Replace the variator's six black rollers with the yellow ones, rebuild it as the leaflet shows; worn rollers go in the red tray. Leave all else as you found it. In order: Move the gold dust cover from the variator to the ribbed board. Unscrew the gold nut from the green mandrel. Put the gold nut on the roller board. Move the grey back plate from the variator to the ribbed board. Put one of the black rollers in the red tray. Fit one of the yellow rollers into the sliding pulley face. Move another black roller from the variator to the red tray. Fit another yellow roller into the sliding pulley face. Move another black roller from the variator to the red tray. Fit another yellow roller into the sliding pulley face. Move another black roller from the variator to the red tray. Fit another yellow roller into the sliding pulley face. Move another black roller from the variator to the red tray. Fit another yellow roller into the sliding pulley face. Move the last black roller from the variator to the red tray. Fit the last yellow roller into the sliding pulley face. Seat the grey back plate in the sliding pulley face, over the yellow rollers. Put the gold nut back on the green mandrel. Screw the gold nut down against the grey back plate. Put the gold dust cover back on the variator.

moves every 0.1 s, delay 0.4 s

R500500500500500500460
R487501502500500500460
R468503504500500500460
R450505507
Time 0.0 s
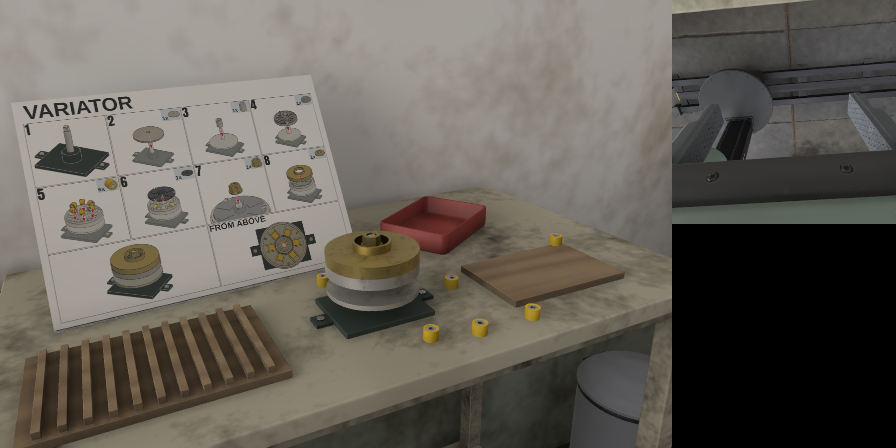C520 R612536393500600500592500540110e587453310

R439506508500500500460
R434507509
R434507509
R434507509
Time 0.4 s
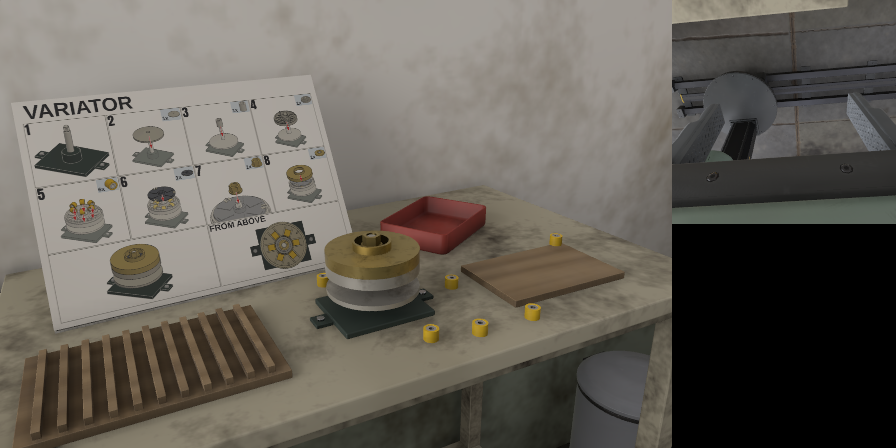C520 R603537395500600500592500540092e585453310

R434508509
R434508509
R434509509
R434510509
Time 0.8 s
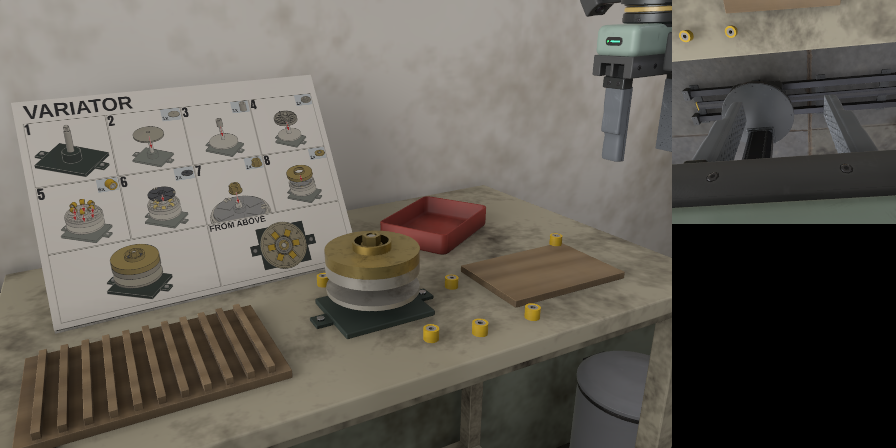C520 R574540400500600500592500540068e580453313

R435511509
R435512509
R435514509
R443517508
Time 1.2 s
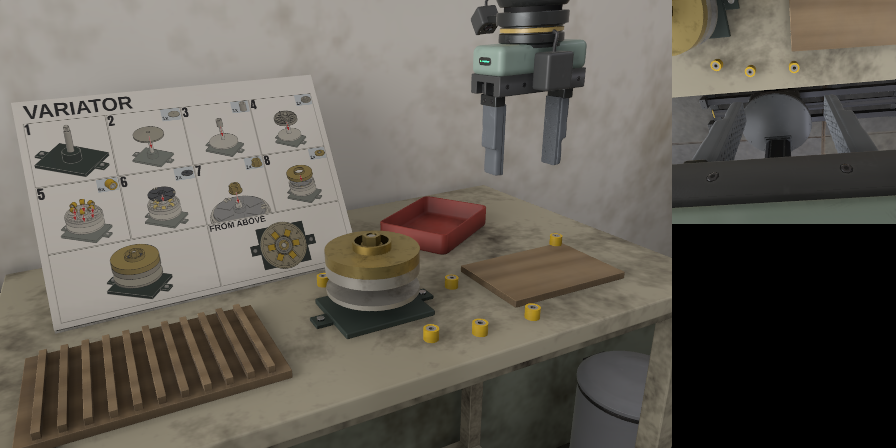C520 R545543404501600500592500540068e573457321

R455520506
R472516504
R489508502
R499501500
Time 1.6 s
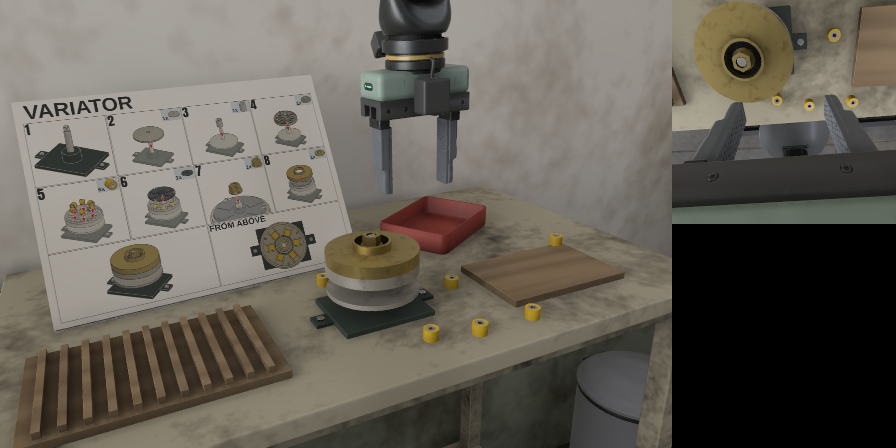C520 R516549409500600500592500540068e563464334

hold
hold
R501506500
R502515500
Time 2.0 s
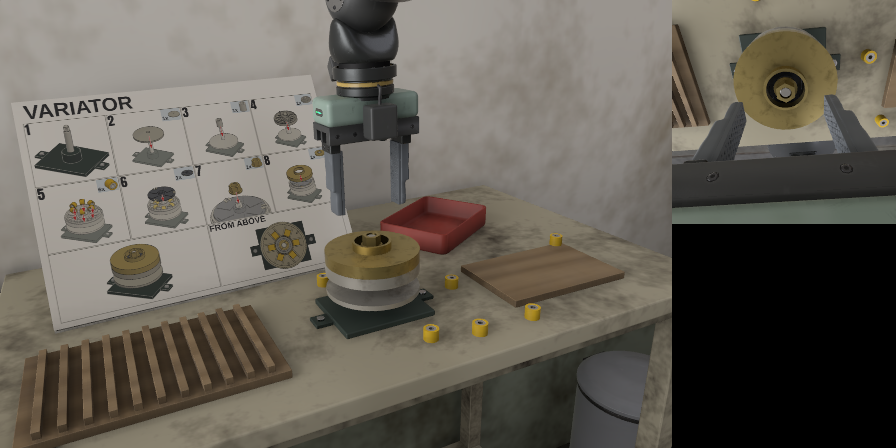C520 R506555411500600500592500540068e555470340

R502521500
R501522500
R500518500
R500515500e501505506
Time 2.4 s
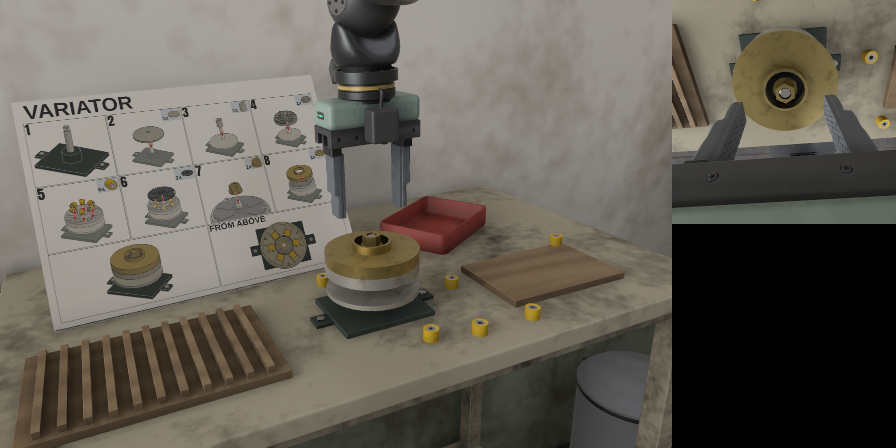C520 R507557411500600500592500540068e555470340

R500509500
hold
hold
hold
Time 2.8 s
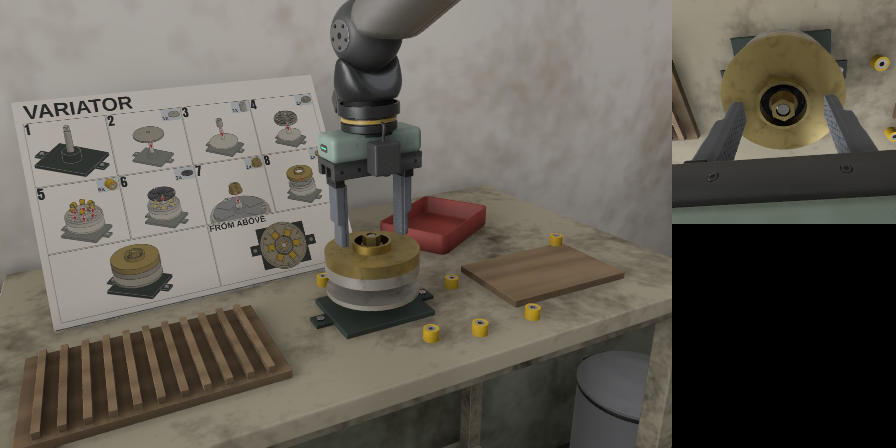C520 R507565411500600500592500540068e555472342

R500500500500500500460
R500500500500500500460
R500500500500500500460
R500500500500500500460
R500500500500500500490
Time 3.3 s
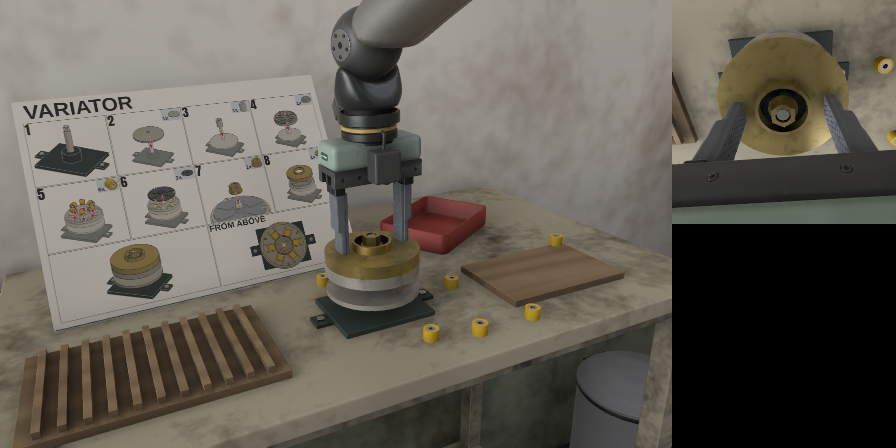C520 R507567411500600500592500540068e555473343

R500500500500500500490
R500500500500500500490
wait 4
R500496500
R500491500
R500480500
R499474499
R490476495
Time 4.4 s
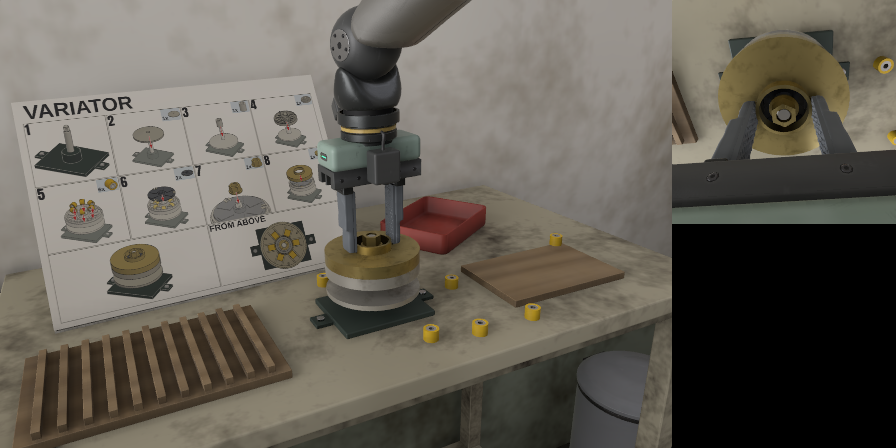C520 R507567411500600500592500540047e555473343

R478482490
R463493483
R451504478
R446513476
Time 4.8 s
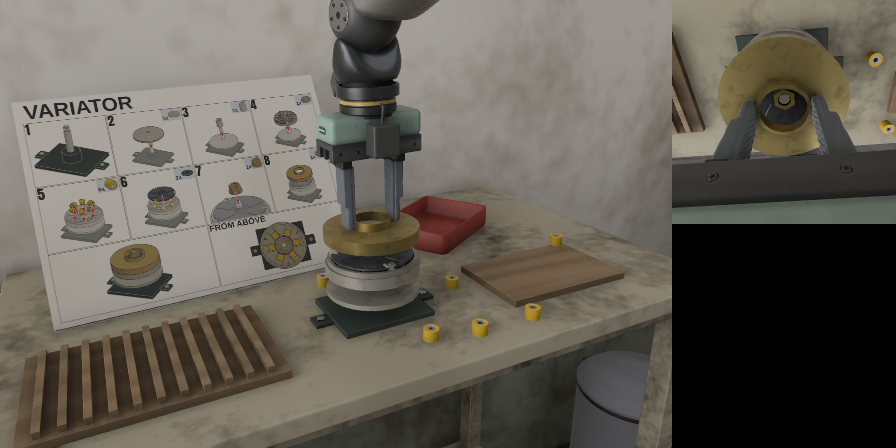C520 R506558410500600500592500540047e556471341

R447519476
R450525477
R454530478
R462534482
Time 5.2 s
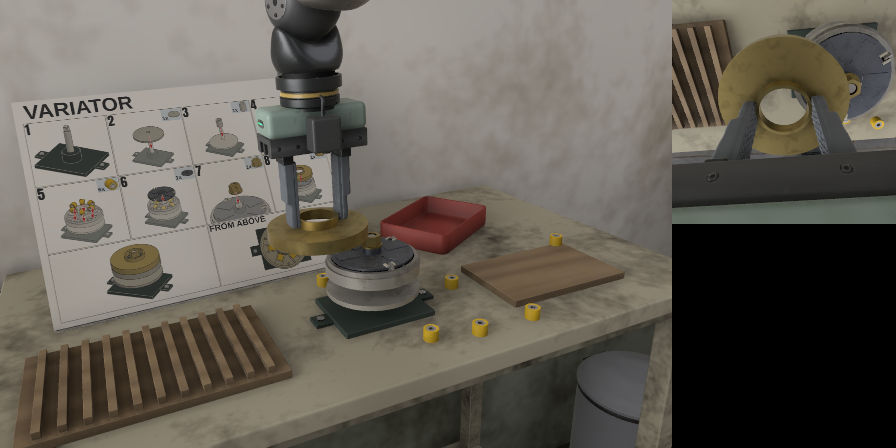C520 R488557403500600500592500540047e549472339

R473535487
R486529494
R496519498
R500509500
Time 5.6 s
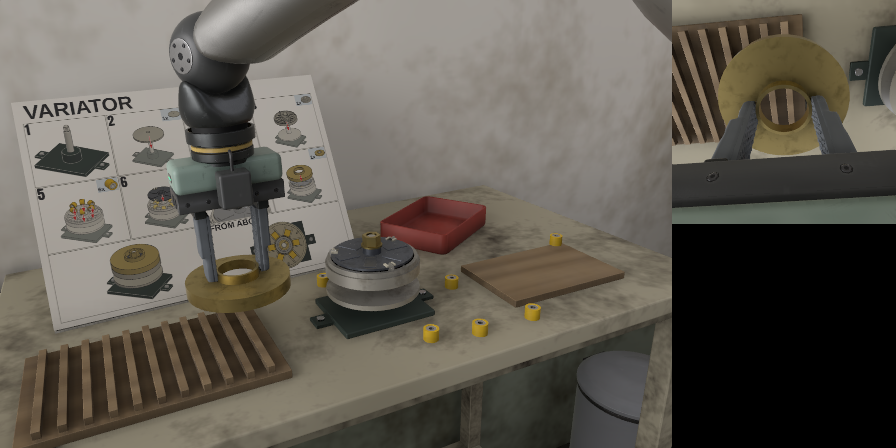C520 R466569394501600500592499540047e535480340

hold
hold
hold
R501500500500500500515
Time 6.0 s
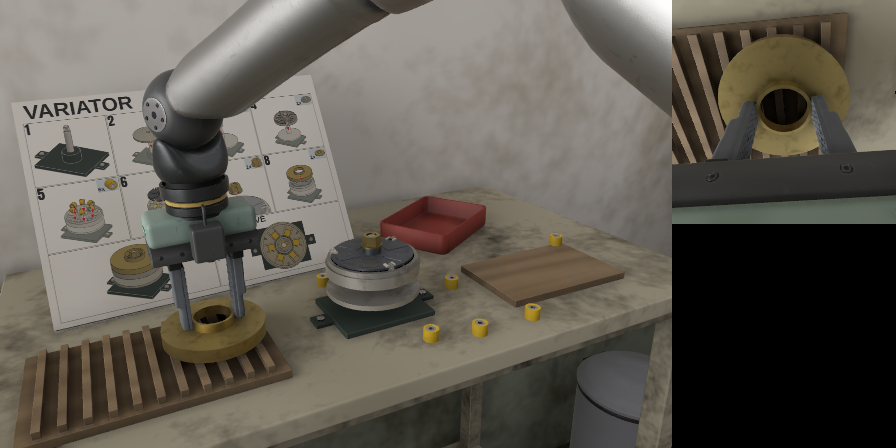C520 R461580391500600500592500540047e528486342

hold
R500500500
hold
R501492501500504500500
R504477502500511500500
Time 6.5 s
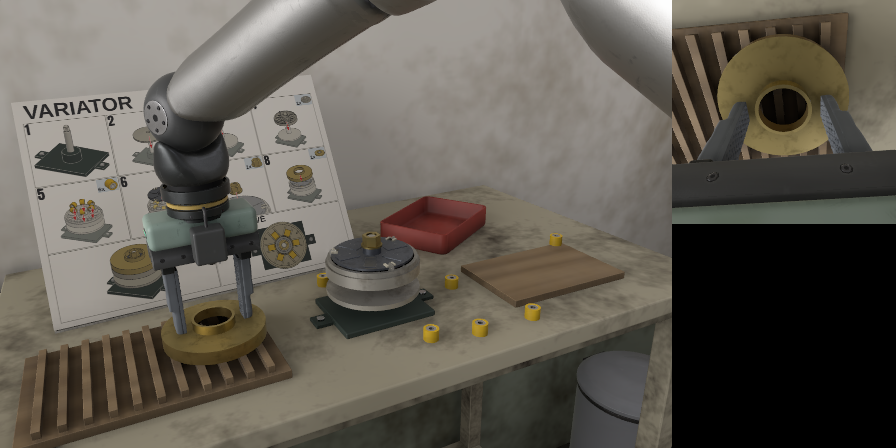C520 R461580391500600500592500540062e528487342

R512467505500521500500
R521468509500531500500
R528474513500538500500e516483494
R530479514500539500500
R532483515499539500500
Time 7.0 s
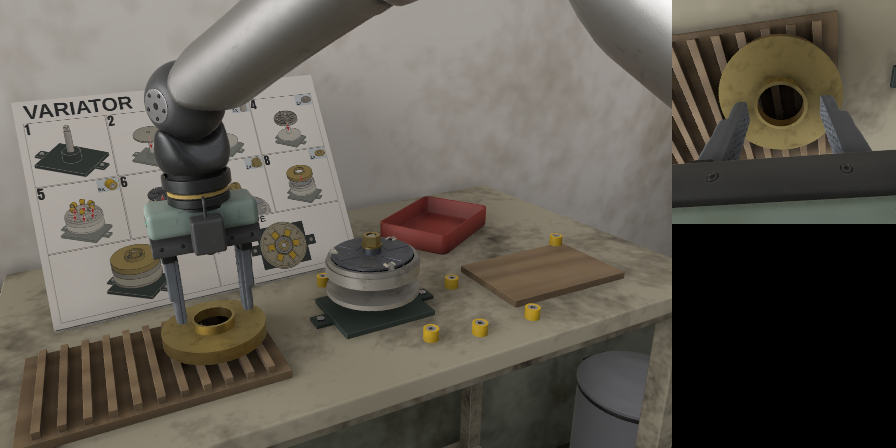C520 R462575392500600500595500533062e529485340

R533486515499539500500
R534489516500539500500
R534491516500539500500
R534494516500539500500
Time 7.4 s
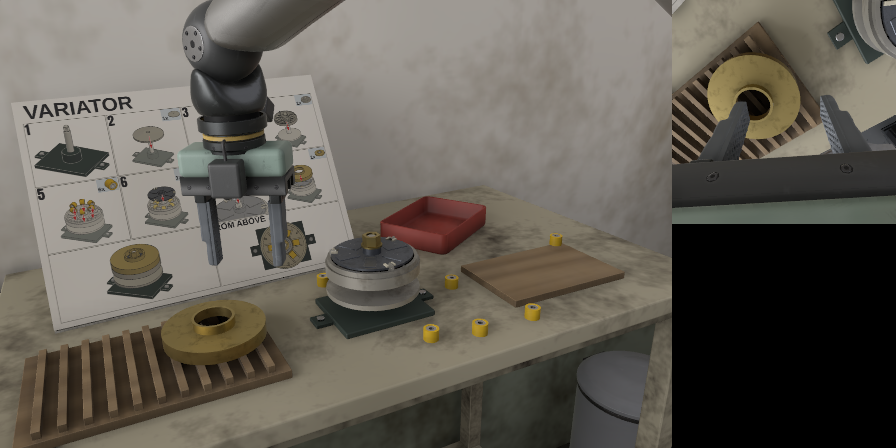C520 R473563397500600500598500480062e536477337

R533496516500539499500
R531499515500539499500
R529503513500539500500
R524508511500534500500
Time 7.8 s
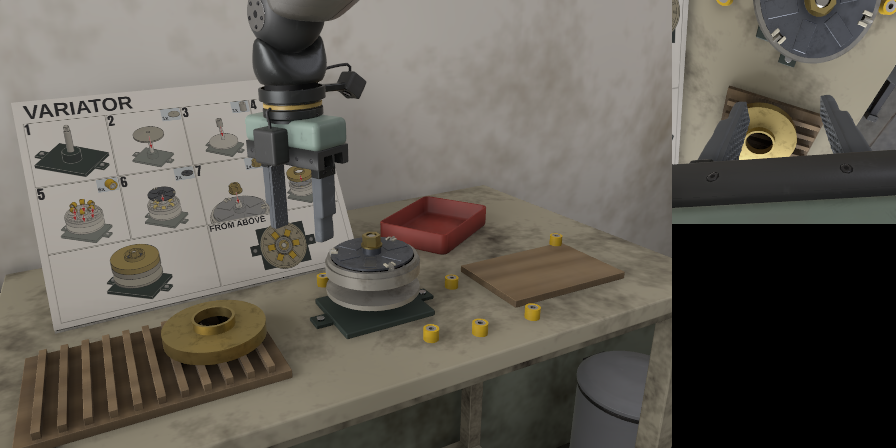C520 R488558403499600500569500427062e541472334

R514514507500525500500
R506518503500515500500
R502517501500506500500
R501512500
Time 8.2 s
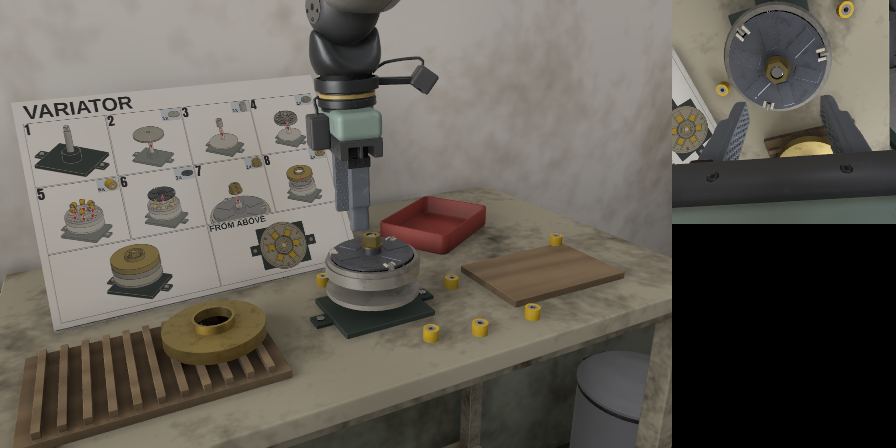C520 R503558409500600500515500401062e543470333

R500506500
R500501500
hold
hold
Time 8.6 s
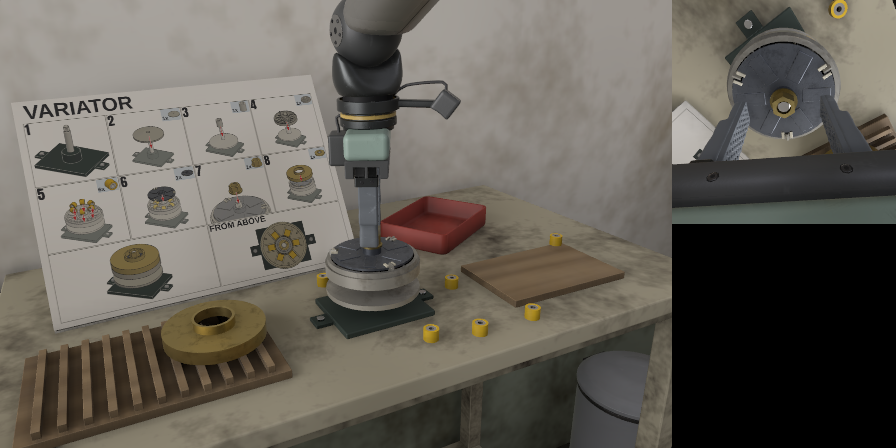C520 R507564411500600500489500401062e542472335

R500500500500500500460
R500500500500500500460
R500500500500500500460
R500500500500500500474
hold
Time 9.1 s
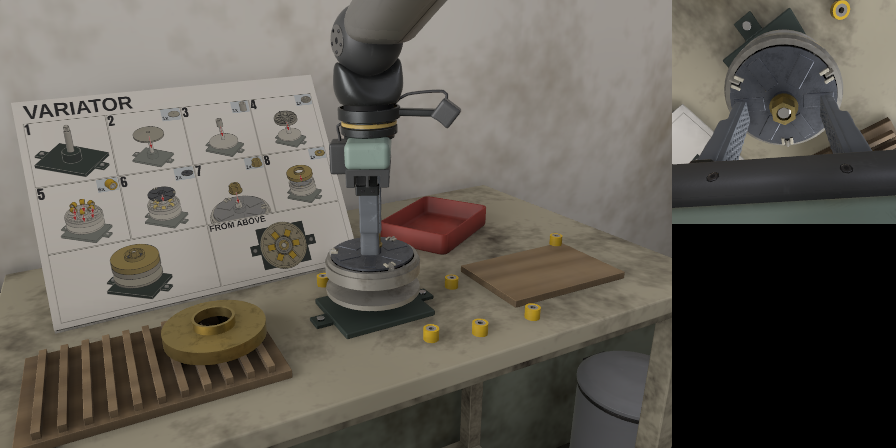C520 R507566411500600500489500401062e542472335

hold
hold
hold
R500499500500476500500
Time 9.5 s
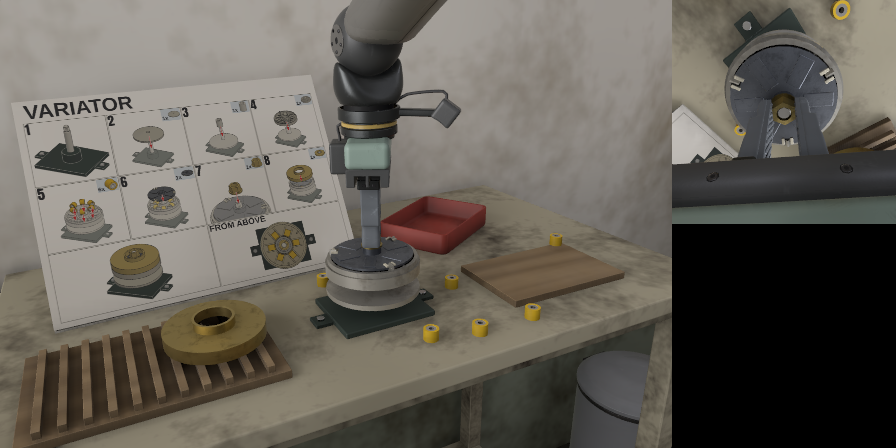C520 R507566411500600500489500401018e542472335

R500499500500452500500
R500499500500444500500
R500499500500443500500
R500499500500443500500e515499508
R500499500500443500500
R500499500500443500500
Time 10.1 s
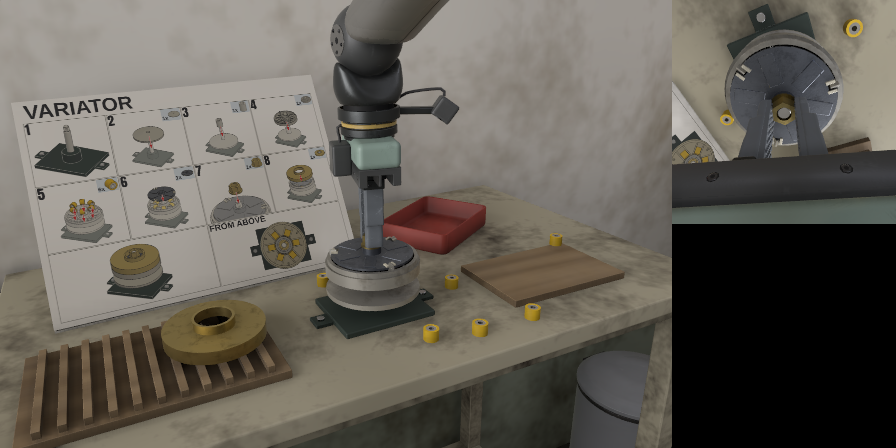C520 R507566411500600500525500403018e544472336

R500499500500443500500
R500499500500444500500
R500498500500444500500
R500498500500443500500
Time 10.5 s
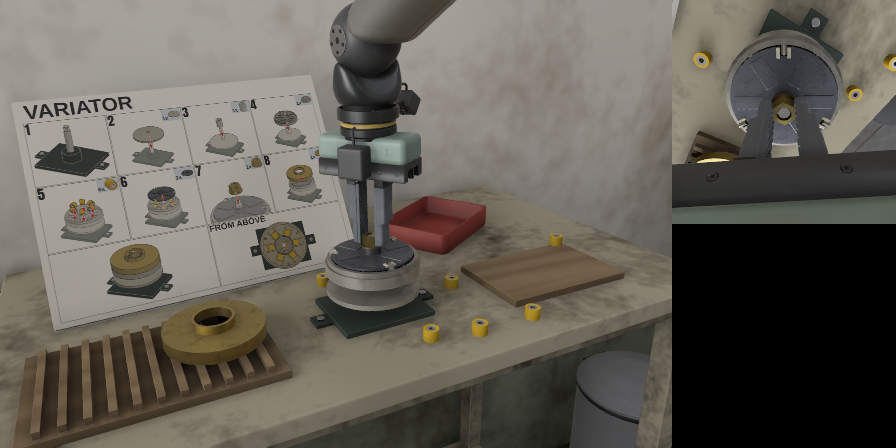C520 R507566411500600500590500457018e550472340

R500498500500443500500
R500498500500444500500
R500498500500443500500e515504510
R500498500500443500500
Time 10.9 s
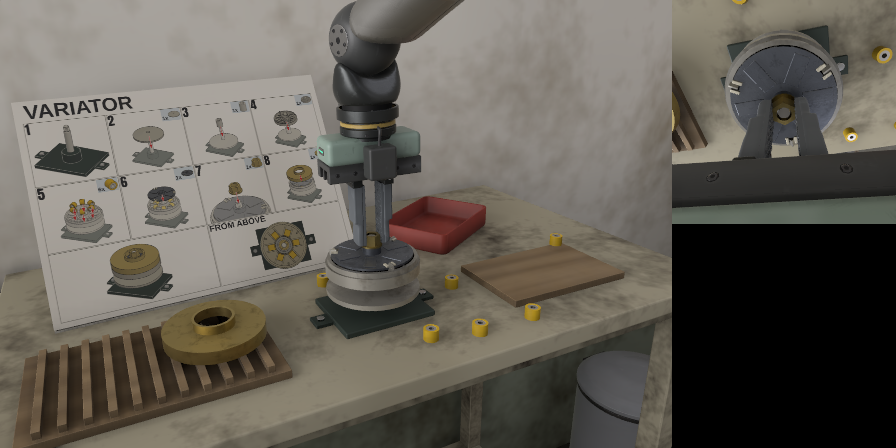C520 R507566411500600500591500541018e555473343

R500498500500444500500
R500498500500443500500
R500498500499443500500
R500498500499444500500
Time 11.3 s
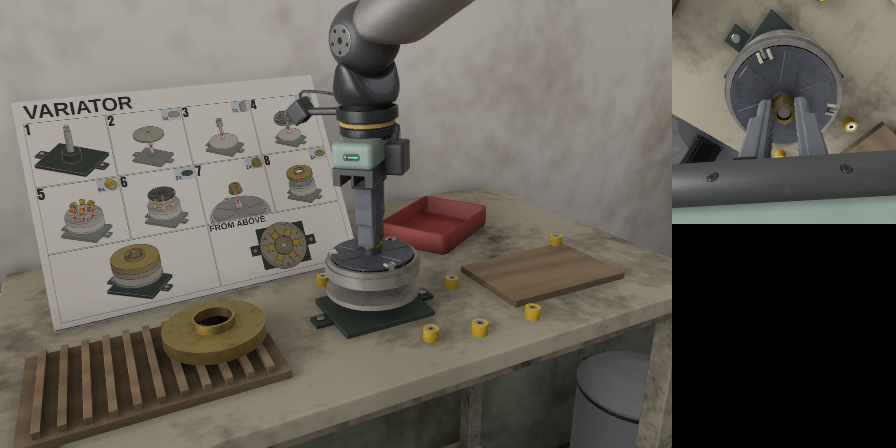C520 R507566411500600500526500596018e561474346

R500498500500444500500
R500498500500443500500
R500498500500443500500e515511511
R500497500500443500500
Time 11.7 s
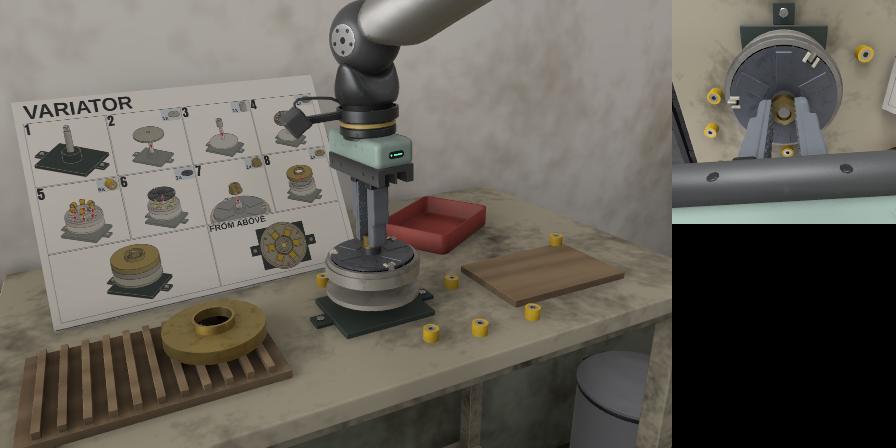C520 R507566411500600500443500582018e567477350

R500497500500447500500
R500497500499468500500
R500497500499489500500
hold
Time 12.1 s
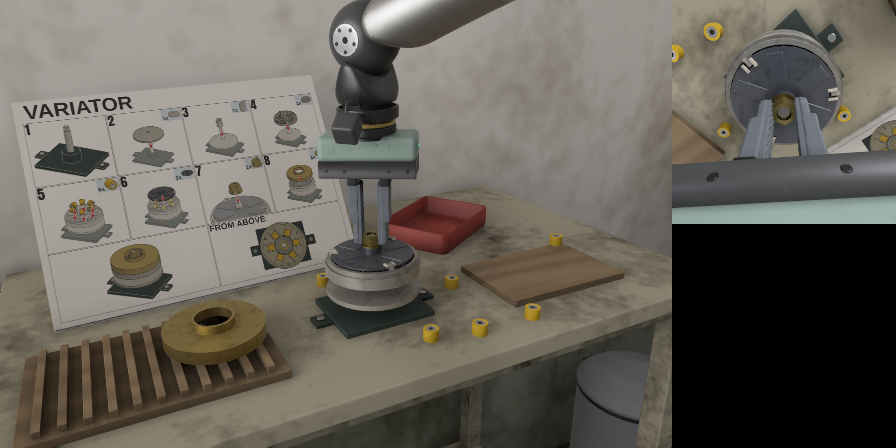C520 R507566411500600500400500509018e572481354

hold
R500499500500501500513
R500500500500505500500
R500500500500524500500
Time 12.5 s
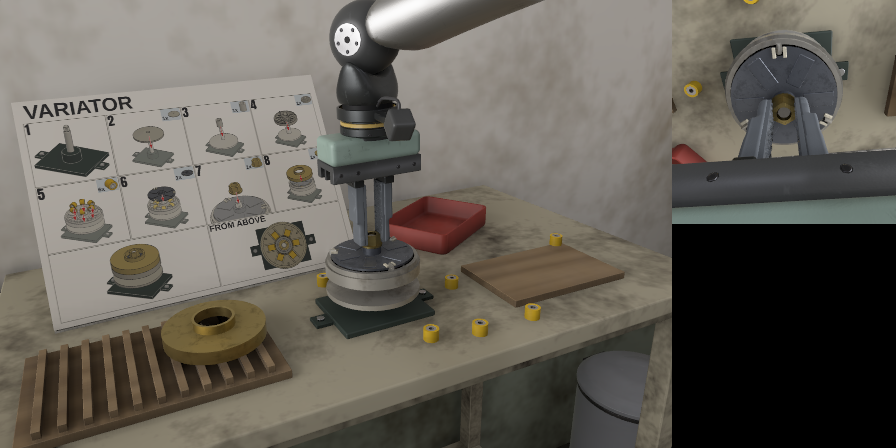C520 R507566411500600500409500459018e576484357

R500501499500546500500
R500501499500555500500
R500501500500556500500
R500500500500557500500
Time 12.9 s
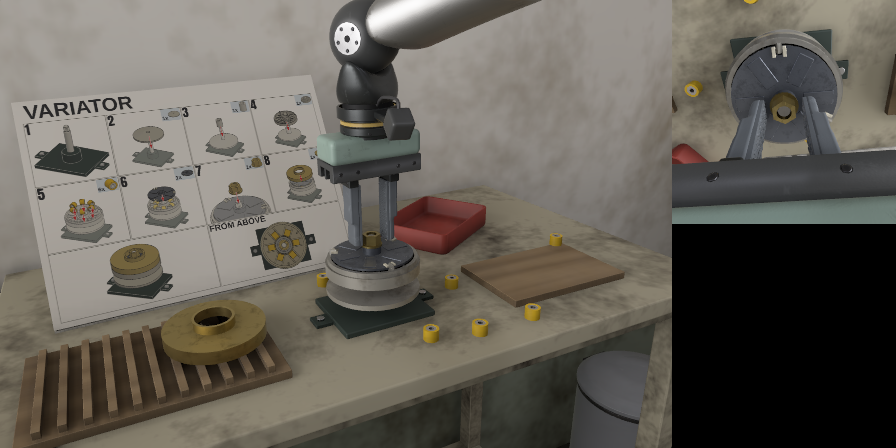C520 R507565411500600500407500462031e575483357

R500499500500557500500
R500500500500557500500e490494492
R500500500500556500500
R500500500500556500500
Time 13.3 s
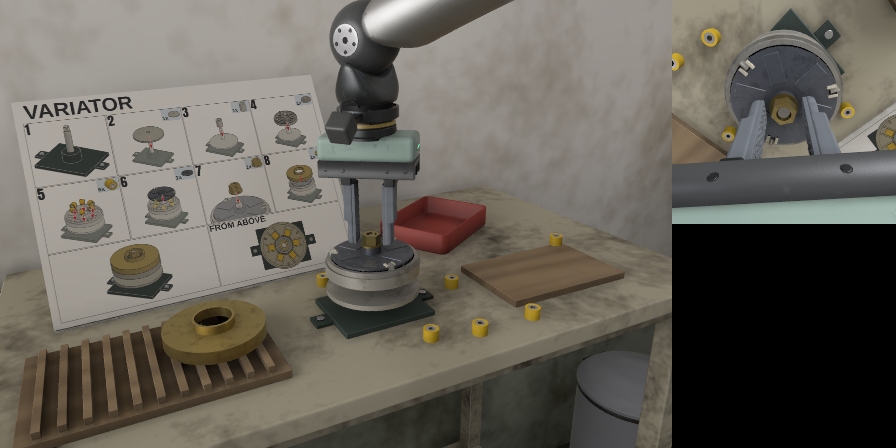C520 R507566411500600500407500537031e570479353

R500500500500557500500
R500500500500557500500
R500500500500556500500
R500499500500556500500
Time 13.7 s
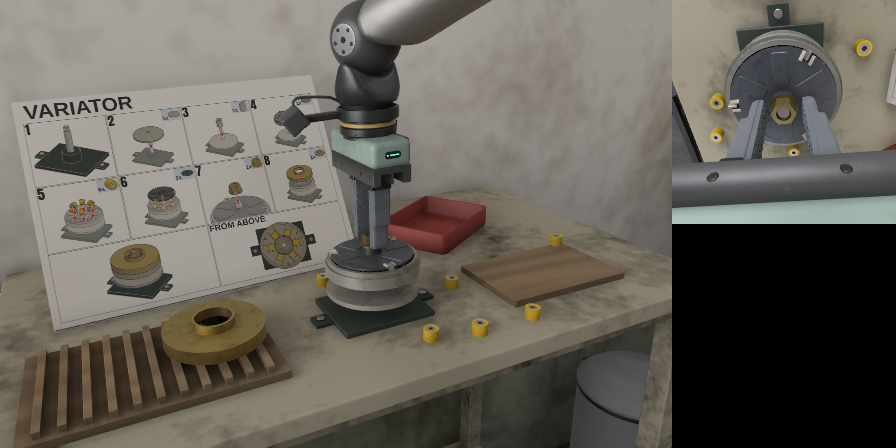C520 R507566411500600500469500595031e565476349

R501500500500557500500
R500500500500557500500
R500500500500557500500
R500500500500556500500
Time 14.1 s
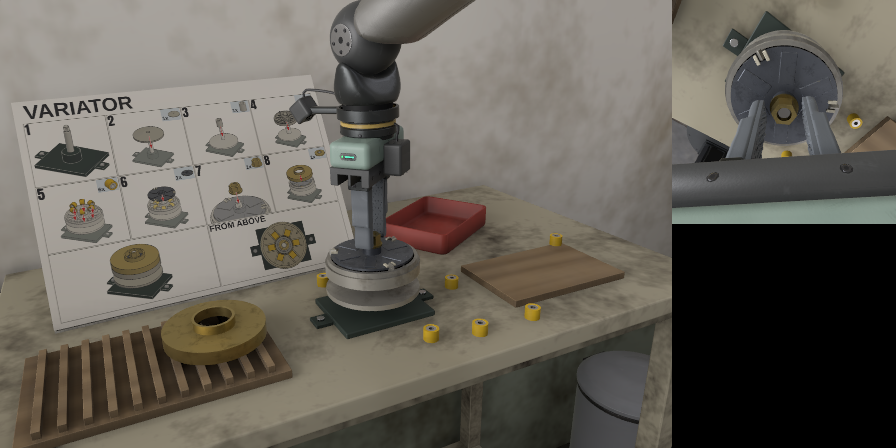C520 R507566411500600500553500585031e559474345

R500500500500556500500e491499495
R500500500500557500500
R500500500500557500500
R499500499500556500500
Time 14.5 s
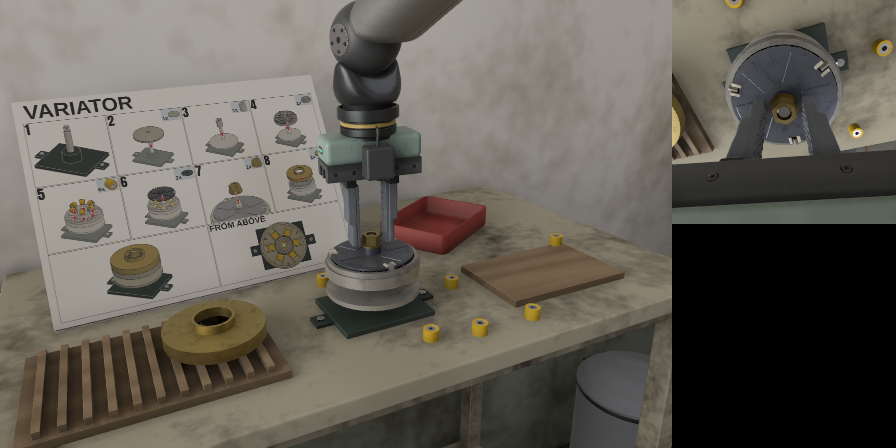C520 R507566411500600500599500513031e553472341

R500500500500556500500
R500500500500557500500
R500500500500553500500
R500500500500532500500
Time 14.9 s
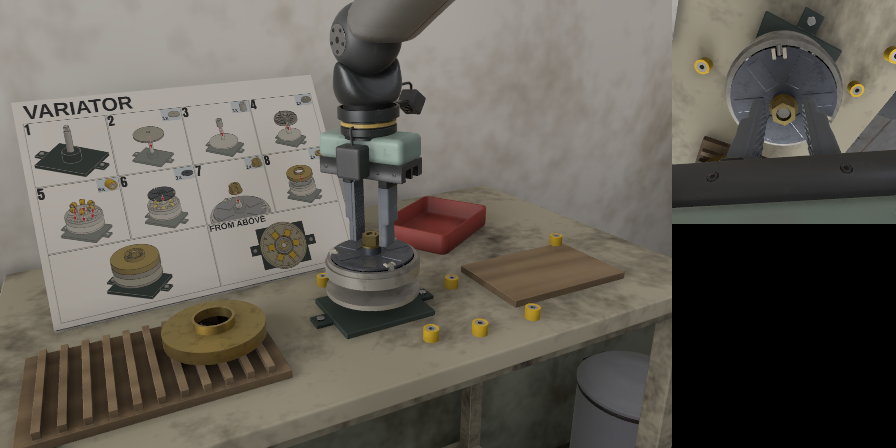C520 R507566411500600500574500433031e548472339

R500500500500511500500
hold
hold
R500500500500499500469
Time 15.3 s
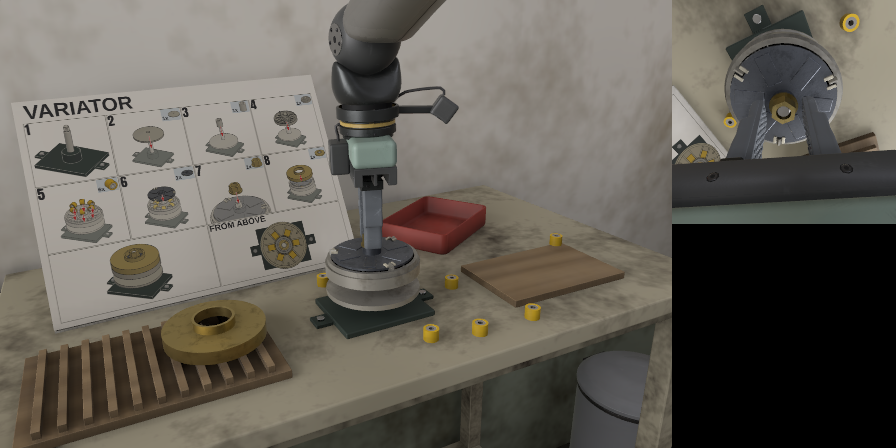C520 R507565411500600500499500400031e543472336

hold
hold
hold
R500500500500496500500
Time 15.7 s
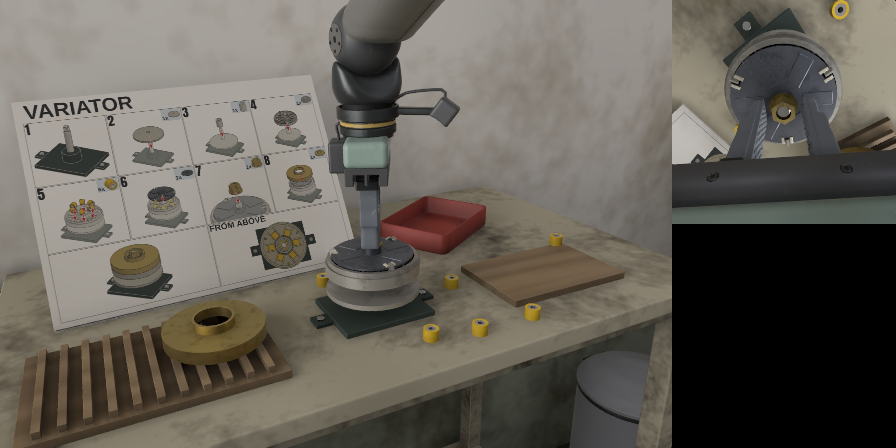C520 R507566411500600500489500401031e542472335

R500500500500476500500
R500499500500455500500
R500499500500445500500
R500499500500444500500
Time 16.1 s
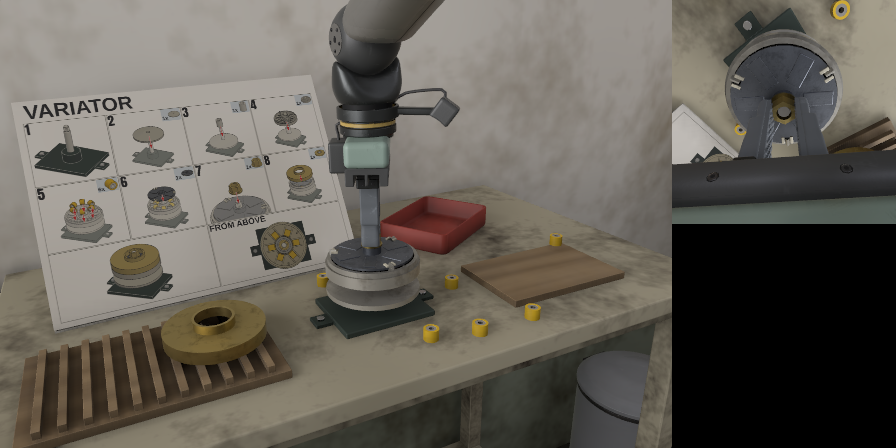C520 R507566411500600500489500401018e542472335

R500499500500444500500
R500499500500443500500e516500509
R500499500500443500500
R500499500500443500500
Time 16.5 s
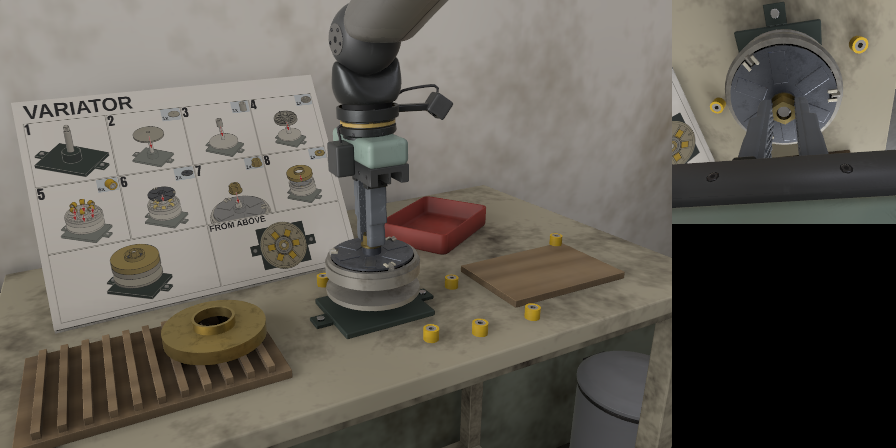C520 R507565411500600500546500411018e545472337

R500499500500443500500
R500499500500443500500
R500499500500443500500
R500499500499444500500
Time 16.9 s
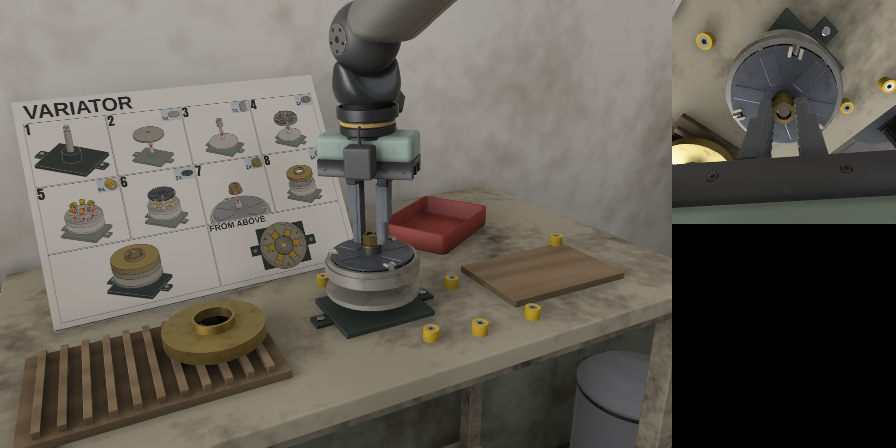C520 R507565411500600500597500477018e552472340

R500499500500444500500
R500498500500443500500
R500498500500443500500
R500498500500443500500
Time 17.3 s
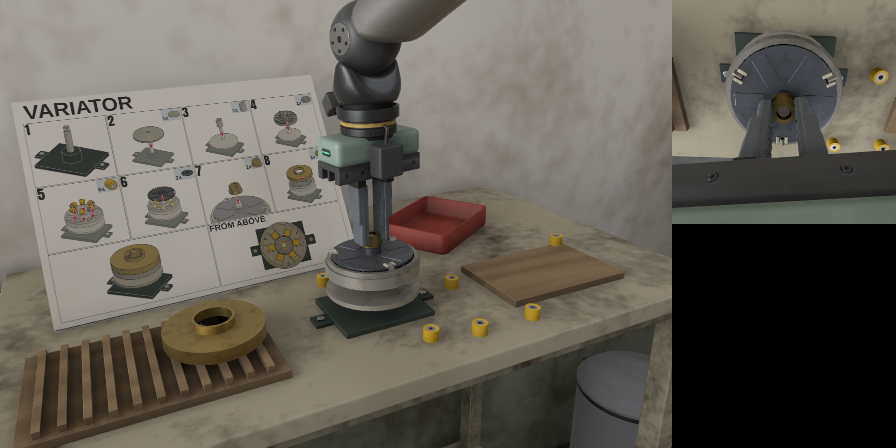C520 R507565411500600500580500560018e557473343

R500498500500443500500
R500498500500444500500e515508511
R500498500500444500500
R500498500500443500500
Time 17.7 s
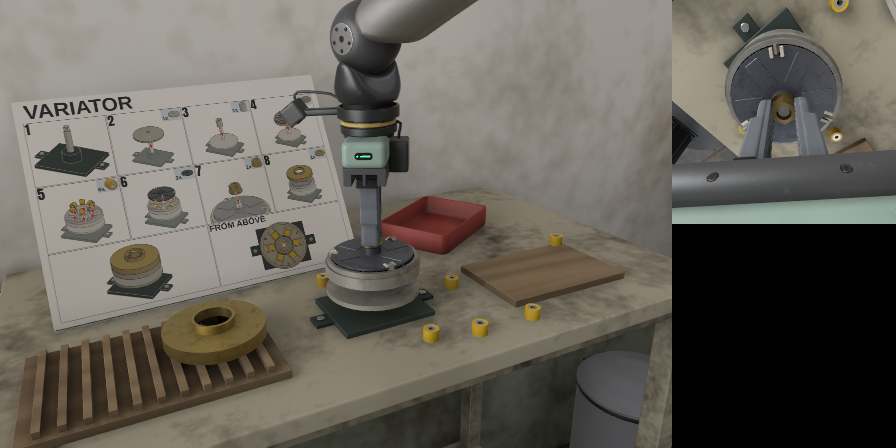C520 R507565411500600500505500600018e562474347

R500498499500443500500
R500498499500444500500
R500498499500444500500
R500498499500447500500
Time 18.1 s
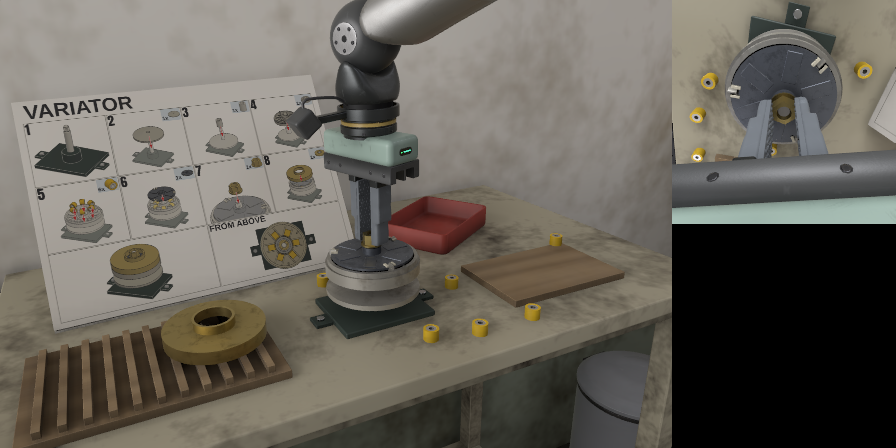C520 R507565411500600500427500568018e568478351

R500498499500467500500
hold
hold
R500498499500500500500
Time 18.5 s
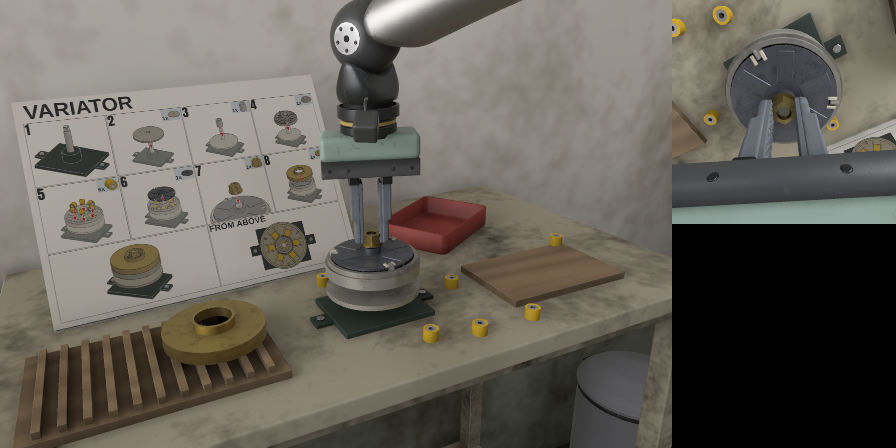C520 R507565411500600500401500488018e574481355

R500498499500500500513
R500499499
R500500500500504500500
R501502501499524500500
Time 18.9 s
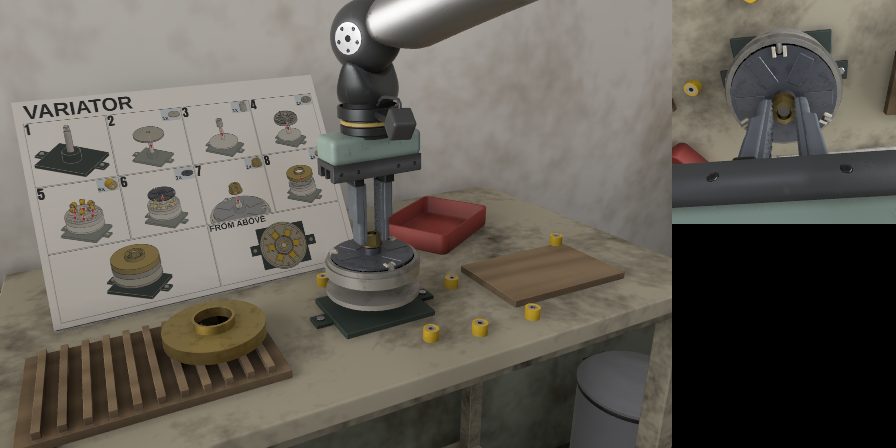C520 R507565411500600500408500460018e575483356

R500501500499546500500e492494494
R500500499500555500500
R500501500500556500500
R500500500500557500500
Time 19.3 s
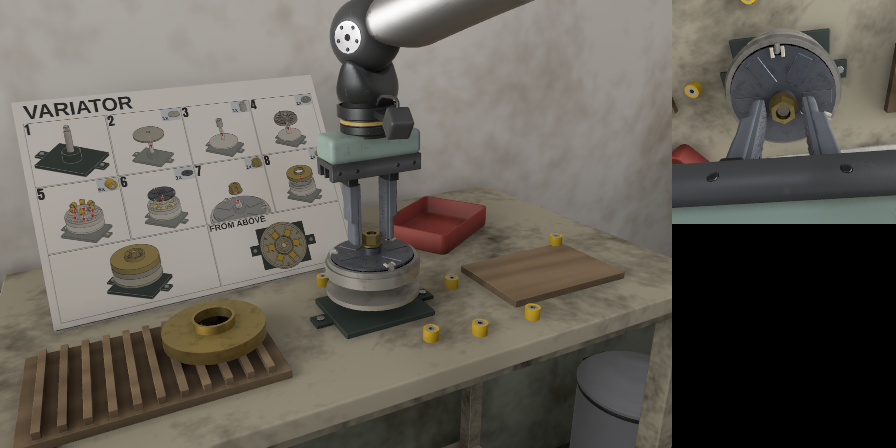C520 R507565411500600500406500467031e575483356

R500500500500557499500
R500500500500556499500
R500500501500556500500
R500500500500557500500
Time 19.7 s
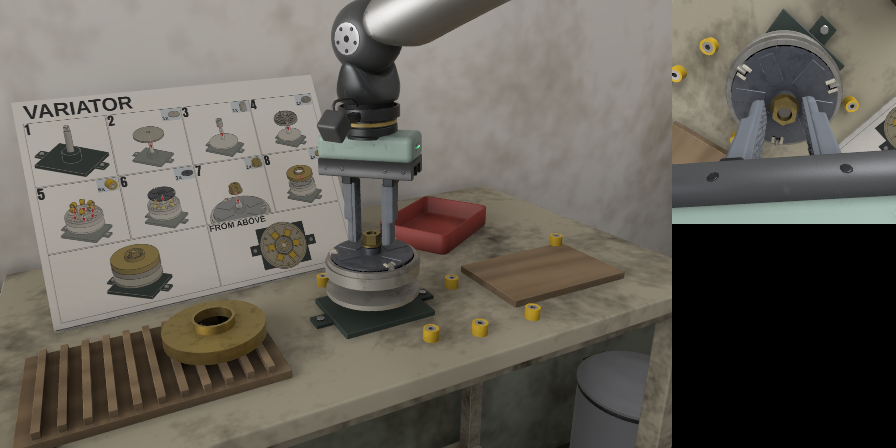C520 R507565411499600500412500547031e571479353

R500499499500557500500e490495492
R500500500500557500500
R501500501500556500500
R499499500500556500500
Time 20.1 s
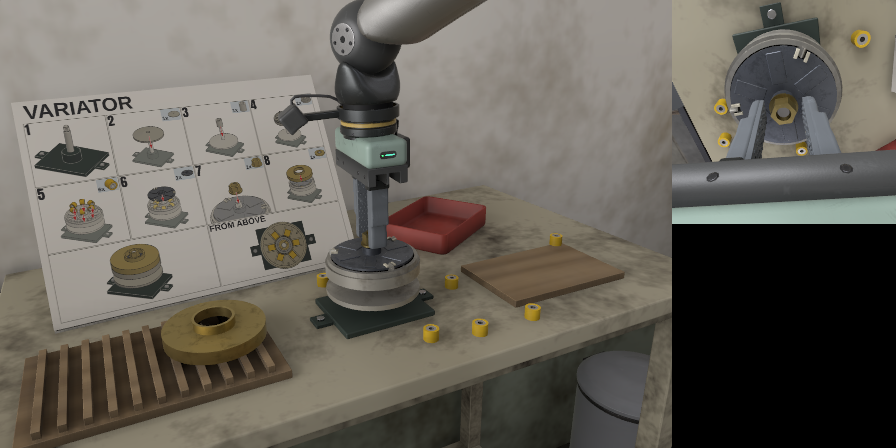C520 R507565411500600500480500598031e564476349

R500500499500557500500
R500500500500557500500
R500500500500557500500
R500500500500556500500
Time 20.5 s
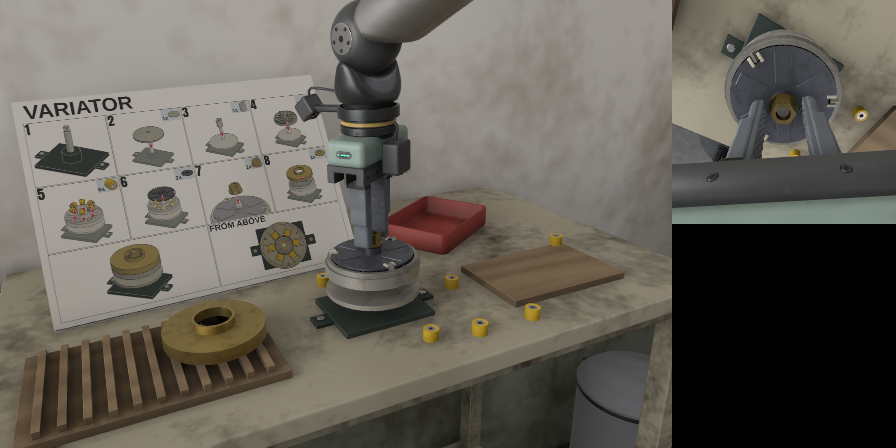C520 R507565411500600500562500578031e559474345

R500500500500556500500
R500500500500557500500
R500500500500557500500
R500500500500557500500e491500495
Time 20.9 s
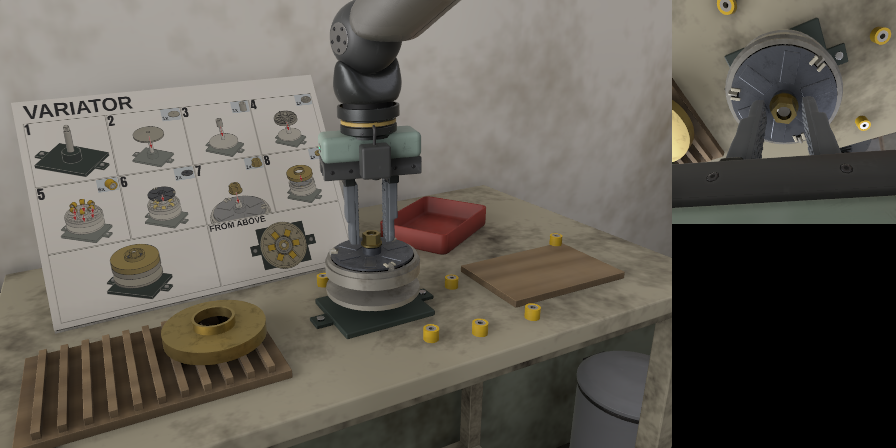C520 R507565411500600500600500503031e553472341

R500500500500556500500
R500500500500556500500
R499500500500553500500
R500500500500533500500
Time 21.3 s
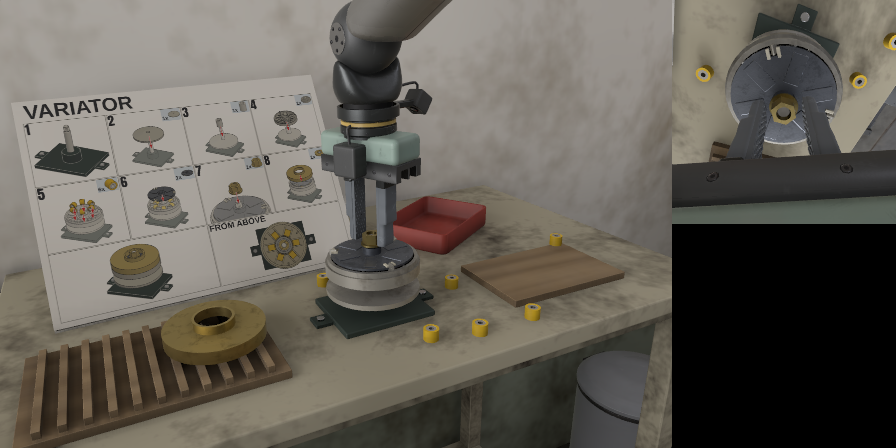C520 R507565411500600500566500425031e548472338

hold
hold
hold
R500500500500500500469
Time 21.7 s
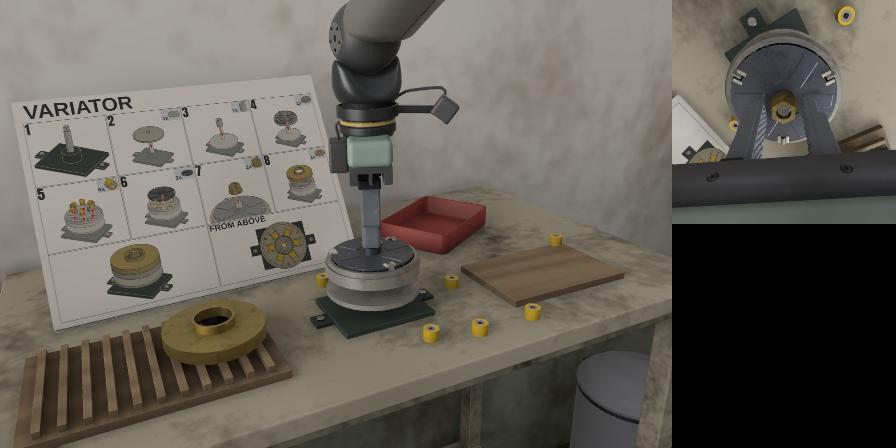C520 R507565411500600500493500400031e543472336

hold
hold
hold
R500500500500496500500
R500500500500476500500
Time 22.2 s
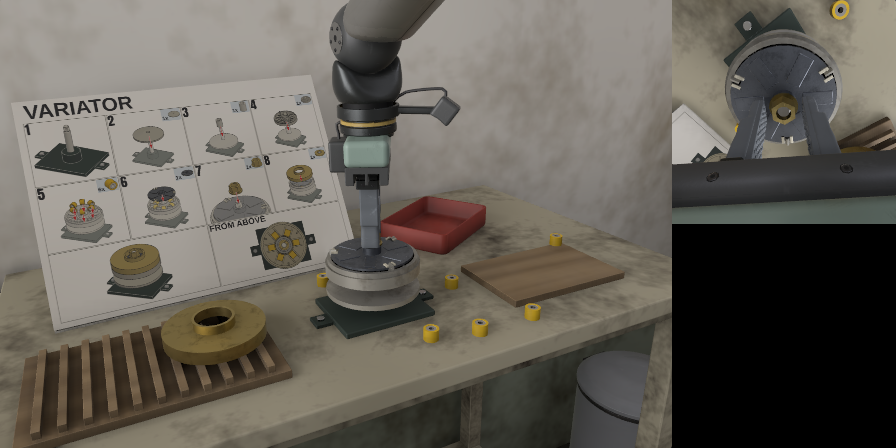C520 R507565411500600500489500401026e542472335

R500500500500454500500
R500500500500445500500
R500500500500444500500
R500499500500443500500
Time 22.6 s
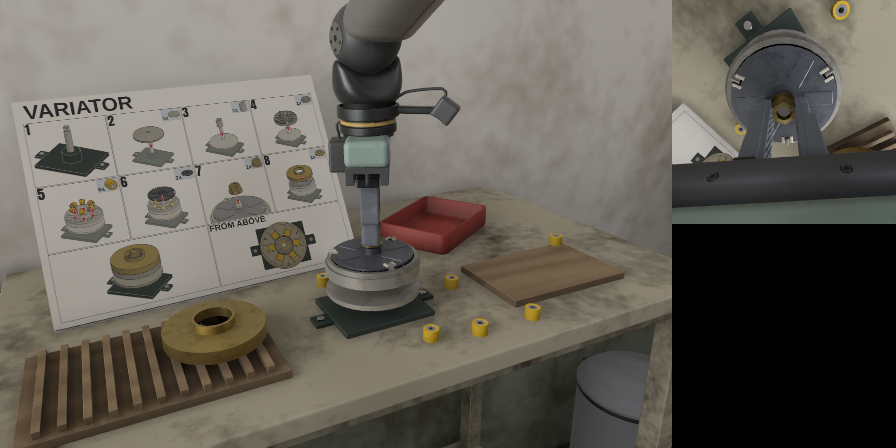C520 R507565411500600500491500400018e542472335

R500499500500443500500
R500499500500443500500
R500499500500443500500
R500499500500444500500e515501509
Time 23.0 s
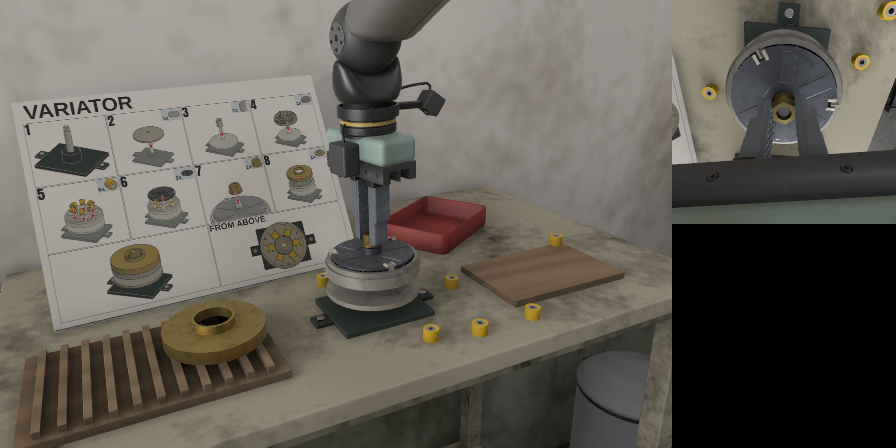C520 R507565411500600500563500423018e547472338

R500499500500444500500
R500499500500443500500
R500499500500443500500
R500499500500443500500
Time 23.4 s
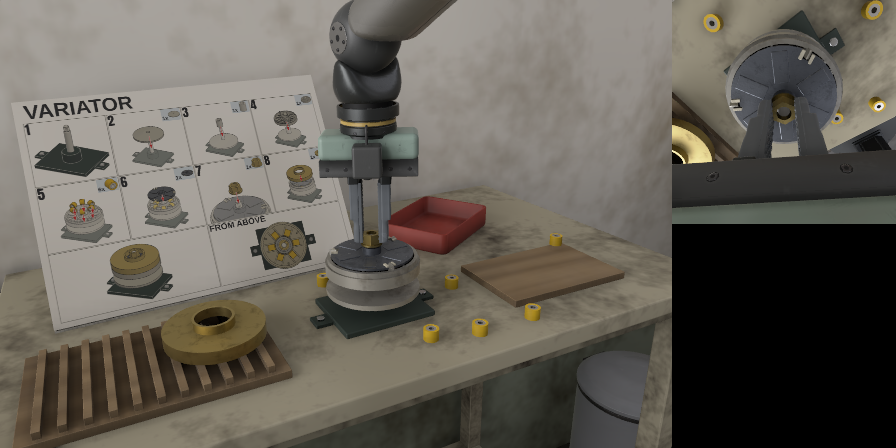C520 R507565411500600500600500500018e552472341

R500499500500443500500
R500499500500443500500
R500498500500444500500
R500498500500444500500
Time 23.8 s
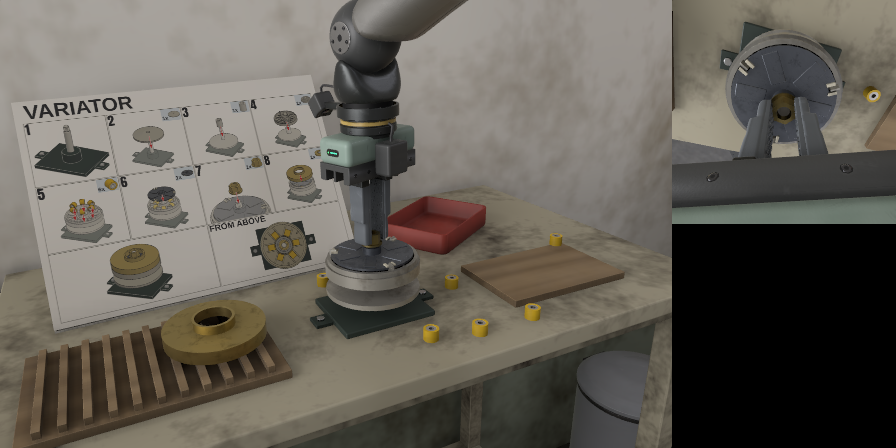C520 R507565411500600500565500576018e558473344

R500498500500443500500e515507511
R500498500500443500500
R500498500500443500500
R500498500500443500500
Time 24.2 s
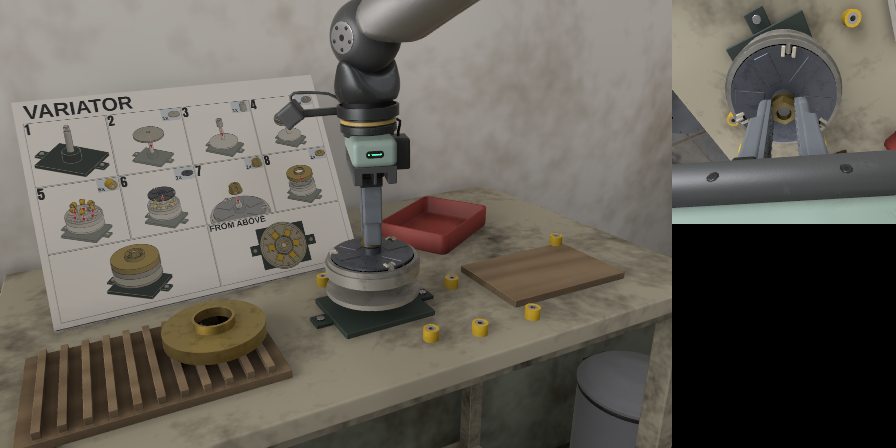C520 R507565411500600500484500599018e563475348

R500498500500444500500
R500498500500444500500
R500498500500447500500
R500498500500467500500
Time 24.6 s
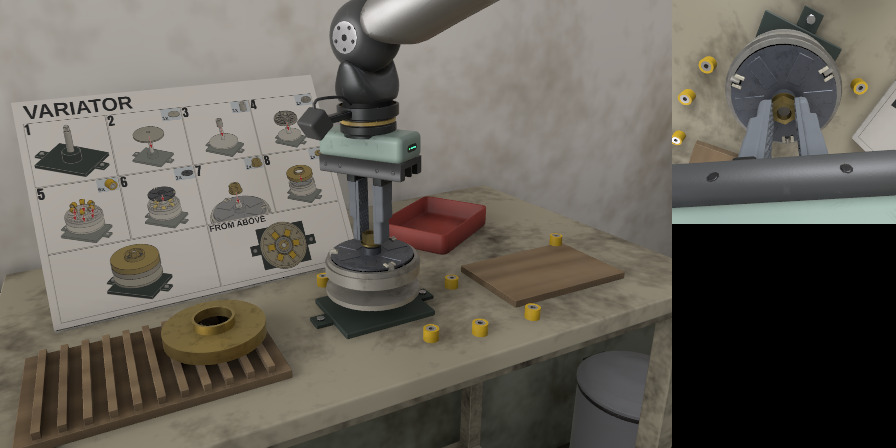C520 R507565411500600500414500551018e570478352

R500498500500489500500
hold
hold
R500499500500500500513
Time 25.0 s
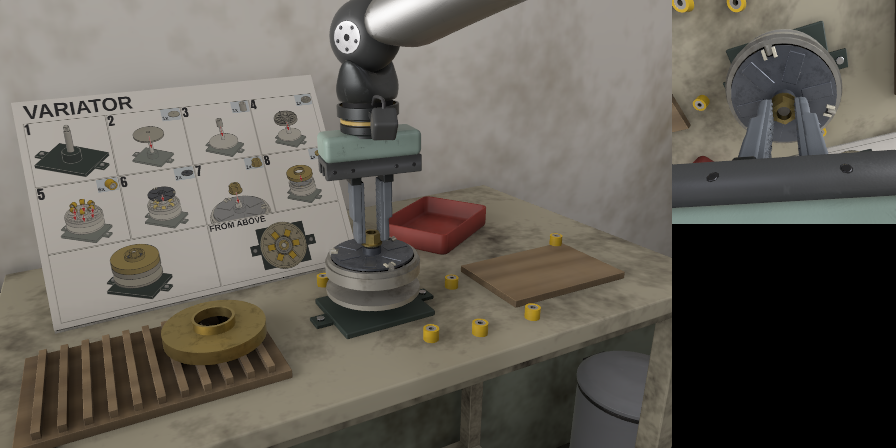C520 R507565411500600500405500469018e575482356

R500500500500504500500
R500500500500525500500
R500501499500546500500e492494493
R500501499500555500500
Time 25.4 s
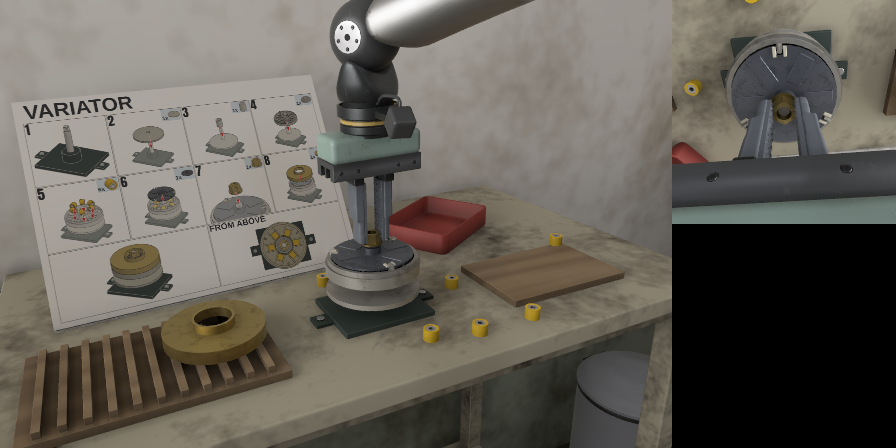C520 R507565411500600500409500460018e575483357

R500501500500557500500
R500500500500556500500
R500500500500556500500
R500500500500557500500
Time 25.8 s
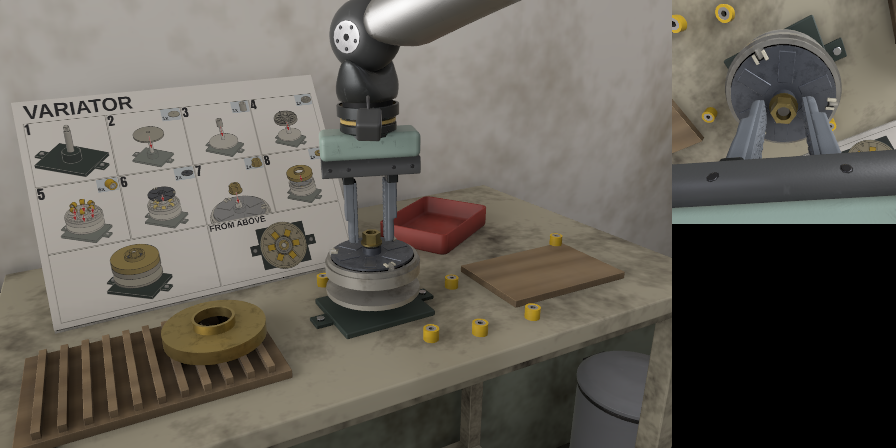C520 R507565411500600500400500506031e573481355

R500499500500557500500
R500500500500557500500
R500500500500557500500
R500500500500556500500
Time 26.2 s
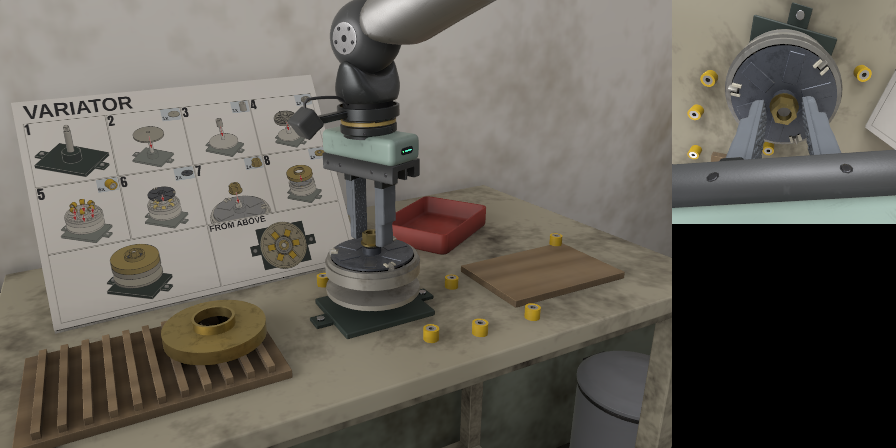C520 R507565411500600500440500580031e567477350

R500499500500556500500e491496494
R500500500499557500500
R500501500499557500500
R500500499500556500500
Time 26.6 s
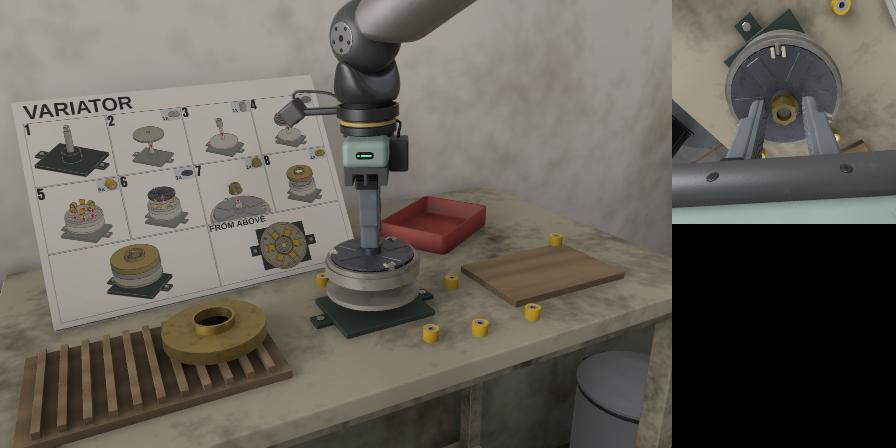C520 R507565411500600500523500597031e561474346

R500499499500556500500
R500500500500557500500
R500500501500557500500
R500500500500556500500
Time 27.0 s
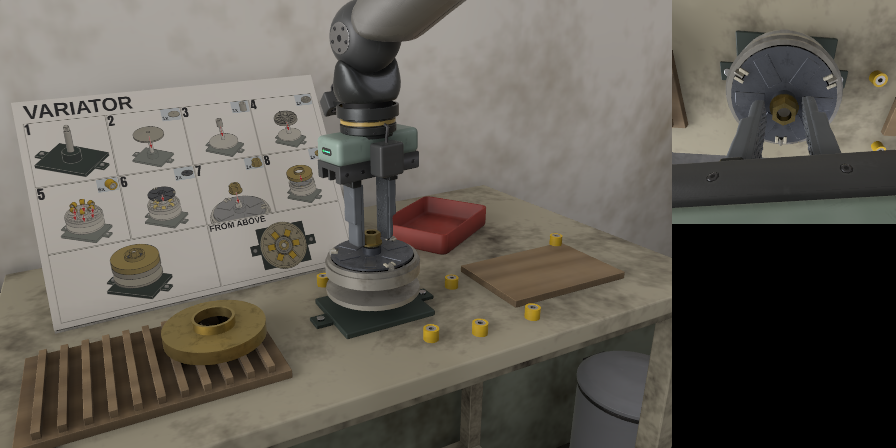C520 R507565411500600500590500545031e556473344

R500500500500556500500
R500500500500557500500
R500500500500557500500
R500500500500556500500
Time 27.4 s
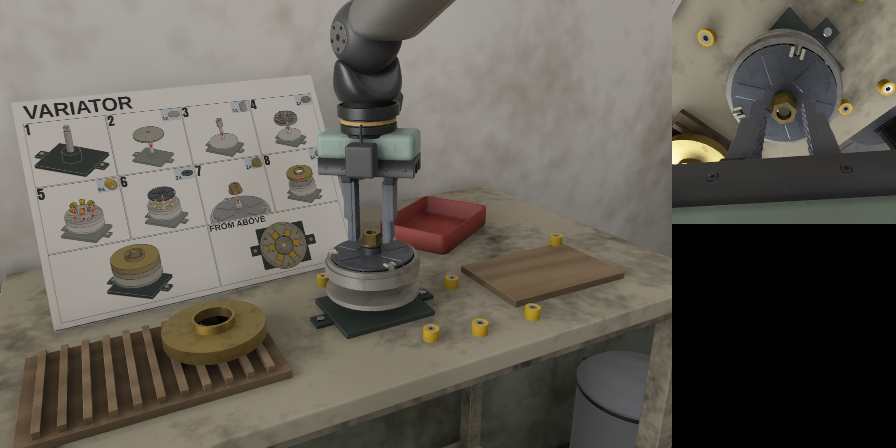C520 R507565411500600500592500460031e551472340

R500500500500552500500
R500500500500532500500
R500500500500511499500
hold
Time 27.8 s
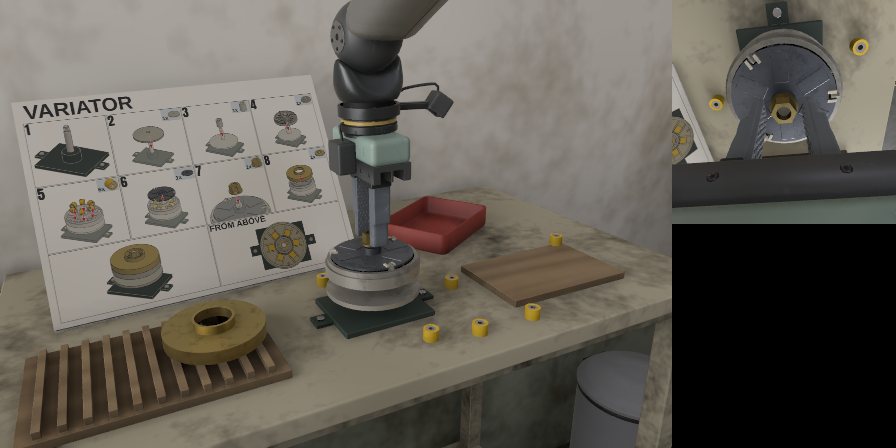C520 R507565411500600500528500404031e545472337

hold
R500500500500500500469
hold
hold
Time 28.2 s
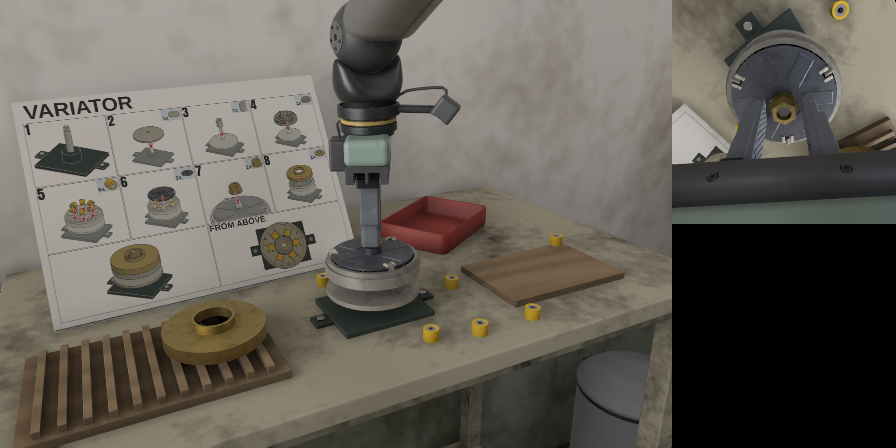C520 R507565411500600500489500401031e542472335

hold
R500500500500495500500
R500500500500475500500e509499505
R500500500500454500500
R500500500500445501500
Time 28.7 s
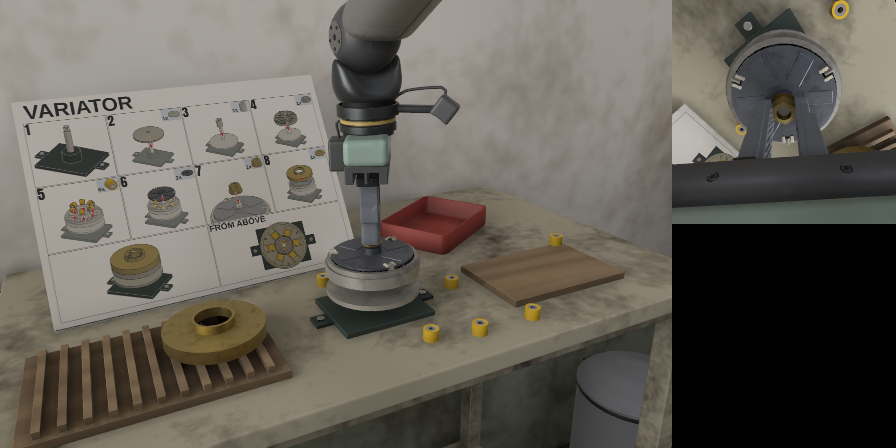C520 R507565411500600500488500401018e542472335

R500500500500444500500
R500500500500443500500
R500500500500443500500
R500499500500444500500
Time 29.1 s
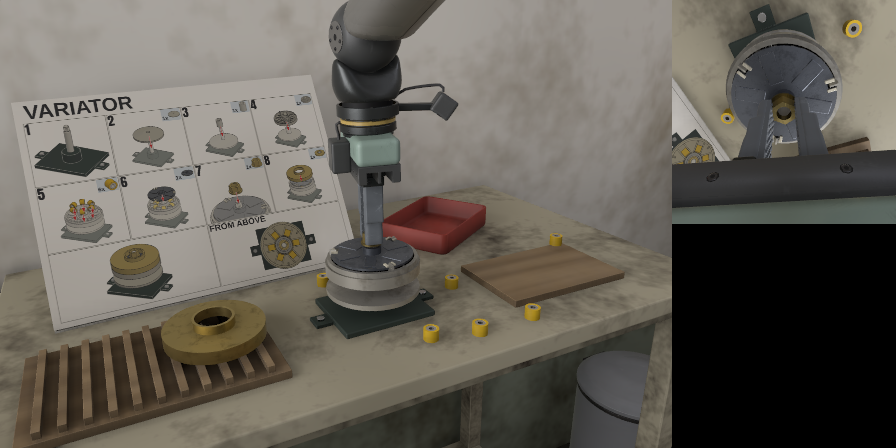C520 R507565411500600500526500403018e545472336

R500499500500444500500
R500499500500443500500
R500499500500443500500
R500499500500443500500
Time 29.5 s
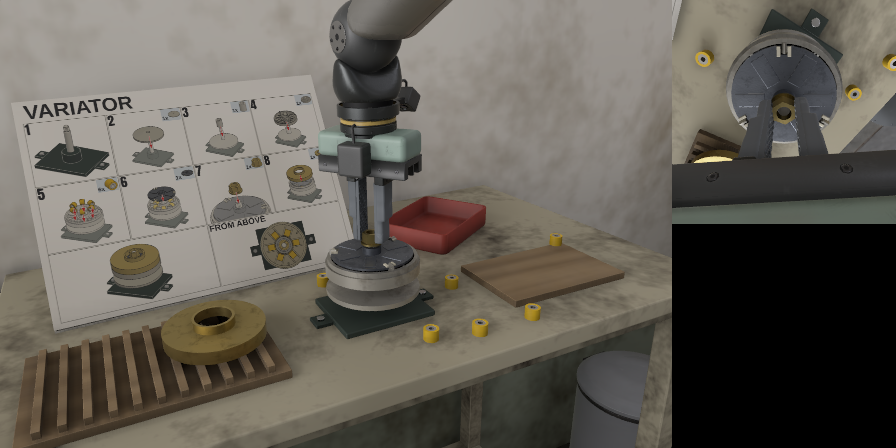C520 R507565411500600500590500457018e550472339

R500499500500443500500e514504510
R500499500500443500500
R500499500500444500500
R500499500500444500500
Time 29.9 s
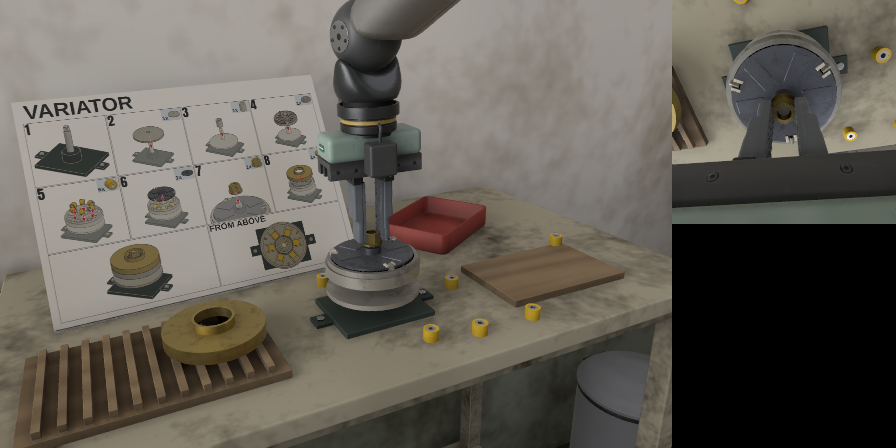C520 R507565411500600500591500542018e555472342

R500499500500443500500
R500499500500443500500
R500499500500444500500
R500498500500444500500
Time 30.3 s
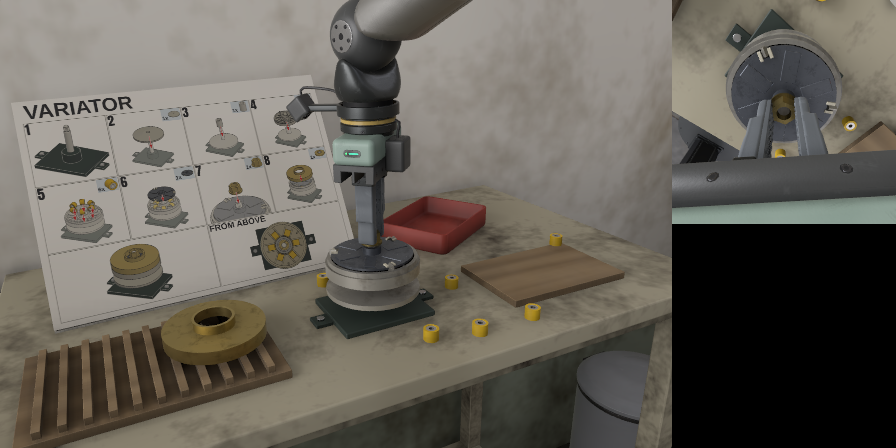C520 R507565411500600500527500596018e561474346

R500498500500443500500e515509511
R500498500500443500500
R500498500500443500500
R500498500500443500500
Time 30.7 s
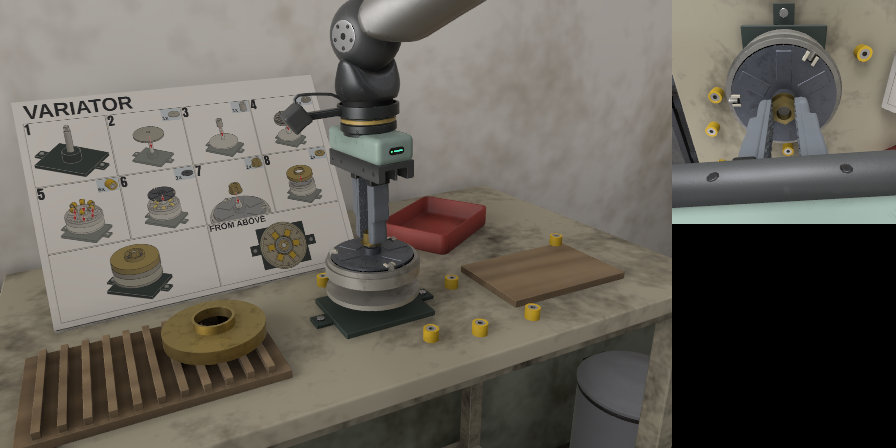C520 R507565411500600500443500583018e566476350

R500498500500447500500
R500498500500468500500
R500498500500489500500
hold
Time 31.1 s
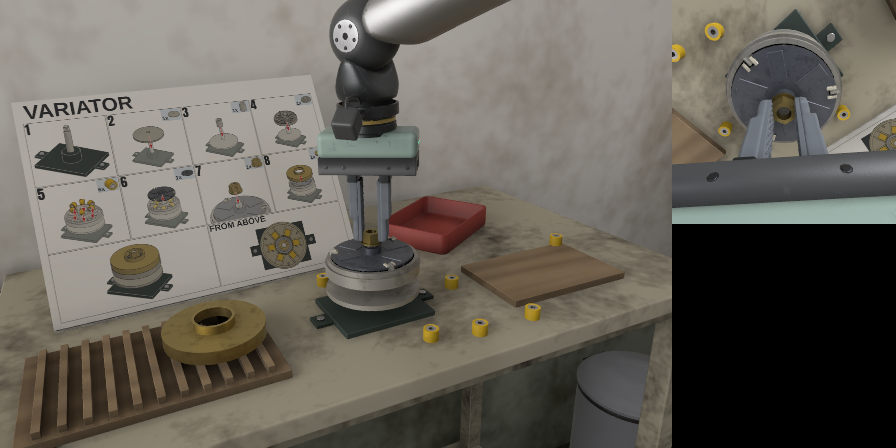C520 R507565411500600500400500510018e572480354

hold
R500499500500501500513
R500500500500505500500
R500501500500524500500
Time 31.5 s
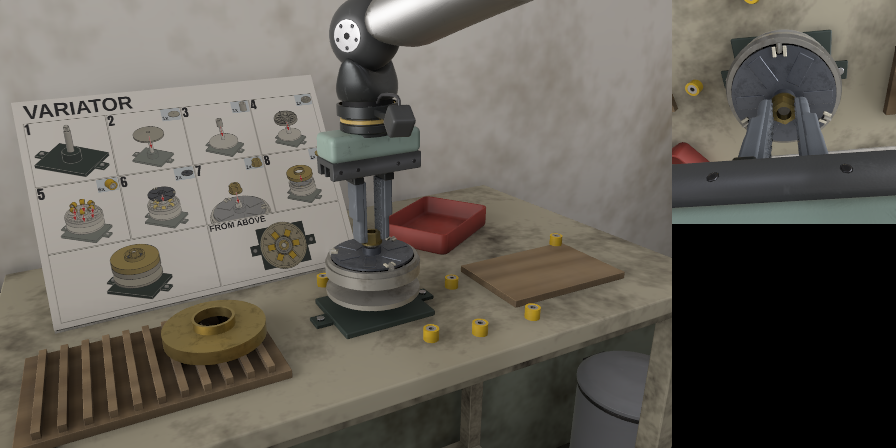C520 R507565411500600500409500459018e575483357

R500501500500545500500
R500501500500555500500
R500500500500557500500e490491491
R500500499500557500500
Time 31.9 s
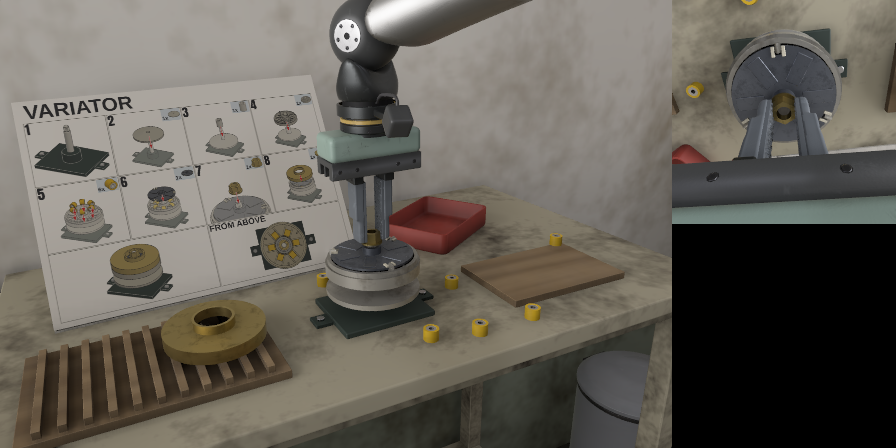C520 R507565411500600500406500467018e575483356

R500500500500557500500
R500500499500556500500
R500499500500556500500
R500500500500557500500
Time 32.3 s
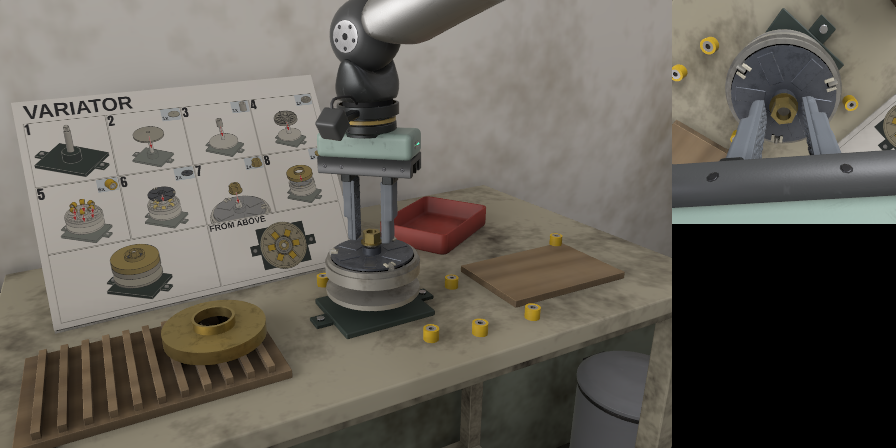C520 R507565411500600500412500548031e570479353

R500500500500557500500
R500500500500557500500
R500499500500556500500
R500500500499556500500e490498494
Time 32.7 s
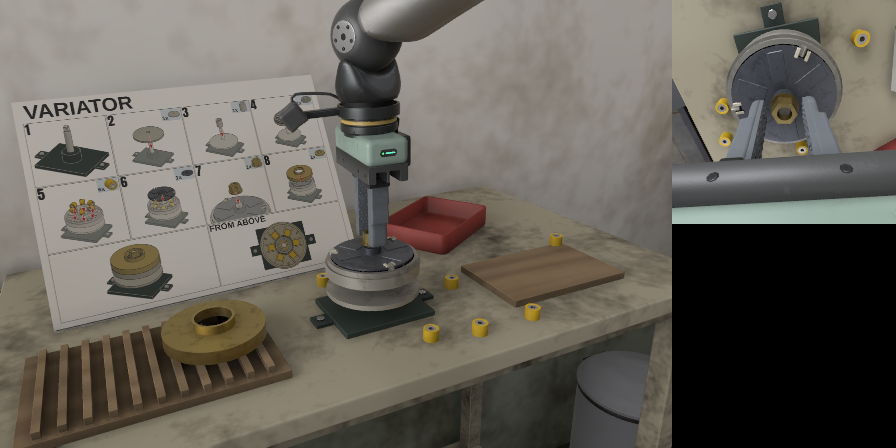C520 R507565411500600500480500598031e565475348

R500500500499557500500
R500500500500557500500
R499500500500556500500
R500500500500556500500
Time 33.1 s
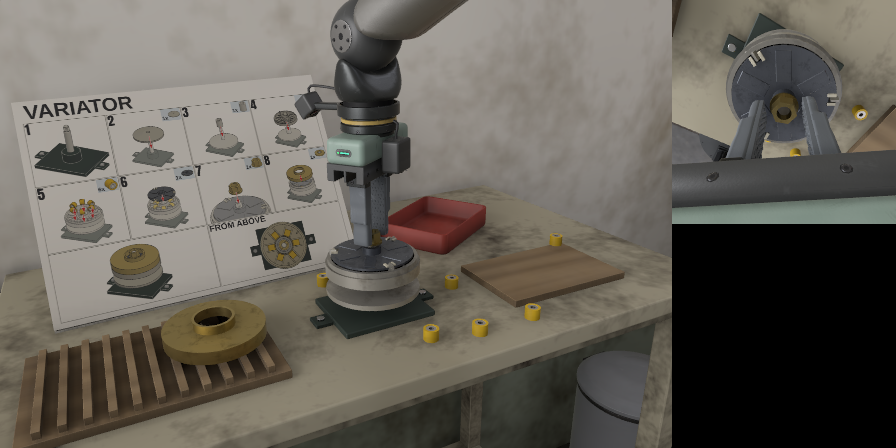C520 R507565411500600500562500578031e559473344

R500500500500557500500
R500500500500557500500
R500500500500556500500
R500500500500556500500e491500495
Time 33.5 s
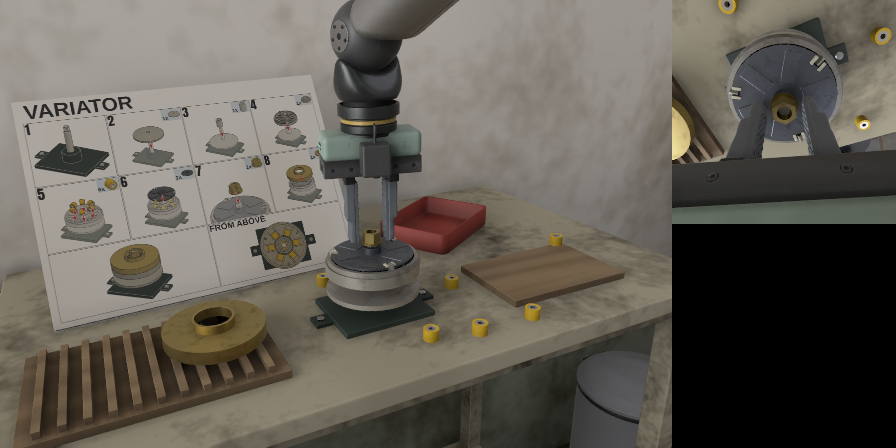C520 R507565411500600500600500503031e553472341

R500500500500557500500
R500500500500557500500
R500500499500552500500
R500500500500532500500
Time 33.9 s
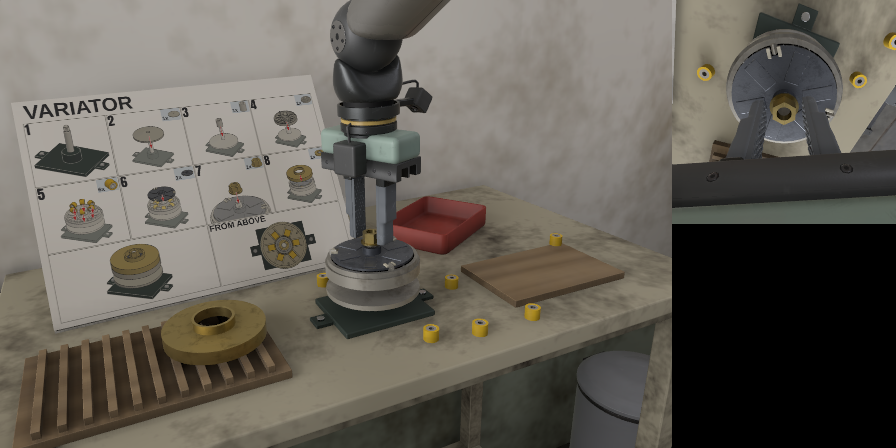C520 R507565411500600500567500425031e548471338

R500500501500511500500
hold
hold
R500500500500500500469
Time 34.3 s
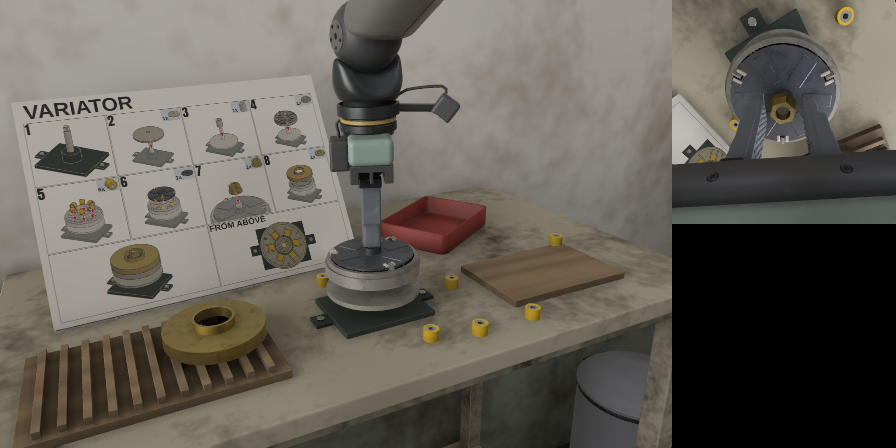C520 R507565411500600500493500400031e543472335

hold
hold
hold
R500500500500496500500
R500500500500475500500
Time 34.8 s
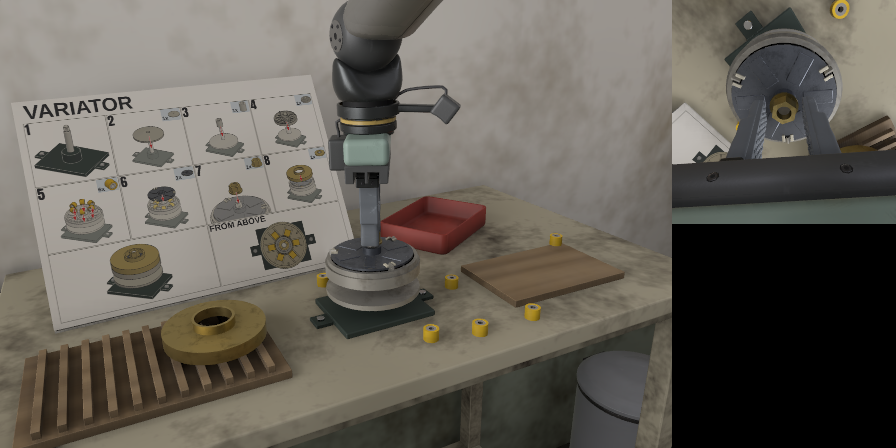C520 R507565411500600500489500401020e542472335

R500500500500454500500
R500500500500445500500
R500500500500444500500
R500500500500444500500
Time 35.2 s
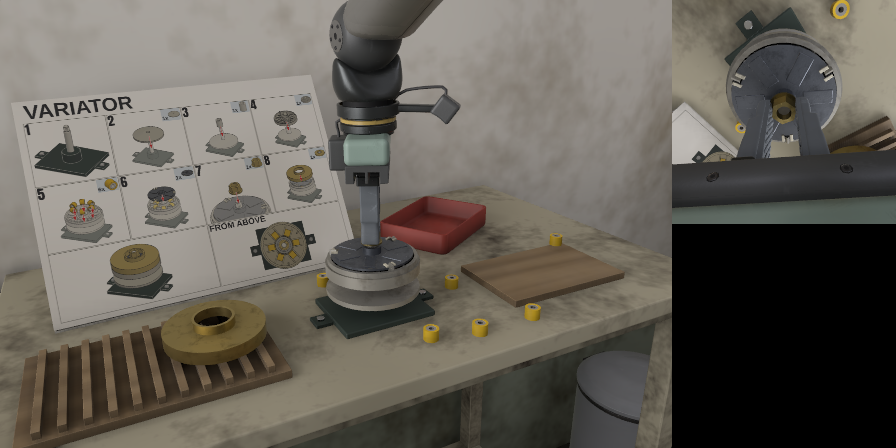C520 R507565411500600500491500400020e543472335

R500500500500443500500
R500499500500443500500
R500499500500443500500
R500499500500443500500e514503509
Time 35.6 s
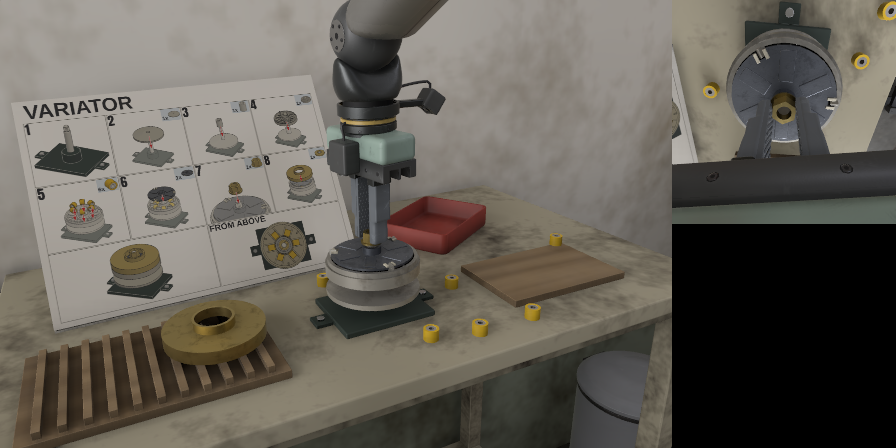C520 R507565411500600500563500423020e547471338

R500499500500443500500
R500499500500443500500
R500499500500444500500
R500499500500444500500
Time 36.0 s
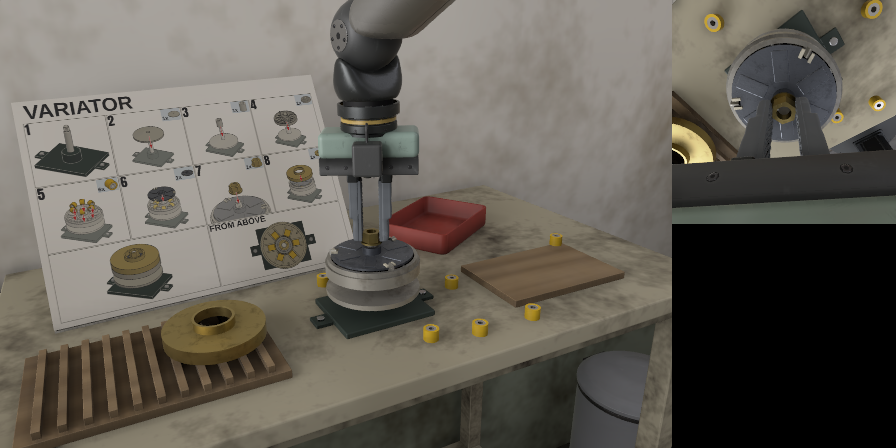C520 R507565411500600500600500499020e552472340

R500499500500443500500
R500499500500443500500
R500499500500443500500
R500499500500443500500e515505510
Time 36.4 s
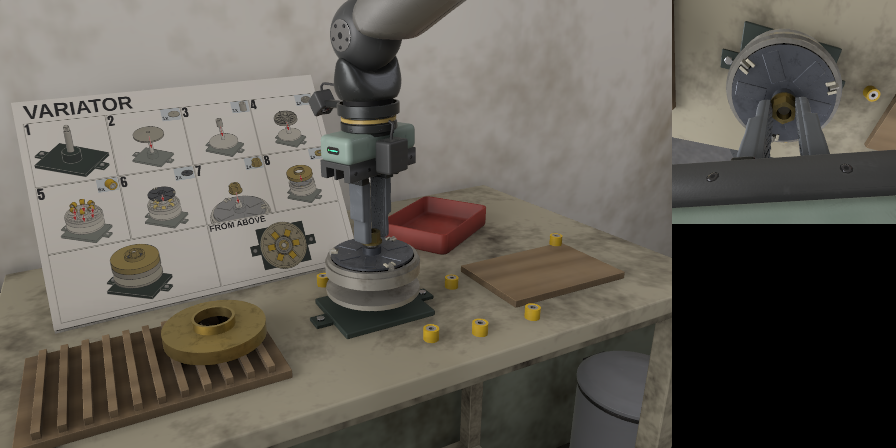C520 R507565411500600500565500576020e558473344

R500499500500444501500
R500498500500444501500
R500498499500443500500
R500498499500443500500
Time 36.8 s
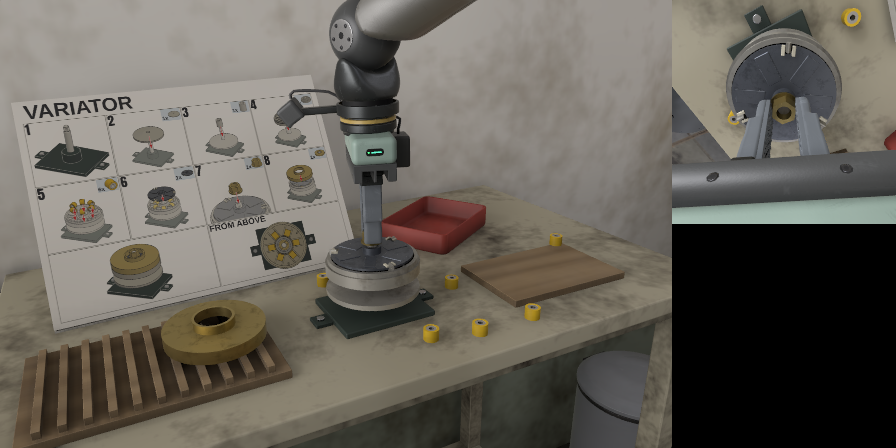C520 R507564411501600500483500599020e563475347

R500499500500443500500
R500501500500443500500
R500500500500448500500e513512511
R500500500500468500500
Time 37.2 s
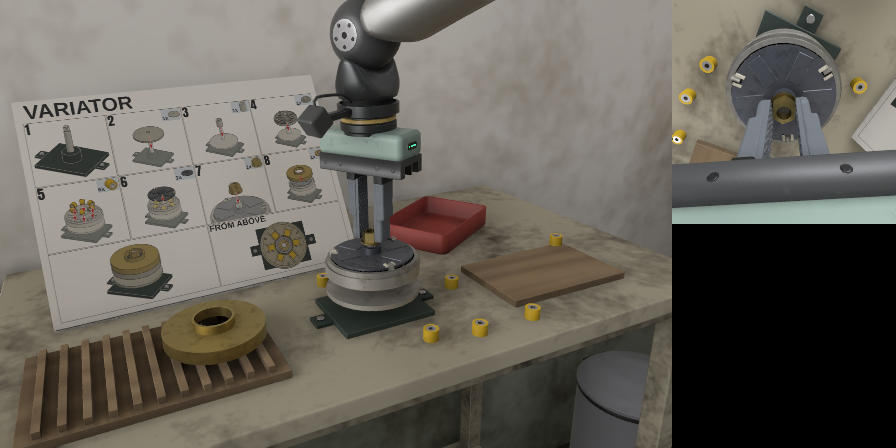C520 R507564411500600500414500551019e569478352

hold
hold
R500500500500500500500
hold
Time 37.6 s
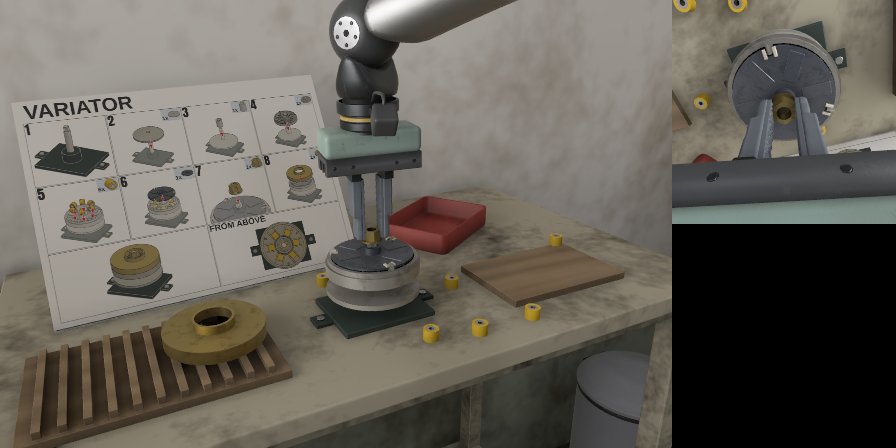C520 R507564411500600500405500469018e575482356

R500498500500501500500
R502487500500506500500
R505476500500512500500
R514478501500522500500
R523487504499532500500
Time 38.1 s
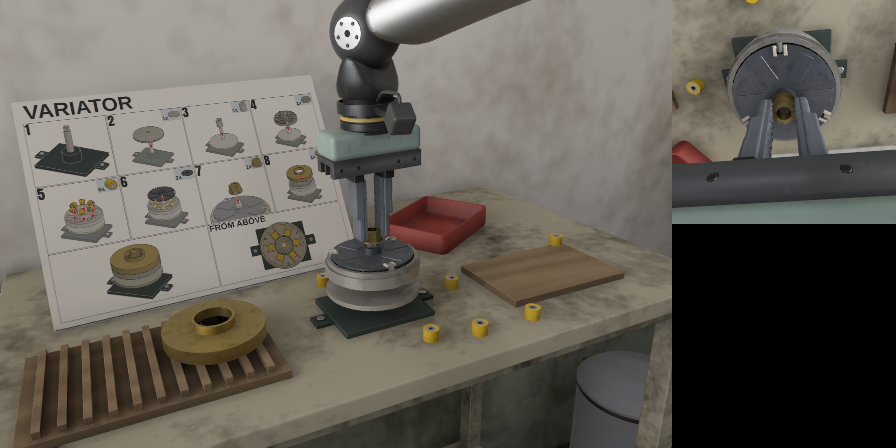C520 R507564411500600500408500460018e576483356

R529496505499536500500
R531503505500537500500
R533507504500537500500
R534510505500537500500
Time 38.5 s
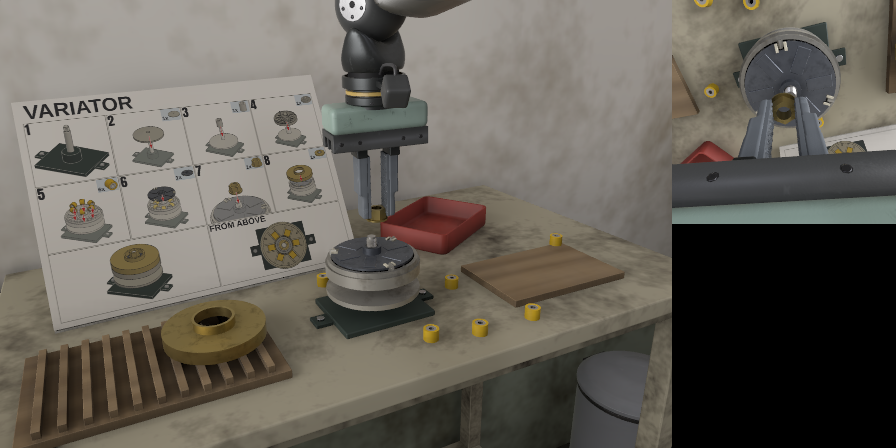C520 R510556411500600501402500479018e576479353

R534514505500537500500
R534517505500537499500
R534519505500537499500
R533521505500537500500
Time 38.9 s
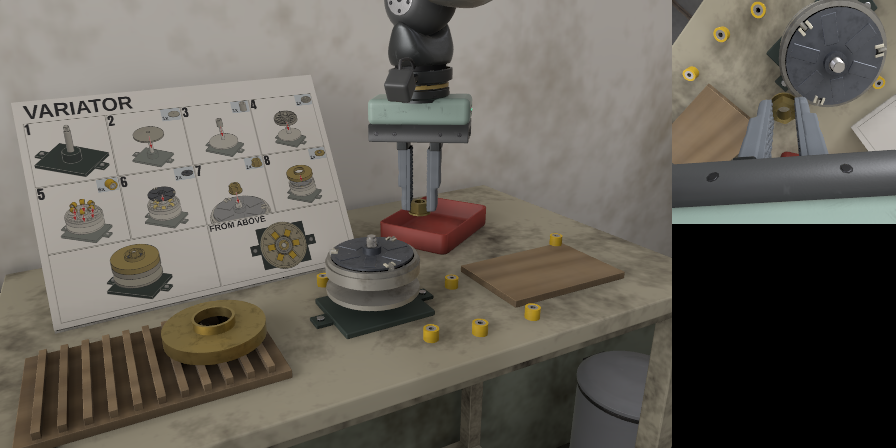C520 R523557413500600500406500535018e581473347

R533525505500538500500
R531528505500537500500
R524531503500534500500
R518532502500529500500
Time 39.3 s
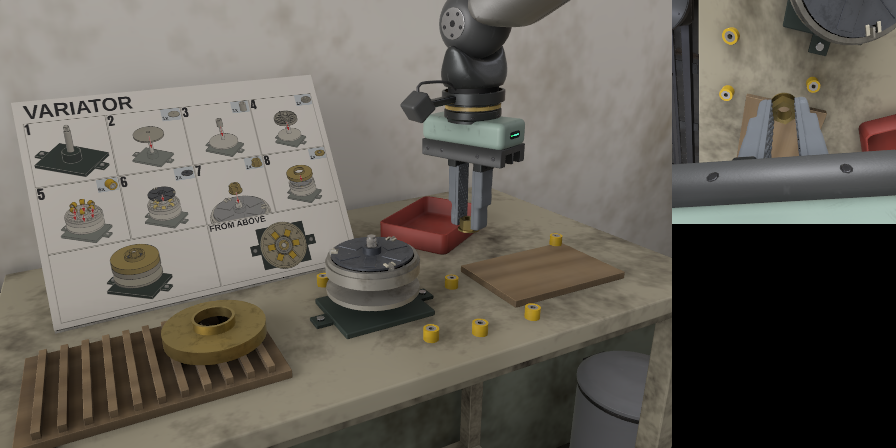C520 R539564415500600500440500580018e583471344

R510527501500518499500e501508509
R503518501500507499500
R500509500
hold
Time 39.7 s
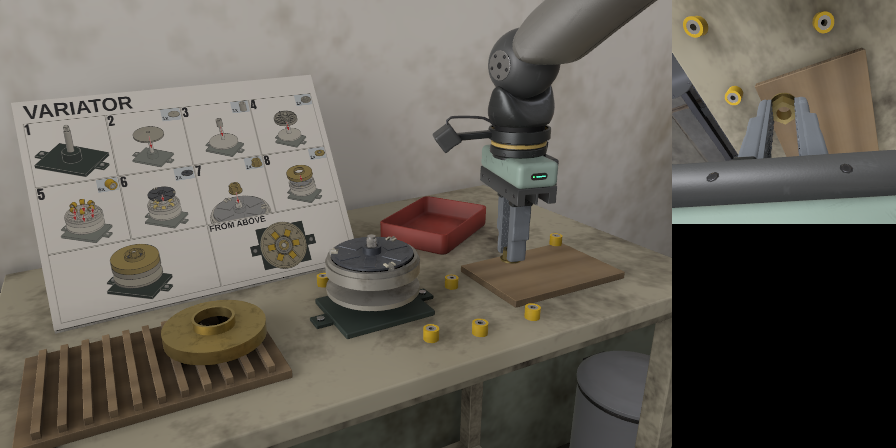C520 R552576416500600500492500600018e585472345

hold
R500500500500500500517
hold
hold
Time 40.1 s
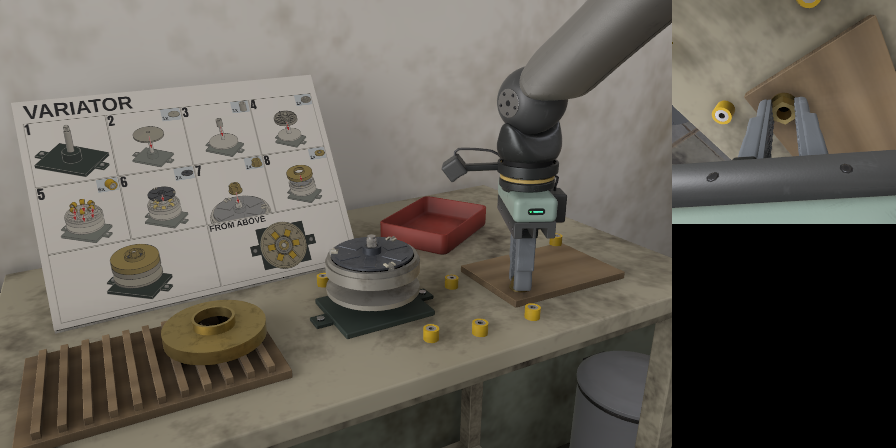C520 R554585416501600500509500600018e585475349

hold
R498493500500501500500
R494480499500502500500
R483470497500504500500
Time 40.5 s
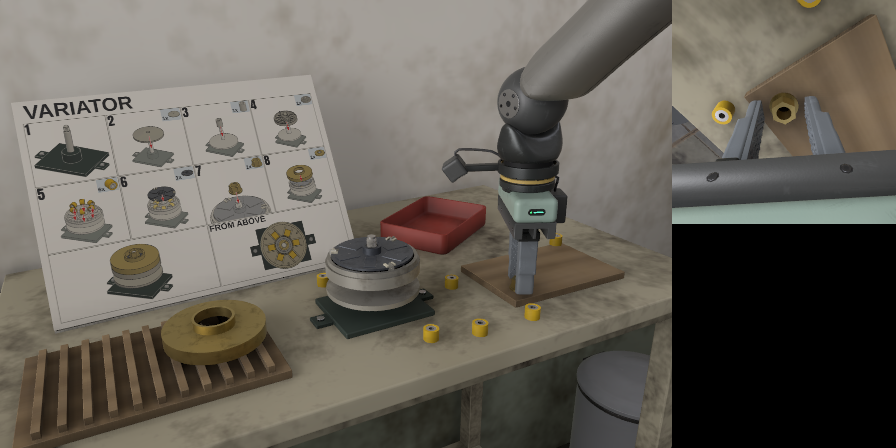C520 R554585416500600500509500600035e585475349

R467466495500508500500
R455467494500510500500
R449471493500510500500
R446475493500510500500
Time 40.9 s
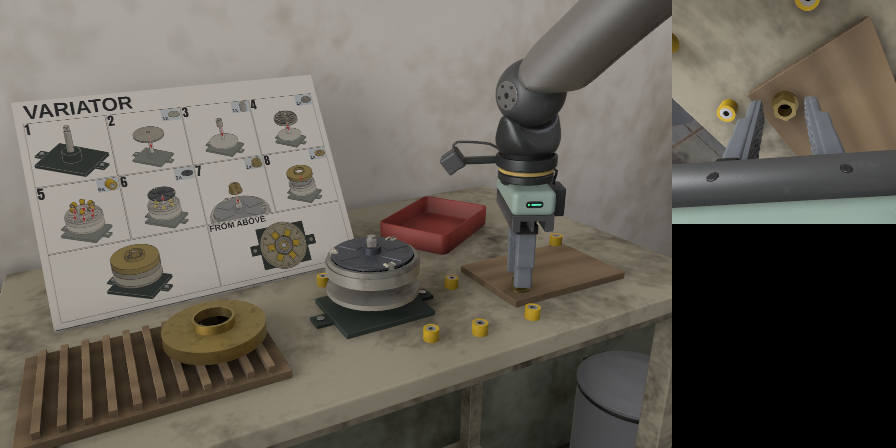C520 R553581416501600500511500599035e584473347

R444479492500511500500
R447486492500511500500
R452494493500510501500
R464504495500508501500
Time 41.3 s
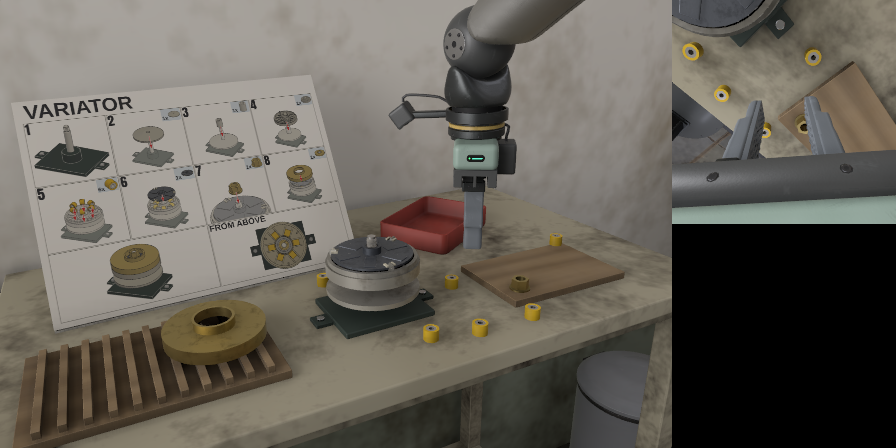C520 R535567414500600500524500597035e575470343

R482514497500505500500
R494519499
R499517500
R500512500
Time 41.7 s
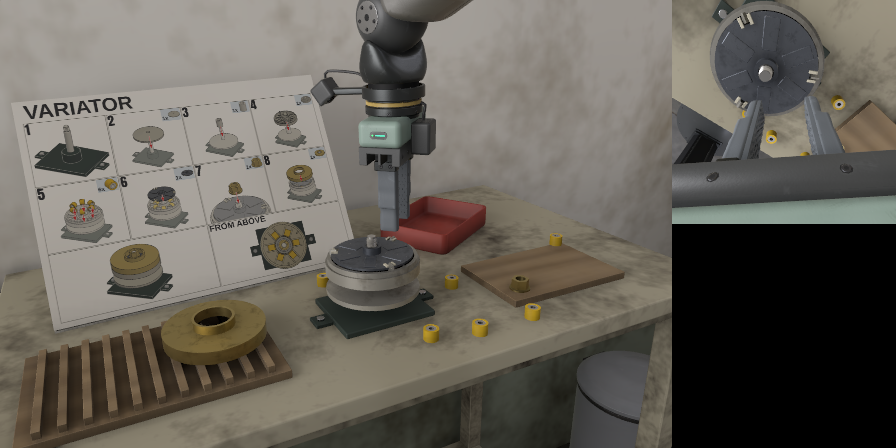C520 R512560412500600500540500592035e563471343

hold
hold
hold
R500500500500500500465
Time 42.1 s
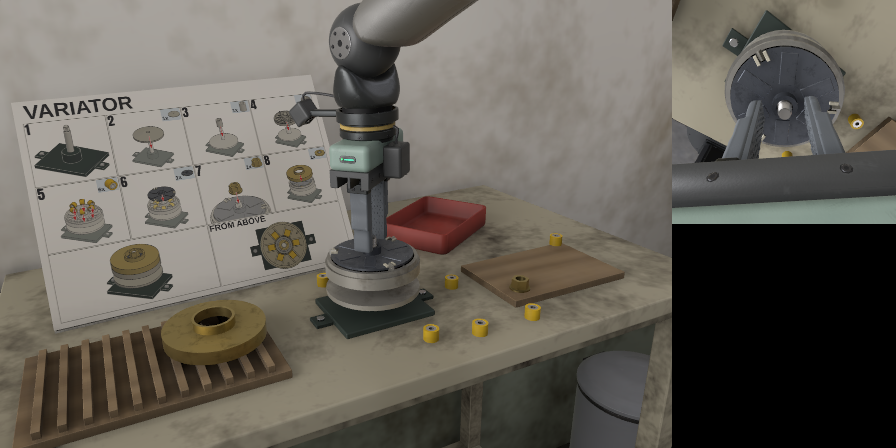C520 R507567411500600500544500590035e559474346

hold
hold
hold
hold
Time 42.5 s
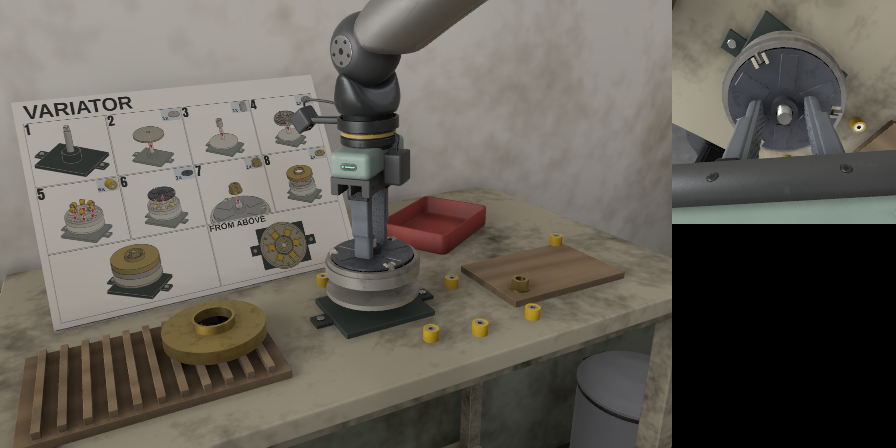C520 R507568411500600500544500590035e559475346

hold
R500488500
R498476499
R490471494
R478475488
R461481479
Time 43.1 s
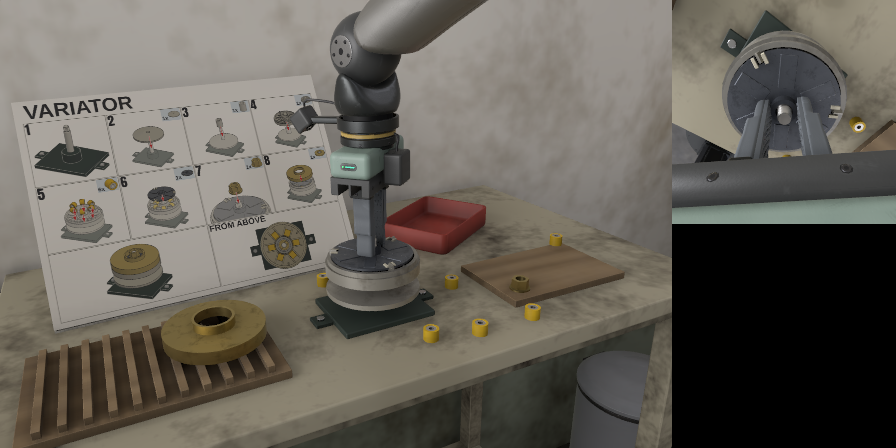C520 R507568411500600500544500590022e559475346

R450487472e478503495
R444494469
R444499468
R443504468
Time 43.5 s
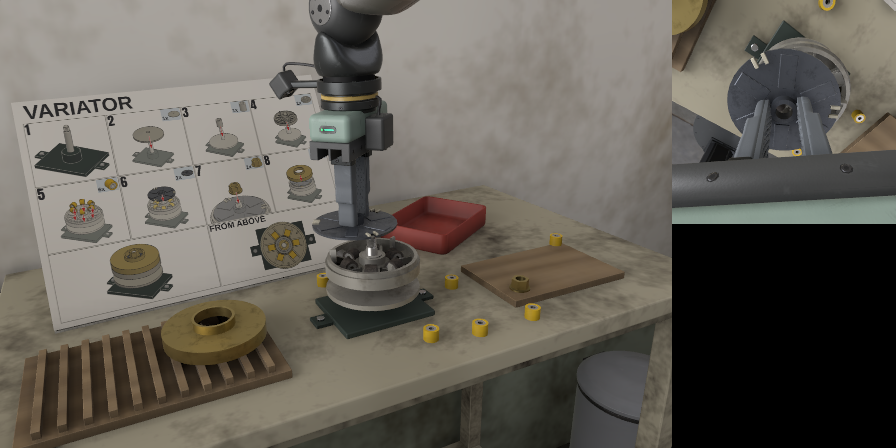C520 R500557407500600500544500590022e558472343

R444508469
R445513469
R446517469
R449526471
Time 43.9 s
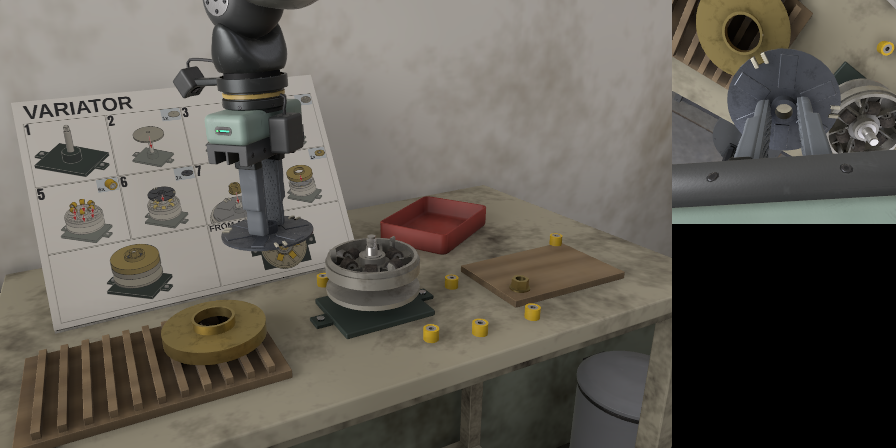C520 R475555394501600500544500590022e546475341

R454534474
R465540481
R478542488
R490534495
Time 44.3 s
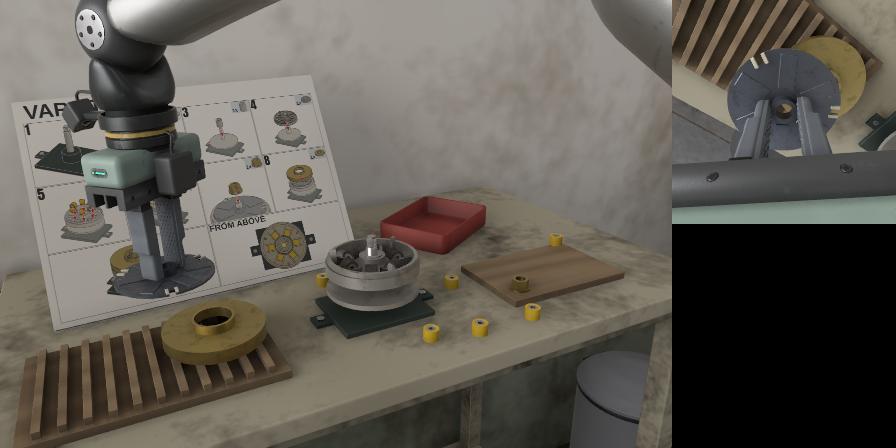C520 R450561381501600500544500590022e530483339

R497523499
R500511500
hold
hold
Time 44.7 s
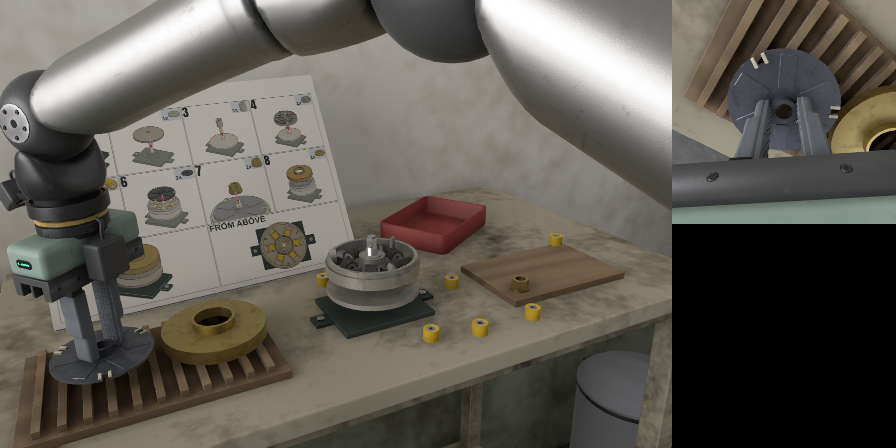C520 R436579374501600500544500590022e516495338

R500500500500500500514
hold
hold
hold
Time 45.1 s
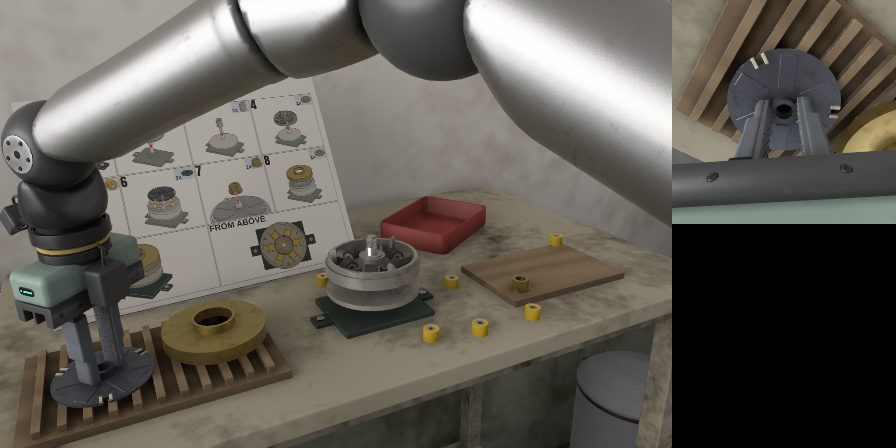C520 R436583374500600500544500590022e515498339

R503494502500501500500
R507482505
R518475512500502500500e518484506
R533475522500503500500
R545478531500503500500
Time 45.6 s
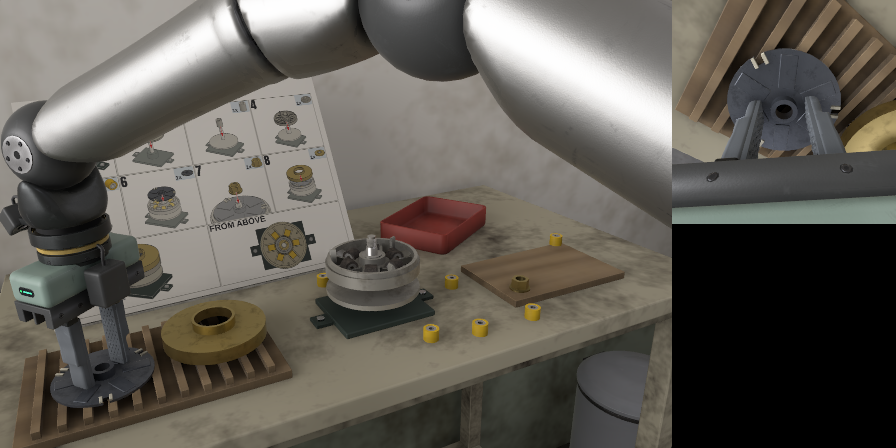C520 R436583374500600500544500590036e515498339

R549480533500503500500
R550484534499504500500
R550486535499504500500
R550489535500503500500
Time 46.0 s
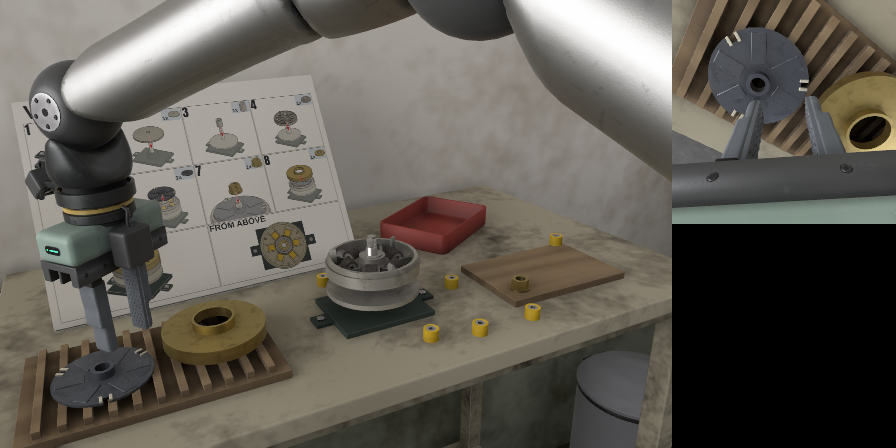C520 R444574380500600500547500588036e522491341

R551491535500503499500
R552493536500504499500
R551496535500504500500
R545501531500503500500
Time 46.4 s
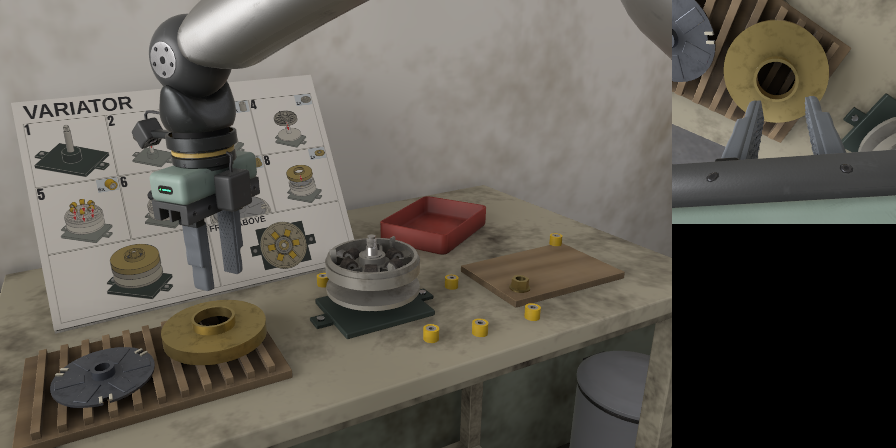C520 R467566394500600500551500586036e538482344

R534509524500503500500
R520511514
R509505505
hold
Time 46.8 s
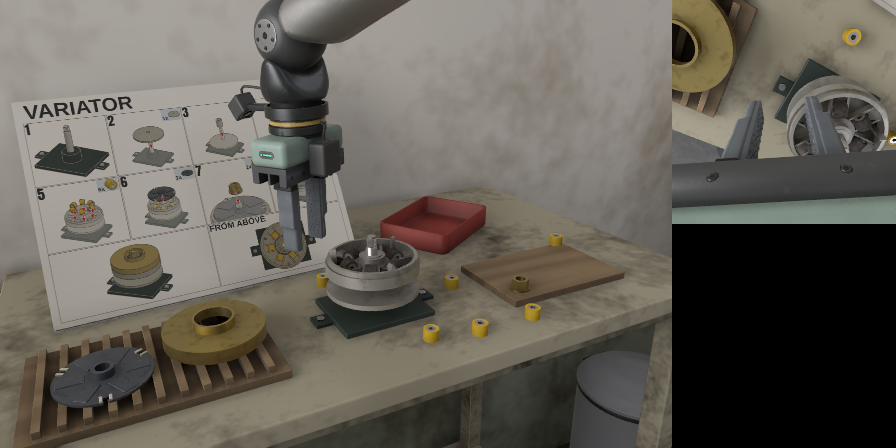C520 R490563409500600500556500583036e550478347

hold
R500500501500501500481
hold
hold
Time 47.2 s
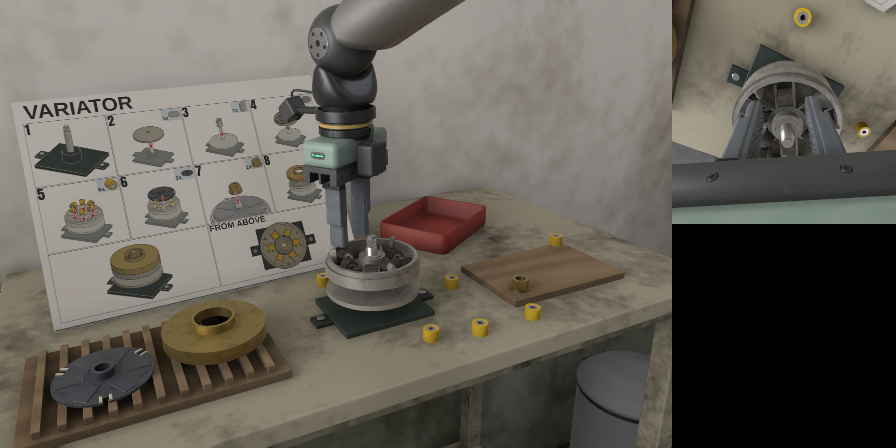C520 R500566415500600500558500582036e555479349

hold
R499501500
R500506500
R501511500500501500500
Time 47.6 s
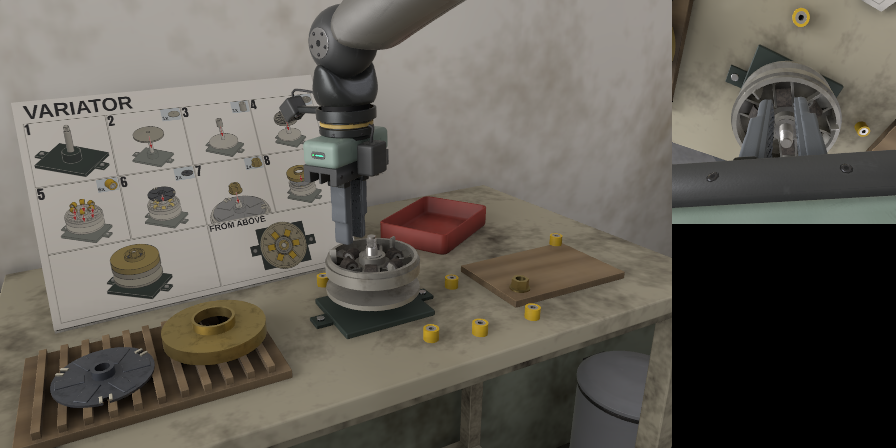C520 R500566416500600500559500581017e555479349

R501512500
R500510500500501499500
hold
hold
R500500500
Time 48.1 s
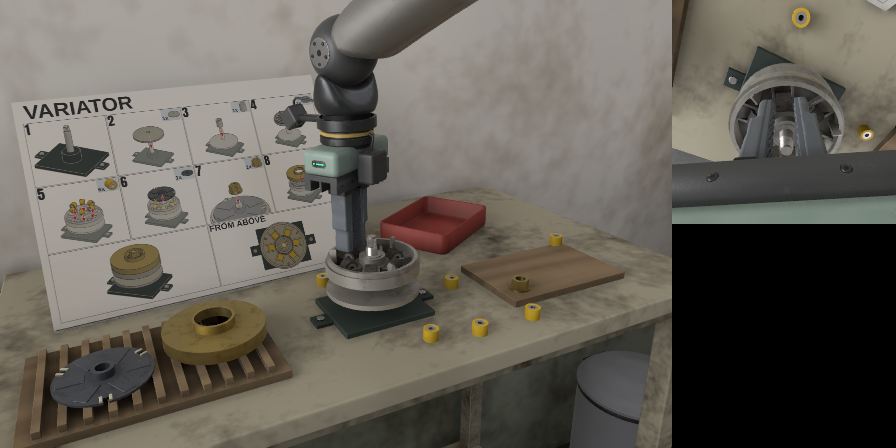C520 R501570416500600500559500580017e555479350

hold
R500500500500500500483
hold
hold
hold
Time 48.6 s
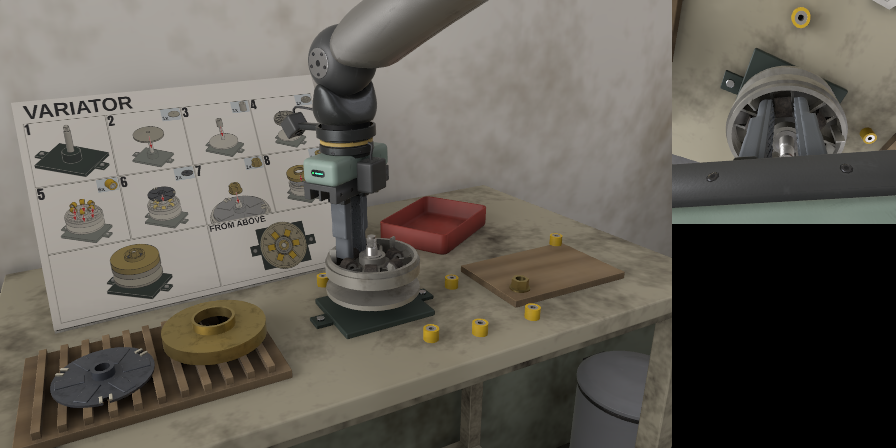C520 R500572416500600500560500580017e554480350

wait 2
R501489501500500501500
R503478505501502501500
R513478518502505502500
R522486533502507503500e514505510
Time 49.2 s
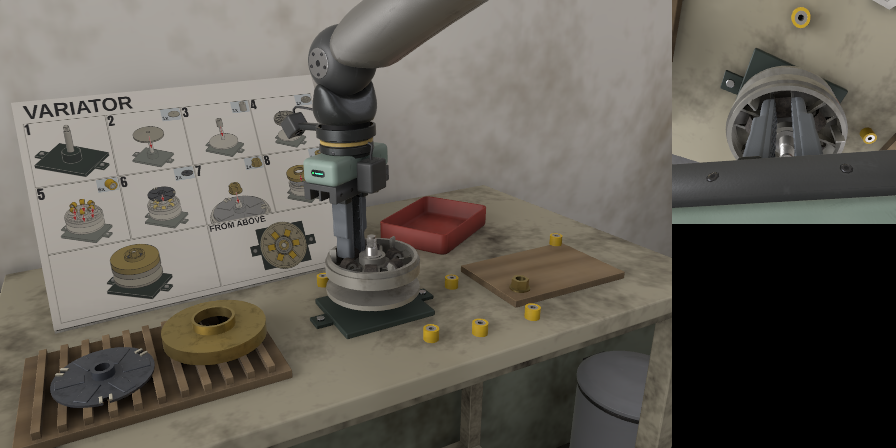C520 R501571416500600500560500580013e554480350

R530496544502509504500
R534503548503510503500
R535508550504509503500
R535512550504509503500
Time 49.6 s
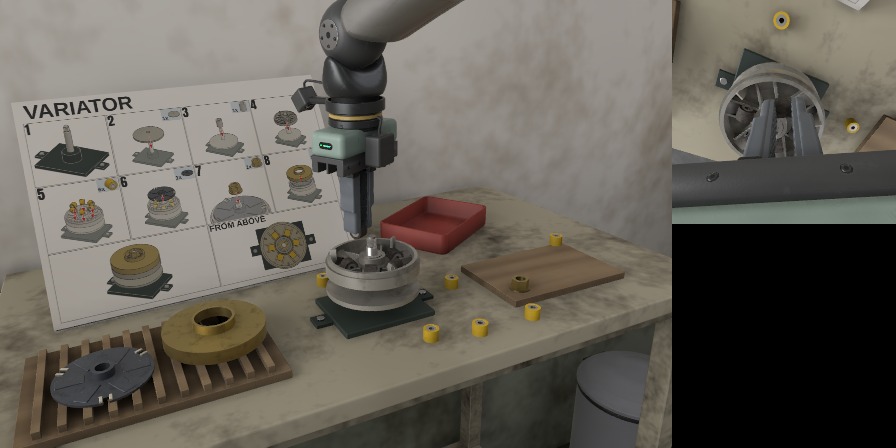C520 R505564421498600502564500577013e556479349

R533518549504509503500
R532523546504509503500
R526530538504508503500
R519534528503507502500
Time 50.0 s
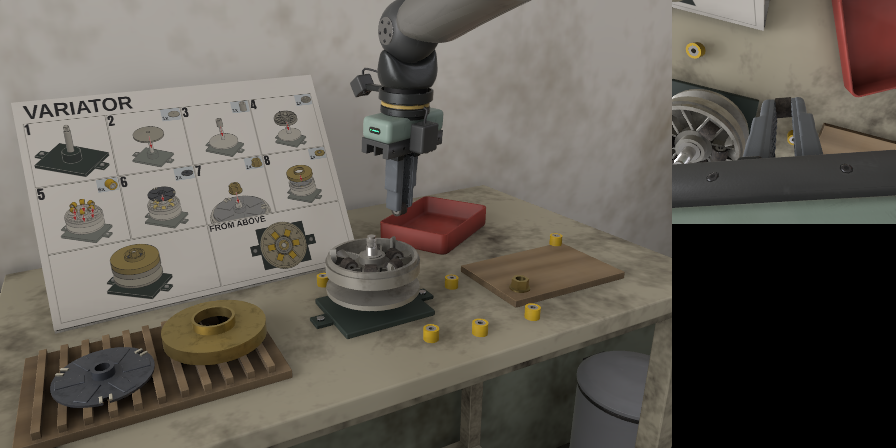C520 R520565442494600507574500567013e562486358

R510530515502504501500
R503522505
R500511500501501500500
hold
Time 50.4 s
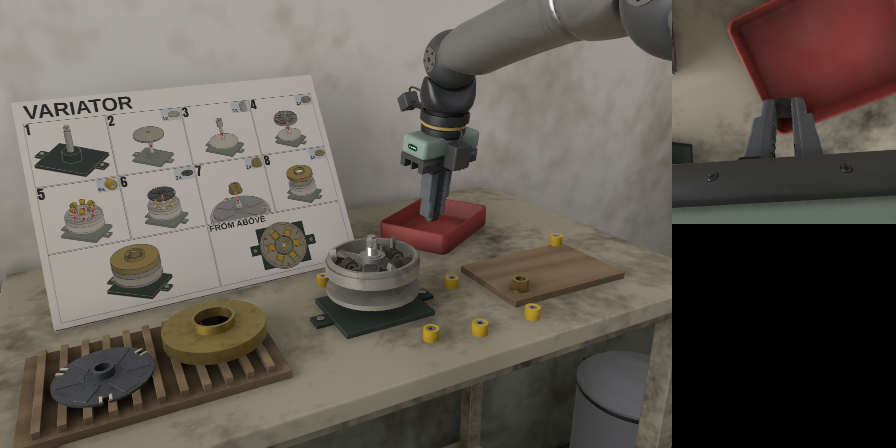C520 R533577460491599513582500557013e567500367

hold
hold
R499500500500500500513
hold
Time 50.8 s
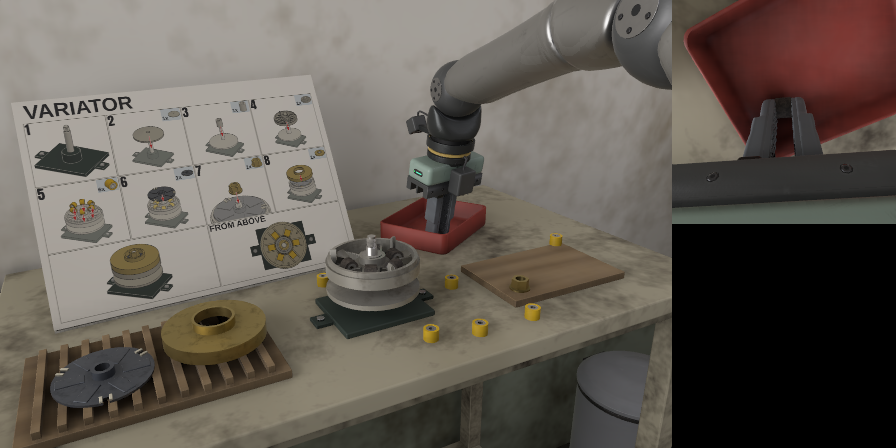C520 R535585462491599515584500555013e567506370

hold
hold
R501497499
R502480496499498499500
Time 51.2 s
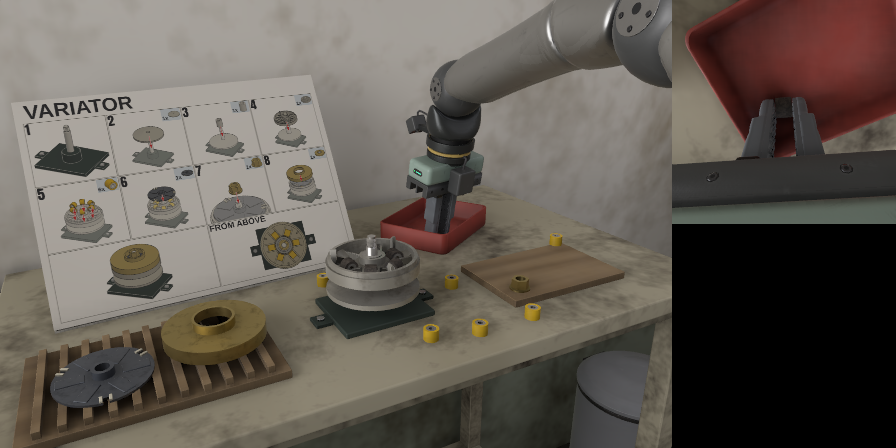C520 R535585462491598515584500554026e567505370

R505461491497495498500
R514449484492490494500
R525449478488485490500
R536462476485478484500
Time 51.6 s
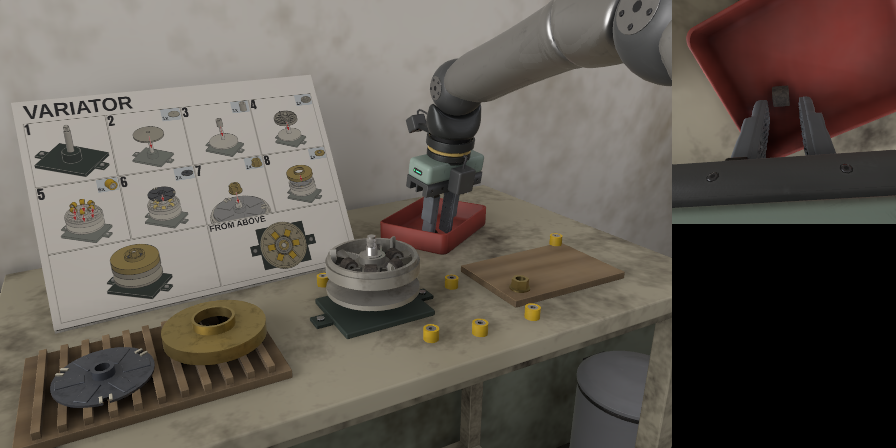C520 R535583462491599514584500555026e567505370

R547478477483473479500
R550498482483471476500
R551512487485471473500
R550525493489471471500
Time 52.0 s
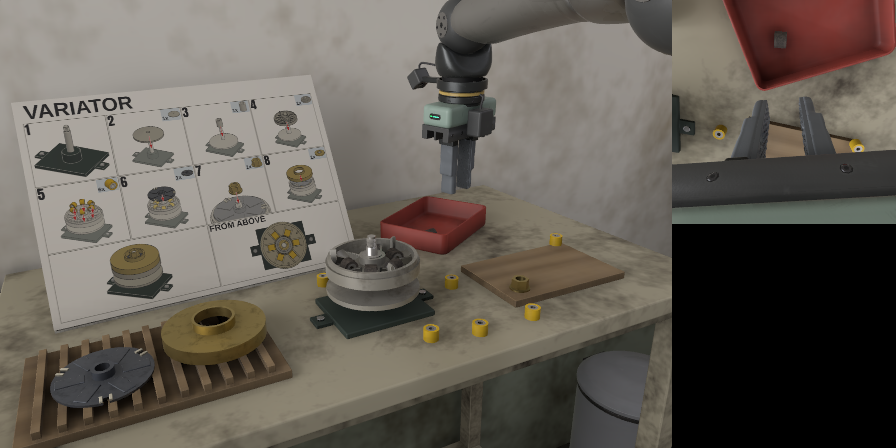C520 R543562454501600501572499569026e568499367

R547533501492471472500e495498498
R536535510495475475500e492509503
R522533517498480480500
R510521513500488489500
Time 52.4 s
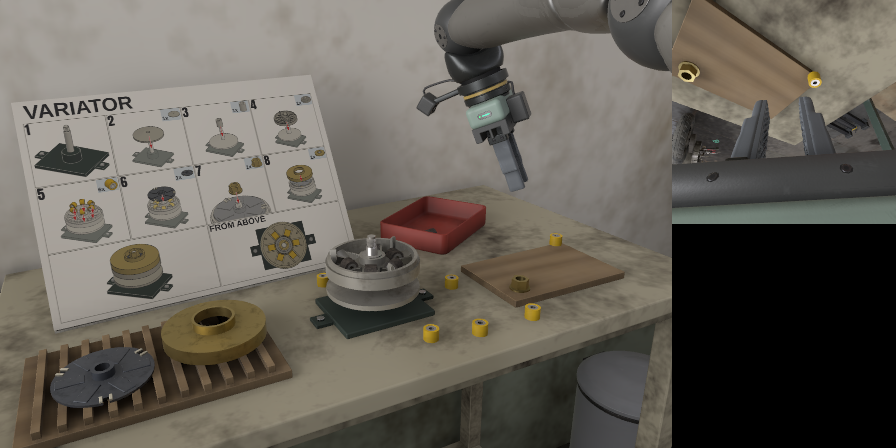C520 R565563446540591486535499594026e565502368

R504507505500496496500
R501501501
hold
R500502500
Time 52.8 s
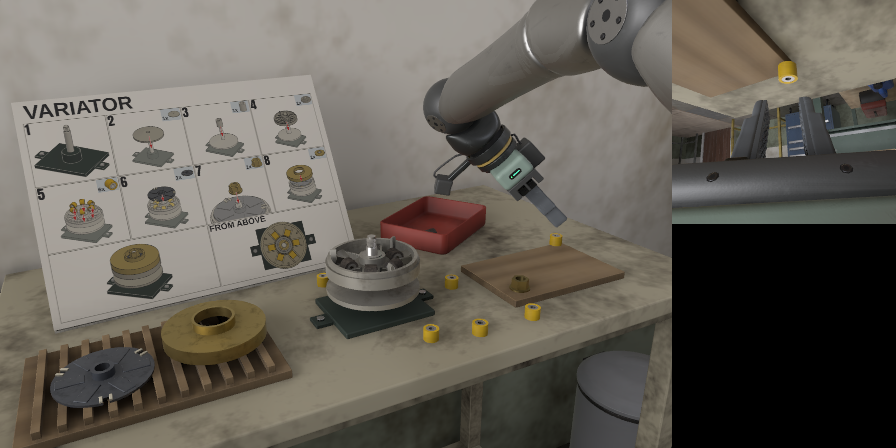C520 R578577450570572498502500600026e561505369

R500509500
R500516500
R499516501
R500513500
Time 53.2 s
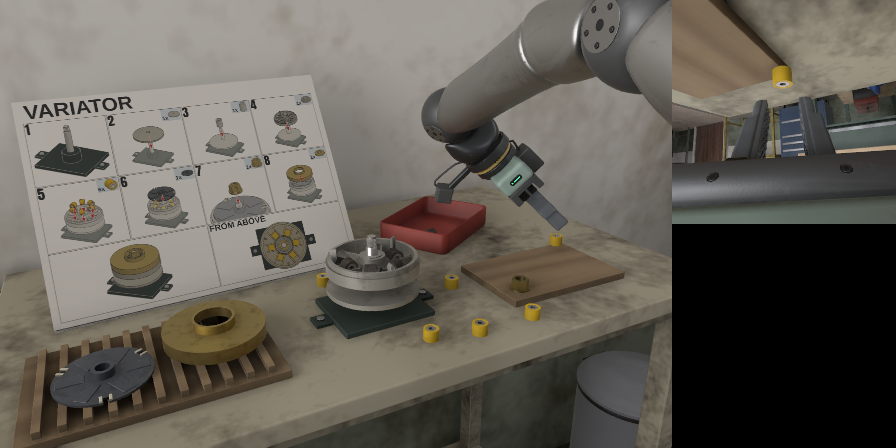C520 R579577451571571499501500600026e561506369

R500507500
hold
hold
hold
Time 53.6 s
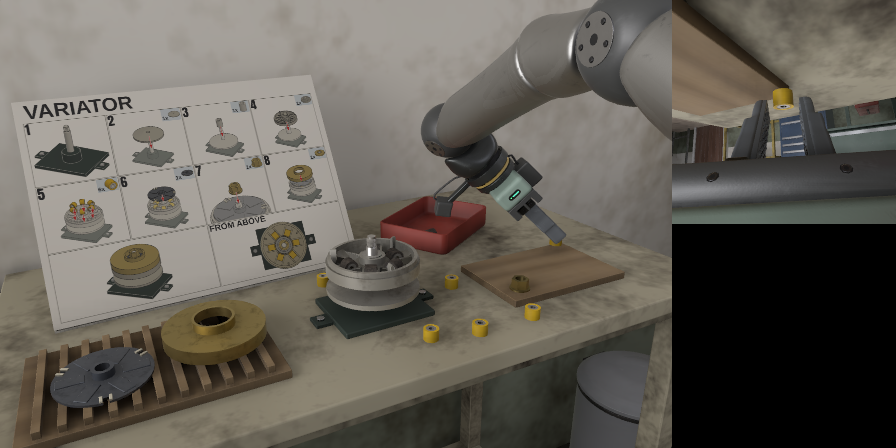C520 R578583451571571499501500600026e560509370

R500500500500500500474
hold
hold
hold
hold
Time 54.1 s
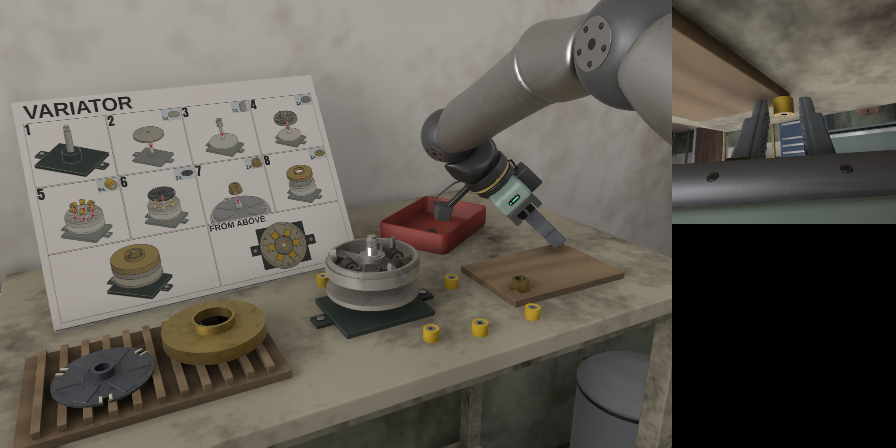C520 R578584451571571499501500600026e560510371

hold
R497490497500496509500
R493480494499492519500
R487479489497488527500
R480487485494485533500
R477491482492485535500
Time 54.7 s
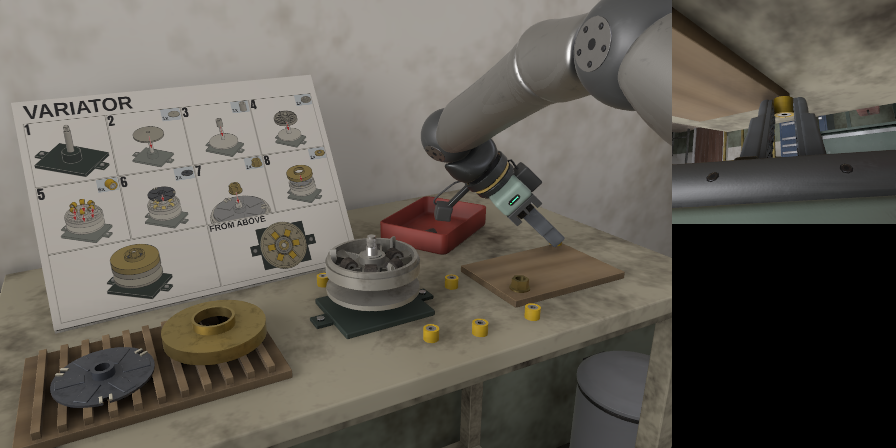C520 R578584451570572500500501600016e560510371

R476494482491485535500
R474498482488484535500
R475499481486484535500e548518505
R476503482484484534500
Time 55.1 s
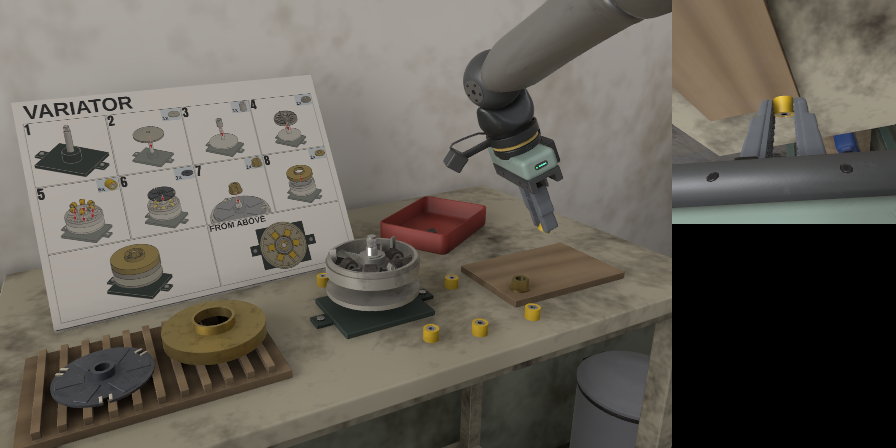C520 R572576446533594506480501598016e574491363

R477506483482484532500
R478511484480485530500
R482516486480486527500
R490518491486490519500
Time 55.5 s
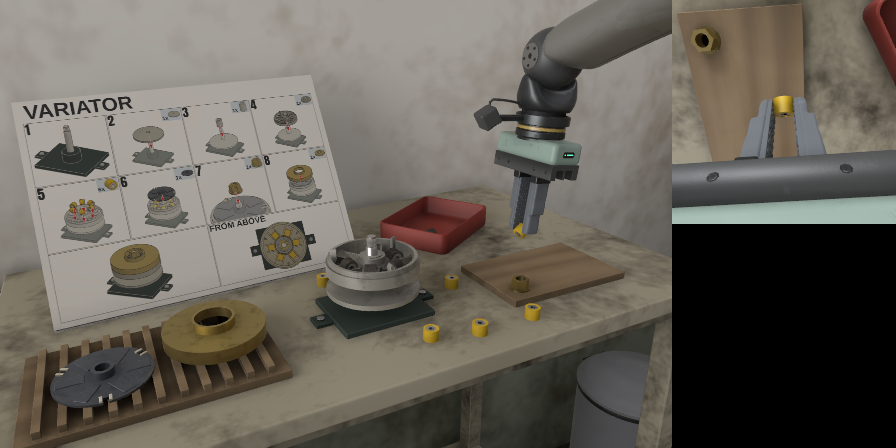C520 R560576438482598491457500590016e594490360

R495518496492494510500
R498511498496497504500
hold
hold
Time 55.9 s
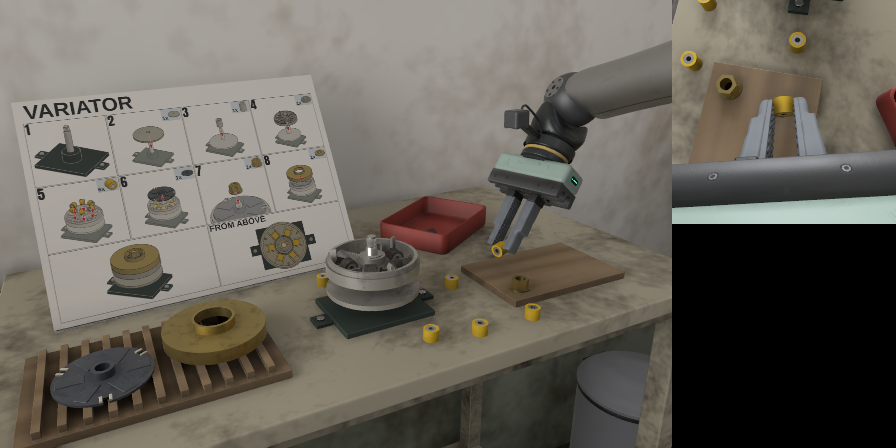C520 R552580432449576460438500579016e603512369

hold
R500501500500500500510
R500500500
hold
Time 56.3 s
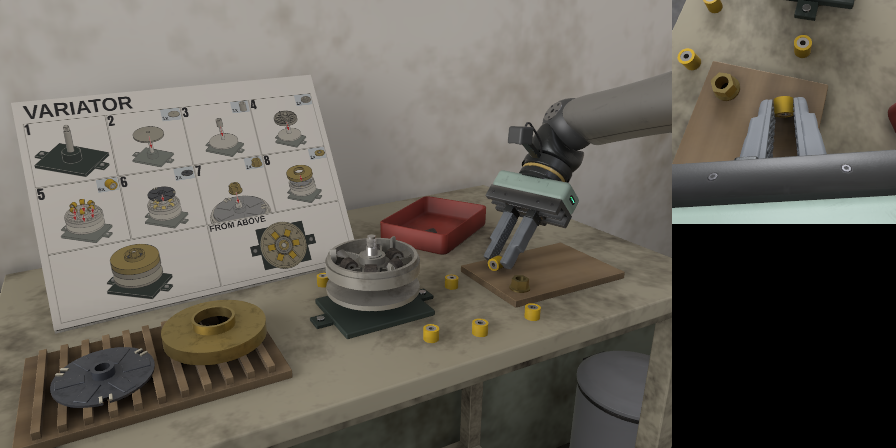C520 R551584431446571454435500576016e602521372

hold
R500498500500501500500
R500488500502506498500
R500478500504512495500
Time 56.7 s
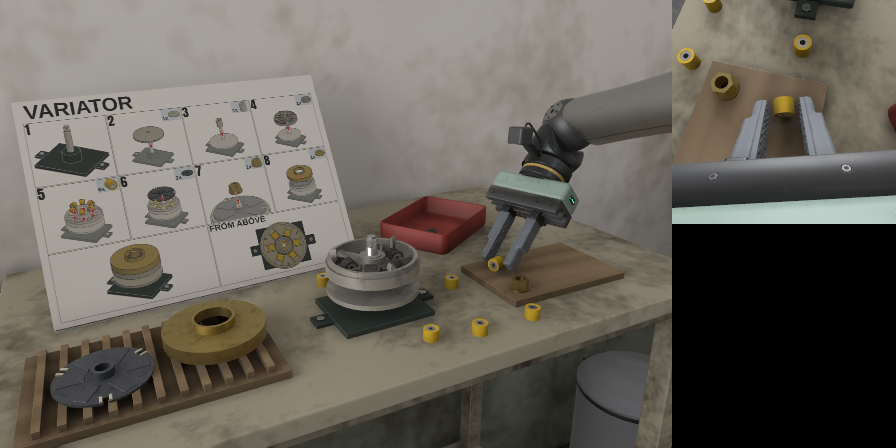C520 R551584431446571454435500576026e602521372

R500477500506522491500
R500482500507530487500
R501486499506533484500
R500490500504533483500
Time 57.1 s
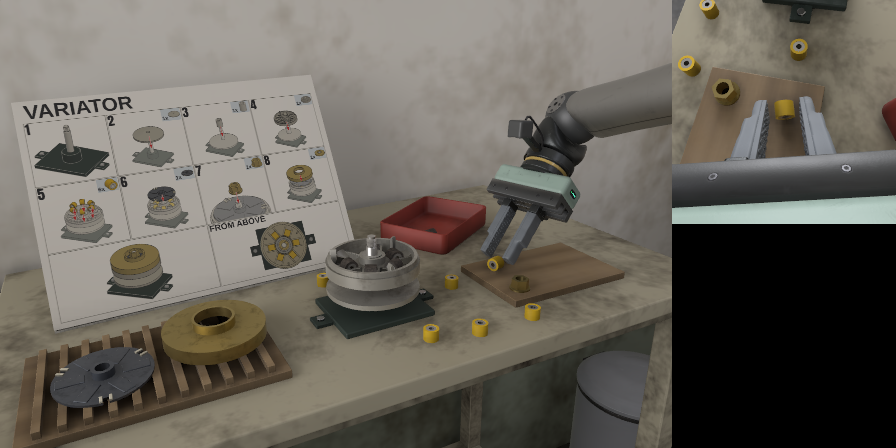C520 R551581431445573459440500580026e604518371

R499494500503533483500
R500496500501533483500
R500498500498534484500
R500501500496534484500
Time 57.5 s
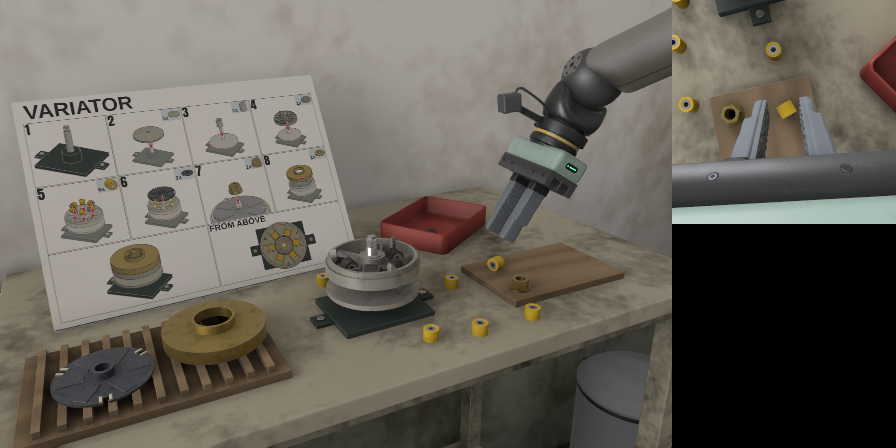C520 R551573431451587490481501598026e607494358

R500504500494533484500
R500507500492532485500
R500512500491529487500
R499515500492523490500
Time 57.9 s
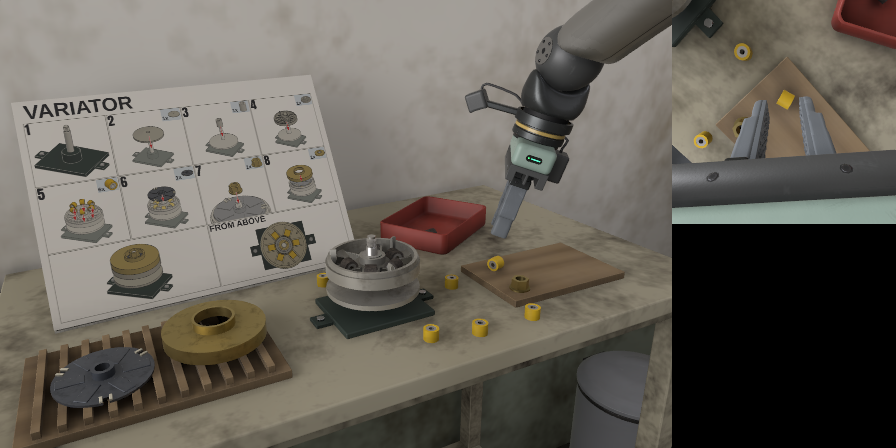C520 R551572431474596508533501594026e593477349

R500511500496513495500
hold
hold
hold
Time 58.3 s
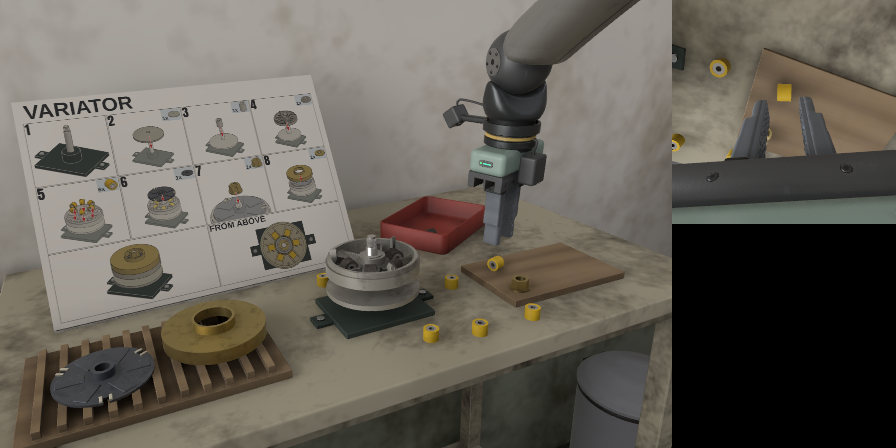C520 R551576431497600502571500570026e576477351

R499507500500499500500
R499513501500498500500
R499514501
R499510500500499500500
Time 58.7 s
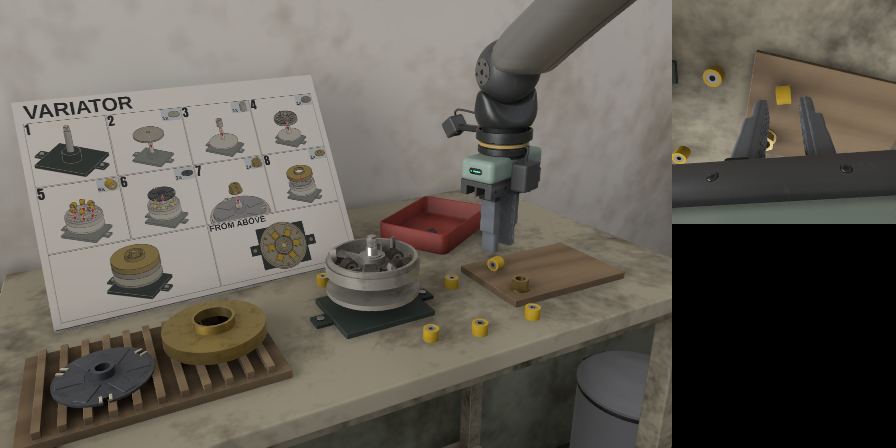C520 R551578431500600500576500565026e573479353

R500506500
R500502500
hold
hold
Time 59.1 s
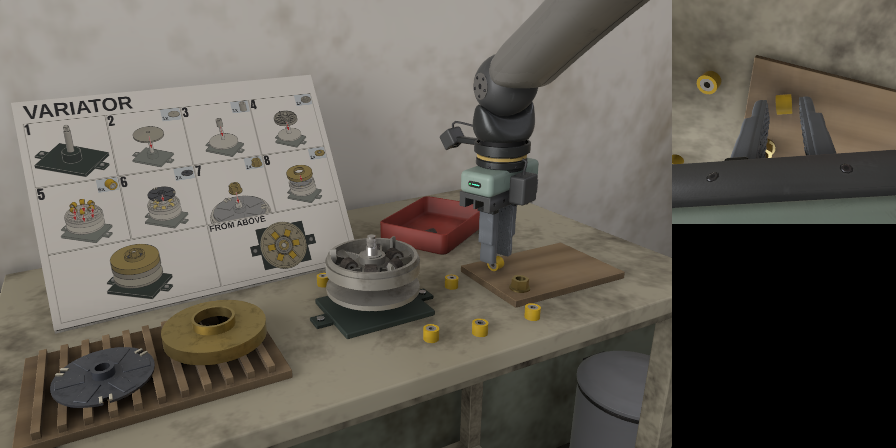C520 R550583431500600500575500566026e573481354

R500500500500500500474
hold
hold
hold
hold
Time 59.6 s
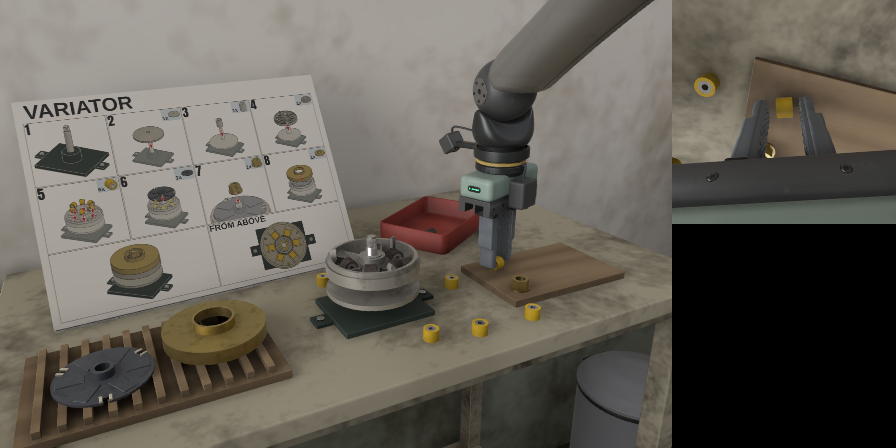C520 R550584431500600500575500566026e573481355

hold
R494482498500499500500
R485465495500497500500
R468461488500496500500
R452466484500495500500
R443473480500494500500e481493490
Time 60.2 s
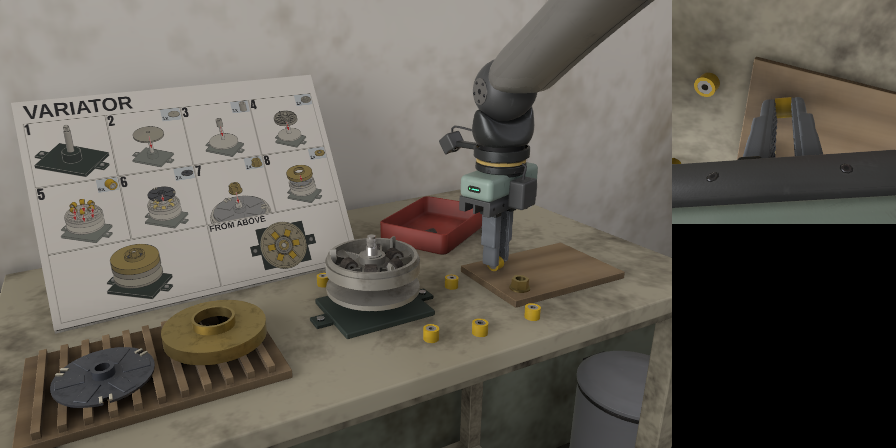C520 R550583431500600500575500566013e573481355

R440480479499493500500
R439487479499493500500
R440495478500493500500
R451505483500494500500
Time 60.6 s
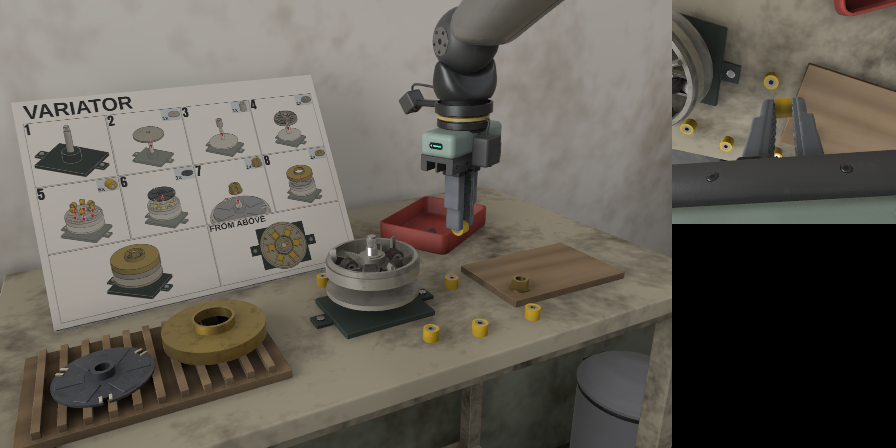C520 R533566426500600501570500571014e568475349

R466513489500496500500
R483510495
R496503498500499501500
hold
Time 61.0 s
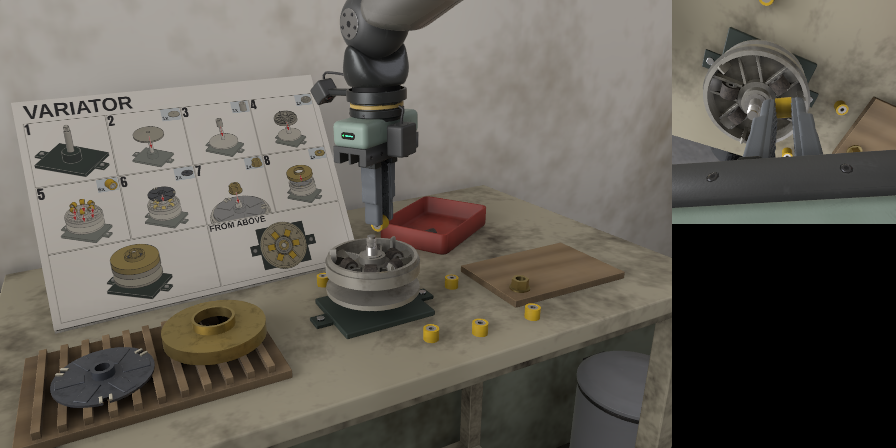C520 R507562417500600500562500579013e557476347

hold
R500507500
R500514501
R500514501
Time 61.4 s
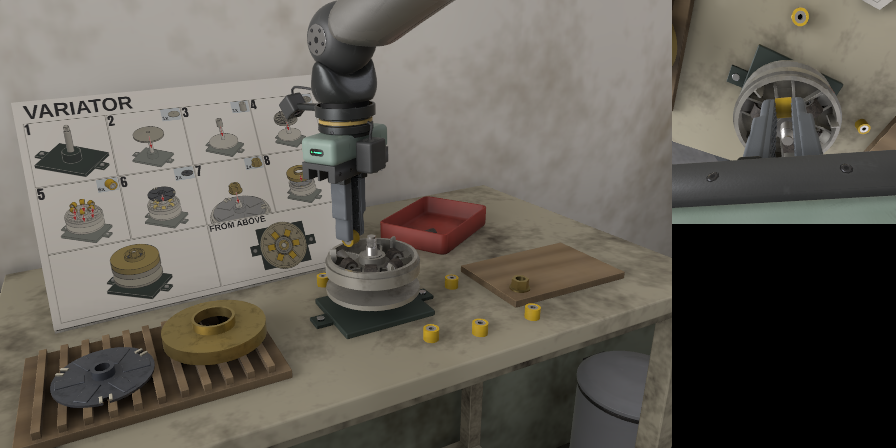C520 R501566416500600500560500580013e553478348

R500510500
R500505500
R500502500
hold
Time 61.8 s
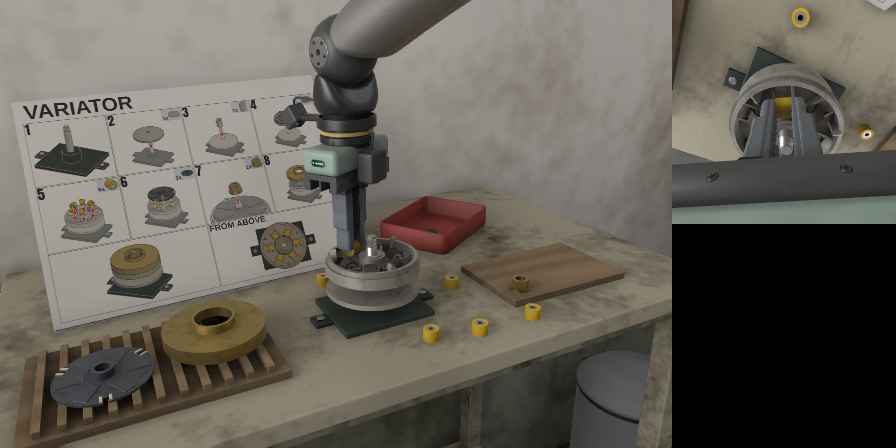C520 R501570416500600500560501580013e553479348

hold
R500500500500501500510
R500500500500501500505
hold
hold
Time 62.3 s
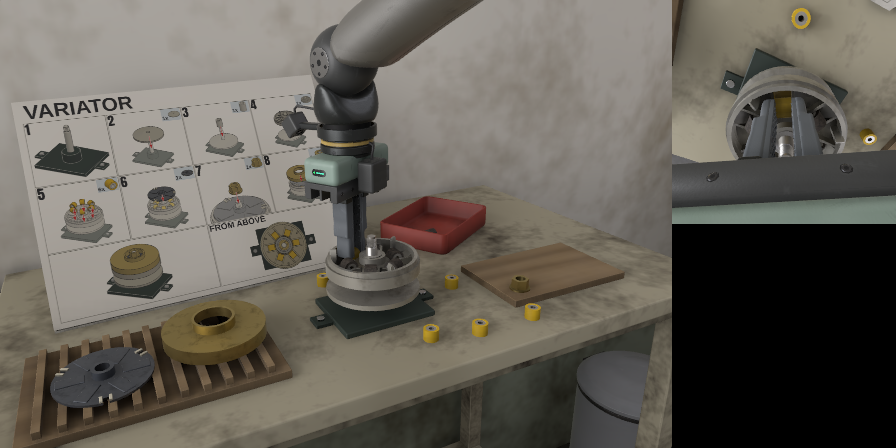C520 R501571416500600500560500580013e552480349

R500497500
R503483498
R507470495
R519472486
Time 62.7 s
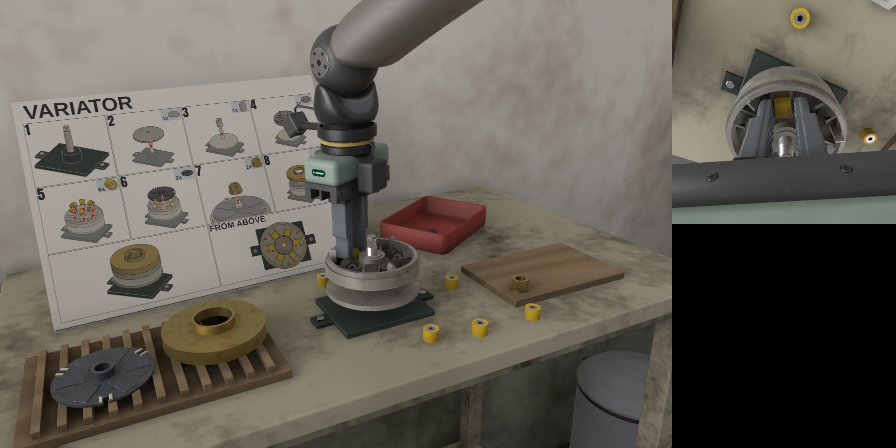C520 R501571416500600500560500580018e552480349

R530486479
R528504481
R518519488
R509517494
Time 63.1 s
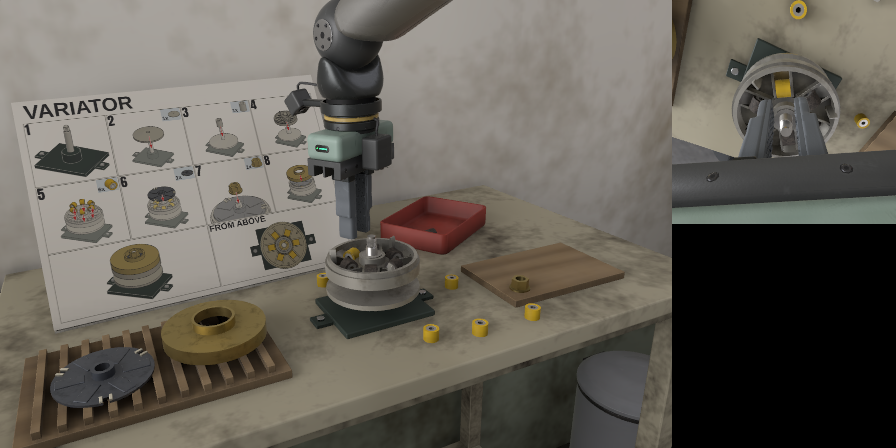C520 R503563414500600500560500580018e554476346

hold
hold
hold
R500506501500499499500
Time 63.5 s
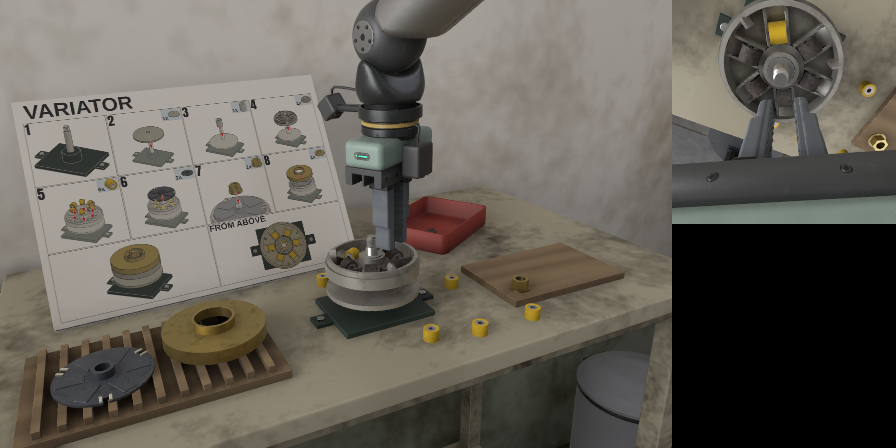C520 R513566406500600500560500580018e560469339

R500512501
R499513500500499500500
R500509500
R500505500
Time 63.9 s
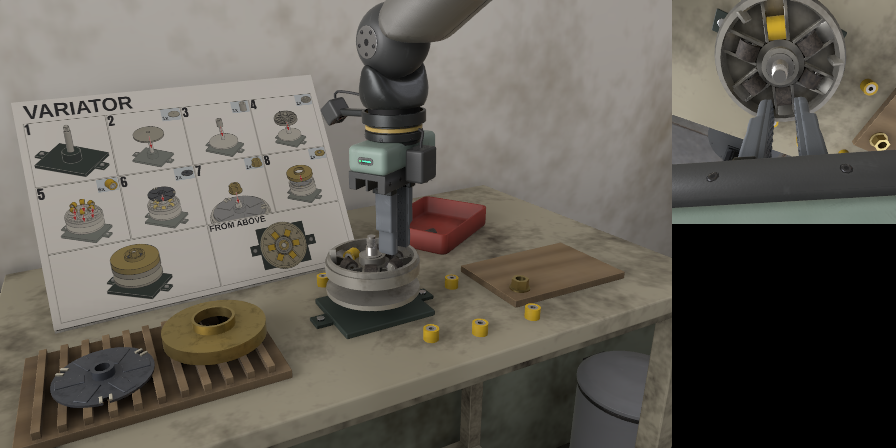C520 R513567406500600500560500580018e560469339

hold
hold
R500500500500500500482
hold
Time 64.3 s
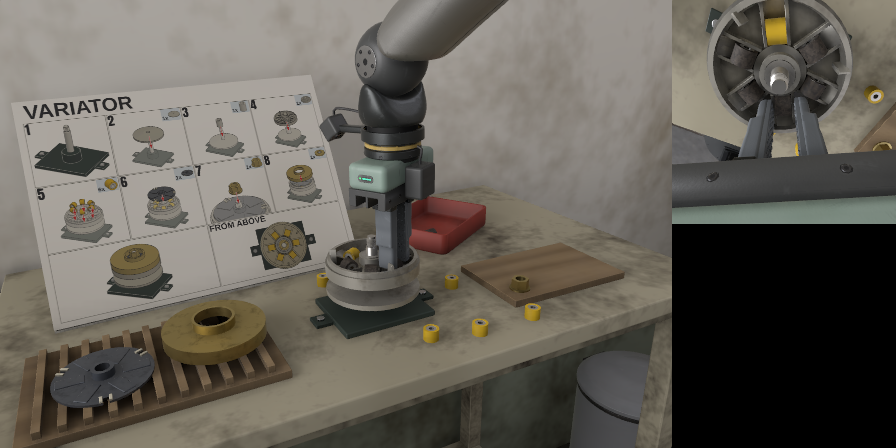C520 R513571406500600500559500581018e560470341

hold
hold
hold
hold
R500486501500501501500
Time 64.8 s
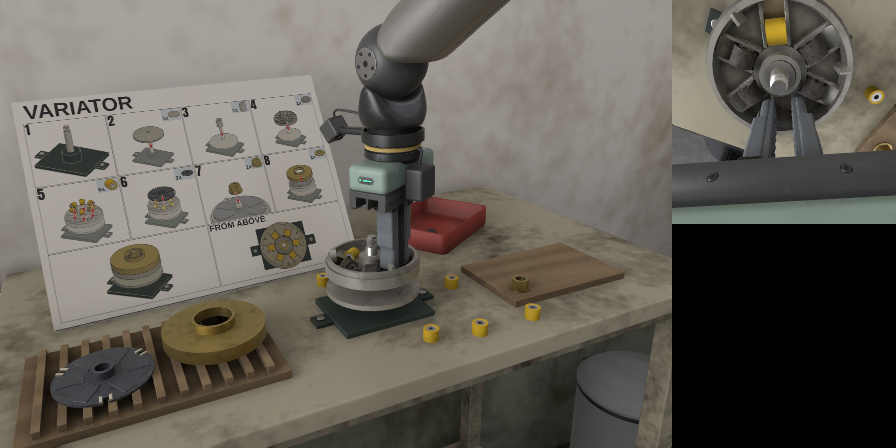C520 R513571406500600500559500581013e560471341

R501474506501502502500
R505475522503504503500
R508484541504506505500
R510496555504508506500
R512506561505509506500
R512513563506508506500
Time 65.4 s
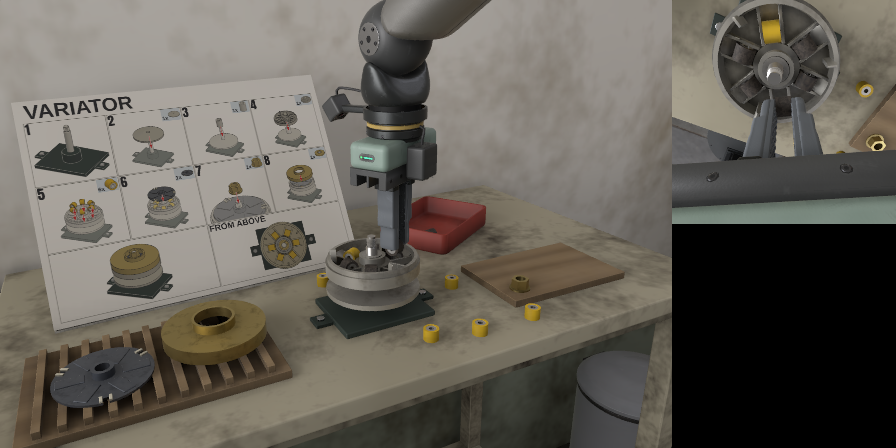C520 R514564409498600502561500579013e561469339

R513517562507508506500
R512522561507508506500
R511525559507508506500
R510530553507508505500
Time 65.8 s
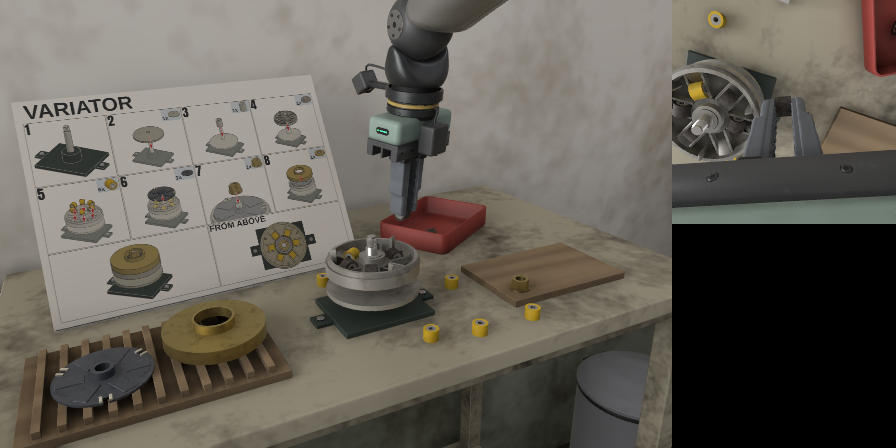C520 R519564433491599509570500571013e563476349

R508532543506507504500
R504529525504505503500
R501522509
R499512501
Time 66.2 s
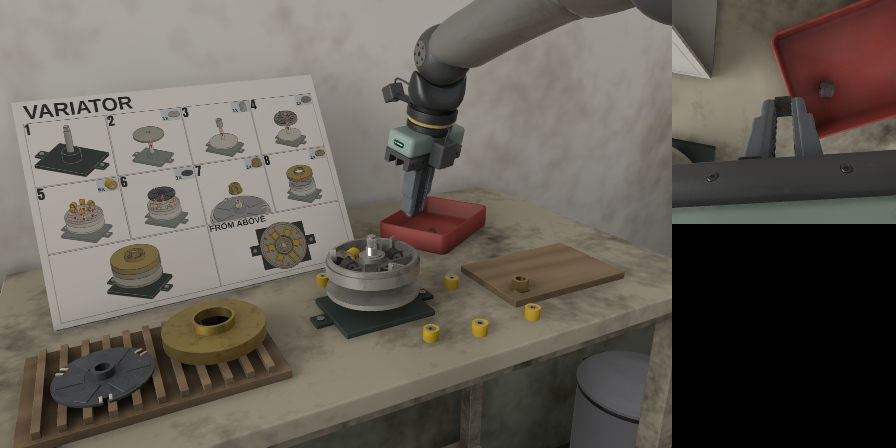C520 R525573459484597519578500562013e564493363

hold
hold
hold
R500500500500500500513
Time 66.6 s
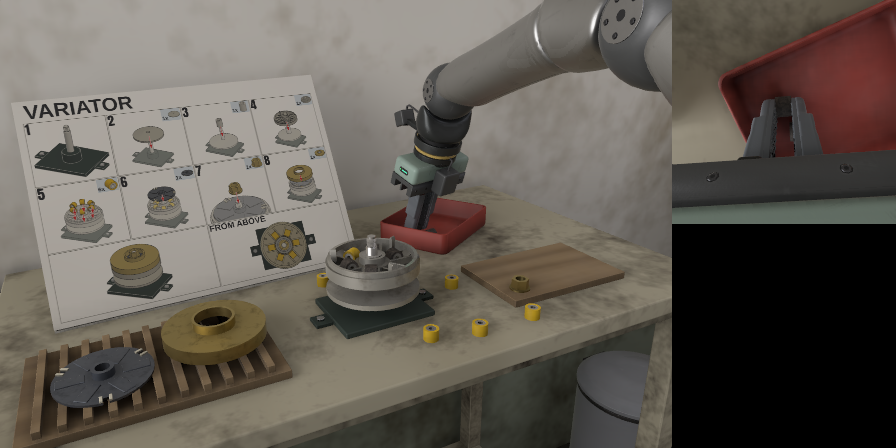C520 R527584468482595525582500558013e564506370

hold
hold
hold
R500497499
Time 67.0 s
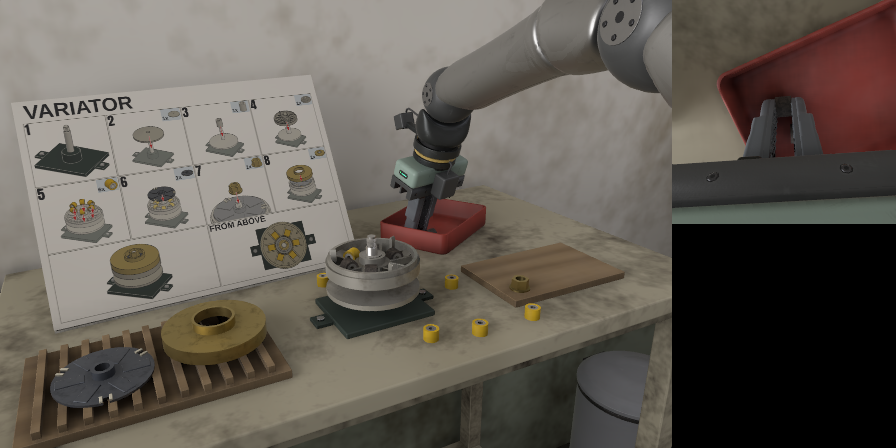C520 R527585468482595525582500558013e564506370

R500480498501496501500
R501462495503491502500
R504455484505481505500
R505460470506471507500e545462482
R508474461506465509500e555471483
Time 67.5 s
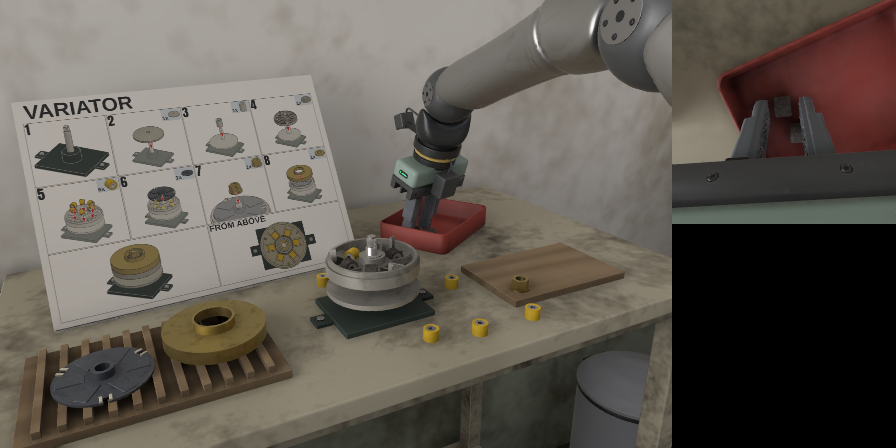C520 R527584468482595525582500558026e564506370

R508490456505462511500e557485487
R508503454503460513500e555501494
R509511453502460514500e551515501
R508520454500461514500e544527507
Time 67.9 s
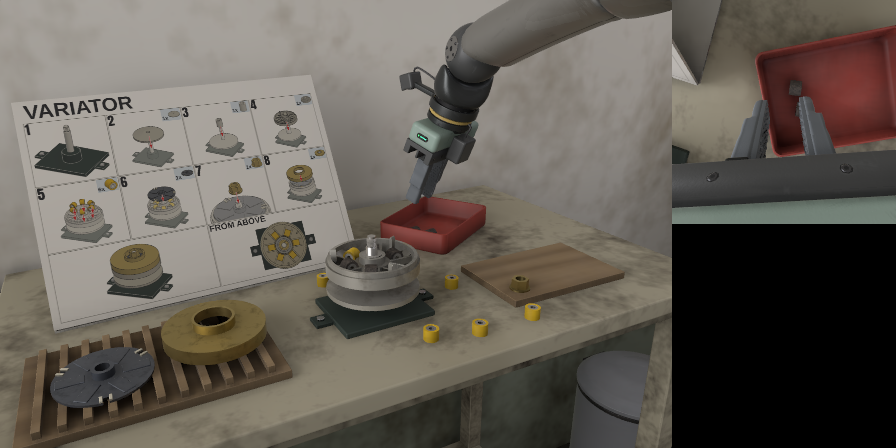C520 R528567461469592525563500578026e576492363

R508525456498462513500e534537513
R506529465497466511500
R504529476496472509500
R502519487497483506500
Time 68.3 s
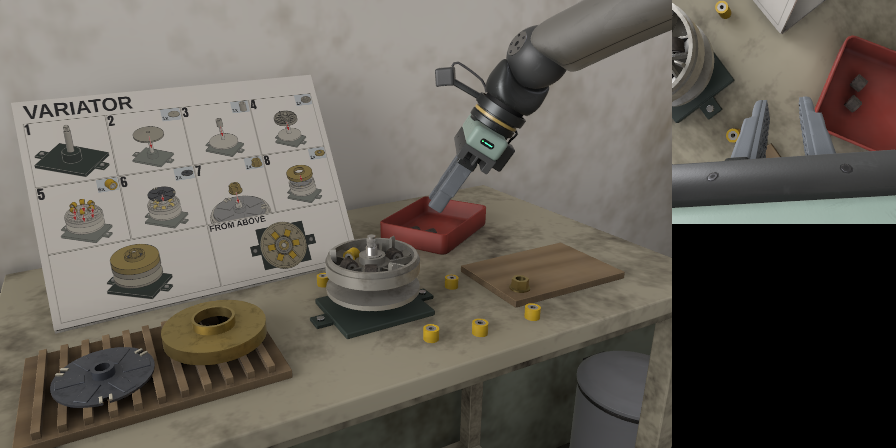C520 R531567441444583505509500600026e599490359

hold
hold
hold
R500509501
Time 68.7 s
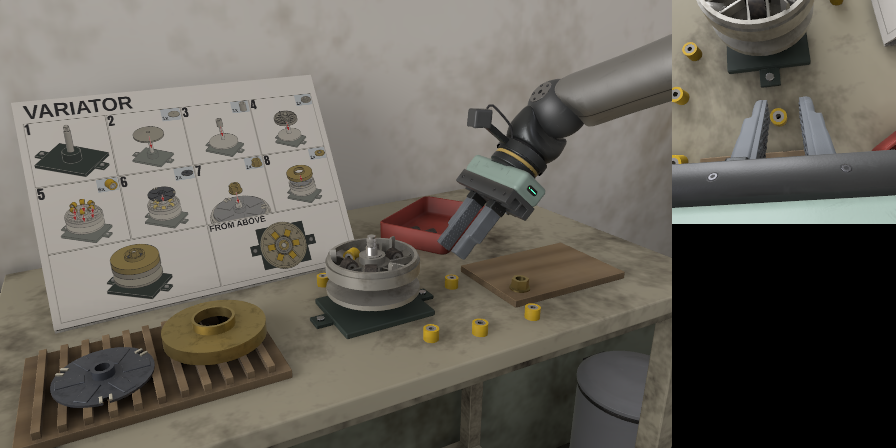C520 R534578425437572472459500591026e609506365

R500517500500501499500
R500517500
R500512500
R500507500
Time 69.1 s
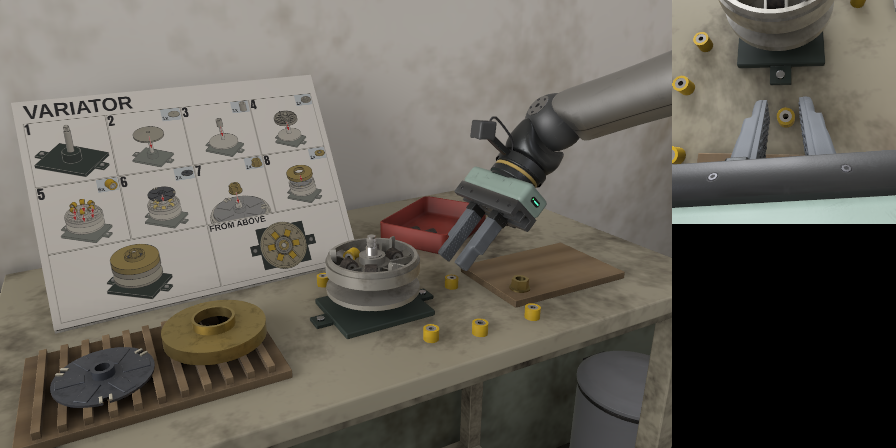C520 R534580424437571468455499589026e609509366

hold
hold
hold
R500500500500500500474
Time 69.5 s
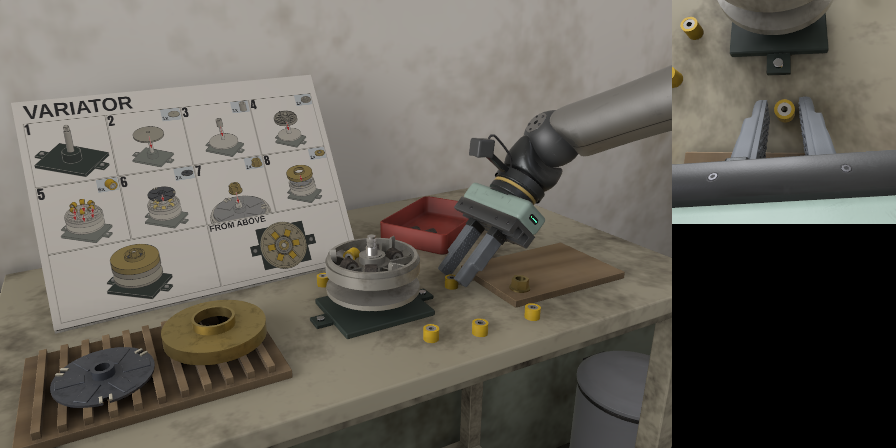C520 R534586424437571469455500589026e609512367

hold
hold
hold
hold
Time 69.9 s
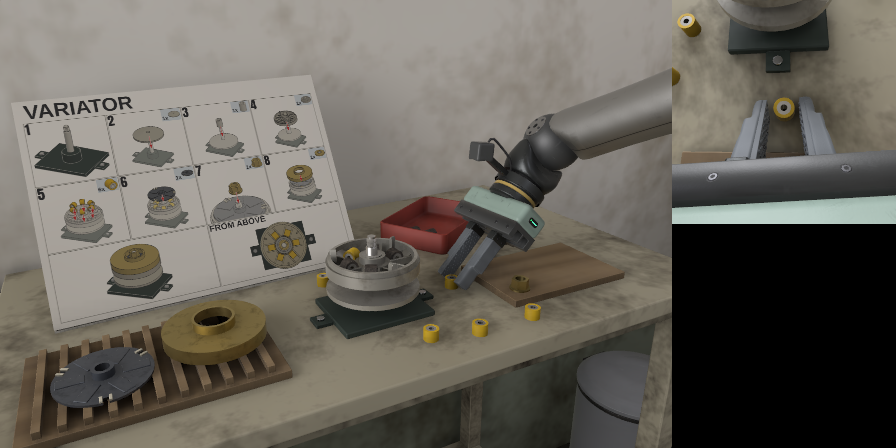C520 R534587424437571469455500589025e609512367

hold
R502490501504503493500
R505481502508506484500
R508481503511507475500
R511488506513509469500
R513492506513510466500
R515495506512510465500
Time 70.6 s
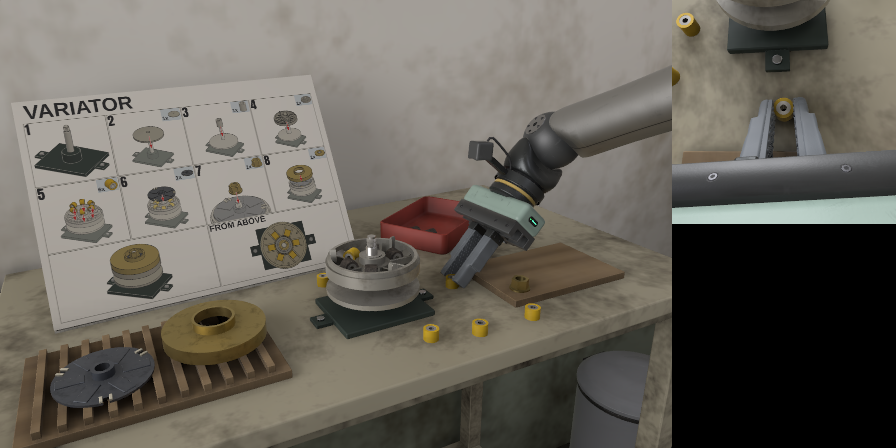C520 R534585425439574471457500590016e608509366

R515498507511510465500
R515499507509510464500
R514502507508511464500
R513505507507511463500
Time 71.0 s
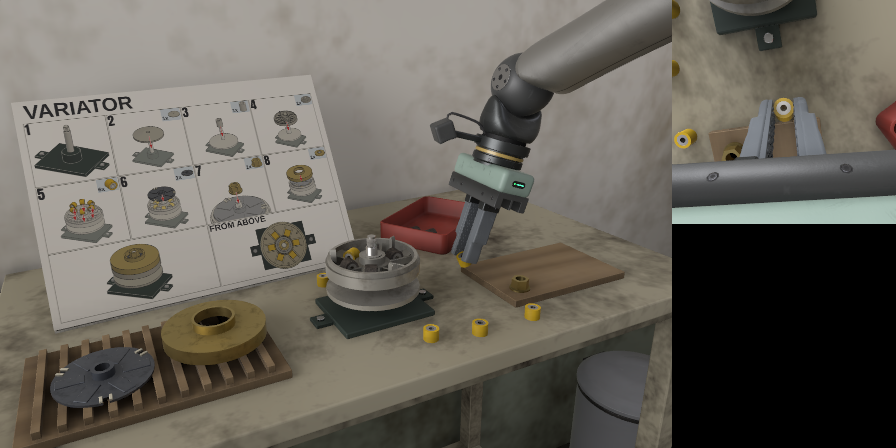C520 R539579426475597492470501595016e592487358

R513507506505510464500
R510509505503509467500
R506511502502506477500
R502512500501503487500
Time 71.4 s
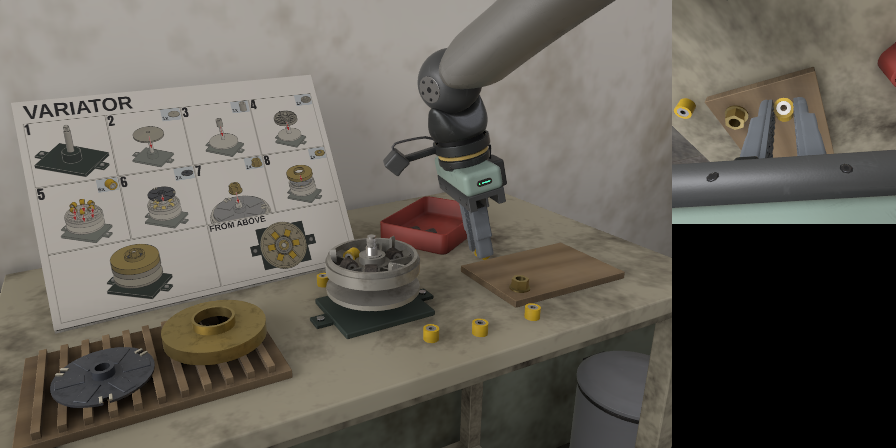C520 R545579429527596504486500599016e568482356

R502508500
R500504500500500498500
hold
hold
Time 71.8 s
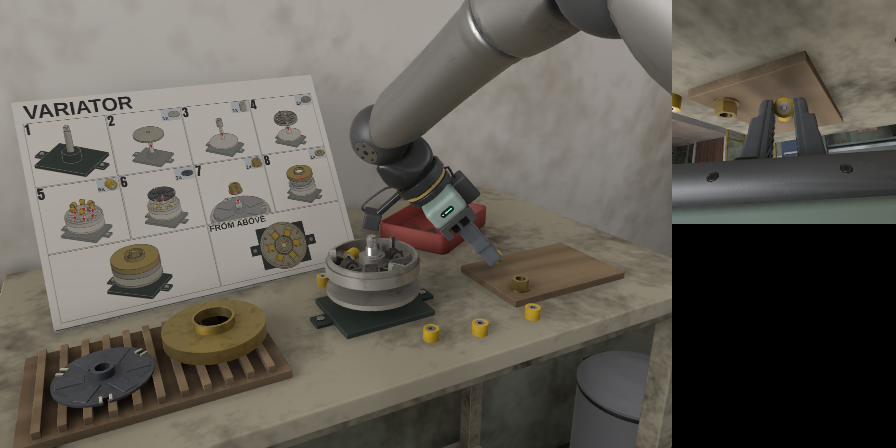C520 R550582431567574501499500600016e549496361

R500500500500500500510
hold
hold
hold
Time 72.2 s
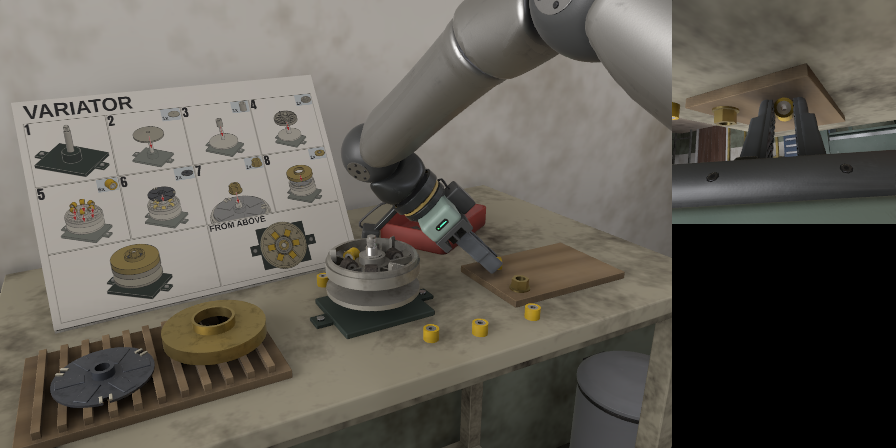C520 R550584431571570501499500600016e547499362

hold
hold
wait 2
R500498500500501501500
R501488500499506503500
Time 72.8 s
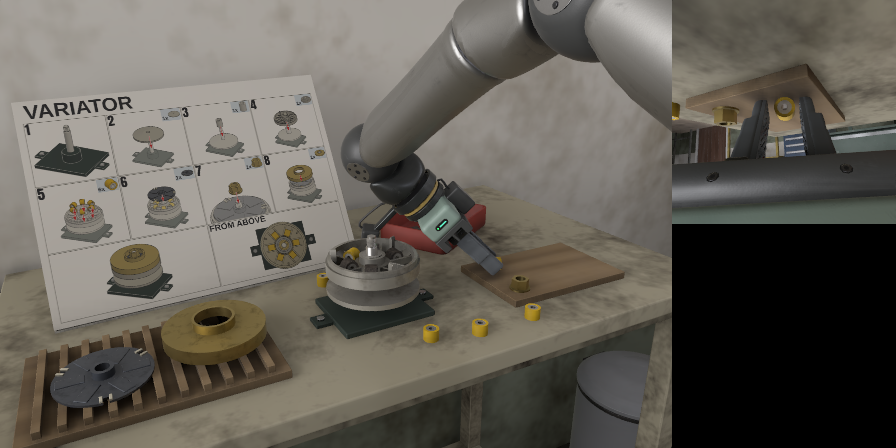C520 R550584431571570501499499600026e547499362

R501478500500512506500
R500478500502522511500e517500507
R500482500503530515500
R502488500504533516500
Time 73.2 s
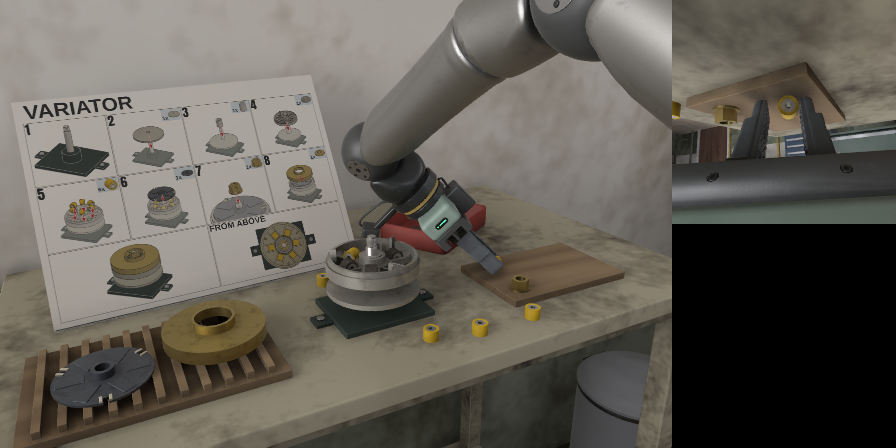C520 R550583431570571499501500600026e547498362

R501491500506534515500
R500494500509534514500
R500496500511533514500
R500498500512533512500
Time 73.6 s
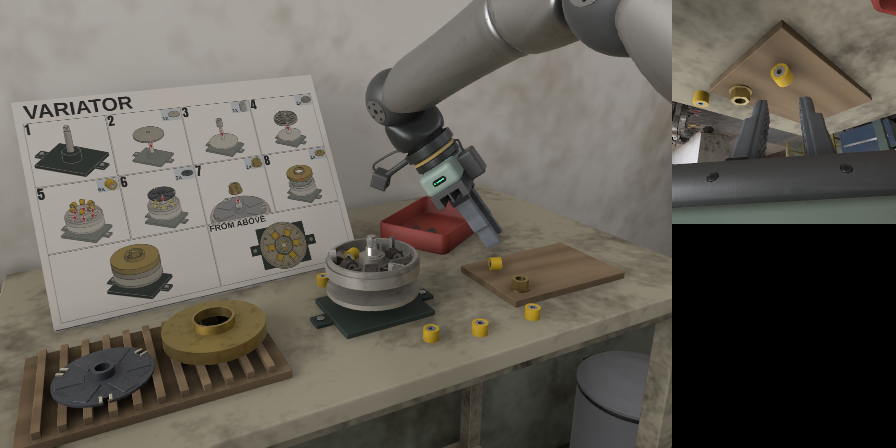C520 R550574431552583480537499593026e554498364

R500501500513534510500
R500504500515534508500
R500507500516532507500
R501512500514528504500
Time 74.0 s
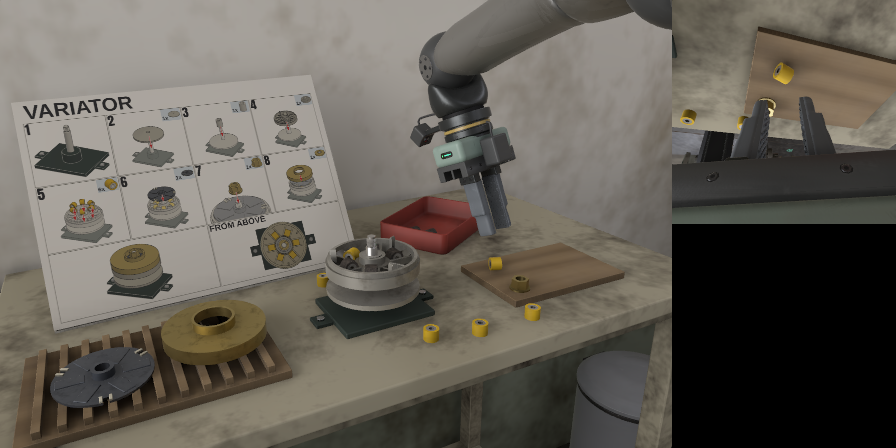C520 R550572431521595475578499562026e564494363

R501514500511523502500
R499509500506513501500
R500503500502504501500
hold
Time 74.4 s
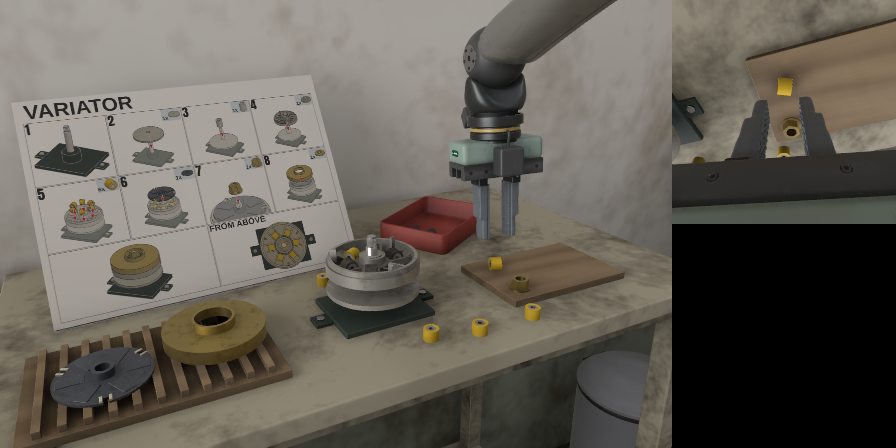C520 R550575431502600492599500517026e570482356

hold
R500507500500499500500
R501513500500498499500
R501514500
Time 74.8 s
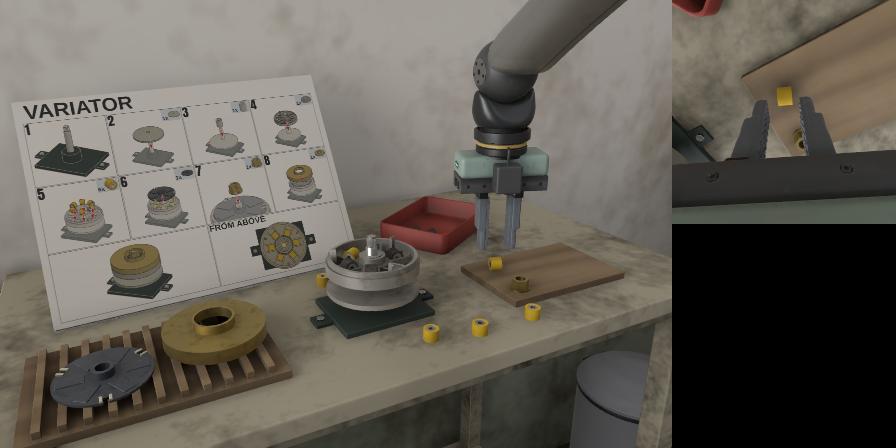C520 R550578431500600500600500500026e570479352

R500510500
R500506500
hold
hold
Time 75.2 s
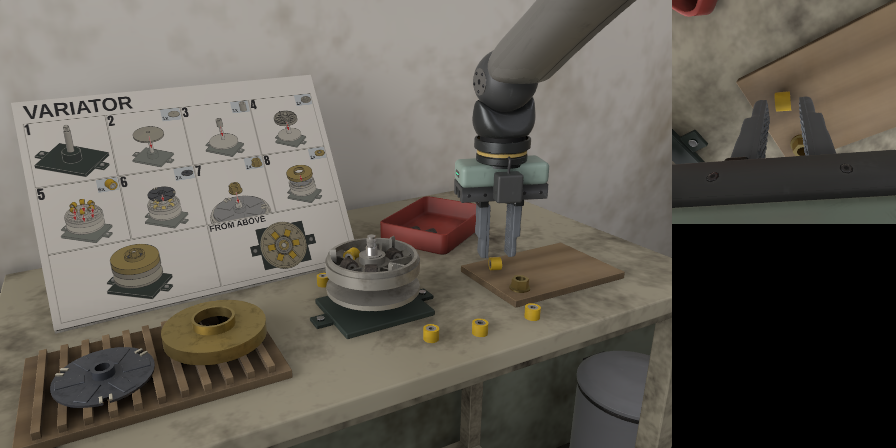C520 R550581431500600500600500502026e570480353

hold
R500500500500500500474
hold
hold
hold
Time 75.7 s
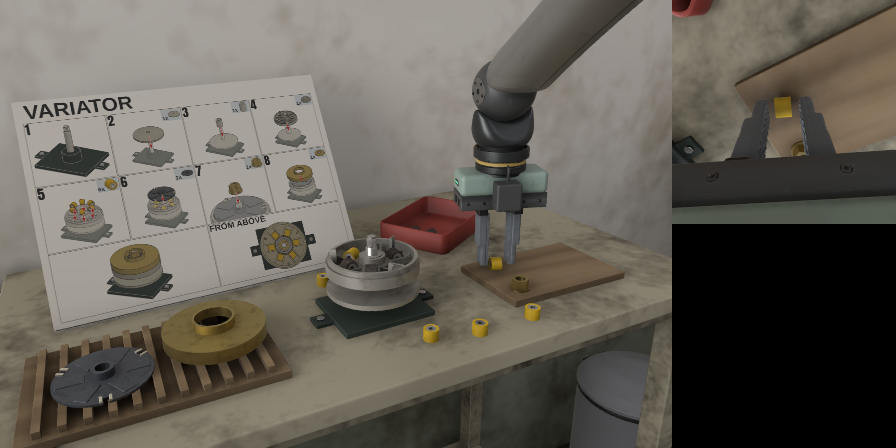C520 R550584431500600500600500502026e570481354

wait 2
R496483497500496500500
R490467493500490501500
R478462484500482500500
R466466476500475500500
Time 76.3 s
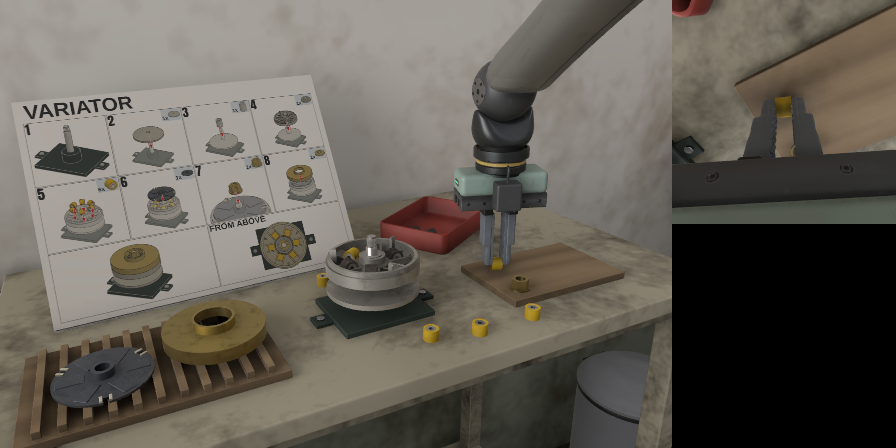C520 R550584431500600500600500502013e570481354

R457471470500472500500
R454478467500471500500e493487483
R452487466499470500500
R454494467499469500500
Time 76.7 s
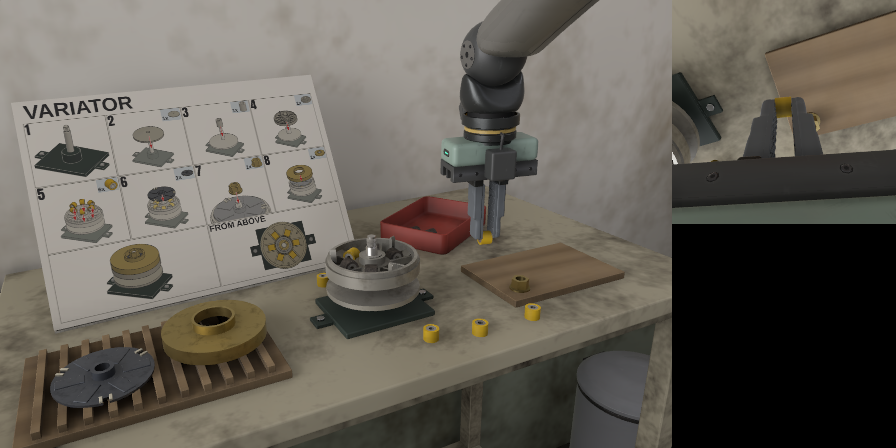C520 R543571426500600500597500522013e569475349

R463505475500473500500
R476513483500480500500
R489510492500490500500
R497503498500497500500
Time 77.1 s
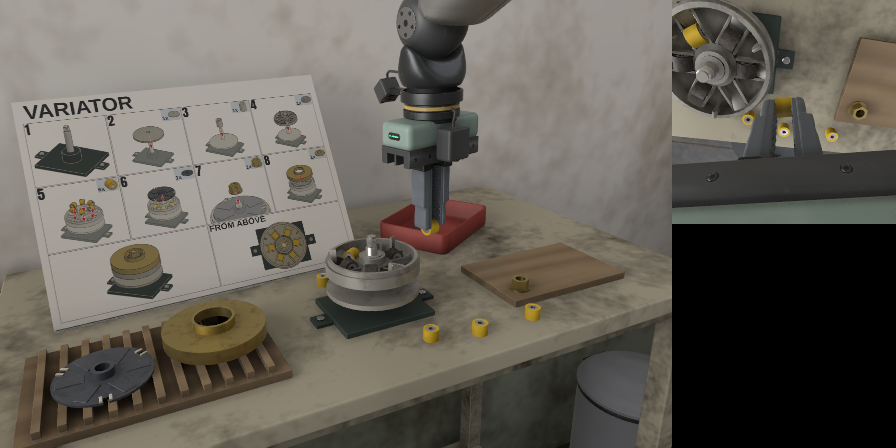C520 R522562412500600500577500563013e566469341

hold
hold
R500507500
R500514500
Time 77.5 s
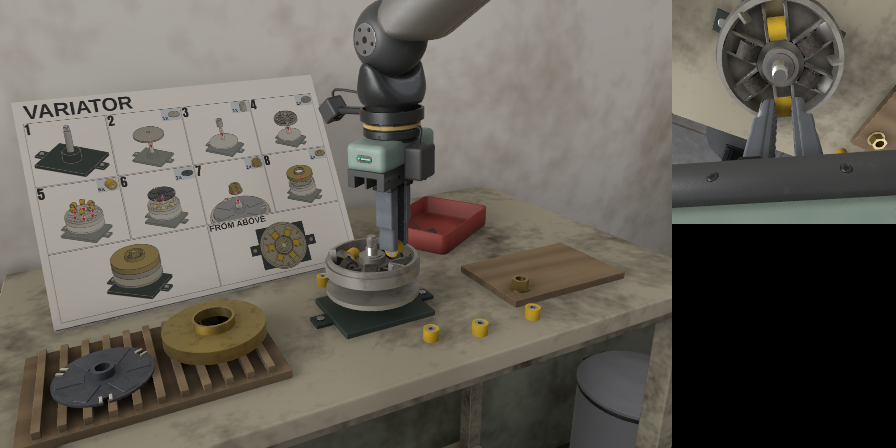C520 R513566406500600500559500580013e562469340

R500514500
R500510500
R500506500
hold
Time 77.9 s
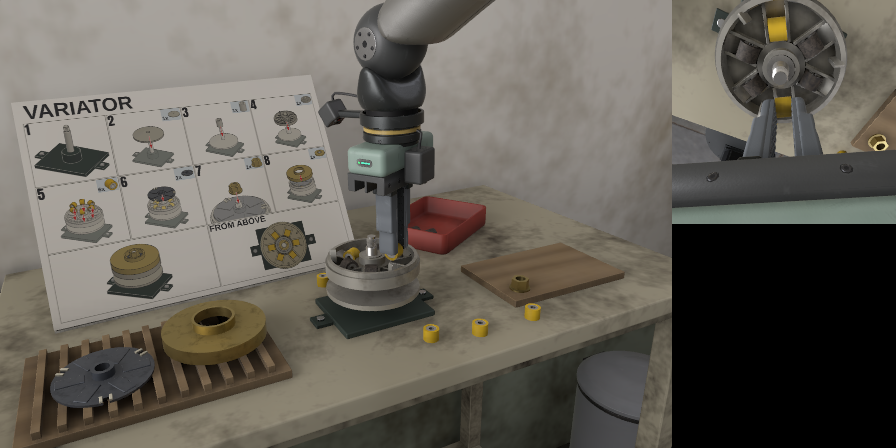C520 R513568406500600500559500581013e562470341

hold
R500500500500499500510
R500500500500499500505
R500499500500501500500
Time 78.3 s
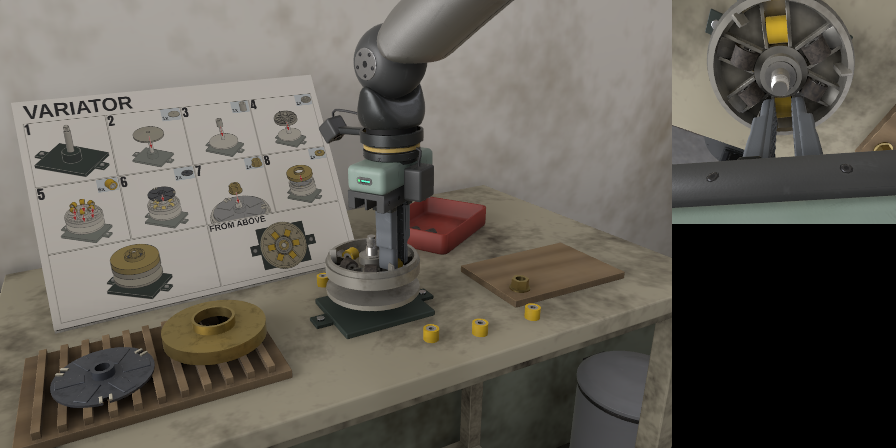C520 R513572406500600500559500581013e561471342

R500490500500504500500
R499481500500508500500
R496479498500519500500
R493483497500529500500
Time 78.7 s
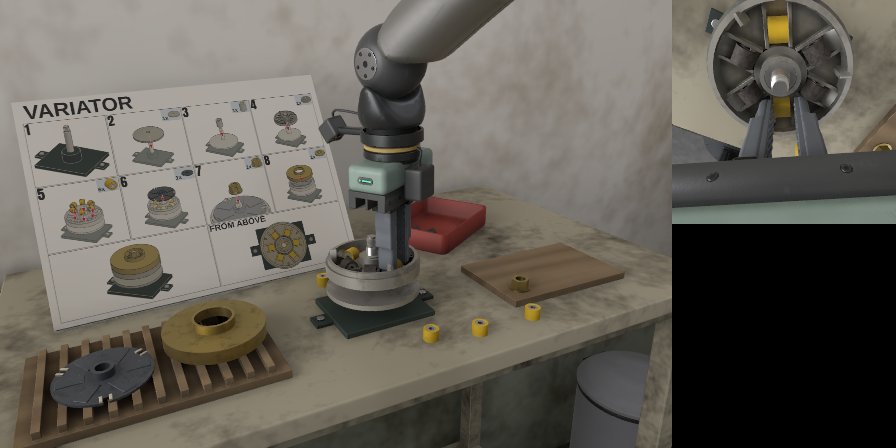C520 R513571406500600500559500581018e562471343

R491488496500534500500
R491493495500535500500
R491498495500535500500
R491502496500535500500
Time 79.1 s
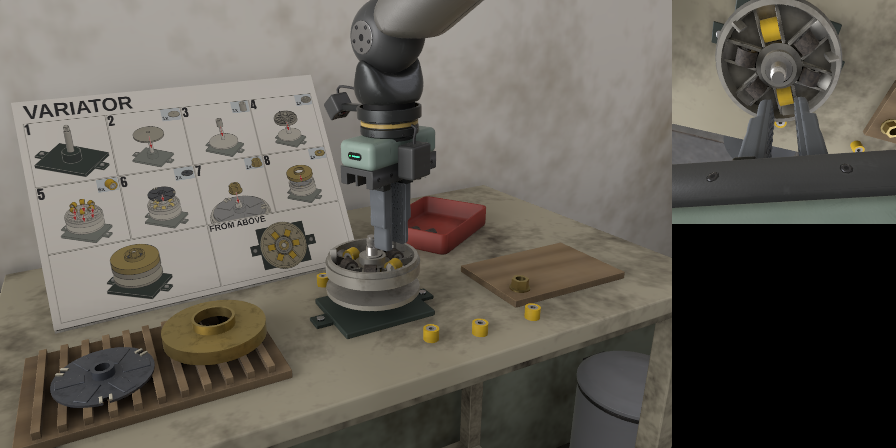C520 R512564406500600500575500566018e561469340

R493510497500530500500
R495516498500523500500
R498512499500513501500
hold
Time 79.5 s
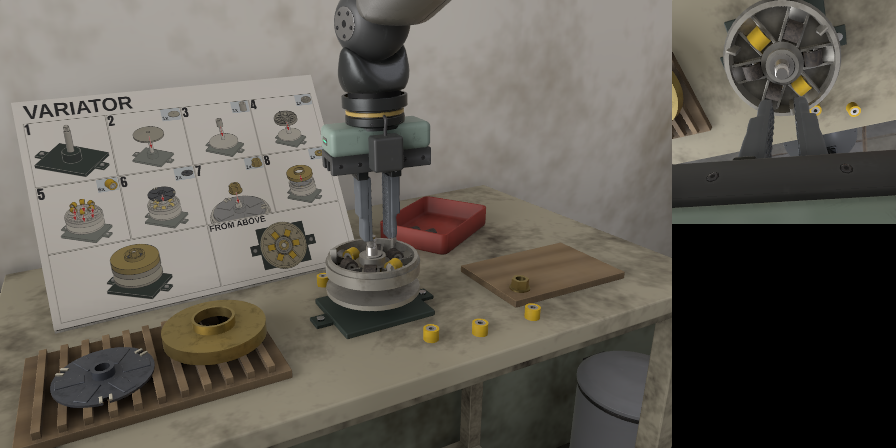C520 R508562404500600500598500518018e556468336

R500500500500500500500
hold
R500501500
R500505499500502500500
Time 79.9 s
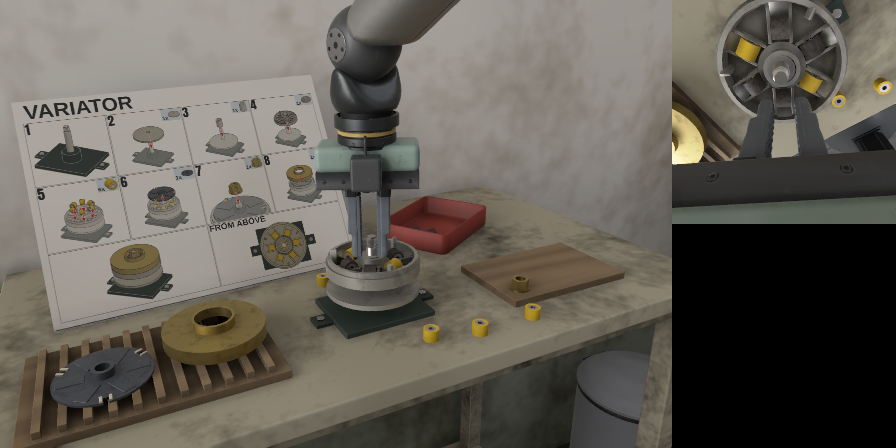C520 R506567403500600500599500489018e552469336

R499511499500503500500
R499512499500502500500
R500509500
R500505500
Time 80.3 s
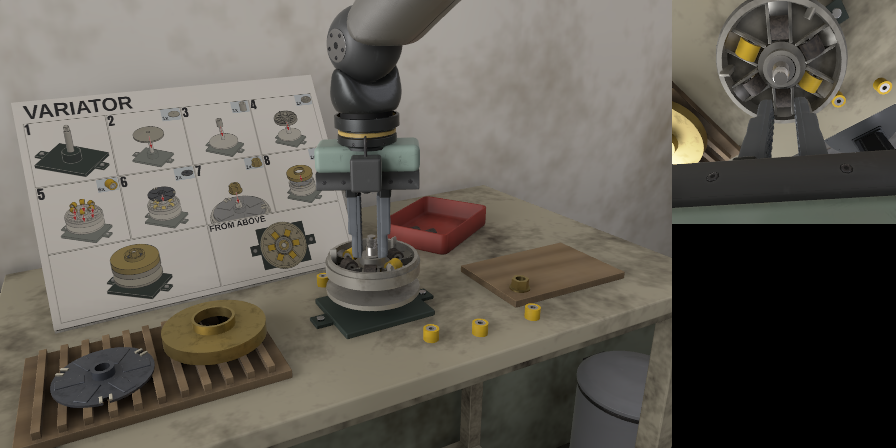C520 R506567403500600500599500489018e552469336

hold
hold
R500500500500500500482
hold
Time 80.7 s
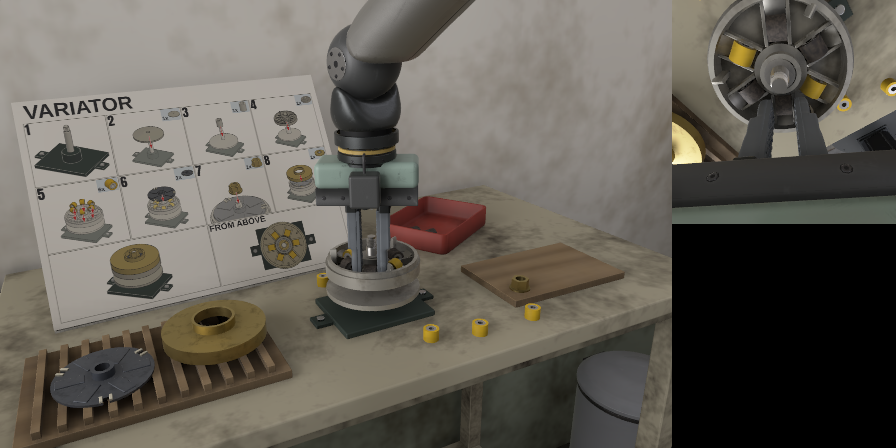C520 R506571403500600500599500486018e551470337

hold
hold
hold
hold
R500485501501500500500
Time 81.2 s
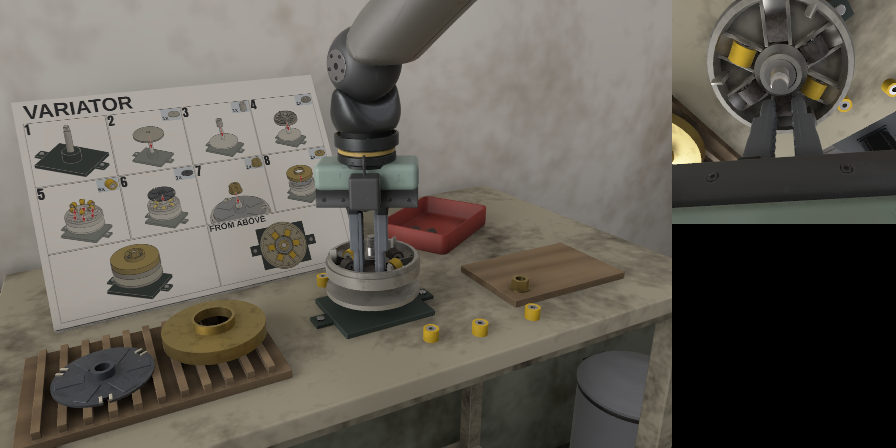C520 R506571403500600500599500486013e551470338

R502471505
R509468519503500500500
R516476535505500499500e508502507
R522488548506501499500
R525499556507501499500
R526508559507500499500
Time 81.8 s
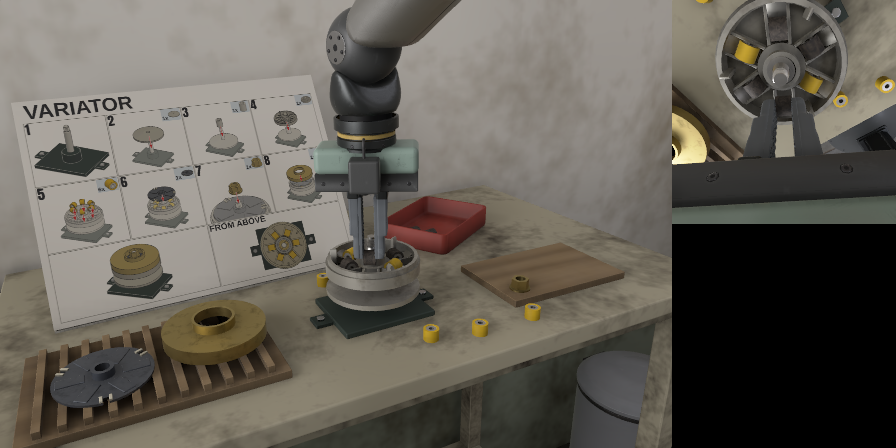C520 R506565404500600501599500486013e552468335

R527513558508500499500
R527517558508500500500
R526520557507500500500
R525524556507501499500
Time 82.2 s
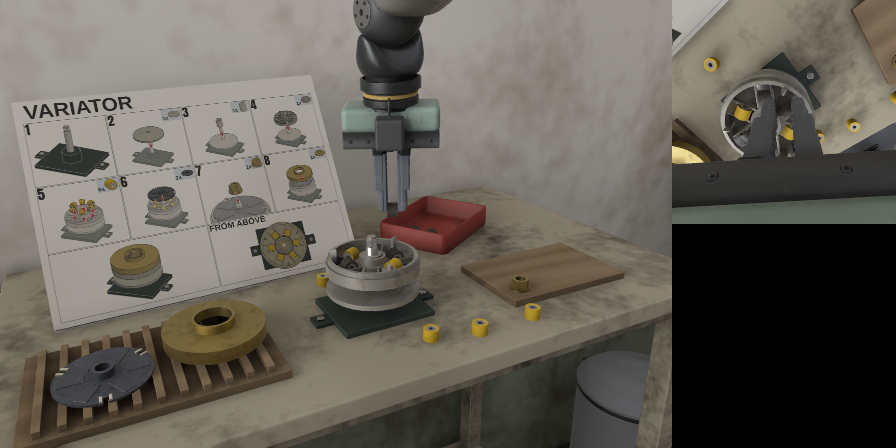C520 R516559423502600509599500486013e555472342

R524527554507501499500
R521531548507500499500
R519533540507500500500
R510529524505500500500
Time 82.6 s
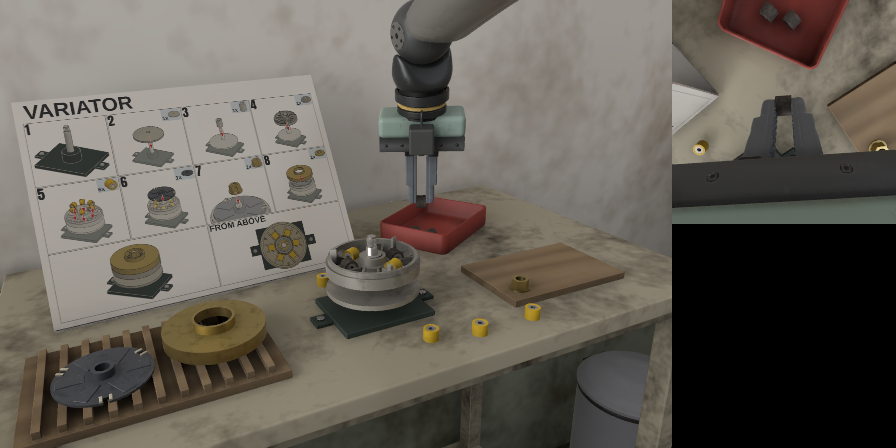C520 R528566448503598519599500486013e557485355

R503522509503500500500
R499512501
hold
hold
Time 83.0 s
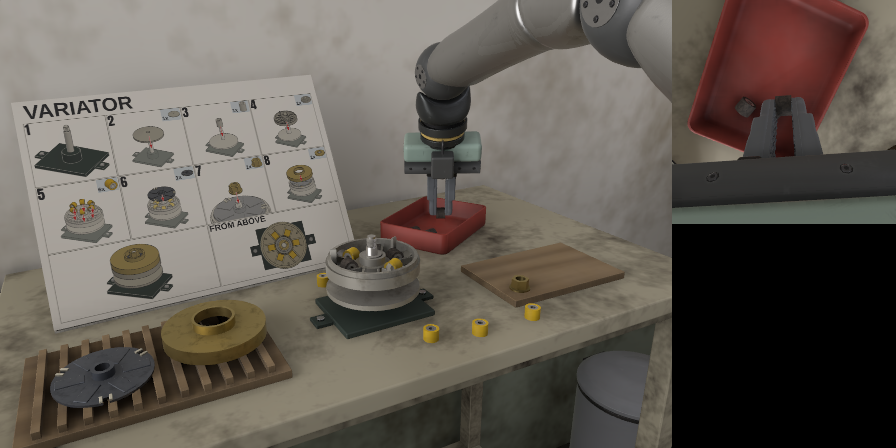C520 R538579469504596528599500485013e559502367

hold
R500500500500500500513
hold
hold
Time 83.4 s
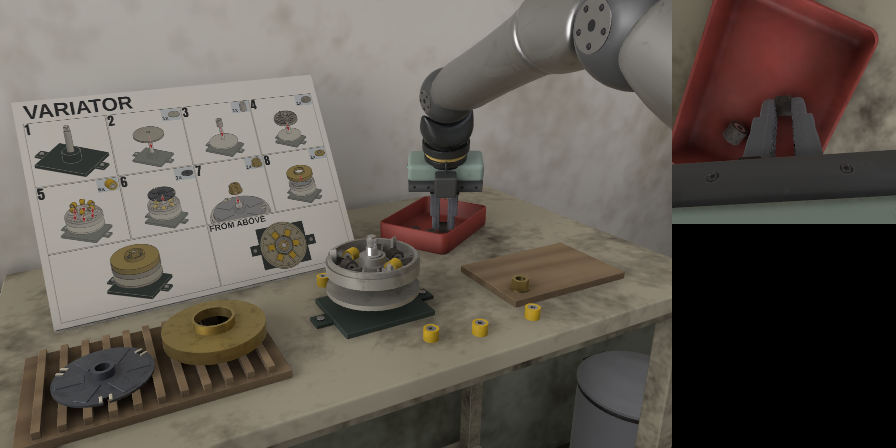C520 R539585471505595531599500485013e559505369

hold
R500493498498499500500
R501480496496498500500
R504472485491496501500
R508474468483492501500
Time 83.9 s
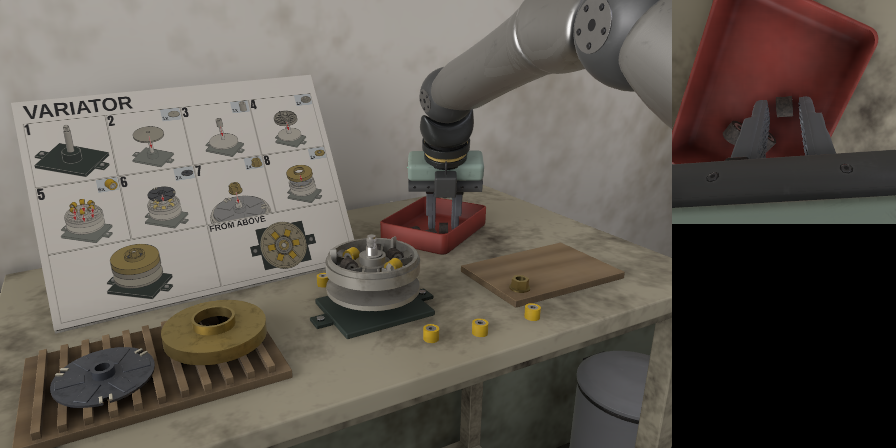C520 R539585471505595531599500485026e559505369

R511480454478490501500
R513487446476489500500
R514492442475489499500
R515497441475489498500
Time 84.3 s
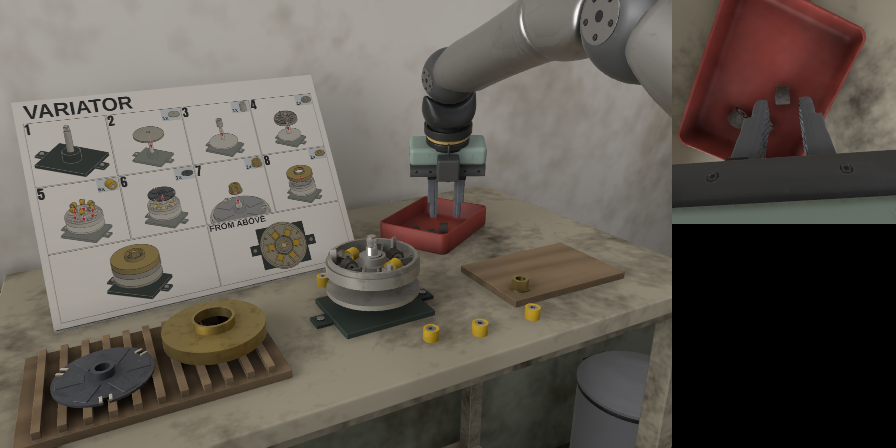C520 R540578468503597524599500488026e561503368

R515501441475489497500e510491496
R514503441476489496500
R515507441476488494500
R514511441475488493500
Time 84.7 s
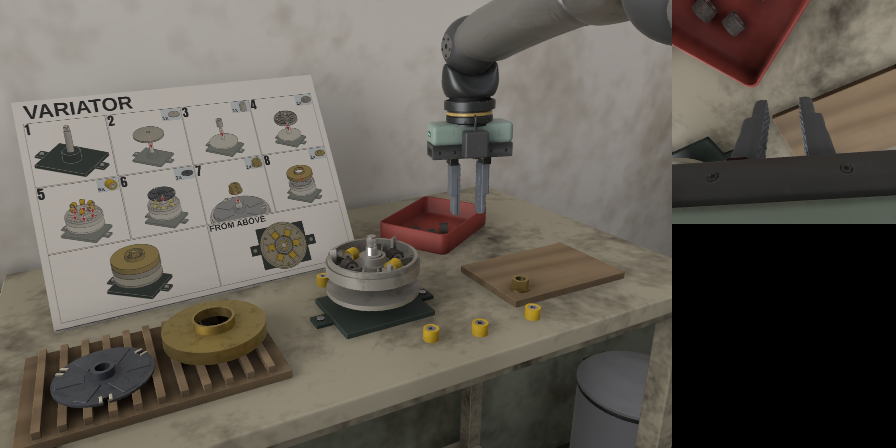C520 R545571445501599490600500505026e566496365

R512515449476489493500
R510519462479491493500
R506517476486493495500
R502509490493497497500
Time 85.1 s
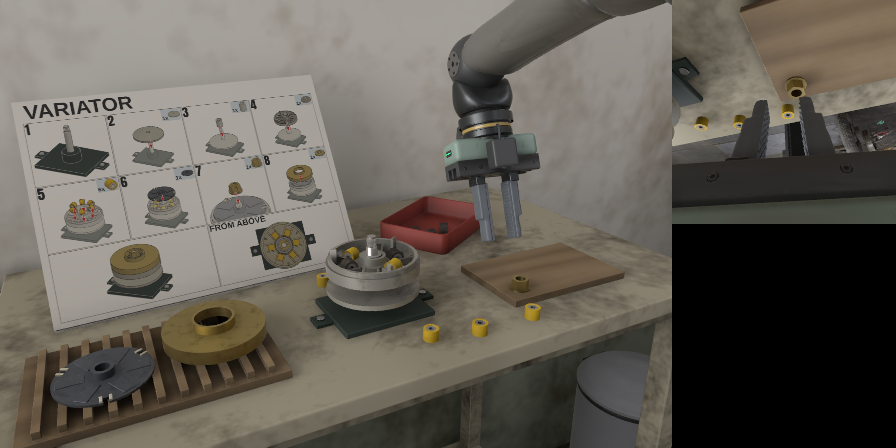C520 R550572419510590457598500522026e569491363

R501501497498499499500
hold
hold
R500509500
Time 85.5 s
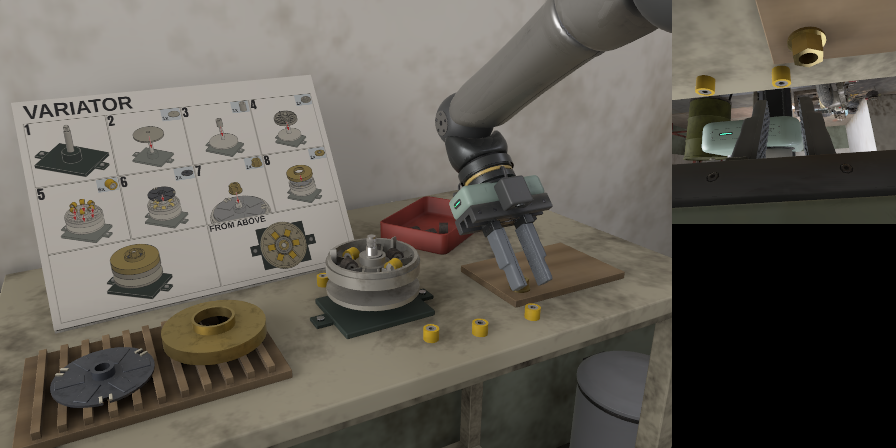C520 R554580402524572435594500535026e566495365

R500517501
R500517500
R500512500
R500506500
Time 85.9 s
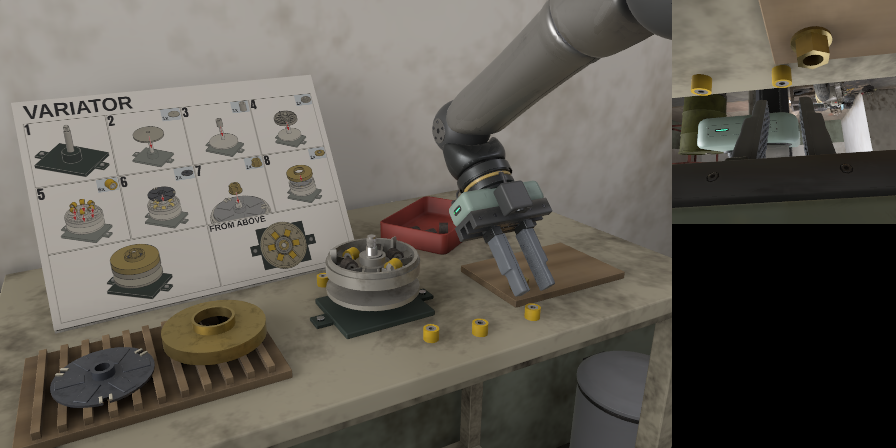C520 R554580402525571434593500536026e566496365

hold
hold
R500500500500501500474
hold
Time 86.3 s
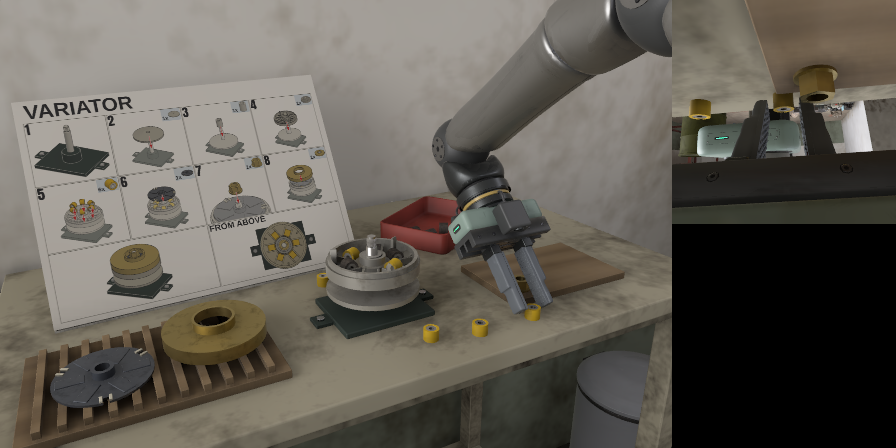C520 R554586402525571434593500536026e566499367

R500500500500500500500
hold
R500500500
hold
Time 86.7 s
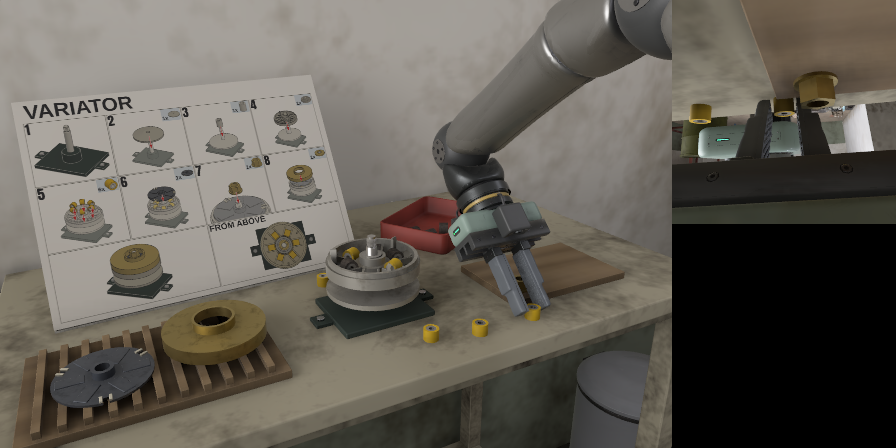C520 R554587402525571434594500535017e566500367

hold
R500491502505494502500
R500483505511487506500
R499481510517481510500
R498485515521476514500
R497488517521474517500e520461470
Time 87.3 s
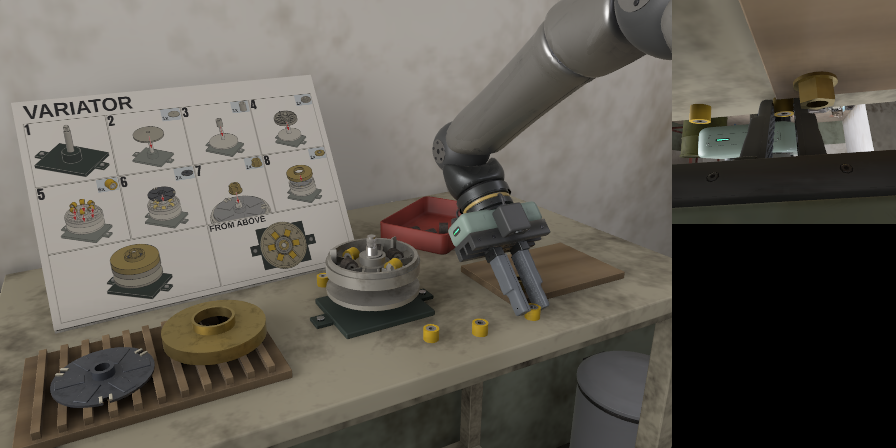C520 R554587402526571435593500537016e566500367

R497491518519474519500
R498494520517474521500
R497495520515474523500
R497497520512474524500
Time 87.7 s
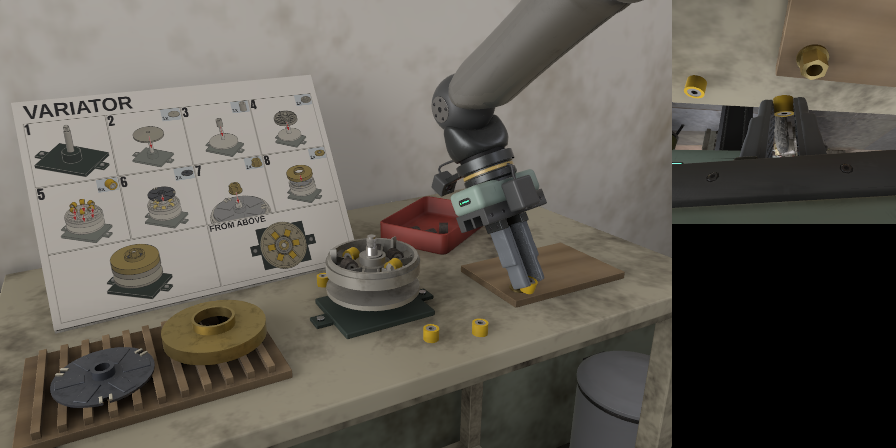C520 R554579407528590466577501564016e568484357

R497499520510474525500
R497500520507474527500
R498501520504474527500
R498504520502474528500
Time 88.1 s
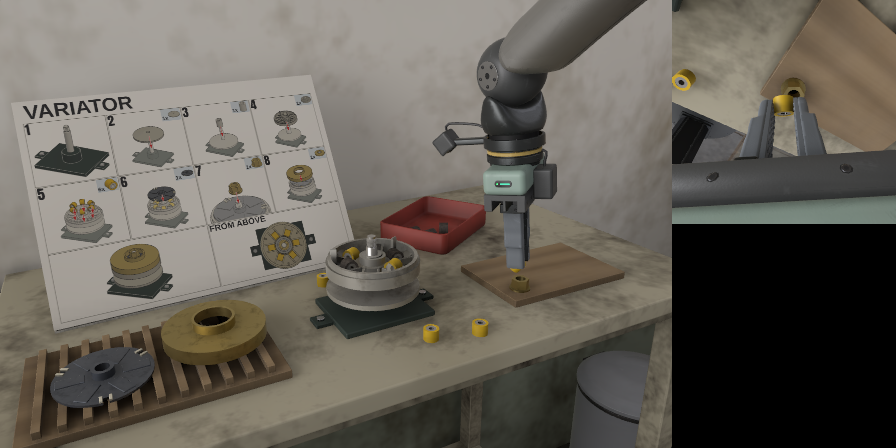C520 R553577415504600497545501589016e580473346

R497506519499475528500
R498510517496476527500
R498513513494477524500
R499515507495484517500
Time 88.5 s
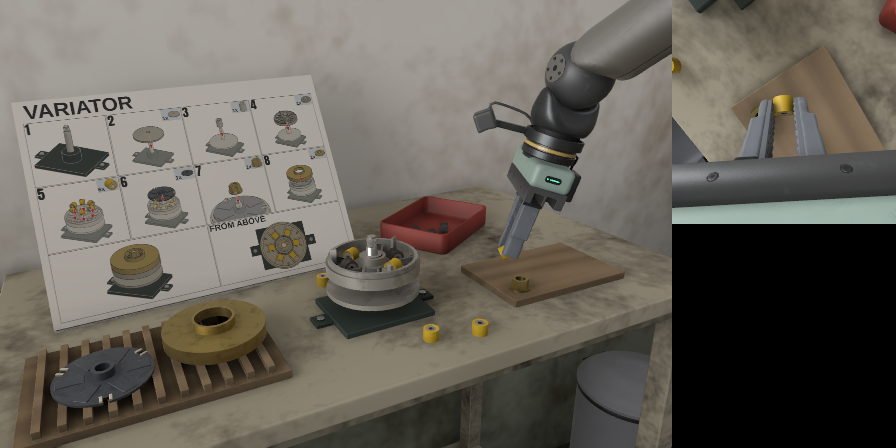C520 R552577424465594502505500600016e601478348

R499515503497492509500
R500509500499497503500
R500503500499499501500
hold
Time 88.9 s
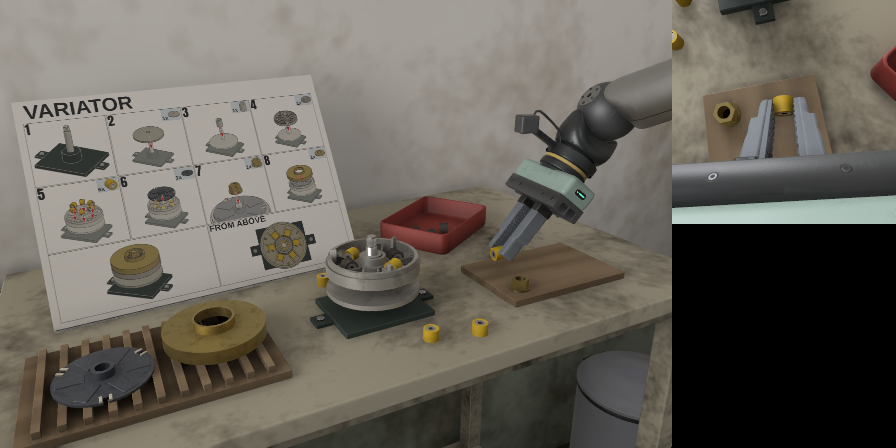C520 R551581431436575480470500595016e617505361

hold
R500500500500500500510
hold
hold
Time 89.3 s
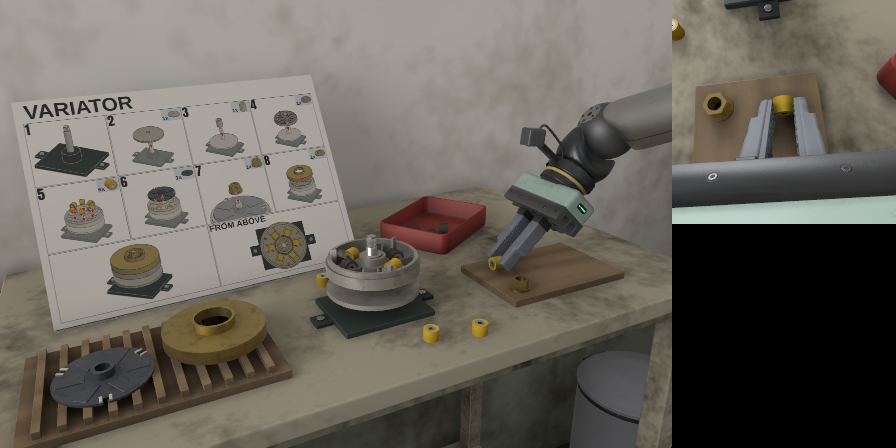C520 R551584431434571476466500594016e618514364

hold
R500498500500501499500
R500488500501506497500
R500478500502512494500
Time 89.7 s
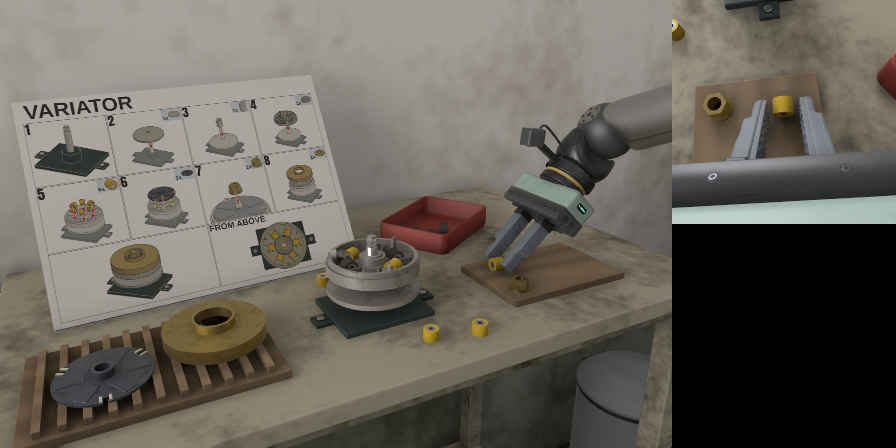C520 R551584431433571476465500594026e618514364

R500477500503521489500e502454476
R499482500502529485500
R500486499501533484500
R500491499499534483500
R500494500496534483500
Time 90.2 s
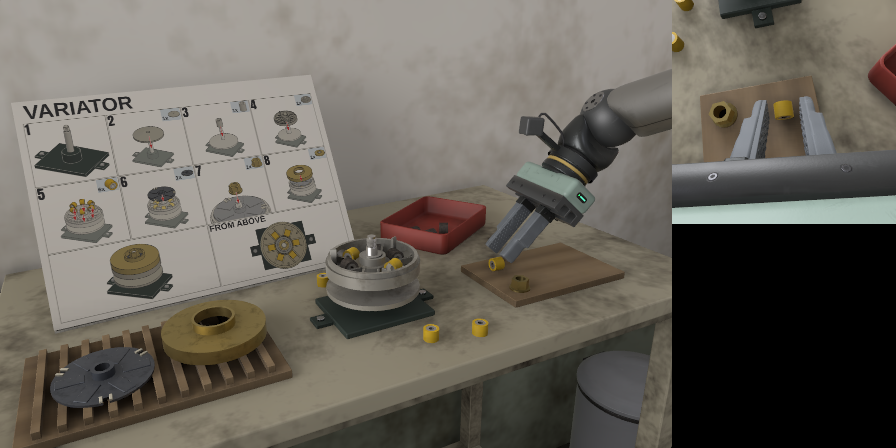C520 R551579431435574483474500597026e618506361

R499496500494533484500
R500498500492533485500
R500500500491534486500
R499504500489534487500
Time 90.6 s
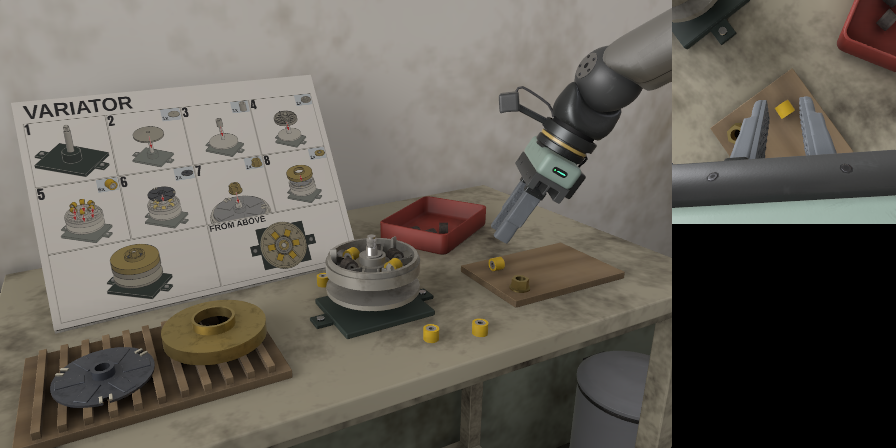C520 R551573431454588510522500597026e609483349

R499508500487533488500
R500513500488528491500
R500515500490523494500
R500510500494513496500
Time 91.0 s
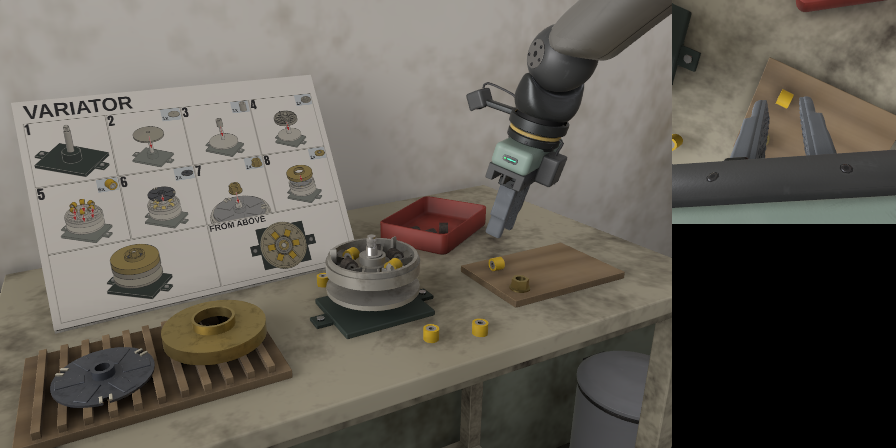C520 R551572431482597516568501574026e587473346

R499504500
hold
hold
R501507500
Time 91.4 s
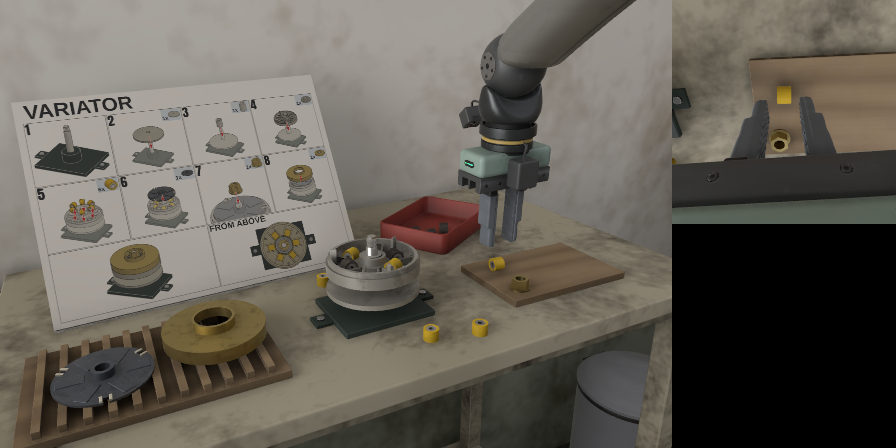C520 R551577431499600502593500538026e574478352

R501513499
R501514499
R500510500
R500506500
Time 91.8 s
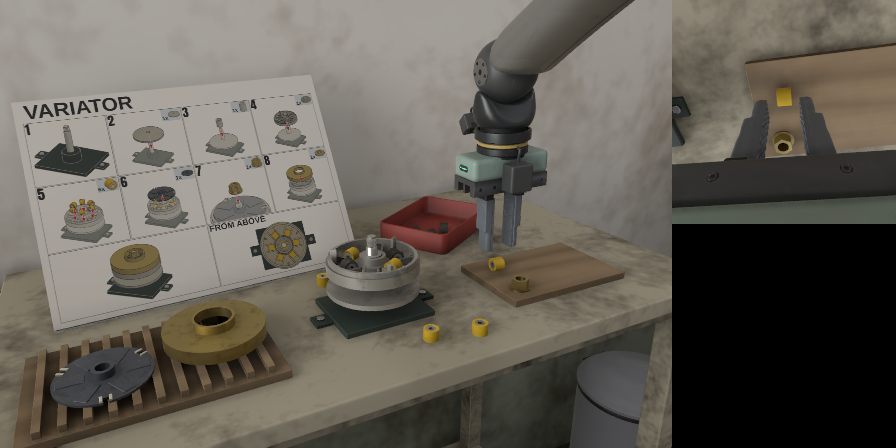C520 R550578431501600500594499535026e573479353

hold
hold
hold
R500500500500500501474
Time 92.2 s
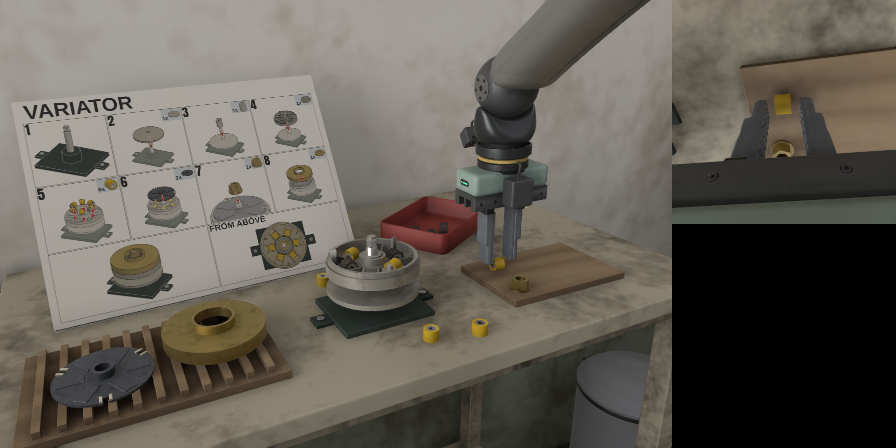C520 R551583431500600500594499535026e573481355

hold
hold
hold
hold
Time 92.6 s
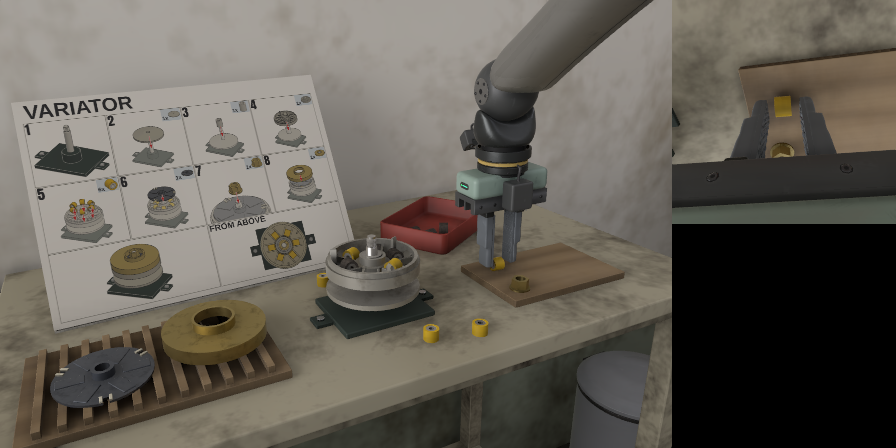C520 R551584431500600500594500535026e573481355

hold
R498483498500502500500
R494467496500504500500
R482460488500507499500
R470463481499510499500
R461469474499511500500
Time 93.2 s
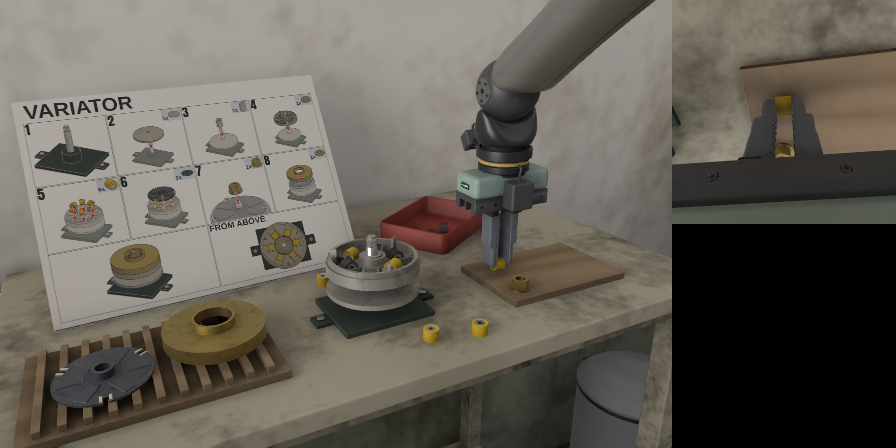C520 R551584431500600500594500535013e573481355

R457477471500512500500
R454485470500513500500
R453491469500513500500e484493485
R453498469500514501500
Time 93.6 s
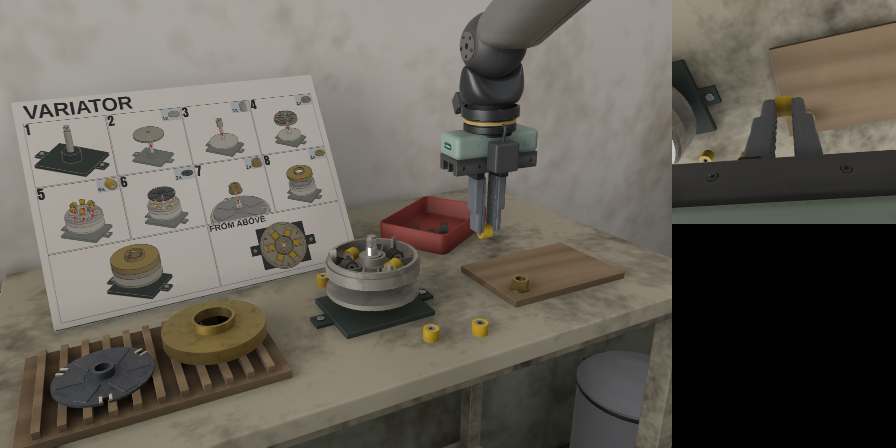C520 R543568426500600500597499525013e569473347

R455504470499514501500
R464511477499512500500
R476516485500509500500
R488512492
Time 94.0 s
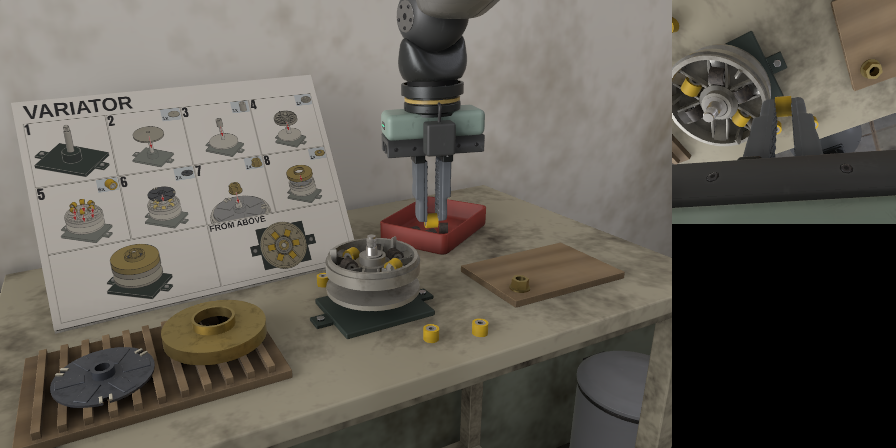C520 R523560413501600500600499506013e561468339

R497504498500501500500
R501500500
hold
R500501500
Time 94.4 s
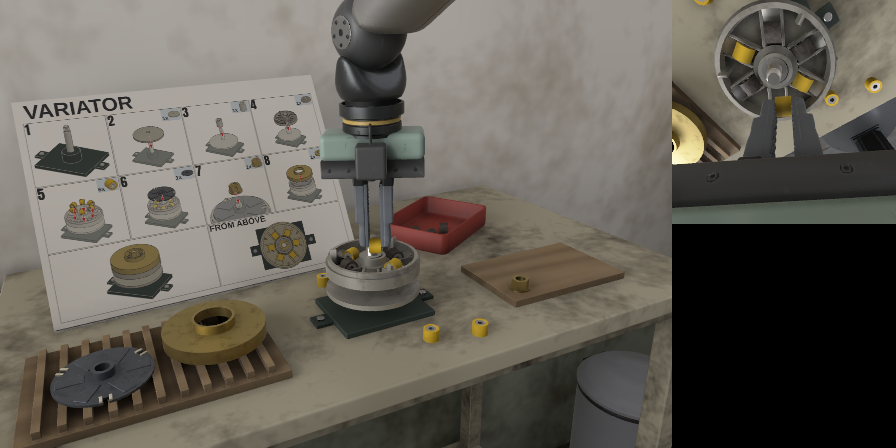C520 R507565404500600500599500487013e554468336

R500507500
R500513500500501500500
R500513500
R500510500
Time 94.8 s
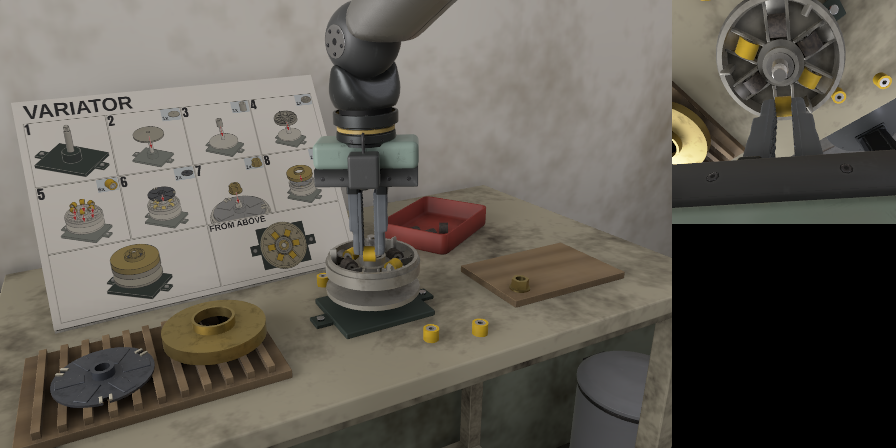C520 R506566403500600500599500486013e553469336

R500506500
hold
hold
hold
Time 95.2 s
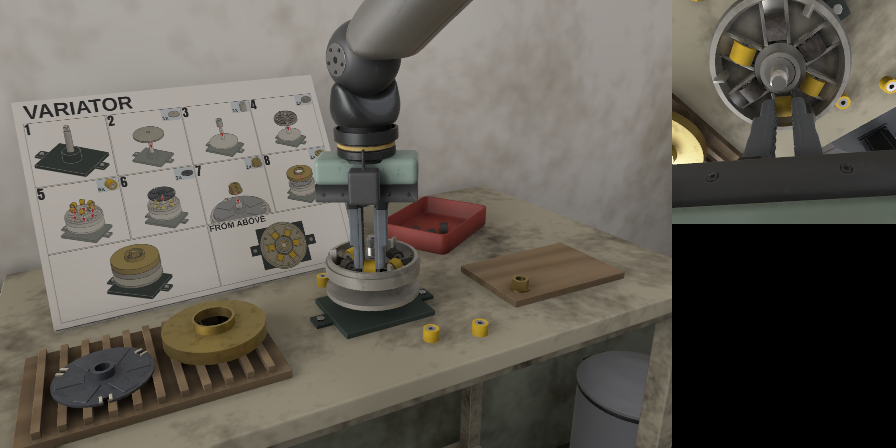C520 R506570403500600500599500485013e552470338

R500500500500500500510
R500500500500500500505
hold
hold
R500491502
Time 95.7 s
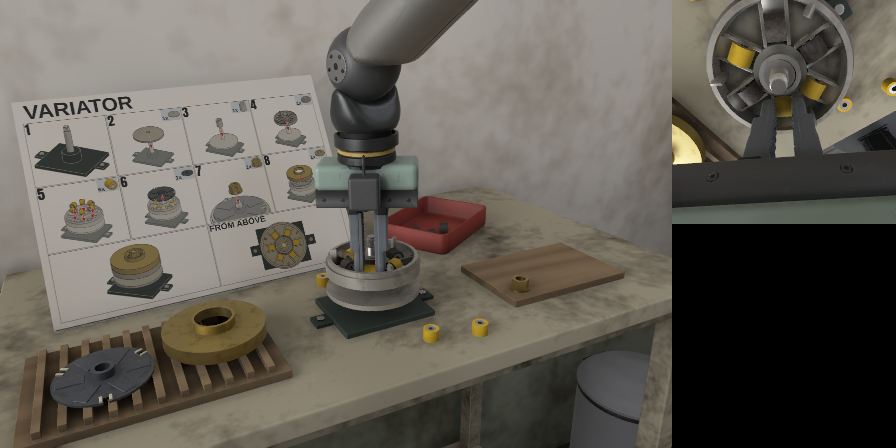C520 R506571403500600500599500485013e552470338

R501475505
R502469515
R503478531
R504496536
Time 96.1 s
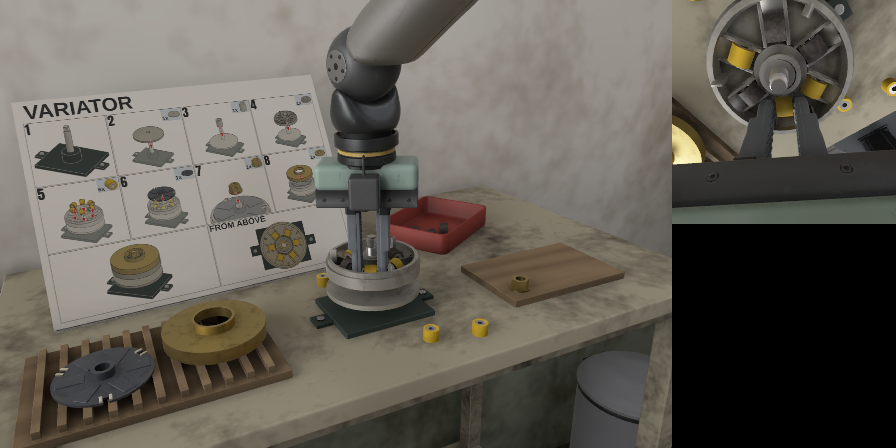C520 R506571403500600500599500485018e552470338

R503515528
R502519516
R501511507
hold
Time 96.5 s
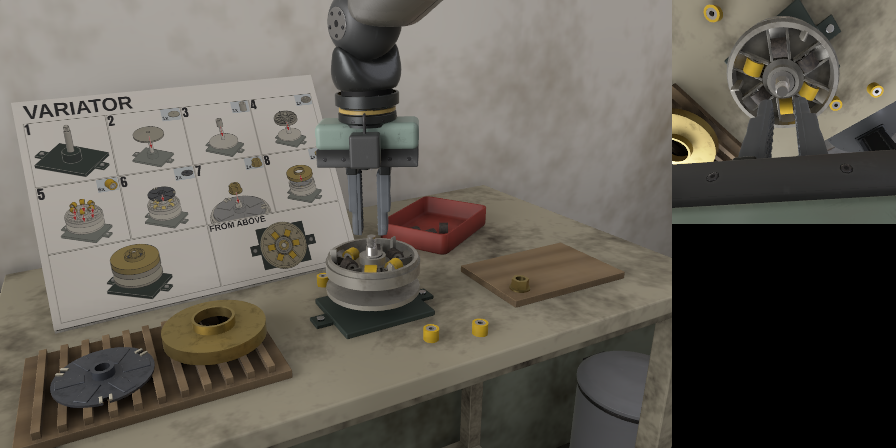C520 R507561410500600500599500485018e553471339

hold
R500506500500498500500
R499512500500497500500
R499513500
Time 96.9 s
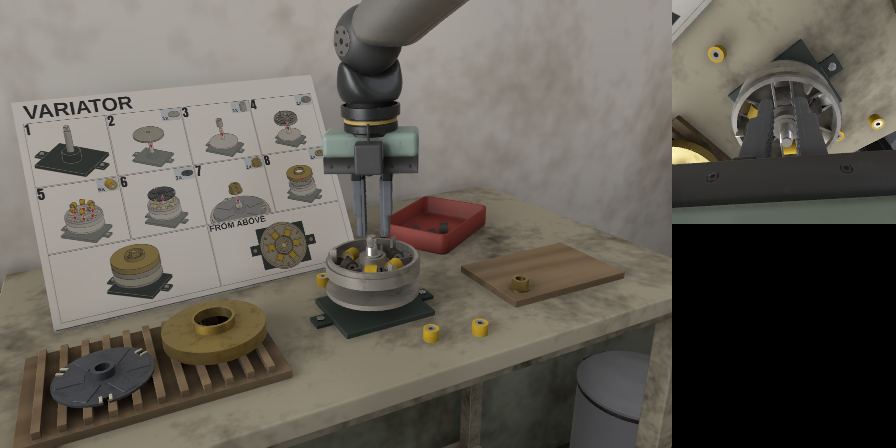C520 R508566418500600500599500485018e552477346

R500509500
R501505500
hold
hold
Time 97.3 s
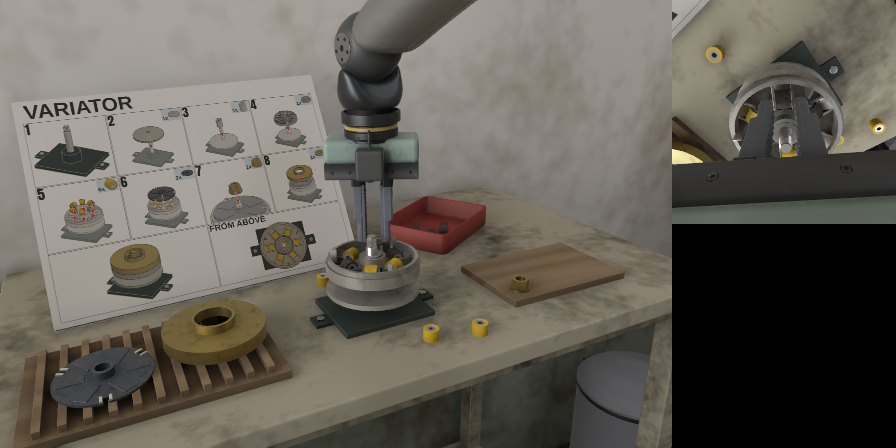C520 R508569419500600500599500488018e551478347

hold
R500500500500500500482
hold
hold
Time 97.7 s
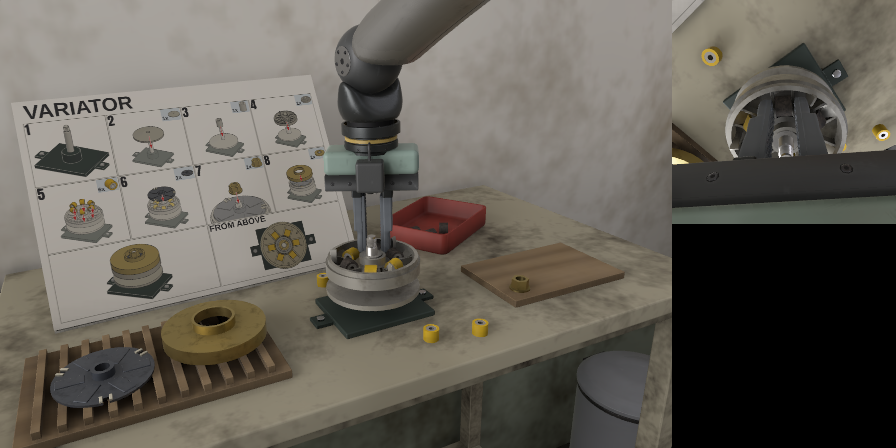C520 R508572418500600500599500488018e551478347

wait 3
R500488502501499500500
R502478507503498500500
R510481524506495500500
R517491544509493500500
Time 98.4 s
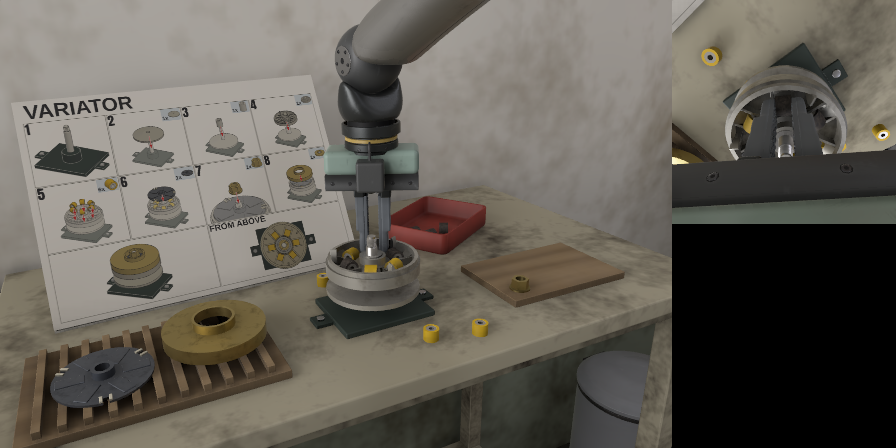C520 R508571418500600500599500488013e551478347

R521500556511492500500
R523505559512492500500
R523511561512492501500
R523514562512492501500
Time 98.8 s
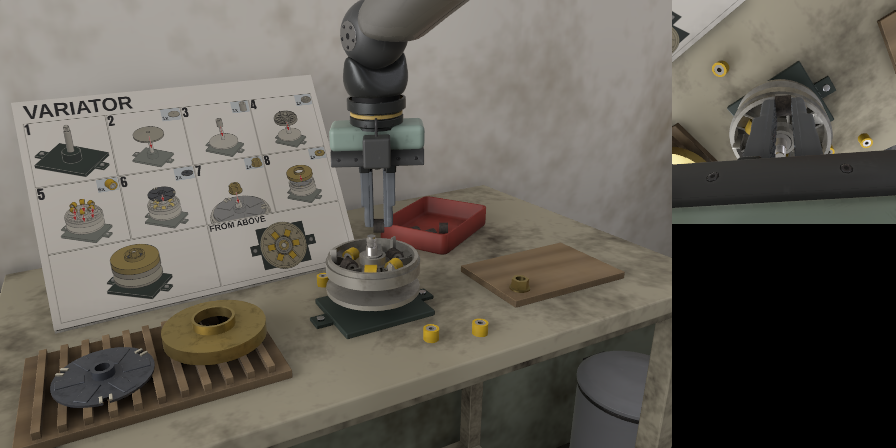C520 R511565426500600506600500494013e552477346

R523517561512491501500
R522521559512491502500
R520526553512492502500
R516528544511493502500
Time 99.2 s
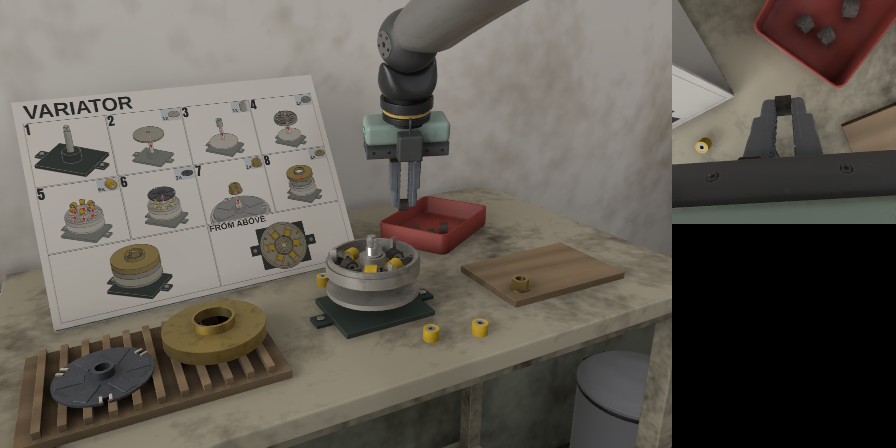C520 R522568452499597523600500506013e556486356

R509526526508495502500
R503522509
R500512501
hold
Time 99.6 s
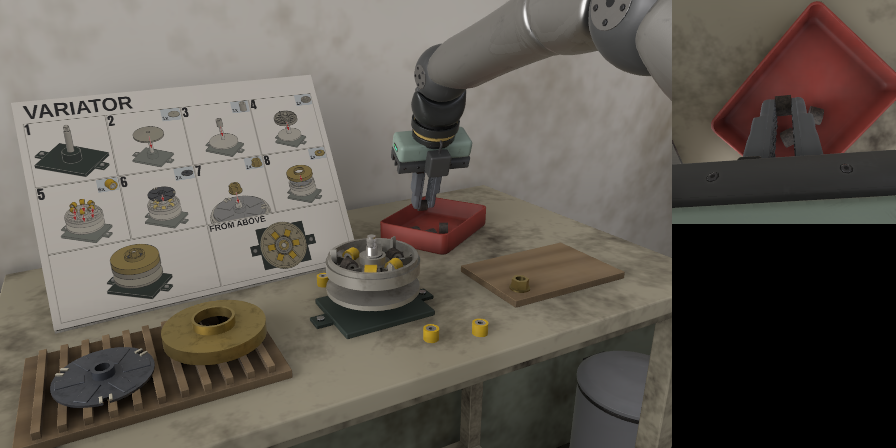C520 R532577476493592538598500518013e561502368

hold
hold
R499500500500500500513
hold
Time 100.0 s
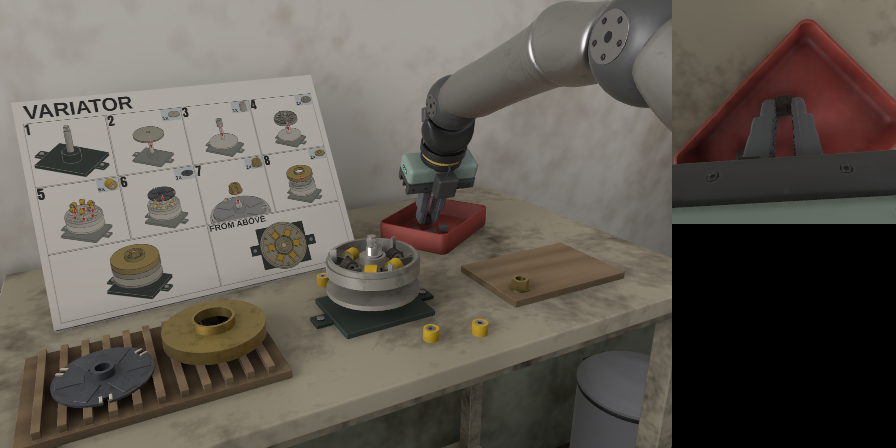C520 R534585480491590543598500521013e563509371

hold
hold
hold
hold
R500499500
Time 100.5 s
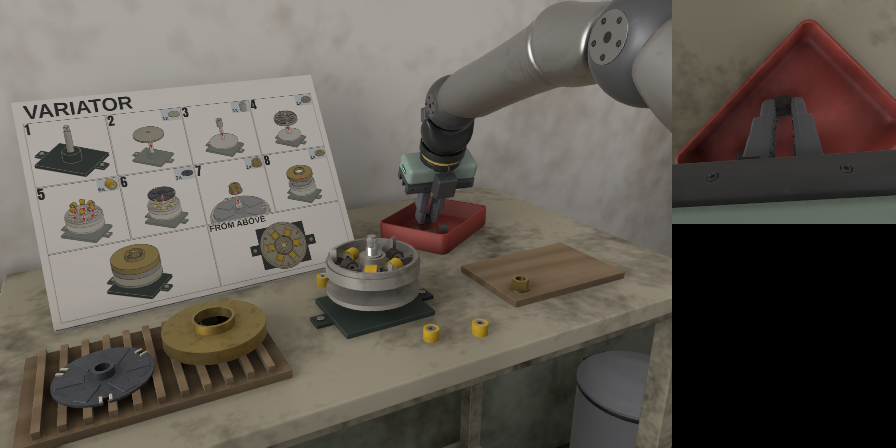C520 R534585480491590543598500521013e563509371

R501489497497501499500
R501479491493503499500
R501478474487506498500
R503484457480509496500
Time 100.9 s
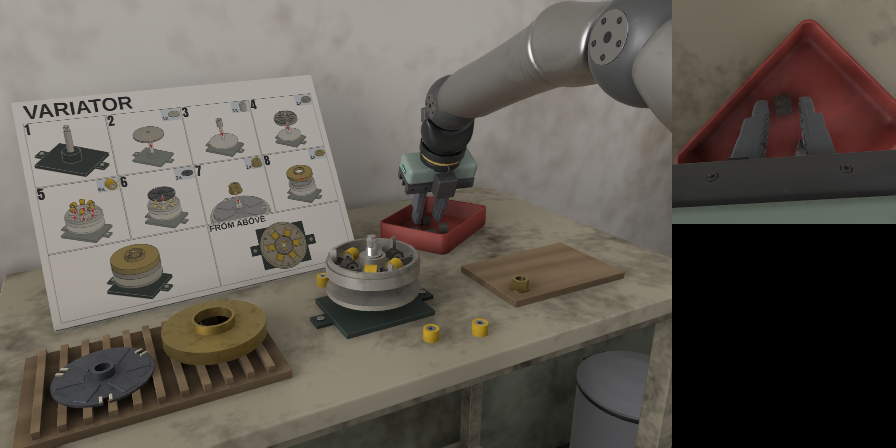C520 R534585480491590543598500521026e563509371

R503488445477510496500
R503492441477510497500e503480491
R504494439477510498500
R505497439477510499500
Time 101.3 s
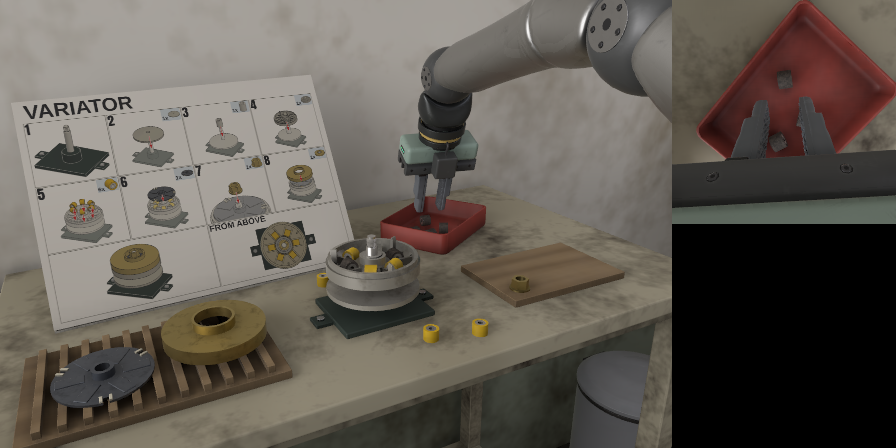C520 R534577472495596529599501515026e562507370

R504498438477510500500
R504500438476510501500
R504502438476510502500
R504503438477510503500
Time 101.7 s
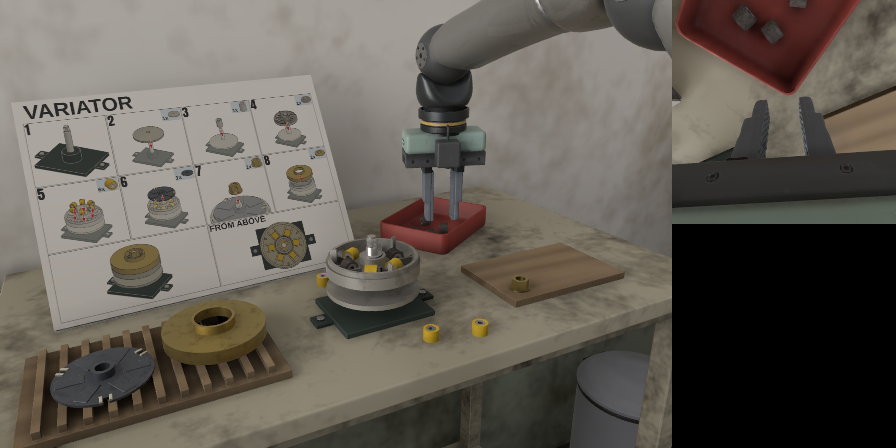C520 R535573447500600496600500499026e562498365

R504505439476511504500
R504509441476511505500
R503514453478510505500
R502515466481508505500
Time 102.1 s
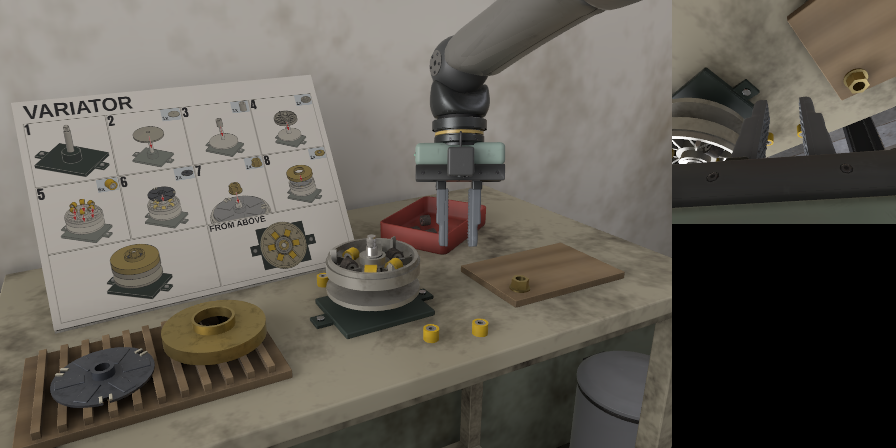C520 R536574420494593463599500484026e566490361

R501511482488505503500
hold
hold
R500501500
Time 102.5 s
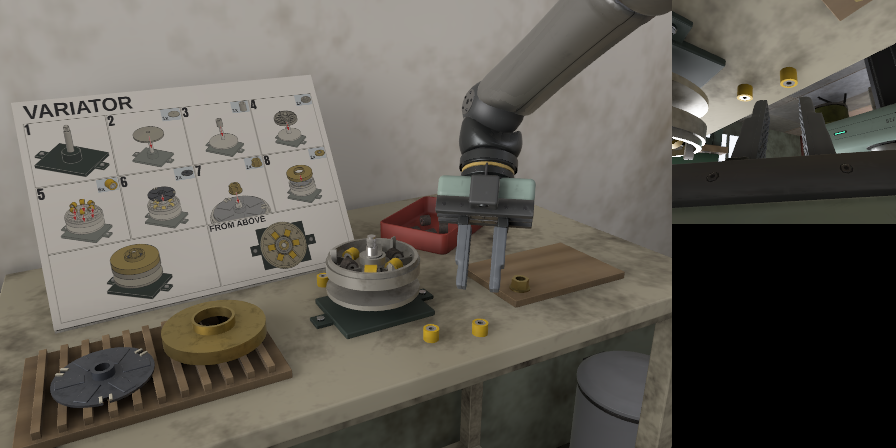C520 R536578397479575438595500468026e573487359

R500502500
R500509500
R500516501
R500516500500499500500
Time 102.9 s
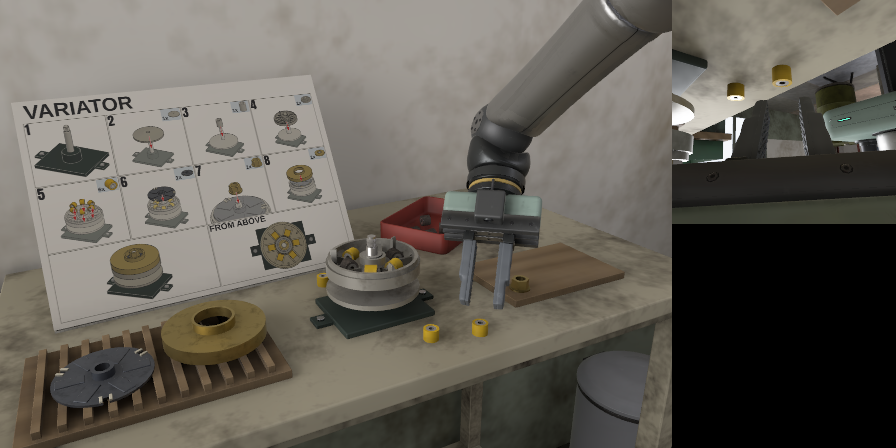C520 R536580394476571433594500466026e575489361

R500512500
R500507500
hold
hold
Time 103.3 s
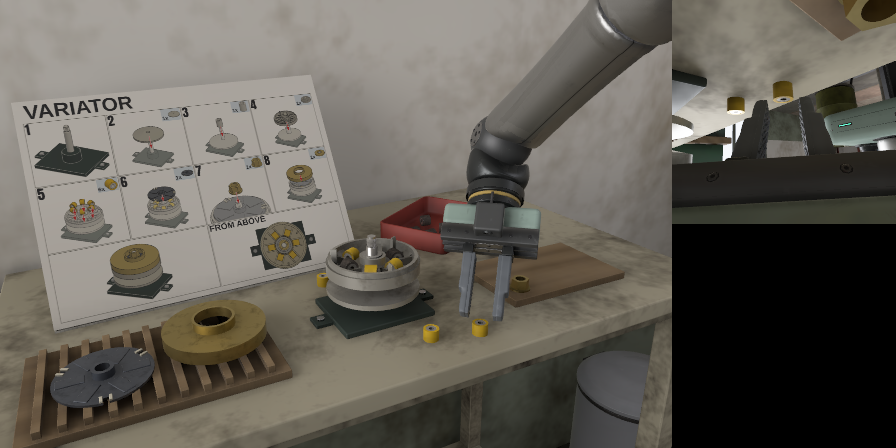C520 R536584394476570433594500466026e575491363

R500500500500500500474
hold
hold
hold
hold
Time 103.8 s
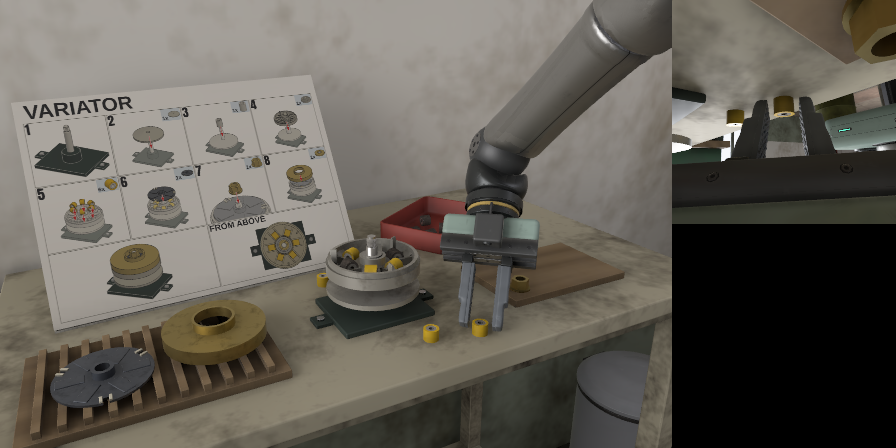C520 R536587394476571433594500466026e574493364

hold
R501490504507507497500
R503480508515514494500
R506479514521520490500
R507486522524525486500
R508489526524526482500e489467465
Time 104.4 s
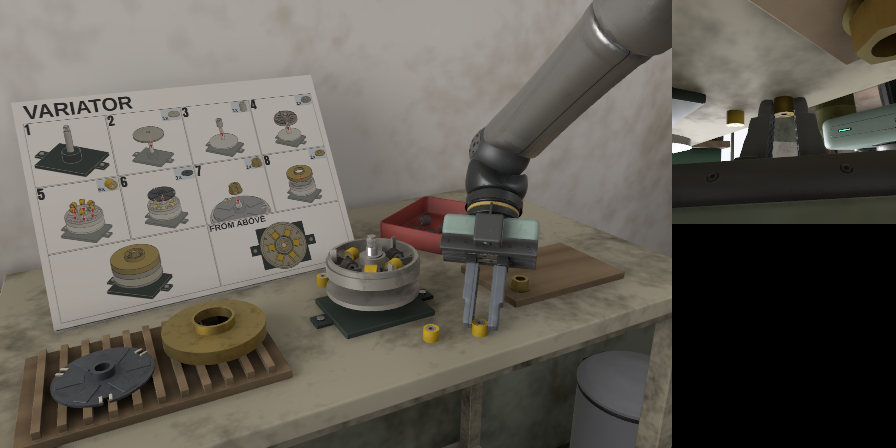C520 R536587394476571433594500466016e574493364

R510491528523526480500
R510494529521526477500
R509496529519527475500
R509499529516526473500
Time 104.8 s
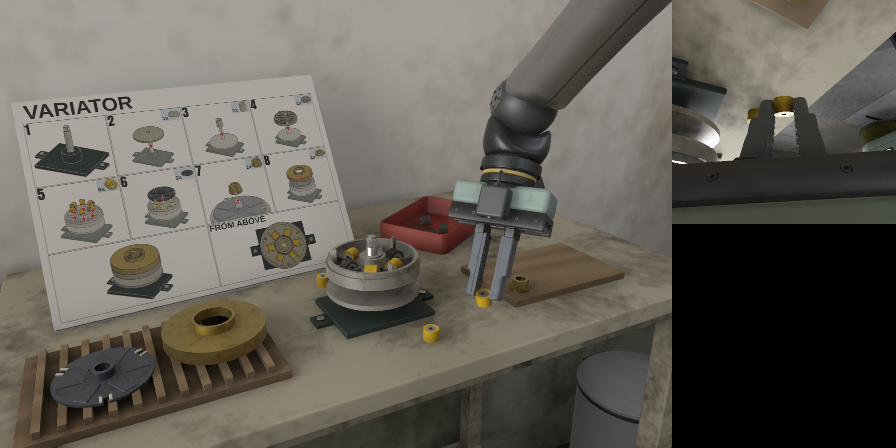C520 R539579400474590464580499440016e573476350

R509501529513526472500
R509503529510526470500
R509505527507526469500
R508510525504526469500
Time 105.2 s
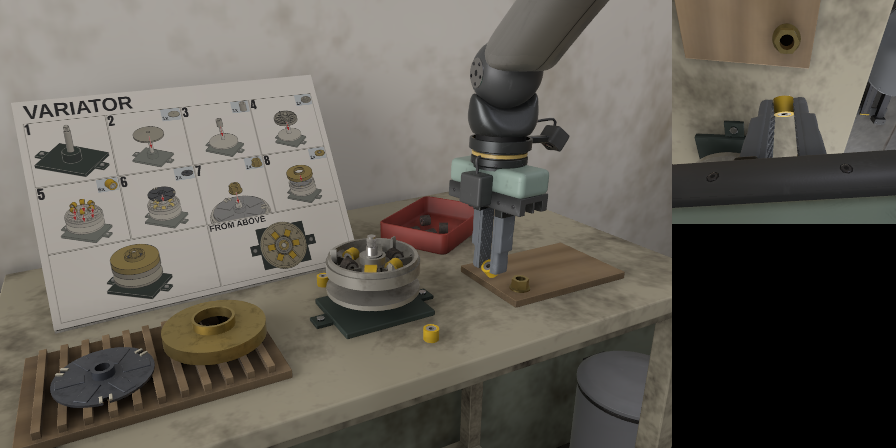C520 R543576413501600499549499413016e562469339

R507513521502524471500
R504516512500517479500
R501516504499509488500
R501510500499504495500
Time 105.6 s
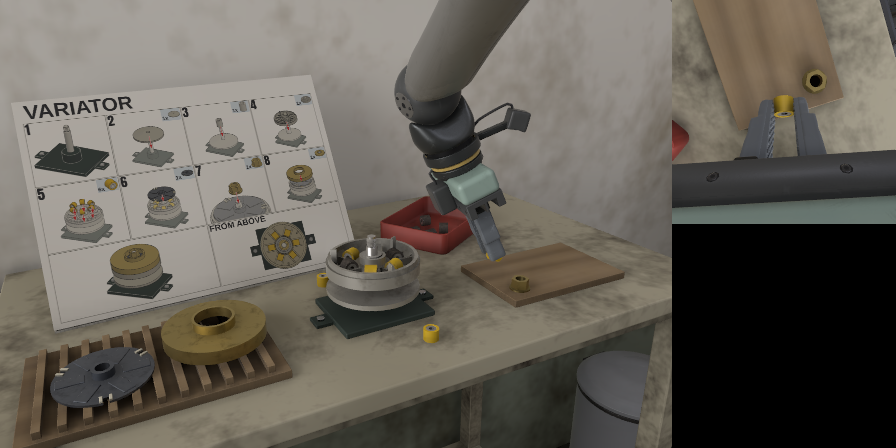C520 R548577425544590504511499401016e540482345

R500504500
hold
R500501500
hold
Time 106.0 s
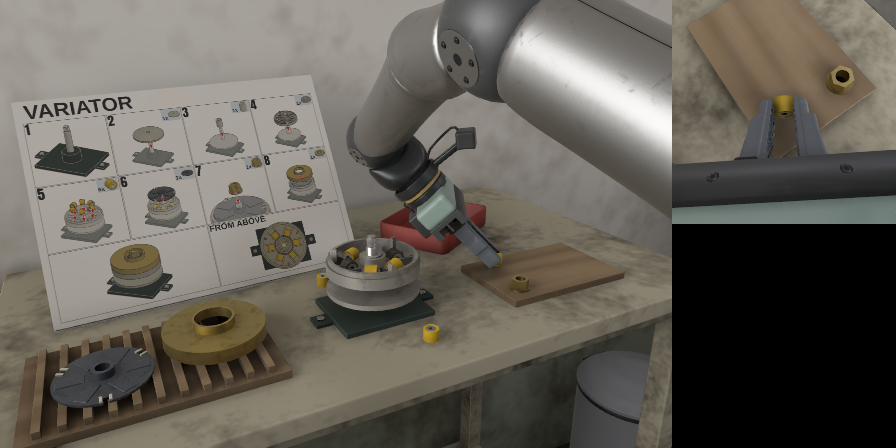C520 R550583431569572489484500401016e529506356

hold
R500501500500500500510
hold
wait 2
R500493500500497501500
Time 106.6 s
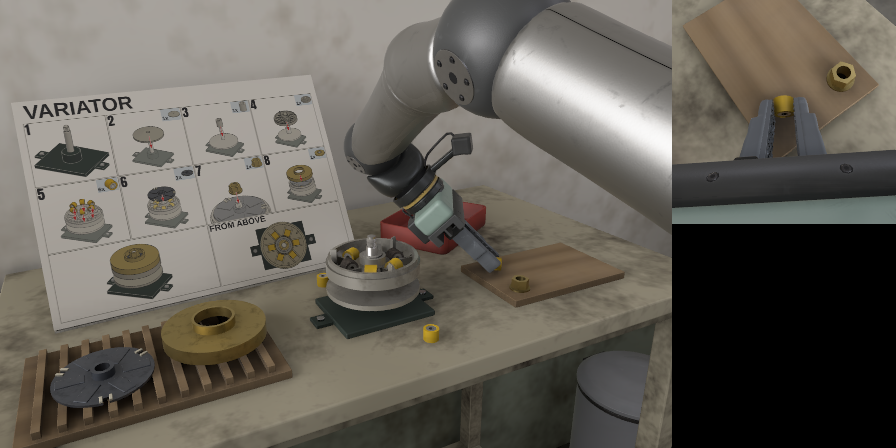C520 R550584431569571488483500401016e529507357

R500481500500491504500
R500476500500483509500
R500479500500474513500
R500484500498469516500
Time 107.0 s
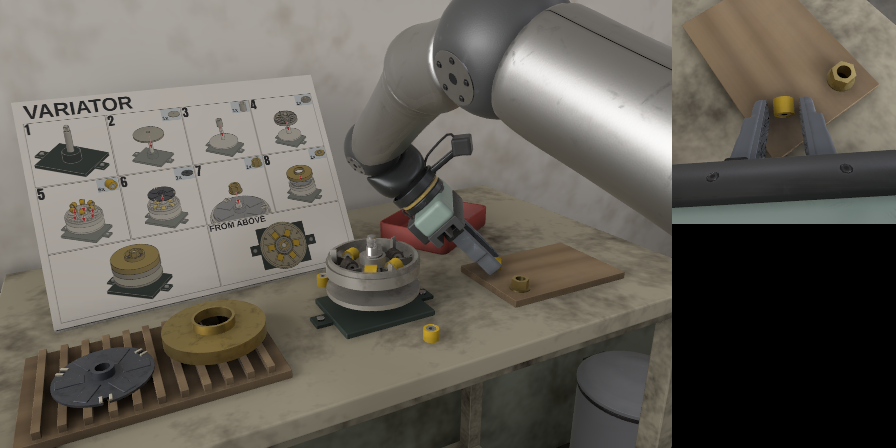C520 R550584431569571488483500401026e529508357

R500488499496467516500
R500493500493467516500
R499495500491466515500
R500497500490467514500
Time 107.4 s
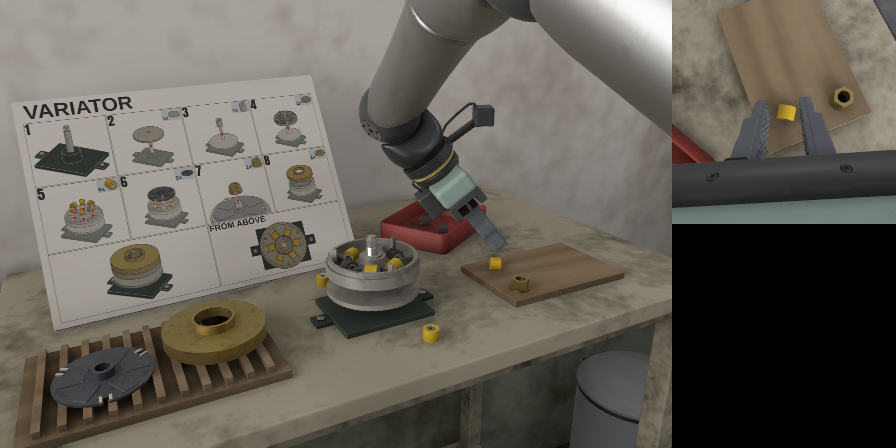C520 R550575431558581508515500401026e532491349

R500499500488467512500
R500502500486466511500e542499514
R500507500485466509500
R501511500486469507500
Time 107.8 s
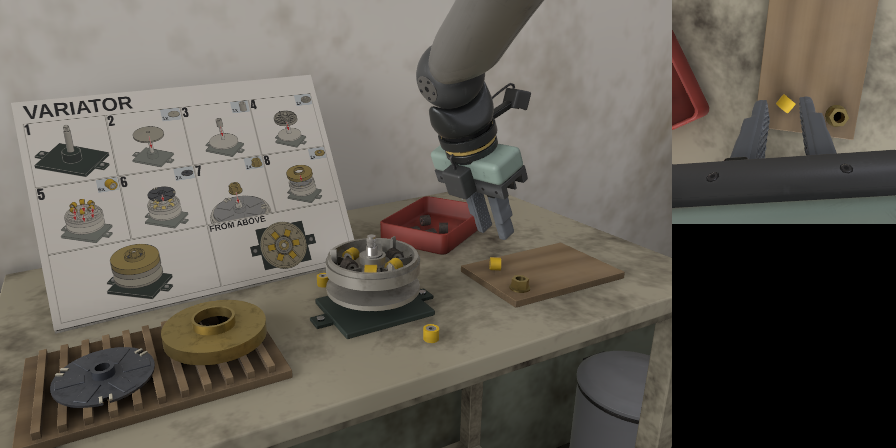C520 R550572431529593522562499421026e548474341

R500515500487474505500
R500513500490482503500
R500507500
hold
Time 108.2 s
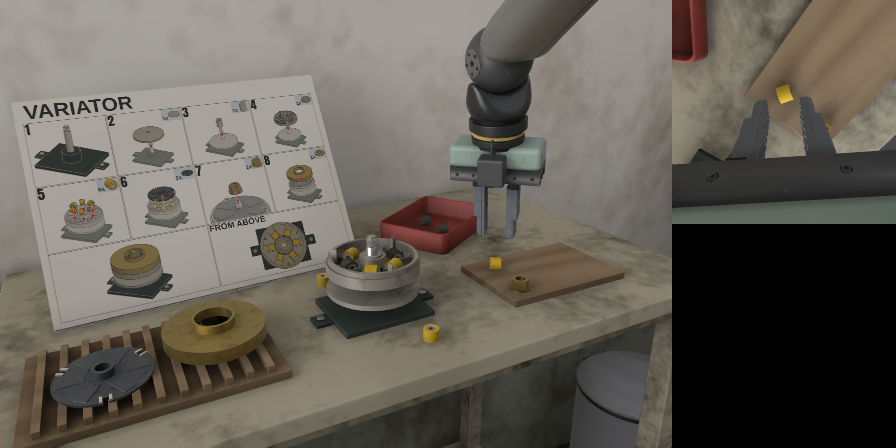C520 R550574431505599510593499462026e566473346

R500499500500500500500
hold
hold
R501507500
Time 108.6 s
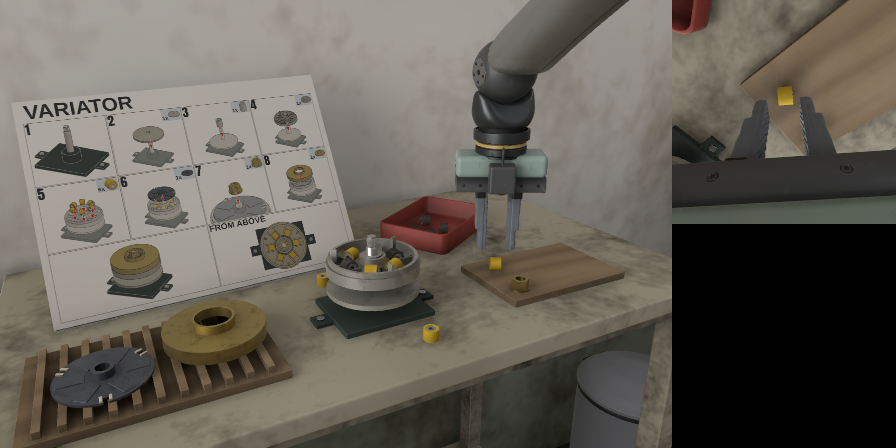C520 R550578431500600500599500483026e571479353

R502514500
R501514500
R500510500
R500506500
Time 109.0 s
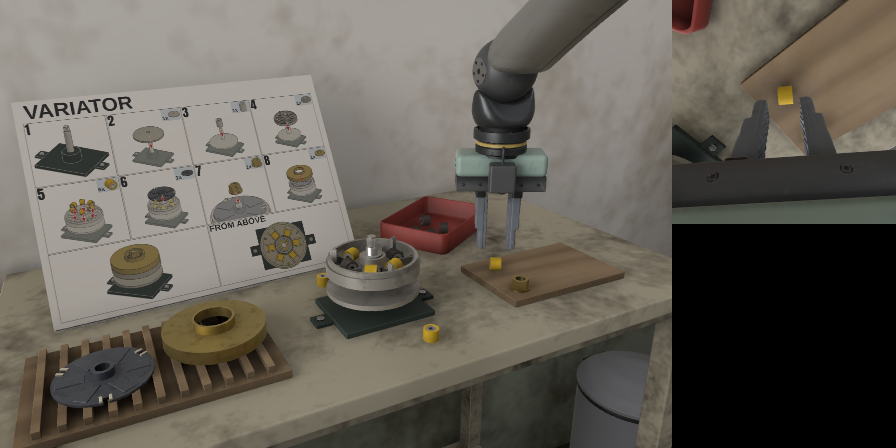C520 R550578431500600500599500483026e571479353

hold
hold
hold
R500500500500501500474
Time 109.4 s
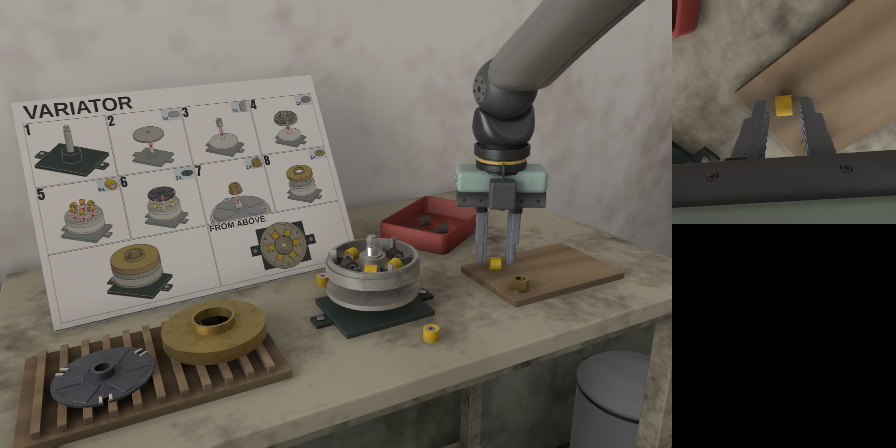C520 R550583431500600500599500483026e571481354

hold
hold
hold
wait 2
R495483498500499500500
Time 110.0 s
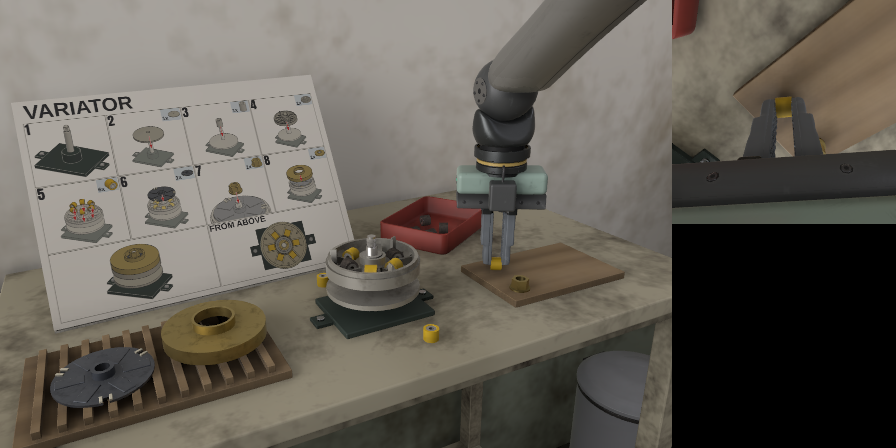C520 R550584431500600500598500482013e571481355

R489467496
R474462492500499500500
R460466488500499500500
R451472484500498500500
R447478482500498500500
R445487482500498500500
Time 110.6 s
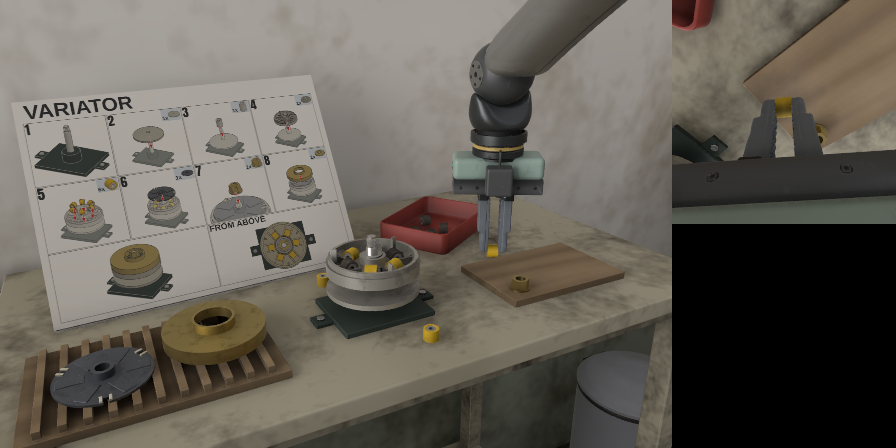C520 R548576430500600500599500483013e570478352

R446495482500498500500e480504497
R458505486
R473512492500499500500
R487510496
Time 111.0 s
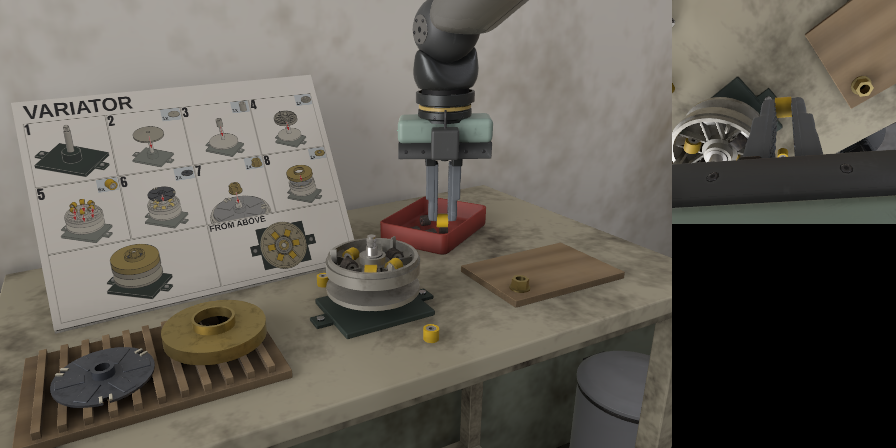C520 R527564424500600500599500485013e562474346

R496504499
hold
hold
R501507500
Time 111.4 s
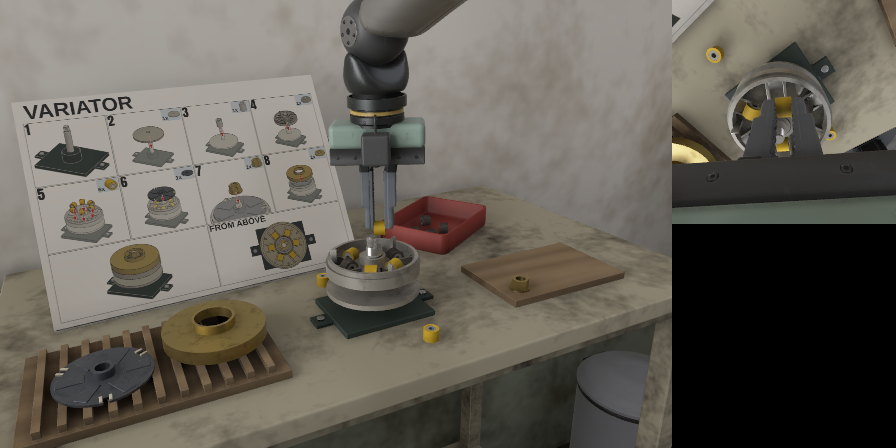C520 R509565419500600500599500487013e554476346

R501513500
R500514501
R500510500
R500506500
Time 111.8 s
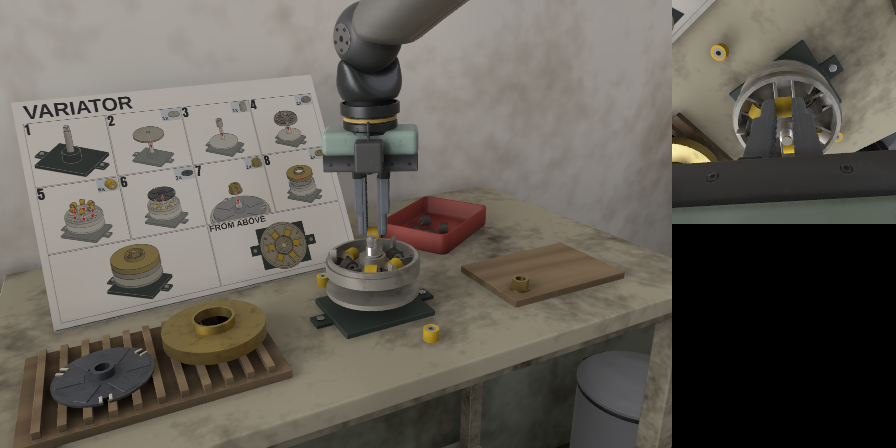C520 R508566419500600500599500488013e553477346

hold
hold
hold
R500500500500500500510
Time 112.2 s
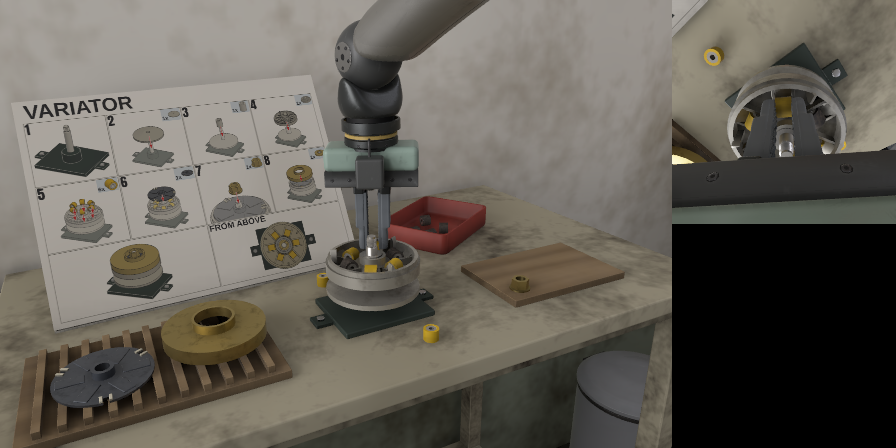C520 R508571419500600500599500488013e553478348

R500500500500500500505
hold
hold
R501494500500502500500
R501484499500505500500
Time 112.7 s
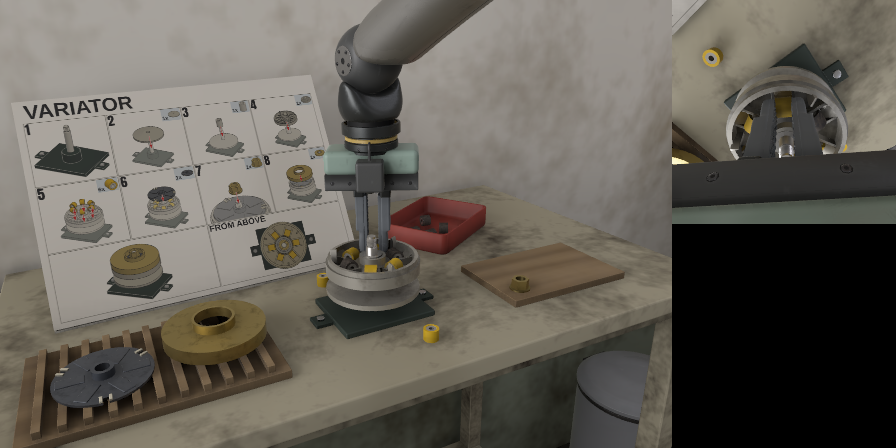C520 R508571419500600500599500488021e553478348

R502480498500513500500
R504482496500524500500
R507486495500532500500
R508490494499535500500
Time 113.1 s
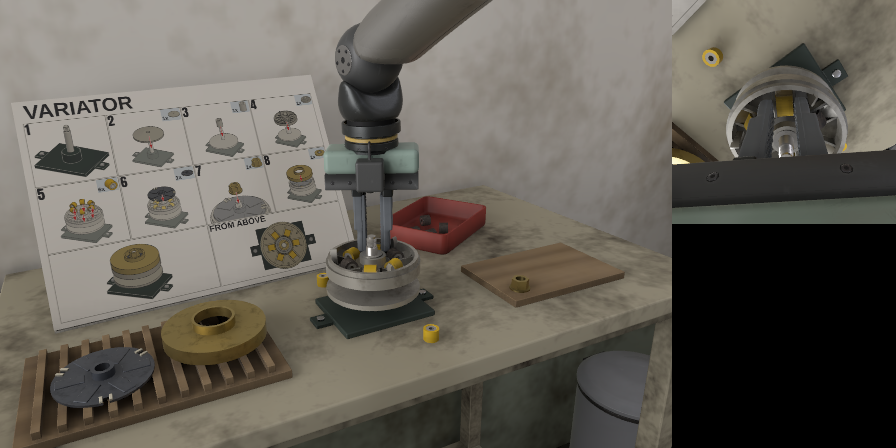C520 R508571419500600500599500487018e553478347

R509495494499536500500
R508500494500536500500
R507506495500532500500
R505514496500527500500
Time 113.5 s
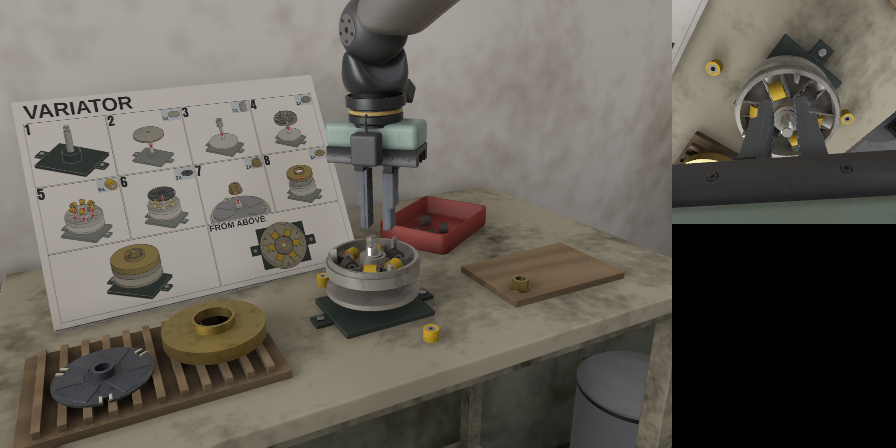C520 R510563417500600500589500455018e552474343

R503514498500518500500
R501507498500507500500
R501502500
R500500500500500500500
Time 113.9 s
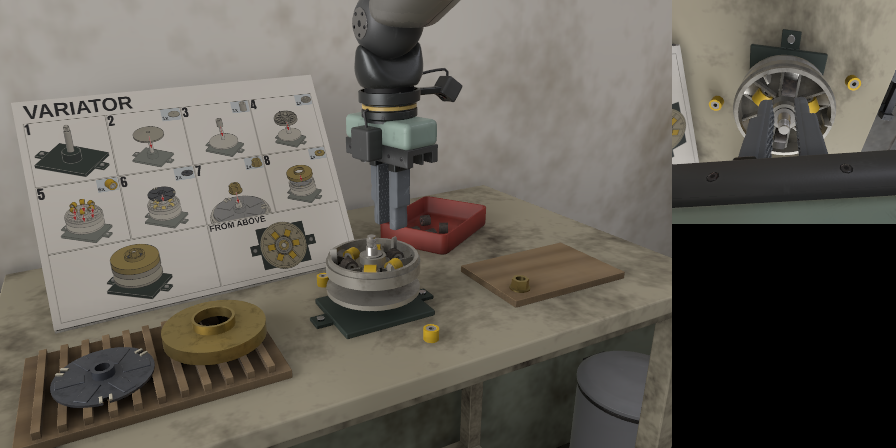C520 R513563414500600500554500416018e551471339

hold
hold
R501506500500501500500
R501512500500503500500
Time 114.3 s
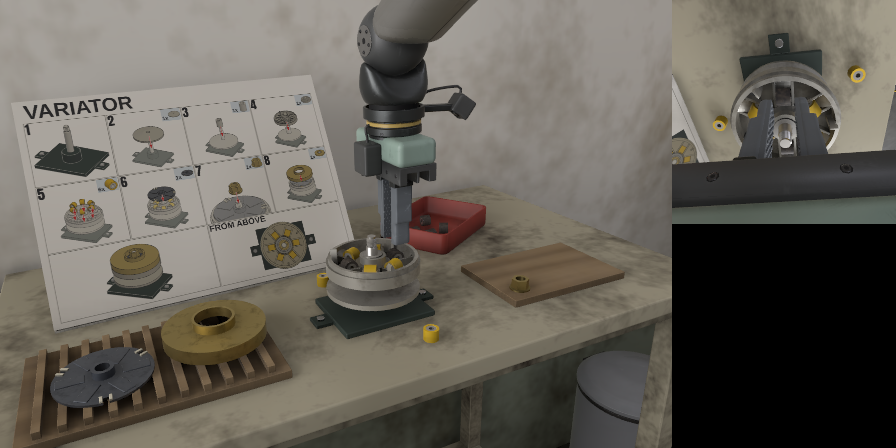C520 R514566414500600500539500408018e550472339

R501512500
R500509500
R500505500
hold
hold
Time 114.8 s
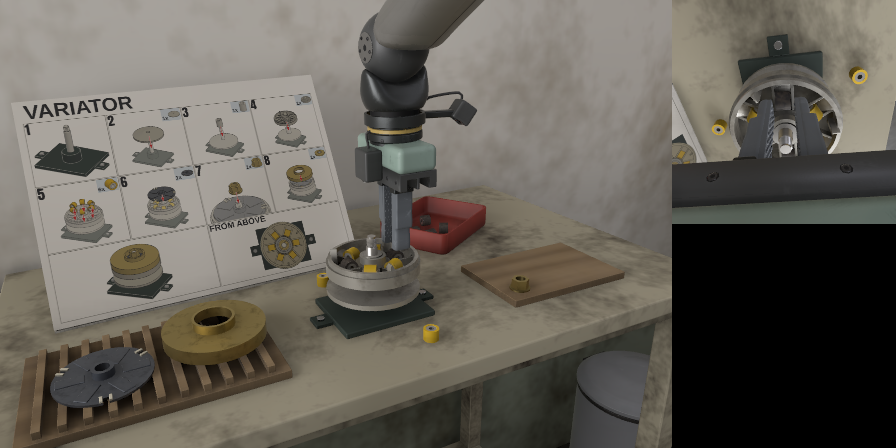C520 R514569414500600500537500407018e549472340

R500500500500500500482
hold
R500500500
hold
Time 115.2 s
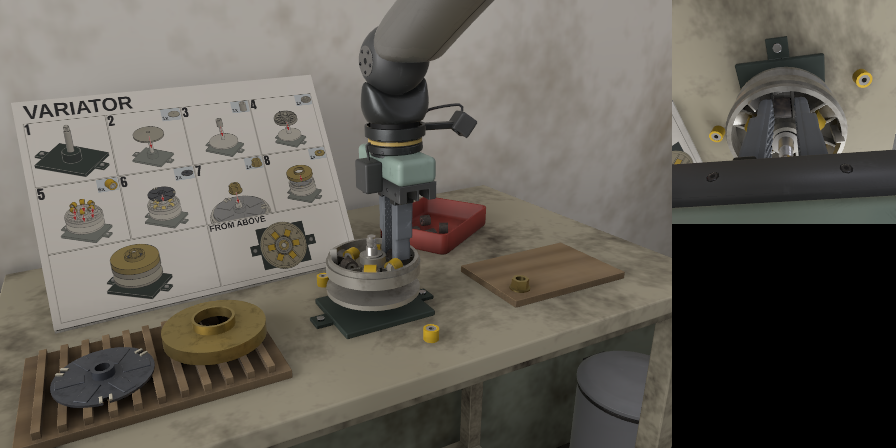C520 R514572414500600500537500407018e549473340

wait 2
R500489501501499499500
R502479505501497498500
R509480519502493496500
R516490536503489493500
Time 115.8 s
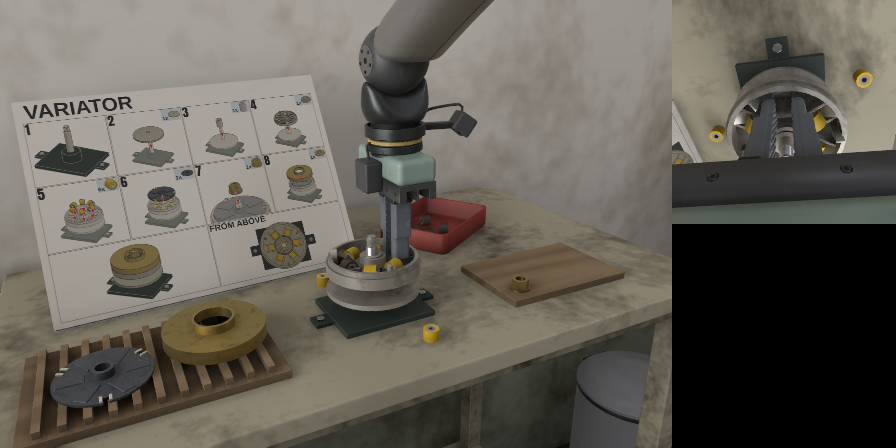C520 R514571414500600500537500407013e549473340

R521498548505486491500
R523503554506485491500
R524507556506486492500e502529530
R524510556507486493500
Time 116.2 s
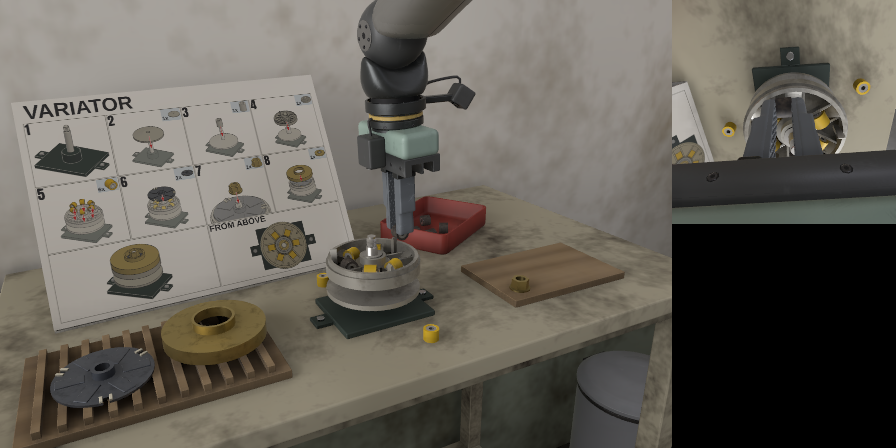C520 R517564420505600502544500410013e549473340

R524512556507486494500
R523514556508486493500
R524518555508486493500
R523520552508486494500
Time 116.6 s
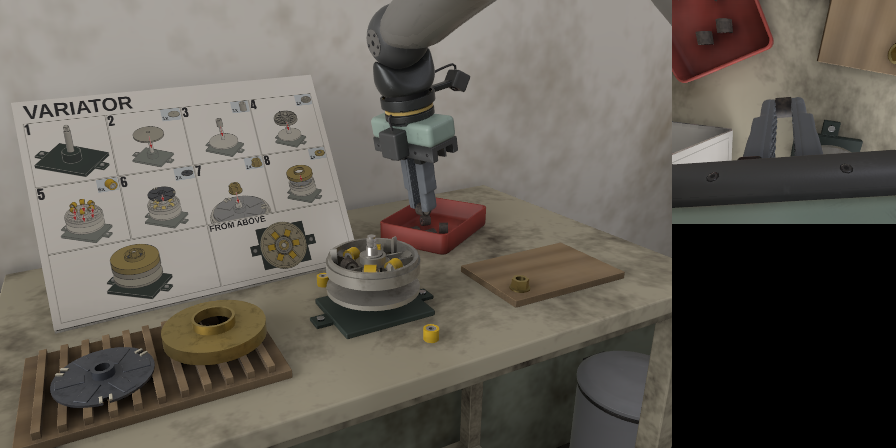C520 R528566443516598512562499422013e549484352

R520523546509487495500
R515525537508488496500
R508523521505492497500
R503520508503497499500
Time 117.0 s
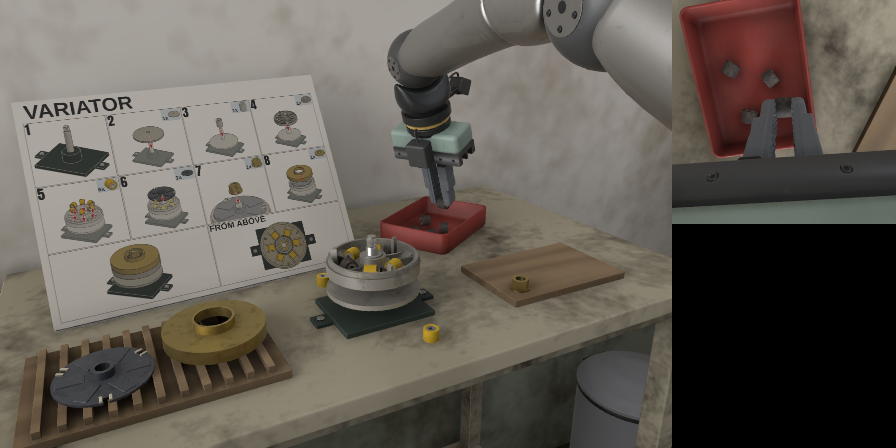C520 R539573467522594526577499437013e551501364

R500510501
R499503500
hold
hold
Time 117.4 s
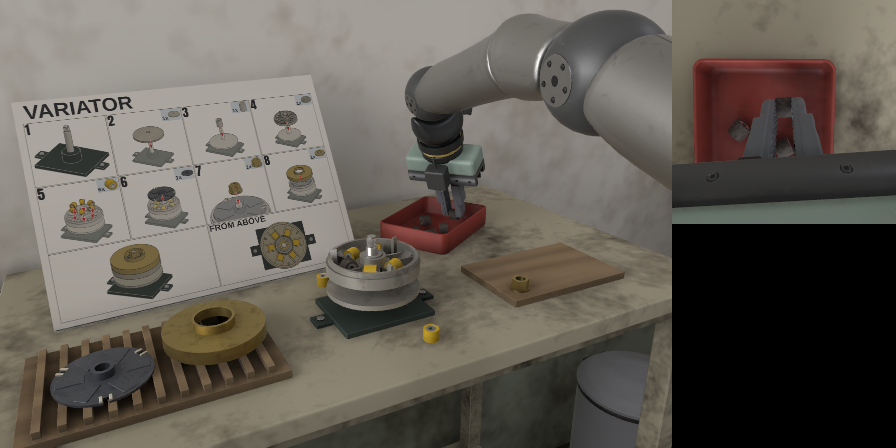C520 R546583479523590537586499448013e553515371

R500500499500500500513
hold
R500500500
hold
R500498499499500501500
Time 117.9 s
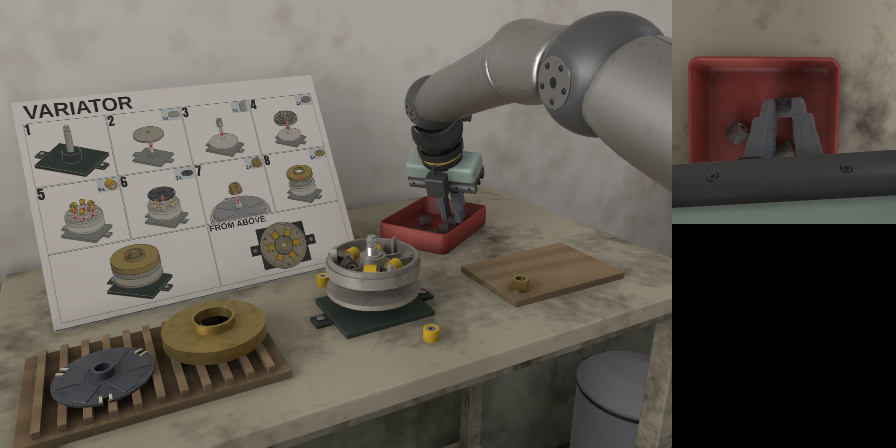C520 R545585480523590538586500449013e553515371

R499485495496502502500
R498472489493504504500
R494465473488506508500
R490464457484509511500
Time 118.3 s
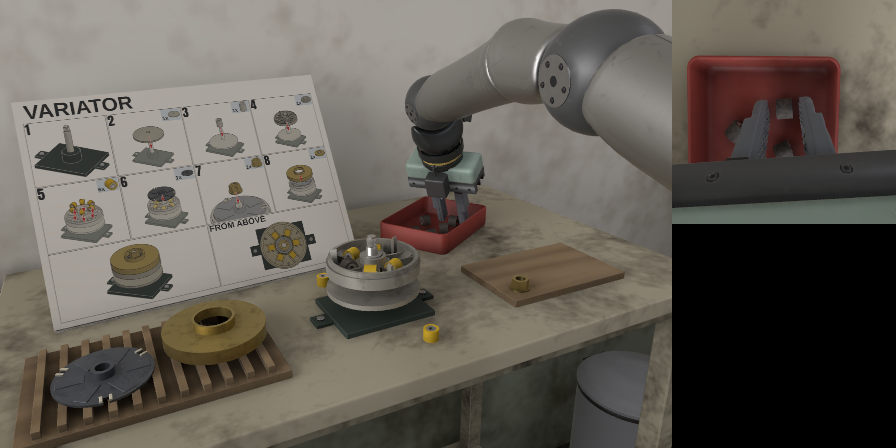C520 R545585479523590538586500449026e553515371

R487465447482510512500
R486469443482509512500
R487472441483509513500
R486475440483510514500
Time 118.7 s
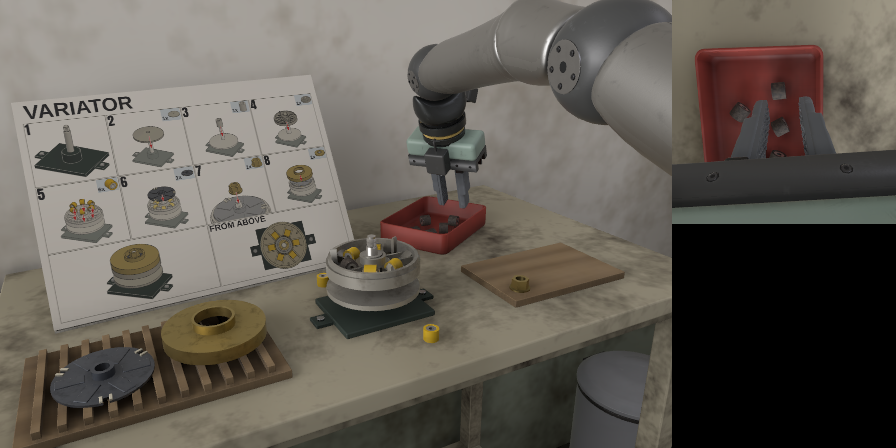C520 R544575473518595527583500444026e555511370

R486479439483510515500
R485484437484510516500
R485490436484510517500
R485497436484510518500e526472474
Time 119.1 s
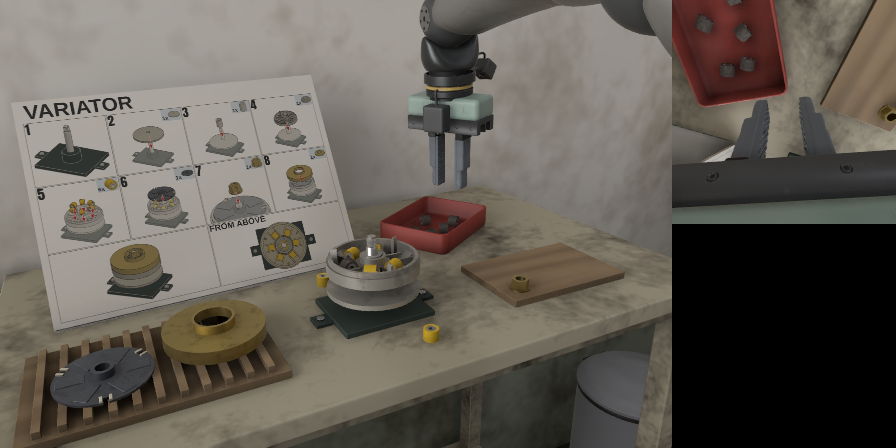C520 R537560449500600501574501432026e560492362

R486509438485511519500
R487521442486510519500
R488537452488509517500
R491549465490508514500
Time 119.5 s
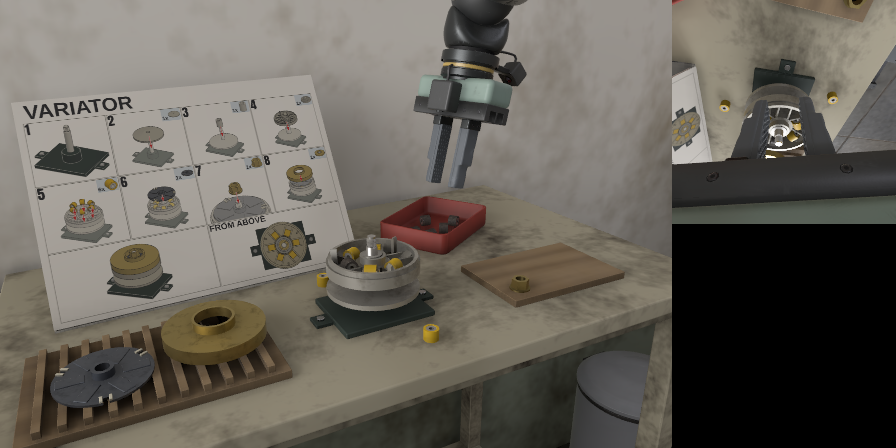C520 R530553422475595481563501422026e569475349

R496551479493505510500
R499544490496503506500
R500525496
R500508498
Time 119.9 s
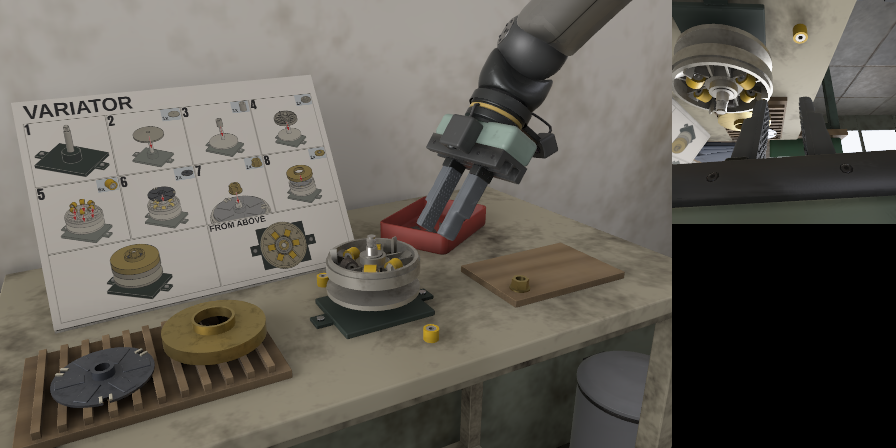C520 R523562398447579470550501413026e578469342

hold
hold
R500509500
R500517501500501500500
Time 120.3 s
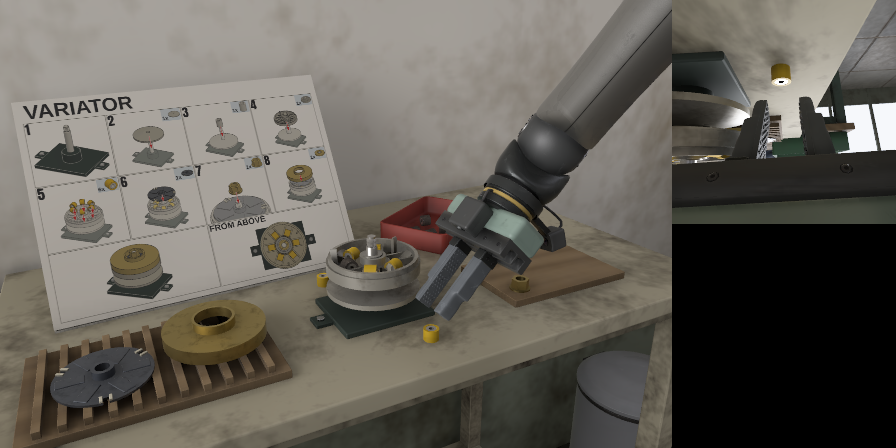C520 R522580392437571468545500411026e582476350

R500517501
R500512500
hold
R500502500
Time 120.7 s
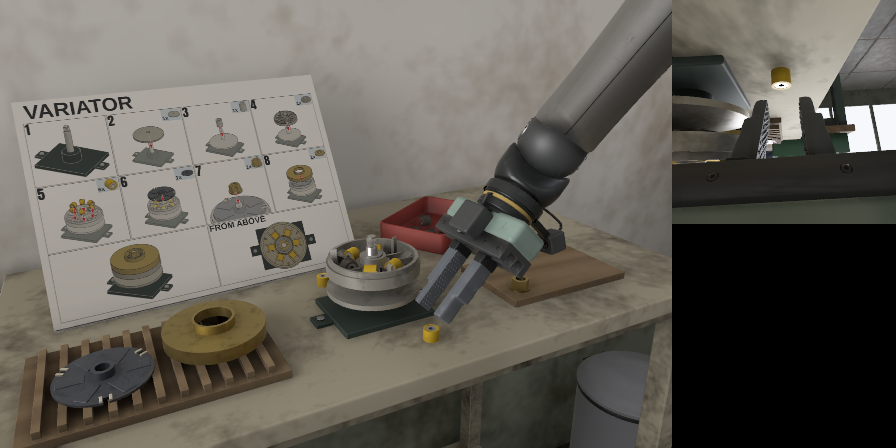C520 R522581392437571468545500411026e582476350

hold
R500500500
R500500500500500500474
hold
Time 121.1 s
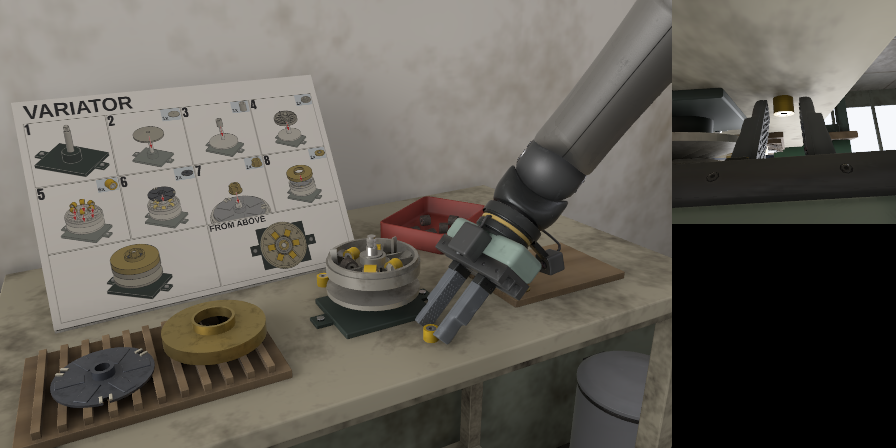C520 R522587392437571469544500410026e583479353

R500500500
hold
hold
hold
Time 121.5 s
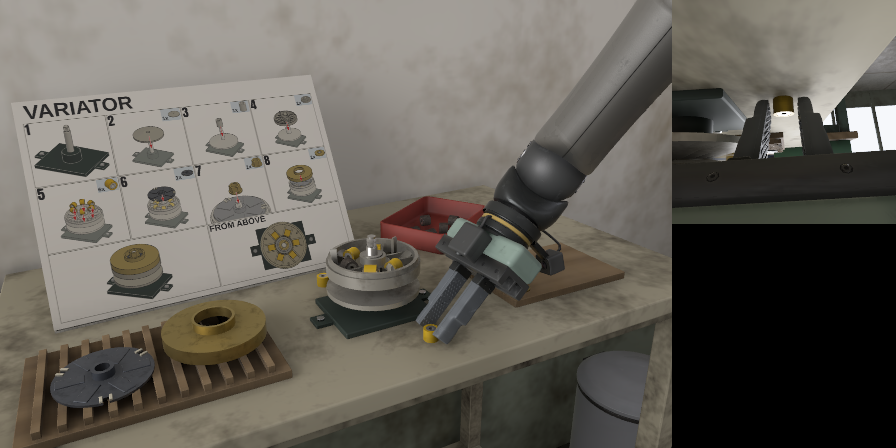C520 R522587392437571469544500410016e583479353

R503489505504503493500
R507480511507507484500
R513480519510510475500
R520485528512513469500
R523488533512514466500
R524491536510514465500
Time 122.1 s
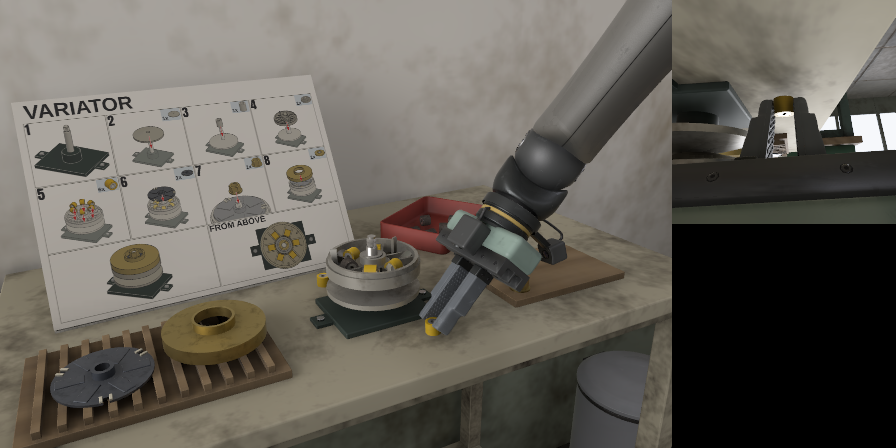C520 R523584394441577473541500409016e581477351

R524496538508514464500
R524498537507514463500
R524501537505514462500
R524505536503514462500
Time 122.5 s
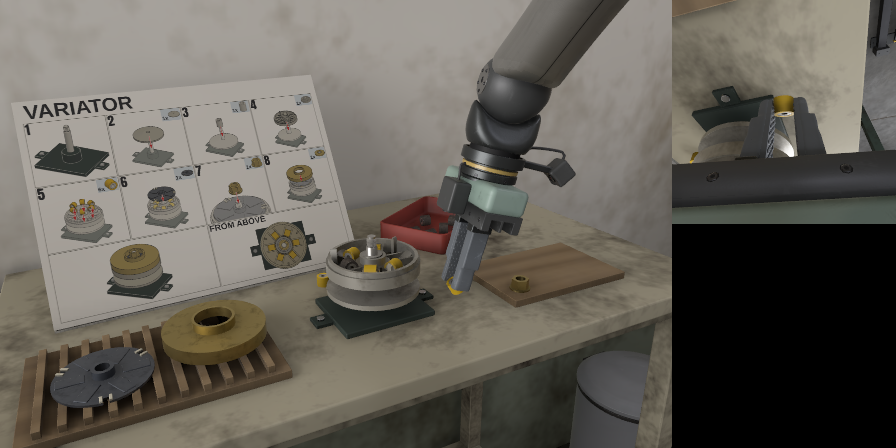C520 R532577406480598494523499403016e566467339

R522510532501514464500
R518514527499513467500
R511517516499509476500
R506517506499504486500
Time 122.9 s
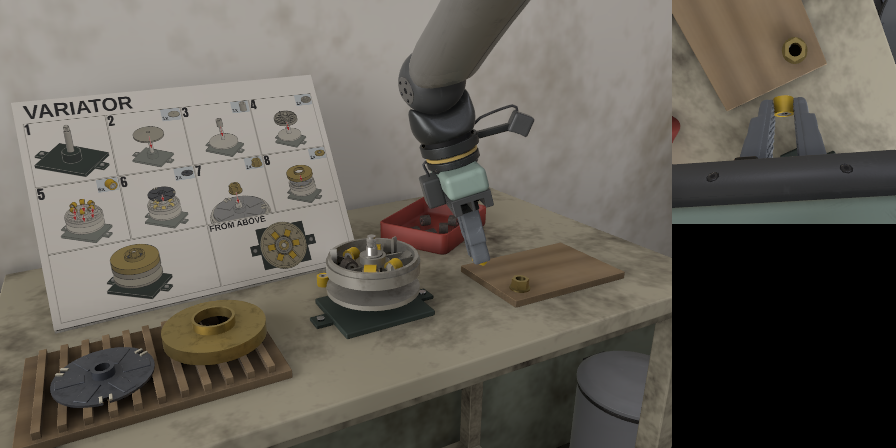C520 R543577421534594499500499400016e545477343

R503510501
hold
R500501500500501500500
hold
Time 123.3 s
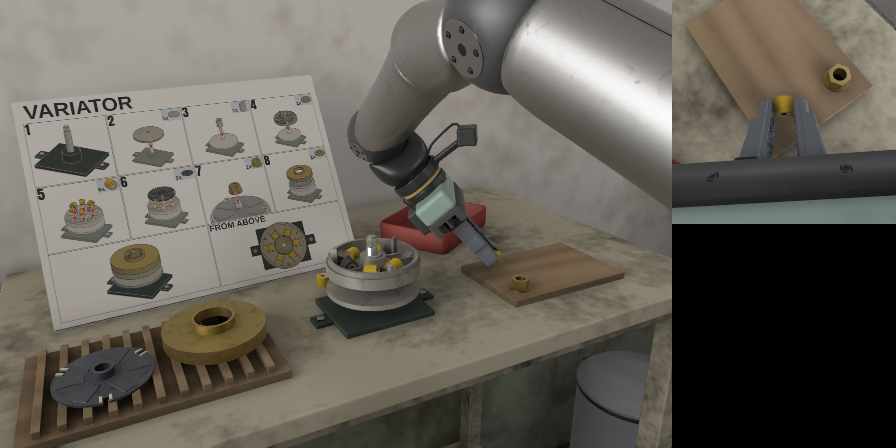C520 R550582431568573489484500401016e530503355

hold
R500500500500500500510
R500500500
hold
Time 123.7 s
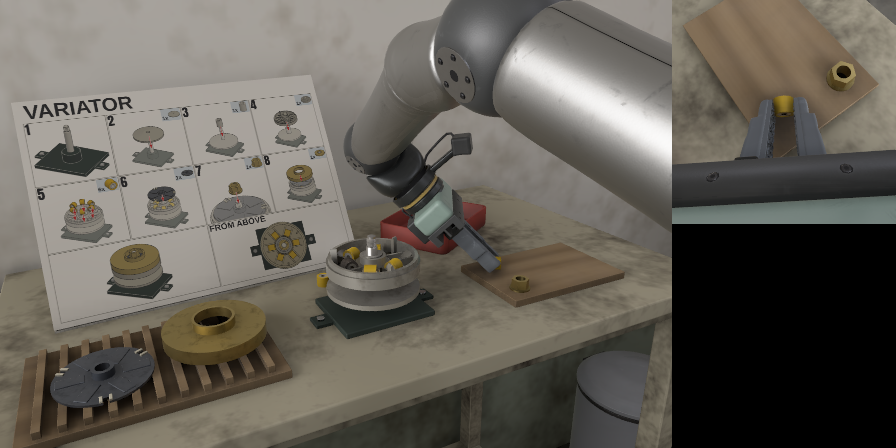C520 R550584431569571488483500402016e529507357

hold
R500498500500499500500
R500488500500494503500e505481493
R500478500500488506500e509465485
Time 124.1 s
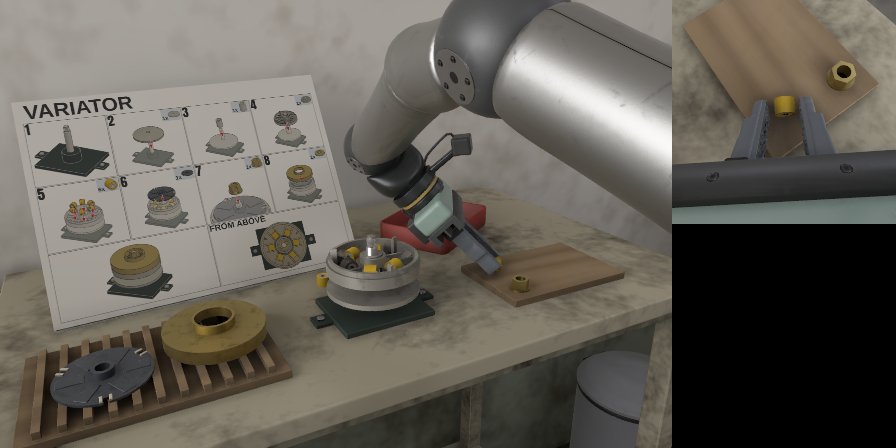C520 R550584431569571488483500402026e529507357

R501476500500479511500e515451477
R500482500499470515500e523445473
R500486499497467516500e532449475
R499490500494467516500e537459482
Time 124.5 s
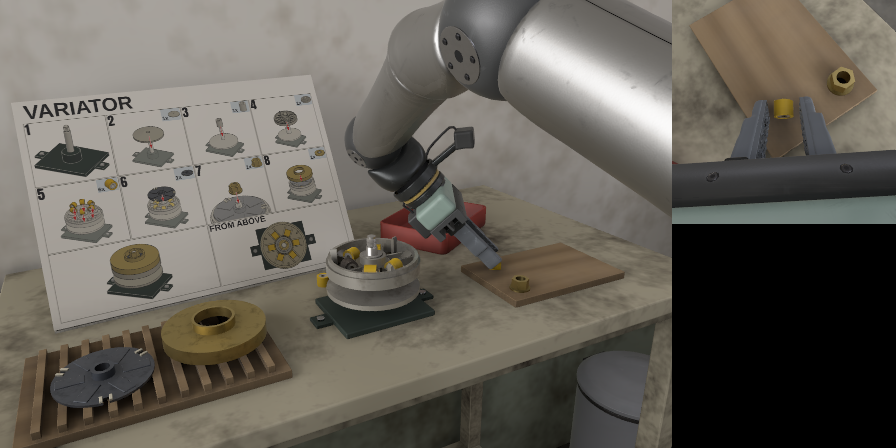C520 R550581431568573492489500401026e530504356

R500494501492466516500e541469489
R500496500491467515500e543477496
R500499500489467513500
R500501500487466511500
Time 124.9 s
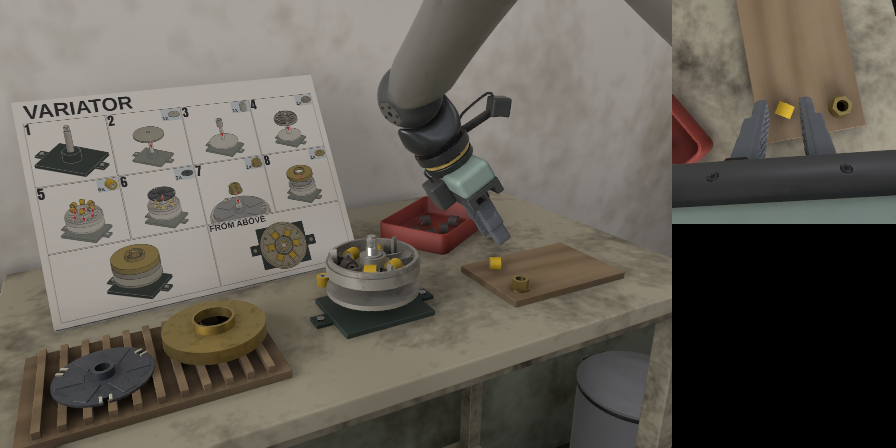C520 R550573431548586516533499406026e539482345

R500505500486466510500
R500508500485468508500
R500513500486472506500
R500515500488477504500
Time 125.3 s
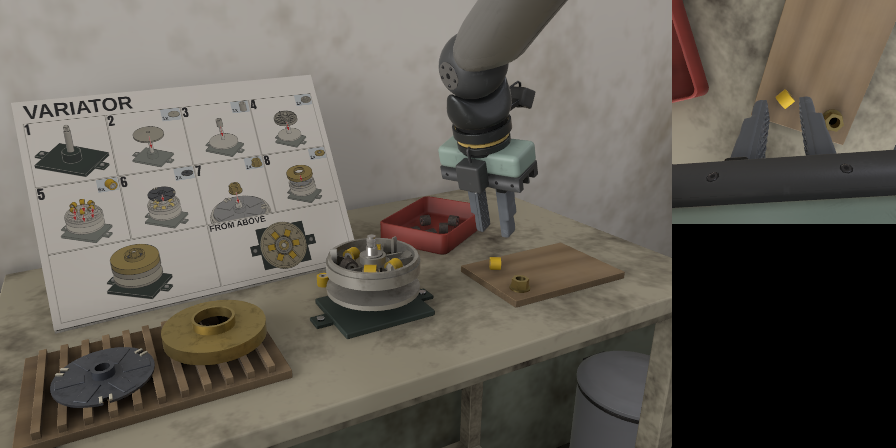C520 R550572431518596520576499435026e557472342

R501510500493487502500
R500503500498496501500
hold
hold
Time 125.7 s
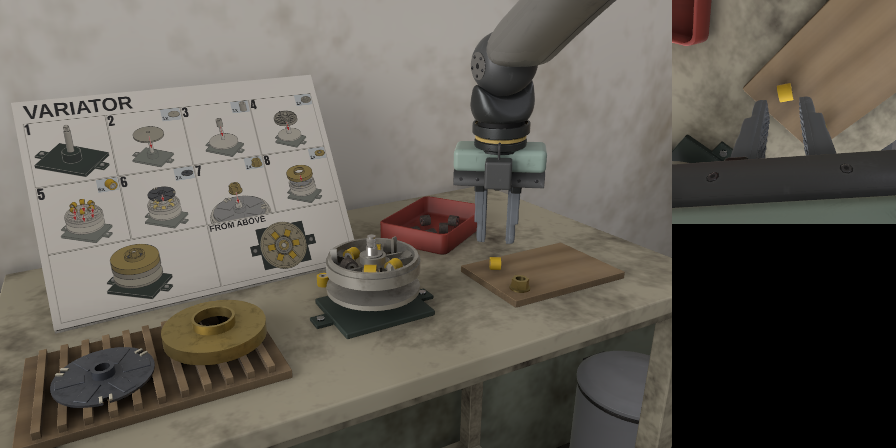C520 R550576431501600504597500475026e570476350

R501507501
R502513501
R501514500
R500510500
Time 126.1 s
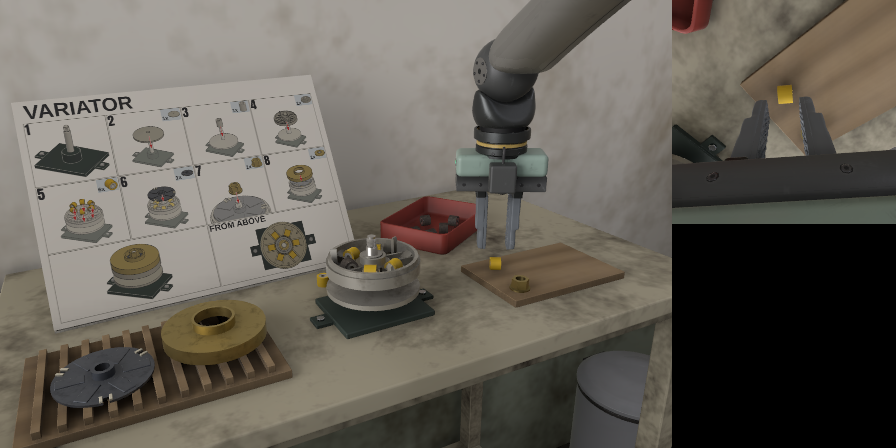C520 R550578431500600500599500483026e572479353

R500506500
hold
hold
hold
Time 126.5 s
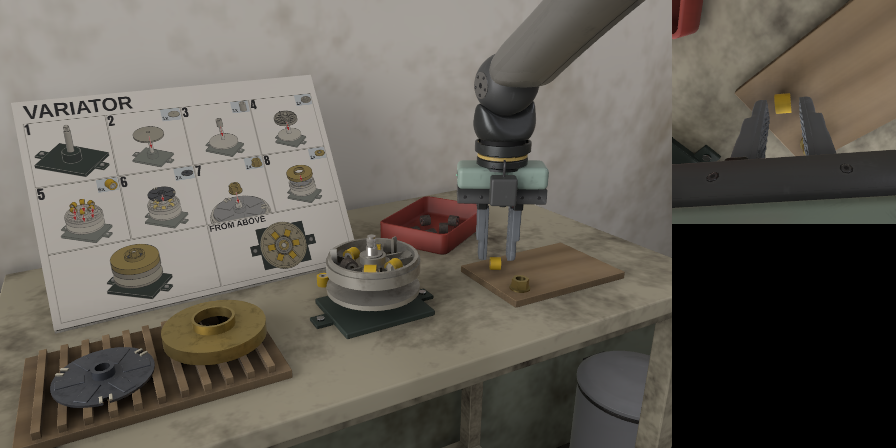C520 R550582431500600500598500483026e572480354

R500500500500500500474
hold
hold
hold
hold
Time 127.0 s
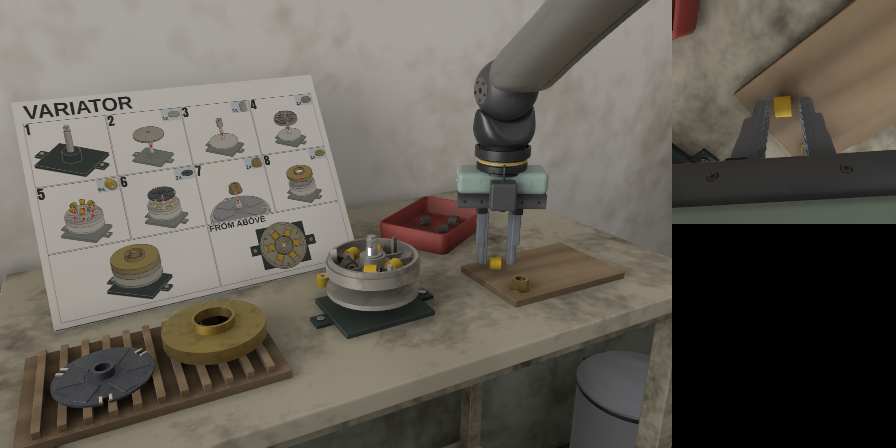C520 R550583431500600500598500483026e572481355

hold
R496487498500506499500
R489473494500513499500
R476467487500521500500
R464469482500528500500
R456473478500532500500
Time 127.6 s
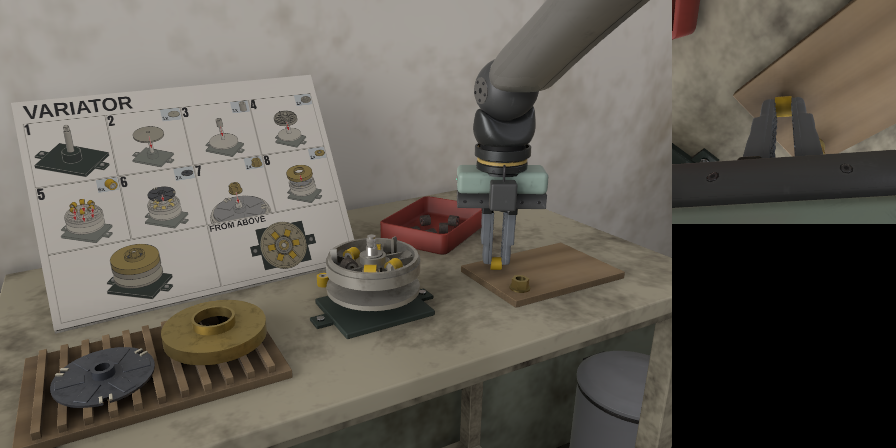C520 R550583431500600500598500483013e572481355

R454477476500533500500
R454483476500534500500
R456490477499533500500e480496486
R466501483500527500500
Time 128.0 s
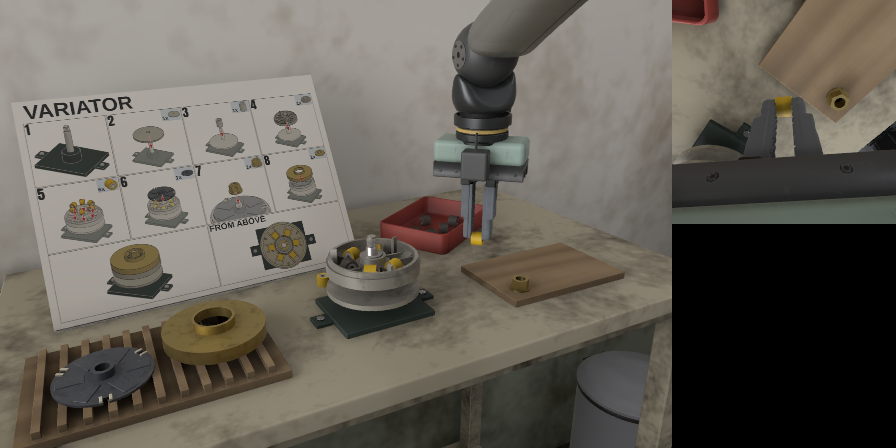C520 R540571426500600500588500453013e565474348

R479509490500521501500
R490508495500512501500
R498503499
hold
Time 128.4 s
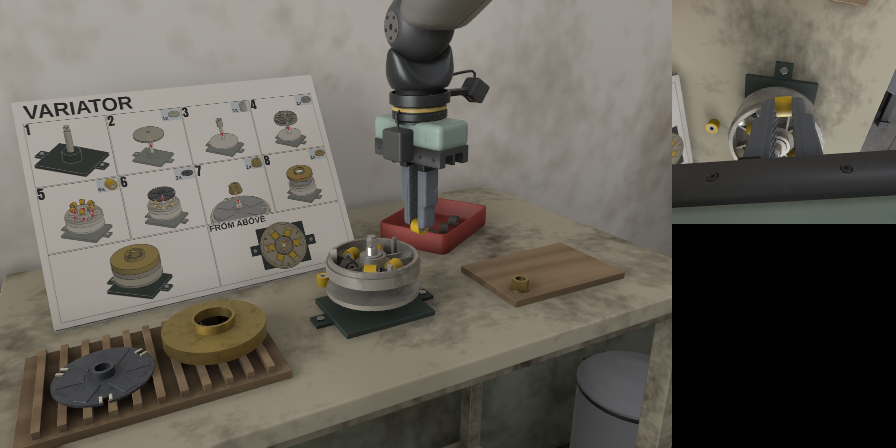C520 R520563416500600500554500416013e554471340

hold
R500507500
R501513500
R501514500
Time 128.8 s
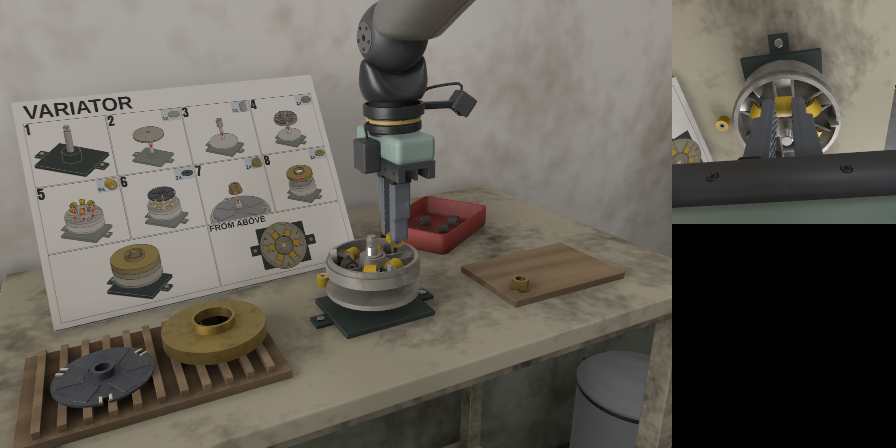C520 R514566414500600500537500407013e551471339

R500510500
R500506500
hold
hold
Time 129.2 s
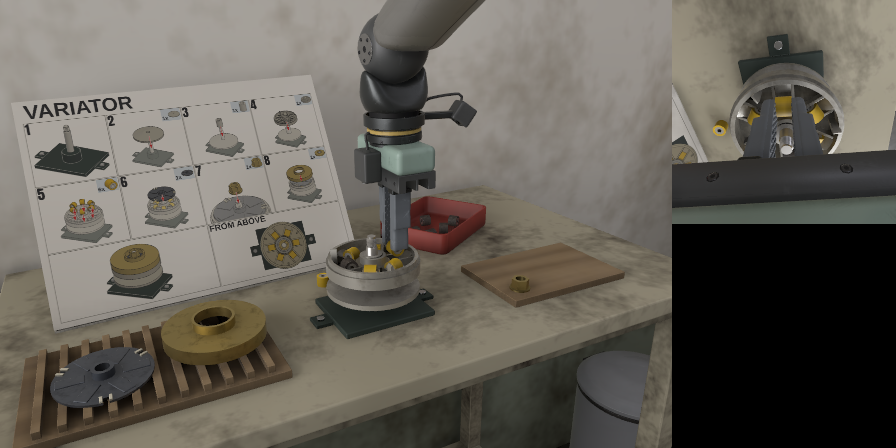C520 R514569414500600500537500407013e550472340

R500500500500500500510
R500500500500500500505
hold
hold
R499497500
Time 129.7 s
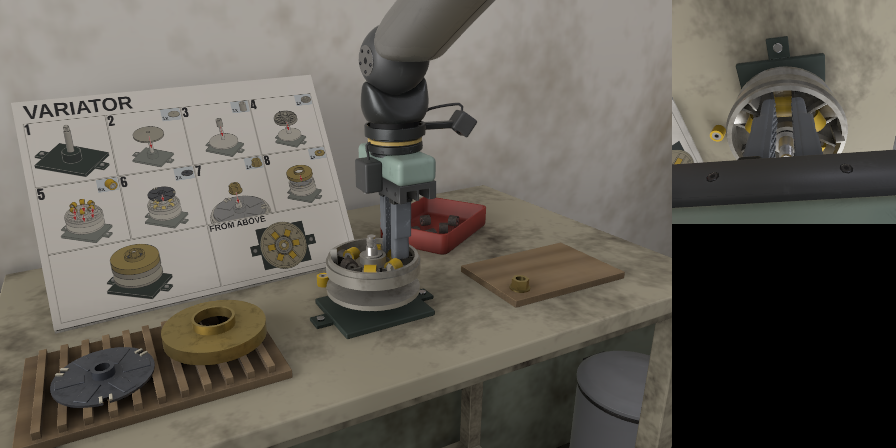C520 R514571414500600500537500407013e550473341

R496483498
R492469496
R479472491
R467486486
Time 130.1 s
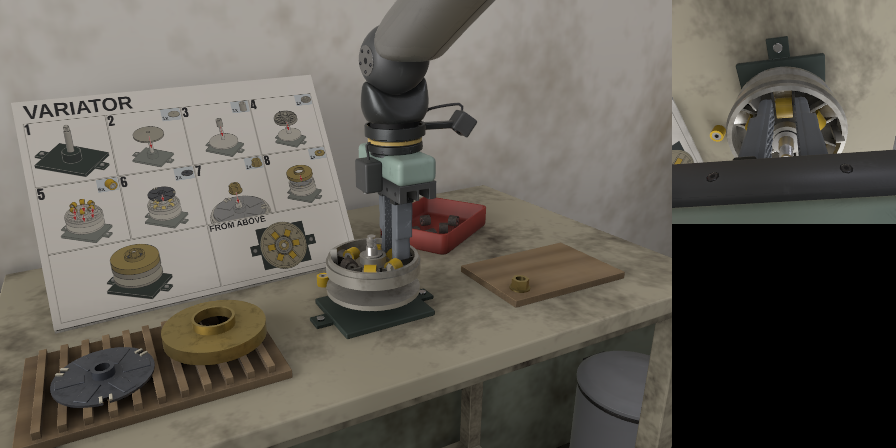C520 R514571414500600500537500407018e550473341

R469506487
R480520491
R490517496
hold
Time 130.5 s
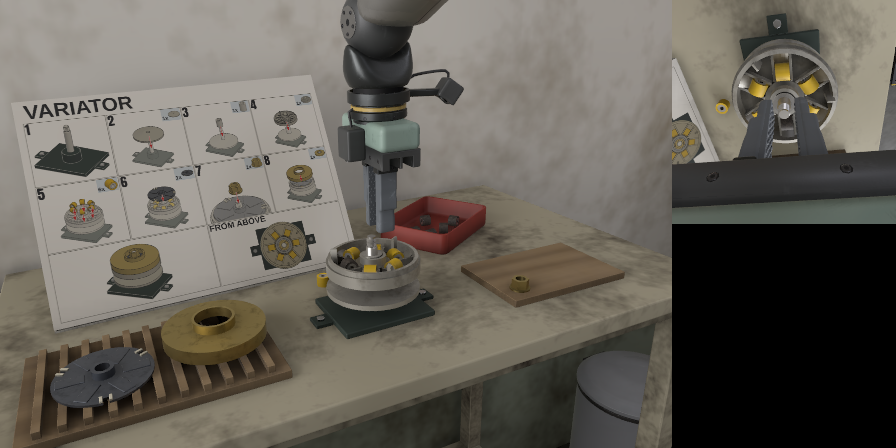C520 R507561411500600500537500407018e549470337

hold
hold
R501506500
R501512500
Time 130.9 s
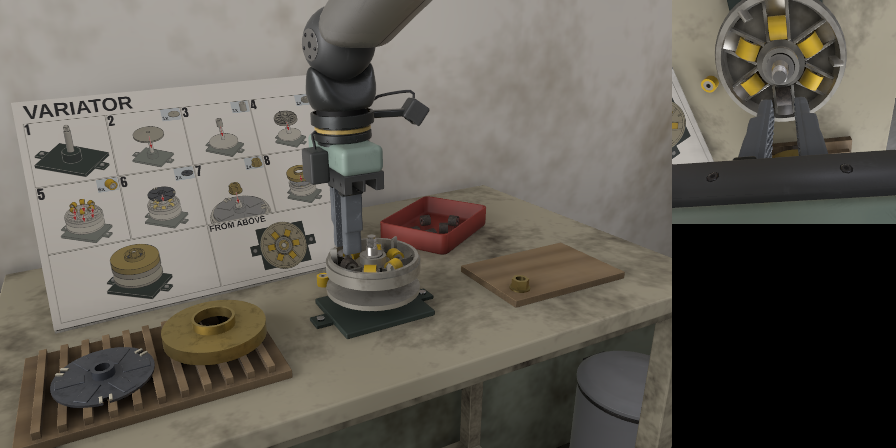C520 R499566408500600500537500407018e544473337

R501513501
R500509501
R500505500
hold
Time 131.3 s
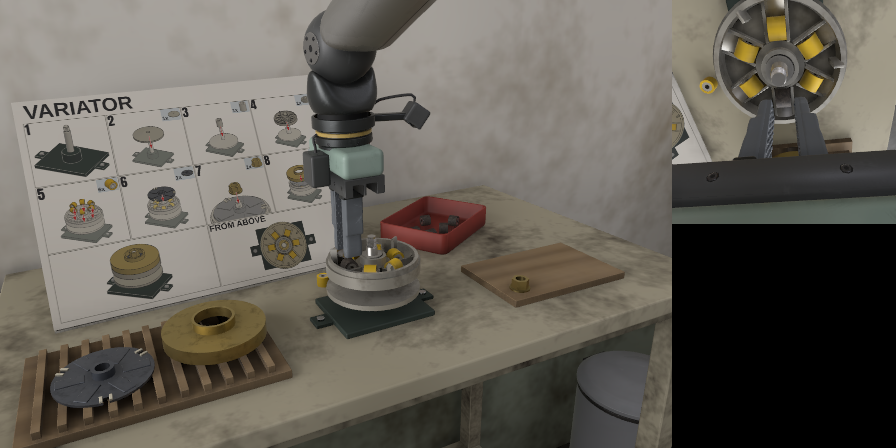C520 R500568408500600500537500407018e544473337

hold
R500500500500500500482
hold
hold
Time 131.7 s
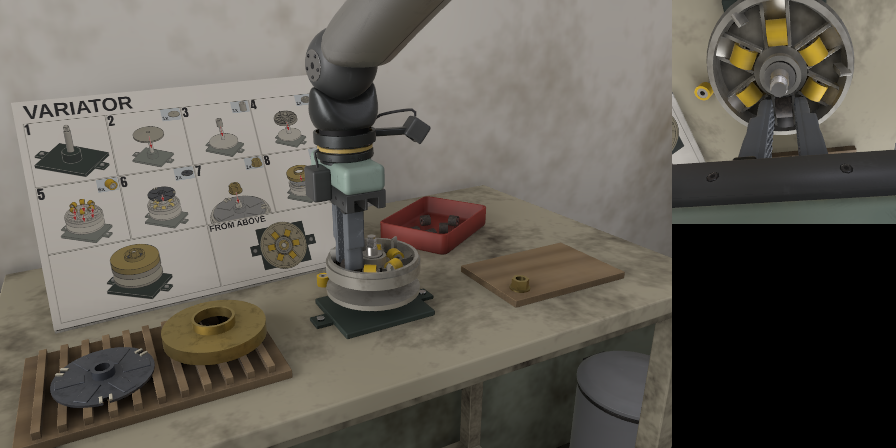C520 R500572408500600500537500407018e543474339

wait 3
R500487501500498499500
R502475505501495498500
R508475519503488494500
R514483536505482491500
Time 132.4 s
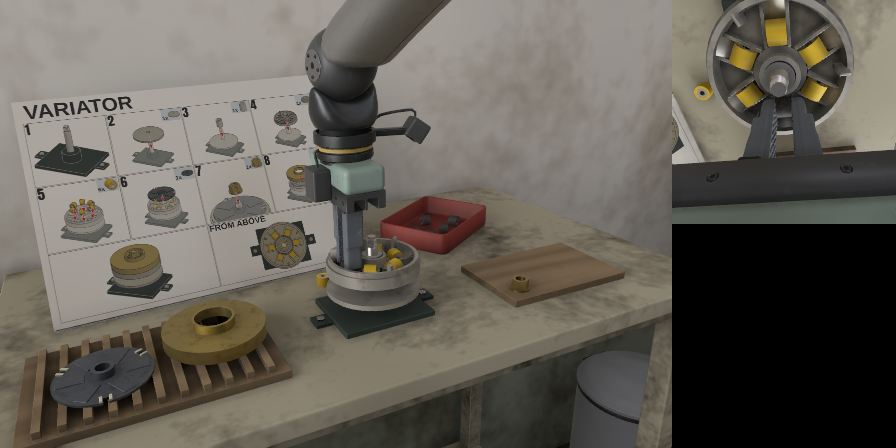C520 R500571408500600500537500407013e543474339

R518493549507478490500
R520501555509476490500
R521508557510476490500
R522512557510477492500
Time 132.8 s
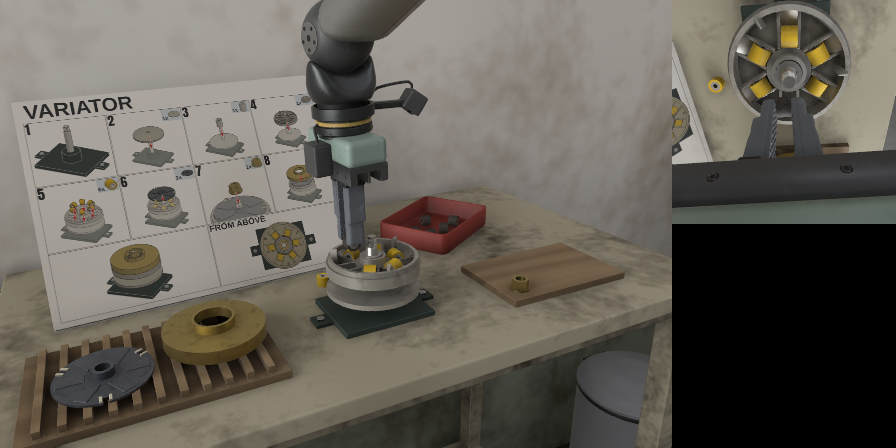C520 R501563412504600502546500411013e544474338

R522515557511477493500
R521517557512477494500e510520522
R520520556512477495500
R520523554513477496500
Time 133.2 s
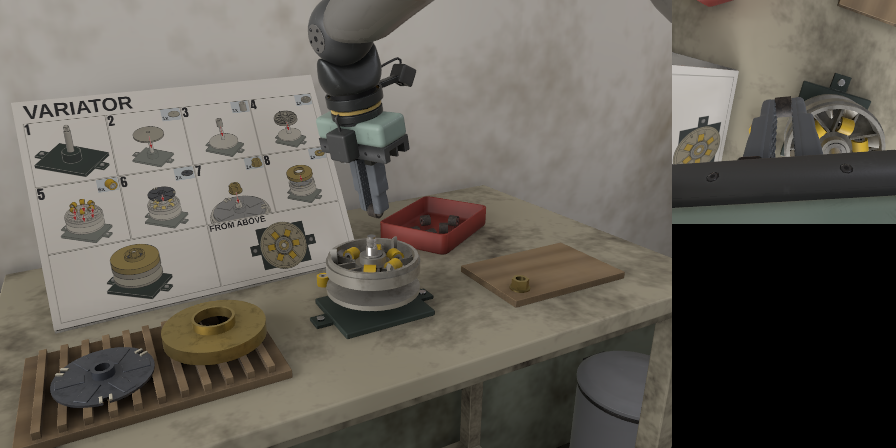C520 R511563434516597517574500432013e542482347

R517527547513477497500
R513528537512479499500
R507525521508487500500
R502520507503495500500
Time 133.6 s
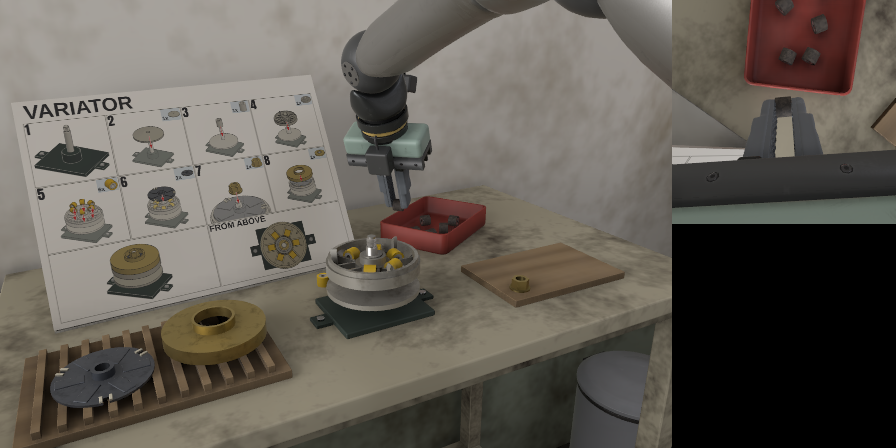C520 R521570459516591538592499461013e546492357

R500511500501498500500
hold
hold
R499501500
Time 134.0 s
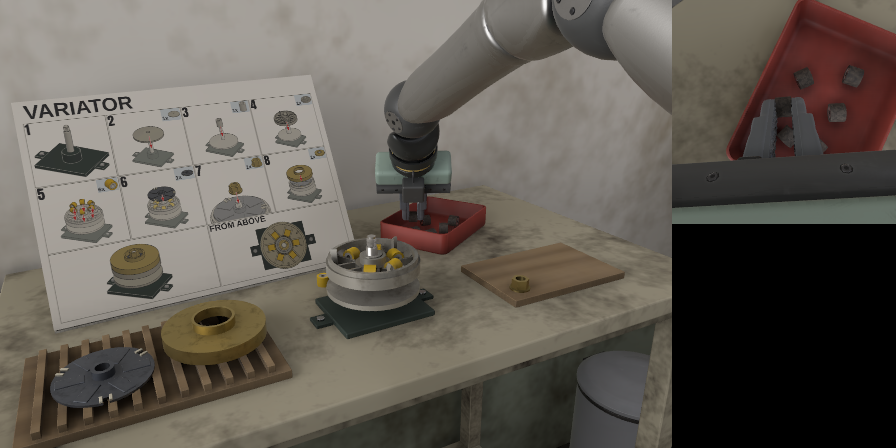C520 R527582475506583555599500489013e552499364

R500501500500501500513
hold
R500500500500500500500
hold
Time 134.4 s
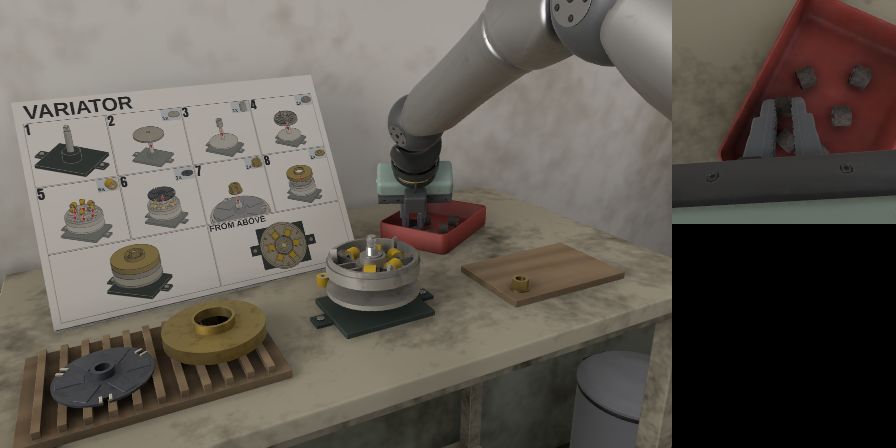C520 R527585475505583556600500491013e552500364

R500499499
R502491495499498500500
R505481490497494500500
R508475478491486500500
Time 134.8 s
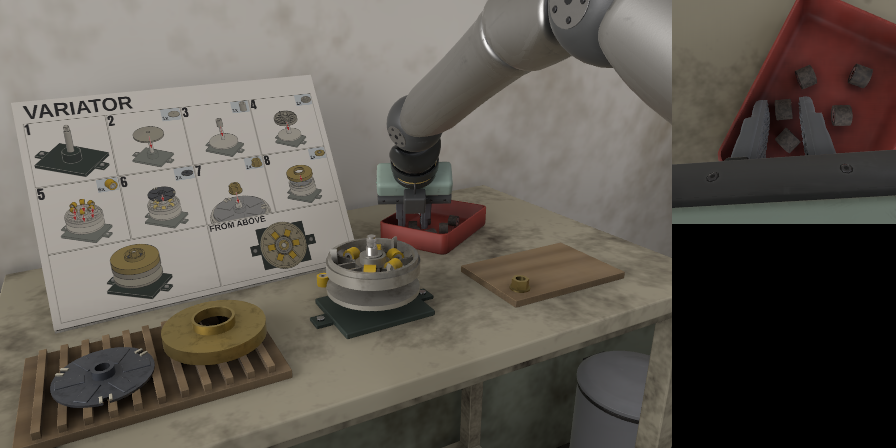C520 R527585475506583556600500490026e552500364

R506474465485478499500
R500473461482472497500
R491475463481469495500
R486479466481468492500
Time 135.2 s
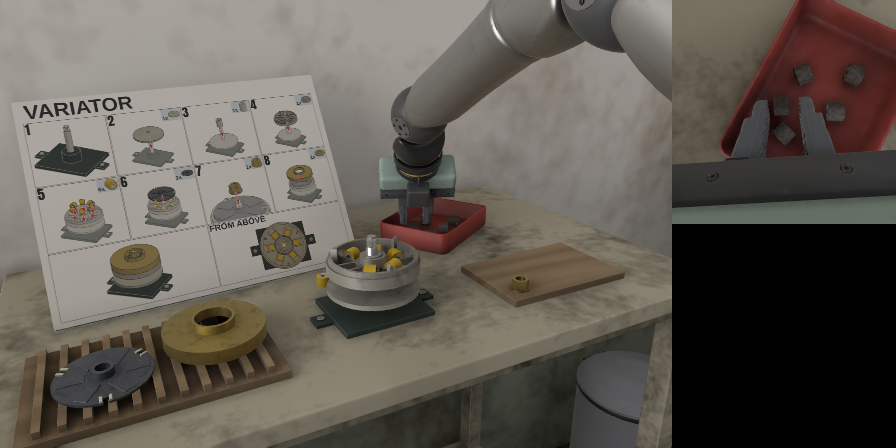C520 R528581473503584554600500494026e555496363

R483482468482468490500
R479485470483468488500
R477486472484468486500
R476488473486468484500
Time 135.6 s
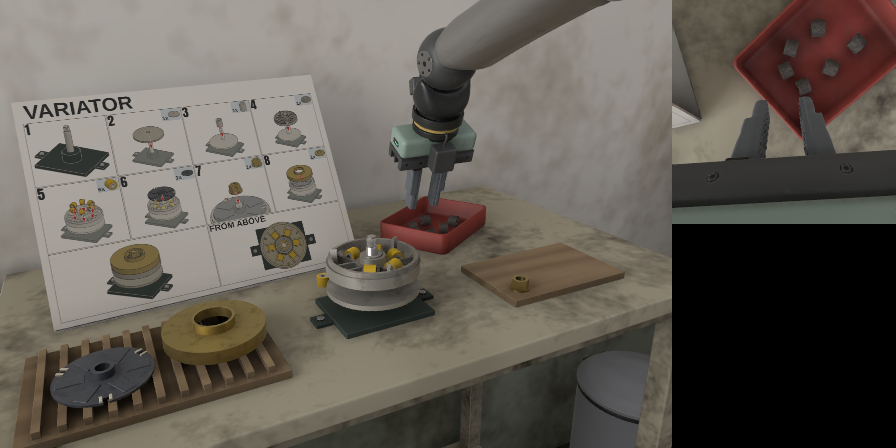C520 R528569457490595530594499533026e569488360

R475491474488468483500
R473493475491468481500
R472495477493468480500
R471498479496469480500
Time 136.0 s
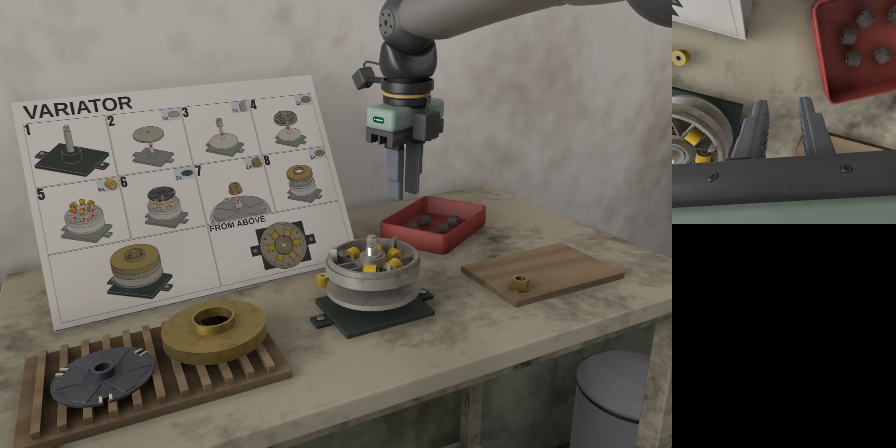C520 R519562444500600502567499574026e562495364

R472503481499469479500
R472508483501468479500
R472515487503469480500
R477527494505471482500e481500486
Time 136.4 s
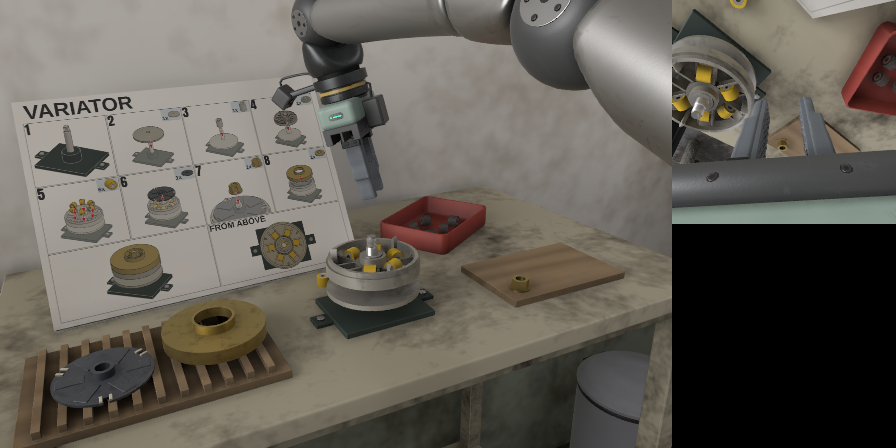C520 R507558434528596493524500597026e542505363

R482538501506475485500
R491541507505482490500
R499537509503490495500
R502521507501496499500
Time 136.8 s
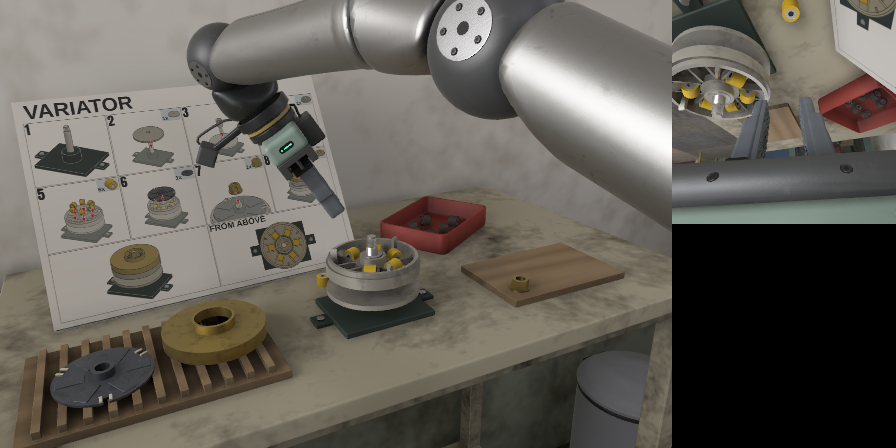C520 R495562427555582514476500597026e526507355

hold
R500500500
R500500500500500500500
R500501500
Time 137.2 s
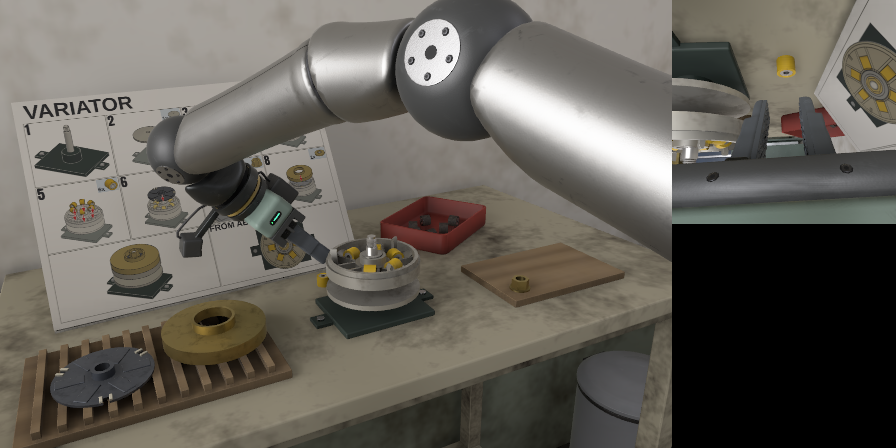C520 R490578429561571535450500587026e521511353

R500508500
R501516501
R501516501
R500512500
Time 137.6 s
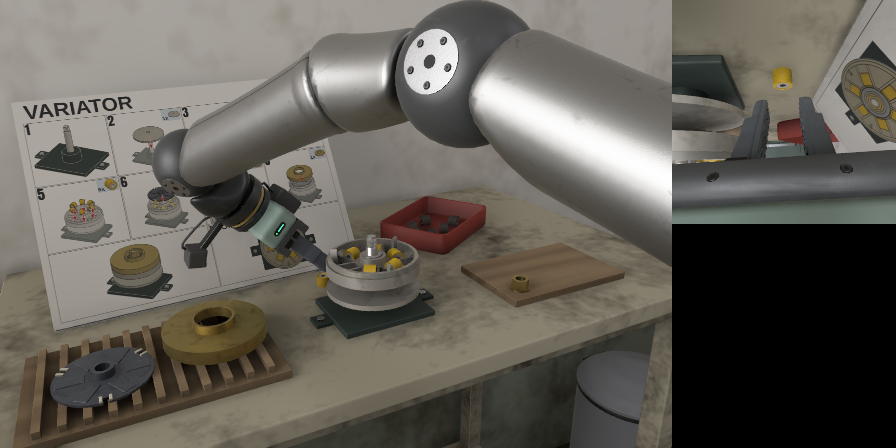C520 R491580430561571536449500586026e521512354

R500507500
R500502500
hold
hold
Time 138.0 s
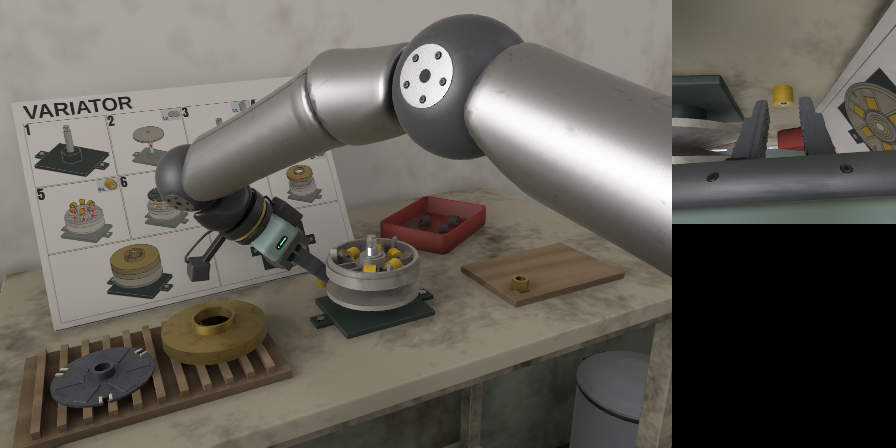C520 R491585430561571536449500586026e521514355

R500500500500500500474
hold
hold
hold
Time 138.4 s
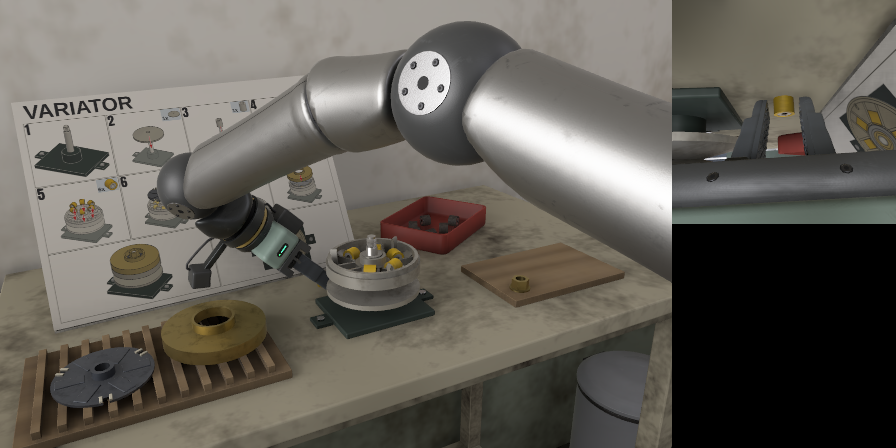C520 R491587430561571536449500586026e521515355

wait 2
R502479500498500503500
R506458500496499507500
R519448501490498516500
R533451502484498523500
R547463503481497528500e581450510
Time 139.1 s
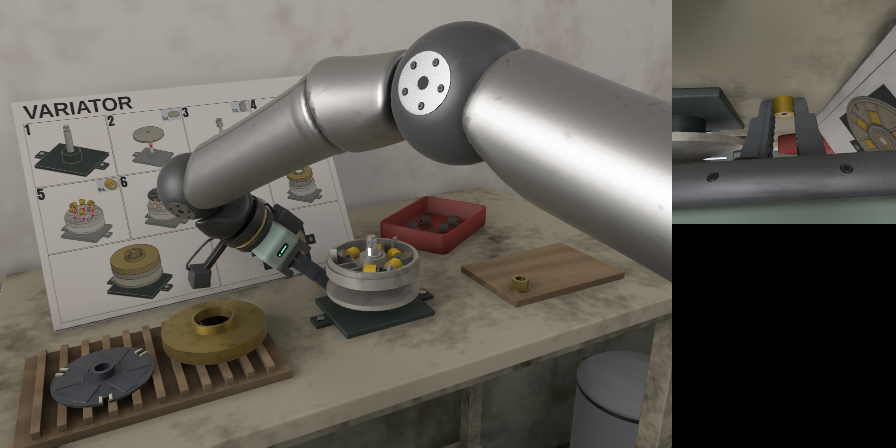C520 R491587430561571536449500586016e521515355

R553479502478496531500e589466512
R559494503476496533500e590485514
R561505503475496533500e587506517
R562518504474496533500
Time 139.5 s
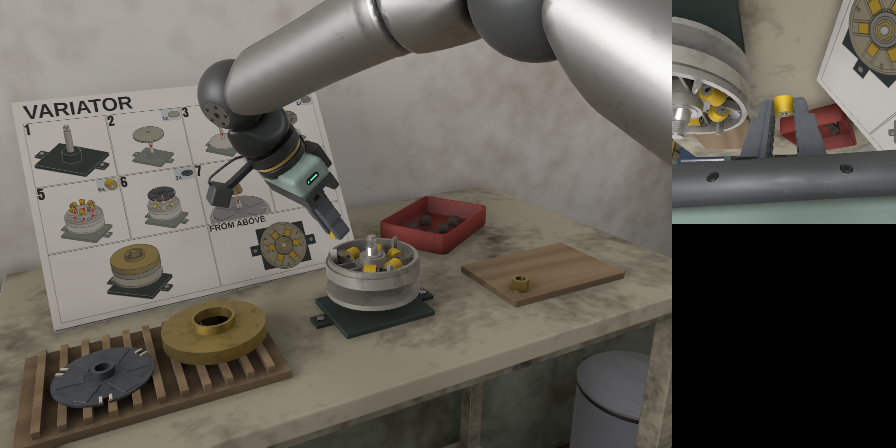C520 R499567431542587526447500585016e538494355

R561527504474496533500
R555535503475496531500
R546541503476496528500
R528538502483497520500
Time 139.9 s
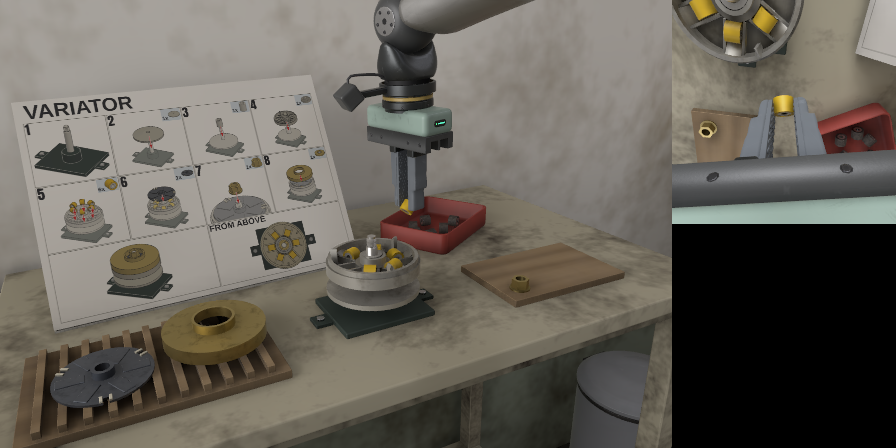C520 R524562431495600496441500581016e576487359

R512529500491499511500
R503516499
R501507500499500500500
hold
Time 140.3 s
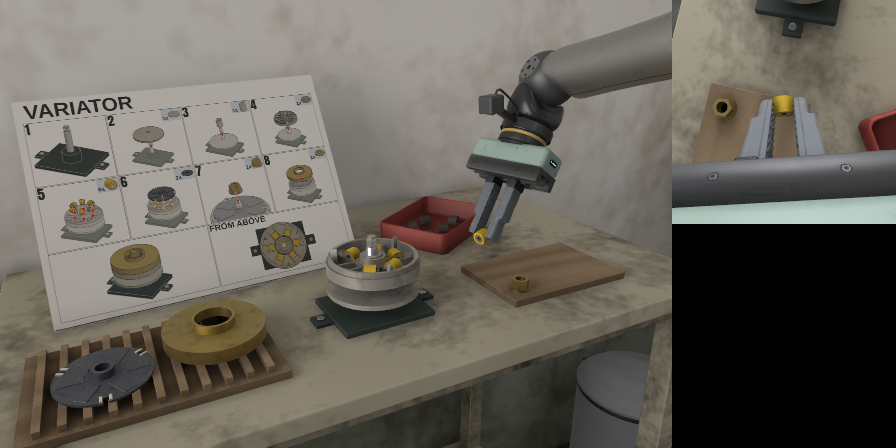C520 R548576431453579461436500577016e602512370

hold
R500500500500500500510
hold
R500498500
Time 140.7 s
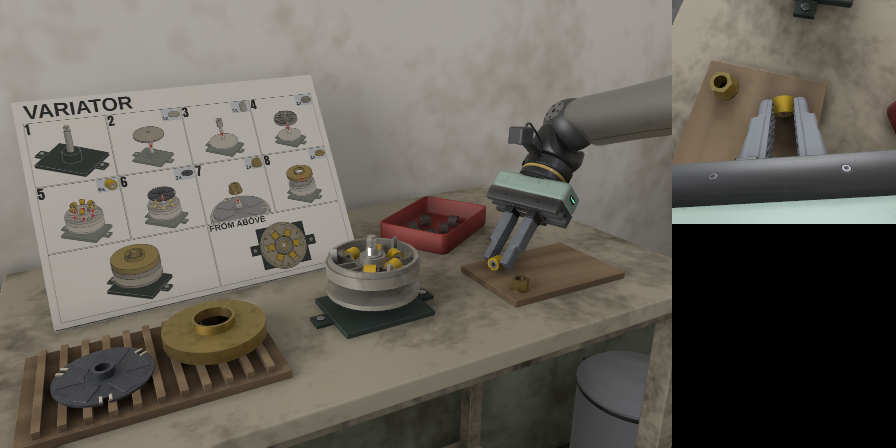C520 R551584431446571455436500577016e604522372

R500489500501505498500
R500479500503512496500
R501476500506521491500
R500481500507529487500
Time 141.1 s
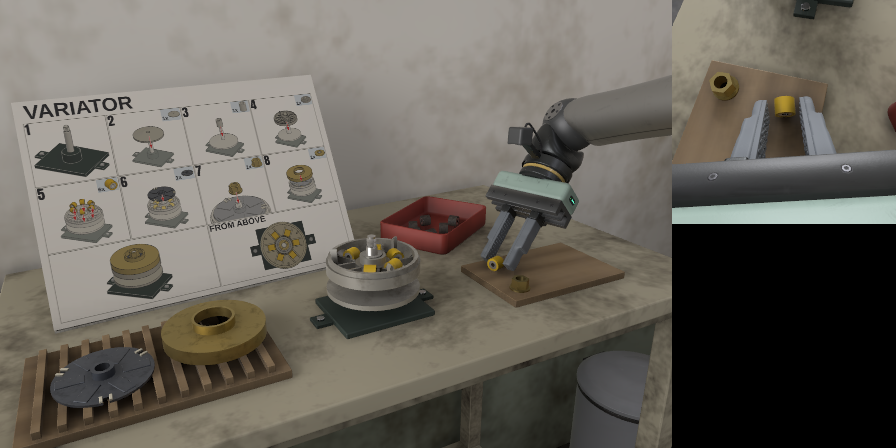C520 R551584431446571455436500576026e604522372

R500486499506532485500
R500490500505533484500
R500493500503534483500
R500495500501534483500
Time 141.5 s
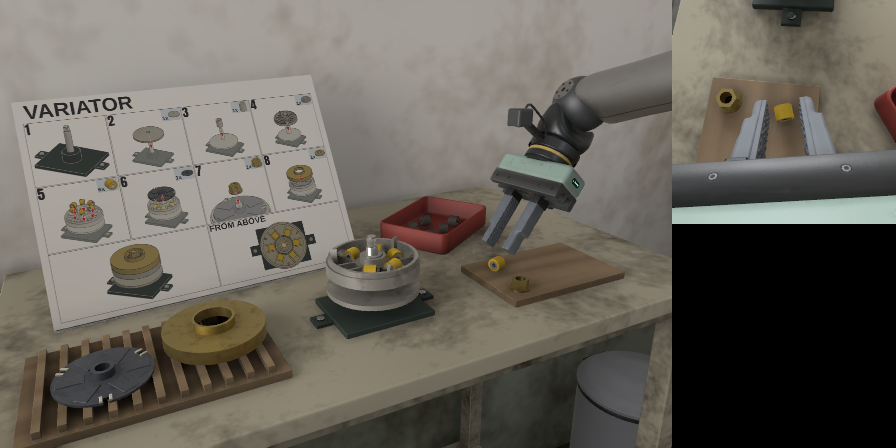C520 R551577431445577468451501587026e609509366

R499498500498533483500
R499500500496533483500
R500503501494533484500
R500507500492533485500
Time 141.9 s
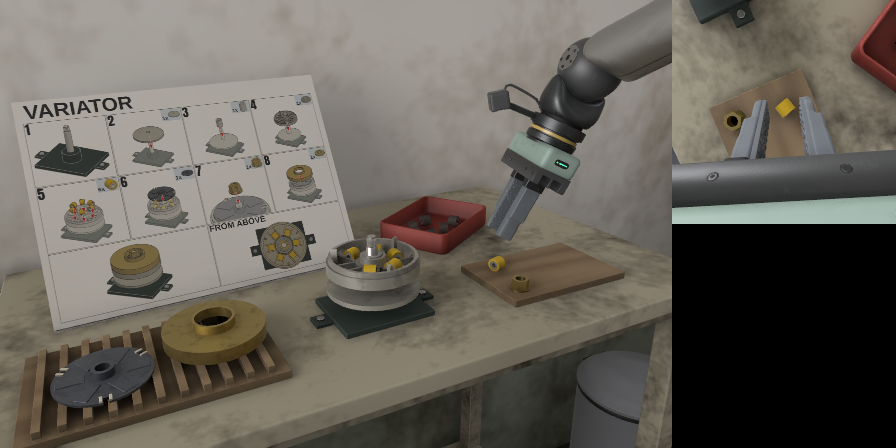C520 R551572431458591499500501600026e605485353

R500512500492530487500
R499515500493524490500e479513512
R500511500495514495500e490510509
Re497504504
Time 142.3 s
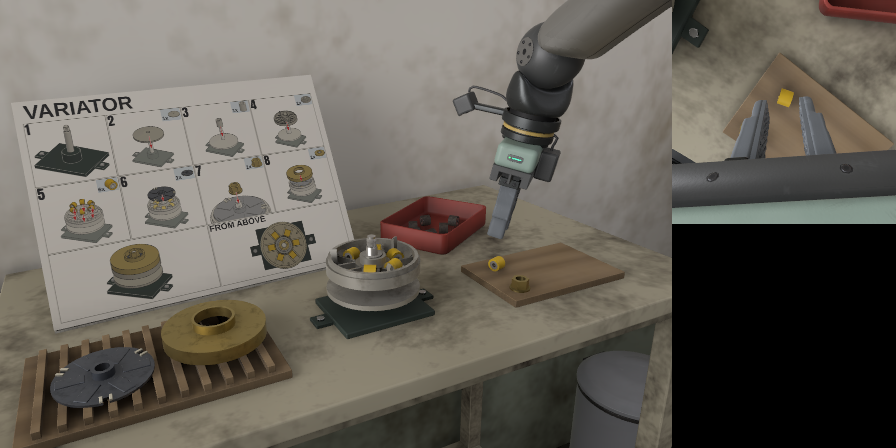C520 R551573431484598508549501587026e586476349

hold
hold
R500507500500499500500
R500513499
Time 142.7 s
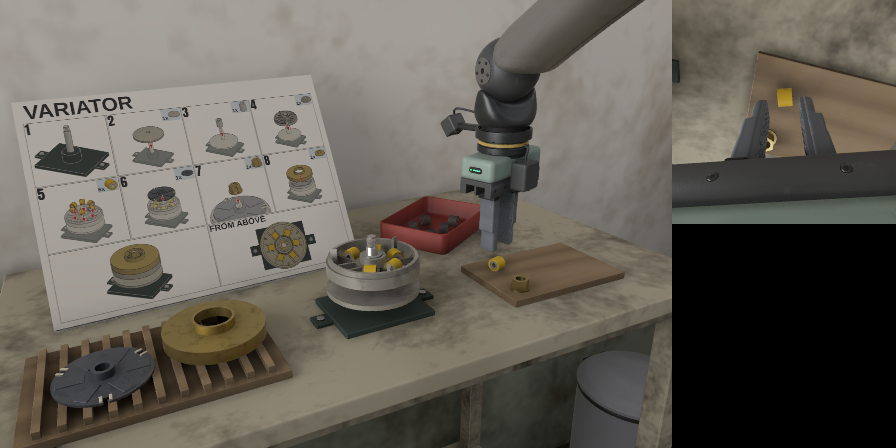C520 R551578431500600500576500565026e576480354

R500514499500499500500
R500510500
hold
R500501500
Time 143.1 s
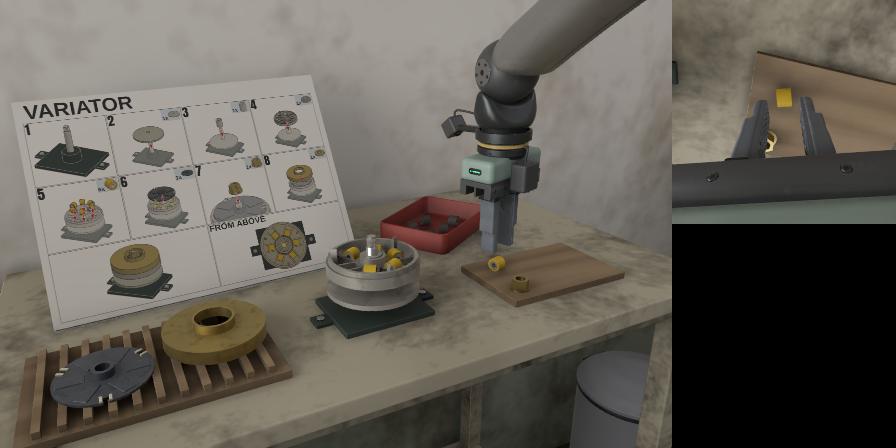C520 R551579431500600500576500565026e576480354

hold
hold
R500500500500500500474
hold
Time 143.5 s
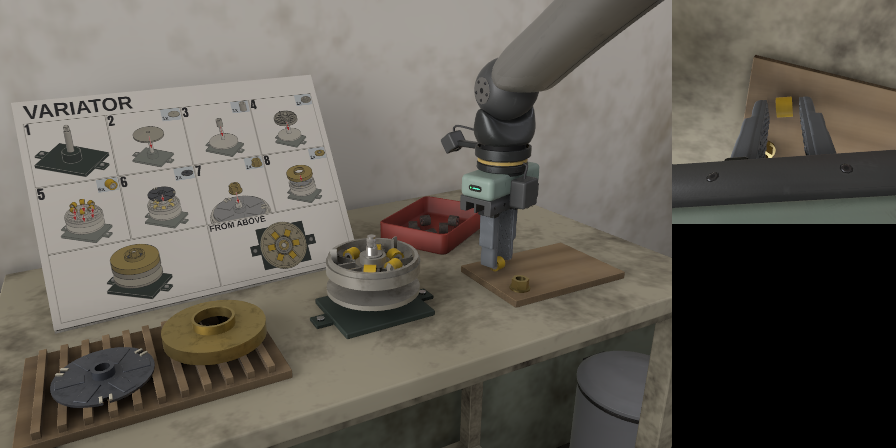C520 R551583431500600500576500566026e576482356

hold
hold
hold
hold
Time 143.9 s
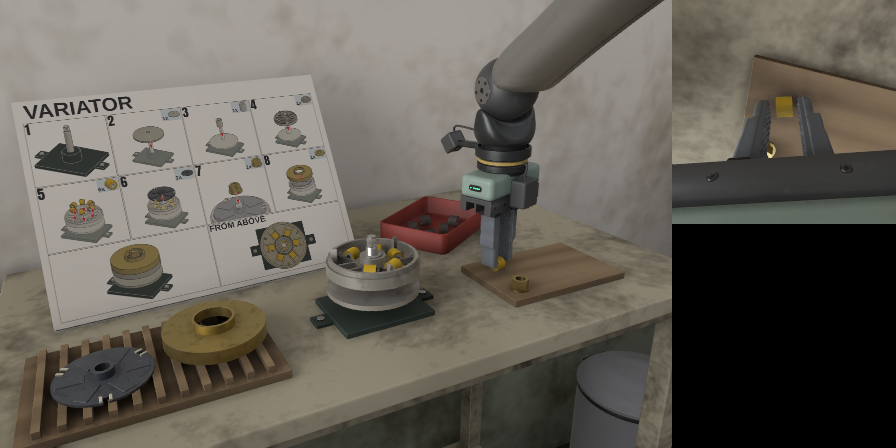C520 R551583431500600500576500566013e576482355

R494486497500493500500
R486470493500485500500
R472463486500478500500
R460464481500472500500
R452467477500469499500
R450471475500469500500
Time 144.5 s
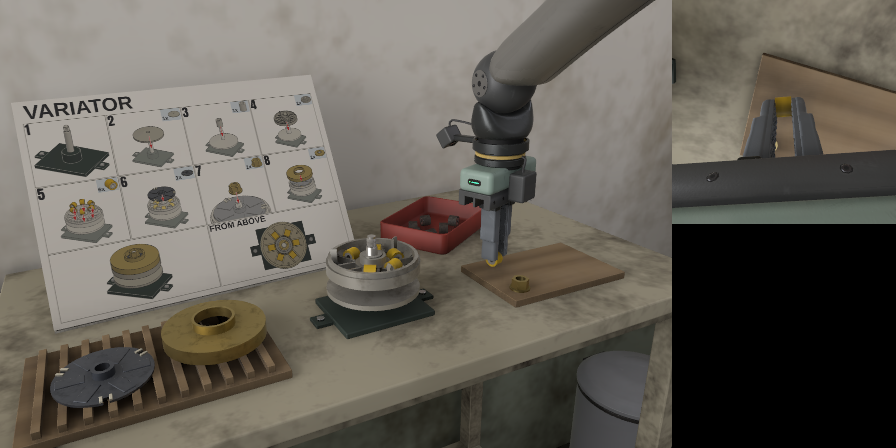C520 R549579430500600500570500571013e576481355

R448477474500468500500
R447482474500467500500
R448492475500467500500
R453504477499469500500
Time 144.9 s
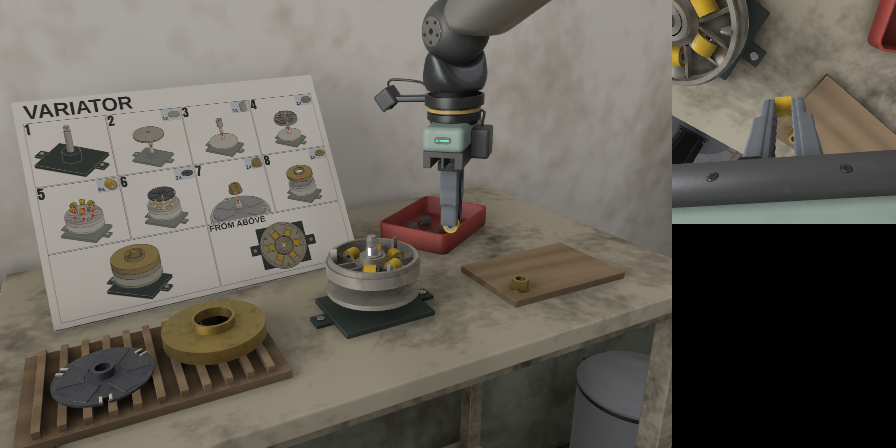C520 R530564422500600500534500594013e572474348

R467518484500475500500e490511510
R482526491500483500500
R493518497500492501500
hold
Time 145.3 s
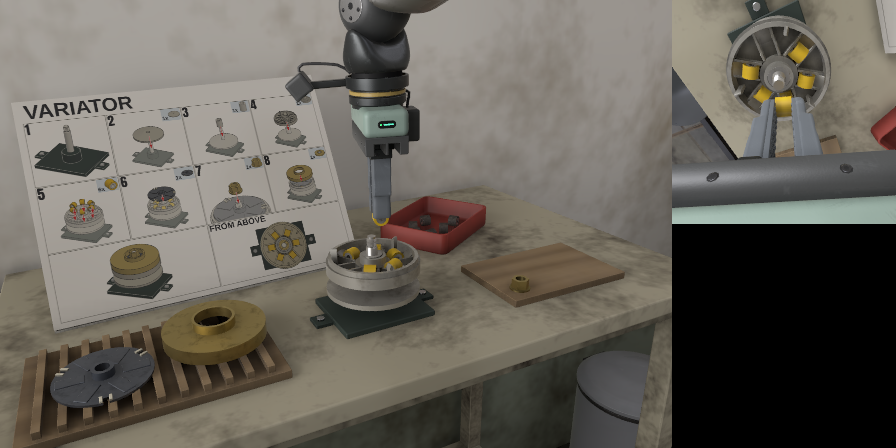C520 R507558411500600500484500599013e565473345

hold
hold
R501507501
R501513501500501500500
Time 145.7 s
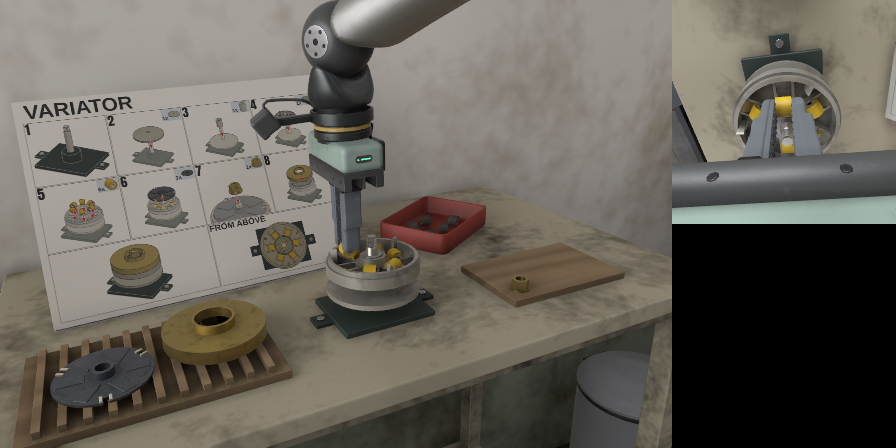C520 R499566408500600500463500593013e562477349

R501513501
R500509500
R500505500
R500502500
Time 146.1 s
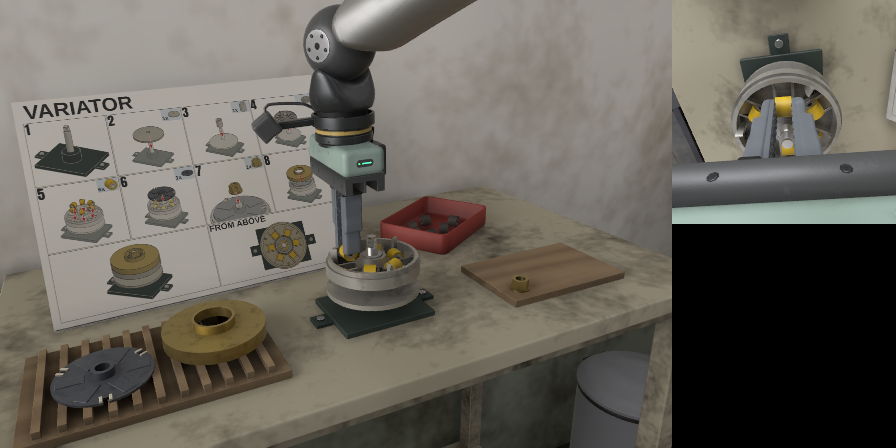C520 R500568408500600500464500593013e562477350

hold
hold
R500500500500500500510
R500500500500500500505
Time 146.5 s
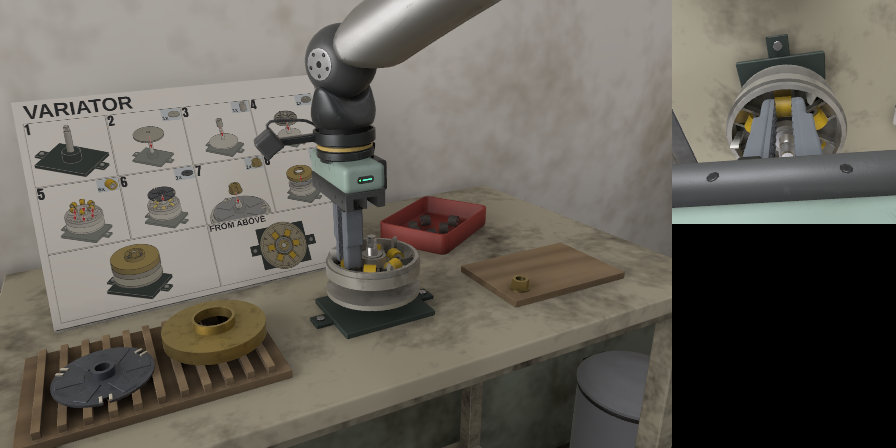C520 R500571408500600500464500593013e561479351

hold
hold
hold
hold
hold
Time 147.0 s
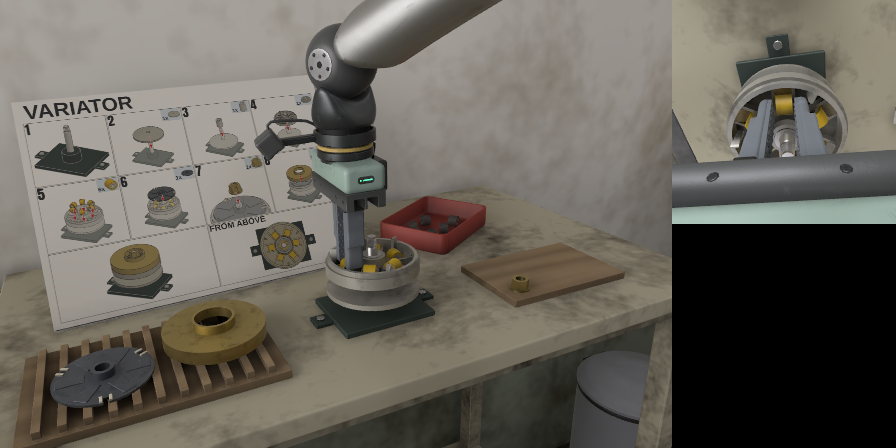C520 R500571408500600500464500593018e561479351

R498489499500502500500
R493478496500505500500
R478479487500509500500
R462487478499514500500
R452493473500516500500
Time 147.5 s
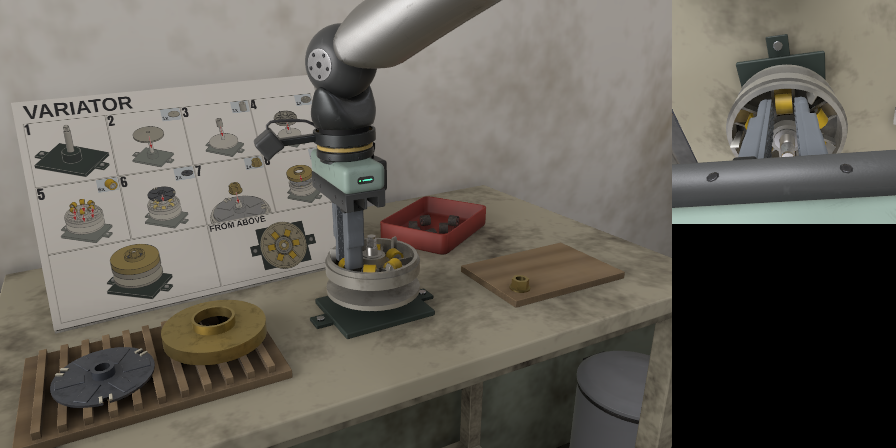C520 R500571408500600500464500593018e561479351

R449497470500517499500
R447501470500516500500
R447504470500516500500
R448506470500516500500
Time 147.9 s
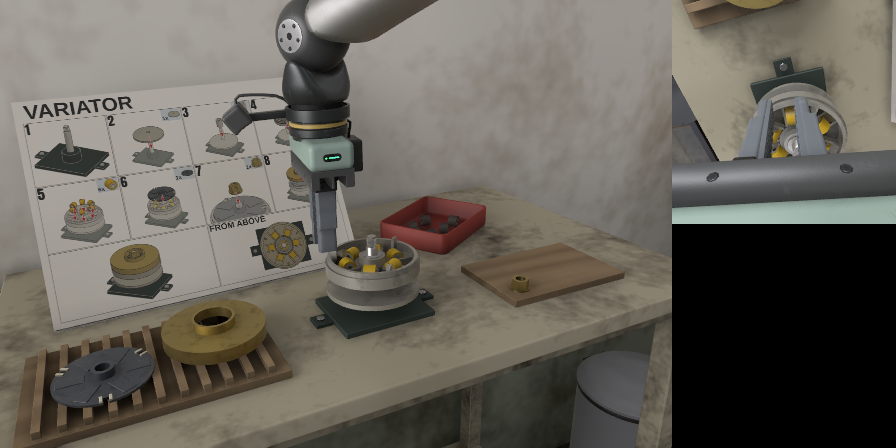C520 R490563403500600500478500597018e556477347

R448509470500516500500
R449512470500516500500
R450514471500516501500
R460519477500515501500
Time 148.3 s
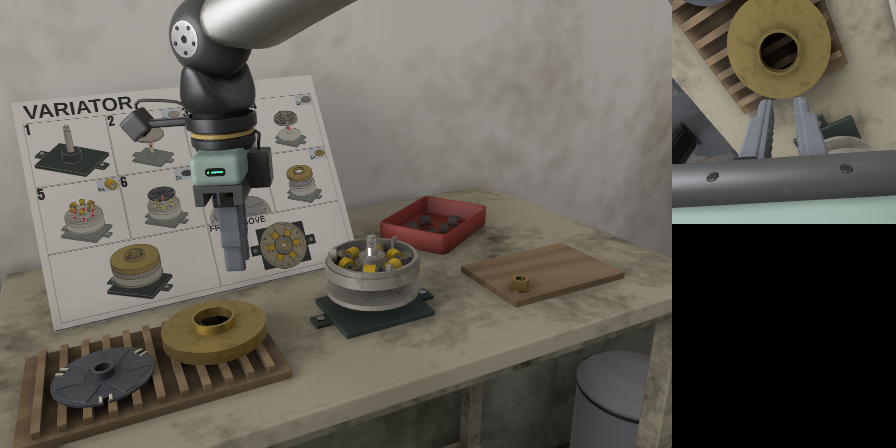C520 R467563391500600500503500600018e540480344

R472520484500512500500
R486513492500507500500
R496504498
hold
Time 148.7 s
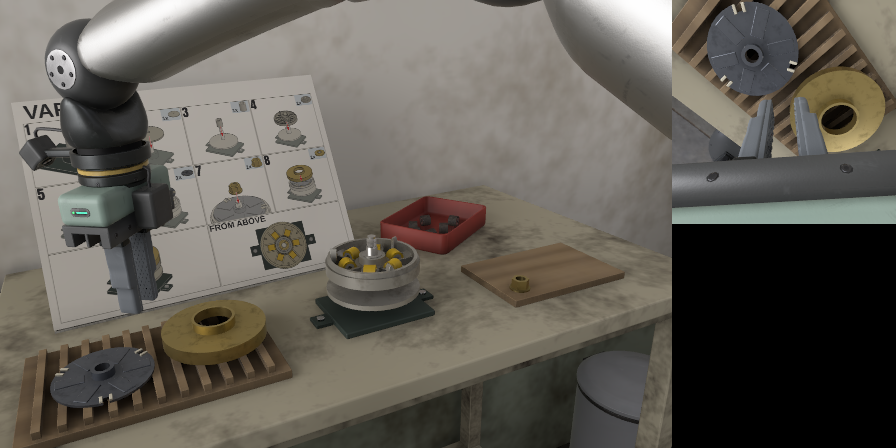C520 R443568378500600500527500596018e522489339

hold
R500512500500500500518
R501522501
R500523501e500508506
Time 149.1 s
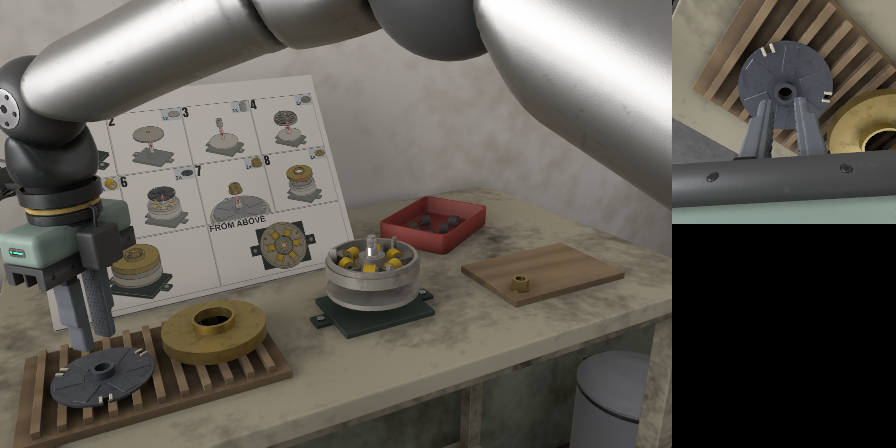C520 R436574374500600500539500592018e516495338

R500516500
R500509500
hold
hold
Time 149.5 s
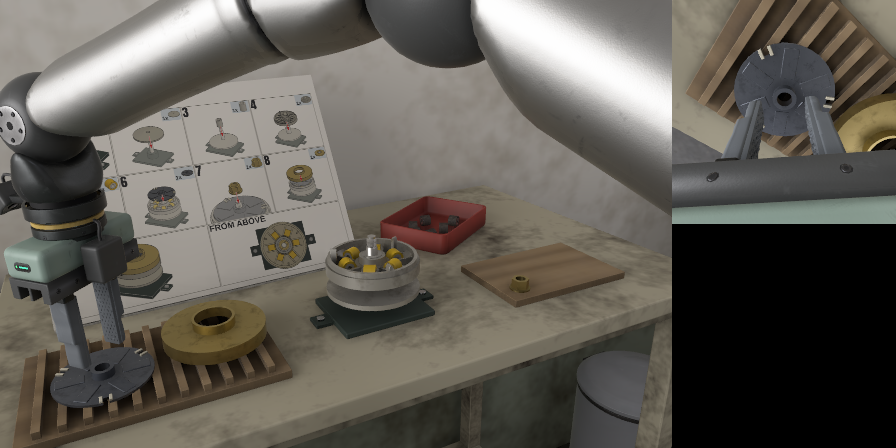C520 R436579374500600500539500592036e515496338

hold
R500500500500500500464
hold
hold
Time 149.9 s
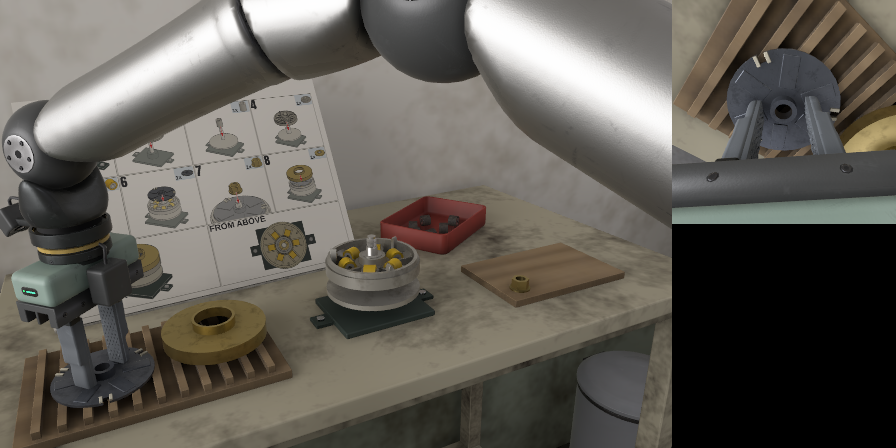C520 R436583374500600500539500592036e515498340

hold
hold
hold
R502482501
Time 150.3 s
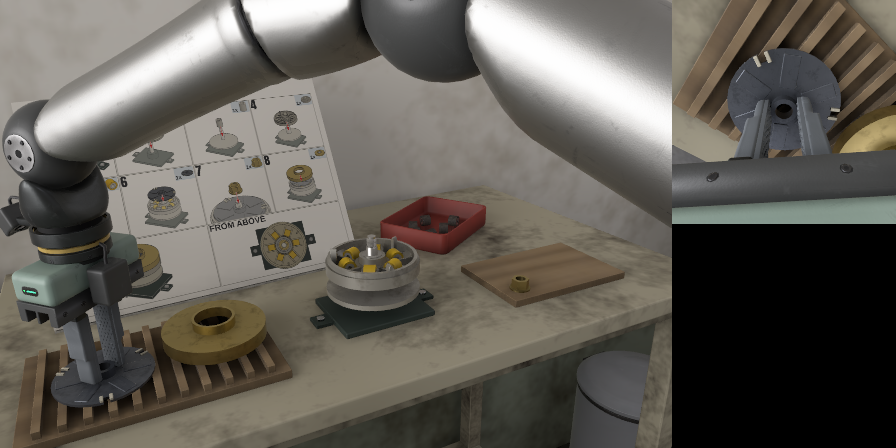C520 R436583374500600500539500592022e515498340

R507465503
R518455510
R530457517500501500500
R540463522
R545471525
R548479528500501500500
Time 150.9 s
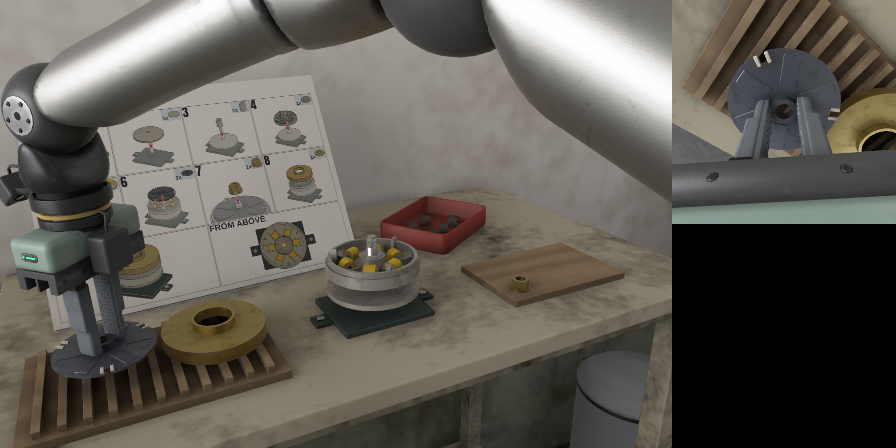C520 R438573375500600500539500592022e517495339

R550484529
R552488529500501499500
R552492529
R552496529500501500500
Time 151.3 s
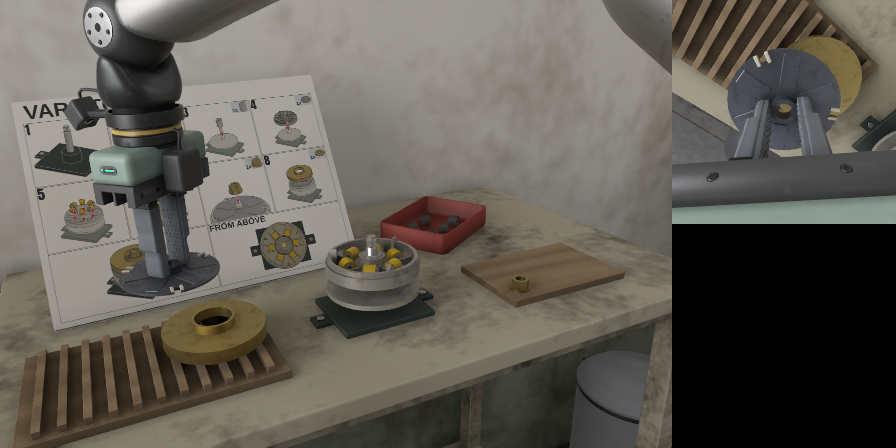C520 R456558385500600500540500592022e531482339

R552500529e531492506
R551504528500501500500
R549508528500502499500
R538513521
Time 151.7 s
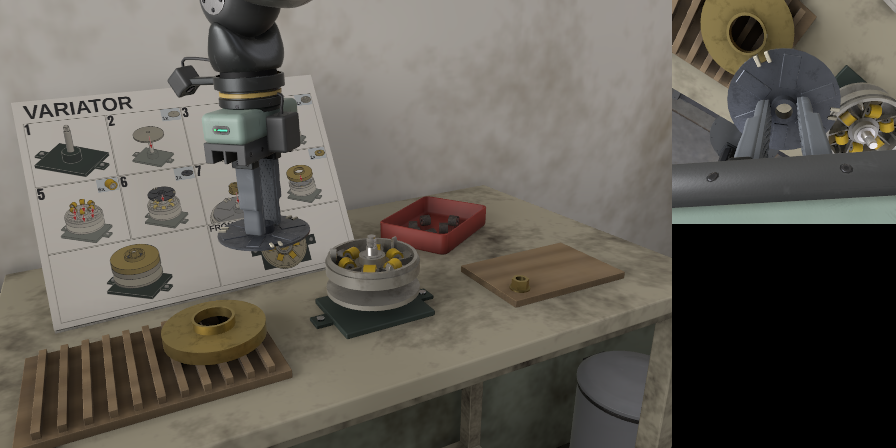C520 R480554397500600500541500591022e545474340

R524517514
R511511506
R504503502
hold
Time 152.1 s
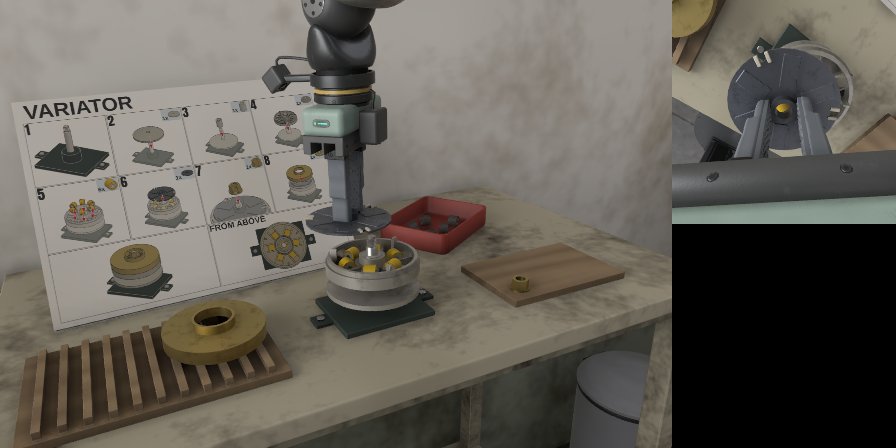C520 R502557409500600500543500590022e557472342

R500499500
R499500500
R499505499500501501500
R499511500
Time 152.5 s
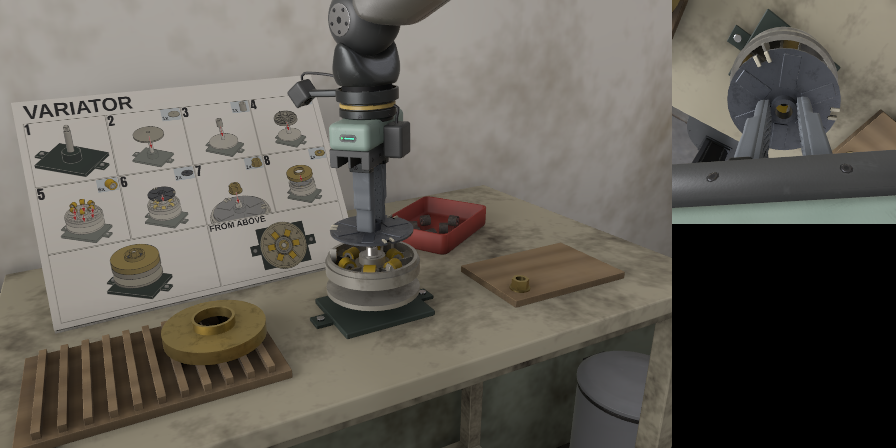C520 R507561411501600500543500590022e560473344

R500513500
R500513499
R500511499
R500509500
hold
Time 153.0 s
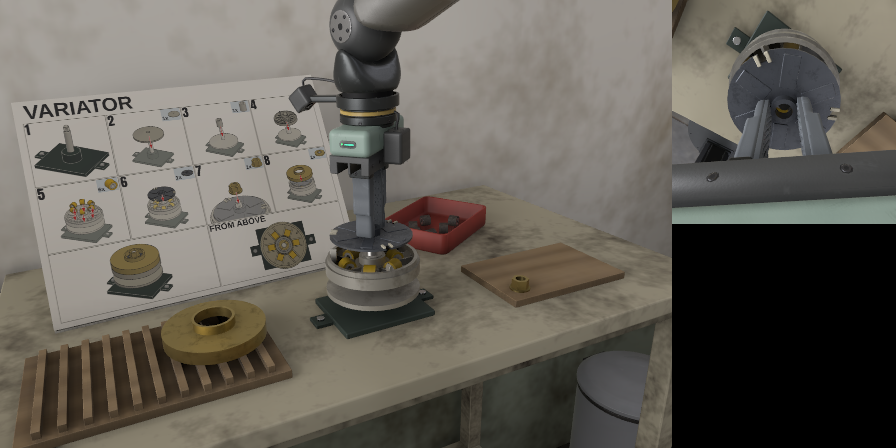C520 R507563411500600500544500590022e560473345

R500501500
hold
hold
R500501500500500500514
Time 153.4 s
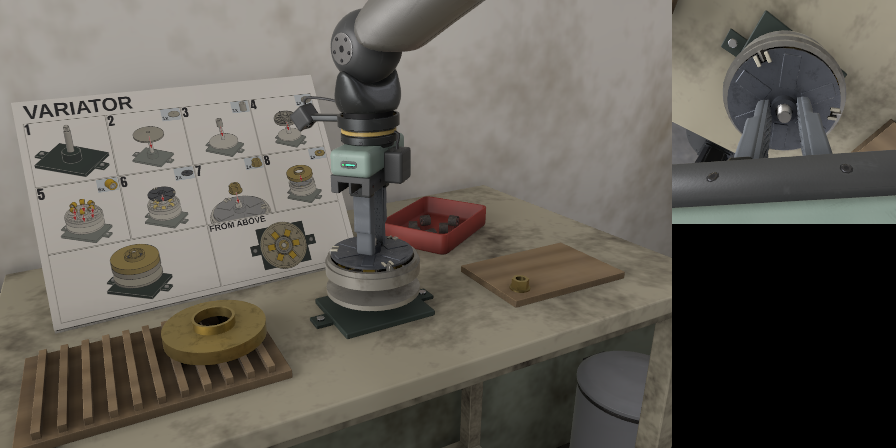C520 R507568411500600500544500590022e559474346

hold
hold
hold
R501492500
R502479500500499500500
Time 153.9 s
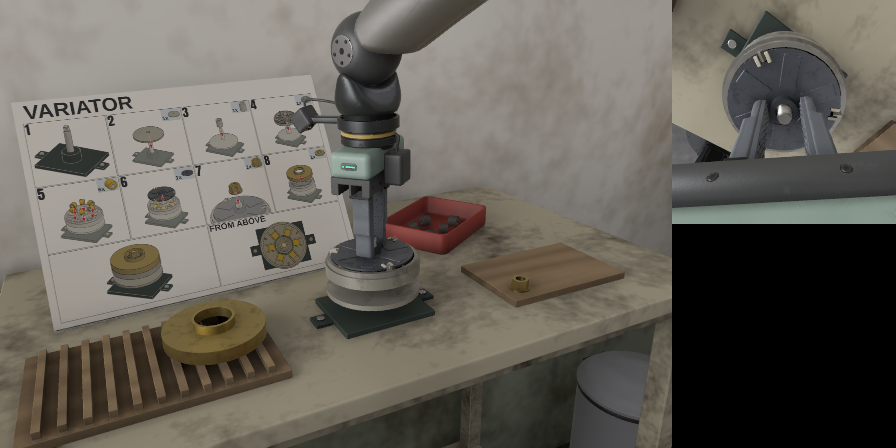C520 R507569411500600500544500590037e559474346

R515475502500496500500
R535484505500492500500
R552497508500489500500
R561508509500488500500
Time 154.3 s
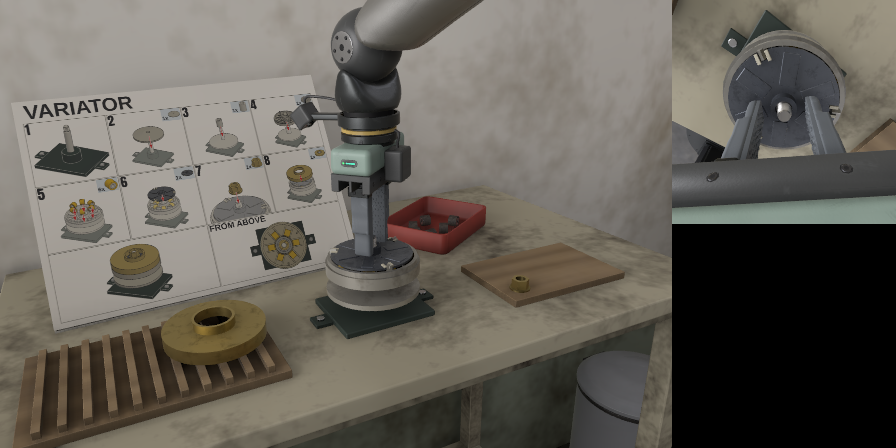C520 R507566411500600500544500590036e560474346

R563517510500488500500
R562523510500488500500
R554527508500488499500
R542531506500490499500e523509510
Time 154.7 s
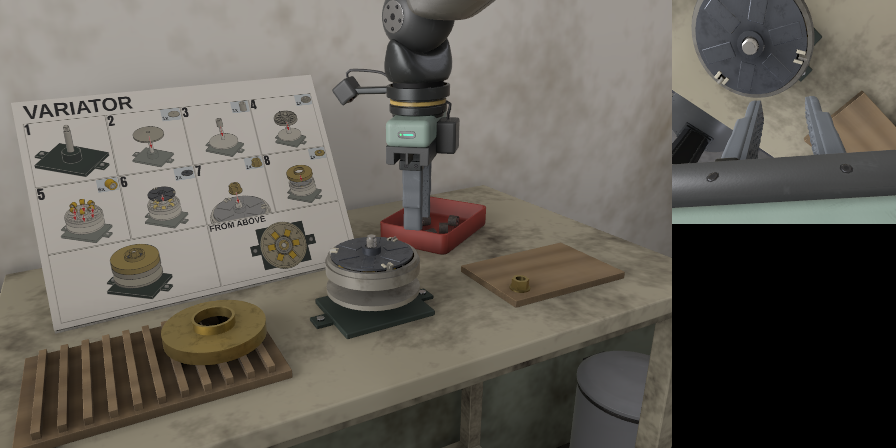C520 R524561413500600500531500595036e568469342

R526525504500493500500e516509510
R511512502
hold
hold
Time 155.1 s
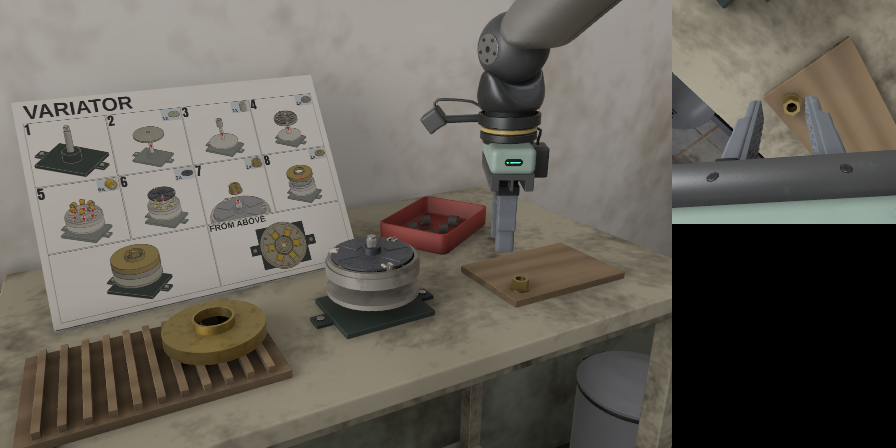C520 R550572416500600500513500599036e580469342

hold
R500510500500499500500
R501520500
R501520500
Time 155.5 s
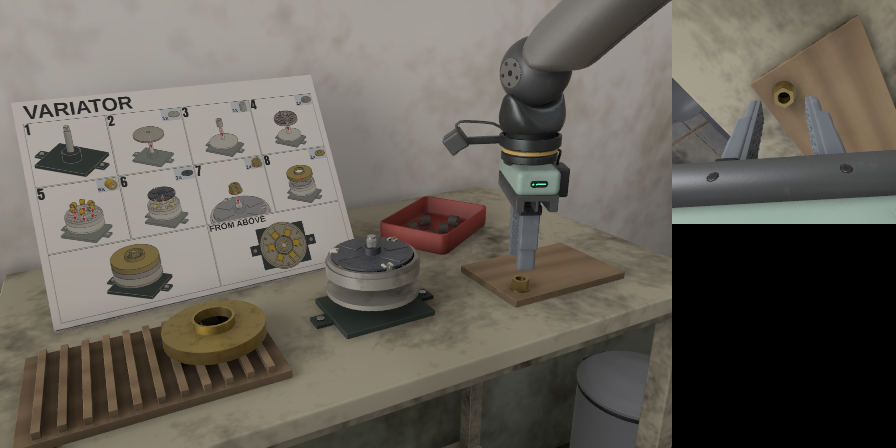C520 R554577416500600500509500600036e584472345

R500514499
R500508499
hold
R500500500
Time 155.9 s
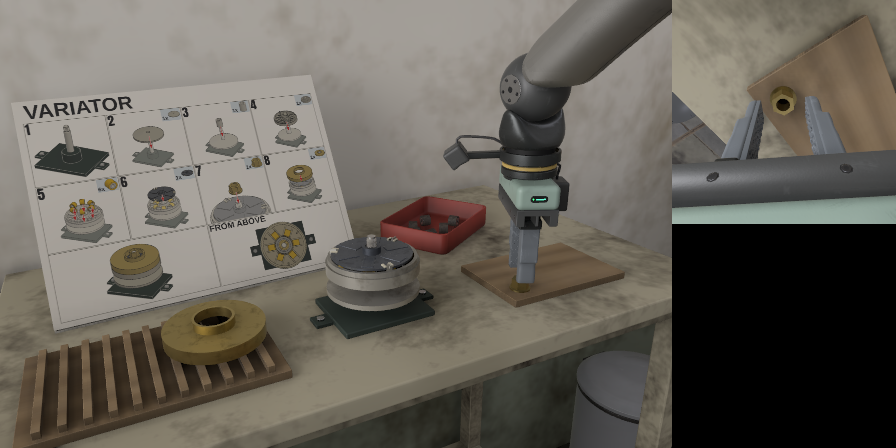C520 R555582416500600500508500600036e584473347

hold
R500500500500499500464
hold
hold
hold
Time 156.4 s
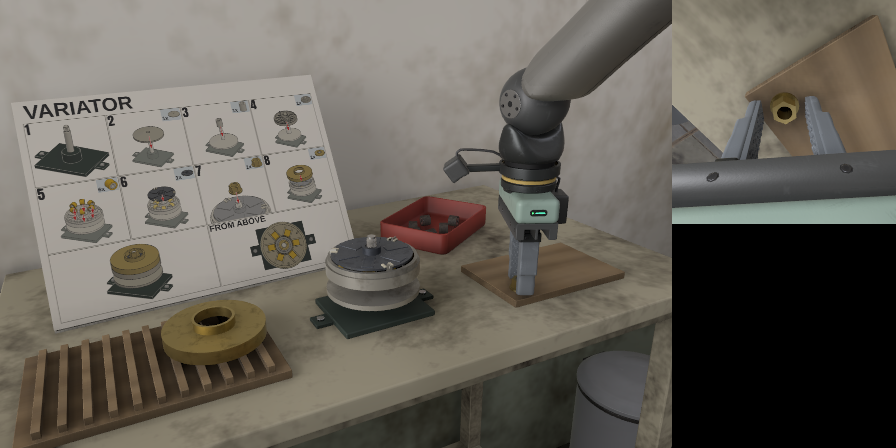C520 R554585416500600500508500600036e584475348

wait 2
R494484500500491500500
R485468498500481500500
R473462496500471500500
R462463495500464500500
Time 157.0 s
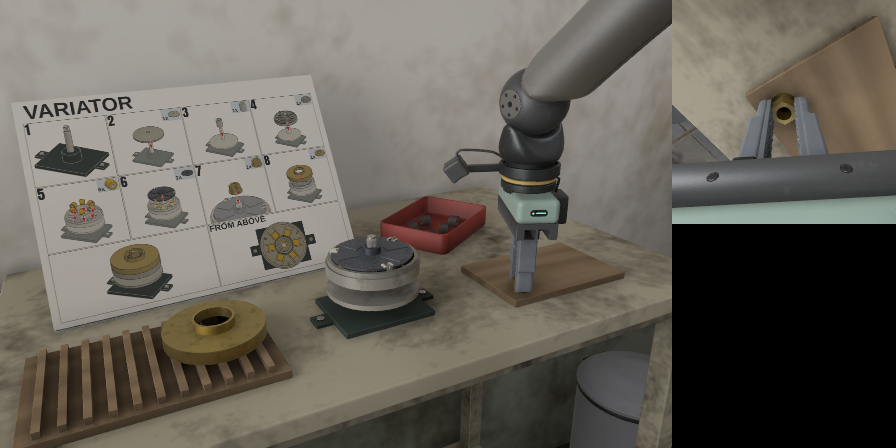C520 R554585416500600500507500600018e584475348

R456465494500461500500
R454467493500460500500
R453471493500461500500
R453474493500461500500
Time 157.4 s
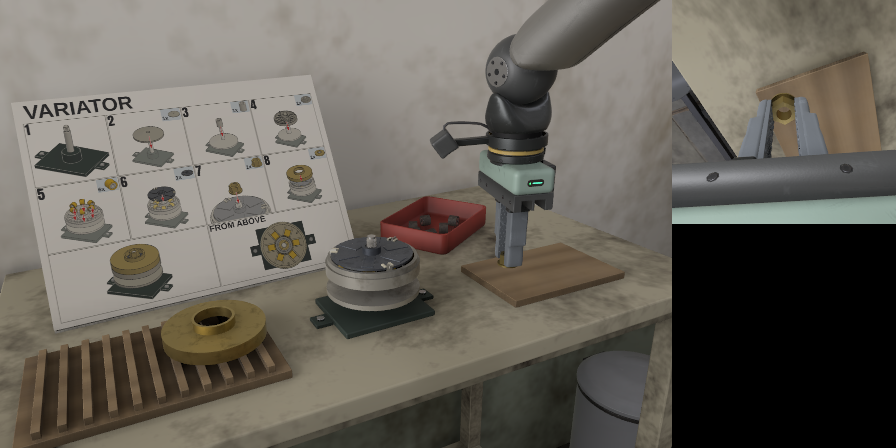C520 R548574416500600500480500598018e584472345

R454479494500461500500
R458484495500461500500
R467495495500466500500
R478504496500474500500
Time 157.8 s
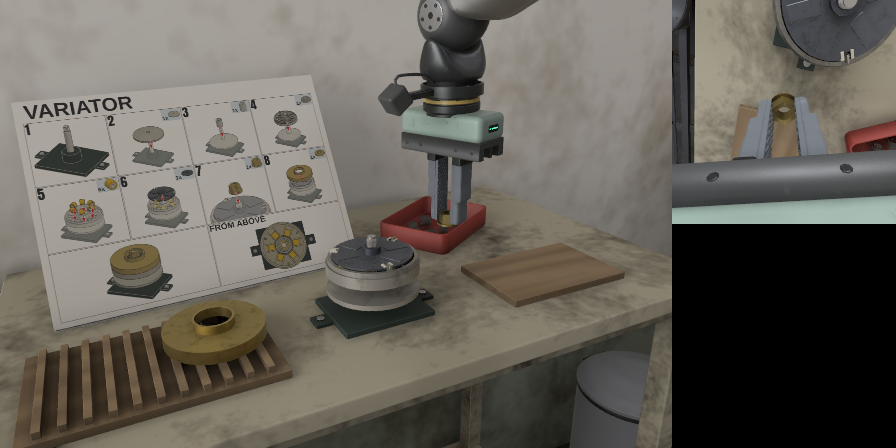C520 R528559413500600500428500569018e579471345

R489505499500485500500
hold
R500500500
hold
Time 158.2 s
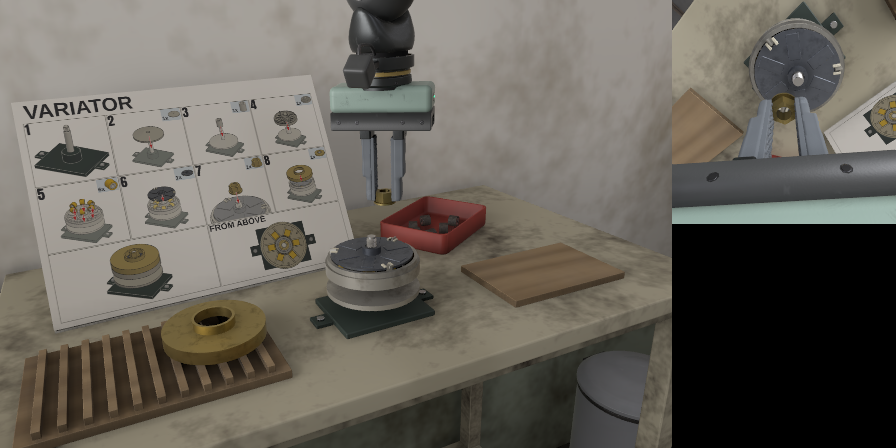C520 R510553411500600500402500519018e573475349

R500502500
R500510500e503504505
R500518500
R500520500
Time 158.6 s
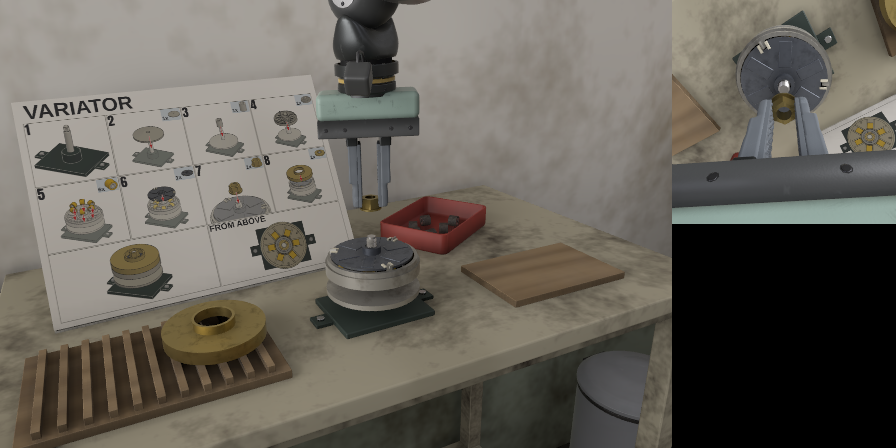C520 R507554411500600500400500505018e572477351

R500517499
R500513500
R500511500
R500506500
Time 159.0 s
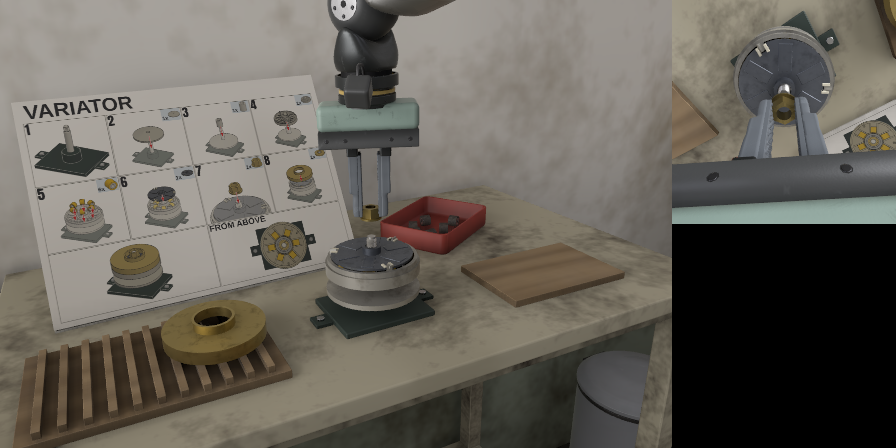C520 R507558411500600500400500506018e572478353

R500502500
hold
hold
R500501500500524500500
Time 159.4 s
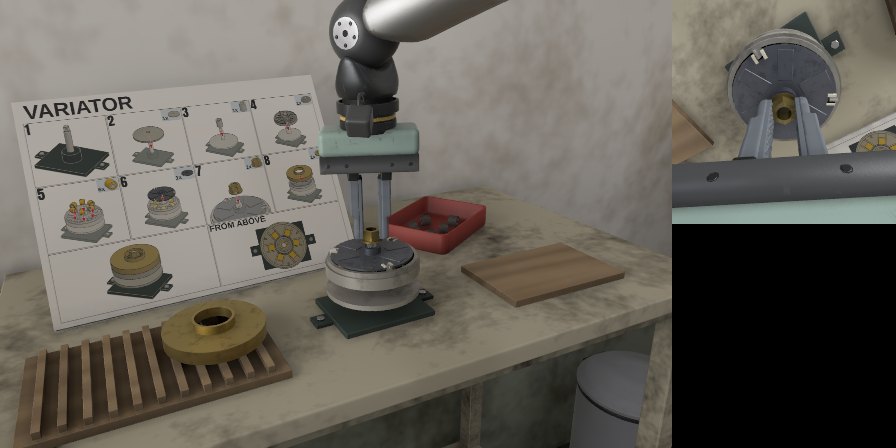C520 R507565411500600500400500506018e572480354

R500501500500548500500
R500501500500556500500
R500501500500557500500
R500501500500557500500
R500501500500557500500
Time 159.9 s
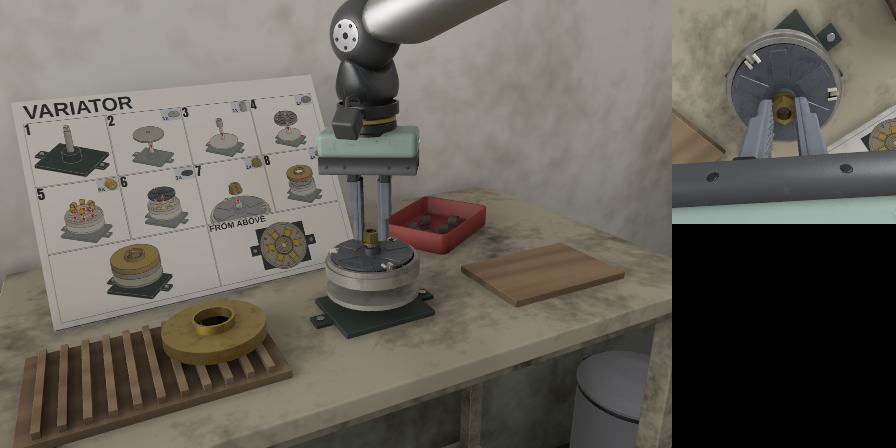C520 R507565411500600500405500531018e571479353

R500501500500557500500
R500501500500557500500
R500501500500556500500e490497493
R500501500500557500500
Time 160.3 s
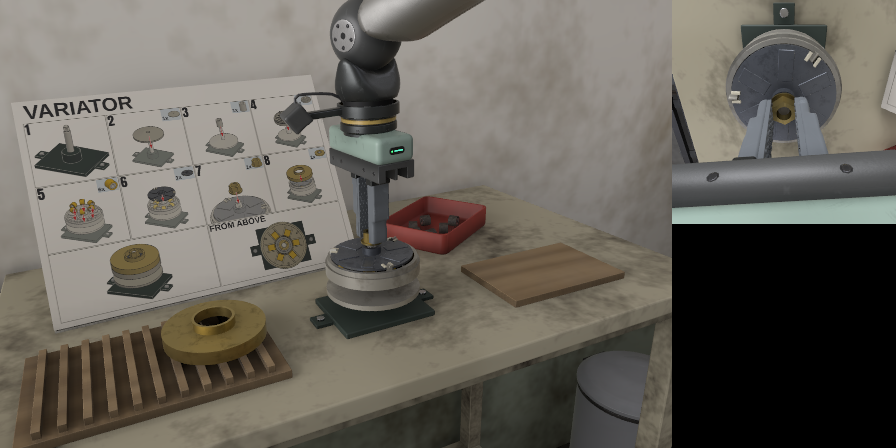C520 R507565411500600500462500593018e565476349

R500501500500557500500
R500501500500556500500
R500501500500557500500
R500501500500557500500
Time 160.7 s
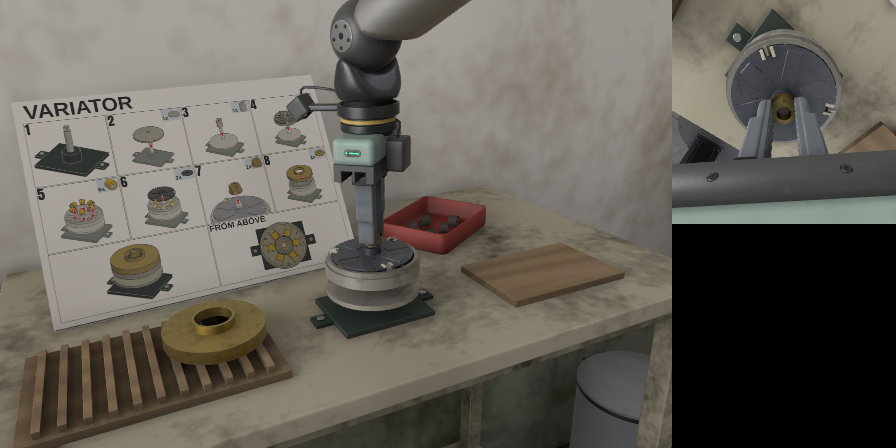C520 R507565411500600500546500589018e560473345

R500501500500557500500
R500501500500556500500
R500501500500556500500
R500501500500557500500
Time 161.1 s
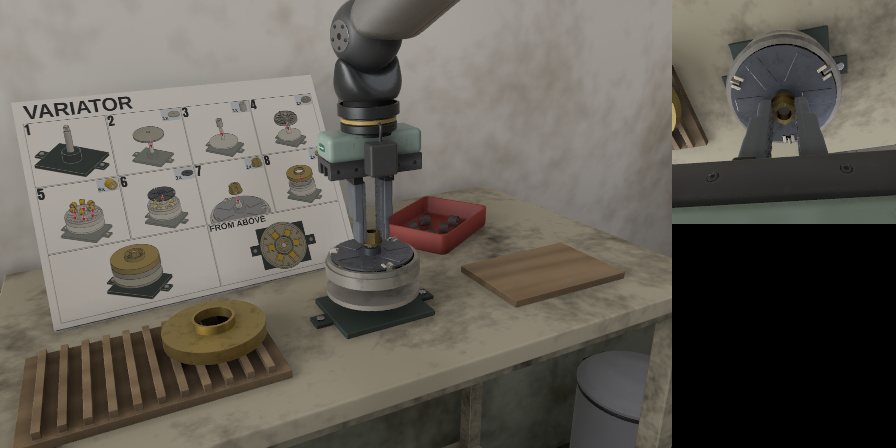C520 R507565411500600500598500521018e554472342

R500501500500557500500
R500501500500557500500e491501495
R500501500500557500500
R500501500500556500500
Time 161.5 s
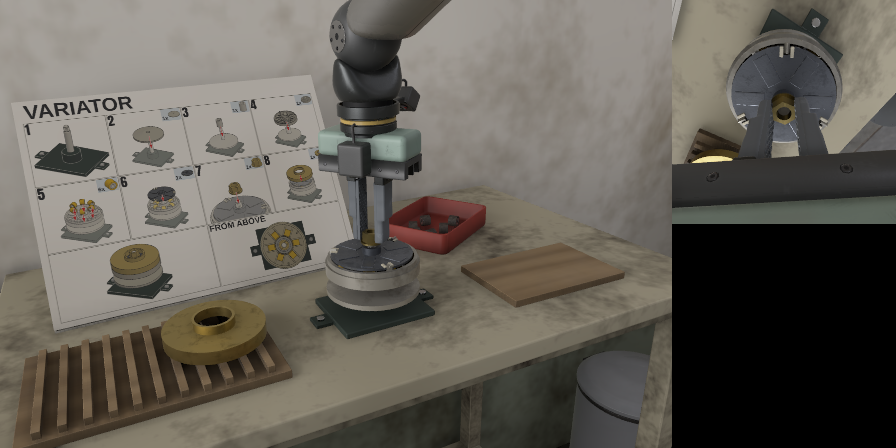C520 R507565411500600500579500439018e548472338

R500501500500556500500
R500501500500553500500
R500501500500533500500
hold
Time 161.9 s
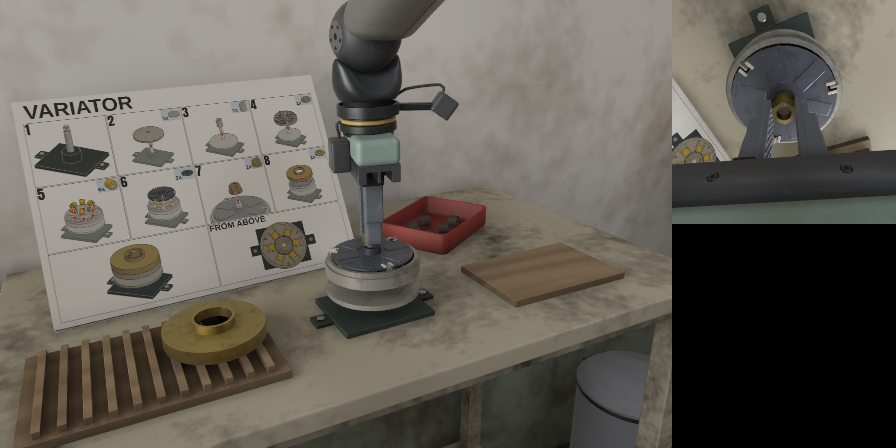C520 R507565411500600500504500400018e544472336

hold
hold
R500500500500500500513
R500500500500496500500
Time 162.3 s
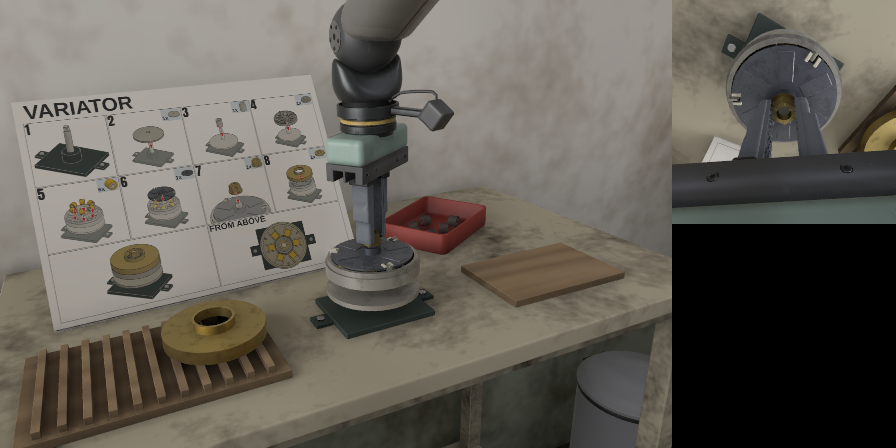C520 R507565411500600500445500416018e539473333

R500500500500475500500
R500499500500454500500
R500499500500445500500
R500500500500443500500
R500501500500443500500
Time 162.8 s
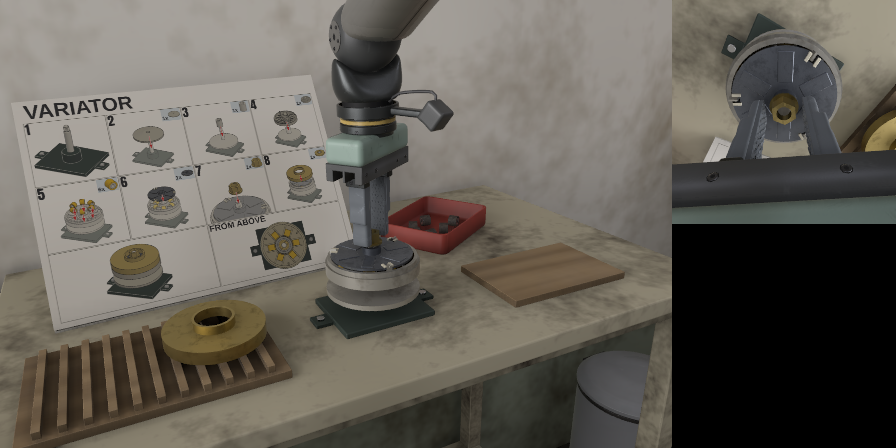C520 R507565411500600500447500415031e539473333

R500500500500443500500
R500500500500443500500
R500500500500443500500
R500500500499444500500
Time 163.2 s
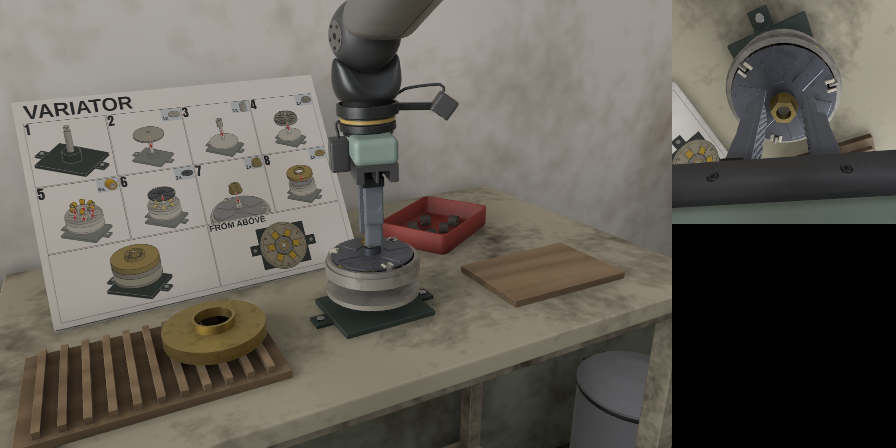C520 R507565411500600500522500402031e544472336

R500500500499444500500e515502510
R500500501500443500500
R501500500500443500500
R500500499500443500500
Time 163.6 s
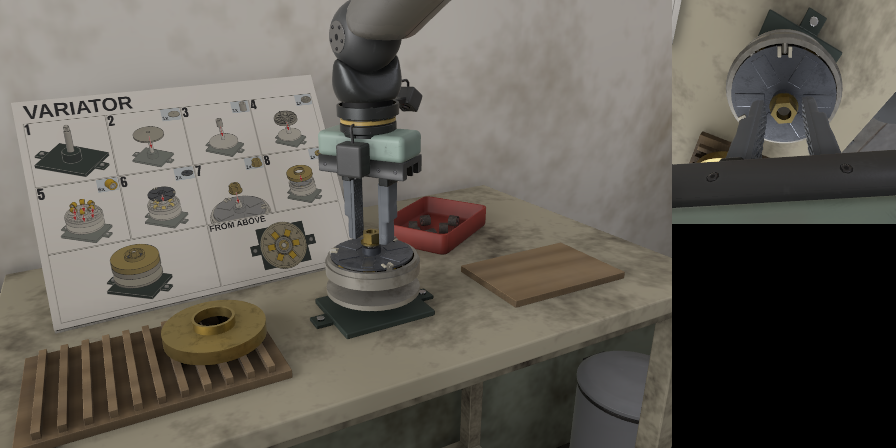C520 R507565411500600500589500454031e549472338

R500500500500444500500
R500500500500444500500
R500500500500443500500
R500500500500443500500
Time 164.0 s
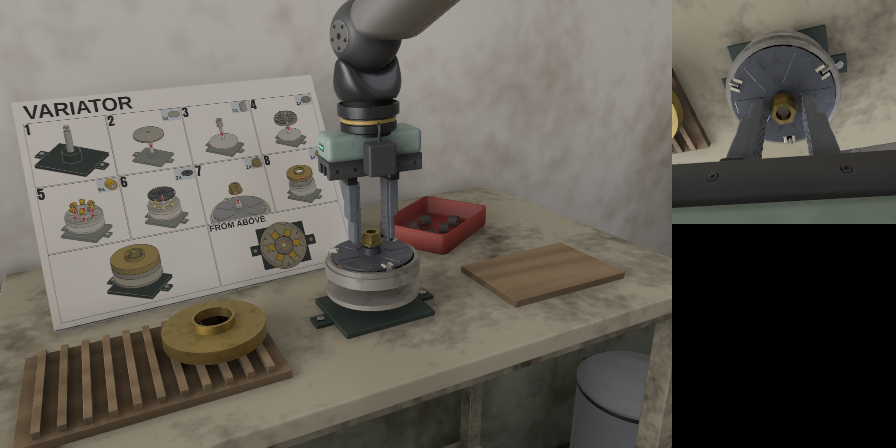C520 R507565411500600500592500539031e555472342

R500501501500444500500
R500500501500444500500
R500500500500443500500e515507511
R500500499500443500500
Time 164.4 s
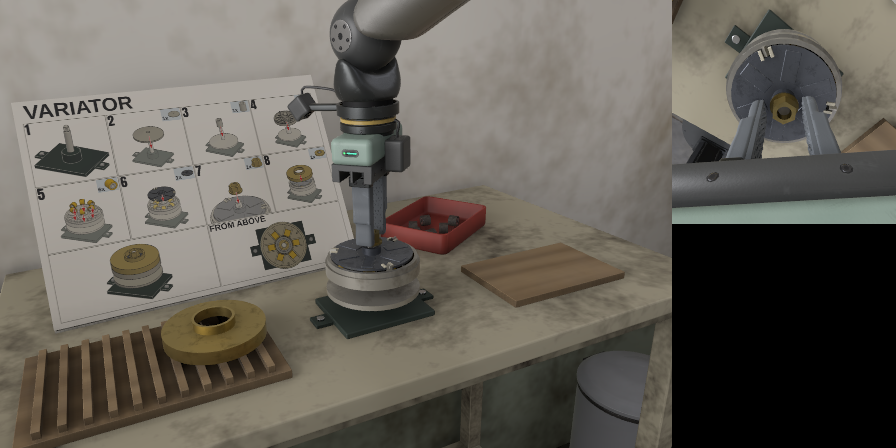C520 R507565411500600500530500596031e560474345

R500500500500444500500
R500500500500443500500
R500500500500447500500
R500501500500468500500
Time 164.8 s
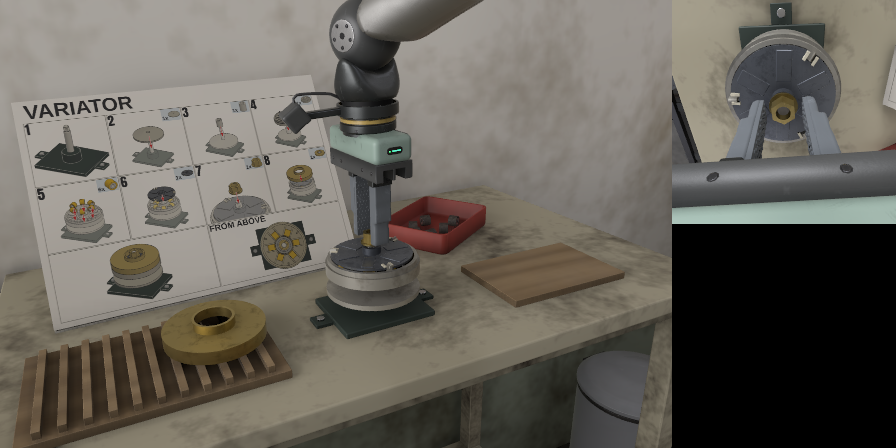C520 R507565411500600500446500584031e566476349

R500500500500489500500
R500500500
hold
R500500500500501500469
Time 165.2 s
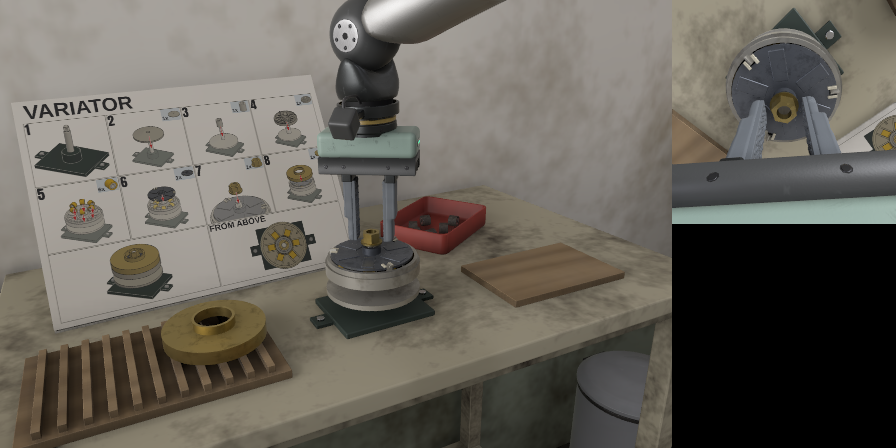C520 R507565411500600500401500515031e571480353

hold
hold
hold
R500500499500504500500
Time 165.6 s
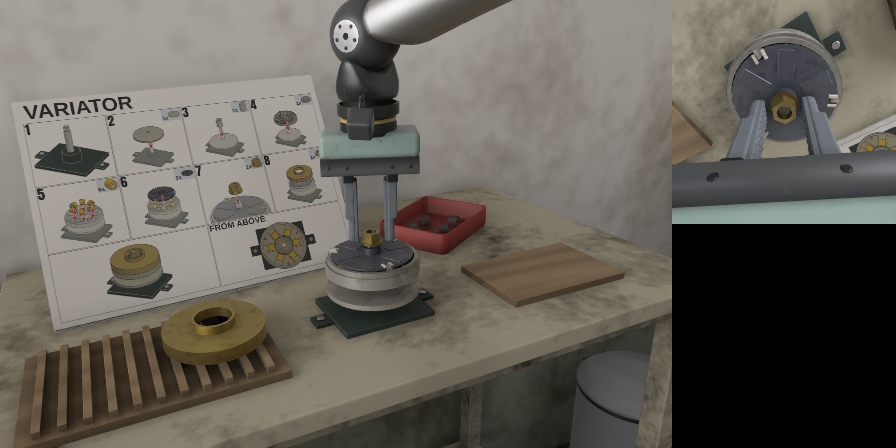C520 R507565411500600500400500505031e572480354

R500500499500524500500
R500501499500545500500
R500501500500555500500
R500501500500558500500
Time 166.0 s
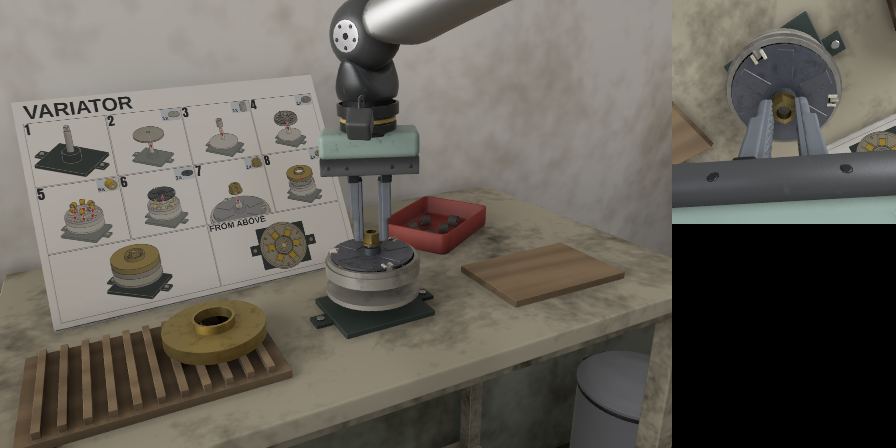C520 R507565411500600500400500506018e572480354

R500501500500558500500e490494492
R500501500500557500500
R500500500500556500500
R499500500500557500500
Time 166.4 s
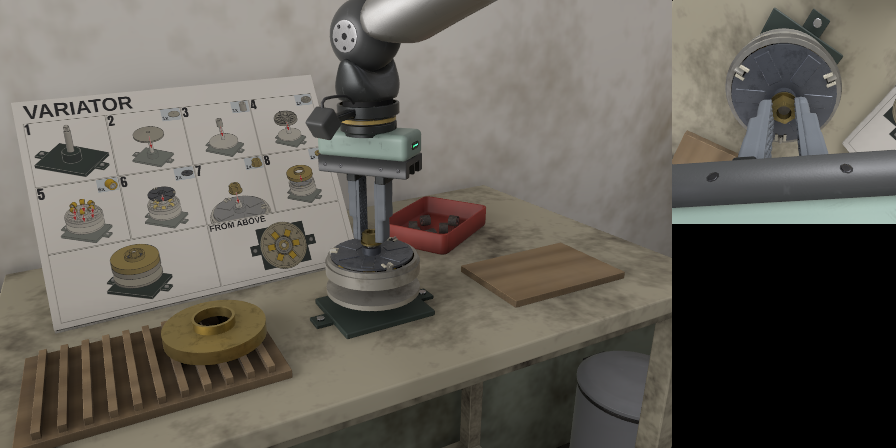C520 R507565411500600500419500559018e568477351

R499500500500557500500
R499500500500556500500
R500500500500556500500
R500500500500557500500
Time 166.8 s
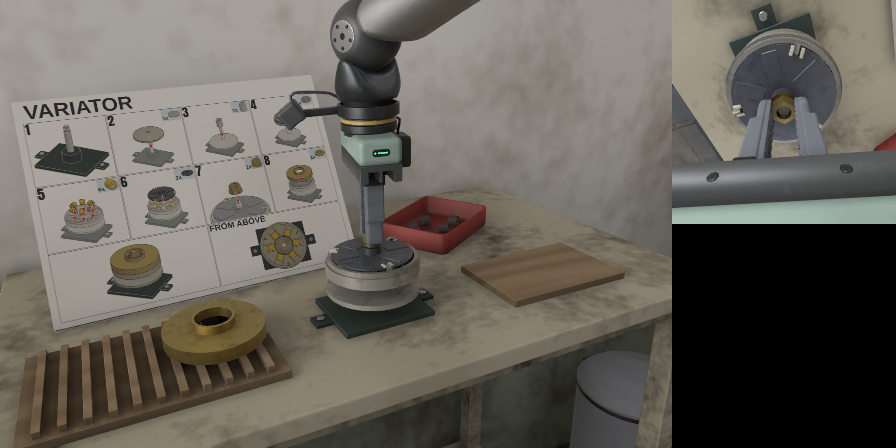C520 R507565411500600500494500600018e563475347

R500500500500557500500
R500500501500557500500
R500500501500557500500
R500500501500557500500
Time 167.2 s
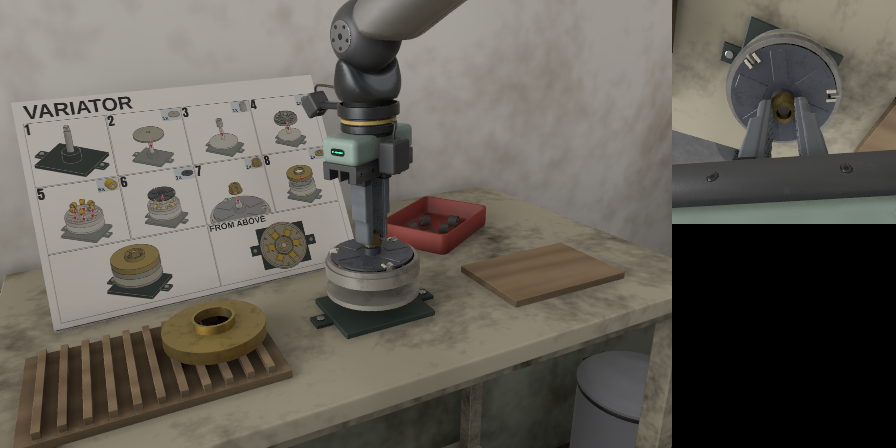C520 R507565411500600500572500569018e557473343

R500500501500557500500e491500495
R500500501500557500500
R500501501500556500500
R500501500500556500500
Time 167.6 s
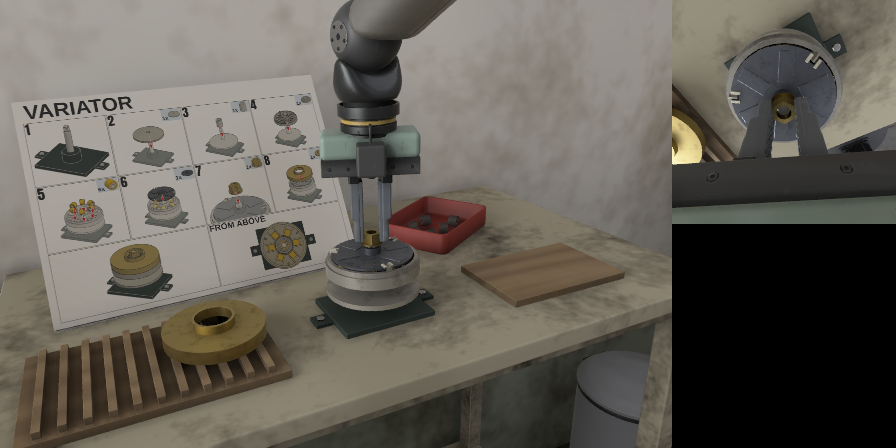C520 R507565411500600500599500489018e551472340

R500501500500557500500
R501501500500557500500
R501500500500557500500
R501500500500552500500
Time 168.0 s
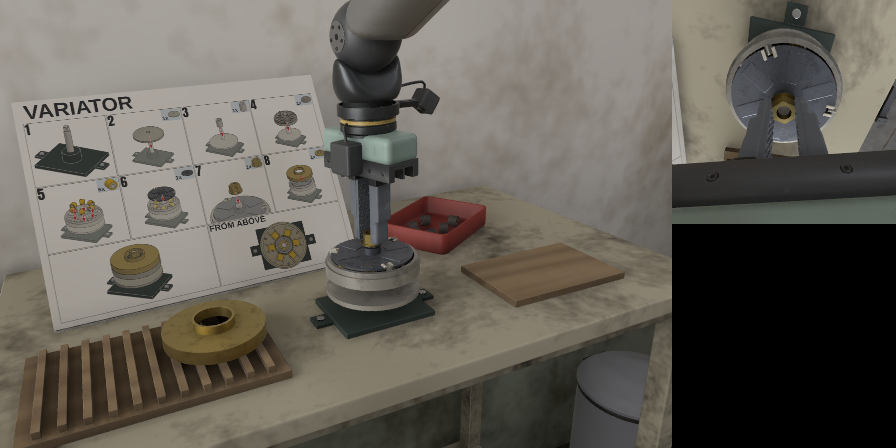C520 R507565411500600500555500417018e546472337

R500500500500532500500
R500500500500511500500
hold
hold
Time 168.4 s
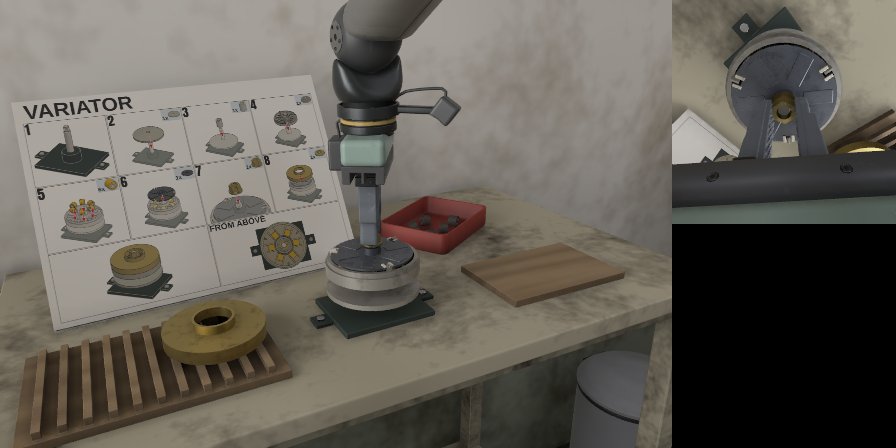C520 R507565411500600500471500404018e541472334

R501500500500500500513
hold
hold
R499500500
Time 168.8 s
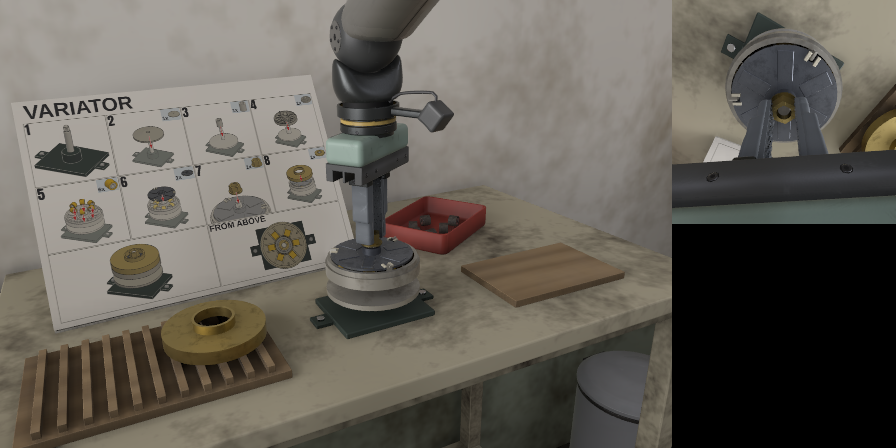C520 R507565411500600500445500416018e539472333

R499500500500487500500
R500500500500463500500
R500500500500448500500
R500500500500444500500
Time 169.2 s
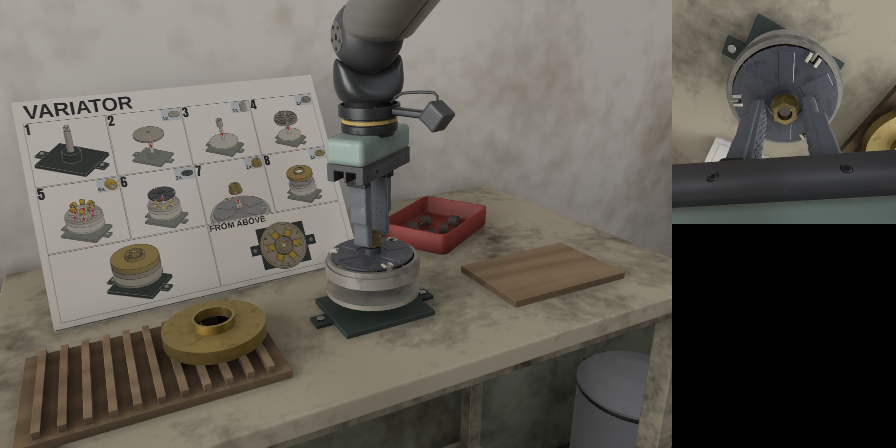C520 R507565411500600500445500416031e539472333

R500500500500443500500
R501500500500443500500
R500500500500444500500e515500509
R500500500500444500500
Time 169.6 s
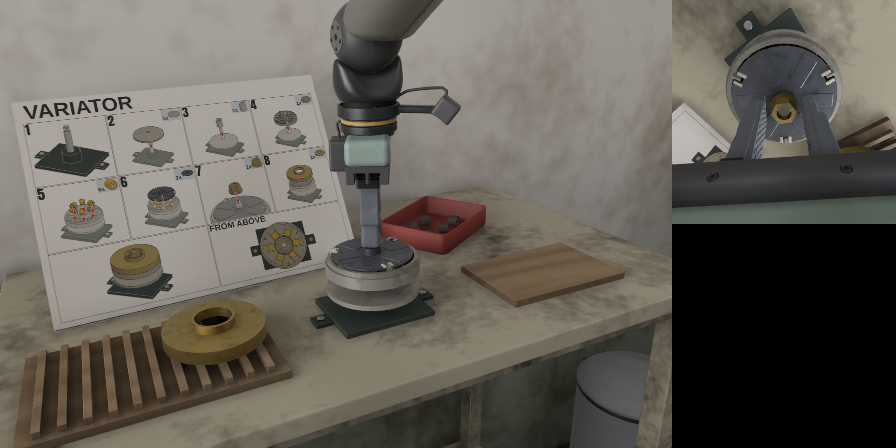C520 R507565411500600500500500400031e541472335

R500500500500444500500
R500501500500443500500
R500501500500443500500
R500500500500443500500
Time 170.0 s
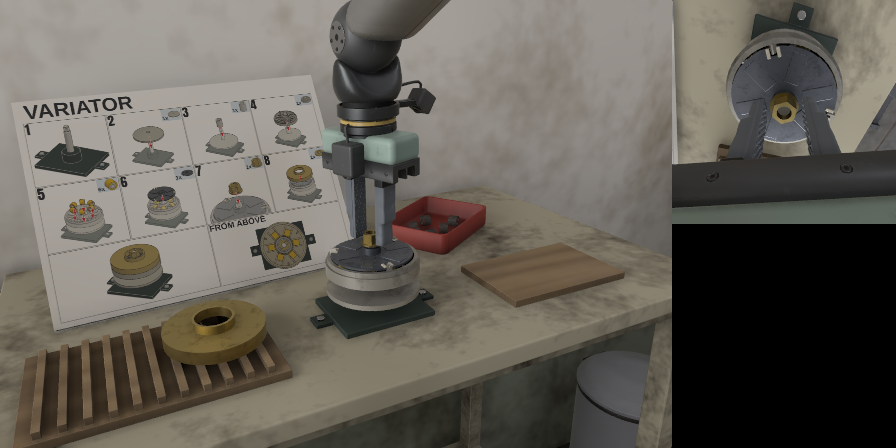C520 R507565411500600500577500436031e547472338

R500500500500443500500
R500500500500444500500
R500500500500444500500
R500500500500443500500
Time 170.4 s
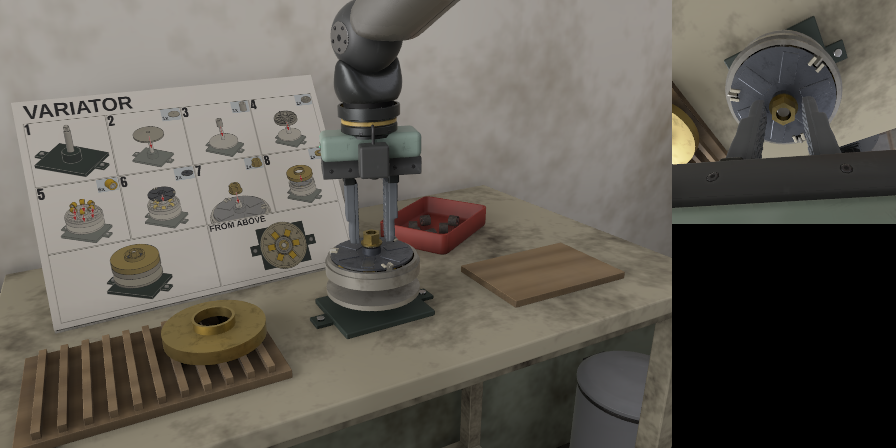C520 R507565411500600500598500518031e553472341

R500500500500443500500
R500500500500443500500e514505510
R500500500500444500500
R500500500500444500500
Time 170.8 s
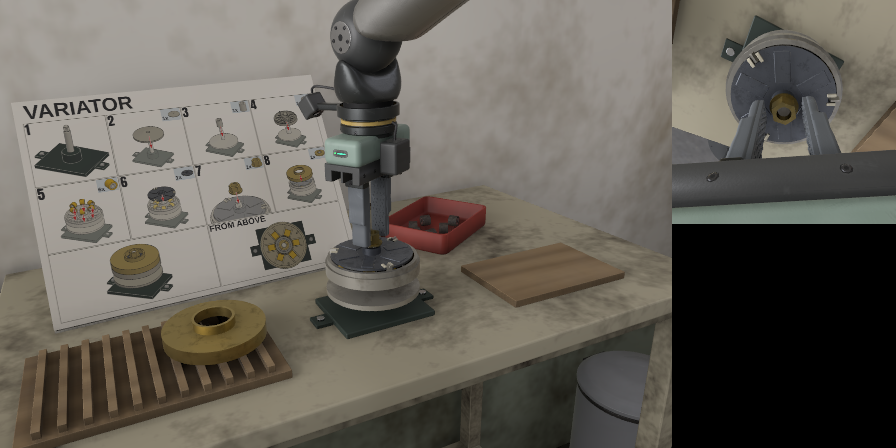C520 R507565411500600500550500587031e558473344

R500500499500443500500
R500500500500443500500
R500500500500444500500
R500501500500444500500e515510511
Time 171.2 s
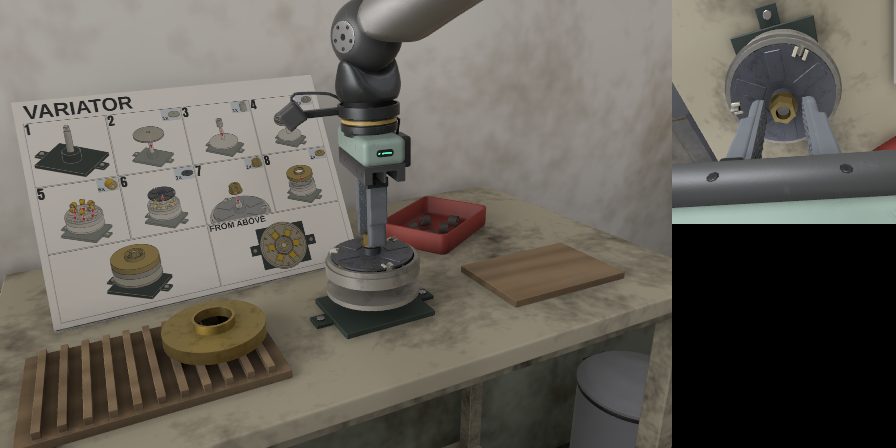C520 R507565411500600500466500594031e564475348

R500500500500456500500
R500500501500479500500
hold
hold
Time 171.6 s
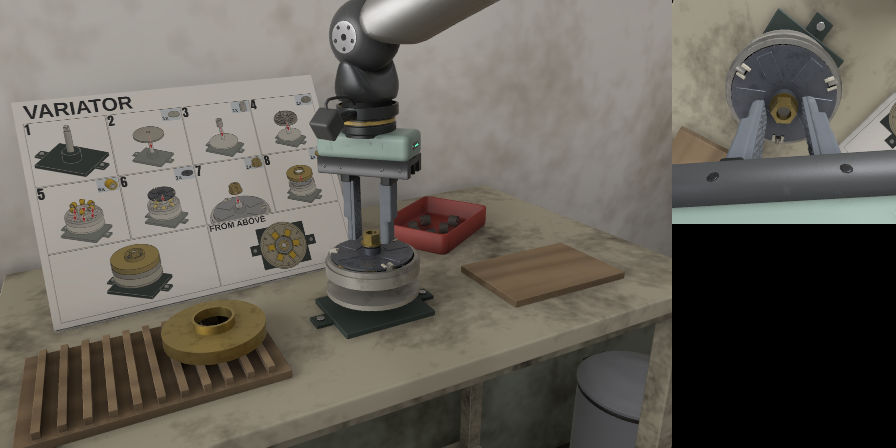C520 R507565411500600500406500534031e569478352

hold
R500500499500500501469
hold
hold
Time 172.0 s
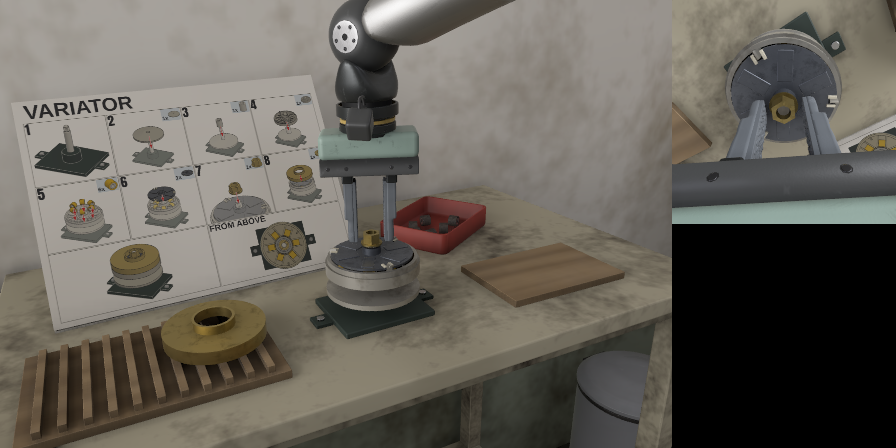C520 R507565411500600500400500505031e572481354

R500500500
R500500500500514500500
R500500500500537500500
R500500500500552500500
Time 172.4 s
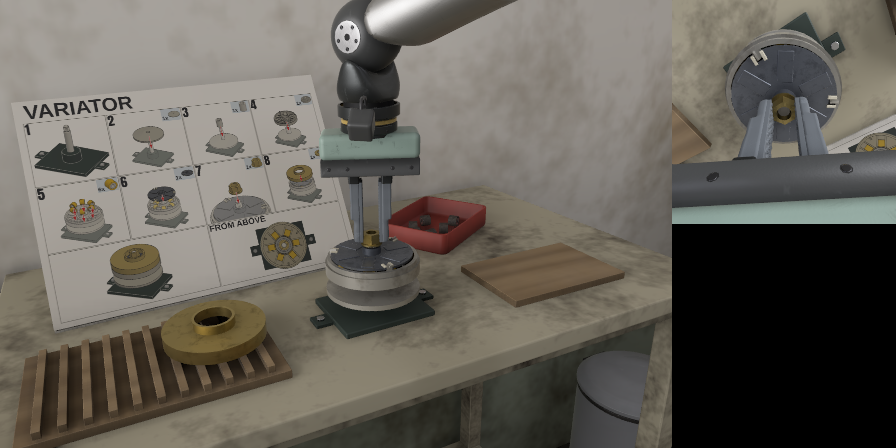C520 R507565411500600500400500505018e572480354

R500500500500556500500
R500500500500556500500
R500500500500556500500
R500500500500557500500
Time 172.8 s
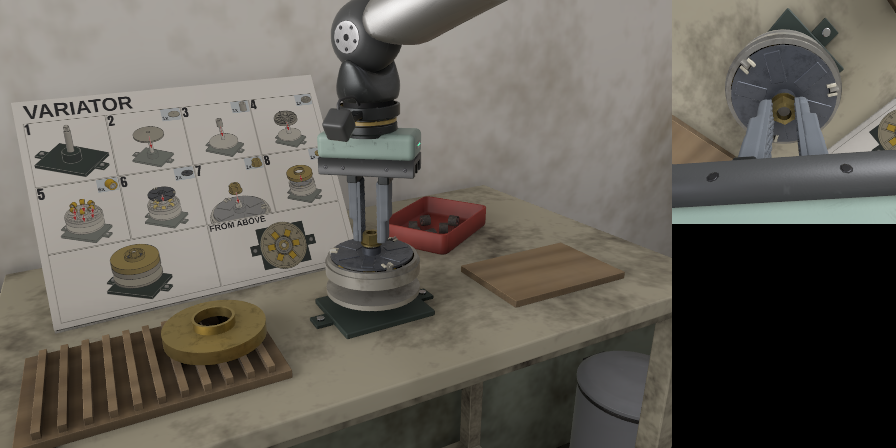C520 R507565411500600500409500541018e571479353

R500500500499557500500
R500500500499556500500
R500500500500556500500e490497494
R500500500500557500500
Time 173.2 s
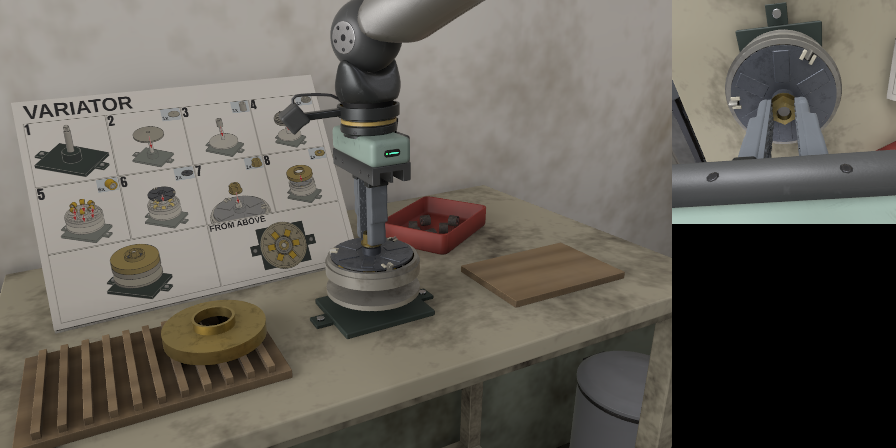C520 R507565411500600500472499596018e564475348

R500500500499557500500
R500500500500557500500
R500500500500557500500
R500500500500557500500
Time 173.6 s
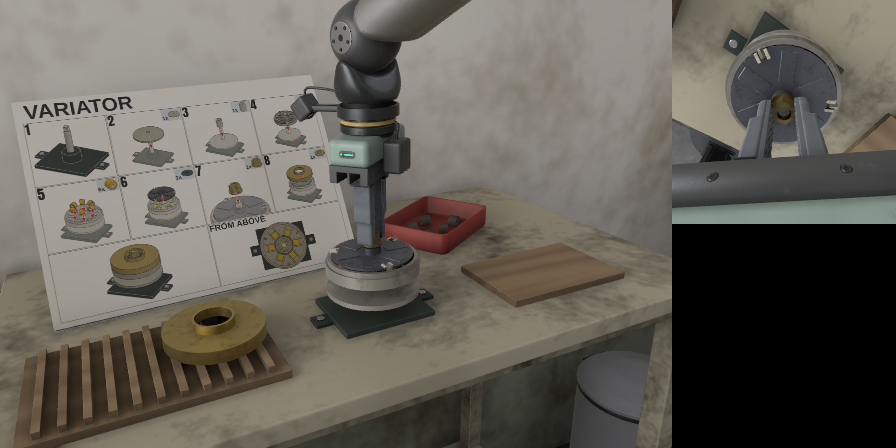C520 R507565411500600500556500583018e559473345

R500500500500557500500
R500500500500556500500
R500500500500556500500
R500500500500557500500
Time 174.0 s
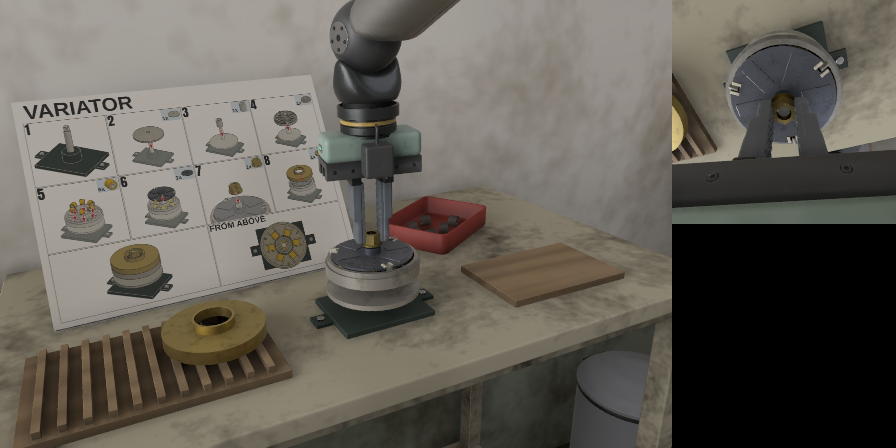C520 R507565411500600500599500510018e553472341

R500500500500557500500
R500500500500556500500
R500500500500557500500
R500500500500557500500e491501495
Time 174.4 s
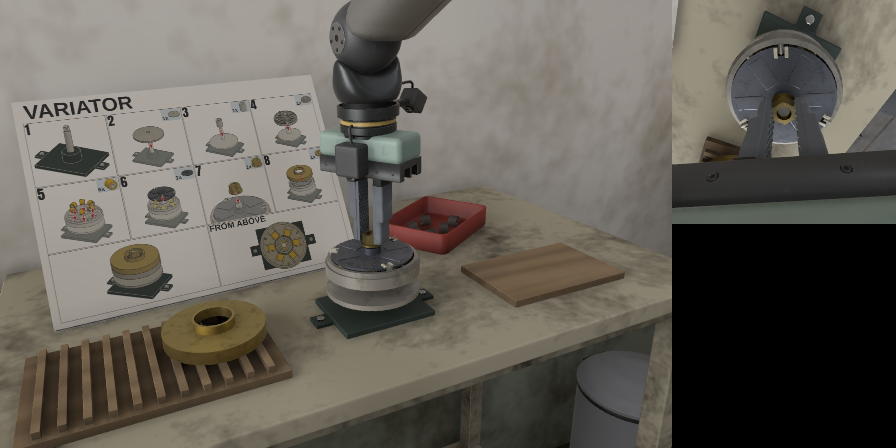C520 R507565411500600500572500431018e548472338

R500500500500557500500
R500500500500543500500
R500500500500520500500
R500500500500505500500
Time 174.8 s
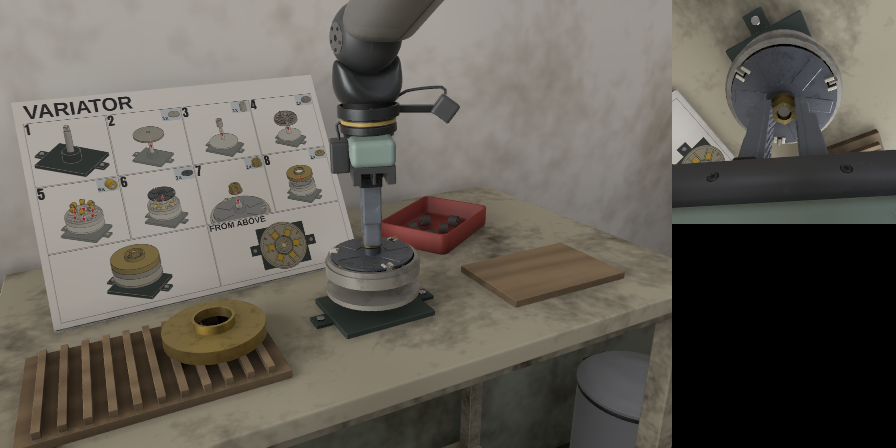C520 R507565411500600500493500400018e542472335

hold
hold
R500500500500500500513
hold
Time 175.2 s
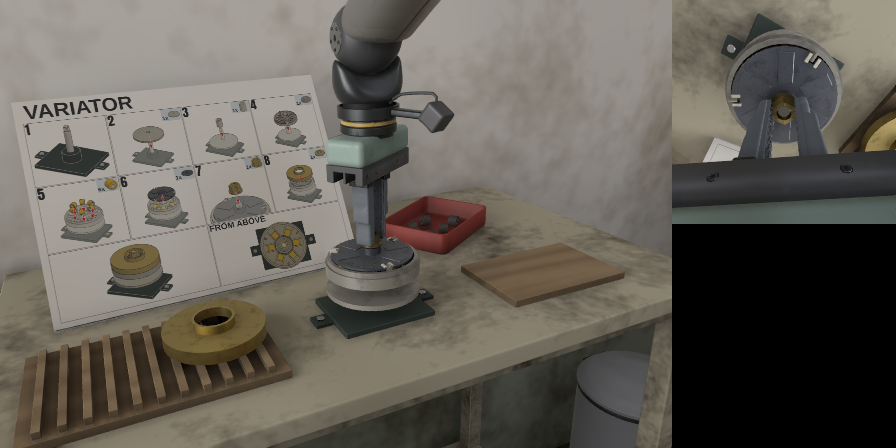C520 R507565411500600500445500416018e539473333

hold
hold
R500500500500487500500
R500500500500464500500
R500500500500448500500
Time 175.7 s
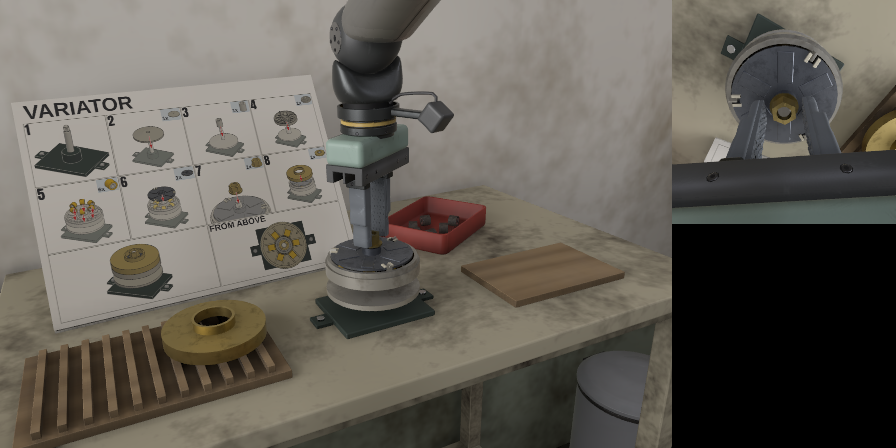C520 R507565411500600500445500416031e539473333

R500500500500444500500
R500500500500443500500
R500500500500443500500
R500500500500443500500
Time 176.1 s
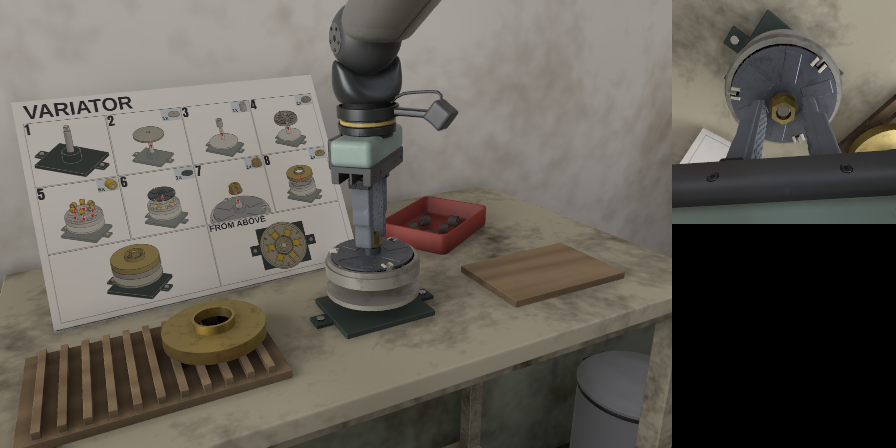C520 R507565411500600500468500405031e540472334

R500500500500444500500
R500500500499444500500
R500500500499443500500
R500501501500443500500
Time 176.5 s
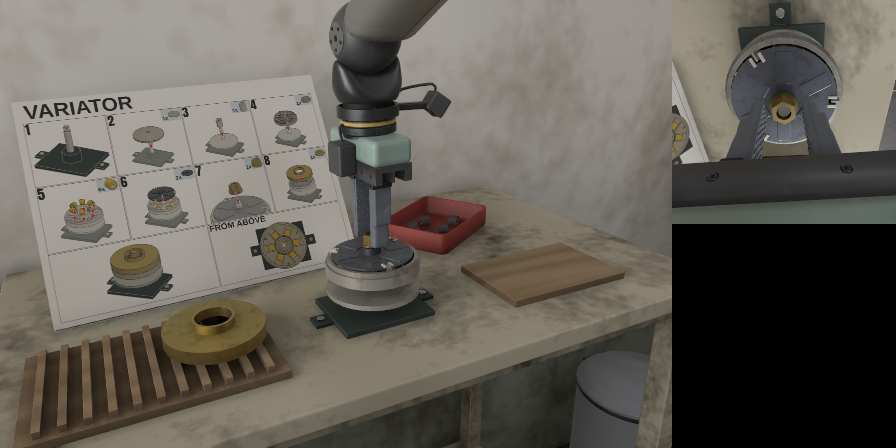C520 R507565411500600500552500415031e546472337

R501500500500444500500e515502509
R500500500500444500500
R500500500500443500500
R499500500500443500500
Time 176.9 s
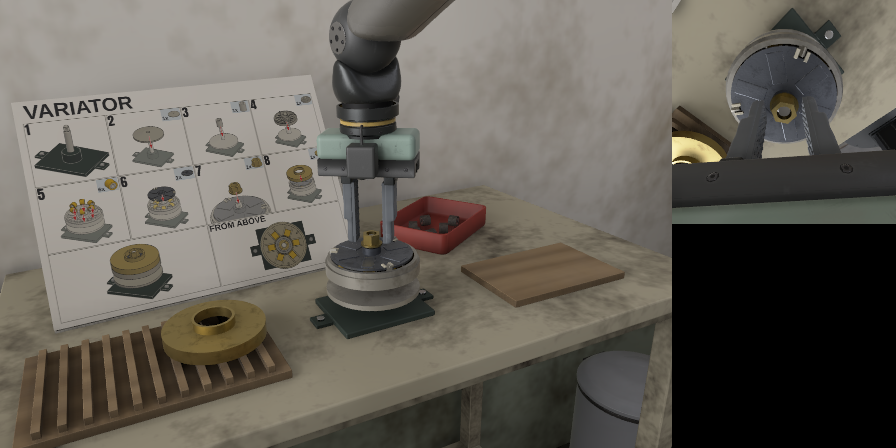C520 R507565411500600500599500485031e551472340

R500500500500443500500
R501500500500444500500
R500501499500444500500
R500500500500443500500
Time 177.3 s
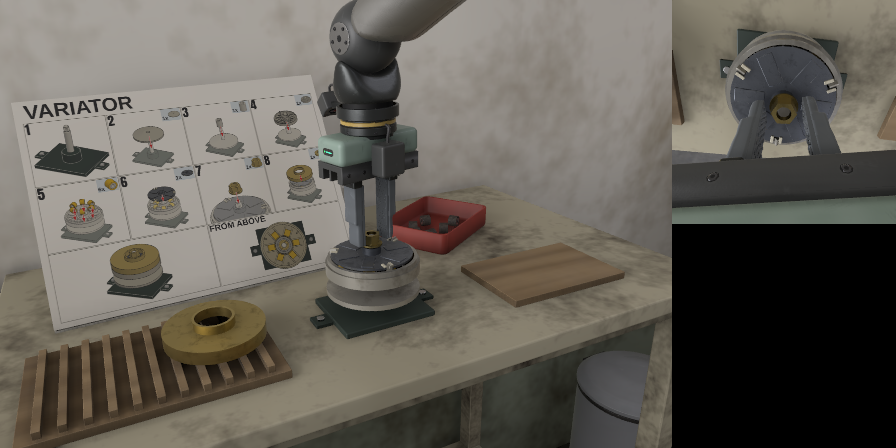C520 R507565411500600500575500566031e557473344

R500500500500443500500
R500500500500443500500e515507512
R500500500500444500500
R500500501500444500500
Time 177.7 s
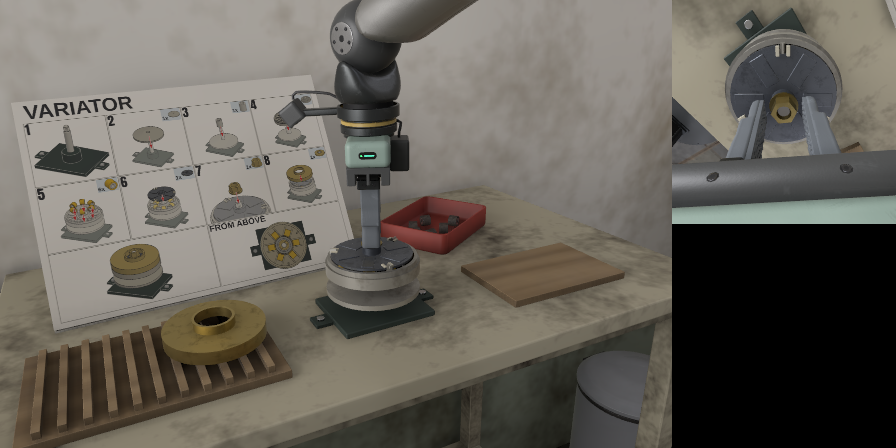C520 R507565411500600500498500600031e562475347

R500500500500443500500
R500500500500456500500
R500500500500480500500
hold
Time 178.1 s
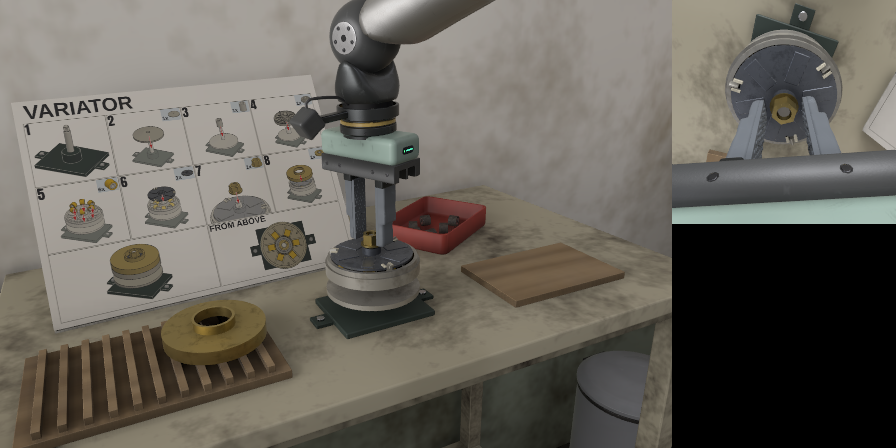C520 R507565411500600500422500562031e568477351

R500500500500500500500
hold
R500500500500500500469
hold
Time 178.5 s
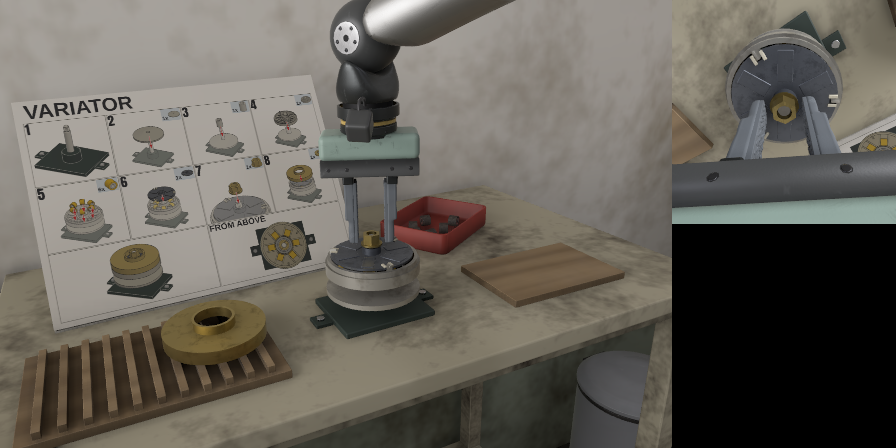C520 R507565411500600500400500506031e572480354

hold
hold
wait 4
R500500500500513500500
R500501500500536500500
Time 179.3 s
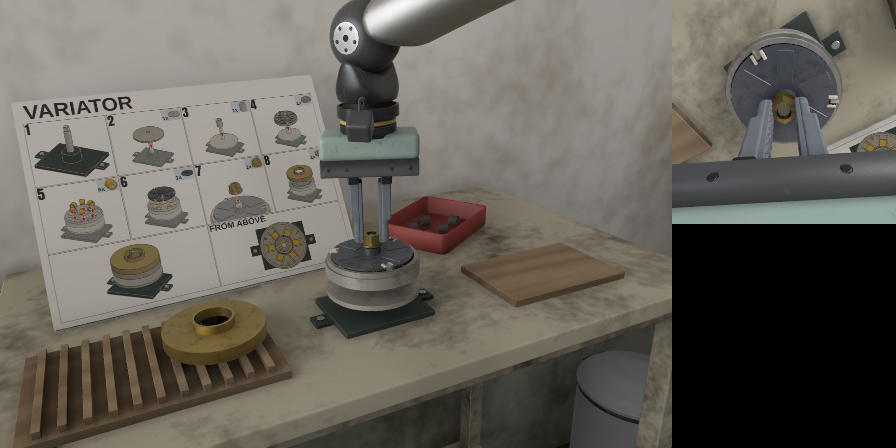C520 R507565411500600500400500505018e572480354

R500501500500552500500
R500501500500556500500
R500501500500557500500
R500501500500557500500
R500501500500556500500e490496492
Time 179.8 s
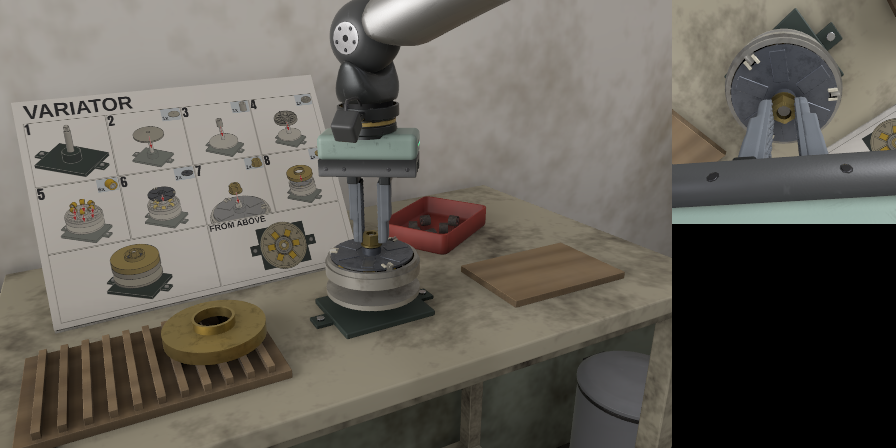C520 R507565411500600500405500531018e570479353

R500501500500556500500
R500501500500557500500
R500501500500557500500
R500501500500557500500
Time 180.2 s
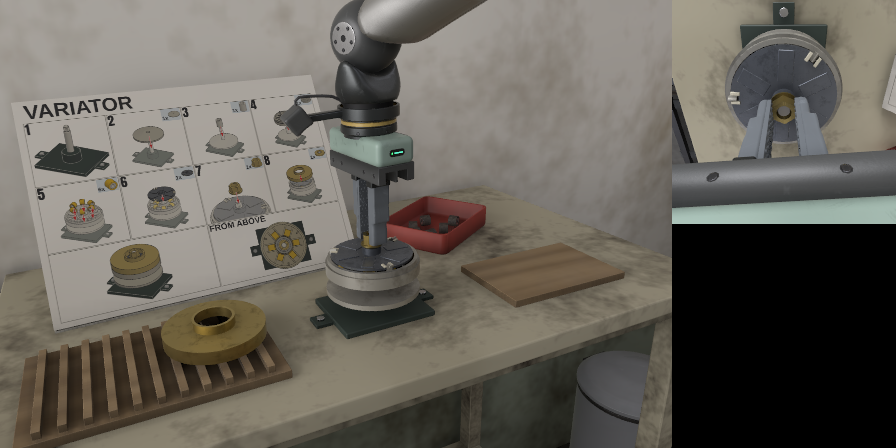C520 R507565411500600500462500593018e564475348

R500501500500557500500
R500501500500556500500
R500501500500556500500
R500501500500557500500
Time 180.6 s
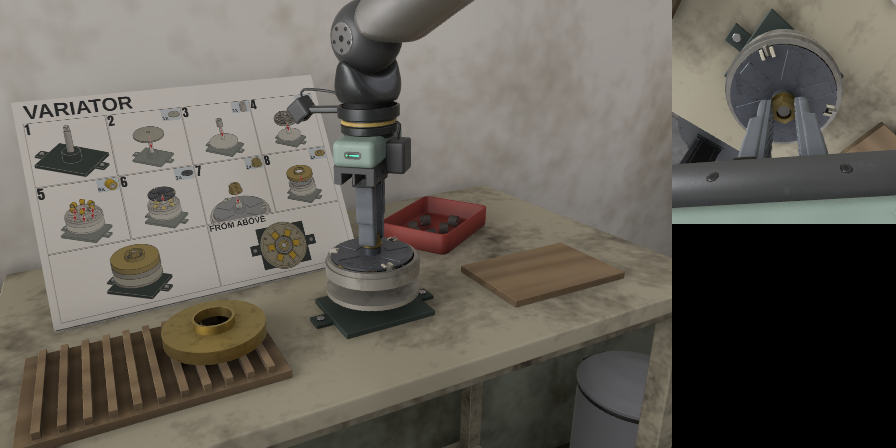C520 R507565411500600500547500588018e559474345

R500501501500557500500
R500501501500557500500
R500501501500556500500e491500495
R500501500500556500500
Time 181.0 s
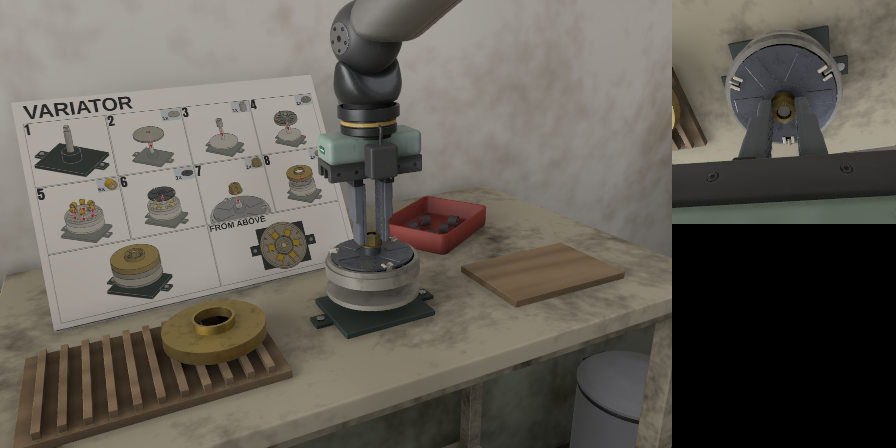C520 R507565411500600500598500522018e553472341

R500501500500557500500
R500501500500557500500
R500501500500557500500
R500501500500557500500
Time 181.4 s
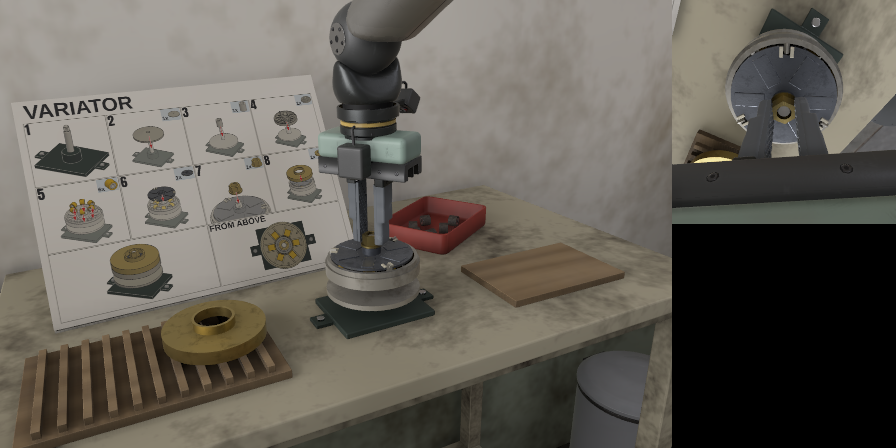C520 R507565411500600500579500439018e548472338

R500500500500556500500
R500500500500543500500
R500500500500521500500
hold
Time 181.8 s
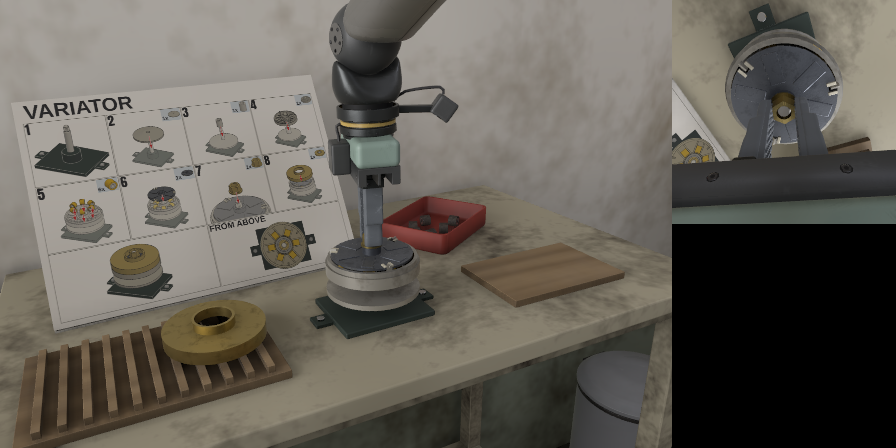C520 R507565411500600500504500400018e542472335

hold
R500500500500499500513
hold
hold
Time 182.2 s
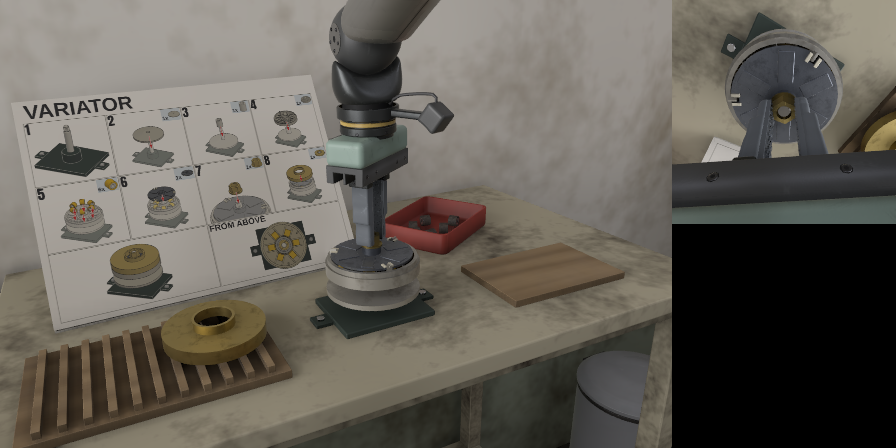C520 R507565411500600500445500416018e538473333

hold
R500500500500496500500
R500500500500476500500
R500500500500455500500
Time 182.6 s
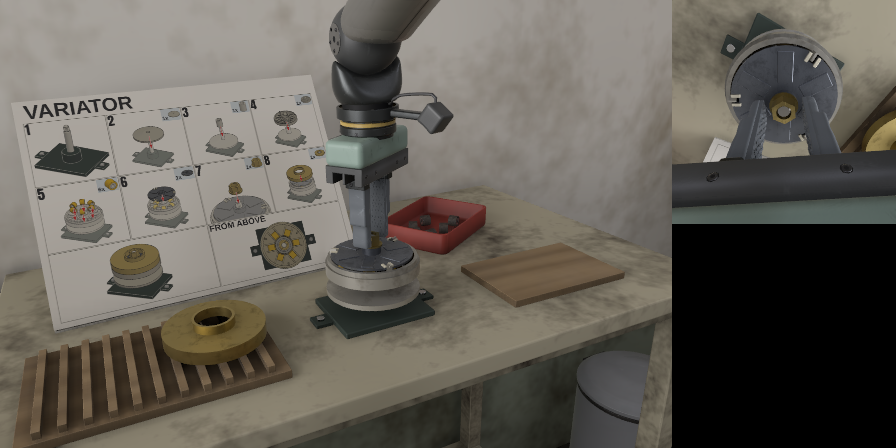C520 R507565411500600500446500416031e538473333

R501500500500445500500
R500500500500443500500
R500500500500443500500
R500500500500443500500e515499510
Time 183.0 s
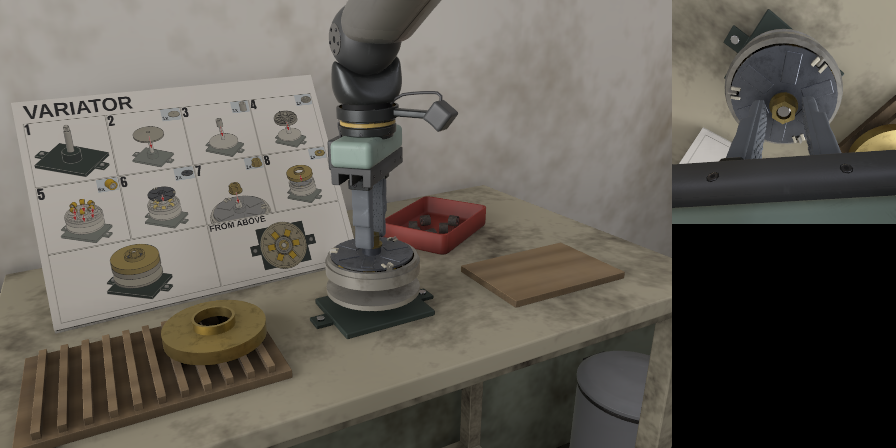C520 R507565411500600500469500405031e539473334

R500500500500444500500
R500500500500444500500
R500501500499443500500
R501501500499443500500
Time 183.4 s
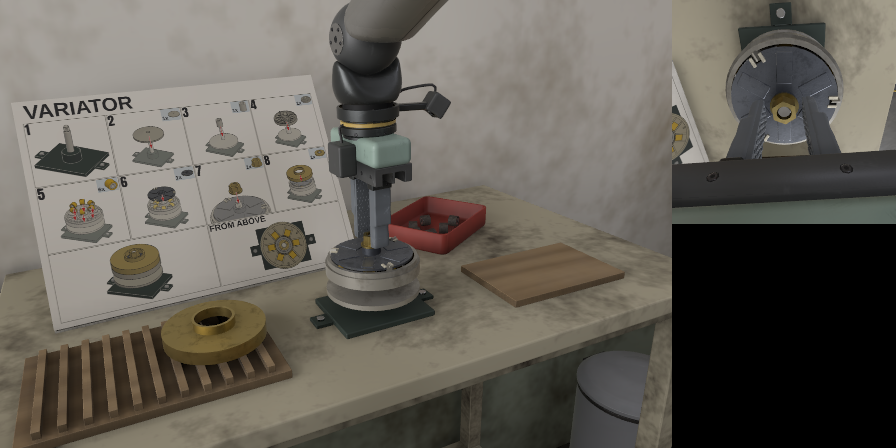C520 R507565411500600500552500415031e545472336

R500500500500444500500
R500500500500443500500
R500500500500443500500
R500500500500444500500
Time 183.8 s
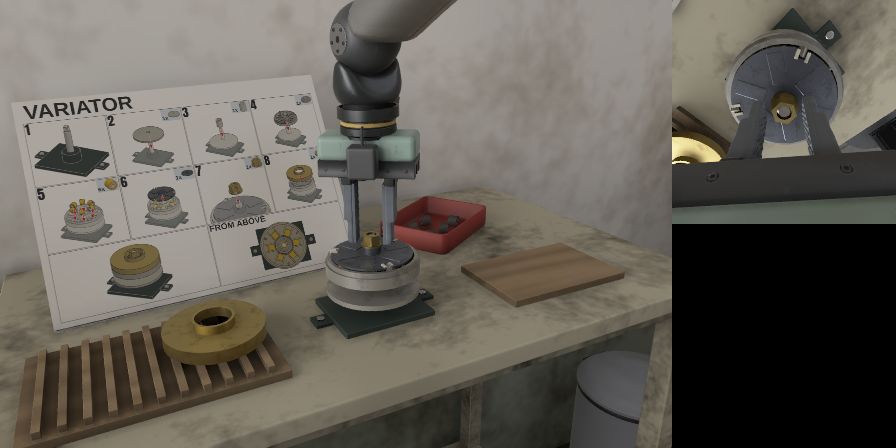C520 R507566411500600500599500485031e551472340

R500500500500444500500
R500500501500443500500
R500500500500443500500e515505510
R500500499500444500500
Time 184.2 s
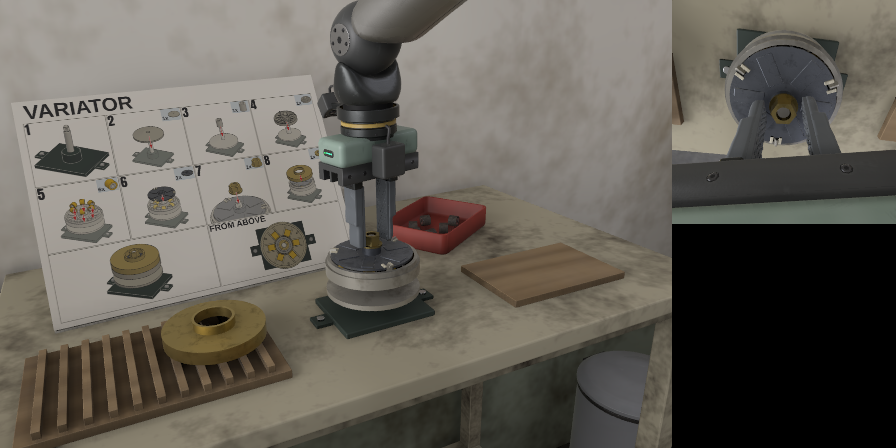C520 R507565411500600500575500566031e556473343

R500500500500444500500
R500500500500443500500
R500500500500443500500
R500500500500443500500
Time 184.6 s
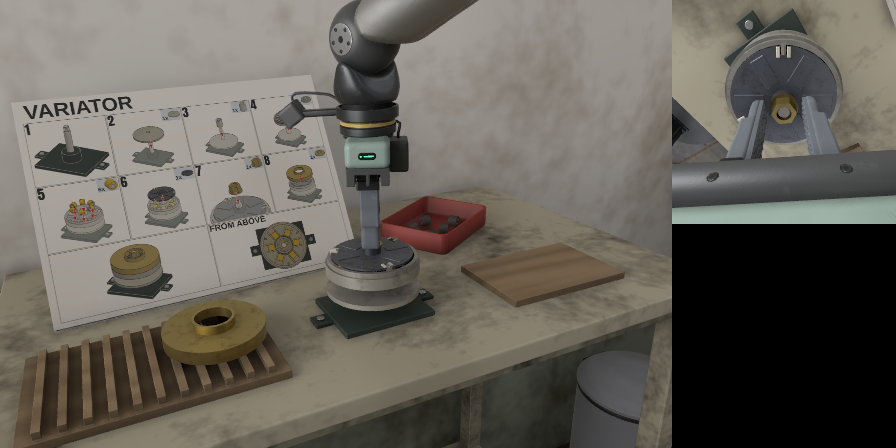C520 R507565411500600500497500600031e562475347

R500501500500444500500
R500500500500448500500
R500500500500467500500
hold
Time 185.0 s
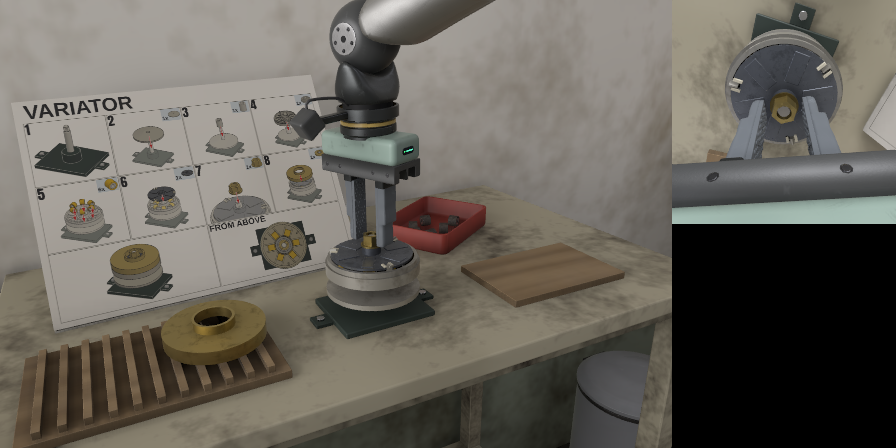C520 R507565411500600500422500562031e567477351

hold
hold
R500500500500500500469
hold
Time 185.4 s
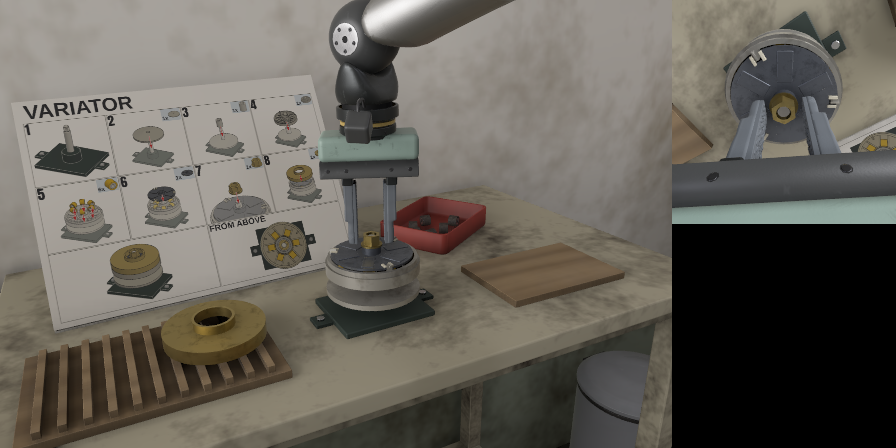C520 R507565411500600500400500505031e571480354

hold
hold
R500500500500513500500
R500500500500535500500e495496496
R500500500500550501500
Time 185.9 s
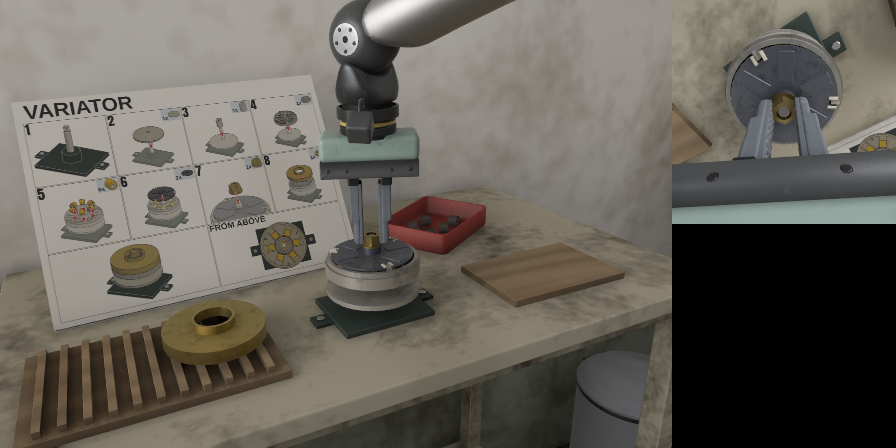C520 R507565411500600500400500505018e572480354

R500500500500554501500
R500500500500555500500
R500500500500555500500
R500500500500555500500
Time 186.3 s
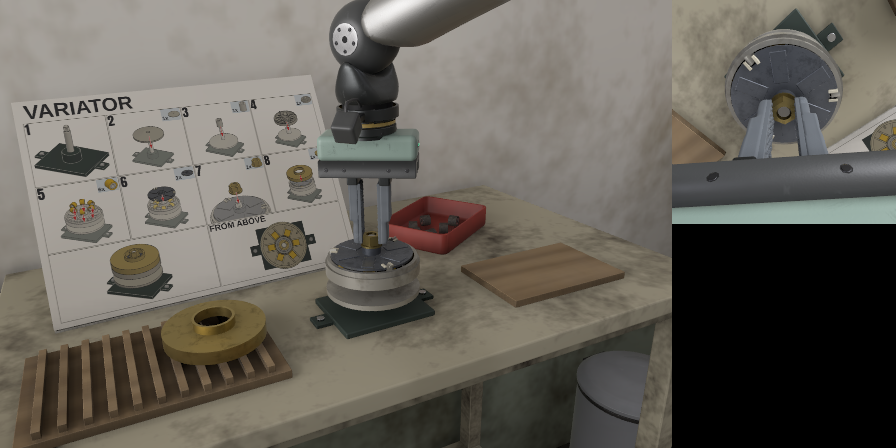C520 R507565411500600500405500530018e570479353

R500500500500555500500
R500500500500555500500
R500500500500555500500
R500500500500555500500
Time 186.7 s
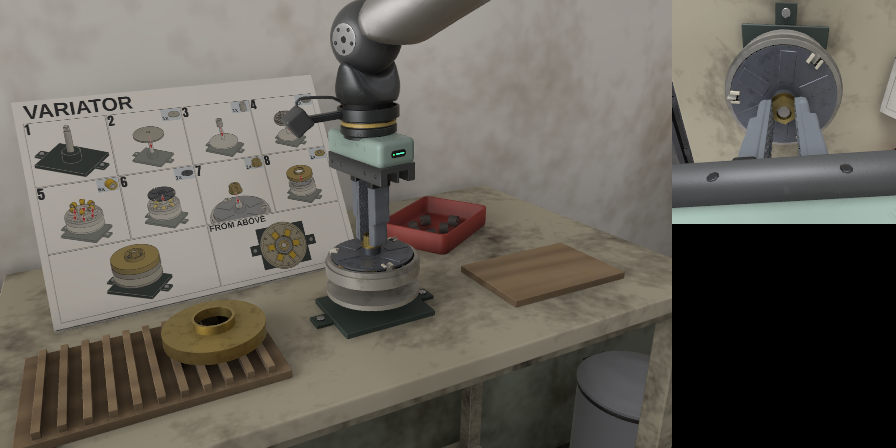C520 R507565411500600500459500591018e565476349

R500500500500554500500
R500500500500554500500
R500500500500555500500e491499495
R500500500500555500500
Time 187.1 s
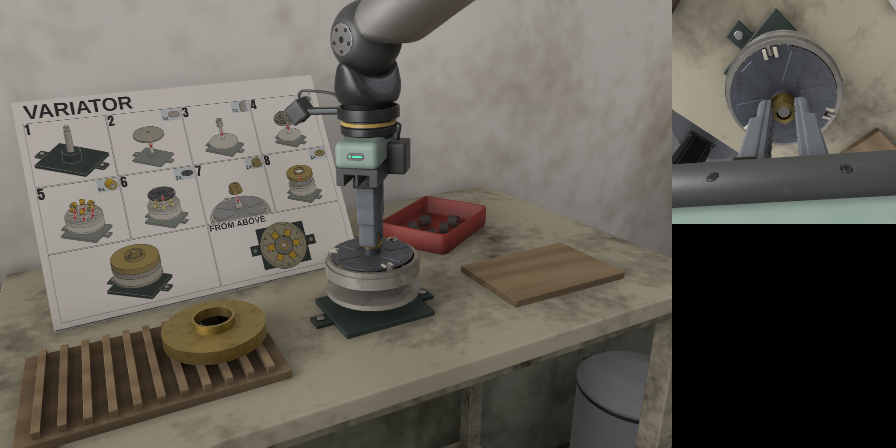C520 R507566411500600500541500591018e559473345

R500500500500555500500
R500500500500555500500
R500500500500555500500
R500500500500555500500
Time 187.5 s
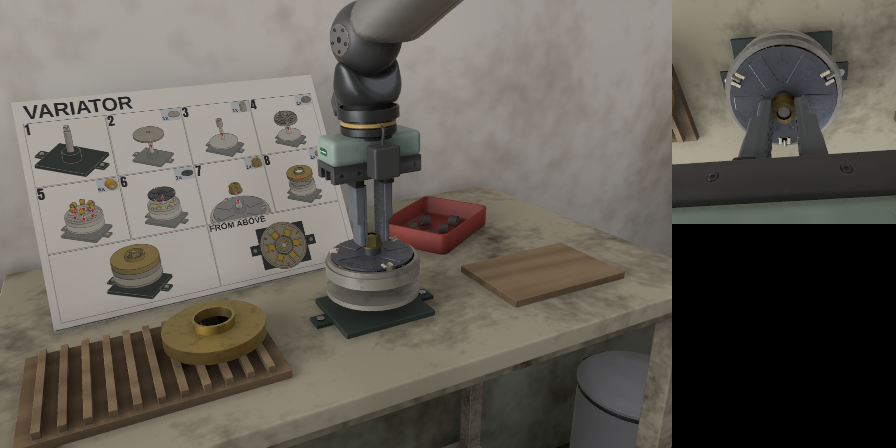C520 R507566411500600500595500531018e554472342

R500500500500555500500
R500500500500554500500
R500500500500554500500
R500500500500555500500
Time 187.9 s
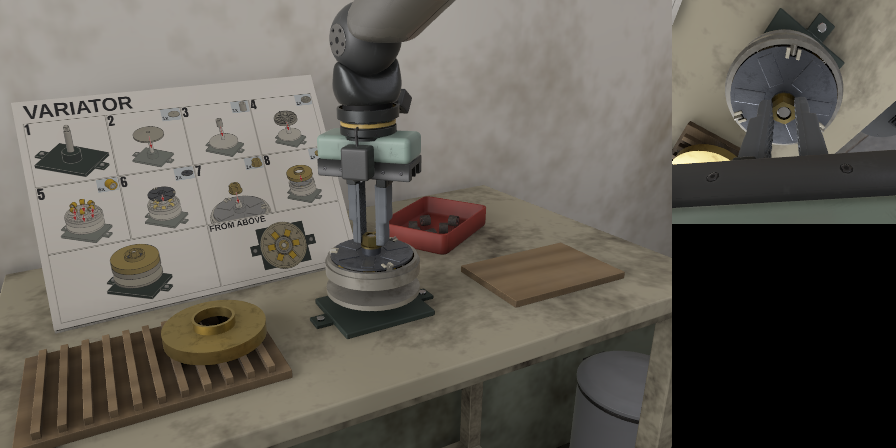C520 R507566411500600500586500449018e549472339

R500500500500555500500
R500500500500543500500
R500500500500521500500
R500500500500507500500
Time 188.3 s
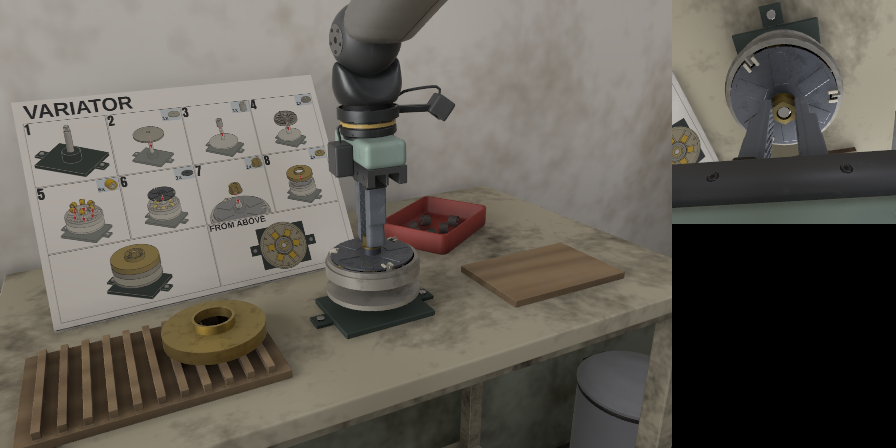C520 R507566411500600500520500402018e543472336

hold
hold
R501500500500502500540
R501500500500502500540
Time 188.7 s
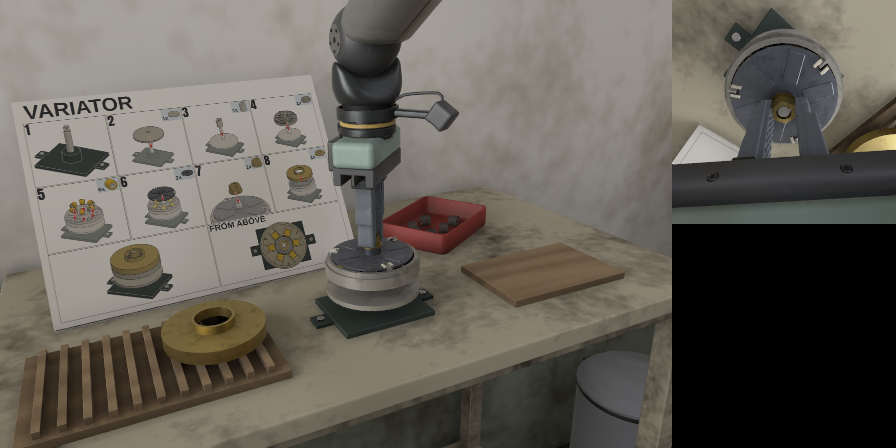C520 R507566411500600500463500407019e539472334

R501500500500502500540
R499500500500501500512
hold
hold
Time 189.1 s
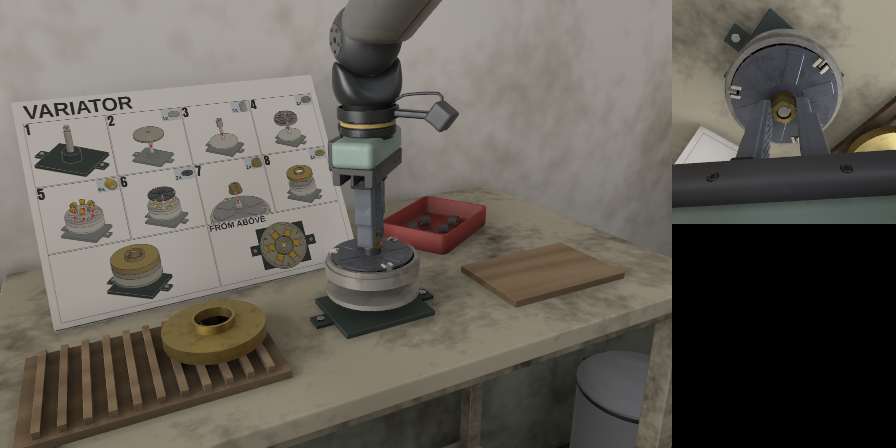C520 R507566411500600500462500408036e539472334

R500493500500496500500
R498481499500489500500
R494476497500480500500
R488481494500469500500
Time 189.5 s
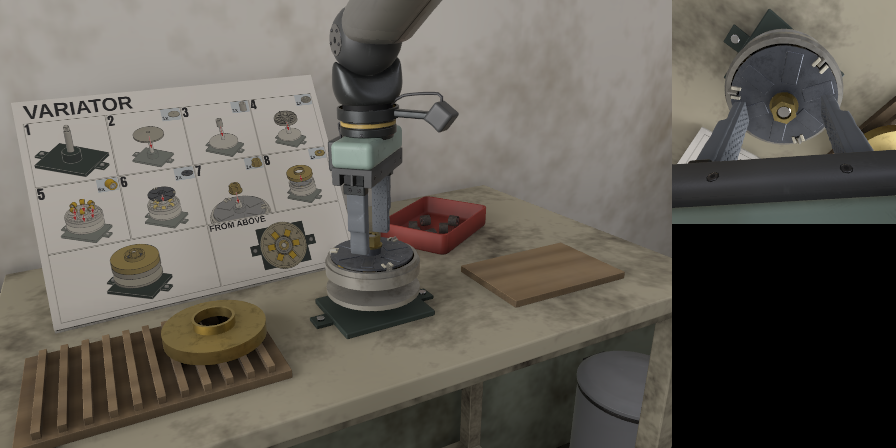C520 R507566411500600500461500408064e539472334

R483487492500462500500
R480492490500461500500
R479496490500461500500
R478499490500460500500
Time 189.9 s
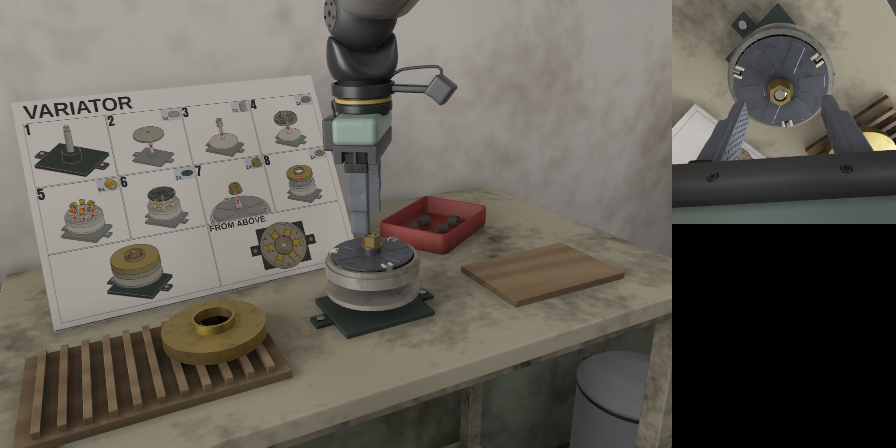C520 R505558410500600500483500401064e541471333

R478501490500460500500
R477502490500461500500e499505506
R476503489500461500500
R477505489500461500500
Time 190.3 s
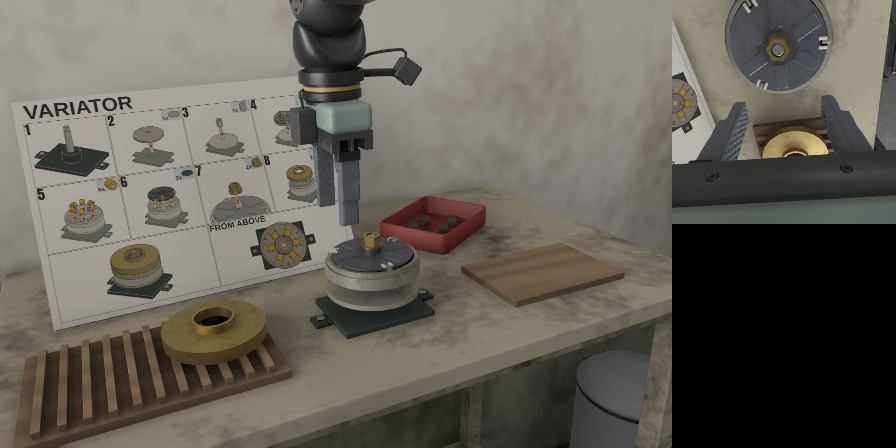C520 R496555406500600500542500409064e541470332

R477506489500460500500
R477506490500461500500
R477507489500461500500
R477509489500460500500
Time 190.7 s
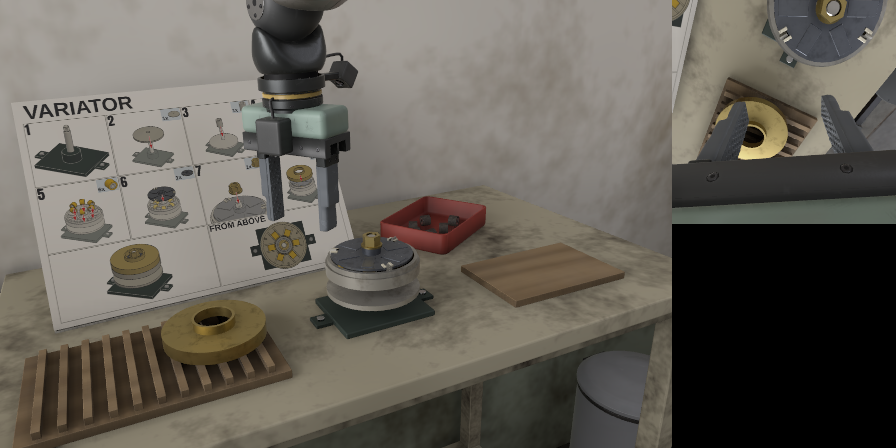C520 R485556402500600500587500450064e541472334

R478510490500460500500
R478511490500461500500
R479512490500461500500
R481515491500461500500
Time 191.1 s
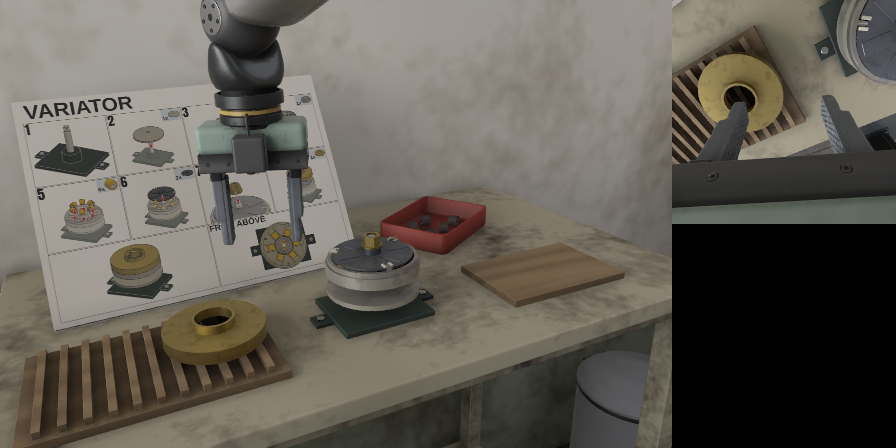C520 R475559397500600500600500509064e538475336

R484515493500463500500
R488515495500469500500
R493512497500479500500
R498506499500490500500
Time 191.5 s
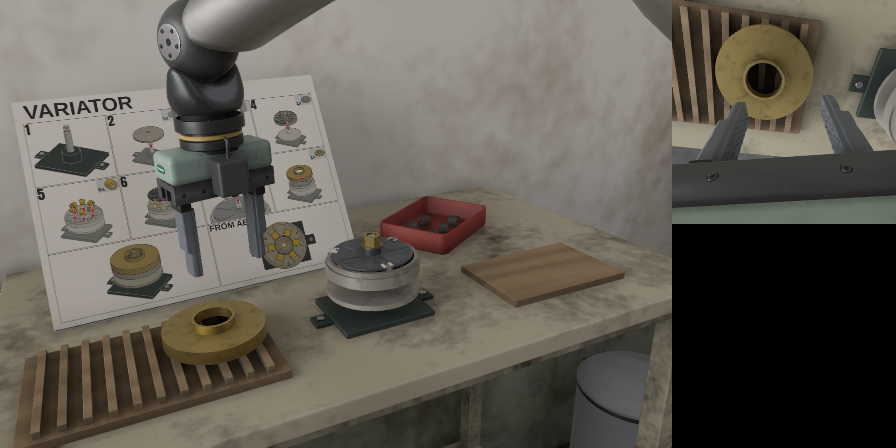C520 R465564393500600500576500565064e534480340

hold
hold
hold
R500512500
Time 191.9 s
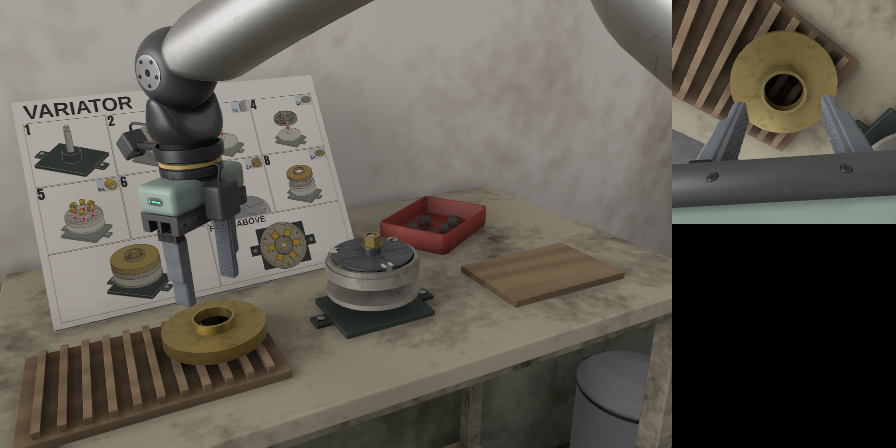C520 R461570392501600500544500590064e532484343

R500523500500501500500
R500524500
R500517500
R500509500
R500503500
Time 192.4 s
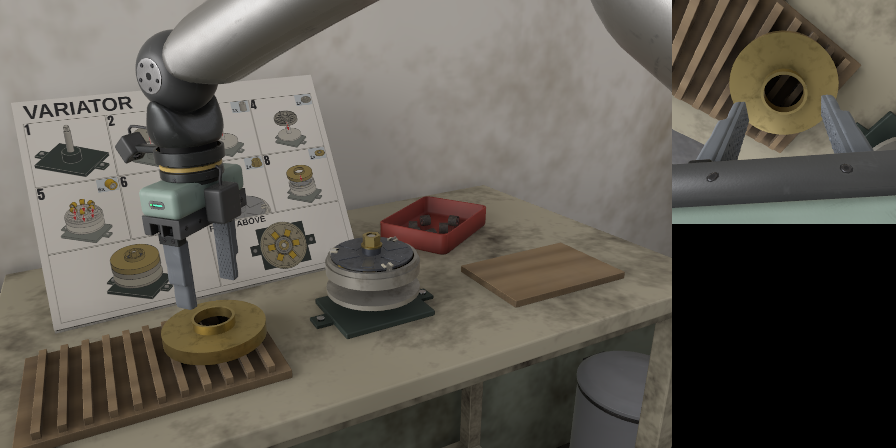C520 R461572392500600500544500590064e532485343

hold
hold
R500500500500500500460
R500500500500500500460
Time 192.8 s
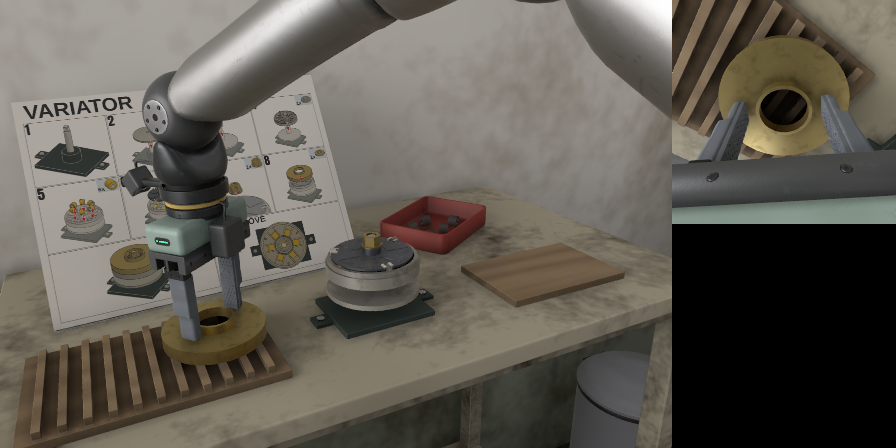C520 R461580392500600500544500590064e530488345

R500500500500500500460
R500500500500500500490
R500500500500500500490
R500500500500500500490
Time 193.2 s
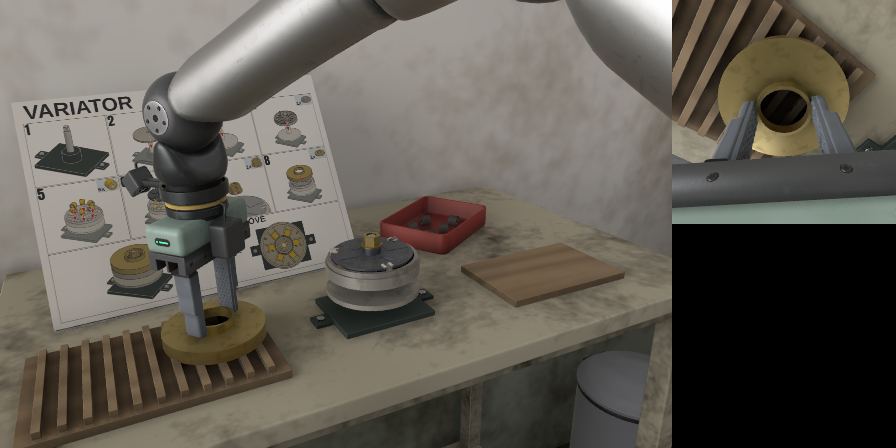C520 R461580392500600500544500590047e530488345

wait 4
R505482502
R513465506
R527459512e526479498
R539463519
R548467523
R552473523
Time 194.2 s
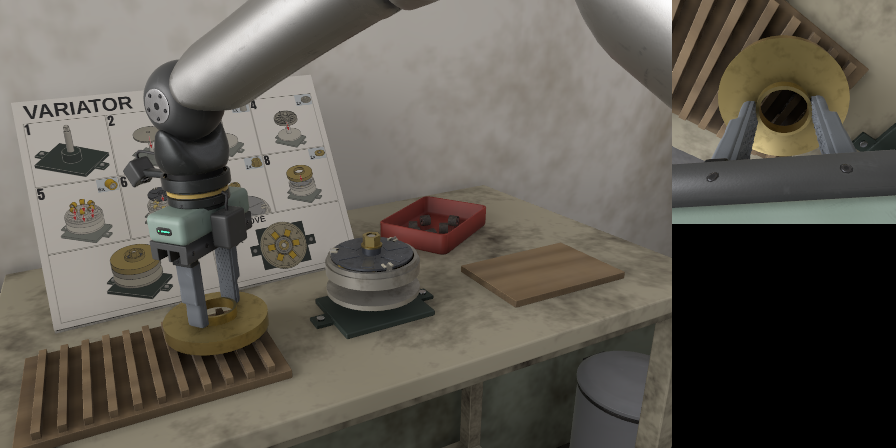C520 R462575392500600500544499590047e531486344

R555479525
R554486525
R547496522
R537507518
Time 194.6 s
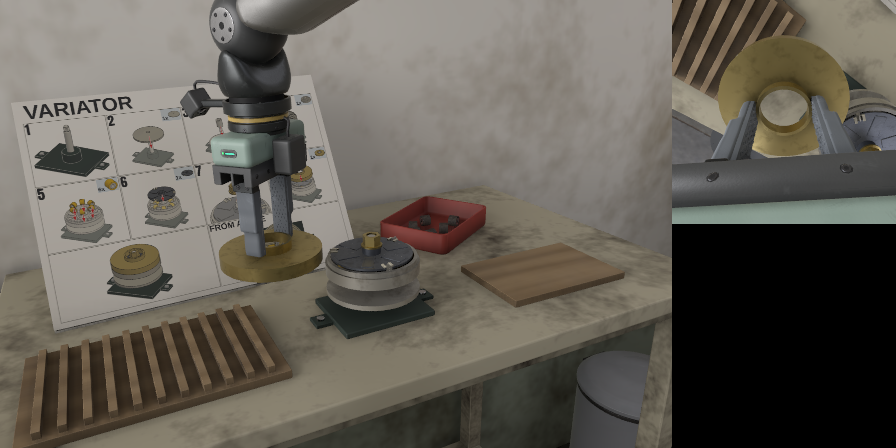C520 R481559400500600500544500590047e544477342

R521520510
R507527503
R501519500
hold
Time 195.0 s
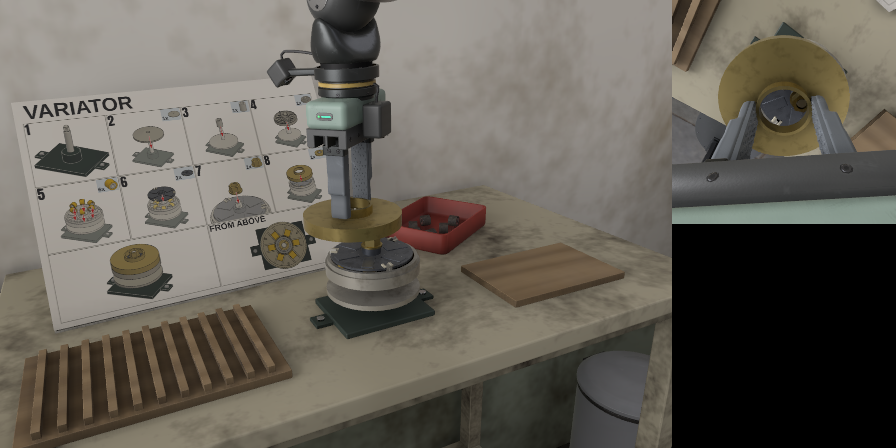C520 R503555409500600500544500590047e557471342

R500500500
hold
R500501500
R500504500500499500500
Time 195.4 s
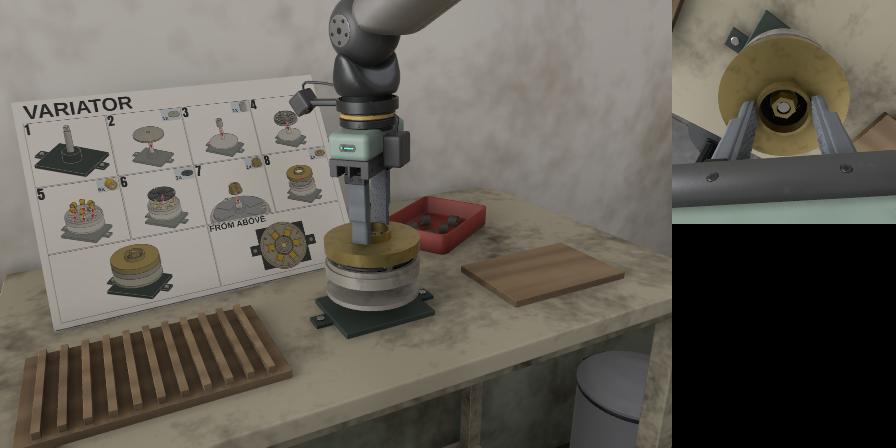C520 R507563411500600500544500590047e559473344

R500509500
R500511500
R500511500
R500510500
R500513500
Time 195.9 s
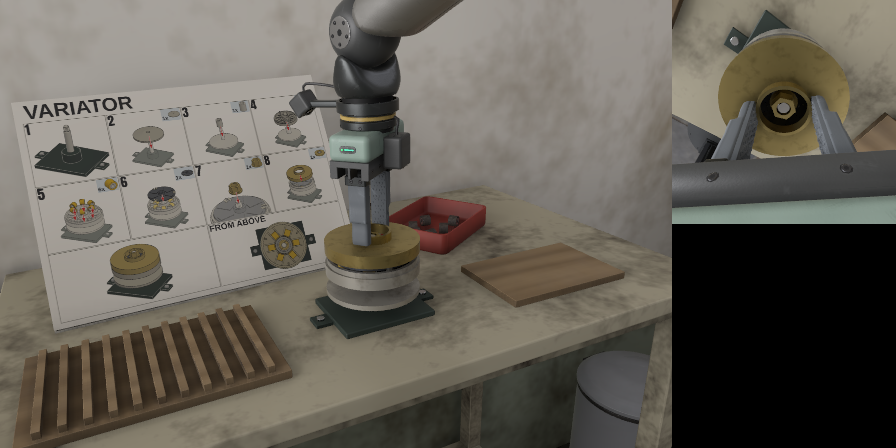C520 R507564411500600500544500590047e558473344

R500514500
hold
hold
R500512500
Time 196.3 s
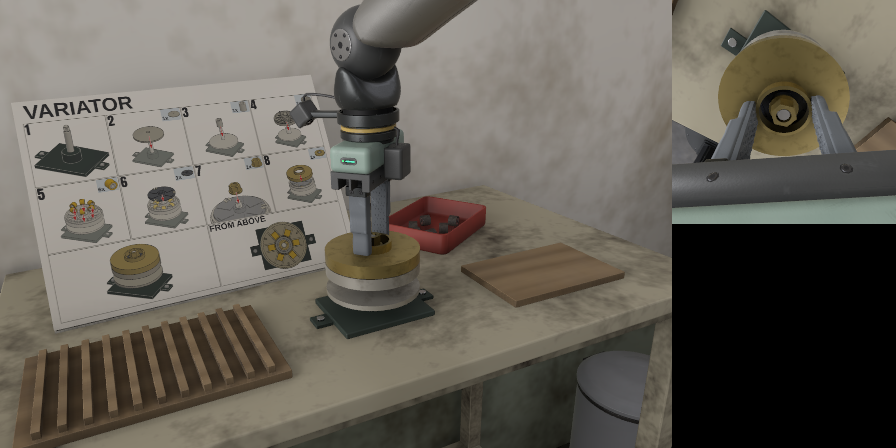C520 R507567411500600500544499590047e558474345

R500511500
R500505500
R500499500
R500498500
hold
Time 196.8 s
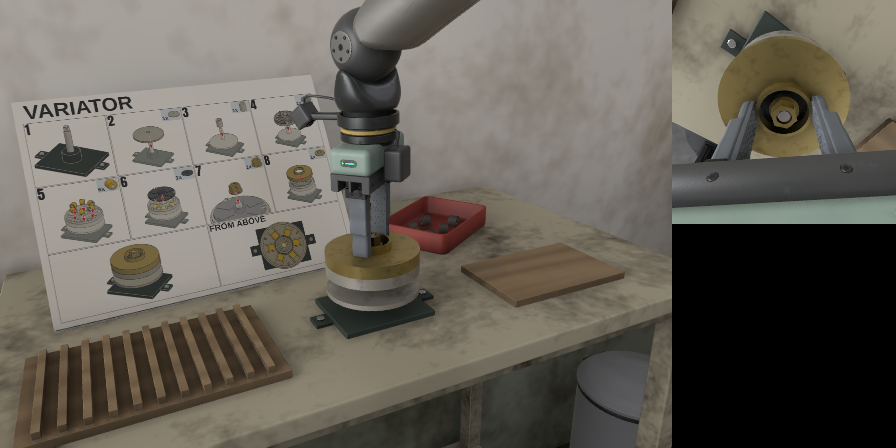C520 R507567411500600501544499590047e558474345

hold
R500498500500500500523
hold
hold
hold
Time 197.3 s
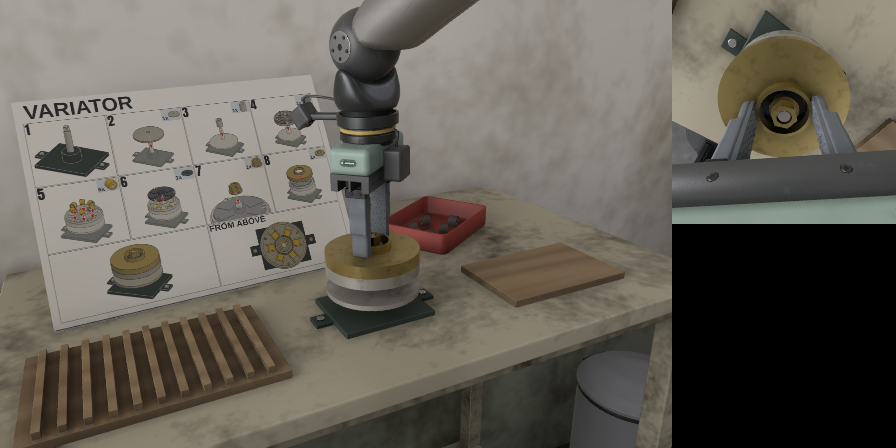C520 R507567411500600500544500590047e558474345

R501491499
R501474498
R506460489
R515455476
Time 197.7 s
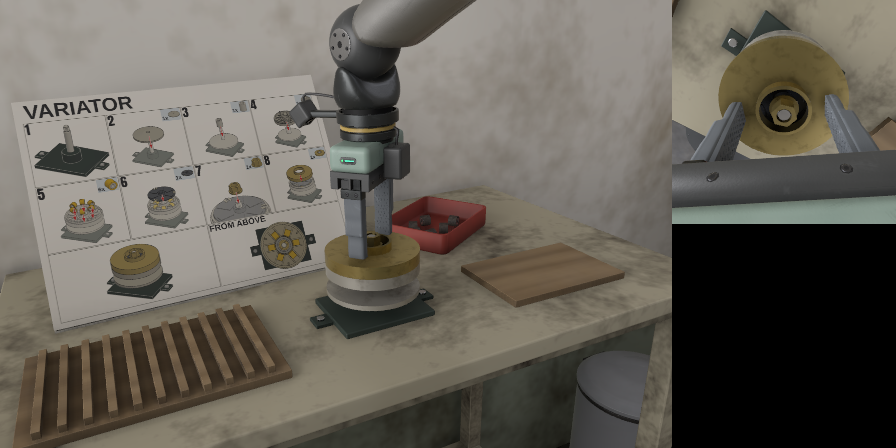C520 R507567411500600500544500590070e558474345

R518456470
R514461475
R509473484499500500500
R504488493
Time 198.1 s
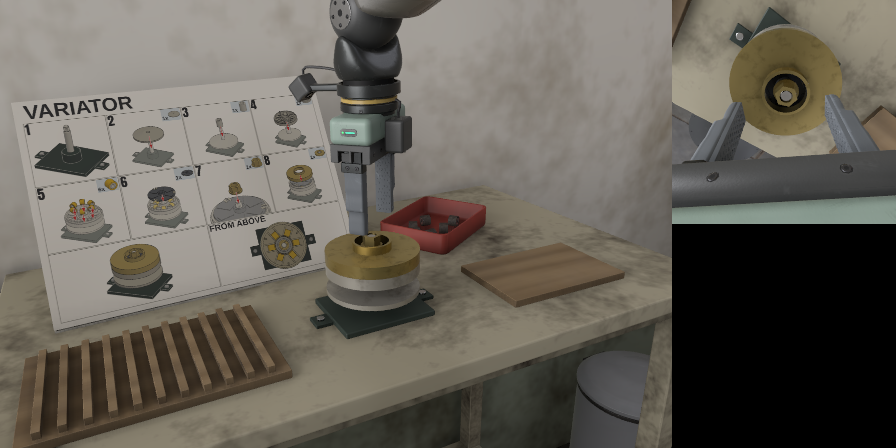C520 R508557409500600500544500590070e560470340

R501498499
hold
R500500500
hold
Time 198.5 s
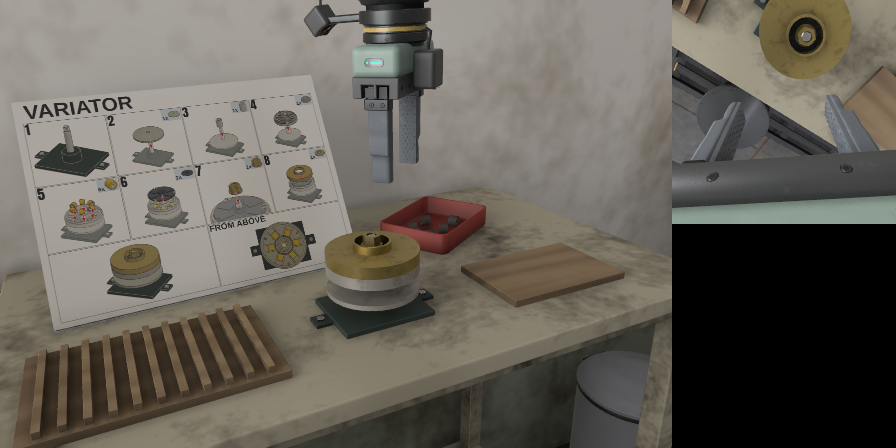C520 R514540398500600501544500590070e565460327

hold
hold
hold
hold
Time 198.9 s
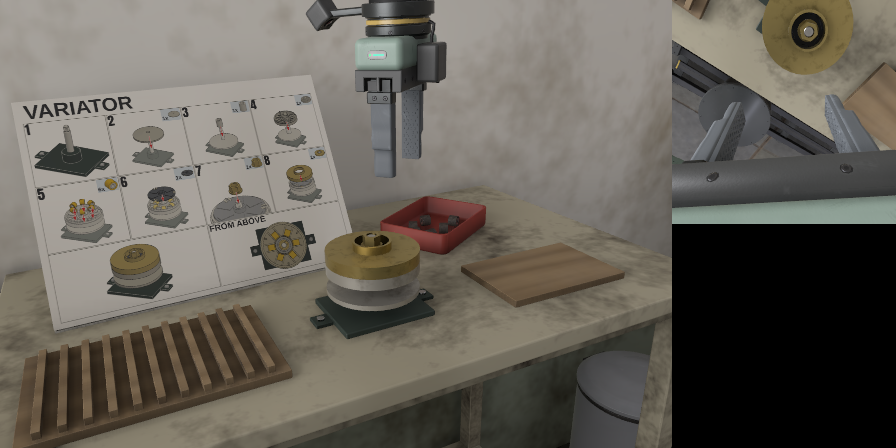C520 R514539398500600500544500590070e565460326

hold
hold
hold
hold
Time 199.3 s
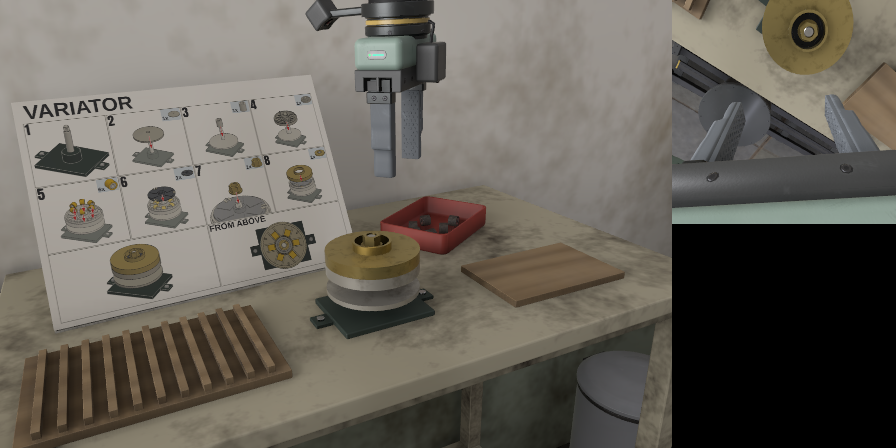C520 R514539398500600500544500590070e565460326

hold
hold
hold
hold
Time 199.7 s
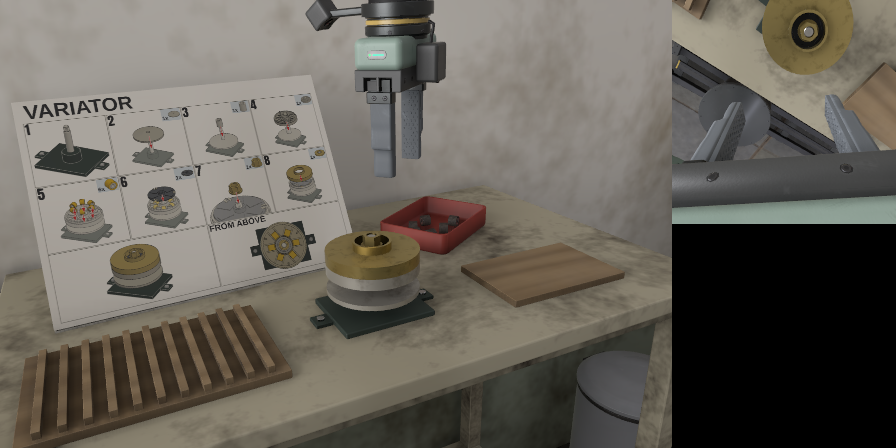C520 R514539398500600500544500590070e565460326

done
